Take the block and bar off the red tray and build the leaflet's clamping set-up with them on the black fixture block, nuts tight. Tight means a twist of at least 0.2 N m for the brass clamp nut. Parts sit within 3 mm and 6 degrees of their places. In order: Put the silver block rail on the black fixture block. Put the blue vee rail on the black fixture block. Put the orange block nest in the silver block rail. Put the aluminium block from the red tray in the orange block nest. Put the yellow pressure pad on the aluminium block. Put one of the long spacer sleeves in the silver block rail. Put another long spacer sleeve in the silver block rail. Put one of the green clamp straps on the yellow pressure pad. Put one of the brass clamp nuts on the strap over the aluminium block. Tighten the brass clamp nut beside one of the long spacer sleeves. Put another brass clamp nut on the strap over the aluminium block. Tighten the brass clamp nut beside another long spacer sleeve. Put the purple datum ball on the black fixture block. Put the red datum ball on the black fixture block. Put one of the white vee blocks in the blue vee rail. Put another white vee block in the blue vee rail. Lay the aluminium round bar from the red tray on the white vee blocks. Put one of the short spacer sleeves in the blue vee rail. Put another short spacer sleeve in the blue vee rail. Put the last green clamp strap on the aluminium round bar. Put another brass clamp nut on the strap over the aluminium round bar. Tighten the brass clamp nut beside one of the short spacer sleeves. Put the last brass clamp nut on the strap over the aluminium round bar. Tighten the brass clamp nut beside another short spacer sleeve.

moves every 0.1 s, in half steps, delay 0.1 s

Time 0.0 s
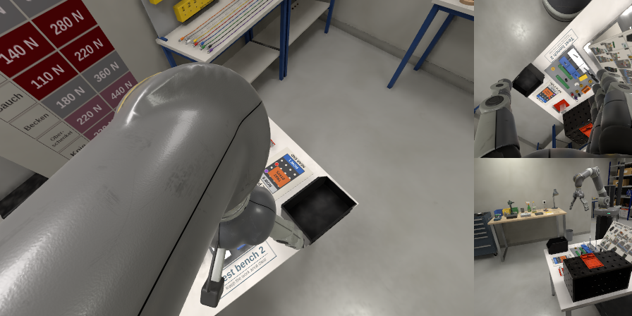C559 R491594267500600500403500523152t500408676i530590678m500590678r470590678e461510174

hold
R493502499500498500500
R479506496500496500500
R456512492500490500500
R430520488500484500500
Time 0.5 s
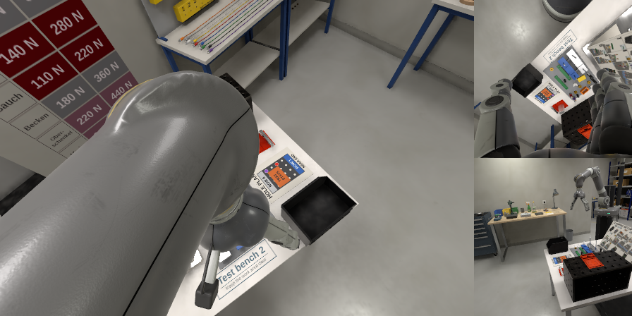C559 R487595266500600500402500520152t500408676i530590678m500590678r470590678e460509174

R410526485500480500500
R400530483500478500500
R395530482500478500500
R395530482500476500500
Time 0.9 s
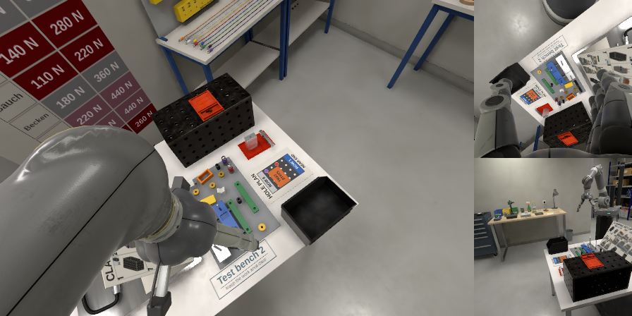C559 R467601263500600500400500505152t500408676i530590678m500590678r470590678e453505170

R395530482500476500500
R395530482501476502500
R395530482499476503500
R397532482498476501500
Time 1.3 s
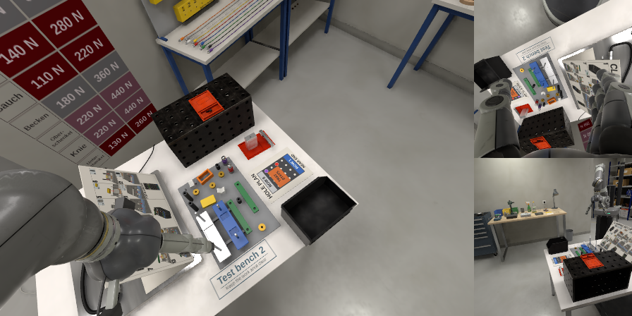C559 R444608259500600500401500487152t500408676i530590678m500590678r470590678e446503167

R397532482500478500500
R395530482501478502500
R395528482501476502500
R397530482501476502500
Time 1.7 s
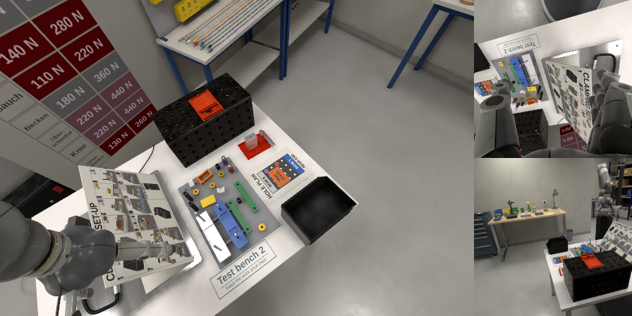C559 R421615255500600500405500469152t500408676i530590678m500590678r470590678e441503168

R398536483501476502500
R400542483500478500500
R410548485500480500500
R426556487501482502500e499522550
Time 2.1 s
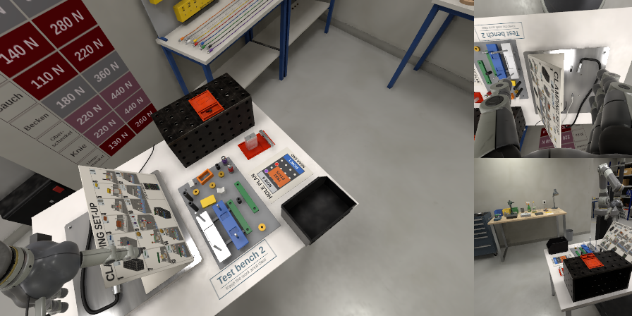C559 R399623251501600500412501453152t500408676i530590678m500590678r470590678e438504174

R446552490501488502500
R467536494501494502500
R483520496501496502500
hold
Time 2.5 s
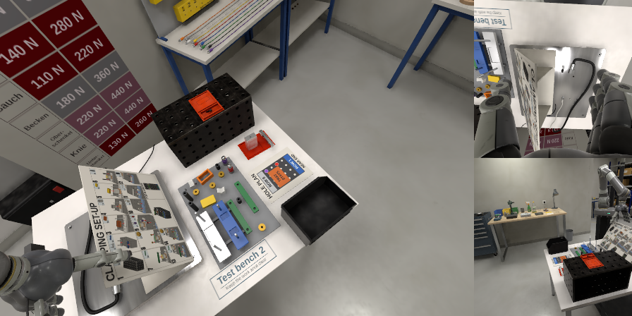C559 R388633249501600500416501446152t500408676i530590678m500590678r470590678e437508184

hold
hold
hold
R500494500
R500480500e501482502
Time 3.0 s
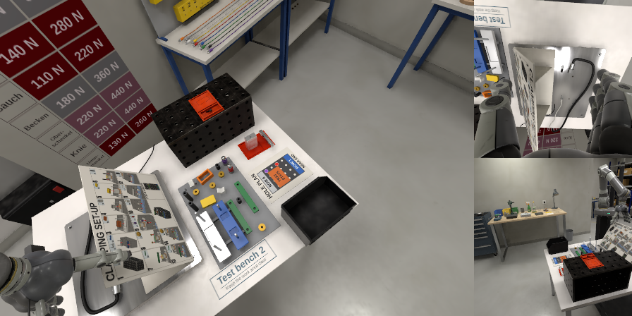C559 R388634249500600500416500446152t500408676i530590678m500590678r470590678e437509184

R500464500e501464502
R500454500e500456500
R500450500e500456496
R500452500e500458496
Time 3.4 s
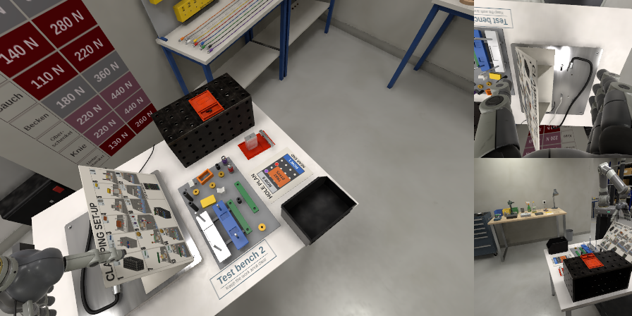C559 R388626249500600500416500446152t500408676i530590678m500590678r470590678e437502184

R502460499e500460500
R501474502e499464509
hold
R500500500
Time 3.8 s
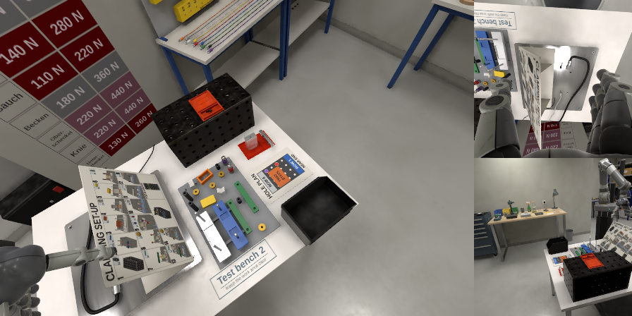C559 R388618249500600500416500446152t500408676i530590678m500590678r470590678e437493184

hold
hold
hold
B499500499
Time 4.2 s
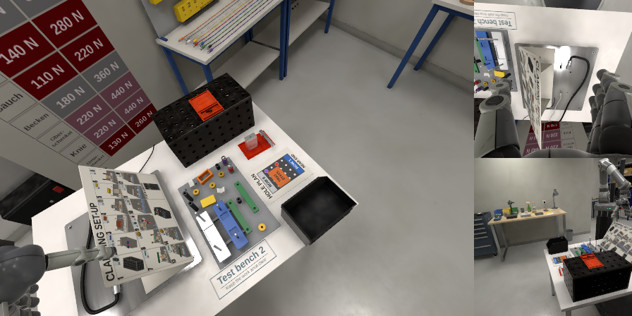C559 R388618249500600500416500446152t500408676i530590678m500590678r470590678e437493184

B495500493
B488500482
B481501470
R503498497 B474501460
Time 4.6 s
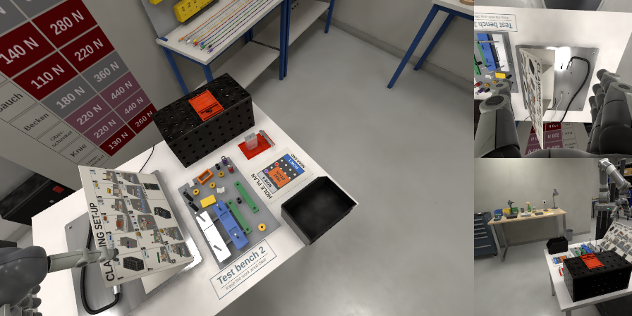C559 R391618248500600500415500448152t500408676i530590678m500590678r470590678e438493181

B468501451
B462502443
B458503434
B454503430
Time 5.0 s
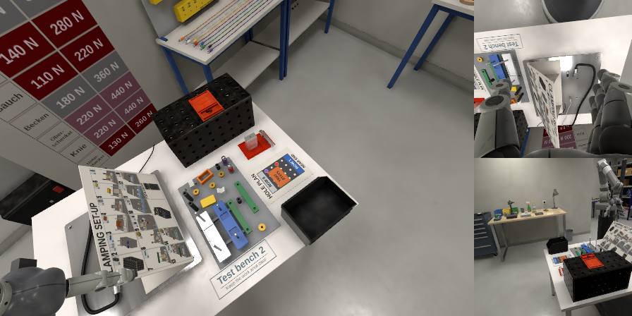C559 R405618239500600500408500461152t500408676i530590678m500590678r470590678e442493166

R502500499 B451503427
B450504424
B450504423
B450504426
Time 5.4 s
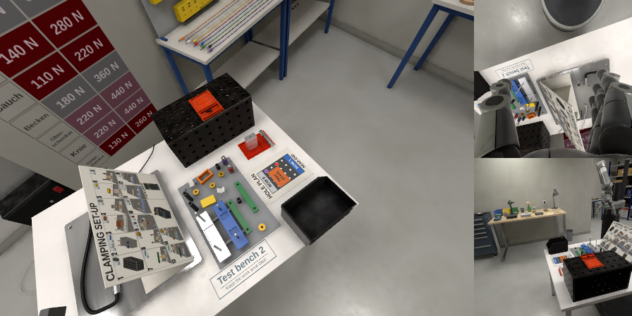C559 R425618220500600500402500483152t500408676i530590678m500590678r470590678e444493141

B451503428
B454503432
B459503437
R501500502 B464502445
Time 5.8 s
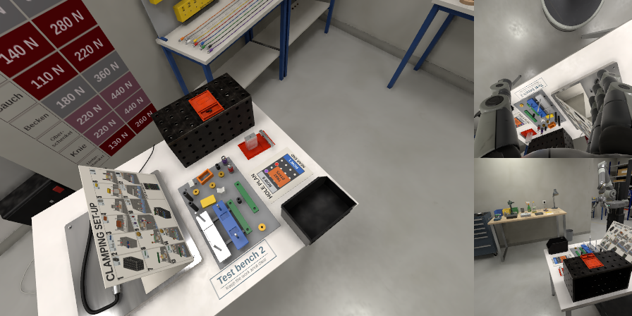C559 R439618197500600500400500505152t500408676i530590678m500590678r470590678e440493116

B469502454
B475501463
B482501474
R499502503 B490501484
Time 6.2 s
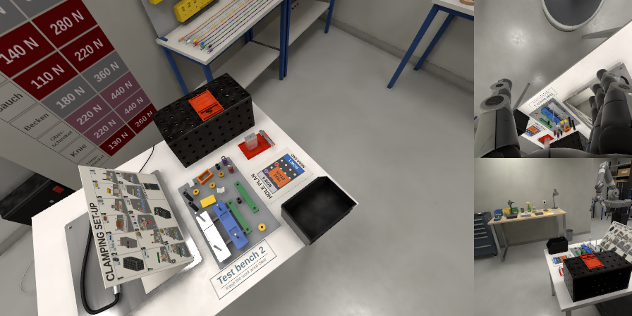C559 R445618181500600500402500520152t500408676i530590678m500590678r470590678e434493100

hold
hold
R501500502
hold
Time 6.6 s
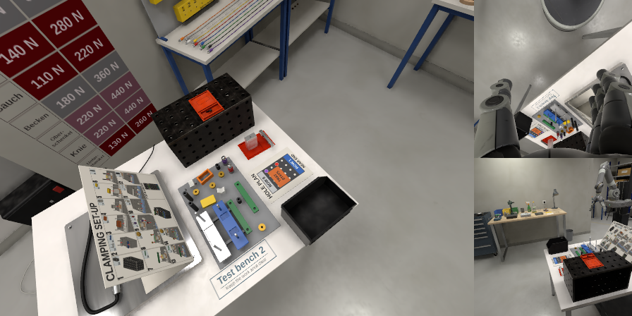C559 R446618179500600500403500522152t500408676i530590678m500590678r470590678e433493098

hold
hold
B500500500
B502500500
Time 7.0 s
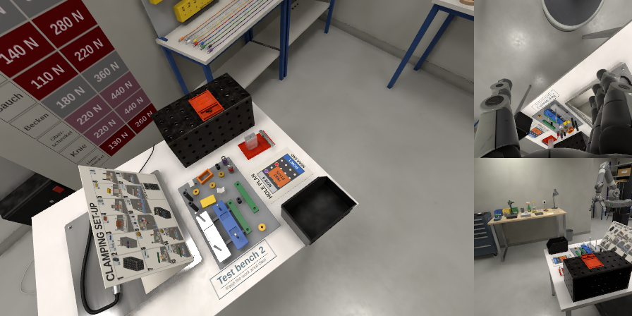C559 R446618179500600500403500522152t500408676i530590678m500590678r470590678e433493098

B506500500
B511500500
B514500499
B518500498
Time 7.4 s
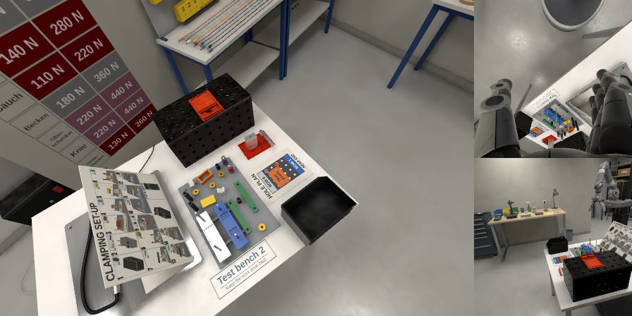C559 R448618180500600500402500522152t500408676i530590678m500590678r470590678e435493099

B522500497
B525500497
B529500497
B533500497
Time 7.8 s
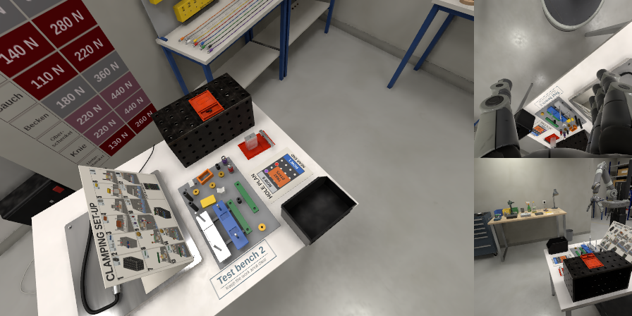C559 R456618185500600500402500522152t500408676i530590678m500590678r470590678e443493104

B536500497
B539500498
B543499498
B546499498
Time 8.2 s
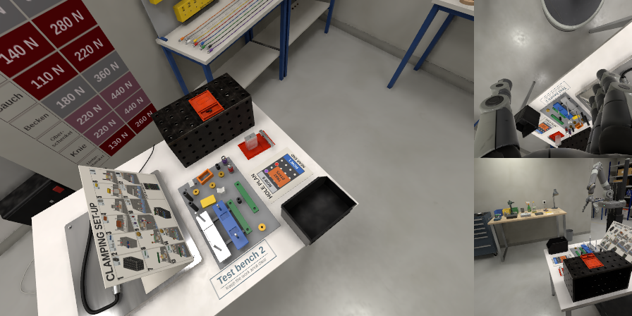C559 R469618193500600500402500522152t500408676i530590678m500590678r470590678e457493112

B548499499
B551500500
B555500500
B557499499
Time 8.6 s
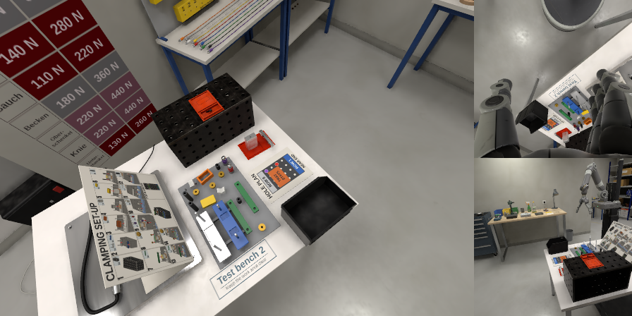C559 R488618204500600500403500523152t500408676i530590678m500590678r470590678e475493123

B559499499
B562500502
B564500502
B566500500
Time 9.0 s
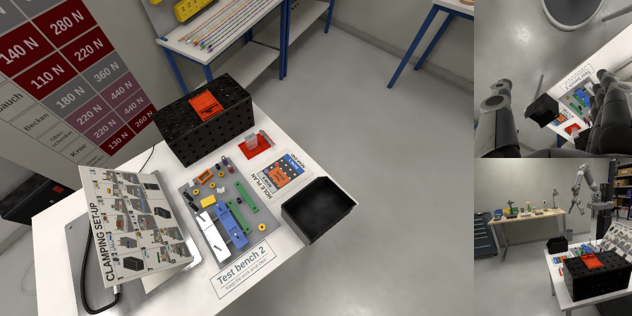C559 R510618217500600500403500523152t500408676i530590678m500590678r470590678e497493136

B568500500
B570500500
B571500499
B572500499
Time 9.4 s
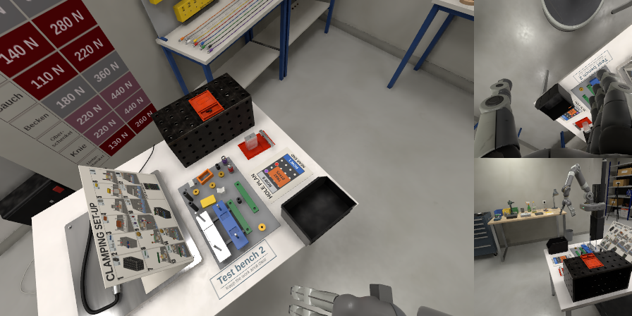C559 R536618232500600500403500523152t500408676i530590678m500590678r470590678e523493152

B572500500
B573500500
B574500500
B575500500
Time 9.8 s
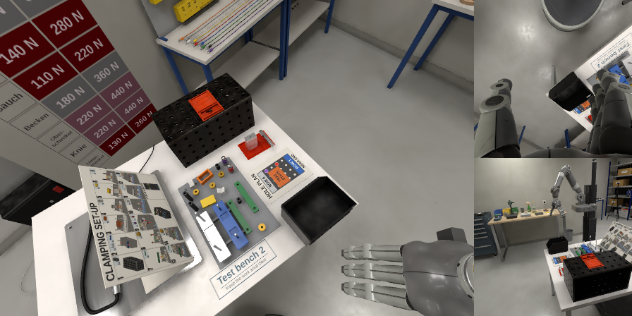C559 R564618249500600500403500523152t500408676i530590678m500590678r470590678e551493168

B575500499
B575500499
B575500500
B575500500
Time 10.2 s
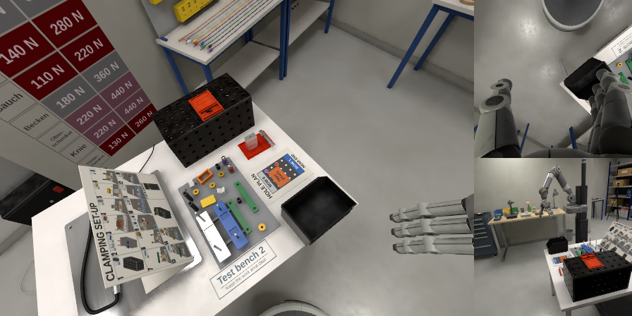C559 R592618266500600500403500523152t500408676i530590678m500590678r470590678e579493185

B575500499
B574500499
B572500500
B570500500
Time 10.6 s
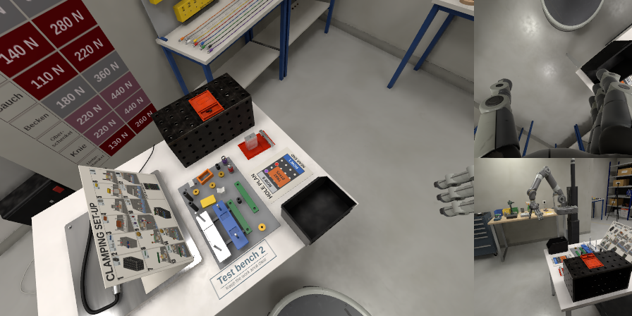C559 R621618282500600500403500523152t500408676i530590678m500590678r470590678e607493202

B570500500
B568500500
B566500500
B565500499
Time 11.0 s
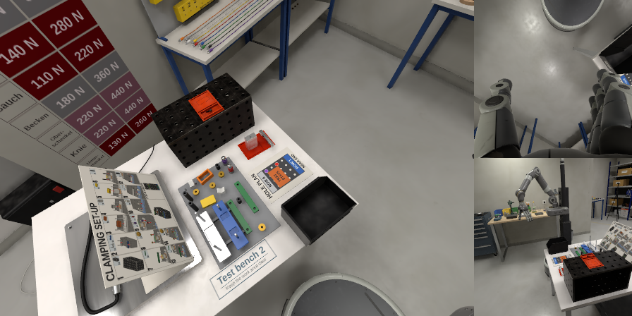C559 R647618298500600500403500523152t500408676i530590678m500590678r470590678e634493218

B563500499
B560500500
B558500500
B555500500
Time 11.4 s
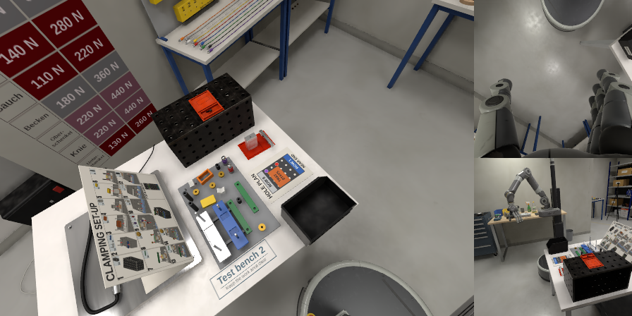C559 R672618312500600500403500523152t500408676i530590678m500590678r470590678e658493232

B552500500
B549500500
B547500499
B544500499
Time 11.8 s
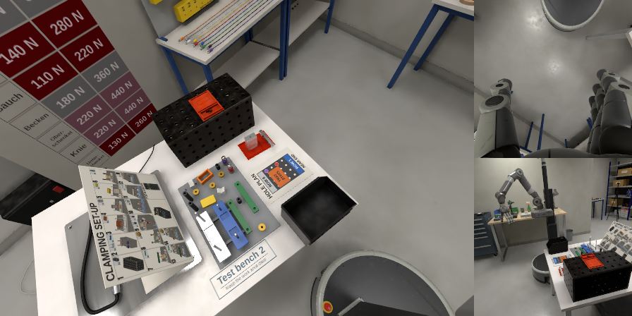C559 R692618324500600500403500523152t500408676i530590678m500590678r470590678e678493244

B540500500
B537500500
B533500500
B530500500
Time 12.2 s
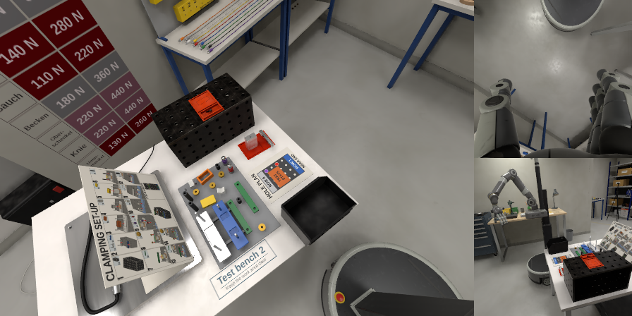C559 R707618333500600500403500523152t500408676i530590678m500590678r470590678e694493253

B526500500
B523500500
B519500500
B515500500
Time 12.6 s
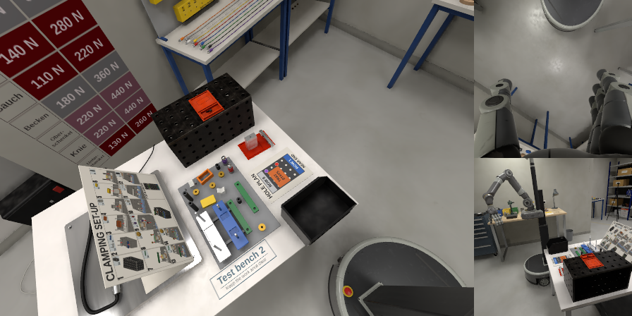C559 R718618339500600500403500523152t500408676i530590678m500590678r470590678e704493259

B511500500
B507500500
B503500500
hold
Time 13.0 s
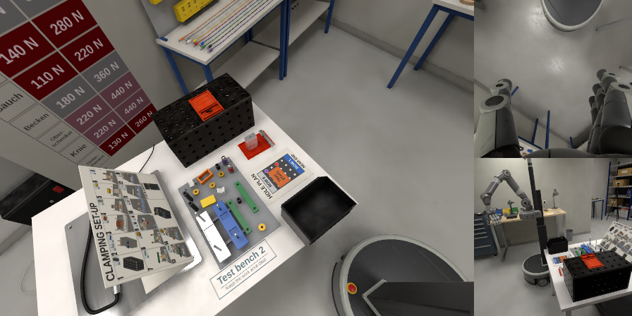C559 R722618342500600500403500523152t500408676i530590678m500590678r470590678e708493261

hold
B501500501
B503500505
B508500512
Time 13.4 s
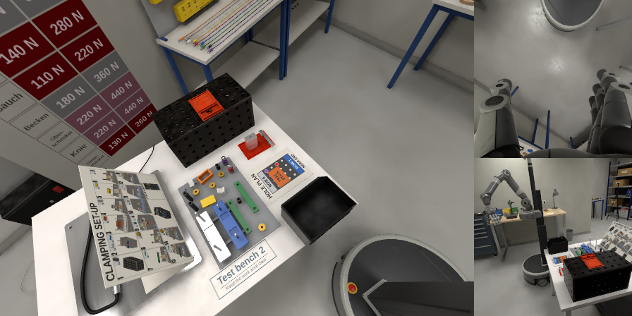C559 R722618342500600500403500523152t500408676i530590678m500590678r470590678e709493261

B513500520
B518500527
B523501534
R498500501 B528501541
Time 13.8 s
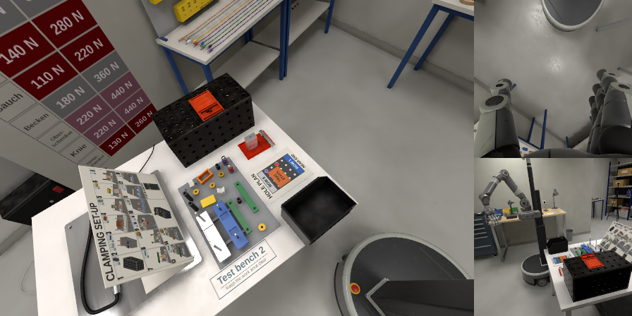C559 R720618348500600500402500518152t500408676i530590678m500590678r470590678e711493267

B532501546
B536502553
B540502560
B544502563
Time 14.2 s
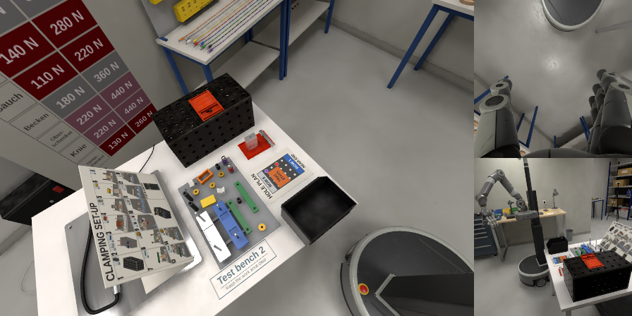C559 R714618364500600500400500504152t500408676i530590678m500590678r470590678e717493282

B547503568
B549503573
R496500502 B551504575
B553504578
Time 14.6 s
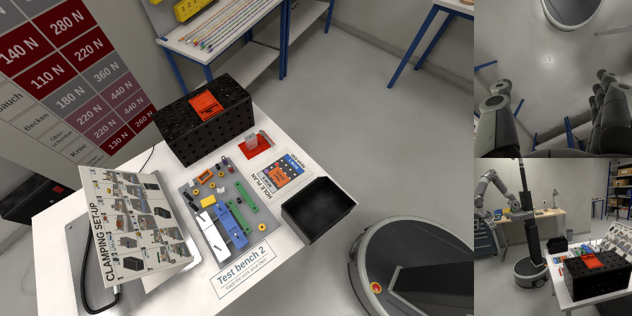C559 R701618385500600500401500483152t500408676i530590678m500590678r470590678e721493306

B555504579
B556504580
B556505583
B556505583
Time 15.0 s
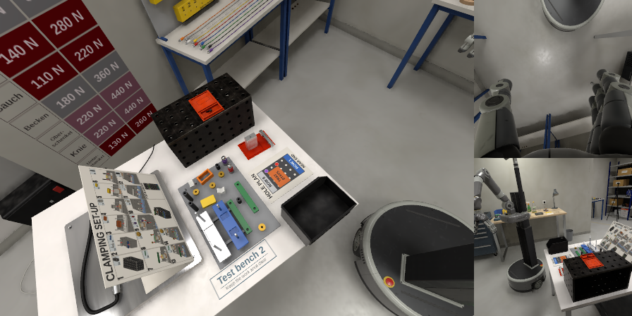C559 R681618406500600500409500460152t500408676i530590678m500590678r470590678e719493334

B555504579
B554504578
B553504578
B552504575
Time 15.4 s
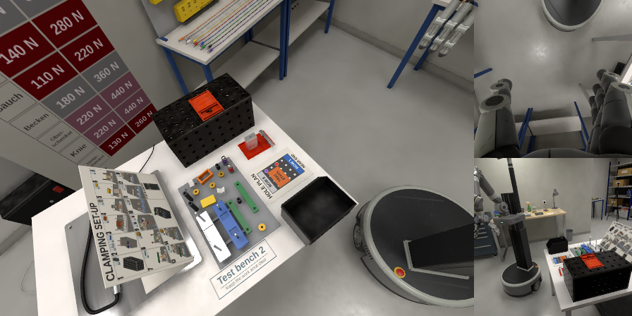C559 R655618421500600500422500438152t500408676i530590678m500590678r470590678e710493361

B549504571
B546504568
B543503562
B540503556
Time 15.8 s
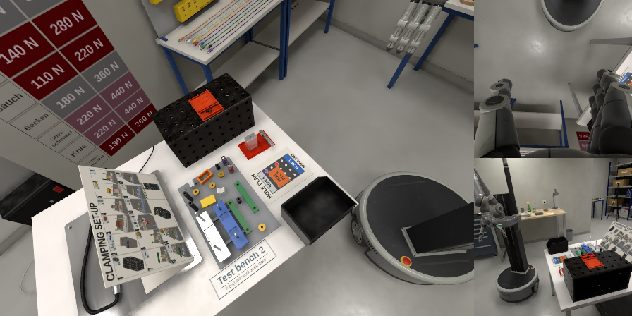C559 R630618429500600500438500422152t500408676i530590678m500590678r470590678e697493382

B536503552
R502500499 B532502546
B527502538
B523502532
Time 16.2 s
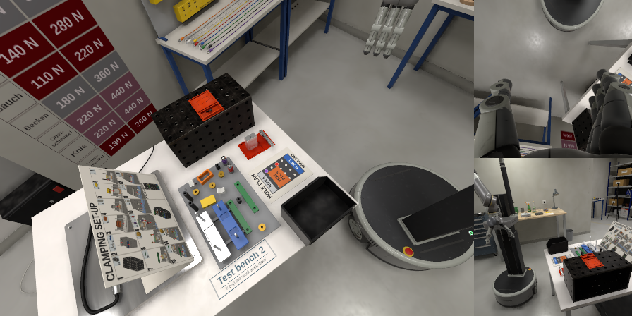C559 R610618431500600500452500413152t500408676i530590678m500590678r470590678e684493396

R502498499 B518501525
B513501517
R503498501 B508501511
hold
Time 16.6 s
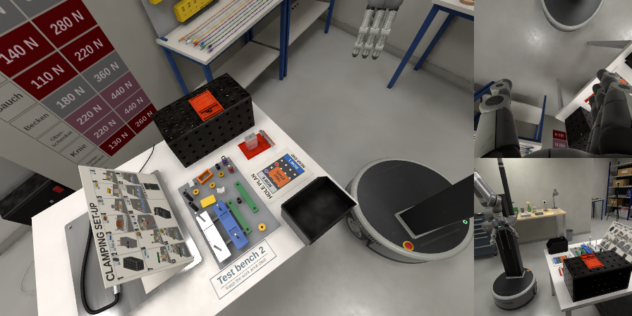C559 R601618431500600500459500409152t500408676i530590678m500590678r470590678e677493403

hold
hold
hold
hold
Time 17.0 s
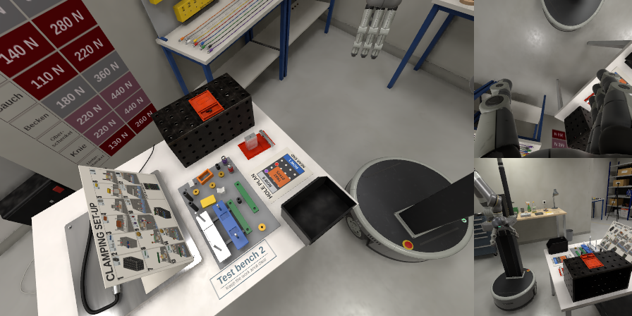C559 R600618431500600500459500409152t500408676i530590678m500590678r470590678e677493403

hold
hold
hold
hold
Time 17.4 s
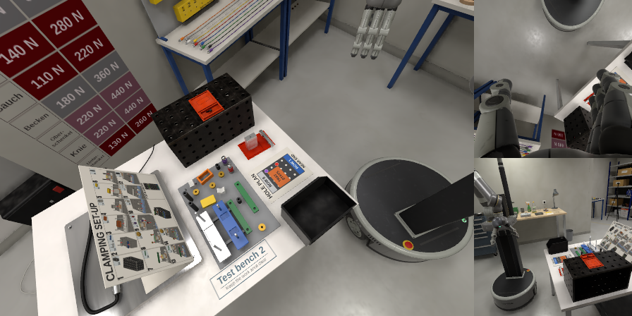C559 R600618431500600500460500409152t500408676i530590678m500590678r470590678e677493403

B501500501
B504500506
B509500513
B515500520
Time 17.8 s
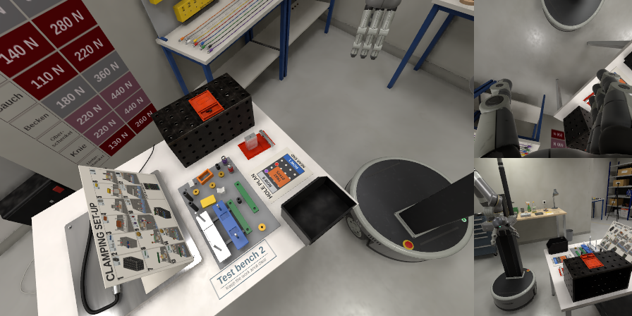C559 R599618431500600500461500408152t500408676i530590678m500590678r470590678e676493404

B520500524
B524500529
R500500500 B528501536
B532501544
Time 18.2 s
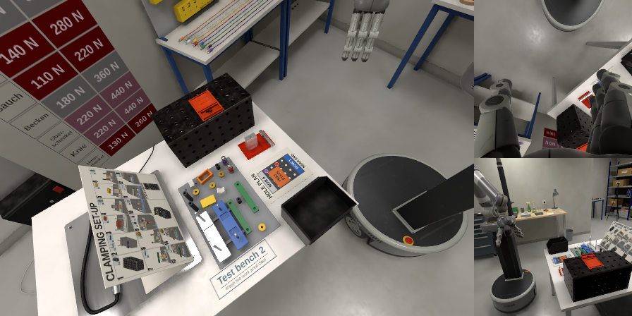C559 R588618429500600500469500405152t500408676i530590678m500590678r470590678e668493409

R497500499 B536501549
B540501555
B544502561
B547502567
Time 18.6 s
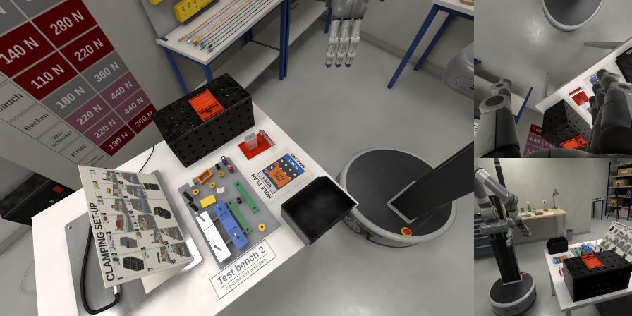C559 R570618425500600500484500401152t500408676i530590678m500590678r470590678e651493418

R499500498 B549503570
R499500498 B551503575
B553503577
B554504580
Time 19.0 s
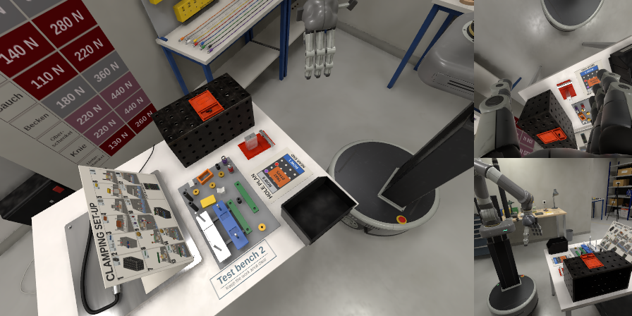C559 R546617414500600500506500400152t500408676i530590678m500590678r470590678e627493425

B555504582
B556504581
B556504582
B555504583
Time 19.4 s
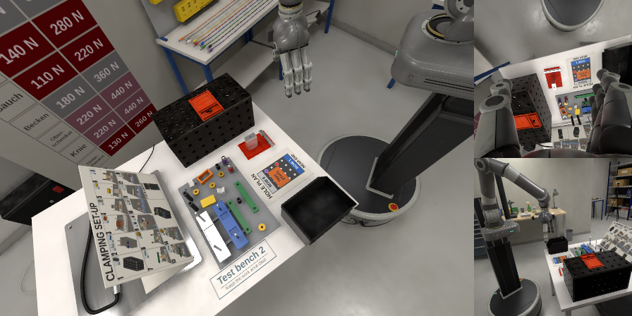C559 R523617396500600500530500405152t500408676i530590678m500590678r470590678e599493427

B555504581
B554504579
B552504577
B550504574
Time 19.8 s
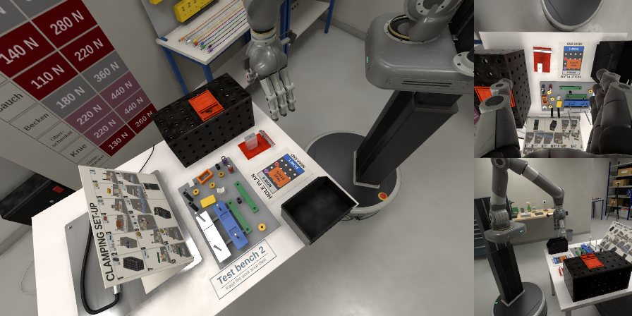C559 R505618373500600500553500415152t500408676i530590678m500590678r470590678e571493421

B548504569
B545504565
B542503560
B538503553
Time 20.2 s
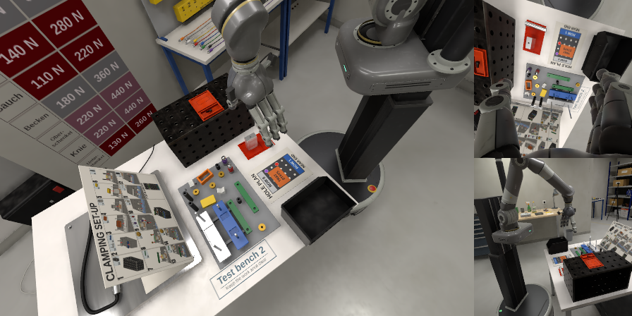C559 R495618349500600500571500429152t500408676i530590678m500590678r470590678e549493410

R501500502 B534502548
B530502541
B526502535
B521502528
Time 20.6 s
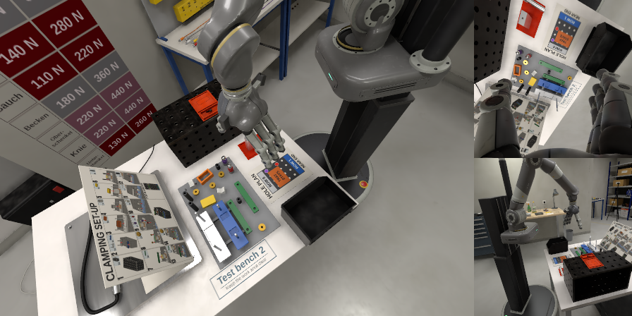C559 R491618330500600500581500441152t500408676i530590678m500590678r470590678e534493400

B516501520
B511501514
R499498503 B507501509
hold
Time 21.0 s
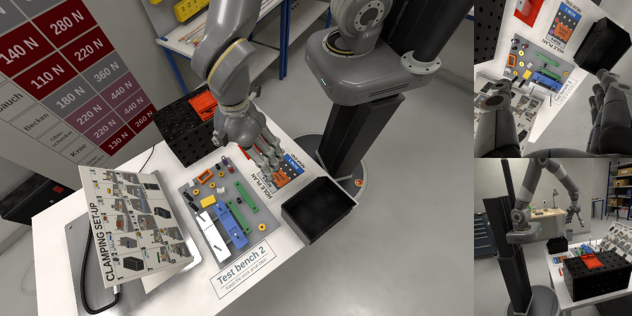C559 R489618322500600500585500447152t500408676i530590678m500590678r470590678e527493394

hold
R501500502
hold
hold
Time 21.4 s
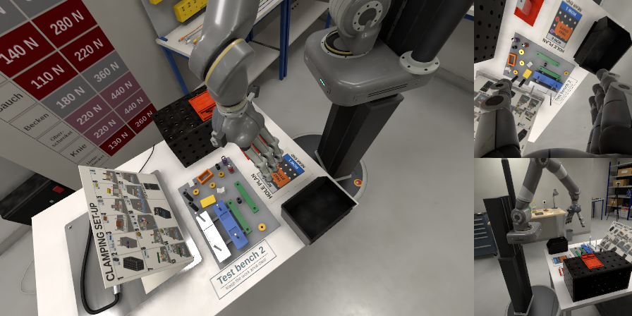C559 R489618322500600500585500448152t500408676i530590678m500590678r470590678e527493394

hold
hold
hold
hold
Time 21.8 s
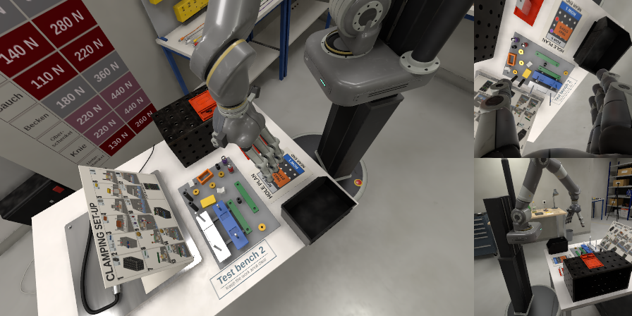C559 R489618321500600500585500448152t500408676i530590678m500590678r470590678e527493394

R496504495500506500500t500501500i500499500m500499500r500499500 B500500500
R490512491500516500500t500510500i500490500m500490500r500490500
R480522482500528500500t500512500i500488500m500488500r500488500
R472530473500540500500t500511499i500489499m500489499r500489499
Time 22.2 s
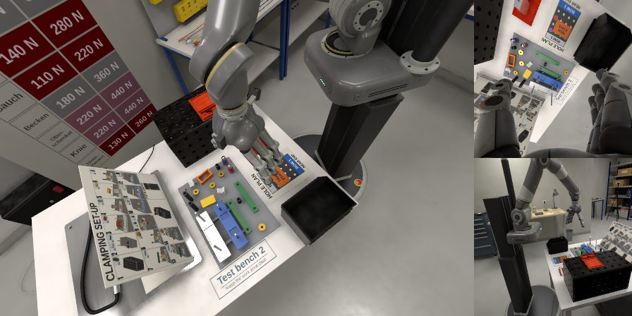C559 R488619320500600500582500443152t500410677i530587679m500587679r470587679e525494393

R467536466500550500500t500508499i500490499m500490499r500490499
R464540465498556501500t500507500i500489500m500489500r500489500
R461542464498556501500t500506500i500488500m500488500r500488500
R461542464498556501500t500507500i500488500m500488500r500488500
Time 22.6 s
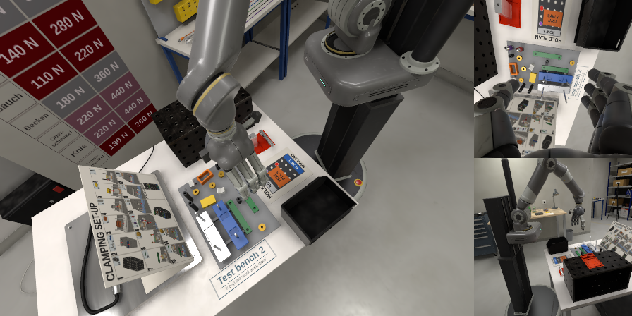C559 R481627313500600500557500418125t500423676i530572678m500572678r470572678e518500385

R461542462498556501500t500507499i500488500m500488500r500488500
R461542462498558501500t500508499i500488500m500488500r500488500
R461542464498558501500t500509499i500488500m500488500r500488500
R461542464498556501500t500510500i500488500m500488500r500488500
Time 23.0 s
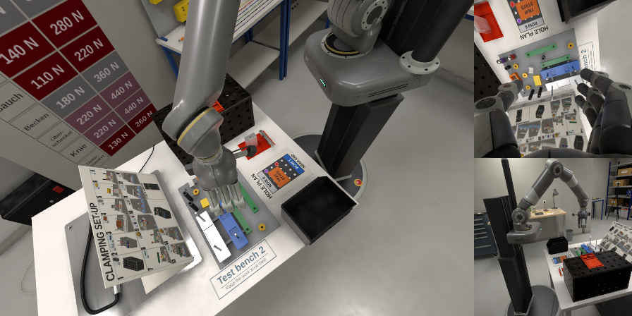C559 R472636305501600500516500401103t500431676i530557678m500557678r470557678e511509375

R463542463499556503500t500511500i500488500m500488500r500488500
R463542461499558503500t500511500i500488500m500488500r500488500
R463542461496558502500t500511500i500495500m500495500r500495500
R461542464496556502500t500510500i500496500m500496500r500496500
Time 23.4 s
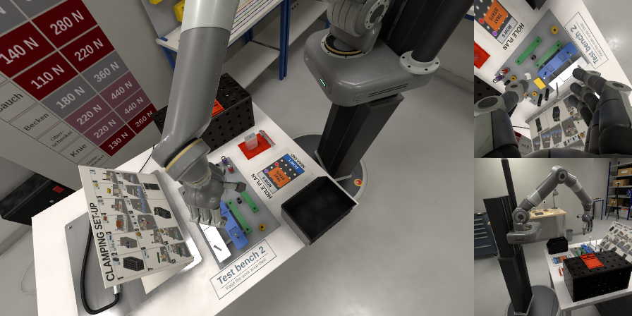C559 R464646297500600500472500404077t500442676i530542678m500542678r470542678e507518365

R461540464499556503500t500512500i500498500m500498500r500498500
R461540464499556503500t500507500i500499500m500499500r500499500
R466538464499552503500t500506499i500495499m500495499r500495499
R469534472499544503500t500503500i500499500m500499500r500499500
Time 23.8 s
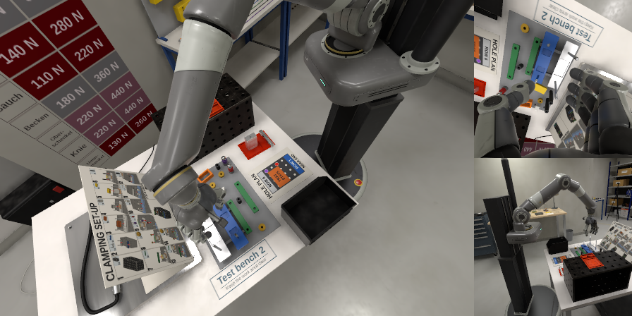C559 R456655289500600500434499425062t500454676i530539678m500539678r470539678e504530355

R478522479496532502500t500501500
R487514488496520502500t500510499i500496500m500496500r500496500
Rt500503500i500501500m500501500r500501500
R499500498t500505500i500498500m500498500r500498500
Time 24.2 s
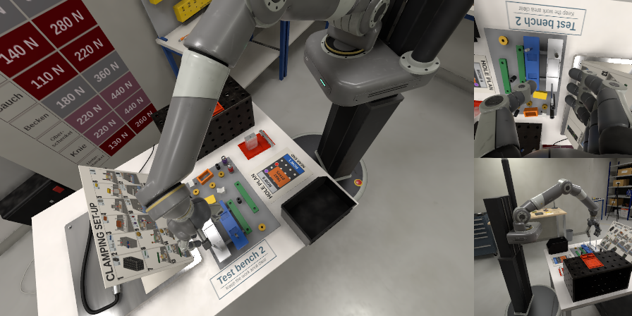C559 R451661284499600499417498445056t500458675i530537678m500537678r470537678e503537350

Rt500499501i500502500m500502500r500502500
R500500500500500500500r500502500
Ri500502500m500502500
hold
hold
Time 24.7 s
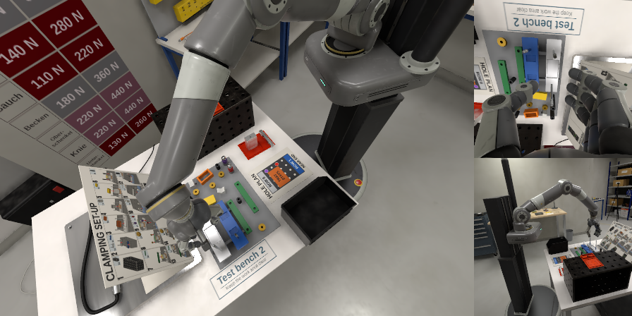C559 R451661283499600499416498445055t500460676i530538678m500538678r470538678e503538349

R496498500
R491500499
R488500498
R488500498
hold
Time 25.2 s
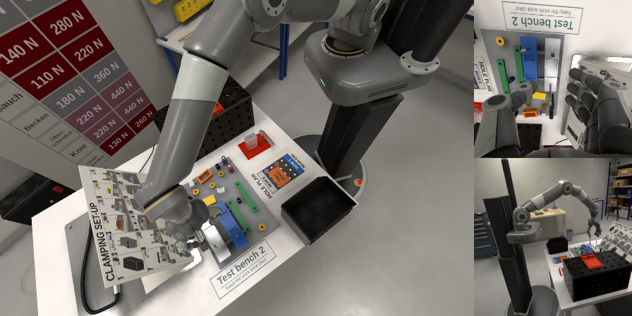C559 R449661283499600499416498445055t500460676i530538678m500538678r470538678e502539349

hold
hold
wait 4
R500510500
R500522500
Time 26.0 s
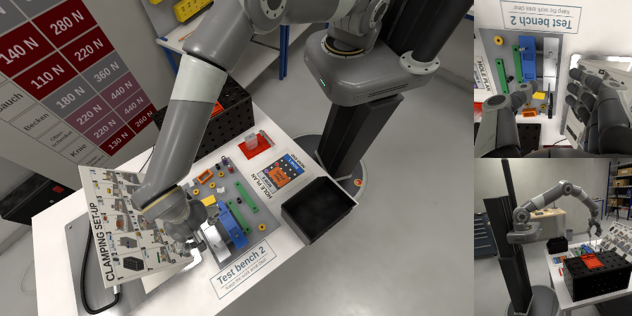C559 R448661283499600499416498445055t500460676i530538678m500538678r470538678e502539349

R498542501
R498556501501500502500
R501568502
R500570500
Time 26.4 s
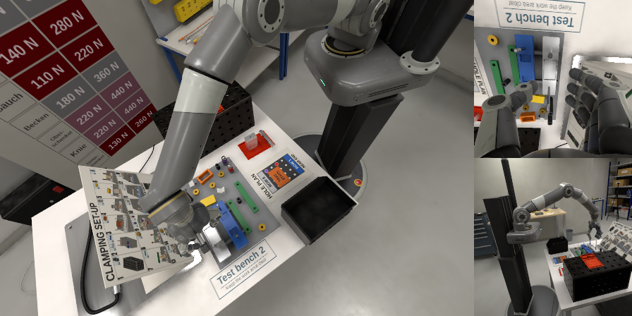C559 R448669283498600499416498445055t500460676i530538678m500538678r470538678e501545347

R500568500
R500564500
R500560500
R500554500
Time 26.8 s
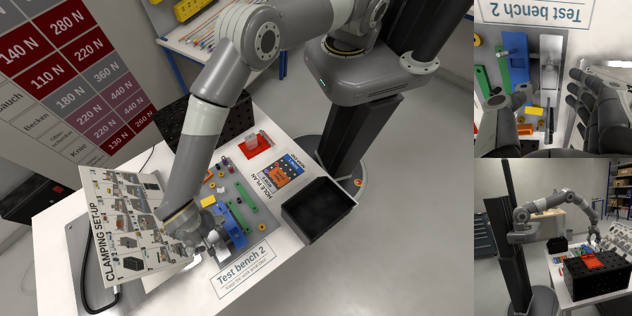C559 R448684283498600500416498445055t500460676i530538678m500538678r470538678e499555345

R500542500
R500528500
R500514500
R500508500i500496500m500496500r500496500
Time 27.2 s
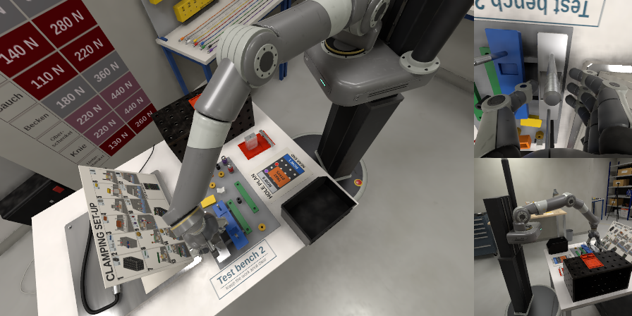C559 R448694283498600499416498445056t500459676i530538678m500538678r470538678e498563343

Ri500495500m500495500r500495500
hold
Ri500495500m500495500r500495500
Ri500495500m500495500r500495500
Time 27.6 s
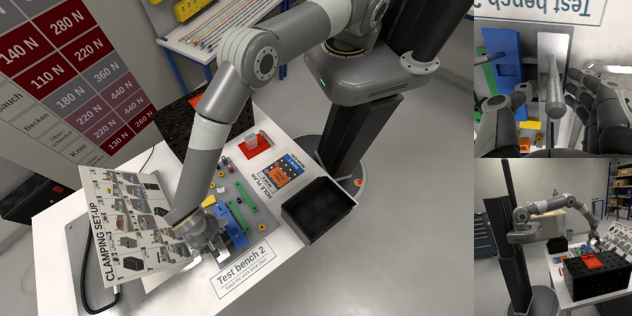C559 R448695283498600499416498445052t500459676i530534678m500534678r470534678e498563343

hold
Rt500508499i500499500m500499500r500499500
Rt500518495i500495498m500495498r500495498
Rt500528492i500490497m500490497r500490497
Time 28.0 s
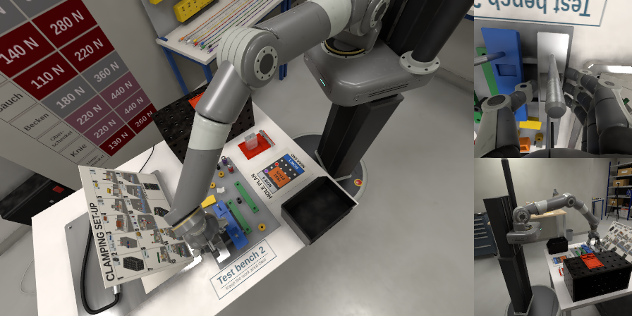C559 R448695283498600499416498445047t500460676i530529678m500529678r470530678e498563343

R498498501t500527491i500487496m500487496r500488496
R500494500t500528491i500484496m500484496r500485496
R500490500t500527491
R500484500t500526492
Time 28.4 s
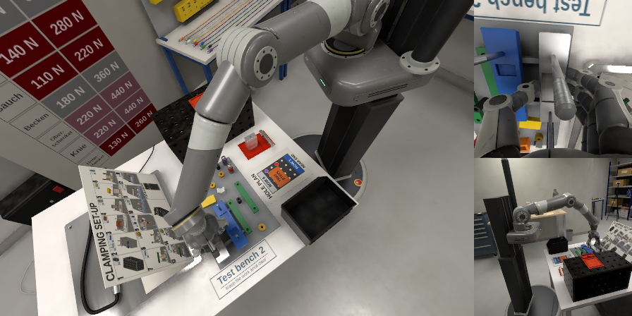C559 R448695283498600499416498445042t500464675i530530677m500530677r470529677e498563343

R500476500i500485496m500485496
R501472502
R501466502t500525492m500486496r500487496
R500464500i500486496r500487497
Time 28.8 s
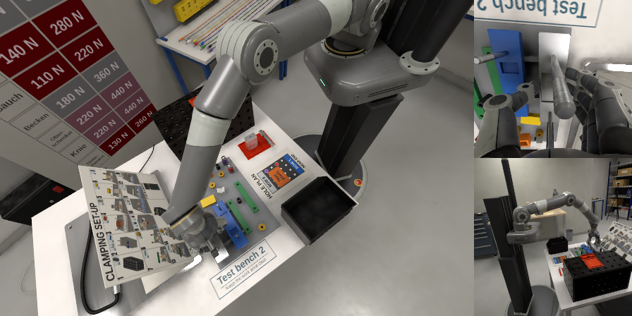C559 R448691283498600499416498445042t500464675i530529678m500529678r470529677e498560344

R500470500t500524493
R500480500e499488507
Re494498507
hold
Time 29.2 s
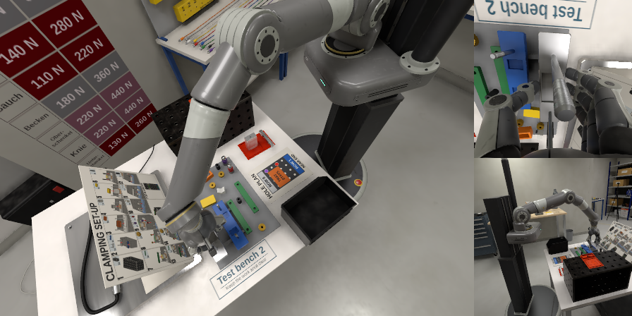C559 R448685283498600499416498445042t500464675i530529678m500529678r470529678e499556345

hold
hold
R500484506
R499468513
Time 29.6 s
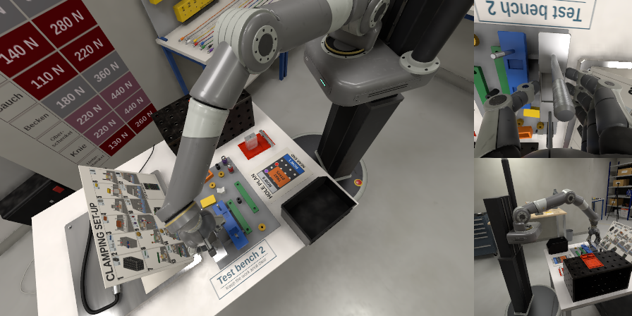C559 R448685283498600499416498445042t500464675i530529678m500529678r470529678e498556345

R494444526t500523493i500487496m500487496
R490428545
R485422564
R483428579
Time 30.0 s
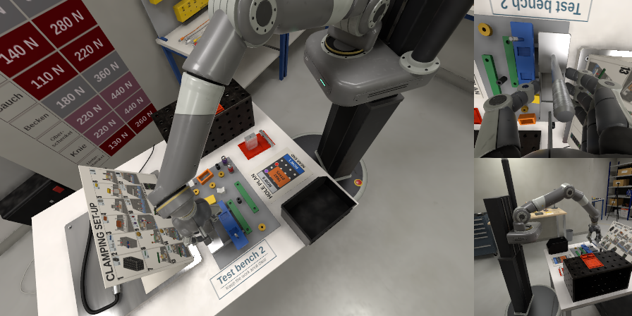C559 R446673291497600499416497445042t500464675i530529678m500529678r470529678e498545350

R480436588
R480442593
R479446597
R479446597
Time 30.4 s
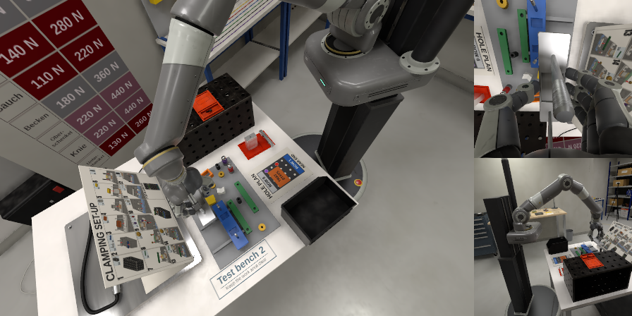C559 R442659310497600498416497445042t500464675i530529678m500529678r470529678e498530363

R479446595
R479446595
R479446595
R479446595502500499500
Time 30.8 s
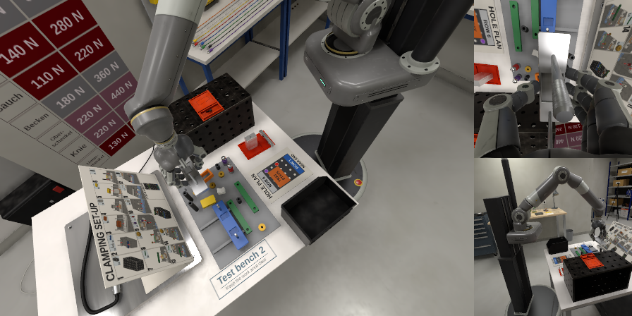C559 R437648331497600499416497445042t500464675i530529678m500529678r470529678e500518377

R479448595
R479454597
R476466600
R478480604
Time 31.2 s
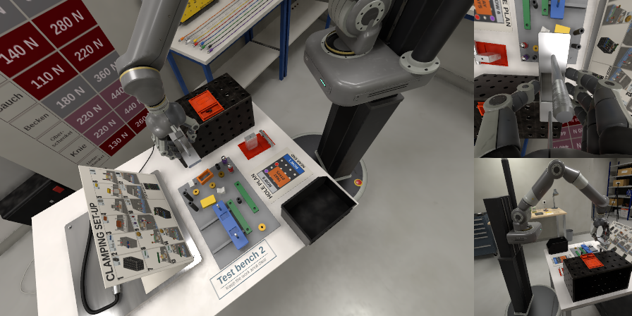C559 R432638352497600499417497445042t500464675i530529678m500529678r470529678e504510390

R477496607
R476510605
R476520605
R477524602502500499500
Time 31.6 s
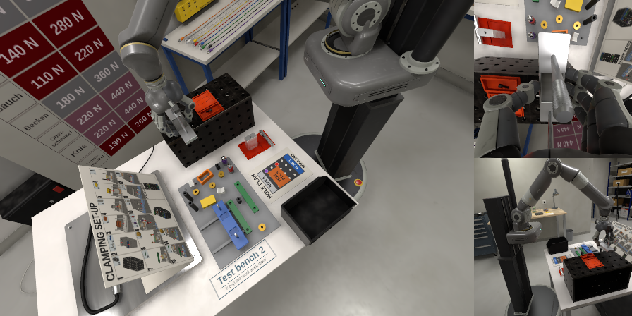C559 R427638375498600499417498445042t500464675i530529678m500529678r470529678e503509401

R479522597
R479518586
R486512562
R492506538e495508526
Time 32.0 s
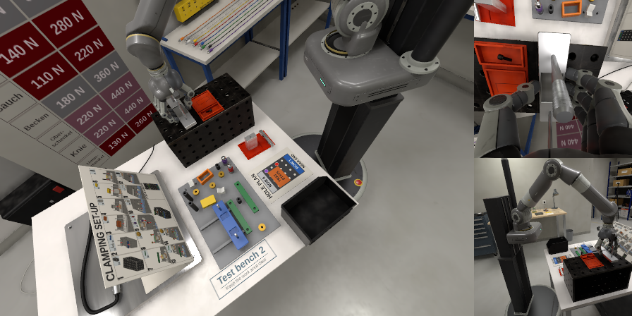C559 R422644396498600499417498445042t500464675i530529678m500529678r470529678e500513410

R498500516e498504516
Re502500504
hold
hold
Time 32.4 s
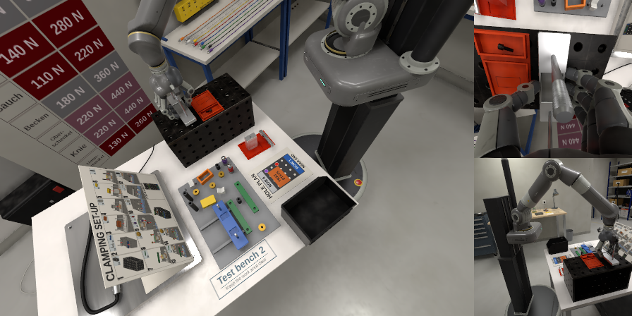C559 R422644399498600500417498445042t500464675i530529678m500529678r470529678e499514413

hold
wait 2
R502504499
R503508501499502503500
R503510501
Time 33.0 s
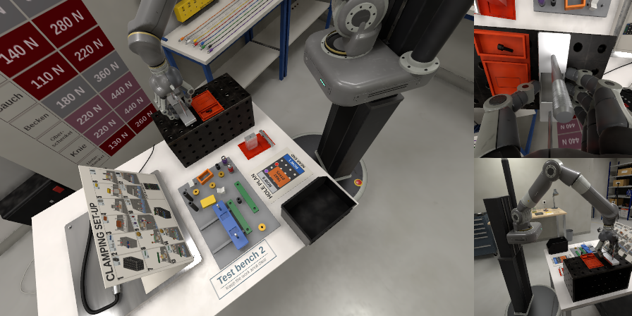C559 R422645399498600500417498445042t500464675i530529678m500529678r470529678e499514413

R501506502
R500506500
R500506500
R502506499
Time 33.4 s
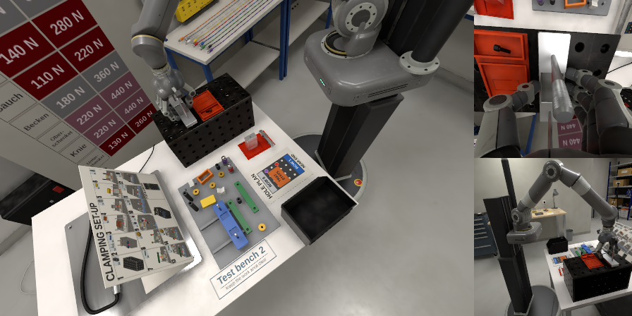C559 R422647399497600499416497446042t500464675i530529678m500529678r470529678e498515414

R501508502
hold
hold
hold
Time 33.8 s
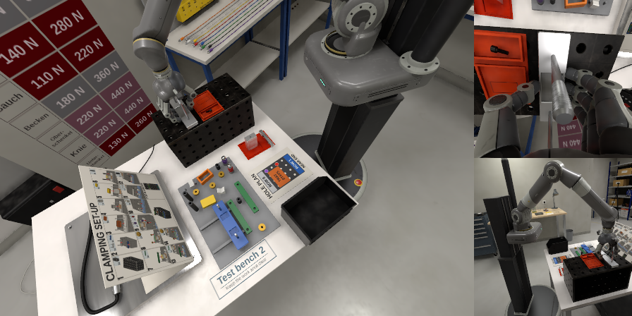C559 R422649399497600499416497446042t500464675i530529677m500529678r470529678e498516414

R500500500
R500506500
R501506502
R501504502
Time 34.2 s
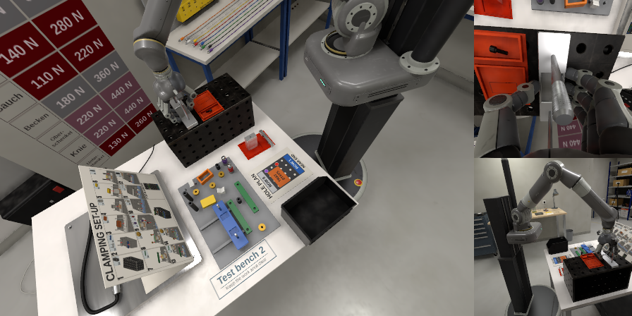C559 R422650399497600499416497445042t500464675i530529677m500529678r470529678e497516414

hold
hold
R501506502t500512497i500493498m500493498r500493498
Rt500499500i500499500m500499500r500499500
Rt500498500i500501500m500501500r500501500
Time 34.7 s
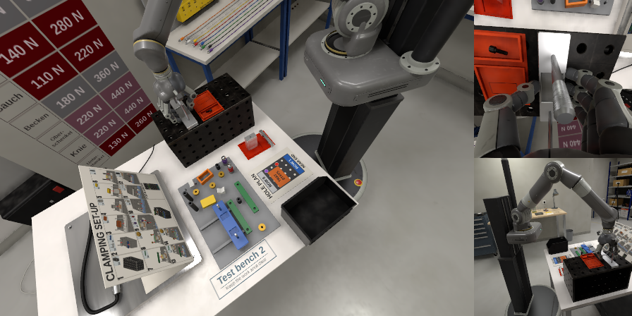C559 R422650399497600499416497446043t500464675i530530678m500530678r470529678e497516413

R501504502t500497500i500503500m500503500r500503500
R501496502t500496500i500504500m500504500r500504500
R501484502
R500476500i500504500m500504500r500504500
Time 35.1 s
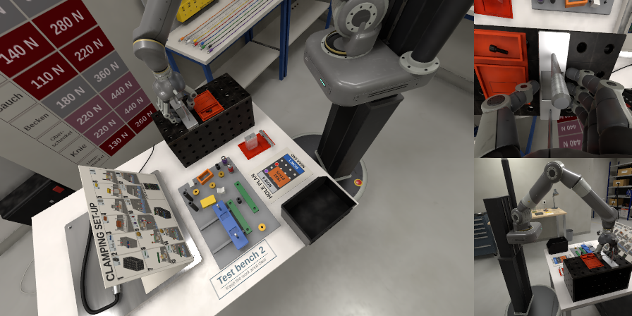C559 R422649399497600499416497446050t500460675i530533678m500533678r470533678e497516413

R502476499t500501501m500504500r500504500
R502486499i500503500
hold
hold
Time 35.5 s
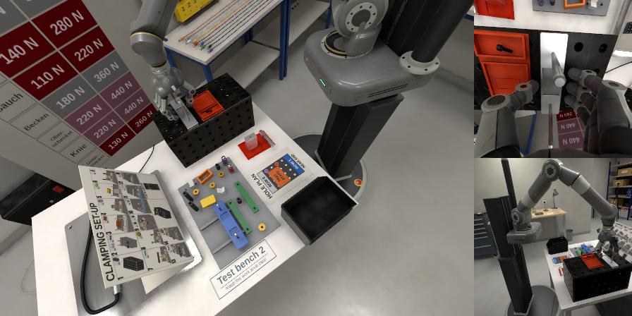C559 R422645399497600499416497446054t500460676i530537678m500537678r470537678e499514414

hold
R501488493500494500500t500498500i500502500m500502500r500502500
R504472488500488500500
R508446477500482500500i500502500r500502500
R513426469500474500500
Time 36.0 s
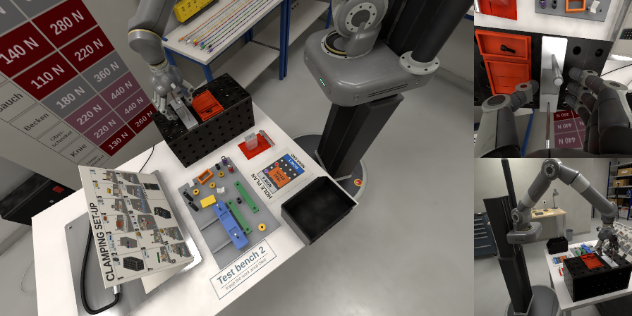C559 R423641397497600499420497440056t500459676i530538678m500539678r470539678e501512413

R517412463500468500500
R517406456500462500500
R519412447501454497500
R524428438501448497500
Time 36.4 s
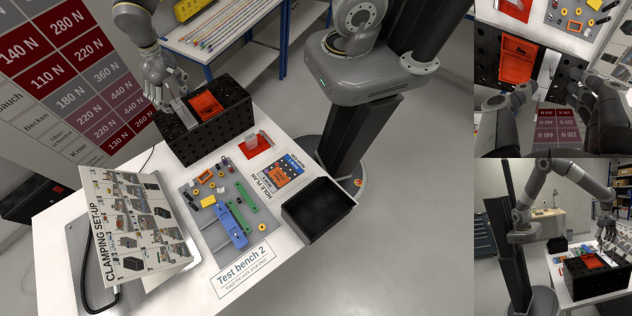C559 R426622388496600498438496421057t500459676i530539678m500539678r470539678e510504412

R528456430499444498500
R529482428499440498500
R529510428501438497500
R529534428502438499500
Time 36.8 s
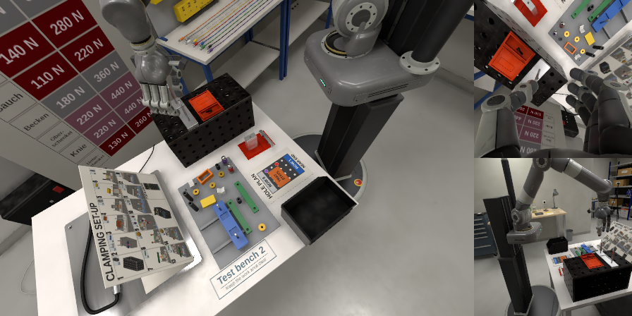C559 R432614373498600497478497402057t500459676i530539678m500539678r470539678e515500409

R527548428500440500500
R529552428499440498500
R529554430500440500500
R529556428498438501500
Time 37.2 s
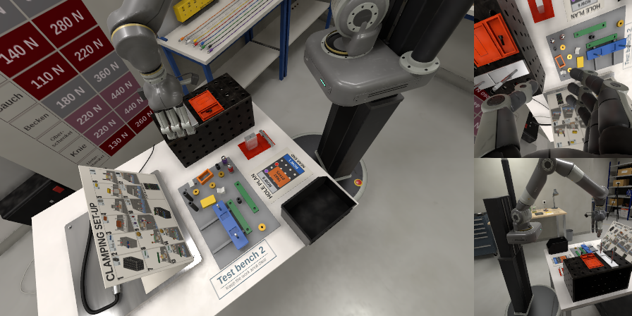C559 R439624357500600498525498403057t500459676i530539678m500539678r470539678e510503406

R529554428498440501500
R529554428500440500500
R529554428500440500500
R529554428498440501500
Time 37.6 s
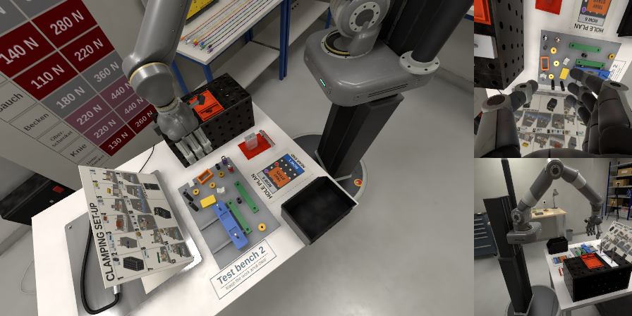C559 R445637341502600498566498425057t500459676i530539678m500539678r470539678e502510401

R528552430498440501500
R529552430500438500500
R529554428501438502500
R529554428499440503500
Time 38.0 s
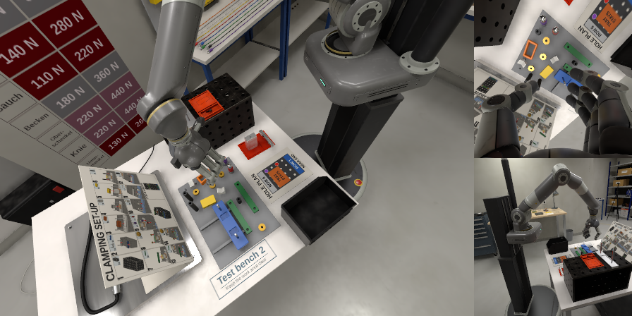C559 R452649326503600499593497464057t500459676i530539678m500539678r470539678e495519393

R529554430498440501500
R528554430498440501500
R529554428500440500500
R529552428501440502500
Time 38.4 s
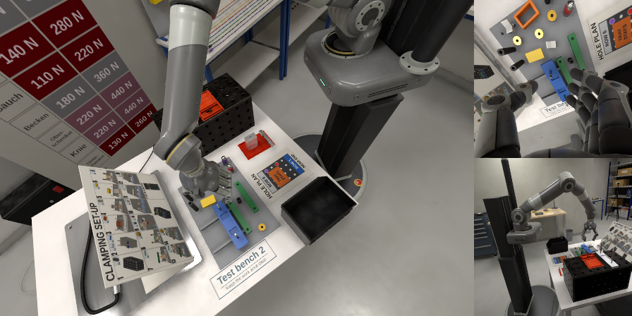C559 R458661310503600500599497510057t500459676i530539678m500539678r470539678e490530382

R527550433499444503500
R524544443498450501500
R517532458498464501500
R511520474498478501500
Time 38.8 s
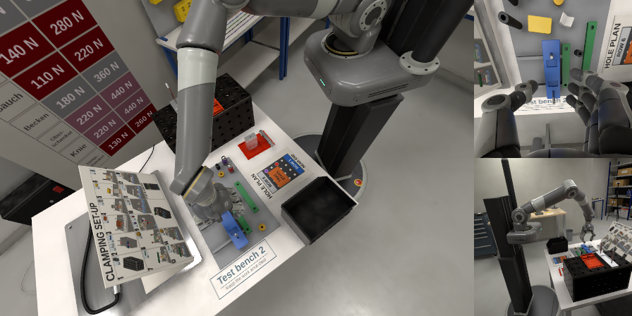C559 R464671296503600501587497549057t500459676i530539678m500539678r470539678e488542370

R506508489
hold
hold
hold
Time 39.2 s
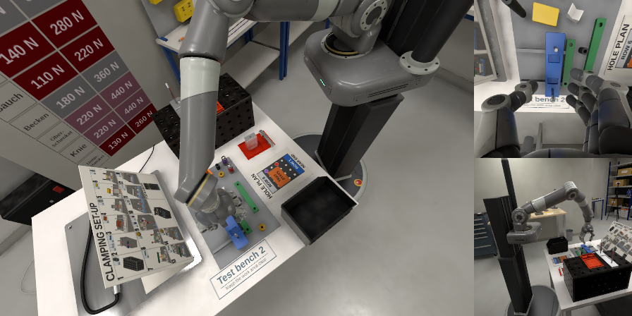C559 R465673293502600501584498554057t500459676i530539678m500539678r470539678e488545368

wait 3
R502500504500498500500e496502506
R505500507e495500509
R506500508
R507500508
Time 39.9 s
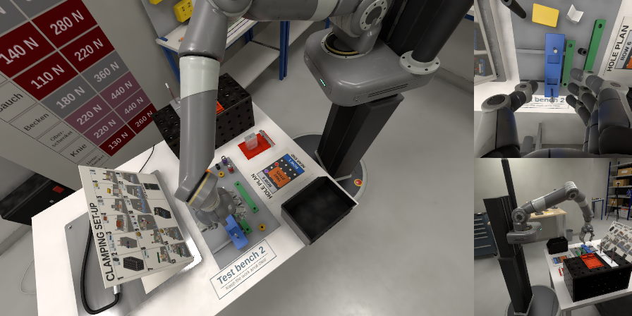C559 R465673294502600501584498555057t500459676i530539678m500539678r470539678e488544369

R504500505
hold
hold
hold
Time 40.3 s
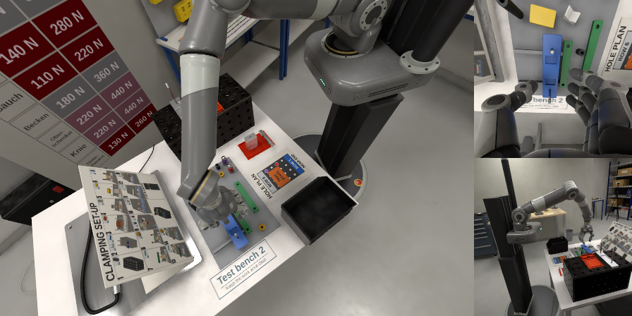C559 R466673295502600501584498555057t500459676i530539678m500539678r470539678e488544370

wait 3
R501512502
R501528502
R500550500
R500564500
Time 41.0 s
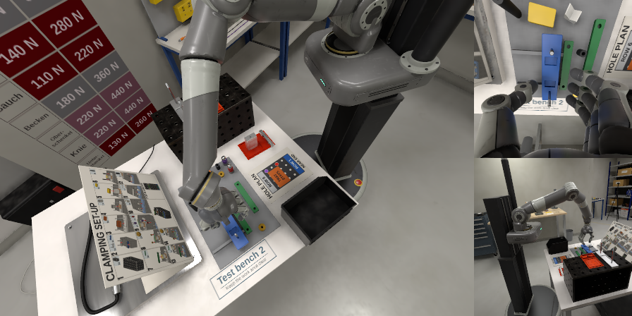C559 R466677295502600501584498555057t500459676i530539678m500539678r470539678e487546369

R500568500
R500562500
R501548502
R501534502
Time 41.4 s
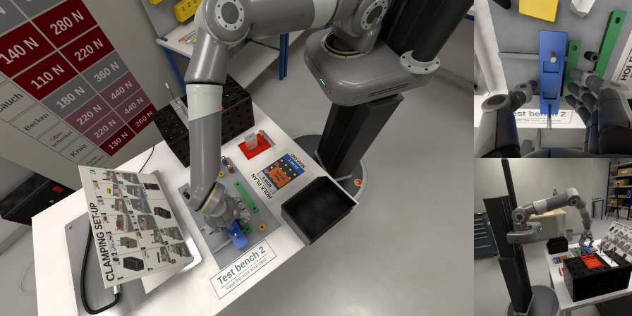C559 R466691295503600501584497555057t500459676i530539678m500539678r470539678e485555365

R500518500
R500508500t500504500i500496500m500496500r500496500
Rt500501500i500494500m500494500r500494500
R500500500501498502500t500507499i500497500m500497500r500496500
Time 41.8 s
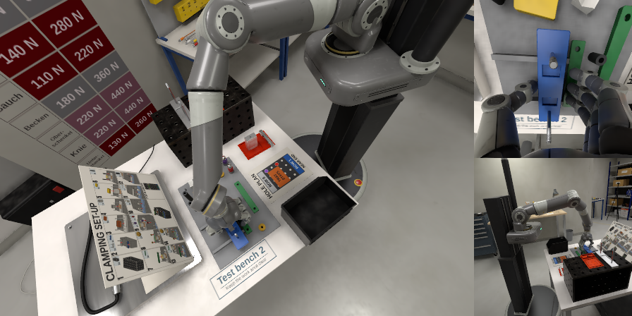C559 R466695295502600501584498555054t500460676i530538678m500537678r470538678e485559364

Rt500517496i500494499m500494499r500493498
R501498502500500500500t500527492i500490497m500490497r500489497
R501498502t500525491i500489497m500489497r500489497
Rt500526491i500484496m500484496r500484496
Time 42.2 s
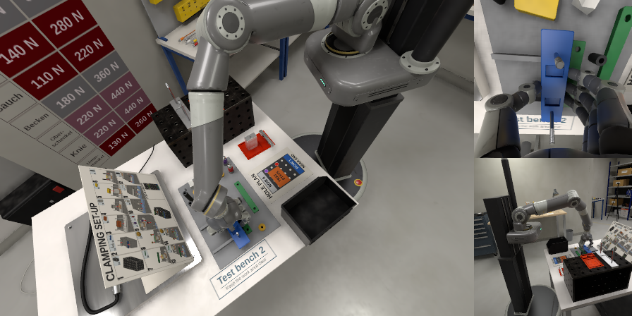C559 R466695296502600501583498555043t500468675i530534677m500534677r470533677e485559364

hold
hold
R500496500
R500494500
R500488500
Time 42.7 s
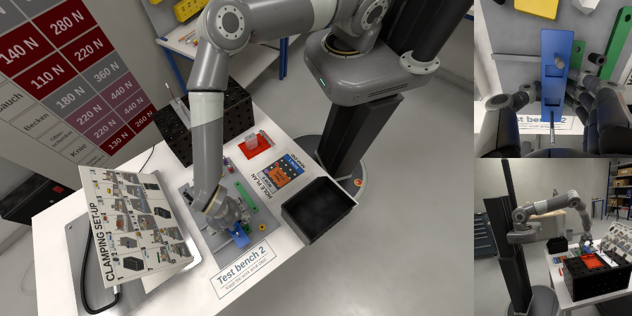C559 R466695295502600501583498555042t500468674i530533677m500533677r470533677e485559364

R500482500500502500500
R501478502
R501470502
R500466500
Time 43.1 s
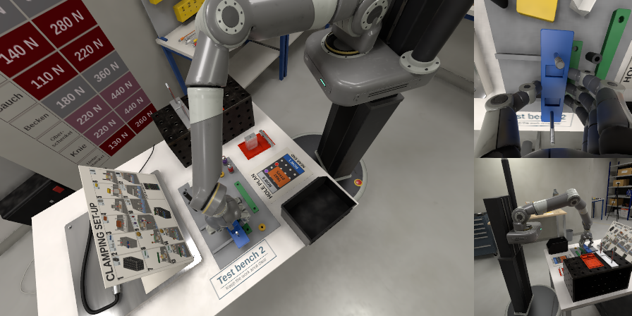C559 R466692296502600501584498555042t500468674i530533677m500533677r470533677e486556365

R499466498
R502474499
R500480500
hold
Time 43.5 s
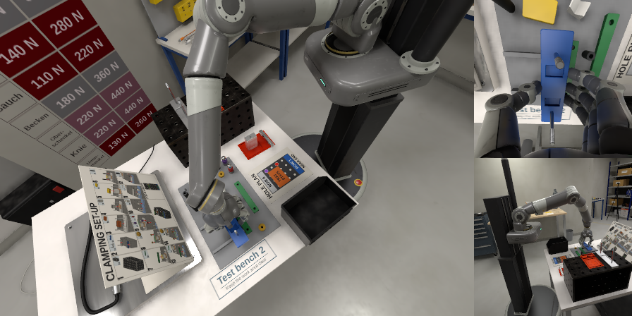C559 R466686295502600501584498555042t500468674i530533677m500533677r470533677e486552366

hold
hold
hold
R501490513500506500500
R502482527500516500500
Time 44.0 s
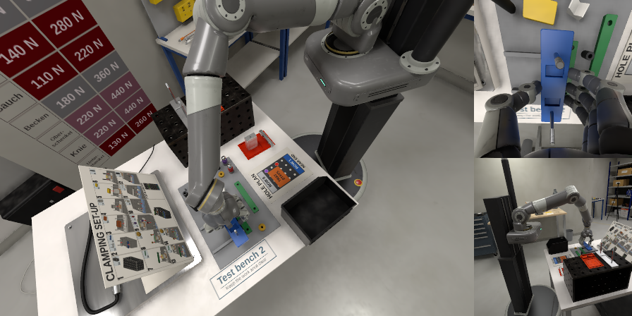C559 R466685296502600501584498554042t500468675i530533677m500533677r470533677e486551366

R502470551500532500500e498460542
R504458572500546500500
R505450586500556500500
R508446592500560500500
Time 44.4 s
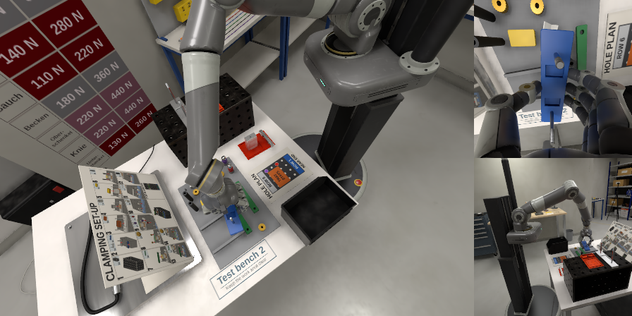C559 R466678308501600500596498529042t500468675i530533677m500533677r470533677e486543374

R506448595502560499500
R507448597501562497500
R507446597501562497500
R507446597502562499500
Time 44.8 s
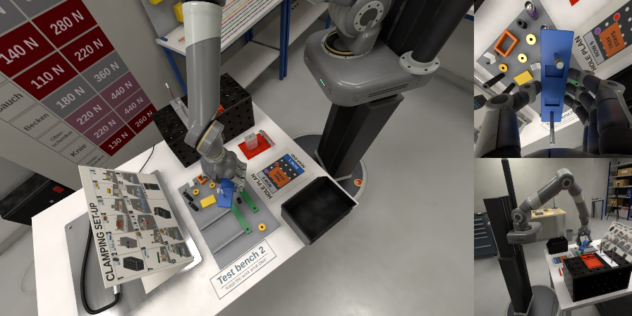C559 R468667329502600500598498482042t500468675i530533677m500533677r470533677e491526388

R506446595502562499500
R506448593499560498500
R505448595499560498500
R505448595501560497500
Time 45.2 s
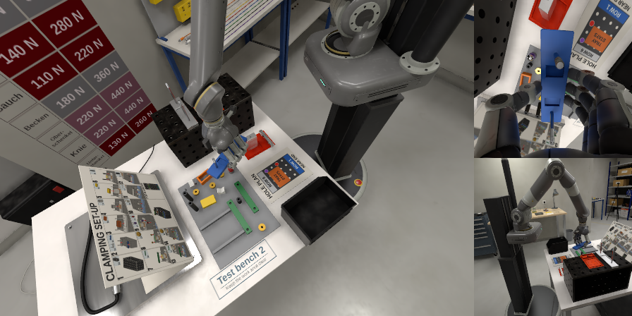C559 R469656350501600498579498439042t500468675i530533677m500533677r470533677e502511401

R506446595502560499500
R508448594502562499500
R506448595501562497500
R506448595501560497500
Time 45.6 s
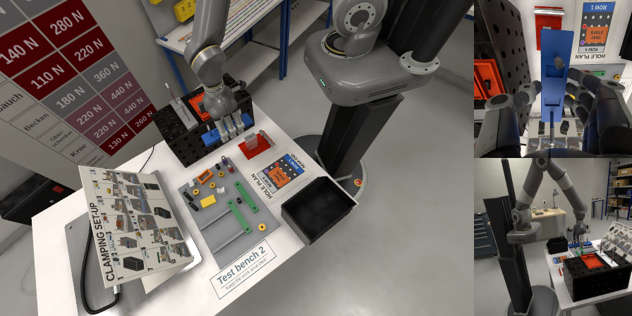C559 R471644371501600498542498409042t500468675i530533677m500533677r470533677e516499411

R505452595502560499500
R506460595502562499500
R506476595499562498500
R504492594499560498500
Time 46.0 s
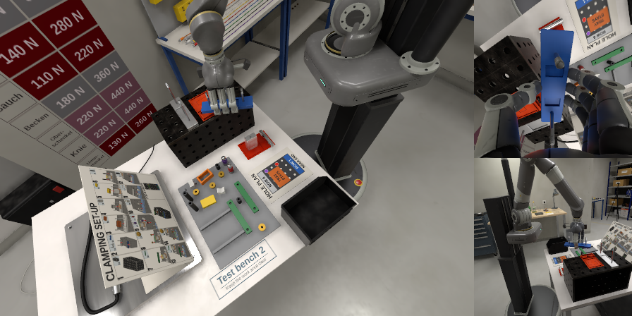C559 R472635392500600498496498400042t500468675i530533677m500533677r470533677e530491416

R506508595502560499500
R506518595502560499500
R506524595502560499500
R506526595502560499500
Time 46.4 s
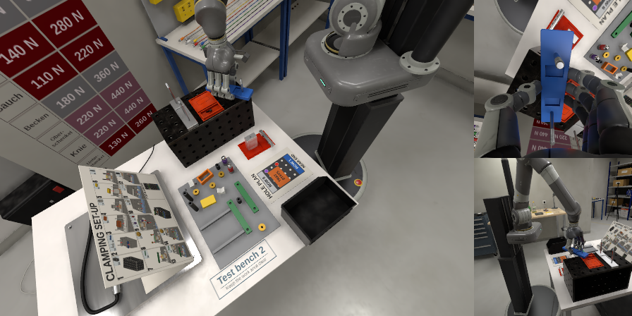C559 R473638413500600498451498413042t500468675i530533677m500533677r470533677e533490420

R506524588500558500500
R506522578500550500500
R504514557503536501500
R503508533503522501500
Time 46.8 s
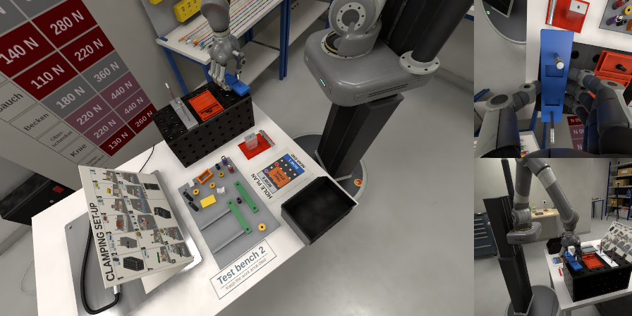C559 R474644431499600498420498440042t500468675i530533677m500533677r470533677e530493426

R501502513502510499500
hold
hold
hold
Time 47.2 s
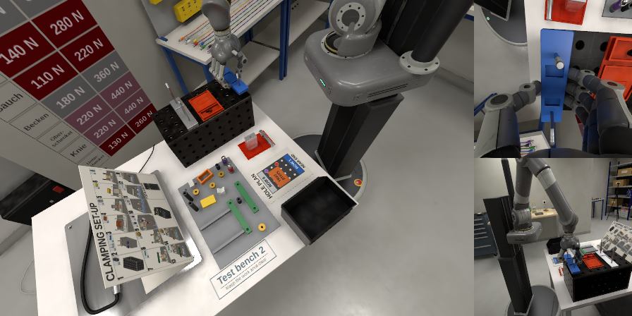C559 R474645434500600498416499446042t500468675i530533677m500533677r470533677e529494427

R502496499
hold
hold
R500504500498500501500
R500508500
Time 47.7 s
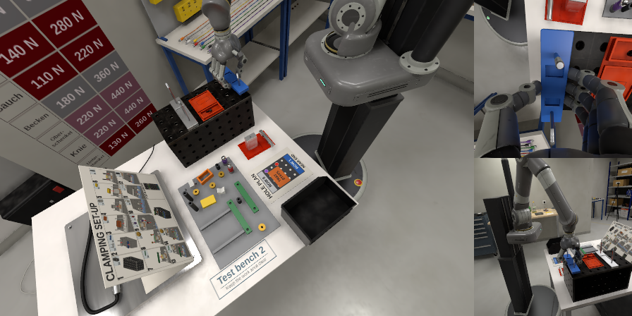C559 R474645434499600499416499445042t500468675i530533677m500533677r470533677e529493427

R501510502
R500508500
R500506500
R500506500
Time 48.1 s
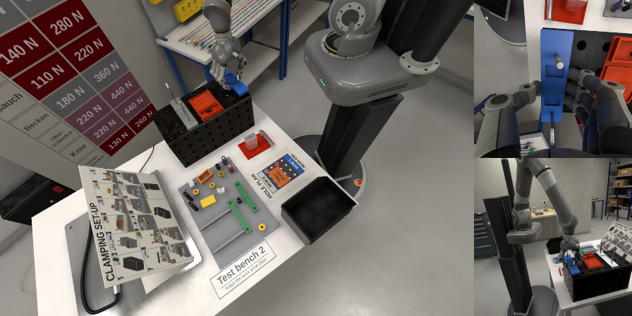C559 R474647434499600498416498445042t500468675i530533677m500533677r470533677e528495428

R500506500
R502508499
hold
R502508499
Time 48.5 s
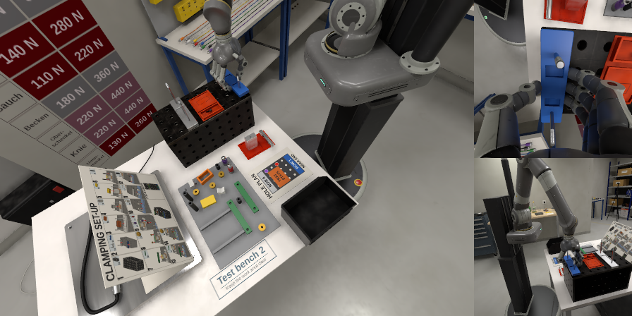C559 R474648434499600498416498445042t500468674i530533677m500533677r470532677e527495429

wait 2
R502502499
R502494499
R502488499
R500482500
R500486500
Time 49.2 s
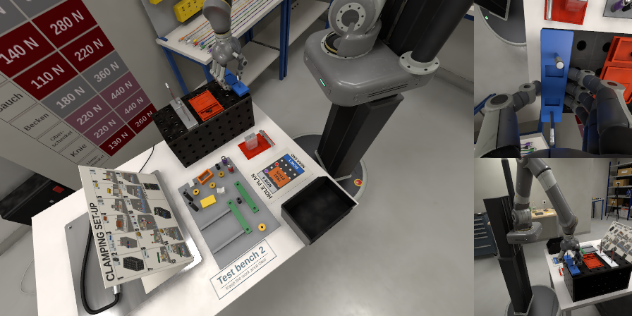C559 R474647434499600498416498445042t500468675i530533677m500533677r470532677e528495428

hold
hold
hold
hold
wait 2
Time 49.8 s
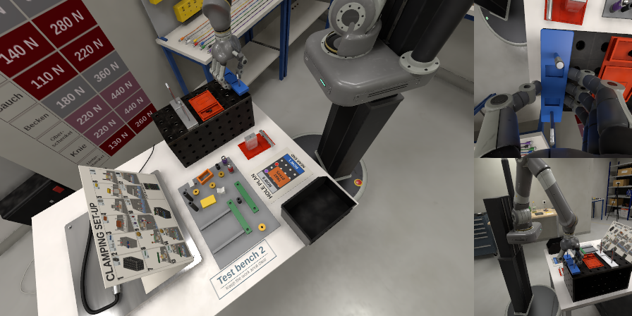C559 R474646434499600498416498445042t500468675i530533677m500533677r470532677e529494428

R499500498
R501502497
R501504497
R500506500
R500506500
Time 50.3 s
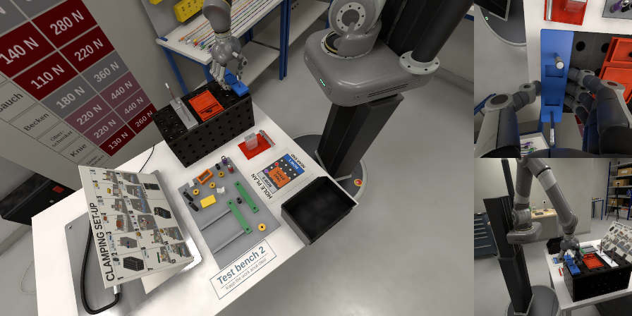C559 R474647434499600498416498445042t500468675i530533677m500533677r470532677e528494428

R500506500
R500508500
R500508500
R500508500
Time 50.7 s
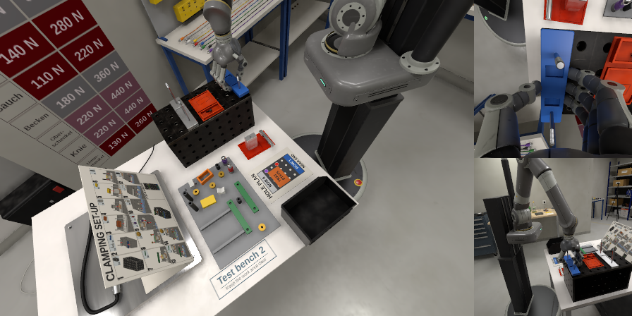C559 R474648434499600498416498445042t500468675i530533677m500533677r470532677e527495428

R500508500500498500500
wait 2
R500500500
R500494500
R500486500
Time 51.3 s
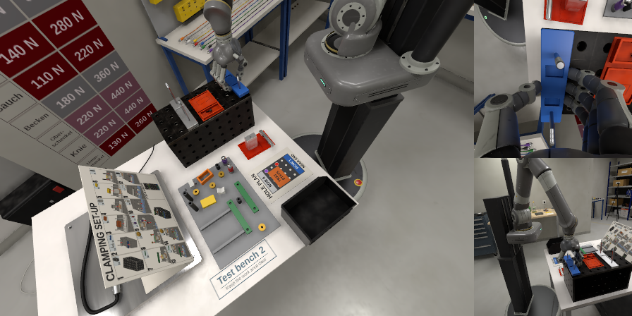C559 R474648434499600498416498445042t500467675i530533677m500533677r470532677e527495428

R500482500
R500486500
R500494500
hold
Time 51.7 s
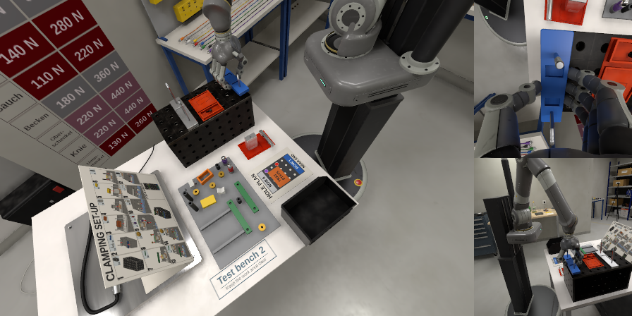C559 R474646434499600498417498445042t500467675i530533677m500533677r470532677e529494428

hold
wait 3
R499500498
R499502498
R500504500
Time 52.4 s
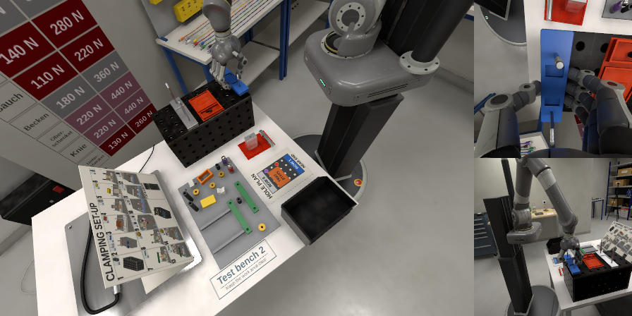C559 R474646434499600498417498445042t500467675i530533677m500533677r470532677e529494428

R500506500
R502506499
R502506499
R500508500
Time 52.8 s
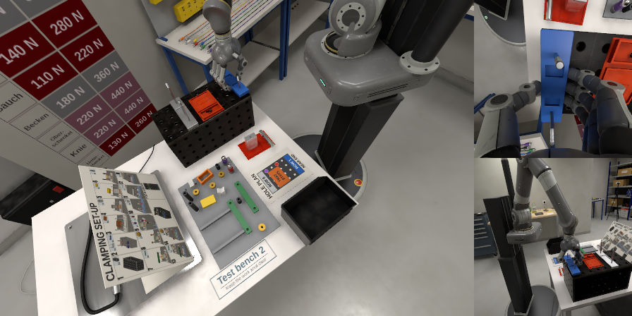C559 R474648434499600498417498445042t500467675i530533677m500533677r470532677e527495428

R500510500
hold
hold
R500502500
R500494500e506498508
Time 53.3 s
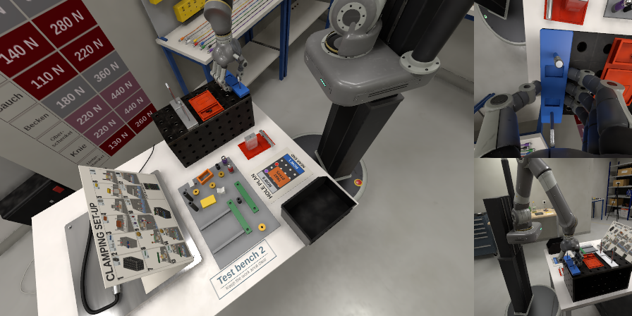C559 R474648434499600498417498444042t500467675i530533677m500532677r470532677e527495428

R500488500e509496507
R500484500e511494500
R500486500e509496496
hold
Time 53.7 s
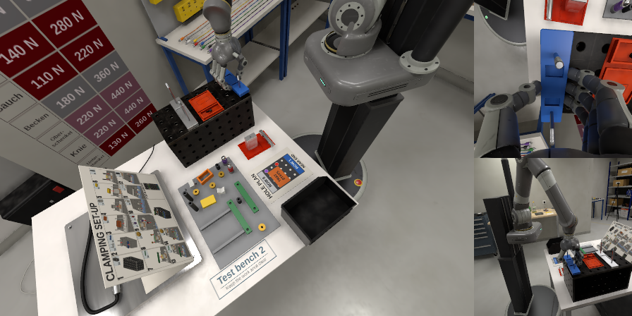C559 R474646434499600498417498445042t500467675i530533677m500533677r470532677e528494429

hold
hold
hold
hold
hold
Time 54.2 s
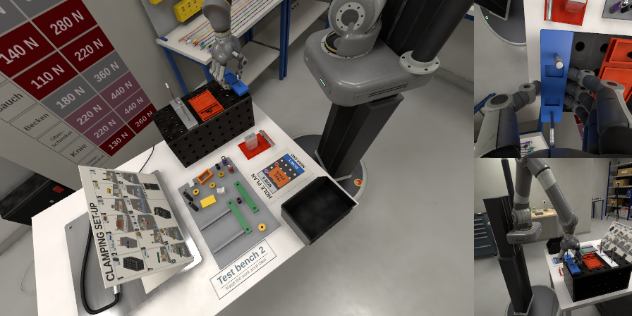C559 R474646434499600498417498445042t500467675i530533677m500533677r470532677e529494429

R500500500
R500502500
R497504499
R500506500
R500506500
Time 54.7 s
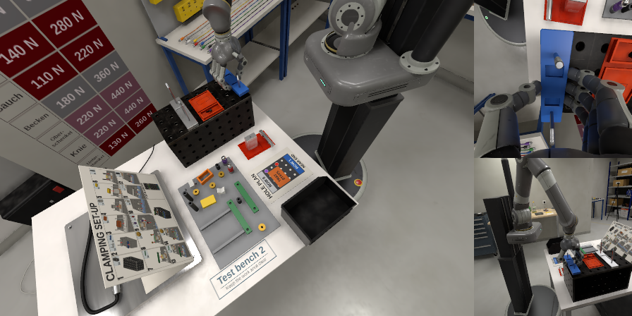C559 R474647434499600498417498445042t500467675i530533677m500533677r470532677e528495429

R500506500
R500506500
R500510500
R500510500
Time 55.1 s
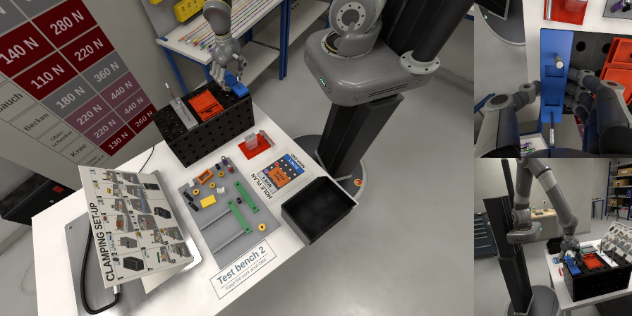C559 R474648434499600498417498445042t500467675i530533677m500532677r470532677e527495429

R500510500
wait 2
R500502500
R500496500
R500490500
R500484500
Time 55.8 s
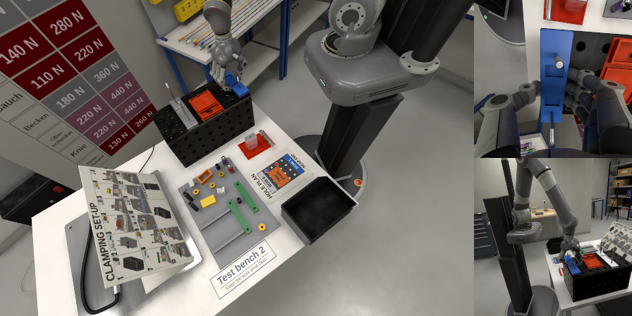C559 R474648434499600498417498445042t500467675i530533677m500532677r470532677e527495429

R500486500
hold
hold
hold
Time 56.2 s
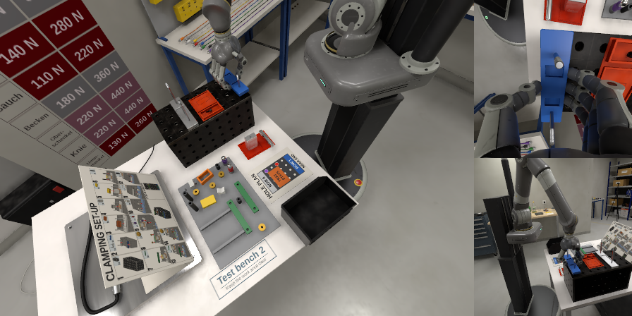C559 R474646434499600498417498445042t500467675i530533677m500532677r470532677e529494429

hold
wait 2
R504498500499502498500
R509500501
R507504501
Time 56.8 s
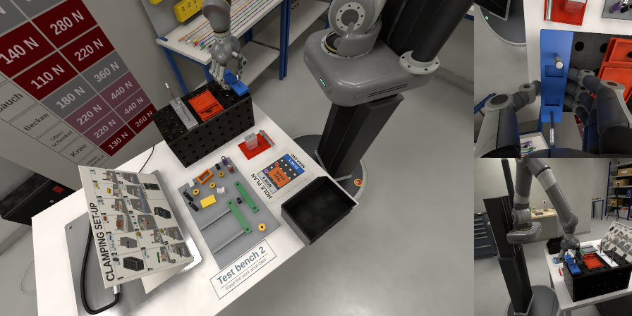C559 R474646434500600498416498445042t500467675i530533677m500532677r470532677e529494429

R503506501
R500506500
R500506500
R500506500
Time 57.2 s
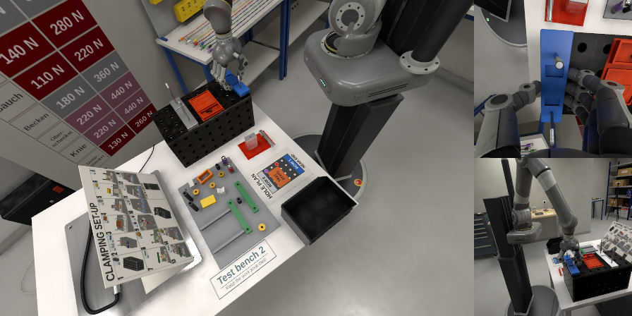C559 R475648434500600497416499445042t500467675i530533677m500532677r470532677e528495429

R500508500
hold
hold
hold
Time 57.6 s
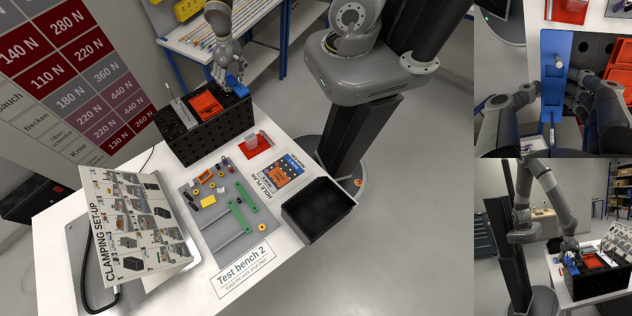C559 R475649434500600498416499445042t500467675i530533677m500533677r470532677e526496430

R502500499
R502504499
R502506499
R502504499
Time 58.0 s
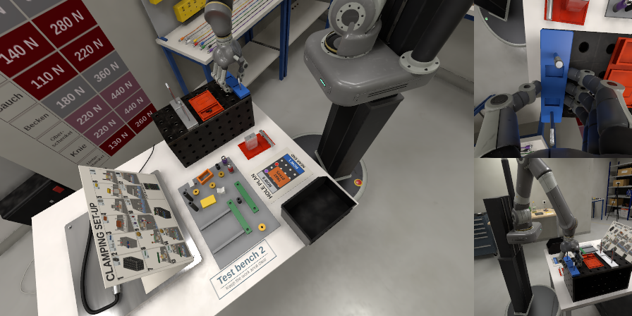C559 R475650434500600498416498445042t500467675i530533677m500533677r470532677e526496430

hold
hold
R502504499t500513497i500492499m500492499r500492499
Rt500501500i500499500m500499500r500499500
R502504499499498498500t500499500i500501500m500502500r500502500
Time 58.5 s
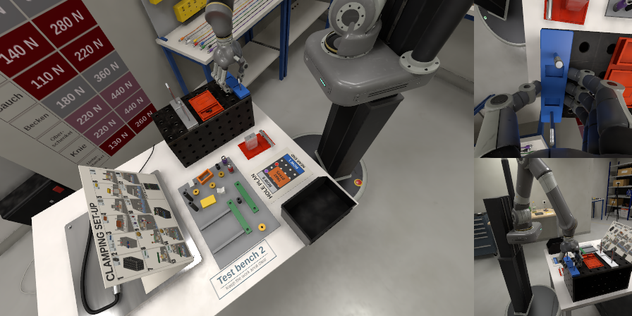C559 R475650434499600498416498445042t500467675i530533677m500533677r470532677e526496430

R502502499t500498500i500503500m500503500r500503500
R502492499499500498500t500497499i500504500m500504500r500504500
R500482500t500495500i500505500m500505500r500505501
R500476500t500495500r500505500
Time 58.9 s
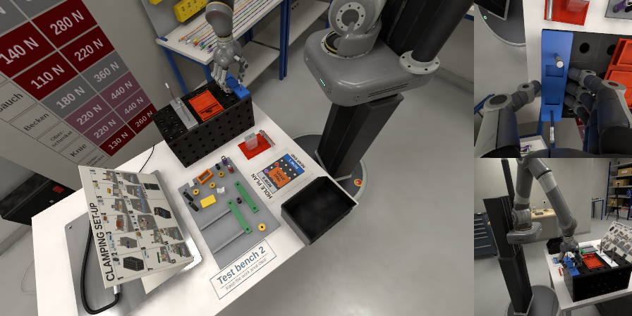C559 R475650434499600497417498445048t500464675i530536678m500536677r470535677e526496430

R500476500r500503501
R500486500t500497501m500501501
hold
R498500501
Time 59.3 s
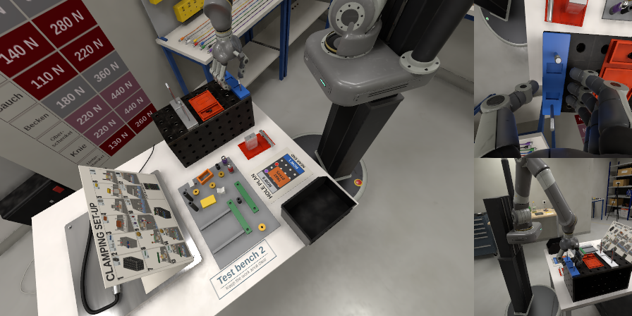C559 R475645434499600497417498445056t500460675i530539678m500539678r470540678e530494429

hold
Ri500501501r500501500
Rt500493503i500513503m500507502r500512502
Rt500476505i500535503m500524504r500536502
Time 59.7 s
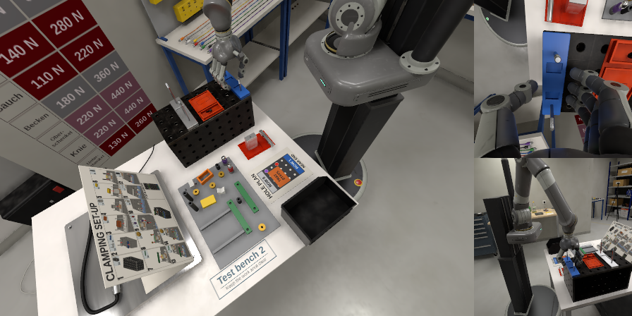C559 R475645434499600497417498445058t500458676i530540678m500539678r470539678e529494429

Rt500460503i500558494m500538502r500565491
Rt500457497i500567479m500537498r500570477
Rt500472496i500549478m500529496r500547478
Rt500485496i500523486r500521486
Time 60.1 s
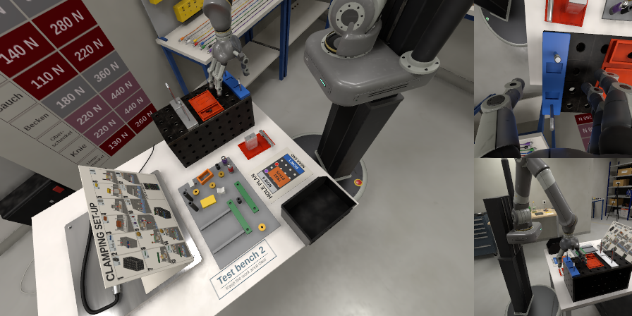C559 R475645434499600497417498445128t500424681i530597675m500575682r470601673e529494429

Rt500491497i500511491r500508494
Rt500495498r500504497
R499498498t500502499m500496500r500503498
R495496489500494500500t500512500m500488500
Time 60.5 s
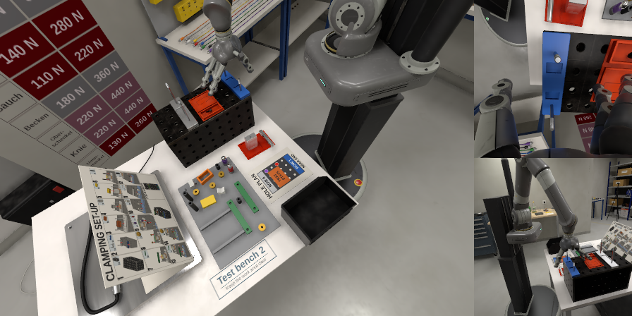C559 R475645434499600497417498445152t500408676i530623658m500591678r470624658e529494429

R489492474500484500500
R477484449500470500500t500510499m500490499
R468478427498458501500t500508499m500490499
R462476412499448503500t500507499m500490499
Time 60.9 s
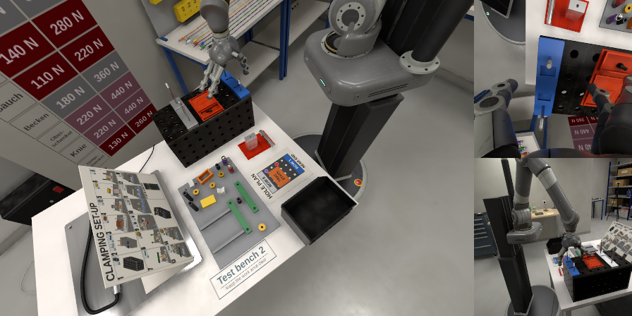C559 R472643428500600497424498435135t500420676i530625657m500578679r470624657e529493427

R459476405499444503500t500506500m500489500
R457476401498444501500t500507500m500488500
R457478401498444501500t500507500m500487500
R457482401498442501500t500508500m500488500
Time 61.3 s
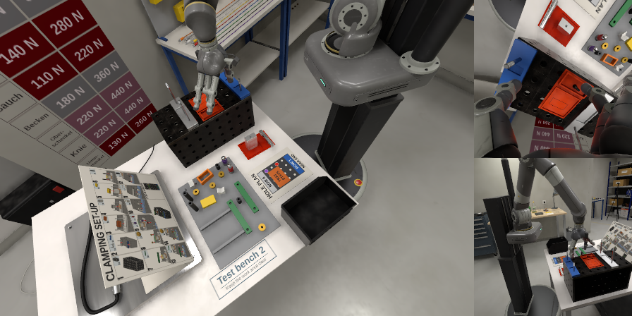C559 R464638407500600497457497410114t500427676i530625657m500564678r470624657e527494422

R457482401498442501500t500508500m500488500
R455482402496442502500t500509500m500488500
R457482401496442502500t500509500m500488500
R457482401498444501500t500510500m500488500
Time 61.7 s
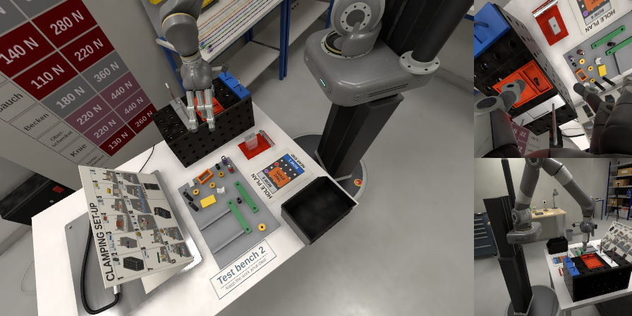C559 R454634385501600496501496400090t500436676i530625657m500549678r470624657e519497418

R458488403498446501500t500510500m500488500
R462520414498450501500t500510500m500495500
R469554430498460501500t500510500m500495500
R478584451498472501500t500511500m500497500
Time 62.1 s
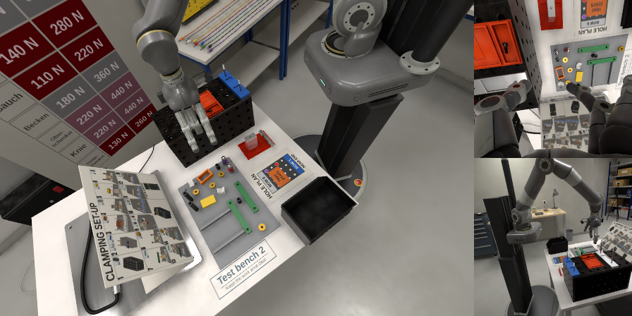C559 R445633364503600496541495409066t500447676i530625657m500536678r470624657e508505413

R485600469498482501500t500512500
R491608478498486501500t500512500
R492608480497488503500t500503499i500499501m500494499r500500499
R491608482499490503500t500510497i500494505m500482495r500497502
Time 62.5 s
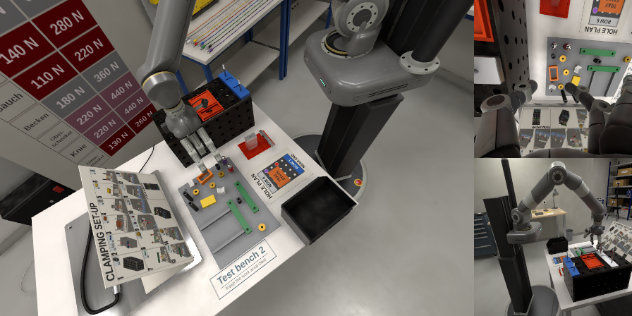C559 R442654355505600496557493418051t500459676i530625657m500533678r470624658e494520408

R492606481499490503500t500503499i500500501m500497499r500501499
R494602485499490503500t500503500i500501499m500506501r500503497
R495590487499492503500t500500501r500506495
R494564492498496501500e478552494
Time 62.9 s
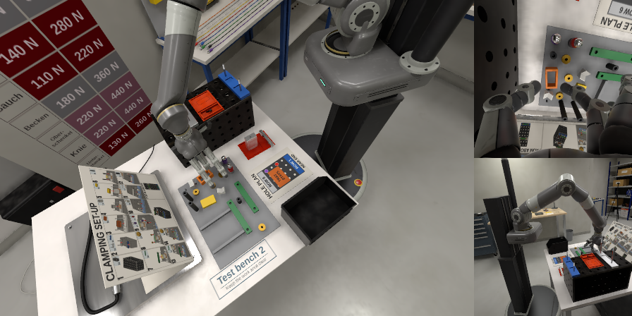C559 R440677351505600496564493423039t500465675i530623658m500527677r470620661e484536402

R498538494498498501500r500505496e487532499
R500516500e495512498
R500504500r500501499e500500500
Re501500502
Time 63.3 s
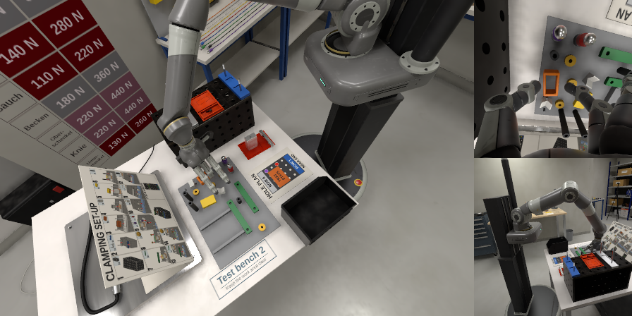C559 R439687350505600495566493425045t500465675i530624657m500533678r470624657e480544401

hold
hold
hold
hold
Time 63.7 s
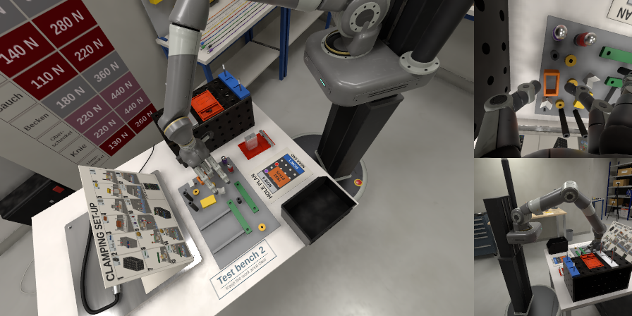C559 R439687350505600495566493425045t500465676i530624657m500533678r470625657e480544401

R501508502
R501518502
R499532503500498500500
R498540501
R500536500
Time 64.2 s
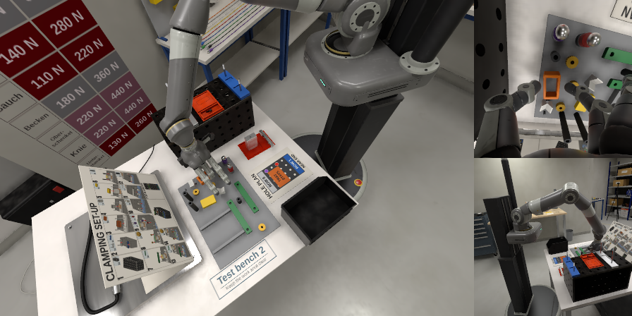C559 R439691350505600495566493425045t500465676i530624657m500533678r470625657e479547400

R500524500t500503500m500497500
R501512502m500498500
R501506502t500507499i500498502m500490498r500498502
Rt500502500i500501500m500498500r500500499
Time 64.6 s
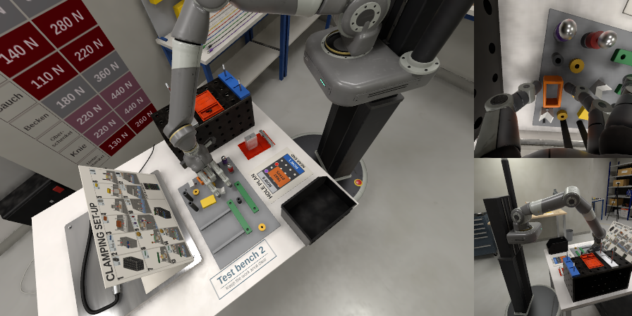C559 R439697350505600495566493425041t500466675i530624657m500531678r470625657e478551399

Rt500504501m500497501
Rt500506499i500499501m500491498r500499500
Rt500517495i500496504m500474491r500499501
R500496500t500526489i500493506m500461481r500496503
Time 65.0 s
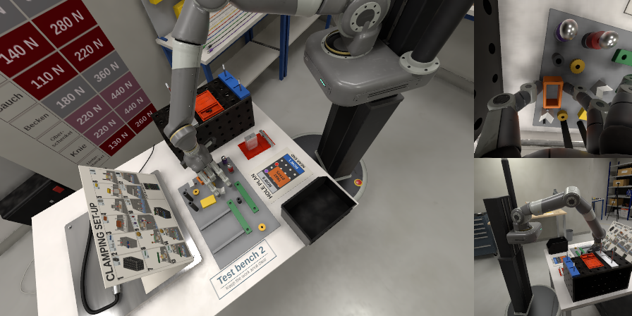C559 R439697350505600495566493425035t500470676i530624658m500528678r470620661e478551399

R500490500t500526489i500491507r500494504
R500480500t500527489i500491507m500461482r500493505
R500472500i500492506r500496503
R500466500i500492505
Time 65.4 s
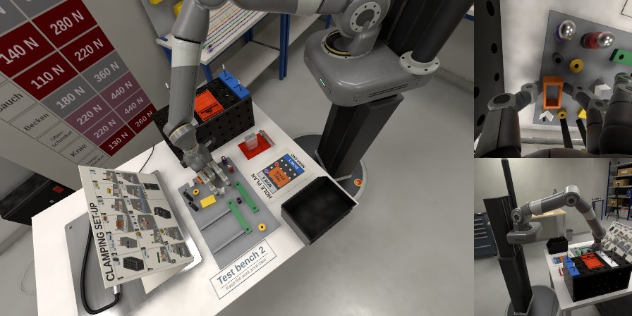C559 R439695350505600495566493425031t500471675i530615666m500526677r470609669e479550400

R500466500t500526490r500501499
R500474500
R500482500i500494503
Ri500493504
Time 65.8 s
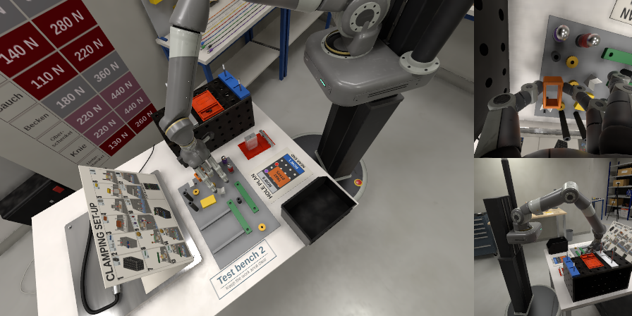C559 R439688350505600495566493425031t500471675i530606671m500526677r470606672e480545401

hold
Ri500494503m500462482r500504497
hold
R500498500
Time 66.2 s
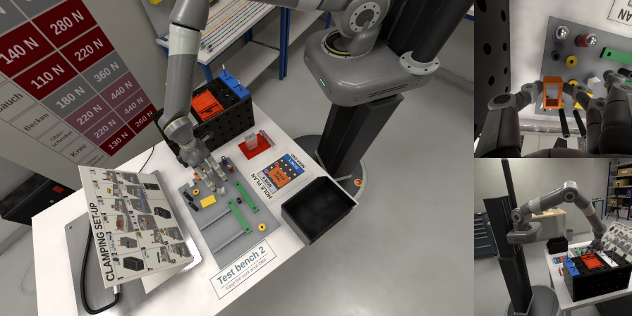C559 R439687350505600495566493425031t500471675i530598675m500526677r470603674e480544401

R500486500500502500500i500497501m500461482
R499470503
R498442505500504500500
R499418507500508500500
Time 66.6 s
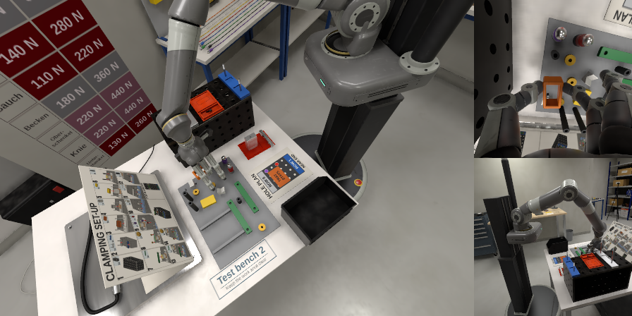C559 R439683350505600495565493425031t500471675i530595676m500526677r470602674e481542402

R497402510500510500500
R497394510500510500500
R497390508502510499500
R497392510501512497500
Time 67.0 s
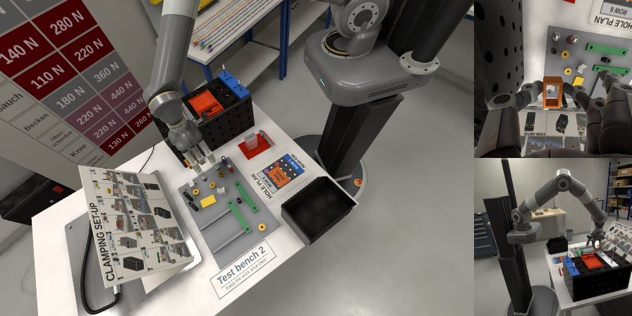C559 R438661352503600494560493420031t500471675i530595676m500526677r470602674e489527406

R494392518499518498500
R492394527499526498500
R489398537499538498500
R486404545502548499500
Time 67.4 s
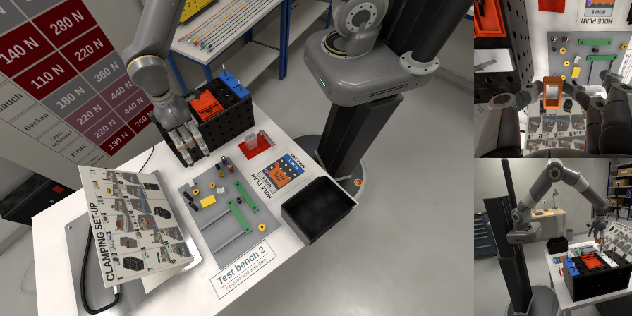C559 R437637357503600493546493411031t500471675i530595676m500526677r470602674e499514409

R483412553502556499500e545456516
R482420555500560500500
R483436559499562498500
R482450557499562498500
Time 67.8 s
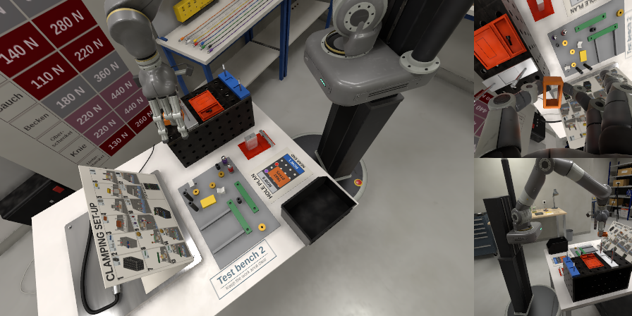C559 R433618368499600493504493400031t500471675i530595676m500526677r470602674e510503413

R482466557500560500500
R482478557500560500500
R482490557502562499500
R482500557502560499500
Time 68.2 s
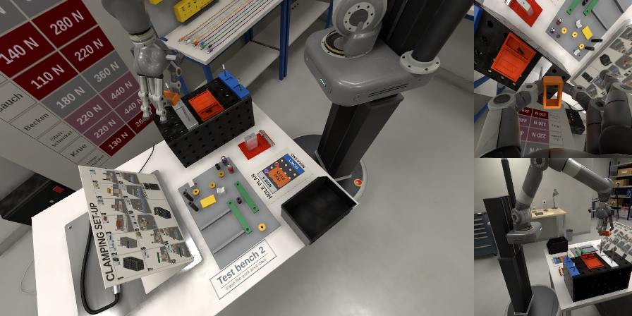C559 R429611381497600494457493410031t500471675i530595676m500526677r470602674e515499414

R483524554500558500500
R484548552501554502500
R489578537501538502500
R493596520501522502500
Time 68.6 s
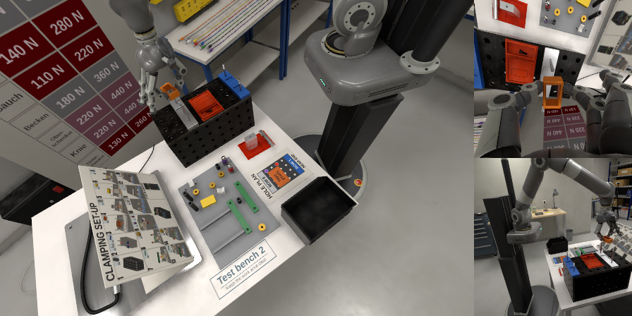C559 R426619393494600496424493436031t500471675i530595676m500526677r470602674e514500414

R495600515502516499500
R498590512500512500500
R499564507501508502500
R500538504
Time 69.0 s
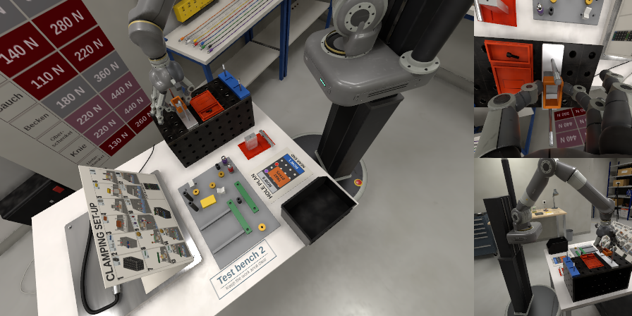C559 R425639396495600497416494445031t500471675i530595676m500526677r470602674e505508415

R500516500
hold
R500500500
hold
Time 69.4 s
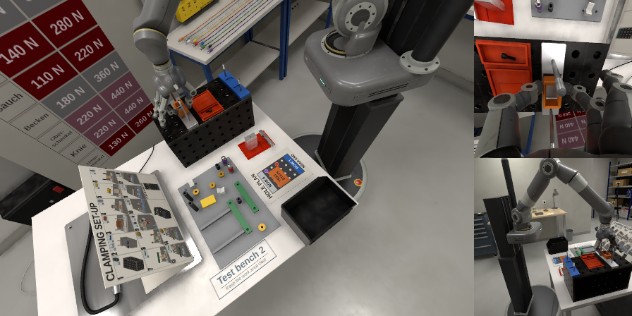C559 R424643396494600497416494446031t500471675i530595676m500526677r470602674e503510414

hold
R500498500498502501500
hold
R500500500500500500500
hold
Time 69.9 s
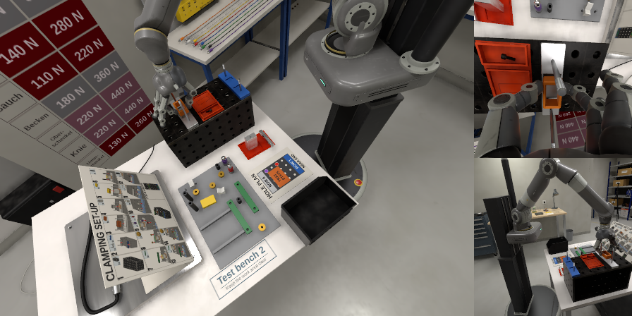C559 R425643396494600497416493447031t500471675i530595676m500526677r470602674e503510415

R500500500
hold
R501504502500500506500
R501510502500500511500
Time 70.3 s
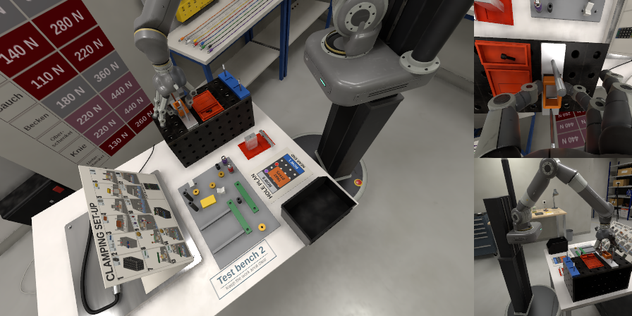C559 R425643396494600497416493446031t500471675i530595676m500526677r470602674e503510414

R500510500
R500508500
R500508500501500502500
R502506499
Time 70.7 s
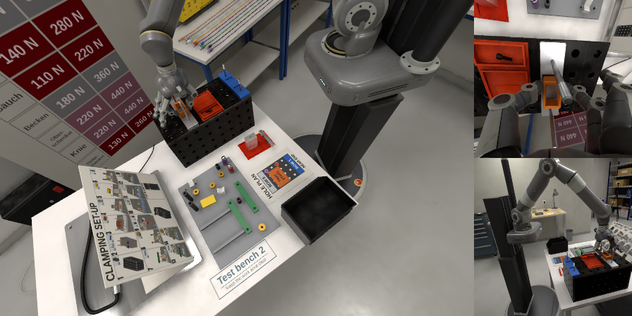C559 R424645396489599497416489446031t500471675i530595676m500526677r470602674e503509414

R504502498
R504502500
hold
R504500498
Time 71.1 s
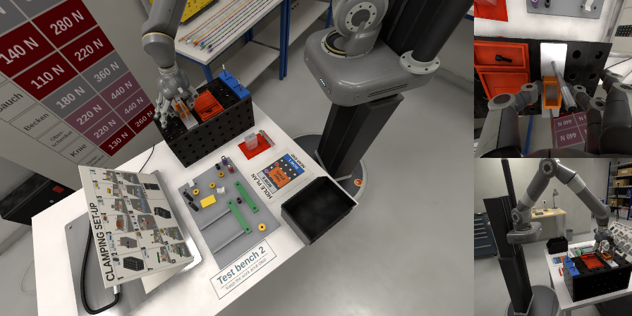C559 R425646396488599497416489446031t500471675i530595676m500526677r470602674e503509414

R502500499498500496500
R500500500500500494500
R500502500501500493500
R500504500501500493500
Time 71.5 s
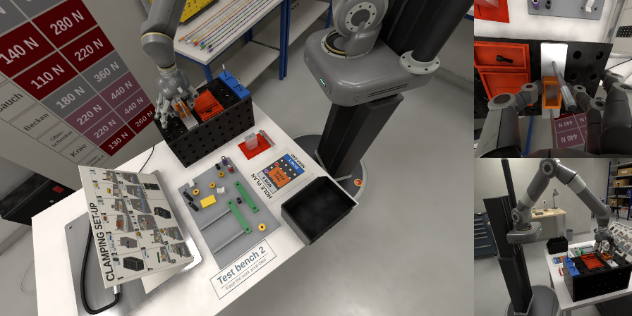C559 R425646396490599497416490446031t500471675i530595676m500526677r470602674e503510414

R500504500
R498506501498500496500
R498506501
hold
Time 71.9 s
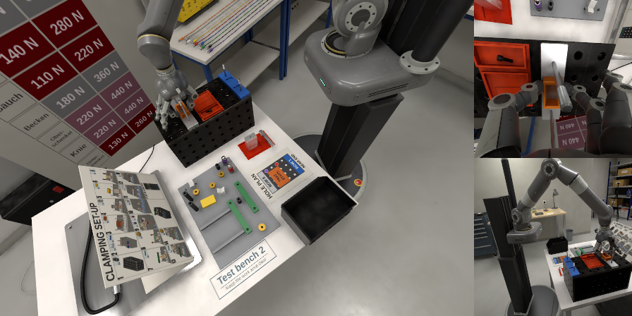C559 R425647396494600497416494446031t500471675i530595676m500526677r470602674e501512414

hold
R500500500
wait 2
Rt500520494m500470488r500505497
Rt500507498m500489497r500502499
Rt500499500m500501500r500501500
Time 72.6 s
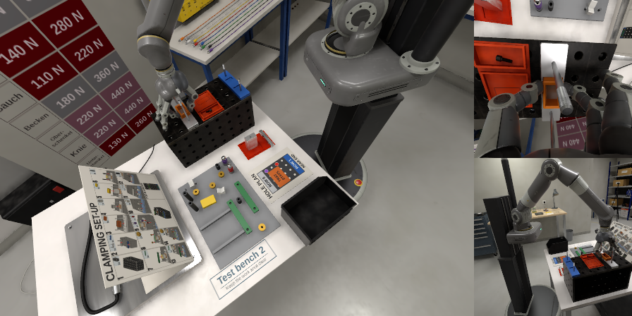C559 R425647396494600497416494446031t500471675i530595676m500526677r470602674e500512414

R500498500t500498500m500502500r500499500
R500488500t500497500m500503500
R500476500t500496500m500503500
R500468500t500494500i500515492m500505500r500512493
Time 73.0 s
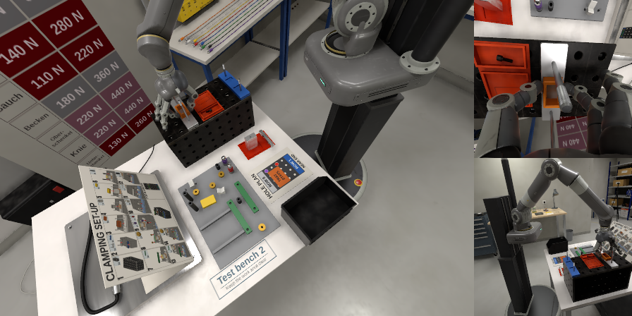C559 R425646396494600497416494446037t500469675i530595676m500529678r470601674e501512414

R500472500t500496500i500517491r500516489
R500484500i500517490
R500494500i500516489r500506496
Ri500513490r500512490
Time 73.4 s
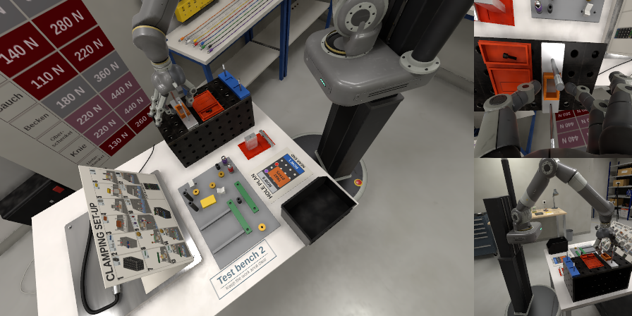C559 R424641396494600497416493446046t500464675i530610668m500534678r470612667e503509414

Ri500509492
R500498500t500503500i500504496m500497500r500508493
R504488498500496500500t500504500m500496500
R508474499500494500500
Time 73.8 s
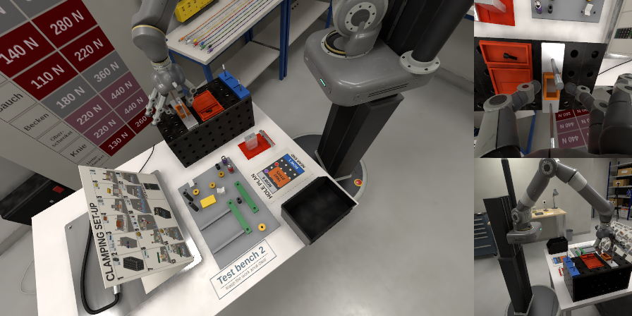C559 R424641396494600497416494446046t500464675i530620661m500533678r470623658e503509414

R514448498500492500500t500504500m500496500
R518424497499488498500t500505499i500504497m500492498r500499501e542466509
R524408496499484498500t500502501i500505496m500498501r500501499e551462509
R531406496499478498500t500506499i500503497m500491498r500498502
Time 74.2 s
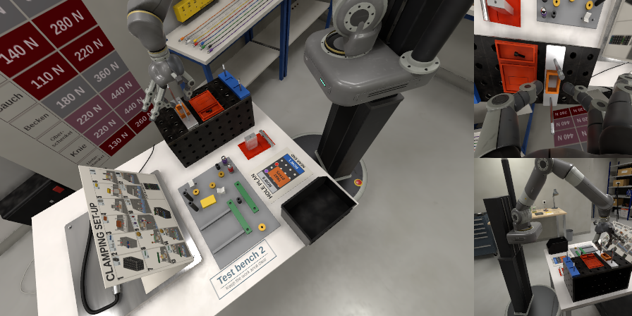C559 R427630396495600496420493441036t500469675i530621661m500528677r470624657e510504415

R550428490498466496500t500499501i500502498m500502501r500501499
R569462485499452492500i500502498
R580508484499446492500t500498501i500504496
R580546484497444493500
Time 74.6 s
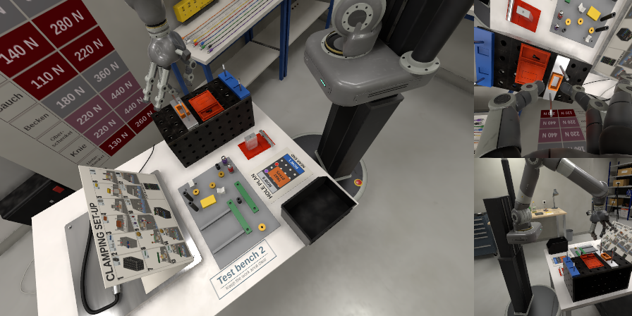C559 R438615394498600495438494422032t500471676i530622660m500525677r470624657e523495416

R578568485500446494500
R575576487500450494500i500503497
R574576485500450494500
R572574486500450494500
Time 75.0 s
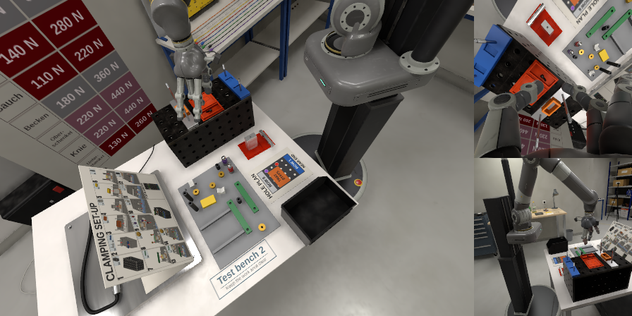C559 R455628390504600494474496404034t500470676i530622660m500527678r470625657e524495418

R574574485500450496500
R574576485502450495500i500503497
R572576486503452497500
R566580486501454497500
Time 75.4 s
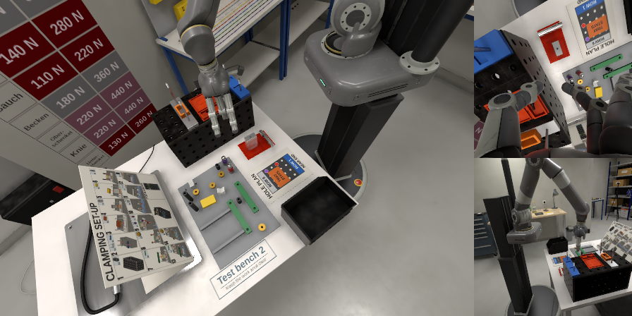C559 R472644387510599498512497401034t500470676i530621660m500527678r470625657e518498419

R558586489501460497500i500503497
R550590490503468497500
R537588491501476497500
R526578494500482500500i500503497
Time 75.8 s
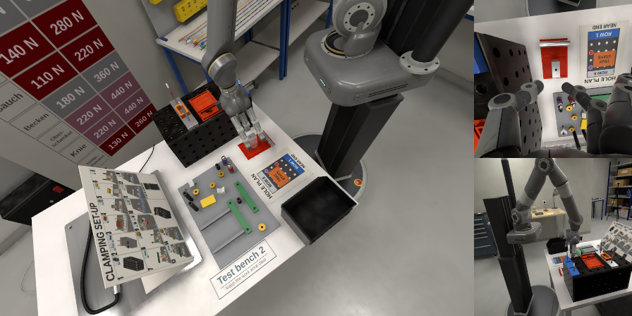C559 R485664385513599503542497409034t500470676i530619662m500527678r470625657e507506414

R516558498501490502500
R508534499501496502500i500503497
R502514499500498500500i500503497
R500504500
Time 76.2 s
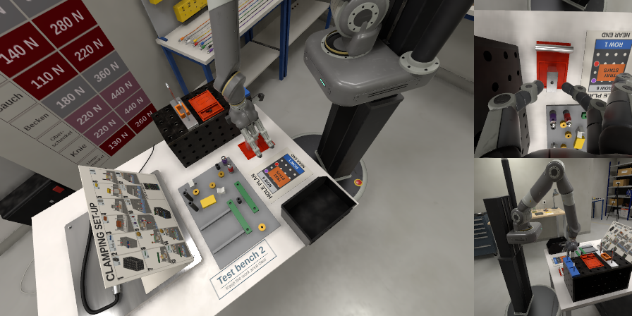C559 R489677384512599504550497413034t500470676i530617663m500527678r470625657e498515407

hold
hold
Ri500506495
hold
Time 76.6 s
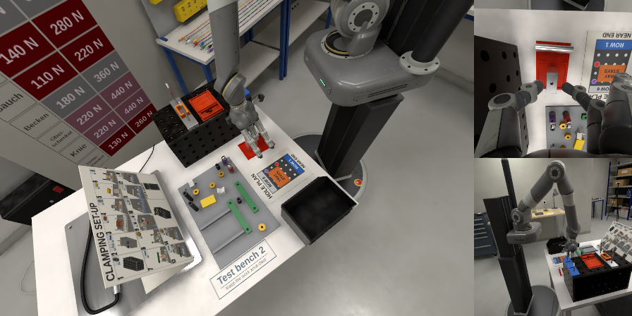C559 R489677384513599504550497414034t500470676i530616665m500527678r470625657e498515407

hold
R500508500i500505496
R500518500500498500500i500505496
R499530498i500505496
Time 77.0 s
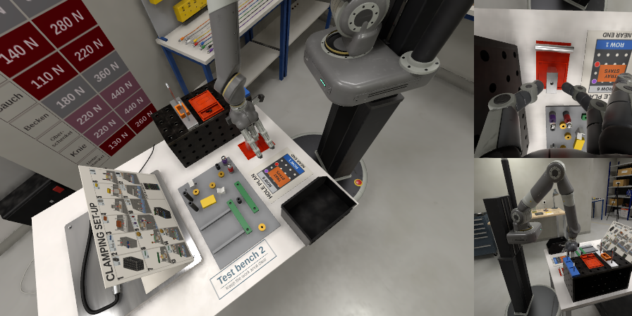C559 R489678384513599504550497414034t500470676i530619662m500527678r470625657e497515406

R499538498501498502500i500504496
R500534500
R500522500t500505500m500497501
R500512500500500500500t500511500m500490501
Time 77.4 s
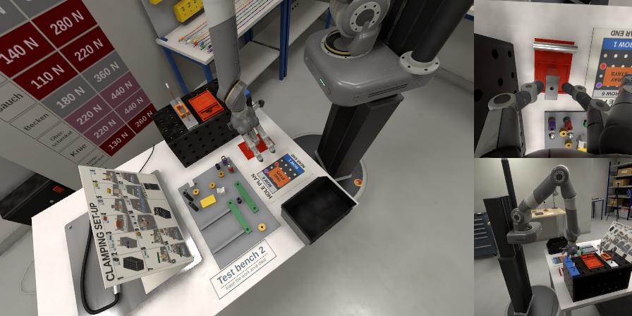C559 R489685384512599505552498415034t500470676i530623658m500527678r470625657e493521402

R500506500t500507498i500498502m500490497r500498502
Rt500501500i500501500m500497500r500499500
R500500500t500505498i500500501m500492497r500499501
Rt500515495i500496503m500479492r500495504
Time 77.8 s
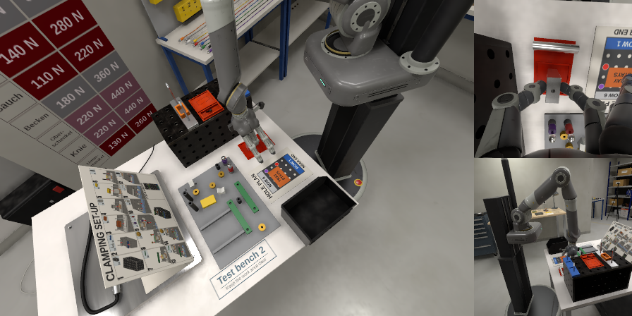C559 R489687384512599505552498414023t500475676i530624658m500521678r470624658e492523401

Rt500525490i500493506m500466484r500493506
R500496500t500529487i500492506m500460479r500492506
R500490500t500527488i500492506m500462480r500492506
R500480500t500525489i500492506m500463481r500492506
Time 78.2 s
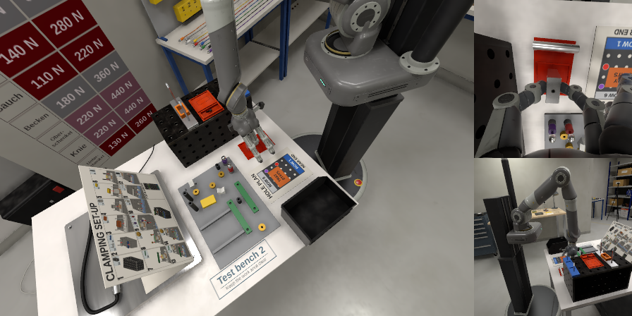C559 R489687384512599505552498415018t500478675i530618662m500519677r470617663e492522401

R500470500t500523490i500492505m500464482r500492505
R500464500i500492505m500465483r500492505
R500464500t500522490i500492505m500466483r500492505
R500472500i500492505m500467484r500492505
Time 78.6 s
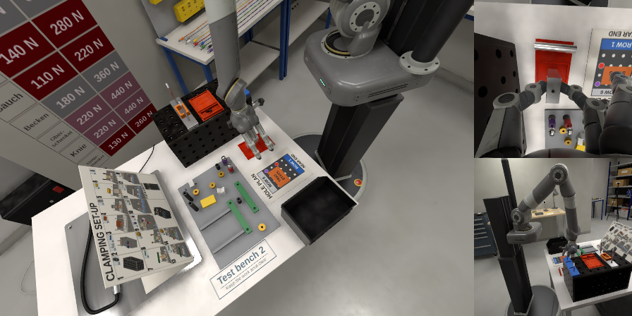C559 R489681384512599505552498415018t500478675i530608669m500519677r470608669e495518404

R500482500t500522491i500492505r500492504
R500490500
R500496500t500521491i500496502r500495502
hold
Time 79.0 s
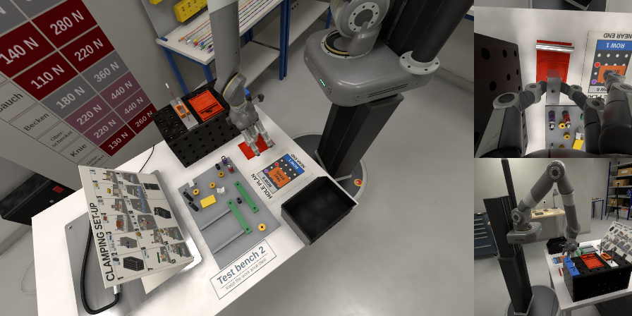C559 R489677384512599505552498415018t500478675i530599675m500520678r470598675e498515406

Ri500499500r500497501
R500496500i500499500
R496486502500502500500i500498500m500468485
R493470503500506500500i500498501
R486444503500510500500
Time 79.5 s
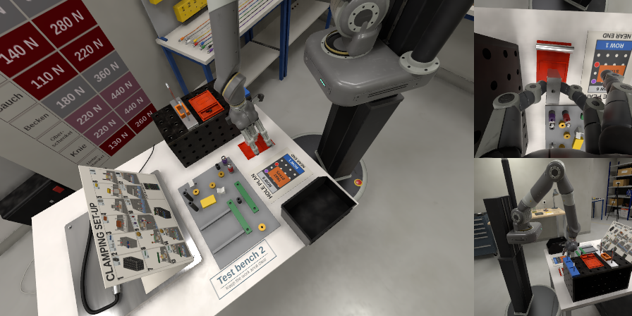C559 R488676384512599505551498414018t500478675i530596676m500520678r470594676e499514407

R481420506500512500500
R476404505500516500500
R474396506499518498500
R471394508499520498500
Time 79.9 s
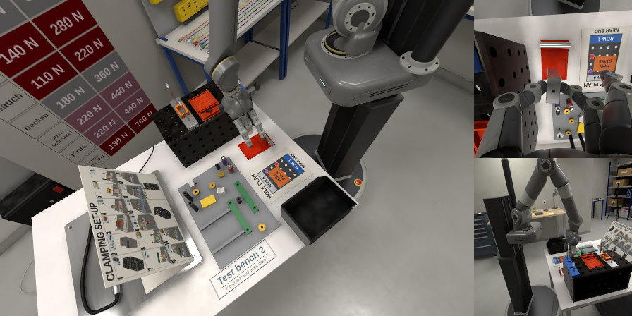C559 R484660385512599504543498410018t500478675i530595676m500520678r470594676e510504414

R464396508499522498500
R453404511499530498500
R437414515499540498500
R421428519499552498500e508496514
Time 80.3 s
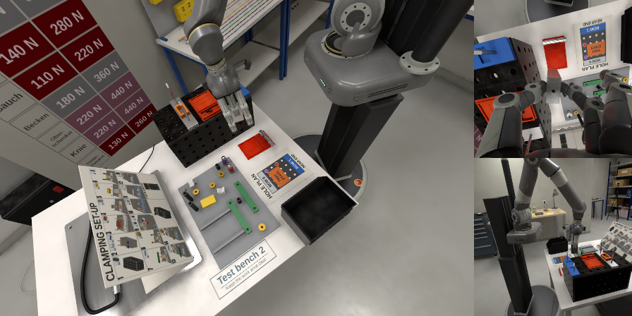C559 R476638387513599501526498403018t500478675i530595677m500520678r470594676e524494417

R412440523500558500500
R408448525500560500500
R408452523498560501500
R408452523498562501500
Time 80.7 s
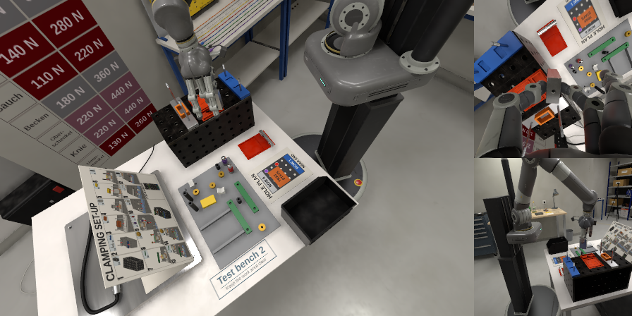C559 R458624391512599495484497401018t500478675i530595677m500520678r470594676e524495420

R408456523500562500500
R408478523501560502500
R411508521499558503500
R423538519499550503500
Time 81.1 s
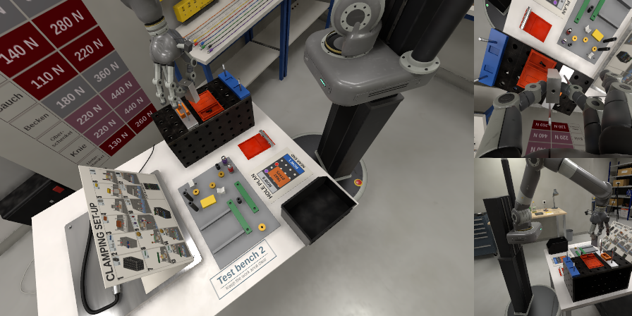C559 R437615396508599490440497420018t500478675i530595677m500520678r470594676e517499420

R440554516501542502500
R459548510501528502500
R476530505499516503500
R490512502
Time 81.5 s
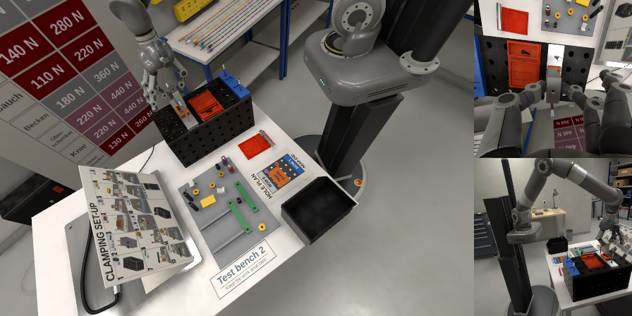C559 R423625399505599487418497443018t500478675i530595677m500520678r470594676e506508421

R498502501501502502500
hold
hold
hold
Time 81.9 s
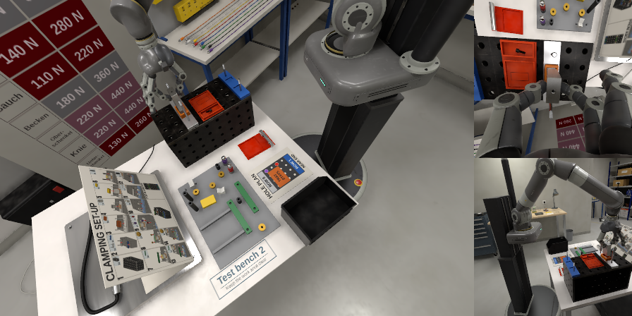C559 R422627400504599487416496446018t500478675i530595677m500520678r470594676e504509421

hold
hold
R496504500501498491500
R494510500501498482500
R493512499
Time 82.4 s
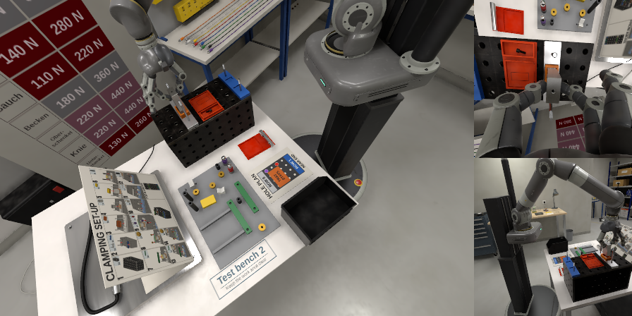C559 R422627400506599487416498445018t500478675i530595677m500520678r470594676e503511420

R497508499
R503502501500500500500
R501502502
R496504502
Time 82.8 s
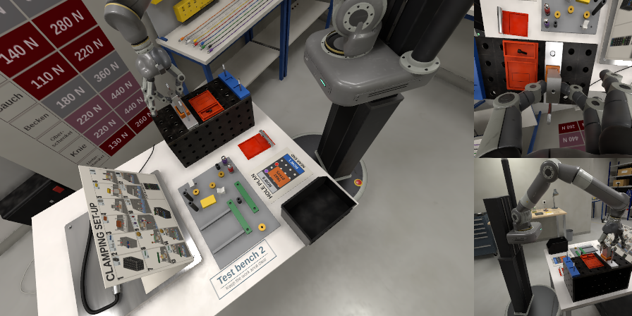C559 R421629400512599488417503445018t500478675i530595677m500520678r470594676e499515420

hold
R498498501
R496498502
R498500501500500504500
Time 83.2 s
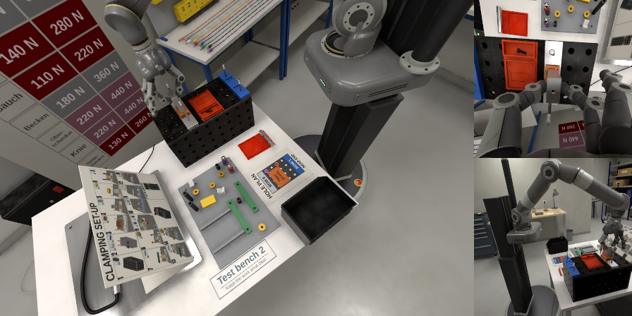C559 R421630400512599488417503445018t500478675i530595677m500520678r470594676e499515420

R504500500499500507500
R509498501499500509500
R506500500500500511500
R506504500499500509500
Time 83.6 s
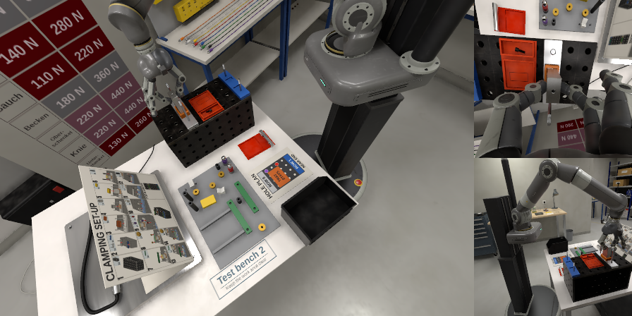C559 R421630400507599487417499445018t500478675i530595677m500520678r470594676e501513421

R506506500498500505500
hold
hold
hold
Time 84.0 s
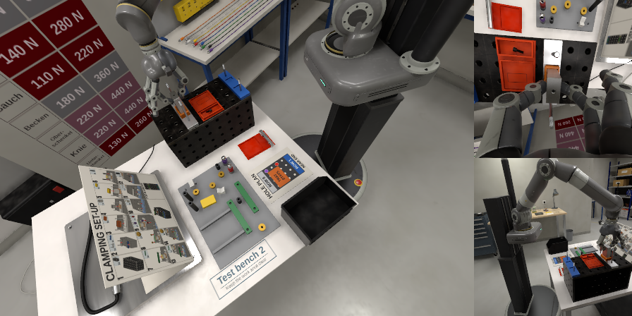C559 R422632400503599487417495445018t500478675i530595677m500520678r470594676e503511422

R502508499
R502520499
R500522500
R500514500
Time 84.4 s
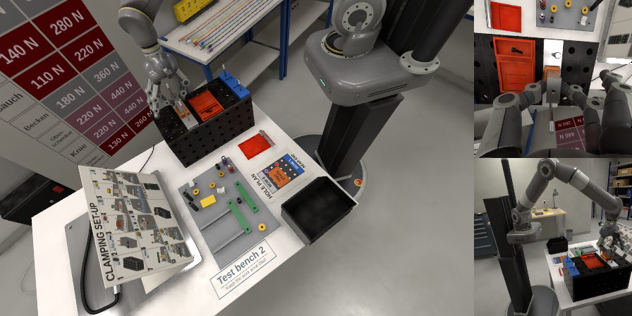C559 R422635400503599487417495445018t500478675i530595677m500520678r470594676e502512422

R503506501
hold
R500500500
hold
R500502500t500516494m500475490
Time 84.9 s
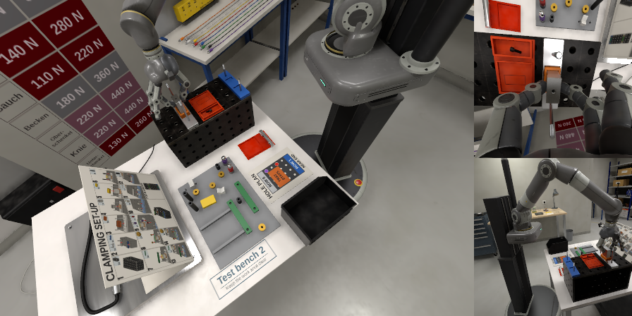C559 R422636400503599487417495445018t500478675i530595677m500520678r470594676e501513422

Rt500506498m500491497
R500502500500498500500t500499500m500501500
Rt500498500m500502500
Rt500497500m500503500
R500494500t500496500m500503500
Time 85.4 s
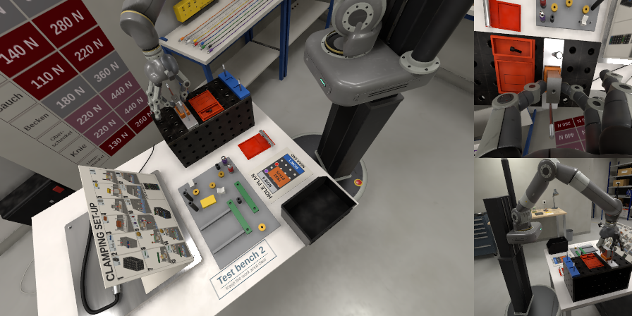C559 R422636400503599487417495444023t500476676i530595677m500522678r470594676e501513422

R500482500t500493500i500514492m500506500r500514493
R500468500t500495500i500522487m500504500r500520489
R500460500i500523486m500503500
R500464500i500516489r500515490
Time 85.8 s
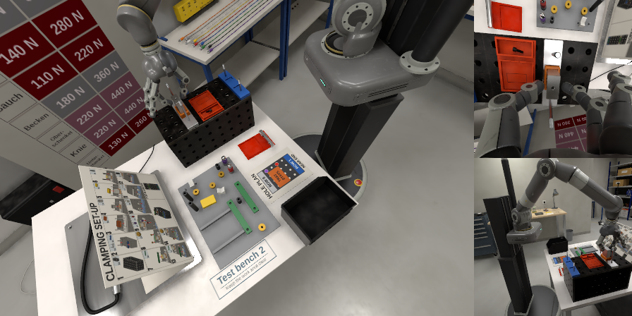C559 R422631400503599487417495444034t500470676i530611668m500527678r470609669e503511422

R500476500i500509493r500512491
Ri500505495r500509493
R500498500r500505495
Ri500503497
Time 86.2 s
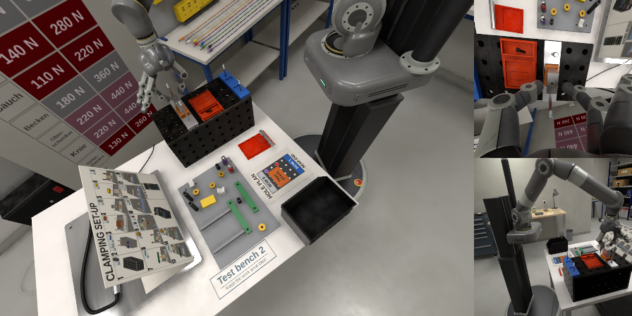C559 R422627400503599487417495444035t500470676i530622660m500528678r470623659e505509421

Ri500503497
Ri500505496
Rt500491504m500509503r500501500
Rt500471507m500529506
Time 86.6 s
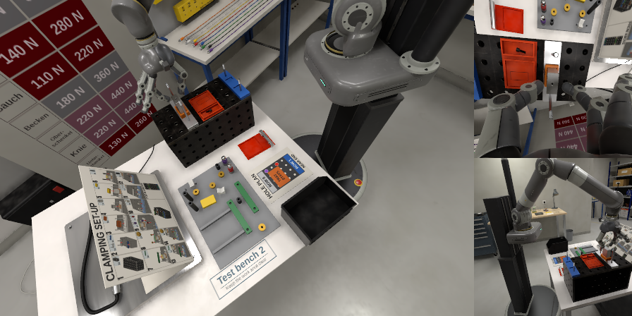C559 R422627400503599487417495444035t500470676i530621660m500528678r470624657e505509421

Rt500451504m500544503
Rt500447497m500551497
Rt500464494i500502498m500537494
Rt500480494m500520495
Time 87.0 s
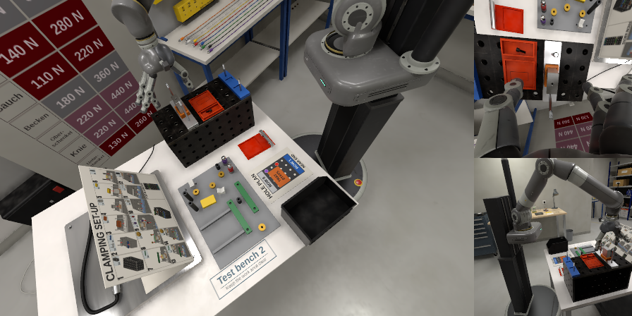C559 R422627400503599487417495444134t500421681i530623659m500578682r470625657e505509421

Rt500489496
Ri500503497
R501498497t500502499i500502498m500497500
R504496490501496502500t500512500m500488500
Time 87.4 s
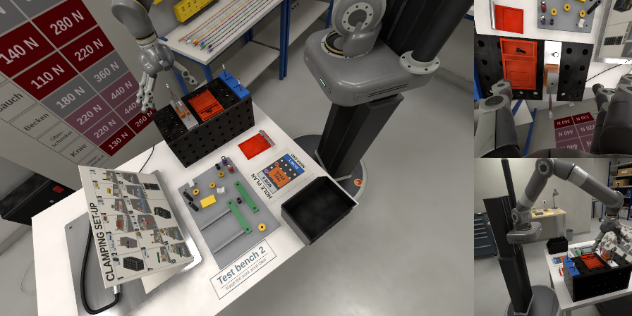C559 R422627400503599487417495444152t500407676i530622659m500590678r470625657e505509421

R507492475503488501500
R513484453503476503500t500510499m500490499
R518478432504466505500t500508499m500490499
R524472417503460507500t500507500m500489500
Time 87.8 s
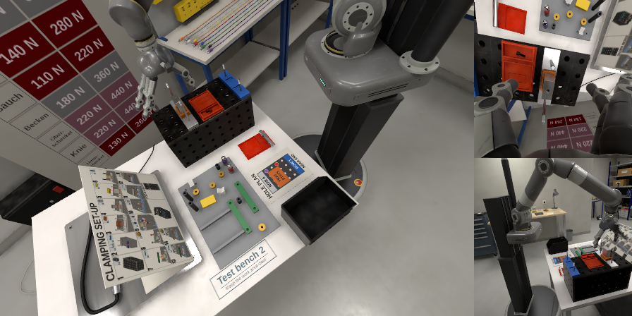C559 R424624392503599489425494434132t500421676i530622660m500576678r470625657e506507419

R527470407503456507500t500506500m500488500
R528472404503454507500t500507500m500488500e517484473
R524480406504452509500t500507500m500488500e512488476
R523512415501456508500t500508500m500488500
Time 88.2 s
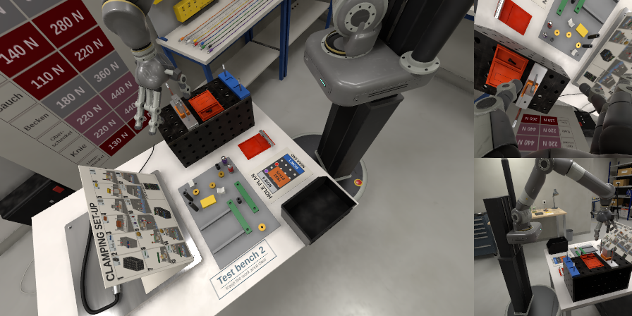C559 R430618372500600492453493412110t500429676i530622660m500561678r470625657e510503412

R521548424500462506500t500508499m500488500
R517574437500470504500t500509499m500488496
R514584445499474507500t500509500m500488491
R516588448499474507500t500510500m500487484
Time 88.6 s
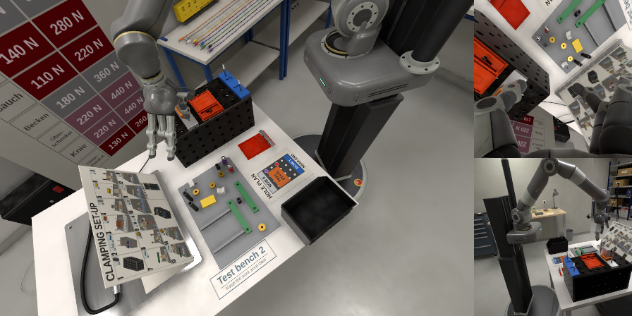C559 R434630356497600492479492403085t500438676i530622660m500546676r470625657e507506407

R516588450498474505500t500510500m500488486
R514588451498474505500t500510500m500496493
R514588451498476505500t500511494m500497497
R514586451499476507500t500512489
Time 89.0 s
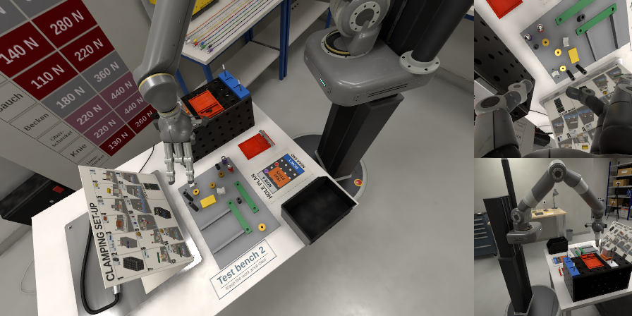C559 R437649345496599491499491400062t500448676i530622660m500533661r470625657e498514401

R514586449499474507500t500512485
R514588449498474505500t500511488m500499499
R514588451496476506500t500508498i500502498m500492497r500498501
R514588451496474506500t500496504i500503497m500499500r500500499
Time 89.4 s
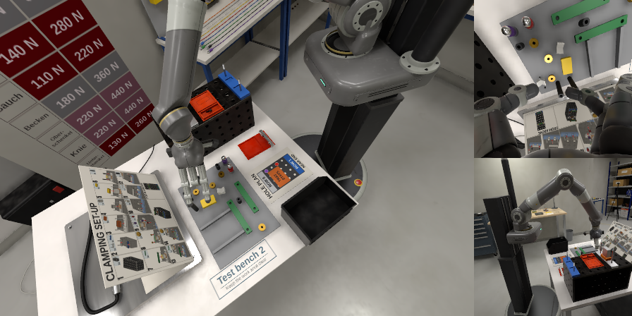C559 R440669333494599489519490402044t500464661i530622660m500532660r470625657e490526393

R513586452496474506500t500498500m500501501r500501499
R510578455496478506500t500500495
R512568461498480505500t500504495
R508548473497486503500t500504498i500502498m500493497r500497503
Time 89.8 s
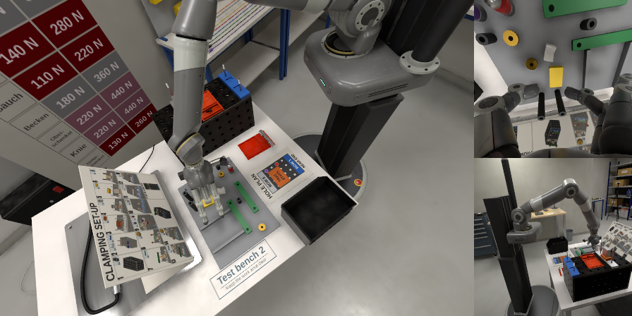C559 R443687323493599485537489408044t500464659i530621661m500531660r470625656e484540384

R505530485499492503500t500501499i500504496m500501500r500499500
R502514495
Ri500503497r500501499
R498498501498500501500i500503497
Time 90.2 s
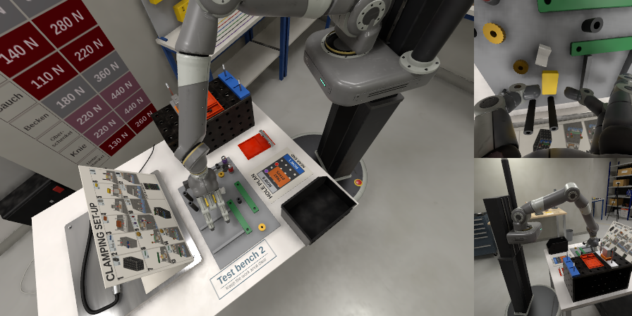C559 R444693320493599484543489410042t500466658i530620661m500531660r470623658e483546380

hold
Ri500503497
Ri500506494
hold
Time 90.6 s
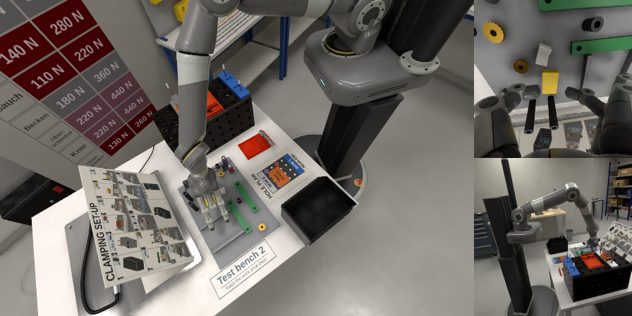C559 R444693320493598484543488410043t500466658i530618663m500532660r470624657e483546381

R500500500i500507494
hold
Ri500503497
R500502500i500503497
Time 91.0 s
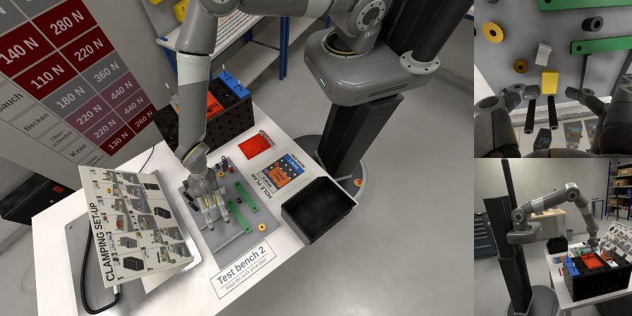C559 R444693320493598484543488410043t500466658i530623659m500532660r470624657e483546381

R500508500
R500518500i500505496
R500532500
R500540500i500503497
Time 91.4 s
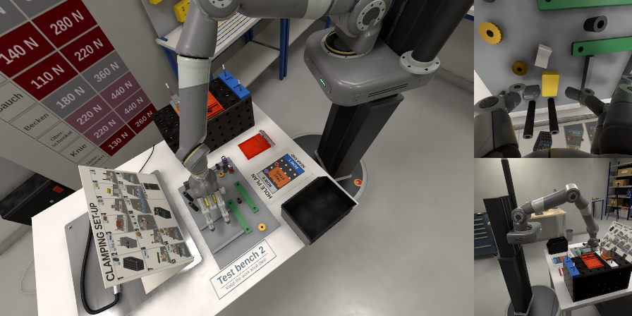C559 R444696320493598484543488410043t500466658i530623658m500532660r470624657e482547380

R502534499
R503524501
R500512500
R500506500t500505500m500496500
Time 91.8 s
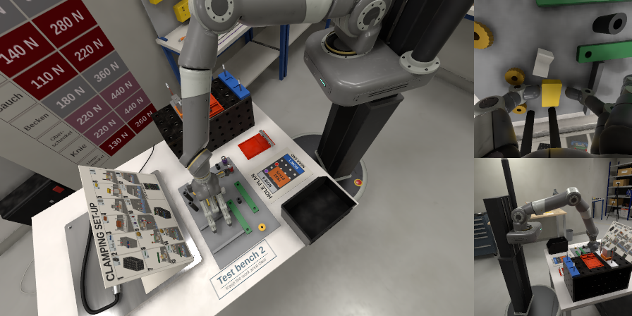C559 R444702320493598484543488410042t500466657i530625657m500532660r470624657e481553378

R500504500t500506501m500495500
Rm500495500
Rm500495500
Rt500502501m500495500
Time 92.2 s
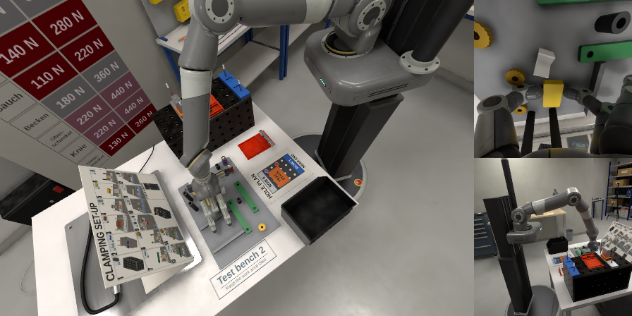C559 R444702320493598484543489410033t500471657i530625657m500527660r470624657e481553378

Rt500501499i500498501m500495498r500499501
Rt500507496i500493506m500485492r500494505
R502500499t500514493i500493506m500476486r500493506
R502494499t500515493i500492506m500475486r500492506
R500482500t500517493i500492506m500475488r500492506
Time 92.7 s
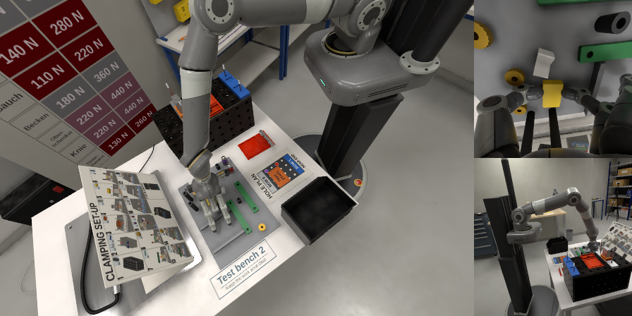C559 R444702320493598484543489410029t500472657i530620661m500524658r470620661e481553378

R500470500t500516492i500492506m500477489r500492506
R500466500t500515493i500492505m500479490r500492505
R500466500t500513494i500492505m500481491r500492505
R500474500t500511494i500492505m500483492r500492505
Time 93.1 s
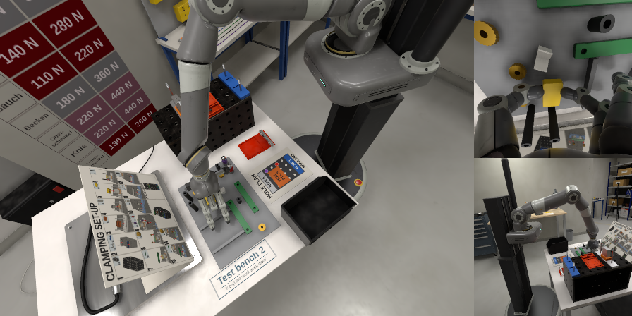C559 R444697320493598484543488410028t500472658i530610668m500523660r470611668e482549379

R500482500t500510495i500492505m500485493r500492505
R500492500t500509495i500492504m500487494r500492505
Rt500508496i500493503m500488495r500494503
Rt500507496i500495502m500489495
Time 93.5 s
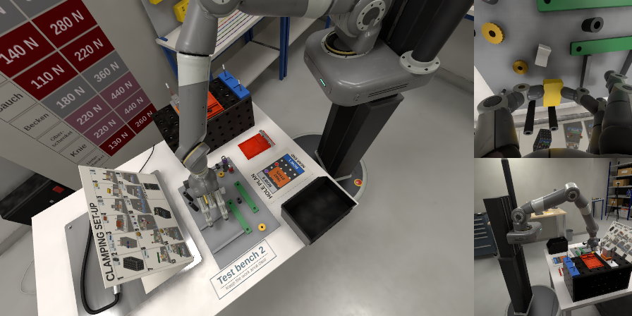C559 R444693320493598484543488410028t500473658i530601674m500523660r470601674e483546380

Ri500497502
R501498502500502500500i500498501m500490495r500498501
R499490507500504500500t500506497r500498501
R497478514500508500500
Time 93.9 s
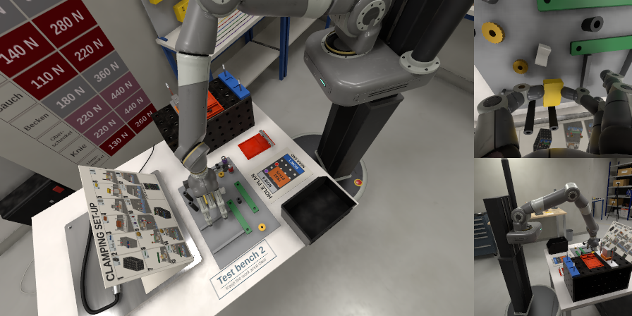C559 R444693320493598484542488410028t500473658i530596676m500524660r470597676e483546380

R492458529500514500500
R489440541502520499500
R486426551502526499500
R486420555502530499500
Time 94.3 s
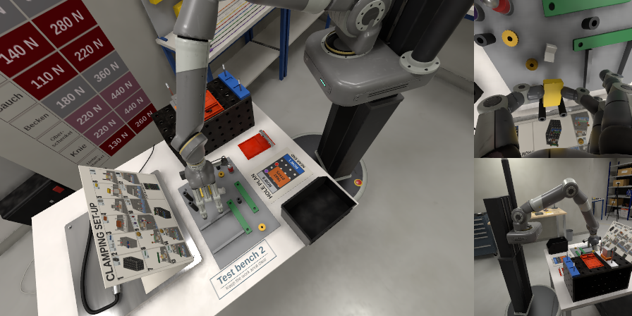C559 R443684326491598485533489406028t500473658i530595676m500524660r470596676e486537384

R487416557502532499500
R485416558502530499500
R485416558502530499500e536442541
R485416558502530499500
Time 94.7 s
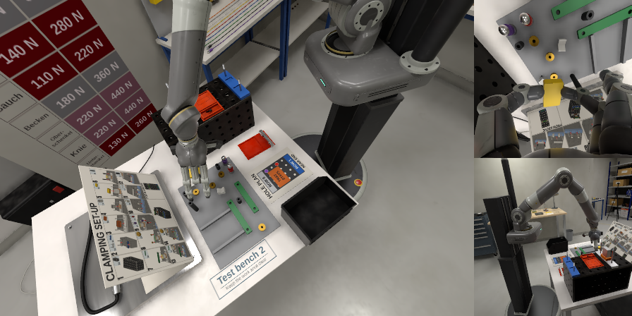C559 R439666338487598488510489401028t500473658i530595676m500524660r470596676e493522391

R484416556502530499500
R484416556504530498500
R486418555503530497500
R484418556501532497500
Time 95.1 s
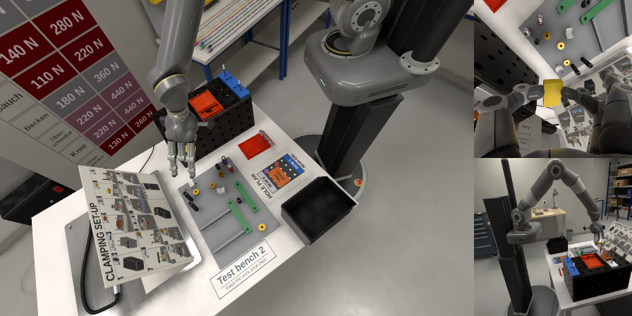C559 R436647351485599492487490401028t500473658i530595676m500524660r470596676e503510399

R482416557502532499500
R482416557502530499500
R484416556502530499500
R484420561501532497500
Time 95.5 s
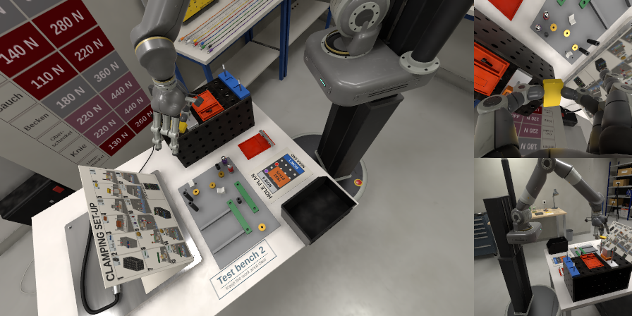C559 R433629363484599497464491407028t500473658i530595676m500524660r470596676e513501404

R479438571503536497500
R477462581504542498500
R475500586504546498500
R475530586501546497500
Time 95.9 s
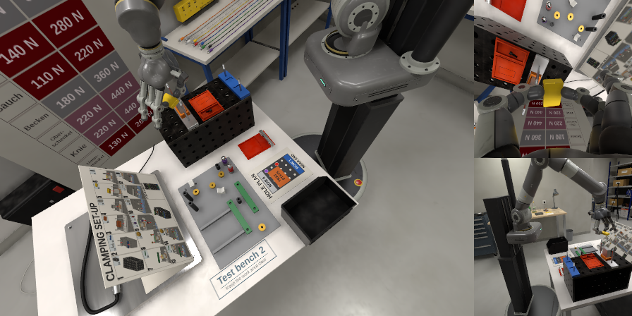C559 R428615379485599502440492421028t500473658i530595676m500524660r470596676e519497406

R480552573501538497500
R483558554502528499500
R491546532503518501500
R497530514503508501500
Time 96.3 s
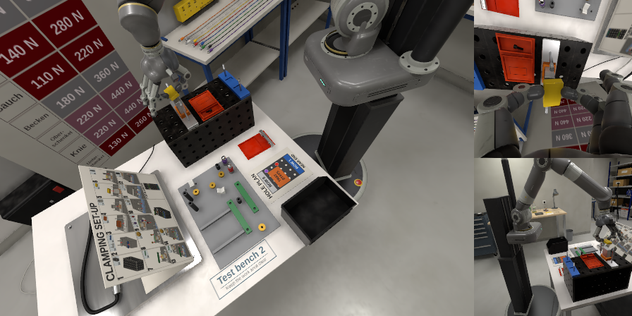C559 R424625395488599507419494442028t500473658i530595676m500524660r470596676e512501408

R500514506
hold
hold
hold
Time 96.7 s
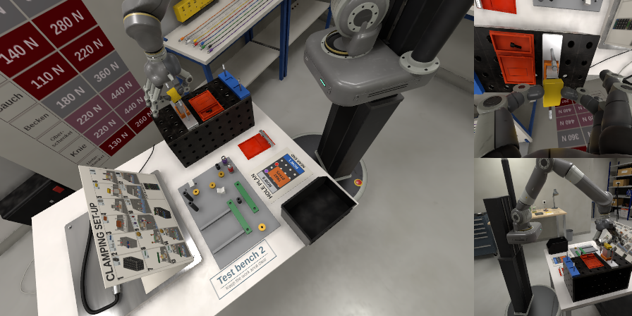C559 R423629397488599508417495445028t500473658i530595676m500524660r470596676e510503408

hold
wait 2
R504506500498500512500
R506512500498500520500
R506508500497500514500
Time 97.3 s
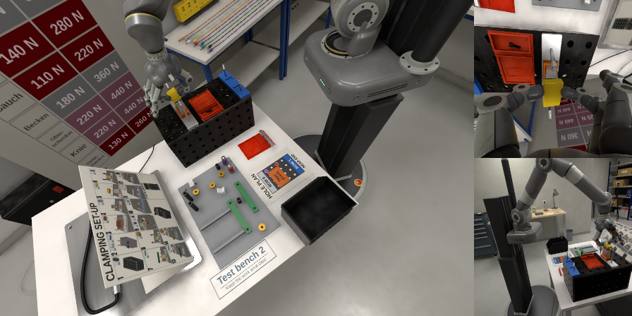C559 R423629397485599508417492445028t500473658i530595676m500524660r470596676e512502408

R502506499
R498508501
R500506500
R500502500
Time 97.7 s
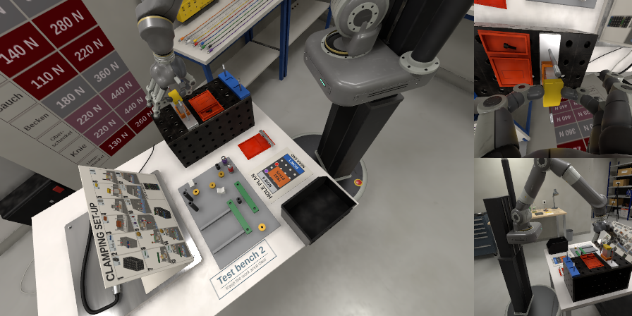C559 R424631397479598507418486445028t500473658i530595676m500524660r470596676e513501408

R498502501
R494502502
hold
R496502502501500497500
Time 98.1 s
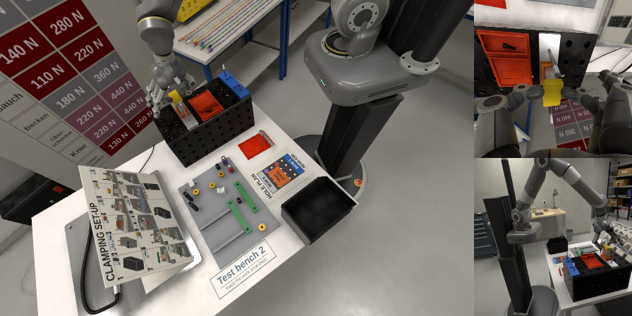C559 R424631397479598506418486445028t500473658i530595676m500524660r470596676e513501408

R498502501501500493500
R497504499501500491500
R497504499501500491500
R500504500501500493500
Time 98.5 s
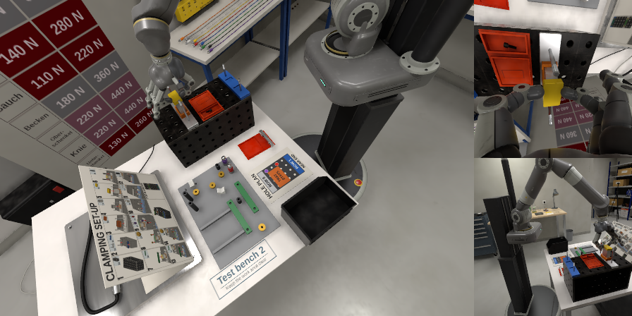C559 R423632397483598507417490445028t500473658i530595676m500524660r470596676e511503408

R502504499502500495500
R502506499
R500504500
hold
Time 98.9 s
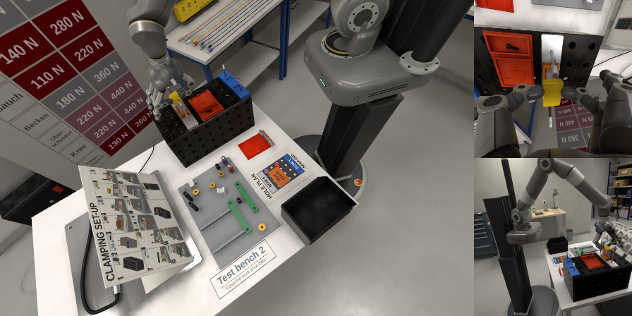C559 R423633397487599508417494445028t500473658i530595676m500524660r470596676e509504408

R500504500t500507496m500489495r500499500
hold
Rt500508496
Rt500506497m500491496
Rt500502499m500497499
Rt500499500m500501500
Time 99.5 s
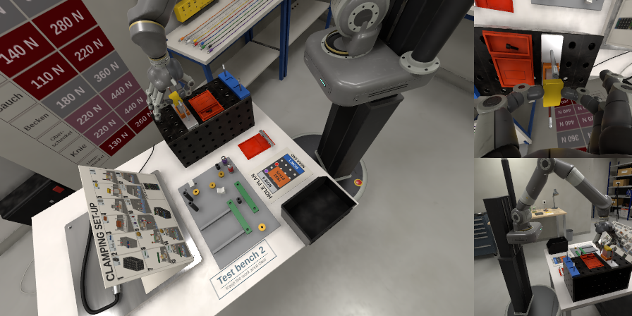C559 R423633397487599508417493445028t500473657i530595676m500524660r470594676e509504408

R500504500500498500500t500497500m500502500
R500502500t500496500m500504500
R502492499t500495501m500505501
R502480499t500493501i500514493m500509501r500514493
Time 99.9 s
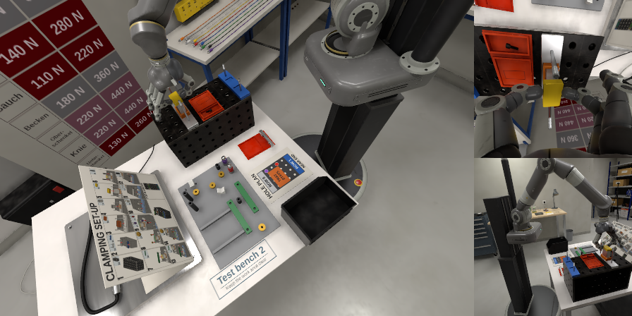C559 R423633397487599508417494444033t500470657i530595676m500526659r470594676e509504408

R500474500t500495500i500520489m500506500r500520489
R500476500t500497500i500522486m500504500r500523485
R500486500i500516489r500515489
Ri500511491r500511491
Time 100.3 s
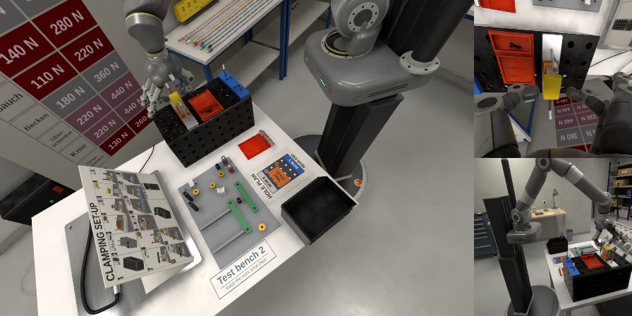C559 R424628397487599508417493444045t500465657i530615665m500533660r470615664e511502408

hold
Ri500503497r500504497
Rt500500501i500502498r500502498
Rt500494508m500507507
Rt500478518m500524517
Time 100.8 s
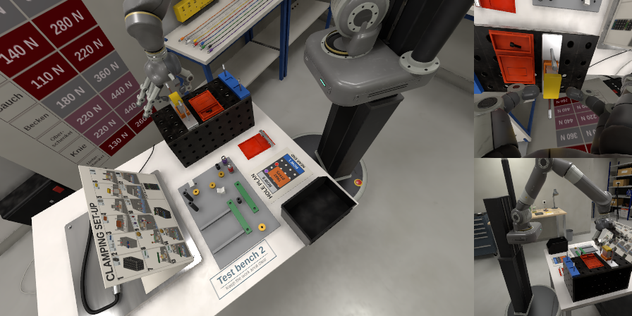C559 R424628397487599508417493444046t500464658i530624657m500533660r470624657e511502408

Rt500459519m500544518
Rt500453511m500547510
Rt500468503r500501500
Rt500482498m500514499
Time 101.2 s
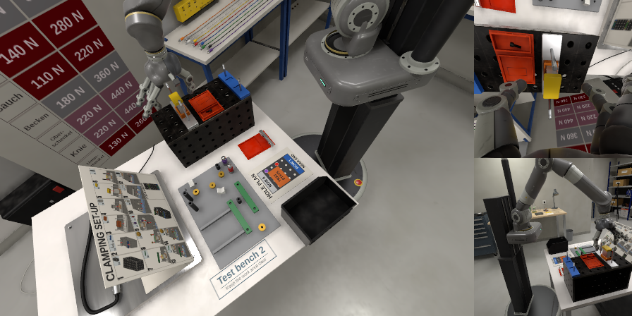C559 R423628397487599508417493444125t500427679i530624657m500576680r470624657e511502408

Rt500492497m500504499
Rt500495498
R499500498t500501499m500496500
R500504489499504498500t500510500m500488500
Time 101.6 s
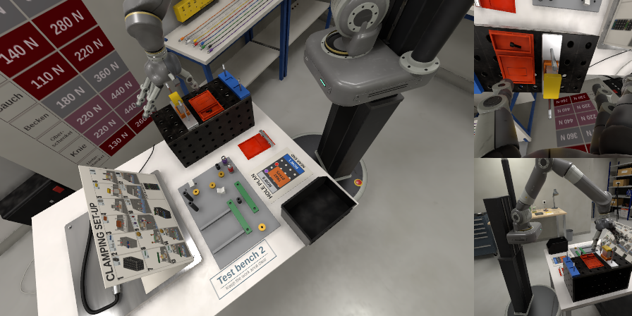C559 R424628397487599508417493444152t500410676i530624657m500590678r470625657e511502408

R499510472499510498500t500511500
R498524447497516499500t500510499m500490499
R499536425497522497500t500508499m500490499
R498544410497526497500t500507500m500489500e464532459
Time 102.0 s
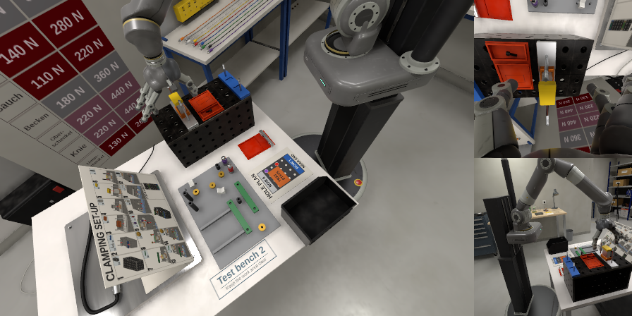C559 R423631391488599508414494450134t500420676i530624657m500577678r470625657e509504405

R497548404497528497500t500506500m500488500
R497552404495528498500t500507500m500488500
R498558406495528498500t500507499m500488500
R497560408495526498500t500508499m500488500
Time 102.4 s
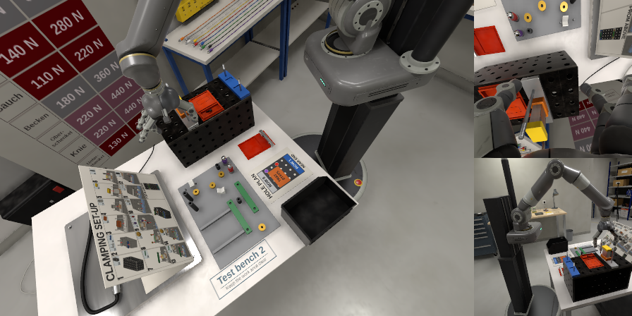C559 R423641370493600507405495470112t500428676i530624657m500563678r470625657e501512394

R498562410496526500500t500508499m500488500
R498562410496526500500t500509500m500488500
R498564410494526500500t500509500m500488500
R498564412494526500500t500510500m500488500
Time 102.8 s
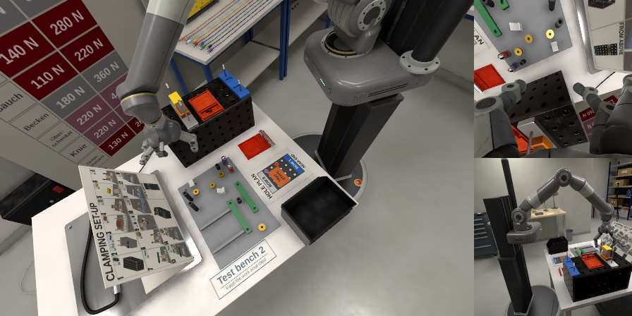C559 R423655350496600505400497491089t500437676i530624657m500549678r470625657e494524381

R498562412494526500500t500510500m500488500
R498558416494524500500t500510500m500488500
R498554427496520502500t500512500m500488500
R498538449496514502500t500512500m500494500
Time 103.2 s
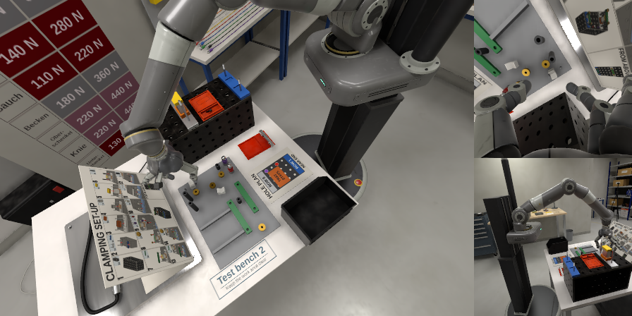C559 R422669330498600502401498511064t500448676i530624657m500534678r470625657e490539369

R500522468496510502500t500512500m500495500
R499508487t500512500m500496500
R499502498t500512500m500497500
Rt500512500
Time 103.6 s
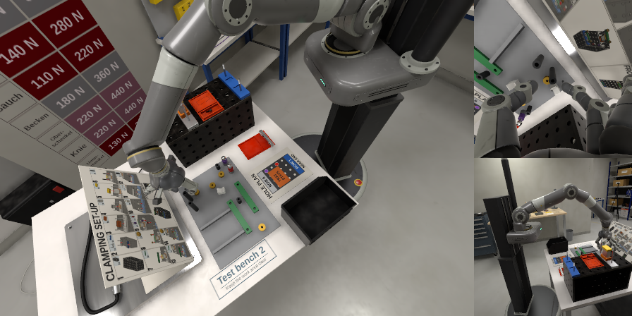C559 R422675322498600501402498519042t500461676i530624657m500526678r470625657e490546364

Rt500503499i500499501m500494498r500499501
Rt500509497i500496504m500482494r500496503
Rt500501500i500501500m500498500r500499500
Rt500508499i500497503m500493498r500498501
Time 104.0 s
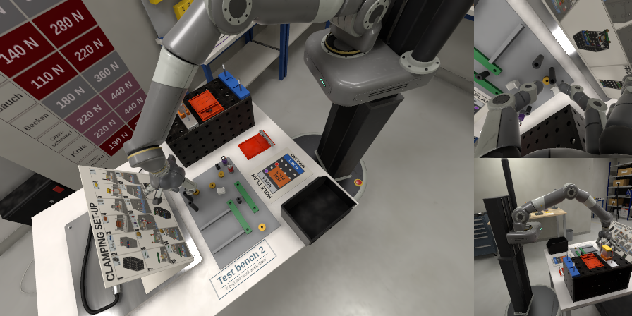C559 R422675322498600501402498519025t500470675i530623658m500519676r470624658e490545364

Rt500501501i500502498m500510503r500503497
Rm500508502
hold
R500502500t500499501
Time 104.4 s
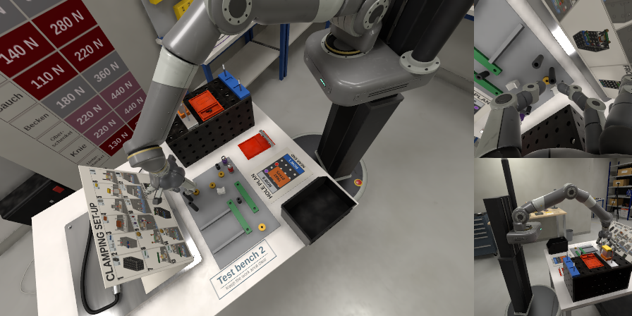C559 R422675322498600500402497519023t500474675i530623658m500521677r470624657e490545364

R500508500
R500518500
R500530500
R501538502
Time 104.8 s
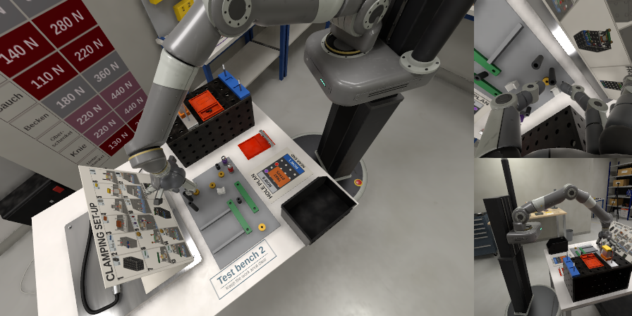C559 R422677322498600501402498519028t500473676i530625657m500524678r470624657e489547364

R501534502
R500524500t500504500m500496500
R500514500t500511500m500489500
R500506500t500507498i500498502m500490497r500499502
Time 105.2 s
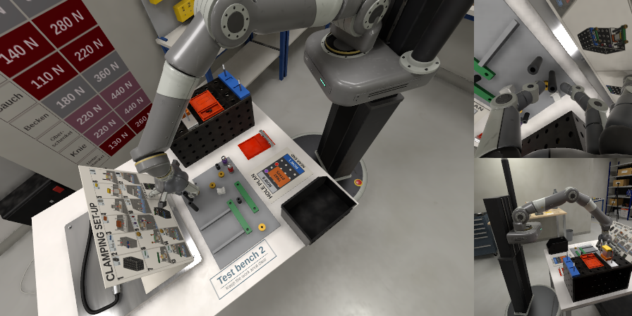C559 R422684323498600501402498519027t500474676i530625657m500524678r470624657e488552363

Rt500517494i500493506m500476490r500496503
Rt500525488m500464480r500493506
Rt500521491i500492506m500471486r500492506
Rt500514494i500492506m500479491r500492506
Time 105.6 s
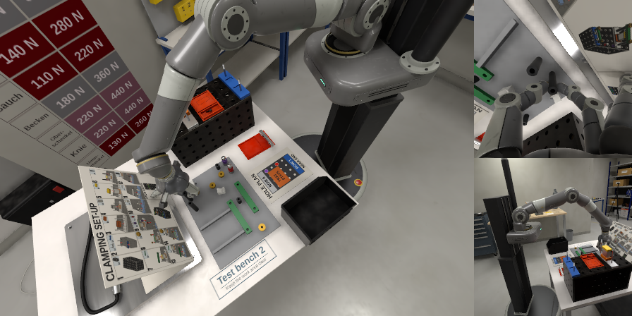C559 R422685322497600501402497519012t500481675i530620661m500516676r470621660e488552363

R500496500t500510496i500492506m500484494r500492506
R500490500i500492505r500492505
R500480500i500492505r500492505
R500472500i500492505m500483493r500492505
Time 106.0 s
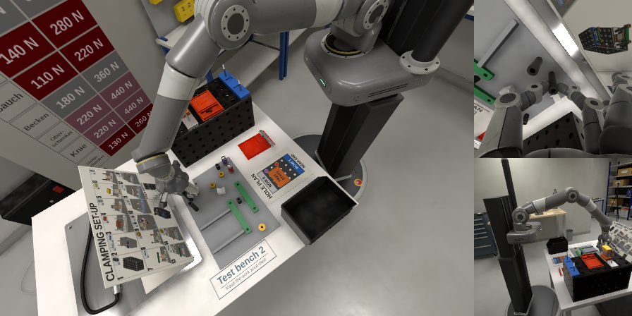C559 R422684322498600500402497519012t500481675i530610668m500516677r470611667e488551363

R500466500i500492505r500492505
R501466502i500492505r500492504
R501472502i500494503r500492504
R501484502r500493504
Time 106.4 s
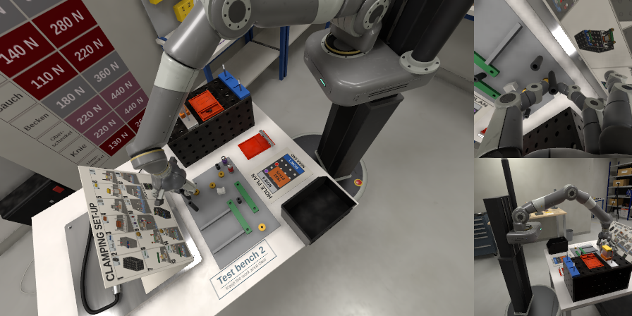C559 R422677322497600500402497519012t500481675i530601674m500516677r470602673e489546364

R500492500
R500498500i500498501
hold
hold
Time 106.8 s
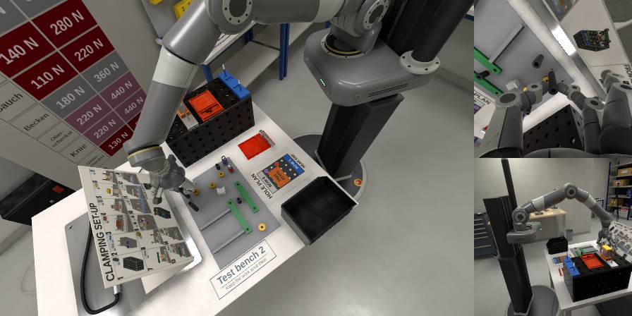C559 R422675323498600500402497519012t500481675i530596676m500516677r470595677e490545364

R501490508
R503476518500498500500
R504456535500496500500
R506438552500494500500e513438542
R508424562500494500500t500512496i500499500m500481492e519428551
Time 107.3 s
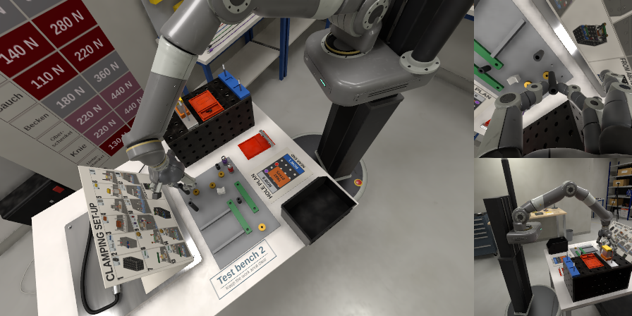C559 R423670327497600500402497517012t500481675i530596676m500516677r470595677e491539367

R510418567502494499500t500515494m500477489e525426550
R510416567502494499500t500517493m500473487
R510416567502492499500t500520491m500469484
R510416567502492499500t500523490m500466482
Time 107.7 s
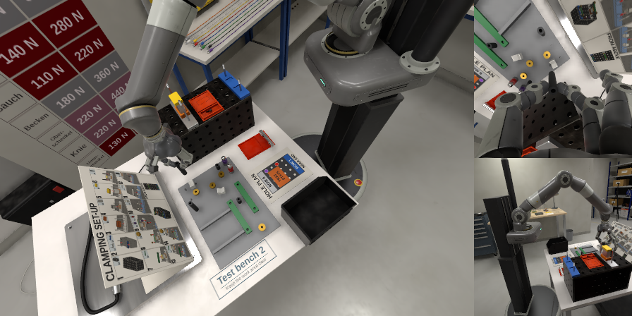C559 R424652341496600500401496513012t500481675i530594676m500516677r470595677e496523378

R510416567502492499500t500525488m500463479
R508416568502492499500
R509416570502494499500
R509416570502494499500
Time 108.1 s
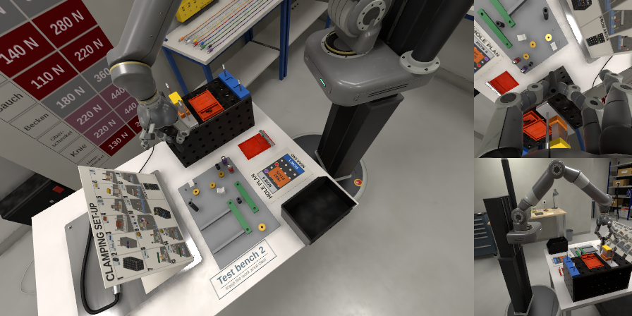C559 R426634356495600501400495506011t500482675i530594676m500516677r470595677e505509388

R508416568502492499500
R510416567501492497500
R510420567501492497500
R508430568502492499500
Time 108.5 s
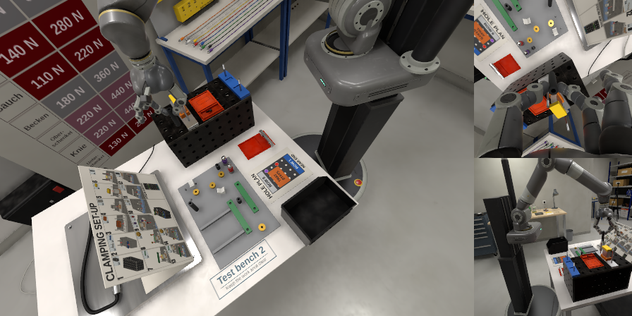C559 R429615371495600501400495501011t500482675i530594676m500516677r470595677e515499397

R508444566502494499500
R506466552500496500500
R504486535500496500500
R502498516t500522489i500499500m500465481r500499500
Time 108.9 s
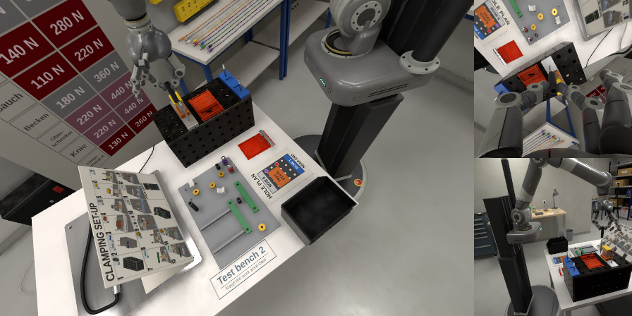C559 R430603384494600501400494496011t500482675i530594676m500516677r470595677e523494403

R500500504t500517493i500497501m500473487r500497501
Rt500511496i500495502m500480492r500496501
Rt500509496i500498501m500483493r500498501
Rt500510496i500501500r500501500
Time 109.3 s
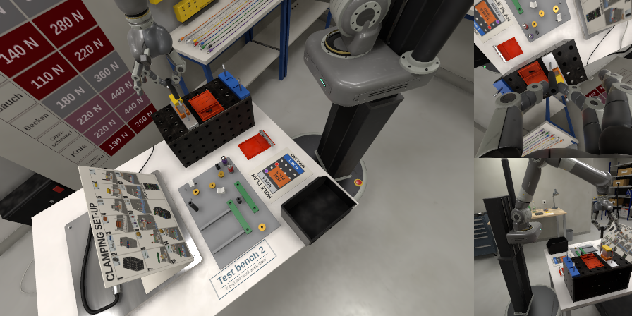C559 R431603387494600501400494495011t500482675i530592677m500516677r470592677e524494403

Rr500502499
hold
Ri500501499r500501499
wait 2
R500506500
R500510500
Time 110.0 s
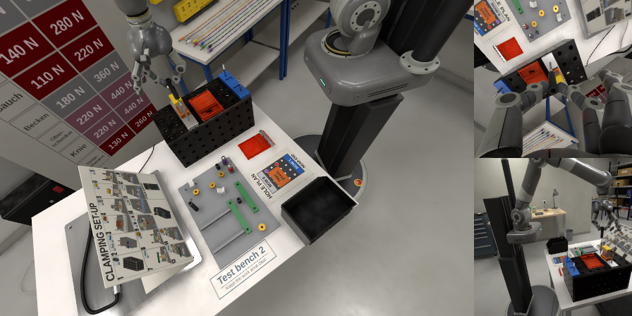C559 R431603387494600501400494495012t500481675i530593676m500516677r470593676e523494403

R500512500
R500510500
R501508502
R501508502
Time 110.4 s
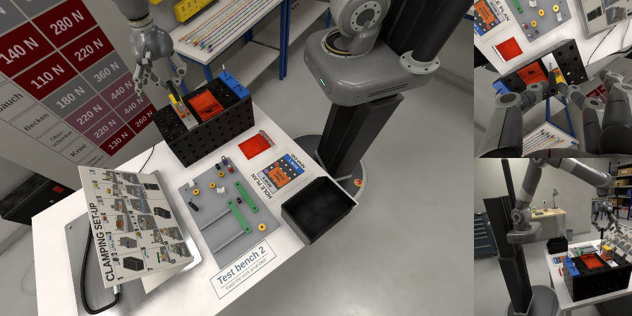C559 R431605387494600501400494495012t500481675i530593676m500516677r470593676e523494403

R500510500
R500510500
R502506499
R502502499
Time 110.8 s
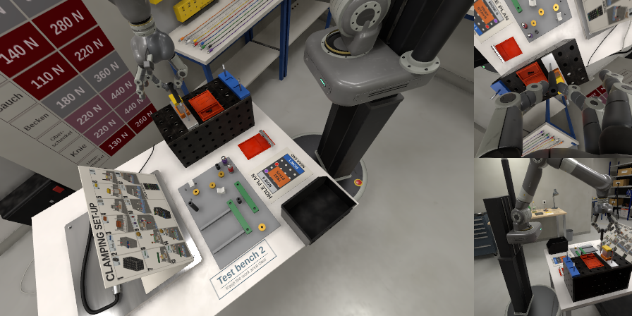C559 R431607387494600501400494495012t500481675i530593676m500516677r470593676e522495403

R500500500
hold
R500502500
R500510500
R500524500
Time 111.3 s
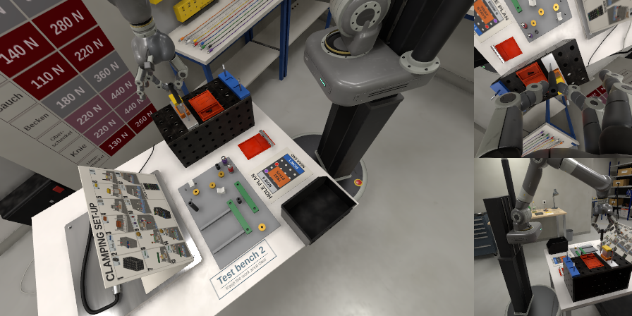C559 R431608387494600501400494495012t500481675i530593676m500516677r470593676e522495403

R500544500
R500558500
R500566500
R500566500t500513495i500501500m500479491r500501500
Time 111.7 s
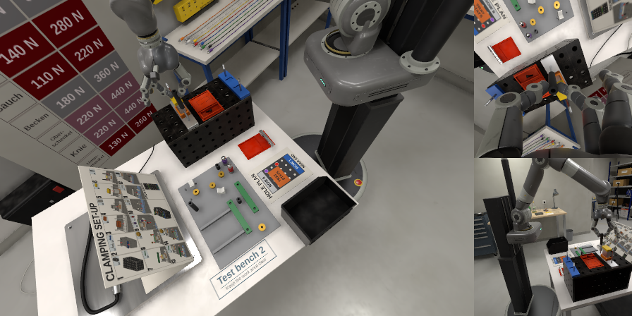C559 R431617387494600501400494495012t500481675i530593676m500516677r470593676e518497403

R500562500t500516493m500475488
R502556499t500519492m500471486
R502540499t500521490m500468483
R502522499t500524489m500464480
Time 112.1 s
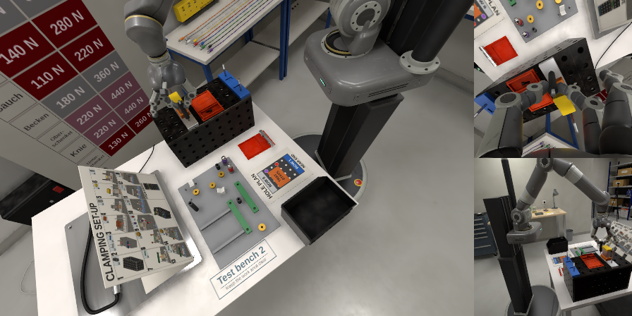C559 R431631387494600501400494495011t500481675i530595676m500516677r470595676e512502402

R500508500t500522489m500465481
Rt500517493i500497501m500473487r500497501
Rt500511496i500495502m500481492r500495502
Rt500509497i500497501m500483493r500497501
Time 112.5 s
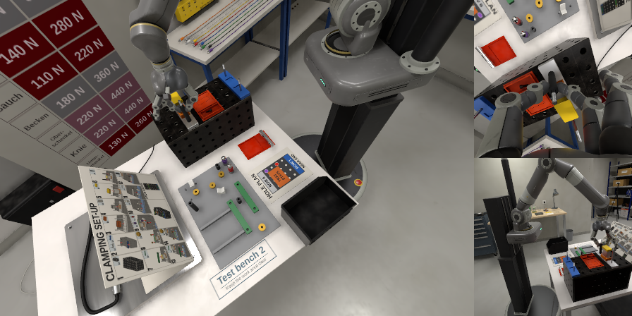C559 R431634387494600501400494495011t500482675i530592677m500516677r470592677e510503402

Rt500507497i500500501m500487495r500499500
Rt500503499i500502499m500495499r500502499
Rt500500499m500501500
Rt500499500m500502500
R500500500500498500500t500497500m500503500
R500494500t500496500m500503500
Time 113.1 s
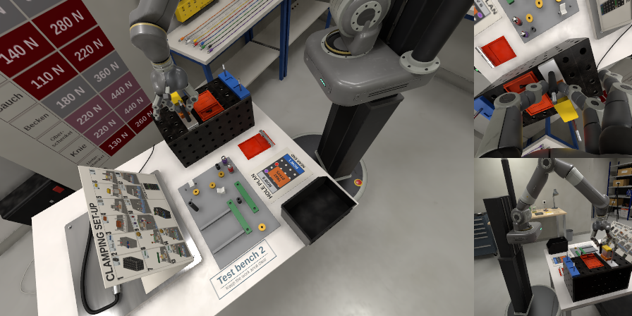C559 R431634387494600501400494495016t500480675i530593677m500518678r470593677e510503402

R500484500t500494500i500514493m500505500r500514493
R500472500i500517491r500517491
R500464500i500521488m500503500r500523486
R500468500i500519487r500519487
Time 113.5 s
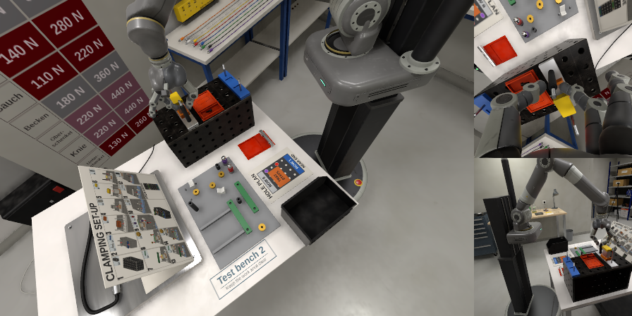C559 R431629387494600501400494494025t500474675i530606670m500523678r470606670e512501402

R500480500i500514490r500514490
R500492500i500509493m500501500r500508494
Rt500500501r500504497
hold
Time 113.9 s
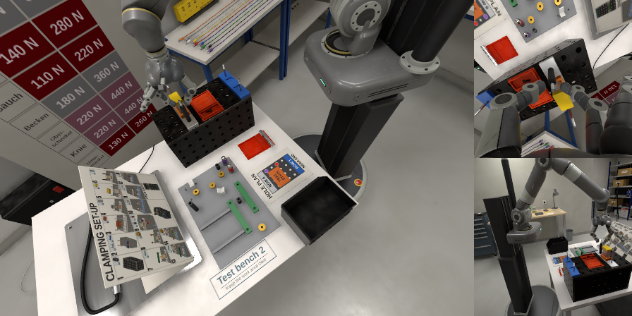C559 R431625387494600501400494494028t500474675i530624657m500524678r470624657e514500402

hold
R501506491500502500500
R500514478
R499526460500504500500e482516488
R497538441499506498500
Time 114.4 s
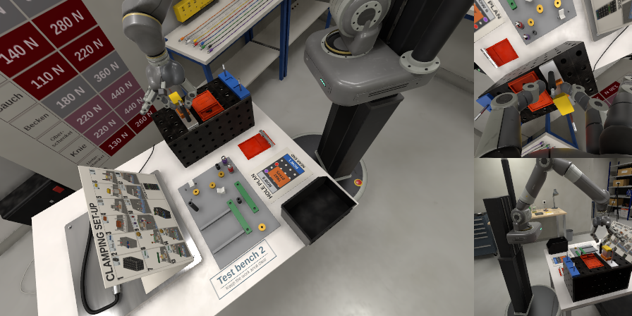C559 R431628383494600501400494495028t500474676i530624657m500525678r470624657e513500401

R496548428499506498500
R497552419500508500500
R500554416500508500500
R498554416498508501500
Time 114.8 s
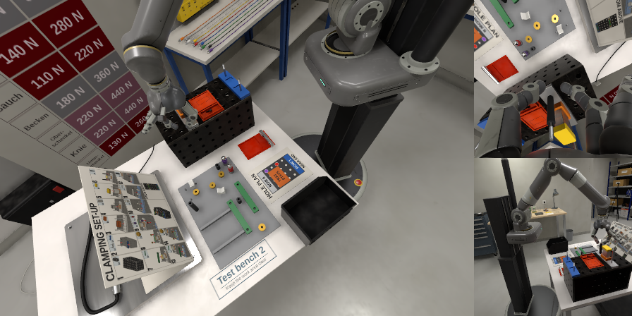C559 R430638367496600501400496501028t500474676i530624657m500525678r470624657e507507394

R496556417498508501500
R498556416500508500500
R498554416500506500500
R498554416498506501500
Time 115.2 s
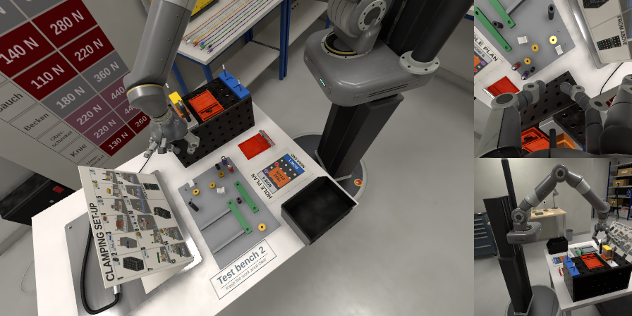C559 R430651348497600501400497507028t500474676i530624657m500525678r470624657e500516383

R498554416498508501500
R498554416498508501500
R498554416498508501500
R499554418498508501500
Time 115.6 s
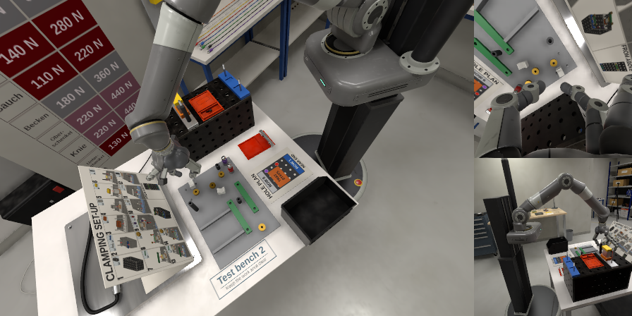C559 R429663330497600501401497513028t500474676i530624657m500525678r470624657e496528371

R499550425498508501500
R497542434498506501500
R498530453
R500518474498502501500
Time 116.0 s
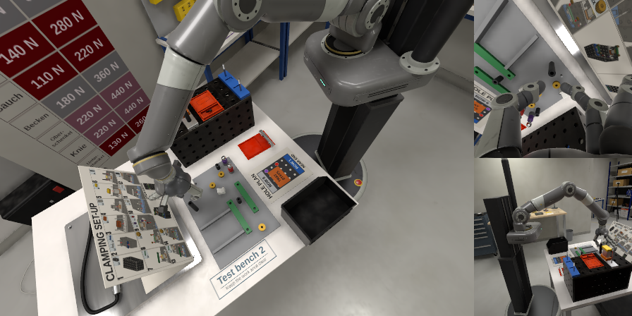C559 R429673314498600501402498519028t500474676i530624657m500525678r470624657e494542360

R500506489
hold
R500500500
hold
hold
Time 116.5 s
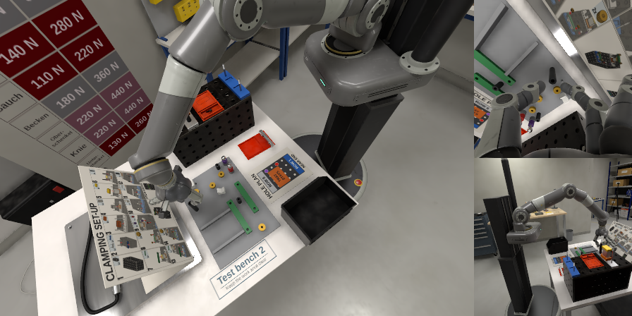C559 R429675312498600500402498519028t500474676i530624657m500525678r470624657e494545358

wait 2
R500508500
R500518500
R500532500
R498538501
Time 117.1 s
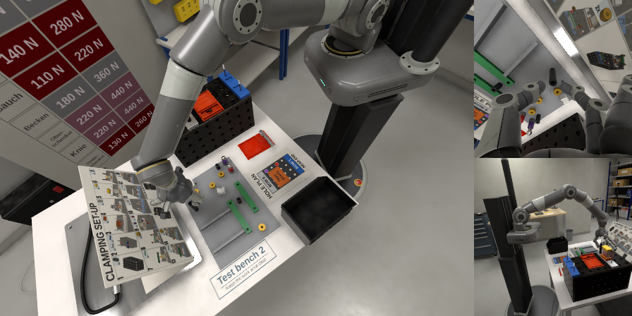C559 R429678312498600500402498519028t500474676i530624657m500525678r470624657e493546357

R501534502
R501524502t500505500m500496500
R500512500t500511500m500489500
R500506500t500507498i500499501m500490497r500499501
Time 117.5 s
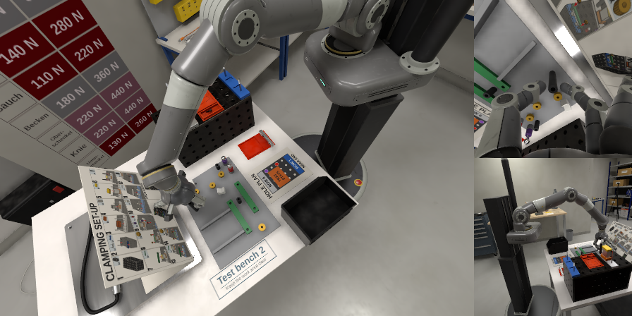C559 R429684312498600500402498519024t500476676i530624657m500523678r470624657e492551356

Rt500503500i500500499m500498500r500500499
R500500500t500506498i500499500m500492497r500499500
R500500500t500517493i500497502m500477490r500497502
Rt500526488i500496503m500463480r500496503
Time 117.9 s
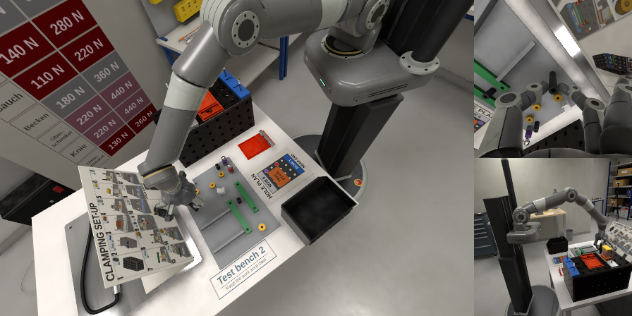C559 R429685312498600500402498519014t500481676i530620661m500518677r470620661e492552356

R500496500t500527487i500495504m500461478r500495504
R500490500i500495504m500461478r500495504
R500480500t500523489i500496503m500463481r500496503
R500472500t500518492i500496503m500471486r500496503
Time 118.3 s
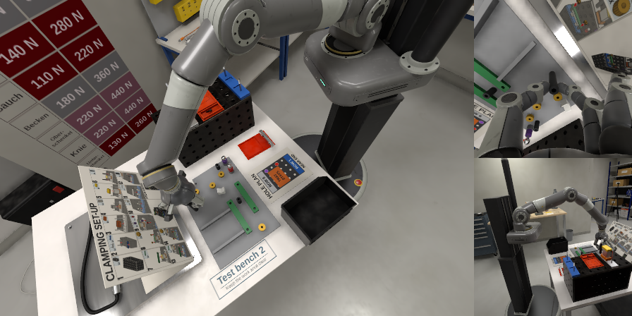C559 R429683312498600500402498519011t500483675i530611668m500517677r470611668e492551356

R501466502t500512495i500495503m500479491r500495503
R501464502t500510496m500482493
R500472500i500499500r500499500
R500484500i500498501r500498501
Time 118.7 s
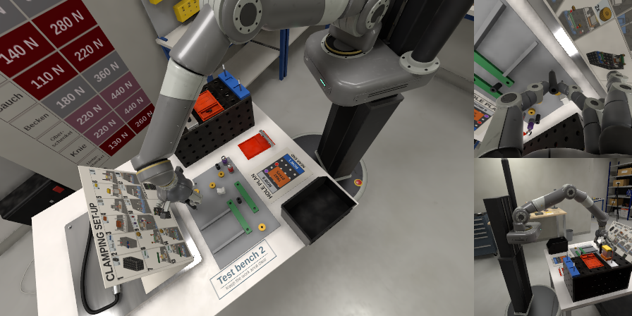C559 R429676312497600500402497519012t500482675i530606672m500517677r470606672e493546357

R500494500i500496502r500496502
hold
Ri500496502r500496502
Ri500496502r500496502
R501498502
R499492509
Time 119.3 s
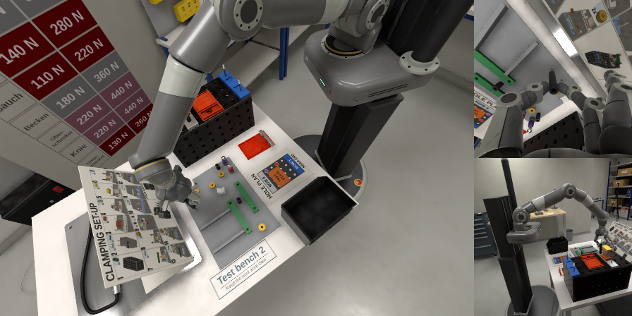C559 R429675312498600500402498519012t500482675i530601674m500517677r470601674e494545358

R498482520500498500500i500497501r500497501
R494464537
R492448553501496502500e501450540
R491436567i500498501r500498501
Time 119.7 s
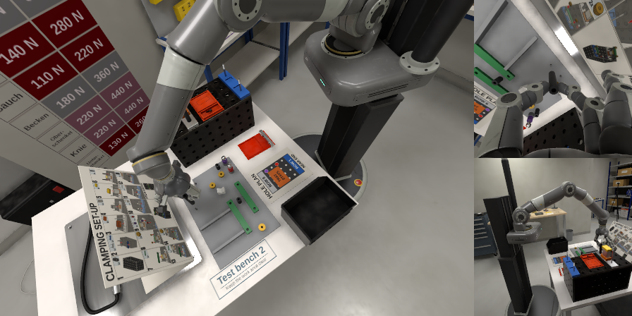C559 R428671316498600500402498518012t500482675i530597676m500517677r470597676e494540361

R492430575502496499500t500512495m500480491
R490430575502494499500t500515494m500476489
R490430575502494499500t500517493m500472487
R488430576502494499500t500520491m500468484
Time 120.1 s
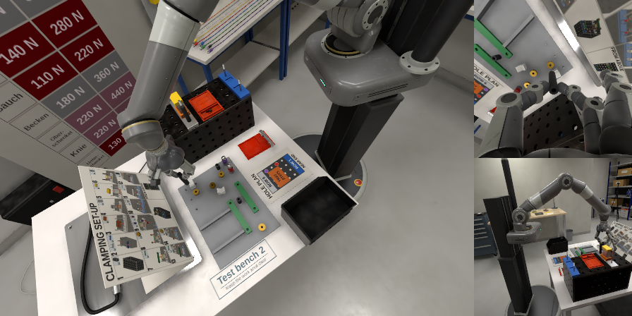C559 R426656332496600501401496514012t500482675i530595676m500517677r470595676e496527372

R488430576500494500500t500522489m500465481
R490430575500496500500t500525488m500462479
R490430575502496499500t500524488m500463479
R490430575502494499500
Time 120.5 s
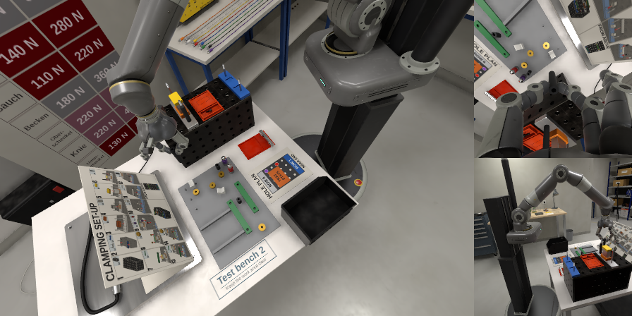C559 R424641349495600500401495510011t500482675i530595676m500517677r470595676e501515383

R488430576
R488430576501496497500
R490430575502494499500
R488432576502494499500
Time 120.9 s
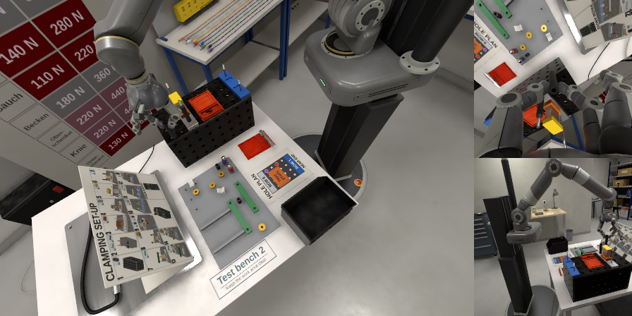C559 R421625365495600500400495506011t500483675i530595676m500517677r470595676e506508392

R488436581502496499500
R488446587500494500500
R488454591500494500500
R487462594502494499500
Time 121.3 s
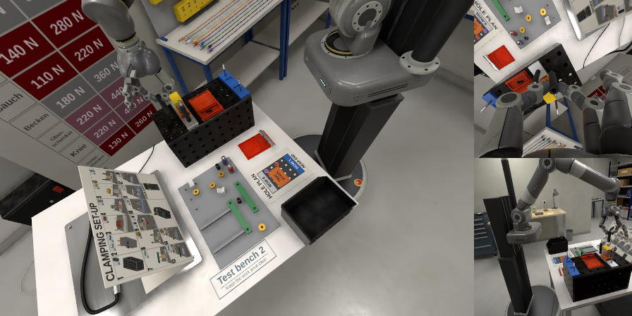C559 R419611383495600501400495502011t500483675i530595676m500517677r470595676e511502400

R485470595502494499500
R486480592500494500500
R488486583500494500500
R491490558
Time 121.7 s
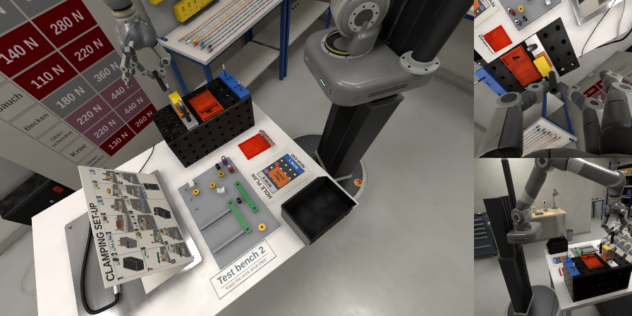C559 R415604404495600500400495497011t500483675i530595676m500517677r470595676e512501408

R494494533t500522490i500499500m500465481r500499500
R499498513t500517493i500497501m500472487r500497501
R500498504501500502500t500511496i500496502m500480492r500496502
Rt500510497i500498501m500482493r500498501
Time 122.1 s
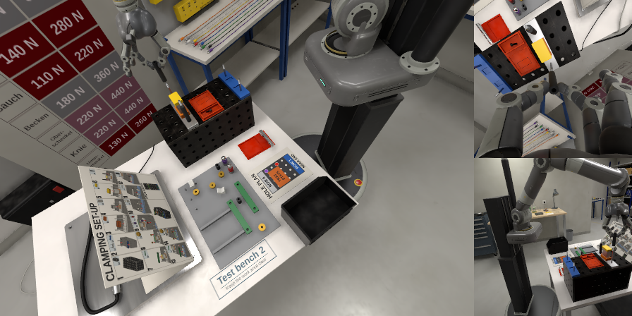C559 R414603413495600500400495495011t500482675i530594677m500517677r470594677e511502411

Rt500510496i500500499r500500499
Ri500502499r500502499
hold
hold
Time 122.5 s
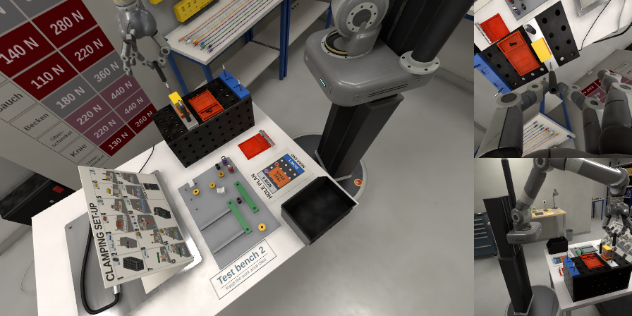C559 R414603413494600501400494495012t500482676i530592677m500517677r470592677e512502411

R501506502t500510496m500483493
R501512502
R498512501
R500510500
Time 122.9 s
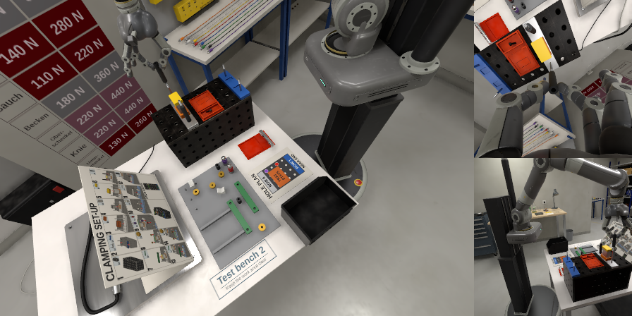C559 R414604413494600501400494495012t500482675i530594677m500517677r470594677e512502411

R500508500
R500508500
R500510500
R502510499
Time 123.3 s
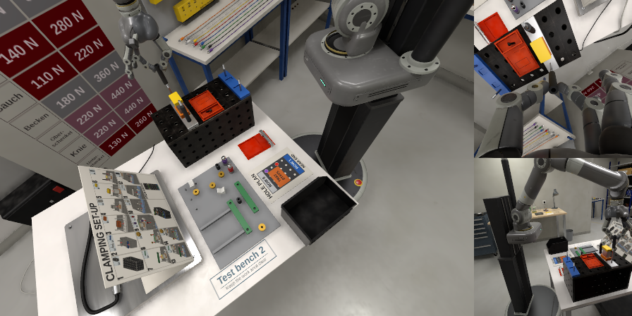C559 R414606413494600501400494495012t500482675i530594677m500517677r470594677e511503412

R500506500
hold
hold
hold
R502510499
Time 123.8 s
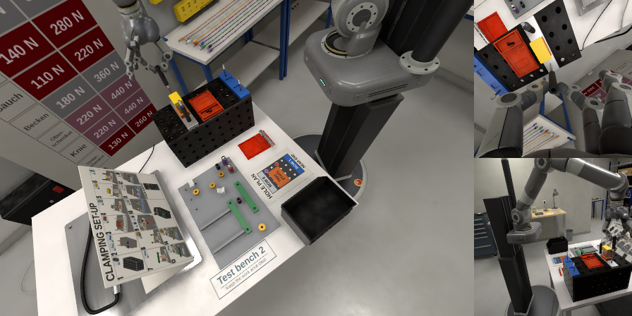C559 R414608413494600501400494495012t500482675i530594677m500517677r470594677e510503412

R500526500
R500544500
R500558500
R500566500e480518508
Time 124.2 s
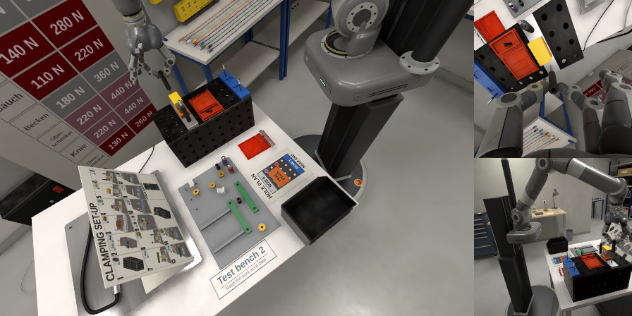C559 R414615413494600501400494495012t500482675i530594677m500517677r470594677e509504412

R500566500t500511495i500501499m500481492r500501499e478520509
R500562500t500514494m500478490e479520507
R502556499t500516493m500474488
R502540499t500519492m500470485
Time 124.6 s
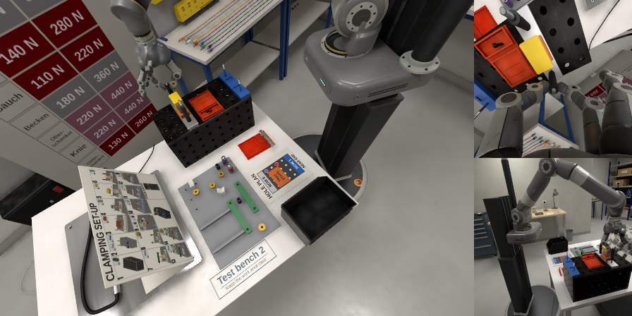C559 R414629413494600501400494495012t500482675i530594676m500517677r470594676e504509413

R500522500t500521490m500466482
R500508500t500524489m500463480
Rt500519492i500498501m500470485r500498501
Rt500513495i500495502m500478490r500495502
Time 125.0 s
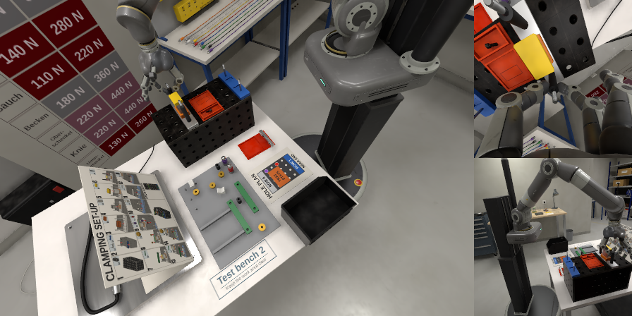C559 R414633413494600501400494495011t500482675i530595676m500516677r470595676e501511414

Rt500509497i500496502m500483493r500496502
Rt500507497i500499501m500487495r500499501
R502502499500498500500t500503499i500502499m500495499r500502499
Rt500500499m500501500
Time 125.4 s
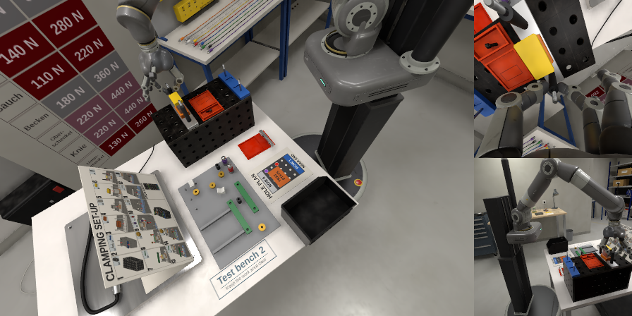C559 R414633413494600501400494495012t500481675i530592678m500517677r470592678e501511414

Rt500498500i500502499m500501500r500502499
R500500500t500497500m500502500
R500494500t500496500m500503499
R500484500t500494500i500515493m500505499r500515493
R500472500i500517491m500504500r500517491
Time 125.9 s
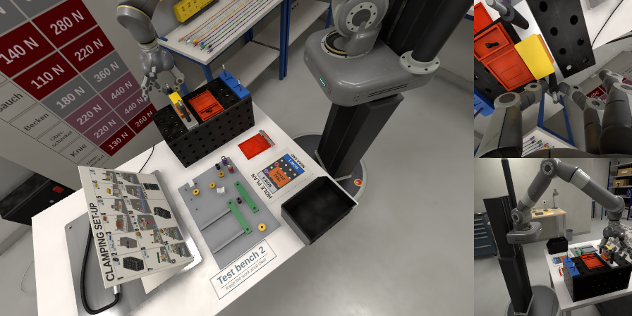C559 R414633413494600501400494494018t500479675i530594676m500520678r470594676e502511414

R500464500i500517490r500517490
R500468500i500515489r500515489
R500480500i500514489r500514489
R500490500i500511492r500511492
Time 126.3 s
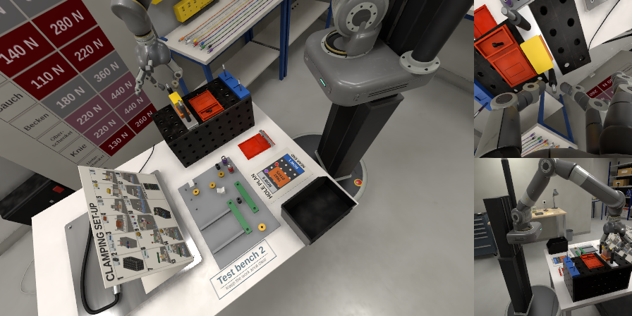C559 R414627413494600501400494494027t500474675i530613666m500524678r470613666e504508413

hold
hold
hold
Rt500496502m500504502
Rt500482506m500519505
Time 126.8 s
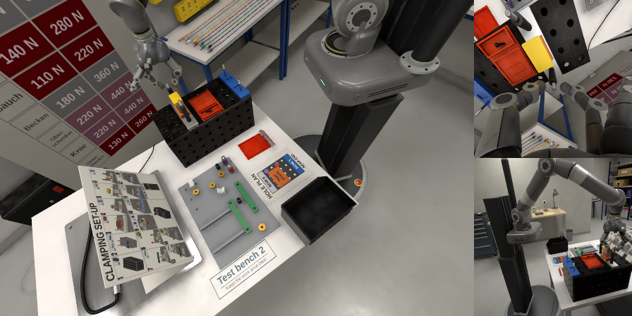C559 R414625413494600501400494494027t500474675i530624657m500524678r470624657e505508413

Rt500457506m500543505
Rt500441500m500554500
Rt500449495m500546495
Rt500468493m500528494
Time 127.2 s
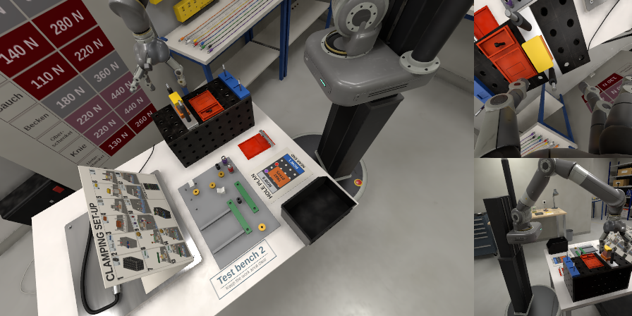C559 R414625413494600501400494494120t500429682i530624657m500572683r470624657e505508413

Rt500486495
hold
hold
R503498492500492500500t500507499m500492500
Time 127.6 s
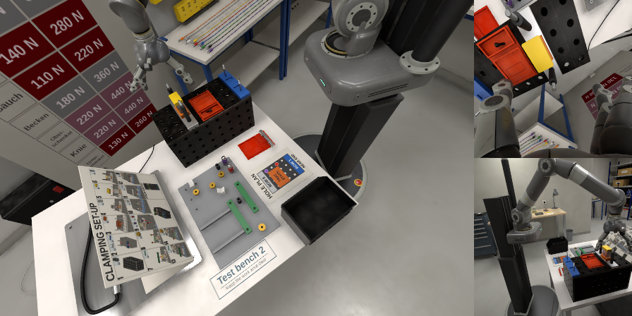C559 R414625413494600501400494494152t500408676i530624657m500590678r470624657e505508413

R509496481500482500500t500511500m500488500
R519492466500468500500t500511500m500489500
R528488452501454502500t500509499m500490499
R532486441501444502500t500508499m500489499
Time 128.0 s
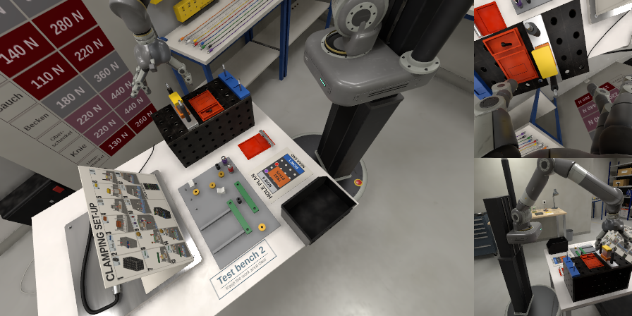C559 R417624407494600499403494476135t500419677i530624657m500578679r470624657e506506413

R534486436500440500500t500507499m500489499
R534486436499438498500t500506500m500488500
R534486436499438498500t500507500m500487500
R536486435498438501500t500507500m500487501
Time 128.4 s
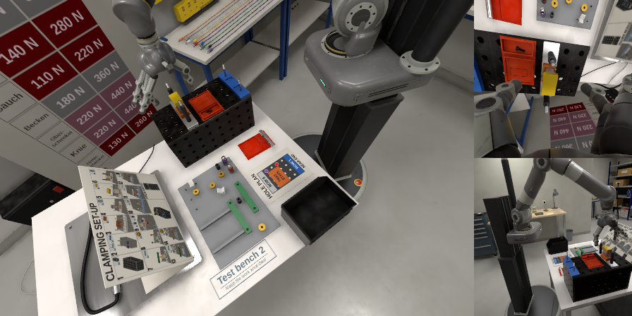C559 R425621394494600497425493435113t500427676i530624657m500564678r470624657e512502412

R536486435498438501500t500508500m500487500
R534486436497440499500t500509500m500488498
R534486436499440498500t500509500m500488493
R534494436499438498500t500510500m500488487
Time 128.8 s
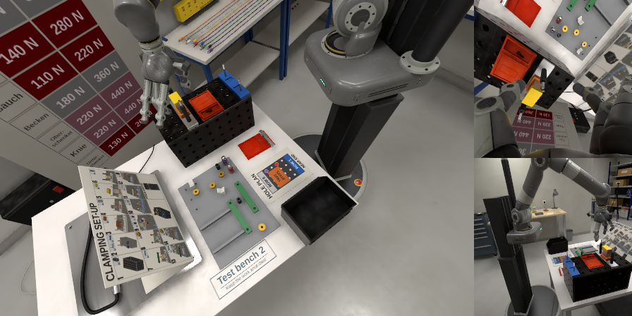C559 R432618379496600493463492407088t500436676i530624657m500547677r470624657e516499411

R535502434497438499500t500510500m500488485
R534520434497440499500t500510500m500489489
R534540434499440498500t500510498m500491494
R534560434499438498500t500511492m500498499
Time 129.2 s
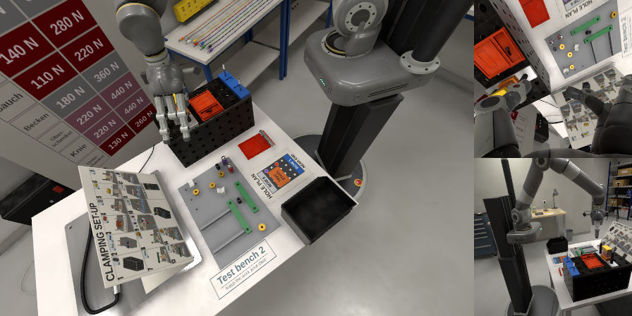C559 R440620365500600492510492401062t500447676i530624657m500532661r470624657e515499410

R534572434498438501500t500512487m500497500
R534576436498440501500t500512484m500498500
R534578436497440499500t500512488
R534578434497438499500t500509494
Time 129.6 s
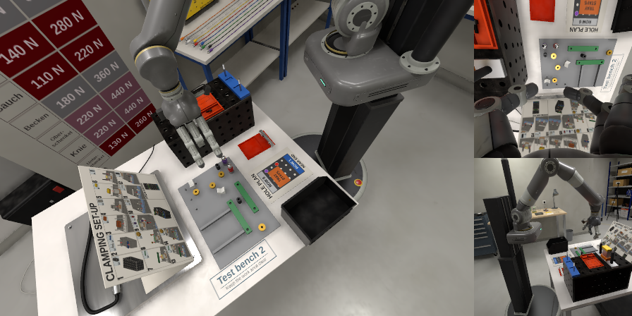C559 R448636350505600492555491417042t500463662i530624657m500528660r470624657e506506407

R534578434500438500500t500501502m500496498
R535578434500438500500t500501504i500497503m500488495r500497503
R535578434498440501500t500498500i500500499m500501500r500500499
R534578434498440501500t500503498i500501499m500504502r500501499
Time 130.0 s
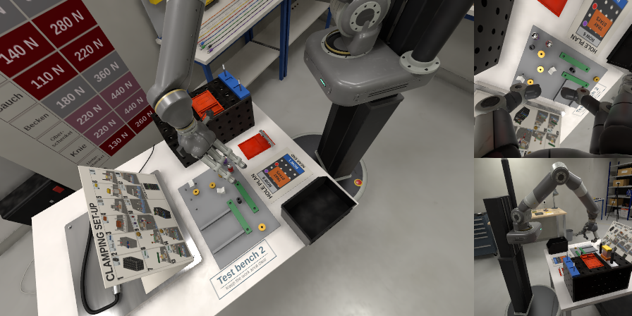C559 R456654336509599495587490452031t500467661i530623658m500521657r470623658e495518400

R536576435500438500500
R535578434500438500500t500503499
R535578434499440498500
R535578434497440499500
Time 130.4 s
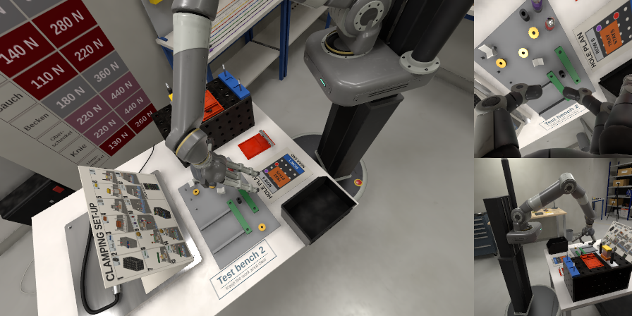C559 R464671321512599500599488497035t500470658i530625657m500527660r470625657e487532388

R535576434498440501500
R533572439501442502500e493570440
R530564447500448500500e498564447
R521546461498464501500
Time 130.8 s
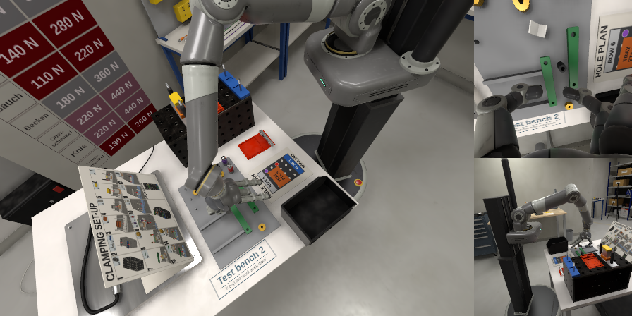C559 R471688307511599506590487541034t500470658i530625657m500527660r470625657e484549374

R512528478498480501500
R506512489498490501500
hold
hold
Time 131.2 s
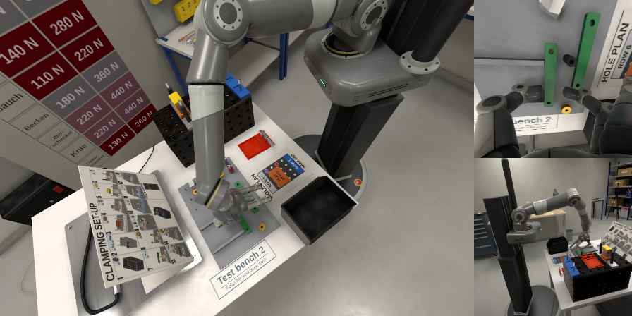C559 R474693303511599506583488555034t500470658i530625657m500527660r470625657e485556367

hold
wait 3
R498508501
R498518501501502502500
R498530501
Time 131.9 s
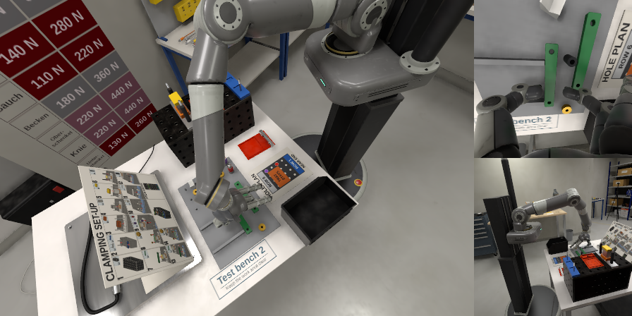C559 R473694303510599506583488554034t500470658i530625657m500527660r470625657e485556367

R498538501
R499534503
R500524500
R502514499
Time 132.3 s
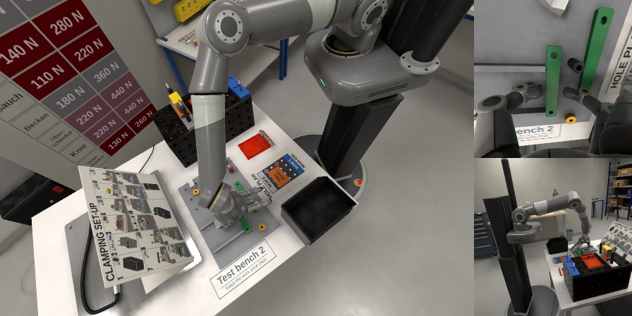C559 R473701303510599507584488553034t500470658i530625657m500527660r470625657e484561365

Rt500504500m500496500
R503504501t500507501m500492500
R503504501t500503499i500497502m500493497r500497502
Rt500509496i500494505m500484492r500494505
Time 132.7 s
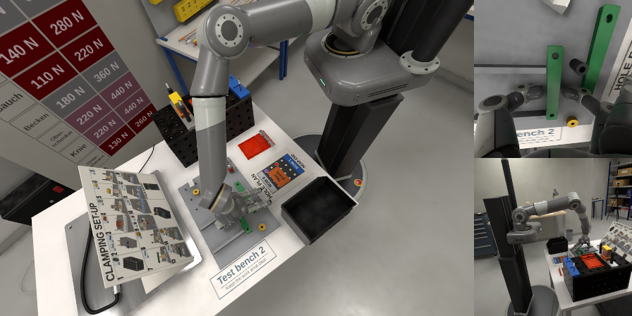C559 R473702303509599506584489553028t500473657i530625657m500524660r470625657e484562365

Rt500514493i500493506m500477487r500493506
Ri500492506r500492506
Rt500514494i500492506r500492506
R500498500502500499500t500515493i500492506m500479489r500492506
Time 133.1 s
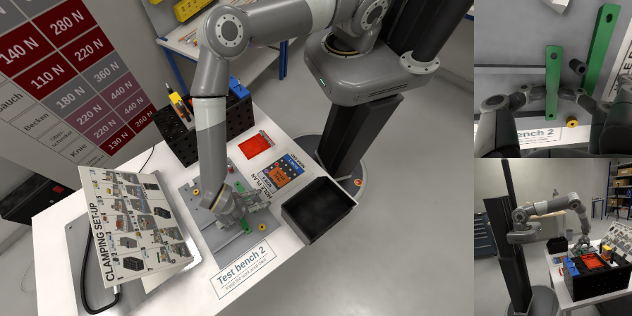C559 R473703303509599506584489554018t500477657i530618663m500518657r470618663e484563365

R501494502t500516492i500492505m500477488r500492505
R500482500t500517491i500492505m500476487r500492505
R500470500t500516492i500492505m500478488r500492505
R500464500t500514492i500492505m500480489r500492505
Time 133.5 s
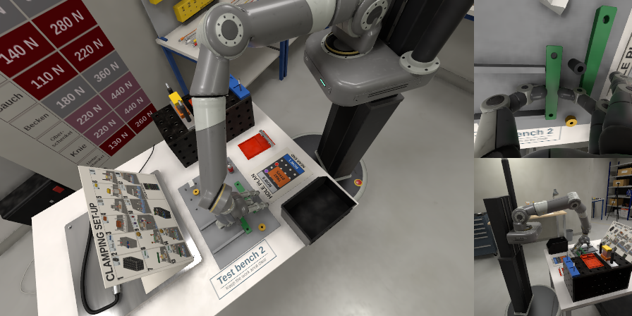C559 R473701303510599507584488553017t500478658i530607670m500518659r470607670e485561365

R500466500t500513493i500492504m500482490r500492504
R500472500t500511494m500483491
R501482502t500510495i500496502m500485492r500496502
Rt500509495i500496501m500486493r500496502
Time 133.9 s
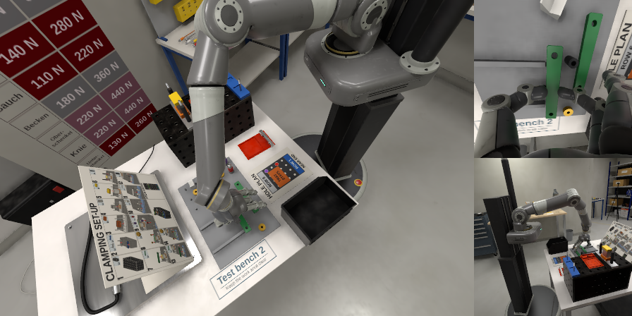C559 R473694303510599507584488553016t500479658i530598675m500518659r470598675e485556366

Rt500508495i500497501m500487493r500497501
R500500500t500508496m500488494
R500498500t500507496
R501496502500502500500
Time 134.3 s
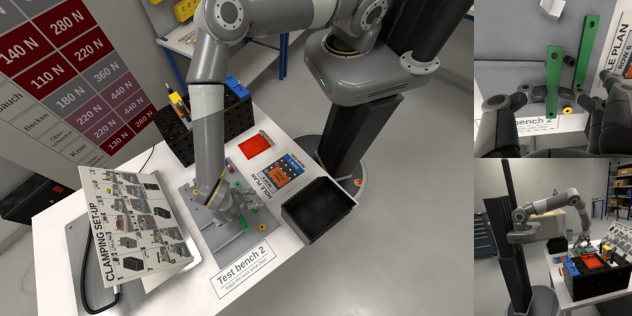C559 R473693303510599507584488553016t500479658i530594676m500518660r470594676e485555366

R497490508500508500500
R491480519500516500500
R480462536498532501500
R473446550498546501500m500489494
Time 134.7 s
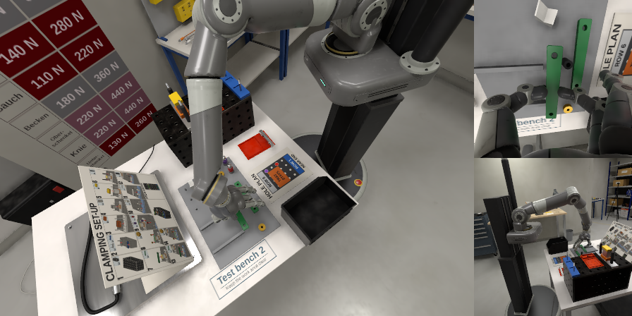C559 R472690306510599506588488545016t500479658i530594676m500518660r470594676e485553368

R469436560500554500500
R466430566500560500500
R465428568500562500500e511436569
R465428568501560502500e517438567
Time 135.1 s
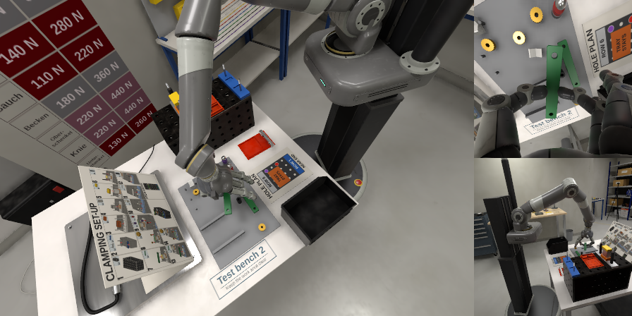C559 R464676319510599501599490504016t500479658i530594676m500518660r470594676e485539381

R465430566501560502500
R466430566500562500500
R466428566502560499500
R465428566502560499500
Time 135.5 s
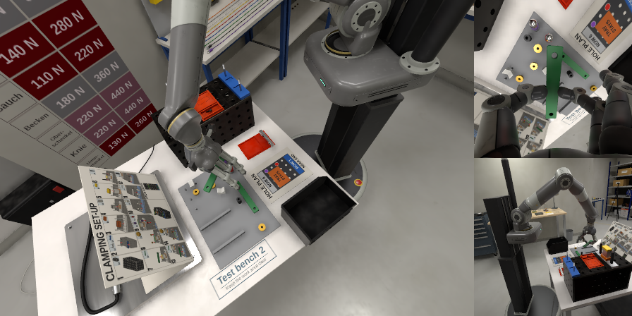C559 R457660334508600496590491458016t500479658i530594676m500518660r470594676e490525396

R465430566502560499500
R465430566503560501500
R466430566503560501500
R467428568502562499500
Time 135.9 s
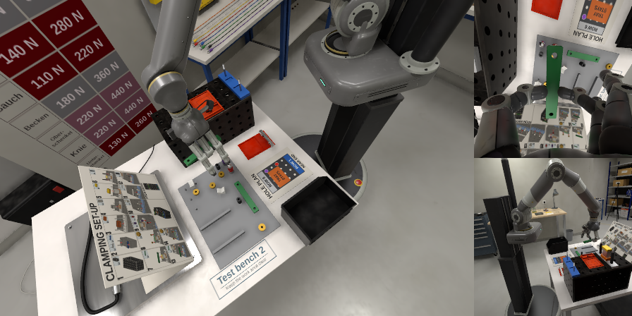C559 R449644348505600494562492422016t500479658i530594676m500518660r470594676e499513404

R465428566502562499500
R465428566503560501500
R466430566503560501500
R466432566502560499500
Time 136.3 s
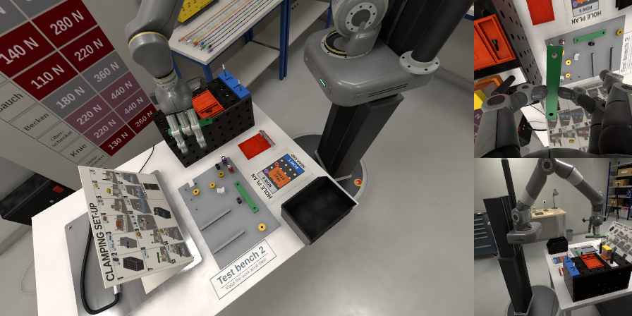C559 R441628363501600493519493402016t500479658i530594676m500518660r470594676e509504409

R465438566502560499500
R464448565502560499500
R466468564502560499500
R466488566504560498500
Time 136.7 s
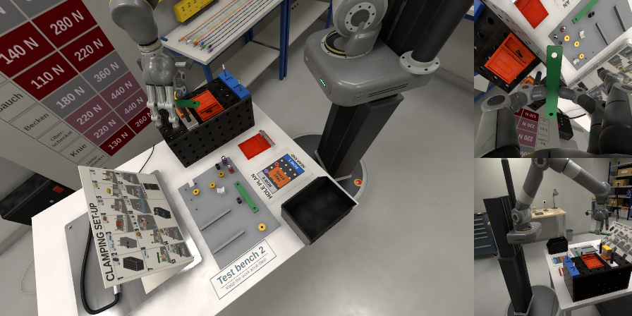C559 R433616378498600494472494404016t500479658i530594676m500518660r470594676e516499411

R465504566504562498500
R464514565502560499500
R469516560502556499500
R473516554502550499500
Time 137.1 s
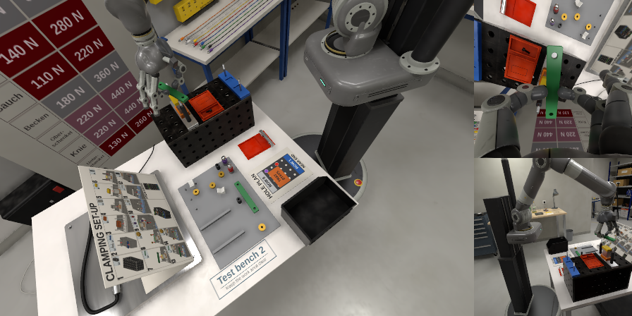C559 R426617392498600497432496427016t500479658i530594676m500518660r470594676e513501412

R479512539500536500500
R488506522501520502500
R496502510503510501500
hold
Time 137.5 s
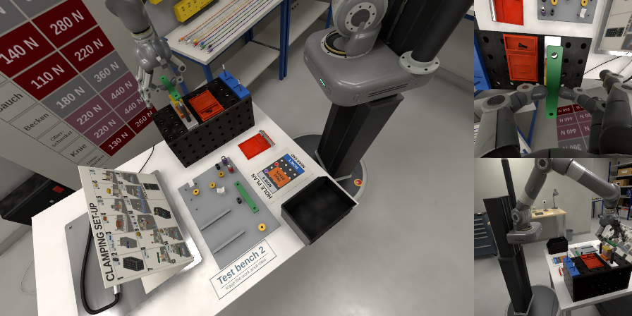C559 R422619400497600498416497446016t500479658i530594676m500518660r470594676e510503413

hold
hold
hold
hold
hold
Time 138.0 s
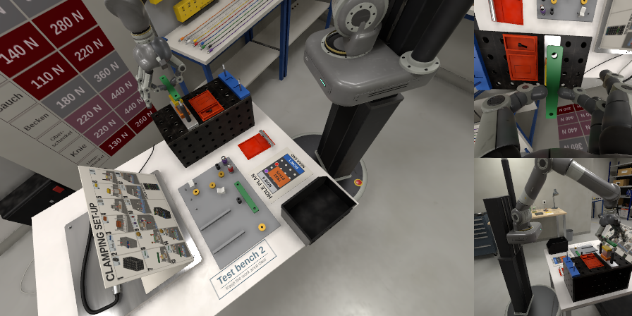C559 R422619400497600499416497446016t500479658i530594676m500518660r470594676e510503412

R501506502
R501512502
R500512500
R500508500
R502508499
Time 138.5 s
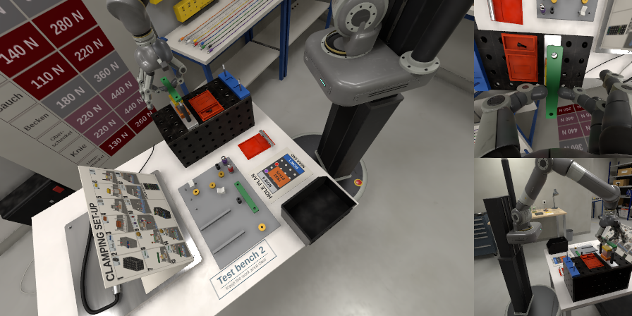C559 R422621400497600499416497446016t500479658i530594676m500518660r470594676e509504412

R502508499
R500510500
R501510502
R501506502
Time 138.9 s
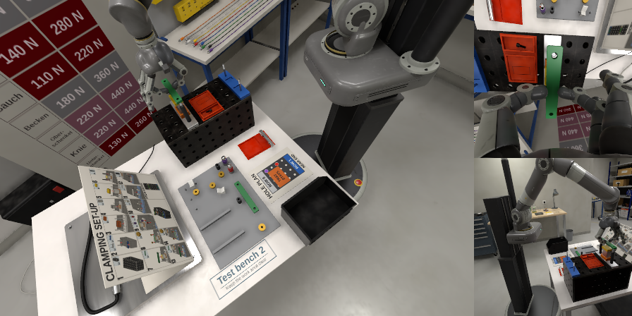C559 R422623400497600499416497446016t500479658i530594676m500518660r470594676e508505412

hold
Rm500488493
hold
R500500500
R500506500
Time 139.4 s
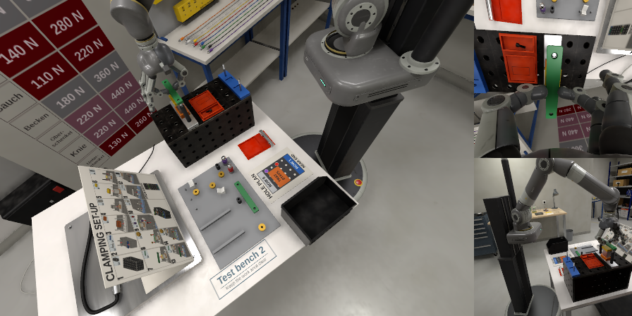C559 R422624400497600499416497446016t500479658i530594676m500518659r470594676e508505412

R500514500
R500520500
R500524500
R500518500
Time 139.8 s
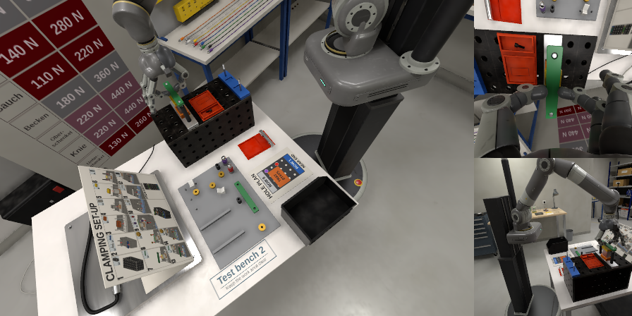C559 R422627400498600499416497446016t500478658i530594676m500518659r470594676e507506413

R500512500
hold
hold
hold
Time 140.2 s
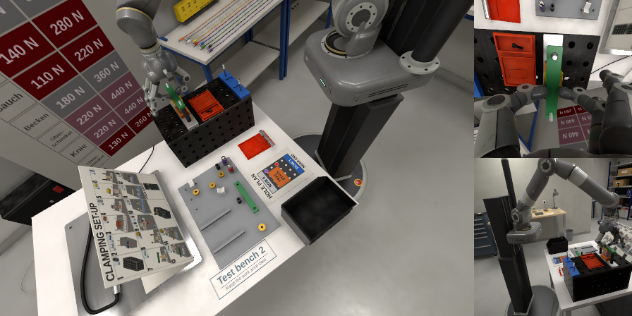C559 R422630400497600499416497446016t500478658i530594676m500518659r470594676e506507413

R500500500t500504498m500494497
R500500500498498501500t500500499m500499500
Rt500498500m500502500
R500498500500500500500t500497500m500503500
R500490500t500495500m500505500
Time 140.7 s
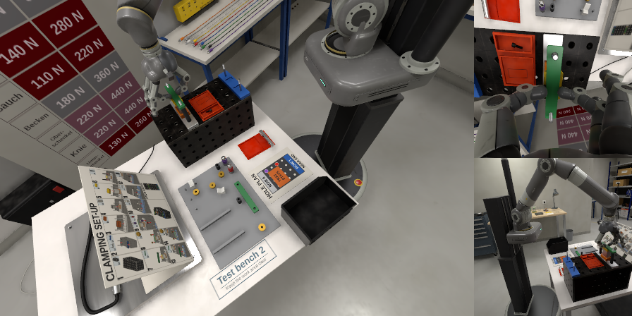C559 R422630400497600498416496445018t500478658i530594676m500519659r470594676e506507413

R500480500t500491500i500510495m500509500r500510495
R500474500t500491501i500517491m500509501r500517491
R500476500i500517491r500517491
R500486500t500497500i500516490m500504500r500516489
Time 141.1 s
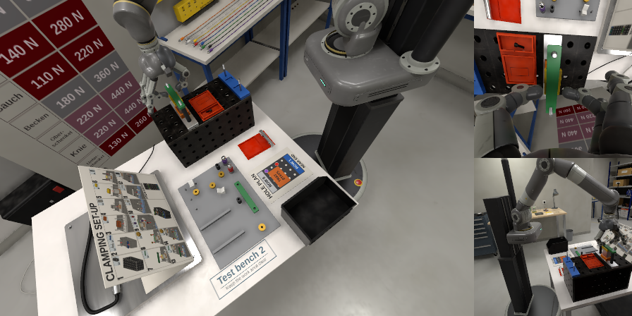C559 R422626400497600498416496445035t500469658i530606670m500528660r470606670e507506413

Ri500514490m500502500r500514490
Ri500511491r500511491
hold
Rt500499501
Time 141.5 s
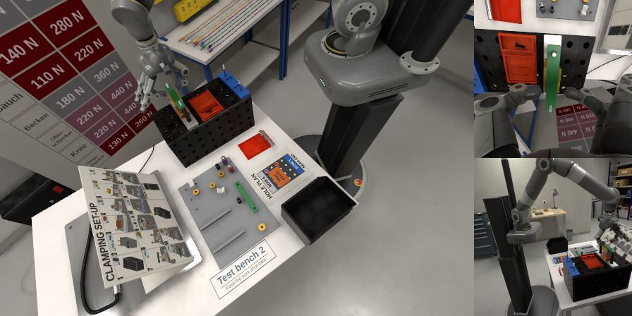C559 R422625400497600498416497446039t500467658i530622659m500530660r470623659e508505413

Rt500493508i500504497m500507507r500505496
Rt500476518m500526517r500505496
Rt500455519i500503497m500546518
Rt500454512i500501499m500550510
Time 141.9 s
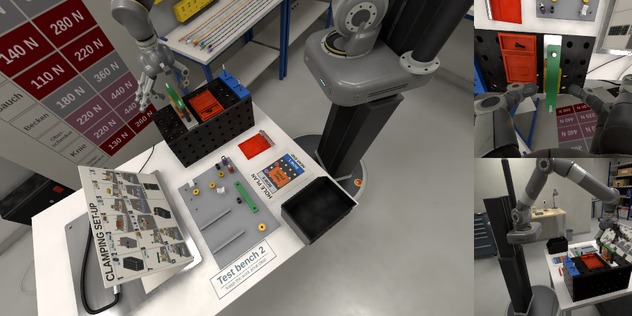C559 R422625400497600498416497445070t500454671i530624657m500547673r470623658e508505413

Rt500466503
Rt500481497m500516498
Rt500490497m500504499
hold
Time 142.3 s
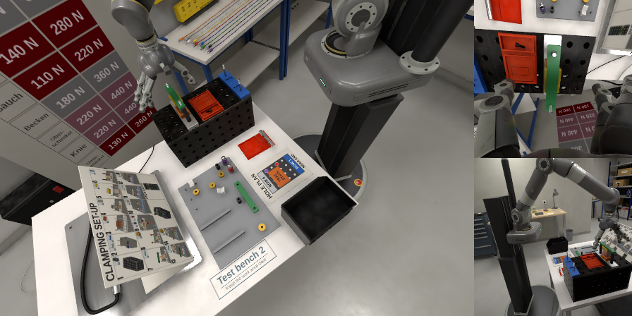C559 R422625400497600498416497445152t500412677i530625657m500590678r470625657e508505413

R501500497t500501499m500496500
R502502488500502500500t500511500m500488500
R502506473500504500500t500511500
R504514446500510500500t500510499m500490499
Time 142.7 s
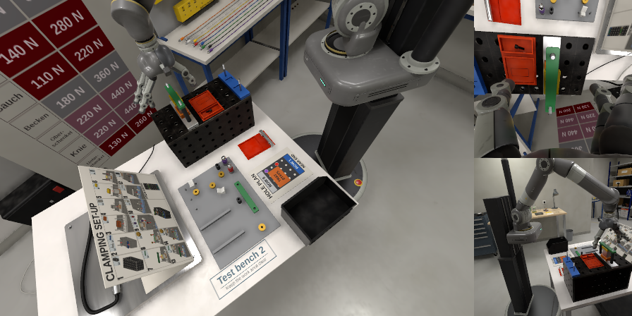C559 R422625398497600498416497446143t500415677i530625657m500581679r470625657e508505412

R505520422500514500500t500508499m500490499
R506530409500514500500t500507500m500489500
R506540404500516500500t500506500m500488500
R508554408500516500500t500507500m500487500
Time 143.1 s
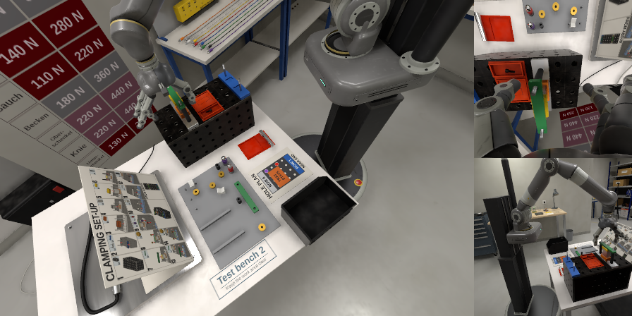C559 R423631381497600499411497455120t500425676i530625657m500569678r470625657e505507405

R506564415500514500500t500507499m500488500
R506574424500512500500t500508499m500488500e468540459
R505580429501510502500t500508499m500488500e467544462
R505582433499510503500t500509500m500488500e469548456
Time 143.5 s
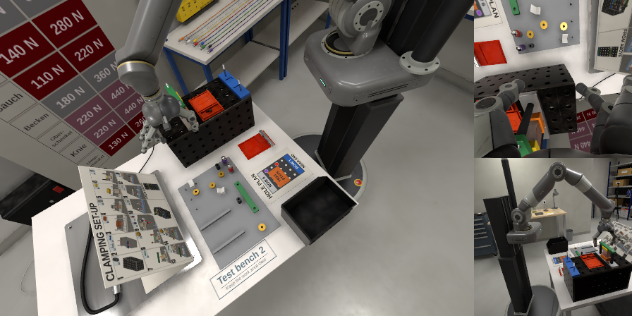C559 R425646363498600500406498465097t500433676i530625657m500554678r470625657e499515394

R505584433498512501500t500509500m500488500e471550451
R506584435498512501500t500510500m500488500e471556451
R504584436499510503500t500510500m500488500
R504584436499510503500t500510500m500488500
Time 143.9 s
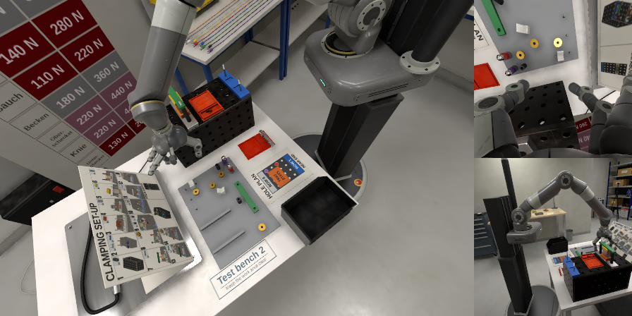C559 R426665348498600499403498474073t500443676i530625657m500539678r470625657e492526384

R506582435499510503500t500512500m500495500
R505578439500510500500t500512500m500495500
R504570446500508500500t500512500
R502550462499506503500t500512500
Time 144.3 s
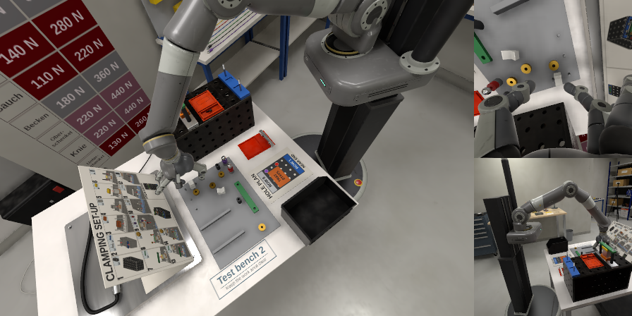C559 R427682334499600500402499482052t500456676i530625657m500531678r470625657e488541372

R502530478499504503500t500512500
Rt500506499i500498502m500489497r500499501
R499504498t500502500i500500501m500499500r500500499
R498500501t500505499i500499501m500494499r500499500
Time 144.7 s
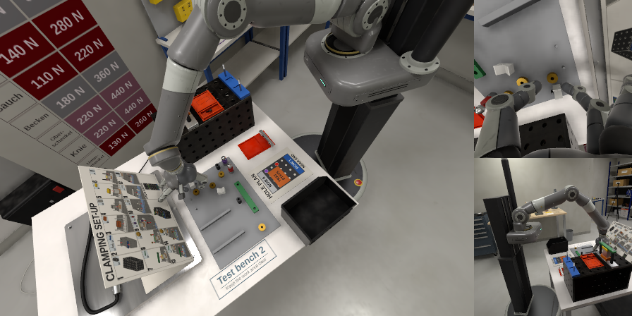C559 R427688330498600500401498484034t500467676i530624657m500524677r470624657e487548367

Rt500502500i500500499m500505501r500501499
Ri500501499m500504501
Ri500503497
Ri500503497
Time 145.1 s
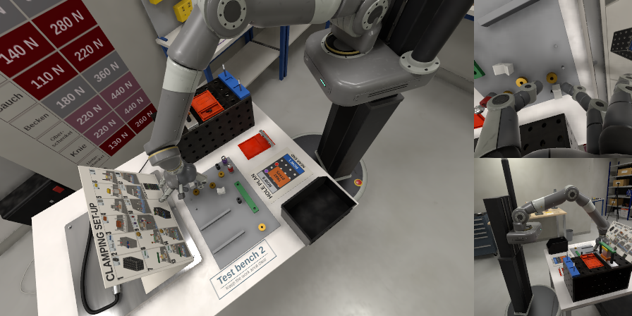C559 R427688330498600500401498484035t500469675i530621660m500527678r470625656e487548367

Ri500504496
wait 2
R502508499
R502518499
R500532500
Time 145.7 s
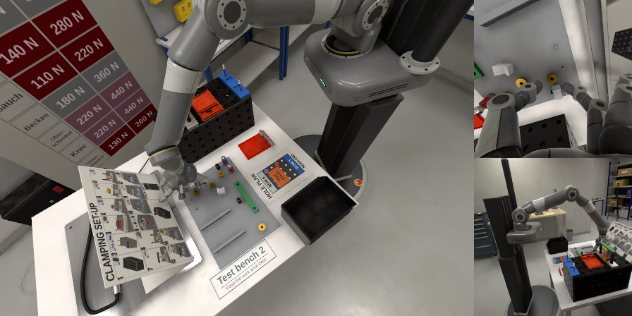C559 R427689330498600500401498484036t500469675i530622660m500528678r470625657e487549367

R500538500
R500534500
R500522500i500503498
R500514500
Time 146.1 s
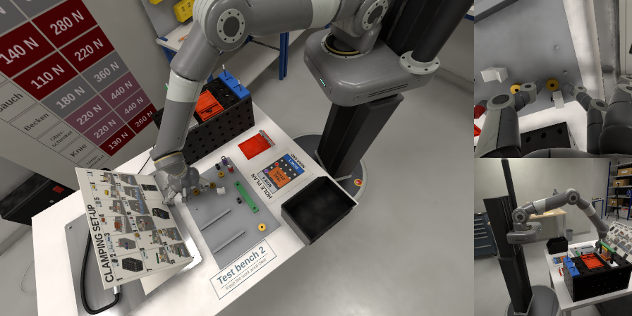C559 R427697330498600500401498484036t500469675i530622660m500528678r470625657e486554366

R500506500t500503500i500503497m500496500
R500502500t500510500m500495500
Ri500501499m500495500
Rt500504500m500495500
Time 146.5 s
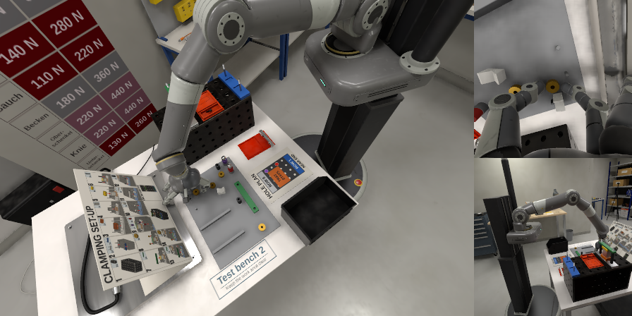C559 R427698330497600500401497484028t500474675i530625657m500525678r470625657e485556366

Rt500503500m500495500
Rt500506498i500497502m500488496r500497503
Rt500514495i500493506m500477491r500493506
Rt500518492i500493506m500473487r500493506
Rt500513495i500492506m500482492r500492506
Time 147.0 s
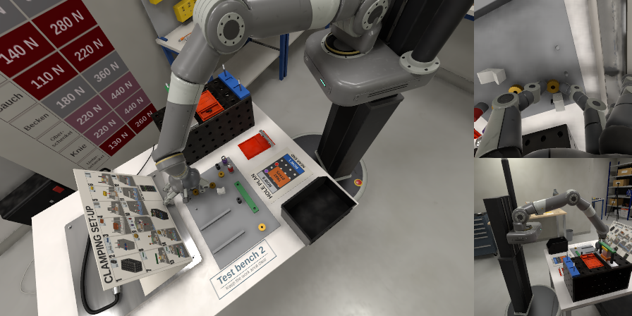C559 R427698330497600500401497484021t500477675i530622659m500521678r470623659e485556366

R500496500t500507498i500492506m500490497r500492506
R500490500t500506498i500492506r500492506
R500480500i500492505m500489496r500492505
R500472500i500492505r500492505
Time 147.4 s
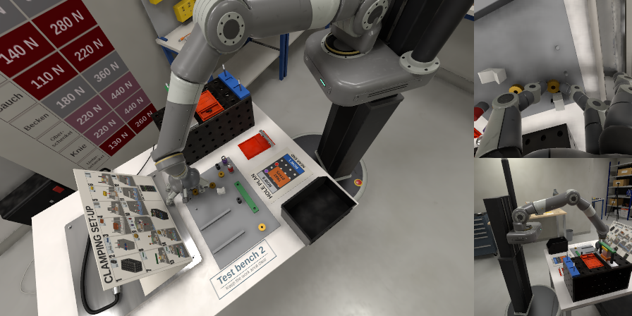C559 R427697330498600500401498484021t500477675i530612667m500522678r470613667e485555366

R500466500i500492505r500492505
R501466502i500492505m500489496r500492505
R498472501i500492504r500493504
R500484500
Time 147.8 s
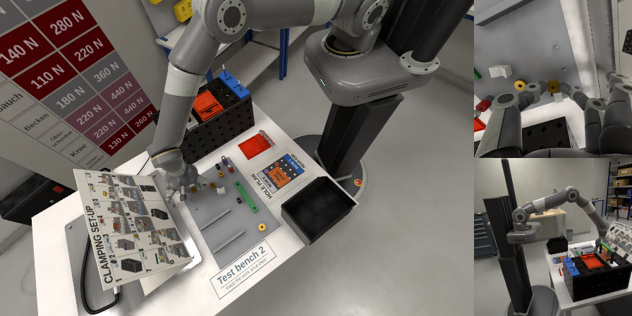C559 R427690330497600500401497484021t500477675i530603673m500521678r470603673e487550367

R500492500
Ri500497501r500498500
hold
Rr500498501
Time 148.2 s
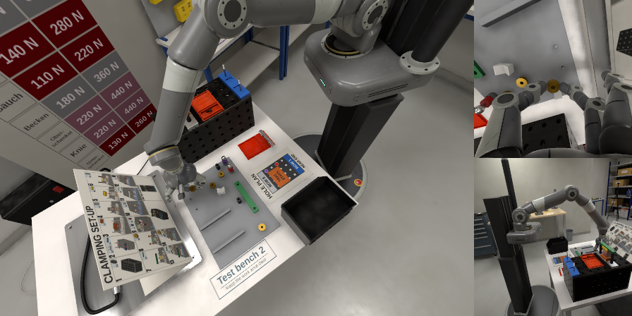C559 R427688330498600500401497484021t500477675i530596676m500521678r470597675e487548367

R501498502r500497501
R500488506500498500500
R498474516500494500500
R495452530500486500500
R493430542500482500500t500508497m500488495
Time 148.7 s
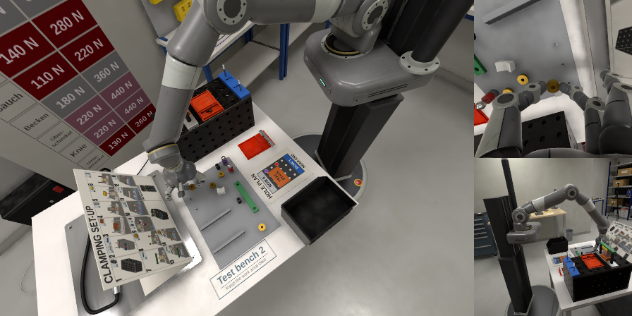C559 R427685331498600500402498482021t500477675i530595676m500521678r470594676e488546368

R491416551500478500500t500510496m500485494
R490410556499476498500t500512496m500482493
R491408558499476498500t500514495m500478491r500501500
R491406558501474497500t500517494m500474489
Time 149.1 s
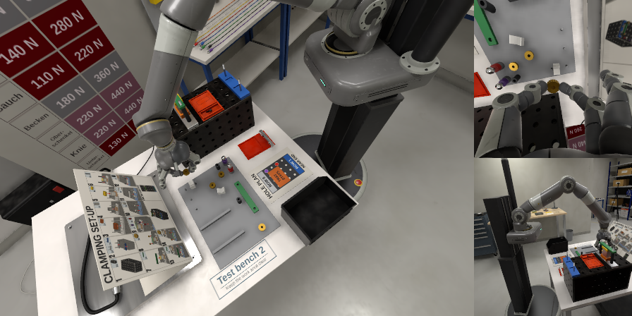C559 R425668342497600499406497466021t500477675i530595676m500521677r470594676e490532379

R490406556501474497500t500518492m500471487
R490408556501476497500
R491408558501476497500t500517493m500472488
R491406558499474498500
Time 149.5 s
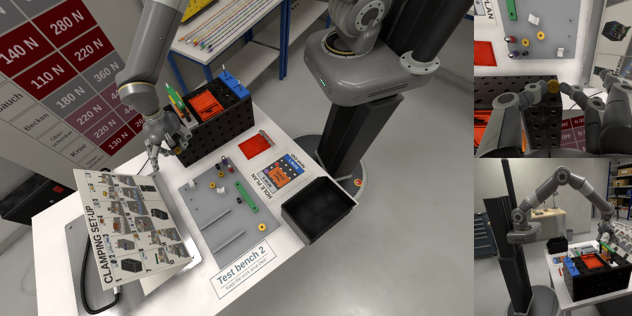C559 R423648354498600498414497449020t500478675i530595676m500521677r470595676e496519390

R490406556500474500500e529460549
R489408558502476499500
R488416565501472497500
R487426574501466497500
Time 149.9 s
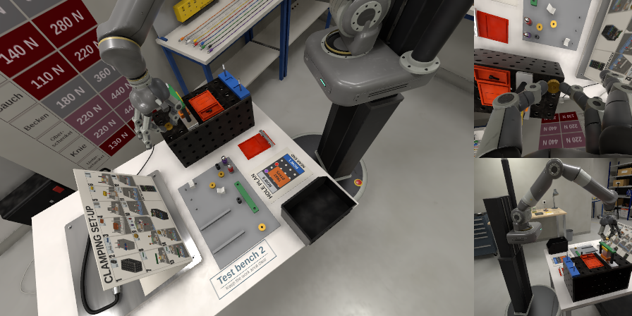C559 R421627367498600498426497433020t500478675i530595676m500521677r470595676e503510400

R485452590501462497500
R483476602501456497500
R481494607499454498500
R482500605500454500500
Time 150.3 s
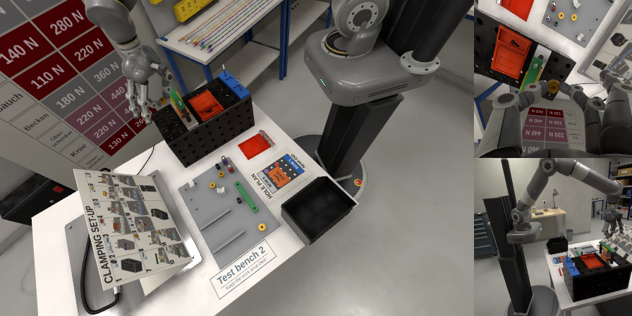C559 R418616386499600498449498414020t500478675i530595676m500521677r470595676e506507411

R485502599502456499500
R486500588502462499500
R490500565500472500500
R493500540500482500500
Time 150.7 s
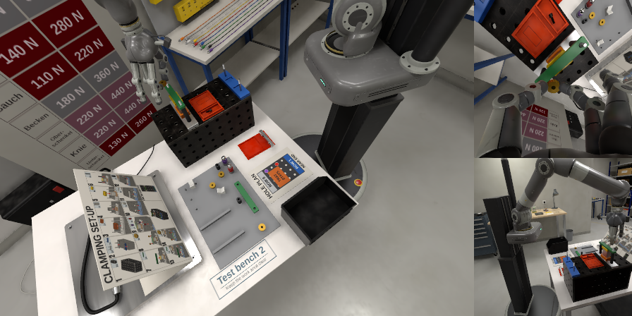C559 R415616408500600498480498402020t500478675i530595676m500521677r470595676e505509421

R496498517
R499500503
Rt500514495m500475490r500499500
Rt500509497i500498501m500484494r500498501
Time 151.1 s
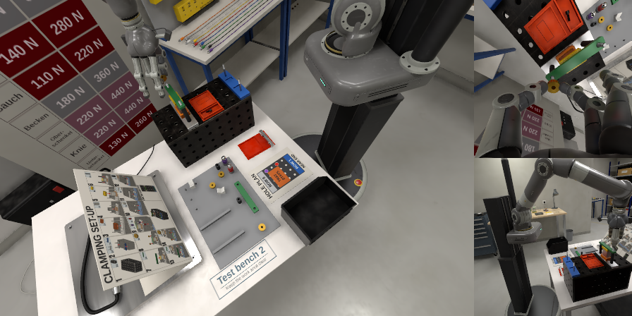C559 R413616413501600498488498401020t500478675i530595676m500521677r470595676e504510424

Rt500506498m500488496
Ri500499501
hold
Ri500501500r500501499
hold
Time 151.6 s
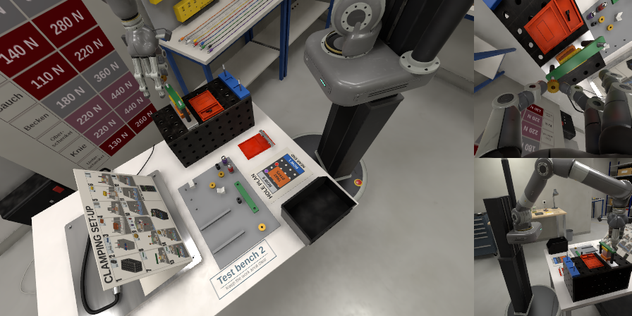C559 R414616413501600498487498401021t500477675i530594677m500521677r470594676e504510424

hold
R500504500
R501510502
R501512502
R500510500
R502510499
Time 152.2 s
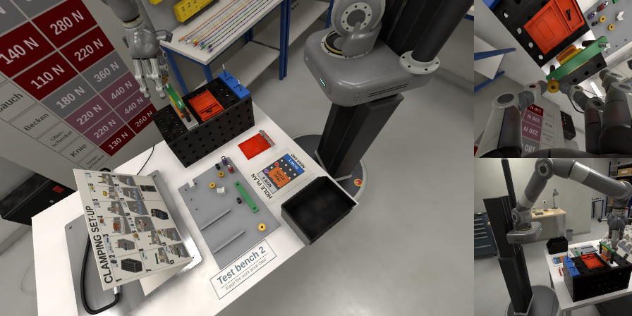C559 R413618413501600498487498401021t500477675i530595677m500521677r470594676e504511424

R502510499
R500510500
R500508500
R500504500
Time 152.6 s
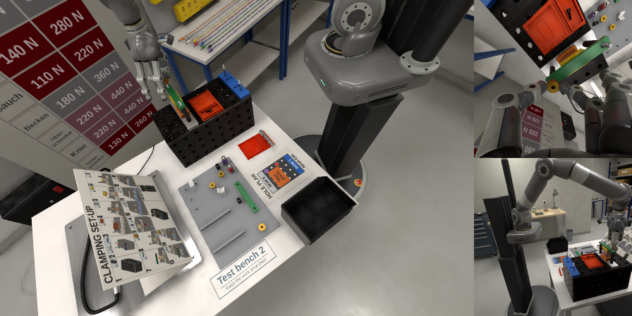C559 R414620413501600498487498401021t500477675i530595677m500521677r470594676e503511424

hold
R500500500
hold
hold
R500504500
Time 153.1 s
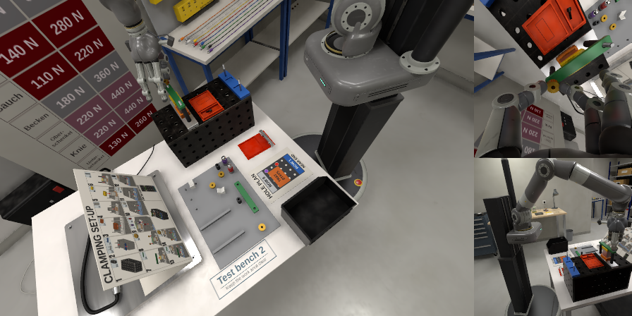C559 R414621413501600498487498401021t500477675i530595677m500521677r470594676e503512424

R500510500
R500512500
R500508500
R500504500
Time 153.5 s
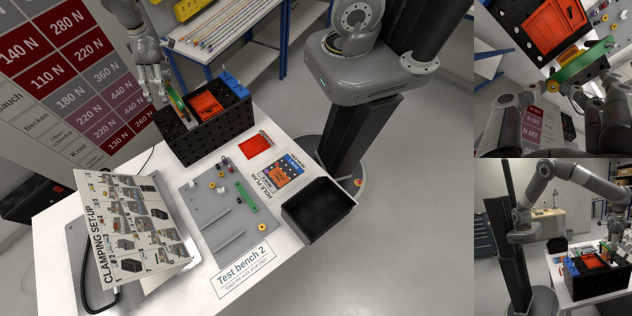C559 R414623413501600498487498401021t500477675i530595677m500521677r470594676e502512424

hold
hold
R500502500503524501500t500508497m500487495
R500502500504552500500t500509497m500486495
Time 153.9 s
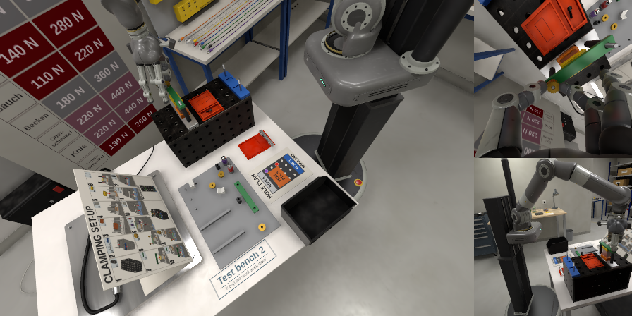C559 R414623413501600498485498401021t500477675i530595677m500521677r470594676e502512424

R500500500504576500500t500510496m500484494
R500502500502594499500t500511496m500483494
R500502500500600500500t500512496m500481493
R500500500500600500500t500513495
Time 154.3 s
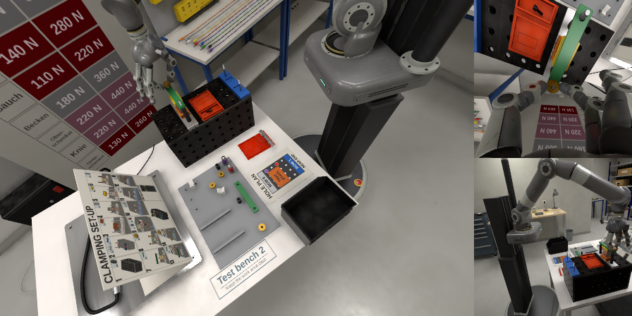C559 R414623413500600500430500428021t500477675i530595677m500521677r470594676e503511419

R500500500500598500500e501498480
R500502500500598500500
R501500502500600500500m500482493
R500500500500600500500
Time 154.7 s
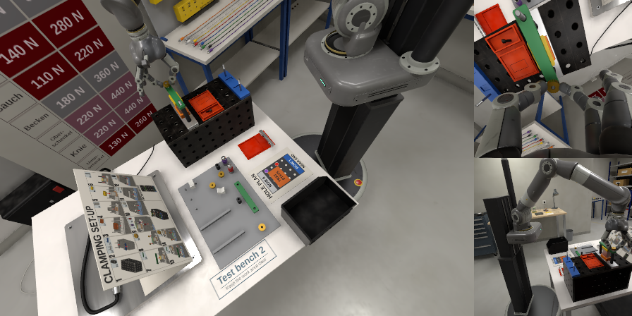C559 R414623413500600500400500496020t500478675i530595677m500521677r470594676e503510414

R500500500500600500500
R501500502500600500500
R501500502500600500500
R500500500500598500500
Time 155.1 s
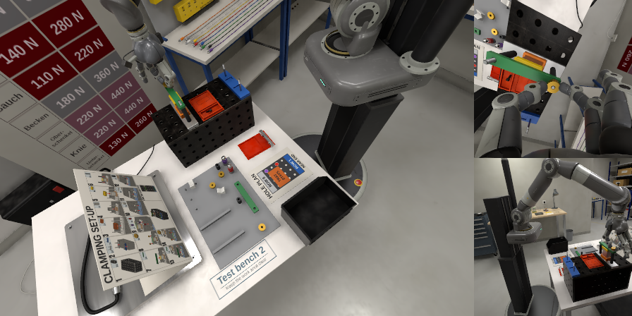C559 R414623413500600500426500567020t500477675i530595677m500521677r470594676e502510408

R500500500500598500500
R501500502500600500500
R501500502500600500500
R501500502500598500500
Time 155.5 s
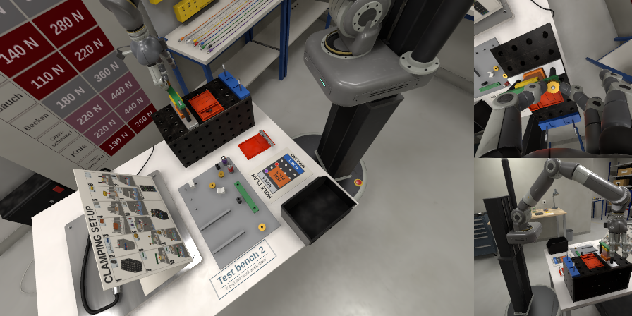C559 R414623413500600500493500600020t500477675i530595677m500521677r470594676e502511401

R500500500500598500500
R500500500500600500500e496506474
R500500500500600500500
R501500502500598500500
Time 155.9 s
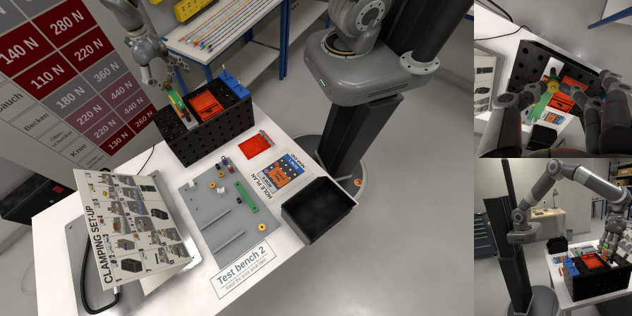C559 R414623413500600500564500577020t500477675i530595677m500521677r470594676e501512394

R500500500500598500500
R500500500500600500500
R500500500500600500500
R502500499502596499500
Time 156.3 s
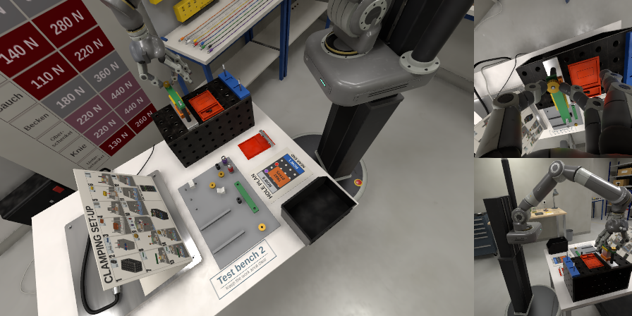C559 R414623413500600500599500510020t500477675i530595677m500521677r470594676e500514387

R502500499502582499500
R500500500500562500500
R500500500500534500500
hold
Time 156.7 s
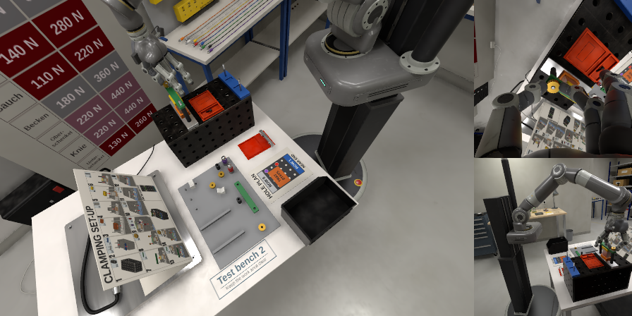C559 R414623413500600500590500456020t500477675i530595677m500521677r470594676e499518381

Rt500510496m500485495
Rt500506498i500499500m500492498r500499501
Rt500503499m500495499
Rt500501500m500498500r500499500
R500500500500492500500t500499500i500501500m500500499r500500499
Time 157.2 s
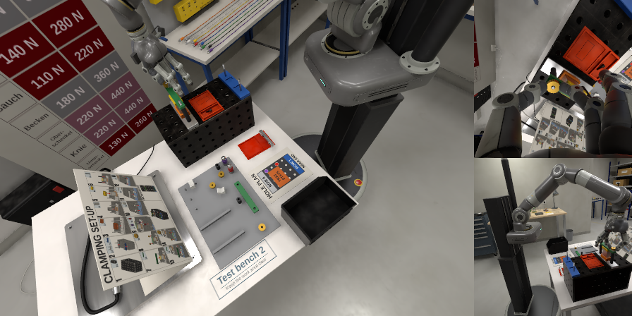C559 R414623413500600500589500455022t500477675i530593677m500522678r470594677e499518380

R500500500500470500500t500498500m500501500r500501499e503490518
R500500500500446500500t500497500m500503500
R501498502500424500500t500497500m500503500
R500498500500406500500i500502499m500503500r500502499
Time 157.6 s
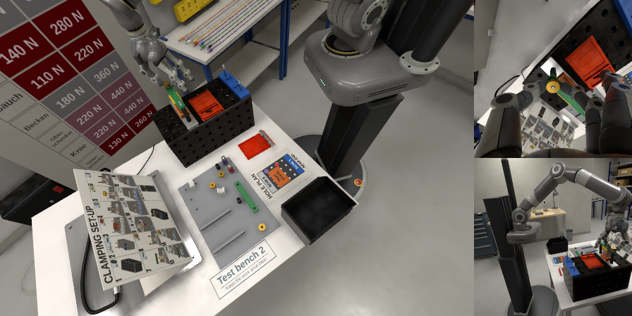C559 R414623413500600500599500483027t500474675i530595677m500524678r470594676e500516383

R500498500498398501500t500498500i500511494r500511495
R500498500498398501500t500498500i500517491m500502500r500516492
R500498500500398500500t500498500i500517490r500521488
R500500500500398500500t500498500i500514490r500518488
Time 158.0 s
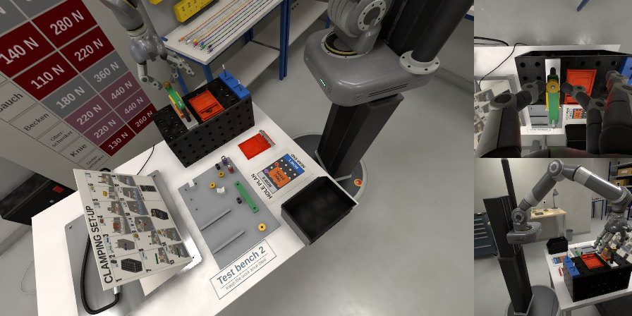C559 R414623413500600500582500557032t500472675i530608670m500527678r470607670e501513391

R500500500500398500500m500501500r500513490
R500500500500400500500i500507494r500508494
R502500499500400500500i500507494
R502500499500398500500
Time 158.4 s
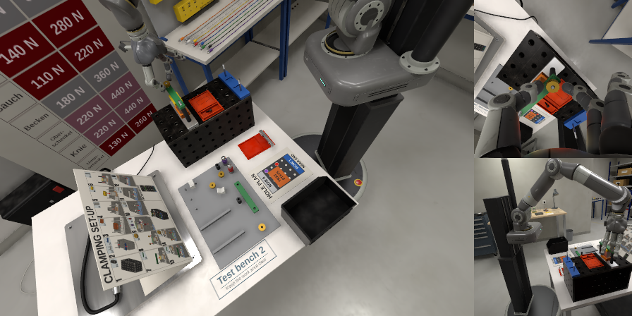C559 R414623413500600501518499598034t500470676i530613667m500528678r470623659e502511397

R500500500500398500500r500501499
R501500502499398498500r500501499
R500500500499398498500
R500500500500400500500
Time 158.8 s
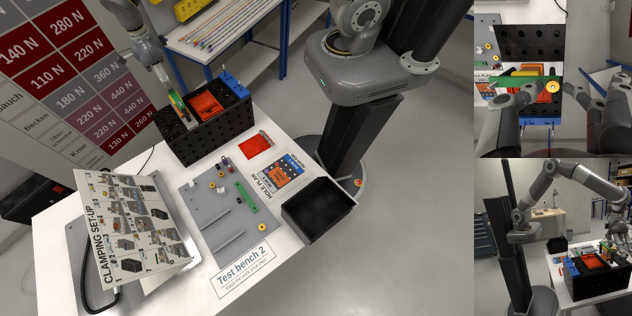C559 R414623413500600501442500582035t500470676i530614666m500528678r470624657e502510404

R500498500500400500500
R502498499499398498500
R500500500499398498500e500502537
R500502500500398500500
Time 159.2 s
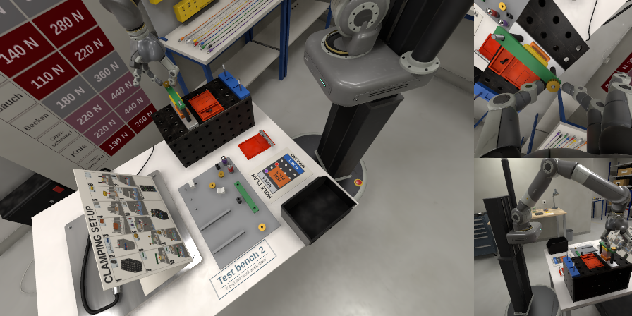C559 R414623413500600500401500517035t500470676i530614666m500528678r470625657e502510410

R501500502500398500500
R500500500500400500500
R500500500500400500500
R500500500499398498500
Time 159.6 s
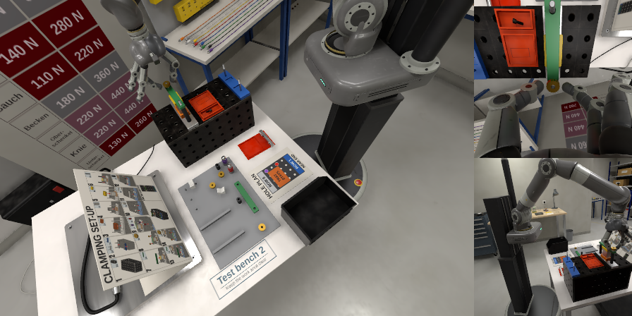C559 R414623413499600500418500443035t500470676i530614666m500528678r470625657e503510417

R500500500499398498500
R500500500500402500500
R500500500500416500500
R500500500500434500500t500503500i500511491m500497500
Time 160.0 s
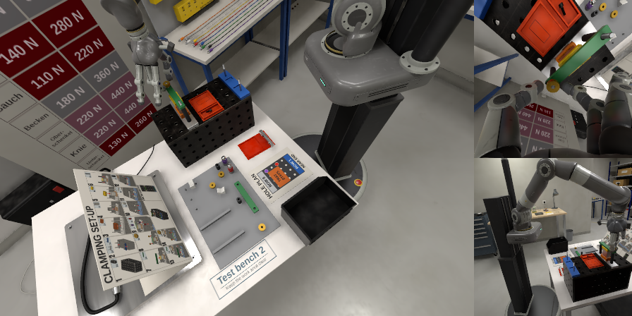C559 R414623413500600500480500402035t500470676i530614666m500528678r470625657e503512423

R500502500500462500500t500504500m500496500
R500502500500486500500t500504500m500496500
Rt500504500m500496500
Rt500504500m500496500
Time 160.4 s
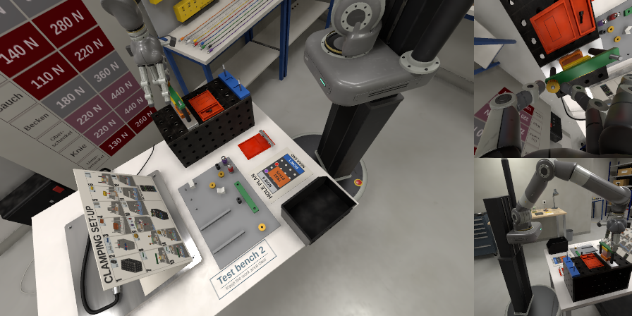C559 R414623413500600500505500400027t500474675i530624658m500524678r470625657e502512425

Rt500506498i500499501m500491497r500498502
Rt500513495i500496504m500479492r500493506
R500500500500504500500t500517493i500491507m500473488
R500500500500526500500t500515494i500491507m500475490r500492506
R500500500500554500500t500516494i500492506r500492506
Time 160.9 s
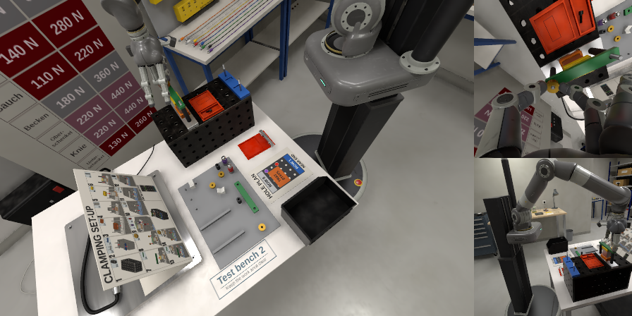C559 R414623413500600500504500400020t500477675i530620661m500521677r470620661e502512425

R500498500500578500500t500515495i500492505r500492506
R500498500500594500500i500492505m500477491r500492505
R500500500500602500500i500492505r500492505
R500500500500604500500t500514495i500492505m500478491r500492505
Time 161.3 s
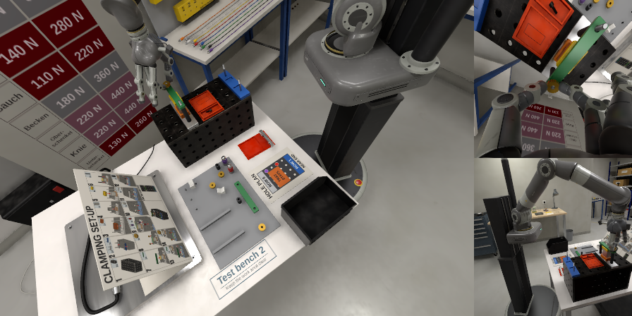C559 R414623413500600500451500413020t500477675i530609668m500520677r470610668e502511421

R500500500500602500500t500513495i500492505r500492505
R500500500500602500500i500492504m500480492r500492504e502496480
R500500500500602500500t500513496
R500500500500604500500t500512496i500496502
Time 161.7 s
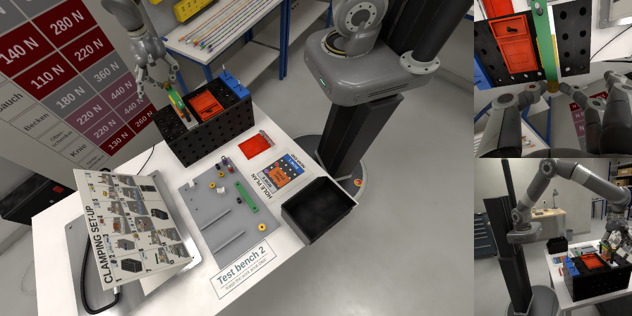C559 R414623413500600499403500474020t500477675i530600674m500521677r470601674e502510415

R501500502502604499500i500497501r500496501
R501500502502602499500
R500500500500602500500m500481493r500498501
R500500500500602500500
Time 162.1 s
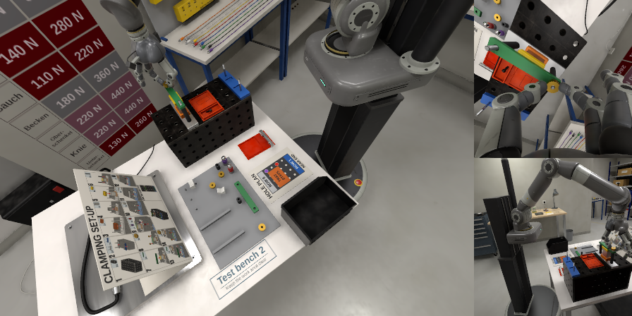C559 R414623413500600500414500551020t500477675i530595676m500520677r470595676e502510408

R500500500500602500500m500482493
R500500500501604502500t500512496
R500500500501604502500
R500500500500602500500
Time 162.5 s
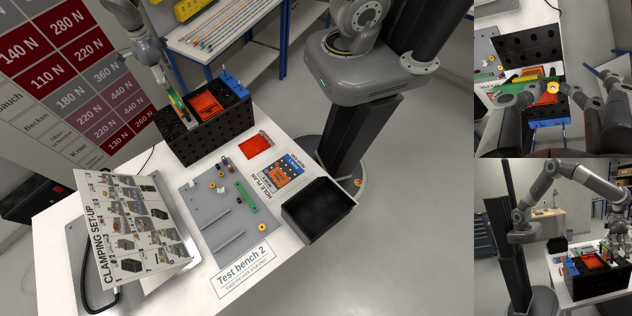C559 R414623413500600500476500597021t500477675i530595676m500521677r470595676e502511402

R500500500500602500500
R500500500500602500500e498506475
R500500500500602500500
R500500500500602500500
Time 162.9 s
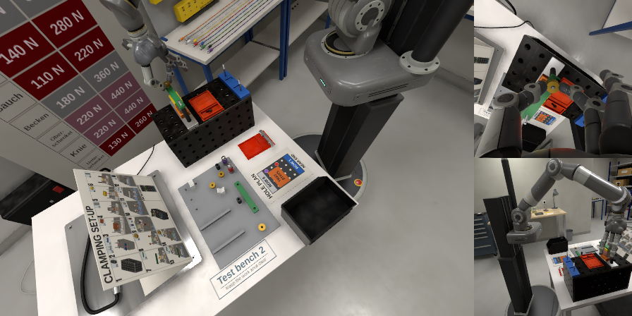C559 R414623413500600500553500585021t500477675i530595676m500521677r470595676e501512395

R500500500500602500500
R500500500500602500500
R500500500500604500500
R500500500502600499500
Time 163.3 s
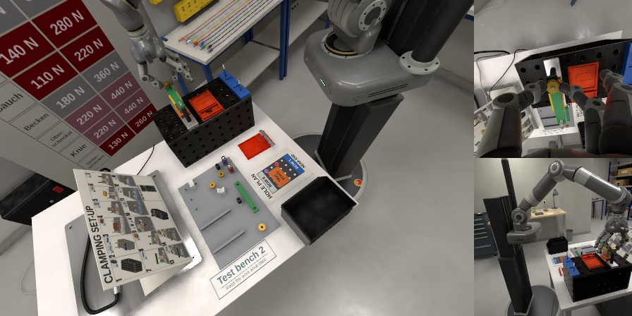C559 R414623413500600500597500523021t500477675i530595676m500521677r470595676e500514388

R500500500502584499500
R500500500500566500500
R500500500500536500500
R500500500500510500500
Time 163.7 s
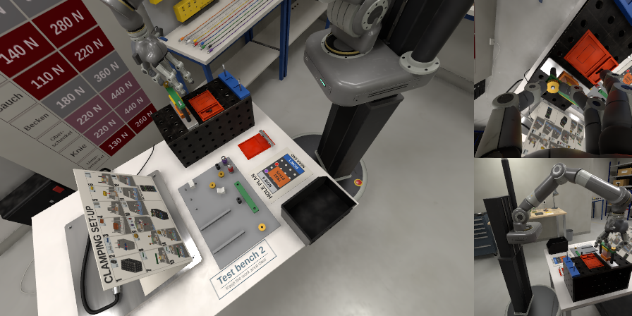C559 R414623413500600500591500458021t500477675i530595676m500521677r470595676e500518381

hold
hold
R500500500500498500500t500506498m500491497
R500500500500492500500t500501500m500499500
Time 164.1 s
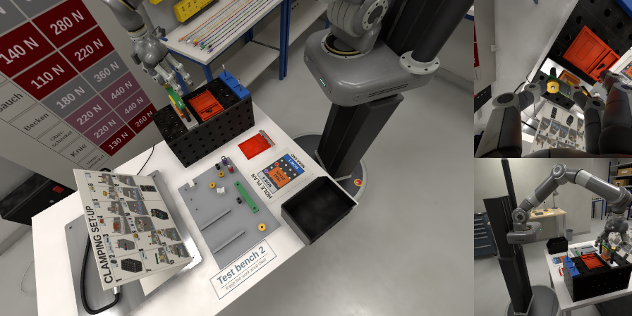C559 R414623413500600500589500454021t500477675i530595676m500521677r470595676e499518380

R500500500500470500500t500498500m500501500
R500498500500446500500t500497500m500502500
R500498500500422500500t500496500m500503500
R500498500500406500500m500503500
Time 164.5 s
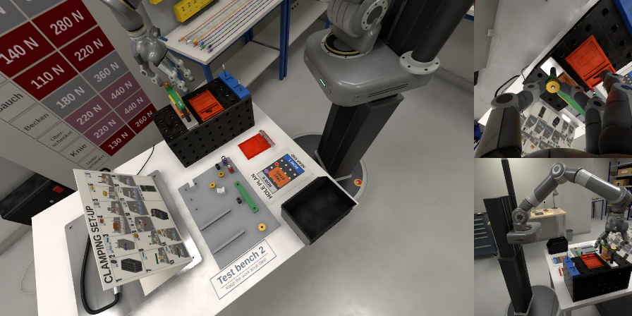C559 R414623413500600500599500483026t500474675i530595676m500523678r470595676e500517383

R501498502500400500500e506482541
R501500502500398500500t500498500i500514493m500502500r500515492
R500500500500398500500t500498500i500520489m500502500r500517491
R499500498500398500500i500520488r500520488
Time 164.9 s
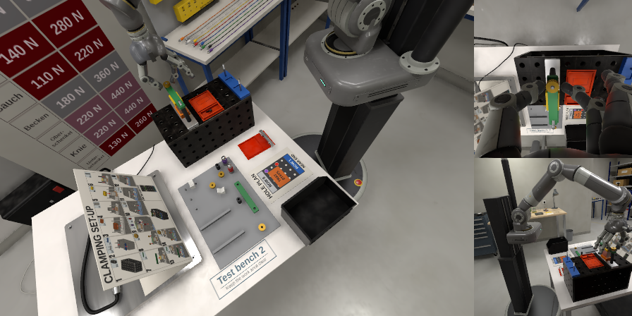C559 R414623413500600500582500557031t500472676i530602673m500526678r470602673e501513391

R500500500500398500500i500516489r500516489
R501498502500398500500i500511491m500501500r500512490
R501498502498398501500i500507494r500508493
R500500500499400498500
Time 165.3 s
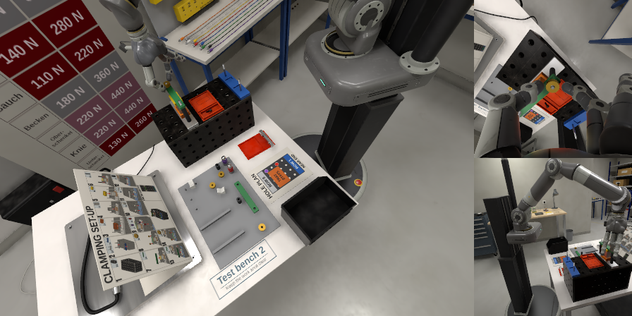C559 R414623413500600501517499598034t500470676i530622660m500527678r470621660e502511397

R502500499499400498500i500502498r500503497
R500500500500398500500
R500500500500398500500
R502500499500398500500r500503497
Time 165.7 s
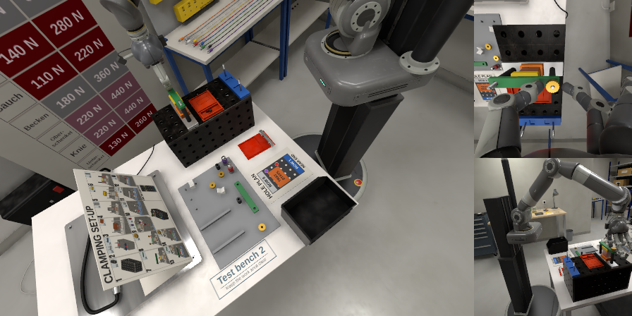C559 R414623413500600501443499582034t500470676i530624657m500528678r470619662e502510404

R500500500500398500500r500503497
R500498500499398498500r500503497
R500500500499400498500r500503497
R500502500500400500500
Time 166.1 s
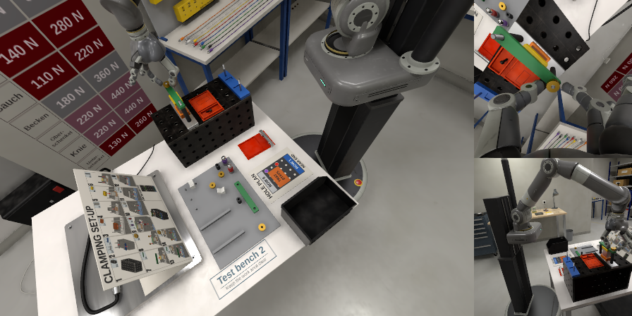C559 R414623413500600500401500517034t500470676i530624657m500528678r470617664e502510410

R500500500500398500500e502502536
R501498502500398500500
R501500502500400500500r500506495
R500502500499400498500
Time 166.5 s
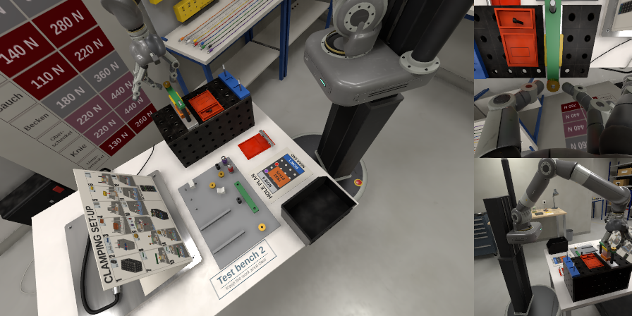C559 R414623413499600500418500443034t500470676i530624657m500528678r470616665e503511417

R499500498499398498500
R500500500500400500500r500505496
R501500502500416500500r500505496
R500500500500436500500t500503500m500497500r500506495
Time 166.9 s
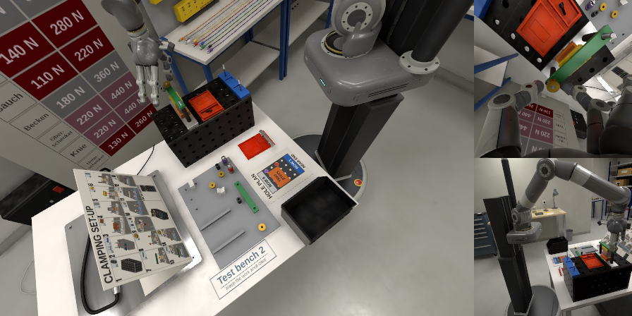C559 R414623413500600500481500402034t500470676i530624657m500528678r470620662e503512423

R500502500500462500500t500504500m500496500
R500502500500486500500t500504500m500496500
Rt500504500m500496500
R500500500500500500500t500500501m500499500
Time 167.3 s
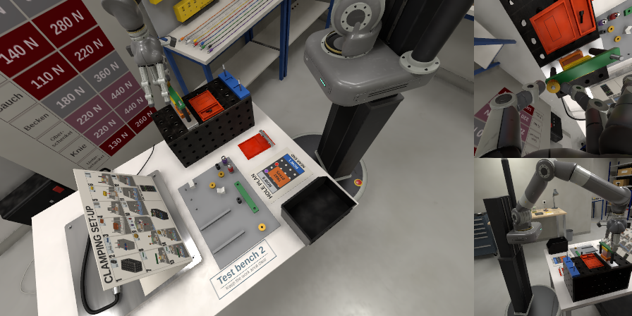C559 R414623413500600500505500400027t500474675i530624657m500524678r470624657e502513425

Rt500506498i500497503m500490497r500499501
Rt500514495i500494505m500479492r500495504
R500500500500506500500t500519493i500493506m500472488r500492507
R500500500500526500500t500516494i500492506m500474489r500493506
R500498500500552500500t500516494i500492506r500492506
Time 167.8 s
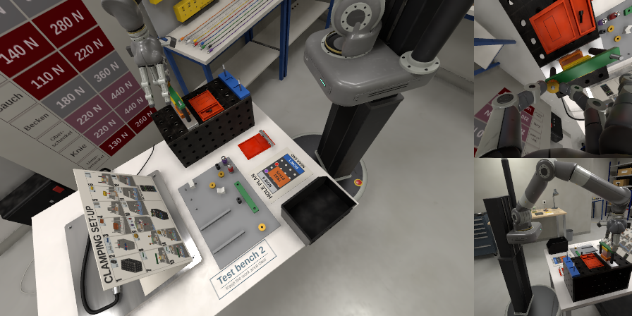C559 R414624413500600500503500400020t500477675i530620661m500521677r470620661e502513425

R500498500500578500500t500515495i500492506m500476491r500491506
R500500500500596500500t500514495i500492505m500478491r500493505
R500500500500602500500t500513495i500492505m500479492r500492505
R500500500500604500500i500492505m500480492r500492505
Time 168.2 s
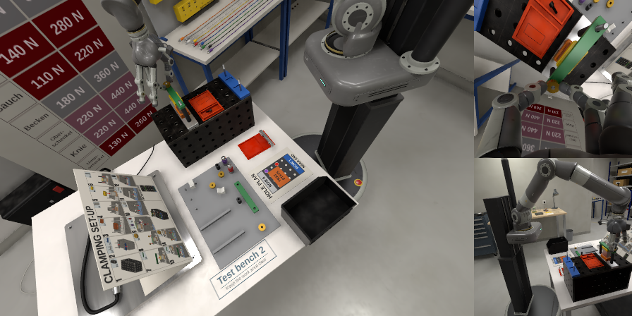C559 R414624413500600500450500413020t500477675i530610668m500521677r470610668e502512421

R500500500500604500500t500512496i500492505m500481493
R500498500500602500500t500511496i500492504r500495503
R500498500500602500500m500482493r500496502
R500500500500602500500i500496502
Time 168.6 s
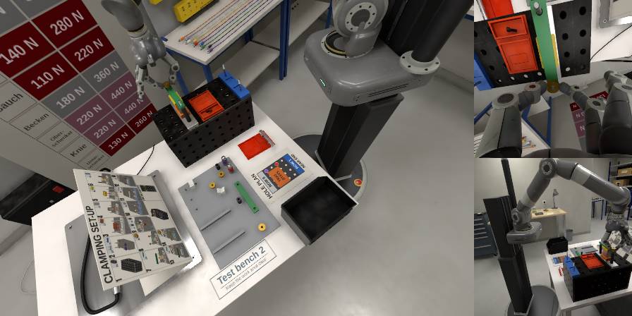C559 R414624413500600499403500475021t500477675i530600674m500521677r470603673e502511415

R500500500500602500500i500496501e499498477
R500498500502604499500i500497501r500498501
R501498502500604500500
R500500500500602500500m500483494r500498501
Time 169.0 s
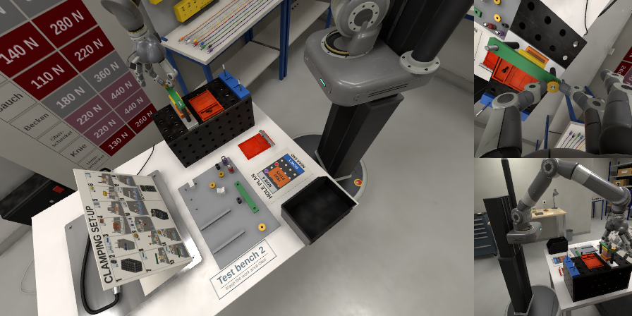C559 R414624413500600500414500551021t500477675i530595676m500521677r470600675e502510409

R500498500500602500500
R500498500500602500500
R500500500500602500500t500511497r500499500
R500500500500604500500
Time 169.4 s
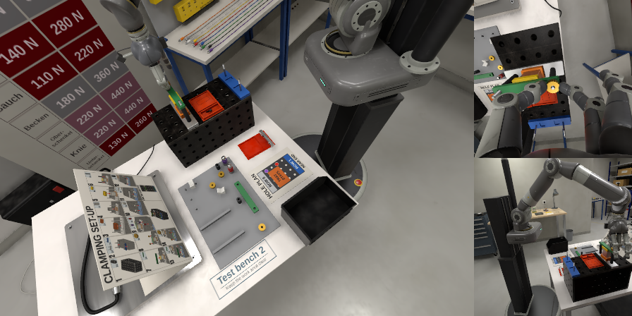C559 R414624413500600500476500597021t500477675i530595676m500521677r470598675e502511402

R500498500500604500500
R500500500500602500500t500510496m500484494r500498501e498506475
R500500500502602499500m500485495
R500498500502602499500t500508497m500486495
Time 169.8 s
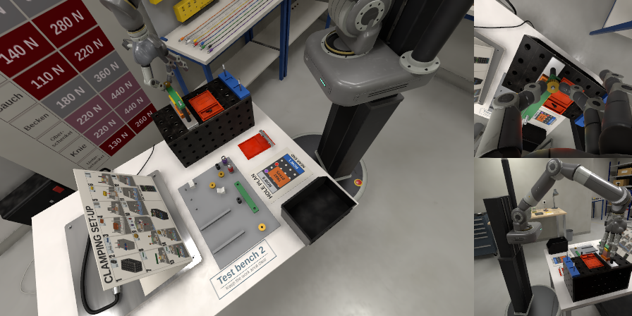C559 R414624413500600500553500585021t500477676i530595676m500521677r470597676e501512395

R500500500500602500500
R500500500500602500500r500499500
R500498500500604500500
R500500500500600500500
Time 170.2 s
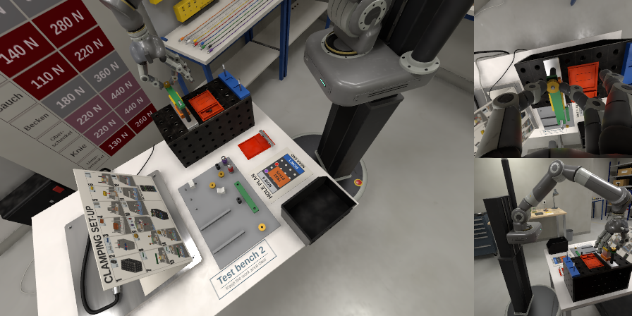C559 R414624413500600500597500522021t500477675i530595676m500521677r470595676e500515388

R500500500502584499500
R500498500502566499500
R500500500500536500500
hold
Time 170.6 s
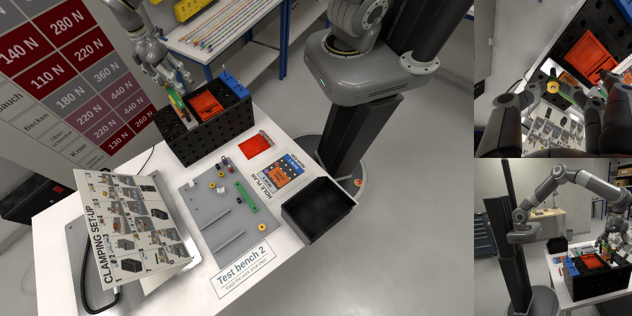C559 R414624413501600500591499458021t500477675i530595676m500521678r470594676e499518381

R500498500500500500500
R500498500
Rt500507498m500489496
R500500500500498500500t500502499m500496499
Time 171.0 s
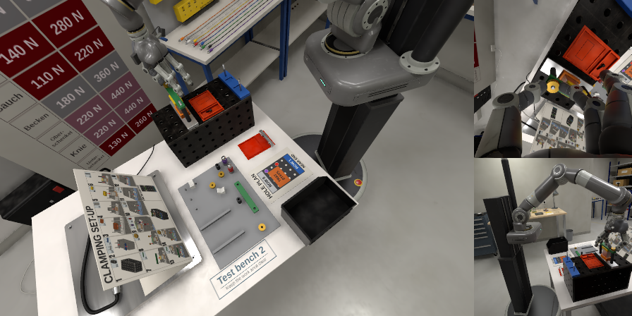C559 R414624413501600500589499454021t500477675i530595676m500521677r470594676e499518380

R500498500500492500500t500499500m500501500
R500498500500470500500t500498500m500502500
R500498500500444500500t500497500m500503500
R501498502500420500500t500496500m500504500e507480534
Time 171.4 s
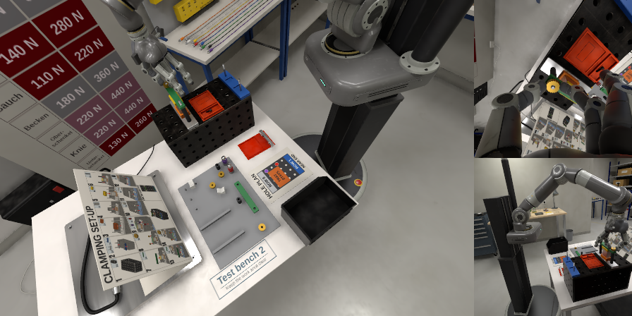C559 R414623413501600500593499464025t500475676i530595676m500523678r470594676e499517382

R501498502500402500500t500496500
R500498500500396500500i500511494r500511494
R499500498500396500500i500520489m500502500r500517491
R502500499498396501500t500499500r500517491
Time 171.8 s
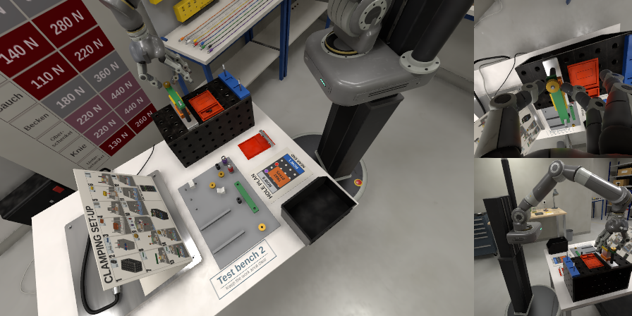C559 R414623413500600501595499533032t500471676i530596675m500526678r470596675e500514389

R501500502498394501500i500514491r500516490
R501500502500394500500i500512491r500514489
R499498498500396500500i500510492r500510491
R499498498500396500500r500507494
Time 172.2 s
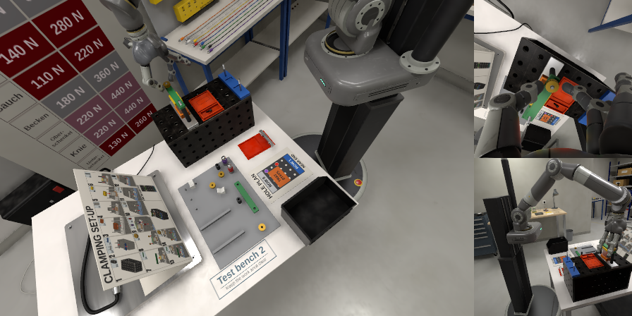C559 R414623413500600500541500591034t500470676i530618663m500528678r470618663e501511396

R501500502500394500500
R501500502500394500500
R502500499499396498500i500501499
R502500499499396498500
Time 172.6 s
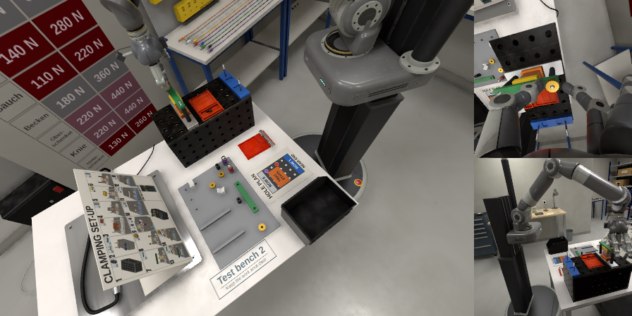C559 R414623413499600501462499592034t500470676i530624658m500528678r470625657e502510403

R500500500500396500500
R500500500500396500500
R501500502500394500500
R501500502500394500500e501504539
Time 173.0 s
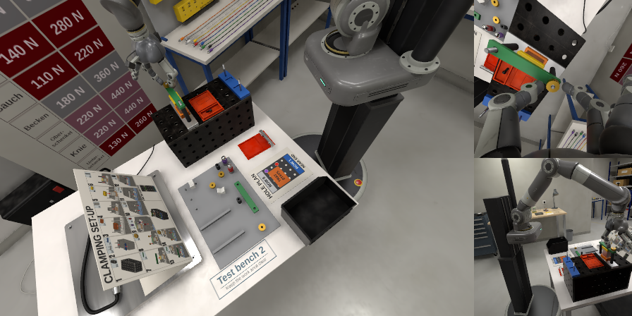C559 R414623413500600500407500536034t500470676i530625657m500528678r470625657e502510409

R500500500500398500500
R500500500499414498500
R500500500499434498500t500504500m500496500
R500502500500462500500t500505500m500495500
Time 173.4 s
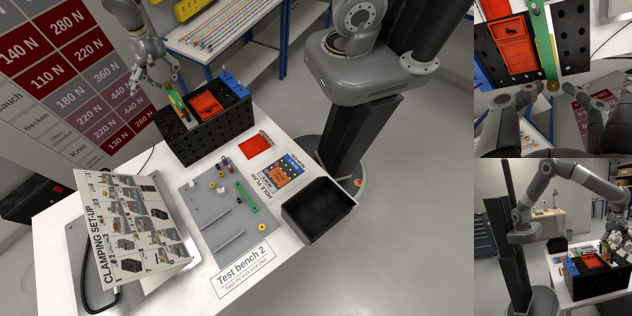C559 R414623413500600500407500462034t500470676i530625657m500528678r470625657e503511416

R500502500500486500500
R500502500500496500500t500504500m500495500
Rt500506498i500498502m500491497r500498502
Rt500513496i500494505m500480493r500493506
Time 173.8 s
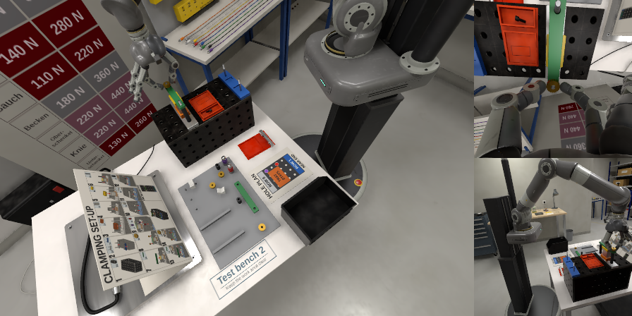C559 R414623413500600500416500446025t500475676i530625657m500523678r470625657e502511418

Rt500516494i500493506m500475490
R500498500500506500500t500514495i500492506m500478491r500493506
R500498500500526500500i500492506m500480492r500492506
R501498502500552500500t500512496i500492506m500481493r500492506
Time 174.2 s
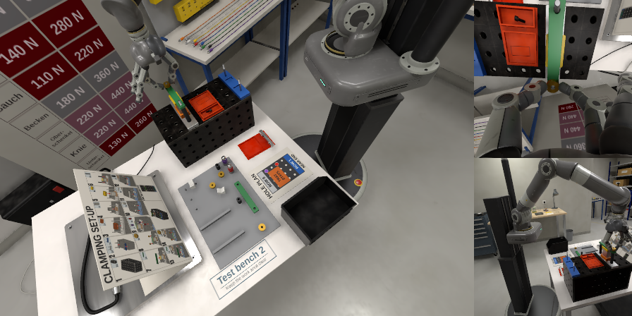C559 R414624413500600500415500447020t500477675i530618662m500520677r470618663e502511418

R500498500500576500500i500492505m500482493r500492506
R500500500500592500500t500511496i500492505m500483494r500492505
R500498500500598500500i500492505m500484494r500495503
R500498500500600500500t500510497i500492505
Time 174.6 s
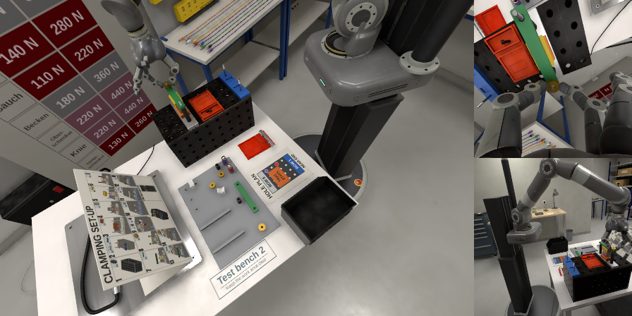C559 R414624413500600500400500498021t500477675i530608669m500521677r470609670e502511413

R500500500500600500500i500492504m500485495r500496502
R500498500500600500500i500493503r500495503
R500498500500600500500i500495502
R500500500500600500500t500510497i500496502m500486495r500496502
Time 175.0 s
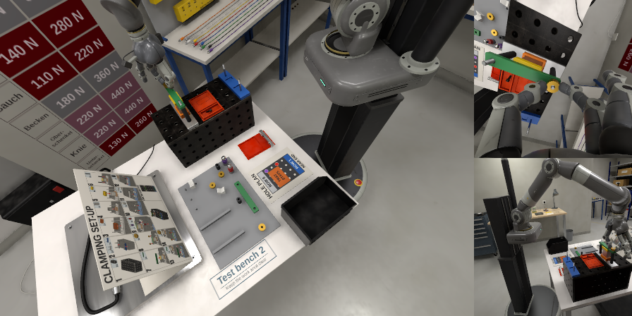C559 R414624413500600500427500568021t500477675i530598675m500521678r470603673e502510407

R500500500500600500500t500509497m500487495r500498501
R500500500502600499500
R500500500502600499500t500508497m500488496r500498500
R500500500501600502500e501502476
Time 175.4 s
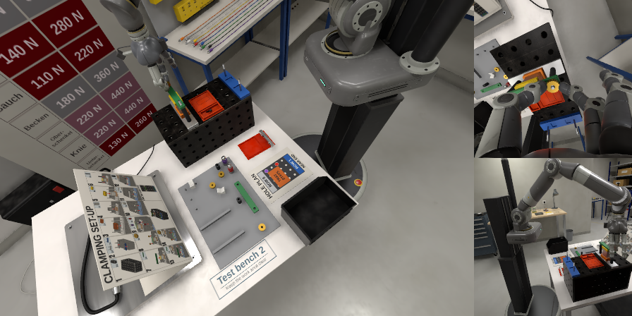C559 R414624413500600500495500600021t500476676i530595676m500521678r470600674e501511400

R500498500501598502500r500498501
R500498500500598500500r500497501
R500500500500600500500
R500500500500600500500
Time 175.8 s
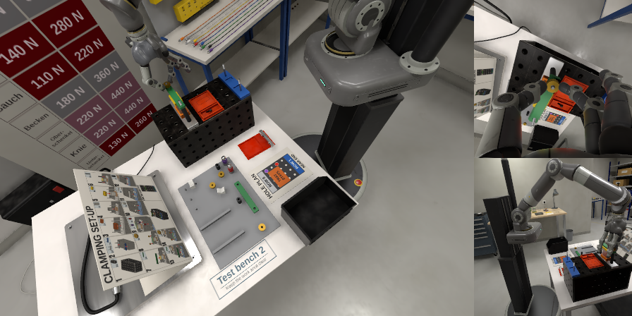C559 R414624413500600500566500575021t500476675i530594676m500521678r470597675e501512394

R500500500500600500500
R500500500500596500500
R500498500500582500500
R500498500502564499500
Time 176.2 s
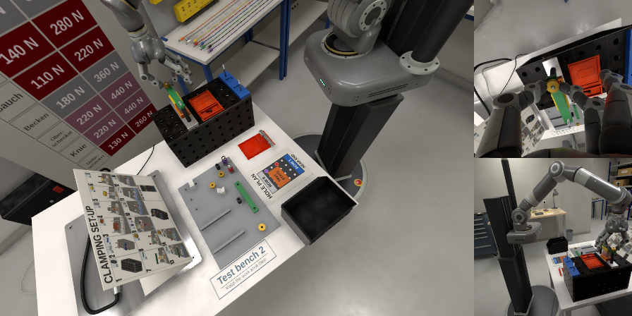C559 R414624413500600500600500509021t500477675i530594676m500521678r470595676e500515387

R500500500502534499500
R500500500500510500500
hold
hold
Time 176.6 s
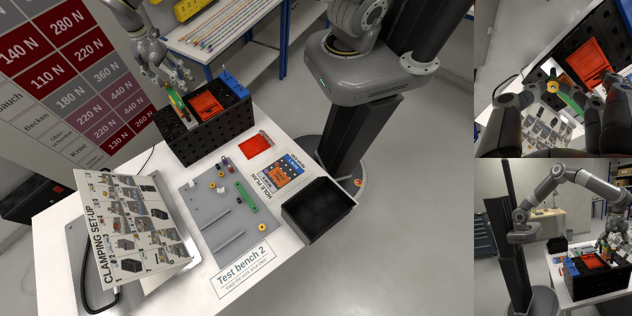C559 R414624413500600500598500478021t500477675i530594676m500521678r470595676e500516383

R500498500500498500500t500504499m500494498
R500498500500492500500t500499500m500499500
R500498500500472500500t500498500m500501500
R500498500500450500500t500497500m500503500
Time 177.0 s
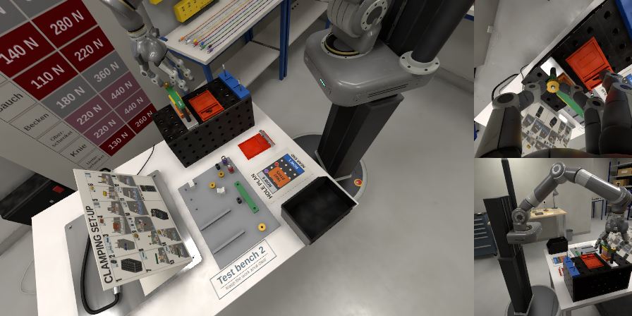C559 R414624413500600500598500481023t500476676i530594676m500522678r470595676e500516384

R500500500500428500500t500496500m500504500
R501502502500412500500t500495500i500509496m500505500r500509496
R501502502500406500500t500497500i500519490r500519490
R500500500500406500500t500498500i500523486r500520488
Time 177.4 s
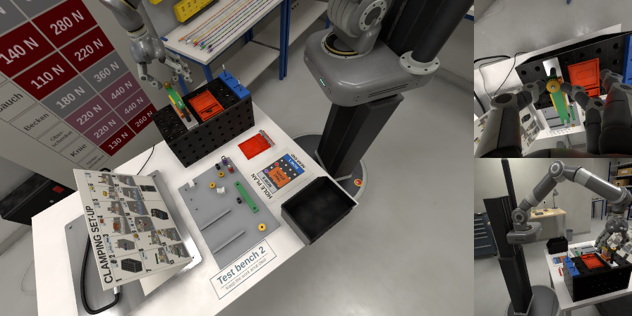C559 R414624413500600500595500532031t500472676i530596676m500526678r470596675e500514388

R500500500500406500500i500518487r500516489
R500500500500408500500i500511491r500512490e504488537
R500500500498422501500i500507494r500509493
R500500500498440501500t500504500i500505496m500495500r500506495
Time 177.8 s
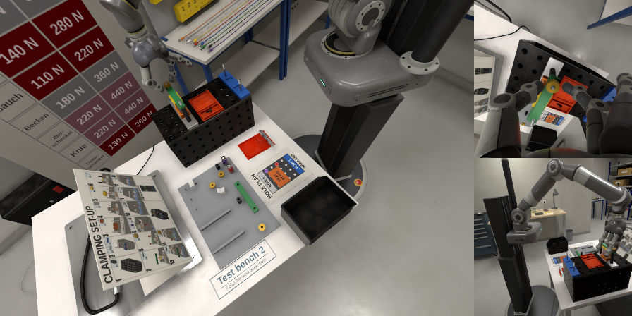C559 R414624413500600501549499587035t500470676i530619661m500528678r470618662e501512395

R502502499500466500500t500505500
R502502499500488500500m500495500r500501499
Rt500505500m500495500
R500500500500506500500t500502500m500495499
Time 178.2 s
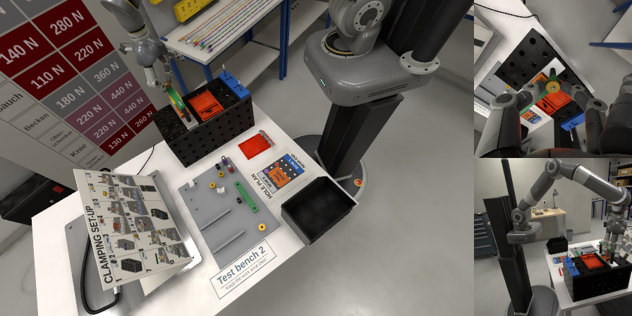C559 R414624413500600500521500598026t500474676i530625657m500524678r470624657e501511399

R500500500500526500500t500510497i500496503m500484494r500496504
R500500500500548500500t500517493i500493506m500474488r500493506
R500500500500572500500i500493506r500493506
R500500500500590500500t500516494i500492506m500477491r500492506
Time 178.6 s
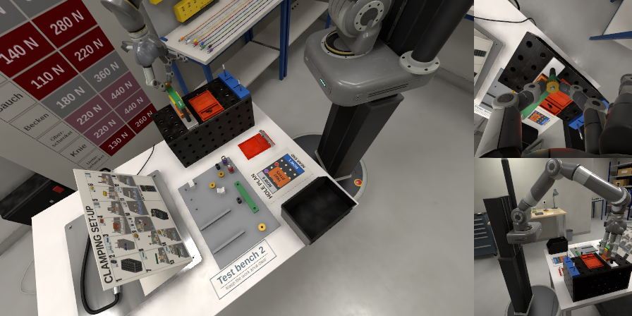C559 R414624413500600500540500592021t500476676i530621660m500520677r470621660e501511397

R500498500500596500500t500515495i500492506r500492506
R500498500500596500500i500492506m500478492r500492506
R500500500500598500500t500514495i500492505r500492505
R500500500500596500500i500492505m500479492r500492505
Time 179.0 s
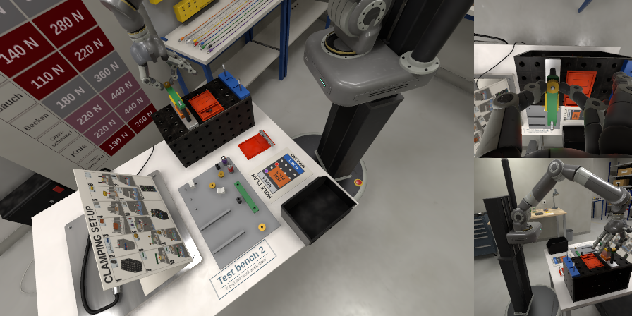C559 R414624413500600500590500543020t500477675i530612667m500520678r470612667e500514390

R500498500500580500500t500513495i500493504m500480492r500492505
R500500500500560500500t500512496i500493504m500481493r500492504
R500500500500534500500i500494503m500482493
Rt500511496r500496502
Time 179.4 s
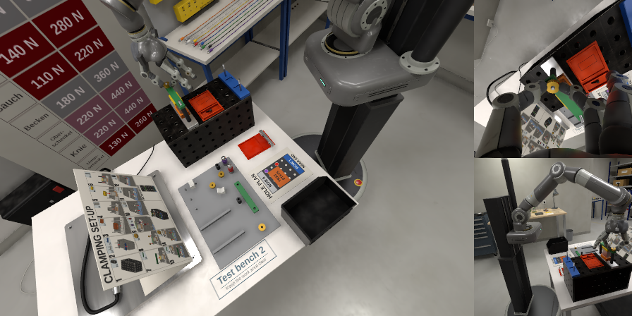C559 R414624413500600500599500483021t500477675i530603673m500520678r470602673e500516384

Ri500496501r500495502
Ri500496501
Rt500508497i500498501m500487495r500498501
R500498500500498500500t500503499i500501500m500495499r500502499
R500498500500492500500t500499500i500503499m500501500r500503499
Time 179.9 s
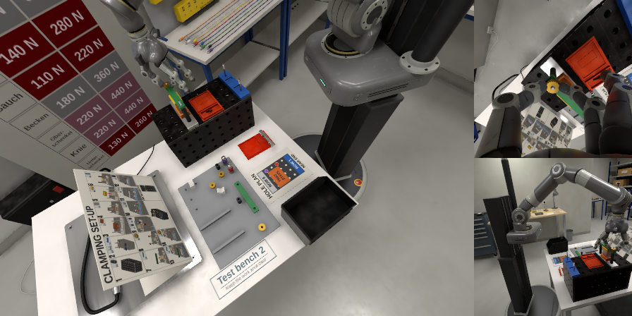C559 R414624413500600500598500479021t500476675i530596675m500520678r470595676e500517383

R500498500500472500500t500498500m500502500
R500498500500450500500t500497500m500503500
R500498500500428500500t500496500m500504500
R501498502500412500500t500495500i500513493m500505500r500513492
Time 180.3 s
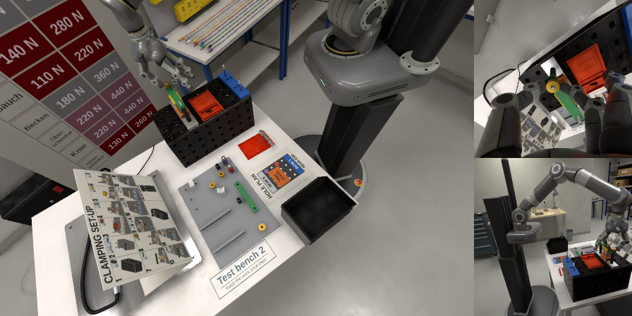C559 R414624413501600500600499500026t500474676i530599675m500523678r470598675e500516385

R500500500500406500500t500497500i500518489r500516490
R500500500500406500500i500516489r500518489e504486537
R500498500500406500500i500513490r500514490
R501498502498410501500i500510492r500510492
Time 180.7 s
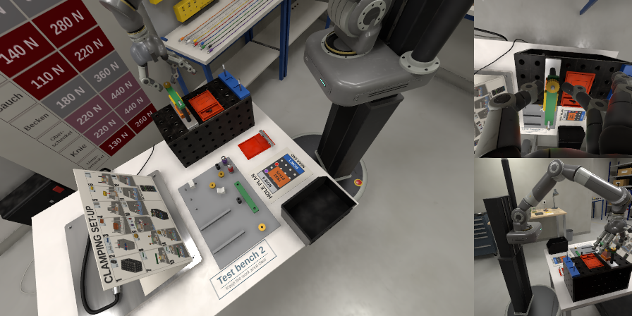C559 R414624413501600501577499564034t500470676i530614666m500528678r470614666e501513392

R500502500498422501500
R500502500500440500500t500504500i500504497m500496500r500506495
R500502500500466500500t500505500m500495500
R500500500500488500500m500495500
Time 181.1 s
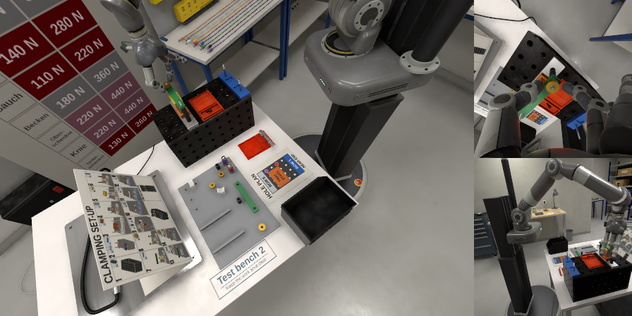C559 R414624413500600500527500596034t500471676i530624658m500527678r470621660e501511398

Rt500505500m500495500
R500500500500506500500t500502500m500496499
R500502500500526500500t500509497i500497503m500486495r500497502
R502502499500548500500t500515494i500493506m500477490r500493506
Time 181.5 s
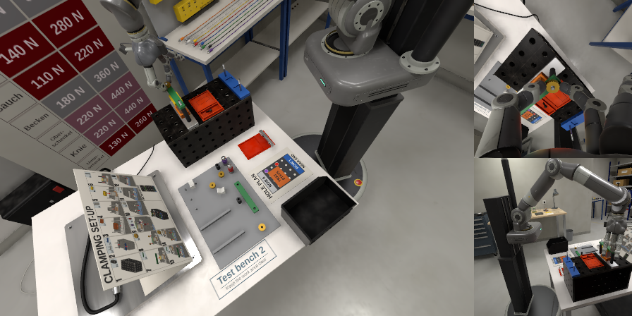C559 R414624413500600500523500597024t500475676i530625657m500522678r470625657e501511398

R500500500500572500500t500515494i500491507m500477490r500493506
R500500500500590500500t500516495i500492506m500477491r500492506
R500498500500596500500t500516494i500492506r500492506
R500498500500596500500i500492505m500476490r500492506
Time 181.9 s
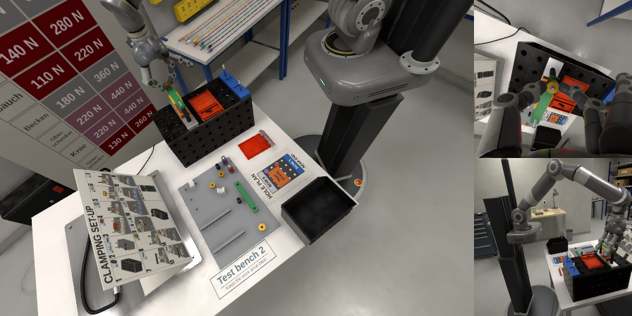C559 R414624413500600500568500573020t500476675i530616664m500520677r470617663e501513393

R500500500500598500500i500492505m500476490r500492505
R500498500500594500500t500515495i500492505m500477491r500492505
R500498500500580500500i500492505m500478491r500492505
R500500500500562500500t500514495i500492505r500492505e499506483
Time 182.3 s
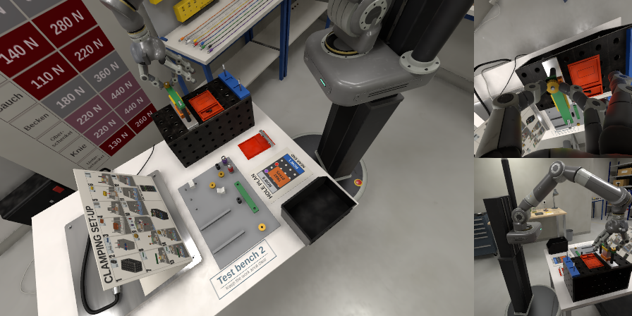C559 R414624413500600500600500508020t500477675i530607670m500520677r470607670e500515386

R500498500503534501500i500493503
Rt500513495m500479492r500497501
R500500500500500500500i500497501
Ri500497501m500480492r500499500
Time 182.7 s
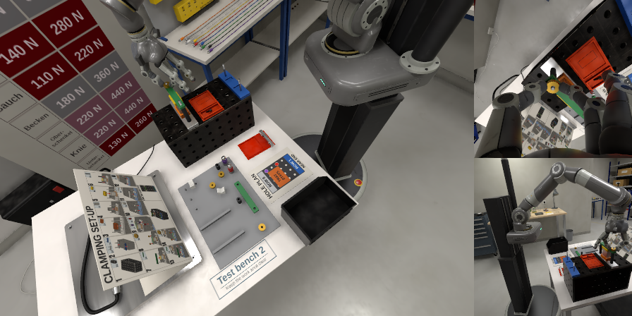C559 R414624413500600501598500478020t500477675i530597675m500520677r470599675e500516383

Rt500510497i500498501m500485495r500498501
R500498500500498500500t500503499i500500501m500495498r500499500
R500498500500492500500t500499500i500502499m500501500r500501500
R500498500500472500500t500498500m500502500r500501500
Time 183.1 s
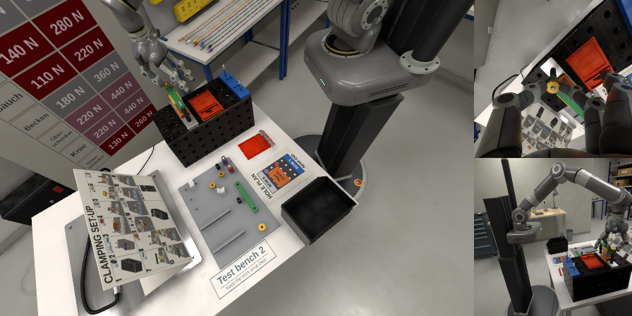C559 R414624413500600500598500479021t500476676i530596676m500521678r470598675e500516384

R500498500500450500500t500497500m500503500
R500498500500428500500t500496500m500503500
R500498500500412500500t500495500i500513493m500504500r500512493
R500500500500406500500t500497500i500517490r500515491
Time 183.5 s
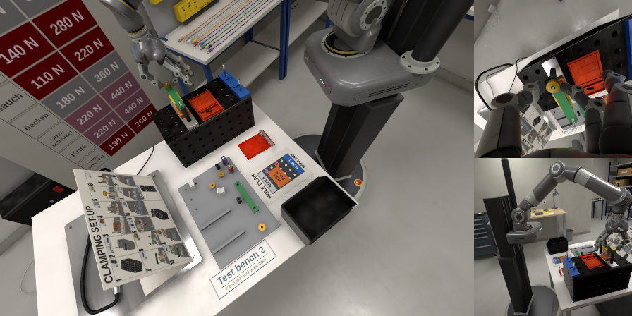C559 R414624413500600500599500515028t500473676i530597675m500524678r470599675e500515387

R500500500500406500500t500498500i500516490r500515490
R500498500500406500500i500514490m500501500r500512491
R502500499498408501500i500511492m500501500r500511491
R503500501498422501500i500508494r500509493
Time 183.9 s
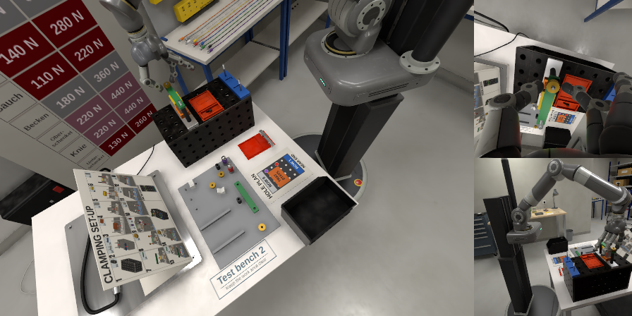C559 R413624413500600501564499577034t500470676i530616664m500527678r470616665e501512393

R501500502500442500500t500504500i500505496m500496500r500506495
R500502500500466500500t500505500
R499502498500486500500m500495500
Rt500505500m500495500
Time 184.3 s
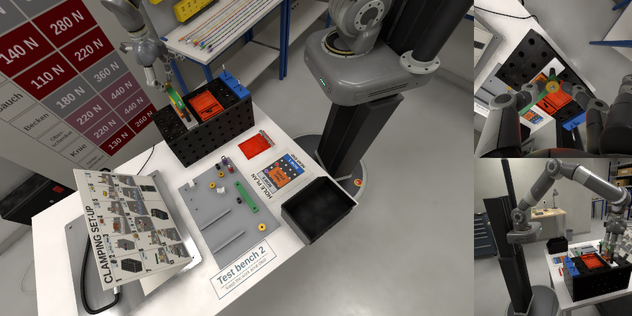C559 R414624413500600500523500597029t500473676i530625657m500525678r470625657e501511398

R500500500500506500500t500502499m500496499
R501502502500526500500t500511496i500497503m500483493r500497503
R500502500499550498500t500519492i500493506m500471487r500493506
R500500500500574500500t500521492i500492507m500471487r500491508e498506484
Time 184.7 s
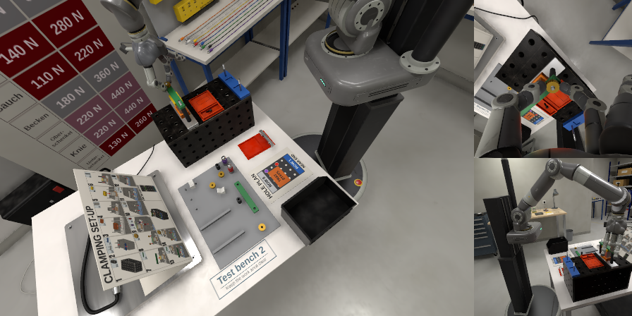C559 R414624413500600500529500596022t500476675i530624657m500521677r470625657e501511397

R500498500500590500500i500492506r500492506
R500498500500596500500t500519493i500492506r500492506
R500498500500596500500t500518493i500492506m500472488r500492506
R500498500500596500500i500492505m500473488r500492505
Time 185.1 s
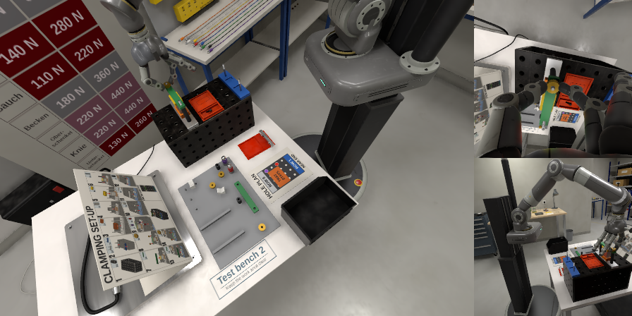C559 R414624413500600500581500559020t500477675i530614666m500520677r470614666e500513392

R500498500500594500500i500493505m500474489r500493505
R500498500500580500500t500517494i500496502
R500498500500562500500i500496502r500496502
R500498500501534502500t500516494i500500499m500475489r500501499
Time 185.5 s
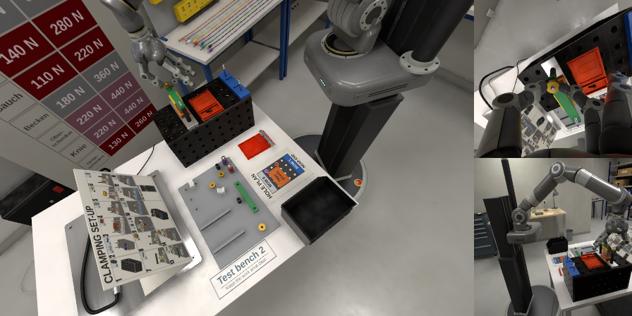C559 R414624413501600500600499494020t500477675i530608671m500520677r470607671e500516385

hold
R500498500502500499500m500475490r500498501
Rt500515494m500476490
hold
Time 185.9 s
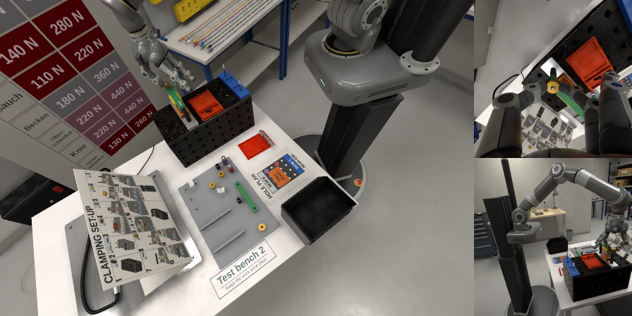C559 R414624413500600500598500478020t500477675i530601675m500521677r470606671e500517383

Rr500497502
Rm500477491r500497501
Rt500507498i500504498m500488496r500499500
R500498500500496500500t500499500i500501500m500499500r500502499
R500498500500482500500t500498500m500501500
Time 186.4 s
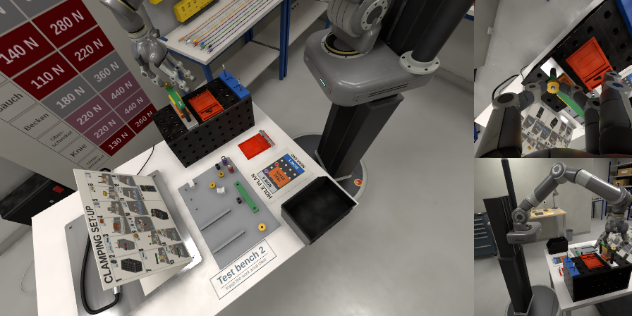C559 R414624413500600500598500479021t500477675i530603674m500521677r470600674e499517383

R500498500500462500500t500497500m500502500
R500498500500440500500t500497500m500503500
R501498502498420501500t500497500i500503498m500503500r500501499
R501500502498408501500i500506497m500503500r500503498
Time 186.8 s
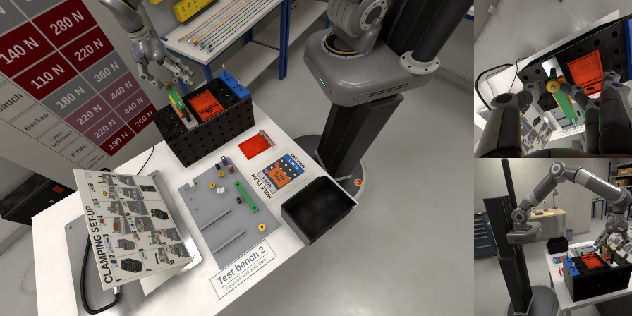C559 R413624413500600500599500515028t500474675i530600675m500524678r470603673e500515386

R502500499500406500500t500498500i500509494r500509494
R501500497500406500500t500498500i500514490m500502500r500514491
R500500500500406500500i500517488r500514490
R501500502500414500500i500513490r500512491e504492535
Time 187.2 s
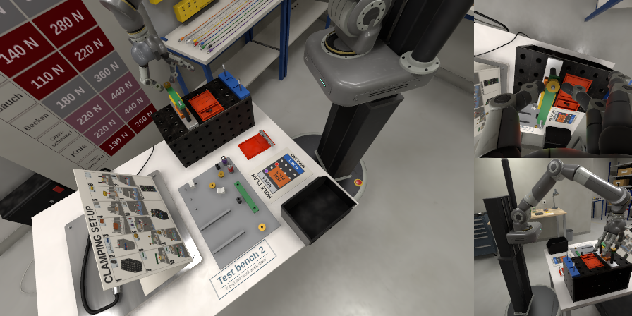C559 R414624413500600500564500577033t500471676i530611668m500527678r470614666e501513393

R500500500500430500500t500499500i500510492r500507494
R500500500500452500500t500504500i500506494m500495500r500505495
R501502497500476500500
R500502500
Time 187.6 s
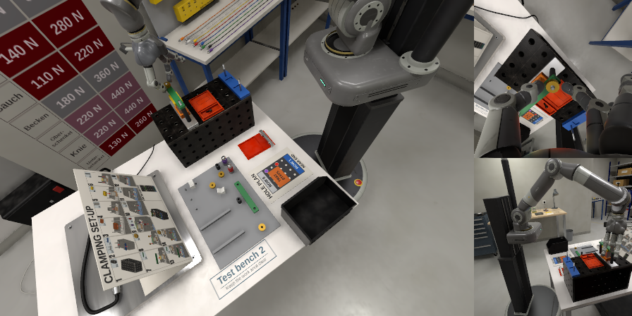C559 R414624413500600501522499597030t500472676i530623658m500525678r470621660e501511398

Rt500504500m500496500
R500500500497516499500t500499500m500499500
R500500500500538500500t500509497i500499501m500486495r500503497
R500500500500562500500t500517493i500497503m500473488r500499500
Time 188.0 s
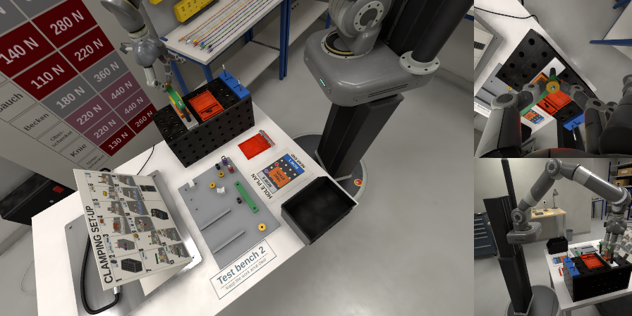C559 R414624413500600500530500596025t500474676i530624657m500522678r470620661e501512398

R502500499500582500500t500522491i500494505m500467484r500496503
R500498500500594500500t500520492i500492506m500470486r500494504
R500498500500596500500i500492506r500496503
R500498500500598500500i500492506m500471487r500498501
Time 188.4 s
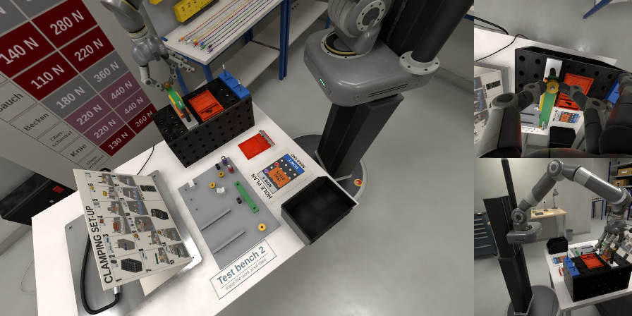C559 R414624413500600500581500559020t500476675i530617662m500520677r470610669e501513393

R500498500500598500500t500519493i500492505m500472488
R500498500500588500500i500492505m500473488r500501499
R500498500502570499500t500518493i500492505
R500498500502548499500i500494504m500473488
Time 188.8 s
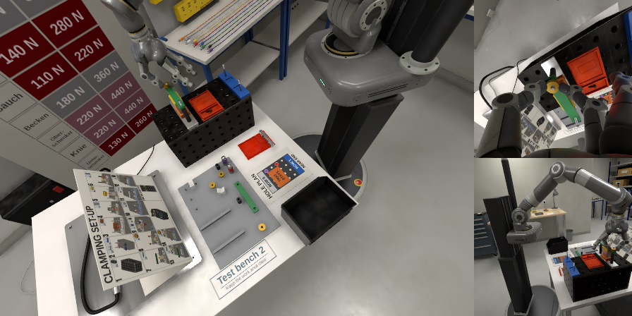C559 R414624413500600500600500493020t500477675i530608668m500520677r470604673e500516386

Rt500517494i500494504m500474489r500504497
Ri500493504
Rt500516494i500493504m500475489
R500498500501500502500i500493503
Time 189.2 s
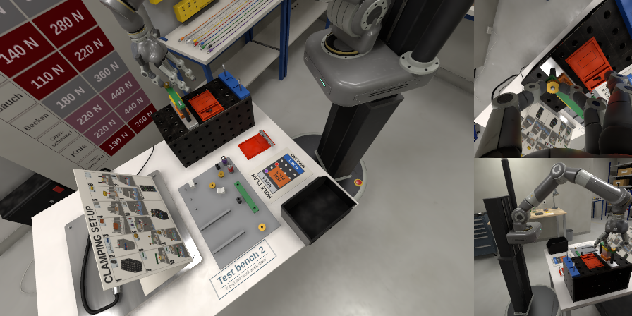C559 R414624413501600500598499479020t500476675i530600673m500520677r470602674e499517383

hold
Rm500476490
Rt500508498i500501500m500488496r500503498
R500498500500498500500t500501500i500502499m500499500r500501500
R500498500500484500500t500499500m500501500
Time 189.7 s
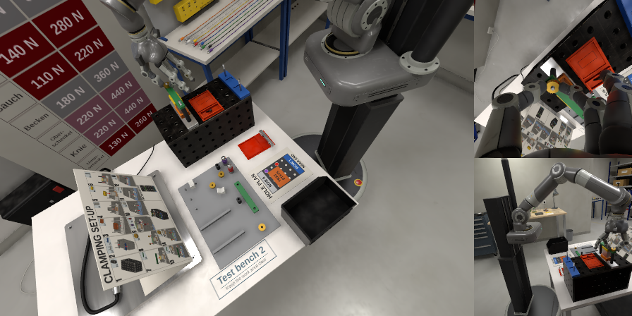C559 R414624413500600500598500479021t500476675i530595676m500521678r470601675e500517383

R500498500500462500500t500497500m500502500
R500498500500438500500t500496499i500501500m500503499e503486529
R500500500500420500500i500502499m500504500
R501500502500410500500t500498500i500505498r500504498
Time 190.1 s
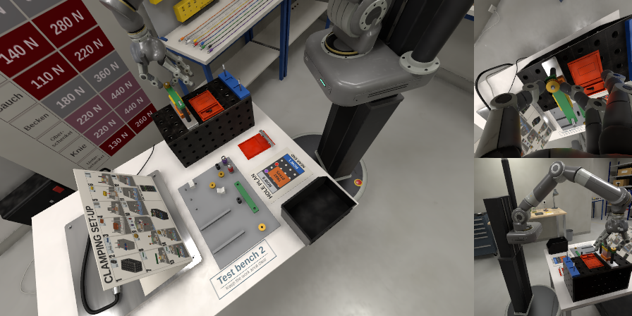C559 R414624413500600501599500515028t500473675i530597675m500524677r470602674e500515386

R500500500500406500500i500510495r500508495
R500498500500404500500t500499501i500517490m500502500r500511493
R500500500499406498500i500518488r500515489
R500502500499416498500t500499500i500514490r500511491
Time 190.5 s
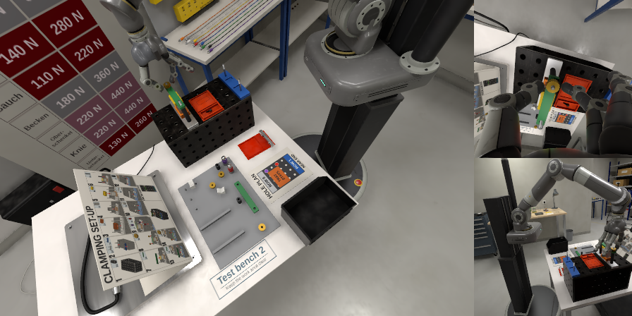C559 R414624413500600501564499577033t500471675i530610668m500527678r470610669e501512393

R500500500498430501500t500499500i500510492r500506495
R502500499498452501500t500505500i500507494m500496500r500509492
R501500502500476500500t500504500r500509492
R500502500t500504500m500496500
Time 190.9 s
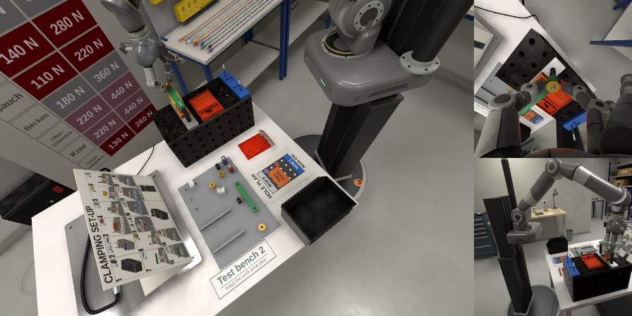C559 R414624413500600500523500597030t500472676i530623658m500526678r470618663e501511398

Rt500504500m500496500
R500500500500512500500t500504500m500496500
R501500502500528500500t500501500m500501500
R500500500500544500500t500509497i500498502m500486495r500503497
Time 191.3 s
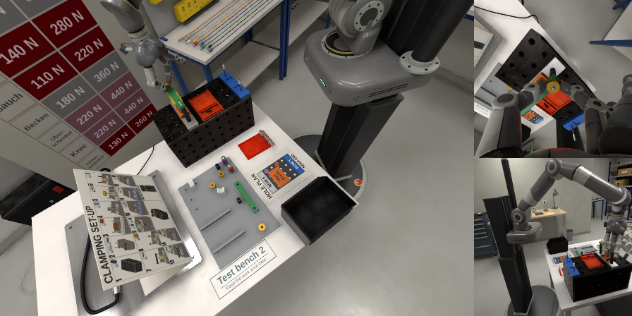C559 R414624413500600500528500596024t500475676i530624657m500523678r470620661e501512398

R500500500500558500500t500520492i500496504m500471487r500499500
R501500502500568500500t500527488i500492506m500460479r500496503
R500500500500570500500t500526488i500492506r500495504
R500498500500570500500t500527488i500492506m500461480r500496503
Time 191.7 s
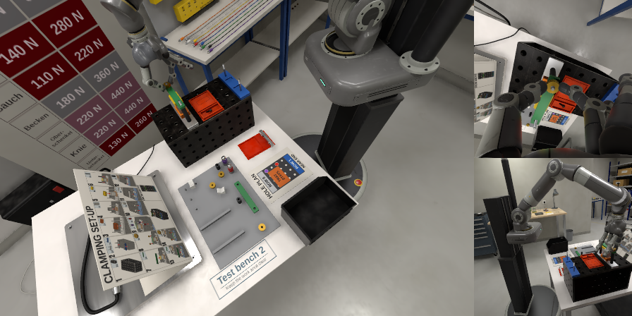C559 R414625413500600500567500574019t500477675i530618662m500520677r470613666e501513394

R500498500500570500500i500492505r500497502
R500498500500564500500i500492505
R500498500500552500500i500492505r500499501
R500498500500534500500i500493504
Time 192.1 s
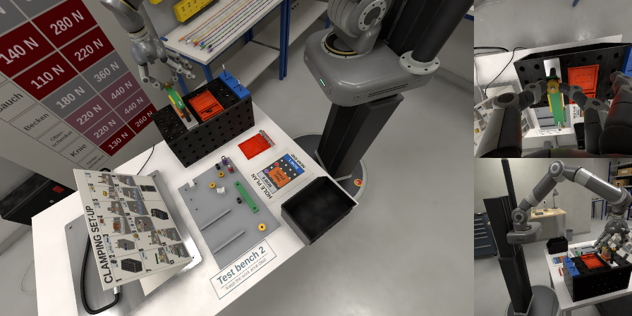C559 R414625413500600500595500533019t500478675i530609668m500520677r470607671e500514389

R500498500501516502500i500493504e502498499
Ri500493504
hold
Ri500494503
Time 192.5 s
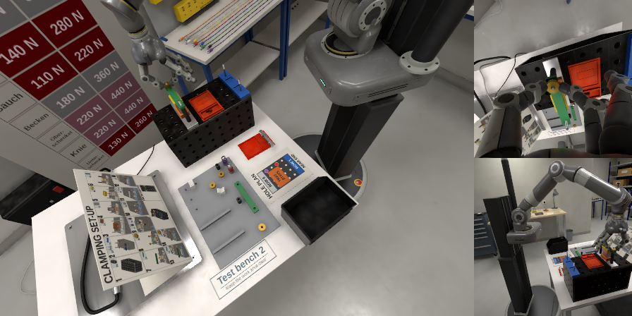C559 R414625413500600500597500522019t500478675i530601673m500520677r470608670e500514388

Ri500495503
hold
R500498500500502500500
hold
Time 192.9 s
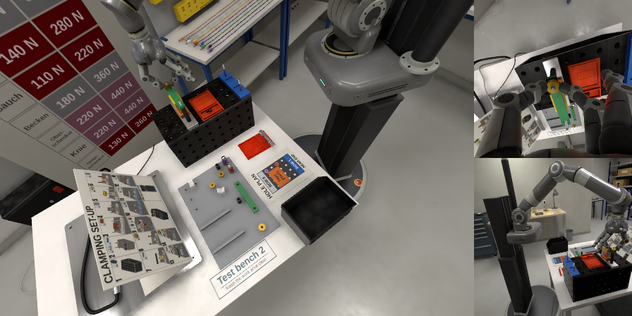C559 R414625413500600500597500522019t500478675i530595676m500520677r470608670e500514388

hold
Rt500514495m500479492
R500496500t500499500m500499500
Rt500498500m500501500
Rt500497500m500502500
Rt500497499m500503499
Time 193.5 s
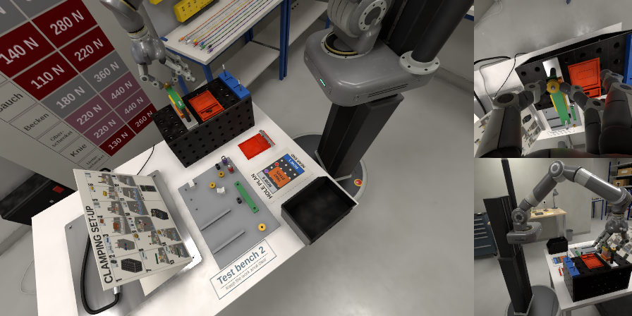C559 R414624413500600500598500522023t500476676i530595676m500522678r470608670e500514388

Rt500495500i500509496m500505500r500505497
Ri500517491m500505500r500509494
Rt500496501i500518489r500511491
Ri500514490r500510492
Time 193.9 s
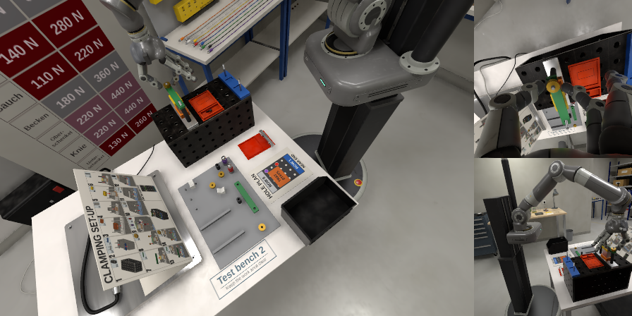C559 R414624413500600500598500522033t500471675i530607671m500527678r470613666e500514388

Ri500513490r500509493
Ri500511492r500506495
hold
Ri500503497
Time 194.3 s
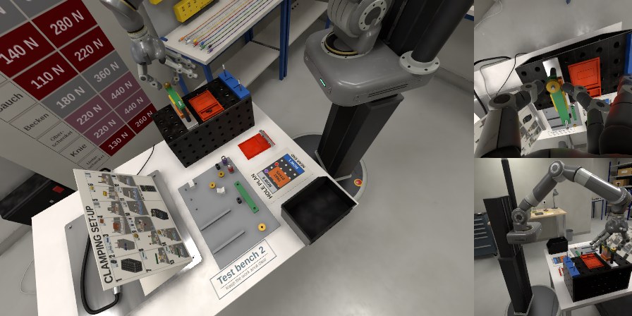C559 R414624413500600500598500522036t500470676i530623658m500528678r470623658e500514388

hold
Ri500503497
Ri500503497
hold
R501500502500498500500
R501500502500496500500i500503497
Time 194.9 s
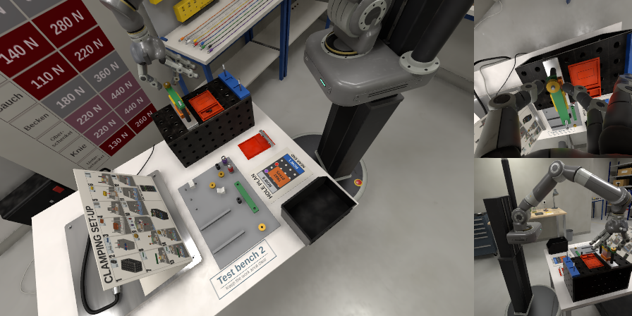C559 R414624413500600500598500522036t500470676i530620661m500528678r470624657e500514388

R500498500500482500500
R500498500500458500500i500503497
R500498500500442500500i500503497
R500500500500438500500i500503497
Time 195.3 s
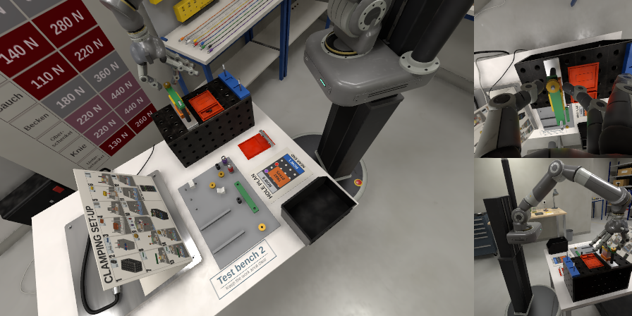C559 R414624413500600500593500538036t500470676i530619662m500528678r470624657e501514390

R500502500500452500500t500505500i500506494m500496500
R502502499500474500500
Rt500505500m500496500
R500500500t500505500m500496500
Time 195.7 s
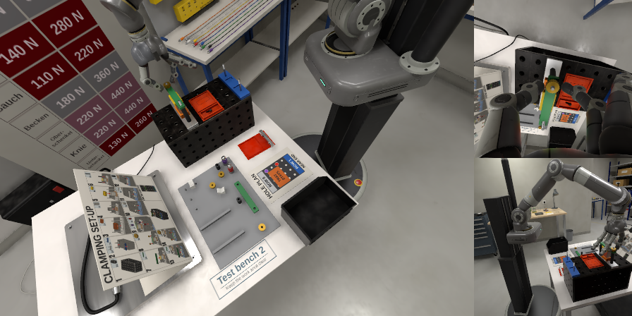C559 R414624413500600500574500567030t500472676i530618663m500526678r470624657e501513393

R501500502500510500500t500505500m500496500
R501500502500524500500t500505500m500496500
R500500500500540500500t500500499m500500501
R500500500500554500500t500511496i500504496m500486495r500498501
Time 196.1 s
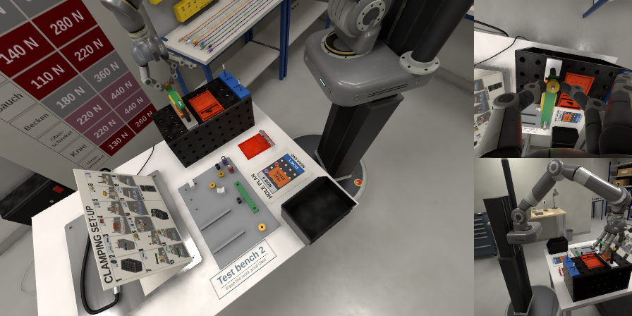C559 R414624413500600500579500561024t500476676i530619662m500523678r470624657e501513392

R501502502500562500500t500521491i500501499m500470486r500495504
R501500502500564500500t500529487i500497502m500459478r500493506
R500498500500558500500i500495504m500461479r500492506
R500498500500548500500i500495504r500492506
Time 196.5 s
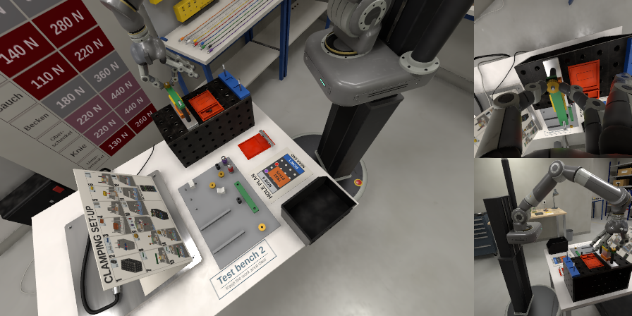C559 R414624413500600500598500521020t500477675i530616665m500520677r470620661e500515387

R500498500500532500500i500497502r500492506
R500498500500514500500r500492505
Ri500498501r500492505
Ri500497502r500492505
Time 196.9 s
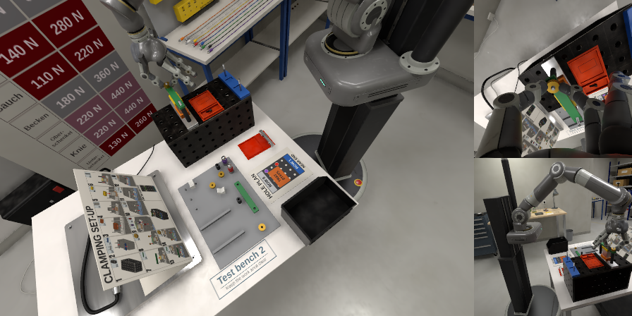C559 R414624413500600500600500497020t500478675i530609669m500521677r470610668e500516385

Ri500496502r500492505
Rt500514495i500499501m500479492r500498501
Rt500499500i500502499m500499500r500504497
Rt500498500m500501500
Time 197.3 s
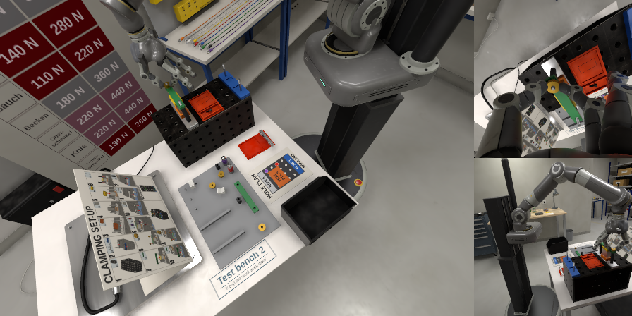C559 R414624413500600500600500497020t500478675i530606671m500521677r470601674e500516385

Rt500497500m500502500
Rt500497500m500503500
R502500499t500495500i500504497m500505500r500505497
Rt500495500i500505496m500505500r500511493
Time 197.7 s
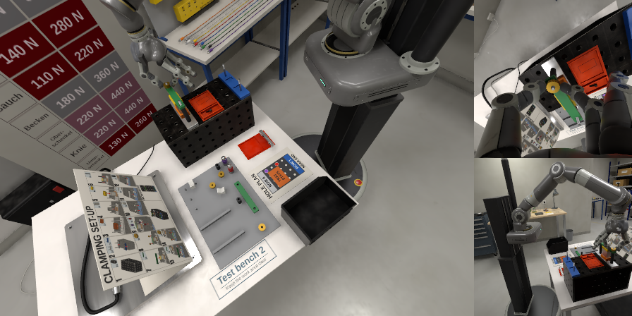C559 R414624413500600500600500496026t500474676i530609670m500524678r470607670e500516385

Ri500512490r500513491
Ri500513490r500511491
Ri500513490r500507494
Ri500508494r500505496
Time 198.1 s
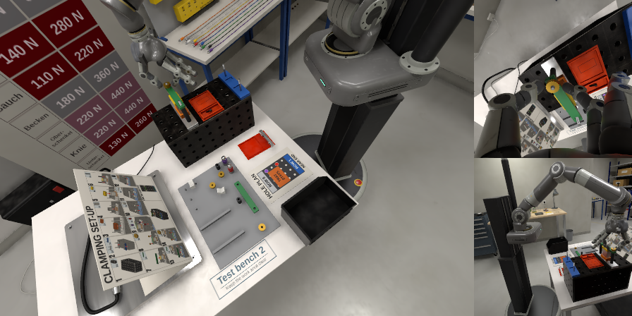C559 R414624413500600500600500496036t500470676i530615666m500528678r470619662e500516385

Ri500505495
Ri500503497r500501499
R500498500i500504496
Rr500500499
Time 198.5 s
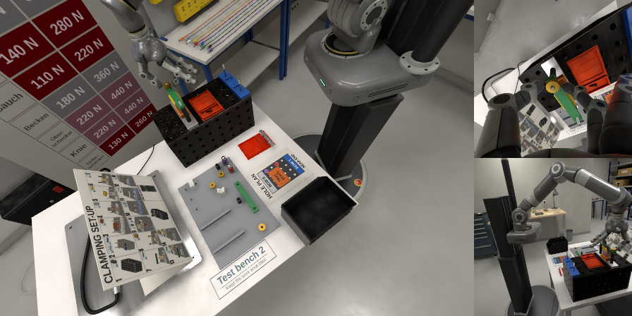C559 R414624413500600500600500496036t500469676i530620661m500529678r470624657e500516385

Rr500504496
Rr500503497
R500494500r500503497
R500484500r500503497
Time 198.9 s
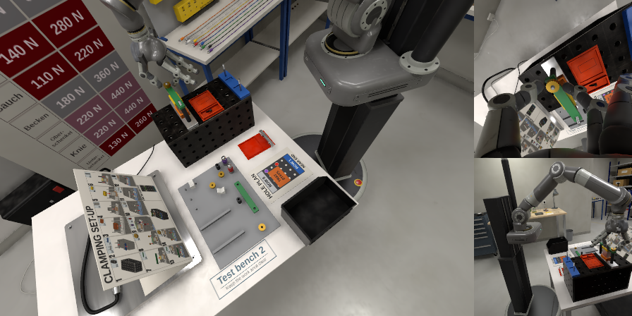C559 R414624413500600500600500496036t500469676i530621660m500529678r470621661e500516385

R500476500r500503497
R500476500r500503497
R500482500
Rr500503497
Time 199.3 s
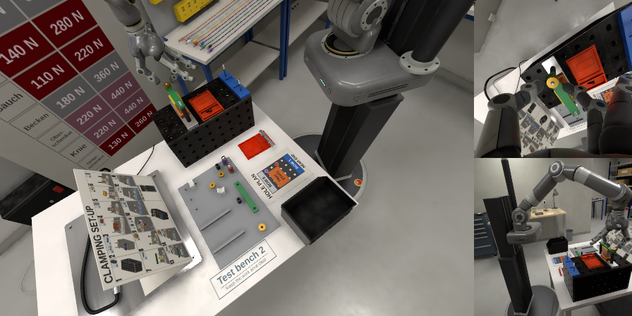C559 R414619413500600500600500496036t500469676i530621660m500529678r470618662e501514385

R500498500r500507494
hold
Rr500508493
Rr500503497
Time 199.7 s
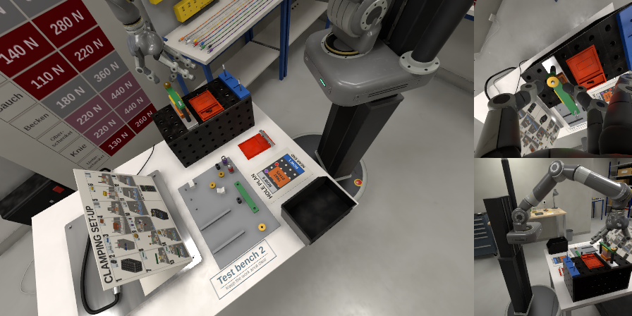C559 R414619413500600500600500496036t500469676i530621660m500529678r470623658e502514385

hold
hold
hold
R500488500
R502474499500496500500
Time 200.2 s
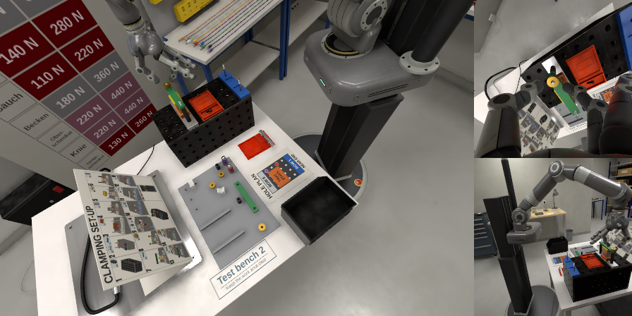C559 R414619413500600500600500496036t500469676i530621660m500529678r470625657e502514385

R506456489500486500500e519476509
R514450477500472500500
R522466465500458500500
R527492456499446498500
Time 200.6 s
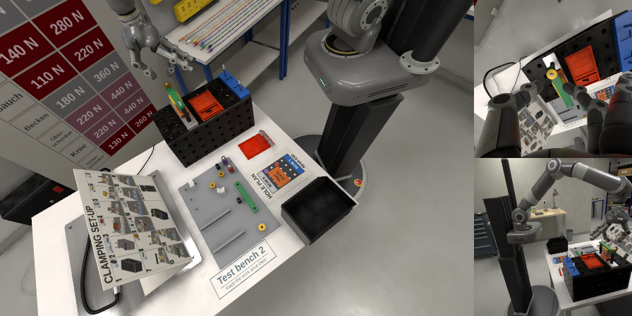C559 R415610411500600500600500507036t500469676i530621660m500529678r470625657e506509386

R530502451501440497500i500505496
R528502452502440499500
R530502453500442500500i500503497
R530502453499442498500
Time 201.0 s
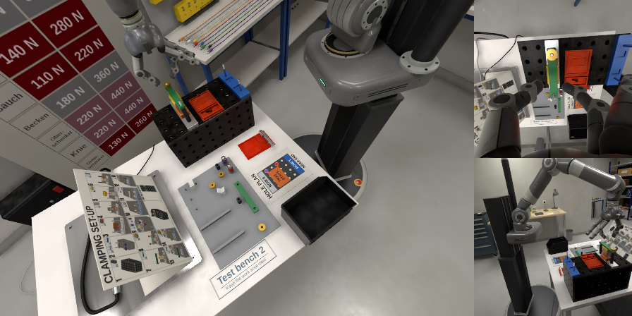C559 R421609400500600501587500549036t500469676i530624657m500529678r470625657e512504386

R530502451499440498500
R530502451502440499500
R530504453502442499500
R530504453499442498500
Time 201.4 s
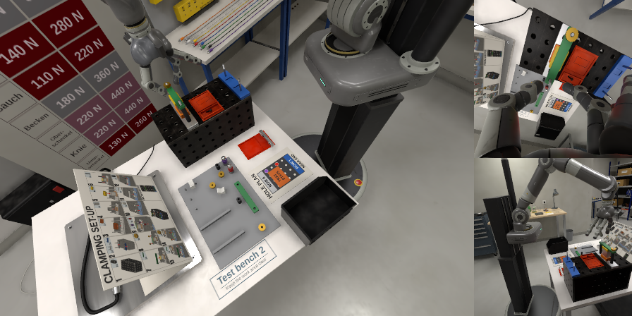C559 R428610390500600501556499583036t500469676i530625657m500529678r470625657e518499386

R530506453499442498500
R529506454500442500500
R530508453500442500500
R530510453500440500500
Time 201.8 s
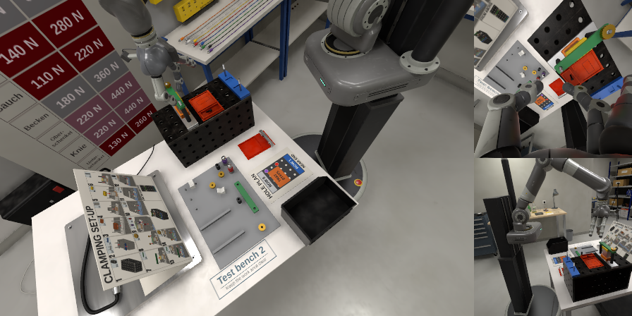C559 R435611379500600502514499599036t500469676i530625657m500529678r470625657e522497386

R530514451500440500500
R530516451502442499500
R529516454502442499500
R530518453500442500500
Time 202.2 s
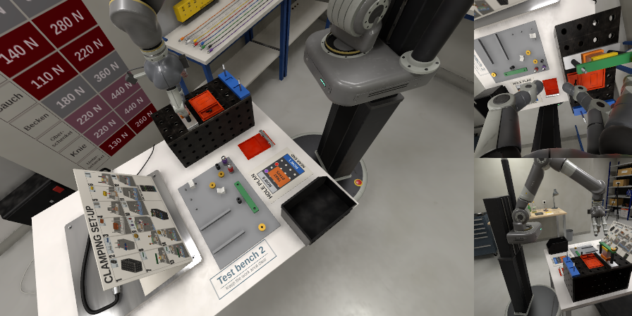C559 R441614369499600502468498595036t500469676i530625656m500529678r470625657e525495385

R530522453500442500500
R531532455500442500500
R527552456500446500500
R523574462500452500500
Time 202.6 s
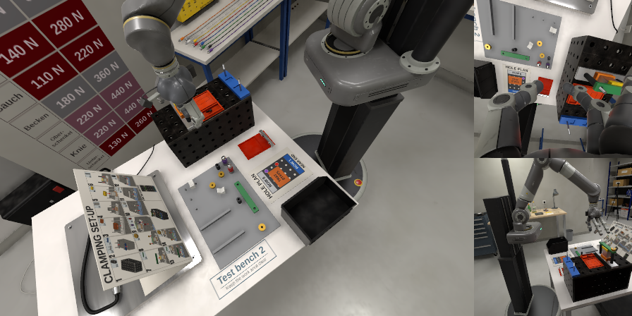C559 R448619358498600502429497571036t500469676i530625656m500529678r470625657e526495384

R518590471499464498500
R513600479498476501500
R509604485498482501500
R510604487498482501500
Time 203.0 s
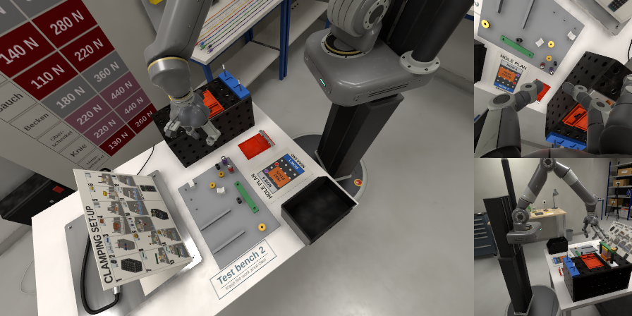C559 R452638352498600502412497547036t500469676i530625656m500529678r470625657e519501380

R506604489498486501500
R506606493499492503500
R503606497499496503500
R500604500
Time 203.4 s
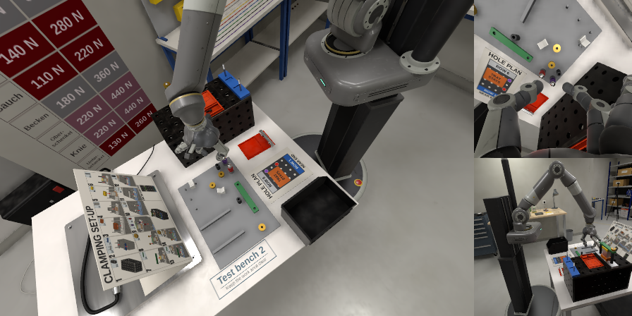C559 R454662349498600501407498537036t500469676i530625656m500529678r470625657e507512374

R498596501
R499584503
R501560502
R501536502
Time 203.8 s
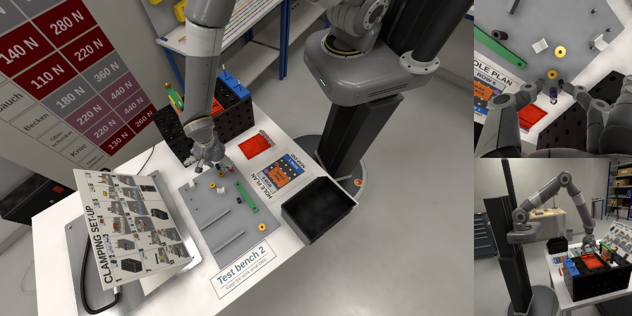C559 R454683349498600501407498536036t500469676i530625656m500529678r470625657e497527369

R498516501
hold
R500500500500500500500
hold
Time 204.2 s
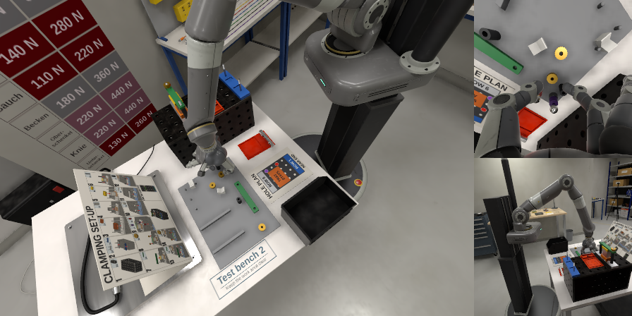C559 R454688349497600501407497536036t500469676i530625656m500529678r470625657e495530368

hold
R501500502
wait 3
R500508500
R500518500
R500532500
R500540500
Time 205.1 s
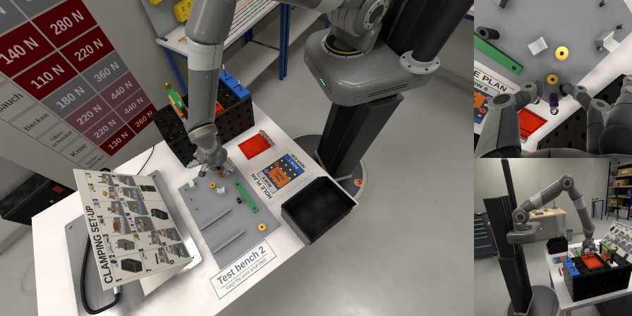C559 R454690349498600501407497536036t500469676i530625656m500529678r470625657e495532367

R500534500
R500522500
R500512500
R500506500t500504500m500496500
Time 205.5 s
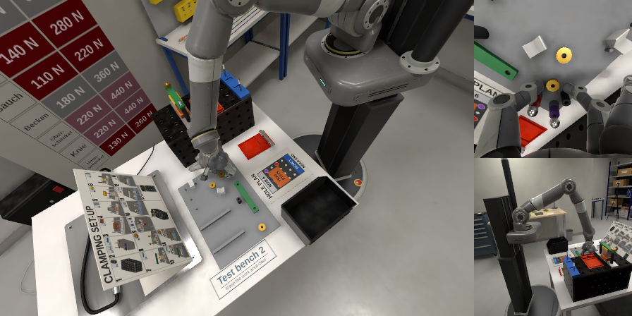C559 R454697349498600501407498536036t500469676i530625656m500529678r470625657e492538366

Rt500505500m500491500
R500502500500498500500m500496500
Rt500505500m500496500
Rt500505500m500496500
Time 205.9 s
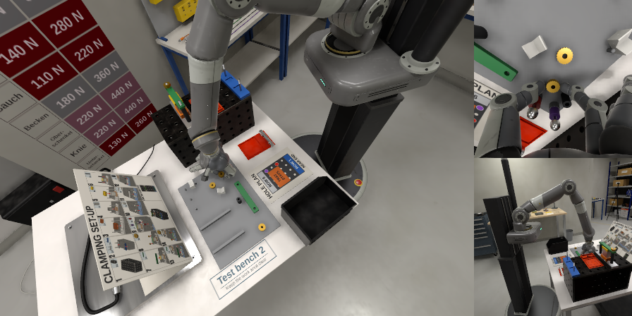C559 R454698349498600501407498536027t500473676i530625656m500523678r470625657e492538366

Rt500505500
Rt500509497i500497503m500487495r500497503
Rt500517493i500493506m500473488r500493506
Rt500520491i500493506m500469485r500493506
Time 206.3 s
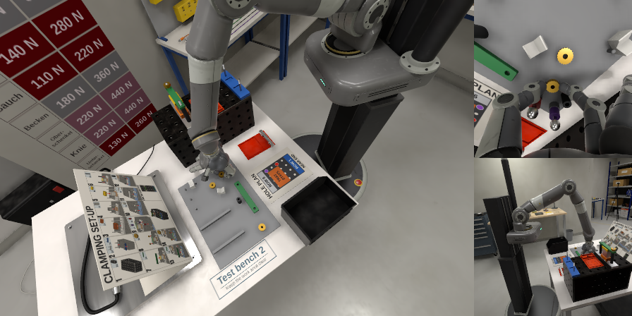C559 R454698349498600501407498535022t500476676i530624658m500521678r470624658e492538366

R498498501t500518493i500492506m500473488r500492506
R498490501501502502500i500492506m500472488r500492506
R500480500i500492506r500492506e506482508
R502470499500500500500i500492505m500473488r500492505e507476512
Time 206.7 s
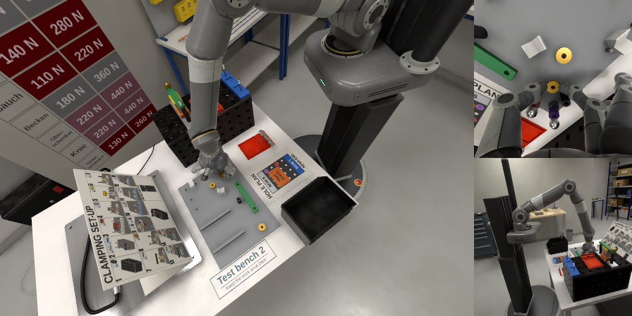C559 R454697349497600501407497536020t500477675i530614666m500520677r470614666e492538366

R501466502t500516494i500492505r500492505
R500466500i500492505m500474489r500492505
R500474500i500492505r500492505
R500482500i500492504r500493504
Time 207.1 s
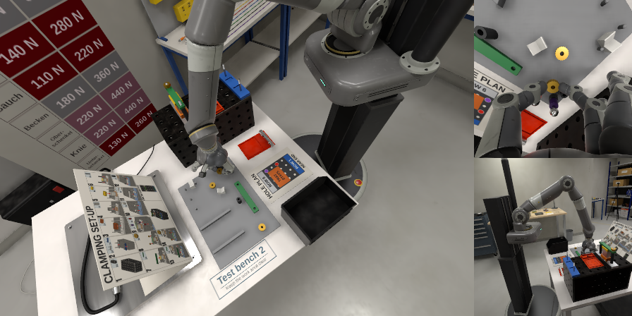C559 R454690349497600501407497536020t500477675i530604672m500520677r470604672e494532368

hold
R500498500
Ri500496501r500498500
hold
R500498500i500498501r500498501
R501488502500498500500r500497501
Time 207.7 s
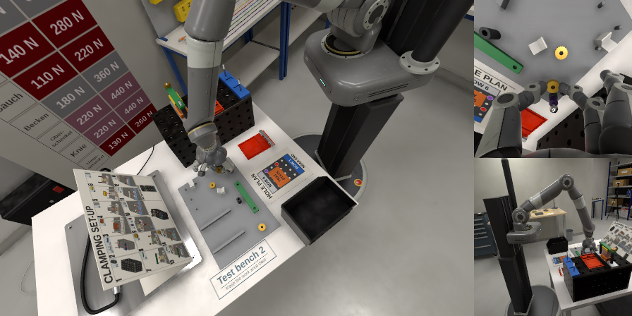C559 R454688349497600501407497536020t500477675i530595676m500520677r470597675e495530368

R499472503500496500500
R497446503500494500500
R498424505500492500500
R497408508500488500500
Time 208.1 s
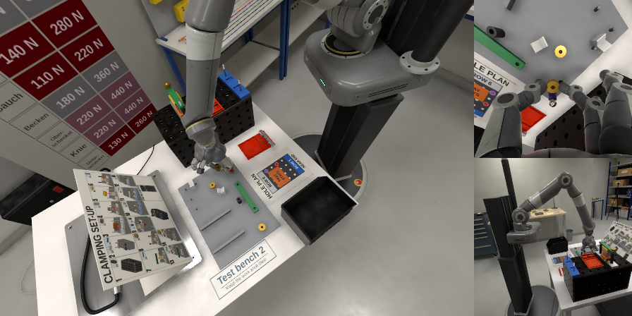C559 R454682349497600501406497533020t500477675i530595676m500520677r470594676e497526370

R494402511500482500500
R489400515499472498500
R486404523501460497500
R481416532502450499500
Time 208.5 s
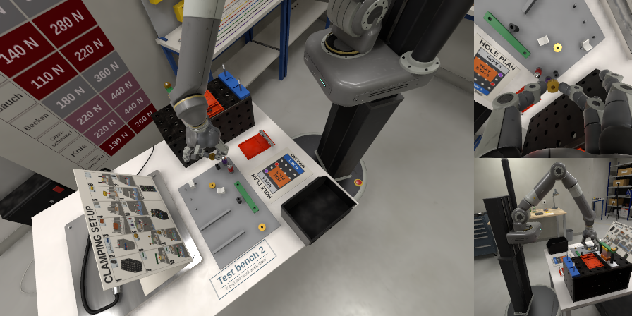C559 R452661352497600500402497519020t500477675i530595676m500520677r470594676e506511379

R479430533499444498500
R479440533499442498500
R478446535499442498500
R480448534499442498500
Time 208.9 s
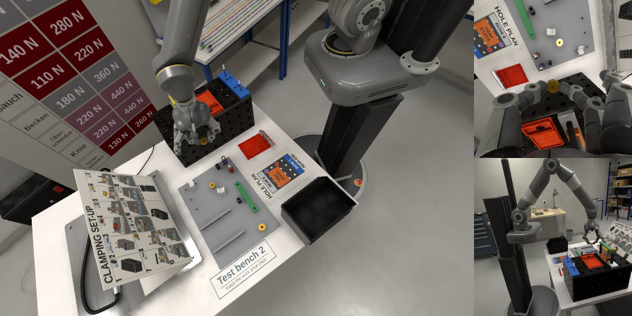C559 R448644358497600498402497478020t500477675i530595676m500520677r470594676e511504391

R479448533500442500500
R479448533500440500500
R479448533501440497500
R480448534501442497500
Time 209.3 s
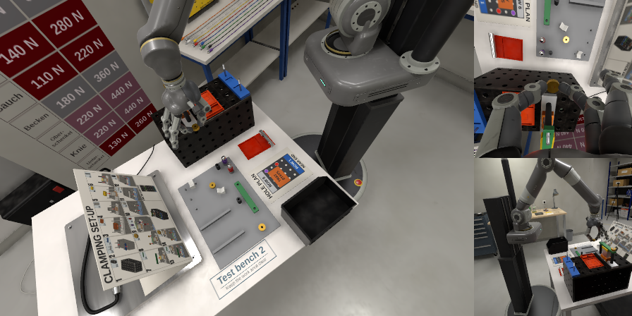C559 R444633366498600497422497437020t500477675i530595676m500520677r470594676e513500401

R477448533500442500500
R479452533500442500500
R480456534499442498500
R480466534501442497500
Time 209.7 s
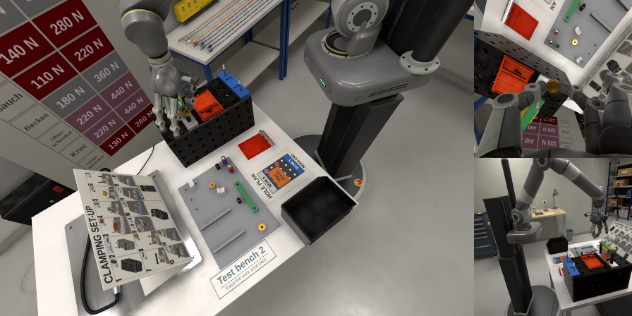C559 R439621373500600497457497410020t500477675i530595676m500520677r470594676e516499408

R479474533502442499500
R479484533500442500500
R479494533499442498500
R480500530501446497500
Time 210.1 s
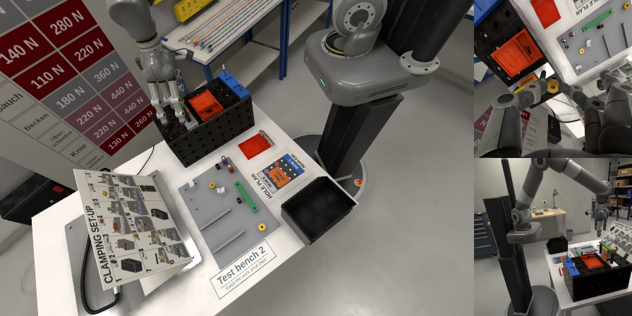C559 R434615380502600497501497400020t500477675i530595676m500520677r470594676e515500414

R483504527502454499500
R490504517500468500500e491510521
R494504511500480500500
R496502506
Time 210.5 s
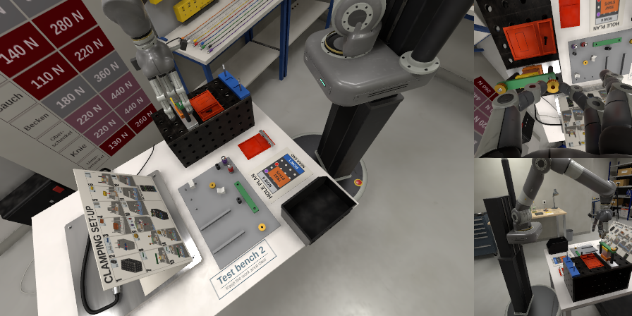C559 R431616386504600498535497406020t500477675i530595676m500520677r470594676e511503418

hold
hold
hold
hold
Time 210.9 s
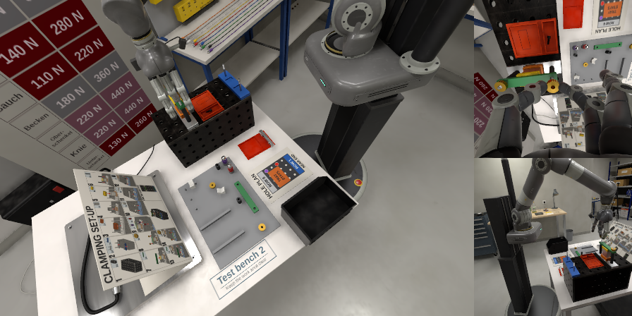C559 R430616387504600499538497408020t500477675i530595676m500520677r470594676e511503419

hold
hold
R500506500
R498512501
R498514501
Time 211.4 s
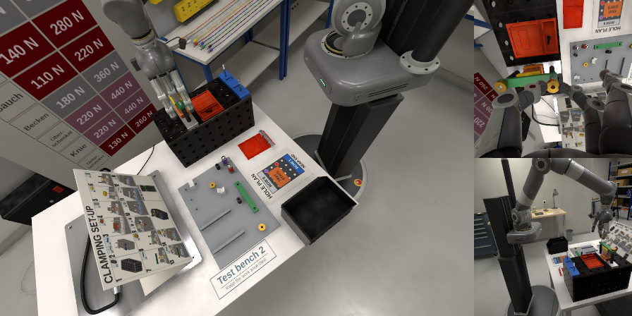C559 R430616387504600499538497408020t500477675i530595676m500520677r470594676e511504419

R500510500500498500500
R502508499
R500508500
R500510500
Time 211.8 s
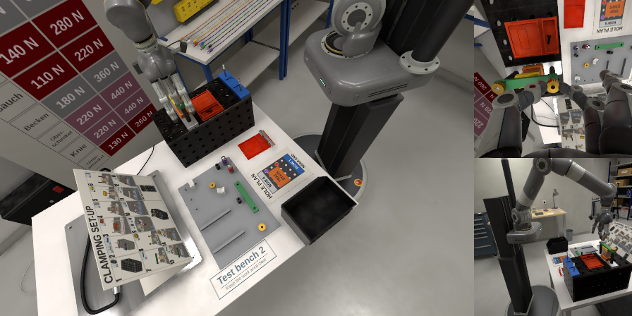C559 R430619387504600499539497408020t500477675i530595676m500520677r470594676e510504419

R500510500
hold
hold
hold
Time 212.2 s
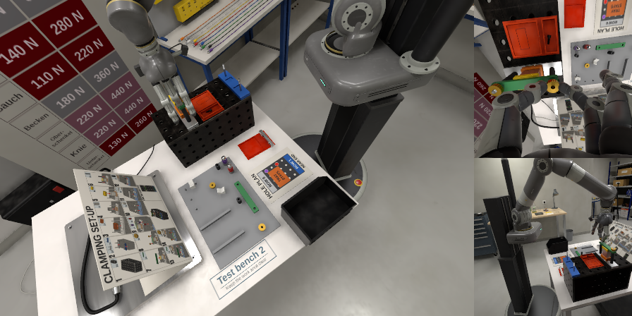C559 R430621387504600499539497408020t500477675i530595676m500520677r470594676e509505419

R500504500
R500510500
R500512500
R500510500
hold
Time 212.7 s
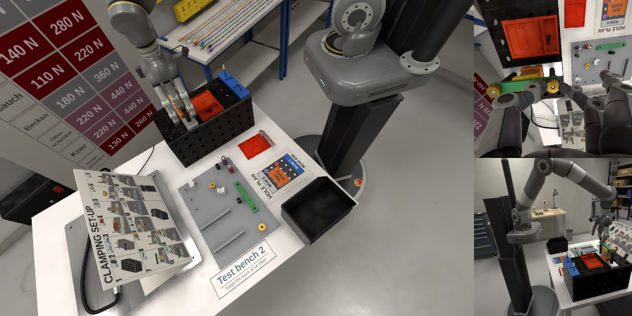C559 R430623387504600499539497408020t500477675i530595676m500520677r470594676e508506419

hold
R500502500502526504500t500513495m500477490
R503502501503556507500t500512496m500479492
R503502501504580505500t500511497m500481493
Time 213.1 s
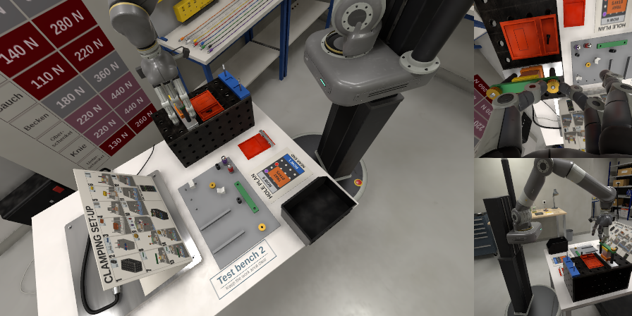C559 R430623387503600499532498405020t500477675i530595676m500520677r470594676e509505419

R501502502503594501500t500510497
R501502502500602500500m500482494
R501502502500604500500t500510497m500483494
R501502502500604500500t500509497m500484494
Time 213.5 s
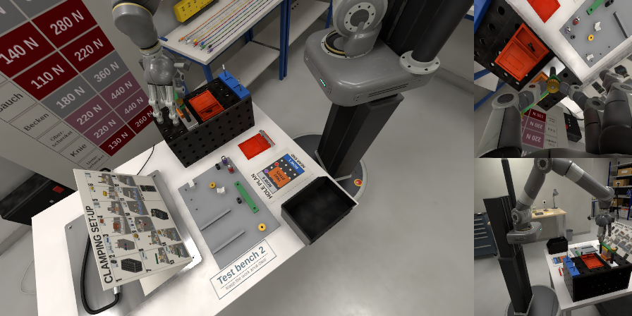C559 R430623387500600500465500406021t500476675i530595676m500520677r470594676e511503413

R501502502500602500500m500485494
R501502502500602500500m500485495
R501502502500602500500
R500502500500602500500
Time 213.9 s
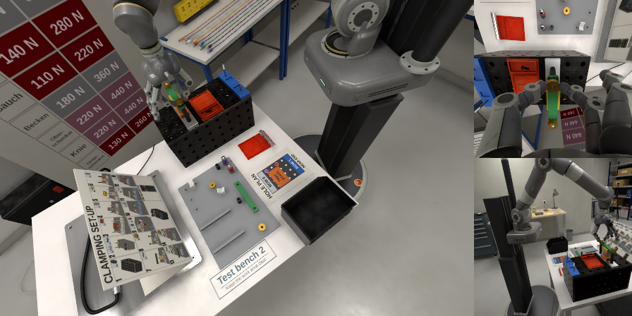C559 R430623387500600500409499459021t500476675i530595676m500520677r470594676e512501407

R502502499500600500500
R500502500500586500500
R500502500500564500500
R500502500500536500500
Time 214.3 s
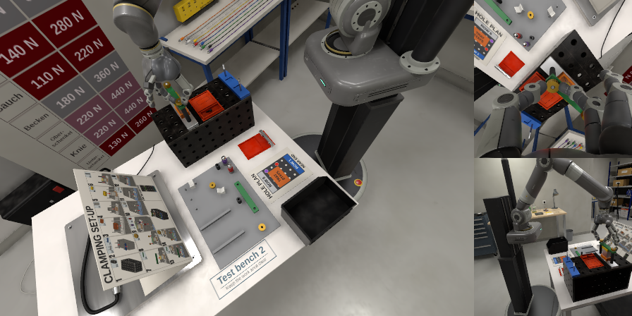C559 R430623387499600500405499531021t500476675i530595676m500520677r470594676e513501401

hold
hold
R500502500499496498500t500506498m500489496
R500502500499490498500t500502499m500496499
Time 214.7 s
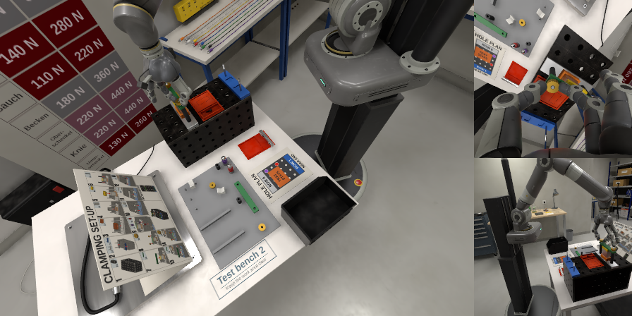C559 R430623387499600500411499546021t500476675i530595676m500520677r470594676e513501399

R500500500500470500500t500499500m500501500e498500516
R502500499500448500500t500498500m500502500
R500500500500424500500t500497500m500503500
R500500500500408500500t500496500m500503500
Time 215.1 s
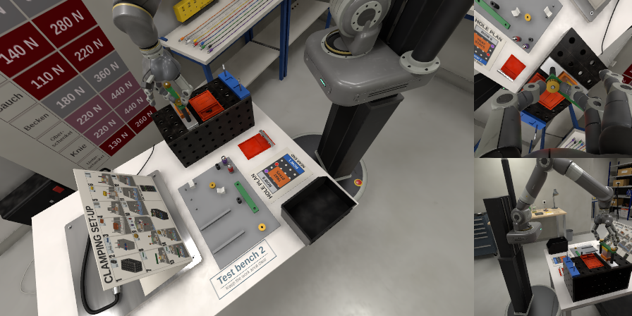C559 R430623387500600500403500526025t500475676i530595676m500523678r470594676e513501402

R500498500500402500500m500503500
R501498502500402500500i500514493m500503500r500513493
R500500500500402500500t500498500i500520489r500517491
R500500500500402500500i500519488m500502500r500521488
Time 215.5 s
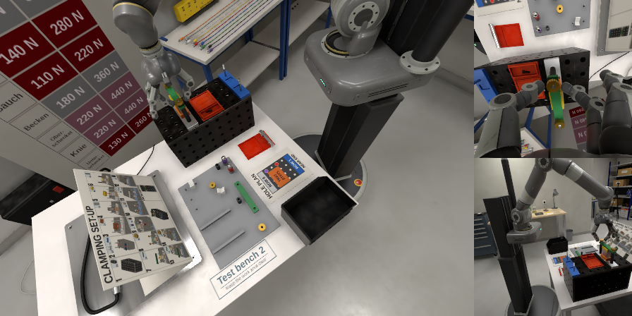C559 R430623387500600500411500455032t500471676i530598675m500526678r470596675e512501407

R500500500500402500500i500514490r500517488
R500500500500402500500i500511491r500512491
R500500500500402500500i500508493r500508493
R500500500500402500500i500505496r500505496
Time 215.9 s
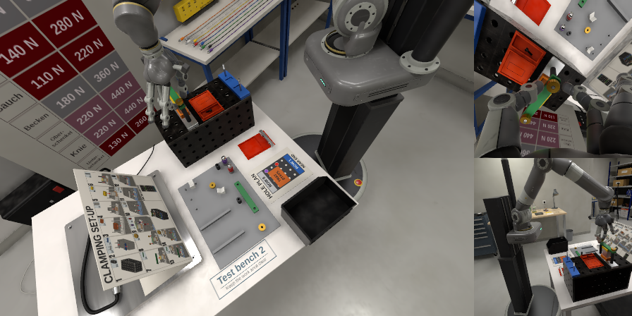C559 R430623387500600499466499406035t500470676i530619662m500528678r470619661e511502413

R500500500502404499500i500503498
R500500500502404499500r500502499
R500500500500402500500
R498500501500404500500e494512533
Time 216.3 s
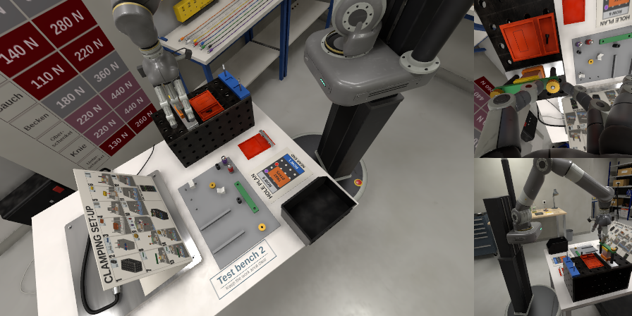C559 R431623387500600500540500408035t500470676i530625657m500528678r470625657e510504418

R500500500500418500500
R500502500500438500500t500504500m500496500
R500502500500464500500t500505500
R500502500500486500500m500496500
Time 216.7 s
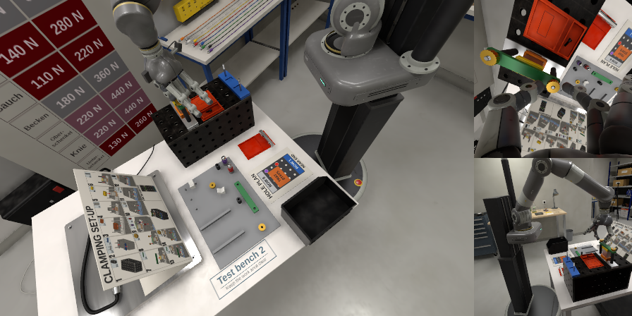C559 R430623387500600500586500449034t500470676i530625657m500527678r470625657e509506424

Rt500505500m500496500
Rt500502499m500497499
Rt500510497i500497502m500485495r500497503
Rt500516494i500493506m500475490r500493506
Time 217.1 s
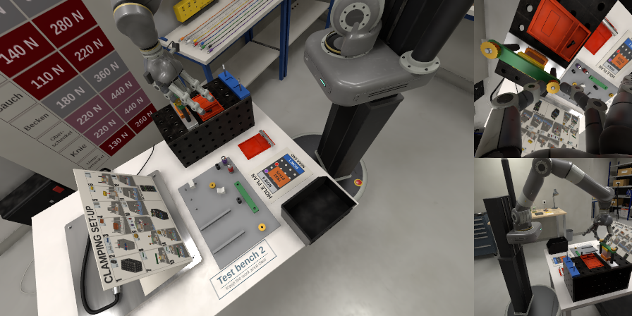C559 R430623387500600500589500455024t500475675i530624657m500523677r470625657e509506424

R500500500500504500500t500518493i500493506m500474489r500491508
R500498500500526500500t500517494i500492506m500475490r500492506
R500498500500552500500t500515494i500492506m500477491r500492506
R500500500500576500500t500514495i500492506m500478492r500493505
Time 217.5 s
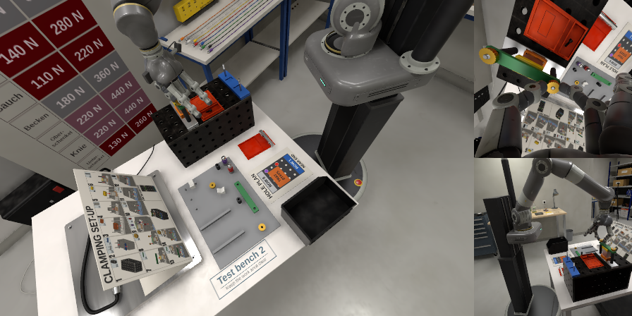C559 R430623387500600500582500443020t500477675i530615665m500521677r470614666e509506423

R500498500500592500500i500492505m500479492
R500498500500598500500t500513496i500492505m500480493
R500500500500600500500t500512496m500481493r500501499
R500500500500598500500i500494503m500482493
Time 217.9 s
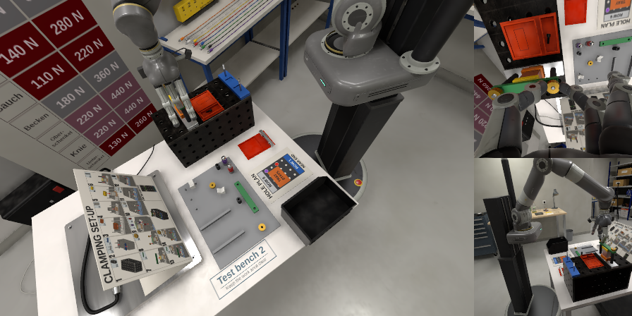C559 R430623387500600500525500403020t500477675i530606671m500521677r470606672e510504418

R500500500500598500500t500511496i500495503
R500500500500600500500t500510496i500495502m500484494
R500500500500600500500i500496502
R500500500500600500500t500510497
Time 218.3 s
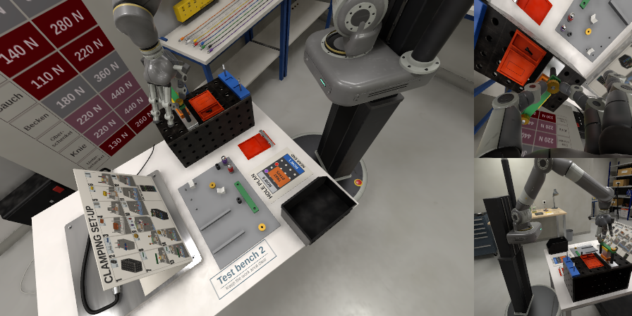C559 R430623387500600499451500413021t500477675i530600674m500521677r470603674e511503412

R500500500500600500500i500496502
R500500500500598500500i500497501
R501500502500598500500
R501500502500600500500
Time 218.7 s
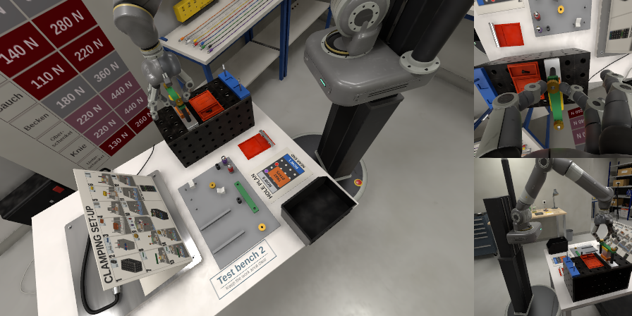C559 R430623387500600499404500470021t500477675i530595676m500521677r470603674e512501406

R500500500500596500500i500499500m500485495e503498481
R500500500500582500500
R501500502500564500500t500509497m500486495
R501500502500534500500
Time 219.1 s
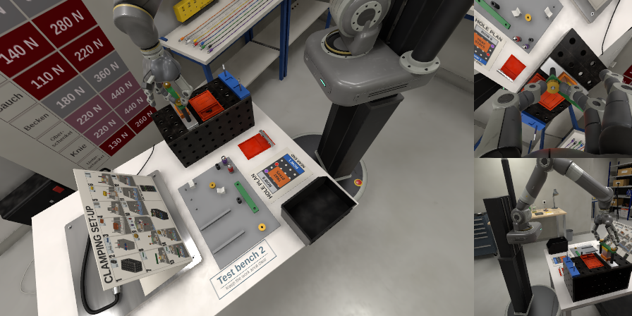C559 R430623387500600500407500537021t500477675i530594676m500521677r470603674e513501402

R501500502500510500500m500487495
hold
hold
R500500500502498499500t500504499m500493498r500503498
R500500500502492499500t500499500m500499500r500501500
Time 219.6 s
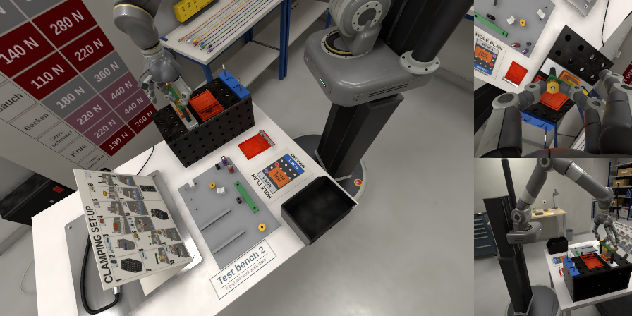C559 R430623387500600500411500546021t500477675i530594676m500521677r470603674e513501401

R501498502500470500500t500498500m500501500
R501498502500448500500t500497500m500503500
R500498500500426500500t500497500m500504500r500501500
R499498498500410500500t500496500i500502499m500504500
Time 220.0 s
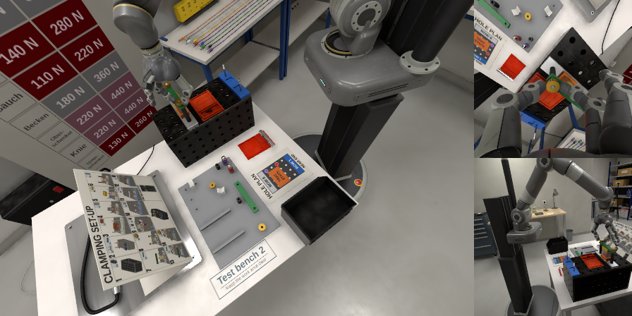C559 R430623387500600500403500525026t500474676i530594676m500523678r470603673e513501402

R500500500500402500500i500510495r500507496
R501500502500402500500i500517491m500502500r500508494
R500500500499402498500i500517490r500515489
R500500500499402498500t500499500i500516490m500501500r500511492
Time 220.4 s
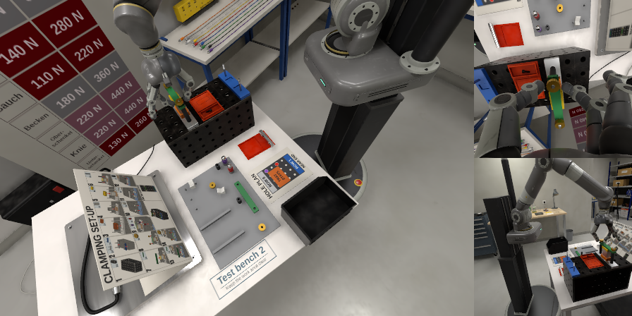C559 R430623387499600500411499455033t500471676i530603672m500527678r470606671e512501407

R500500500500402500500i500513491r500510492
R500500500500402500500i500510492r500513489
R500500500500402500500i500506495
R500500500500402500500
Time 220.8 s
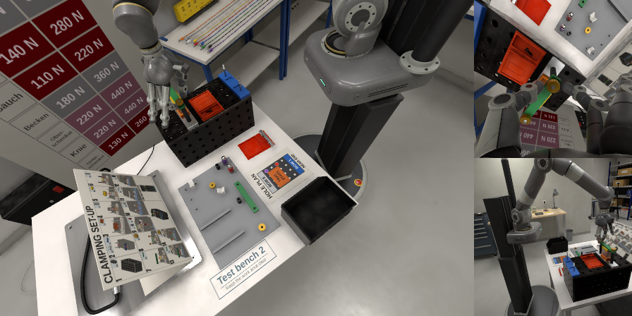C559 R431623387500600500466500406034t500470676i530621660m500528678r470615666e511503413

R500500500500404500500e495510530
R500500500500404500500r500503497
R498500501500402500500r500503497
R500500500500404500500
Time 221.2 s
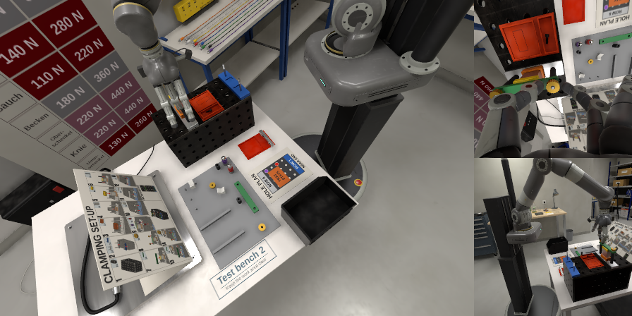C559 R430623387500600500540500408035t500470676i530625657m500528678r470621660e510504419

R500500500500420500500r500503497
R500500500500438500500t500504500m500496500r500505496
R500502500500464500500t500505500m500495500
R500502500500486500500t500505500
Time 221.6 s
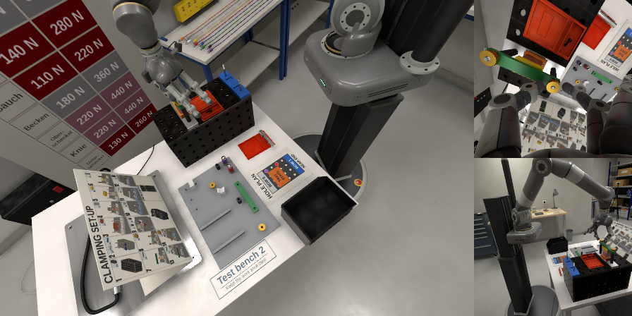C559 R430623387500600500586500449034t500471676i530625657m500527678r470619662e509506423

Rt500505500m500495500
Rt500506498i500499501m500491497r500501499
Rt500512496i500495504m500481493r500497502
R500500500t500515494i500491507m500477490r500493506
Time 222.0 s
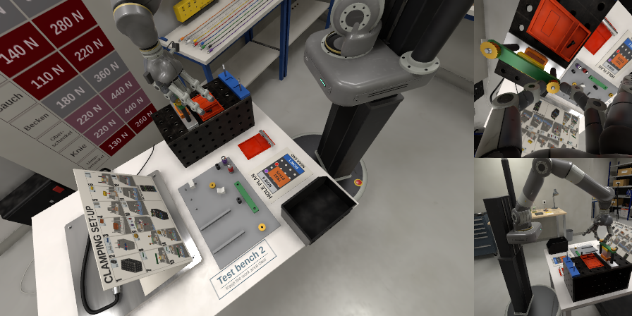C559 R430623387500600500589500455023t500476676i530624657m500522678r470623659e509506424

R500500500500504500500t500512495i500492506m500481492r500492506
R500500500500526500500t500512496i500492506m500481493r500494505
R500498500500552500500i500492505r500495504
R500498500500576500500i500492505r500493504
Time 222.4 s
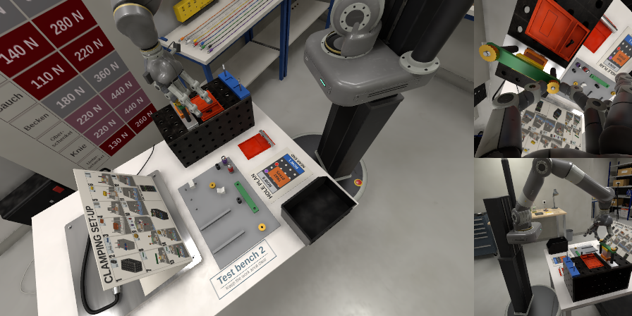C559 R430624387500600500585500447020t500477675i530615665m500521677r470613667e509506423

R500500500500592500500i500492505m500482493r500496502
R500500500500598500500t500511496i500492505
R500500500500598500500i500492505m500483494
R500500500500600500500i500491504
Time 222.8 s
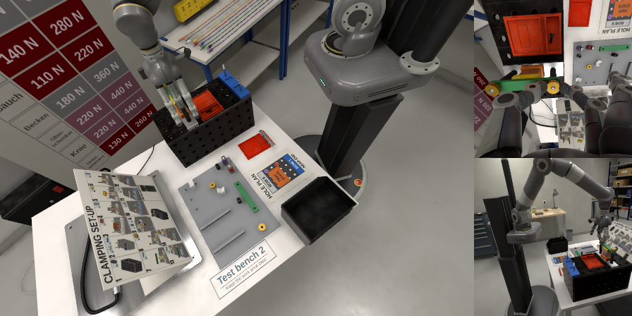C559 R430624387500600500535499406021t500477675i530605671m500521677r470603674e510504418

R500500500500600500500
R500500500500598500500i500495502e505494481
R500500500500598500500
R500500500500600500500
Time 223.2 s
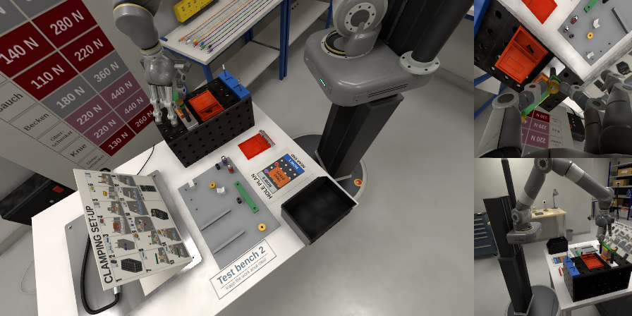C559 R430624387500600499460499408021t500477675i530596675m500521677r470602674e511503413

R500500500500600500500i500499501r500506496
R500500500500600500500
R501500502500600500500m500484494
R501500502500598500500
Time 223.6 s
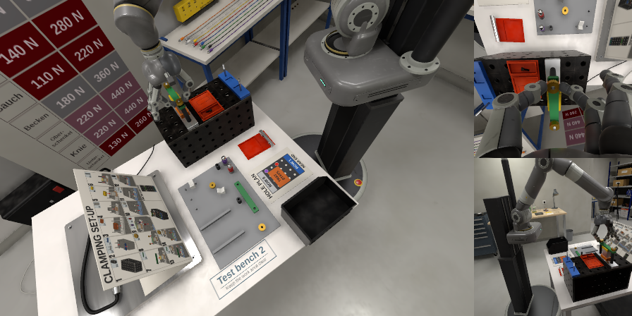C559 R430624387500600499407499462021t500477675i530595676m500521677r470603674e512502407

R500500500500596500500
R500500500500582500500
R501500502500562500500
R501500502500534500500
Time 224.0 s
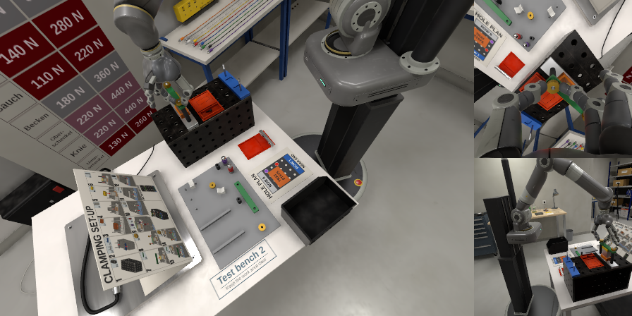C559 R430624387499600500405500531021t500477675i530595676m500521677r470603673e513501401

hold
hold
Rt500508498m500487496r500504498
R501498502500492500500t500503499m500496499r500501499
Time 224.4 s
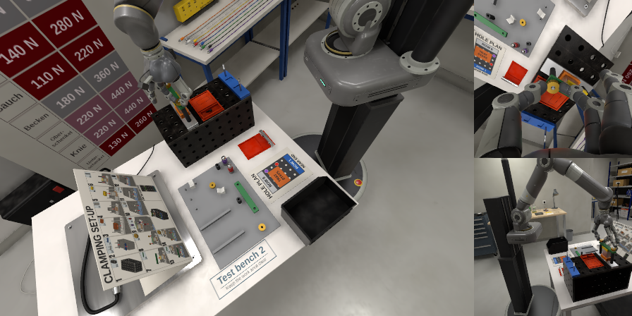C559 R430624387499600500411500545021t500477675i530595676m500521677r470603673e513501400

R501498502500472500500t500499500m500501500r500499500
R500498500500448500500t500498500m500502500r500499501
R500498500502426499500t500497500m500503500r500496502
R500498500502410499500t500496500m500503500
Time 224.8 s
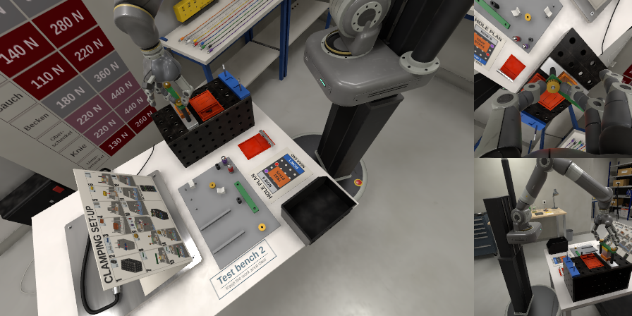C559 R431623387499600500403499525025t500475676i530595676m500523678r470603673e513501401

R500500500500402500500i500504498m500503500r500501500e494504533
R500500500499402498500t500497500i500514493r500510494
R501500502499402498500t500498500i500519489m500502500r500516489
R500500500500402500500i500518489r500512492
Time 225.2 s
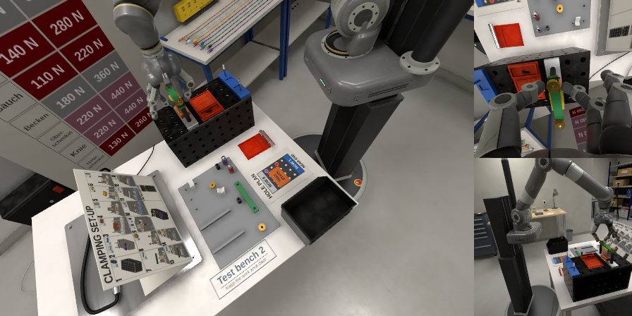C559 R431623387500600500411500455031t500472676i530599674m500526678r470604673e512502407

R500500500500402500500t500499500i500514490r500512491
R500500500500402500500i500511491r500510492
R498500501500402500500t500499500i500508494
R500500500500402500500r500505496
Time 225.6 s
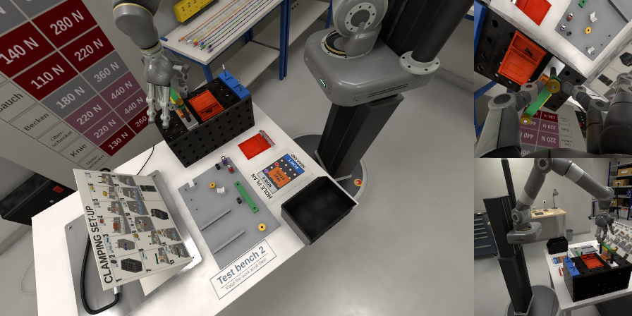C559 R430623387500600500466500406034t500470676i530619661m500527678r470619662e511503413

R500500500500402500500i500502498r500503497
R500500500500404500500
R500500500500404500500i500502498r500503497
R500500500500404500500i500505496
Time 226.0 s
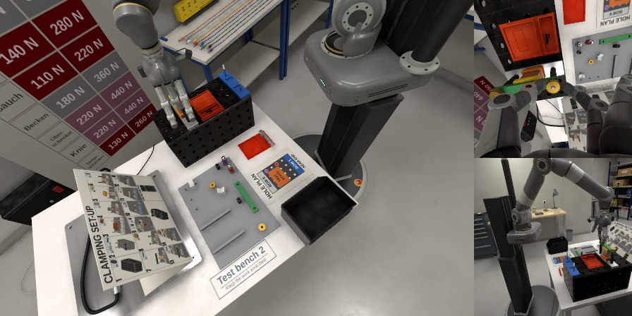C559 R430623387500600500540500408035t500470676i530622660m500528678r470622659e510504418

R500500500500418500500
R500500500500438500500t500504500i500502498m500496500r500503497
R499502498500464500500t500505500m500495500e495508515
R500502500500486500500
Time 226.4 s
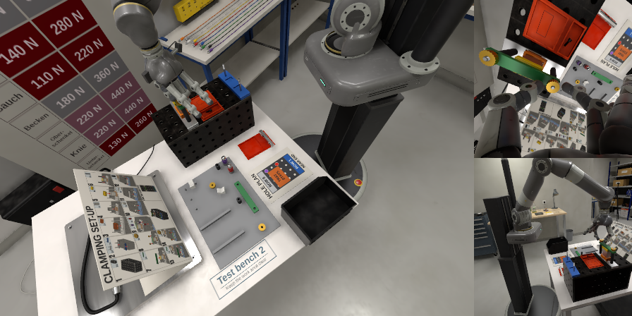C559 R430623387500600500586500449034t500470676i530625656m500527678r470622659e509506423

Rt500505500m500496500r500503497
R500500500t500503499i500499501m500495499r500503497
Rt500509497i500494505m500486495r500500499
Rt500514495i500493506m500478491r500496503
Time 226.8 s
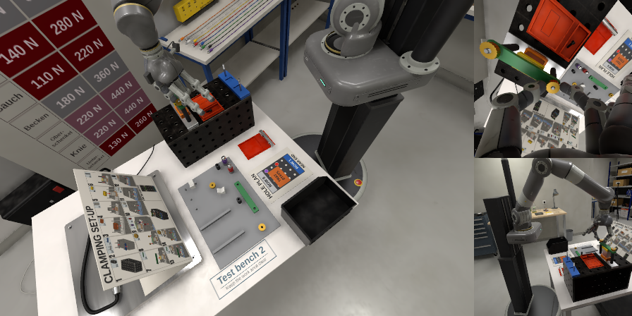C559 R430624387500600500589500455024t500475676i530625657m500522678r470621660e509507424

R500500500500504500500i500493506m500480492r500493505
R500498500500526500500i500492506m500480492r500494504
R500498500500552500500i500492506m500480493r500497502
R500500500500576500500t500512496i500492506m500481493r500499500
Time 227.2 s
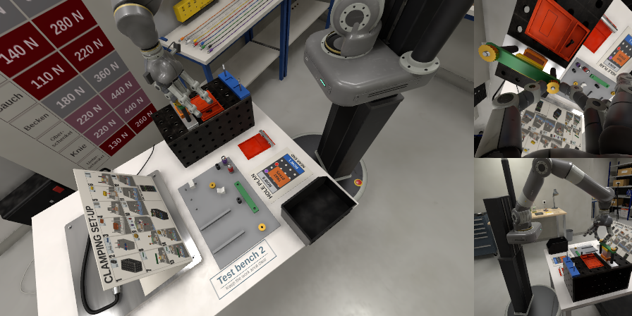C559 R430624387500600500585500447021t500477675i530617664m500521677r470609669e509506423

R500498500500592500500t500511496i500492505
R500498500500598500500i500492505m500482493
R500498500500598500500t500510497m500483494
R500498500500598500500i500494503
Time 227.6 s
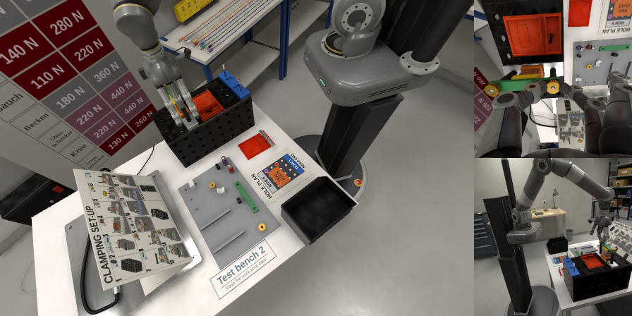C559 R430624387500600500535500406021t500477675i530606671m500521677r470603674e510504418

R500500500500600500500
R500498500500600500500i500495502m500484494
R500498500500600500500t500509497i500495502r500506496
R500500500500600500500i500495502m500485495
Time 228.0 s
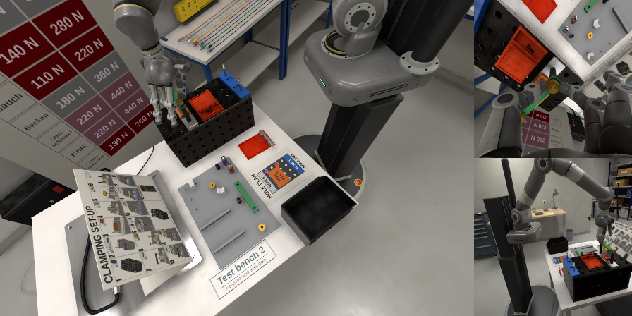C559 R430624387500600499460500408021t500477675i530600674m500521678r470602674e511503412

R500498500500600500500m500486495
R501498502500598500500r500505497
R500500500500598500500t500508497
R500500500500600500500e502496480
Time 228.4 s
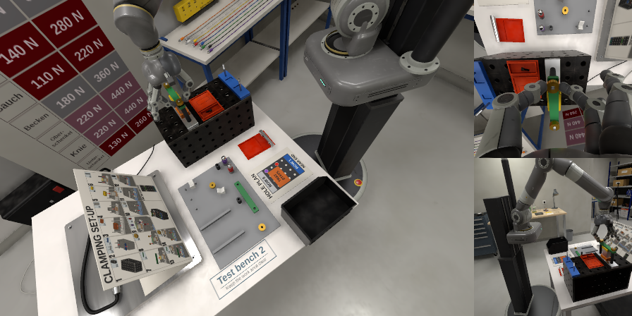C559 R430624387500600500408500462021t500477675i530595676m500521678r470604673e512502406

R501498502500598500500m500487495
R501498502500582500500
R500498500500562500500
R500498500500534500500
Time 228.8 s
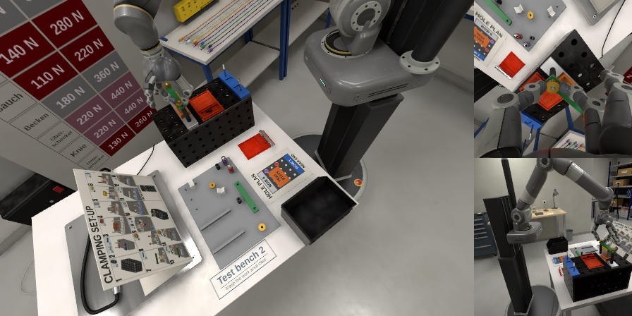C559 R430624387500600500405500531021t500476675i530595676m500521678r470608671e512501401

R501500502500510500500
hold
R500498500
Rt500507498m500489497
R500498500500498500500t500502499m500496499
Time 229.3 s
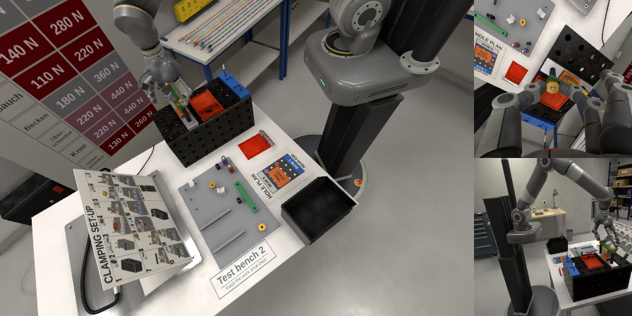C559 R430624387500600500411500546021t500476675i530595676m500521678r470608671e513501400

R500498500500492500500t500499500m500501500
R501498502500472500500t500498500m500502500
R501498502500448500500t500497500m500503500
R500498500500426500500t500496500m500504500
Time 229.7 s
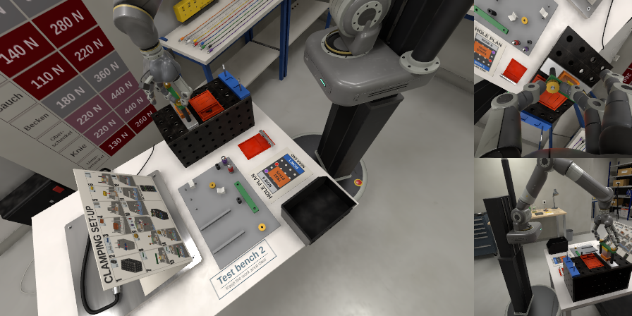C559 R430624387500600500407500536025t500475676i530595676m500523678r470608671e513501401

R500498500500410500500t500496500
R502500499500402500500i500511494m500503500r500506496
R502500499500402500500i500517491r500511491
R500500500500402500500i500517490
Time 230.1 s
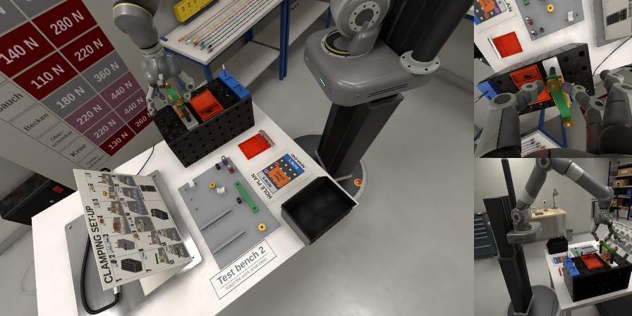C559 R430623387500600500404500472032t500471676i530597675m500526678r470609670e512501406

R500500500500402500500i500515490m500501500r500506495
R500500500500402500500i500513490r500506495
R500500500500404500500i500510492r500513489
R500500500500404500500i500506495e493510531
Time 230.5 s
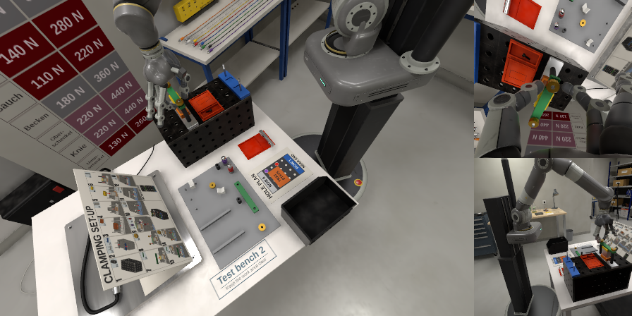C559 R430623387500600499449499414034t500470676i530618662m500528678r470613667e511502411

R498500501502402499500i500503497
R499500503500402500500r500505496
R500500500500402500500i500501499r500504496
R500500500500402500500r500502498
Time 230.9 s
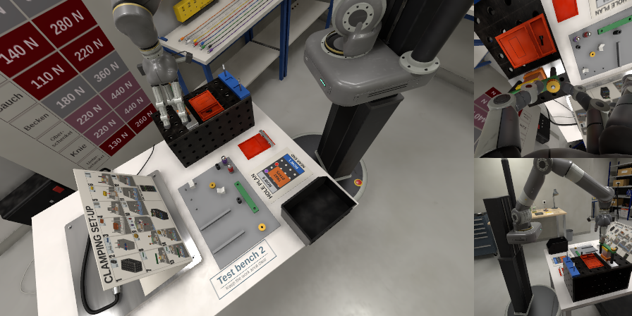C559 R430623387500600500522500402035t500470676i530624657m500528678r470623659e510504417

R500500500500406500500
R500500500500420500500
R500502500500438500500t500504500m500496500
R500502500500464500500t500505500m500495500
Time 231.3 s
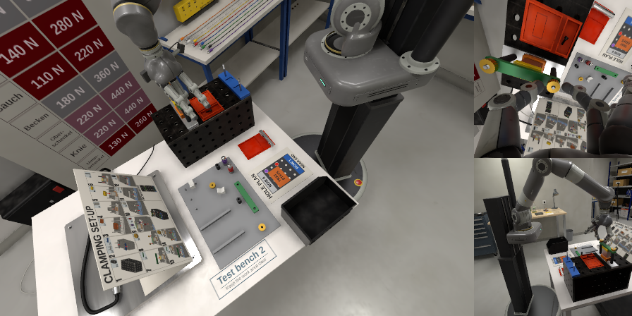C559 R430623387500600500580500440035t500470676i530624657m500528678r470625657e509506422

R500502500500486500500m500495500
Rt500505500m500495500
Rt500505498i500498502m500491497r500498502
Rt500511496i500496504m500482493r500493506
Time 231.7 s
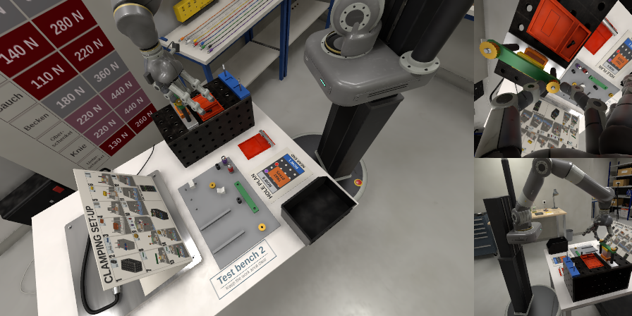C559 R430624387500600500589500455025t500475676i530624657m500523678r470625657e509506424

Rt500514495i500493506m500477491r500493506
R500500500500504500500t500512496i500492506m500480492r500492506
R500498500500526500500t500513496i500492506r500492506
R500498500500552500500t500512496i500492506m500481493r500492506
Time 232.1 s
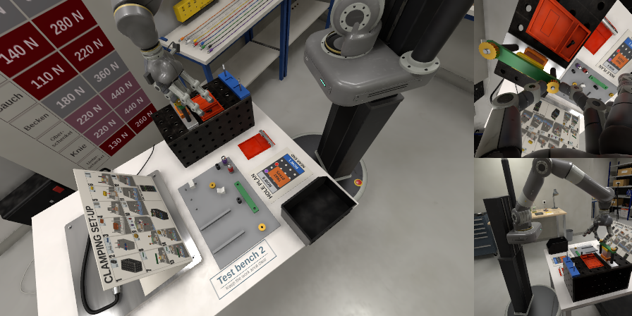C559 R431624387500600500588500453021t500477675i530618662m500520677r470618663e508506423

R500498500500576500500i500492505r500492505
R500498500500592500500t500511496i500492505m500482493r500492505
R500498500500598500500i500492505m500483494r500492505
R500498500500598500500t500510497i500492505r500492505
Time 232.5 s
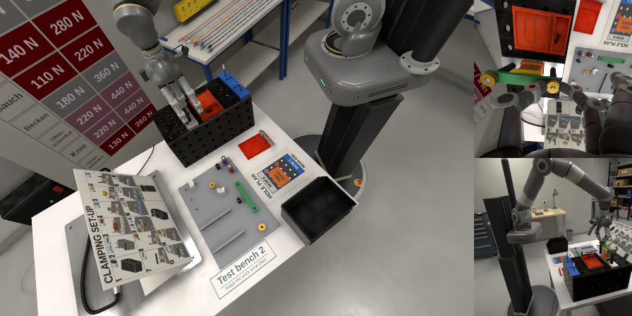C559 R430624387500600500552499414021t500477675i530608669m500521677r470607670e509505419

R500498500500598500500i500492505m500484494r500493504
R500498500500600500500i500492504r500496502e505494481
R500500500500600500500r500498501
R500500500500600500500t500509497i500496502m500485495r500498501
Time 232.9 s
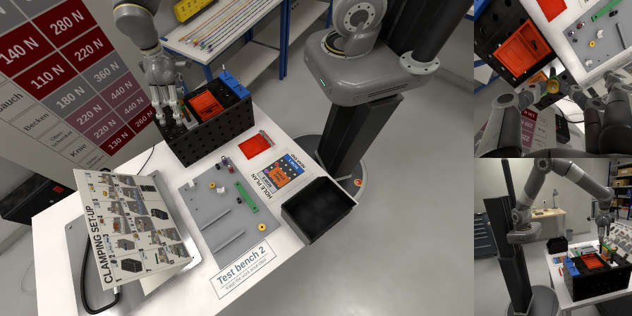C559 R430624387500600499478500402021t500477675i530599675m500521678r470599675e510503414

R500498500500600500500
R500498500500598500500i500498501m500486495
R500498500500598500500r500499500
R500498500500600500500t500508497m500487495
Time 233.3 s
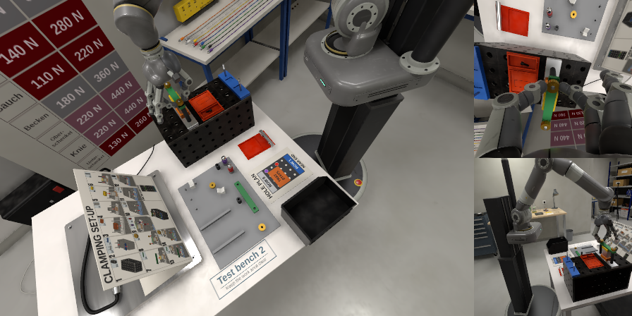C559 R430624387500600499417500445021t500477675i530595676m500521678r470598675e511502408

R500500500500600500500r500499500
R500500500500596500500r500497501
R501498502500582500500
R500498500500562500500
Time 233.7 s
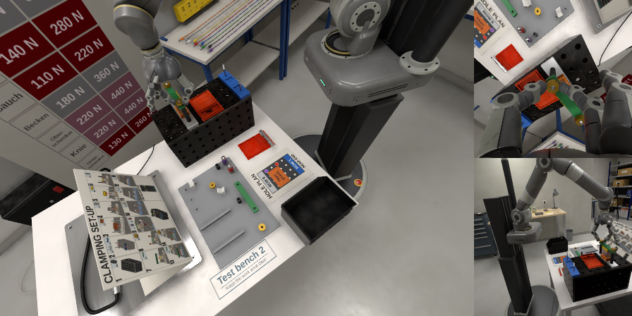C559 R430624387500600500402500517021t500476675i530594677m500521678r470596676e512501402

R500498500500534500500
hold
hold
hold
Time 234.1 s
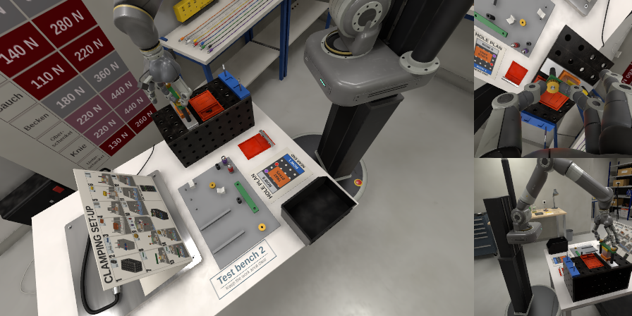C559 R430624387500600500411500546021t500476675i530594677m500521678r470594676e513501400

R500498500500500500500
Rt500504499m500493498
R500498500500496500500t500501500m500499500
R500498500500482500500t500498500m500502500
R501498502500460500500t500497500m500503500
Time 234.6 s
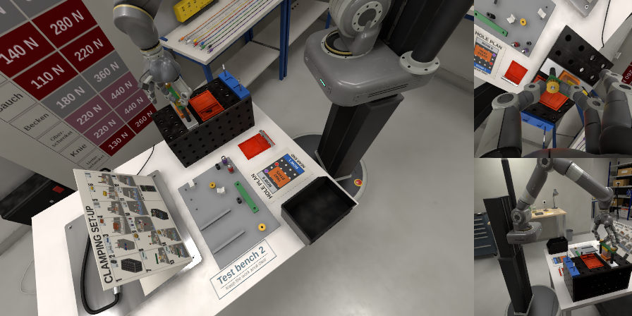C559 R430624387500600500410500543023t500475676i530594677m500522678r470594676e513501400

R501498502500438500500t500496500m500504500
R500498500500418500500t500496500m500504500
R502500499500404500500i500506497r500506497
R502500499500402500500i500517491m500502500r500516491e494504533
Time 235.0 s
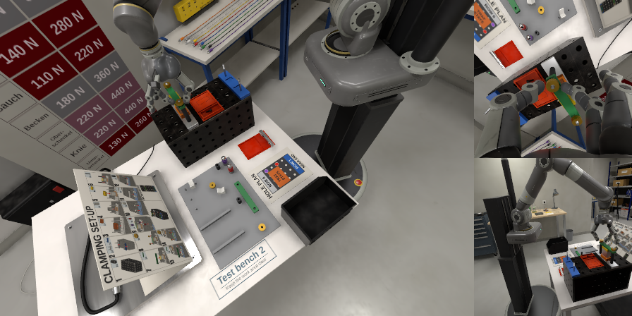C559 R430623387500600499400500491031t500471676i530594677m500526678r470594676e513501403

R500500500500402500500i500523486r500520489
R499500503500402500500i500520486m500501500r500519488
R500500500502402499500i500514490r500515489
R500500500500402500500i500508493r500510492
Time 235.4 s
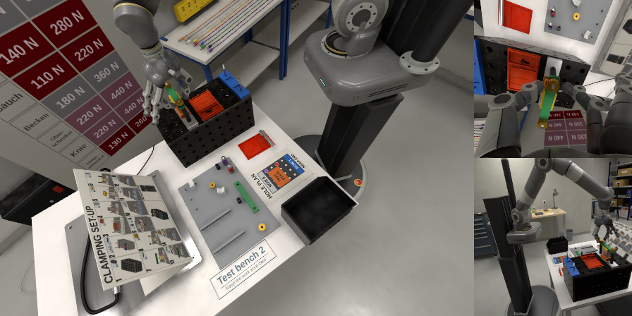C559 R430623387500600500434500425034t500470676i530617663m500527678r470616664e511502410

R500500500500402500500i500505496
R501500502500404500500r500503497
R500500500500402500500
R500500500500402500500
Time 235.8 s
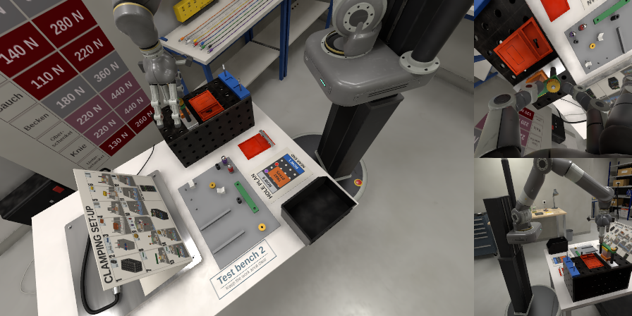C559 R430623387500600500503500400034t500470676i530624657m500528678r470624658e511503415

R500500500500402500500
R500500500500402500500
R500500500500412500500
R499500498500428500500
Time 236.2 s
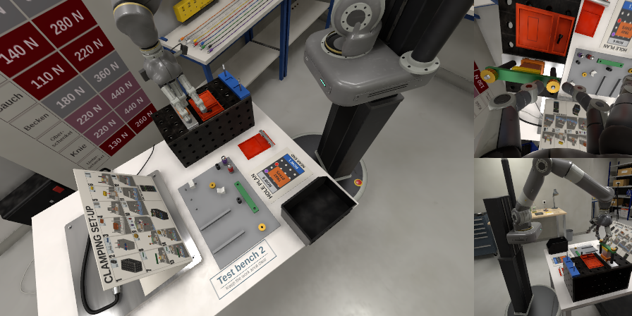C559 R430623387500600500571500429034t500470676i530624657m500528678r470624657e509505421

R499502498500452500500t500505500m500495500
R500502500500476500500
R500502500500492500500t500505500m500495500
Rt500502499m500496499
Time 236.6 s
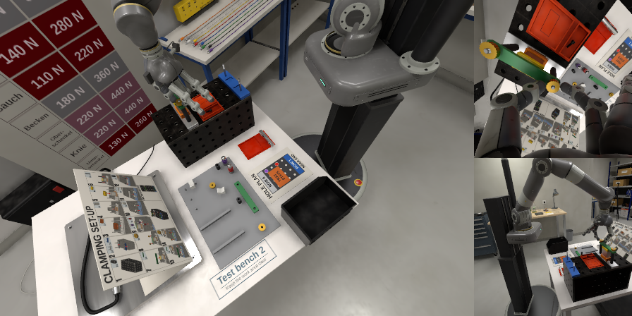C559 R430624387500600500589500455027t500474676i530624657m500524678r470624657e509506423

Rt500509497i500495504m500486495r500496503
Rt500514495i500493506m500478491r500493506
Rt500515495i500493506m500477491r500492506
R500498500500514500500i500492506r500492506
R500498500500540500500i500492506m500479492r500492506
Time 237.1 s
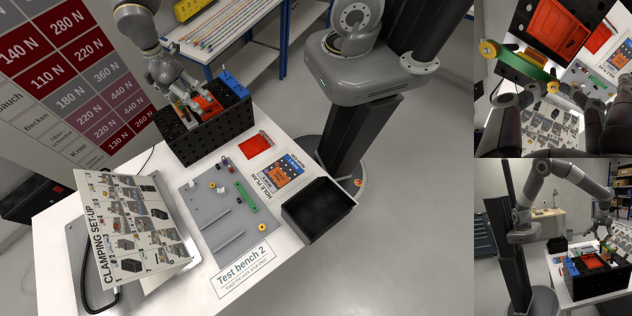C559 R430624387500600500589500455021t500477675i530619662m500521677r470618662e509506423

R500498500500568500500t500513496i500492506m500480493r500492505
R500498500500588500500t500512496i500492505m500481493r500492505e504492483
R500498500500600500500t500511496i500492505m500482493r500492505
R500500500500604500500t500511496i500493504m500483493r500493504
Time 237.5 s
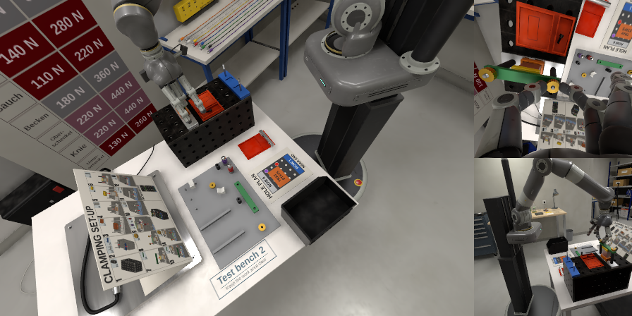C559 R430624387500600500559500419021t500477675i530609669m500521678r470609668e509505420

R500498500500604500500t500510496i500493504m500484494r500493504
R500498500500604500500t500509497i500494503m500485495r500493504
R500500500500604500500i500495502r500494503
R500498500500604500500i500496502r500494503
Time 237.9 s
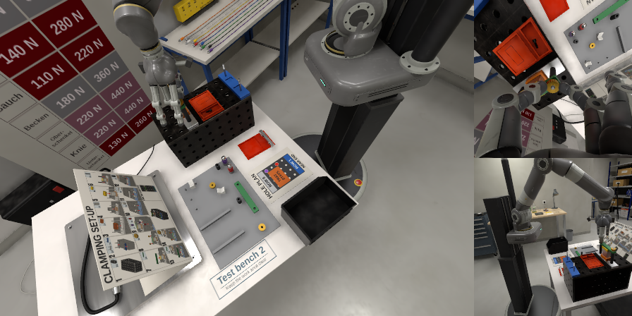C559 R430624387500600499482499402021t500477675i530601674m500521678r470600673e510503414

R500498500500604500500i500496501m500486495
R500500500500604500500
R500498500500604500500t500508497i500498501
R500498500500602500500m500487495
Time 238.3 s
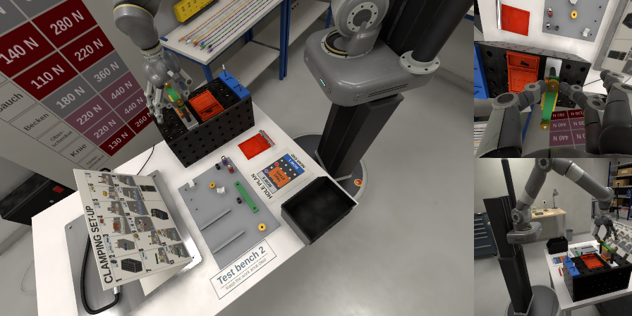C559 R430624387500600500417500444021t500477675i530595676m500521678r470595676e511502408

R500500500500594500500
R500498500500578500500
R500498500500552500500e501500493
R500498500500522500500
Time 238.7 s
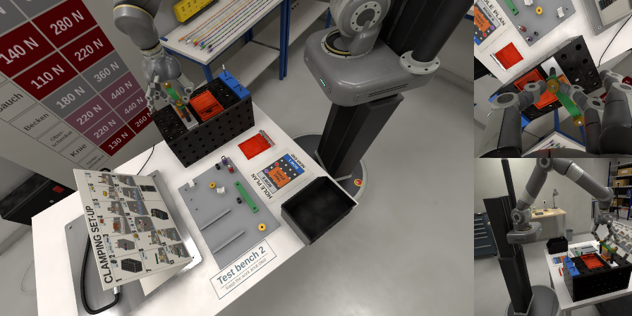C559 R430624387500600500401500512021t500476675i530595676m500521678r470595676e512501402

hold
hold
hold
hold
hold
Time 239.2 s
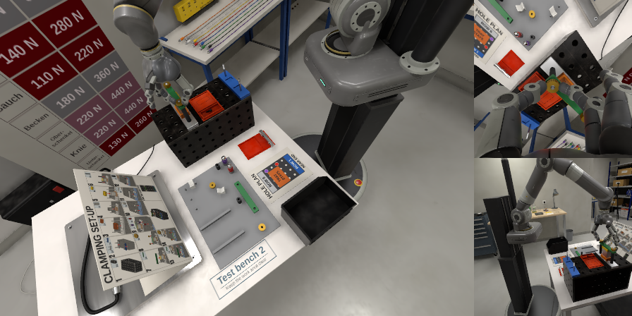C559 R430624387500600500402500521021t500476675i530595676m500521678r470595676e512501402

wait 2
R501498502500498500500t500505499m500493498
R503496501500492500500t500501500m500499500
R502496499500472500500t500498500m500501500
R500498500500450500500t500497500m500502500
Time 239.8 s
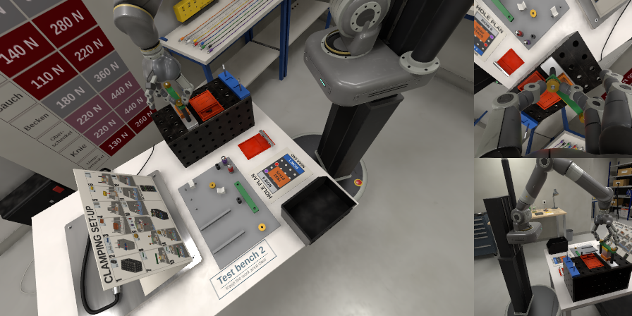C559 R430623387500600500401500516023t500476676i530595676m500522678r470595676e513501403

R501500502500430500500t500496499m500503499
R500502500500414500500t500496500m500504500
R500502500500406500500m500503500
R500502500500404500500i500512494m500503500r500512494
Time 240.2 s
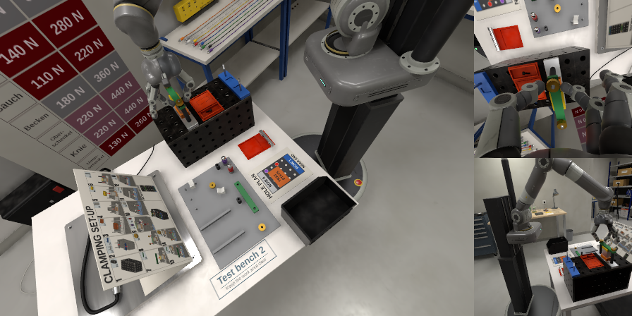C559 R430623387500600499409499459031t500472675i530595676m500525678r470595676e512501406

R501500502500406500500i500519490r500517491
R501500502502408499500t500499500i500519489r500517490
R500500500502422499500i500513491r500516489
R499502498500440500500t500504500i500512490m500496500r500515489
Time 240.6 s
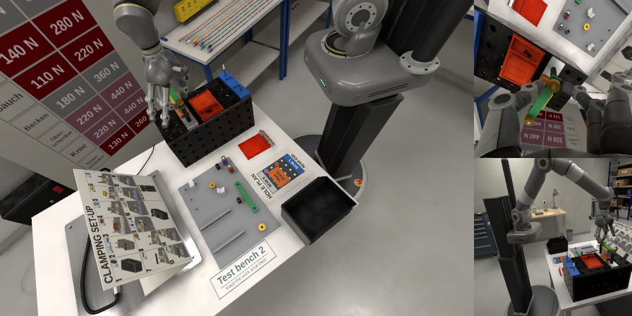C559 R431624387500600500457500410034t500471676i530614666m500528678r470611667e511502412

R500502500500466500500
R500502500500486500500m500496500
Rt500504500m500496500
R500500500500506500500t500500501m500499500
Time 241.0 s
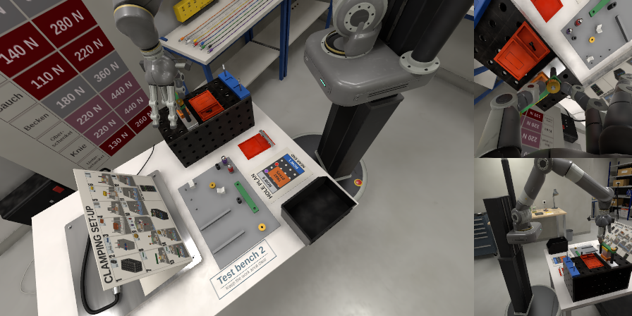C559 R430624387500600500479500402026t500474676i530622660m500524678r470625657e510503414

R501500502500526500500t500507498i500501499m500489497r500498501
R500500500500550500500t500516494i500498501m500475490r500495504
R500500500500574500500t500523490i500494505m500466483r500493506
R500498500500590500500t500519492i500493506m500470486r500492506
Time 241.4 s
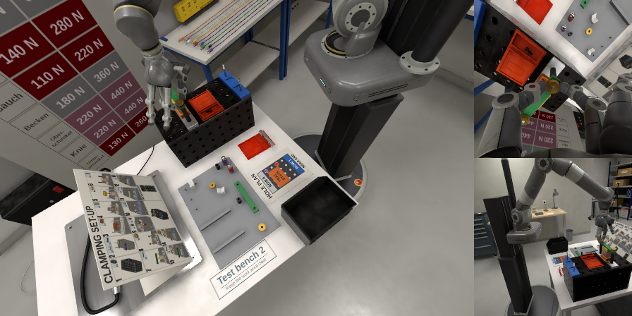C559 R430624387500600500454500411021t500477675i530618663m500521677r470621660e511503412

R501498502500596500500t500519493i500494504m500472488r500492506
R501498502500596500500t500518494i500495504m500473489r500492506e503496481
R500498500500596500500t500517494i500495503m500474489r500492505
R500498500500594500500t500516494i500494504m500475490r500492505
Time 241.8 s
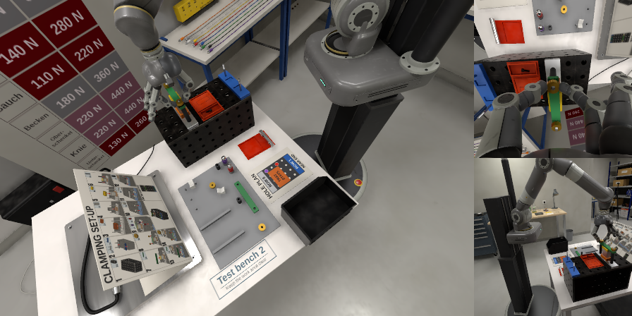C559 R430624387500600500406500465020t500478675i530611668m500521677r470612667e511502407

R500498500500582500500t500515494m500476490r500492505
R500498500500562500500t500514495i500495503m500478491r500492505
R500498500500534500500m500479492r500492504
Rt500513495r500495502
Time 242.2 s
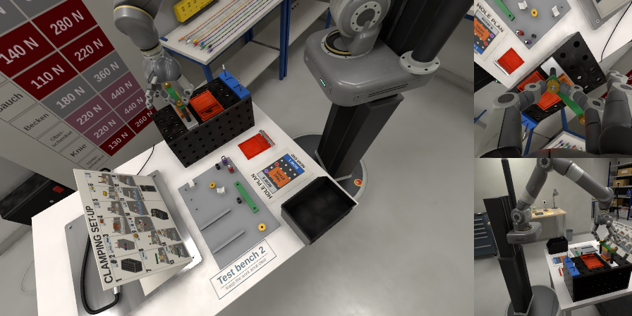C559 R430624387500600500402500520020t500477675i530604672m500521677r470602673e512501403

Ri500498501m500480492r500497501
Ri500498501r500496501
Rt500509497m500485495r500498501
R501498502500498500500t500503499i500501500m500495499r500501500
R501498502500492500500t500499500m500501500
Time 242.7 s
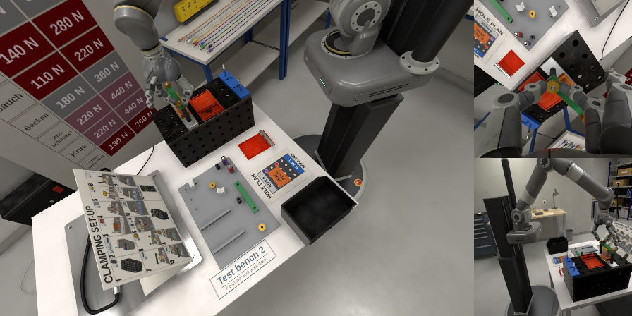C559 R430624387500600500402500521021t500477676i530602674m500521678r470596676e512501402

R500498500500472500500t500498500m500502500
R500498500500450500500t500497500m500503500
R500498500500428500500t500496500i500501499m500504500
R501500502500412500500t500495500i500510493m500504500r500513492
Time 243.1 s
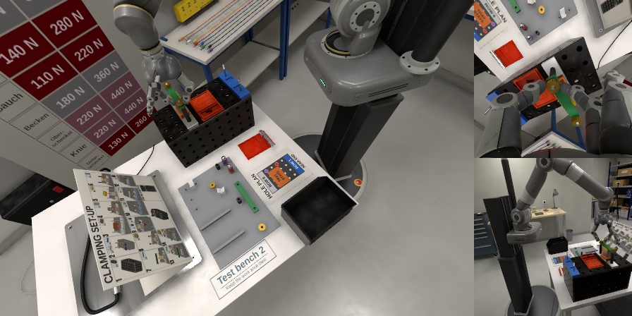C559 R430624387500600500400500493027t500474676i530603673m500524678r470598675e512501404

R500500500500408500500r500517490
R500500500500406500500i500516488r500521486
R500500500500406500500m500501500r500515489
R500500500500408500500i500510492r500510492
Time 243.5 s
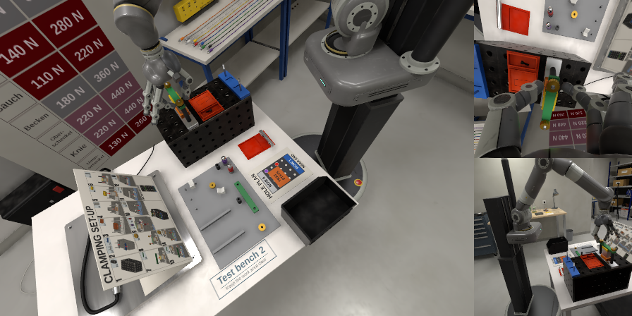C559 R430624387500600500429500429034t500470676i530616664m500527678r470617664e511502409

R500500500500422500500i500506495
R500500500500440500500t500504500m500496500r500503497
R500502500500464500500t500505500i500501499m500495500
R500502500500486500500t500505500m500495500
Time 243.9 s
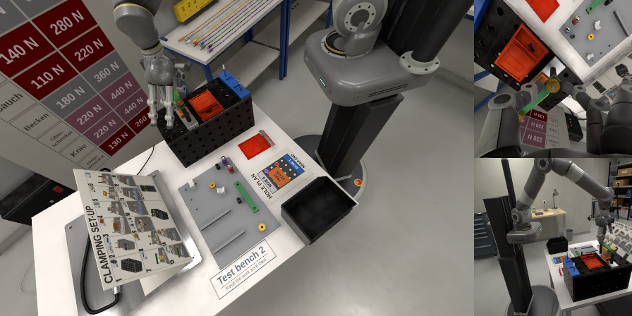C559 R430624387500600499476499403032t500471676i530624657m500526678r470624658e511503413

Rt500505500m500495500
R500500500500506500500t500502499m500496499
R500500500500526500500t500509497i500499501m500485495r500496504
R500500500500550500500t500516494i500495504m500475489r500494505e501498493
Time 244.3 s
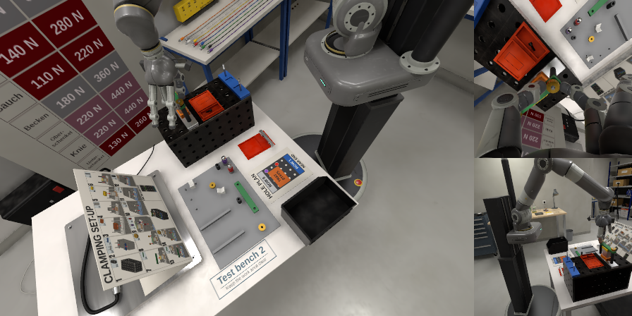C559 R430624387500600499475499403024t500475676i530623659m500522678r470624657e510503414

R500500500500574500500t500517493i500492507m500473488r500493506
R501500502500590500500t500517494i500491507m500474489r500492506
R501498502500596500500t500516494i500492506m500475490r500492506
R500498500500596500500i500492505r500492506
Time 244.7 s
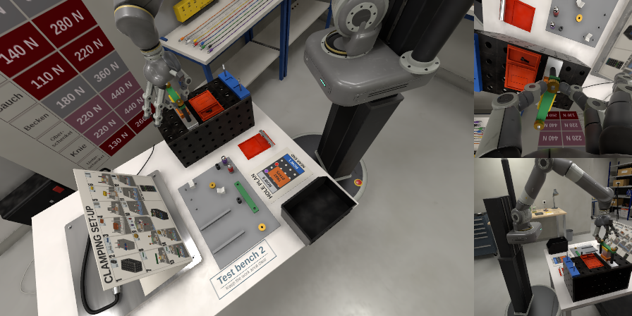C559 R430624387500600500425500433020t500477675i530614666m500520677r470616664e511502410

R500498500500596500500i500493504m500476490r500492505
R500498500500594500500t500515495i500494504r500492505
R500498500500582500500i500493504m500477491r500492505
R500498500500562500500t500514495i500493504r500492505
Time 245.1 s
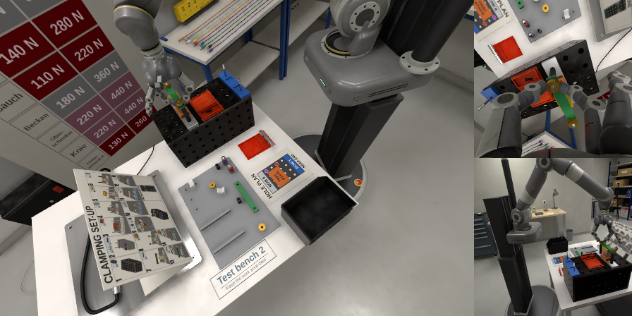C559 R430624387500600500400500500020t500477675i530606671m500520677r470606670e512501404

R500498500500534500500i500496502m500478491r500492504
Ri500497501
Rt500513495i500497501m500479492r500496502
Ri500497501r500497501
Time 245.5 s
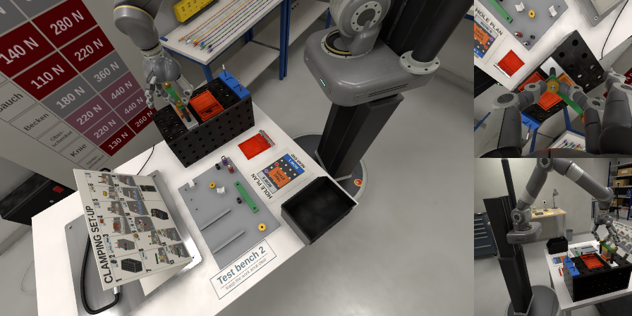C559 R430624387500600500402500522021t500477675i530599675m500520677r470597675e512501402

Rt500510497i500498501m500484495r500498501
R500498500500498500500t500503499i500501500m500495498r500500499
R500498500500492500500t500499500i500502499m500501500r500502499
R500498500500472500500t500498500m500502500
R500498500500450500500t500497500m500503500
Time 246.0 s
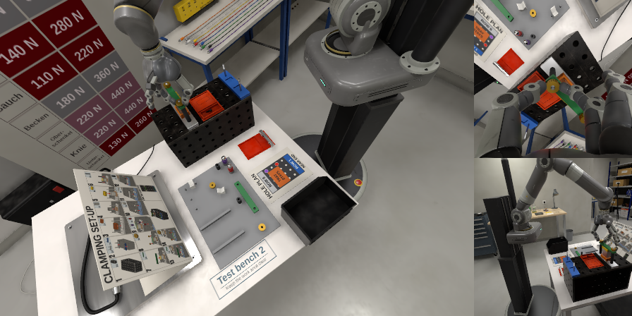C559 R430624387500600500401500516024t500475676i530599675m500522678r470597675e512501402

R500498500500428500500t500496500m500504500
R501500502500412500500
R502500499500406500500i500505498m500503500r500505498
R502500499500406500500i500514492r500514492
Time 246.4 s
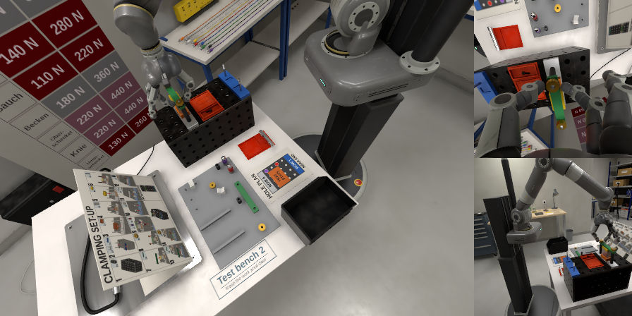C559 R430624387499600500409499459031t500472676i530599674m500526678r470598675e512501406

R500500500500406500500t500499500i500516490r500519489e493506531
R501500502502408499500t500499500i500514490m500501500r500516489
R499500503502422499500i500512490r500513490
R499502498500440500500t500504500i500510492m500496500r500508493
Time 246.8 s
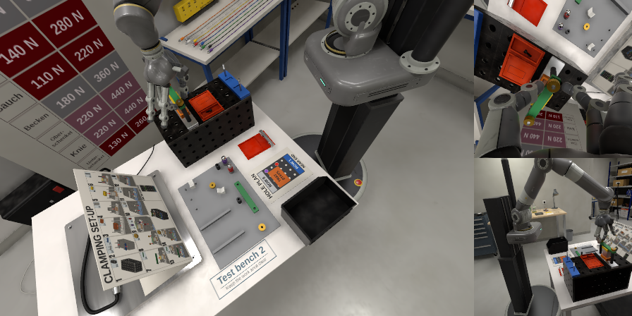C559 R430624387500600500457500410034t500471676i530617664m500527678r470617664e511502412

R499502498500466500500t500505500m500495500
R501502502500486500500m500495500
R500500500500498500500t500505500m500495500
R500500500500506500500t500502499m500495498r500502498
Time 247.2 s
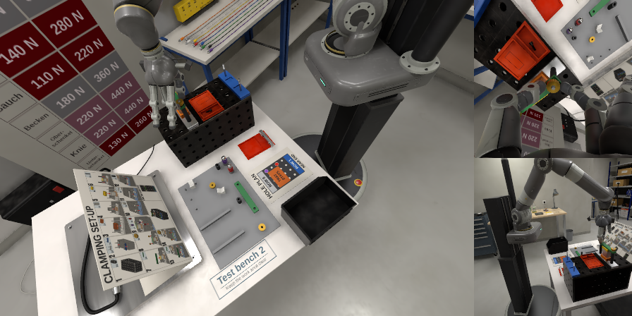C559 R430624387500600500479500402025t500475676i530625657m500523678r470623659e510503414

R500500500500526500500t500508497i500497503m500485495r500499501
R500500500500550500500t500515494i500493506m500476490r500495504
R501500502500572500500t500516494i500491508m500475489r500491507
R501498502500590500500t500517494i500492506m500475489r500491507
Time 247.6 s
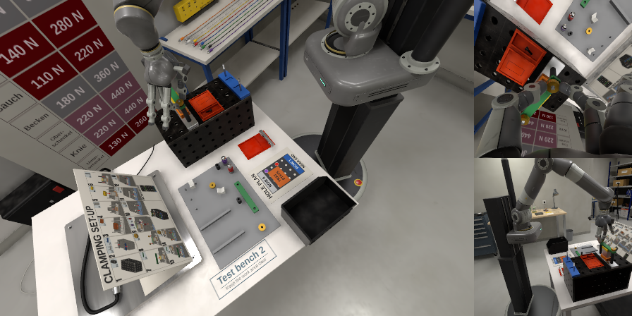C559 R430624387500600500454500411021t500477675i530621661m500520677r470620662e510503412

R500498500500596500500t500516494i500492506m500475490r500492506
R500498500500596500500i500492506m500476490r500492505
R500498500500598500500t500515495i500492505r500492505
R500498500500594500500t500514495i500493505m500477491r500493504
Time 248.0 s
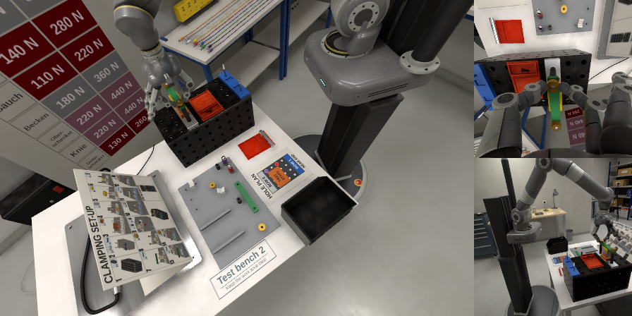C559 R430624387500600500406500465020t500477675i530611668m500521677r470609669e511502407

R500498500500580500500i500496502r500492504
R500498500500562500500i500496502m500478491
R500498500500534500500i500500499r500494503
Rt500514495m500479492r500494503
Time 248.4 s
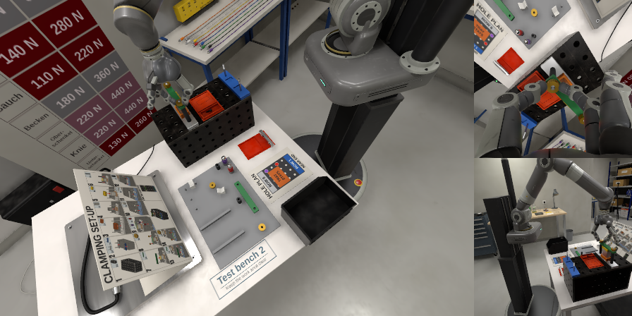C559 R430624387500600500402500520020t500477675i530601675m500520677r470600674e512501402

hold
hold
R500500500500498500500t500507498i500504498m500489497r500500499
R500498500500492500500t500499500i500500501m500499500r500502499
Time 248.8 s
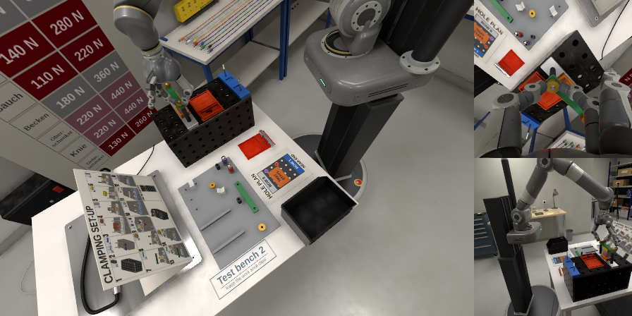C559 R430624387500600500402500521021t500477675i530601674m500521678r470595676e512501402

R500498500500472500500t500498500m500501500
R500498500500450500500t500497500m500502500
R501498502500428500500t500497500m500503500e498502527
R503500501500412500500t500497500i500502499m500504500r500502499
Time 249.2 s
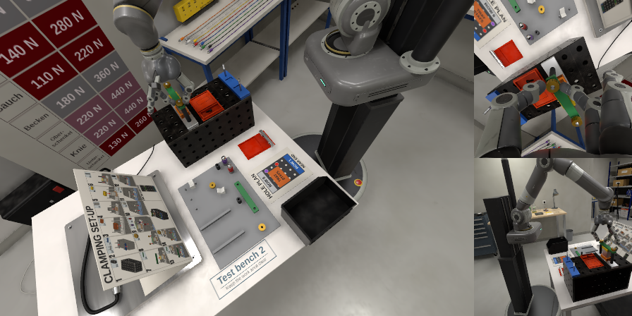C559 R430624387500600500400500493026t500474676i530601675m500523678r470598675e512501403

R501500502500408500500t500497500i500506497m500504500r500506497
R500500500500406500500i500511493r500515491
R499500498500406500500i500516489m500502500r500516490
R500500500500408500500t500499500i500511492r500516489
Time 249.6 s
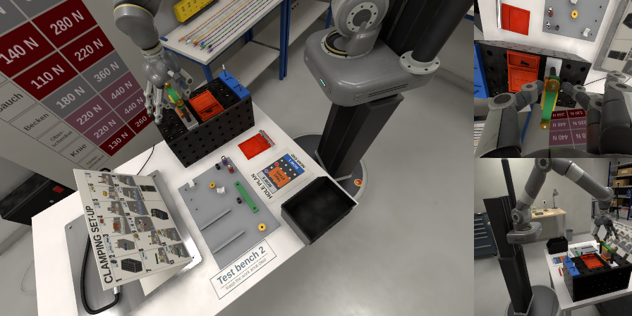C559 R430624387500600500429500429033t500471676i530608670m500527678r470607670e511502409

R500500500500422500500r500512491
R500502500500440500500t500504500i500511491m500495500r500510492
R500502500500466500500
R500502500500486500500t500505500m500495500
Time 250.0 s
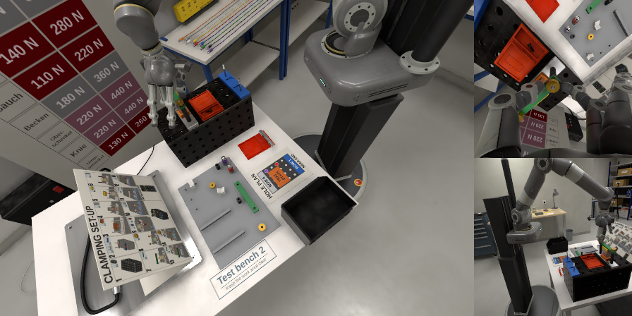C559 R430624387500600499476499403031t500472676i530618663m500526678r470622659e511503414

Rt500505500m500495500
R500500500500506500500t500502500i500502498m500496499
R500500500500526500500t500508497i500499501m500485494r500496504
R500500500500550500500t500515494i500495504m500474489r500493506
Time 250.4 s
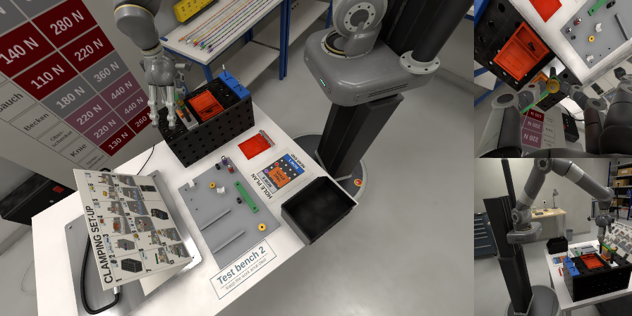C559 R430624387500600499475499403024t500475676i530623659m500522678r470624657e510503414

R501500502500574500500t500516494i500492507m500475489
R501498502500590500500i500491507r500492506
R503498501500596500500i500492506m500477491r500492506
R500498500500596500500t500514495i500492506r500492506
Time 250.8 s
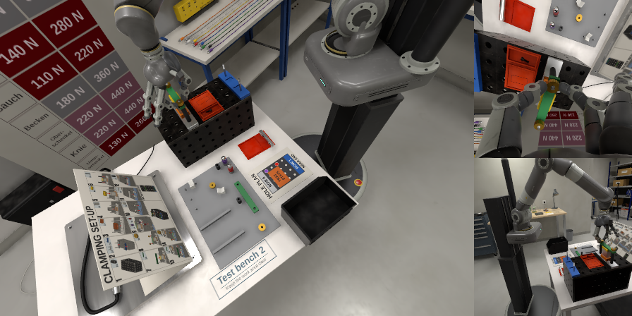C559 R430624387500600500425499434020t500477675i530614666m500520677r470616664e511502410

R500498500500596500500i500493505m500478491r500492505
R500498500500594500500t500513495i500495503r500492505
R500498500500580500500i500499501m500479492r500492505
R500498500500562500500r500492504e501498491
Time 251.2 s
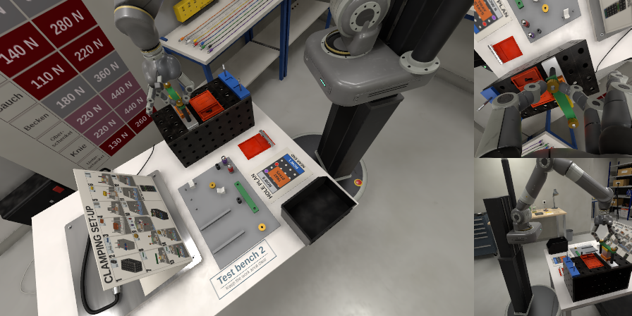C559 R430624387500600500400500500021t500477675i530606671m500520678r470606671e512501404

R500498500500534500500i500498501
Ri500499501
R502498499500500500500i500499501m500480492r500496502
Ri500499501r500496502
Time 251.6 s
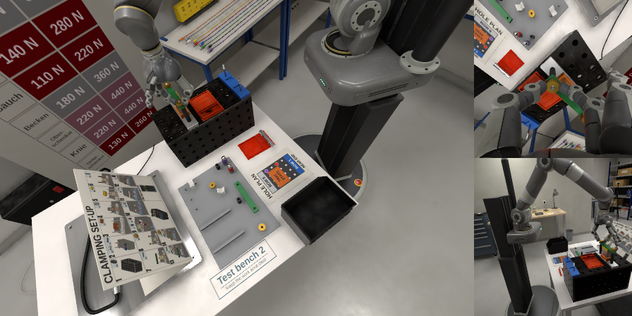C559 R430624387500600500402500521021t500477675i530606671m500520678r470599674e512501402

Rt500509497i500499500m500485495r500497501
R500498500500498500500t500503499m500495498r500501499
R500498500500492500500t500499500i500501499m500501500r500503498
R500498500500472500500t500498500i500502499m500502500
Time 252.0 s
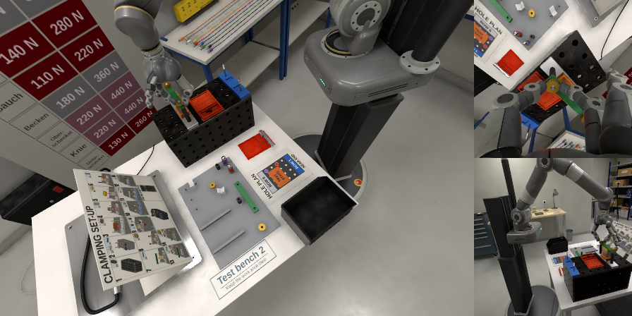C559 R430624387499600500402499520022t500476675i530605672m500521678r470596675e512501402

R500498500499450498500t500497500m500503500
R501498502499428498500t500496500m500504500r500501500
R501500502500414500500t500495500i500508494m500505500r500513493
R501500502500408500500t500497500i500510492r500519489
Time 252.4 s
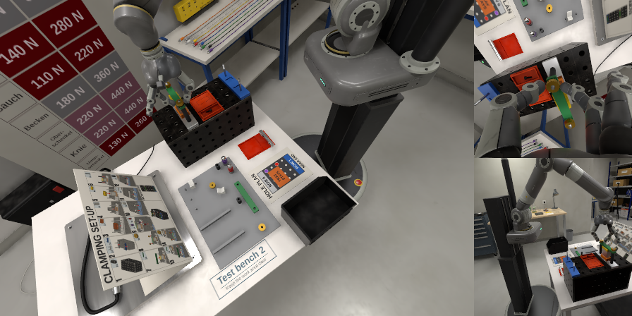C559 R430624387500600500403500476030t500472676i530607671m500525678r470599674e512501405

R500500500500406500500i500514489m500502500r500519488
R500500500500404500500i500511491r500514490
R500500500500408500500i500508494r500508493
R500500500500422500500
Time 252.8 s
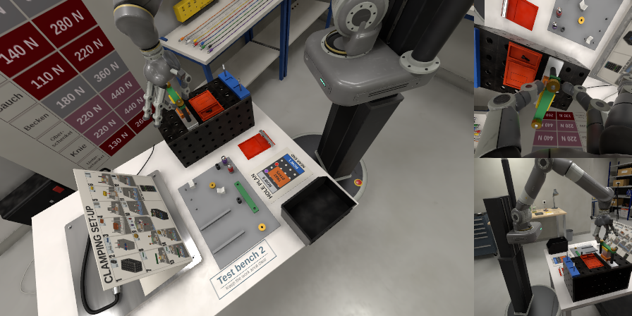C559 R430624387500600500443500418034t500470676i530621660m500528678r470621660e511502410

R500502500500440500500t500504500i500502498m500496500r500503497
R500502500500466500500m500495500
R500502500500486500500t500504500m500495500
R500500500t500504500m500495500
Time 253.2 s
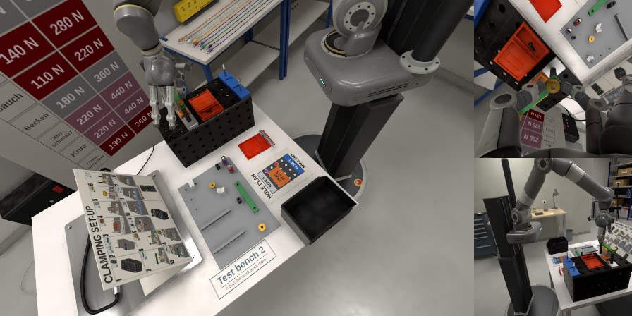C559 R430624387500600500478500402028t500473676i530624657m500524678r470621661e510503414

R500500500500506500500t500504500m500496500
R500500500500526500500t500504499i500499502m500492497r500503497
R500500500500550500500t500511496i500494505m500481492r500499500
R500500500500574500500t500516493i500493506m500473488r500495504
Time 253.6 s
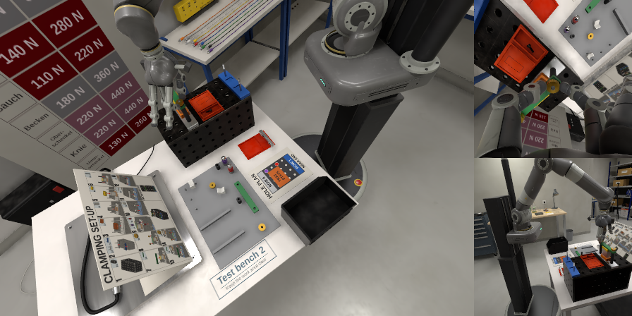C559 R430624387500600499466500406023t500476676i530625657m500522678r470620661e510503413

R501498502500590500500t500515494i500490508m500476490r500494505
R501498502500596500500t500516494i500493505m500475490r500495504
R500498500500596500500i500496503r500496503
R500498500500596500500i500498501
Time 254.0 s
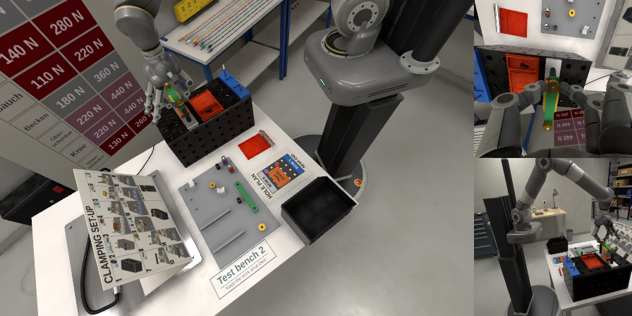C559 R430624387500600500414500449020t500477675i530609670m500520677r470612667e511502408

R500498500500594500500r500497502e505498481
R500498500500582500500
R501498502500562500500
R501498502500534500500t500515495i500504497m500476490r500499501
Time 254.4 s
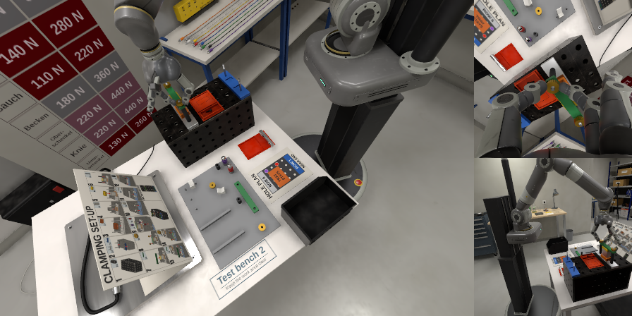C559 R430624386500600499401500512021t500477675i530603673m500521678r470608670e512501403

Rt500514495
R500498506502502499500m500477490
Rt500513496m500478491
Rr500501499
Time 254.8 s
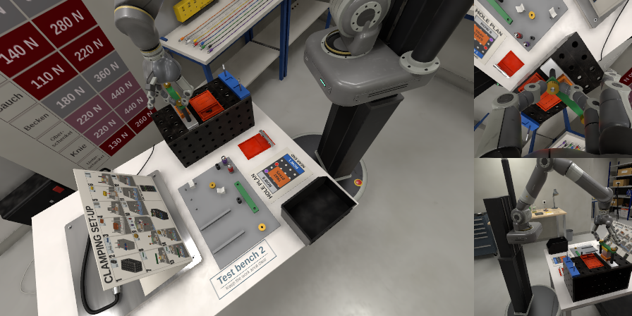C559 R430624386499600499402499521021t500477675i530602674m500521678r470606671e512501402

Rt500510497i500505497m500484494
R500500506502498499500t500503499i500502499m500494498r500501499
R500500506502492499500t500499500i500501500m500501500r500502499
R500498506502472499500t500498500m500502500
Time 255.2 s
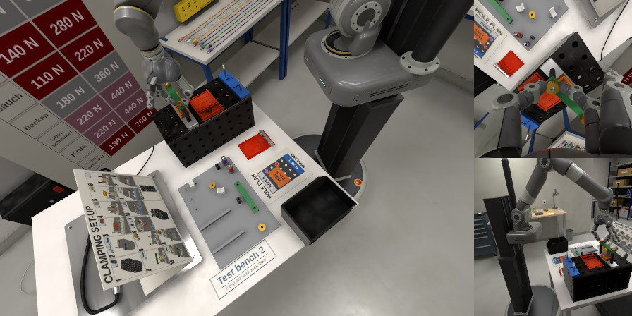C559 R430624386499600500402499520022t500476675i530603674m500521678r470603674e512501402

R502498504499450498500t500497500m500504500
R501500502499428498500t500496500i500498501m500504500
R500502500500412500500t500496500i500511493m500505500r500508494
R500500500500406500500i500517488m500503500r500511492
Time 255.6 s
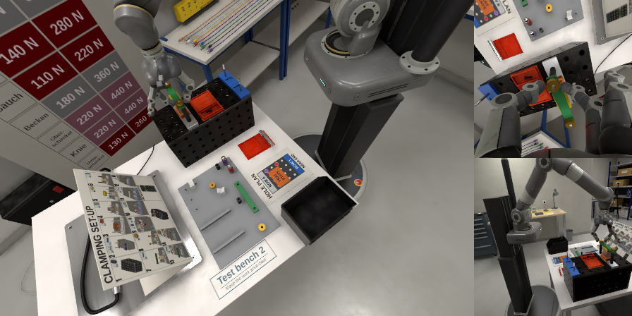C559 R430624387500600500403500477030t500472676i530602674m500526678r470606672e512501405

R500500500500406500500r500509494
R500500500500406500500i500510492r500515488
R500500500500408500500i500509492r500511491
R500500500500422500500i500509492
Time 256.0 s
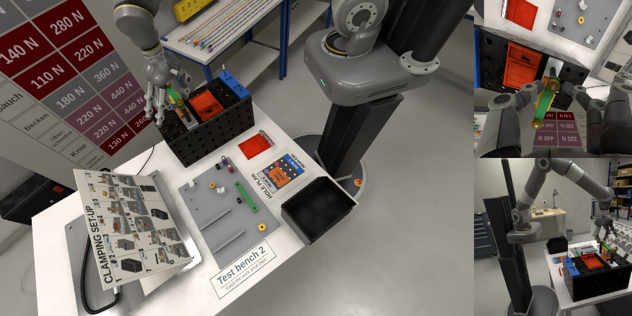C559 R430624387500600499443500418034t500470676i530616664m500528678r470617663e511502410

R500502500500440500500t500504500m500495500r500505495
R500502500500464500500m500494500
R500502500500486500500t500504500
Rt500504500m500494500
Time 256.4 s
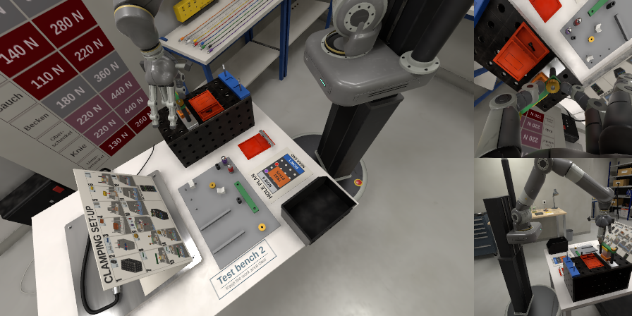C559 R430624387500600499479499402027t500473676i530620661m500523678r470624657e510503414

R500500500500504500500t500504500m500499499
R500500500500520500500t500499500m500498499
R500500500500536500500t500509497i500503498m500483494r500498502
R500500500500552500500t500519492i500499501m500468485r500496504
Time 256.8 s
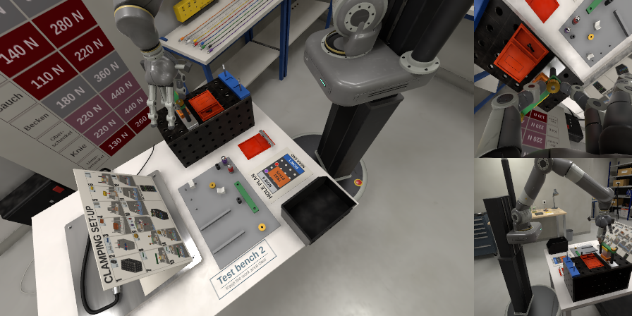C559 R430624387500600499469499405025t500475676i530620661m500523678r470624657e510503413

R500498500500564500500t500527488i500495504m500458478r500493506e502496488
R503498501500570500500i500492507r500492506
R503498501500570500500t500527488i500492506r500492506
R503498501500570500500i500493505r500492506
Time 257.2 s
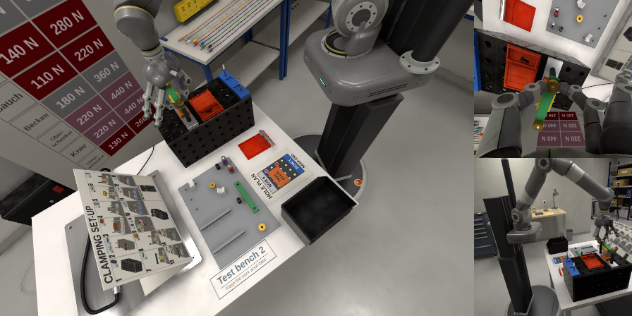C559 R430625387500600499428499431019t500477675i530616665m500519677r470617663e511502410

R500498500500568500500i500495504r500492505
R502498499500558500500r500492505
R502498499500546500500r500492505
R501498502500526500500r500492505
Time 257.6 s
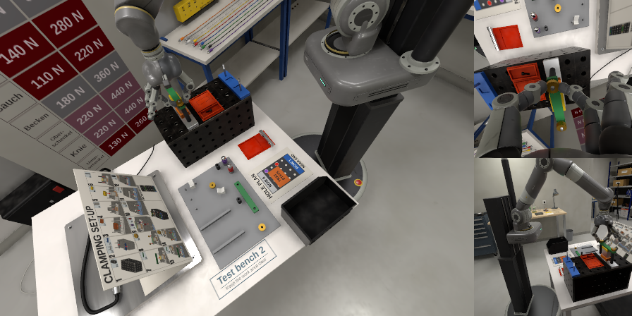C559 R430625387500600499404499471019t500477675i530608670m500519677r470607669e511502406

R501498502i500499500r500492504
Ri500499501r500491504
Ri500497502
Rt500520492i500497502m500469486r500497502
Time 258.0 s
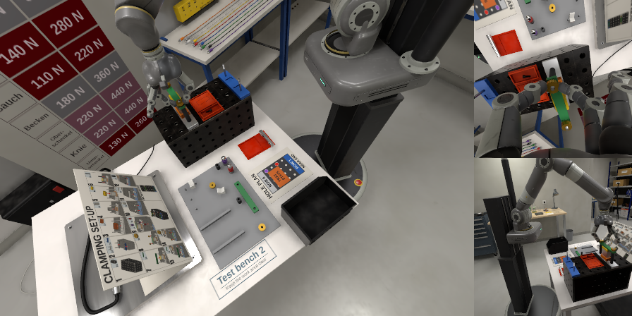C559 R430625387499600499403499478019t500477675i530608670m500519677r470597675e512502406

Rt500507498i500499500m500489497r500502499
Rt500499500i500501499m500501500r500504498
Rt500498500m500502500
R500498500t500497499i500502499m500502499
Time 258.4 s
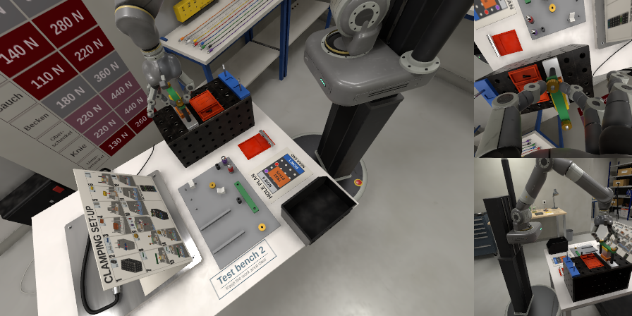C559 R430624387499600499403499478023t500476675i530606671m500522678r470598674e512501406

Rt500496499m500503499
Rt500494500i500509494m500506499r500512494
Rt500496501i500511492m500505500r500515491
Ri500513490m500504501r500516490
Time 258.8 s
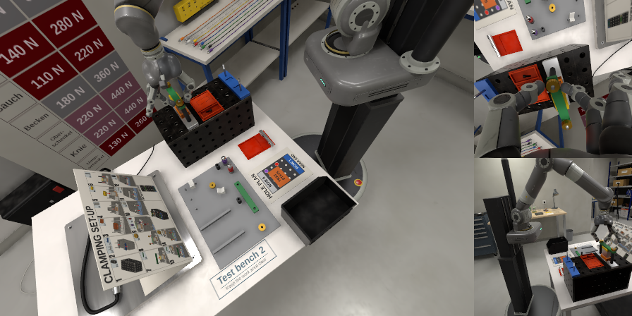C559 R430624387500600499402499478032t500471675i530612668m500526677r470606671e512501406

Ri500509492r500514489
Ri500508493r500511492
Rr500507494
hold
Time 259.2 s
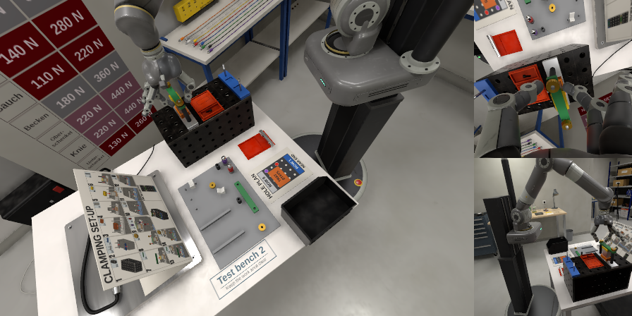C559 R430624387500600499402499478036t500469676i530621661m500529678r470623658e512501405

hold
Ri500503497r500503497
Rr500503497
Rr500503497
Ri500503497
Rr500503497
Rr500503497
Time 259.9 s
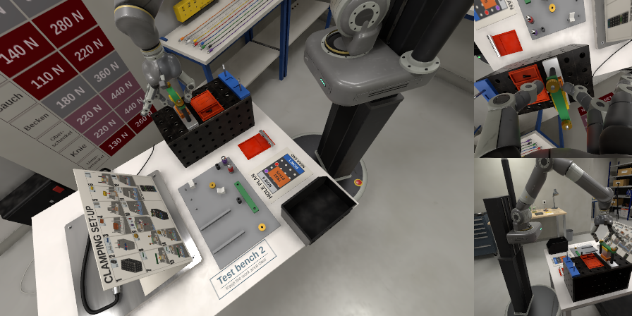C559 R430624387500600499402499478036t500469676i530622659m500529678r470617663e512501405

hold
Ri500502498m500498500r500508493
R500500500500498500500i500504496m500499500r500506495
R500500500500492500500i500504496r500505496
R500500500502470499500r500505496
R500500500502448499500
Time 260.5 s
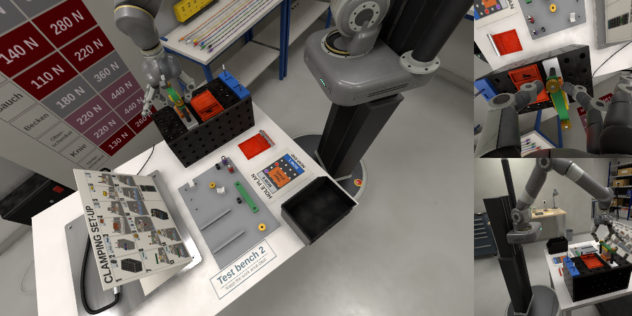C559 R430624387500600499403499475035t500469676i530622660m500528678r470619662e512501406

R500500500500438500500r500505496
R501500502500442500500t500504500i500503497m500496500
R502502499500462500500m500495500
R501502497500484500500t500505500m500495500
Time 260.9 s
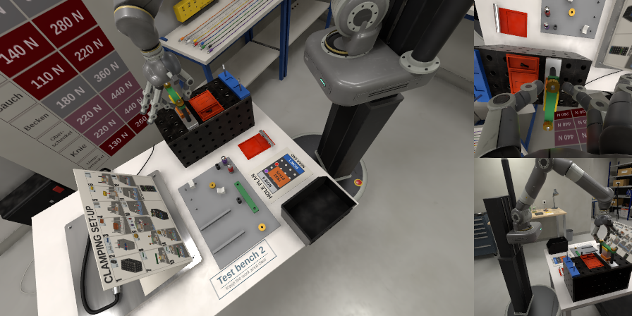C559 R430624387500600500422500437034t500470676i530622660m500527678r470624658e511502408

R500500500t500504500m500495500
R501500502500506500500t500504500m500495500
R501500502500518500500t500504500m500495500
R500500500500532500500t500500501m500498499
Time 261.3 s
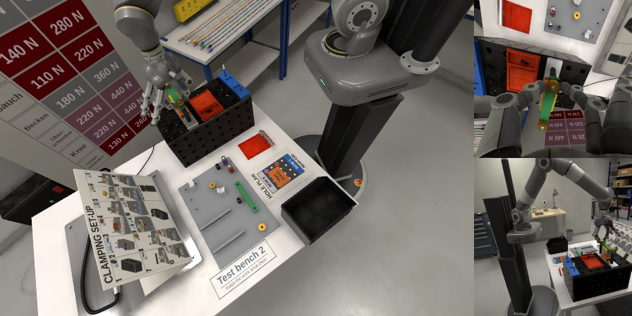C559 R430625387500600500426500433024t500475676i530621660m500522679r470625657e511502409

R500500500500548500500t500509497i500502498m500483493r500497503
R500500500500558500500t500520492i500498501m500468485r500493506
R501500502500564500500t500528487i500495504m500458477r500493506
R501498502500562500500i500493505r500492506
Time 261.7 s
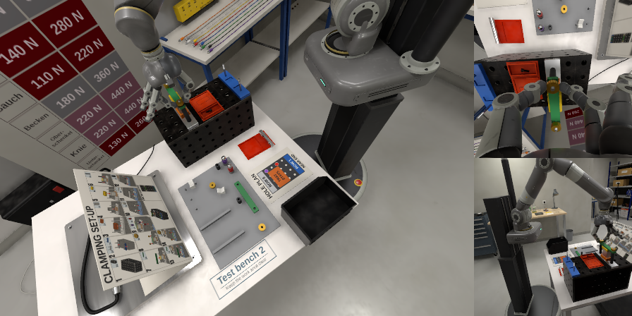C559 R430625387500600500408500461021t500476676i530619662m500520678r470622659e511502406

R500498500500552500500i500495504m500459478r500492506
R500498500500540500500i500497502r500492506
R500498500500524500500r500492505
Ri500499500r500492505
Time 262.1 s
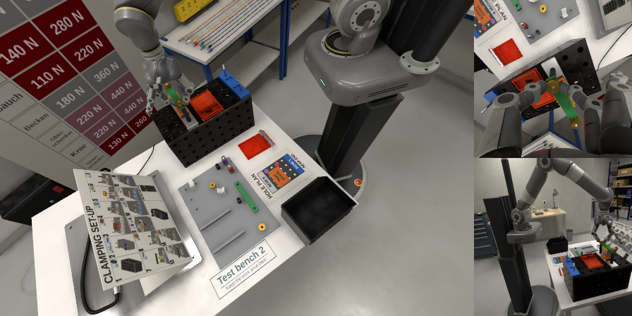C559 R430625387500600500400500500020t500477675i530608670m500520678r470612667e512502403

Ri500501499r500493504
Rr500492504
Rt500520492i500504498m500468485r500495502
Rt500507498i500502499m500488496r500501499
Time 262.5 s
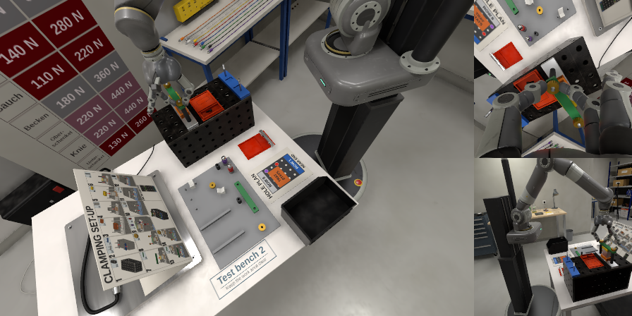C559 R430625386500600500400500504020t500477675i530603673m500520678r470603672e512501403

R502498504t500499500i500501499m500501500r500506497
Rt500498500m500502500
Rt500497500m500503500
Rt500496500i500497502m500503500
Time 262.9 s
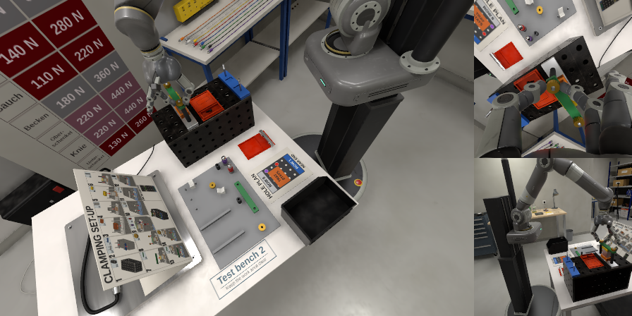C559 R430624387500600500400500504025t500475676i530604673m500523678r470606671e512501403

R500500500t500494500i500509494m500506500r500509494
Rt500496500i500514490m500505500r500513491
Rt500497500i500511492m500503500r500514490
Ri500511491r500510492
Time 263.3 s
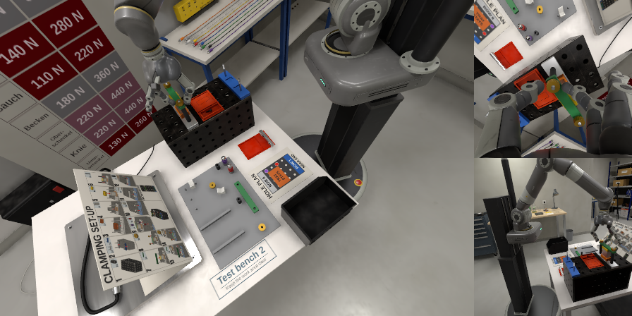C559 R430624387500600500400500504035t500470676i530611668m500528678r470614666e512501403

Ri500509492
Rr500503497
Ri500505496r500503497
Rr500504496
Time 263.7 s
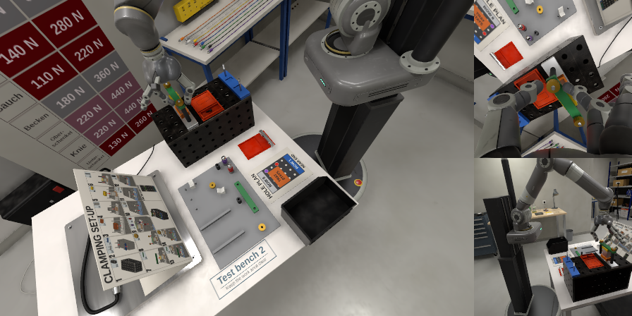C559 R430624387500600500400500504037t500469676i530622659m500529678r470622660e512501403

hold
hold
R500488500
R500478500
R500474500500498500500
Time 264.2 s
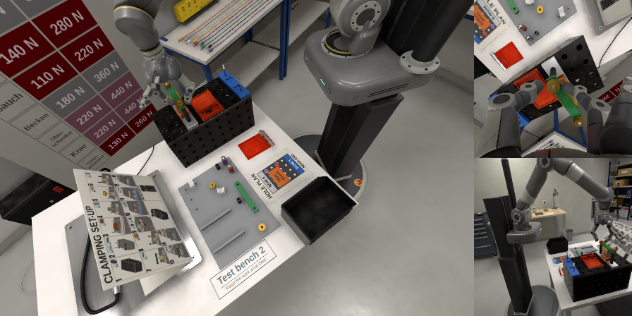C559 R430624387500600500400500504037t500469676i530625657m500529678r470622660e512501403

R500476500
R500484500
hold
hold
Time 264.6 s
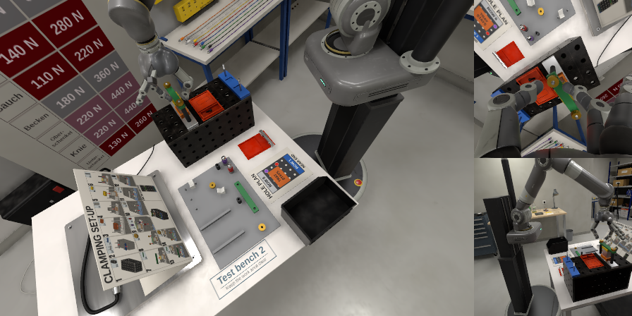C559 R430619387500600500400500503037t500469676i530625657m500529678r470622660e514500403

hold
R498502501500496500500
R500502500500488500500
R500502500500476500500e499502513
R501504502500464500500
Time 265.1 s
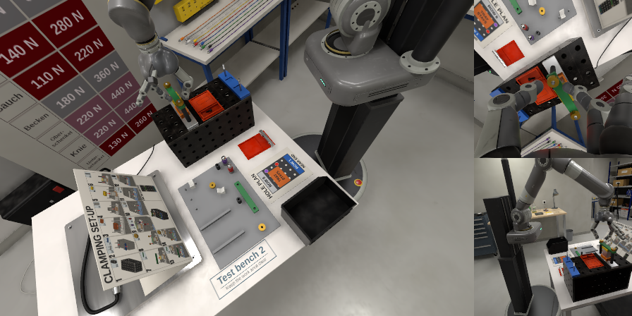C559 R430619387500600500400500499037t500469676i530625657m500529678r470622660e514500403

R501504502500454500500
R500504500500448500500
R499506498500448500500
R500506500500448500500
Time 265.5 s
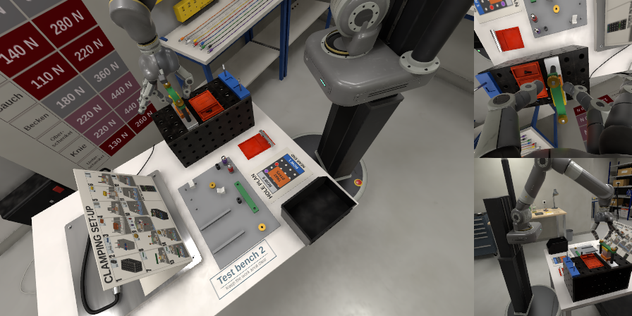C559 R430620387500600500406500466037t500469676i530625657m500529678r470622660e513500406

R500506500500446500500
R501506502500448500500
R502510499500454500500
R500514500500460500500
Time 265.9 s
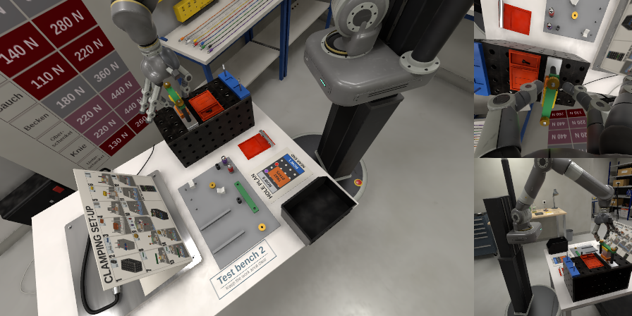C559 R430621387500600500427500431037t500469676i530625657m500529678r470622660e512501409

R500514500500472500500
R500512500500484500500t500504500m500495500r500503497
R500506500500490500500t500505500m500494500
R500502500t500505500
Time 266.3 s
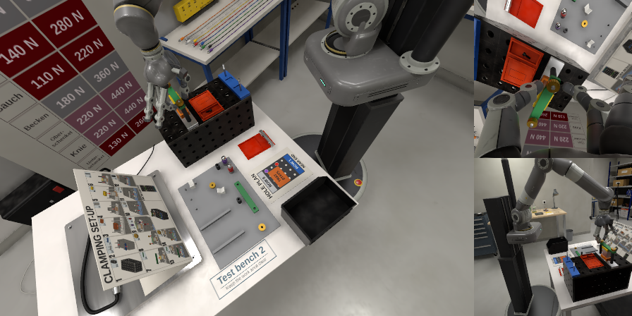C559 R430624387500600500445500417035t500470676i530625657m500528678r470622660e511502411

Rt500505500m500494500
R500502500500504500500t500505500m500494500
R500500500500516500500t500505500m500499500
R501500502500532500500t500505498i500499501m500491496r500503497
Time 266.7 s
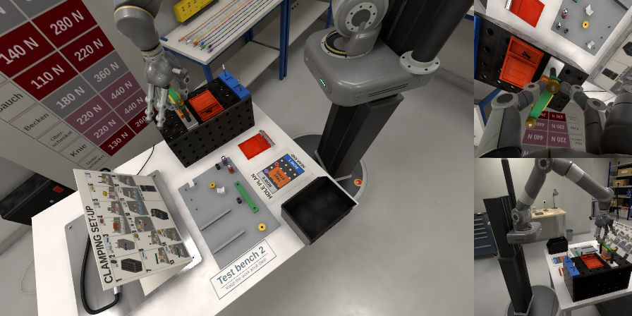C559 R430625387500600500446500416024t500475676i530625657m500522679r470621660e511503411

R502500499500548500500t500515494i500496504m500475489r500500499
R502500499500560500500t500524489i500492506m500460480r500497503
R500500500500564500500t500526488i500492507m500458478r500494505
R501498502500564500500t500526488i500492506r500494504
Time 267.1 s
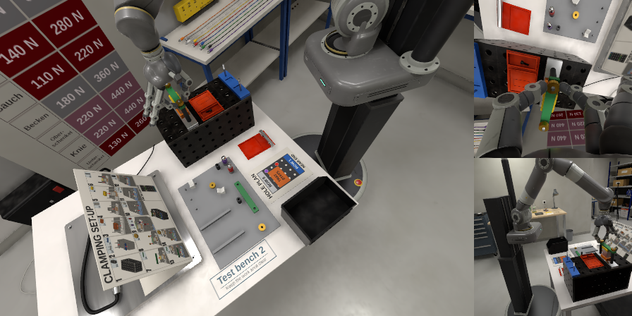C559 R431625387500600500421500439020t500478675i530621660m500521678r470617663e511502408

R501498502500564500500i500492506m500459478r500493505
R501498502500564500500i500492506r500495504
R499498507501556502500i500497502r500493504
R497500510501542502500r500496503
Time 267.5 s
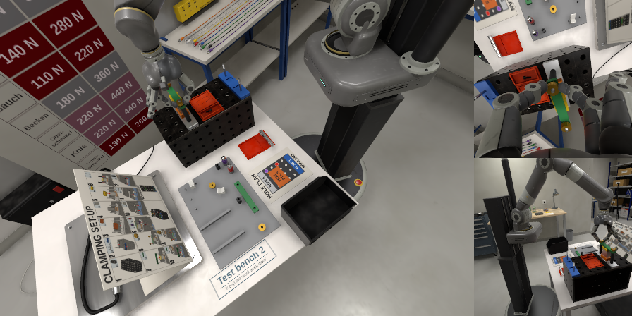C559 R431625386500600500401500483018t500478675i530608670m500519677r470611668e512502404

R496500512500524500500t500526488m500462480r500499500
R497500514i500499501m500466481
R498500516t500526488i500497502
hold
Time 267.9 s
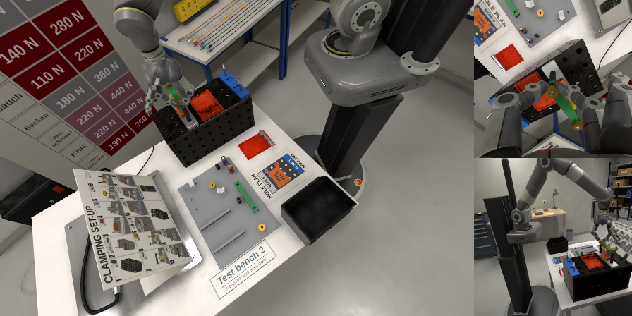C559 R431625385500600499400500504013t500478675i530608670m500515676r470603673e512501403

Rt500520491i500499500m500474487r500505497
R497500514t500507498i500501499m500491497r500502499
R497498514t500499500i500503498m500501500r500501500
Rt500498500m500502500
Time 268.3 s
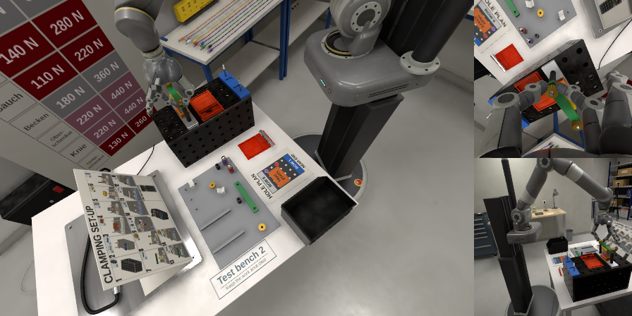C559 R431625385500600499400500504014t500478675i530605672m500515676r470604673e512501403

Rt500498500m500502500
Rt500498499m500502499r500498501
Rt500494499i500508495m500509500r500511493
Rt500493500i500512491m500509500r500514491
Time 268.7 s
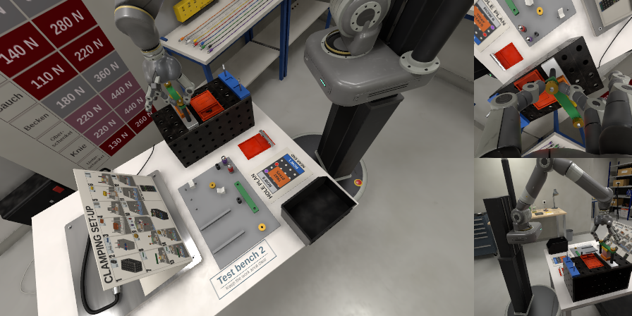C559 R430624387500600499400500504024t500473676i530608670m500521677r470602674e512501403

R502500499t500496501i500511491m500509501
Rt500499501i500509492m500503501r500507495
Ri500506495r500505496
R500500500i500505496r500505496
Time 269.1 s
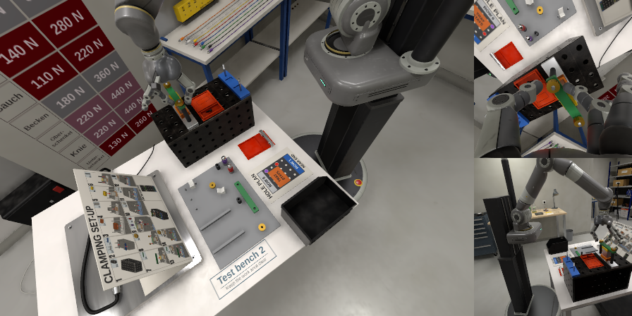C559 R431624387500600499400500504039t500468676i530620661m500530678r470614666e512501403

Rm500499500r500507494
Rr500507494
hold
hold
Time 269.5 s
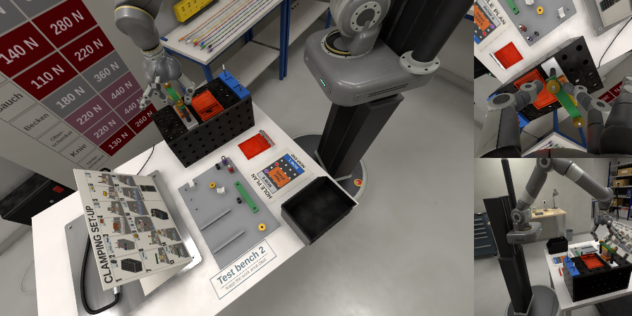C559 R431624387500600500400500503037t500469676i530624657m500529678r470622659e512501403

R500488500
R500478500
R500474500
R501476502
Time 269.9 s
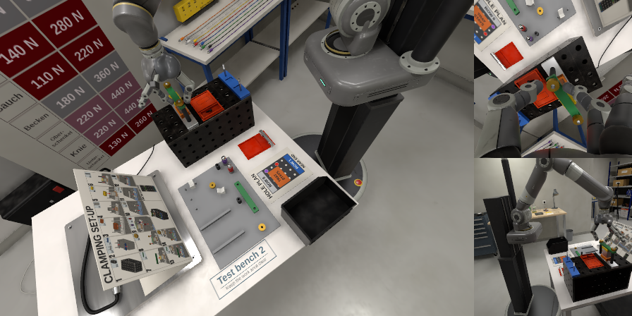C559 R430622387500600499400500503037t500469676i530624657m500529678r470624657e513501403

R500484500
hold
hold
hold
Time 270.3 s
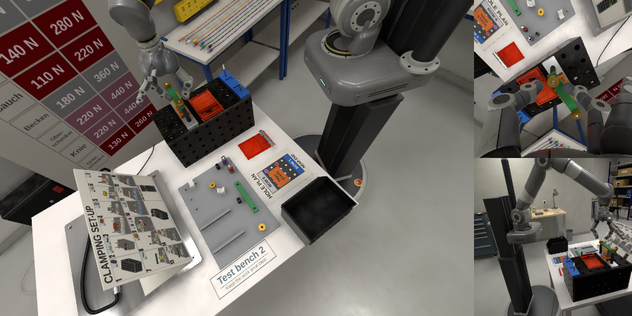C559 R431619387500600499400500503037t500469676i530624657m500529678r470624657e515499403

R504500498500494500500t500502499m500497499
R510498492500484500500t500506499i500496503m500492498r500498502
R519494483500472500500t500502499i500499500m500497499r500500499
R530494477501460502500t500506499i500496503m500492498r500498502
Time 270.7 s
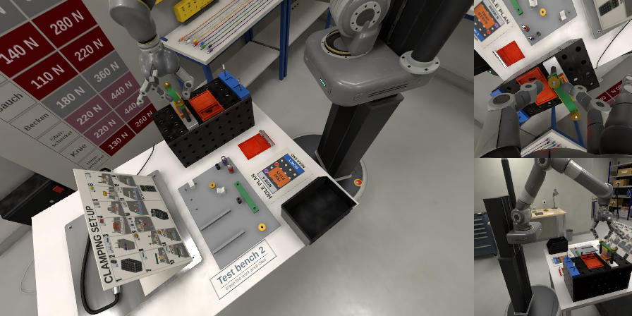C559 R431619386500600499400500498033t500470675i530623658m500526677r470624658e515499403

R535500470501450502500t500499501i500503498m500503502r500502498
R537514470500446500500i500503498r500504496
R535542468500448500500m500505502r500504497
R533568469500450500500m500502500r500504497e481512506
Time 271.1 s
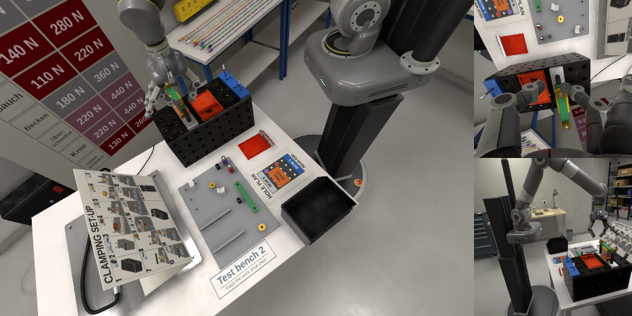C559 R439619380499600499407499463029t500472676i530625657m500525678r470622659e519496403

R531584474500456500500t500499500i500501499r500502498
R528592478498460501500
R527594476498460501500
R527594476500460500500r500502498
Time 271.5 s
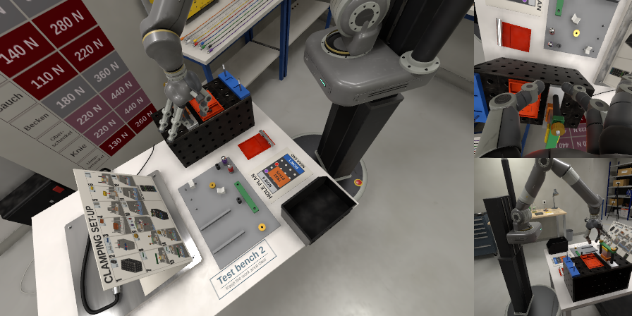C559 R445637374499600499426499433032t500471676i530623658m500527678r470623658e513501404

R528594478499462503500
R528594478499462503500
R528594478498462501500
R528592478498462501500
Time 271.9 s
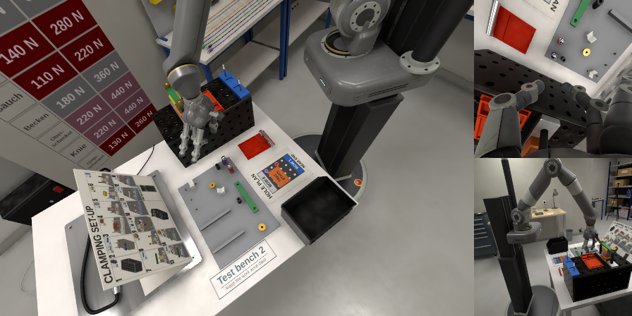C559 R452658369499600498450498414033t500471676i530623658m500527678r470622659e503510401

R524584479499464503500
R521574483499468503500
R516552487500478500500
R510530492500488500500
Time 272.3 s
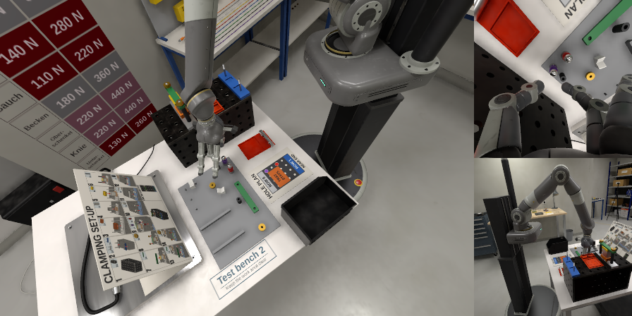C559 R457677364500600497475497403033t500471676i530623658m500527678r470622659e493521396

R503512497
R503504501
hold
hold
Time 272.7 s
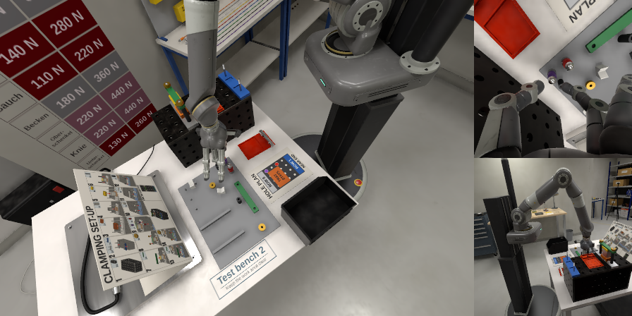C559 R458681363500600498480498402033t500471676i530623658m500527678r470622659e492524395

hold
R500500500500498500500
hold
hold
R500510500
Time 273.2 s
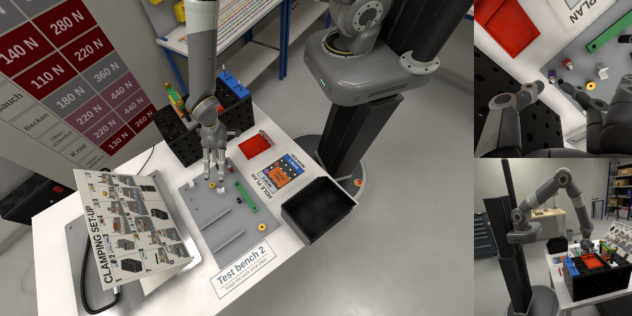C559 R458681363500600497481497402033t500471676i530623658m500527678r470622659e492524395

R500522500
R500536500
R500546500
R500540500
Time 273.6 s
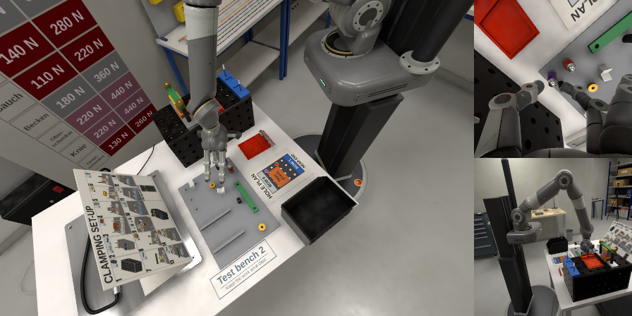C559 R458686363500600498481498402033t500471676i530623658m500527678r470622659e489527393

R500528500t500505500m500496500
R501516502t500508500m500493500
Rt500507498i500500499m500489497r500501499
R500502500t500503500i500502498m500498500r500503498
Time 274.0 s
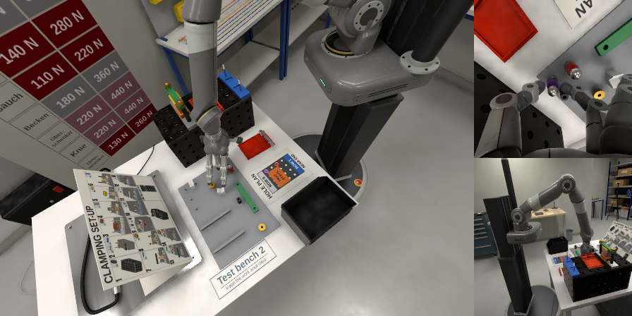C559 R458693363500600498481498402026t500474676i530623658m500524678r470622659e487532391

Rt500501500i500502498m500499500
Rt500511496i500502499m500484494r500500499
R500498500t500522491i500498502m500469485r500493505
R500496500t500528487i500493505m500461479
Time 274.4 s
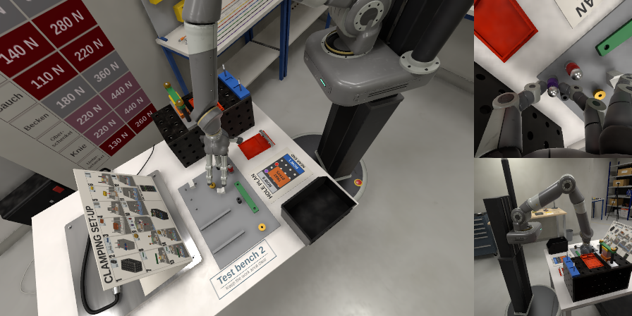C559 R458693363500600497481497402019t500477676i530622660m500520677r470623658e487533391

R500490500i500492506r500492506
R500480500i500492506r500492506
R500470500i500492505r500492505
R500464500i500492505r500492505
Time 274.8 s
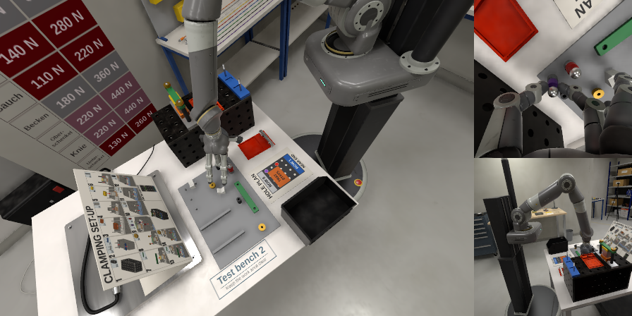C559 R458691363500600498481498402016t500479675i530614666m500518677r470614665e488531392

R500466500i500492505r500492505
R500474500i500492505r500493504
R500482500i500492505r500493504
Ri500494503r500493504
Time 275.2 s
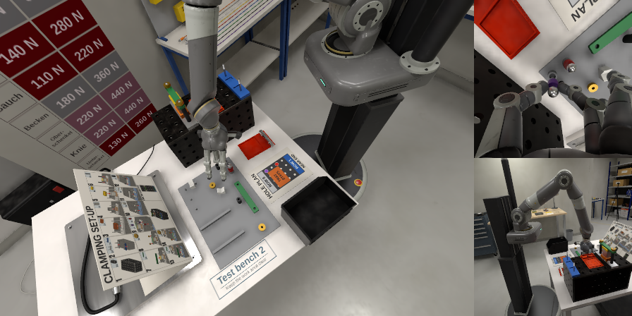C559 R458684363500600497481497402016t500479675i530604672m500519677r470604671e490526394

hold
Ri500498501r500494503
Ri500497501
R500496500
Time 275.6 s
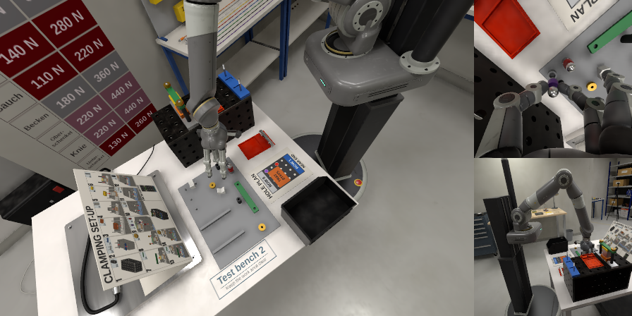C559 R458683363500600497481497402016t500479675i530598675m500519677r470597675e491525394

R497486503500506500500
R495472509500512500500
R492446516500520500500
R486422525500530500500
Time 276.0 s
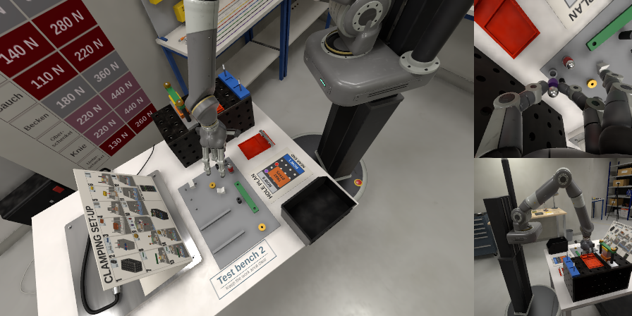C559 R458680364500600498477498403016t500479675i530595676m500519677r470595676e492523395

R484406528500536500500
R482400531500538500500
R481396532500540500500
R481396532499540498500
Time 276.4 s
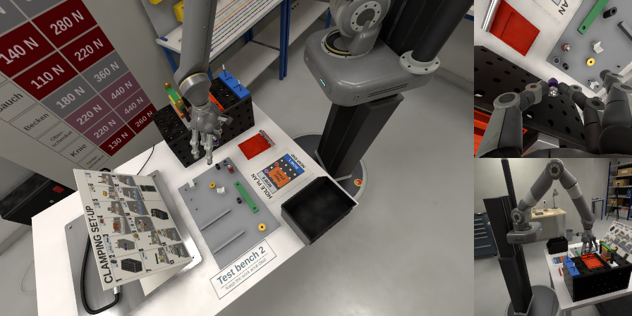C559 R454661370498600498453497412016t500479675i530595676m500518677r470595676e503510401

R482398531501540497500
R481398532501540497500
R480396530500540500500
R479398533500542500500
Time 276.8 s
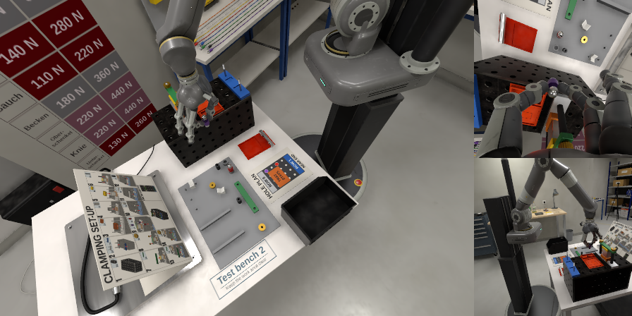C559 R450638377498600498428497430016t500479675i530595676m500519677r470595676e516499405

R477406538501548497500
R472416542501556497500
R469434545499560498500
R470452549500560500500
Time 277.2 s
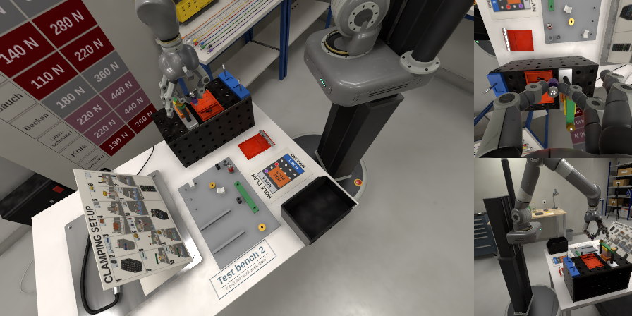C559 R445617385498600499408497461016t500479675i530595676m500519677r470595676e526492406

R470470549500560500500
R470486547500562500500e487508510
R470502547502562499500
R470512549500560500500
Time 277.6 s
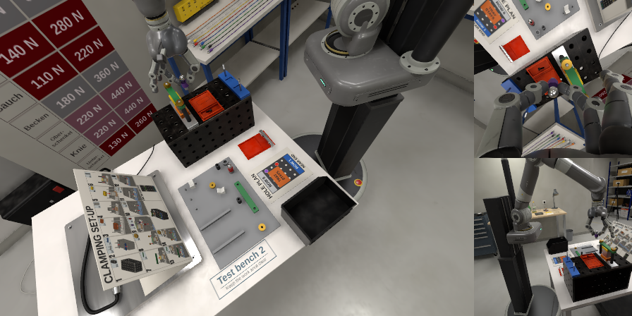C559 R438610396497600500400497508016t500479675i530595676m500518677r470595676e526493407

R472522548500560500500
R472530548500560500500
R470540547500560500500
R470550547500560500500
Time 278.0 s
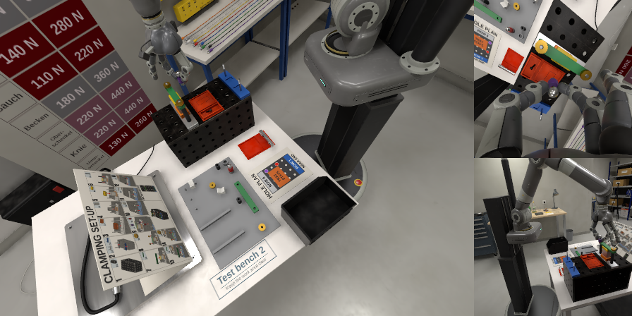C559 R432614407498600501415498552016t500479675i530595676m500518677r470595676e519497408

R472566548501560502500
R473580546501558502500
R477584540501550502500
R481580532501540502500
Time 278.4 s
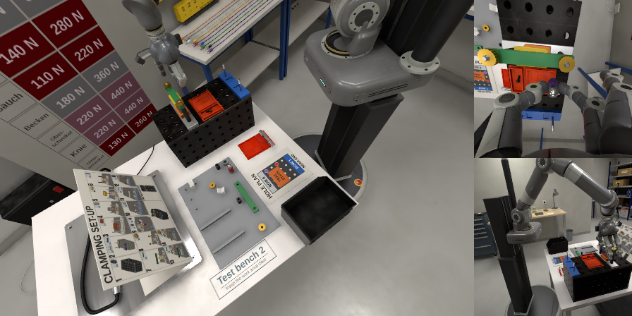C559 R426628417499600501447499585016t500479675i530595676m500518677r470595676e508505408

R488558522501528502500
R493534514501516502500
R498514505501508502500
R500504500501502502500
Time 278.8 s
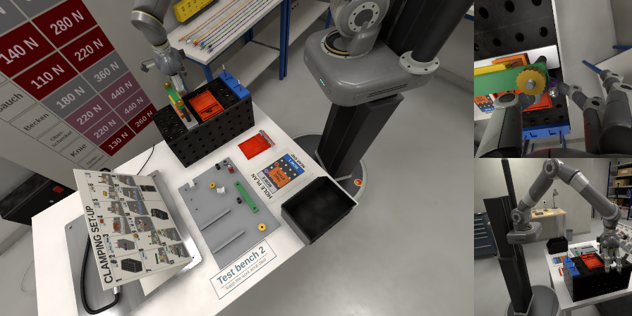C559 R422642422500600501468499595016t500479675i530595676m500518677r470595676e500512409

hold
hold
hold
hold
hold
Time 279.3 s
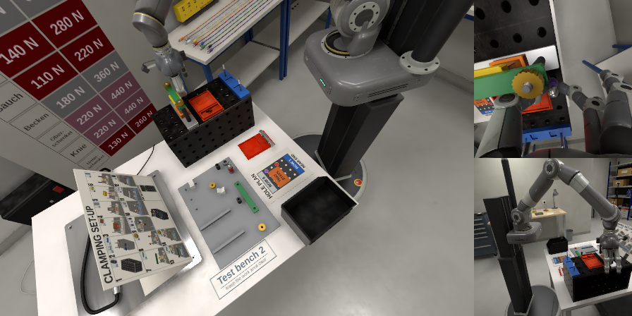C559 R422642422499600502469498595016t500479675i530595676m500518677r470595676e500513409

R502506499
R502512499
R500514500
R500510500
R501508502
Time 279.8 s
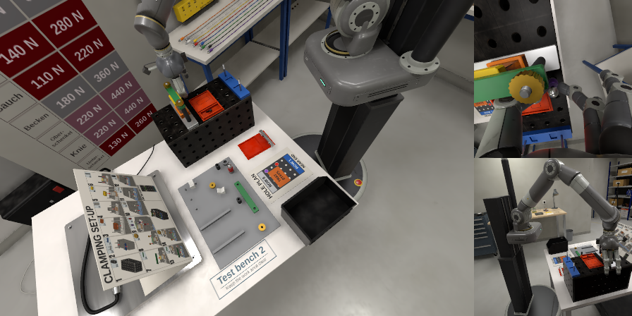C559 R422645422499600502469498595016t500479675i530595676m500518677r470595676e499513409

R500508500
R500510500
R500510500
hold
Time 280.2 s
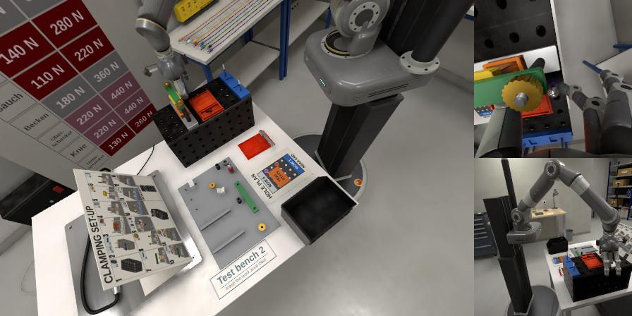C559 R422647422499600502469498595016t500479675i530595676m500518677r470595676e498514409

hold
hold
R500502500
R500506500
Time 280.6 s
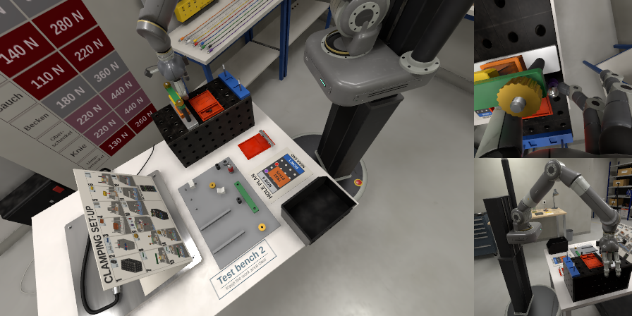C559 R422648422499600502469498595016t500479675i530595676m500518677r470595676e498515409

R500508500
R500508500
hold
hold
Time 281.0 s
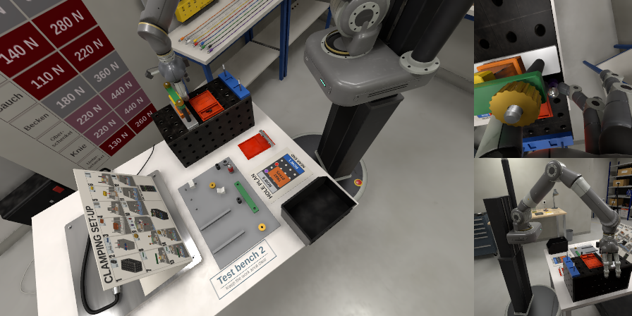C559 R422649422499600502469498595016t500480675i530595676m500519677r470595676e497516409

Rt500520492i500499500m500470486
Rt500507498i500499500m500489497
Rt500499500i500501500m500501500
R502500499t500498500i500501500m500502500
R502492499t500497500m500503500
R500480500t500496500m500503500
R500472500t500495500i500514492m500504500r500514493
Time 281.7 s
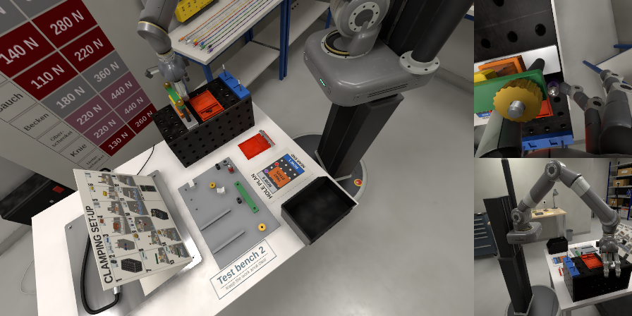C559 R422648422499600502469498595022t500476675i530596676m500522677r470595676e498515409

R500472500i500517491r500517491
R500484500500498500500t500497500i500520488m500503500r500517490
Ri500516489m500502501r500516489
Ri500511491r500513490
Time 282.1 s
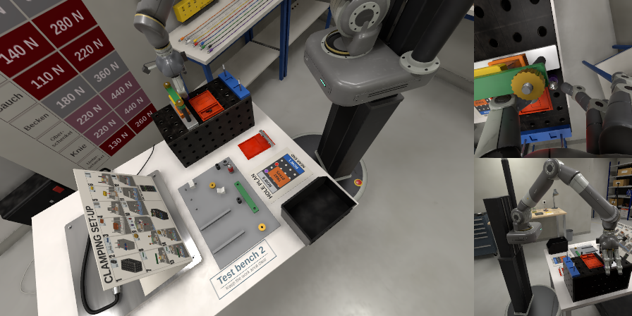C559 R422643422499600502468498595031t500472675i530615665m500526677r470612667e500513409

Ri500507494r500510492
R500498500i500504496
R501486497
R505470491
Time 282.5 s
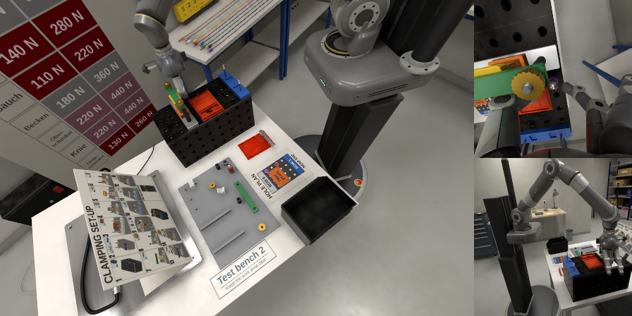C559 R422643422499600502468498595032t500472675i530623658m500527678r470624658e500513409

R510446483i500501499
R517426473
R529418456
R541426436
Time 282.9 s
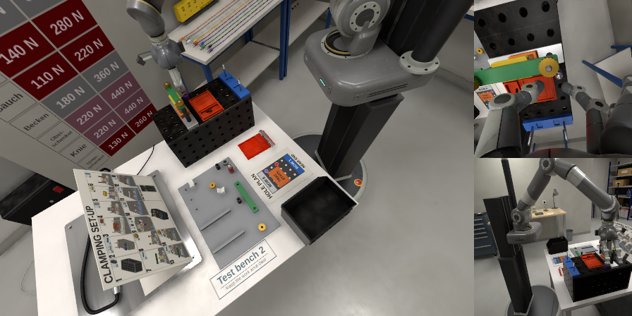C559 R425630418498600502468498595032t500472675i530624657m500527678r470624657e506506406

R548444422
R552464412
R557484407e544474475
R558500405e536480477
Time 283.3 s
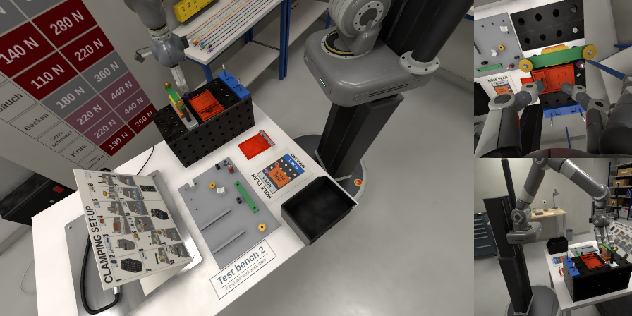C559 R436619400498600502468498595032t500472675i530624657m500527678r470624657e519497400

R557512407501498497500e526486474
R556520406
R556524406
R556528410
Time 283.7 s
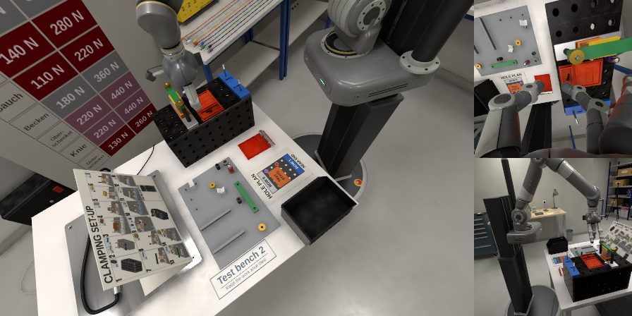C559 R449622379499600503468497595032t500472675i530624657m500527678r470624657e526493394

R552542416
R545560425
R533582443
R523596460
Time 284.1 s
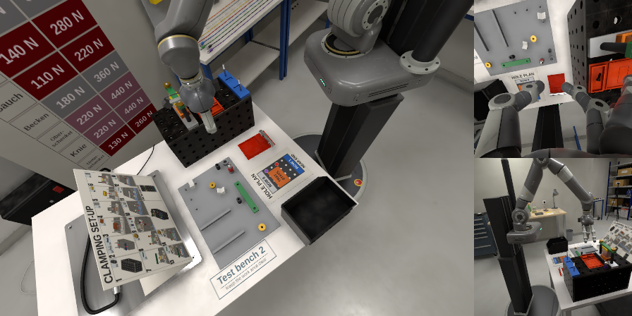C559 R460633362499600503468497595032t500472675i530624657m500527678r470624657e527494387

R519604473
R516606476498498501500
R512608482
R507608486
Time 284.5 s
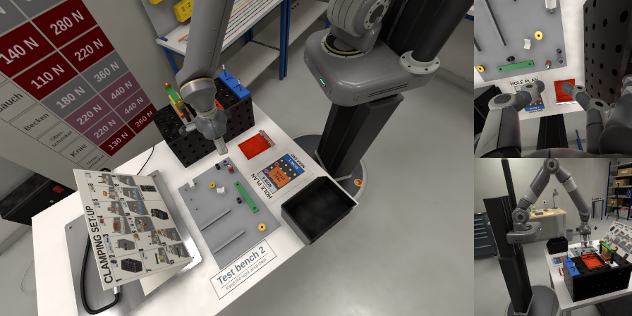C559 R464656355500600503467497594032t500472675i530624657m500527678r470624657e516504377

R505602491
R504590494
R501564497
R500540500
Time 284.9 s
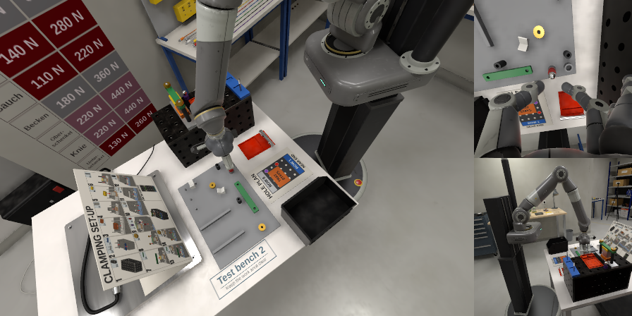C559 R465677353500600503467497594032t500472675i530624657m500527678r470624657e504518369

R500518500
hold
hold
hold
hold
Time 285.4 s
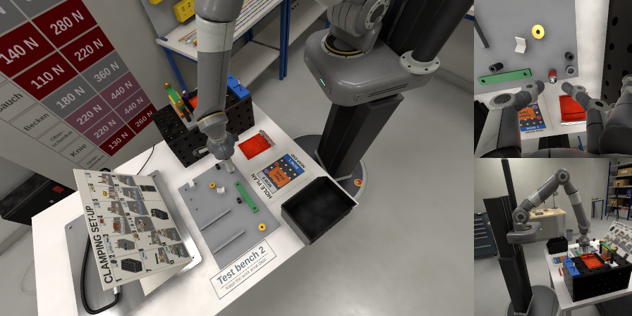C559 R465681353499600502467498594032t500472675i530624657m500527678r470624657e502521368

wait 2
R499510503
R498524501
R498538501
R500546500
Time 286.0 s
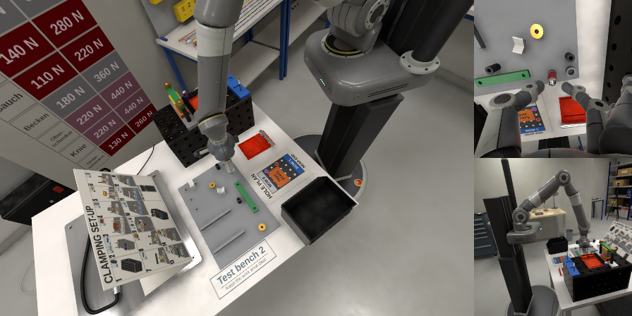C559 R465685353499600502467498594032t500472675i530624657m500527678r470624657e501523367

R500540500500502500500
R500530500t500503501m500495500
R500516500t500510501m500489500
R500506500t500506499i500498502m500489497r500498501
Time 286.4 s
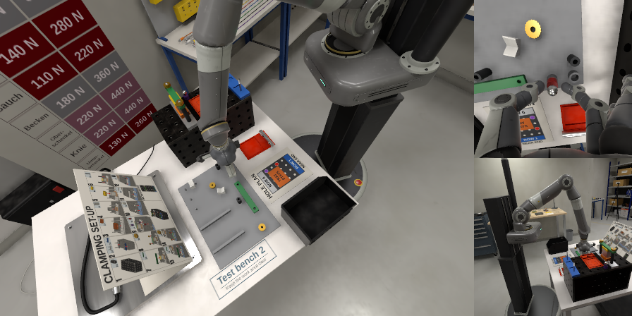C559 R465693353500600502468498595029t500473676i530624657m500525678r470624657e497530365

R500502500t500503500i500501500m500497500r500501499
Rt500505498i500500501m500493498r500501500
Rt500514495i500495504m500480492r500496504
Rt500523491i500493506m500467484r500493506
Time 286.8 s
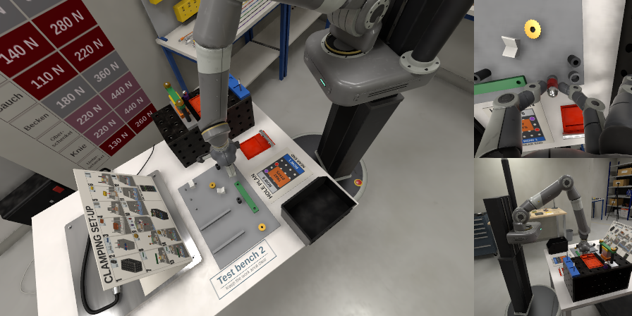C559 R465693353500600502468498595019t500477676i530624658m500519678r470625657e497531365

R500496500t500526488i500492506m500463480r500490508
R500490500t500524489i500492506m500464481r500491507
R500480500t500523490i500492506m500466482r500494504e507484508
R500472500t500522490i500492505m500467483e511476511
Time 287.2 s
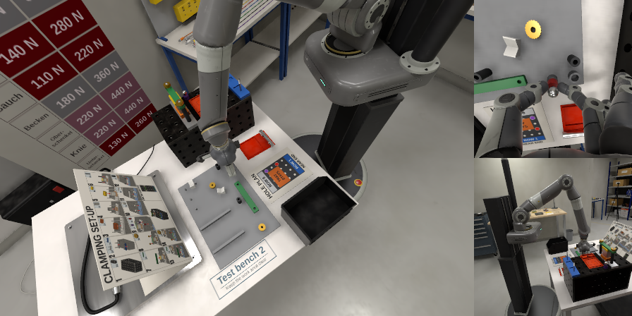C559 R465692353500600502468498595016t500479675i530614665m500518678r470610669e497530365

R500464500t500521491i500492505m500467484r500499500e515472509
R500464500i500492505e516472508
R500472500i500492505e511480506
R501484502i500492505m500468484r500505497e506488504
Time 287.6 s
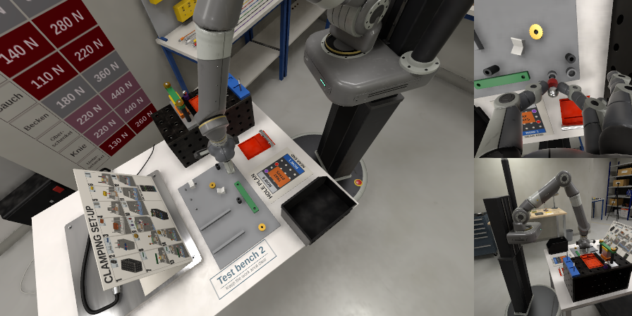C559 R465684353499600502468498595016t500479675i530605671m500518678r470603673e500525367

R500492500e503494501
Re502498499
hold
hold
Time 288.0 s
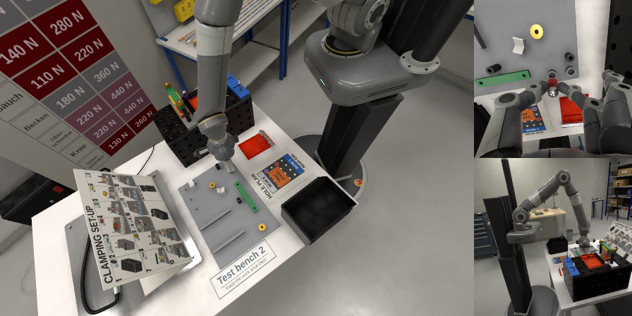C559 R465683353499600502468498595016t500479675i530598675m500518678r470608671e501523368

R500486500
R500468500
R501442502
R499418503
R498402505500498500500e549434534
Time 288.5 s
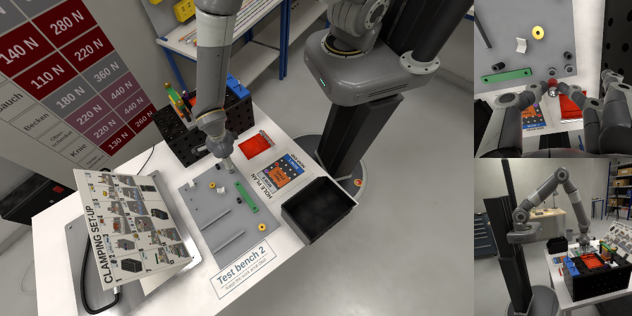C559 R465676353499600502468498595016t500479675i530598676m500518678r470608670e504518369

R498394512502496499500e553434541
R497392514502496499500
R496390512
R496392512499496498500
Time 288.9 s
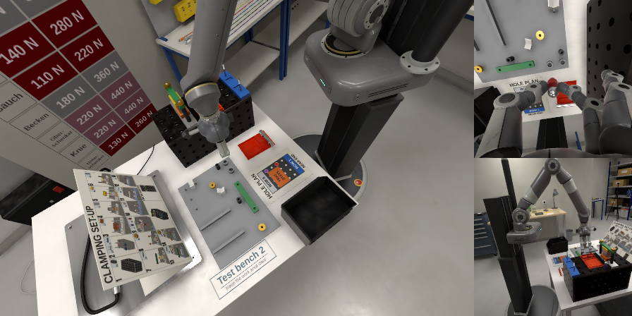C559 R464654355499600503466497594016t500479675i530598676m500518678r470608670e516503377

R496392517
R492396529502492499500
R488404544502488499500
R482420566501482497500
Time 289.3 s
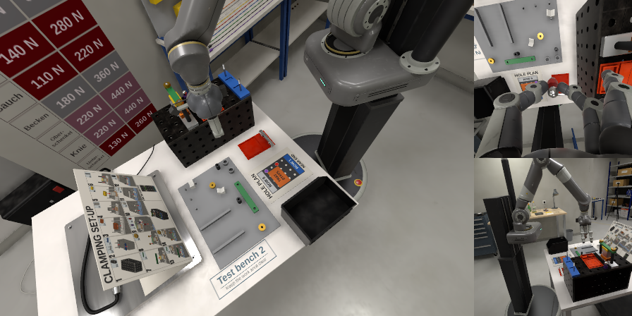C559 R463630359498600502462497593016t500479675i530598676m500518678r470608670e530492386

R477440585501478497500
R473466598500476500500
R473488602500474500500
R473508604502472499500
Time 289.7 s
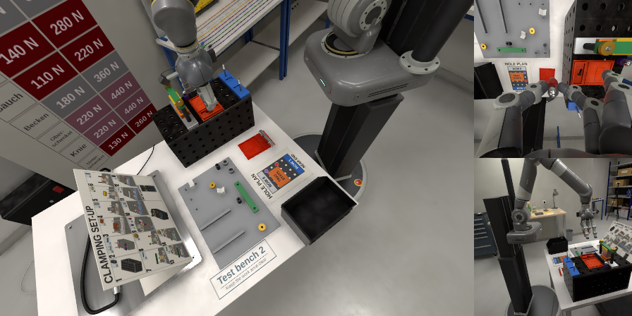C559 R459617376498600502448497585016t500479675i530598676m500518678r470608670e537488395

R473522602502472499500
R474530599500474500500
R475534601500474500500
R475538601500474500500
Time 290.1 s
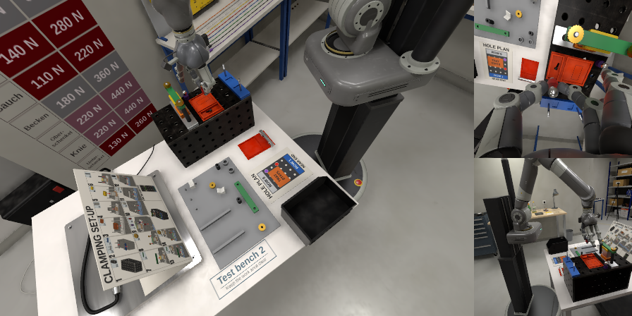C559 R453621399498600501431498573016t500479675i530598676m500518678r470608670e531490401

R475542597501474502500
R476544594501476502500
R478546593501476502500
R478548585501478502500
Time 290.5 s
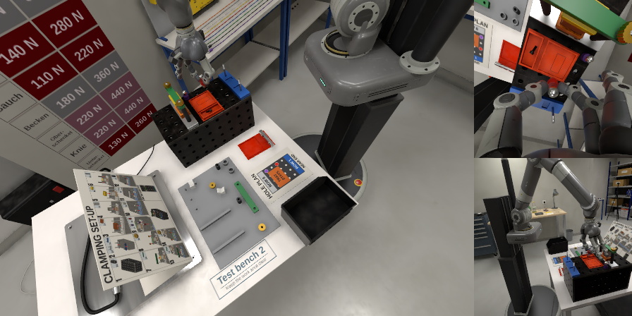C559 R447630421498600501418498557016t500479675i530598676m500518678r470608670e522495410

R483548570501482502500e463532548
R491542541503490501500
R496530517503496501500
R499514503
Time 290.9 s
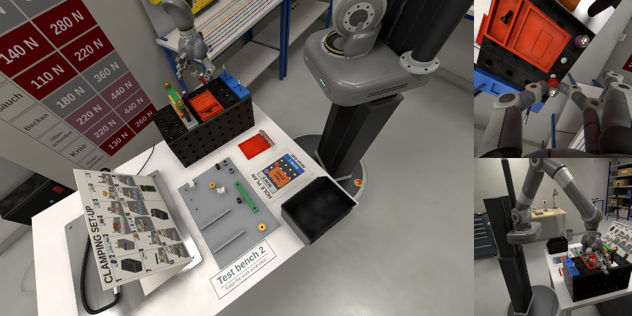C559 R443641436498600500411498546016t500479675i530598676m500518678r470608670e513502419

hold
hold
hold
Rt500520492i500501499
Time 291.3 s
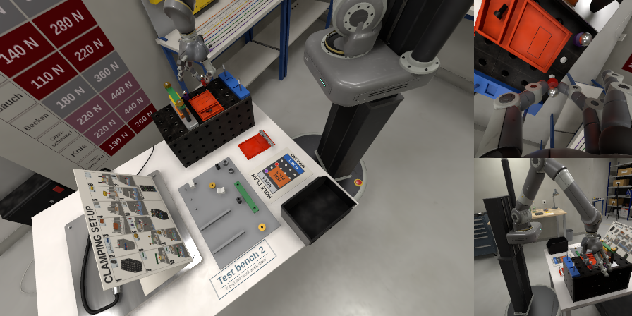C559 R443643436497600501411497545016t500479675i530598676m500518678r470608670e512503419

hold
hold
R500506500i500498501
R500512500
R500512500
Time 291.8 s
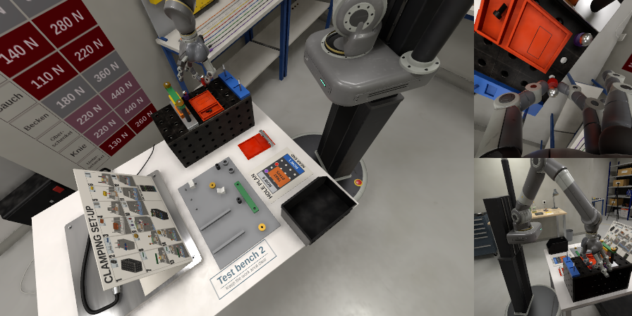C559 R443643436497600501411497546016t500479675i530598675m500518678r470608670e512503419

R500510500
R502508499
R502508499
R500508500
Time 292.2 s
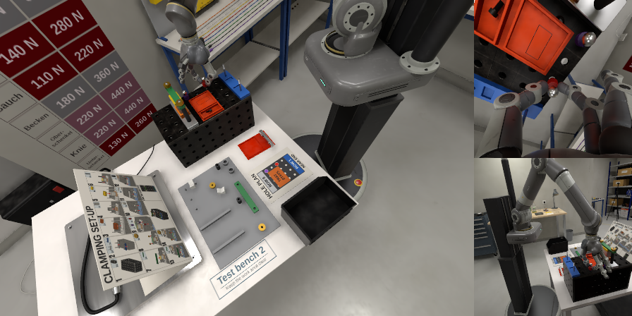C559 R443646436497600501411497546016t500479675i530597676m500518678r470608670e510504420

R500508500
hold
R500502500
hold
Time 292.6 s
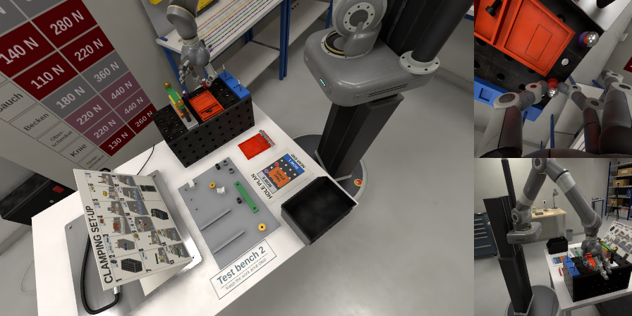C559 R443647436497600501411497546016t500479675i530596676m500518678r470608670e510505420

hold
R500502500
R500506500
R500508500
R500508500
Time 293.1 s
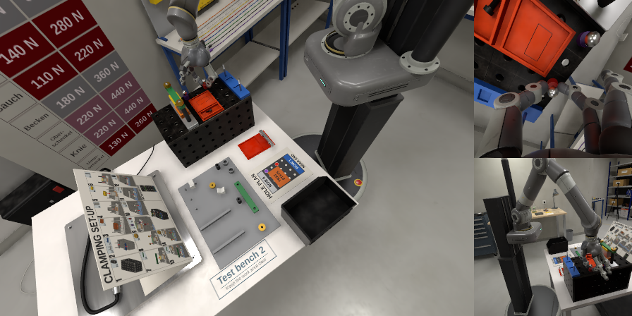C559 R443648436497600501411497546016t500479675i530596676m500518678r470608670e509505420

hold
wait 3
R500502500t500515494m500476489
R500502500497498499500t500505498m500491497
Rt500499500m500501500
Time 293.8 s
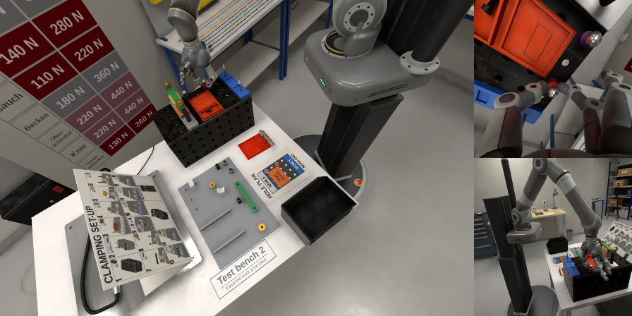C559 R443649436497600501411497545016t500479675i530596676m500518678r470608670e508506420

R500500500500500500500t500498500m500502500
R500490500t500497500m500503500
R500478500t500496500m500503500
R500472500t500494500i500514492m500506500r500508494
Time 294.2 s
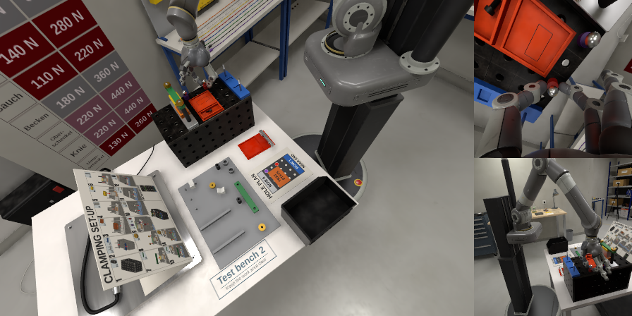C559 R443648436497600501411497545022t500476676i530596676m500521678r470608670e509505420

R502476499t500496500i500517490r500511492
R500486500i500516490r500509494
R500496500t500499500i500514489
Ri500512490r500506495
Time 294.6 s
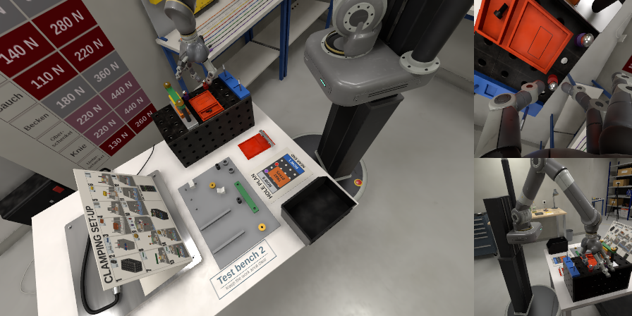C559 R443643436497600501411497545032t500472676i530613666m500527678r470616664e512503420

Rr500508493
R500496500t500496500i500505496m500504500
R499486498i500503498
R501472493500498500500m500503500
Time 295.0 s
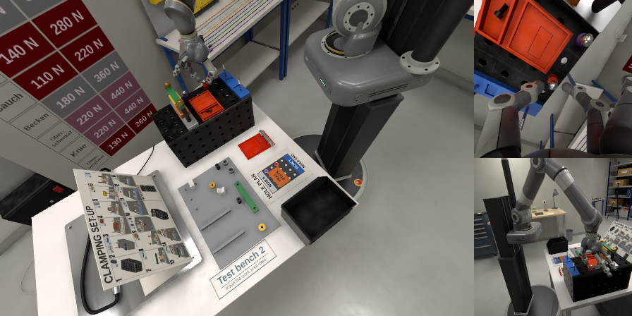C559 R443643436497600501411497545036t500470676i530624657m500529678r470623658e512503420

R502450473500496500500r500501499
R504432453500492500500
R506422437500488500500
R509420427499488498500
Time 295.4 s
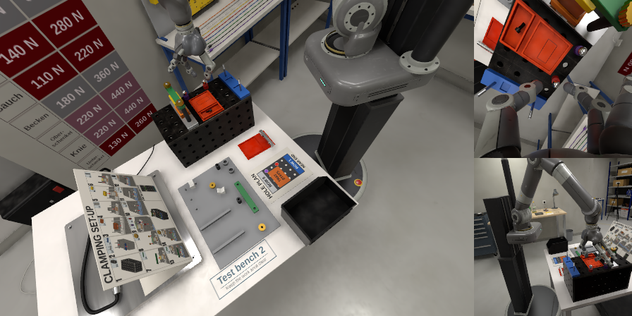C559 R444631429497600501409497541040t500468676i530625657m500531678r470624657e518498416

R510428418499486498500
R508442408501484497500
R510460399501484497500
R510476392500482500500
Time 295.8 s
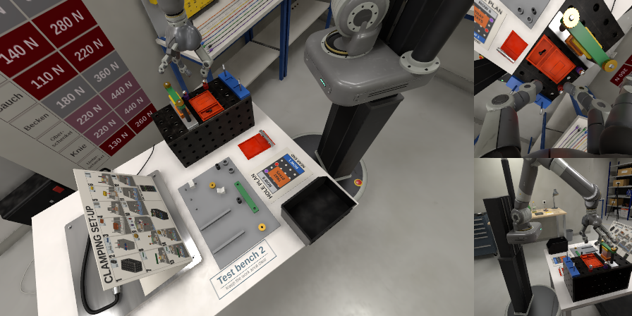C559 R446616410497600501405497530040t500468676i530625657m500531678r470625657e528491409

R510486392500482500500
R512492391499482498500
R512500391499482498500
R511512394500482500500
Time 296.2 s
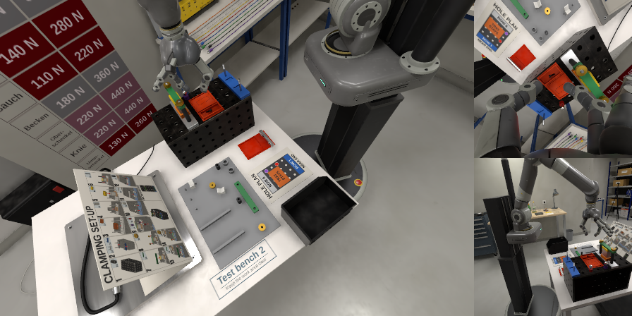C559 R449613386497600501402497517040t500468676i530625657m500531678r470625657e531490402

R511540405498484501500
R509566416497486499500
R507582428500486500500
R505588433498488501500
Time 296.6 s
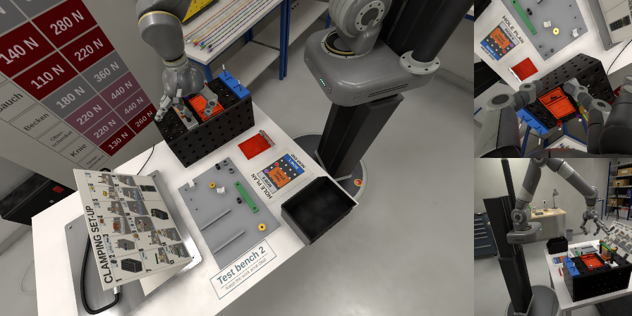C559 R451624366498600500400498505040t500467676i530625657m500531678r470625657e526493396

R508588436498490501500
R508588436498490501500
R506590437499488503500e449548460
R506590437499488503500e450552458
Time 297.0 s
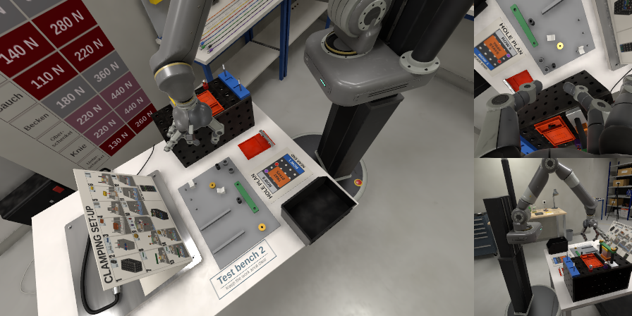C559 R452644351498600500400498497040t500467676i530625657m500531678r470625657e514502387

R506590437498490501500
R506590437499490503500
R505592439499488503500
R505590444499490503500
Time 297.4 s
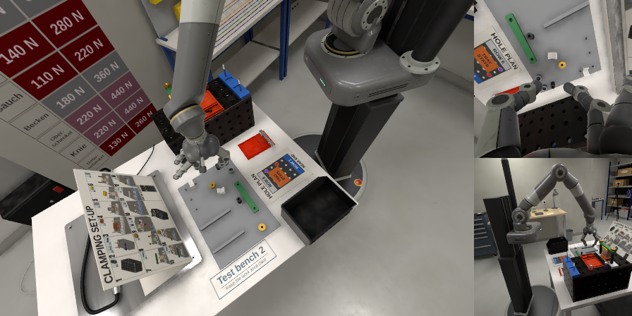C559 R454664337498600500401498488040t500467676i530625657m500531678r470625657e504515376

R504590462498494501500
R502586480498496501500
R500566494
R500540500
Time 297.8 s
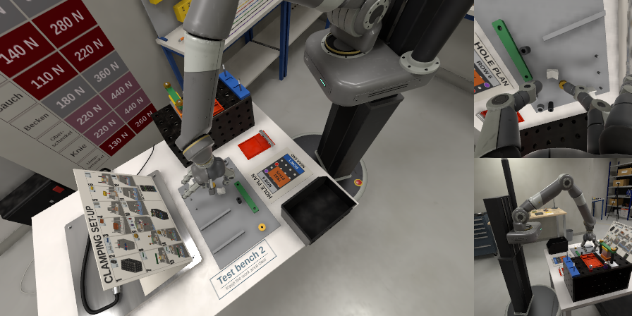C559 R455683329499600500401499483040t500467676i530625657m500531678r470625657e497530366

R498518501
hold
hold
hold
hold
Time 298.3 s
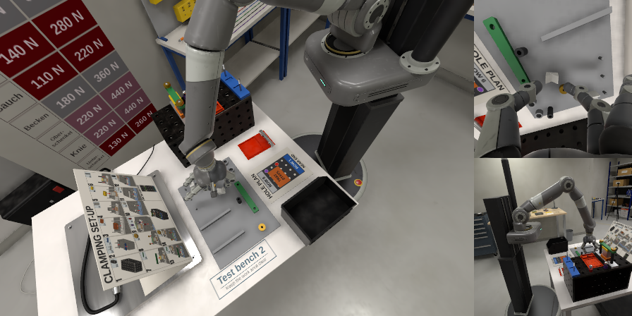C559 R455687329498600499401498484040t500467676i530625657m500531678r470625657e495533365

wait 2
R501508502
R501518502
R500532500
R500538500
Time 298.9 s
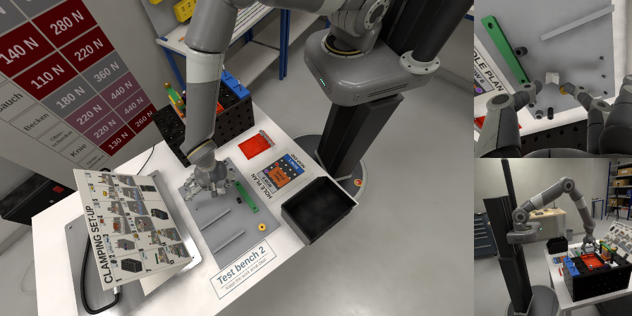C559 R455688329498600499401498484040t500467676i530625657m500531678r470625657e495535364

R501534502501500502500
R498522501
R500512500
R500506500t500504500m500496500
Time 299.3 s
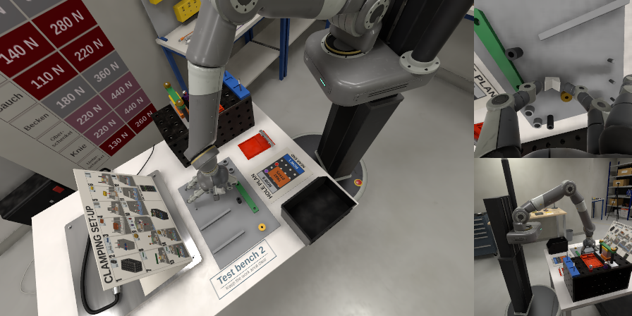C559 R455696330497600500401497484040t500467676i530625657m500531678r470625657e493540362

Rt500511500m500489500
Rt500506498i500498502m500490497r500498502
Rt500502500i500499500m500498500r500501500
Rt500505499m500492498r500499501
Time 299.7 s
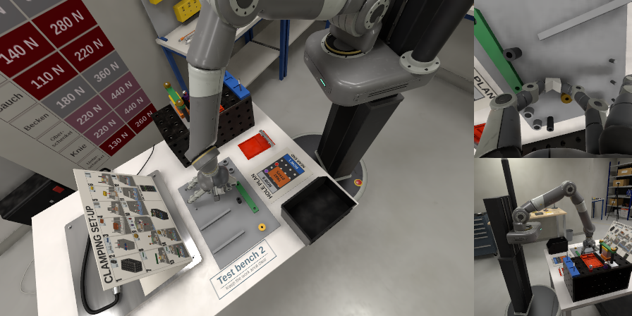C559 R455696330497600500401497484027t500474676i530625657m500524678r470624657e493541362

Rt500516495i500497503m500477492r500495504
Rt500526490i500496503m500462482r500492506
R500496500t500527488i500494505m500460479r500492506
R500490500i500492506m500461480r500495504
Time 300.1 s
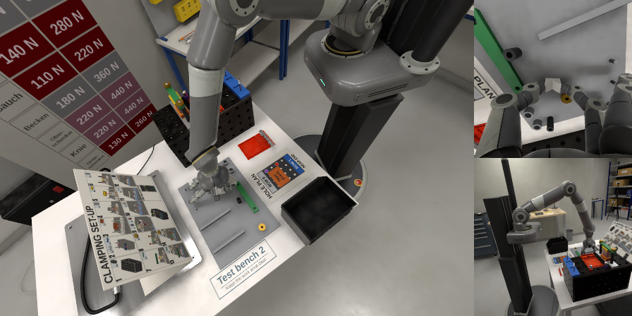C559 R455696330497600500401497484024t500475675i530619662m500522677r470616664e493541362

R500480500t500526489i500492506m500462481r500497502
R500472500t500525490i500494504
R500468500i500494504r500499501
R500466500t500524490i500495503m500463482r500497502
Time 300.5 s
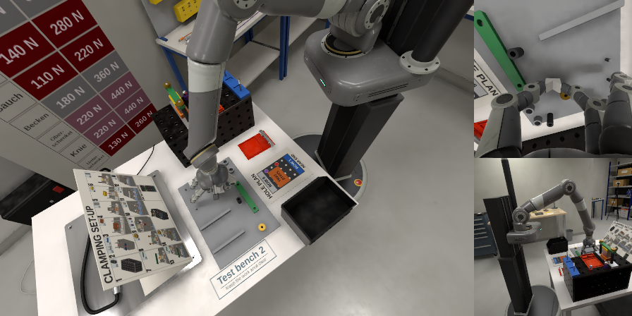C559 R455692329497600499401497483023t500476675i530610669m500522677r470609669e494538362

R501472502i500495503r500496502
R501482502
Ri500496502r500498501
Rr500495502
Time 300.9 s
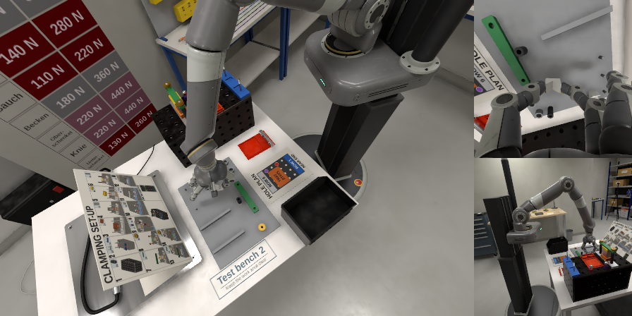C559 R455686330497600499401497484023t500476675i530605672m500522677r470605672e496533364

Ri500497502r500495503
Ri500497502r500495502
R500498500i500497501r500495502
R500486500i500500499r500497501
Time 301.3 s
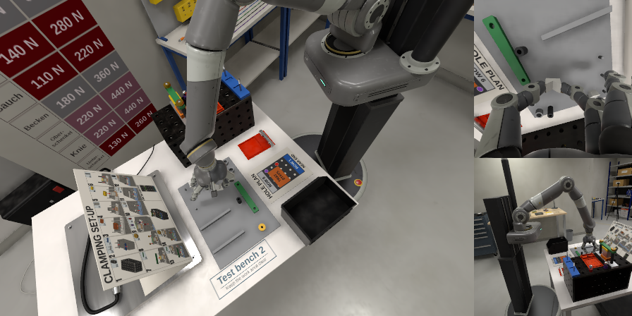C559 R455686330497600500401497484023t500476675i530601674m500522677r470600674e496533364

R500472500i500500499r500496502
R500446500i500497501
R500422500i500495502
R500404500e529438534
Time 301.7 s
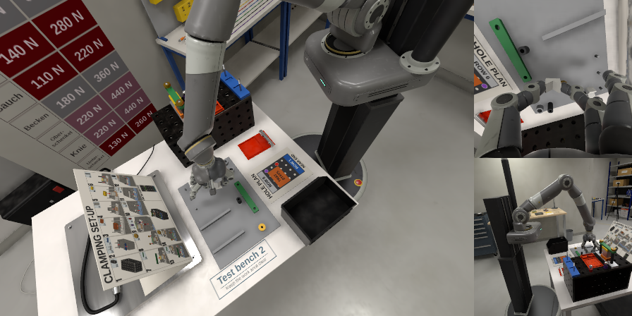C559 R455680329497600499401497483023t500476675i530599674m500522677r470595676e498528366

R500398500
R500394500
R500394500
R501394502
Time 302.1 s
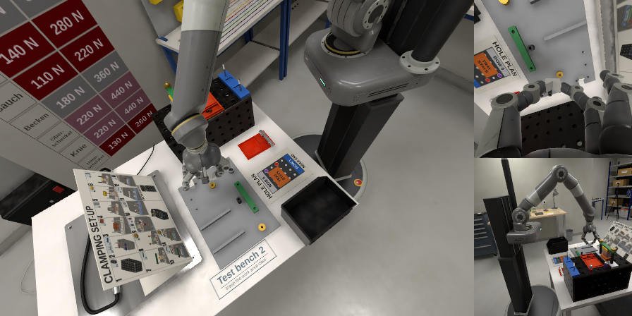C559 R454658329496600499401496484023t500476675i530595676m500522677r470594677e506514373

R503398507
R510418539501496497500
R519442572501492497500
R523458592501490497500
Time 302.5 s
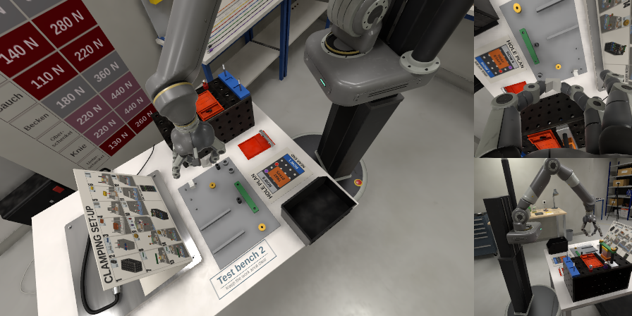C559 R456637333496600499402496482023t500476675i530595676m500522677r470594677e516502380

R525466598501488497500
R525468598501488497500
R525468598501488497500
R526468600501488497500
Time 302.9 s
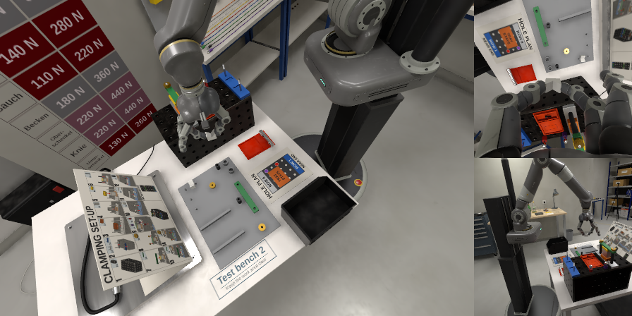C559 R461628354497600499404497474023t500476675i530595676m500522677r470594677e526493393

R526470600502488499500
R525472598502490499500
R524478600501488497500
R525486602501488497500
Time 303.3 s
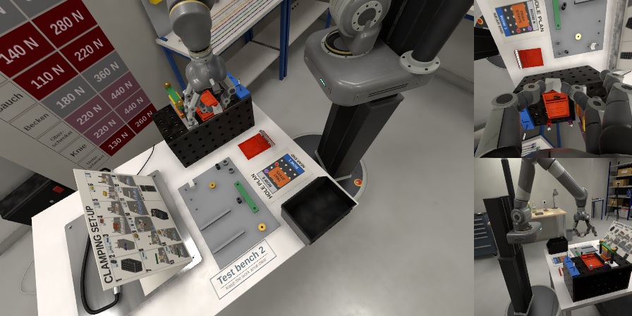C559 R466621376497600499406497465023t500476675i530595676m500522677r470594677e538487402

R525494604502488499500
R527502602502488499500
R527510602501488497500
R525516602501490497500
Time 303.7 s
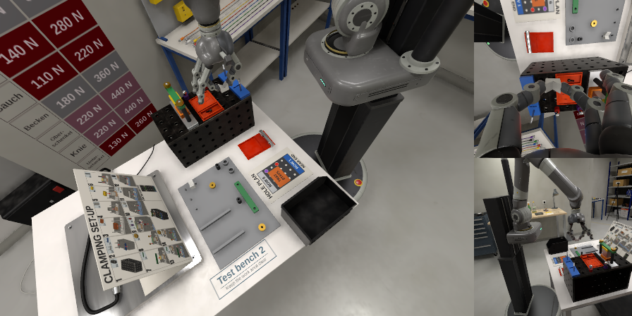C559 R472620398498600499410497456023t500476675i530595676m500522677r470594677e547484407

R524524600502490499500
R523536592502490499500
R522552580502490499500
R512568549
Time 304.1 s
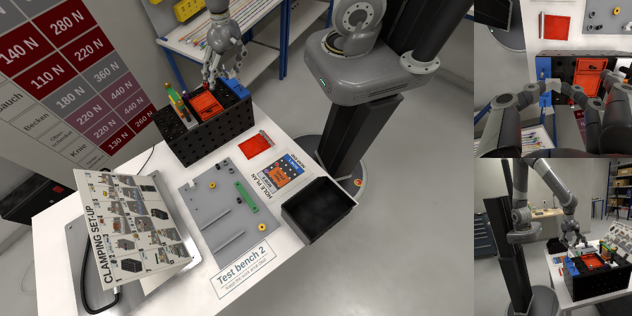C559 R478625420499600498414498449023t500476675i530595676m500522677r470594677e546485412

R504576520
R502560504
R501536497501498502500
R501516497
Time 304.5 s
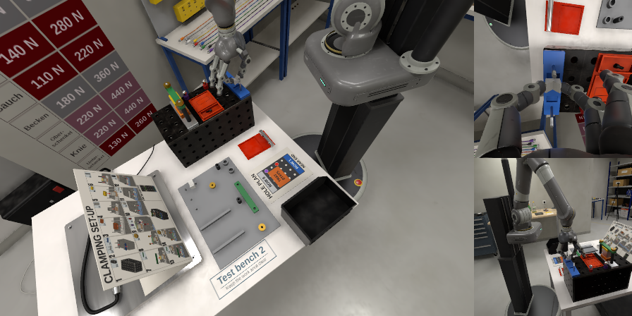C559 R479640427499600499415499447023t500476675i530595676m500522677r470594677e535489417

hold
hold
hold
hold
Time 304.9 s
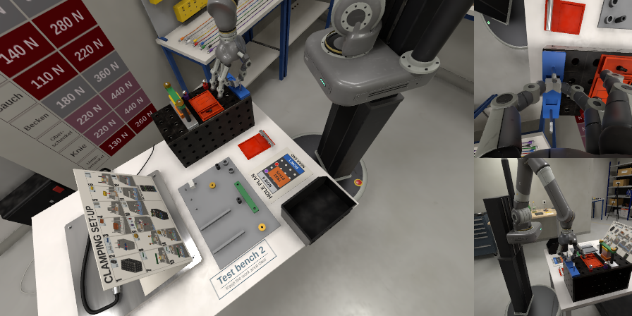C559 R479642427498600499416498446023t500476675i530595676m500522677r470594677e533490417

hold
hold
R498504501495502489500
R496510502492502481500
R496512502495500487500
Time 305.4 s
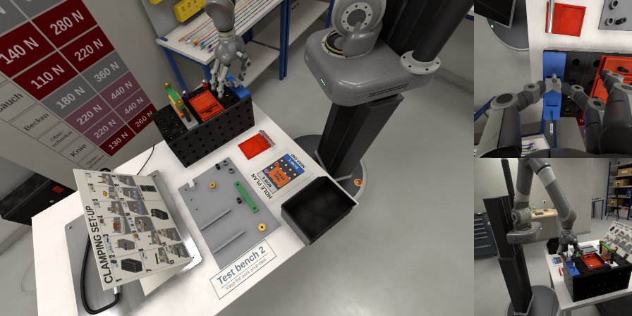C559 R479642427503600497415501447023t500476675i530595676m500522677r470594677e532490418

R500510500498500494500
R502506499
R500506500
hold
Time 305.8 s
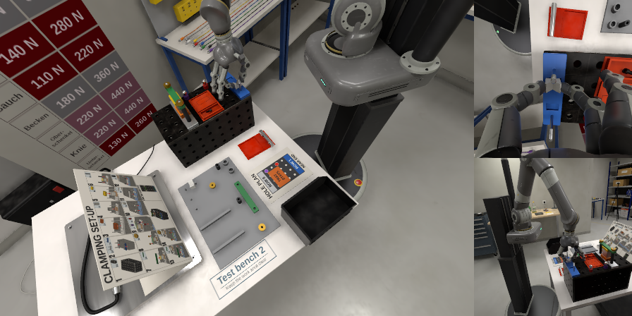C559 R479645427508600495416504447023t500476675i530595676m500522677r470594677e527493420

R496500502
R496500500
hold
R498500501502500504500
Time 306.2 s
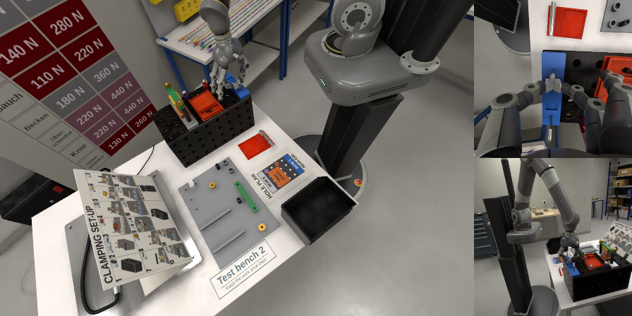C559 R478645427508600495416504447023t500476675i530595676m500522677r470594677e526493420

R502500499504500509500
R504502498505500511500
R504502498504500509500
R504504498503500507500
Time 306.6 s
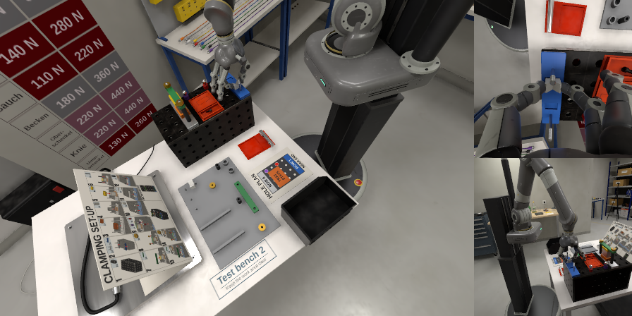C559 R479645427502600498415500447023t500476675i530595676m500522677r470594677e528492419

R504504498503500507500
R504504498
R503504501
hold
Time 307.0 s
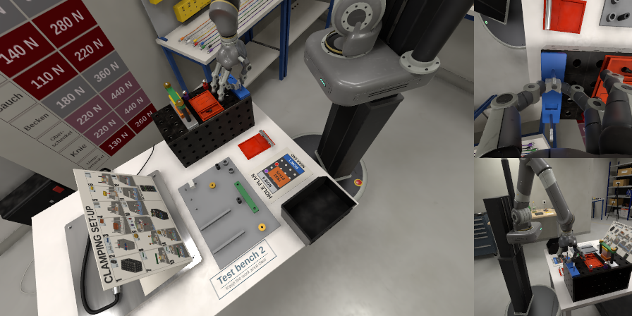C559 R479646427498600499415497447023t500476675i530595676m500522677r470594677e530491418

R500502500
hold
hold
R500500500500498500500t500512496m500480493
Rt500500499m500499500
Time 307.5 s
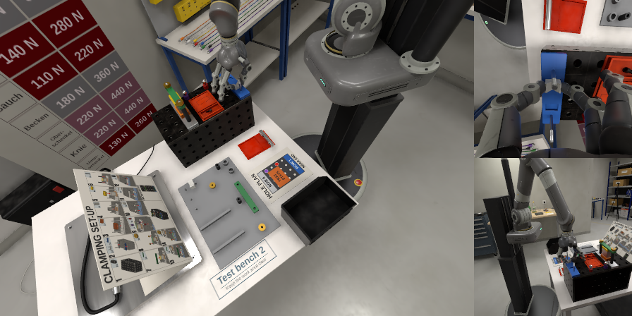C559 R479647427498600499415498447023t500476675i530595676m500522677r470594677e529492418

Rt500498500m500501500
Rt500498500m500502500
R500490500t500497500m500503500
R500480500t500495500i500508496m500506500r500509496
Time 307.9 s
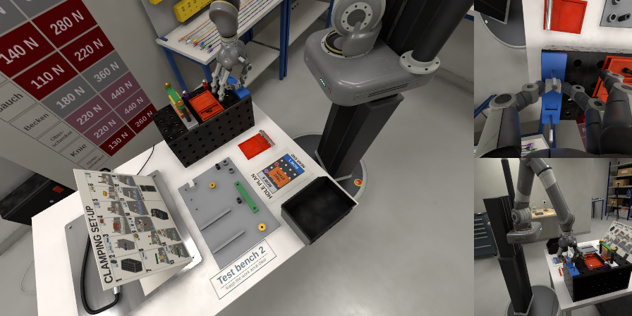C559 R479647427498600499416498446028t500473675i530595676m500524678r470594677e529492418

R502474499t500494501i500519490r500517491
R500476500t500496501i500520488r500517490
R500486500i500518488r500515490
Ri500512491r500513490
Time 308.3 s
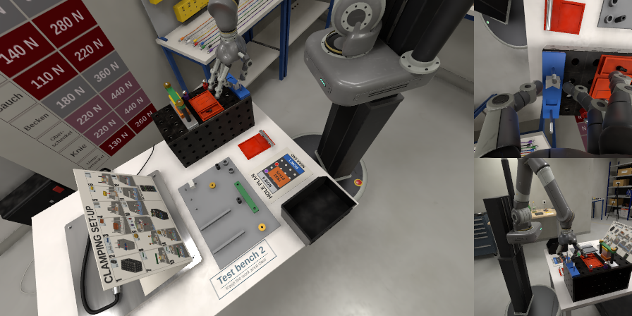C559 R479642427498600499416497446039t500468676i530611668m500530678r470609669e534489417

Ri500508493r500511491
Ri500504496r500508493
R500498500i500502498
R497488497500498500500i500503497
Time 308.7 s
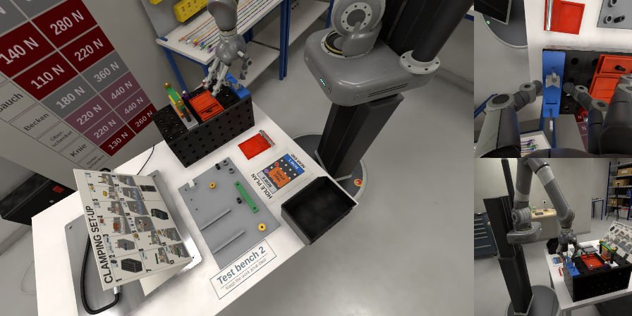C559 R479641427498600499416498446040t500467676i530621661m500530678r470622659e534489417

R494476492500496500500i500503497
R487454479500490500500i500505496
R477438466500484500500i500503497
R465440445499476498500
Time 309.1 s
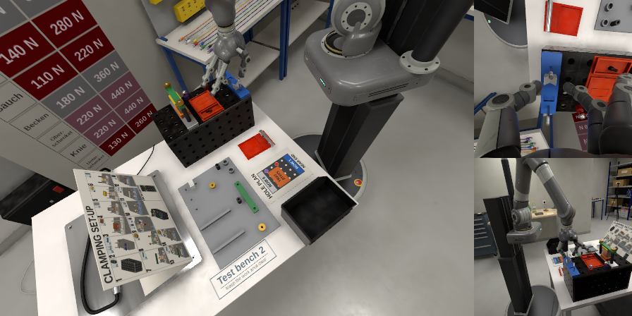C559 R478636424498600499418497443040t500467676i530619662m500530678r470624657e538487415

R453454428499466498500i500505496
R445472419500462500500i500505496
R444488415500460500500
R445500412499458498500i500503497
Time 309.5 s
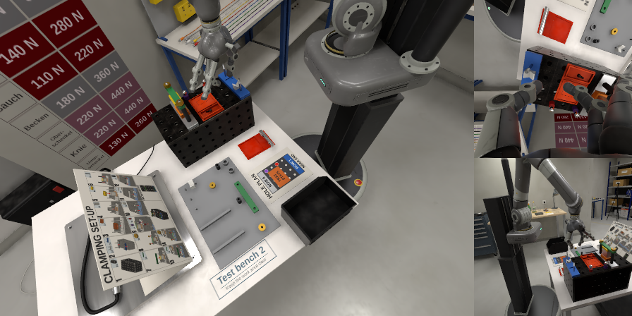C559 R468625410498600499434498425040t500467676i530622660m500530678r470624657e540486411

R443506413498458501500
R443510413498460501500
R445510412498460501500
R443512413498460501500
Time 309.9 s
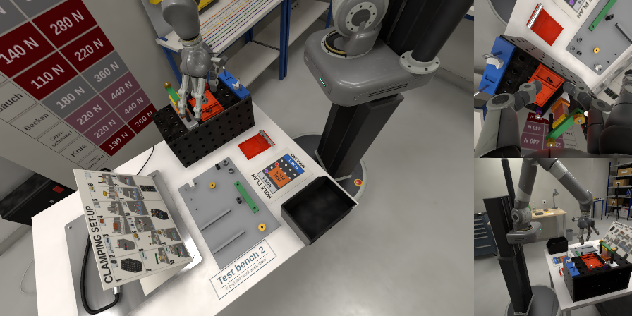C559 R456626391500600498461498408040t500467676i530624657m500530678r470624657e528491408

R443512413498460501500
R443512413499458503500e442540485
R443512413499458503500
R444518417501460502500
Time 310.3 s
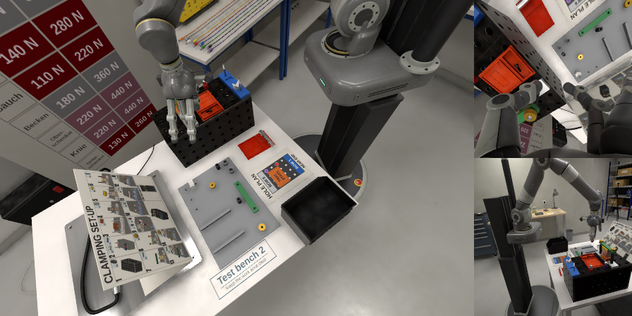C559 R443628371500600498491498400040t500467676i530624657m500530678r470624657e515499404

R448528420500464500500
R457554433498470501500
R467578451499476503500
R477592464499482503500
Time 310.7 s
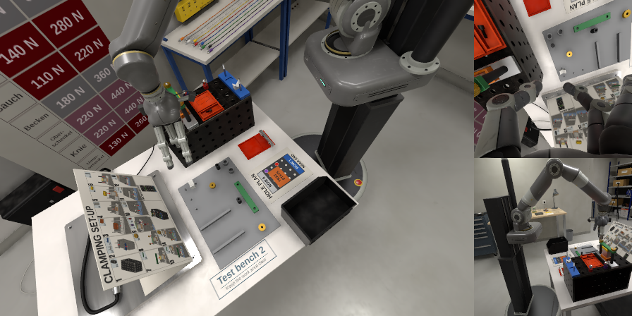C559 R432636354502600498519498402040t500467676i530624657m500530678r470624657e501511398

R482596471499486503500
R481600475499488503500
R483600475499488503500
R483600475499488503500
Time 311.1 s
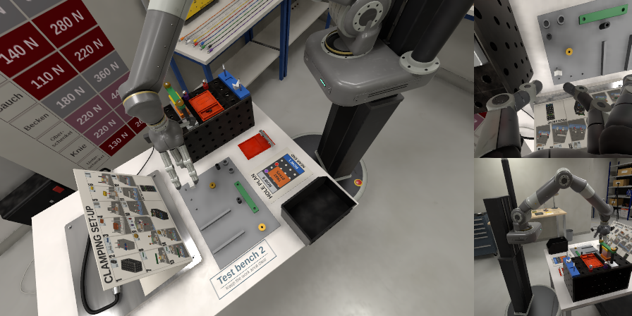C559 R427657347502600498531498405040t500467676i530624657m500530678r470624657e490526392

R483596475498488501500
R484590476498488501500
R485580480499490503500
R490558487499492503500
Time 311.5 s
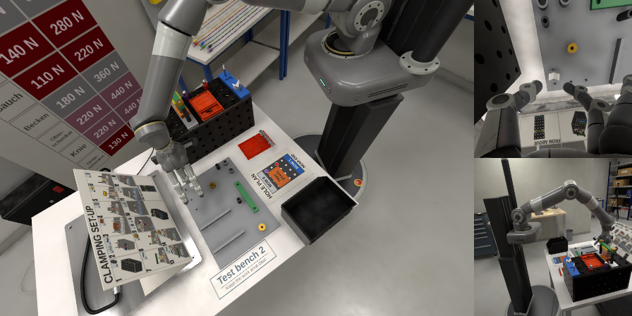C559 R424678341503600498540497409040t500467676i530624657m500530678r470624657e482544387

R494534492
R497514497499498503500
hold
hold
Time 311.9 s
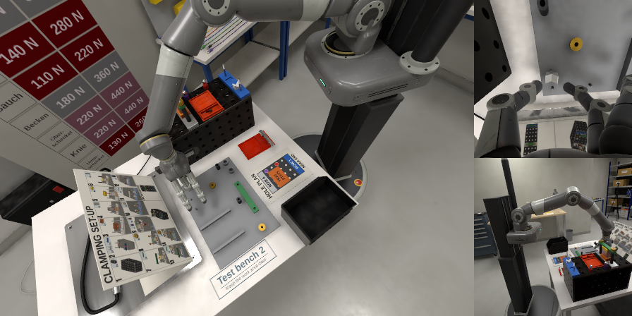C559 R422687338502600498544497410040t500467676i530624657m500530678r470624657e480552384

hold
hold
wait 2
R500508500500502500500
R500518500
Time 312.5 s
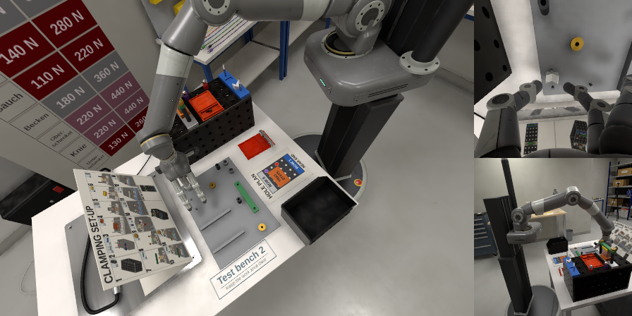C559 R422687338501600498544497410040t500467676i530624657m500530678r470624657e480552384

R500532500
R500540500500502500500
R500536500
R500524500
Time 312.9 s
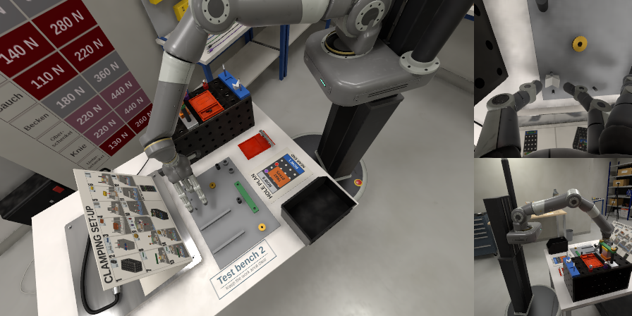C559 R422693338502600498543497410040t500467676i530624657m500530678r470624657e479556383

R500512500
R500506500t500504500m500496500
R500502500500498500500t500508500m500493500
Rt500507498i500498502m500490497r500498502
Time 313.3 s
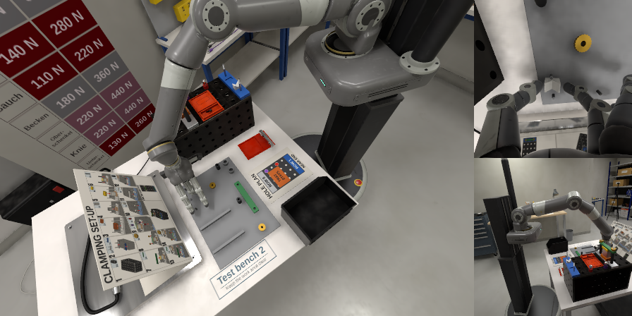C559 R422696338501600498542497409039t500468676i530624657m500530678r470624657e479559383

Rt500503500i500501500m500498500r500501500
Rm500500501
Rt500511497i500498502m500484496r500497503
Rt500522492i500494505m500468486r500494505
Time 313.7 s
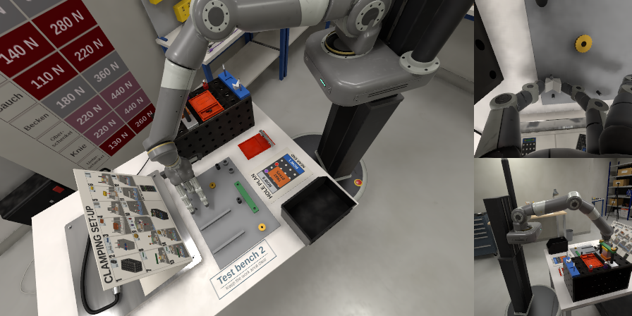C559 R422697338501600498543497410029t500473676i530625657m500525678r470625657e479559383

R500496500t500528488i500491508m500460479r500491507
R500490500t500526489i500492507m500463481r500491507
R500480500500502500500t500526489i500492506m500462481r500492506
R501472502i500492505m500463482r500492505
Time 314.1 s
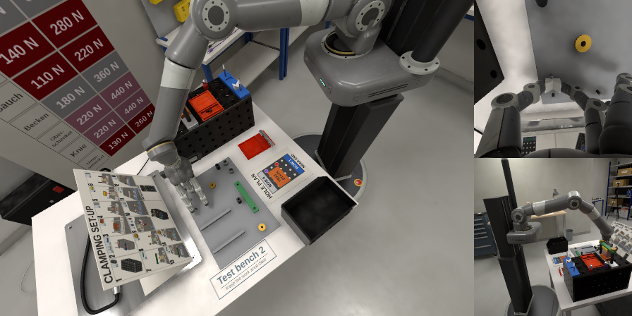C559 R422696338501600498543497410023t500476675i530617664m500522677r470616664e479559383

R501466502t500525490i500495504r500492505
R500466500m500464482r500492505
R500474500t500524490i500502499r500492505
R500482500m500464483r500493504
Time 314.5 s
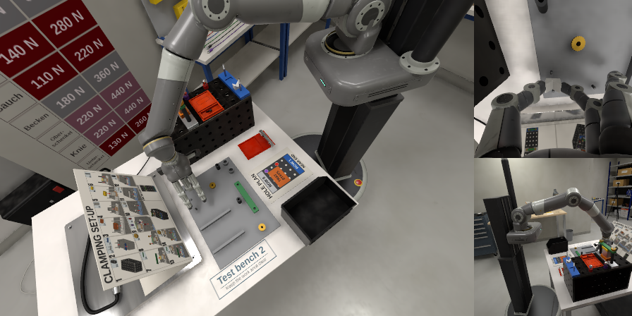C559 R422689338501600498542497409023t500476675i530607671m500522677r470606671e480553384

hold
hold
hold
Rm500465483r500498501
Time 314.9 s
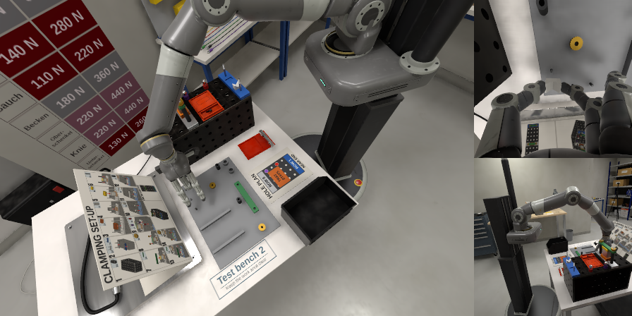C559 R422687338501600498542497409023t500476675i530607671m500522677r470599675e480552384

R500496500
R502486504500504500500
R504472509500510500500
R508450519500522500500
R512428525500534500500
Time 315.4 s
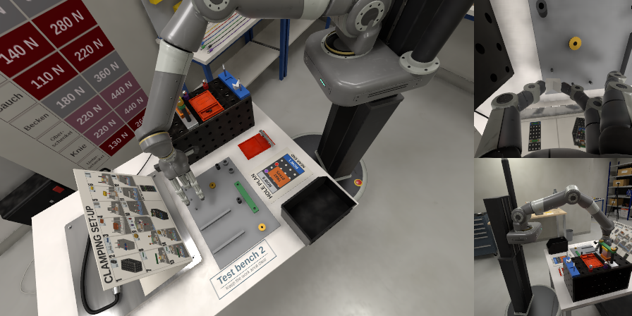C559 R422684339501600498539497408023t500476675i530607671m500522677r470598675e481549385

R516412534500544500500
R519406542501550497500
R521406545501556497500
R521410545499560498500
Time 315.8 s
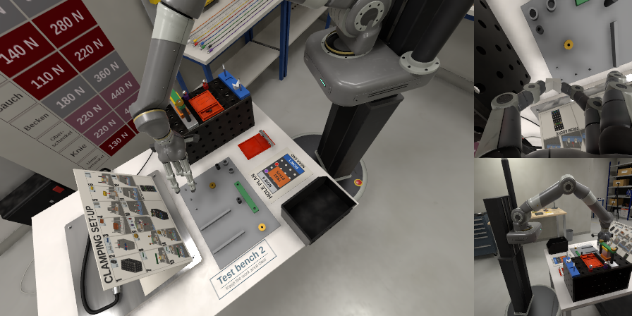C559 R426666346500600497509497400023t500476675i530607671m500522677r470598675e488531389

R523416547499560498500
R523422547501560497500
R522428547501560497500
R522430547501560497500
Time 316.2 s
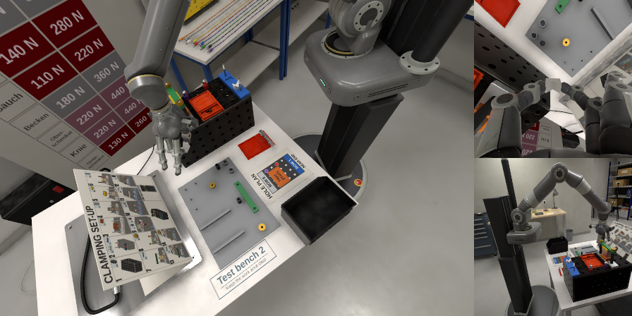C559 R430647357499600497463497407023t500476675i530607671m500522677r470598675e499514393

R522430549501560497500
R522432547501560497500
R521432545501560497500
R521432545501558497500
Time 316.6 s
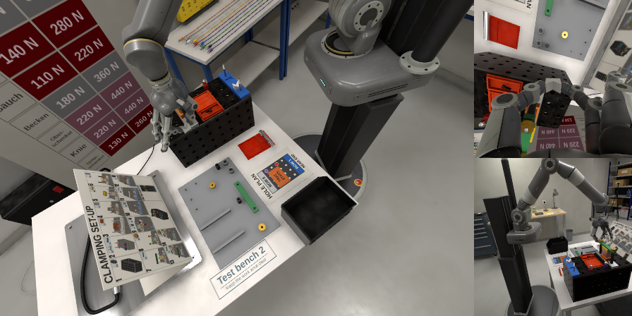C559 R435631367498600498425497434023t500476675i530607671m500522677r470598675e511503395

R522436547500558500500
R523444547500560500500
R523460547501560497500
R521476545501558497500
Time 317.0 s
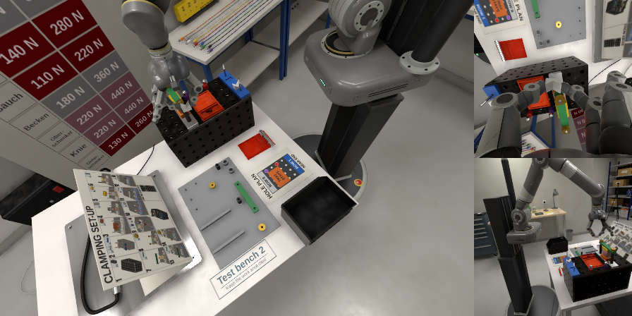C559 R440617378497600498404496474023t500476675i530607671m500522677r470598675e523494397

R519494546499558498500
R522504547500560500500
R522510547502560499500
R523512545501558497500
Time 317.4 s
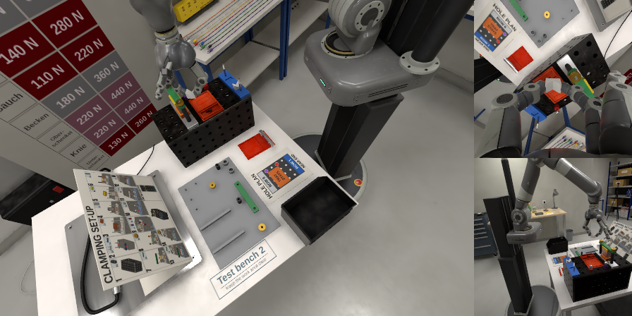C559 R445615388497600499402497520023t500476675i530607671m500522677r470598675e529491398

R521514545500558500500
R520514544500556500500
R515508526500534500500
hold
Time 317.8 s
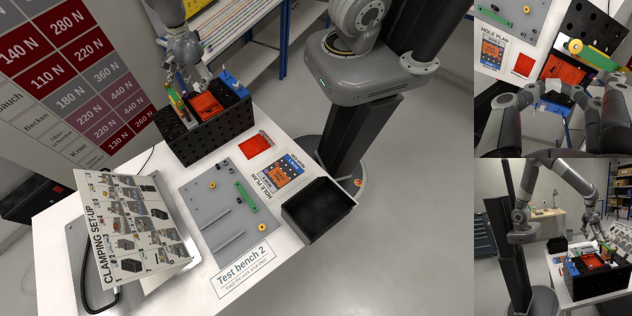C559 R450618398498600501420498560023t500476675i530607671m500522677r470598675e531490399

R500500500
hold
R502500504500504500500
R510506520500526500500
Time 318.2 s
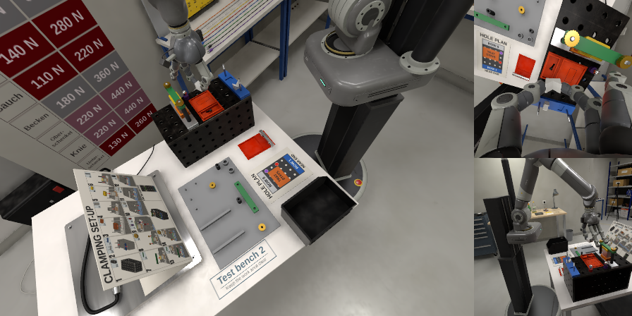C559 R450618399497600501423498564023t500476675i530607671m500522677r470598675e531490399

R518512538500548500500
R522514547500558500500
R522514547500560500500
R521514545500560500500
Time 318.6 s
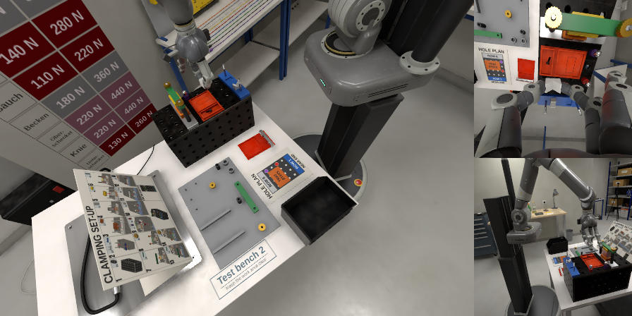C559 R453620406498600501446498584023t500476675i530607671m500522677r470598675e532490399

R522514547500560500500
R522514547500560500500
R523514547502560499500
R523518545502558499500
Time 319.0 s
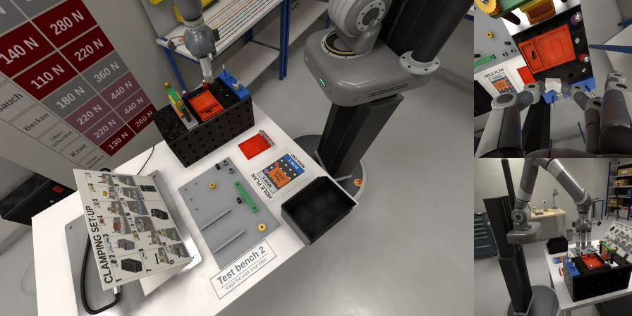C559 R458624416499600502490498600023t500476675i530607671m500522677r470598675e532490400

R521522545501558502500
R522528547501560502500
R522530549502560499500
R522534547502558499500
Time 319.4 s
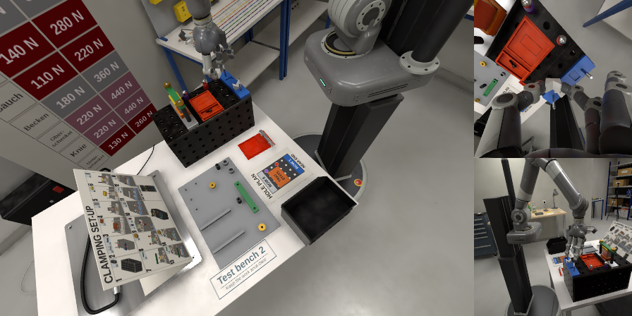C559 R463629426499600502536498593023t500476675i530607671m500522677r470598675e530491400

R521540545500558500500
R520542544500554500500
R518540538501548502500e470516510
R513530527503534501500e479512511
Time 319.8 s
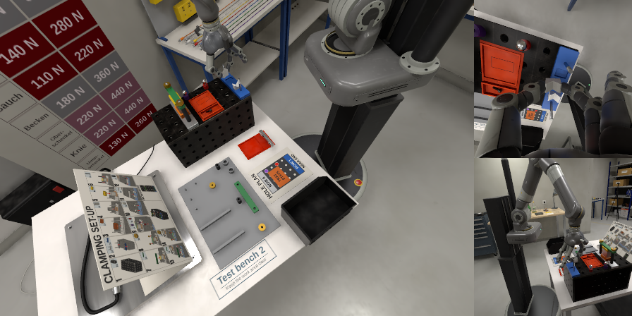C559 R468637437501600502572498569023t500476675i530607671m500522677r470598675e523494401

R509520516502520499500e484508504
R505510507500510500500e492506501
R501502502
hold
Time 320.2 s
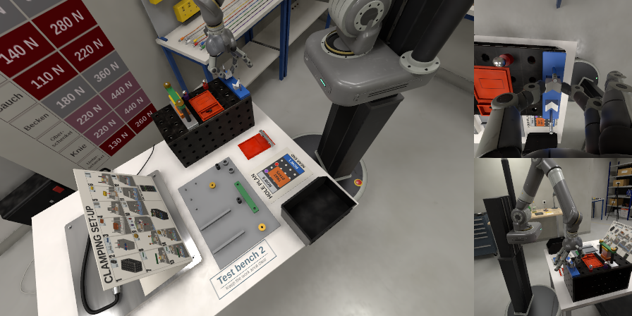C559 R470642441502600502584497554023t500476675i530607671m500522677r470598675e519496402

hold
hold
hold
hold
R503506497505502511500
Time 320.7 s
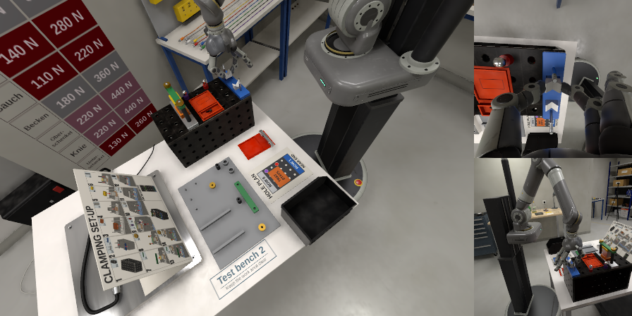C559 R470642441501600502584498554023t500476675i530607671m500522677r470598675e519496402

R505512496510504520500
R506510498509502516500
R502508499
R498506501
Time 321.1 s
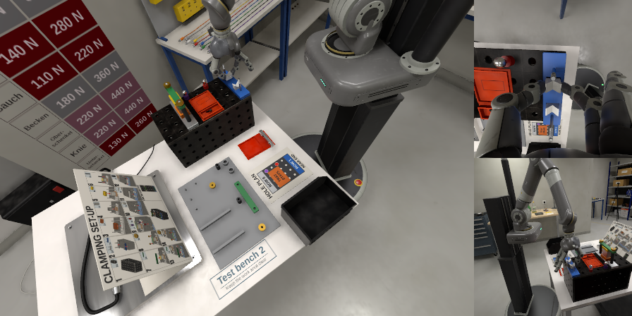C559 R470644440491599507585503553023t500476675i530607671m500522677r470598675e522495402

R500506500
hold
R504500500
R504500500
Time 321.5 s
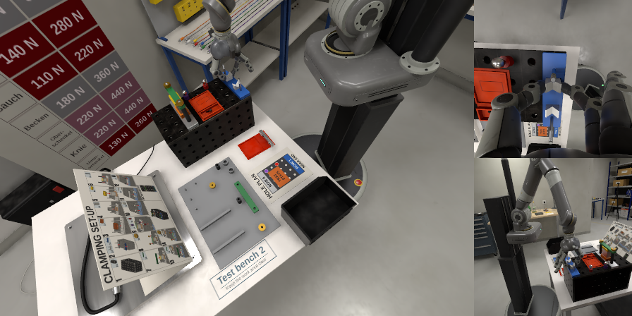C559 R470645440491599508585503553023t500476675i530607671m500522677r470598675e522495402

R504500498
R500500500498500496500
R498502501496500491500
R496504502495500489500
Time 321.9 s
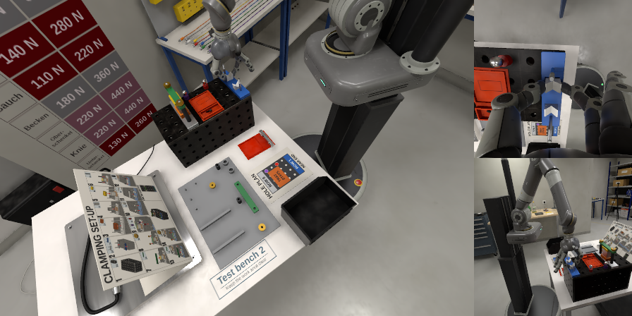C559 R471645440493600507585502553023t500476675i530607671m500522677r470598675e522495402

R496504502496500491500
R498504501497500493500
R496504502498500494500
R496506502
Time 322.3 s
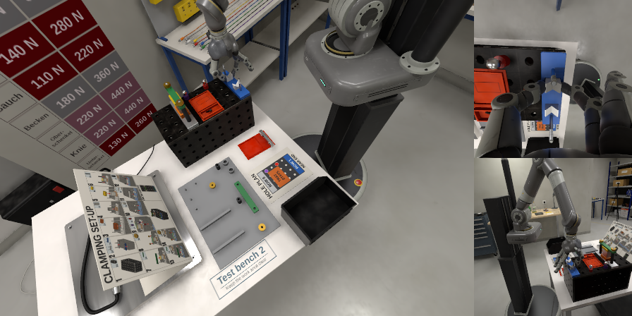C559 R470646441500600504585498553023t500476675i530607671m500522677r470598675e518497402

R498506501
hold
hold
Rt500518493i500501499m500473488r500499500
Rt500506498i500501500m500490497
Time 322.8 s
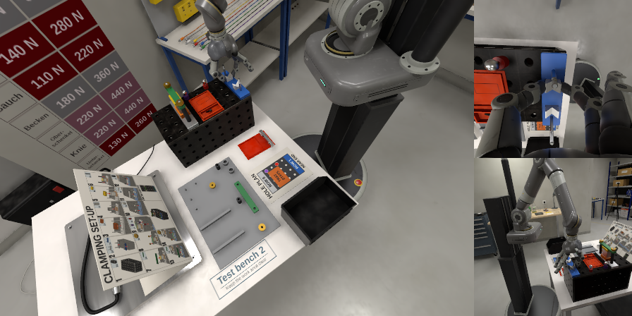C559 R470647441501600504585497553023t500476675i530606671m500522677r470597676e516498402

Rt500499500m500501500r500501500
R500498500t500498500i500501499m500502500r500501500
R500490500t500497500m500503500
R500480500t500496500m500503500
R500476500t500494500i500509494m500505500r500513492
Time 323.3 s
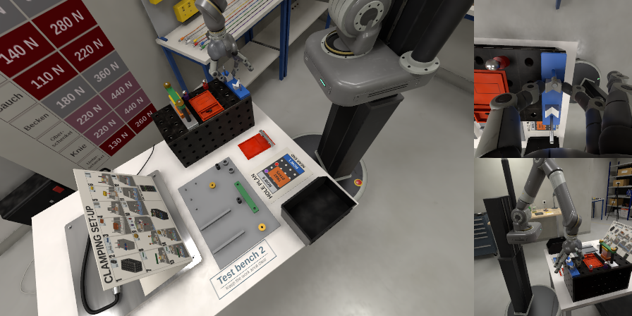C559 R470646441501600504585497553029t500473675i530606671m500525678r470598675e517498402

R500476500i500513490r500519488
R500486500r500520487
R500496500499498498500i500509492r500514490
Ri500510491r500509493
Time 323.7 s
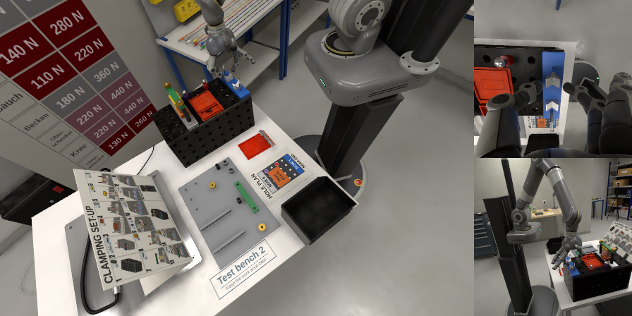C559 R470641441500600504585498553039t500468675i530615665m500530678r470615665e520496401

Ri500510492
R500498500i500509492r500503497
R500486500498500501500i500505496
R500470500i500504496
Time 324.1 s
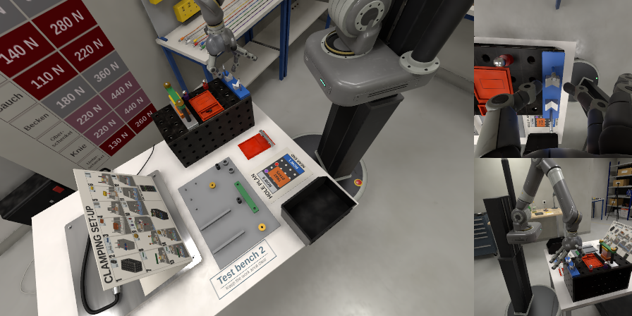C559 R470641441501600503584497554040t500467675i530621660m500530678r470623658e520496401

R500448500496500502500r500501499
R500432500496500502500i500501499
R500440500496500502500
R500462500
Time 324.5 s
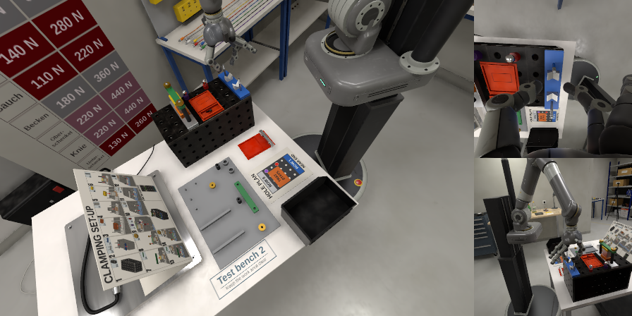C559 R470631441500600501584499554040t500467675i530625657m500530678r470624657e528491402

R500484500
R500496500499500498500
hold
hold
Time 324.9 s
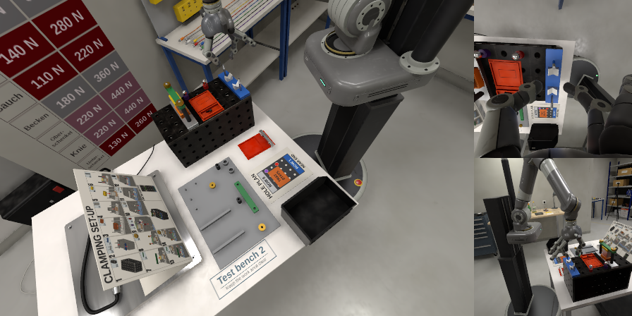C559 R470625441500600500584500554040t500467675i530624657m500530678r470625657e532490402

B499500500
B490500500
B476500500
B464500499
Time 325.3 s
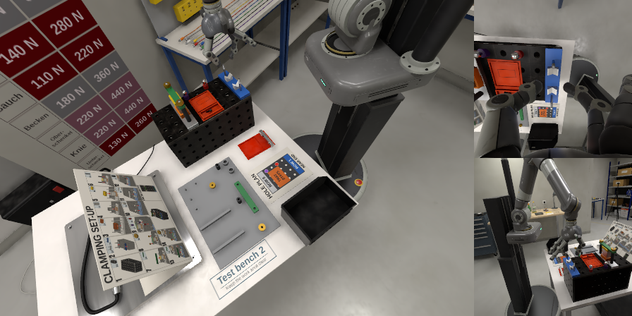C559 R471626441500600500584500554040t500467675i530624657m500530678r470625657e534490403

B462500499
B469500499
B484500500
hold
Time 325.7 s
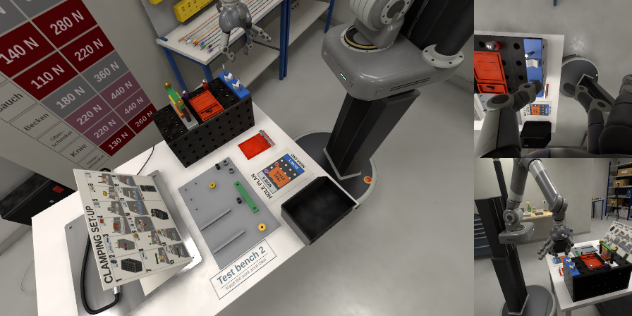C559 R487625444500600500584500554040t500467675i530624657m500530678r470625657e548490406

hold
hold
hold
hold
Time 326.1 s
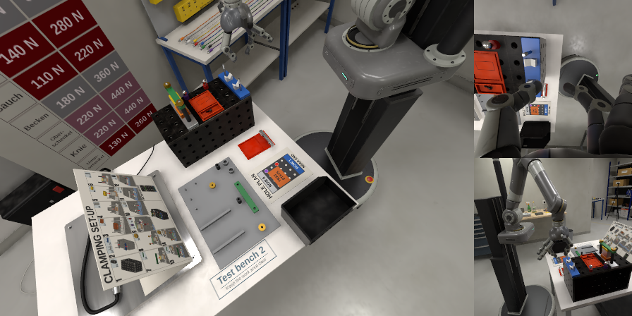C559 R487626444500600500584500554040t500467675i530624657m500530678r470625657e549490406

hold
hold
hold
R502502499
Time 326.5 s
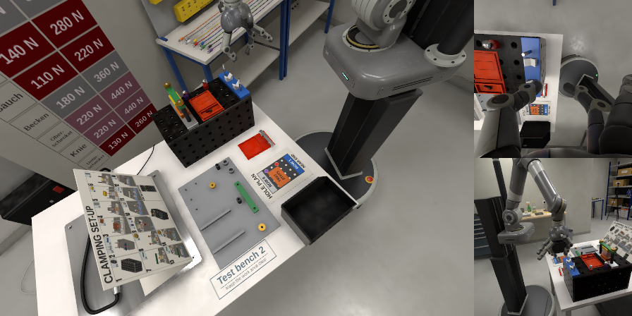C559 R487625444500600500584500554040t500467675i530624657m500530678r470625657e549490406

R504504498499500498500
R506506500e496502506
R506506500500500496500e497500510
R506508500e496502510
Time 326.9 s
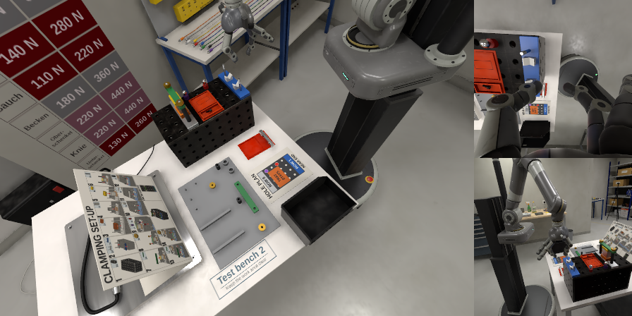C559 R488626444501600500584499554040t500467675i530624657m500530678r470625657e549490407

R508510499500498496500e496502510
R510512498500498494500e495502513
R510512498500500494500e495502513
R510512498500500496500e495502515
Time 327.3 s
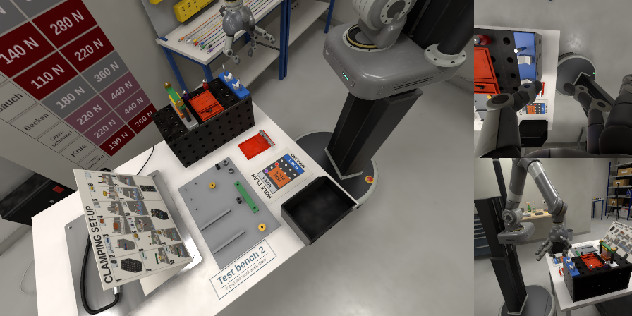C559 R490628444505600500584496555040t500467675i530624657m500530678r470625657e548490409

R512512497500498494500e496502517
R514514497500498494500e494504518
R514514497500500494500e495504519
R514514497500500494500e496504521
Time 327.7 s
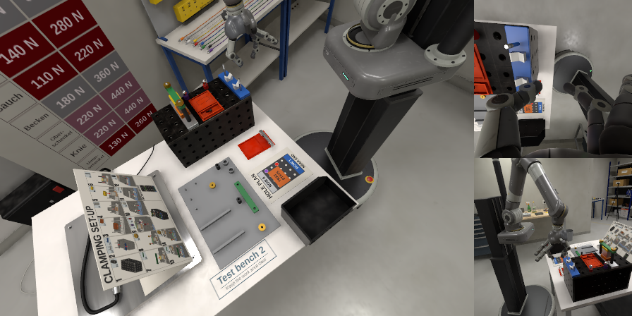C559 R492631443509600500583492555040t500467675i530624657m500530678r470625657e546491413

R512512497500498494500e496504523
R512512497500498494500e497504525
R511512495500498494500e498502527
R511512495e499502529
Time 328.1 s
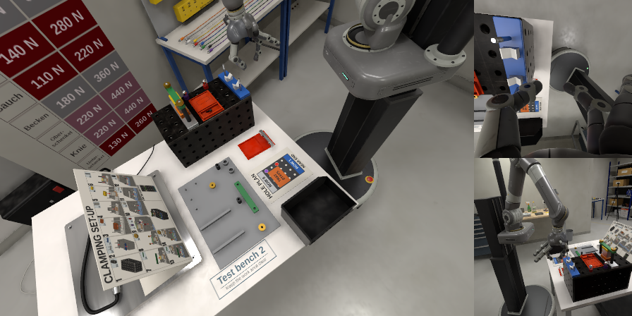C559 R495634443514599500582488556040t500467675i530624657m500530678r470625657e546492418

R509510496498498496500e501504530
R507508497498496496500e501504530
R505506496e504504531
R505506496501498497500e504504531
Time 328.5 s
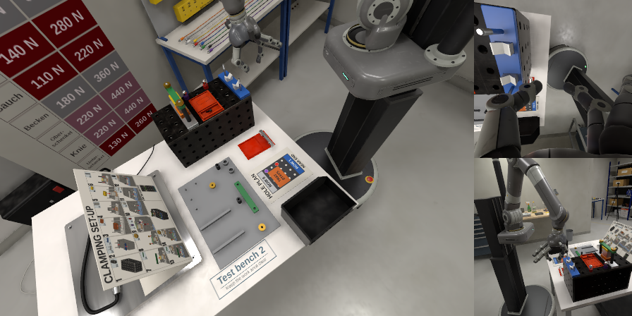C559 R497637442517599500580486558040t500467675i530624657m500530678r470625657e546492424

R505506496e505506533
Re507506534
R501502497e507506534
R498502496498498501500e507506534
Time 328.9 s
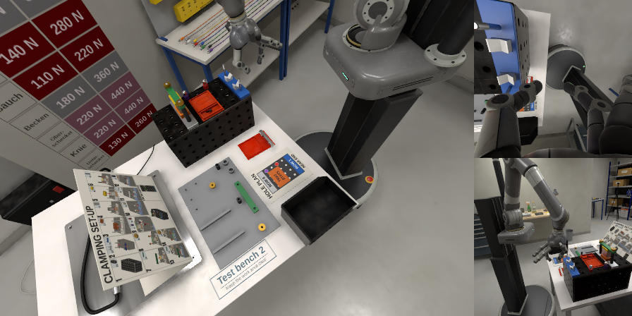C559 R498638441518598501580485558040t500467675i530624657m500530678r470625657e547493431

Re508506536
R497498497498500501500e511506537
R495496498e513508536
R493494499499502503500e514508535
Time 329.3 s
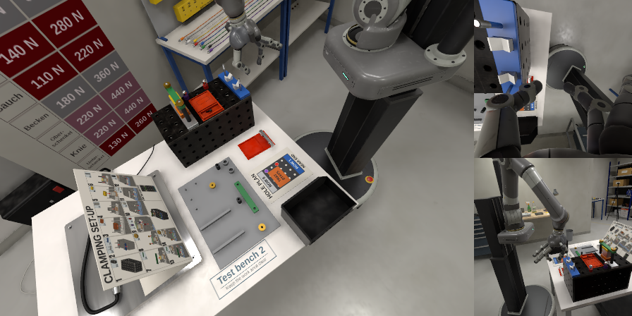C559 R497638440518598500579486559040t500467675i530624657m500530678r470625657e549494439

R492494501498502505500e518506534
R492492501498502505500e518506534
R490490502500502504500e518506534
R488488503500502506500e521506530
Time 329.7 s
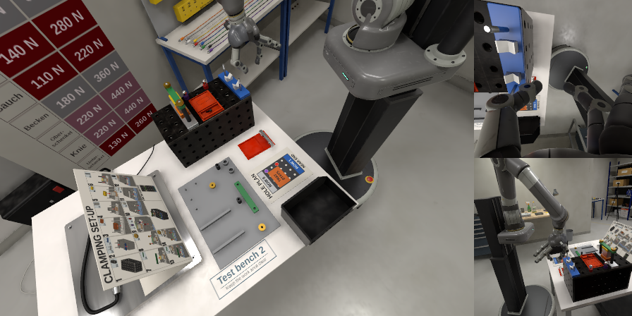C559 R496636440515599499580488558040t500467675i530624657m500530678r470625657e553496446

R488486503500502506500e522506528
R489484505500502506500e521504526
R487484505499502507500e521504524
R485484506499502507500e520504522
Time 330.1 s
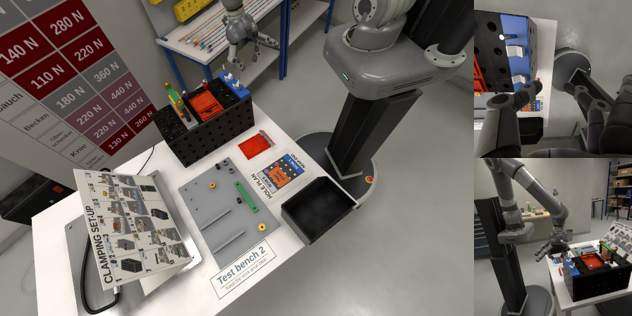C559 R493633441511599499582492557040t500467675i530624657m500530678r470625657e557497452

R488484507500502506500e521504519
R490484506500504506500e521504519
R490484506500504506500e519504516
R490486506502502506500e516502513
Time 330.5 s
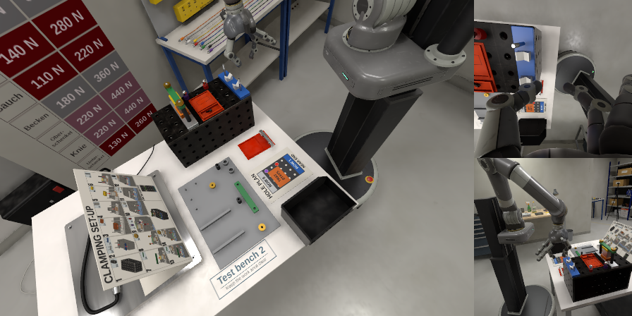C559 R490629442506600499583496555040t500467675i530624657m500530678r470625657e562498456

R492488506502502506500e513502512
R493488505500502506500e513502512
R493490505e512502508
R495492504501500502500e507502506
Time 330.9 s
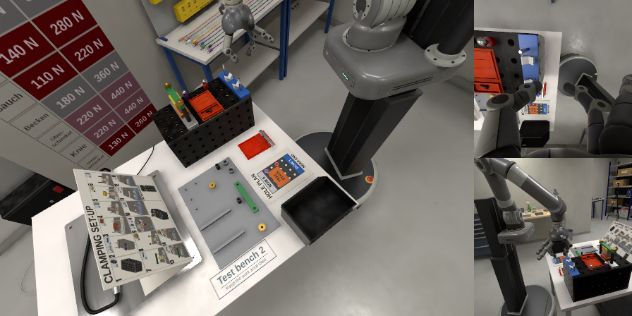C559 R488626444501600500584499554040t500467675i530624657m500530678r470625657e565498459

R496496502501500502500e506502504
R498498501e503500503
hold
hold
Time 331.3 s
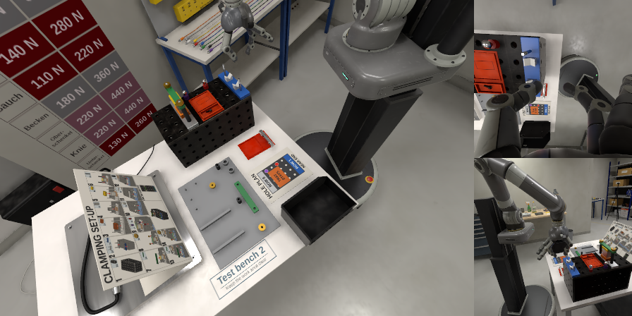C559 R487625444500600500584500554040t500467675i530624657m500530678r470625657e566499460

R500500500
hold
Rt500503500m500496500
R502500495500494500500t500504500
R504502490500484500500m500496500
R506504482500470500500t500501500m500497499
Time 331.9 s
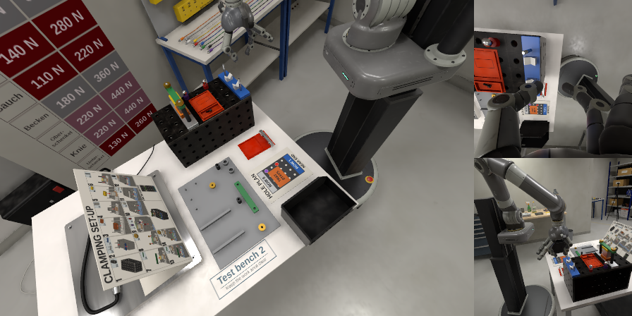C559 R487625444500600500582500557034t500470675i530624657m500527678r470625657e566499460

R509506475500456500500t500508498i500496503m500487496r500495504e501506508
R512506467500446500500t500501500i500500499m500497500r500500501e500508511
R513506464500442500500t500507499i500496503m500491498r500496503e498508512
R513506464500440500500t500498501i500503498m500506502r500503498e496508510
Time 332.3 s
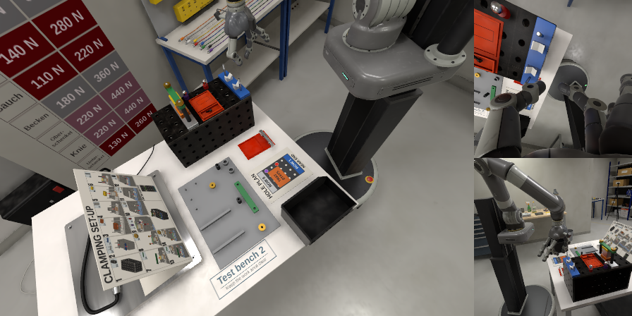C559 R490627438500600500557500582023t500474675i530622659m500520676r470622659e566500461

R512506465500440500500m500506502e496508510
R513508464502440499500e494510511
R513508464500440500500
R513506464500440500500
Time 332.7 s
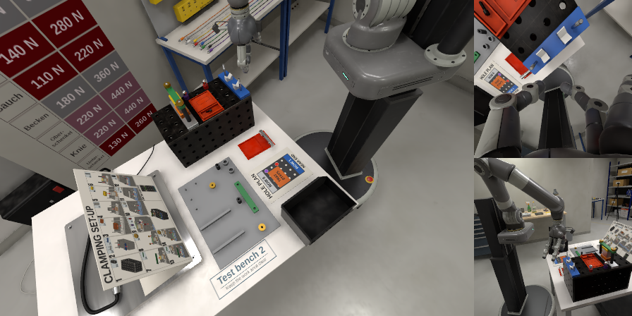C559 R492628430500600501514499599029t500473675i530625657m500525678r470625657e565501464

R512506465500440500500
R513508464499440498500e487512512
R513508464500440500500e488514513
R513506464500440500500e487512510
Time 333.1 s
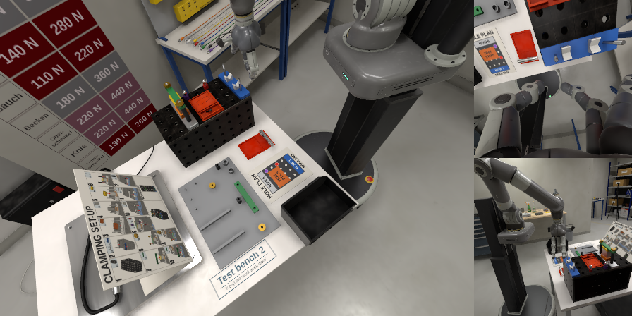C559 R495630422500600501468499595030t500472675i530625657m500525678r470624657e563503465

R513506464500440500500e486512508
R511506463500440500500e485512506
R513508464500442500500e483512505
R513508464500442500500e481512506
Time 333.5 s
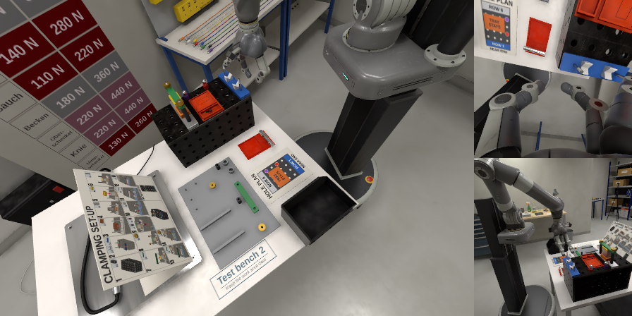C559 R498631414499600501428498570030t500472675i530625657m500525678r470624657e560506467

R513512464500440500500e478512505
R513520464500440500500e473514502
R513528464500440500500e464518502
R512540465500440500500e455524501
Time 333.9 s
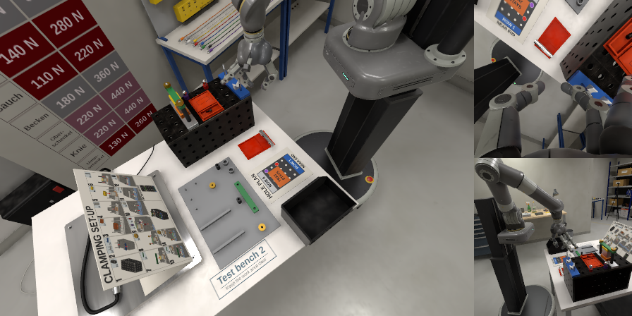C559 R501635406498600501405498530030t500472675i530625657m500525678r470624657e555508468

R512554465500440500500e445528497
R512572465498442501500e430538492
R512588467498446501500e419548486
R511598474501454502500e413558484
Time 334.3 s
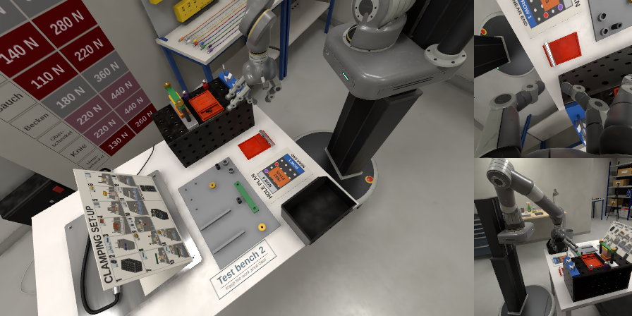C559 R503649398498600500401498485030t500472675i530625657m500525678r470624657e542515467

R509602479501464502500
R507604484499474503500
R504604488499480503500e429578484
R503598490500484500500e438582486
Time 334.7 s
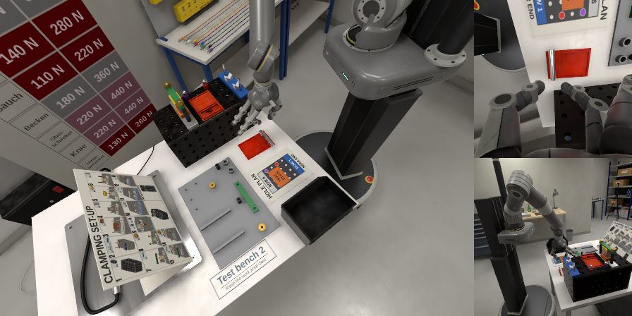C559 R505672394498600499409498459030t500472675i530625657m500525678r470624657e523529462

R503586492500488500500e451574490
R502562495501492502500
R501536497499494503500
R502516499
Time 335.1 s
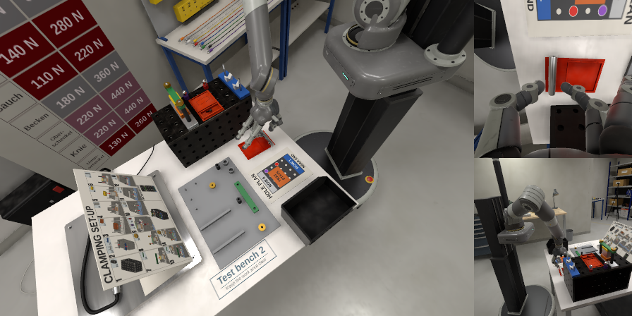C559 R506689392499600499413498451030t500472675i530625657m500525678r470624657e512545459

hold
hold
hold
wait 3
R500508500
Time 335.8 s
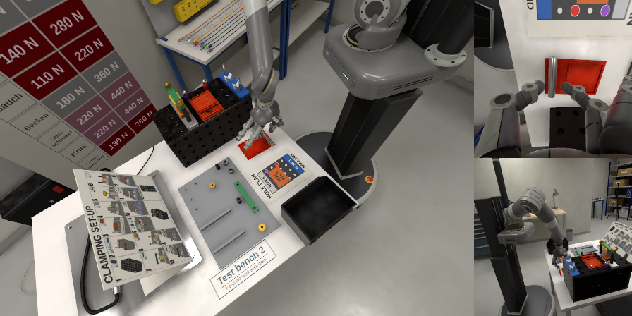C559 R506690392498600498413497451030t500472675i530625657m500525678r470624657e511547459

R500518500
R499530498
R498538501
R498534501
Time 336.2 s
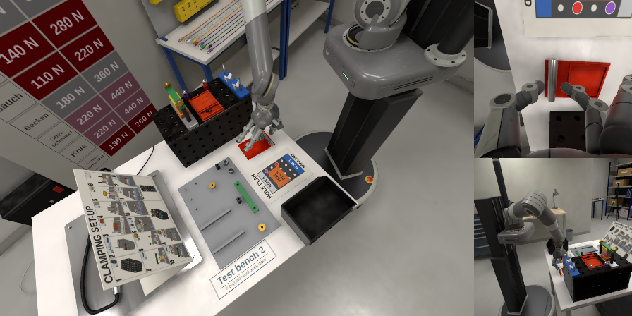C559 R506695392498600498413498451030t500472675i530625657m500525678r470624657e509551459

R500524500501500502500
R500512500
R500506500t500503501m500495500
Rt500511501m500489500
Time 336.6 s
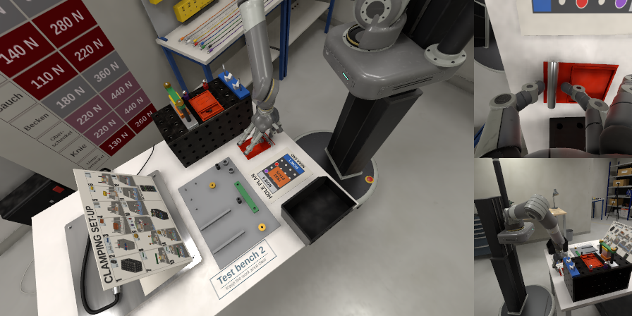C559 R506699392497600499413497451030t500472675i530625657m500525678r470624657e507556458

Rt500506498i500499501m500489496r500499501
Rt500517494i500496504m500475490r500496503
Rt500524488i500492507m500465481r500492506
Rt500526488i500491507m500464481r500492506
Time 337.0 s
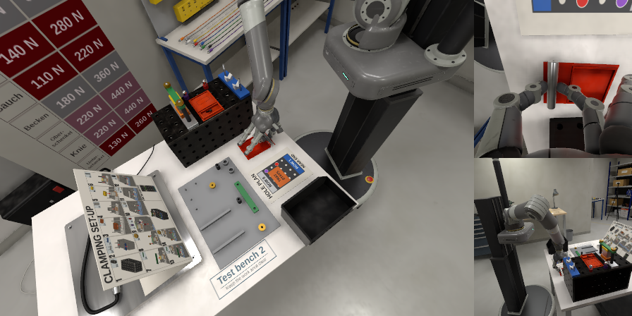C559 R506700392497600499413497451014t500479675i530622659m500516676r470621660e507556458

Rt500527488i500492506m500464480r500492506
Ri500492506m500463480r500492505
Ri500492505r500492505
R500496500t500525488i500492505r500492505
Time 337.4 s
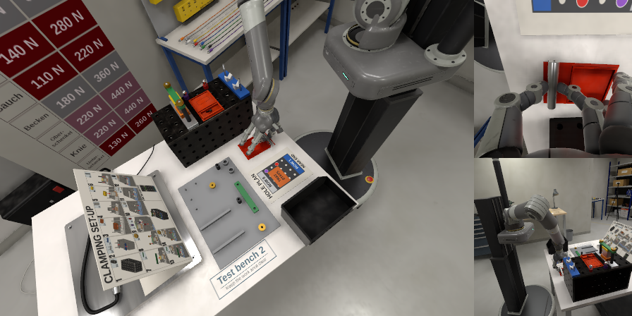C559 R506700392497600499413497451012t500480675i530612667m500516676r470611667e507556458

R500490500i500494504m500462479r500492505
R500480500i500493504r500492505
R500472500r500492504
R502466499i500497502r500492504
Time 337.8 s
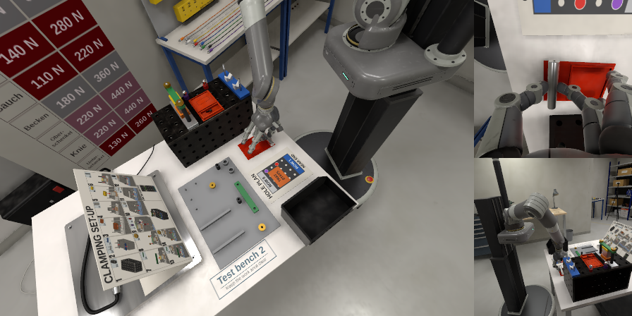C559 R506697392497600499413497451012t500480675i530603673m500516677r470602673e508554458

R502464499i500497501
R500472500
R500484500
R500494500i500497501
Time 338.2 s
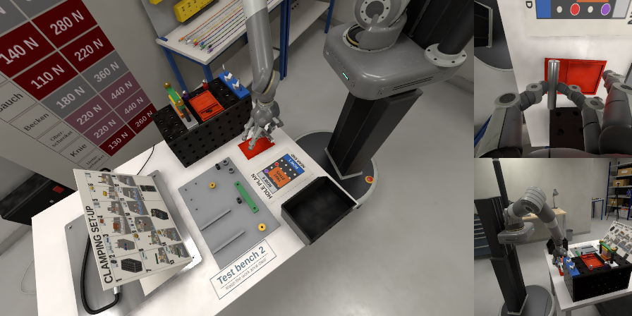C559 R506690392497600499413497451012t500480675i530599675m500516677r470595676e510547459

Ri500496502
R500498500
hold
R500496500
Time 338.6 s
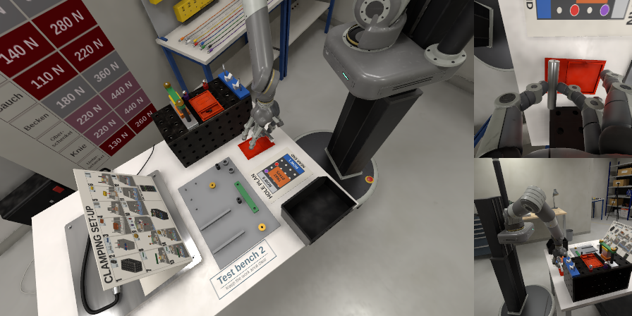C559 R506690392497600499413497451012t500480675i530595676m500516677r470595676e511546459

R499486503
R495470504
R492444507e532450509
R492420512e548428513
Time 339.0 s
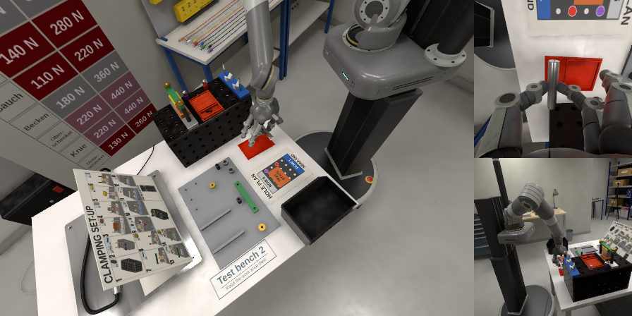C559 R505685393497600499413497451012t500480675i530595677m500516677r470595676e512543459

R491402515e563414511
R489394515e574412511
R487394516e581420512
R488392518501498497500e585428513
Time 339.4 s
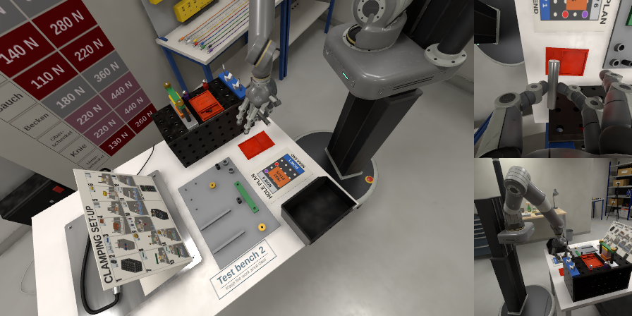C559 R503663396497600499413497451012t500480675i530595677m500516677r470595676e526525462

R486392519e587440512
R481394523e586450514
R477396529e582460516
R470404536499498498500e573472515
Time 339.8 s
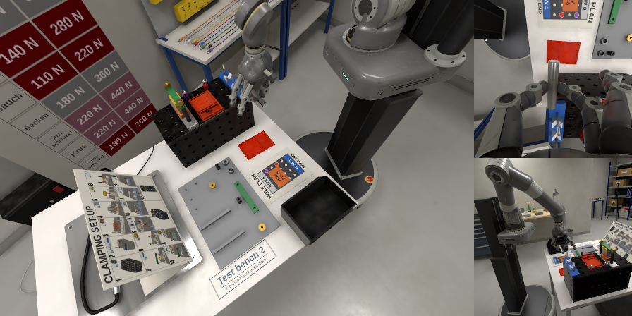C559 R499639401497600499413497450012t500480675i530595677m500516677r470595676e545511464

R457426554e553490519
R445452570499498498500e531504524
R435480583499496498500e511516526
R432500588e495524526
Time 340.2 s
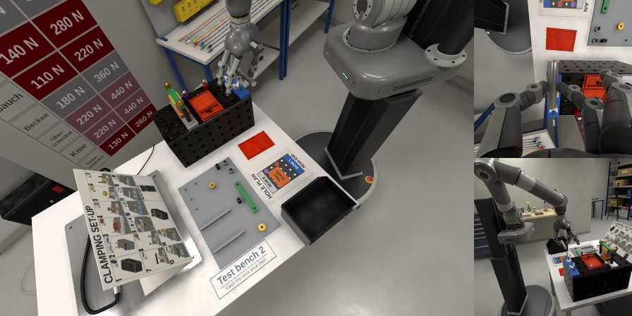C559 R490625414498600498414497448012t500480675i530595677m500516677r470595676e558508468

R436510582502498499500e486528523
R445514570503498501500e482526520
R460514551503498501500
R476510531
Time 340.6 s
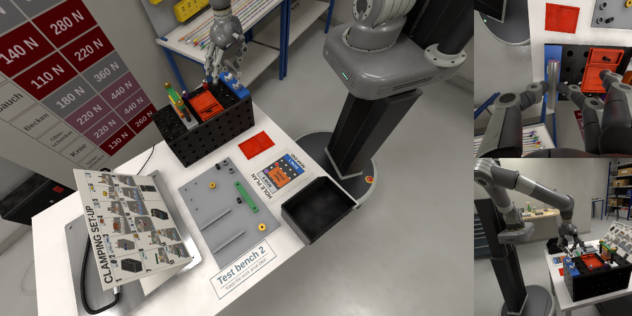C559 R477627430498600498416498447012t500480675i530595677m500516677r470595676e556514474

R488504513
R497500503501500502500
hold
hold
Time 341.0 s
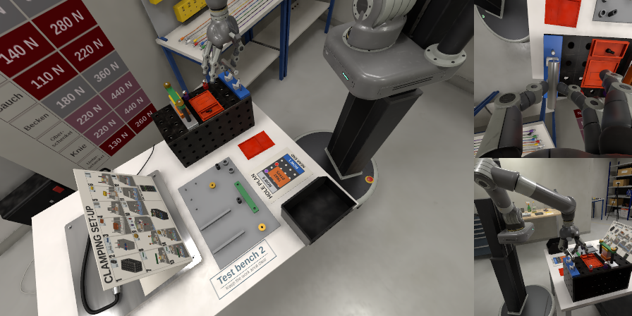C559 R474628433498600499416498446012t500480675i530595677m500516677r470595676e554515475

hold
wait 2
R500504500
R502510499
R502512499
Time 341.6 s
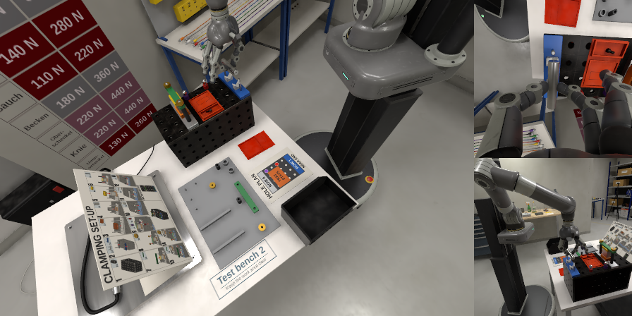C559 R474629433498600499416498446012t500480675i530595677m500516677r470595676e554515475

R500510500
R500508500
R500508500
R501510502
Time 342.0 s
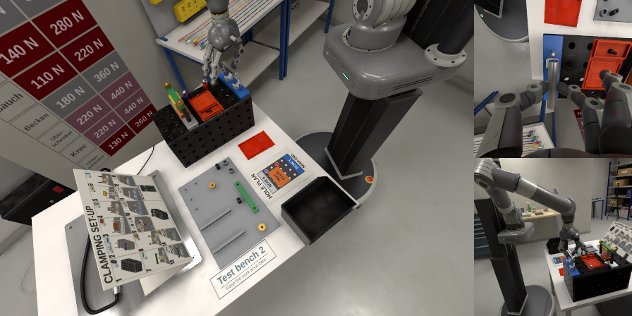C559 R474631433498600499416497446012t500480675i530595677m500516677r470595676e553516475

R500510500
hold
hold
hold
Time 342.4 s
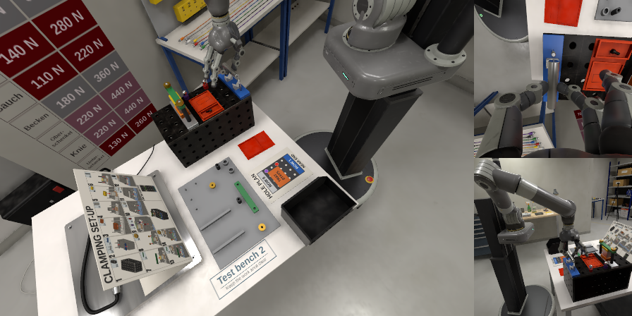C559 R474633433498600499416498446012t500480675i530595677m500516677r470595676e552517476

R502510499
R500524500
R500540500
R500548500e480526510
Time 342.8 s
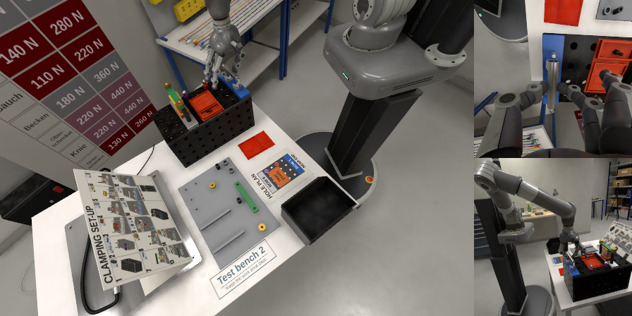C559 R474637433498600499416498446012t500480675i530595677m500516677r470595676e551518476

R500538500e485522511
R500520500e492512506
R500508500
hold
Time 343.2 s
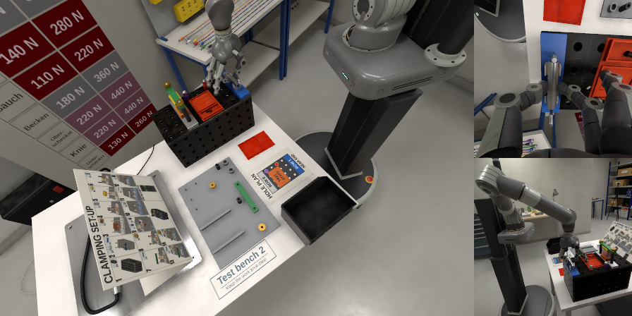C559 R474644433498600499416498446012t500480675i530595677m500516677r470595676e548522478

hold
R500500500501498502500t500519492m500471486
Rt500507497m500489496
Rt500499500m500501500
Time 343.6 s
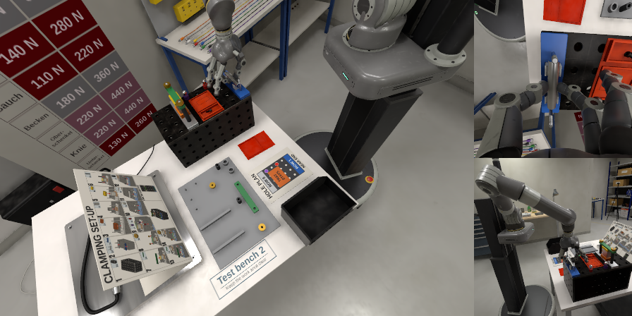C559 R474644433497600499416497445013t500480675i530595677m500516677r470595676e548522478

R500498500t500498500m500502500
R500488500t500497500m500503500
R500478500t500496500m500503500
R500472500t500495500i500515492m500505500r500514492
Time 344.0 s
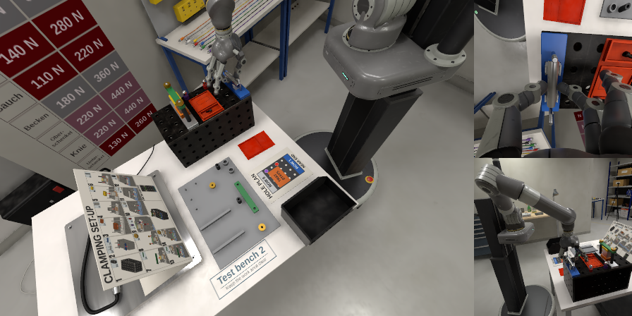C559 R474642433497600499416497445019t500477675i530595677m500519677r470595676e548522477

R500474500i500520488m500505501r500519489
R500484500t500498501i500521487m500504501r500520488
Rt500499501i500516489m500503501r500517488
Ri500511492r500511491
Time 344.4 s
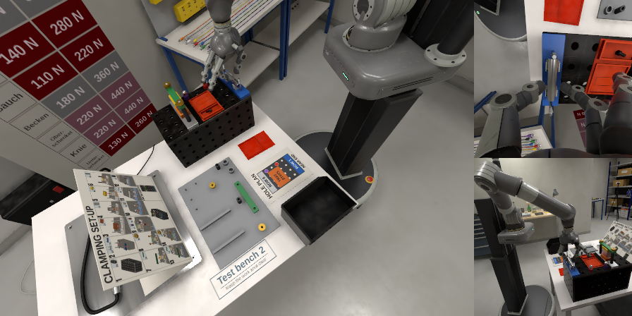C559 R474638433497600499416497445028t500473675i530615665m500524678r470615665e551519476

Ri500506494r500507494
R499498498i500503497m500499500r500504497
R498494490499496498500i500503497m500499500
R493486479500492500500i500503497
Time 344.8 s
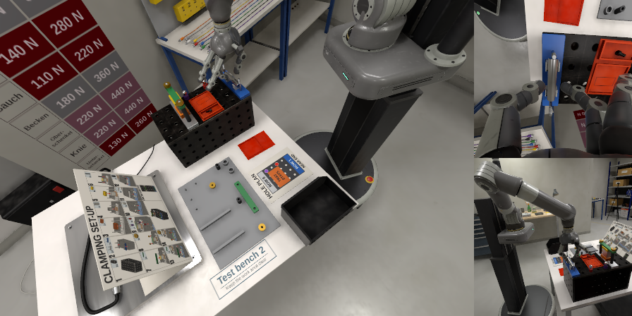C559 R474638433497600499416497445029t500473676i530620661m500525678r470625657e551519476

R485474459500488500500
R479462437500482500500i500503497e474494478
R475454424500478500500i500503497e467494472
R473452418500476500500i500503497e462492466
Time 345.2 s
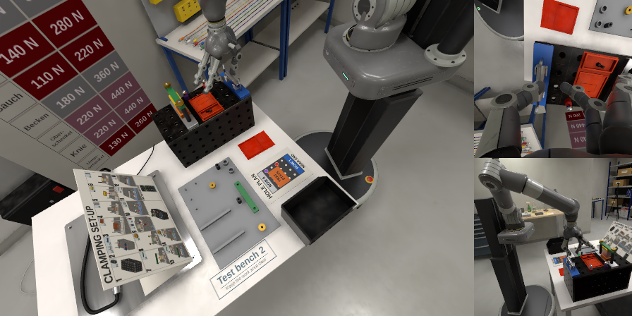C559 R471631422497600499423497436028t500473676i530619662m500524678r470625657e547518473

R472456412500474500500e455494460
R472468410500472500500i500506494e451502460
R471506414500474500500e439520462
R473544423500476500500e428536467
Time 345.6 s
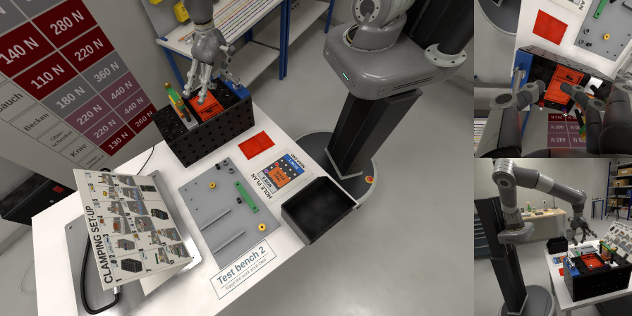C559 R465623403498600499438498422028t500473676i530618663m500524678r470625657e538517465

R475568428500478500500
R476576432498480501500
R479578433498480501500
R480578435498480501500e437558463
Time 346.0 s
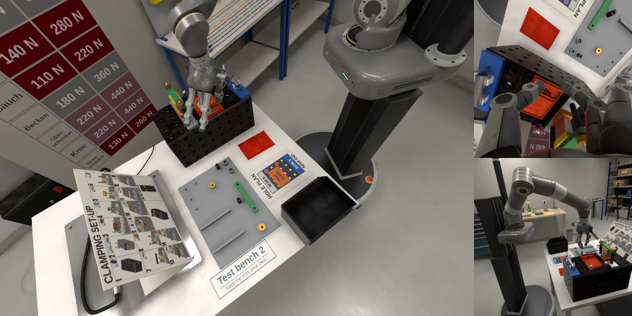C559 R459638387499600498451498413028t500473676i530619662m500524678r470625657e521526456

R479580439499480503500e442560463
R480582441499482503500e447560459
R481584443499484503500e449562456
R482588445499484503500e454564456
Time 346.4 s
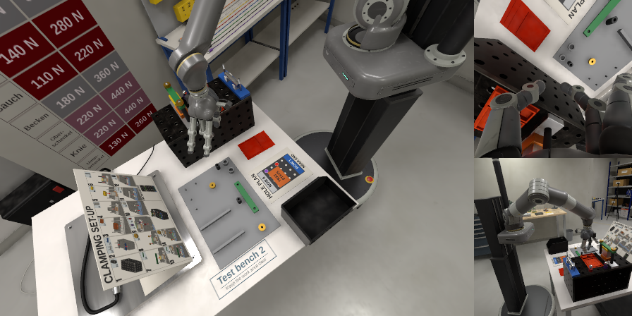C559 R455656373500600498465498407028t500473676i530619662m500524678r470625657e508539447

R483588449499484503500e458566457
R485588454498484501500e463568457
R486584460498488501500e470562458
R488576466499490503500e477556464
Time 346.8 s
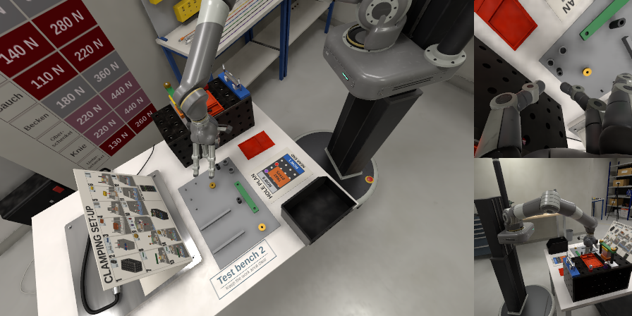C559 R452675362501600498476498403028t500473676i530619662m500524678r470625657e498553436

R493554477499492503500e484544476
R495532489
R497514497
hold
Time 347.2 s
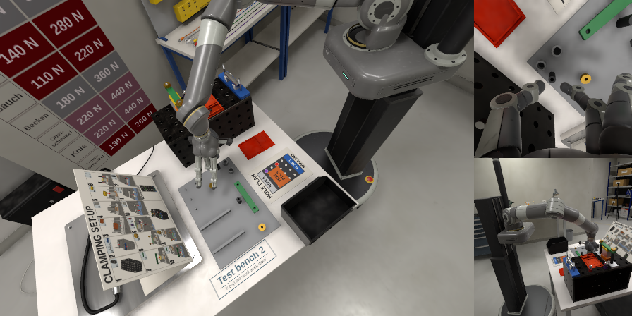C559 R450686358500600498480498402028t500473676i530619662m500524678r470625657e494563430

hold
hold
R500500500
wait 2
R500508500
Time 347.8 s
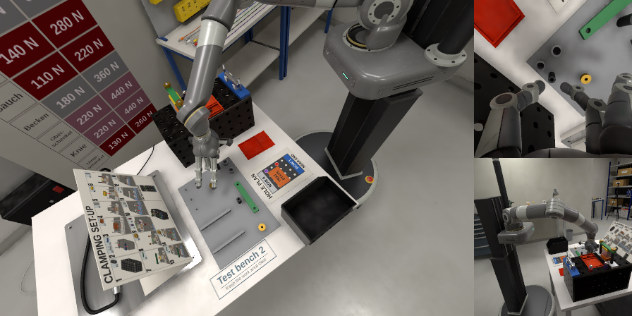C559 R450686358500600497480497402028t500473676i530619662m500524678r470625657e494563430

R500518500500498500500
R500532500
R500540500
R500534500
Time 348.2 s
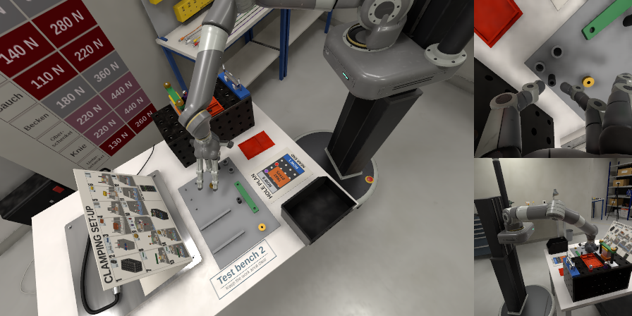C559 R450691358500600497481497402028t500473676i530619662m500524678r470625657e494566429

R500522500t500505500m500496500
R500512500t500512500m500489500
R500506500t500507498i500505496m500490497r500499501
Rt500503500i500506495m500498500r500500499
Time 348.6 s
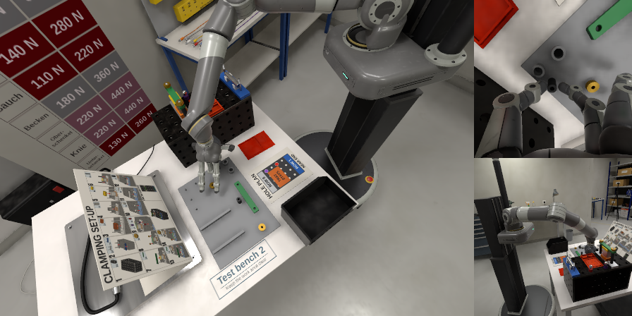C559 R450695358500600497481497402016t500479676i530619662m500518678r470625657e493569428

Rt500506498i500505496m500491497r500499500
Rt500516494i500499500m500477491r500497502
Rt500525489i500494505m500464481r500496503
R500496500t500527487i500492506m500461478r500495504
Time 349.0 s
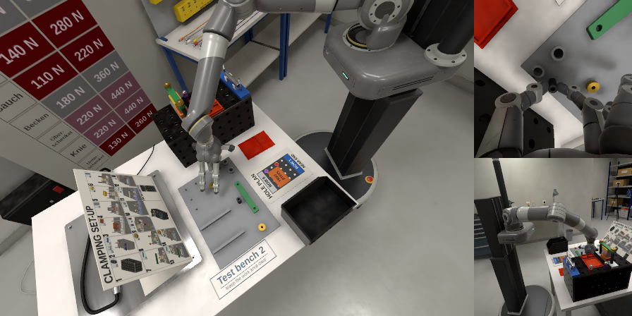C559 R450696358500600497481497402012t500481676i530621660m500516677r470617663e493569428

R500490500t500526488i500492506m500462479r500495504
R500480500t500524489i500492506m500464480r500496502
R501472502t500523489i500492505m500465481r500497502e504486509
R500468500t500522490i500492505m500466482e503486507
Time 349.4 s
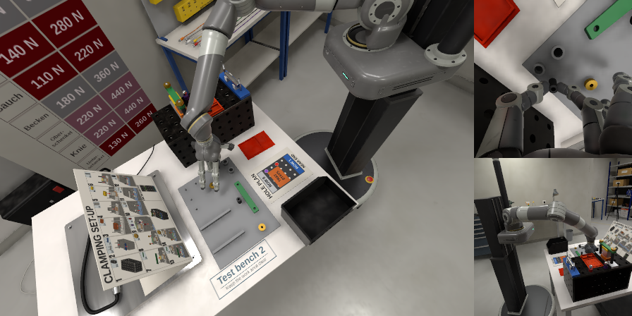C559 R450692358499600497481497402010t500482675i530612667m500516677r470609669e493568428

R500466500t500521490i500492505r500494503e503478503
R500472500i500492505r500496503e503480503
R502484499i500492505r500496502e502494504
R500492500i500494503m500467483r500497502e501498502
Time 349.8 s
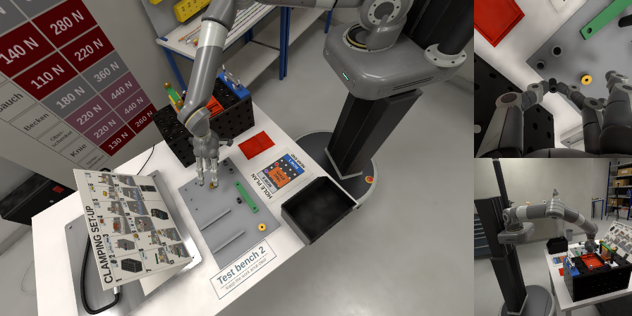C559 R450686358499600497481497402011t500482675i530602673m500516677r470606672e494564430

Rr500501499
hold
Ri500498501
R501500502
R504490505500502500500
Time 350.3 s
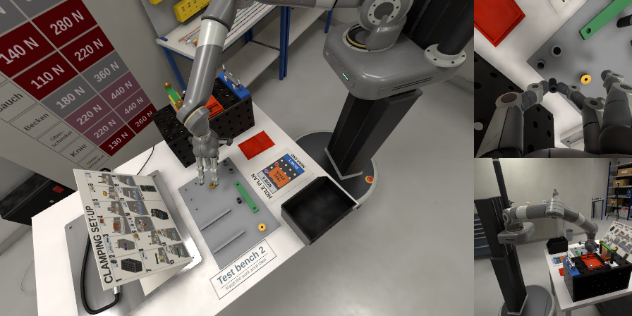C559 R450686358500600497481497402011t500482675i530597676m500516677r470602674e494563430

R507476512500506500500
R512454525500510500500
R520434537500514500500
R523418547500516500500e533438554
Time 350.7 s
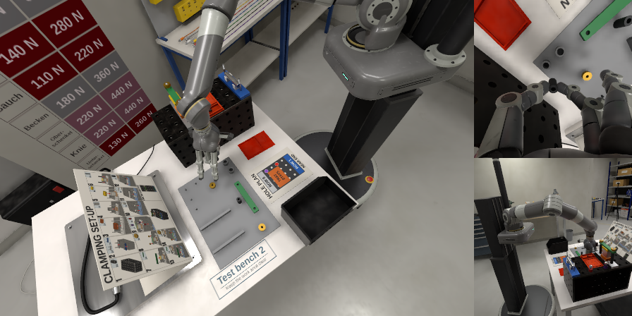C559 R452678362499600497476497403011t500482675i530596676m500516677r470602674e496558433

R527412550500518500500
R529414555500520500500
R532418558500520500500
R534422562499522498500e559438554
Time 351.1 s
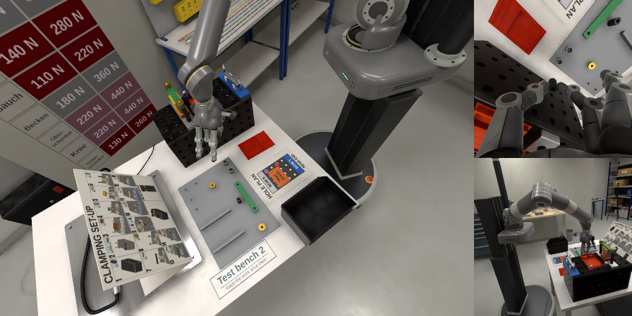C559 R458659373497600497462496407011t500482675i530596676m500516677r470602674e505543445

R534424568499524498500e564444556
R536430572501528497500e570444554
R539436575502528499500e576444549
R543442578500528500500
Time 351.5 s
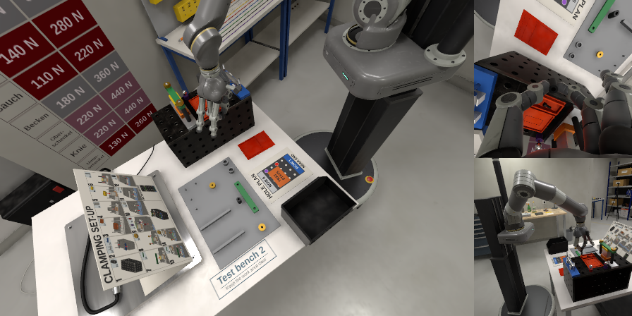C559 R466643388496600497445496416010t500482675i530596676m500516677r470602674e520529457

R543444579499530498500
R542444582499530498500
R542448582502530499500e592458534
R541460578502530499500
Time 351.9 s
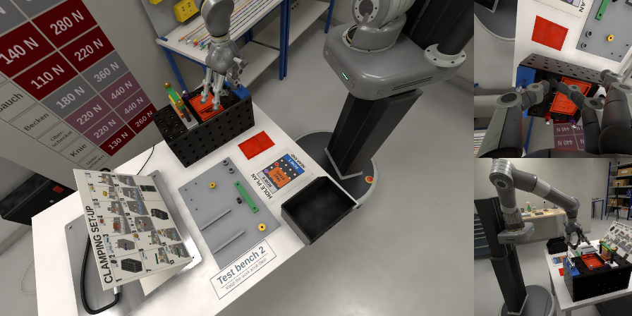C559 R475631406495600498428495431010t500482675i530596676m500516677r470602674e540517467

R539474573499526498500
R528488553499520498500
R517496532502512499500
R506500515502506499500
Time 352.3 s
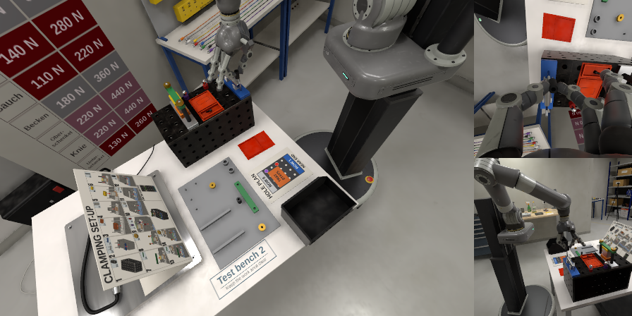C559 R483626419494600499417494444010t500482675i530596676m500516677r470602674e556511472

hold
hold
hold
hold
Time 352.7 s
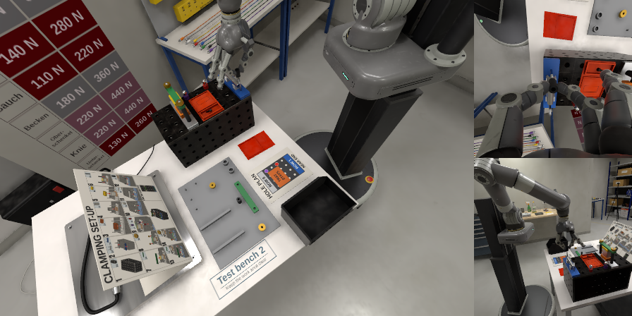C559 R483626421495600499416495446010t500482675i530596676m500516677r470602674e558511472

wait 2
R500506500
R502510499
R502512499
R500510500
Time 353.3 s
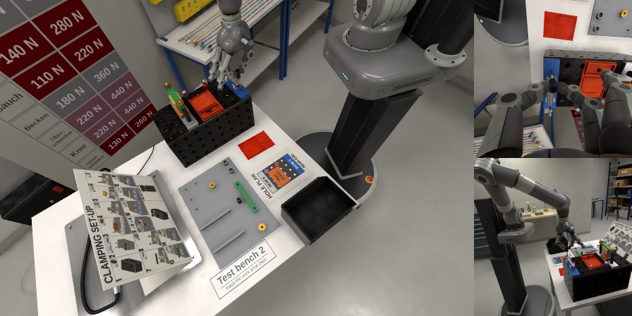C559 R483627421495600499416495446010t500482675i530596676m500516677r470602674e557511472

R500508500
R501508502
R501510502
R500510500
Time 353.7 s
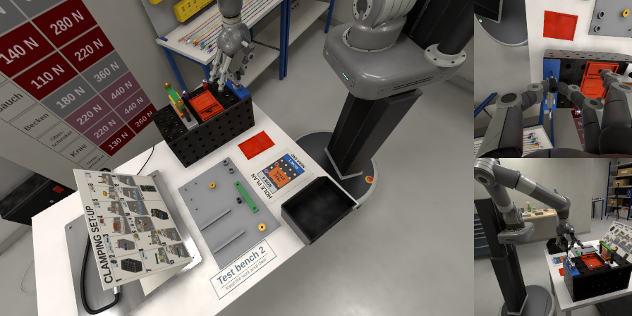C559 R483629421495600499416495445010t500482675i530596676m500516677r470602674e556512472

hold
R501502497
hold
R500500500
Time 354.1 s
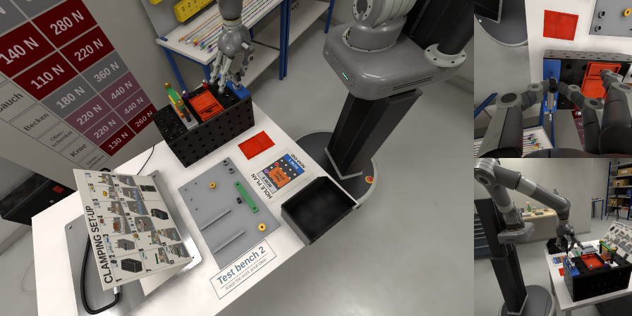C559 R483631421495600499416495446010t500482675i530596676m500516677r470602674e555512472

hold
R500508500
R500518500e489512505
R500534500e481518508
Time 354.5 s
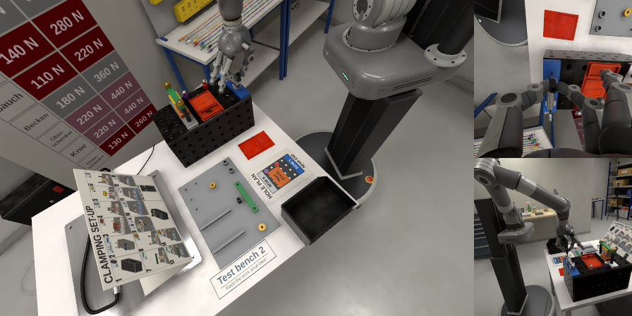C559 R483631421495600499416495446010t500482675i530596676m500516677r470602674e555513472

R500546500e474520506
R500546500e474520504
R502540499e478518505
R502526499e486514503
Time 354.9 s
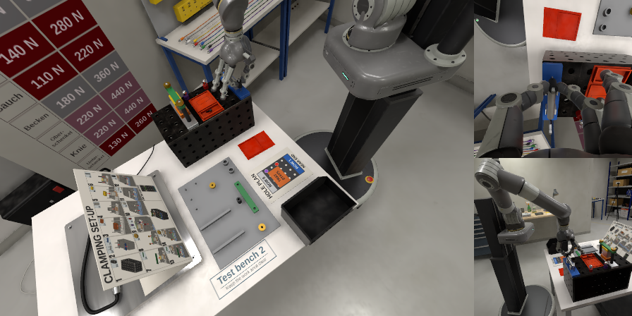C559 R483640421495600499416495446010t500482675i530596676m500516677r470602674e550517474

R500514500
R500506500
hold
hold
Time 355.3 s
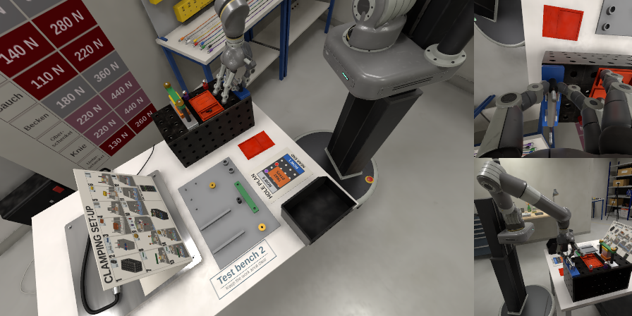C559 R483644421495600499416495446010t500482675i530596676m500516677r470602674e548519475

Rt500510496m500482493r500503498
R500502500500498500500t500499500m500499500r500501500
Rt500498500m500501500
R500500500t500498500m500503500
R500488500t500497500m500503500
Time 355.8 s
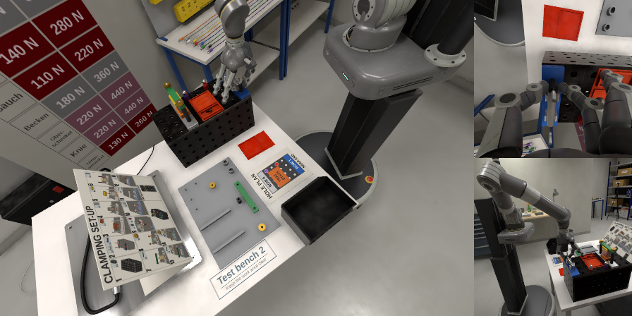C559 R483644421495600499417495445015t500480675i530596676m500518678r470602674e548519475

R500474500t500494500i500508496m500506500r500506496
R500468500i500517490r500514491
R500470500i500521487r500517488
R499482498i500519487r500512491
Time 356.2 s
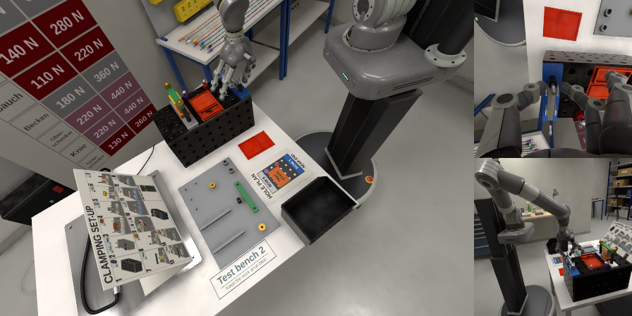C559 R483639421494600499417495445025t500475675i530607670m500523678r470611668e551516474

R500494500i500513490r500509492
Ri500507494r500506495
Ri500503497
R499498498i500504496
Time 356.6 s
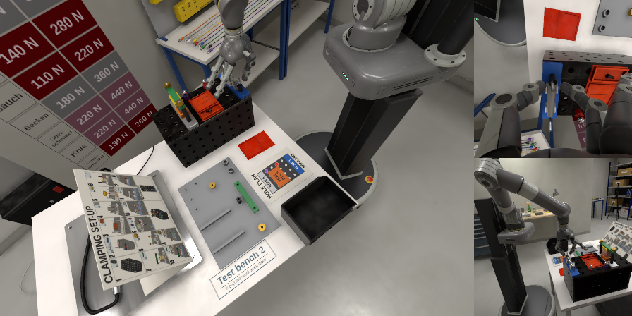C559 R483637421495600499417495445027t500474675i530621660m500524678r470623658e552515473

R500490494502504499500r500501499
R499480483502508499500
R496478458500518500500e484492483
R493486431500530500500e464494471
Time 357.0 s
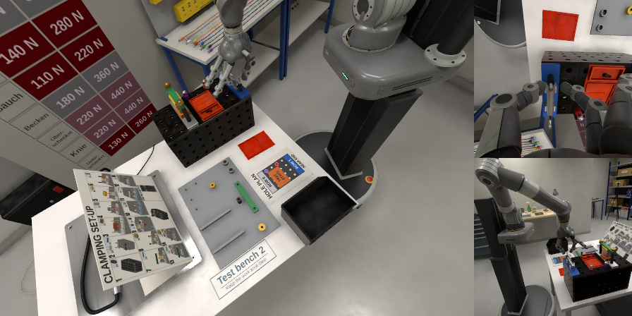C559 R483634418495600500414496449027t500474675i530621660m500524678r470625657e552514472

R490508413500540500500e439500456
R490528402499544498500e422508448
R491538400497544499500e416518444
R489538401498546501500e419522440
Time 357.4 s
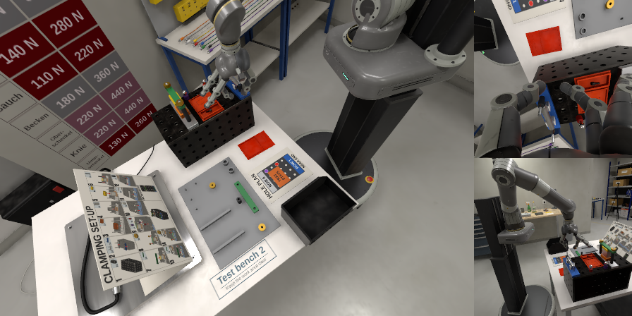C559 R481638398496600502403497477027t500474675i530621660m500524678r470625657e539514463

R490540402498546501500e422528437
R492542402498544501500e426532435
R491544404498542501500e429536432
R492548406498542501500e433540430
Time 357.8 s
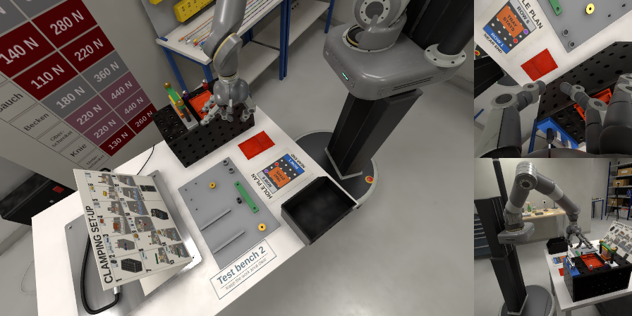C559 R479647377497600502401497512027t500474675i530621660m500524678r470625657e521520448

R492550406498542501500e438546428
R492552408498542501500e444548428
R491554411499542503500e448554426
R492556412499542503500e454554426
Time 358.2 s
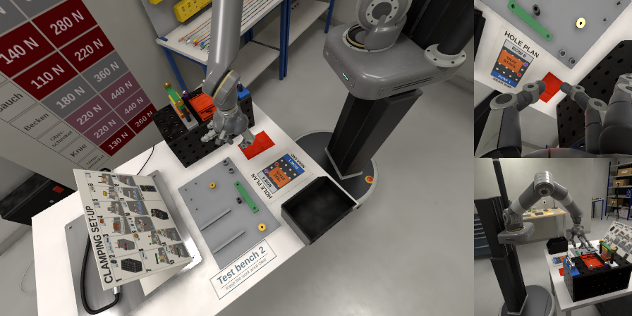C559 R477658356499600503410497543027t500474675i530621660m500524678r470625657e507530432

R492560412498540501500
R490562413496538502500
R491562415497538503500
R492560417499538503500e479562427
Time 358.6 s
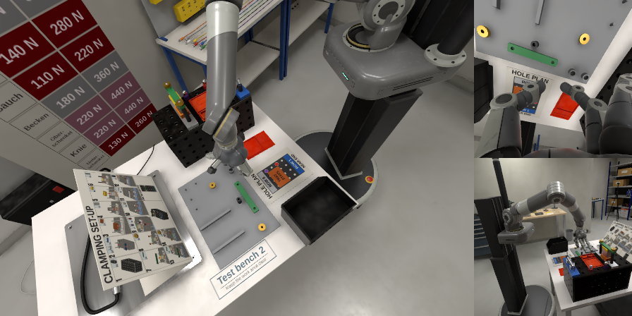C559 R475672337499600503428498569027t500474675i530621660m500524678r470625657e498543414

R491556421499536503500e483564433
R493550431498532501500
R495536450496524502500
R497520471497514503500
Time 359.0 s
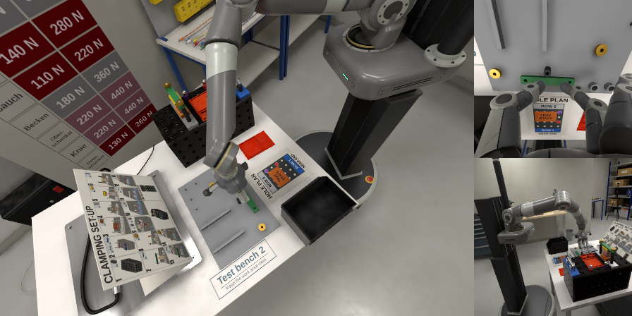C559 R474684320500600503448498585027t500474675i530621660m500524678r470625657e494557398

R497508488499506503500
R500502496
hold
hold
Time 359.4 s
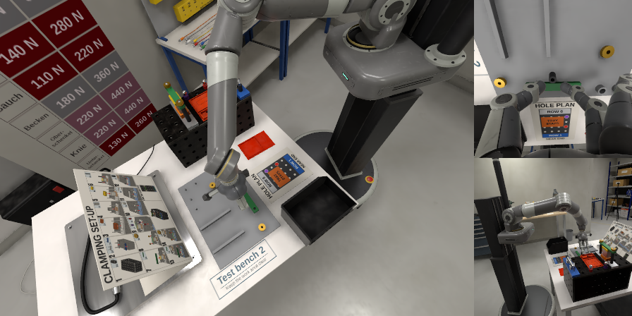C559 R474686318499600503452497588027t500474675i530621660m500524678r470625657e494560394

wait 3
R501508502
R501518502
R500532500
R500538500
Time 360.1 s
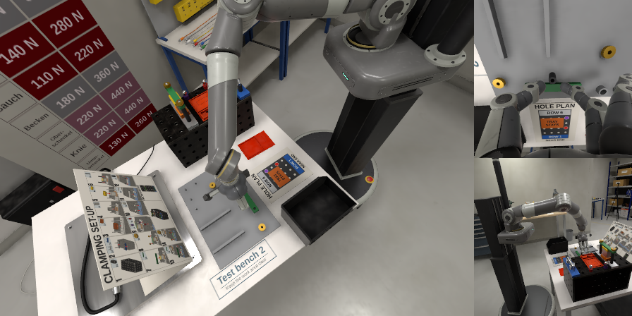C559 R474688318499600502452498588027t500474675i530621660m500524678r470625657e494561394

R501534502
R500522500t500503500i500503497m500496500
R500512500t500510500m500489500
R500506500t500506499i500502498m500490497r500497502
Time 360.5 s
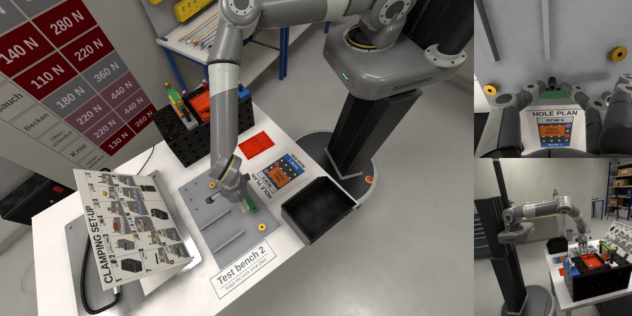C559 R474695318499600502452497588026t500474675i530621660m500524678r470625657e493565392

R500502500t500501500i500504496m500498500r500499500
Rt500503499i500504496m500494498
Rt500514495i500501499m500479492r500497503
Rt500524490i500498502m500465482r500496504
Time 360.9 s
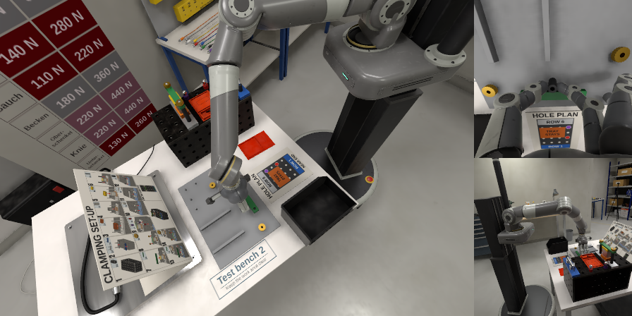C559 R474696318499600502452497588015t500479675i530620661m500517677r470623658e493566392

R500496500t500527487i500495504m500462478r500492506
R500490500i500493505r500492506
R500480500t500525488i500493505m500463479r500492506
R501472502i500493505r500492505e500486511
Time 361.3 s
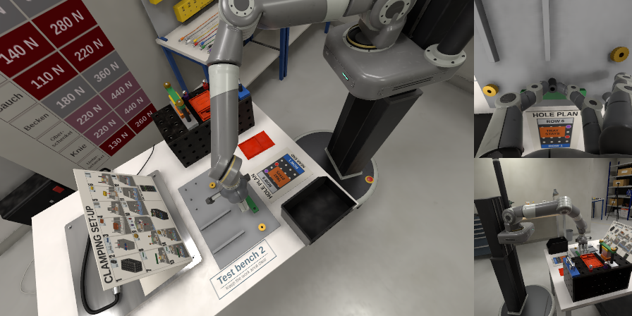C559 R474695318499600502452497588010t500481675i530614666m500514677r470616664e493565392

R501466502i500493504r500492505
R500466500r500492505
R499474498i500497502r500492505
R500484500t500524489i500495503r500492504
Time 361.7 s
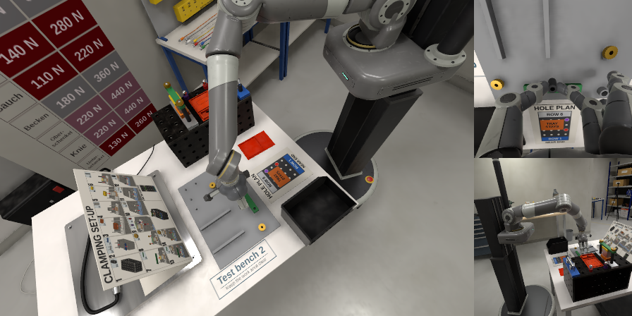C559 R474688318499600502452498588010t500481675i530605671m500514677r470607670e494561394

Rr500491504
R500498500i500498501r500493504
Ri500499500m500464480
hold
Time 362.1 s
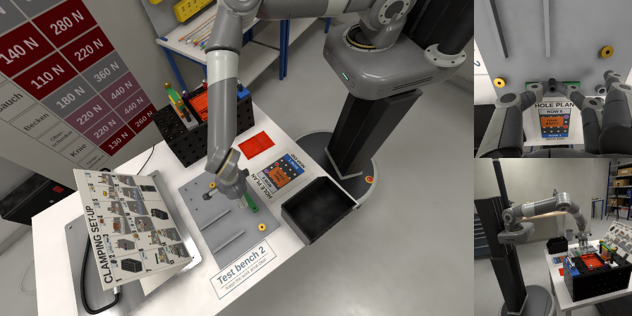C559 R474686318499600502452498588010t500481675i530601674m500514677r470597675e494559395

R501498502i500498501
R500490511500502500500i500496502
R499480524500508500500
R497462545500514500500
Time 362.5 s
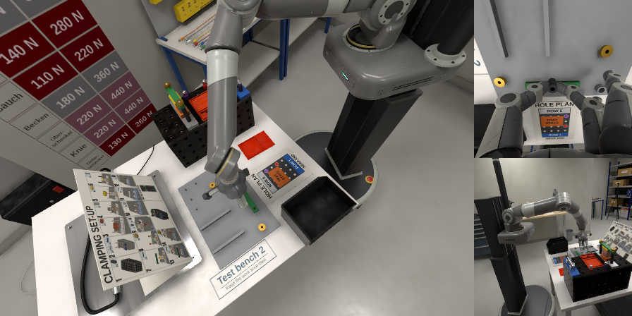C559 R474685319499600502452497588010t500481675i530600675m500514677r470595677e494558395

R495444562500520500500e508450566
R496432575500526500500
R495428582499528498500
R496428584499528498500
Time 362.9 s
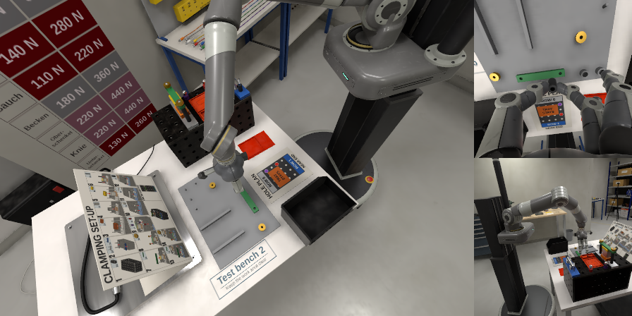C559 R473674331499600502466498594010t500481675i530597676m500514677r470595677e496548408

R496428584501528497500e533440575
R496426584502526499500e539442573
R496426584502526499500e543444569
R496426584501528497500e548444565
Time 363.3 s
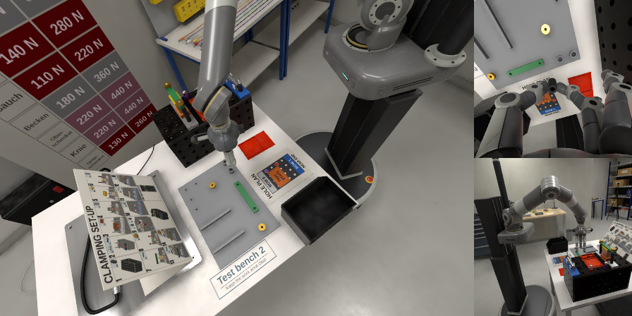C559 R472658350499600502486498599010t500481675i530597676m500514677r470595677e503534425

R496426584501528497500e553446560
R495428582501528497500e558448556
R494428585501528497500e561452553
R493432589501530497500e564456550
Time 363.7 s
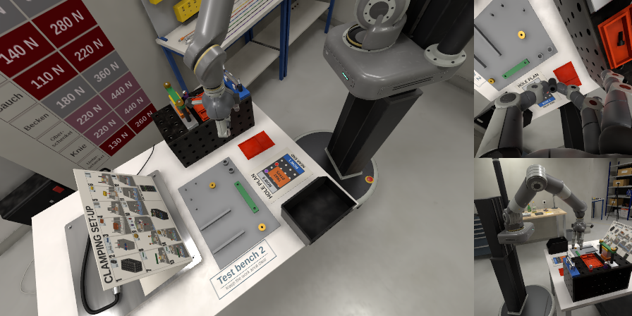C559 R471641368500600502508498600010t500481675i530597676m500514677r470595677e515521439

R493440594502530499500e564460545
R495456597502532499500e559468545
R493468604499536498500e556476542
R493484609499536498500e551484540
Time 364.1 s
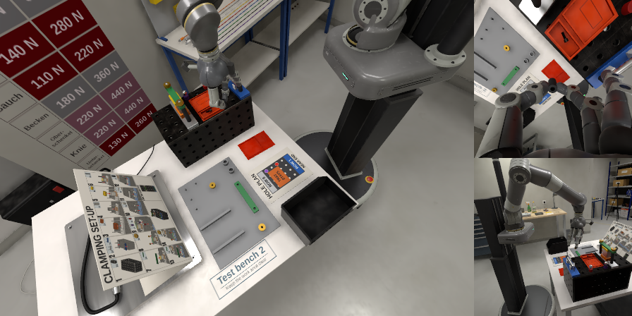C559 R470628388500600502531498595010t500481675i530597676m500514677r470595677e530513450

R494494611501536497500e544492538
R494498611502536499500e540494535
R492498611502538499500e537496532
R494500611500538500500e534498529
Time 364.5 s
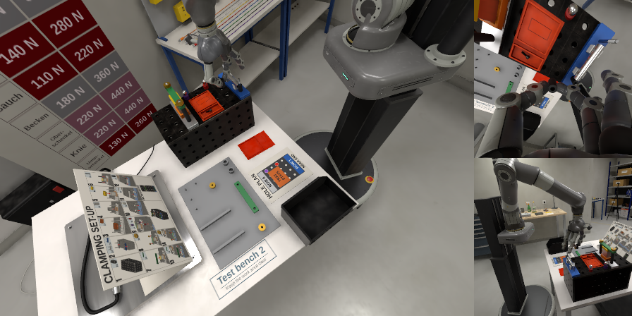C559 R468626413502600501556498583010t500481675i530597676m500514677r470595677e540510459

R493500609500536500500e533502528
R495500604502534499500e527504524
R496500590502530499500e521504519
R497500566502522499500
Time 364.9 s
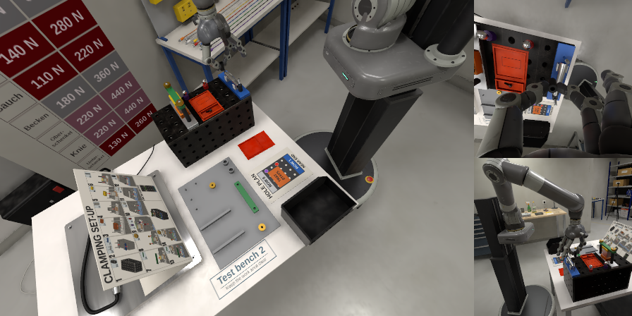C559 R467626437502600501577498564010t500481675i530597676m500514677r470595677e547510465

R497498540500514500500
R499498518
hold
R500500500
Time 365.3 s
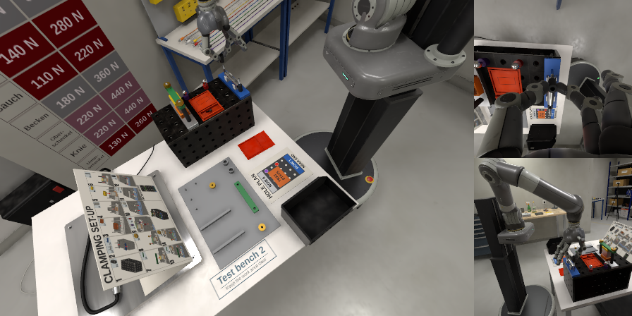C559 R466626447503600500584498555010t500481675i530597676m500514677r470595677e550511467

hold
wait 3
R499506498502500499500
R500512500
R500514500
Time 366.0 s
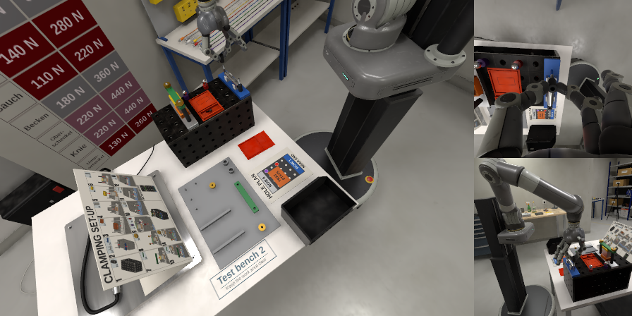C559 R466626447503600501584497555010t500481675i530597676m500514677r470595677e549511467

R500510500
R500508500
R500510500
R500510500
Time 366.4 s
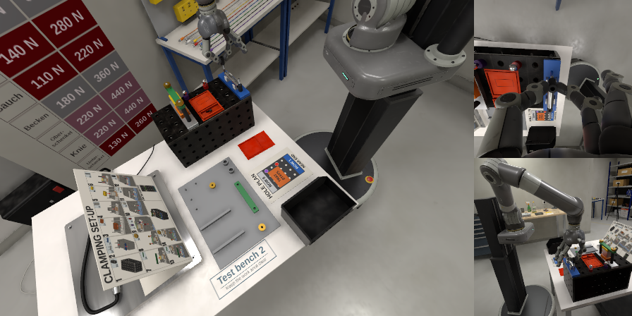C559 R466629447503600501584497555010t500481675i530597676m500514677r470595677e548512467

R500510500
hold
hold
hold
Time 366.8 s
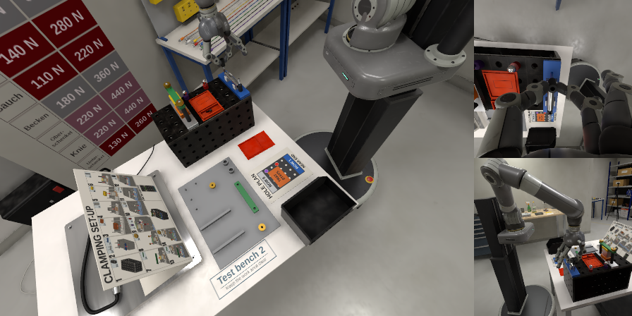C559 R466631447503600501584497555010t500481675i530597676m500514677r470595677e547513468

R502508499
R502518499e494514511
R500534500
R498546501
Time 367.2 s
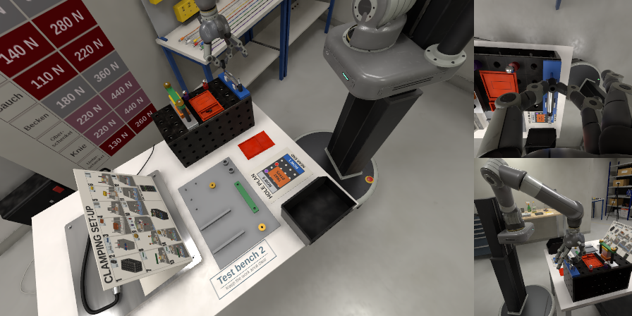C559 R466634447503600501584497555010t500481675i530597676m500514677r470595677e547514469

R499546498
R500540500500500500500
R501528502
R500516500
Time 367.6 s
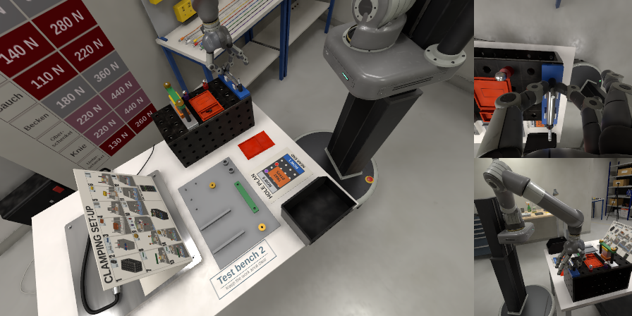C559 R466643447504600501584497555010t500482675i530597676m500514677r470595677e542519471

hold
hold
R500502500t500518492i500499500m500472486
Rt500506498m500490497
Rt500499500i500501500m500501500
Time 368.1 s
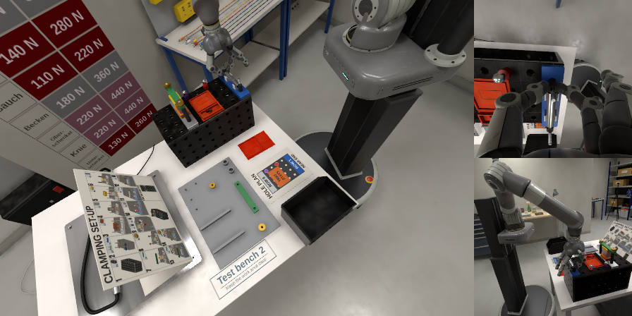C559 R466644447503600501584497555011t500481675i530596676m500515677r470595677e542519471

R500500500t500498500i500501500m500502500
R500488500t500497500m500503500
R500476500t500496500m500503500e512492502
R502468499t500494500i500513492m500506500r500515492
R502470499t500496500i500520487r500518490
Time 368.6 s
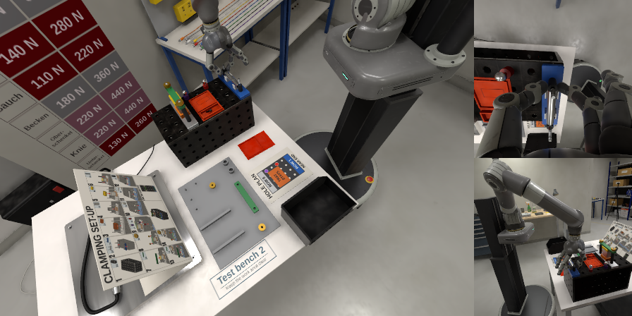C559 R466642447503600501584497555017t500478675i530597676m500518677r470595677e543518471

R500482500t500497501i500520487r500517490
Ri500515489m500502501r500514490
Ri500509493r500512491
Ri500505495r500510492
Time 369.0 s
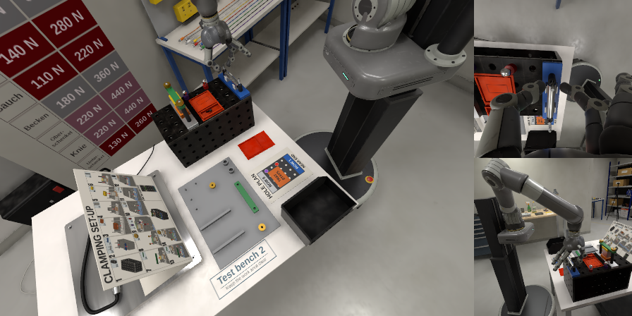C559 R466638447503600501584497555027t500474676i530619662m500523678r470614665e545516470

R500498500500498500500i500503497m500501500
Rt500491504m500510503
R500500500t500469507m500531506r500501499
Rt500448504m500549503
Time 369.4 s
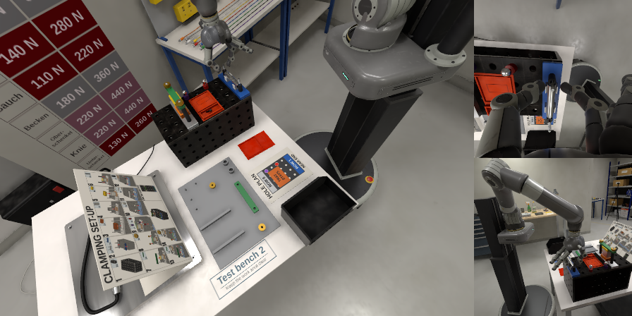C559 R466637447503600501583497555031t500472677i530624657m500526679r470624658e545516470

Rt500445497m500550498
Rt500462494m500538494r500502498
Rt500478494
Rt500488496
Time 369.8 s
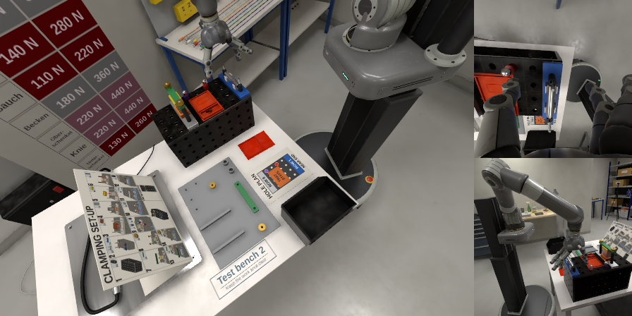C559 R466638447503600501583497555141t500418680i530624657m500582681r470623659e545516470

hold
Rt500502499m500497500r500502498
R501498491500494500500t500512500m500488500
R504494477500484500500t500512499
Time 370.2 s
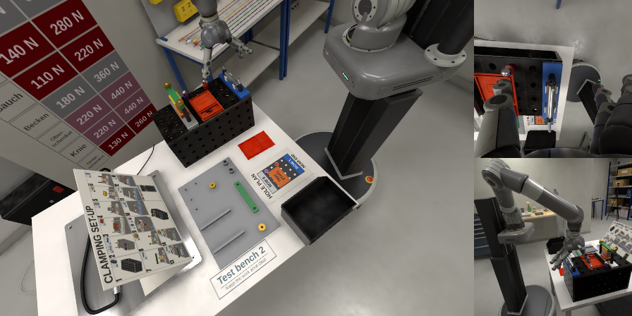C559 R466638447503600501583497555152t500407677i530624657m500589679r470623659e545516470

R506490456500470500500t500509499m500491499r500502498
R505488439500458500500t500507499m500491499e493494488
R508486425500448500500t500507499m500490499e489494485
R510486418500442500500t500507500m500489500e485492480
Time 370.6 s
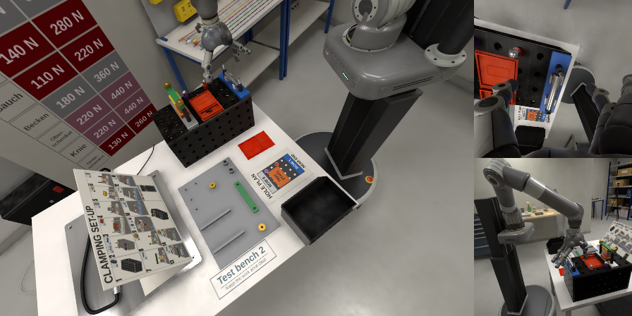C559 R467636438503600502569497572131t500421676i530624657m500575678r470622660e544515468

R509488416500440500500t500507500m500488500e483494479
R509492416500442500500t500507500m500488500e479500481
R510498418500442500500t500508500m500488500e475504480
R509502416500442500500t500508500m500488500e469506478
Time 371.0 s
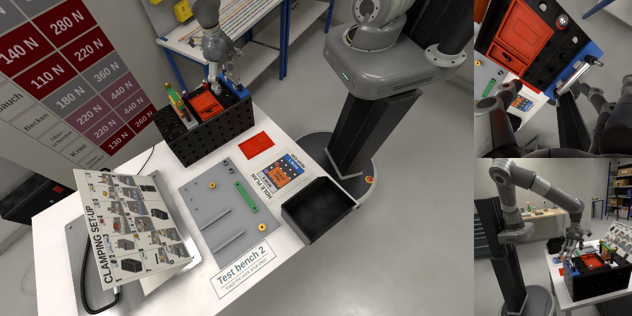C559 R469633420502600503531496595108t500429676i530624657m500560678r470622660e540514463

R511510416499442498500t500509500m500488498e465510478
R509514416500440500500t500509499m500488492e460514477
R510520418500440500500t500510500m500488487e458518476
R510526418498442501500t500510500m500488485e456522473
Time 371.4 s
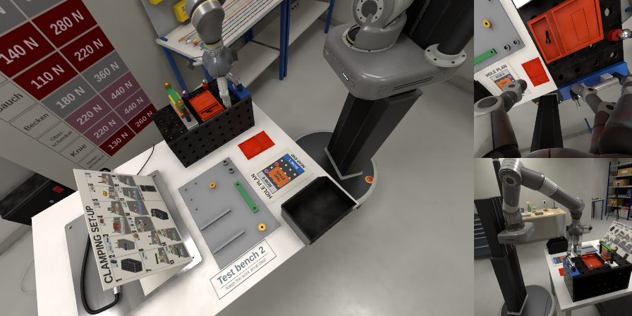C559 R471635401500600504485496599084t500438676i530624657m500545675r470622660e532516458

R509530416498442501500t500510500m500489490e455524469
R509528416500442500500t500509498m500491495e452524463
R509530416500442500500t500511490m500498498e452528461
R510536418498442501500t500512486m500497499e453530459
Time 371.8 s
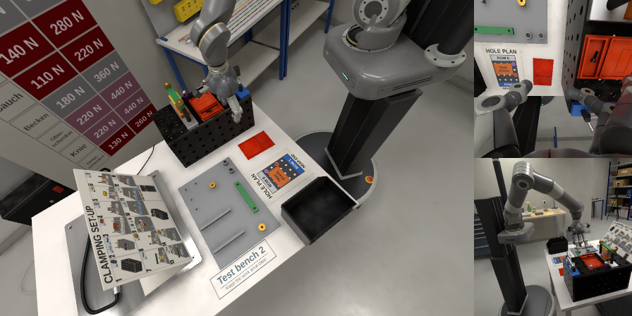C559 R473641383499600504443496582058t500449676i530624657m500531661r470622660e522521450

R510542418498442501500t500512484e451534455
R510548418498442501500t500511489e449540450
R510556418498442501500t500508495e450546447
R508562419499442503500t500501503m500497499e452550440
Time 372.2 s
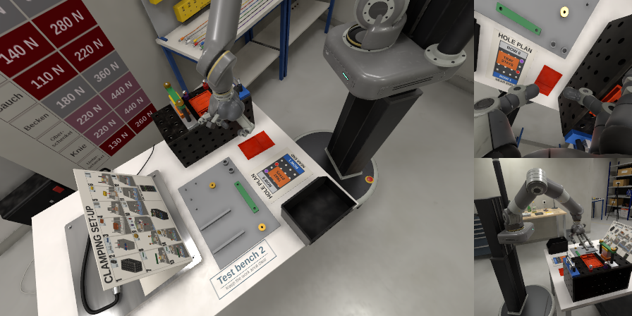C559 R476650365497600502413497549040t500465659i530624657m500528660r470622660e511528440

R509568423499444503500t500501504i500496504m500488495r500500499e454552437
R508572425498448501500t500499500i500501500m500500501r500503497e459556437
R509574427498450501500t500505497m500500501e463560435
R508576430498450501500t500503498m500506503r500505496e468560438
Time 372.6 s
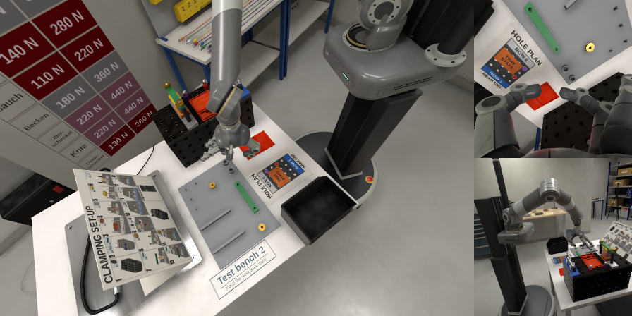C559 R477666347497600501400497507031t500467660i530623658m500521658r470619662e500540426

R508576430499450503500t500502499r500505496e473562433
R508574430499450503500r500504496e478562431
R508570436498454501500i500502498r500502498e484558435
R505562444498460501500m500501500r500502498e490552448
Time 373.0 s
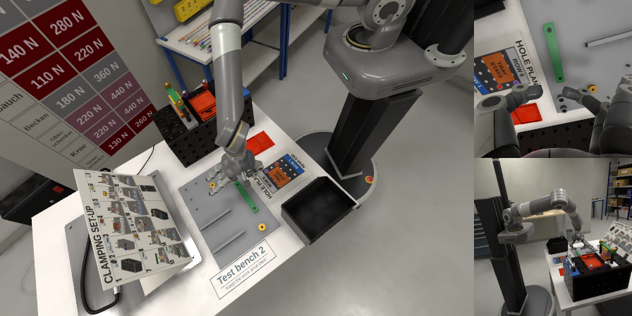C559 R479682332497600499405497469033t500470658i530623658m500527660r470623658e494554410

R503544460498470501500r500504496e494540464
R503526475498482501500
R501510491
R499502498499498503500
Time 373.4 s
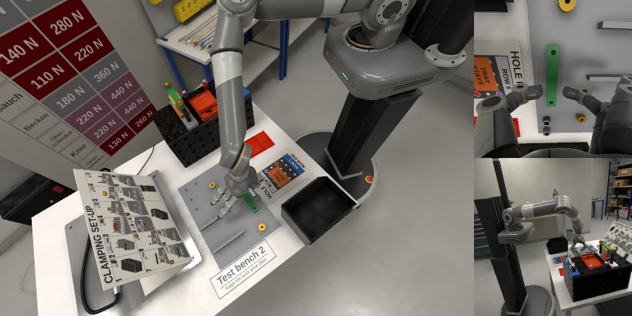C559 R480693322497600498415497447034t500470658i530623659m500527660r470622659e492563401

hold
hold
hold
hold
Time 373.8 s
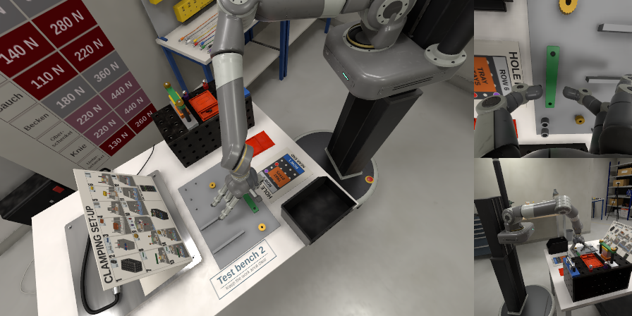C559 R480693322496600498416496446034t500470658i530623659m500527660r470622659e493563401

hold
R500508500
R500518500500502500500
R500530500
R500538500
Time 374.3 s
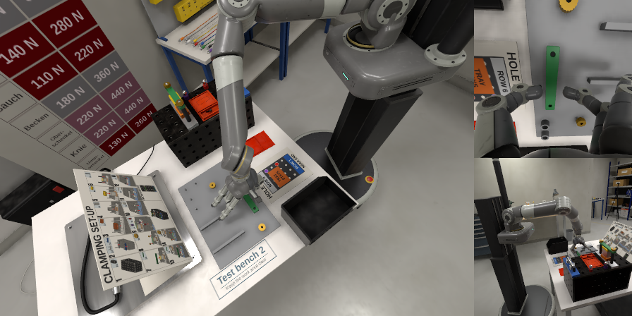C559 R480696322496600498415496447034t500470658i530623659m500528660r470622659e492565400

R503534501
R502524499
R500512500
R498506501t500504500i500502498m500495500r500502498
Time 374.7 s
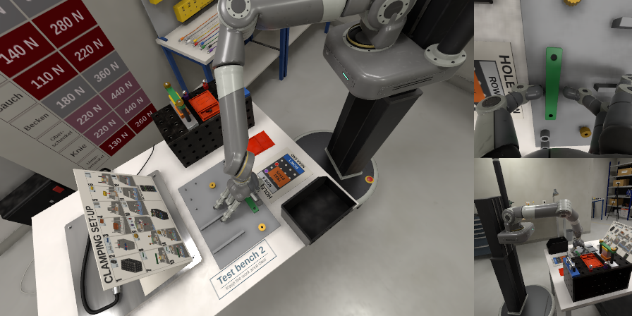C559 R481703322496600498415496447034t500470658i530623659m500528660r470622659e492569398

Rt500508500m500492500
Rt500505499i500501499m500493497r500501499
Rt500510496i500498502m500484492r500499501
Rt500515492i500495504m500477486r500496504
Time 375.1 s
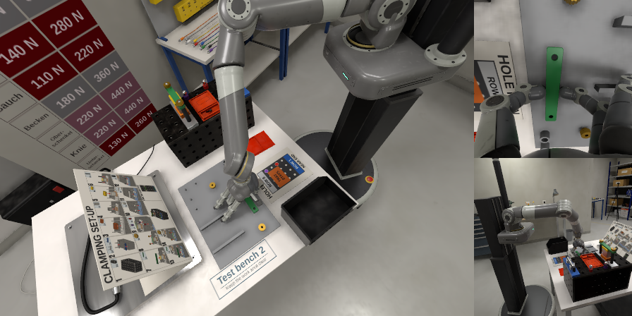C559 R480703322496600498415496447022t500476657i530622660m500520659r470621661e492570398

Rt500516492i500492506m500478487r500493506
Rt500516492i500492506m500478488r500492506
R500496500t500517492i500495504m500477488r500492506
R502492499i500497502m500476487r500493505
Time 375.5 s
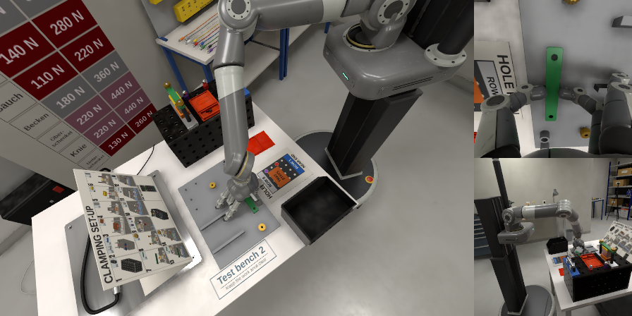C559 R480703322496600498415495447017t500478657i530612668m500518658r470613667e492570398

R502482499t500516491m500477487e500492511
R500472500t500514492i500498501m500479488r500498501
R501466502t500512493i500497502m500481490
R500464500t500511494i500496503m500483491r500499501
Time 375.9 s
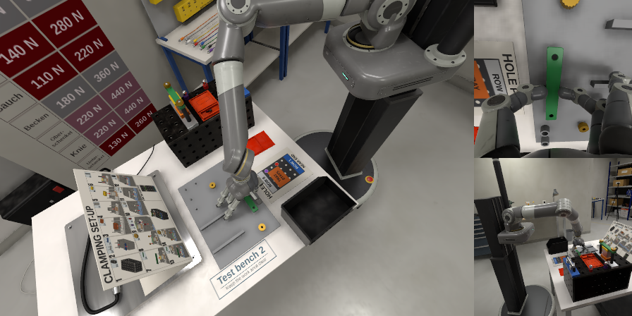C559 R480698322496600498415495447017t500479658i530608670m500519659r470607671e492568400

R500472500t500510494i500496502m500484492r500496502
R500482500i500499500m500485492r500496502
R500492500t500509495m500486493r500498501
Rt500508496i500497501r500497502
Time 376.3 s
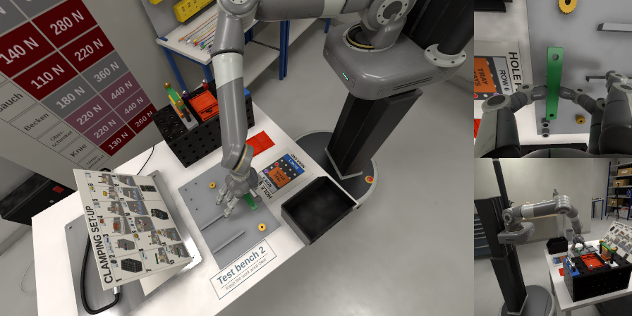C559 R480693322496600498415495447016t500479657i530604672m500519660r470604672e493563401

Ri500495503m500487493r500496502
Rt500507496i500494503r500497501
R501498502i500495502m500488493
R500490511i500497501m500488494r500498501
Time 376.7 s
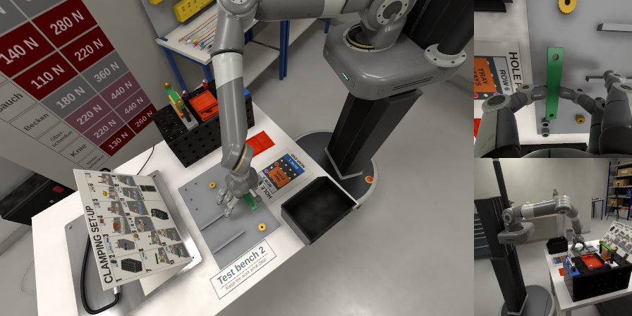C559 R480693322496600498415496447016t500479657i530600674m500518660r470600674e493563401

R498480522i500497501r500496502
R498464542t500506497i500497501
R498450559e508456562
R495440573501500497500
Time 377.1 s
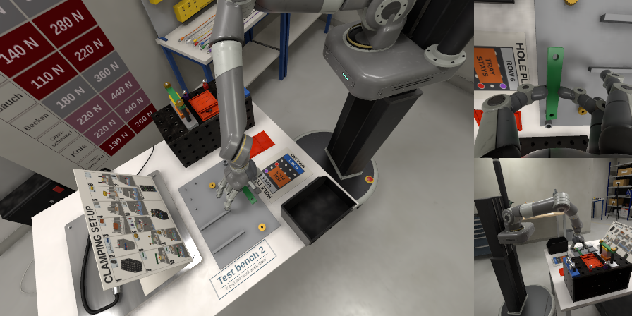C559 R480687328496600498415495447016t500479657i530595676m500519660r470597676e493558405

R497434581r500498500
R497432581m500489494
R497430581e534442577
R495432582e538446577
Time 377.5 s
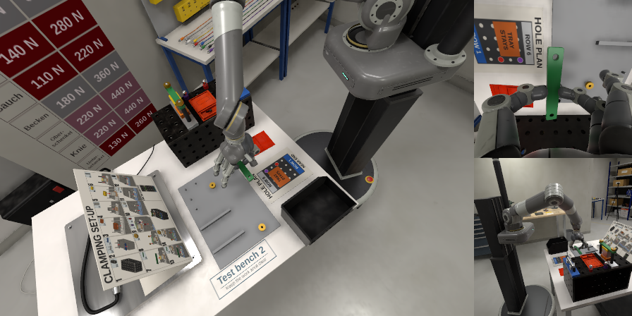C559 R479673346496600498415496447017t500479657i530595676m500519660r470595676e498545422

R496432584501498497500e545444572
R497432581e550444570
R497432581e555448566
R496434584e560454566
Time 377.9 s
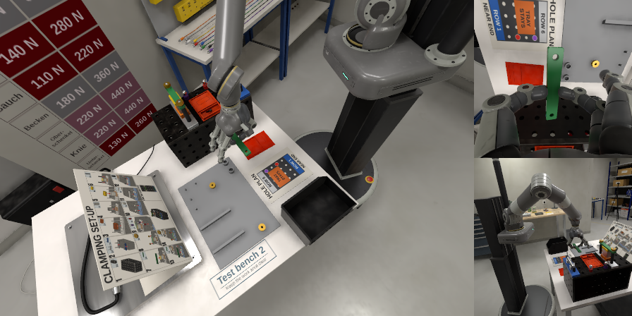C559 R478658364497600497416496446017t500479658i530595676m500519660r470595676e508533439

R494438587
R495442588
R496444590
R495448593503500497500e566470551
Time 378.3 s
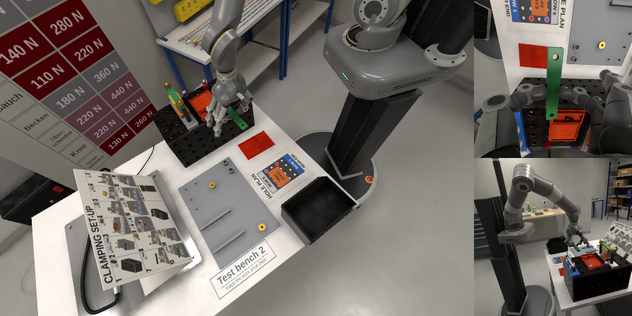C559 R477644383497600498416496446017t500479658i530595676m500519660r470595676e522522453

R494452596e565478549
R495458597e568480544
R495462599e566482540
R494472602502498499500e558488537
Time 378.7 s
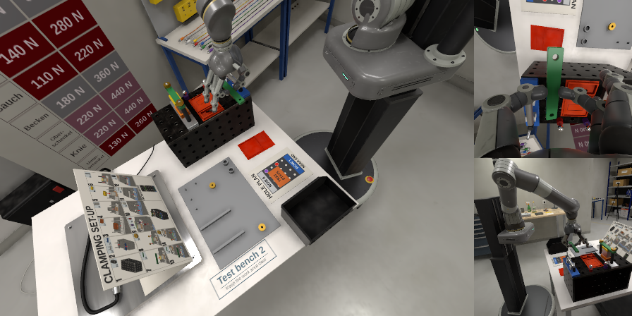C559 R476634405498600498416497446017t500479658i530595676m500519660r470595676e538516464

R494484602e550496533
R495496597
R494504587
R497506562
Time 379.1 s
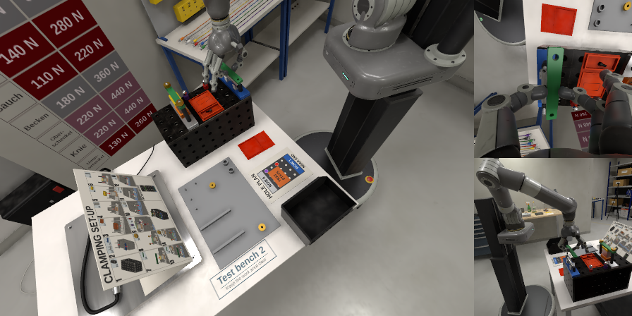C559 R475631426498600498417497445017t500479658i530595676m500519660r470595676e550515472

R497506536
R500502515502500499500
R500500504
hold
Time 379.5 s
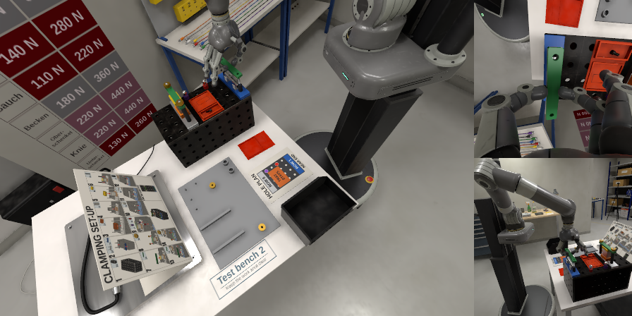C559 R475632434498600499417498445017t500479658i530595676m500519660r470595676e553516475

Rt500506497m500488493
hold
hold
hold
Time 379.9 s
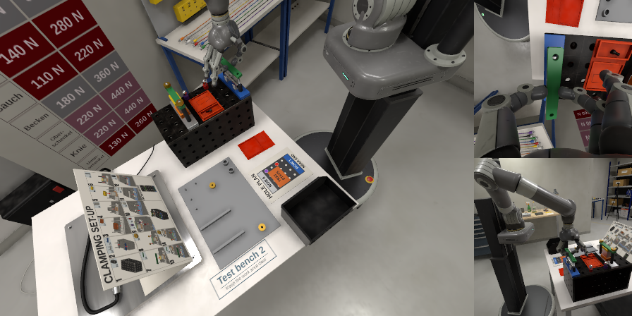C559 R475632434498600499417498445017t500479658i530595676m500519660r470595676e553516474

R502506499
R502510499
R500512500
R500510500
R500508500e497510508
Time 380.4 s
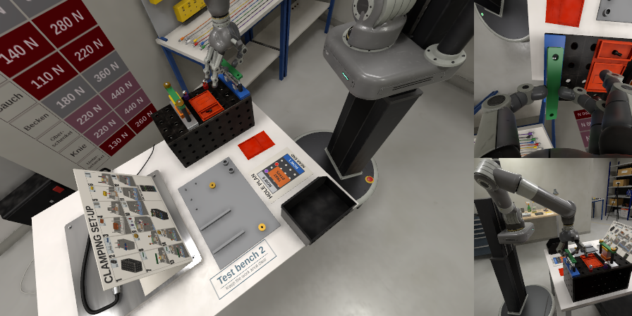C559 R475634434499600499416498445017t500479658i530595676m500519660r470595676e552516475

R500506500
R500508500
R500510500
hold
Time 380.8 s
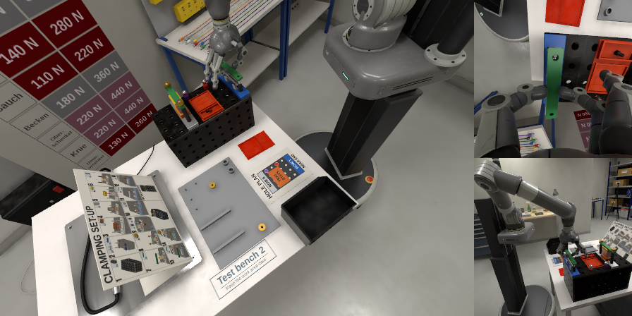C559 R475636433498600499417498445017t500479658i530595676m500519660r470595676e551518476

R500502500
hold
hold
R500506500
R500512500
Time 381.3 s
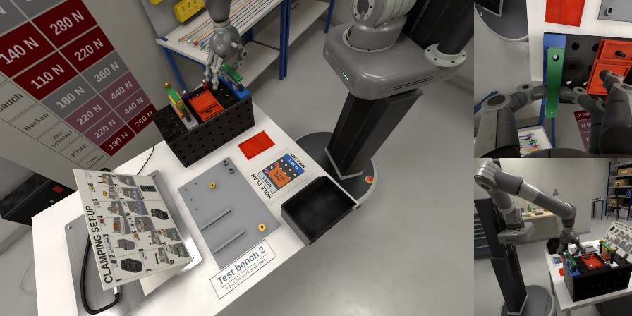C559 R475637433498600499417498445017t500479658i530595676m500519660r470595676e550519476

R500520500
R500524500
R500520500
R500512500
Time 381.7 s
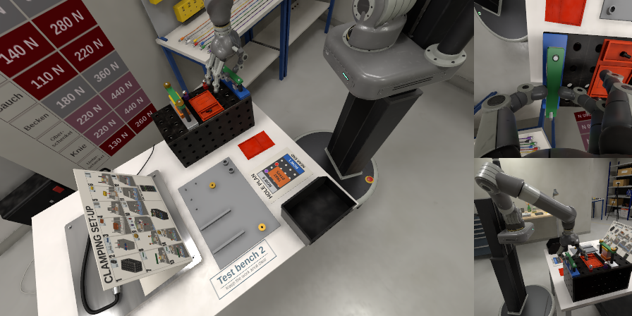C559 R475641433499600499417498445017t500479658i530595676m500519660r470595676e549520476

R502506499
hold
Rt500507496m500487493
Rt500508496
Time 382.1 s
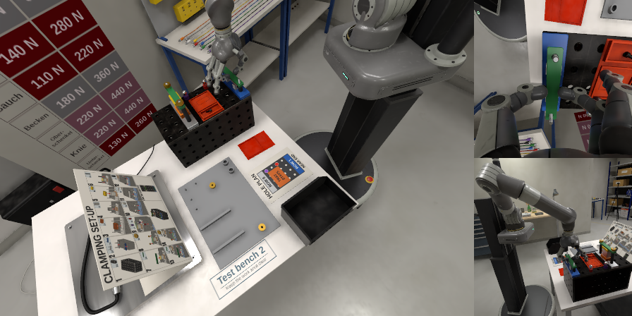C559 R475643433498600499416498445017t500478658i530595676m500518659r470595676e548521476

Rt500506497m500490495
Rt500502499m500496498
Rt500499500m500501500
Rt500498500m500502500
R500500500t500496500m500504500
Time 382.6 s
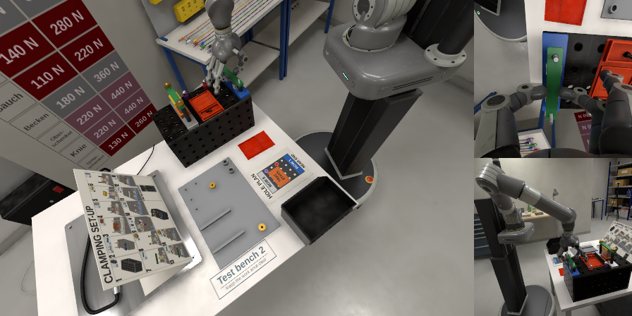C559 R475643433498600499416498445018t500478658i530595676m500519659r470595676e548521476

R500490500t500495500m500505500
R500480500t500490501i500514493m500510501r500514493
R500474500i500517491r500520489
R500476500t500494500i500517490r500517490
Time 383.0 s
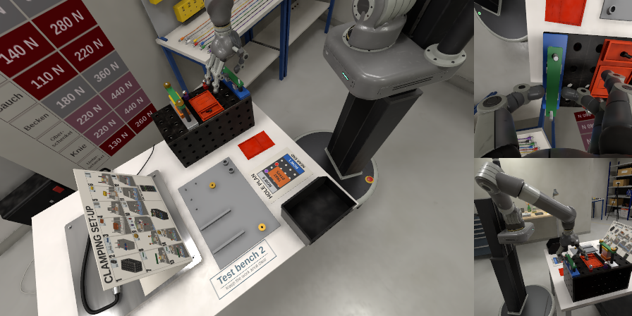C559 R475640433498600499417498445032t500471658i530601673m500526659r470602673e549520476

R500486500i500516489r500515490
Ri500513490r500511491
Ri500510492r500509493
hold
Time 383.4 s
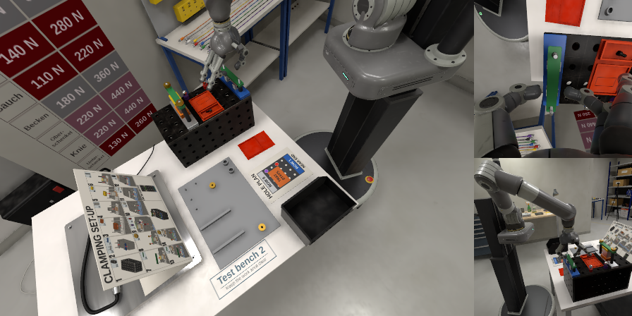C559 R475637433498600499417498445040t500467658i530620660m500530660r470621660e550518475

hold
Rt500494508m500508507
Rt500476518i500501499m500526517
Rt500457519m500546518
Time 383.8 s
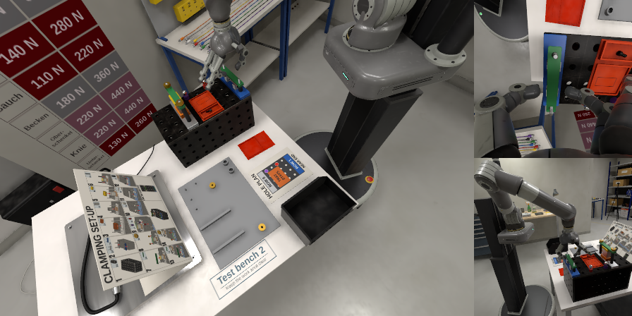C559 R475637433498600499417498445048t500464662i530624658m500535664r470625657e550518475

Rt500453511m500550510
hold
Rt500482498m500516498
Rt500489498m500504499
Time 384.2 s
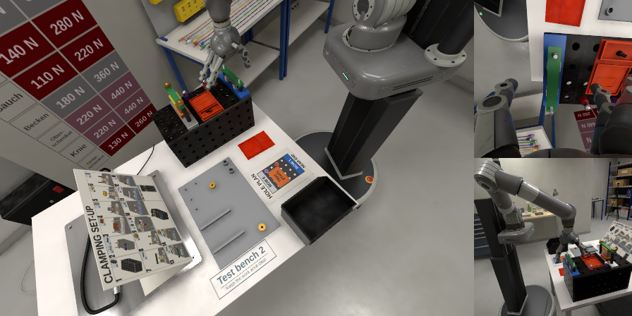C559 R475637433498600499417498445150t500415678i530625657m500588679r470624657e550518475

hold
Rt500496499
R499498498t500503499m500496500
R495492489500498500500t500512500m500488500
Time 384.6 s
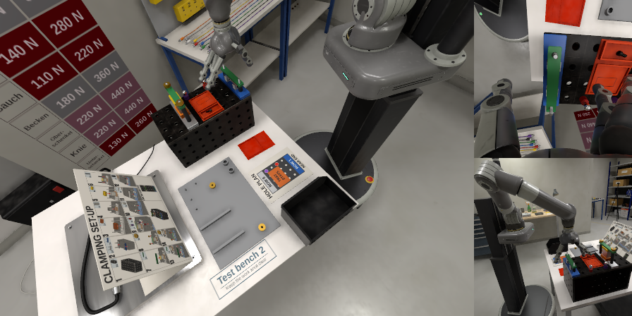C559 R475637433498600499417498445152t500408676i530625657m500590678r470624657e550518475

R492486475500496500500e491502495
R487472451500494500500t500510499m500490499e481498486
R478460431500490500500t500508499m500490499
R473452418500488500500t500507500m500489500
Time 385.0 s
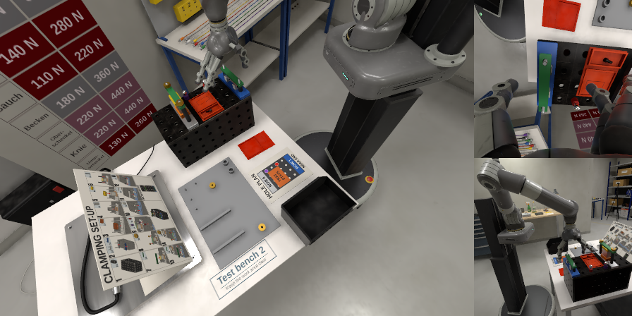C559 R472633426498600499419498442132t500421676i530625657m500576678r470624657e548518474

R472448410500488500500t500506500m500488500
R473446407500488500500t500507500m500487500e461490458
R472456406498488501500t500507499m500488500
R471490408498488501500t500508499m500488500
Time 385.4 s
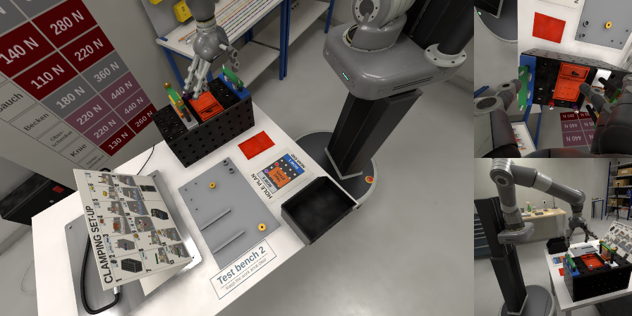C559 R466621406498600499424498434109t500429676i530625657m500561678r470624657e540514464

R471528413500488500500t500508499m500488500
R473558418500490500500t500509500m500488500e426542461
R476574426498490501500t500509500m500488500e426554468
R478582431498490501500t500510500m500488500e432554465
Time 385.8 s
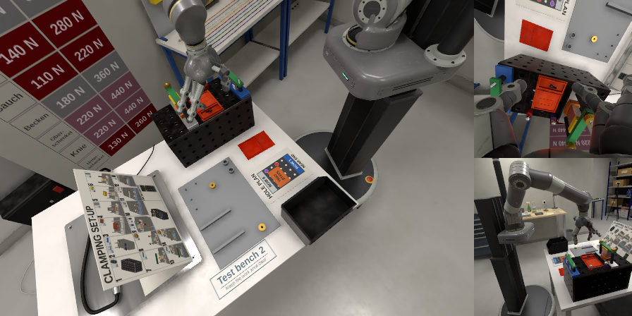C559 R460629387499600499430499428086t500438676i530625657m500546678r470624657e526519454

R480584430499492503500t500510500m500488500e435554458
R479582429499492503500t500510500m500488500e439558456
R478582431499490503500t500512500m500495500e442560453
R479584433499490503500t500512500m500495500e446562448
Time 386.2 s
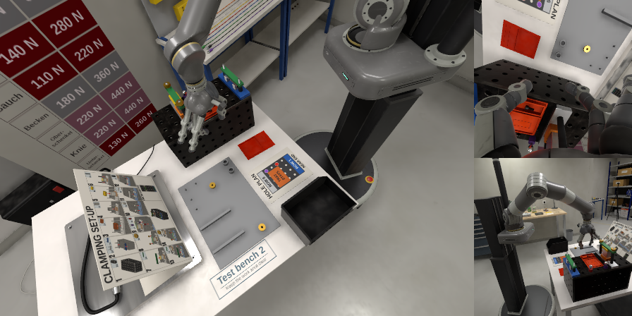C559 R456647371500600499435499424061t500449676i530625657m500532678r470624657e511532445

R478582431499490503500t500512500e451564444
R477582429499490503500t500512500e457566442
R477582429499490503500t500512500e460570439
R478582431499492503500t500506499i500498502m500489497r500499501
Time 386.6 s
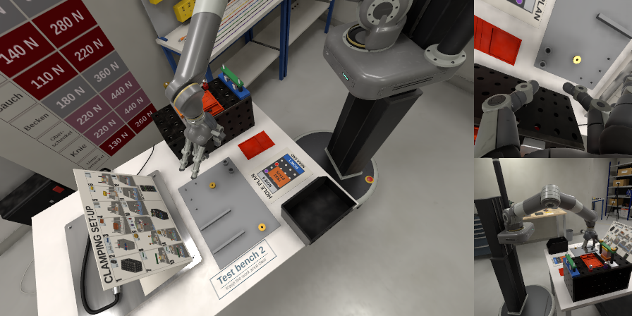C559 R451665356500600499441499419044t500462676i530625657m500529678r470624657e499546431

R479582433499492503500t500502500i500501500m500499500r500500499
R479578437499492503500t500504499i500500501m500495499r500500499
R481568443497492503500t500502500i500500499m500505501r500502498
R485550459497494503500m500504501r500503497
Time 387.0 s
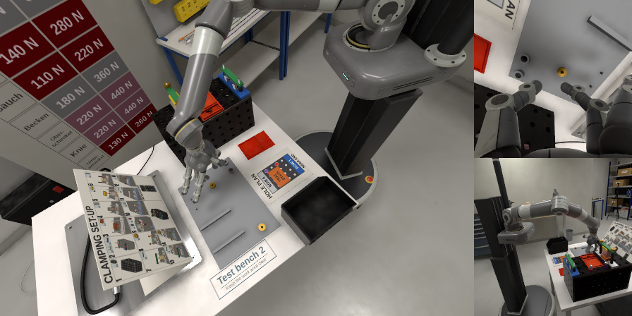C559 R446682341500600499446499416034t500468675i530624657m500525677r470621661e493562416

R491530478499496503500i500501499r500503497
R494512492r500505496
R499504498r500503497
hold
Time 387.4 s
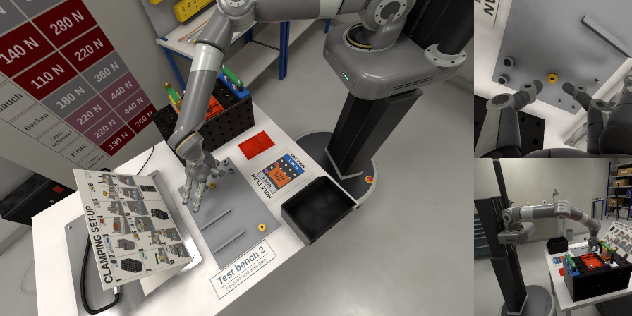C559 R445688336499600498449498414037t500468675i530625656m500528678r470621660e491568409

Rr500504496
hold
Rr500505496
Rr500505496
hold
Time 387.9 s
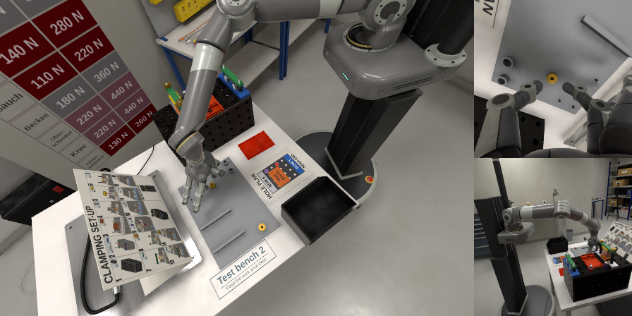C559 R445688336498600498449497414037t500468675i530625657m500529678r470621660e491568409

Rr500501499
Rr500501499
hold
R500508500
R500518500r500502498e499518503
R500532500
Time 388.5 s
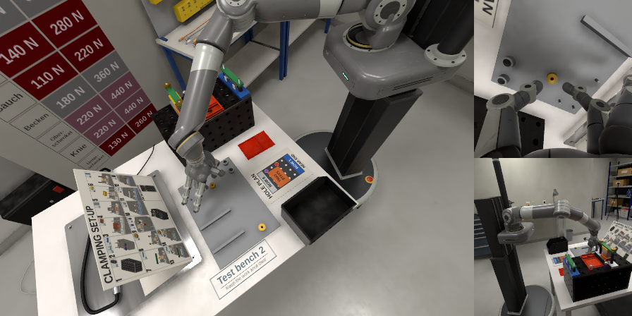C559 R445689336498600498449497414037t500468675i530625657m500529678r470623658e491569409

R498540501
R500534500
R500522500
R500512500
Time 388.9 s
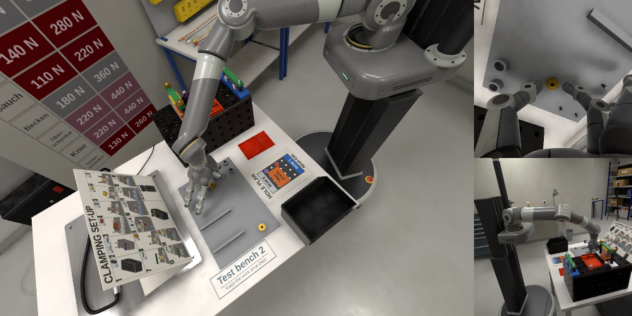C559 R445696336499600498449498414037t500468675i530625657m500529678r470623659e491574408

R500506500t500503500m500496500r500502498
R500502500t500510500m500495500
R500502500500498500500m500495500
R500502500t500504500m500495500
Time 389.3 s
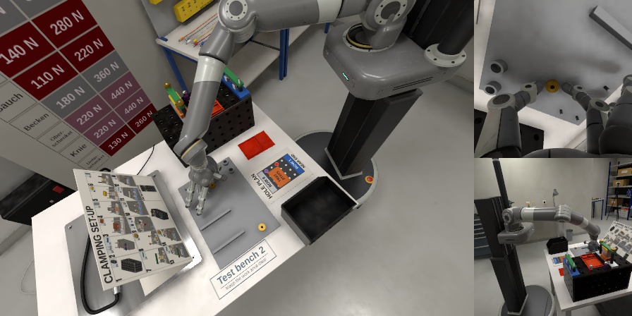C559 R445698336499600498449498414032t500471675i530625657m500526678r470622659e491576408

Rt500504500m500495500
Rt500508497i500497503m500486495r500501499
Rt500518493i500493506m500472488r500498502
Rt500522490i500493506m500467483r500494505
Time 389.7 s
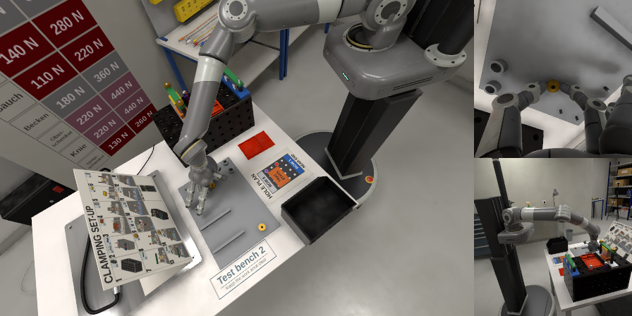C559 R445698336499600498449498414022t500476676i530624657m500522678r470622660e491576407

R500500500t500520492i500492506m500470486r500492506
R500496500t500520492i500492506r500491507
R500490500500502500500i500492506m500471487r500493505
R500480500t500519493i500492505r500493504
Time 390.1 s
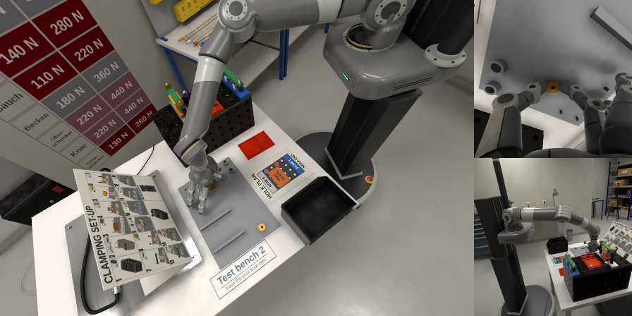C559 R445698336499600498449498414020t500478675i530615665m500520677r470613666e491575407

R500472500i500492505r500497502
R500466500i500492505r500495503
R500466500i500492505m500472488r500494503
R500472500t500518493i500492504r500496502e502486510
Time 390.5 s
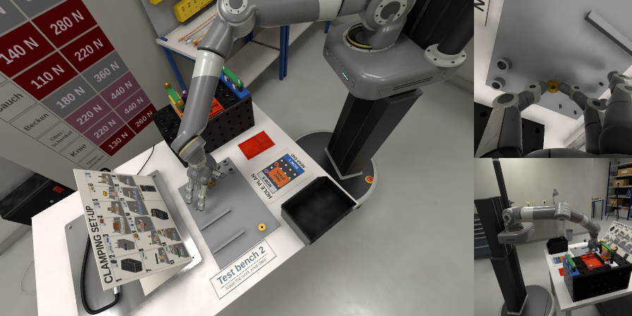C559 R445692336498600498449498414020t500478675i530605671m500521677r470608670e491571408

R500482500i500495502m500473488r500496502
Ri500497501r500495502
R500498500t500517494i500496501m500474489
hold
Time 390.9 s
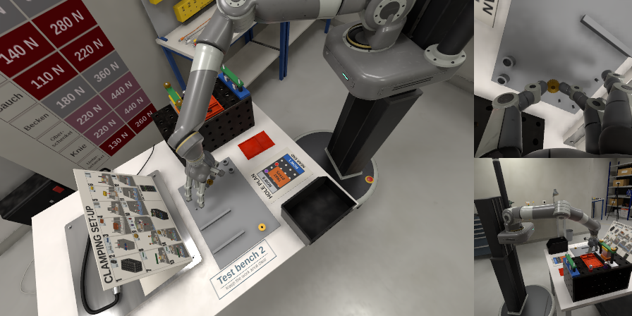C559 R445688336499600498449498414020t500478675i530598675m500521677r470601674e491569410

Ri500498501r500496502
R501498502
R502490510t500516494m500475490
R504478520500498500500
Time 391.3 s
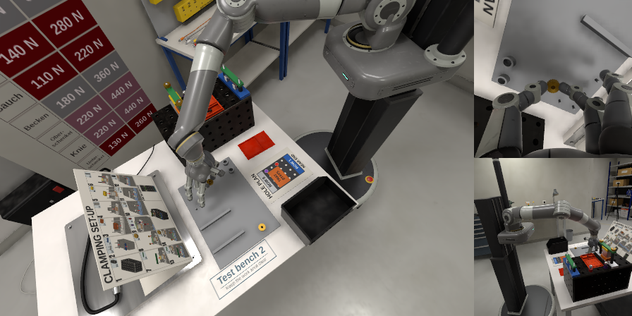C559 R445688336499600498449498414020t500478675i530595676m500521677r470595676e491569410

R507460538499494498500
R511442554499494498500m500476490
R512430566500494500500e519442572
R514424572500492500500e524440574
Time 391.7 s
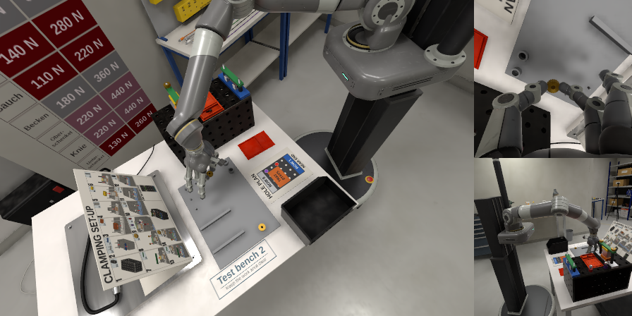C559 R446680344499600498451497413020t500478675i530595676m500521678r470594677e493561418

R514424576499492498500
R513422575501492497500
R515422574501492497500
R515422574501492497500
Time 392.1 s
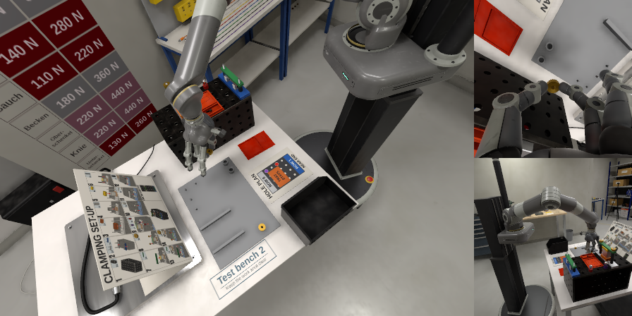C559 R449663360499600497457497410020t500478675i530595676m500521678r470594677e500547434

R515428578501492497500t500515494m500477490e547450561
R516432582501492497500e552454563
R517438588501490497500e555456560
R516444593501490497500e558458558
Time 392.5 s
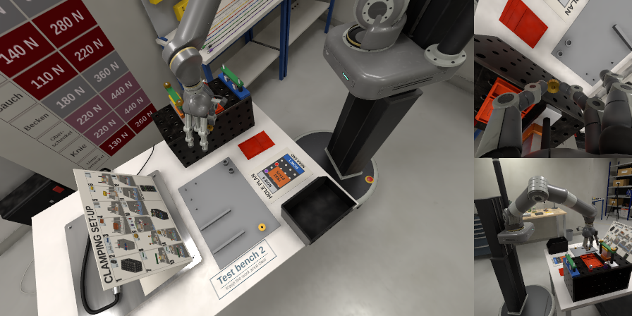C559 R453647377499600497463497407020t500478675i530595676m500521678r470594677e510534447

R517454595501490497500e560466556
R519462598500490500500e561470553
R520468602500490500500e562474552
R520470602501488497500e562478546
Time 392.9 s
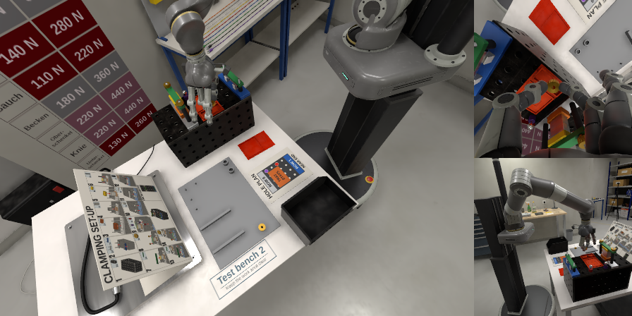C559 R457637398499600497470497405020t500478675i530595676m500521678r470594677e524526460

R520472602501488497500e561482542
R518472601501490497500e561484538
R518476603501490497500e559486534
R518480603502490499500e556488531
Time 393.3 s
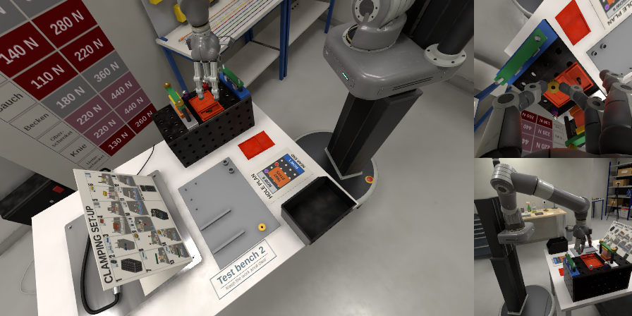C559 R461630421500600497479497402020t500478675i530595676m500521678r470594677e538522470

R518488596502490499500e551494529
R518498586502490499500
R512504562
R506504536500498500500
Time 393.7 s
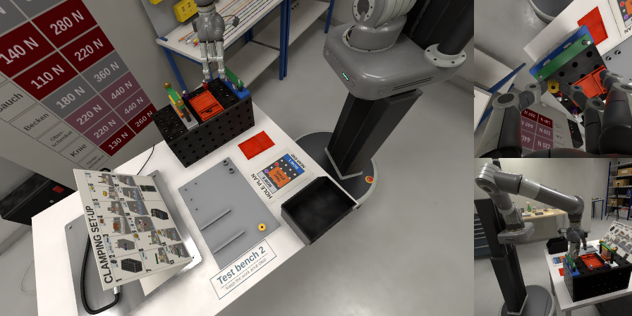C559 R465628442500600497487497401020t500478675i530595676m500521678r470594677e550521477

R502504516500498500500
hold
R500500500502500499500
hold
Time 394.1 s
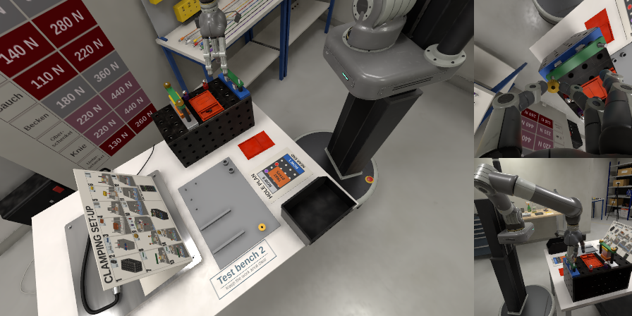C559 R466628447500600497488497401020t500478675i530595676m500521678r470594677e552521479

hold
hold
hold
R500504500
R500510500499500498500
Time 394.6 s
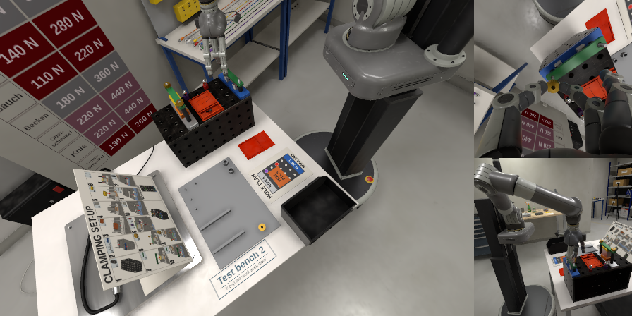C559 R466628447501600498488498401020t500478675i530595676m500521678r470594677e552521478

R500512500
R500510500
R502508499
R502508499
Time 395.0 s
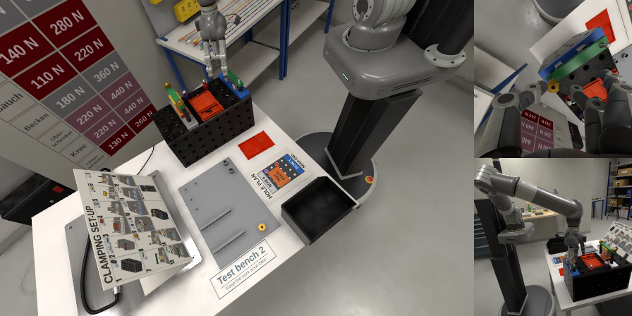C559 R466631447502600497488498401020t500478675i530595676m500521678r470594677e551522479

R500510500
R500510500
R500506500
hold
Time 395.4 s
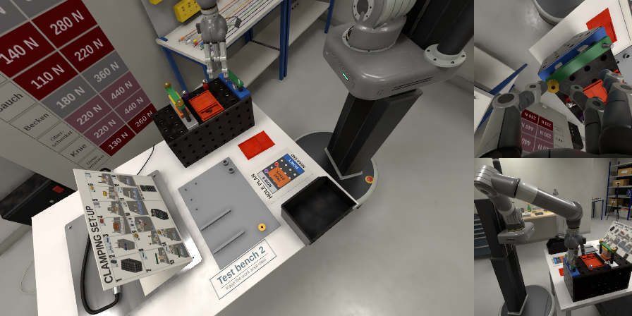C559 R466633447502600498488498401020t500478675i530595676m500521678r470594677e550523479

hold
R500504500
R500510500
R500512500
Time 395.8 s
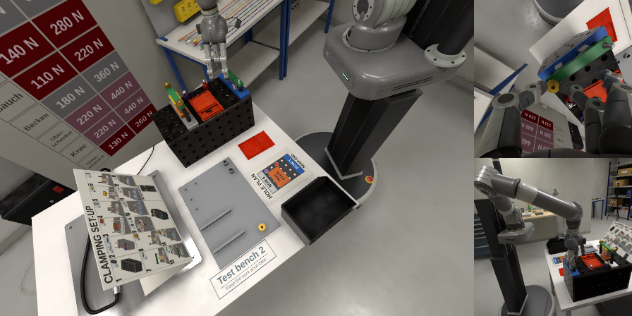C559 R466634447501600498488498401020t500478675i530595676m500521678r470594677e550523479

R500510500
hold
R500502500
Rt500516494m500475490
hold
R500502500501504502500t500515495m500477491
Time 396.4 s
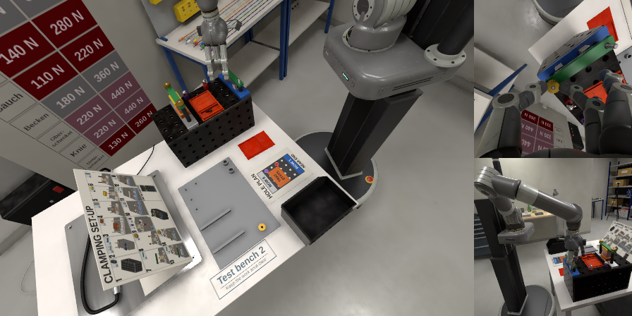C559 R466635447501600497488498401020t500478675i530595676m500521677r470594677e549524479

R500502500503526501500t500513495m500480492e500498500
R499502498504552500500t500511496m500482493
R499502498504574500500m500483494e495488489
R500502500503590501500t500510497m500485495
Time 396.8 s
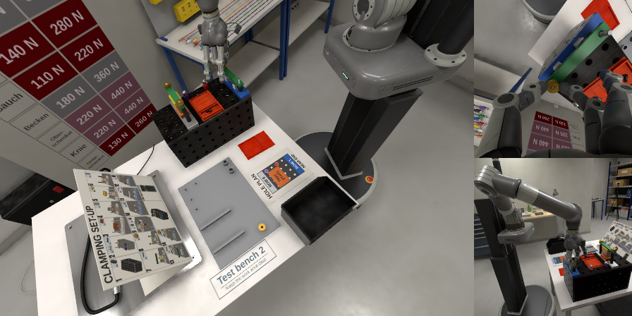C559 R466635447500600499462500408020t500477675i530595676m500521677r470594677e549523479

R500502500500596500500t500510497
R500502500500598500500e497490488
R500502500500598500500m500486495
R500502500500598500500t500510497
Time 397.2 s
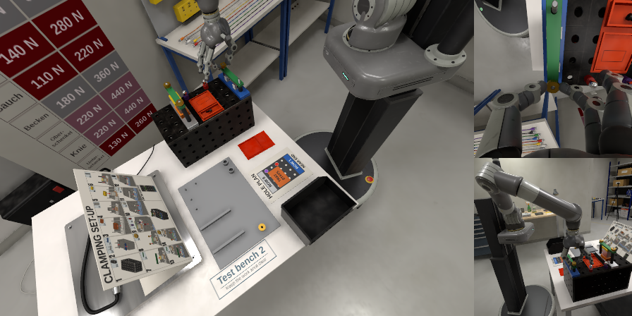C559 R466635447500600500410500457021t500477675i530595676m500521677r470594677e548520476

R500502500500596500500t500509497e495488487
R500502500500596500500
R500502500500596500500
R500502500500596500500e498488484
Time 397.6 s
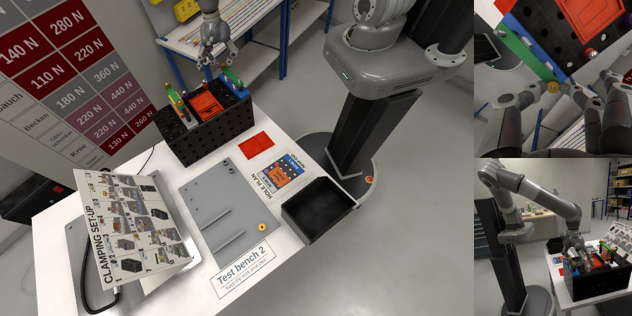C559 R466635447500600500404500529021t500477675i530595676m500521677r470594677e548517472

R500502500500598500500
R500502500498600501500
R500502500500602500500e497484482
R500500500500602500500
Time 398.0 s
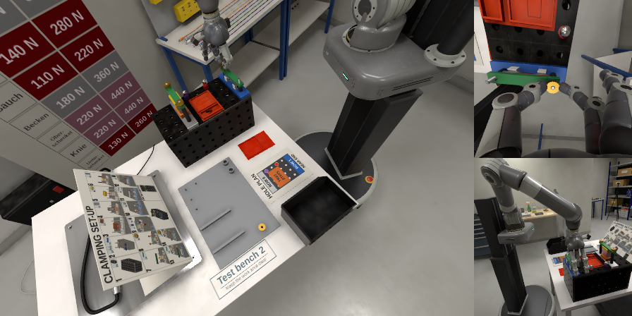C559 R466635447500600500450500587021t500477675i530595676m500521677r470594677e547513468

R500502500500602500500
R500502500500602500500e495482476
R500500500500600500500t500511496
R500500500500600500500e494484474
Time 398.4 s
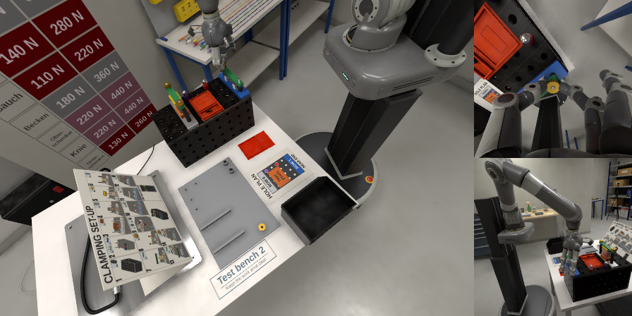C559 R466635447500600500526500596021t500477675i530595676m500521677r470594677e545510463

R500502500501602502500
R502500499501602502500e495486472
R500500500500592500500
R500500500500574500500
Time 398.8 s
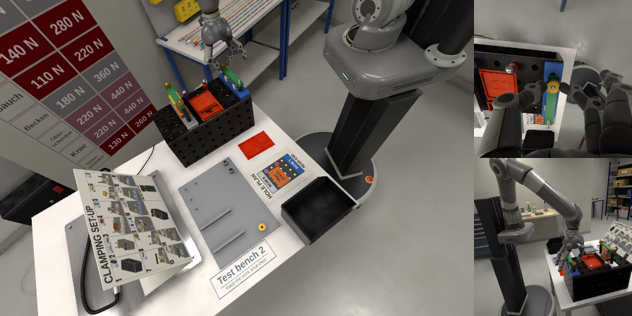C559 R466635447500600500586500551021t500477675i530595676m500521677r470594677e544506456

R500500500500550500500
R500500500500522500500
hold
hold
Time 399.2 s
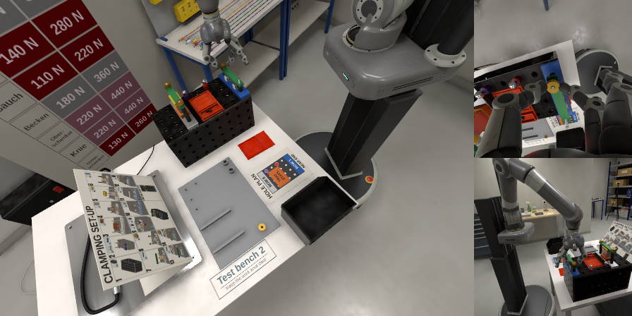C559 R466635447500600500598500522021t500477675i530595676m500521677r470594677e543504453

R500500500500496500500t500508497m500488496
R500500500500490500500t500503499m500496499
R500500500500470500500t500499500m500501500e503506514
R500500500500446500500t500498500m500502500
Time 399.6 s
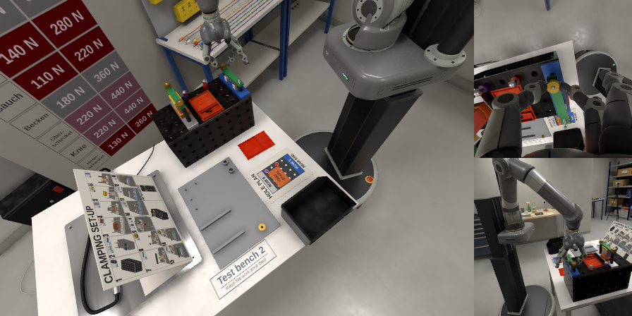C559 R466635447500600500596500529022t500477675i530595676m500522678r470594677e543504453

R500498500500420500500t500497500m500503500e508510525
R502498499500402500500t500496500m500503500
R502500499500398500500m500503500e510516530
R500500500500398500500t500497500i500512494r500513493
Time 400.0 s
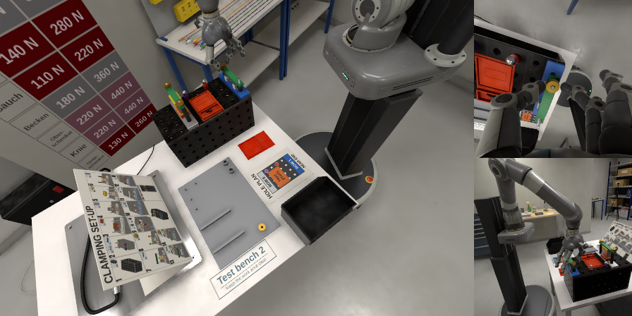C559 R466635447500600500560500580029t500473675i530595676m500525678r470594677e544507458

R500500500500400500500i500517491m500502500r500517491
R500500500500400500500t500498500i500520488r500520487e507518532
R502500499499400498500i500516489r500516489
R500502500499400498500i500513490r500513490
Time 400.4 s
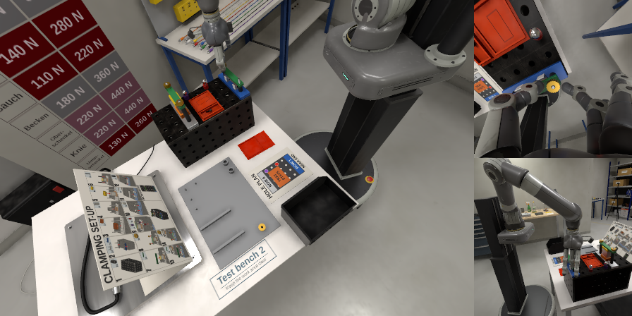C559 R466635447500600500486499599034t500470676i530613666m500527678r470612666e546510464

R499502498500400500500i500509493r500509493e506520526
R500500500500400500500
R501500502499400498500i500502498r500503498
R498500501499402498500e505524528
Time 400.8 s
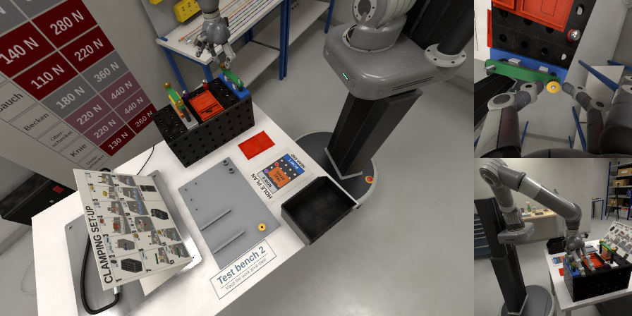C559 R466635447500600500421500561034t500470676i530624657m500528678r470624658e547514470

R499500498500404500500i500501499e507528532
R501500502500404500500i500504496
R500500500500404500500r500501499e502516516
R499500498500406500500i500504497r500502498
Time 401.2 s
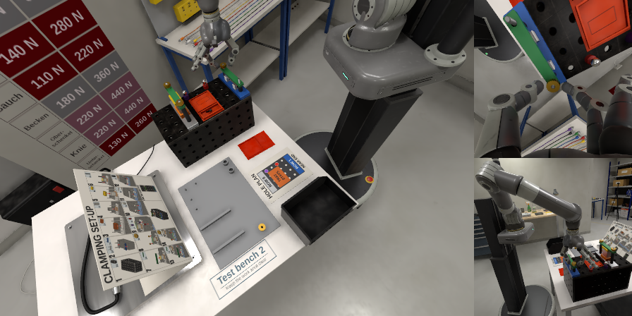C559 R466635447500600500400500491034t500470676i530622659m500528678r470623658e548519475

R500500500500406500500e501514513
R500500500500404500500i500502498
R500500500502404499500e500514511
R500500500502416499500
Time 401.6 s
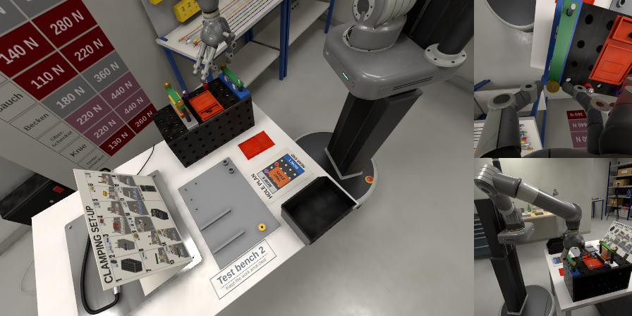C559 R466635447500600500432500427034t500470676i530625657m500528678r470623659e549522478

R500502500500432500500t500502500m500498500r500502498
R500502500500456500500t500504500m500496500
R500502500500480500500t500504500m500496500
Rt500504500m500496500
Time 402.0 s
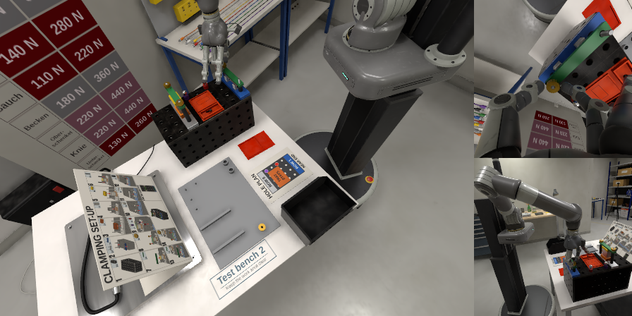C559 R466635447500600500470500404030t500472676i530625657m500525678r470622659e549524479

Rt500504500m500496500
Rt500504499i500499501m500494498r500502498
Rt500511496i500494505m500482493r500499501
R500500500500502500500t500518493i500493506m500471487r500495504
R500500500500522500500i500493506m500474489r500492506e498502501
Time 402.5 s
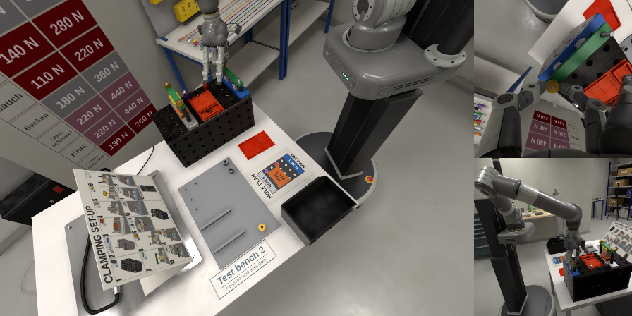C559 R466636447500600500471500404021t500476675i530622659m500521677r470621661e549524479

R500498500500550500500i500492506r500491507
R502498499500576500500t500515494i500492506m500476490r500492506e493464466
R502500499500596500500t500515495i500492506m500477491r500492505e484432429
R502498499500602500500t500514495i500492505m500478491r500496503e480428415
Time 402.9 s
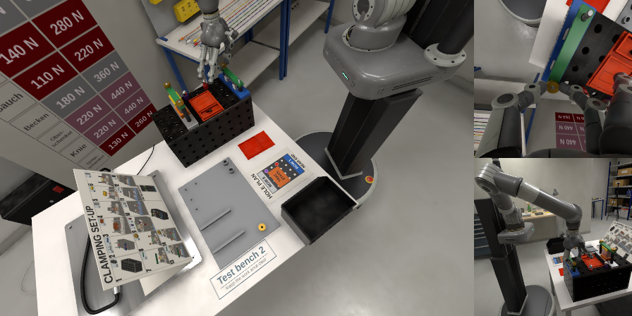C559 R466636447500600500433500426020t500477675i530613667m500520677r470611668e548521476

R500498500500604500500i500492505m500479492r500496502
R500498500500602500500t500513495i500493504r500496502
R501498502500602500500i500493504r500498501
R500498500500602500500m500480492r500496502
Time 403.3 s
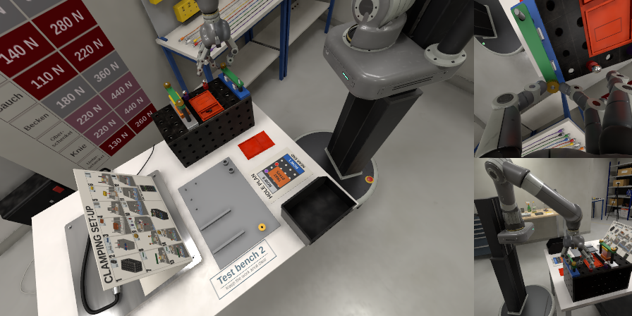C559 R466636447500600500400500496020t500477675i530604672m500520677r470604672e545510463

R500498500500602500500i500496502r500495502
R500498500500602500500e496486474
R500500500500604500500t500513496i500497501r500495502
R500500500500606500500r500495502
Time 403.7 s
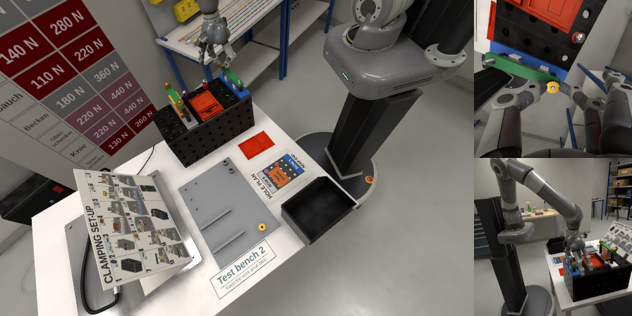C559 R466636447500600500427500568020t500477675i530599675m500520677r470599674e543506456

R500498500501606502500i500497501e494486470
R500498500501606502500
R500500500500606500500t500512495i500498501m500481493
R500500500500606500500t500512496m500482494e492490469
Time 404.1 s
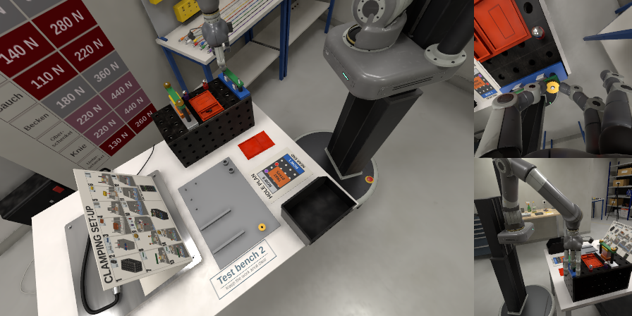C559 R466636447500600500500500600021t500477675i530596676m500520677r470595676e542503449

R500500500500606500500m500483494
R500500500500606500500t500511496
R500500500500606500500e492492471
R500500500500596500500t500510496m500484494
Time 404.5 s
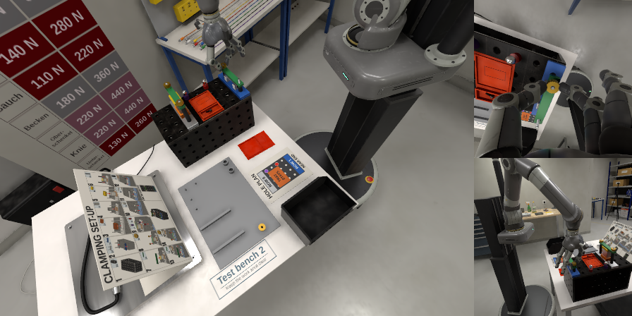C559 R466636447500600500573500568021t500477675i530595676m500521677r470595676e540501442

R500500500500580500500
R500500500502554499500m500485495
hold
R500498500500504500500m500484494
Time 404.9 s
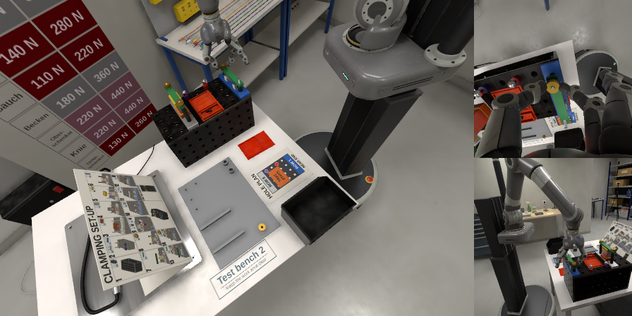C559 R466636447500600500597500523021t500477675i530595676m500521677r470595676e538500437

hold
hold
R500500500500496500500t500505498m500492497
R500500500500490500500t500501500m500499500
R500498500500470500500t500498500m500501500e506502515
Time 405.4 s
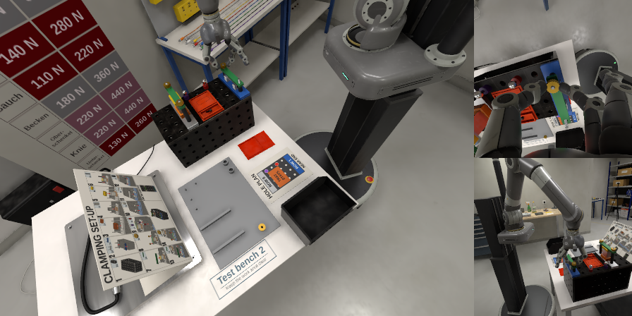C559 R466636447500600500597500524021t500476675i530595676m500521677r470595676e538500436

R500498500500446500500t500497500m500503500
R501498502500420500500t500496500m500503500
R500498500500402500500m500503500
R500500500500396500500e512508534
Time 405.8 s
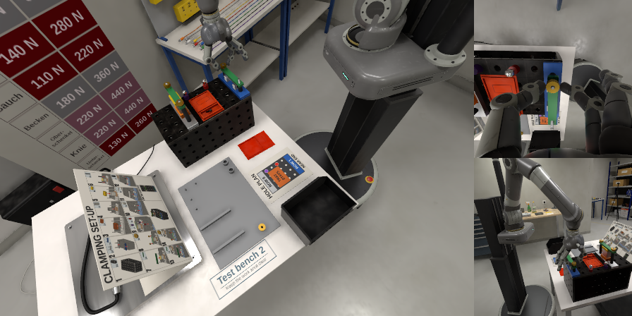C559 R466635447500600500580500559027t500473675i530595676m500524678r470595676e539500440

R502500499498394501500t500498500i500515492m500503500r500514493
R500500500498394501500i500517491r500517491
R500500500500396500500i500517490r500517490e509510533
R499500498500396500500i500515489r500516489
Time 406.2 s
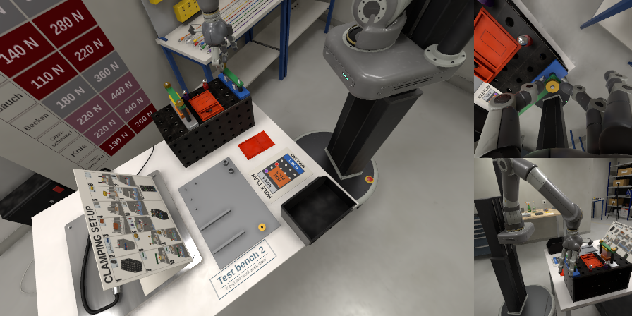C559 R466635447500600500512500599033t500471675i530606671m500527678r470606671e542502447

R500500500500394500500t500499500i500513490r500513490
R500500500500394500500i500510492e507514534
R502500499499396498500r500504497
R501500502499396498500i500502498r500504496
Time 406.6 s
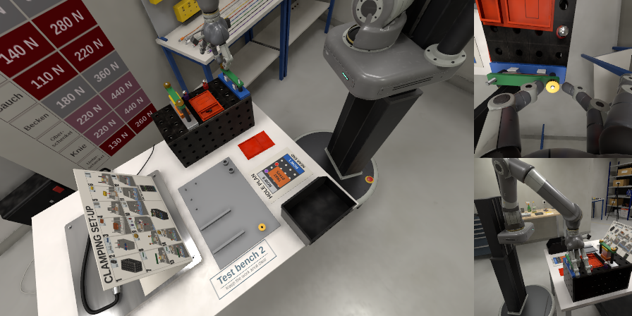C559 R466635447499600500436500577034t500470675i530622659m500528678r470621660e544505454

R500500500500396500500r500503497e507518532
R500500500500396500500
R500500500500398500500
R500500500500400500500e504518526
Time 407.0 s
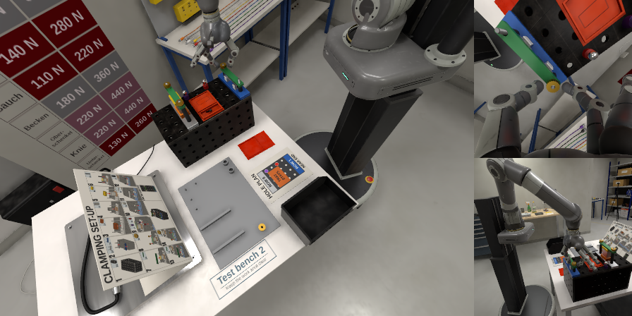C559 R466635447500600500400500508035t500470676i530624657m500528678r470624657e545508461

R500502500500400500500
R500500500500400500500
R500500500500400500500e504518524
R500500500502412499500
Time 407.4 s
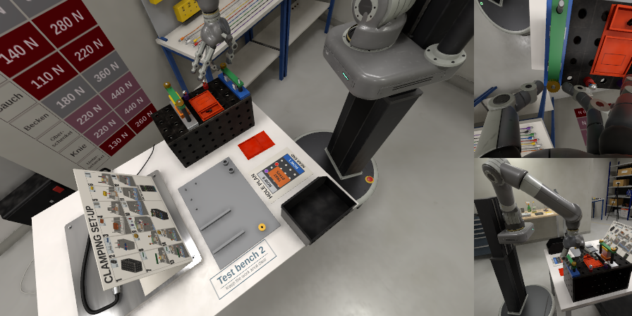C559 R466635447500600500423499436035t500470676i530624657m500528678r470624657e546512466

R500502500502428499500t500501500m500499500
R499502498500454500500t500504500m500495500
R500502500500478500500
Rt500504500m500495500
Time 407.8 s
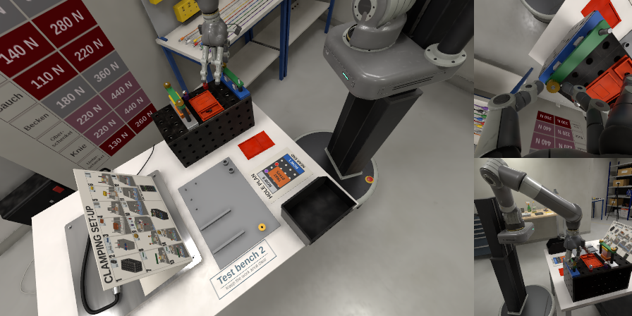C559 R466636447500600500468500405032t500471675i530624657m500526678r470624657e547514469

Rt500504500m500496500
Rt500499500m500499500
R500500500t500505499i500497502m500490497r500497502
Rt500511496i500493506m500481492r500493506
R500500500500520500500t500515494i500492506m500475489r500492506e501504502
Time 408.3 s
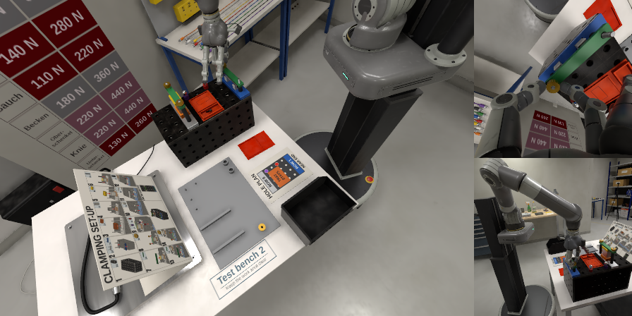C559 R466636447500600500471500404025t500475675i530624658m500522678r470624658e547514470

R501500502500546500500t500513495i500492506m500477491r500492506
R501498502500572500500t500514495i500492506m500477491r500492506e493476468
R500498500500592500500t500514495i500492505m500476490r500492505
R500498500500600500500i500492505r500492505
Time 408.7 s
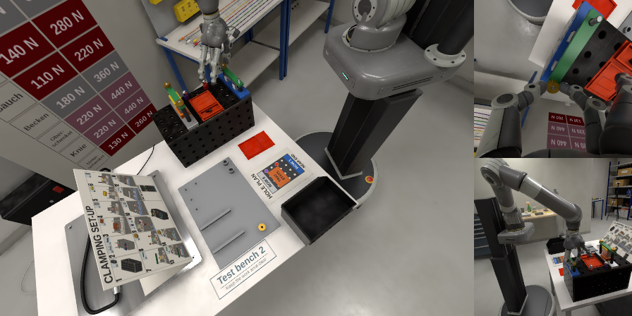C559 R466636447500600500442500418021t500477675i530614665m500521677r470614665e546513467

R500498500500602500500i500492505r500492505
R500498500500602500500i500492505m500477491r500492505
R500498500500602500500t500513495i500492504m500478491r500492504
R502498499500602500500i500491504r500491504e496486474
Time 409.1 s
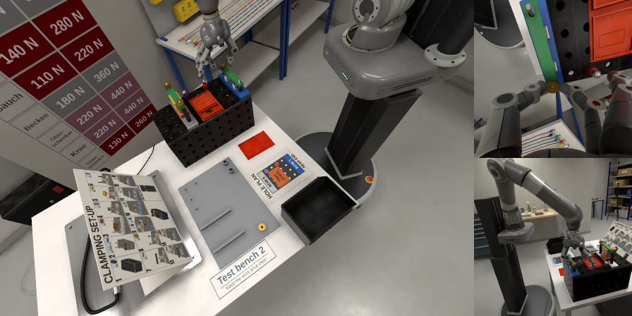C559 R466636447500600500401500483020t500477675i530604671m500520677r470604671e544508459

R502498499500604500500
R502498499500606500500t500513496i500495503r500496503
R500498500500606500500
R500498500500606500500e493486473
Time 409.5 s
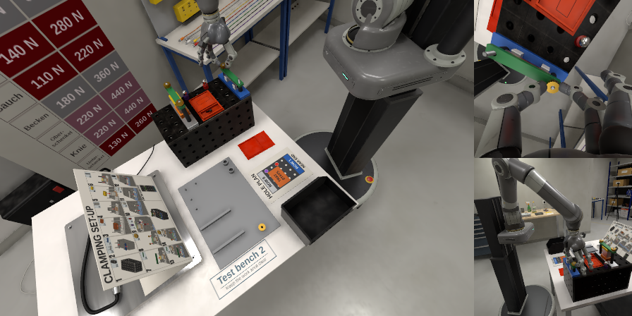C559 R466636447500600500419500559021t500477675i530596675m500520677r470596675e543505453

R502498499500606500500m500479492
R502498499501606502500
R499498498501606502500t500512496m500481493e494490470
R500498500500606500500t500511496
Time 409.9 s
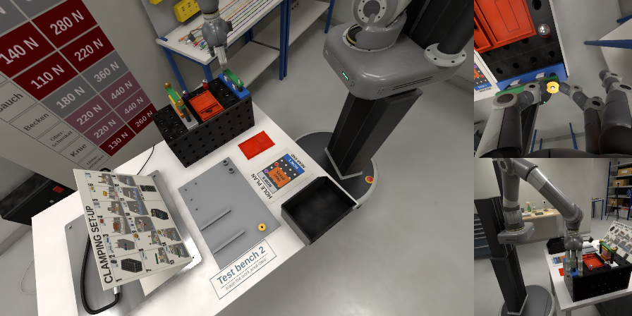C559 R466636447500600500488500599021t500476675i530594677m500520677r470595677e541502445

R500498500500606500500m500482493
R500498500500606500500t500510497m500483494e492494469
R500498500500608500500m500484494
R500498500500598500500t500509497
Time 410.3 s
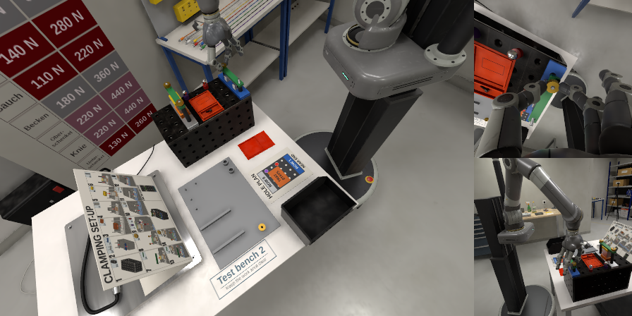C559 R466636447500600500564500577021t500476675i530594677m500520678r470595677e539500439

R500498500502580499500m500485495e493496479
R500500500502556499500t500509497
R500500500500526500500m500486495
Rt500508497
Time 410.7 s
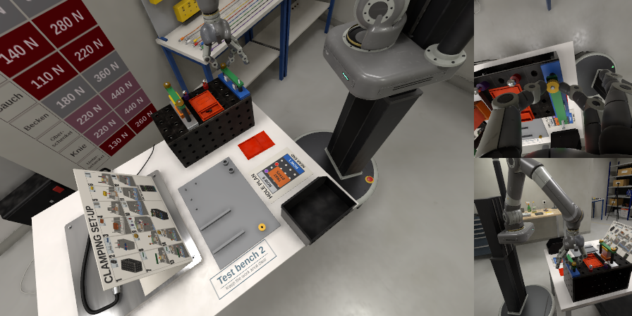C559 R466636447500600500597500525021t500476675i530594677m500521678r470595677e537499434

Rm500487495
hold
Rt500504499m500493498
R500498500500498500500t500501500m500499500
R500498500500484500500t500499500m500501500
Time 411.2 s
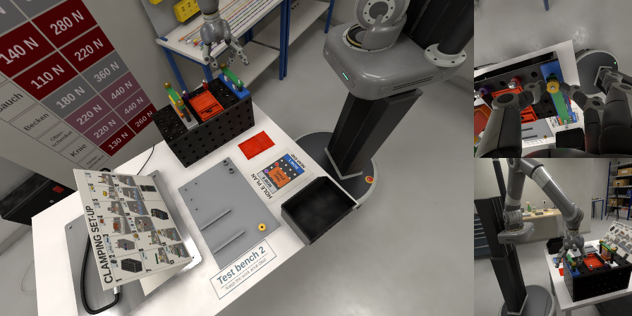C559 R466636447500600500597500523022t500476675i530594677m500521678r470595677e537499434

R500498500500460500500t500497500m500502500
R500498500500434500500t500496500m500503500
R500498500500412500500t500495500i500507497m500505500r500507496
R500500500500398500500t500497500i500517491m500505500r500517491e512506534
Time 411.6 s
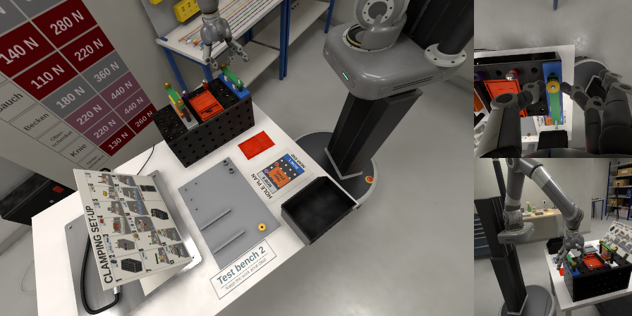C559 R466635447500600500586500550027t500473676i530594677m500524678r470595677e538500436

R500500500500394500500t500498500i500519489m500503500r500521487
R501500502500396500500i500516490r500519487
R502500499498396501500i500514489r500511491
R501500497498394501500i500511491r500510492e511510537
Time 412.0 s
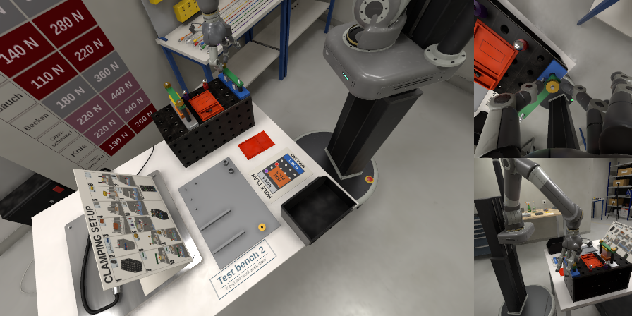C559 R466635447500600501525499597034t500470676i530613666m500528678r470614666e540501442

R500500500500394500500r500505496
R501500502500396500500r500505496
R500500500499396498500e507514534
R500500500499394498500i500501499r500502498
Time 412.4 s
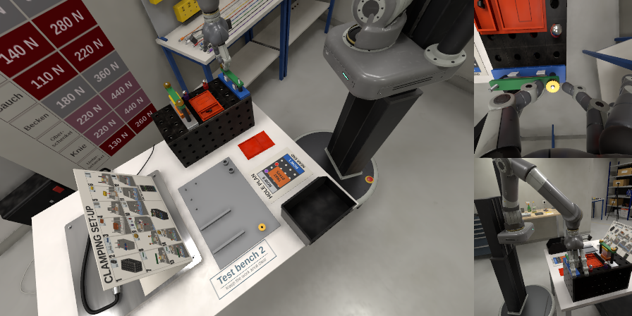C559 R466635447499600500447500584034t500470676i530624658m500528678r470623659e542503449

R500500500500394500500
R500500500500396500500e509516533
R500500500500396500500
R501500502500396500500
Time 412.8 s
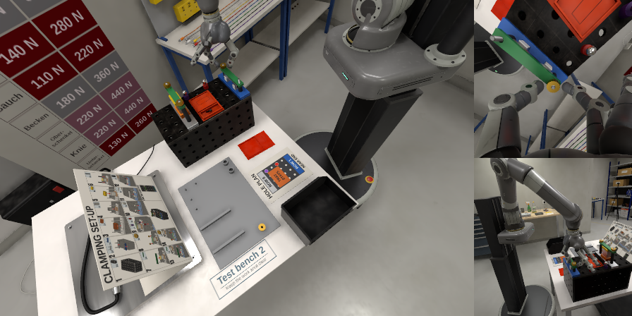C559 R466635447500600500402500519034t500470676i530624657m500528678r470624657e544506456

R500500500500398500500e506516530
R499500498500400500500
R500500500500400500500
R500502500502404499500e504518524
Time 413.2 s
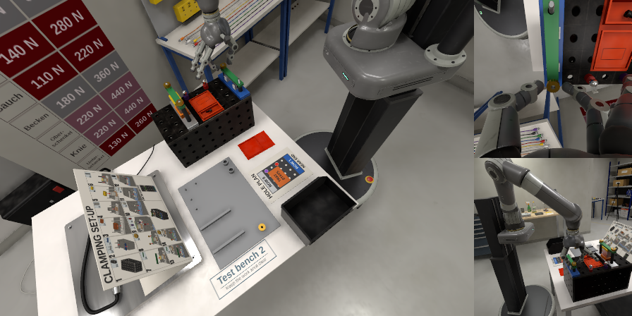C559 R466635447500600500418500443034t500470676i530624657m500528678r470625657e546510463

R500500500502420499500
R500502500499440498500t500505500m500494500
R500502500500466500500
R500502500500488500500t500505500m500494500
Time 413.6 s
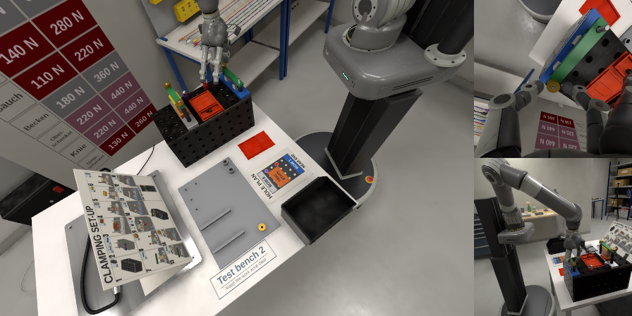C559 R466636447500600500466500406033t500471676i530624657m500527678r470625657e546513467

Rt500501500m500498499
R500500500t500505499i500497502m500491497r500497502
Rt500509497i500493506m500484494r500493506
Rt500512495i500492506m500479492r500493506
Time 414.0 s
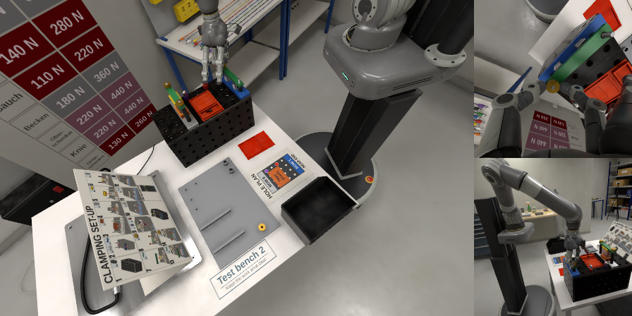C559 R466636447500600500471500404023t500476676i530623658m500522678r470623659e546513468

R500500500500508500500t500510496i500492506m500482493r500492506
R500500500500532500500t500511496i500492506m500482493r500492506
R500498500500560500500t500510497i500492505r500492506
R500498500500584500500i500492505r500492505e498488484
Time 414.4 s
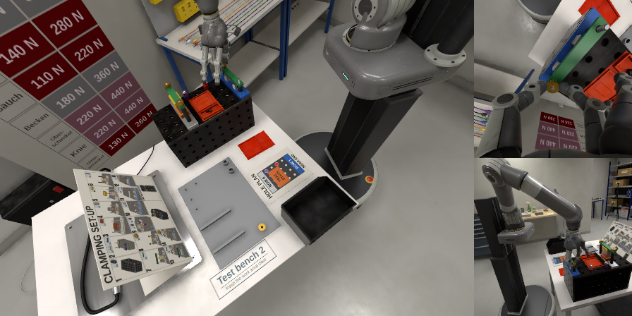C559 R466636447501600500455500411021t500477675i530613666m500521678r470613666e546513467

R501498502500596500500i500492505r500492505
R501498502500600500500i500492504r500492505
R500498500500602500500i500493504m500483494r500492505e496482474
R500498500500602500500i500493504r500493504
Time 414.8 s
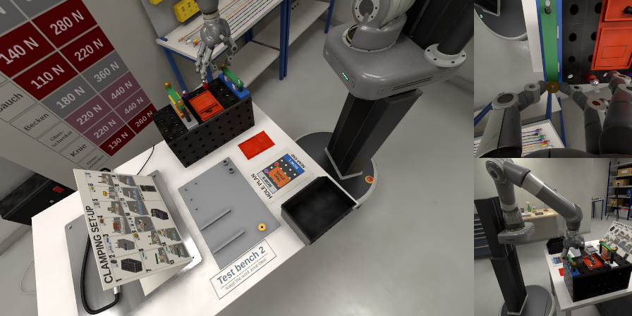C559 R466636447500600500407500464021t500476675i530603672m500520678r470604672e545509462

R500498500500602500500t500509497m500484494r500496502
R502498499500604500500i500494503e496484474
R502498499501604502500m500485495r500498500
R500498500500606500500
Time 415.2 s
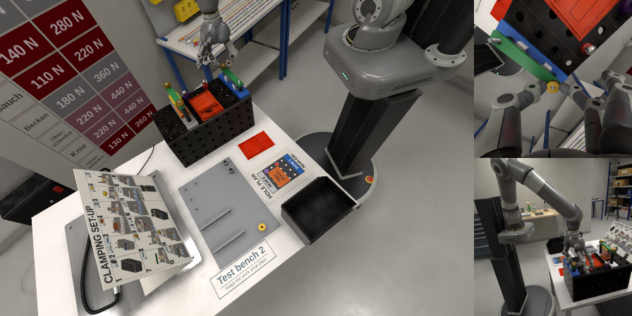C559 R466636447500600499409500541021t500476675i530596675m500521678r470598675e543506456

R502498499500606500500r500497501e492488471
R500498500500606500500
R500498500500606500500
R500498500500606500500e493490468
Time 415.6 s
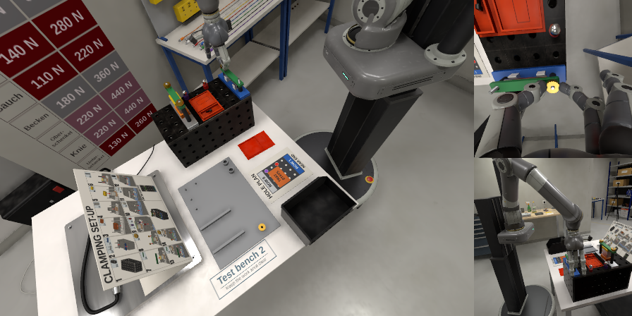C559 R466636447500600499468500595021t500476675i530595676m500520678r470595676e542503449

R502498499500608500500t500508497m500486495
R502498499500606500500m500487495
R500498500500606500500t500507498e492492471
R499498498500606500500
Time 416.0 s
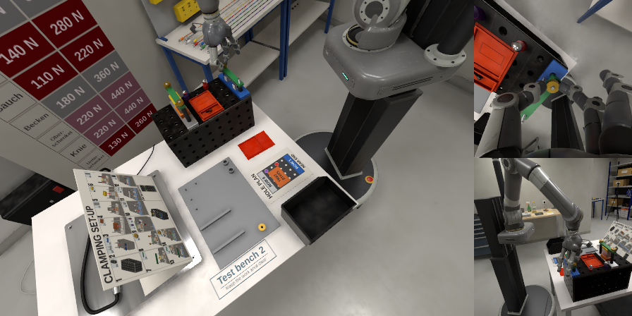C559 R466636447500600500547500588021t500476675i530595676m500521678r470595676e540501441

R500498500502604499500
R500498500502590499500e495496476
R500498500500570500500
R500498500500540500500
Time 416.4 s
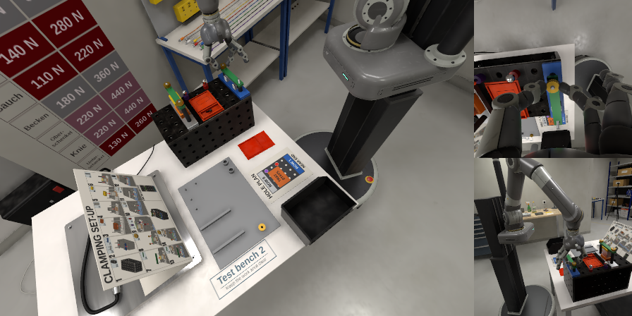C559 R466636447500600500594500534021t500476676i530595676m500520678r470595676e538500435

hold
R500498500500502500500
Rm500488496
Rt500506498m500490497
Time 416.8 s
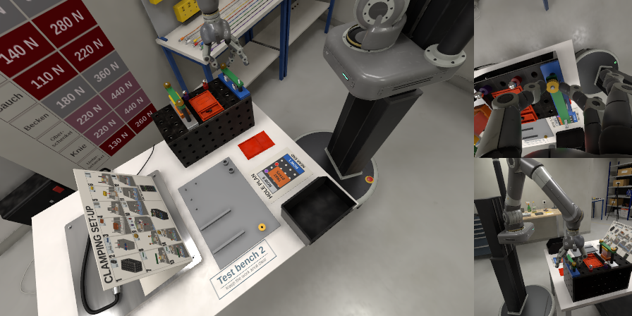C559 R466636447500600500598500522021t500476676i530595676m500520678r470595676e538500434

R500500500500496500500t500502499m500496499
R500498500500492500500t500499500m500501500
R500498500500472500500t500498500m500502500
R500498500500446500500t500497500m500503500
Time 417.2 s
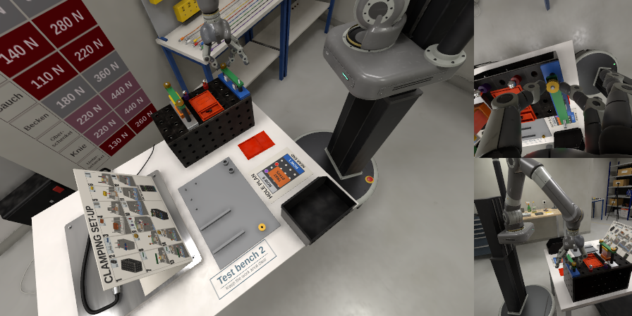C559 R466636447500600500596500528024t500475676i530595676m500522678r470595676e538500434

R500498500500420500500t500496500m500504500
R500498500500402500500t500496500i500513493m500505500r500513493e510504530
R500500500500394500500i500520489r500520489
R500500500500392500500r500522486
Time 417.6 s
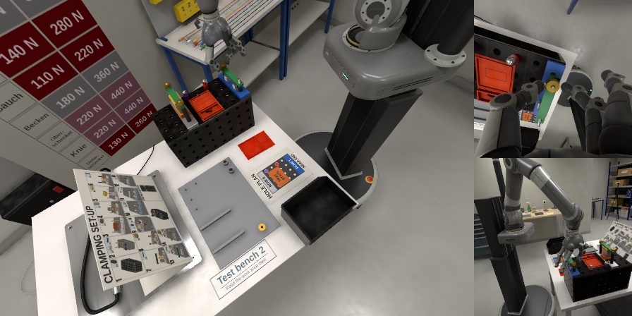C559 R466635447500600500560500580033t500471676i530601673m500527678r470601673e539500439

R502500499500392500500i500514490r500516489e512508534
R502500499500392500500i500512491r500511492
R501500502498394501500r500506495
R500500500498394501500i500506495
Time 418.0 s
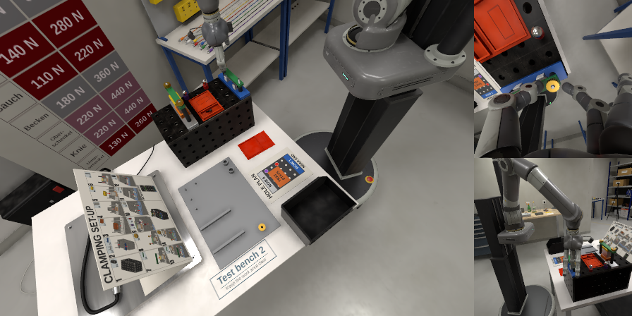C559 R466635447500600500481500598035t500470676i530621660m500528678r470623659e541502446

R500500500500392500500r500502498e508514536
R500500500500394500500r500504497
R500500500500410500500i500503497
R500502500499430498500t500503500i500503497m500496500r500502498
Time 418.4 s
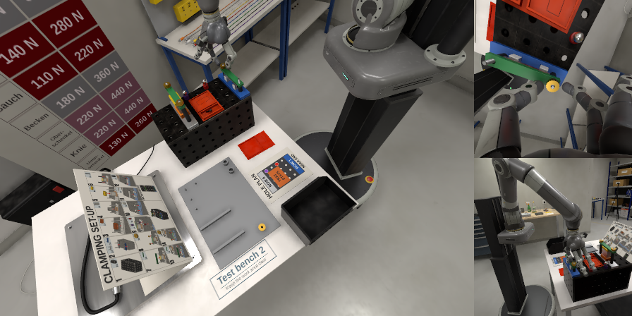C559 R466635447499600500416500554035t500470676i530622660m500528678r470623658e543504453

R499502498499458498500t500505500m500494500
R500502500500482500500
Rt500505500m500495500
Rt500502500i500503497m500495499
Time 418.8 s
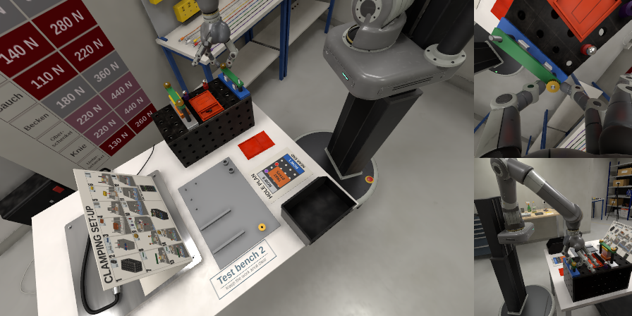C559 R466636447500600499404500529026t500474676i530621660m500523678r470625657e544506455

R500500500t500506498i500501499m500488496r500495504
Rt500511496i500497503m500481492r500493506
R502500499500504500500t500510496i500493505m500484493r500493506e500502506
R502500499500524500500t500510497i500492506m500484495r500492506
R500498500500550500500i500492506m500484495r500492506
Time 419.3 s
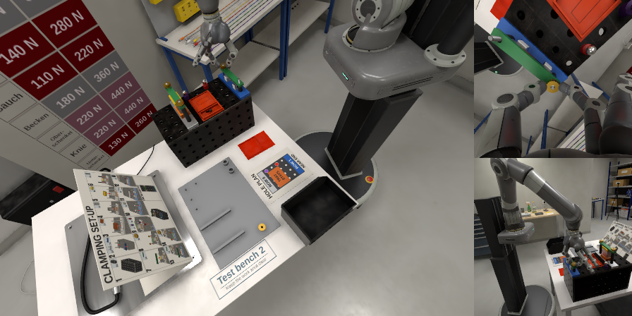C559 R466636447500600500405500530021t500476675i530617664m500521678r470619662e544506456

R500498500500578500500t500510497i500492505m500483494r500492506
R500500500500598500500m500484494r500492505e493488473
R500498500500604500500t500509497m500486495r500492505
R500498500500606500500t500508497i500494503m500487495r500492504
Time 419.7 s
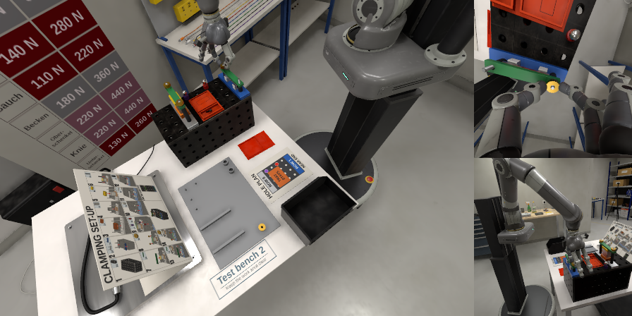C559 R466636447500600499435500576021t500476675i530606671m500520678r470609669e542504451

R499500498500606500500t500508498i500493504m500488496r500492504e493490468
R499500498500606500500t500507498i500493504r500493503
R500498500500606500500i500495503m500488496r500493503
R500498500502606499500m500489496e492492471
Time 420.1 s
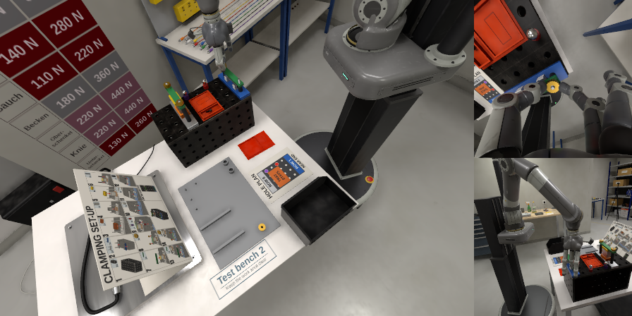C559 R466636447500600499511501599021t500476676i530600674m500521678r470600674e540502444

R500500500502606499500t500507498
R500500500500604500500m500490497
R500498500501590502500i500500499
R500498500500570500500t500506498
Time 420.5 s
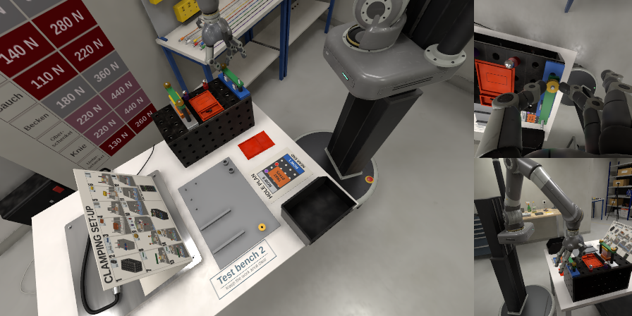C559 R466636447500600500579500561022t500476676i530597676m500521678r470595676e538500437

R500500500500540500500i500499500e498500494
Ri500498501m500491497
Rt500505498
hold
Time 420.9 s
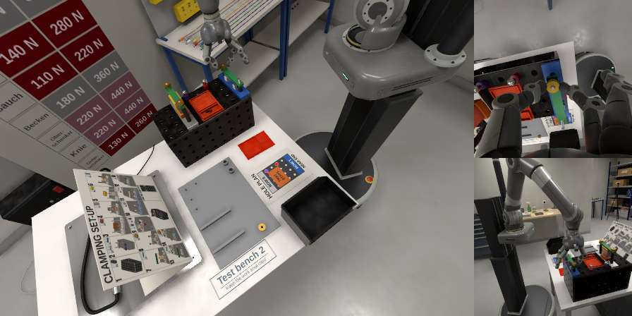C559 R466636447500600500595500531022t500476676i530596676m500521678r470595676e538500435

Rt500504499m500493498
R500498500500498500500t500502499m500497499
R500498500500494500500t500499500i500501500m500501500
R500498500500472500500t500498500m500502500
R500498500500446500500t500497500m500503500
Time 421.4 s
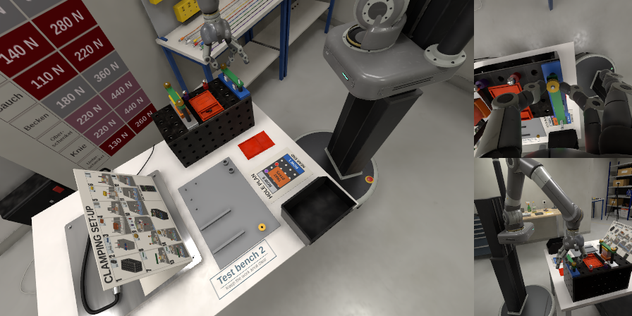C559 R466636447500600500594500533024t500475676i530595676m500522679r470595676e538500435

R501502502500422500500t500496500m500504500
R500504500500404500500t500495500i500513493m500505500r500513493e507506532
R500502500500396500500t500497500i500520488r500520489
R500500500500396500500i500520487
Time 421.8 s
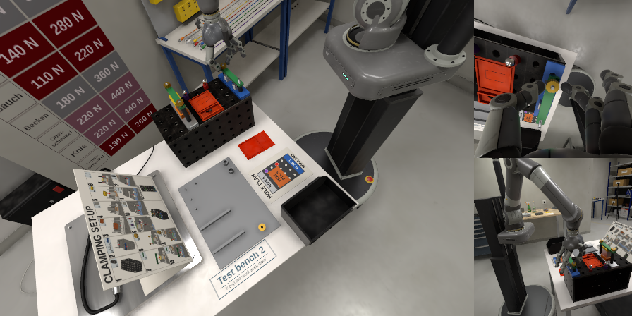C559 R466636447500600500562500578032t500471676i530599675m500526679r470597675e539500439

R499500498500394500500i500516488r500514490e509510533
R500500500500394500500i500510492r500511491
R501500502500396500500i500507494r500509493
R502500499500396500500e507512534
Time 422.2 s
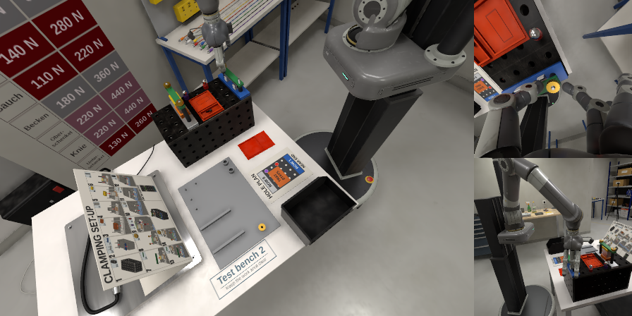C559 R466636447500600500486500599035t500470676i530621660m500528679r470619662e541502446

R501500497499394498500r500502498
R501500502499394498500
R498500501500396500500r500501499
R500500500500396500500e510516535
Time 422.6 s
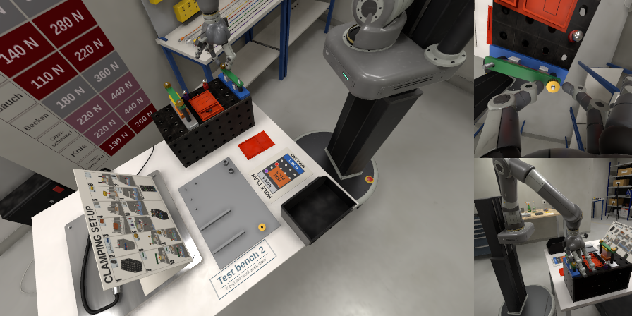C559 R466636447500600500418500557035t500470676i530624657m500528679r470623658e543505453

R500500500500394500500
R501500502499394498500
R500500500499398498500
R499500498500400500500e506518530
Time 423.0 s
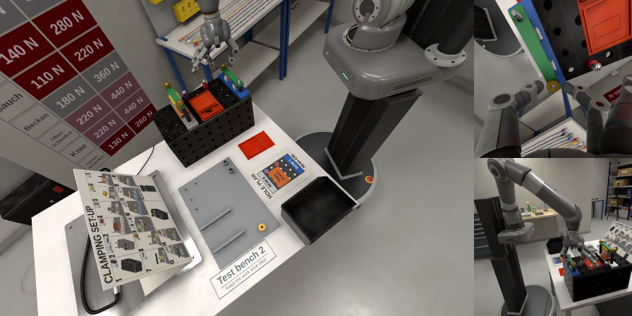C559 R466636447500600500402500480035t500470676i530624657m500528679r470625656e545508460

R500500500500400500500
R501502502500400500500
R500502500500412500500e505518522
R499500498500428500500t500501500m500497499
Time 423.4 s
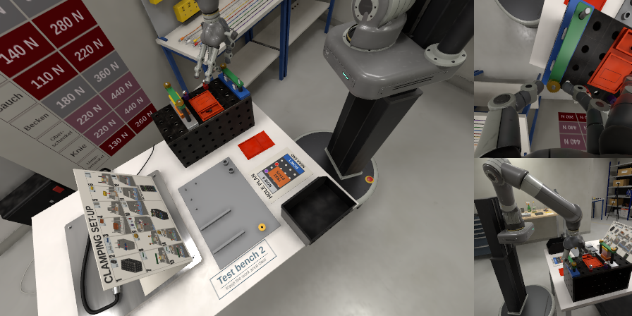C559 R466636447500600500444500417035t500470676i530624657m500528679r470625657e546512466

R500500500500454500500t500505500m500494499
R500502500500478500500
Rt500505500m500495500
R500500500500502500500t500505500m500496500
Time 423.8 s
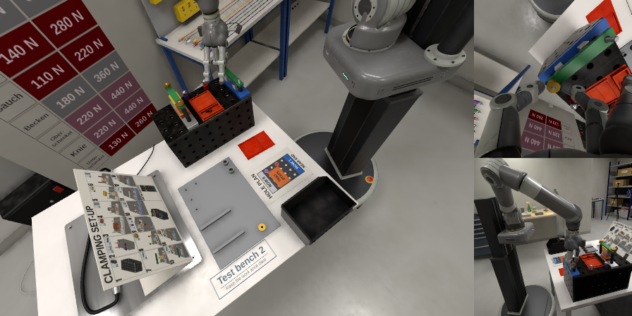C559 R466636447500600500479500402028t500473676i530624657m500524678r470625657e546514469

R500500500500520500500t500503499i500499501m500494498r500498502
R500500500500542500500t500510496i500494505m500483493r500494505
R500500500502566499500t500517493i500493506m500473488r500493506e497490486
R500500500500586500500i500492506r500493506
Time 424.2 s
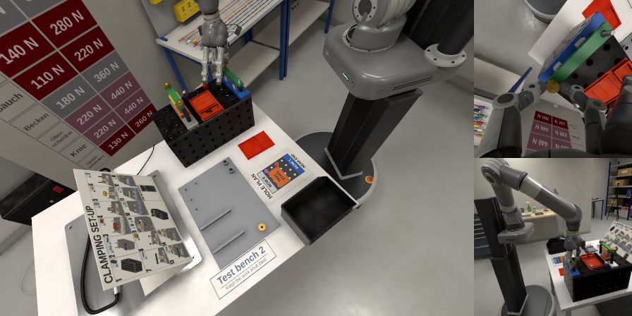C559 R466636447500600500464500407022t500476675i530623658m500522677r470623658e546513467

R500498500500596500500t500517494i500492506m500473489r500492506
R500498500500596500500i500492506r500492506
R500498500500596500500i500492505m500474489r500492506e495486478
R500498500500598500500i500492505r500492505
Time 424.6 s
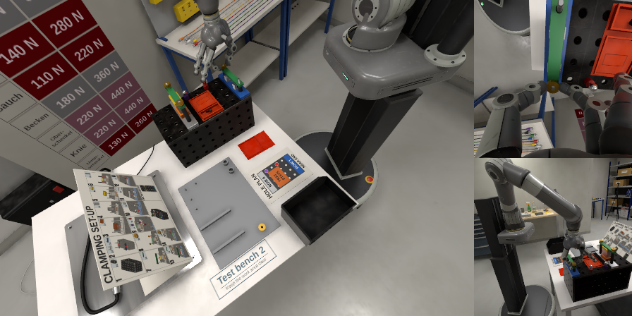C559 R466637447500600500413500451020t500477675i530613666m500520677r470614666e545510462

R500500500500586500500t500516494i500492505m500476490r500492505
R500498500500568500500i500492505r500495503
R500498500500542500500t500515494i500492505m500477491r500495503
Ri500494503r500496502
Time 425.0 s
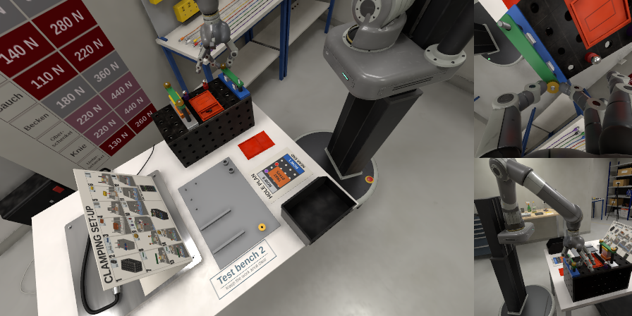C559 R466637447500600500401500514020t500477675i530603672m500520677r470605672e543507457

R500498500500502500500m500478491
Rr500497501
Rt500513495i500498501m500480492r500497501
R500498500500498500500t500506498i500499500m500491497r500499500
R500498500500496500500t500499500i500501500m500501500r500502499e503502507
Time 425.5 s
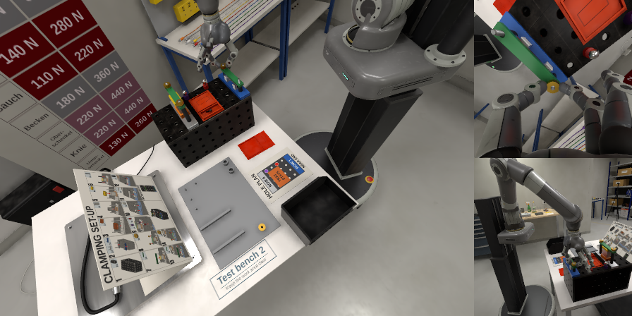C559 R466636447500600500402500521021t500477675i530597676m500521677r470599675e543507456

R500498500500480500500t500498500m500502500e505504513
R500498500500456500500t500497500i500501500m500503500
R502498499500434500500t500497500m500503500
R502500499500416500500t500497500m500503500
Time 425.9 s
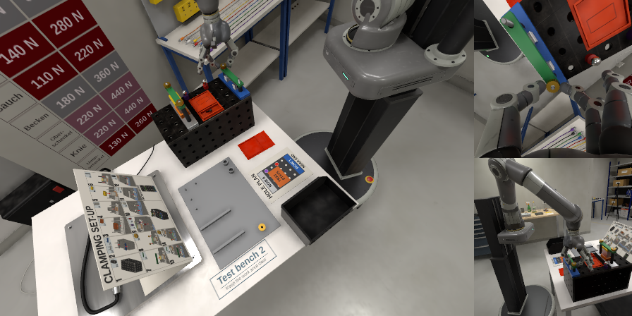C559 R466636447500600500400500497026t500474676i530598675m500523677r470601674e544507459

R500500500500408500500i500506497m500503500r500506497e507516527
R500500500500406500500t500498500i500514491r500514491
R501500502500406500500t500498500i500519487m500502500r500516489
R500500500500406500500i500518487r500515489e505518524
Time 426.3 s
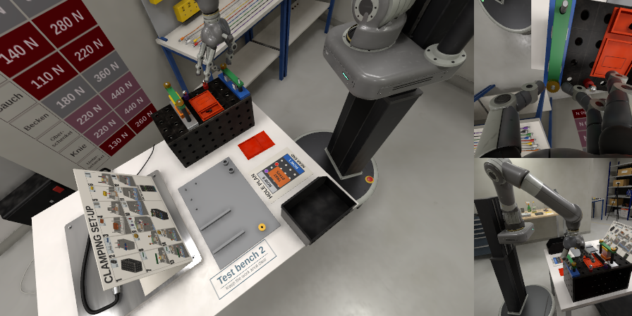C559 R466636447500600500426500433032t500471676i530607670m500527678r470610669e545510464

R500502500500416500500i500513490r500511492
R500502500500434500500t500501500i500509493m500499500r500508494
R499502498500458500500t500505500m500496500
R499502498502480499500
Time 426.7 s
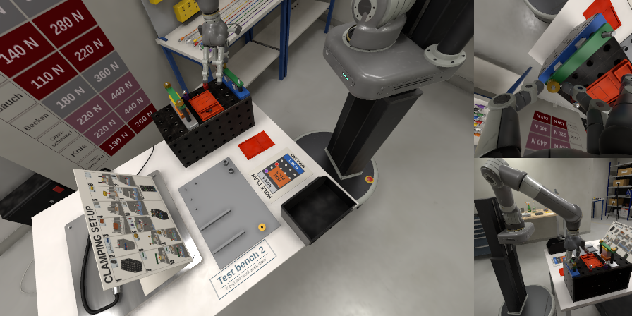C559 R466636447500600499474499403033t500471676i530624658m500527678r470624658e547513468

Rm500496500
R500500500500502500500t500504500m500496500
R501500502500520500500t500504500m500496500
R502500499500542500500t500504499i500498501m500494498e498496496
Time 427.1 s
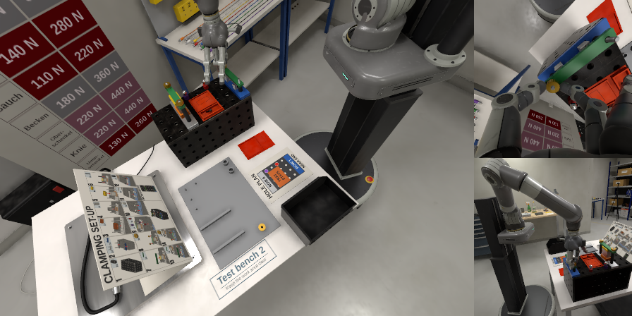C559 R466636447500600500477500403025t500475676i530625657m500523678r470624658e546514468

R500500500500566500500t500511496i500495504m500482493r500497503
R500500500500586500500t500518492i500493506m500472487r500493506
R500498500500596500500i500492506m500473488r500490508
R500498500500596500500t500518493i500492506m500473489r500492507e498486479
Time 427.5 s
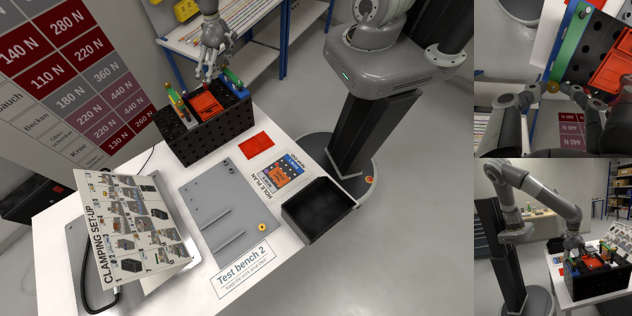C559 R466637447501600500429500429020t500477675i530619661m500521677r470620661e545512465

R500498500500596500500i500492506r500492506
R500498500500598500500i500492505r500492505
R500498500501586502500t500517494i500492505r500495504
R500498500501568502500i500492505m500474490e498490486
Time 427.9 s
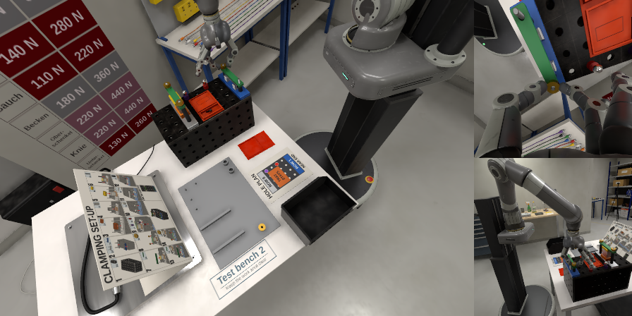C559 R466637447500600500400500495020t500477675i530609669m500521677r470607671e544508460

R500498500500542500500t500516494i500492505m500475490
Ri500492505m500476490r500503498
R500498500500502500500t500515495i500493504m500478491
Rt500509497i500495502m500486495r500501499
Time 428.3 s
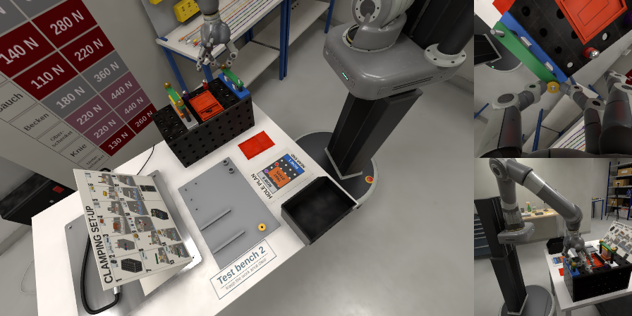C559 R466637447500600500402500521020t500477675i530600674m500521677r470606672e544507457

Rt500505498m500492497
Ri500498501
Rt500504499m500495498r500503498
R500500500500498500500t500501500i500501500m500498500r500503498
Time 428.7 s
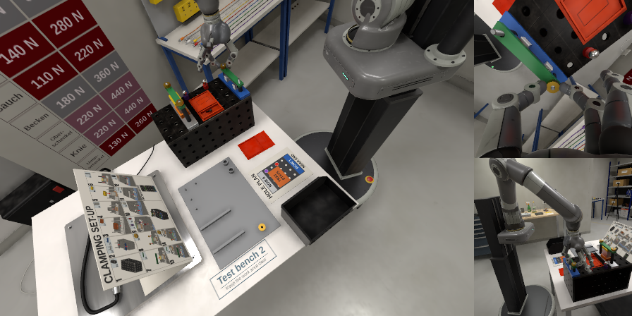C559 R466636447500600500402500521022t500476676i530596676m500521678r470602674e544507457

R500498500500488500500t500499500m500501500
R500498500500468500500t500498500m500502500r500503498
R500498500500446500500t500497500m500503500r500503498
R502500499500424500500t500496500i500503498m500504500r500506496
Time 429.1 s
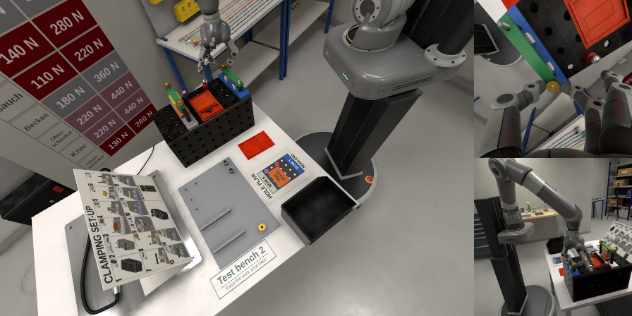C559 R466636447500600500400500504026t500474676i530597676m500523678r470601675e544507458

R500500500500410500500t500496500i500515491m500504500r500512492e507516527
R500500500499406498500i500517490r500517488
R500500500499406498500i500516490r500514490
R500500500500406500500i500514489m500501500r500516487e505516524
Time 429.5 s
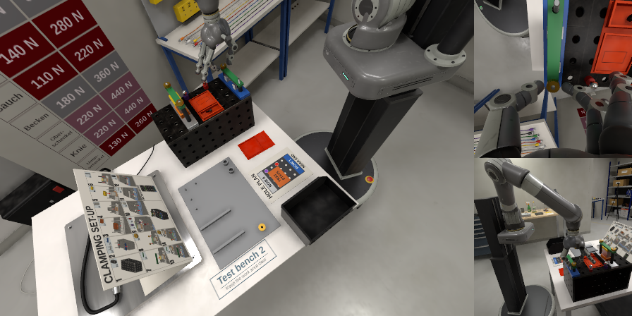C559 R466636447500600499420500440034t500470676i530611668m500527678r470610669e545510463

R500500500500410500500i500511491
R500500500500426500500r500510492
R500502500500446500500t500505500i500504496m500495500r500508493
R499502498500470500500
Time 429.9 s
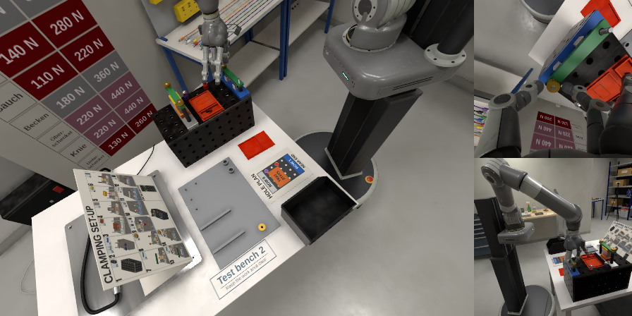C559 R466636447500600499470500405034t500470676i530623658m500528678r470620662e546513468

R500502500500488500500t500505500r500504496
Rt500505500m500495500
R500500500502510499500t500504499i500500501m500494498r500503497e501500502
R502500499502532499500t500511496i500498502m500483494r500500499
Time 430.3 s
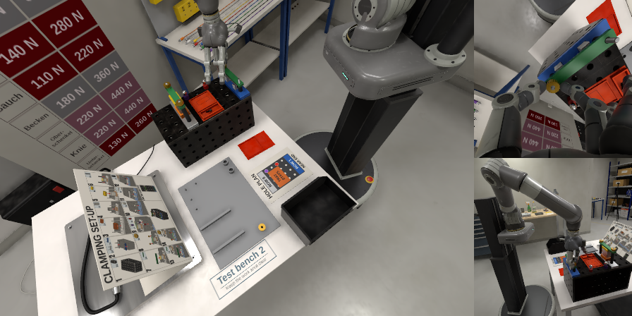C559 R466636447500600500479500402025t500475676i530624657m500523678r470621661e546514469

R502500499500554500500t500513495i500493506m500478491r500496503
R500498500500576500500t500513495i500493506r500494505
R500498500500592500500t500515494i500492506m500478491r500494504e498486479
R500498500500598500500i500492506r500496503
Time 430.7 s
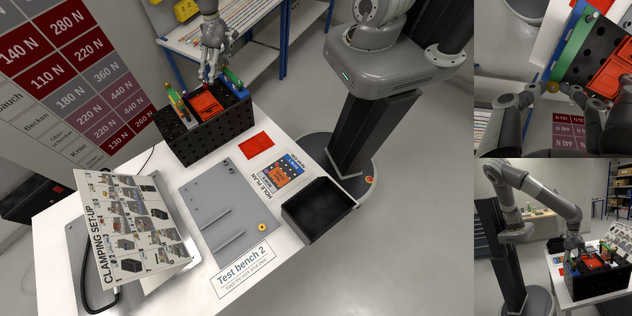C559 R466637447501600500437500423021t500477675i530619662m500521677r470613667e545512466

R500498500501598502500i500492506r500497502
R500498500501596502500i500492505m500477491r500495503e495482478
R500498500500590500500i500492505r500497502
R500498500500576500500i500492505r500497502
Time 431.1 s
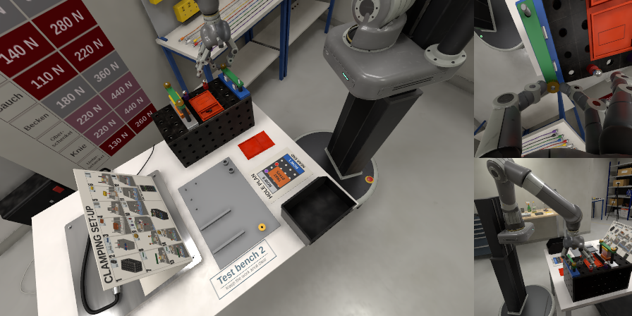C559 R466637447500600500401500486021t500477675i530609669m500521677r470607670e544509461

R500498500500556500500i500492505r500497502
R500498500500530500500i500492504m500478491r500498501
hold
Rt500512496i500495502m500482494r500499500
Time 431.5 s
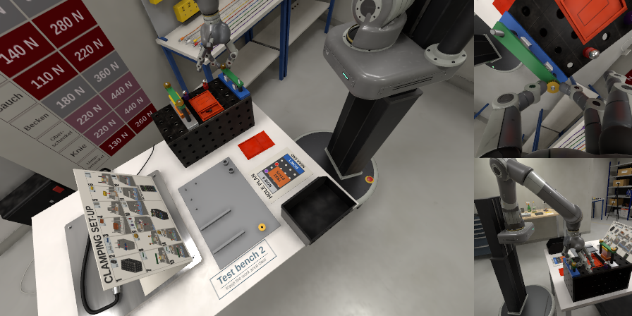C559 R466637447500600500402500521021t500477675i530599674m500521677r470605672e543507457

Rt500507498i500495502m500490497r500497501
Rt500506498i500497501m500491497r500496502
Rt500506498m500492497r500496502
R500498500500498500500t500503499i500501500m500496499r500499500
R500498500500496500500t500500499i500502499m500500499r500502499
R500498500500480500500t500499500m500501500
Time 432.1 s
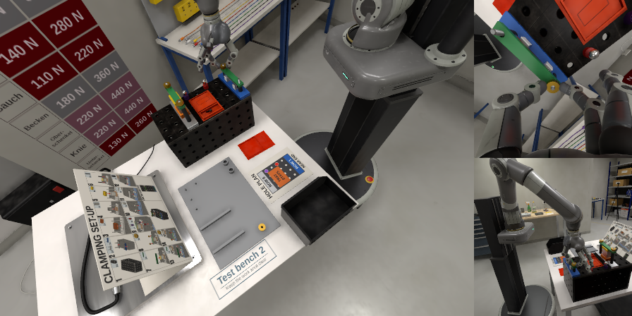C559 R466637447500600500402500520022t500476676i530594676m500521678r470600674e543507457

R500498500500458500500t500497500m500503500e507510517
R502498499500434500500t500496500m500504500
R502500499500416500500t500496500m500504500
R500500500500408500500i500510495m500503500r500507496
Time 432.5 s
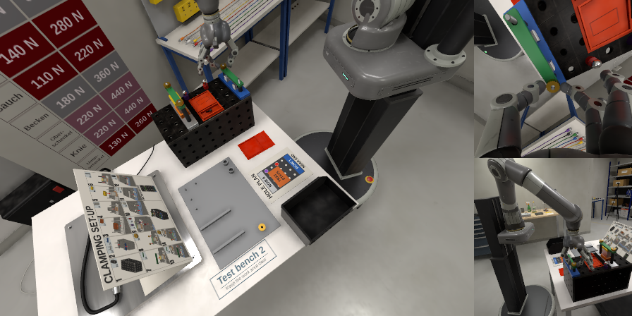C559 R466636447500600500401500490028t500473676i530596675m500524678r470603673e545508460

R500500500500404500500i500515492m500502500r500514491e505518528
R500500500500404500500t500499500i500517490r500514490
R500500500500406500500i500515490r500511492
R499502498500418500500i500512491r500509492e502516521
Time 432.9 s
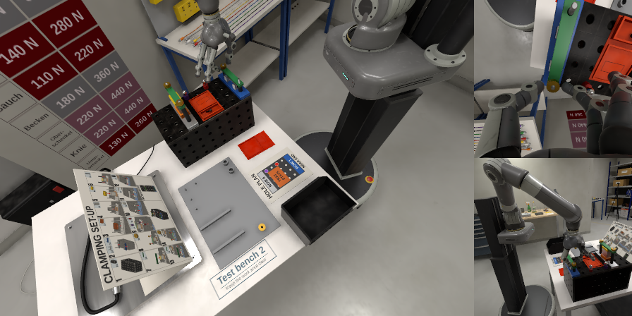C559 R466636447500600500432500426034t500471676i530609668m500527678r470615665e546511465

R500502500502434499500t500501500i500511491m500499500r500507494
R500502500502458499500t500505500m500496500
R500502500500482500500
Rt500505500i500502499m500496500r500501499
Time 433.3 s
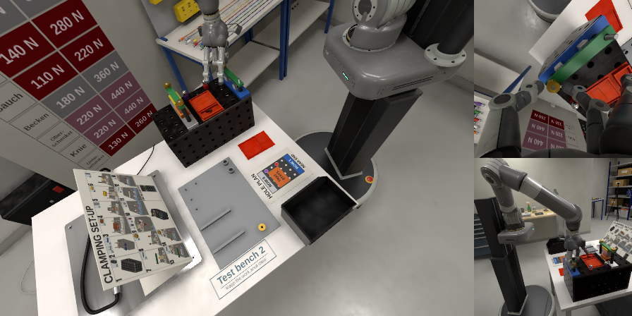C559 R466636447500600500477500403032t500471676i530623658m500526678r470624658e546514468

Rt500504500m500496500
R500498500500518500500t500501500m500498500
R500500500500542500500t500506498i500497503m500488496r500497503
R500500500500566500500t500513495i500494506m500479492r500493506e497492488
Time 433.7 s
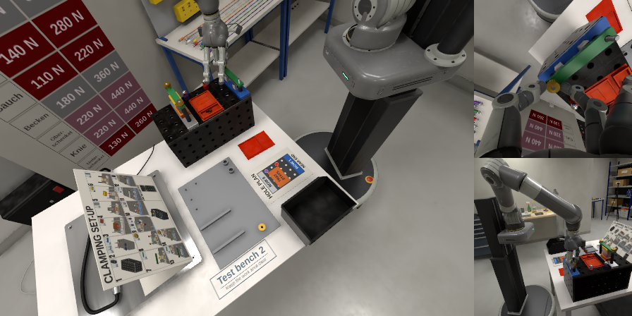C559 R466637447500600500474500404025t500476676i530625656m500523678r470624657e546514468

R500500500500586500500t500518493i500491508m500472488
R500498500500596500500i500492507m500475489r500492506
R502498499500598500500t500518493i500492506m500474489r500492506e495486478
R502498499500596500500i500492506m500475490r500492506
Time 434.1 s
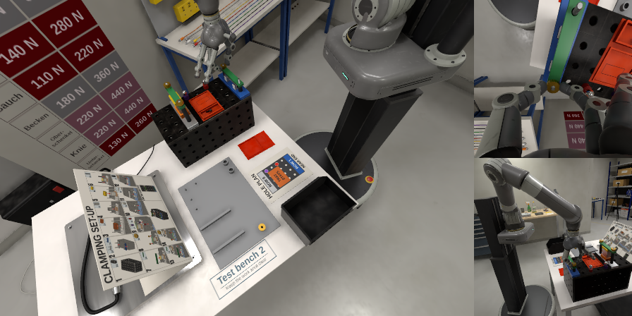C559 R466637447500600500423500436021t500477675i530617663m500521677r470617663e545511464

R500498500500596500500t500517494i500494504r500492505
R500498500500586500500t500516494m500476490r500492505
R500498500500568500500r500492505
R500498500500542500500t500515494r500492505e500496494
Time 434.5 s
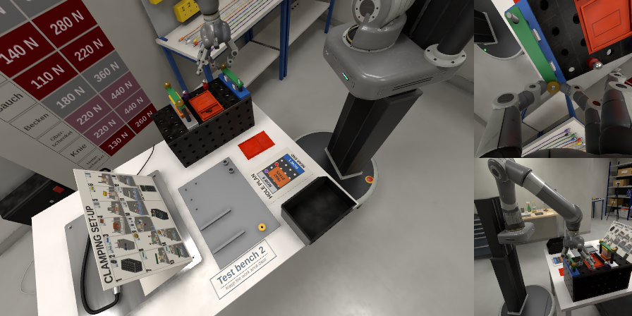C559 R466637447500600500400500502021t500477675i530606672m500521677r470607670e544508459

Ri500503498m500477491
hold
hold
R500498500500500500500
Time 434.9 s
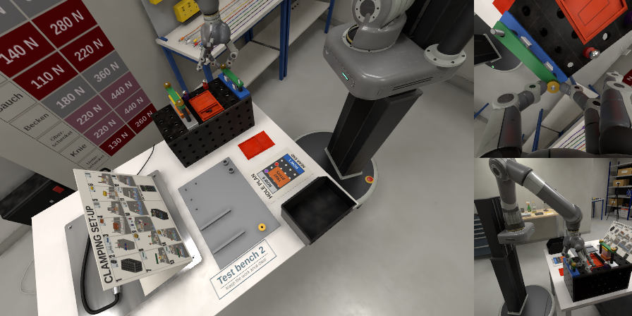C559 R466637447500600500402500521021t500477675i530604673m500521677r470600675e544507458

Rt500514495m500480492
R500498500500498500500t500506498i500502499m500491497
R499498498500496500500t500499500i500501500m500501500
R500498500500480500500t500498500m500502500
R500498500500458500500t500497500i500499500m500503500
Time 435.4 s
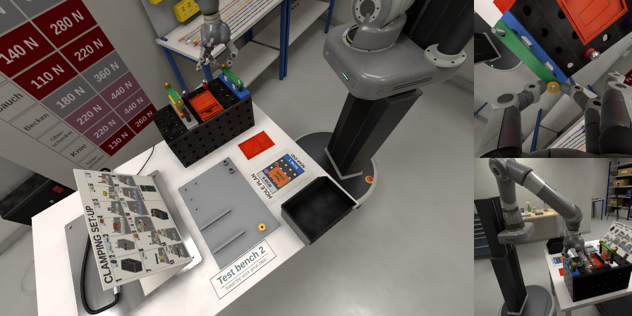C559 R466637447500600500401500517024t500475676i530605672m500523678r470599675e544507458

R500498500500434500500t500497500m500503500
R500500500500416500500t500497500i500502499m500503500r500502499
R500500500500408500500t500497500i500512492m500503500r500512492e506518530
R500500500500406500500i500519487r500518488
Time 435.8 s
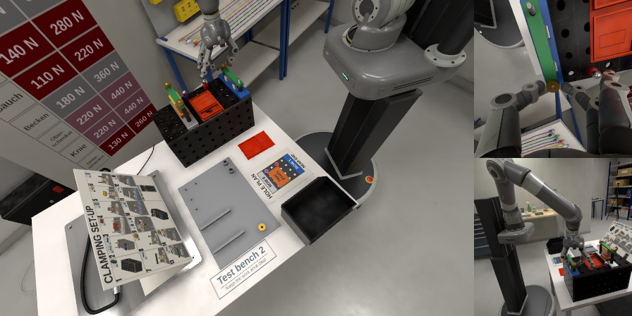C559 R466636447500600500407500464031t500472676i530601675m500526678r470600674e545509461

R501500502500406500500t500498500i500513491r500518487
R502500499499406498500i500516488r500514490
R499502498502416499500r500508493e502518521
R498502501502434499500t500501500i500510491m500499500r500505495
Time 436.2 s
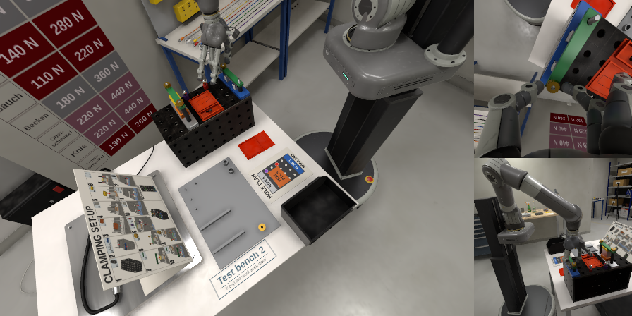C559 R466636447500600500454500411034t500470676i530617664m500528678r470621660e546512467

R500502500500458500500t500505500m500496500
R500500500500482500500
Rt500505500m500496500
Rt500505500m500496500r500501500
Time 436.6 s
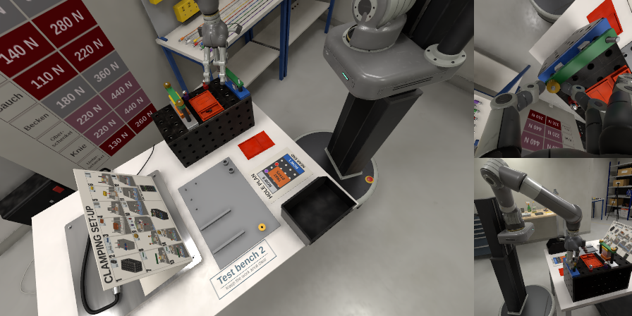C559 R466637447500600500479500402027t500474676i530620661m500525678r470624657e546515469

R500500500500514500500t500505500m500501500
R502500499500530500500t500505498i500504496m500491497r500499502
R501500497500548500500t500513495i500501499m500477491r500493506
R501500497500562500500t500522490i500498502m500463483r500492507
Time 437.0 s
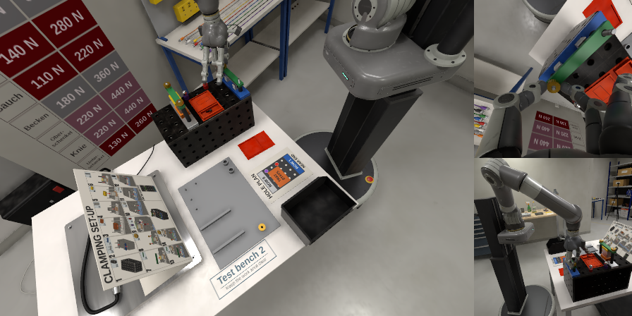C559 R466637447500600500464500407023t500477676i530619662m500523677r470625657e546514468

R500500500500568500500t500526488i500495504m500461480r500491507e497492488
R500500500500570500500t500527487i500494505m500461479r500493505
R500498500500570500500i500493505m500461480r500495504
R500498500500570500500r500498501
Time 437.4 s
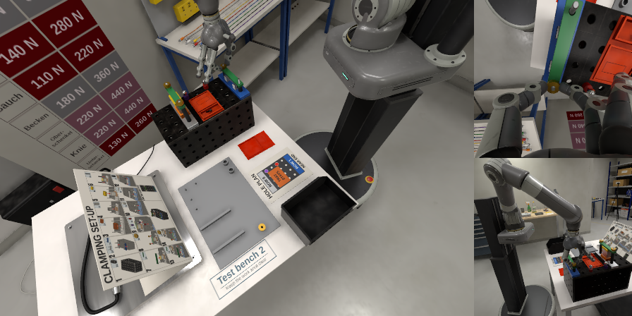C559 R466637447501600500422500437019t500478675i530614666m500521677r470609669e545512465

R500498500500562500500i500497502e497490488
R500498500500550500500t500523490i500499500m500465483r500499500
R500498500500530500500t500521492m500469486r500495503
R500498500500512500500t500524490m500465483r500493504
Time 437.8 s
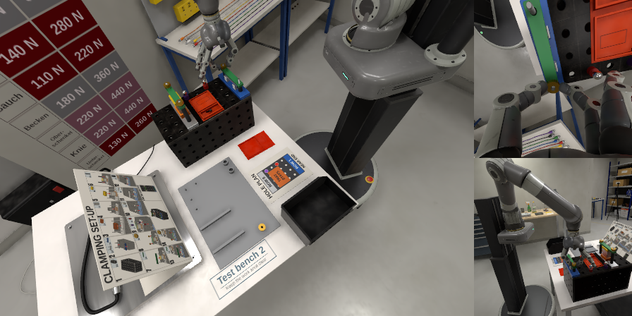C559 R466637447500600500403500475019t500478675i530604673m500521677r470608670e544509462

Rt500526488m500461480r500493504
Rt500527488
Rt500524489m500464482r500497501
Rt500511496i500503498m500483494r500500499
Rt500499500i500501500m500500501r500502499
Rt500498500m500502500r500503499
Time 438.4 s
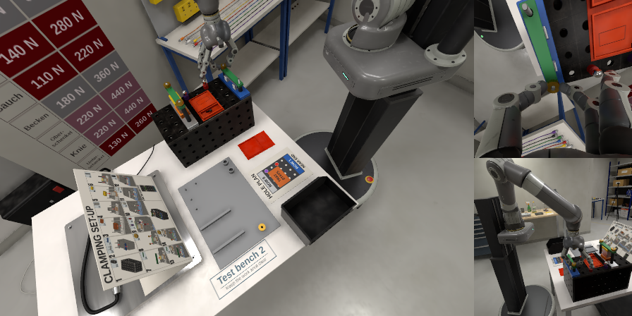C559 R466637447500600500403500477020t500478675i530601675m500521677r470599674e544509461

Rt500497500m500503500
Rt500497500m500503499
Rt500494500i500509494m500505500r500508495
Ri500515489r500514491
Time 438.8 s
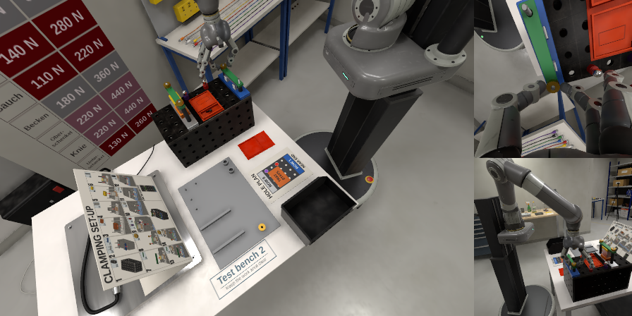C559 R466637447500600500403500477027t500474676i530602674m500524678r470602673e544509461

Ri500516489r500514490
Ri500513490r500512491
Ri500509492r500509492
Ri500506495r500507494
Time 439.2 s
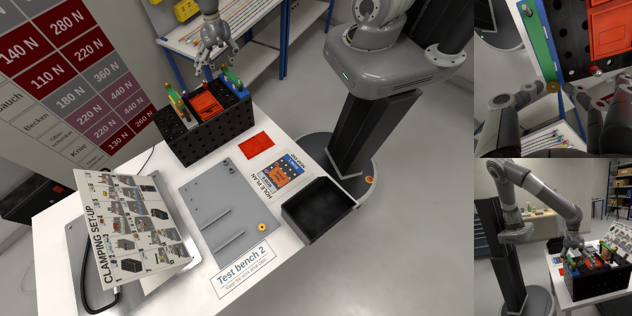C559 R466637447500600500403500478035t500469676i530618663m500528678r470617663e544509461

Ri500504496
hold
Rr500501499
Ri500505496r500501499
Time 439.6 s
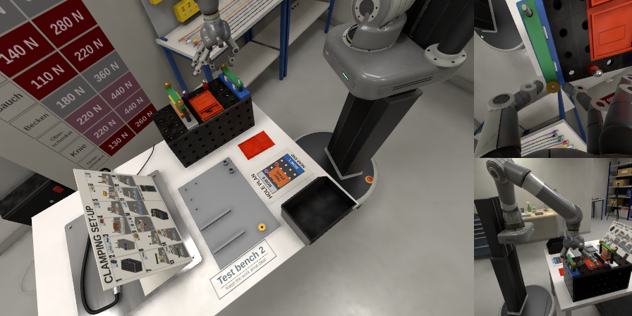C559 R466637447500600500403500478036t500469676i530622659m500528678r470624658e544509461

Ri500505496
hold
R500498500500498500500
R500498500500496500500
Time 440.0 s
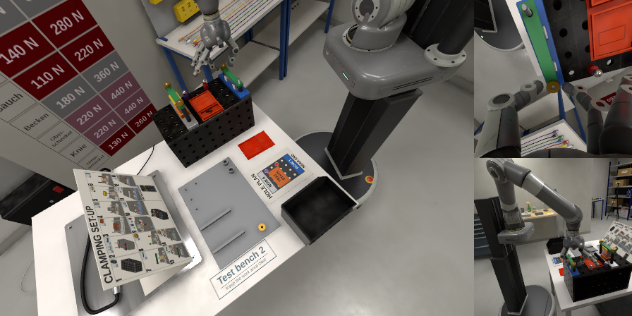C559 R466637447500600500403500478036t500469676i530624658m500528678r470624657e544509461

R500498500500478500500
R500500500500454500500
R500500500500440500500
R500500500500438500500t500501500m500499500e506512519
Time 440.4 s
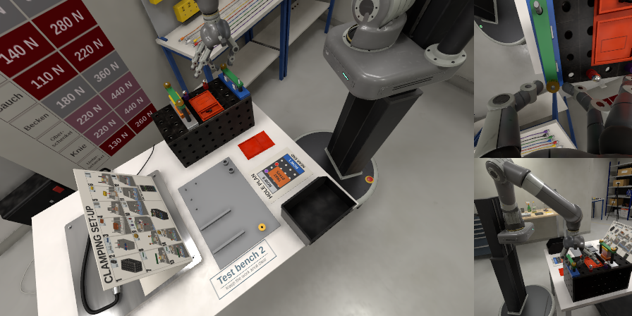C559 R466636447500600500408500460036t500469676i530625657m500528678r470624657e545510462

R500502500500454500500t500504500m500496500
R500502500500478500500
Rt500504500m500496500
R500500500500502500500t500504500m500496500
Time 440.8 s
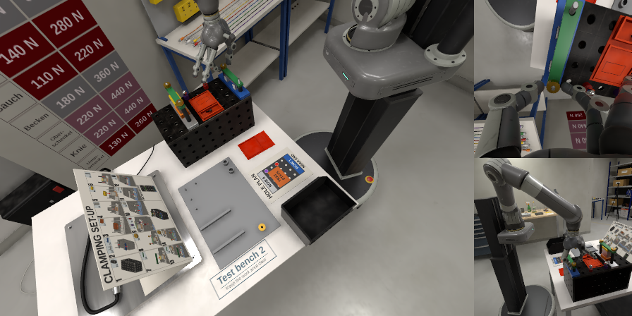C559 R466637447500600500427500432030t500472676i530625657m500525678r470624657e545512465

R500500500500514500500t500504500m500496500
R500500500500528500500t500504500m500496500
R500500500500544500500t500501500m500499500
R502500499500556500500t500511496i500498502m500482493r500496503
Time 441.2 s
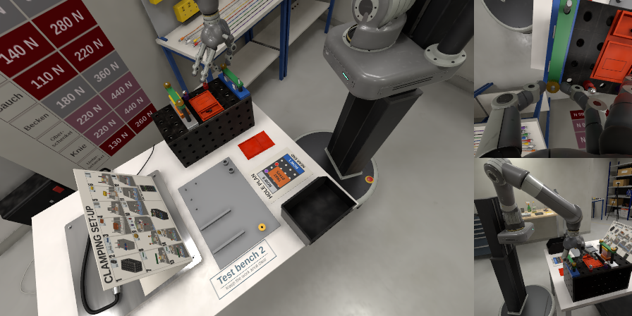C559 R466637447500600500420500440024t500475676i530625657m500523678r470624657e545511464

R500500500500562500500t500521491i500494505m500467484r500493506e499492487
R500500500500564500500t500527488i500492507m500459478r500492506
R500498500500556500500i500492506m500461479r500492506
R502498499500544500500i500492506r500492506
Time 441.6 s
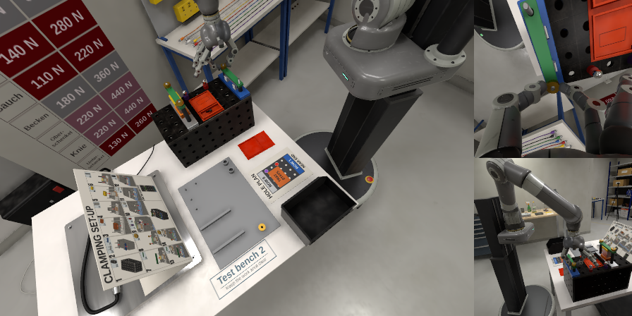C559 R466637447500600500402500481020t500477675i530620661m500520677r470619662e544509461

R502498499500528500500i500492506r500492505
Ri500492505r500492505
Ri500492505r500492505
Ri500494504r500492505
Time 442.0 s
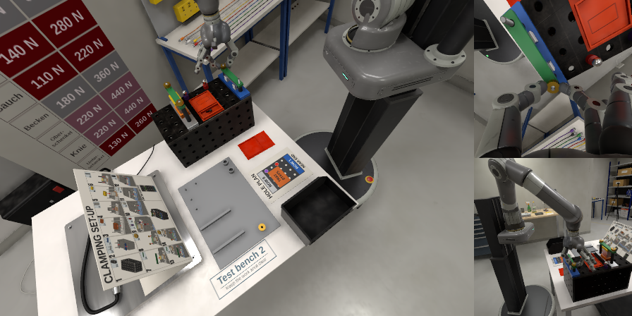C559 R466637447500600499400500503020t500477675i530610669m500520677r470609668e544508459

Rt500523490i500494503m500464482r500493504
Rt500511496i500499501m500483494r500499500
Rt500499500i500503498m500500501r500505497
R500498500t500498500m500501500
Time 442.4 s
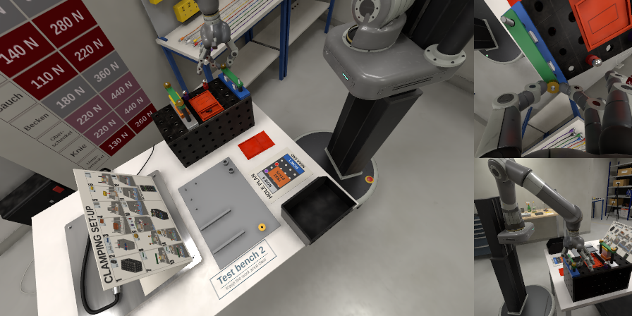C559 R466637447500600499400500502020t500477675i530603673m500521677r470601673e544508459

Rt500497500m500502500
Rt500497500m500503499
Rt500495500i500507495m500505499r500507496
Ri500512492m500505500r500512492
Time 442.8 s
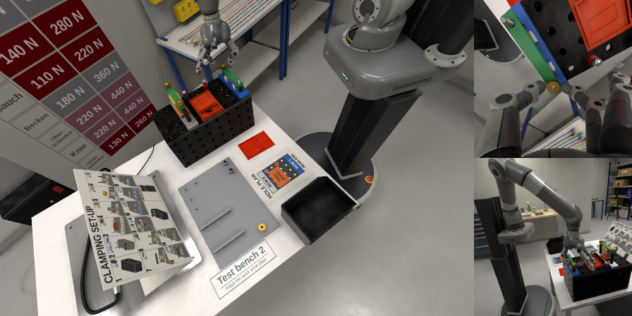C559 R466637447500600499400500503028t500474675i530607670m500524677r470607670e544508459

Ri500513490r500513491
Ri500510492r500511492
Rt500499501i500507494r500507494
hold
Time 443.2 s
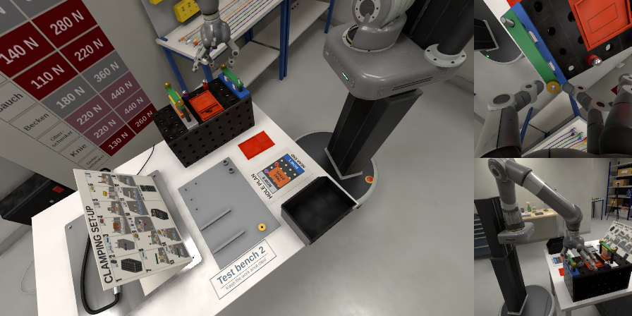C559 R466637447500600499400500503035t500470675i530621660m500528678r470622659e544508459

Rr500502498
Ri500501499
R500498500
hold
hold
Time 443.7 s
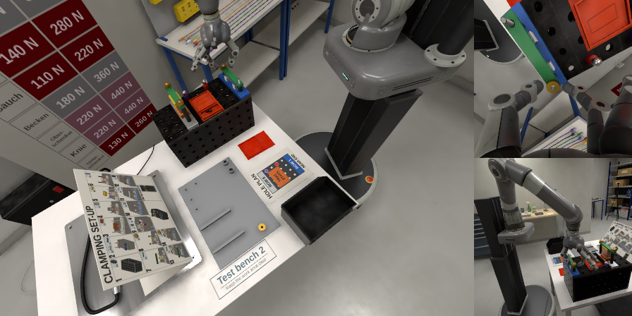C559 R466636447500600499400500503036t500469676i530624657m500528678r470625657e544508459

R500500500500498500500m500500501
R500500500500494500500
R500500500500476500500m500499500e503504512
R500498500500456500500
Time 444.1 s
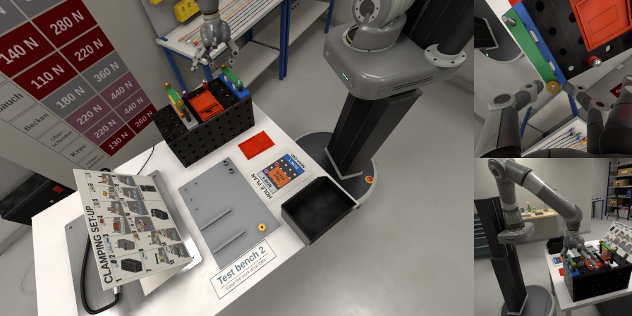C559 R466636447500600499400500499036t500469676i530624657m500529678r470625657e544508459

R502498499500438500500
R499500498500426500500e507514521
R500502500500420500500
R501500502500420500500
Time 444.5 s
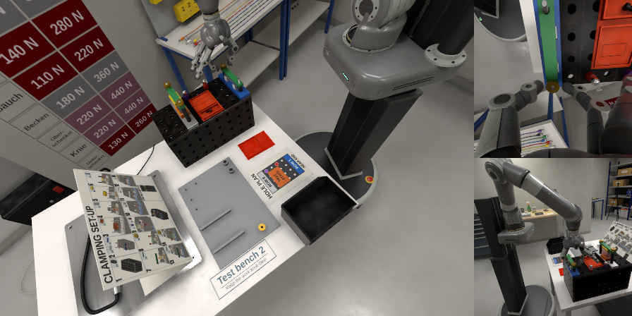C559 R466636447500600499413500451035t500469676i530624657m500528678r470625657e545510463

R500500500500432500500
R500502500500450500500t500505500m500496500
R499502498500470500500t500506500m500495500
R500502500500488500500e500506506
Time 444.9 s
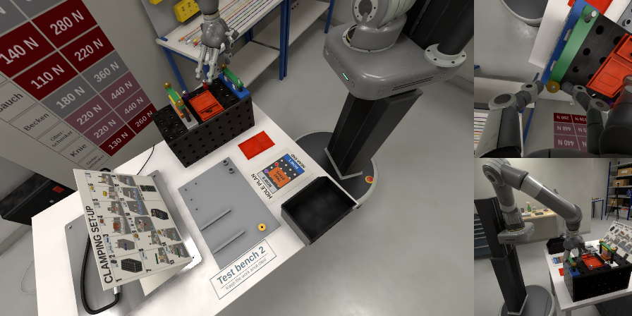C559 R466637447500600500444500417032t500471676i530624657m500526678r470625657e546512466

Rt500506500m500495500
R500500500500504500500t500506500m500495500
R500500500500516500500t500502499m500499499
R500500500500532500500t500511496i500497503m500484494r500496503
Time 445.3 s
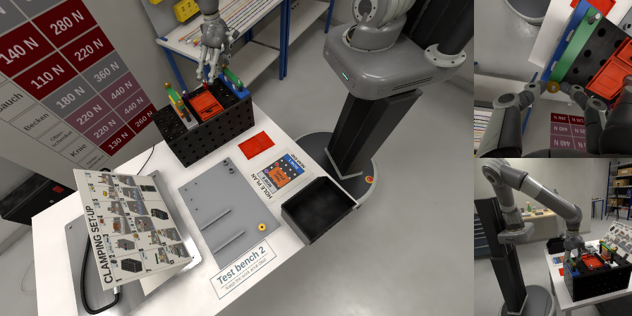C559 R466637447500600500445500417024t500476677i530624657m500523679r470625657e546513467

R500500500500548500500t500521490i500493506m500469485r500493506
R499500498500560500500t500528487i500493506m500459478r500493506e497490488
R501498497500564500500i500492506r500492506
R500498500500562500500i500492506r500492506
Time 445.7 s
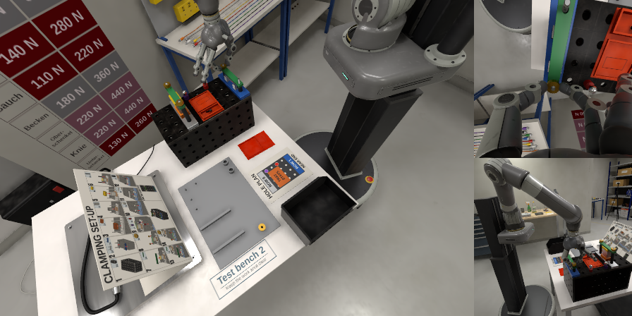C559 R466637447500600500417500444019t500478675i530618663m500521677r470618662e545511465

R500498500500552500500i500492506r500492506
R500498500500540500500i500492505r500492505e499494492
R500498500500524500500i500492505r500492505
Ri500493504r500492505
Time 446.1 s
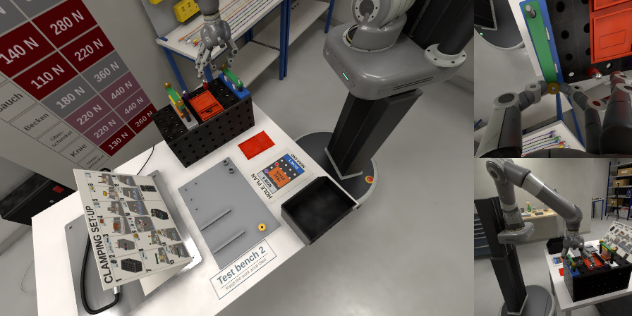C559 R466637446500600499403500476019t500478675i530608670m500520677r470608669e544509462

Ri500492504m500461480r500492505
Rr500493504
R499498507t500521491i500497502m500470486r500497501
Rt500507498i500502499m500489497r500502499
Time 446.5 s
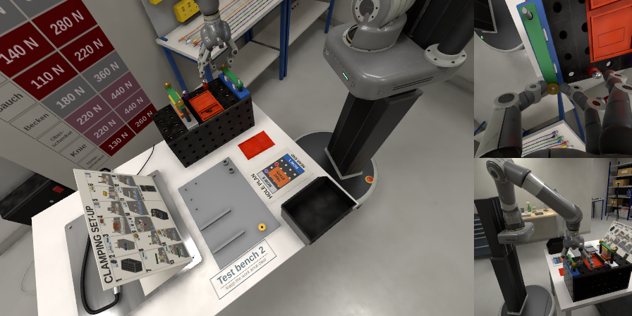C559 R466637446500600499403500477019t500478675i530600674m500520677r470599675e544509462

Rt500499500i500504498m500501500r500505497
R498498505t500498500m500502500r500504498
Rt500497499m500502499
Rt500497499m500503499
Rt500494500i500511493m500506500r500510493
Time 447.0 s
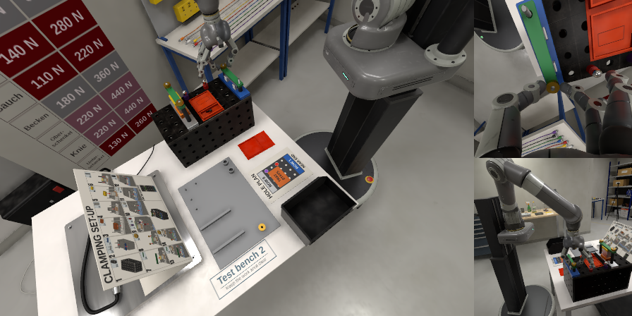C559 R466637447500600499403500478025t500475676i530603672m500523677r470603672e544509462

Ri500516490m500505501r500515490
Ri500516489r500516489
Ri500511491r500512491
Rr500507494
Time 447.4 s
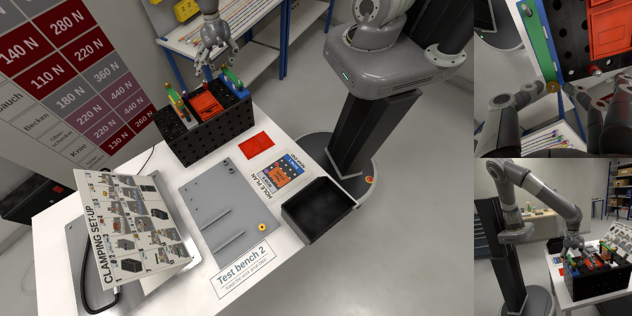C559 R466637447500600499403500477035t500470676i530618663m500528678r470617663e544509462

Ri500503497
Ri500505496
Ri500505496r500502499
Ri500505496
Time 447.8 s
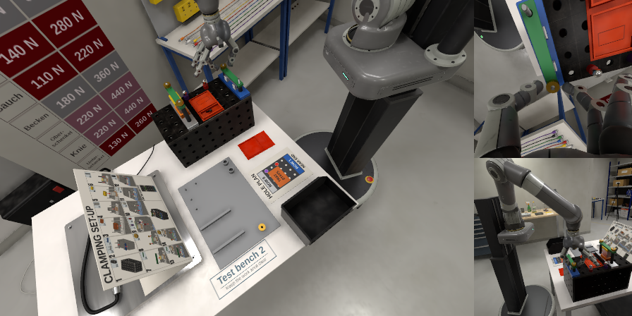C559 R466637447500600499403500477036t500469676i530621661m500528678r470624658e544509462

hold
Ri500501499
R500498500
R500488500
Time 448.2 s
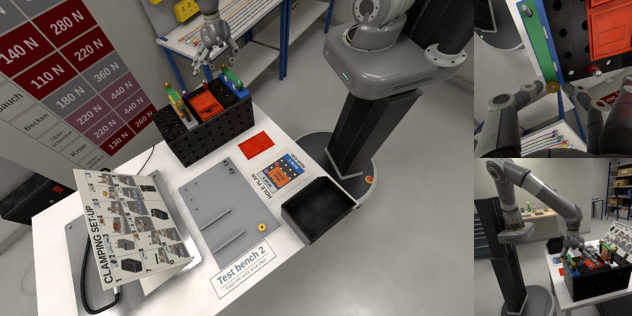C559 R466637447500600499403500477036t500469676i530625657m500528678r470624658e544509462

R500478500
R502474499
R502476499
R500486500
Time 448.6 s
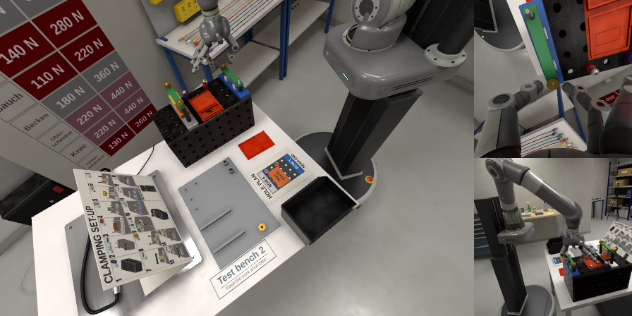C559 R466633447500600499403500477036t500469676i530625657m500528678r470624658e546507460

hold
hold
hold
R502498488
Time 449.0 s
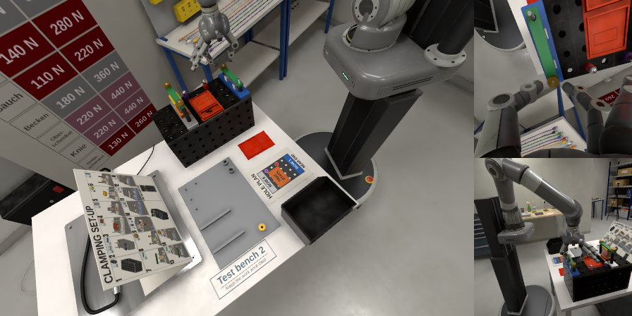C559 R466631447500600499403500477036t500469676i530625657m500528678r470624658e547507460

R504494472
R509488449500498500500e503486481
R515484427e504482472
R517482411501498502500e501478465
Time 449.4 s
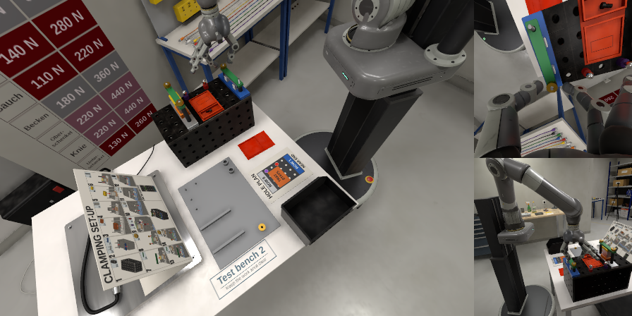C559 R467630441500600499403500477036t500469676i530625657m500528678r470624658e547505458

R518484402e497478462
R518494397500498500500e489486461
R518506397e481492465
R517516400e474500468
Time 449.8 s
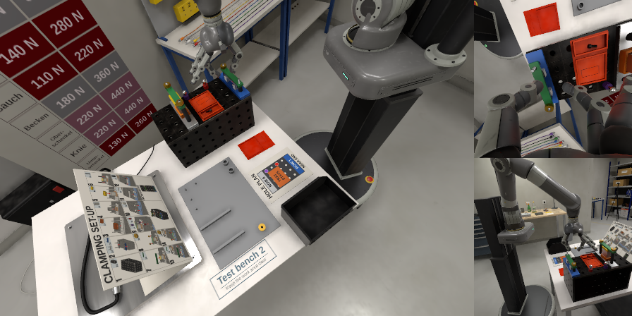C559 R471627420499600500403499476036t500469676i530625657m500528678r470623658e546500449

R518526402498498501500
R519536404498496501500
R517540404
R515542405
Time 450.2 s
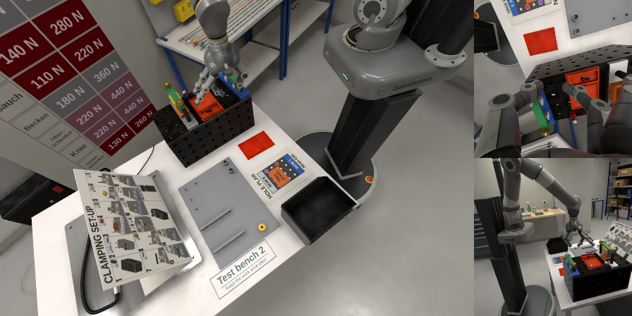C559 R475632398499600500403499474036t500469676i530625657m500528678r470623658e539501441

R518542406498498501500e449522460
R518542408e450524458
R518540406499498503500e452526451
R518540406
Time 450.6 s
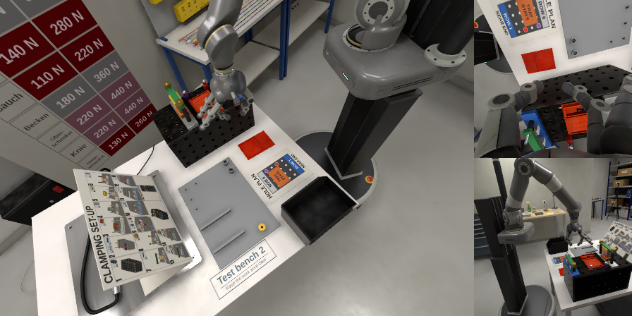C559 R479642377499600500404499473036t500469676i530625657m500528678r470623658e528506432

R518540406498498501500
R516542407500496500500
R518542406
R518540406499498503500e464536433
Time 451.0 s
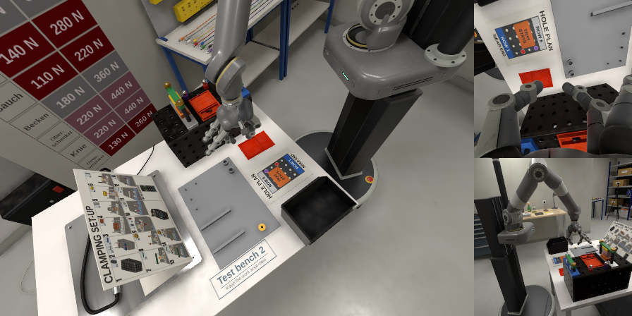C559 R483651357500600500404500472036t500469676i530625657m500528678r470623658e517513418

R518540406
R518542406
R518542406498498501500
R518540406499496503500
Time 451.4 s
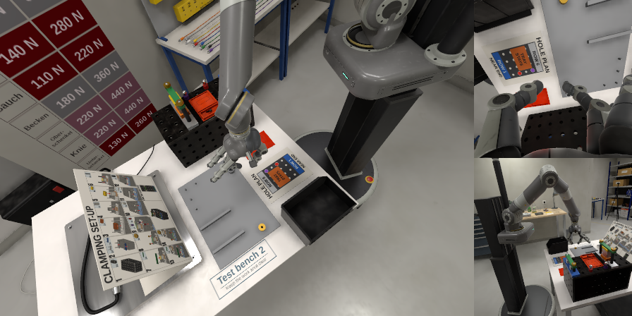C559 R487661336499600500404499471036t500469676i530625657m500528678r470623658e510521401

R516540407e485548426
R518542406
R518542406498498501500
R516542407
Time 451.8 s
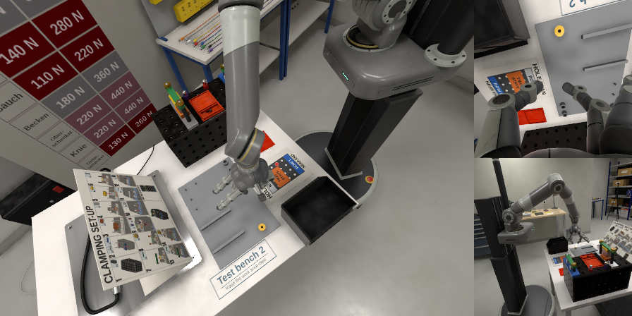C559 R491670315499600500405499470036t500469676i530625657m500528678r470623658e506532385

R516544411
R515552425499498503500
R511556443e500558452
R506546467e498546473
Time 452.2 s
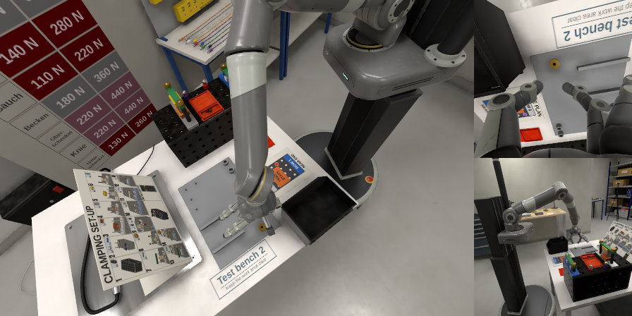C559 R494681296498600500405499468036t500469676i530625657m500529678r470623658e507545368

R500530485e500524485
R500514496
hold
hold
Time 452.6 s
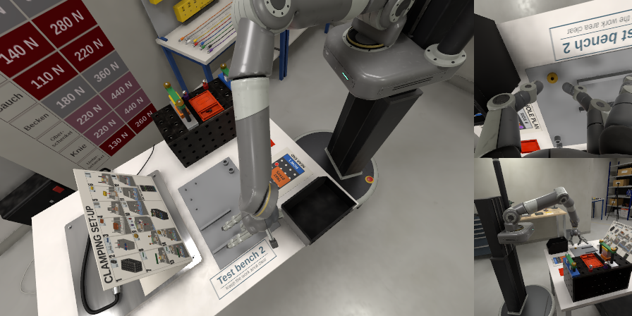C559 R495688291498600500405498468036t500469676i530625657m500528678r470623658e507552363

R498498501
hold
hold
hold
R500508500
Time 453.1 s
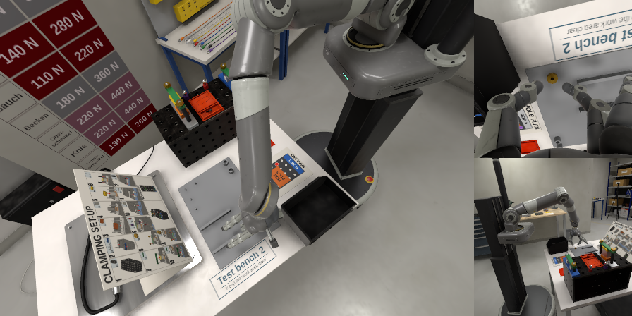C559 R495688291498600500405498468036t500469676i530625657m500528678r470623658e507552363

R500518500
R500532500
R498540501498498501500
R499534503
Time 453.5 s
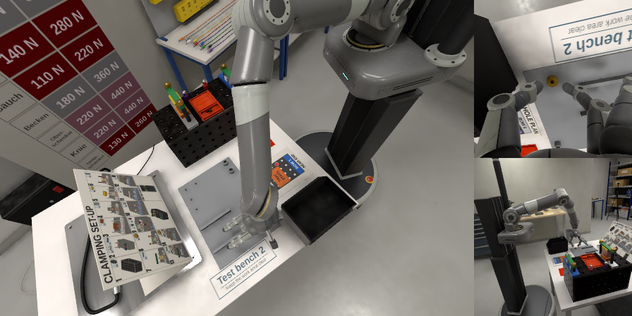C559 R495693291498600500405498468036t500469676i530625657m500528678r470623658e507555362

R500522500
R502512499
R500508500t500504500m500496500
hold
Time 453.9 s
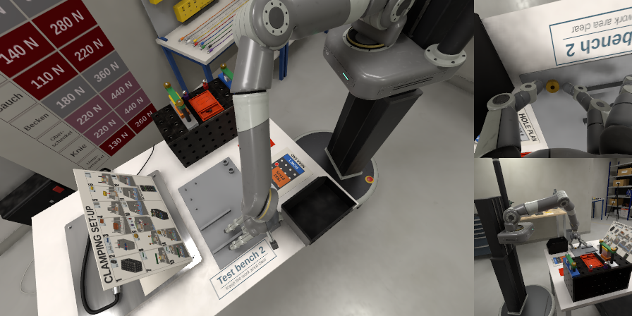C559 R495698291497600499406497467036t500469676i530625657m500528678r470623658e506559361

Rt500505500m500495500
Rt500505500m500495500
Rm500496500
Rt500504500m500496500
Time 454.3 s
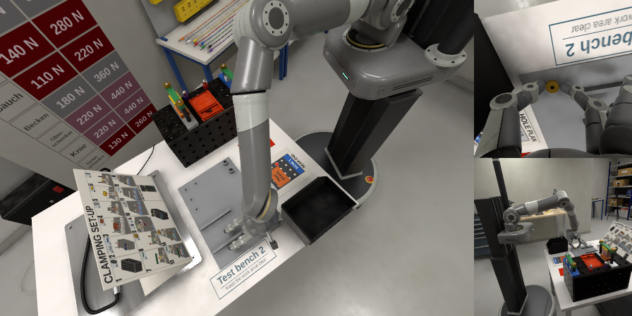C559 R495698291498600499406497467026t500474676i530625657m500523678r470623658e506559361

Rt500501500m500499500
Rt500509497i500497503m500485495r500499501
R500500500t500518493i500493506m500472488r500496504
R500496500t500522491i500493506m500468484r500492507
R500490500t500520492i500492506m500472486r500491507
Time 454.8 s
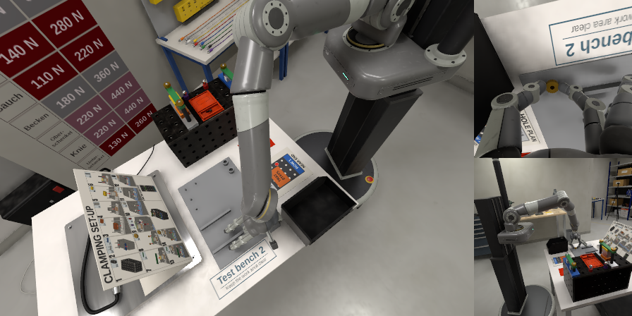C559 R495698291498600499406497467021t500475675i530622659m500519678r470622659e506559361

R501480502i500492506m500472487r500492506
R501472502t500519493i500492506m500473488r500492506
R500466500t500518493i500492505m500474488r500492505
R500464500i500492505m500474489
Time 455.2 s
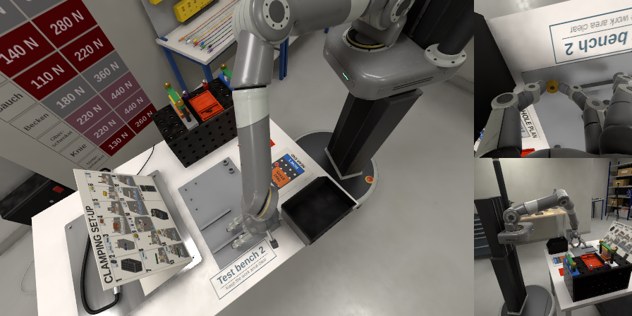C559 R495694291497600499406497467020t500476675i530613667m500519677r470612667e506556362

R500474500t500518494i500492505m500475489
R500482500i500492505r500495503
R500492500t500517494i500494503r500494503e496502506
Re495506504
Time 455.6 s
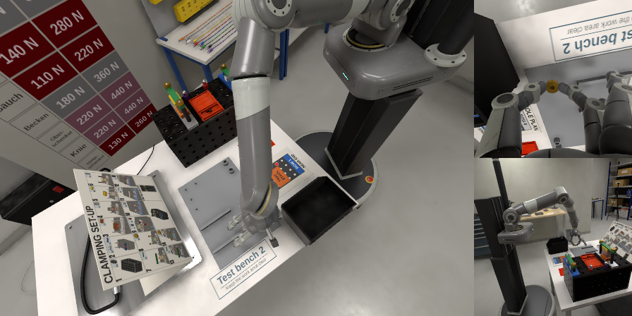C559 R495688291497600499406497467020t500476675i530603673m500519677r470605671e507551363

Rt500516494m500476490r500496502
Ri500497501m500477490r500496502
R501498502t500515495i500496501m500478491r500496502
R500488504500498500500i500496502
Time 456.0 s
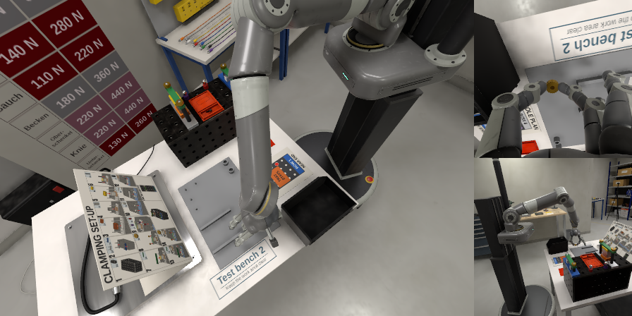C559 R495688291497600499406497467020t500476675i530598675m500519677r470599675e507552364

R499474513500492500500i500498501r500498501
R497458536500480500500
R494446559500468500500
R491446579499454498500
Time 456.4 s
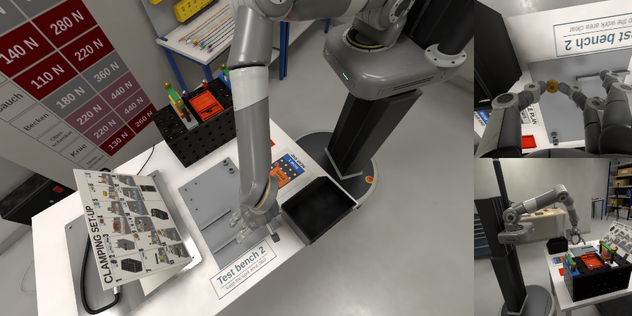C559 R495683294497600499408497460020t500476675i530595676m500519678r470596676e506546368

R492450592501446497500m500479492r500499500
R491454599502442499500t500514495e495450593
R492456601502442499500e499454598
R492456601502442499500m500479491e505456595
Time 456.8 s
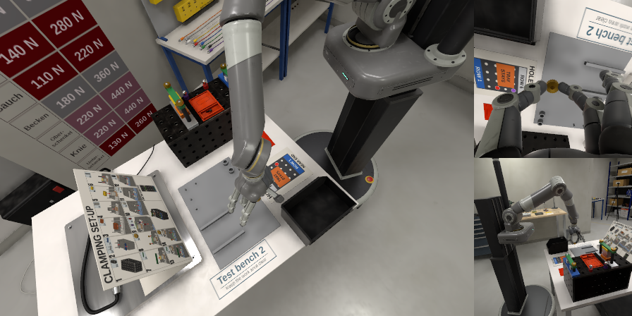C559 R493671313498600497431496428020t500476675i530595676m500520678r470595676e505534386

R491456599501442497500
R491456599501442497500t500513496m500480492
R492456601502442499500
R492456601502440499500
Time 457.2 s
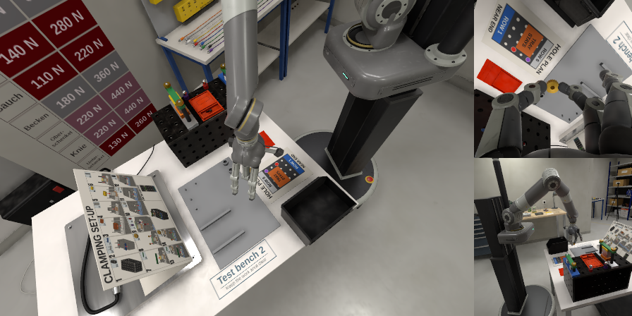C559 R491662335499600496469496405020t500476675i530595676m500520678r470595676e508524407

R491456599502440499500m500481492e533472597
R489456600501442497500
R489456600501442497500t500512496
R491456599502442499500m500482493
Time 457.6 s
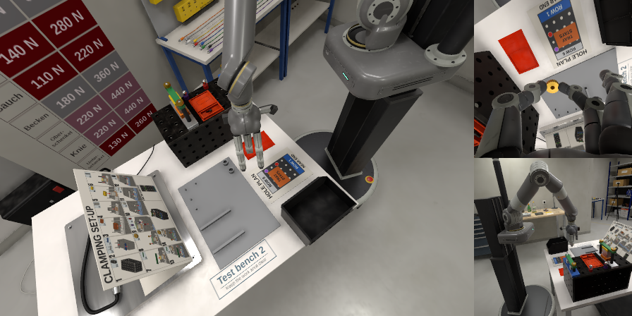C559 R489652357501600497514496401020t500476676i530595676m500520678r470595676e516516428

R491456599502442499500
R491456599502442499500e558484578
R489456600502442499500
R489456600501442497500
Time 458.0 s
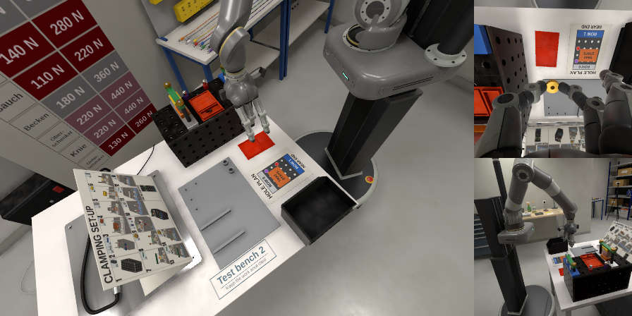C559 R487642379502600497556497417021t500476676i530595676m500520678r470595676e528511446

R491456599501442497500
R491456599500442500500
R489460600500442500500e560498551
R489472595502446499500e548506547
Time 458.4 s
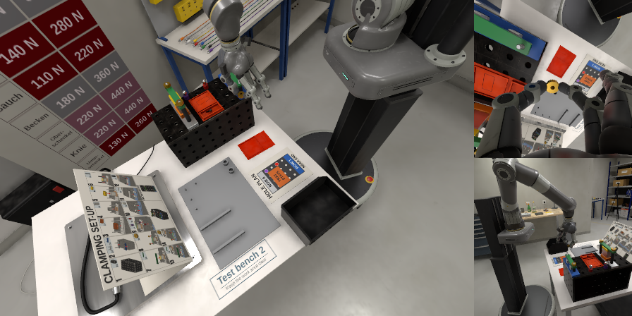C559 R485632401503600498586497449021t500476676i530595676m500520678r470595676e543508459

R489484584502452499500
R492494559502464499500
R496498536502478499500
R499500518502490499500
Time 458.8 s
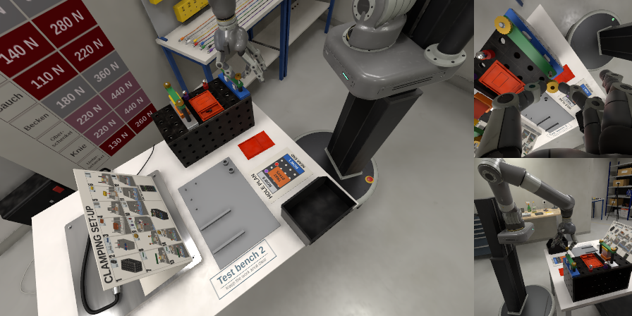C559 R483628419503600500599497483021t500476676i530595676m500520678r470595676e552510467

hold
hold
hold
hold
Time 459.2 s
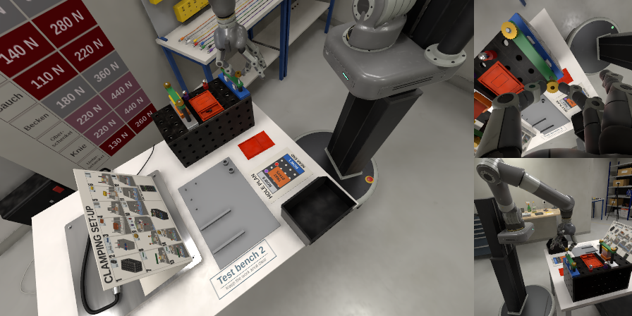C559 R483628421504600500599496488021t500476676i530595676m500520678r470595676e552510468

hold
hold
R497506499
R497512499
R499512498
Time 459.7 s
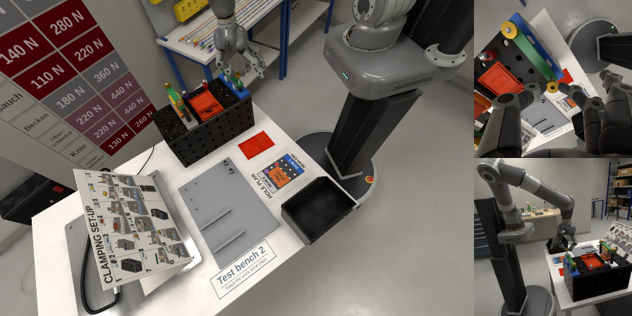C559 R483629421504600501599496488021t500476676i530595676m500520678r470595676e552510468

R502510499
R500508500
R500508500
R500510500
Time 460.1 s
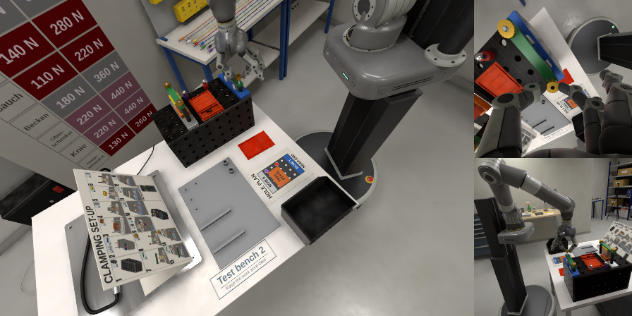C559 R483631421504600501599496488021t500476676i530595676m500520678r470595676e550511468

R500510500
R500506500
hold
hold
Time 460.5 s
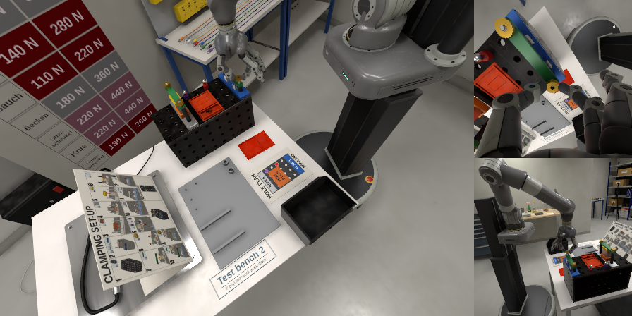C559 R483633421504600501599496488021t500476676i530595676m500520678r470595676e549512468

R500504500
R500510500
R500512500
R500510500
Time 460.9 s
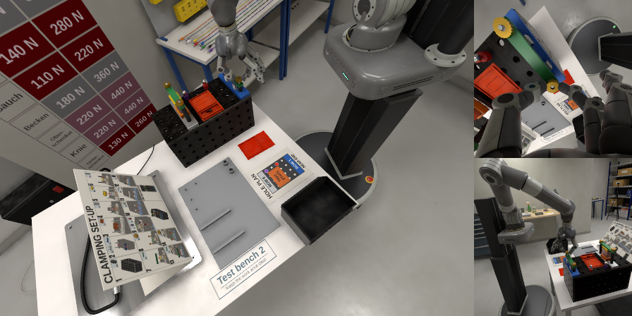C559 R483635421504600501599496488021t500476676i530595676m500520678r470595676e549512468

hold
hold
R499502498500524504500t500509497m500486495
R499502498501552508500t500508498m500488496e511490495
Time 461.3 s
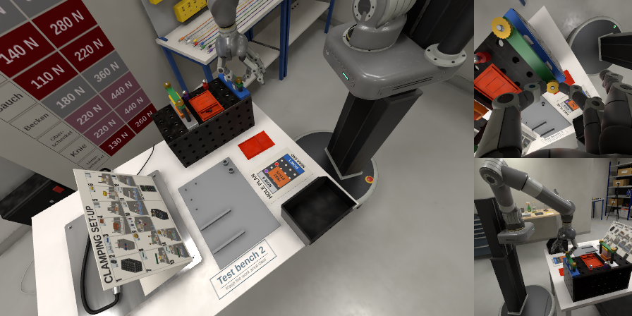C559 R483635421503600500599497485021t500476676i530595676m500520678r470595676e548513469

R499502498500576506500t500506498m500489496
R499502498499592503500m500490497
R497502499500600500500t500506498m500491497
R497502499500600500500
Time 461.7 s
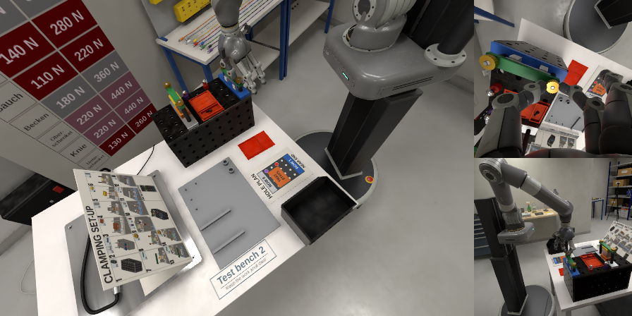C559 R483635421500600500573500432021t500476676i530595676m500520678r470595676e550509466

R497502499500600500500m500490497e499484477
R498502501500600500500
R498502501500600500500t500507497m500489496
R498502501500600500500m500488496e498482473
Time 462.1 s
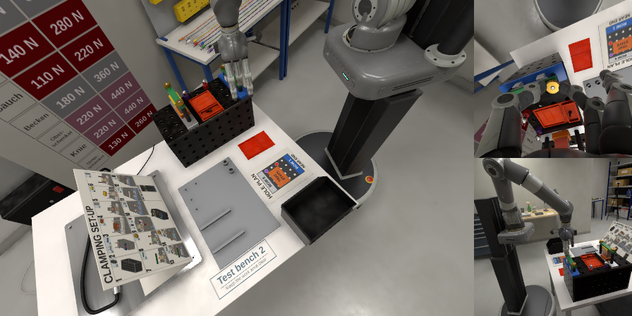C559 R483635421501600500505500400022t500476676i530595676m500521678r470595676e550505460

R498502501500600500500t500508497
R498502501500598500500t500510497m500486495
R498500501500598500500t500511496m500483494e499484470
R501500502500598500500
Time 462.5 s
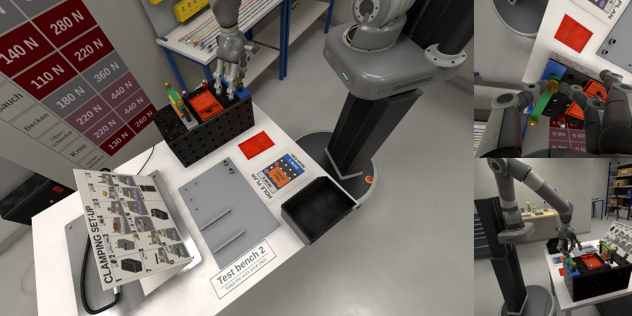C559 R483635420500600500435500424021t500476675i530595676m500520677r470595676e549501453

R501502502500598500500
R500500500500600500500e498486468
R500500500500600500500t500511497m500482494
R501502502500596500500
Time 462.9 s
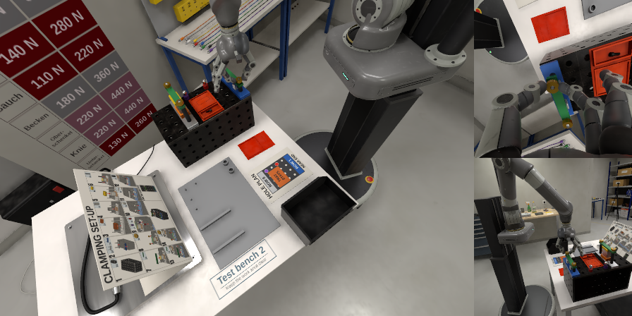C559 R483635421500600499400500490021t500476675i530595676m500520677r470595676e549498446

R500500500500580500500
R502500499500562500500e498494484
R501502502500534500500m500484494
Rt500510497m500485495
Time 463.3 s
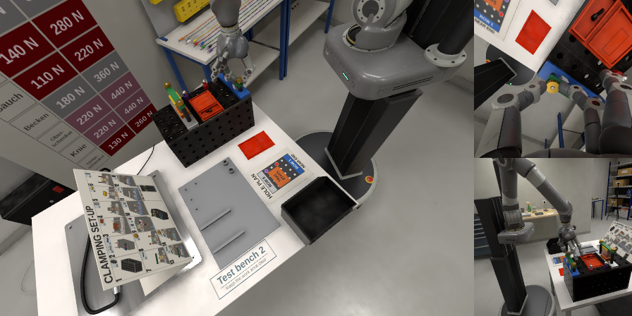C559 R483635421500600500410500544021t500476676i530595676m500520678r470595676e549495440

Rt500509497m500486495
R502500499500500500500t500508497m500487496
Rm500488496
R500502500
Rt500506498m500491497
R500502500500498500500t500502499m500497499
R500502500500492500500t500499500m500501500
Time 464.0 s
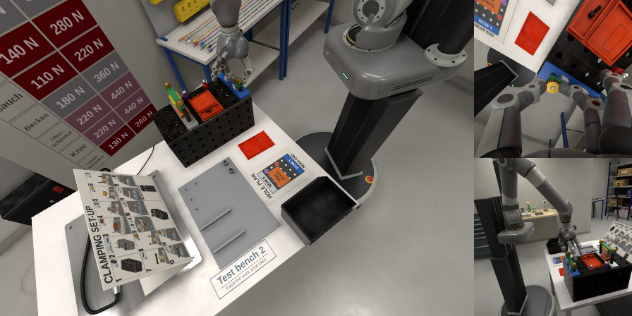C559 R483635421499600500411500546021t500476675i530595676m500520678r470595676e549495440

R500500500500470500500t500498500m500502500
R500498500500446500500t500497500m500503500
R500498500502422499500t500496500m500504500
R500498500502404499500t500495500i500515492m500505500r500515492e502516536
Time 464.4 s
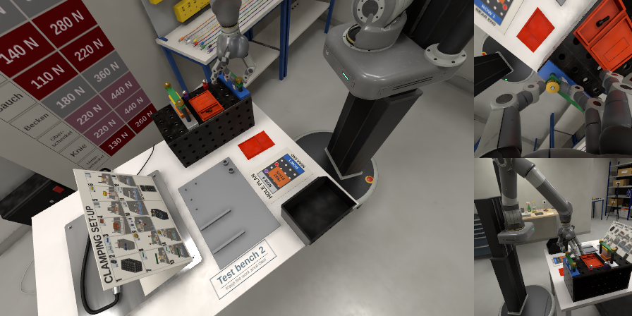C559 R483635421499600500403500525026t500474676i530595676m500523678r470595676e549495442

R500500500499398498500t500497500i500520489r500517491
R499500503499398498500i500520488r500517490
R500500500500398500500i500515489r500516489
R499500498500398500500i500511491r500513490
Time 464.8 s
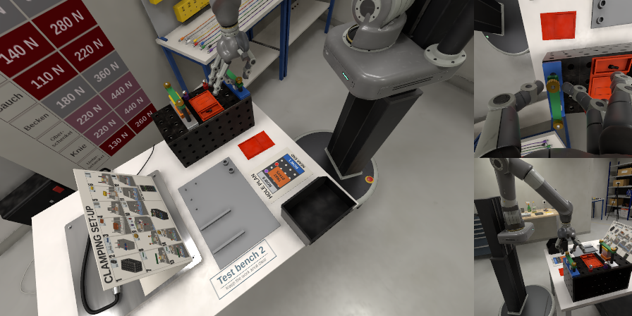C559 R483635421500600500413500451035t500470676i530613667m500528678r470610668e549499449

R500500500500398500500r500509492e500520537
R501500502500398500500
R501500502500398500500i500502498r500505496
R499500498500398500500r500503497e500522532
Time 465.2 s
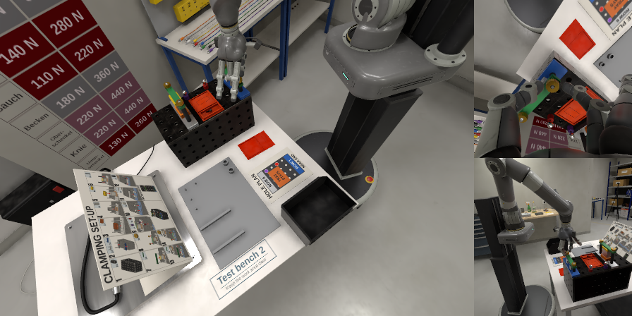C559 R483635421500600500473500404035t500470676i530623658m500528678r470620661e550503457

R499500498500398500500
R500502500500400500500r500505496
R500502500500402500500r500505496e500520526
R500500500500402500500
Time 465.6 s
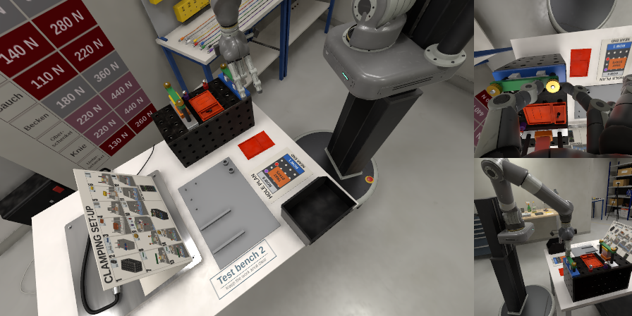C559 R483635421500600500549500413035t500470676i530624657m500528678r470619662e550507463

R500500500500402500500r500503497
R500500500500404500500e498518522
R500500500501416502500
R500502500501432502500t500502500m500498500
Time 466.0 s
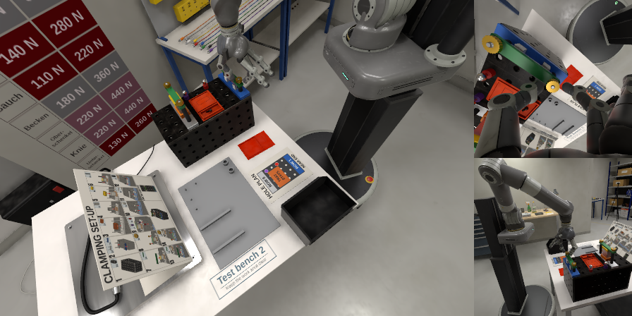C559 R483635421500600500595500470035t500470676i530624657m500528678r470624657e550512468

R500502500502458499500t500504500m500495500
R499502498500482500500t500504500
R499502498500494500500t500504500m500495500
Rt500504500m500496500
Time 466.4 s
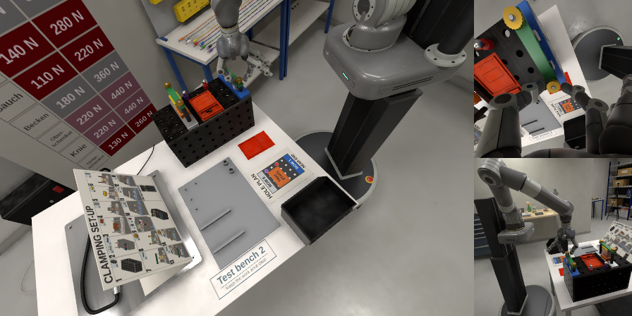C559 R483635421500600500600500505029t500473676i530624657m500524678r470625657e550513470

Rt500503499i500499501m500494498r500499501
Rt500509497i500494505m500484494r500493506
R500500500500502500500t500513495i500493506m500477491
R500498500500522500500i500492506m500479491r500492506e501502502
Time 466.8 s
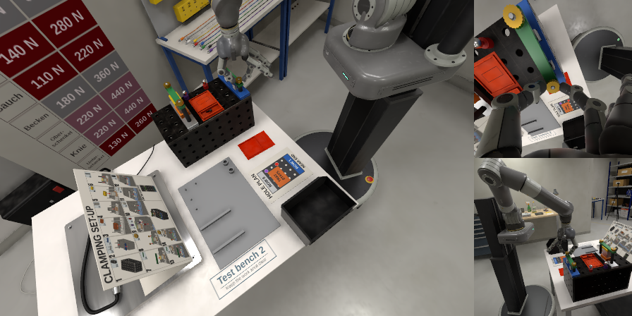C559 R483636421500600500600500505022t500476675i530621660m500521677r470621660e550513470

R498498501500548500500t500514495i500492506m500478491r500492506
R498498501500572500500i500492506m500479492r500492506
R500498500500590500500t500513496i500492505m500480492r500492505
R500498500500598500500t500512496i500492505r500492505e502482480
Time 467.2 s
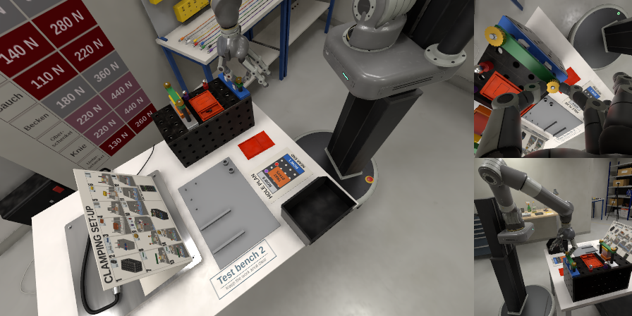C559 R483636421500600500593500464021t500477675i530612667m500520677r470612667e549512469

R500498500500600500500i500492505m500481493r500492505
R500498500500598500500i500492505r500492505e500482478
R500498500500598500500t500511496i500492504m500482493r500492505
R501498502500600500500i500492504r500494503
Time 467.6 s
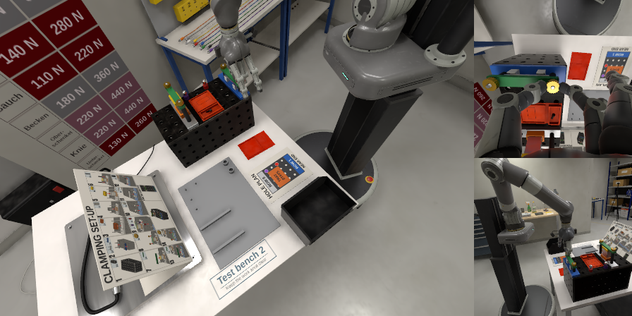C559 R483636421501600500543500410021t500477675i530602673m500520677r470602673e549508464

R500500500500602500500i500494503m500483494e502482473
R500500500500602500500t500510497i500496502
R500498500500604500500r500498501
R502500499500604500500e499480470
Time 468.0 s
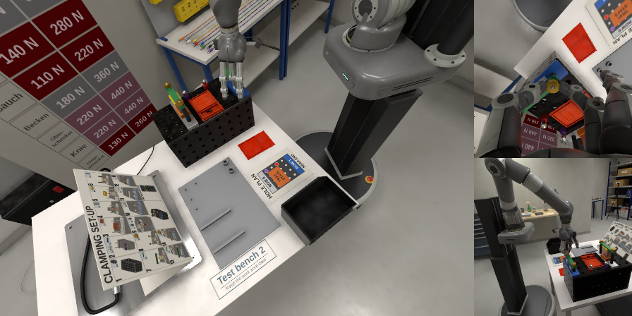C559 R483636421500600500467500406021t500477675i530595676m500521678r470597675e549504457

R502500499500604500500m500484494r500498501
R500498500500602500500t500510497m500485495
R502500499500602500500m500486495e500484468
R502500499500604500500t500509497r500499500
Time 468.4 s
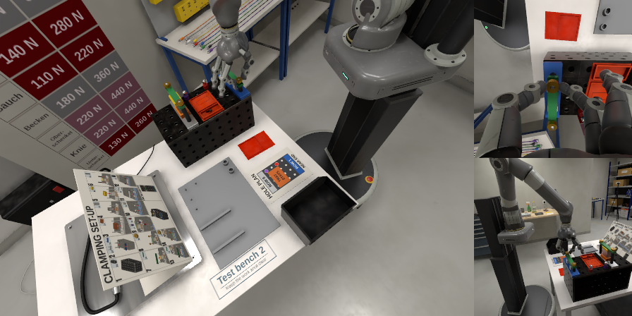C559 R483636421500600500409500458021t500476675i530595676m500520678r470596676e549499450

R500500500500604500500m500487495
R499500498500594500500t500508497e499488470
R500498500500576500500m500488496
R500500500500550500500
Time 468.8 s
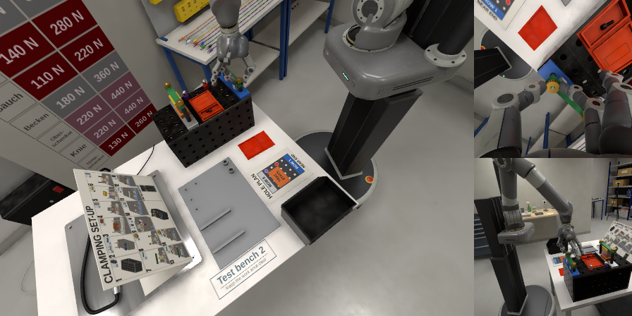C559 R483636421500600500405500531021t500476675i530595676m500521678r470594676e549496443

R499500498500522500500
hold
hold
R500500500500496500500t500506498m500490497
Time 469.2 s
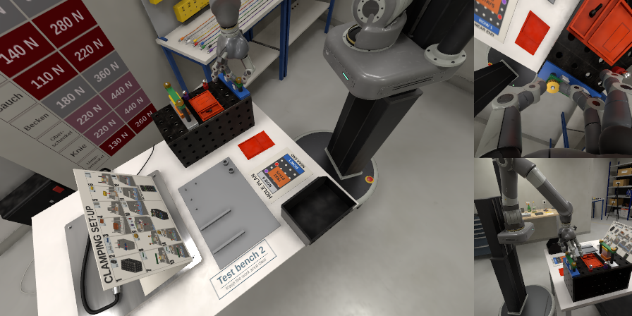C559 R483636421500600500411500546021t500476675i530595676m500521678r470594676e548495440

R500498500500490500500t500502499m500497499
R500498500500470500500t500499500m500501500
R499498498500446500500t500498500m500502500
R500498500500424500500t500497500m500503500e503510529
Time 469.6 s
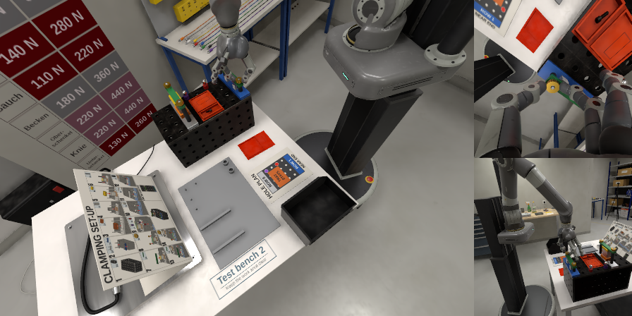C559 R483636421500600500405500530024t500475675i530595676m500522678r470594676e549496441

R501498502500406500500t500496500m500504500
R501500502500398500500t500495500i500514492m500505500r500515492
R500500500500398500500t500497500i500520489r500517491e501518539
R501500497500398500500i500522486r500517490
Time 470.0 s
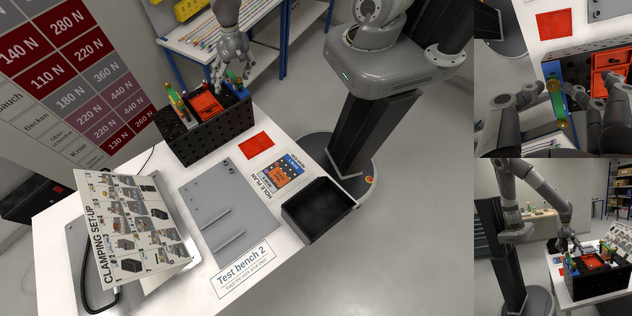C559 R483635421500600500408500460033t500471676i530601673m500527678r470602673e549498447

R500500500500398500500i500516488r500516489
R500500500500398500500i500510492r500513490
R500500500502398499500i500507495r500509492e499524535
R500500500502398499500i500504497r500505496
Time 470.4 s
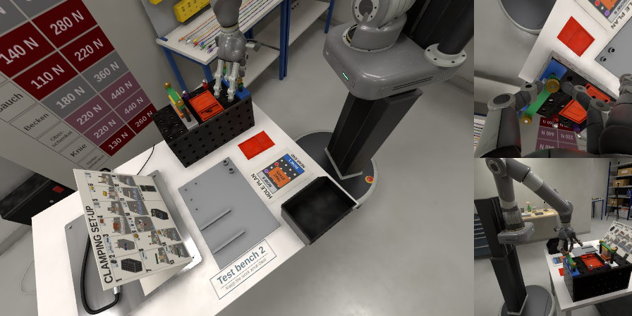C559 R483635421500600500464500407035t500470676i530622659m500528678r470621660e550502455

R500502500500398500500
R500502500500400500500
R500500500500398500500e499522529
R500500500500400500500
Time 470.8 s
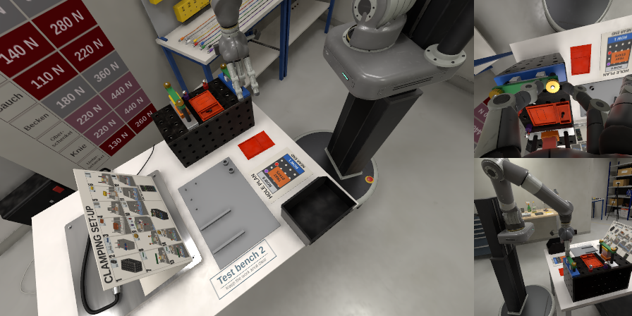C559 R483635421500600500540500408035t500470676i530624657m500528678r470625657e550507462

R500500500500402500500
R500500500502404499500e498518520
R500500500502404499500
R498500501500416500500
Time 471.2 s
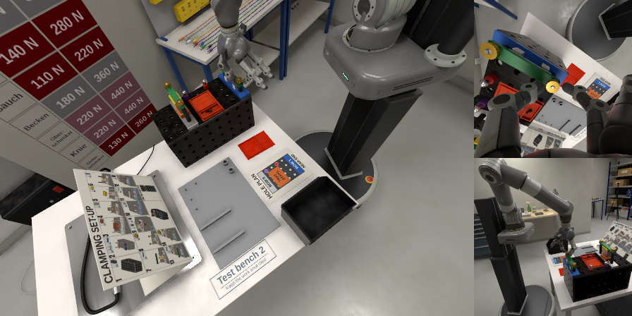C559 R483635421500600500592500461035t500470676i530624657m500528678r470625657e550511468

R500502500500432500500t500502500m500497500
R499502498500458500500t500504500m500495500
R499502498500482500500t500504500m500495500
R500500500500494500500t500504500m500495500
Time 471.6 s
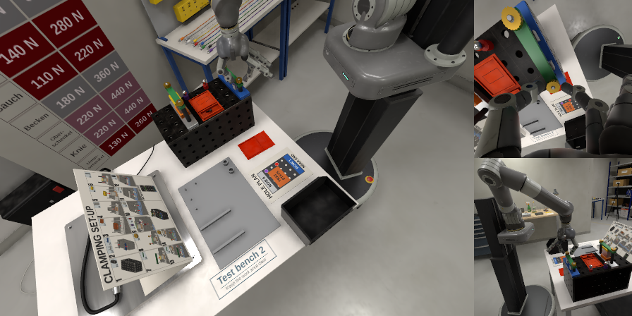C559 R483636421500600500600500504030t500472676i530624657m500525678r470625657e550513470

Rt500504500
Rt500503499i500499501m500494498
Rt500508497i500494505m500485494r500496503
R500500500500502500500t500512495i500493506m500478491r500493506
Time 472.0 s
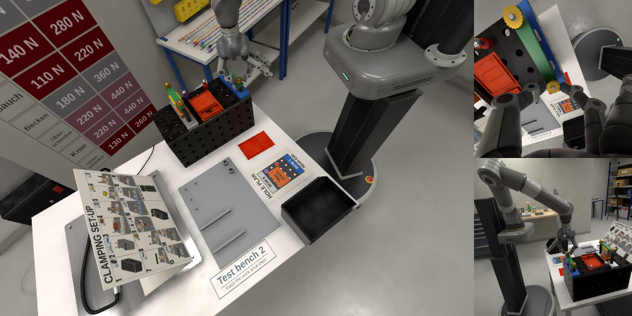C559 R483636421500600500600500505023t500475675i530624658m500522678r470624657e550513470

R500500500500522500500i500492506r500493506e501502502
R500500500500548500500t500512495i500492506m500478491r500492506
R500498500500572500500i500492506r500492506
R500498500500590500500t500512496i500492505r500492506
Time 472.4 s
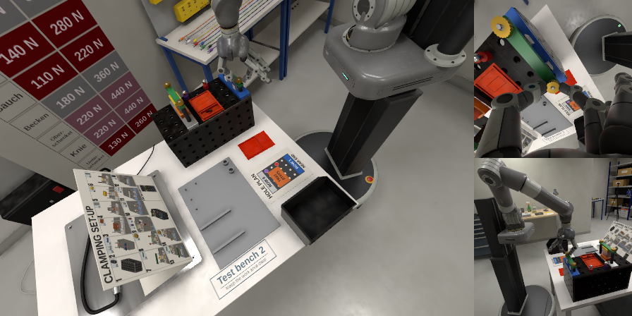C559 R483636421500600500598500480021t500477674i530614665m500520677r470615665e550513470

R500498500500598500500i500492505r500492505e499484483
R498498501500598500500i500492505r500492505
R498500501500598500500t500513495i500492505
R500500500500600500500i500492505r500493504e501482476
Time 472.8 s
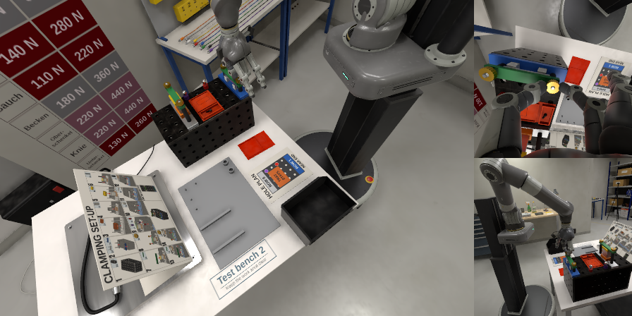C559 R483636421501600500559500419021t500477675i530605671m500520677r470606671e549509466

R500498500500600500500
R500498500500602500500e500482474
R500500500500602500500
R500500500500602500500t500512496i500500499m500480492r500498501
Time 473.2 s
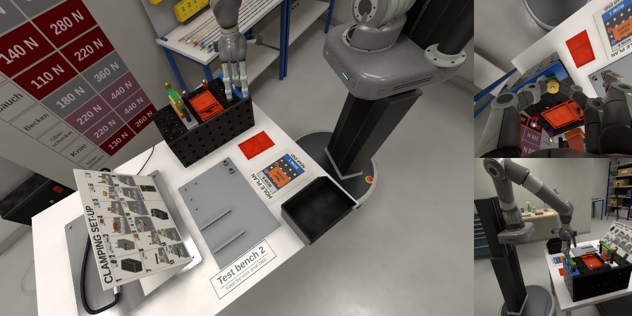C559 R483636421500600500485500401021t500477675i530598676m500520677r470600674e549505460

R500498500500604500500e500480468
R500498500500604500500
R500500500500604500500i500497501r500499500
R500500500500602500500e500484468
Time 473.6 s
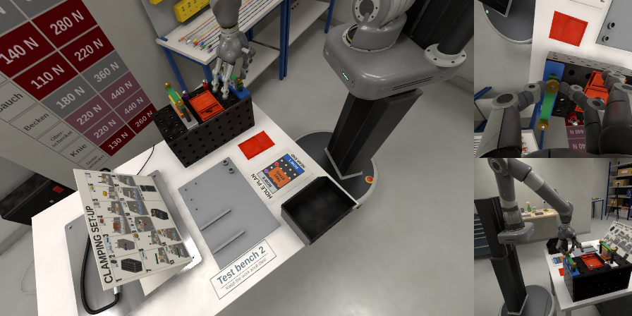C559 R483636421500600499419500441021t500476675i530598675m500520677r470599675e549501453

R500498500500602500500r500498500
R500500500500604500500m500481492r500497501
R502500499500594500500e499488470
R502498499500576500500
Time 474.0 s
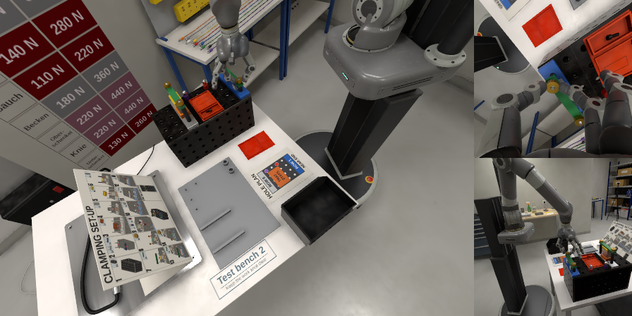C559 R483636421500600500401500516021t500476675i530595676m500520677r470596676e549497444

R500498500500550500500
R499500498500522500500
hold
R500498500
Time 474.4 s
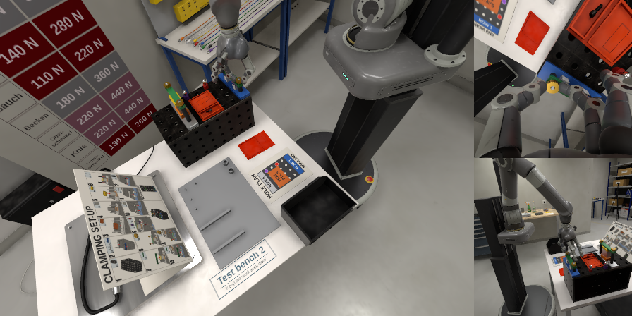C559 R483636421500600500411500546021t500476675i530595676m500520677r470595676e548496441

hold
Rt500506498m500490497
R500500500500496500500t500501500m500499500
R500498500500482500500t500498500m500501500
R500498500500460500500t500497500m500502500
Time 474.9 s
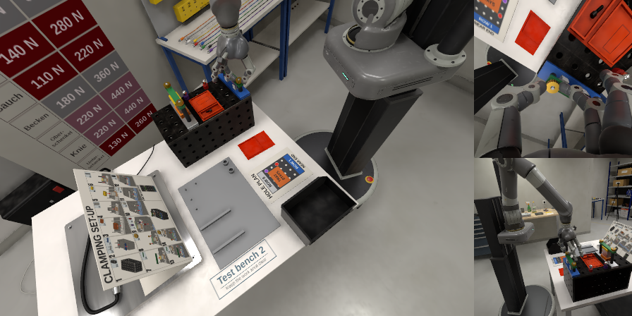C559 R483636421500600500410500543023t500476675i530595676m500521678r470595676e549496441

R500498500500434500500t500496500m500503500e502508525
R500498500500412500500
R501500502500402500500
R500500500500398500500i500514493m500503500r500514492e503518538
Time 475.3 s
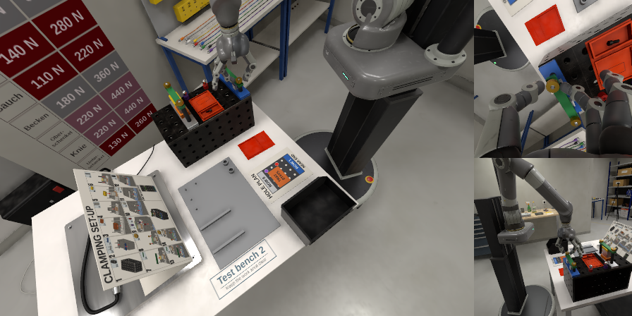C559 R483635421500600500401500489029t500472675i530595676m500524678r470595676e549497446

R502500499500398500500t500499500i500520489m500503500r500517491
R500500500500398500500i500522486r500517490
R500500500502398499500i500515489r500515490e499520535
R500500500502398499500t500499500i500511492m500501500r500513490
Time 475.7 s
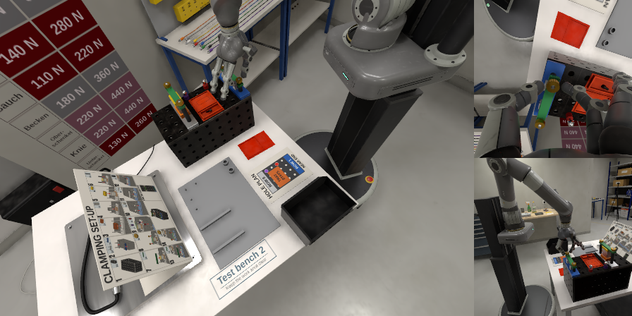C559 R483635421500600500438500422033t500471675i530615664m500527678r470612667e550501453

R500500500500398500500r500510492
R500500500500398500500i500504497
R500502500500398500500e498524531
R500502500500398500500i500501499
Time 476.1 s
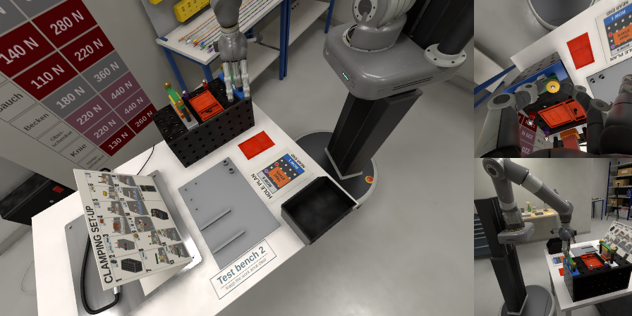C559 R483635421500600500512500401034t500470675i530624657m500528678r470624658e550505460

R500500500500400500500r500501499
R499498498500402500500e499520524
R500500500502402499500i500502498
R500502500500402500500i500503497
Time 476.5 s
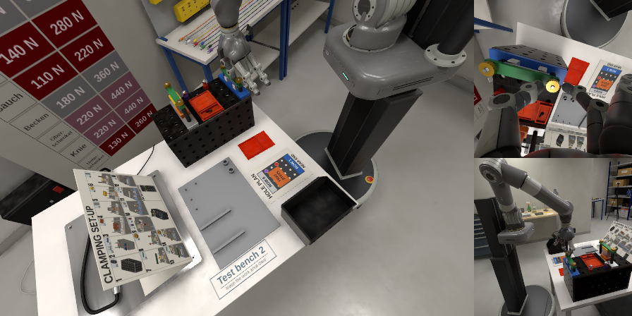C559 R483635420500600500578500437035t500470675i530622659m500528678r470624657e550510466

R500500500500410500500e499518520
R500500500500424500500
R500502500500444500500t500504500i500502498m500495500
R499502498500470500500
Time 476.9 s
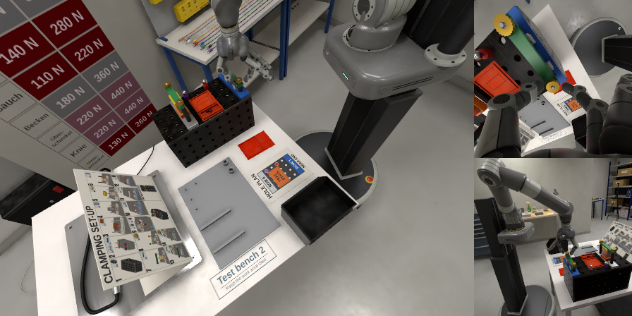C559 R483636421500600500600500496034t500470675i530622659m500528678r470625657e550514471

R500502500500490500500
R500500500t500504500i500503497m500496500
hold
Rt500503499i500503497m500494498r500499501
Rt500509497i500500499m500484494r500494505
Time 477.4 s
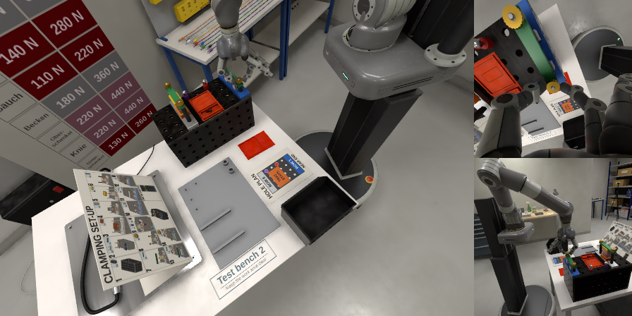C559 R483636421500600500600500505024t500475675i530621660m500523678r470625657e550514471

R500500500500510500500t500515494i500496503m500475489r500493506
R500500500500534500500t500514495i500494505r500492506
R500498500500560500500t500514495i500494504r500492506e501492491
R500498500500582500500i500496503m500477491r500492506
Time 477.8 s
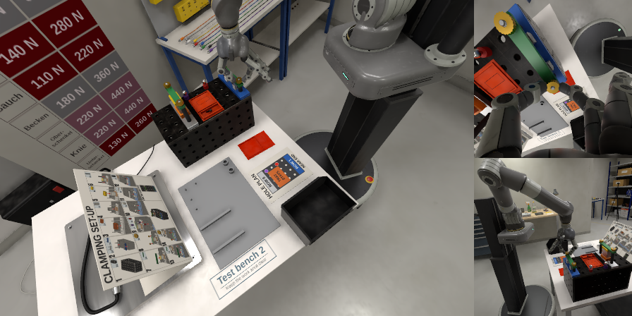C559 R483636421500600500599500487021t500477675i530613667m500520677r470617663e549514470

R500498500500594500500i500497502r500492505
R500498500500598500500i500495503r500492505e501484480
R500498500500598500500i500497502m500478491r500492505
R500498500500598500500t500513496i500497502m500479492r500492505
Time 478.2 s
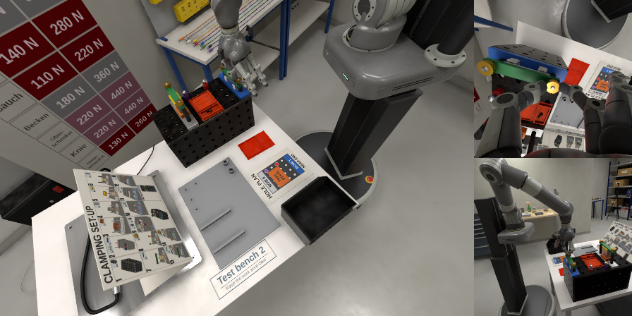C559 R483636421500600500566500425020t500477675i530607670m500520677r470607670e550510467

R500498500500600500500i500496502r500492505e499482477
R500498500500602500500t500512496i500498501m500480492r500492504
R500500500500602500500i500498501m500481493
R500498500500602500500t500511496i500497502m500482493e499482472
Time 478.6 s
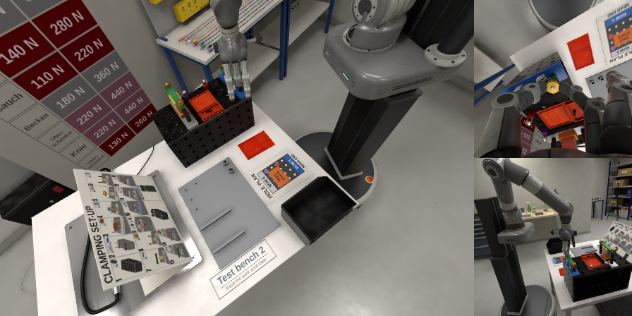C559 R483636421500600500495500400021t500477675i530604672m500520677r470598675e549506461

R500498500500604500500m500483494r500498501
R500500500500604500500t500510497i500498501
R500498500500602500500m500484494e500482468
R500498500500602500500t500509497
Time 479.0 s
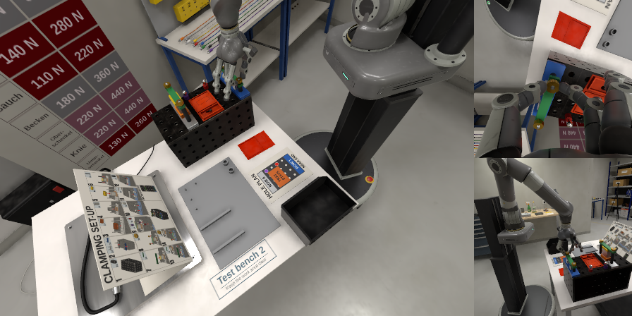C559 R483636421500600500425500433021t500476675i530601674m500520678r470595676e549502454

R500500500500604500500i500499500m500485495
R502498499500604500500m500486495e500484468
R502498499500600500500t500509497i500498501
R500500500500586500500i500497501
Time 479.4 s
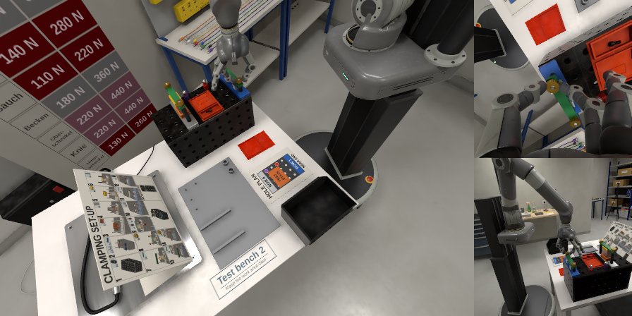C559 R483636421500600500400500506021t500476675i530600674m500521678r470595676e549498447

R500498500500566500500t500508497m500487495
R500498500500536500500
Ri500497501
hold
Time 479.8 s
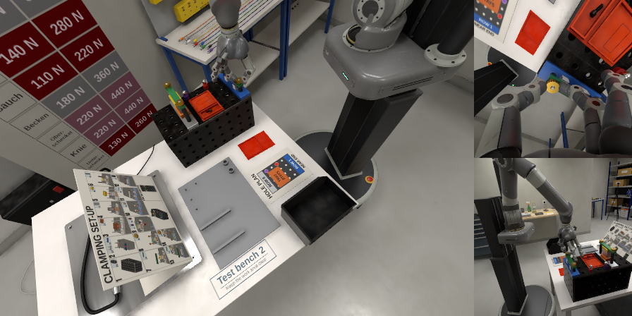C559 R483636421500600500411500546021t500476675i530597675m500521678r470595676e548496441

hold
R500498500500498500500t500504499i500500501m500493498
R500498500500492500500t500499500i500501500m500499500
R500498500500470500500t500498500m500501500
R500498500500446500500t500497500m500503500e505508522
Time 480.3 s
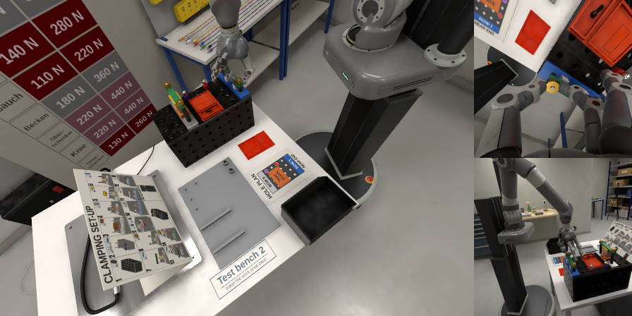C559 R483636421500600500410500543023t500475676i530596676m500521678r470595676e548496442

R502498499500422500500t500497500m500504500
R502498499500406500500t500497500m500504500
R500500500500400500500t500498500i500502499m500504500r500502499e503516538
R500500500500398500500i500515491r500515492
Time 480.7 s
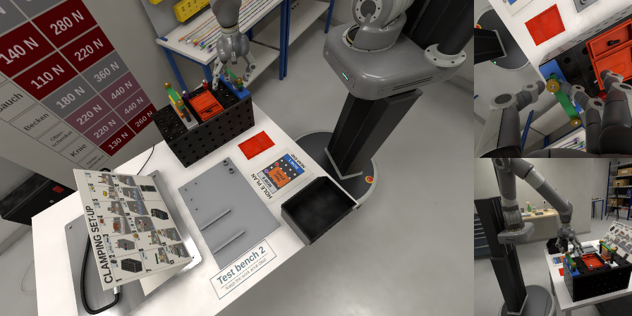C559 R483635421500600500401500489030t500472676i530596676m500525678r470595676e549498447

R499500503500398500500t500499500i500517490r500520488
R500500500500398500500t500499500i500516490r500520487e500520537
R499500498500398500500i500514490r500516489
R500500500500398500500i500512491r500511492
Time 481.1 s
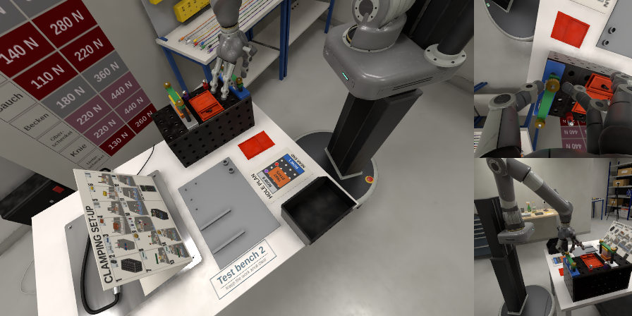C559 R483635421500600500438500422034t500471676i530612667m500528678r470613666e550502455

R500500500502398499500i500509493r500506495e498522531
R500500500502398499500r500503498
R500502500500398500500r500501499
R500502500500398500500
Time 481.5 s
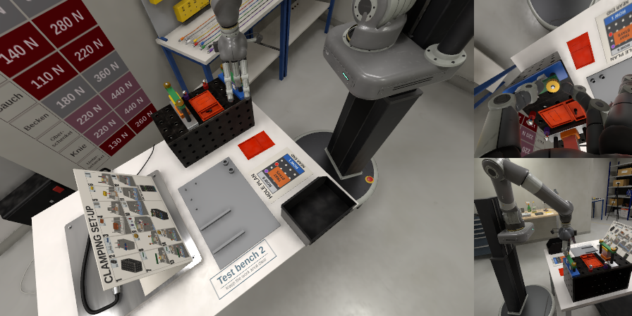C559 R483635421500600500512500401034t500470676i530624658m500528678r470623659e550507462

R500500500500400500500e499520524
R500500500500402500500
R500500500500404500500
R500500500502404499500e499518520
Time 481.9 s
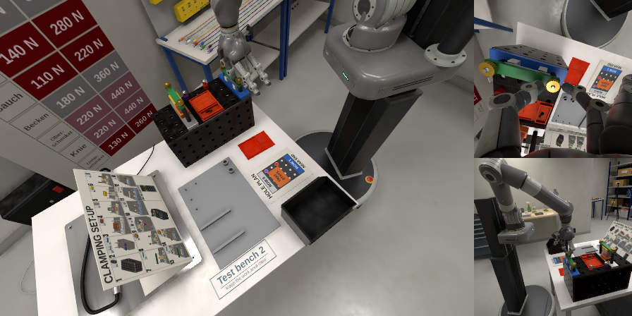C559 R483636421500600500578500437034t500470676i530624657m500528678r470624657e550511467

R499500498500416500500
R500502500500432500500t500502500m500497500
R500502500500456500500t500505500m500495500
R501502497500482500500m500495500
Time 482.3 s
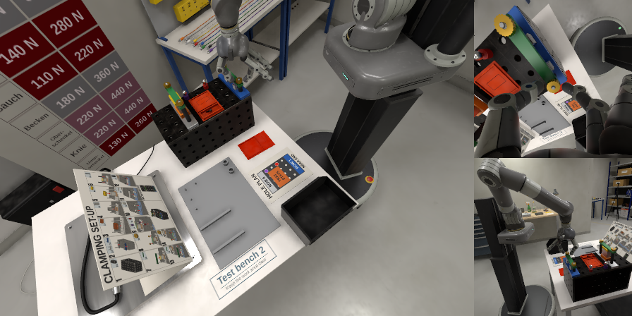C559 R483636421500600500600500497034t500470676i530624657m500527678r470624657e550514471

R500500500500496500500t500505500m500495500
Rt500501500m500497499
Rt500506498i500498502m500489496r500497502
Rt500511496i500494505m500481493r500493506
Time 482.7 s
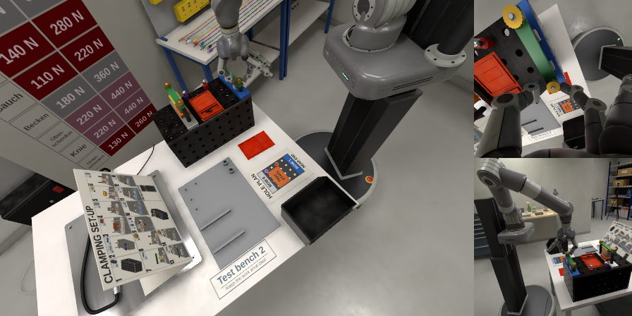C559 R483636421500600500600500505024t500475676i530624657m500523678r470624657e550515471

R500500500500502500500t500512495i500492506m500480492r500493506
R500498500500520500500t500512496i500492506r500492506
R500498500500544500500i500492506m500481493r500492506e500494494
R500498500500568500500i500492505m500482493r500492506
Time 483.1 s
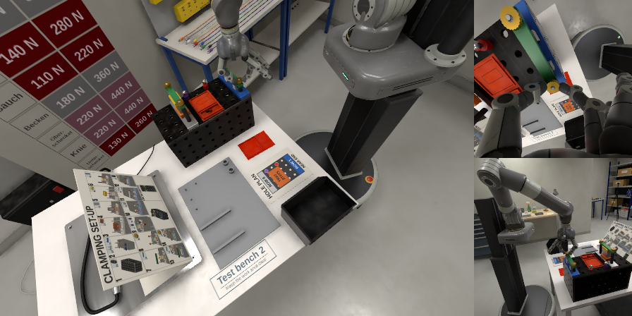C559 R483636421500600500600500499021t500477675i530616664m500521677r470617664e550514471

R498498501500586500500t500511496i500492505r500492505e500486485
R500498500500594500500i500492505m500482494r500492505
R500498500500596500500t500510497i500492505m500483494r500493504e501484480
R500498500500596500500i500492505r500492504
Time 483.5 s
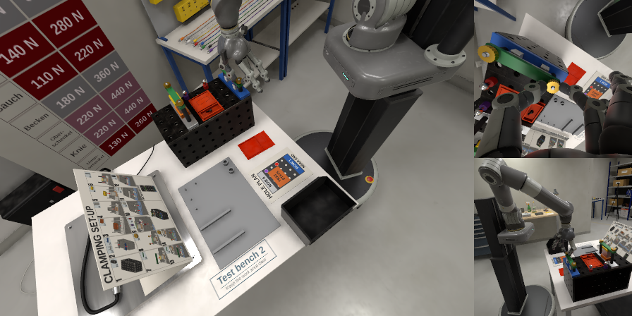C559 R483636421500600500581500442021t500477675i530607670m500521678r470607670e550511468

R500498500500596500500i500492504m500484494e500482478
R500500500500596500500t500509497r500494503
R500498500500596500500m500486495r500495502e499482477
R500498500500596500500t500508497i500497501
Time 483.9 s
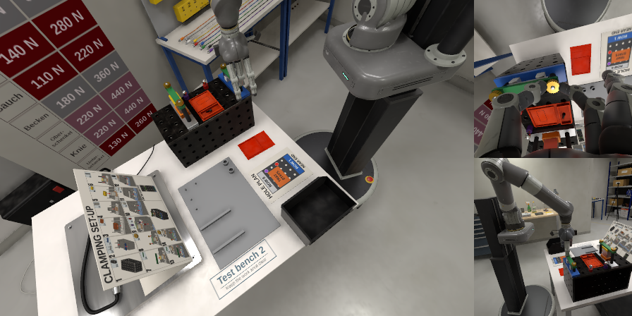C559 R483636421500600500521500402021t500477675i530598675m500521678r470599674e549507463

R500500500500596500500m500487495r500497501
R500498500500596500500e499482472
R500498500500596500500
R500498500500596500500
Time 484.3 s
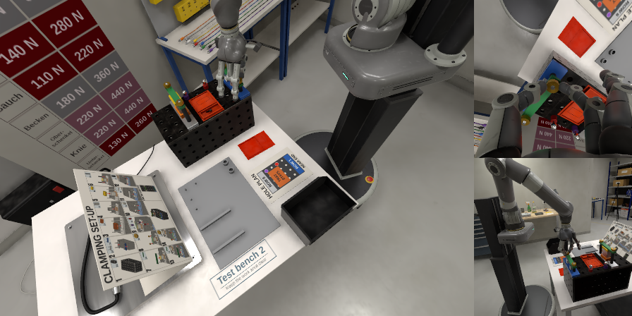C559 R483636421500600500449500414021t500476675i530595676m500521678r470595676e549503457

R500498500500596500500e500484470
R500498500500596500500t500509497m500486495
R500498500500596500500
R500498500500582500500e500488474
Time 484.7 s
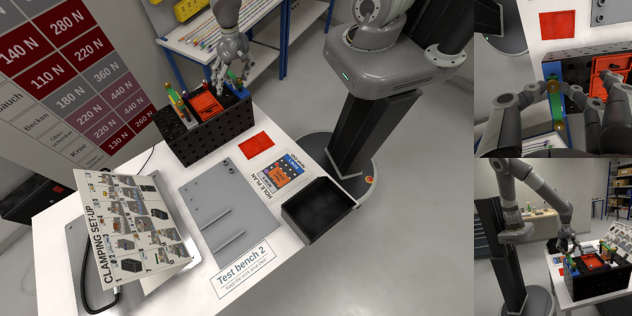C559 R483636421500600500404500471021t500476675i530595676m500521678r470595676e549499450

R500498500500564500500
R500498500500540500500
hold
hold
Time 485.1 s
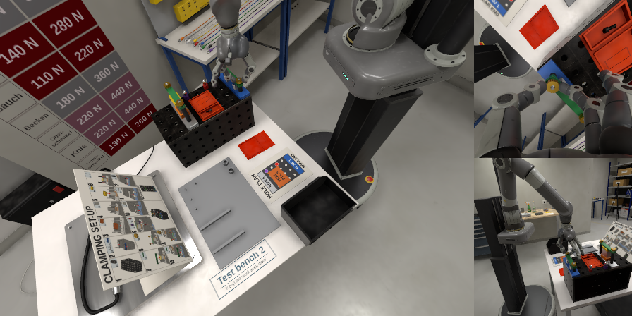C559 R483636421500600500402500520021t500476675i530595676m500521678r470595676e549497445

R500498500500496500500t500508497m500489496
R500498500500492500500t500503499m500495499
R500498500500472500500t500499500m500501500
R502498499500450500500t500498500m500502500
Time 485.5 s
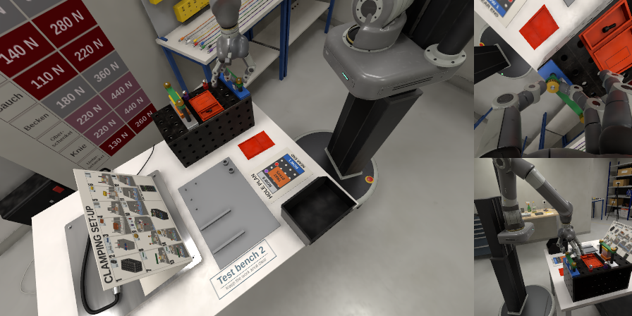C559 R483636421500600500402500518022t500476675i530595676m500521678r470595676e549497445

R500500500500428500500t500497500m500503500e503512529
R500502500500412500500t500496500m500504500
R501502502500406500500t500496500
R500502500500406500500t500498500i500510495m500503500r500510495e499518535
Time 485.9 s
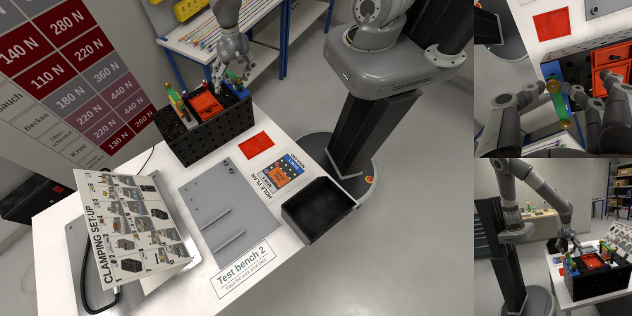C559 R483636421500600500406500467028t500473676i530595676m500524678r470595676e549500450

R500500500500406500500t500499500i500519489m500502500r500517491
R500500500500408500500t500499500i500520488m500502500r500517491
R500500500500422500500i500518488r500516489
R500502500502440499500t500504500i500514489m500495500r500515488e498516520
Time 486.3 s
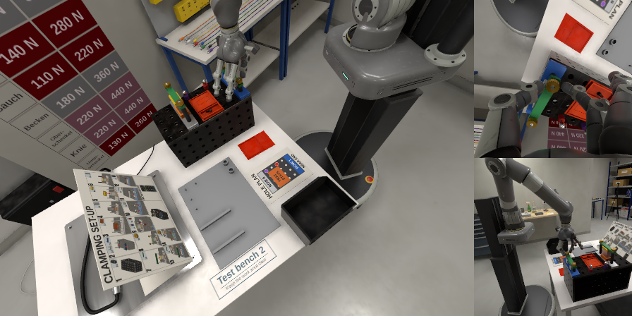C559 R483636421500600499451499413033t500471676i530610667m500527678r470609669e549503457

R500502500502466499500i500509493
R500502500500488500500t500505500m500495500
Rt500504500m500496500r500503498
R502500499500504500500t500501500m500496499
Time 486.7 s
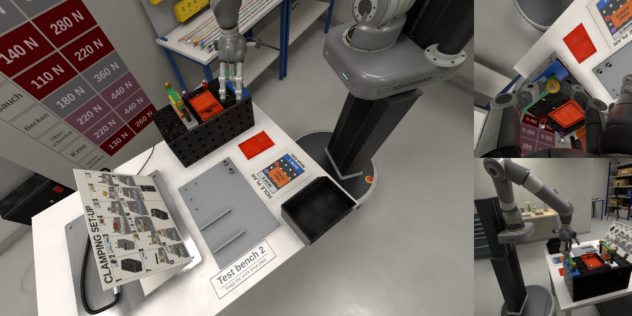C559 R483636421500600500479500402026t500474676i530625657m500523678r470623658e549506460

R500500500500526500500t500509497i500495504m500485494r500496503
R500500500500550500500t500516494i500493506m500474489r500493506
R500500500500572500500t500518493i500493506m500473488r500493506
R500498500500588500500i500492506r500492506e500484474
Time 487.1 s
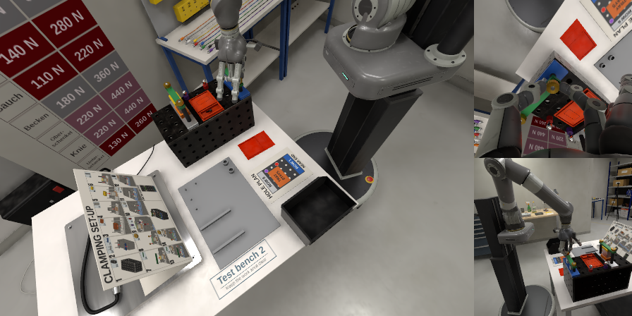C559 R483637421500600500460500408021t500476675i530621660m500520677r470621660e549504458

R500498500500596500500t500516494i500492506m500475490r500492506
R500498500500598500500i500492506m500476490r500492506
R500498500500598500500t500515494i500492505r500492505e500482470
R500498500500594500500t500515495i500492505m500477491r500492505
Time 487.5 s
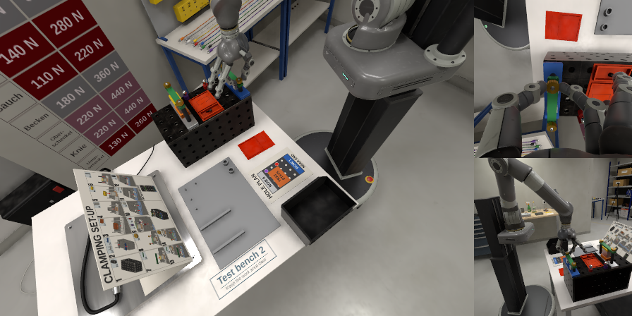C559 R483637421500600500410500457020t500476675i530612667m500520677r470612667e549501451

R500498500500580500500t500514495i500492505r500492505
R502498499500562500500i500492504r500492505
R500498500500534500500m500478491r500493504
R501498502500510500500r500496502
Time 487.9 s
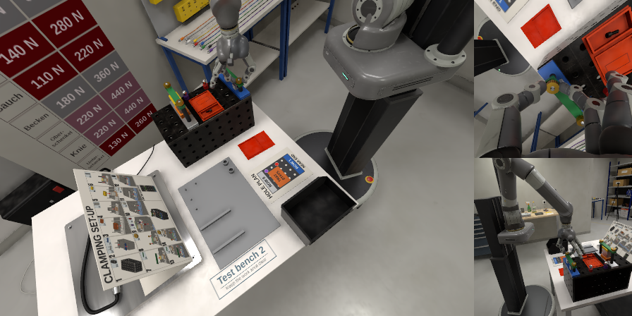C559 R483637420500600500401500516021t500476675i530602673m500521678r470603673e548498445

Rt500513495i500496502m500479491
Ri500496502r500498501
Rt500510497i500497501m500484494
Rt500503499i500501499m500495498r500499500
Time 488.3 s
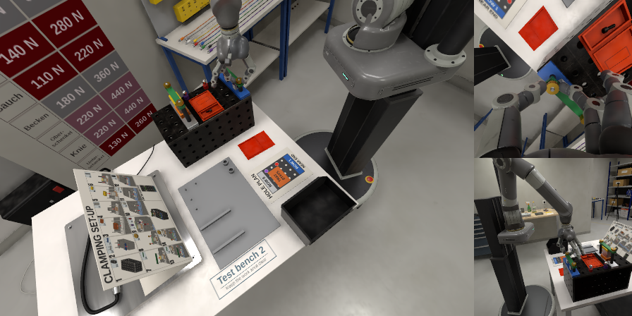C559 R483637420500600499402500520021t500476675i530595676m500521678r470598675e548497445

R502498504502494499500t500499500i500503498m500501500r500501500
R502498504502472499500t500498500i500503499m500502500e502506514
R501498502500450500500t500497500m500503500
R500498500500428500500t500496500m500504500
R499498498500412500500t500495500i500513493m500505500r500511493
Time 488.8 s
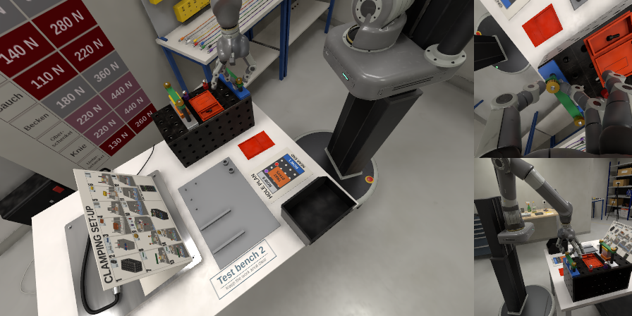C559 R483636421500600500400500500026t500474676i530599675m500523678r470599675e549498448

R499500498500406500500t500497500i500516490r500517489e499518535
R500502500500406500500i500516490
R501500502502406499500i500514490r500513490
R500500500502408499500i500511492r500511491e499520529
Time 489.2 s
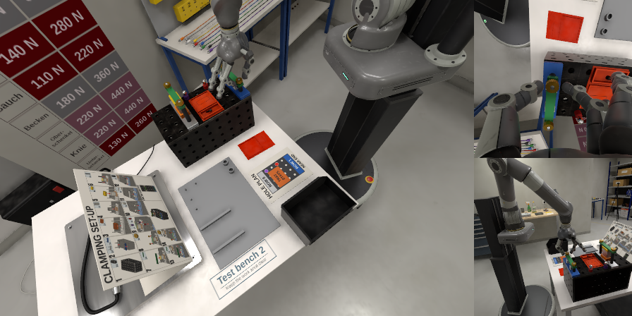C559 R483636421500600499423499436035t500470676i530613666m500528678r470613666e549502454

R499500498500422500500i500507494
R501502502500440500500t500504500m500496500r500505495
R500502500500466500500i500502498m500495500
R499502498500488500500t500504500m500495500
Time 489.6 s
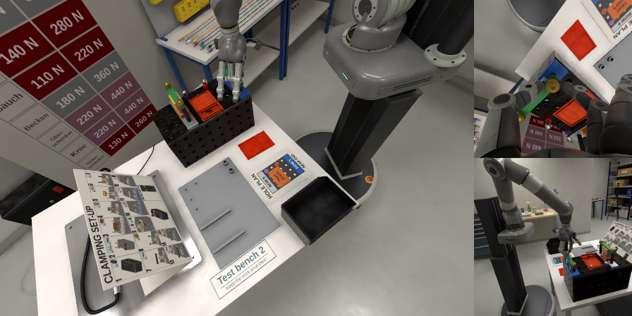C559 R483636421500600500473500404034t500470676i530623659m500527678r470623658e549505460

Rt500504500m500495500
R501500502500506500500t500504500m500496500r500501500
R500500500500526500500t500502500m500496499
R502500499500548500500t500508497i500499500m500485494r500497503
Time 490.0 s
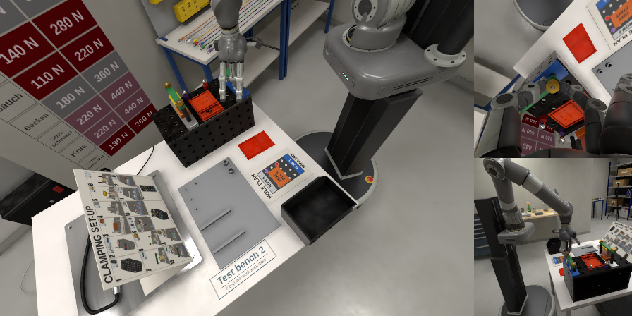C559 R483637421500600500477500403024t500475676i530622660m500522678r470625656e549505460

R500500500500572500500t500515494i500496503m500475489r500493506e499488481
R500500500500590500500i500493506r500493506
R500498500500596500500t500515494i500494504m500476490r500492506
R502498499500598500500i500495503r500492506e499484470
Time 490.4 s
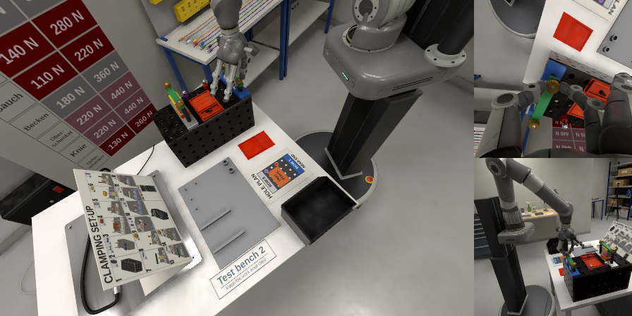C559 R483637421500600500432500427020t500476675i530615666m500520677r470620661e549503455

R500498500500598500500i500496503r500492506
R502498499500594500500i500492505r500492505
R500498500500580500500t500515495r500492505
R500498500500562500500i500497502r500492505
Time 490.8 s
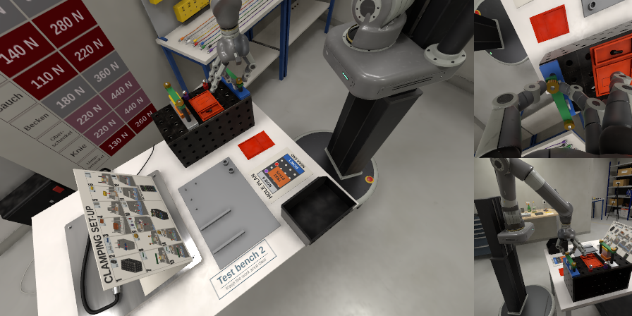C559 R483637421500600500400500492020t500476675i530609670m500520677r470611668e548499448

R500498500500534500500i500497501r500492505
Ri500497501r500492504
R502498504500502500500i500498501m500477491
Rt500514495i500496502m500478491r500496502
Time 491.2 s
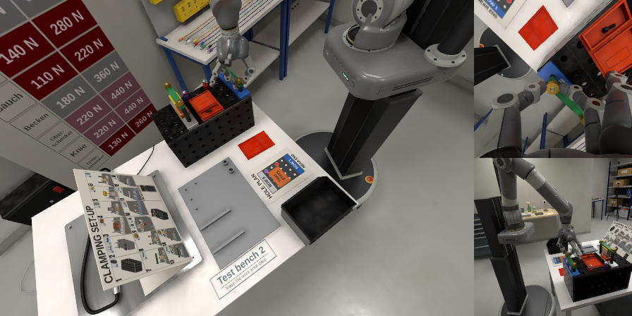C559 R483637420500600500402500521021t500476675i530602673m500520678r470601674e548497445

Rt500510497m500483494r500498501
R502498504502498499500t500503499i500499500m500494498r500501500
R502498504502492499500t500499500i500502499m500501500r500502499
R501498502501472497500t500498500m500502500e501508517
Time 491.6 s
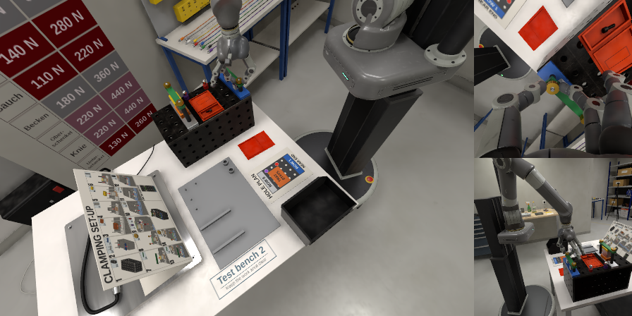C559 R483637420499600500402499520022t500476675i530599675m500521678r470597675e549497445

R501498502499450498500t500497500m500503500
R500498500500428500500t500496500m500504500
R500498500500412500500t500496500
R499500498500406500500t500498500i500506496m500503500r500507496e499518535
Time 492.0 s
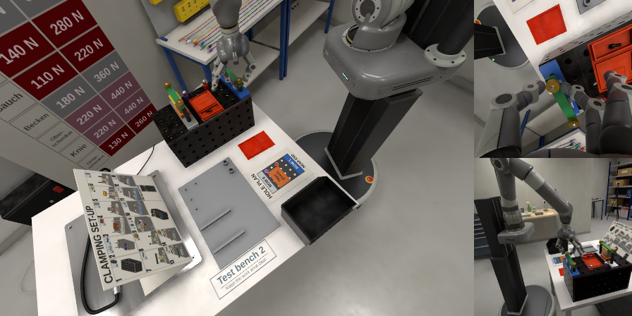C559 R483636421500600500401500484028t500473676i530602673m500524678r470599675e549499449

R500500500500406500500t500499500i500514491r500516490
R501500502500406500500t500499500i500516489r500518489
R500500500500408500500i500515489m500501500r500515489e500520530
R499502498500422500500i500510492r500510492
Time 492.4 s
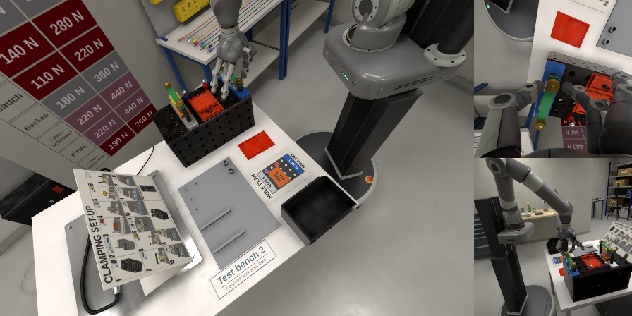C559 R483636421500600499436500423033t500471676i530613666m500527678r470613666e549503456

R500502500502440499500t500504500i500507494m500495500r500506494
R500502500502466499500t500505500
R499502498500488500500m500494500
Rt500505500i500501499m500496500
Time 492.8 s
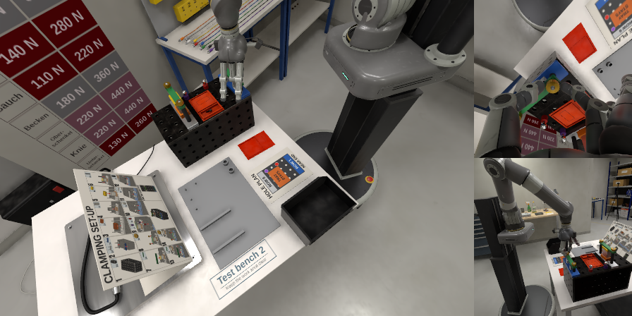C559 R483636421500600500478500403028t500473676i530623658m500524678r470619662e549505460

R501500502500504500500t500502500m500496499r500506495
R500500500500526500500t500507497i500496504m500488495r500503497
R500500500500550500500t500512495i500493506m500479491r500498501e500492489
R500498500500572500500t500513495i500493506m500479491r500492506
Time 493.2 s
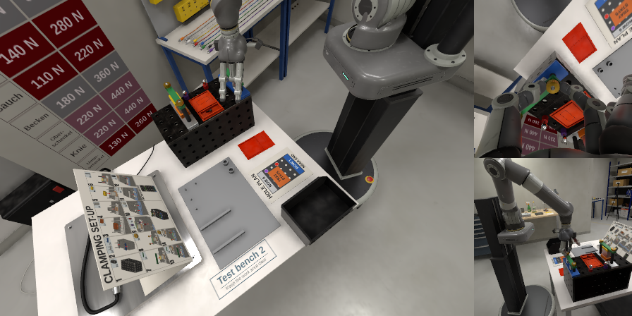C559 R483637421500600500471500404023t500475676i530624657m500521678r470622660e549505459

R500498500500588500500t500513495i500492506m500478491r500492506
R500498500500596500500t500514495i500492506m500477490r500492506e501482471
R500498500500598500500t500515495i500492506m500476490r500492505
R502498499500598500500i500492505r500492505
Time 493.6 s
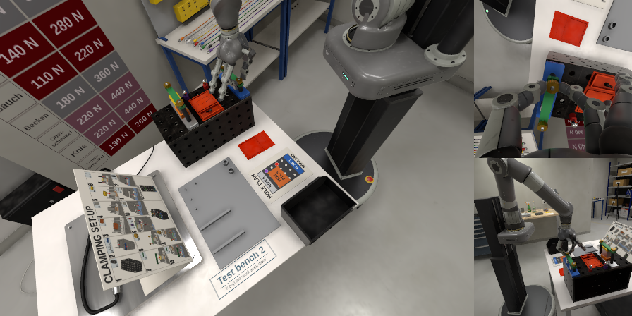C559 R483637421500600500420500440020t500476675i530614665m500520677r470613666e548502454

R502498499500594500500i500492505r500492505e501484471
R500498500500580500500i500492505r500492505
R500498500500562500500i500492505m500477491r500492505
R500498500500534500500
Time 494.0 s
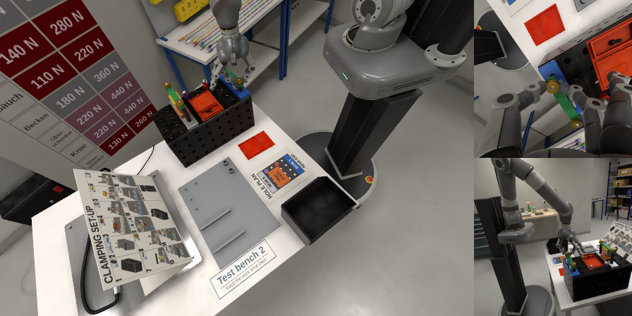C559 R483637421500600500400500506020t500476675i530605672m500520677r470603672e548499447

Rt500514495m500478491
hold
Rt500512496m500479492
Rt500509497m500485494
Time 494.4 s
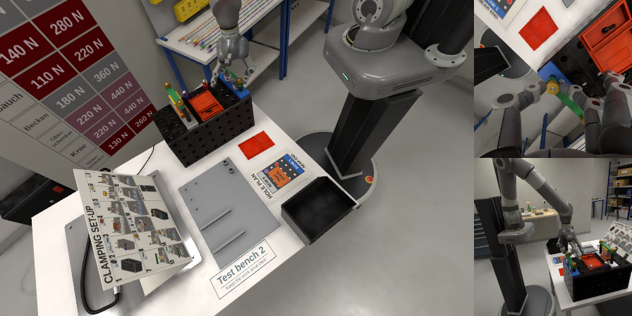C559 R483637420500600499402500520021t500476675i530599675m500520678r470598676e548498446

R502498504502498499500t500503499m500495498
R502498504502494499500t500499500m500501500
R501498502502474499500t500498500m500502500
R501498502500450500500t500497500m500503500e502508521
R500498500500428500500t500496500m500504500
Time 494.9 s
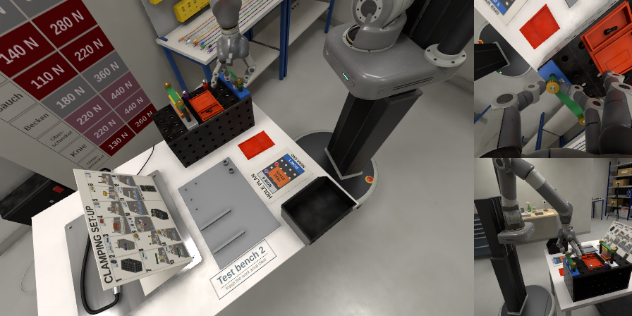C559 R483636421500600500401500512025t500475676i530599675m500522678r470598676e548498446

R500500500500412500500t500495500i500512492m500505500r500513492
R500500500500406500500t500497500i500515491r500515491e501520534
R500500500500406500500i500516490r500516490
R501500502500406500500i500514490r500514490
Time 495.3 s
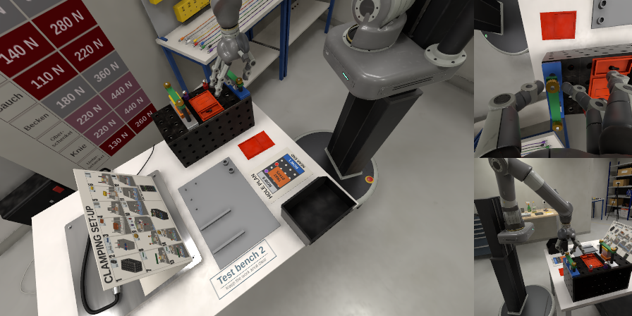C559 R483636421500600500413500451034t500470676i530608670m500527678r470607670e549501453

R500500500502408499500r500510492e500518530
R499500498502420499500r500507494
R500502500500440500500t500504500i500505495m500496500r500505495
R500502500500466500500t500505500m500495500
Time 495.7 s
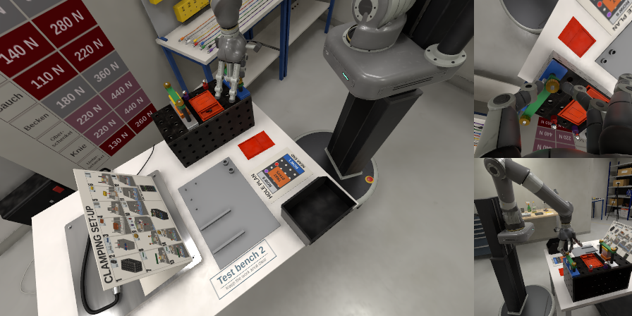C559 R483636421500600500463500407035t500470676i530621661m500528678r470620661e549505459

R500502500500486500500m500495500
Rt500505500m500495500
R500500500500506500500t500501500m500499500
R502500499500528500500t500506498i500503497m500491497r500503497
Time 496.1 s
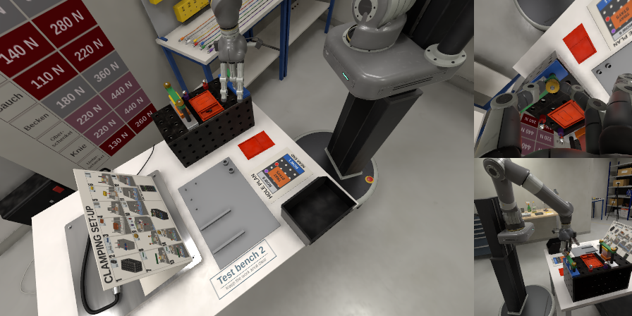C559 R483637421500600500480500402025t500474676i530620661m500523678r470620661e549506461

R502500499500550500500t500512495i500499500m500481492r500499500
R500500500500572500500t500517494i500496503m500474489r500496503e499488481
R500498500500588500500t500516494i500495504m500476490r500495504
R500498500500596500500t500517494i500496503m500474489r500496503
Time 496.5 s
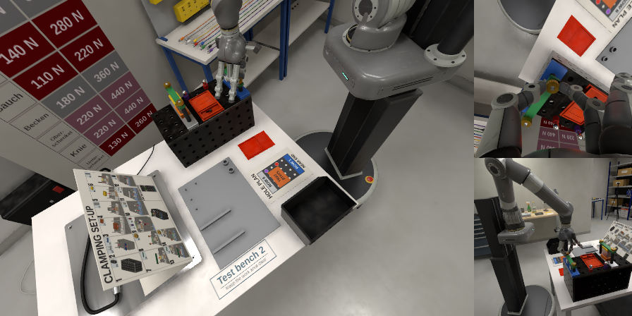C559 R483637421500600500446500416021t500476675i530615665m500520677r470614666e549504457

R500498500500598500500i500497502m500475489r500497502e499484470
R500498500500598500500
R500498500500594500500t500516494i500499501m500476490r500499501
R500498500500580500500
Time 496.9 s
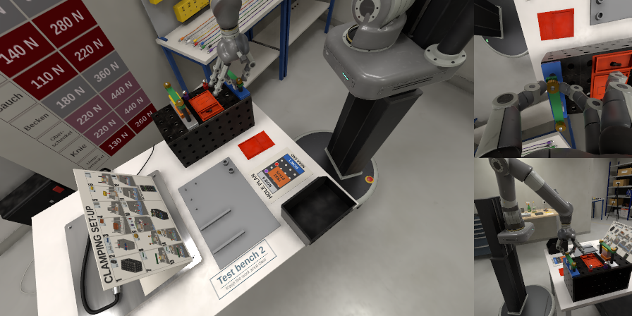C559 R483637421500600500403500474020t500477675i530607671m500520677r470607671e548500450

R502498499500562500500e502492484
R500498500500534500500
hold
Rt500515495m500477490
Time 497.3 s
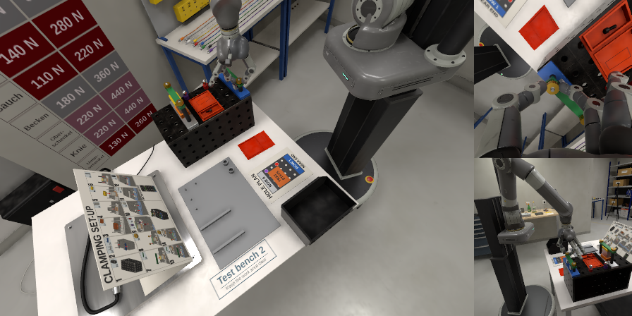C559 R483637420500600500402500520021t500477675i530608670m500521678r470608670e548498446

R502498504500500500500t500514495
Rm500477491
Rm500478491
Rt500511497m500483494
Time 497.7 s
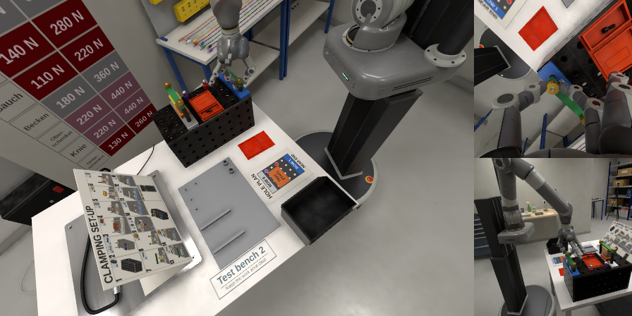C559 R483637420499600499402500521021t500477675i530608670m500521678r470608670e549498446

R502498504502498499500t500504499m500494498
R502498504502492499500t500499500m500501500
R501498502502474499500t500498500m500502500
R501498502500450500500t500497500m500503500
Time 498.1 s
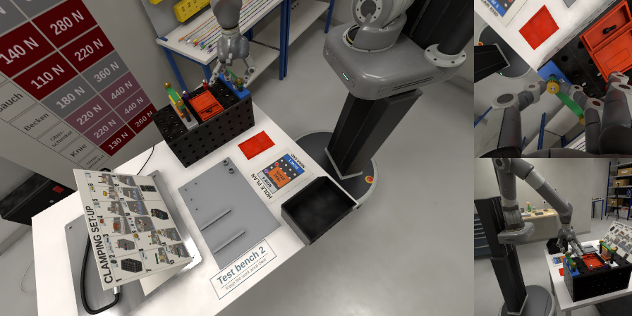C559 R483637421500600500401500516024t500475676i530608670m500522678r470608670e549498446

R500498500500428500500t500496500m500504500
R500500500502412499500e500516532
R500500500502406499500i500505497m500503500r500505497
R500500500499406498500i500509494r500509494
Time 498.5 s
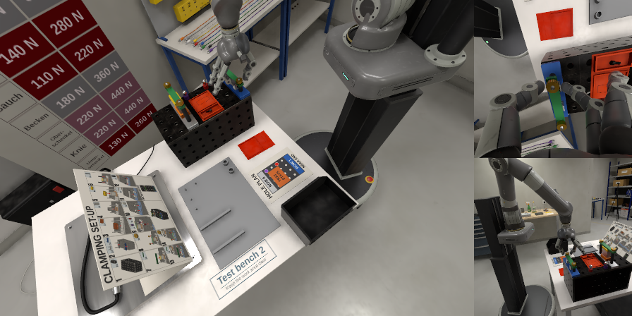C559 R483636421500600500409500459031t500472676i530608670m500526678r470608670e549500451

R500500500499406498500t500499500i500511491r500511491
R500500500500408500500t500499500i500510492m500501500r500510492e500520530
R500502500500422500500t500499500i500509493r500509493
R500502500500440500500t500504500i500506495m500496500r500506495
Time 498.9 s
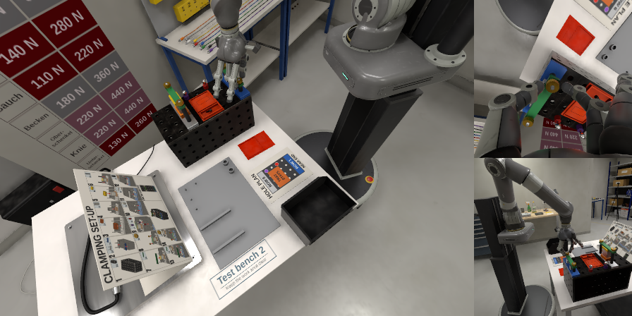C559 R483636421500600500457500410034t500471676i530621661m500527678r470621661e549504458

R500502500500464500500t500505500m500495500
R500502500500486500500i500502498m500495500
Rt500505500m500495500
R500500500500506500500t500503499m500495498
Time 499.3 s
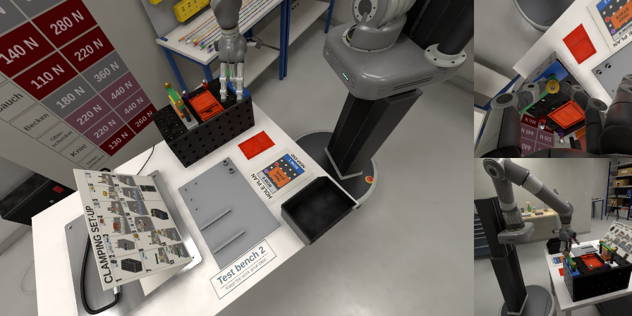C559 R483637421500600500480500402025t500474676i530624658m500523678r470624657e549506461

R500500500500526500500t500509497i500498501m500486495r500497502
R500500500500550500500t500515494i500495504m500477490r500493506e499492487
R500498500500574500500t500515494i500492506m500477490r500492506
R500498500500590500500t500516494i500494505m500476490r500492506
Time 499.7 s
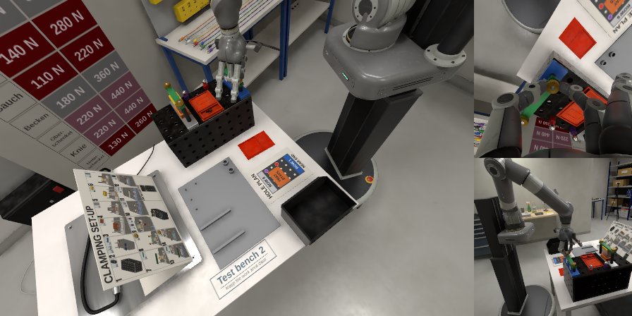C559 R483637421500600499454500411021t500477675i530616664m500520677r470620661e549505459

R500498500500596500500t500515495i500496503r500492506e499482470
R500498500500596500500i500498501r500492505
R500498500500598500500m500477491r500492505e499484470
R502498499500594500500i500498501r500492505
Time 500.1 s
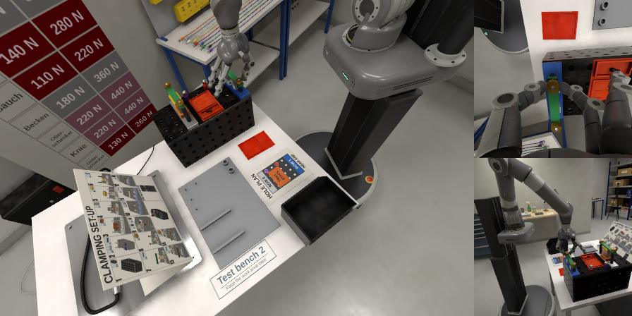C559 R483637421500600500406500465020t500477675i530609670m500520677r470610668e548501453

R500498500500580500500i500495503m500478491r500492505
R500498500500562500500t500514495i500494503r500492505
R500498500500534500500t500513495i500495503m500479492r500493504
R501498502i500496502m500479492
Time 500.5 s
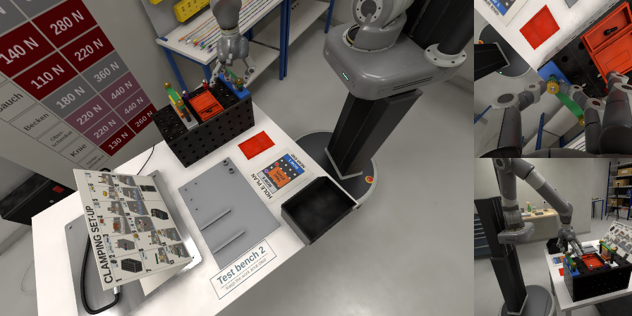C559 R483637420500600499402500519021t500477675i530603672m500521678r470600674e548498446

Ri500495502m500480492r500498501
Rt500512496i500497502r500499500
Rt500509497m500485495
Rt500503499i500501499m500495498
R502498504502494499500t500499500i500502499m500501500r500501500
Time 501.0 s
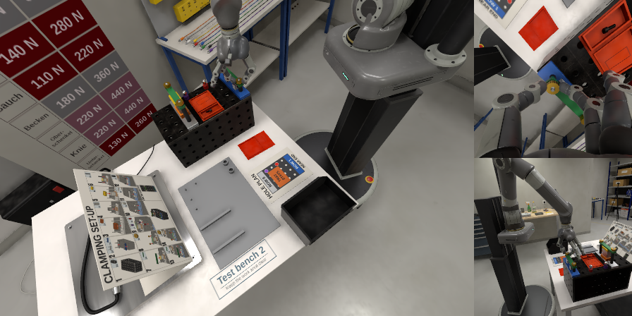C559 R483637420500600499402500520022t500476676i530600675m500521678r470597676e548498446

R501498502502472499500t500498500i500502499m500502500e501506513
R500498500500450500500t500497500m500503500
R501500502500428500500t500496500m500504500
R501500502502412499500t500495500i500511493m500505500r500513492
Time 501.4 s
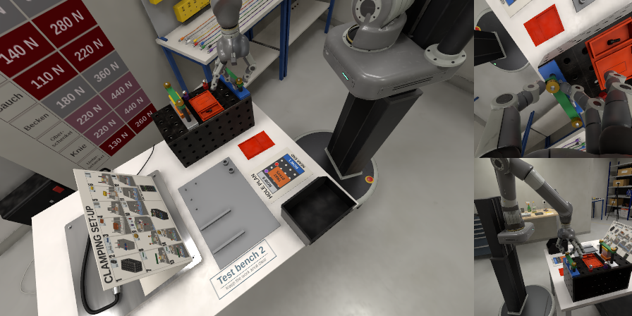C559 R483636421500600499400499493027t500474676i530602674m500524678r470598675e549499448

R499500498502408499500t500497500i500513491r500519488e499520535
R499500498500406500500i500513491r500520487
R501500502499406498500i500513490r500514489
R500500500500408500500i500511492r500509493
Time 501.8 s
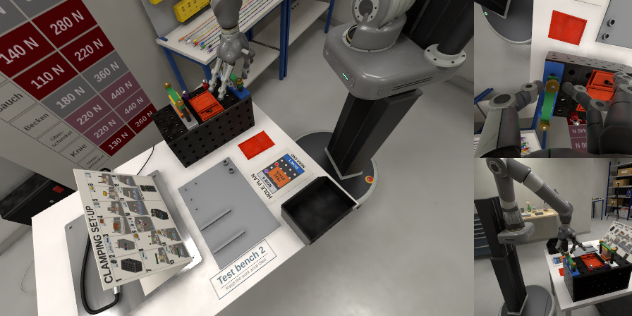C559 R483636421500600500429500429035t500470676i530615665m500528678r470617663e549502455

R499502498500422500500
R500502500500440500500t500504500i500504497m500495500r500504497
R498502501500464500500t500505500e497510514
R500502500500486500500t500505500m500494500
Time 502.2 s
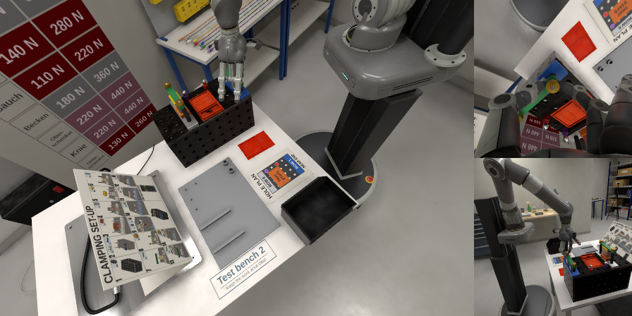C559 R483637421500600500476500403031t500472676i530624658m500526678r470625657e549505460

Rt500505500m500494500
R502500499502504499500t500505500m500494500
R502500499502520499500t500501500m500498499
R500500500500536500500t500510496i500496503m500483493r500499501
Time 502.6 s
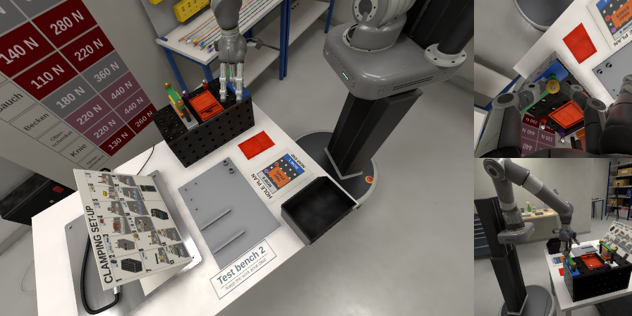C559 R483637421500600500476500403023t500475676i530625657m500522679r470624658e549506461

R500500500500552500500t500521491i500493506m500468484r500495504
R500500500500564500500t500528487i500493506m500459478r500492507e500490485
R500498500500570500500i500492506r500492507
R500498500500570500500i500492506r500492506
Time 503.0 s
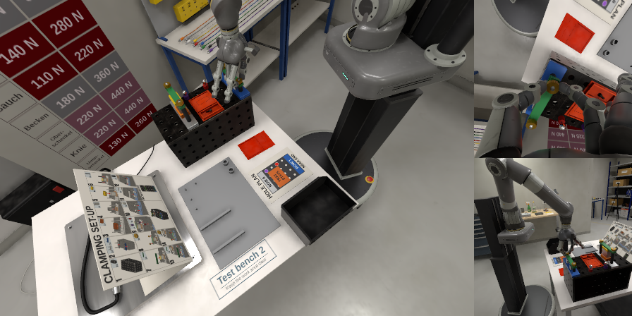C559 R483637421500600500438500421019t500477675i530618663m500520677r470618663e548504457

R500498500500570500500i500492506r500492506
R500498500500568500500i500492505e503488481
R500498500500558500500i500492505r500499501
R500498500501546502500i500492505r500499500
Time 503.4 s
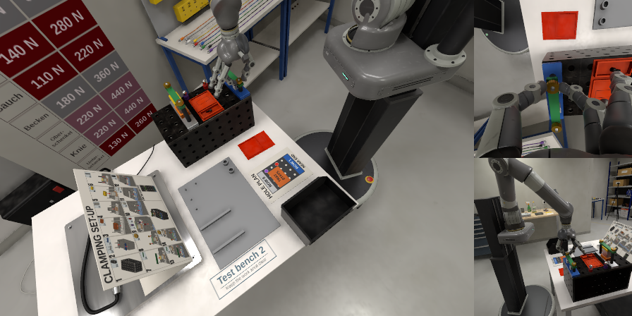C559 R483637421500600500407500462019t500477675i530608670m500520677r470609670e548501453

R500498500500526500500i500492504
R502498499500508500500i500494503r500499501
R500498500i500496502r500495503
Ri500496502
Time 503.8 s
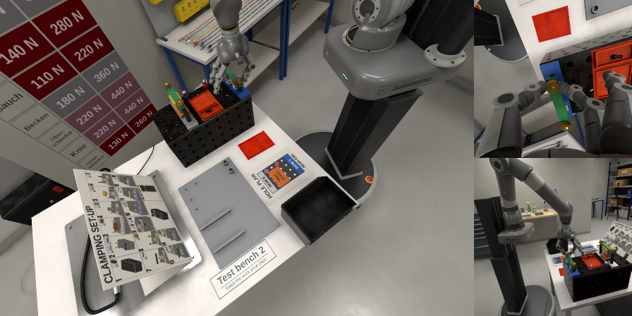C559 R483637421500600500403500477019t500477675i530599674m500520677r470608670e548500450

Rr500498501
Rr500498501
hold
R500496500
Ri500498500r500498501
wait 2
Rt500514495i500501500m500479492
Rt500501500m500499500r500501500
Rt500498500m500501500
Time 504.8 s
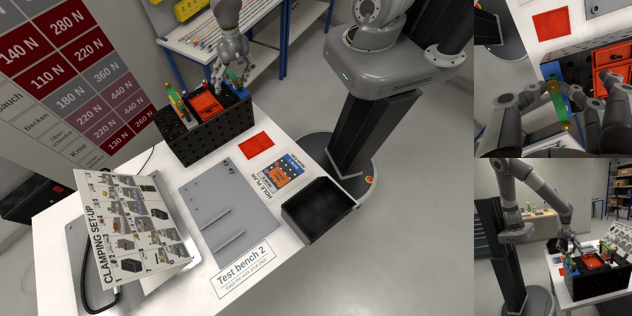C559 R483637421500600500403500477020t500477675i530594676m500520677r470601674e549500450

Rt500497500m500502500
Rt500497499m500503499
Rt500495500i500508496m500506500r500506496
Rt500495500i500517491r500513491
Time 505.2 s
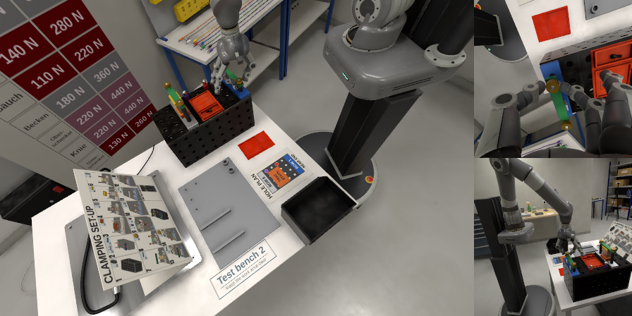C559 R483637421500600500403500477027t500473675i530595676m500523678r470602674e549500450

Rt500497500i500519489
Ri500516489r500511492
Rt500499500i500513490m500501500r500511491
Ri500510492r500509492
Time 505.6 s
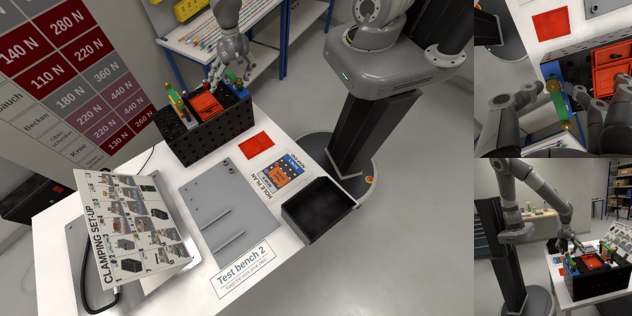C559 R483637421500600500403500477035t500470675i530616664m500528678r470616664e549500450

hold
Ri500503497r500503497
hold
Ri500501499r500501499
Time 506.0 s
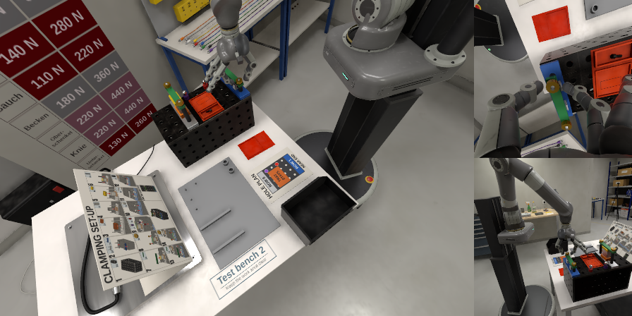C559 R483637421500600500403500477036t500469675i530624658m500528678r470624657e549500450

hold
R500498500
Rt500501500
R500500500500498500500
R500500500500482500500
R500498500500458500500
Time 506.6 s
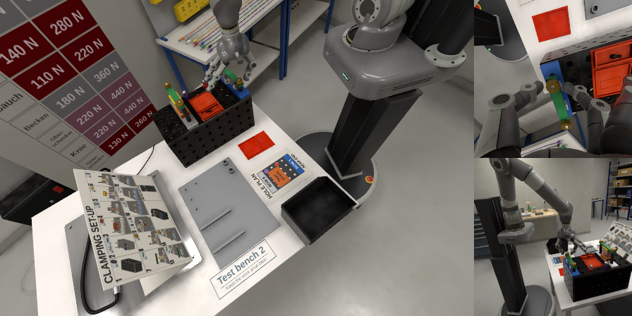C559 R483636421500600500403500477036t500470675i530625657m500528678r470624657e549500450

R500498500500442500500e502512525
R500500500500438500500
R500502500500450500500t500504500m500495500
R500502500500474500500
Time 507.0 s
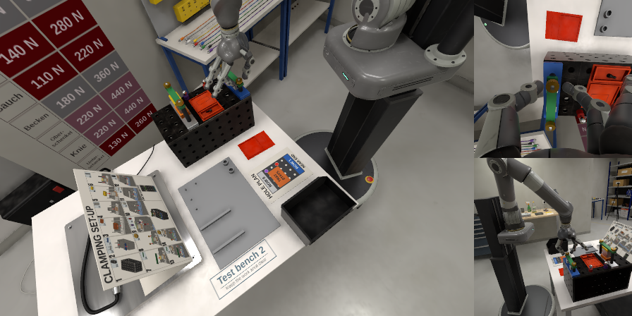C559 R483636421500600500419500441035t500470675i530625657m500528678r470624657e549502455

R502502499500492500500t500504500m500495500
Rt500504500m500495500
R500500500500510500500t500504500m500495500
R500500500500526500500t500504500m500499500
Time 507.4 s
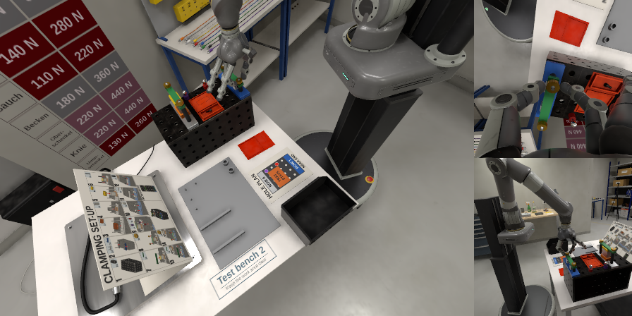C559 R483637421500600500427500432026t500474675i530625657m500523678r470624657e549503456

R500500500500540500500t500504499i500499501m500492497r500499501
R500500500500554500500t500514495i500494505m500476490r500497503
R500500500500562500500t500524490i500493506m500462481r500494505e498492484
R500500500500564500500t500526488i500492506m500460479r500492506
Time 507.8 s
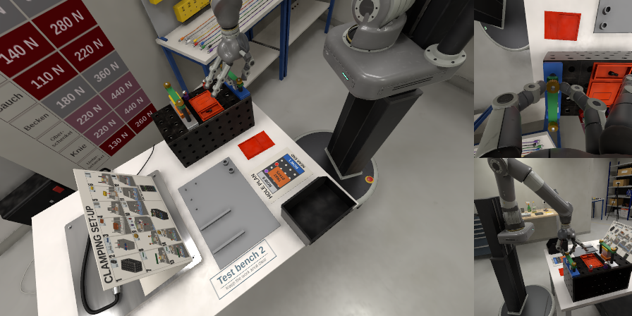C559 R483637421500600500410500456022t500476676i530623658m500521678r470624658e549501452

R500498500500558500500t500527488i500492506m500460479r500492506
R500498500500548500500i500492506r500492506
R500498500500532500500i500492505r500492505
R502498499500514500500i500492505r500492505
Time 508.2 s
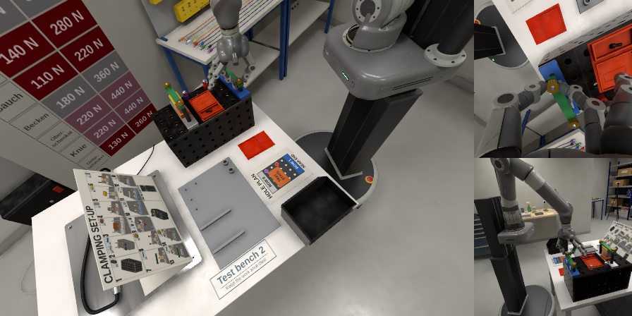C559 R483637421500600500400500497020t500477675i530613666m500520677r470614665e548499448

Ri500492505r500492505
Ri500492505r500493504
Ri500492505r500493504
Rt500514495i500498501m500478492r500499501
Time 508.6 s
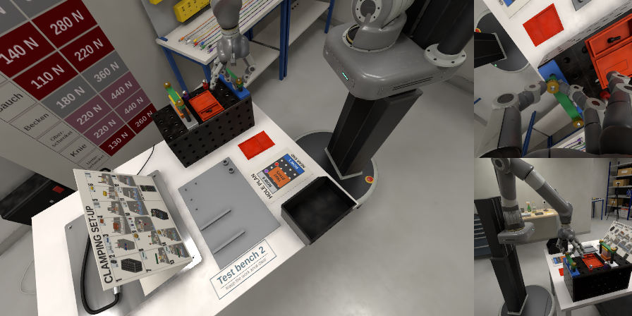C559 R483637421500600500400500503020t500477675i530604672m500520677r470605671e548499448

R500498500t500499500i500505497m500499500r500504498
Rt500498500m500501500
Rt500497500m500502500
Rt500497500m500503500
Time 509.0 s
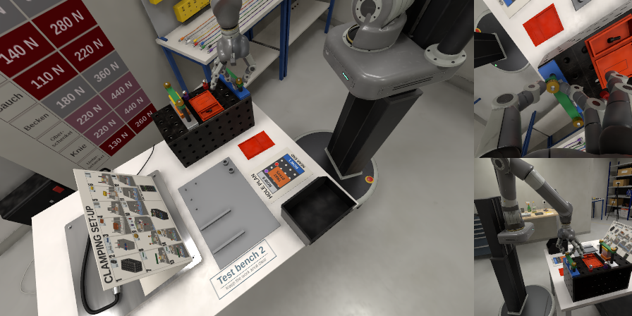C559 R483637421500600500400500503024t500475676i530604672m500522678r470605671e549499448

Rt500495500i500506496m500506500r500506496
Ri500512492r500512492
Ri500514490r500512492
Ri500512491r500510493
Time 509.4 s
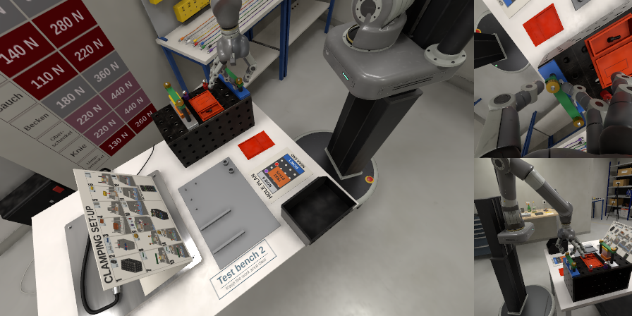C559 R483637421500600500400500503034t500470676i530613666m500528678r470614665e549499448

Ri500508494r500507494
Ri500505496r500505496
Rr500504497
Ri500501499
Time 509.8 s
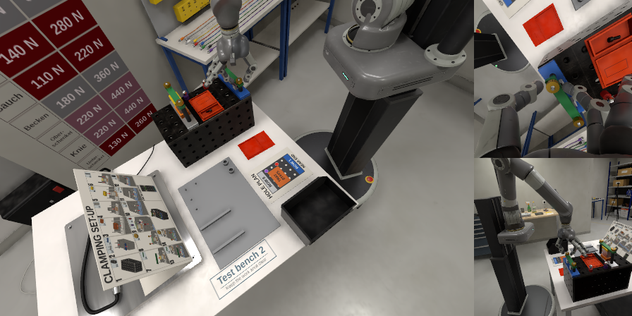C559 R483637421500600500400500503036t500469676i530624658m500528678r470623658e548499448

hold
hold
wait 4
R500490500
R500474500
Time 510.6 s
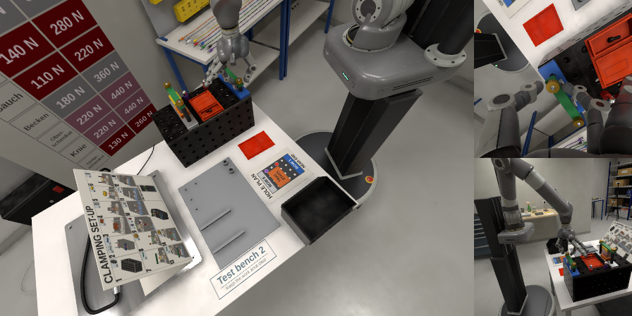C559 R483636421500600500400500503036t500469676i530625657m500528678r470625657e548499448

R502450499e534482493
R503428501
R503410501
R504404498
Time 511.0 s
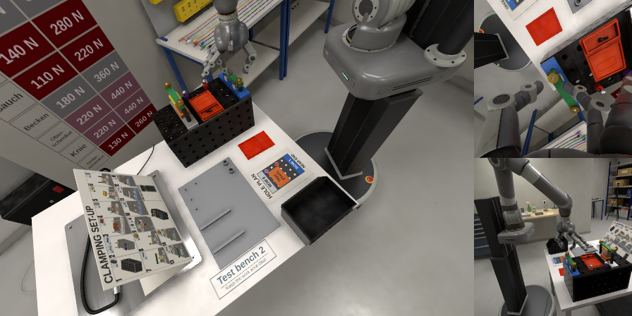C559 R483624421499600500400499503036t500469676i530625657m500528678r470625657e556494445

R504408498
R503420501e542478465
R502442499
R500466500
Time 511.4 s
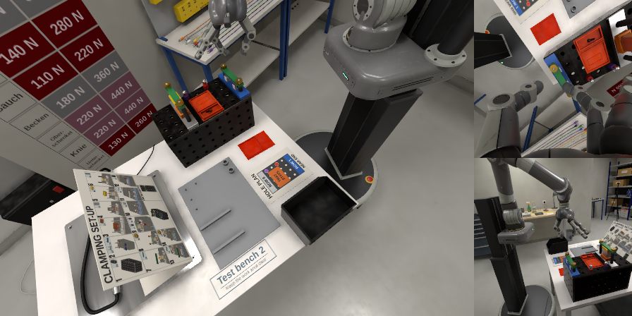C559 R484605421499600500400499503036t500469676i530625657m500528678r470625657e568487435

R500484500
hold
hold
hold
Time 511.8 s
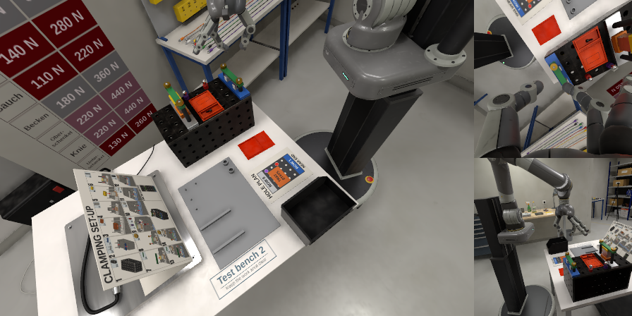C559 R484602421500600500400500503036t500469676i530625657m500528678r470625657e570486433

hold
hold
hold
hold
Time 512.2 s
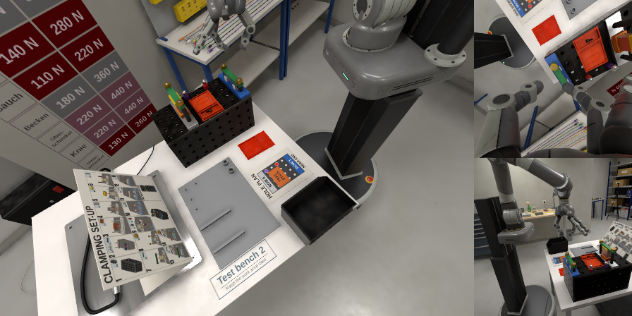C559 R484602421500600500400500503036t500469676i530625657m500528678r470625657e570486433

hold
hold
hold
hold
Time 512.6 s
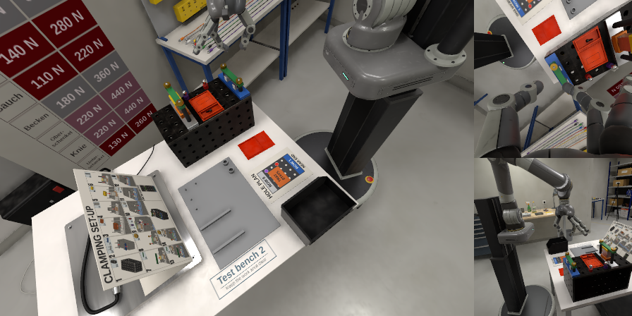C559 R484602421500600500400500503036t500469676i530625657m500528678r470625657e570486433

done
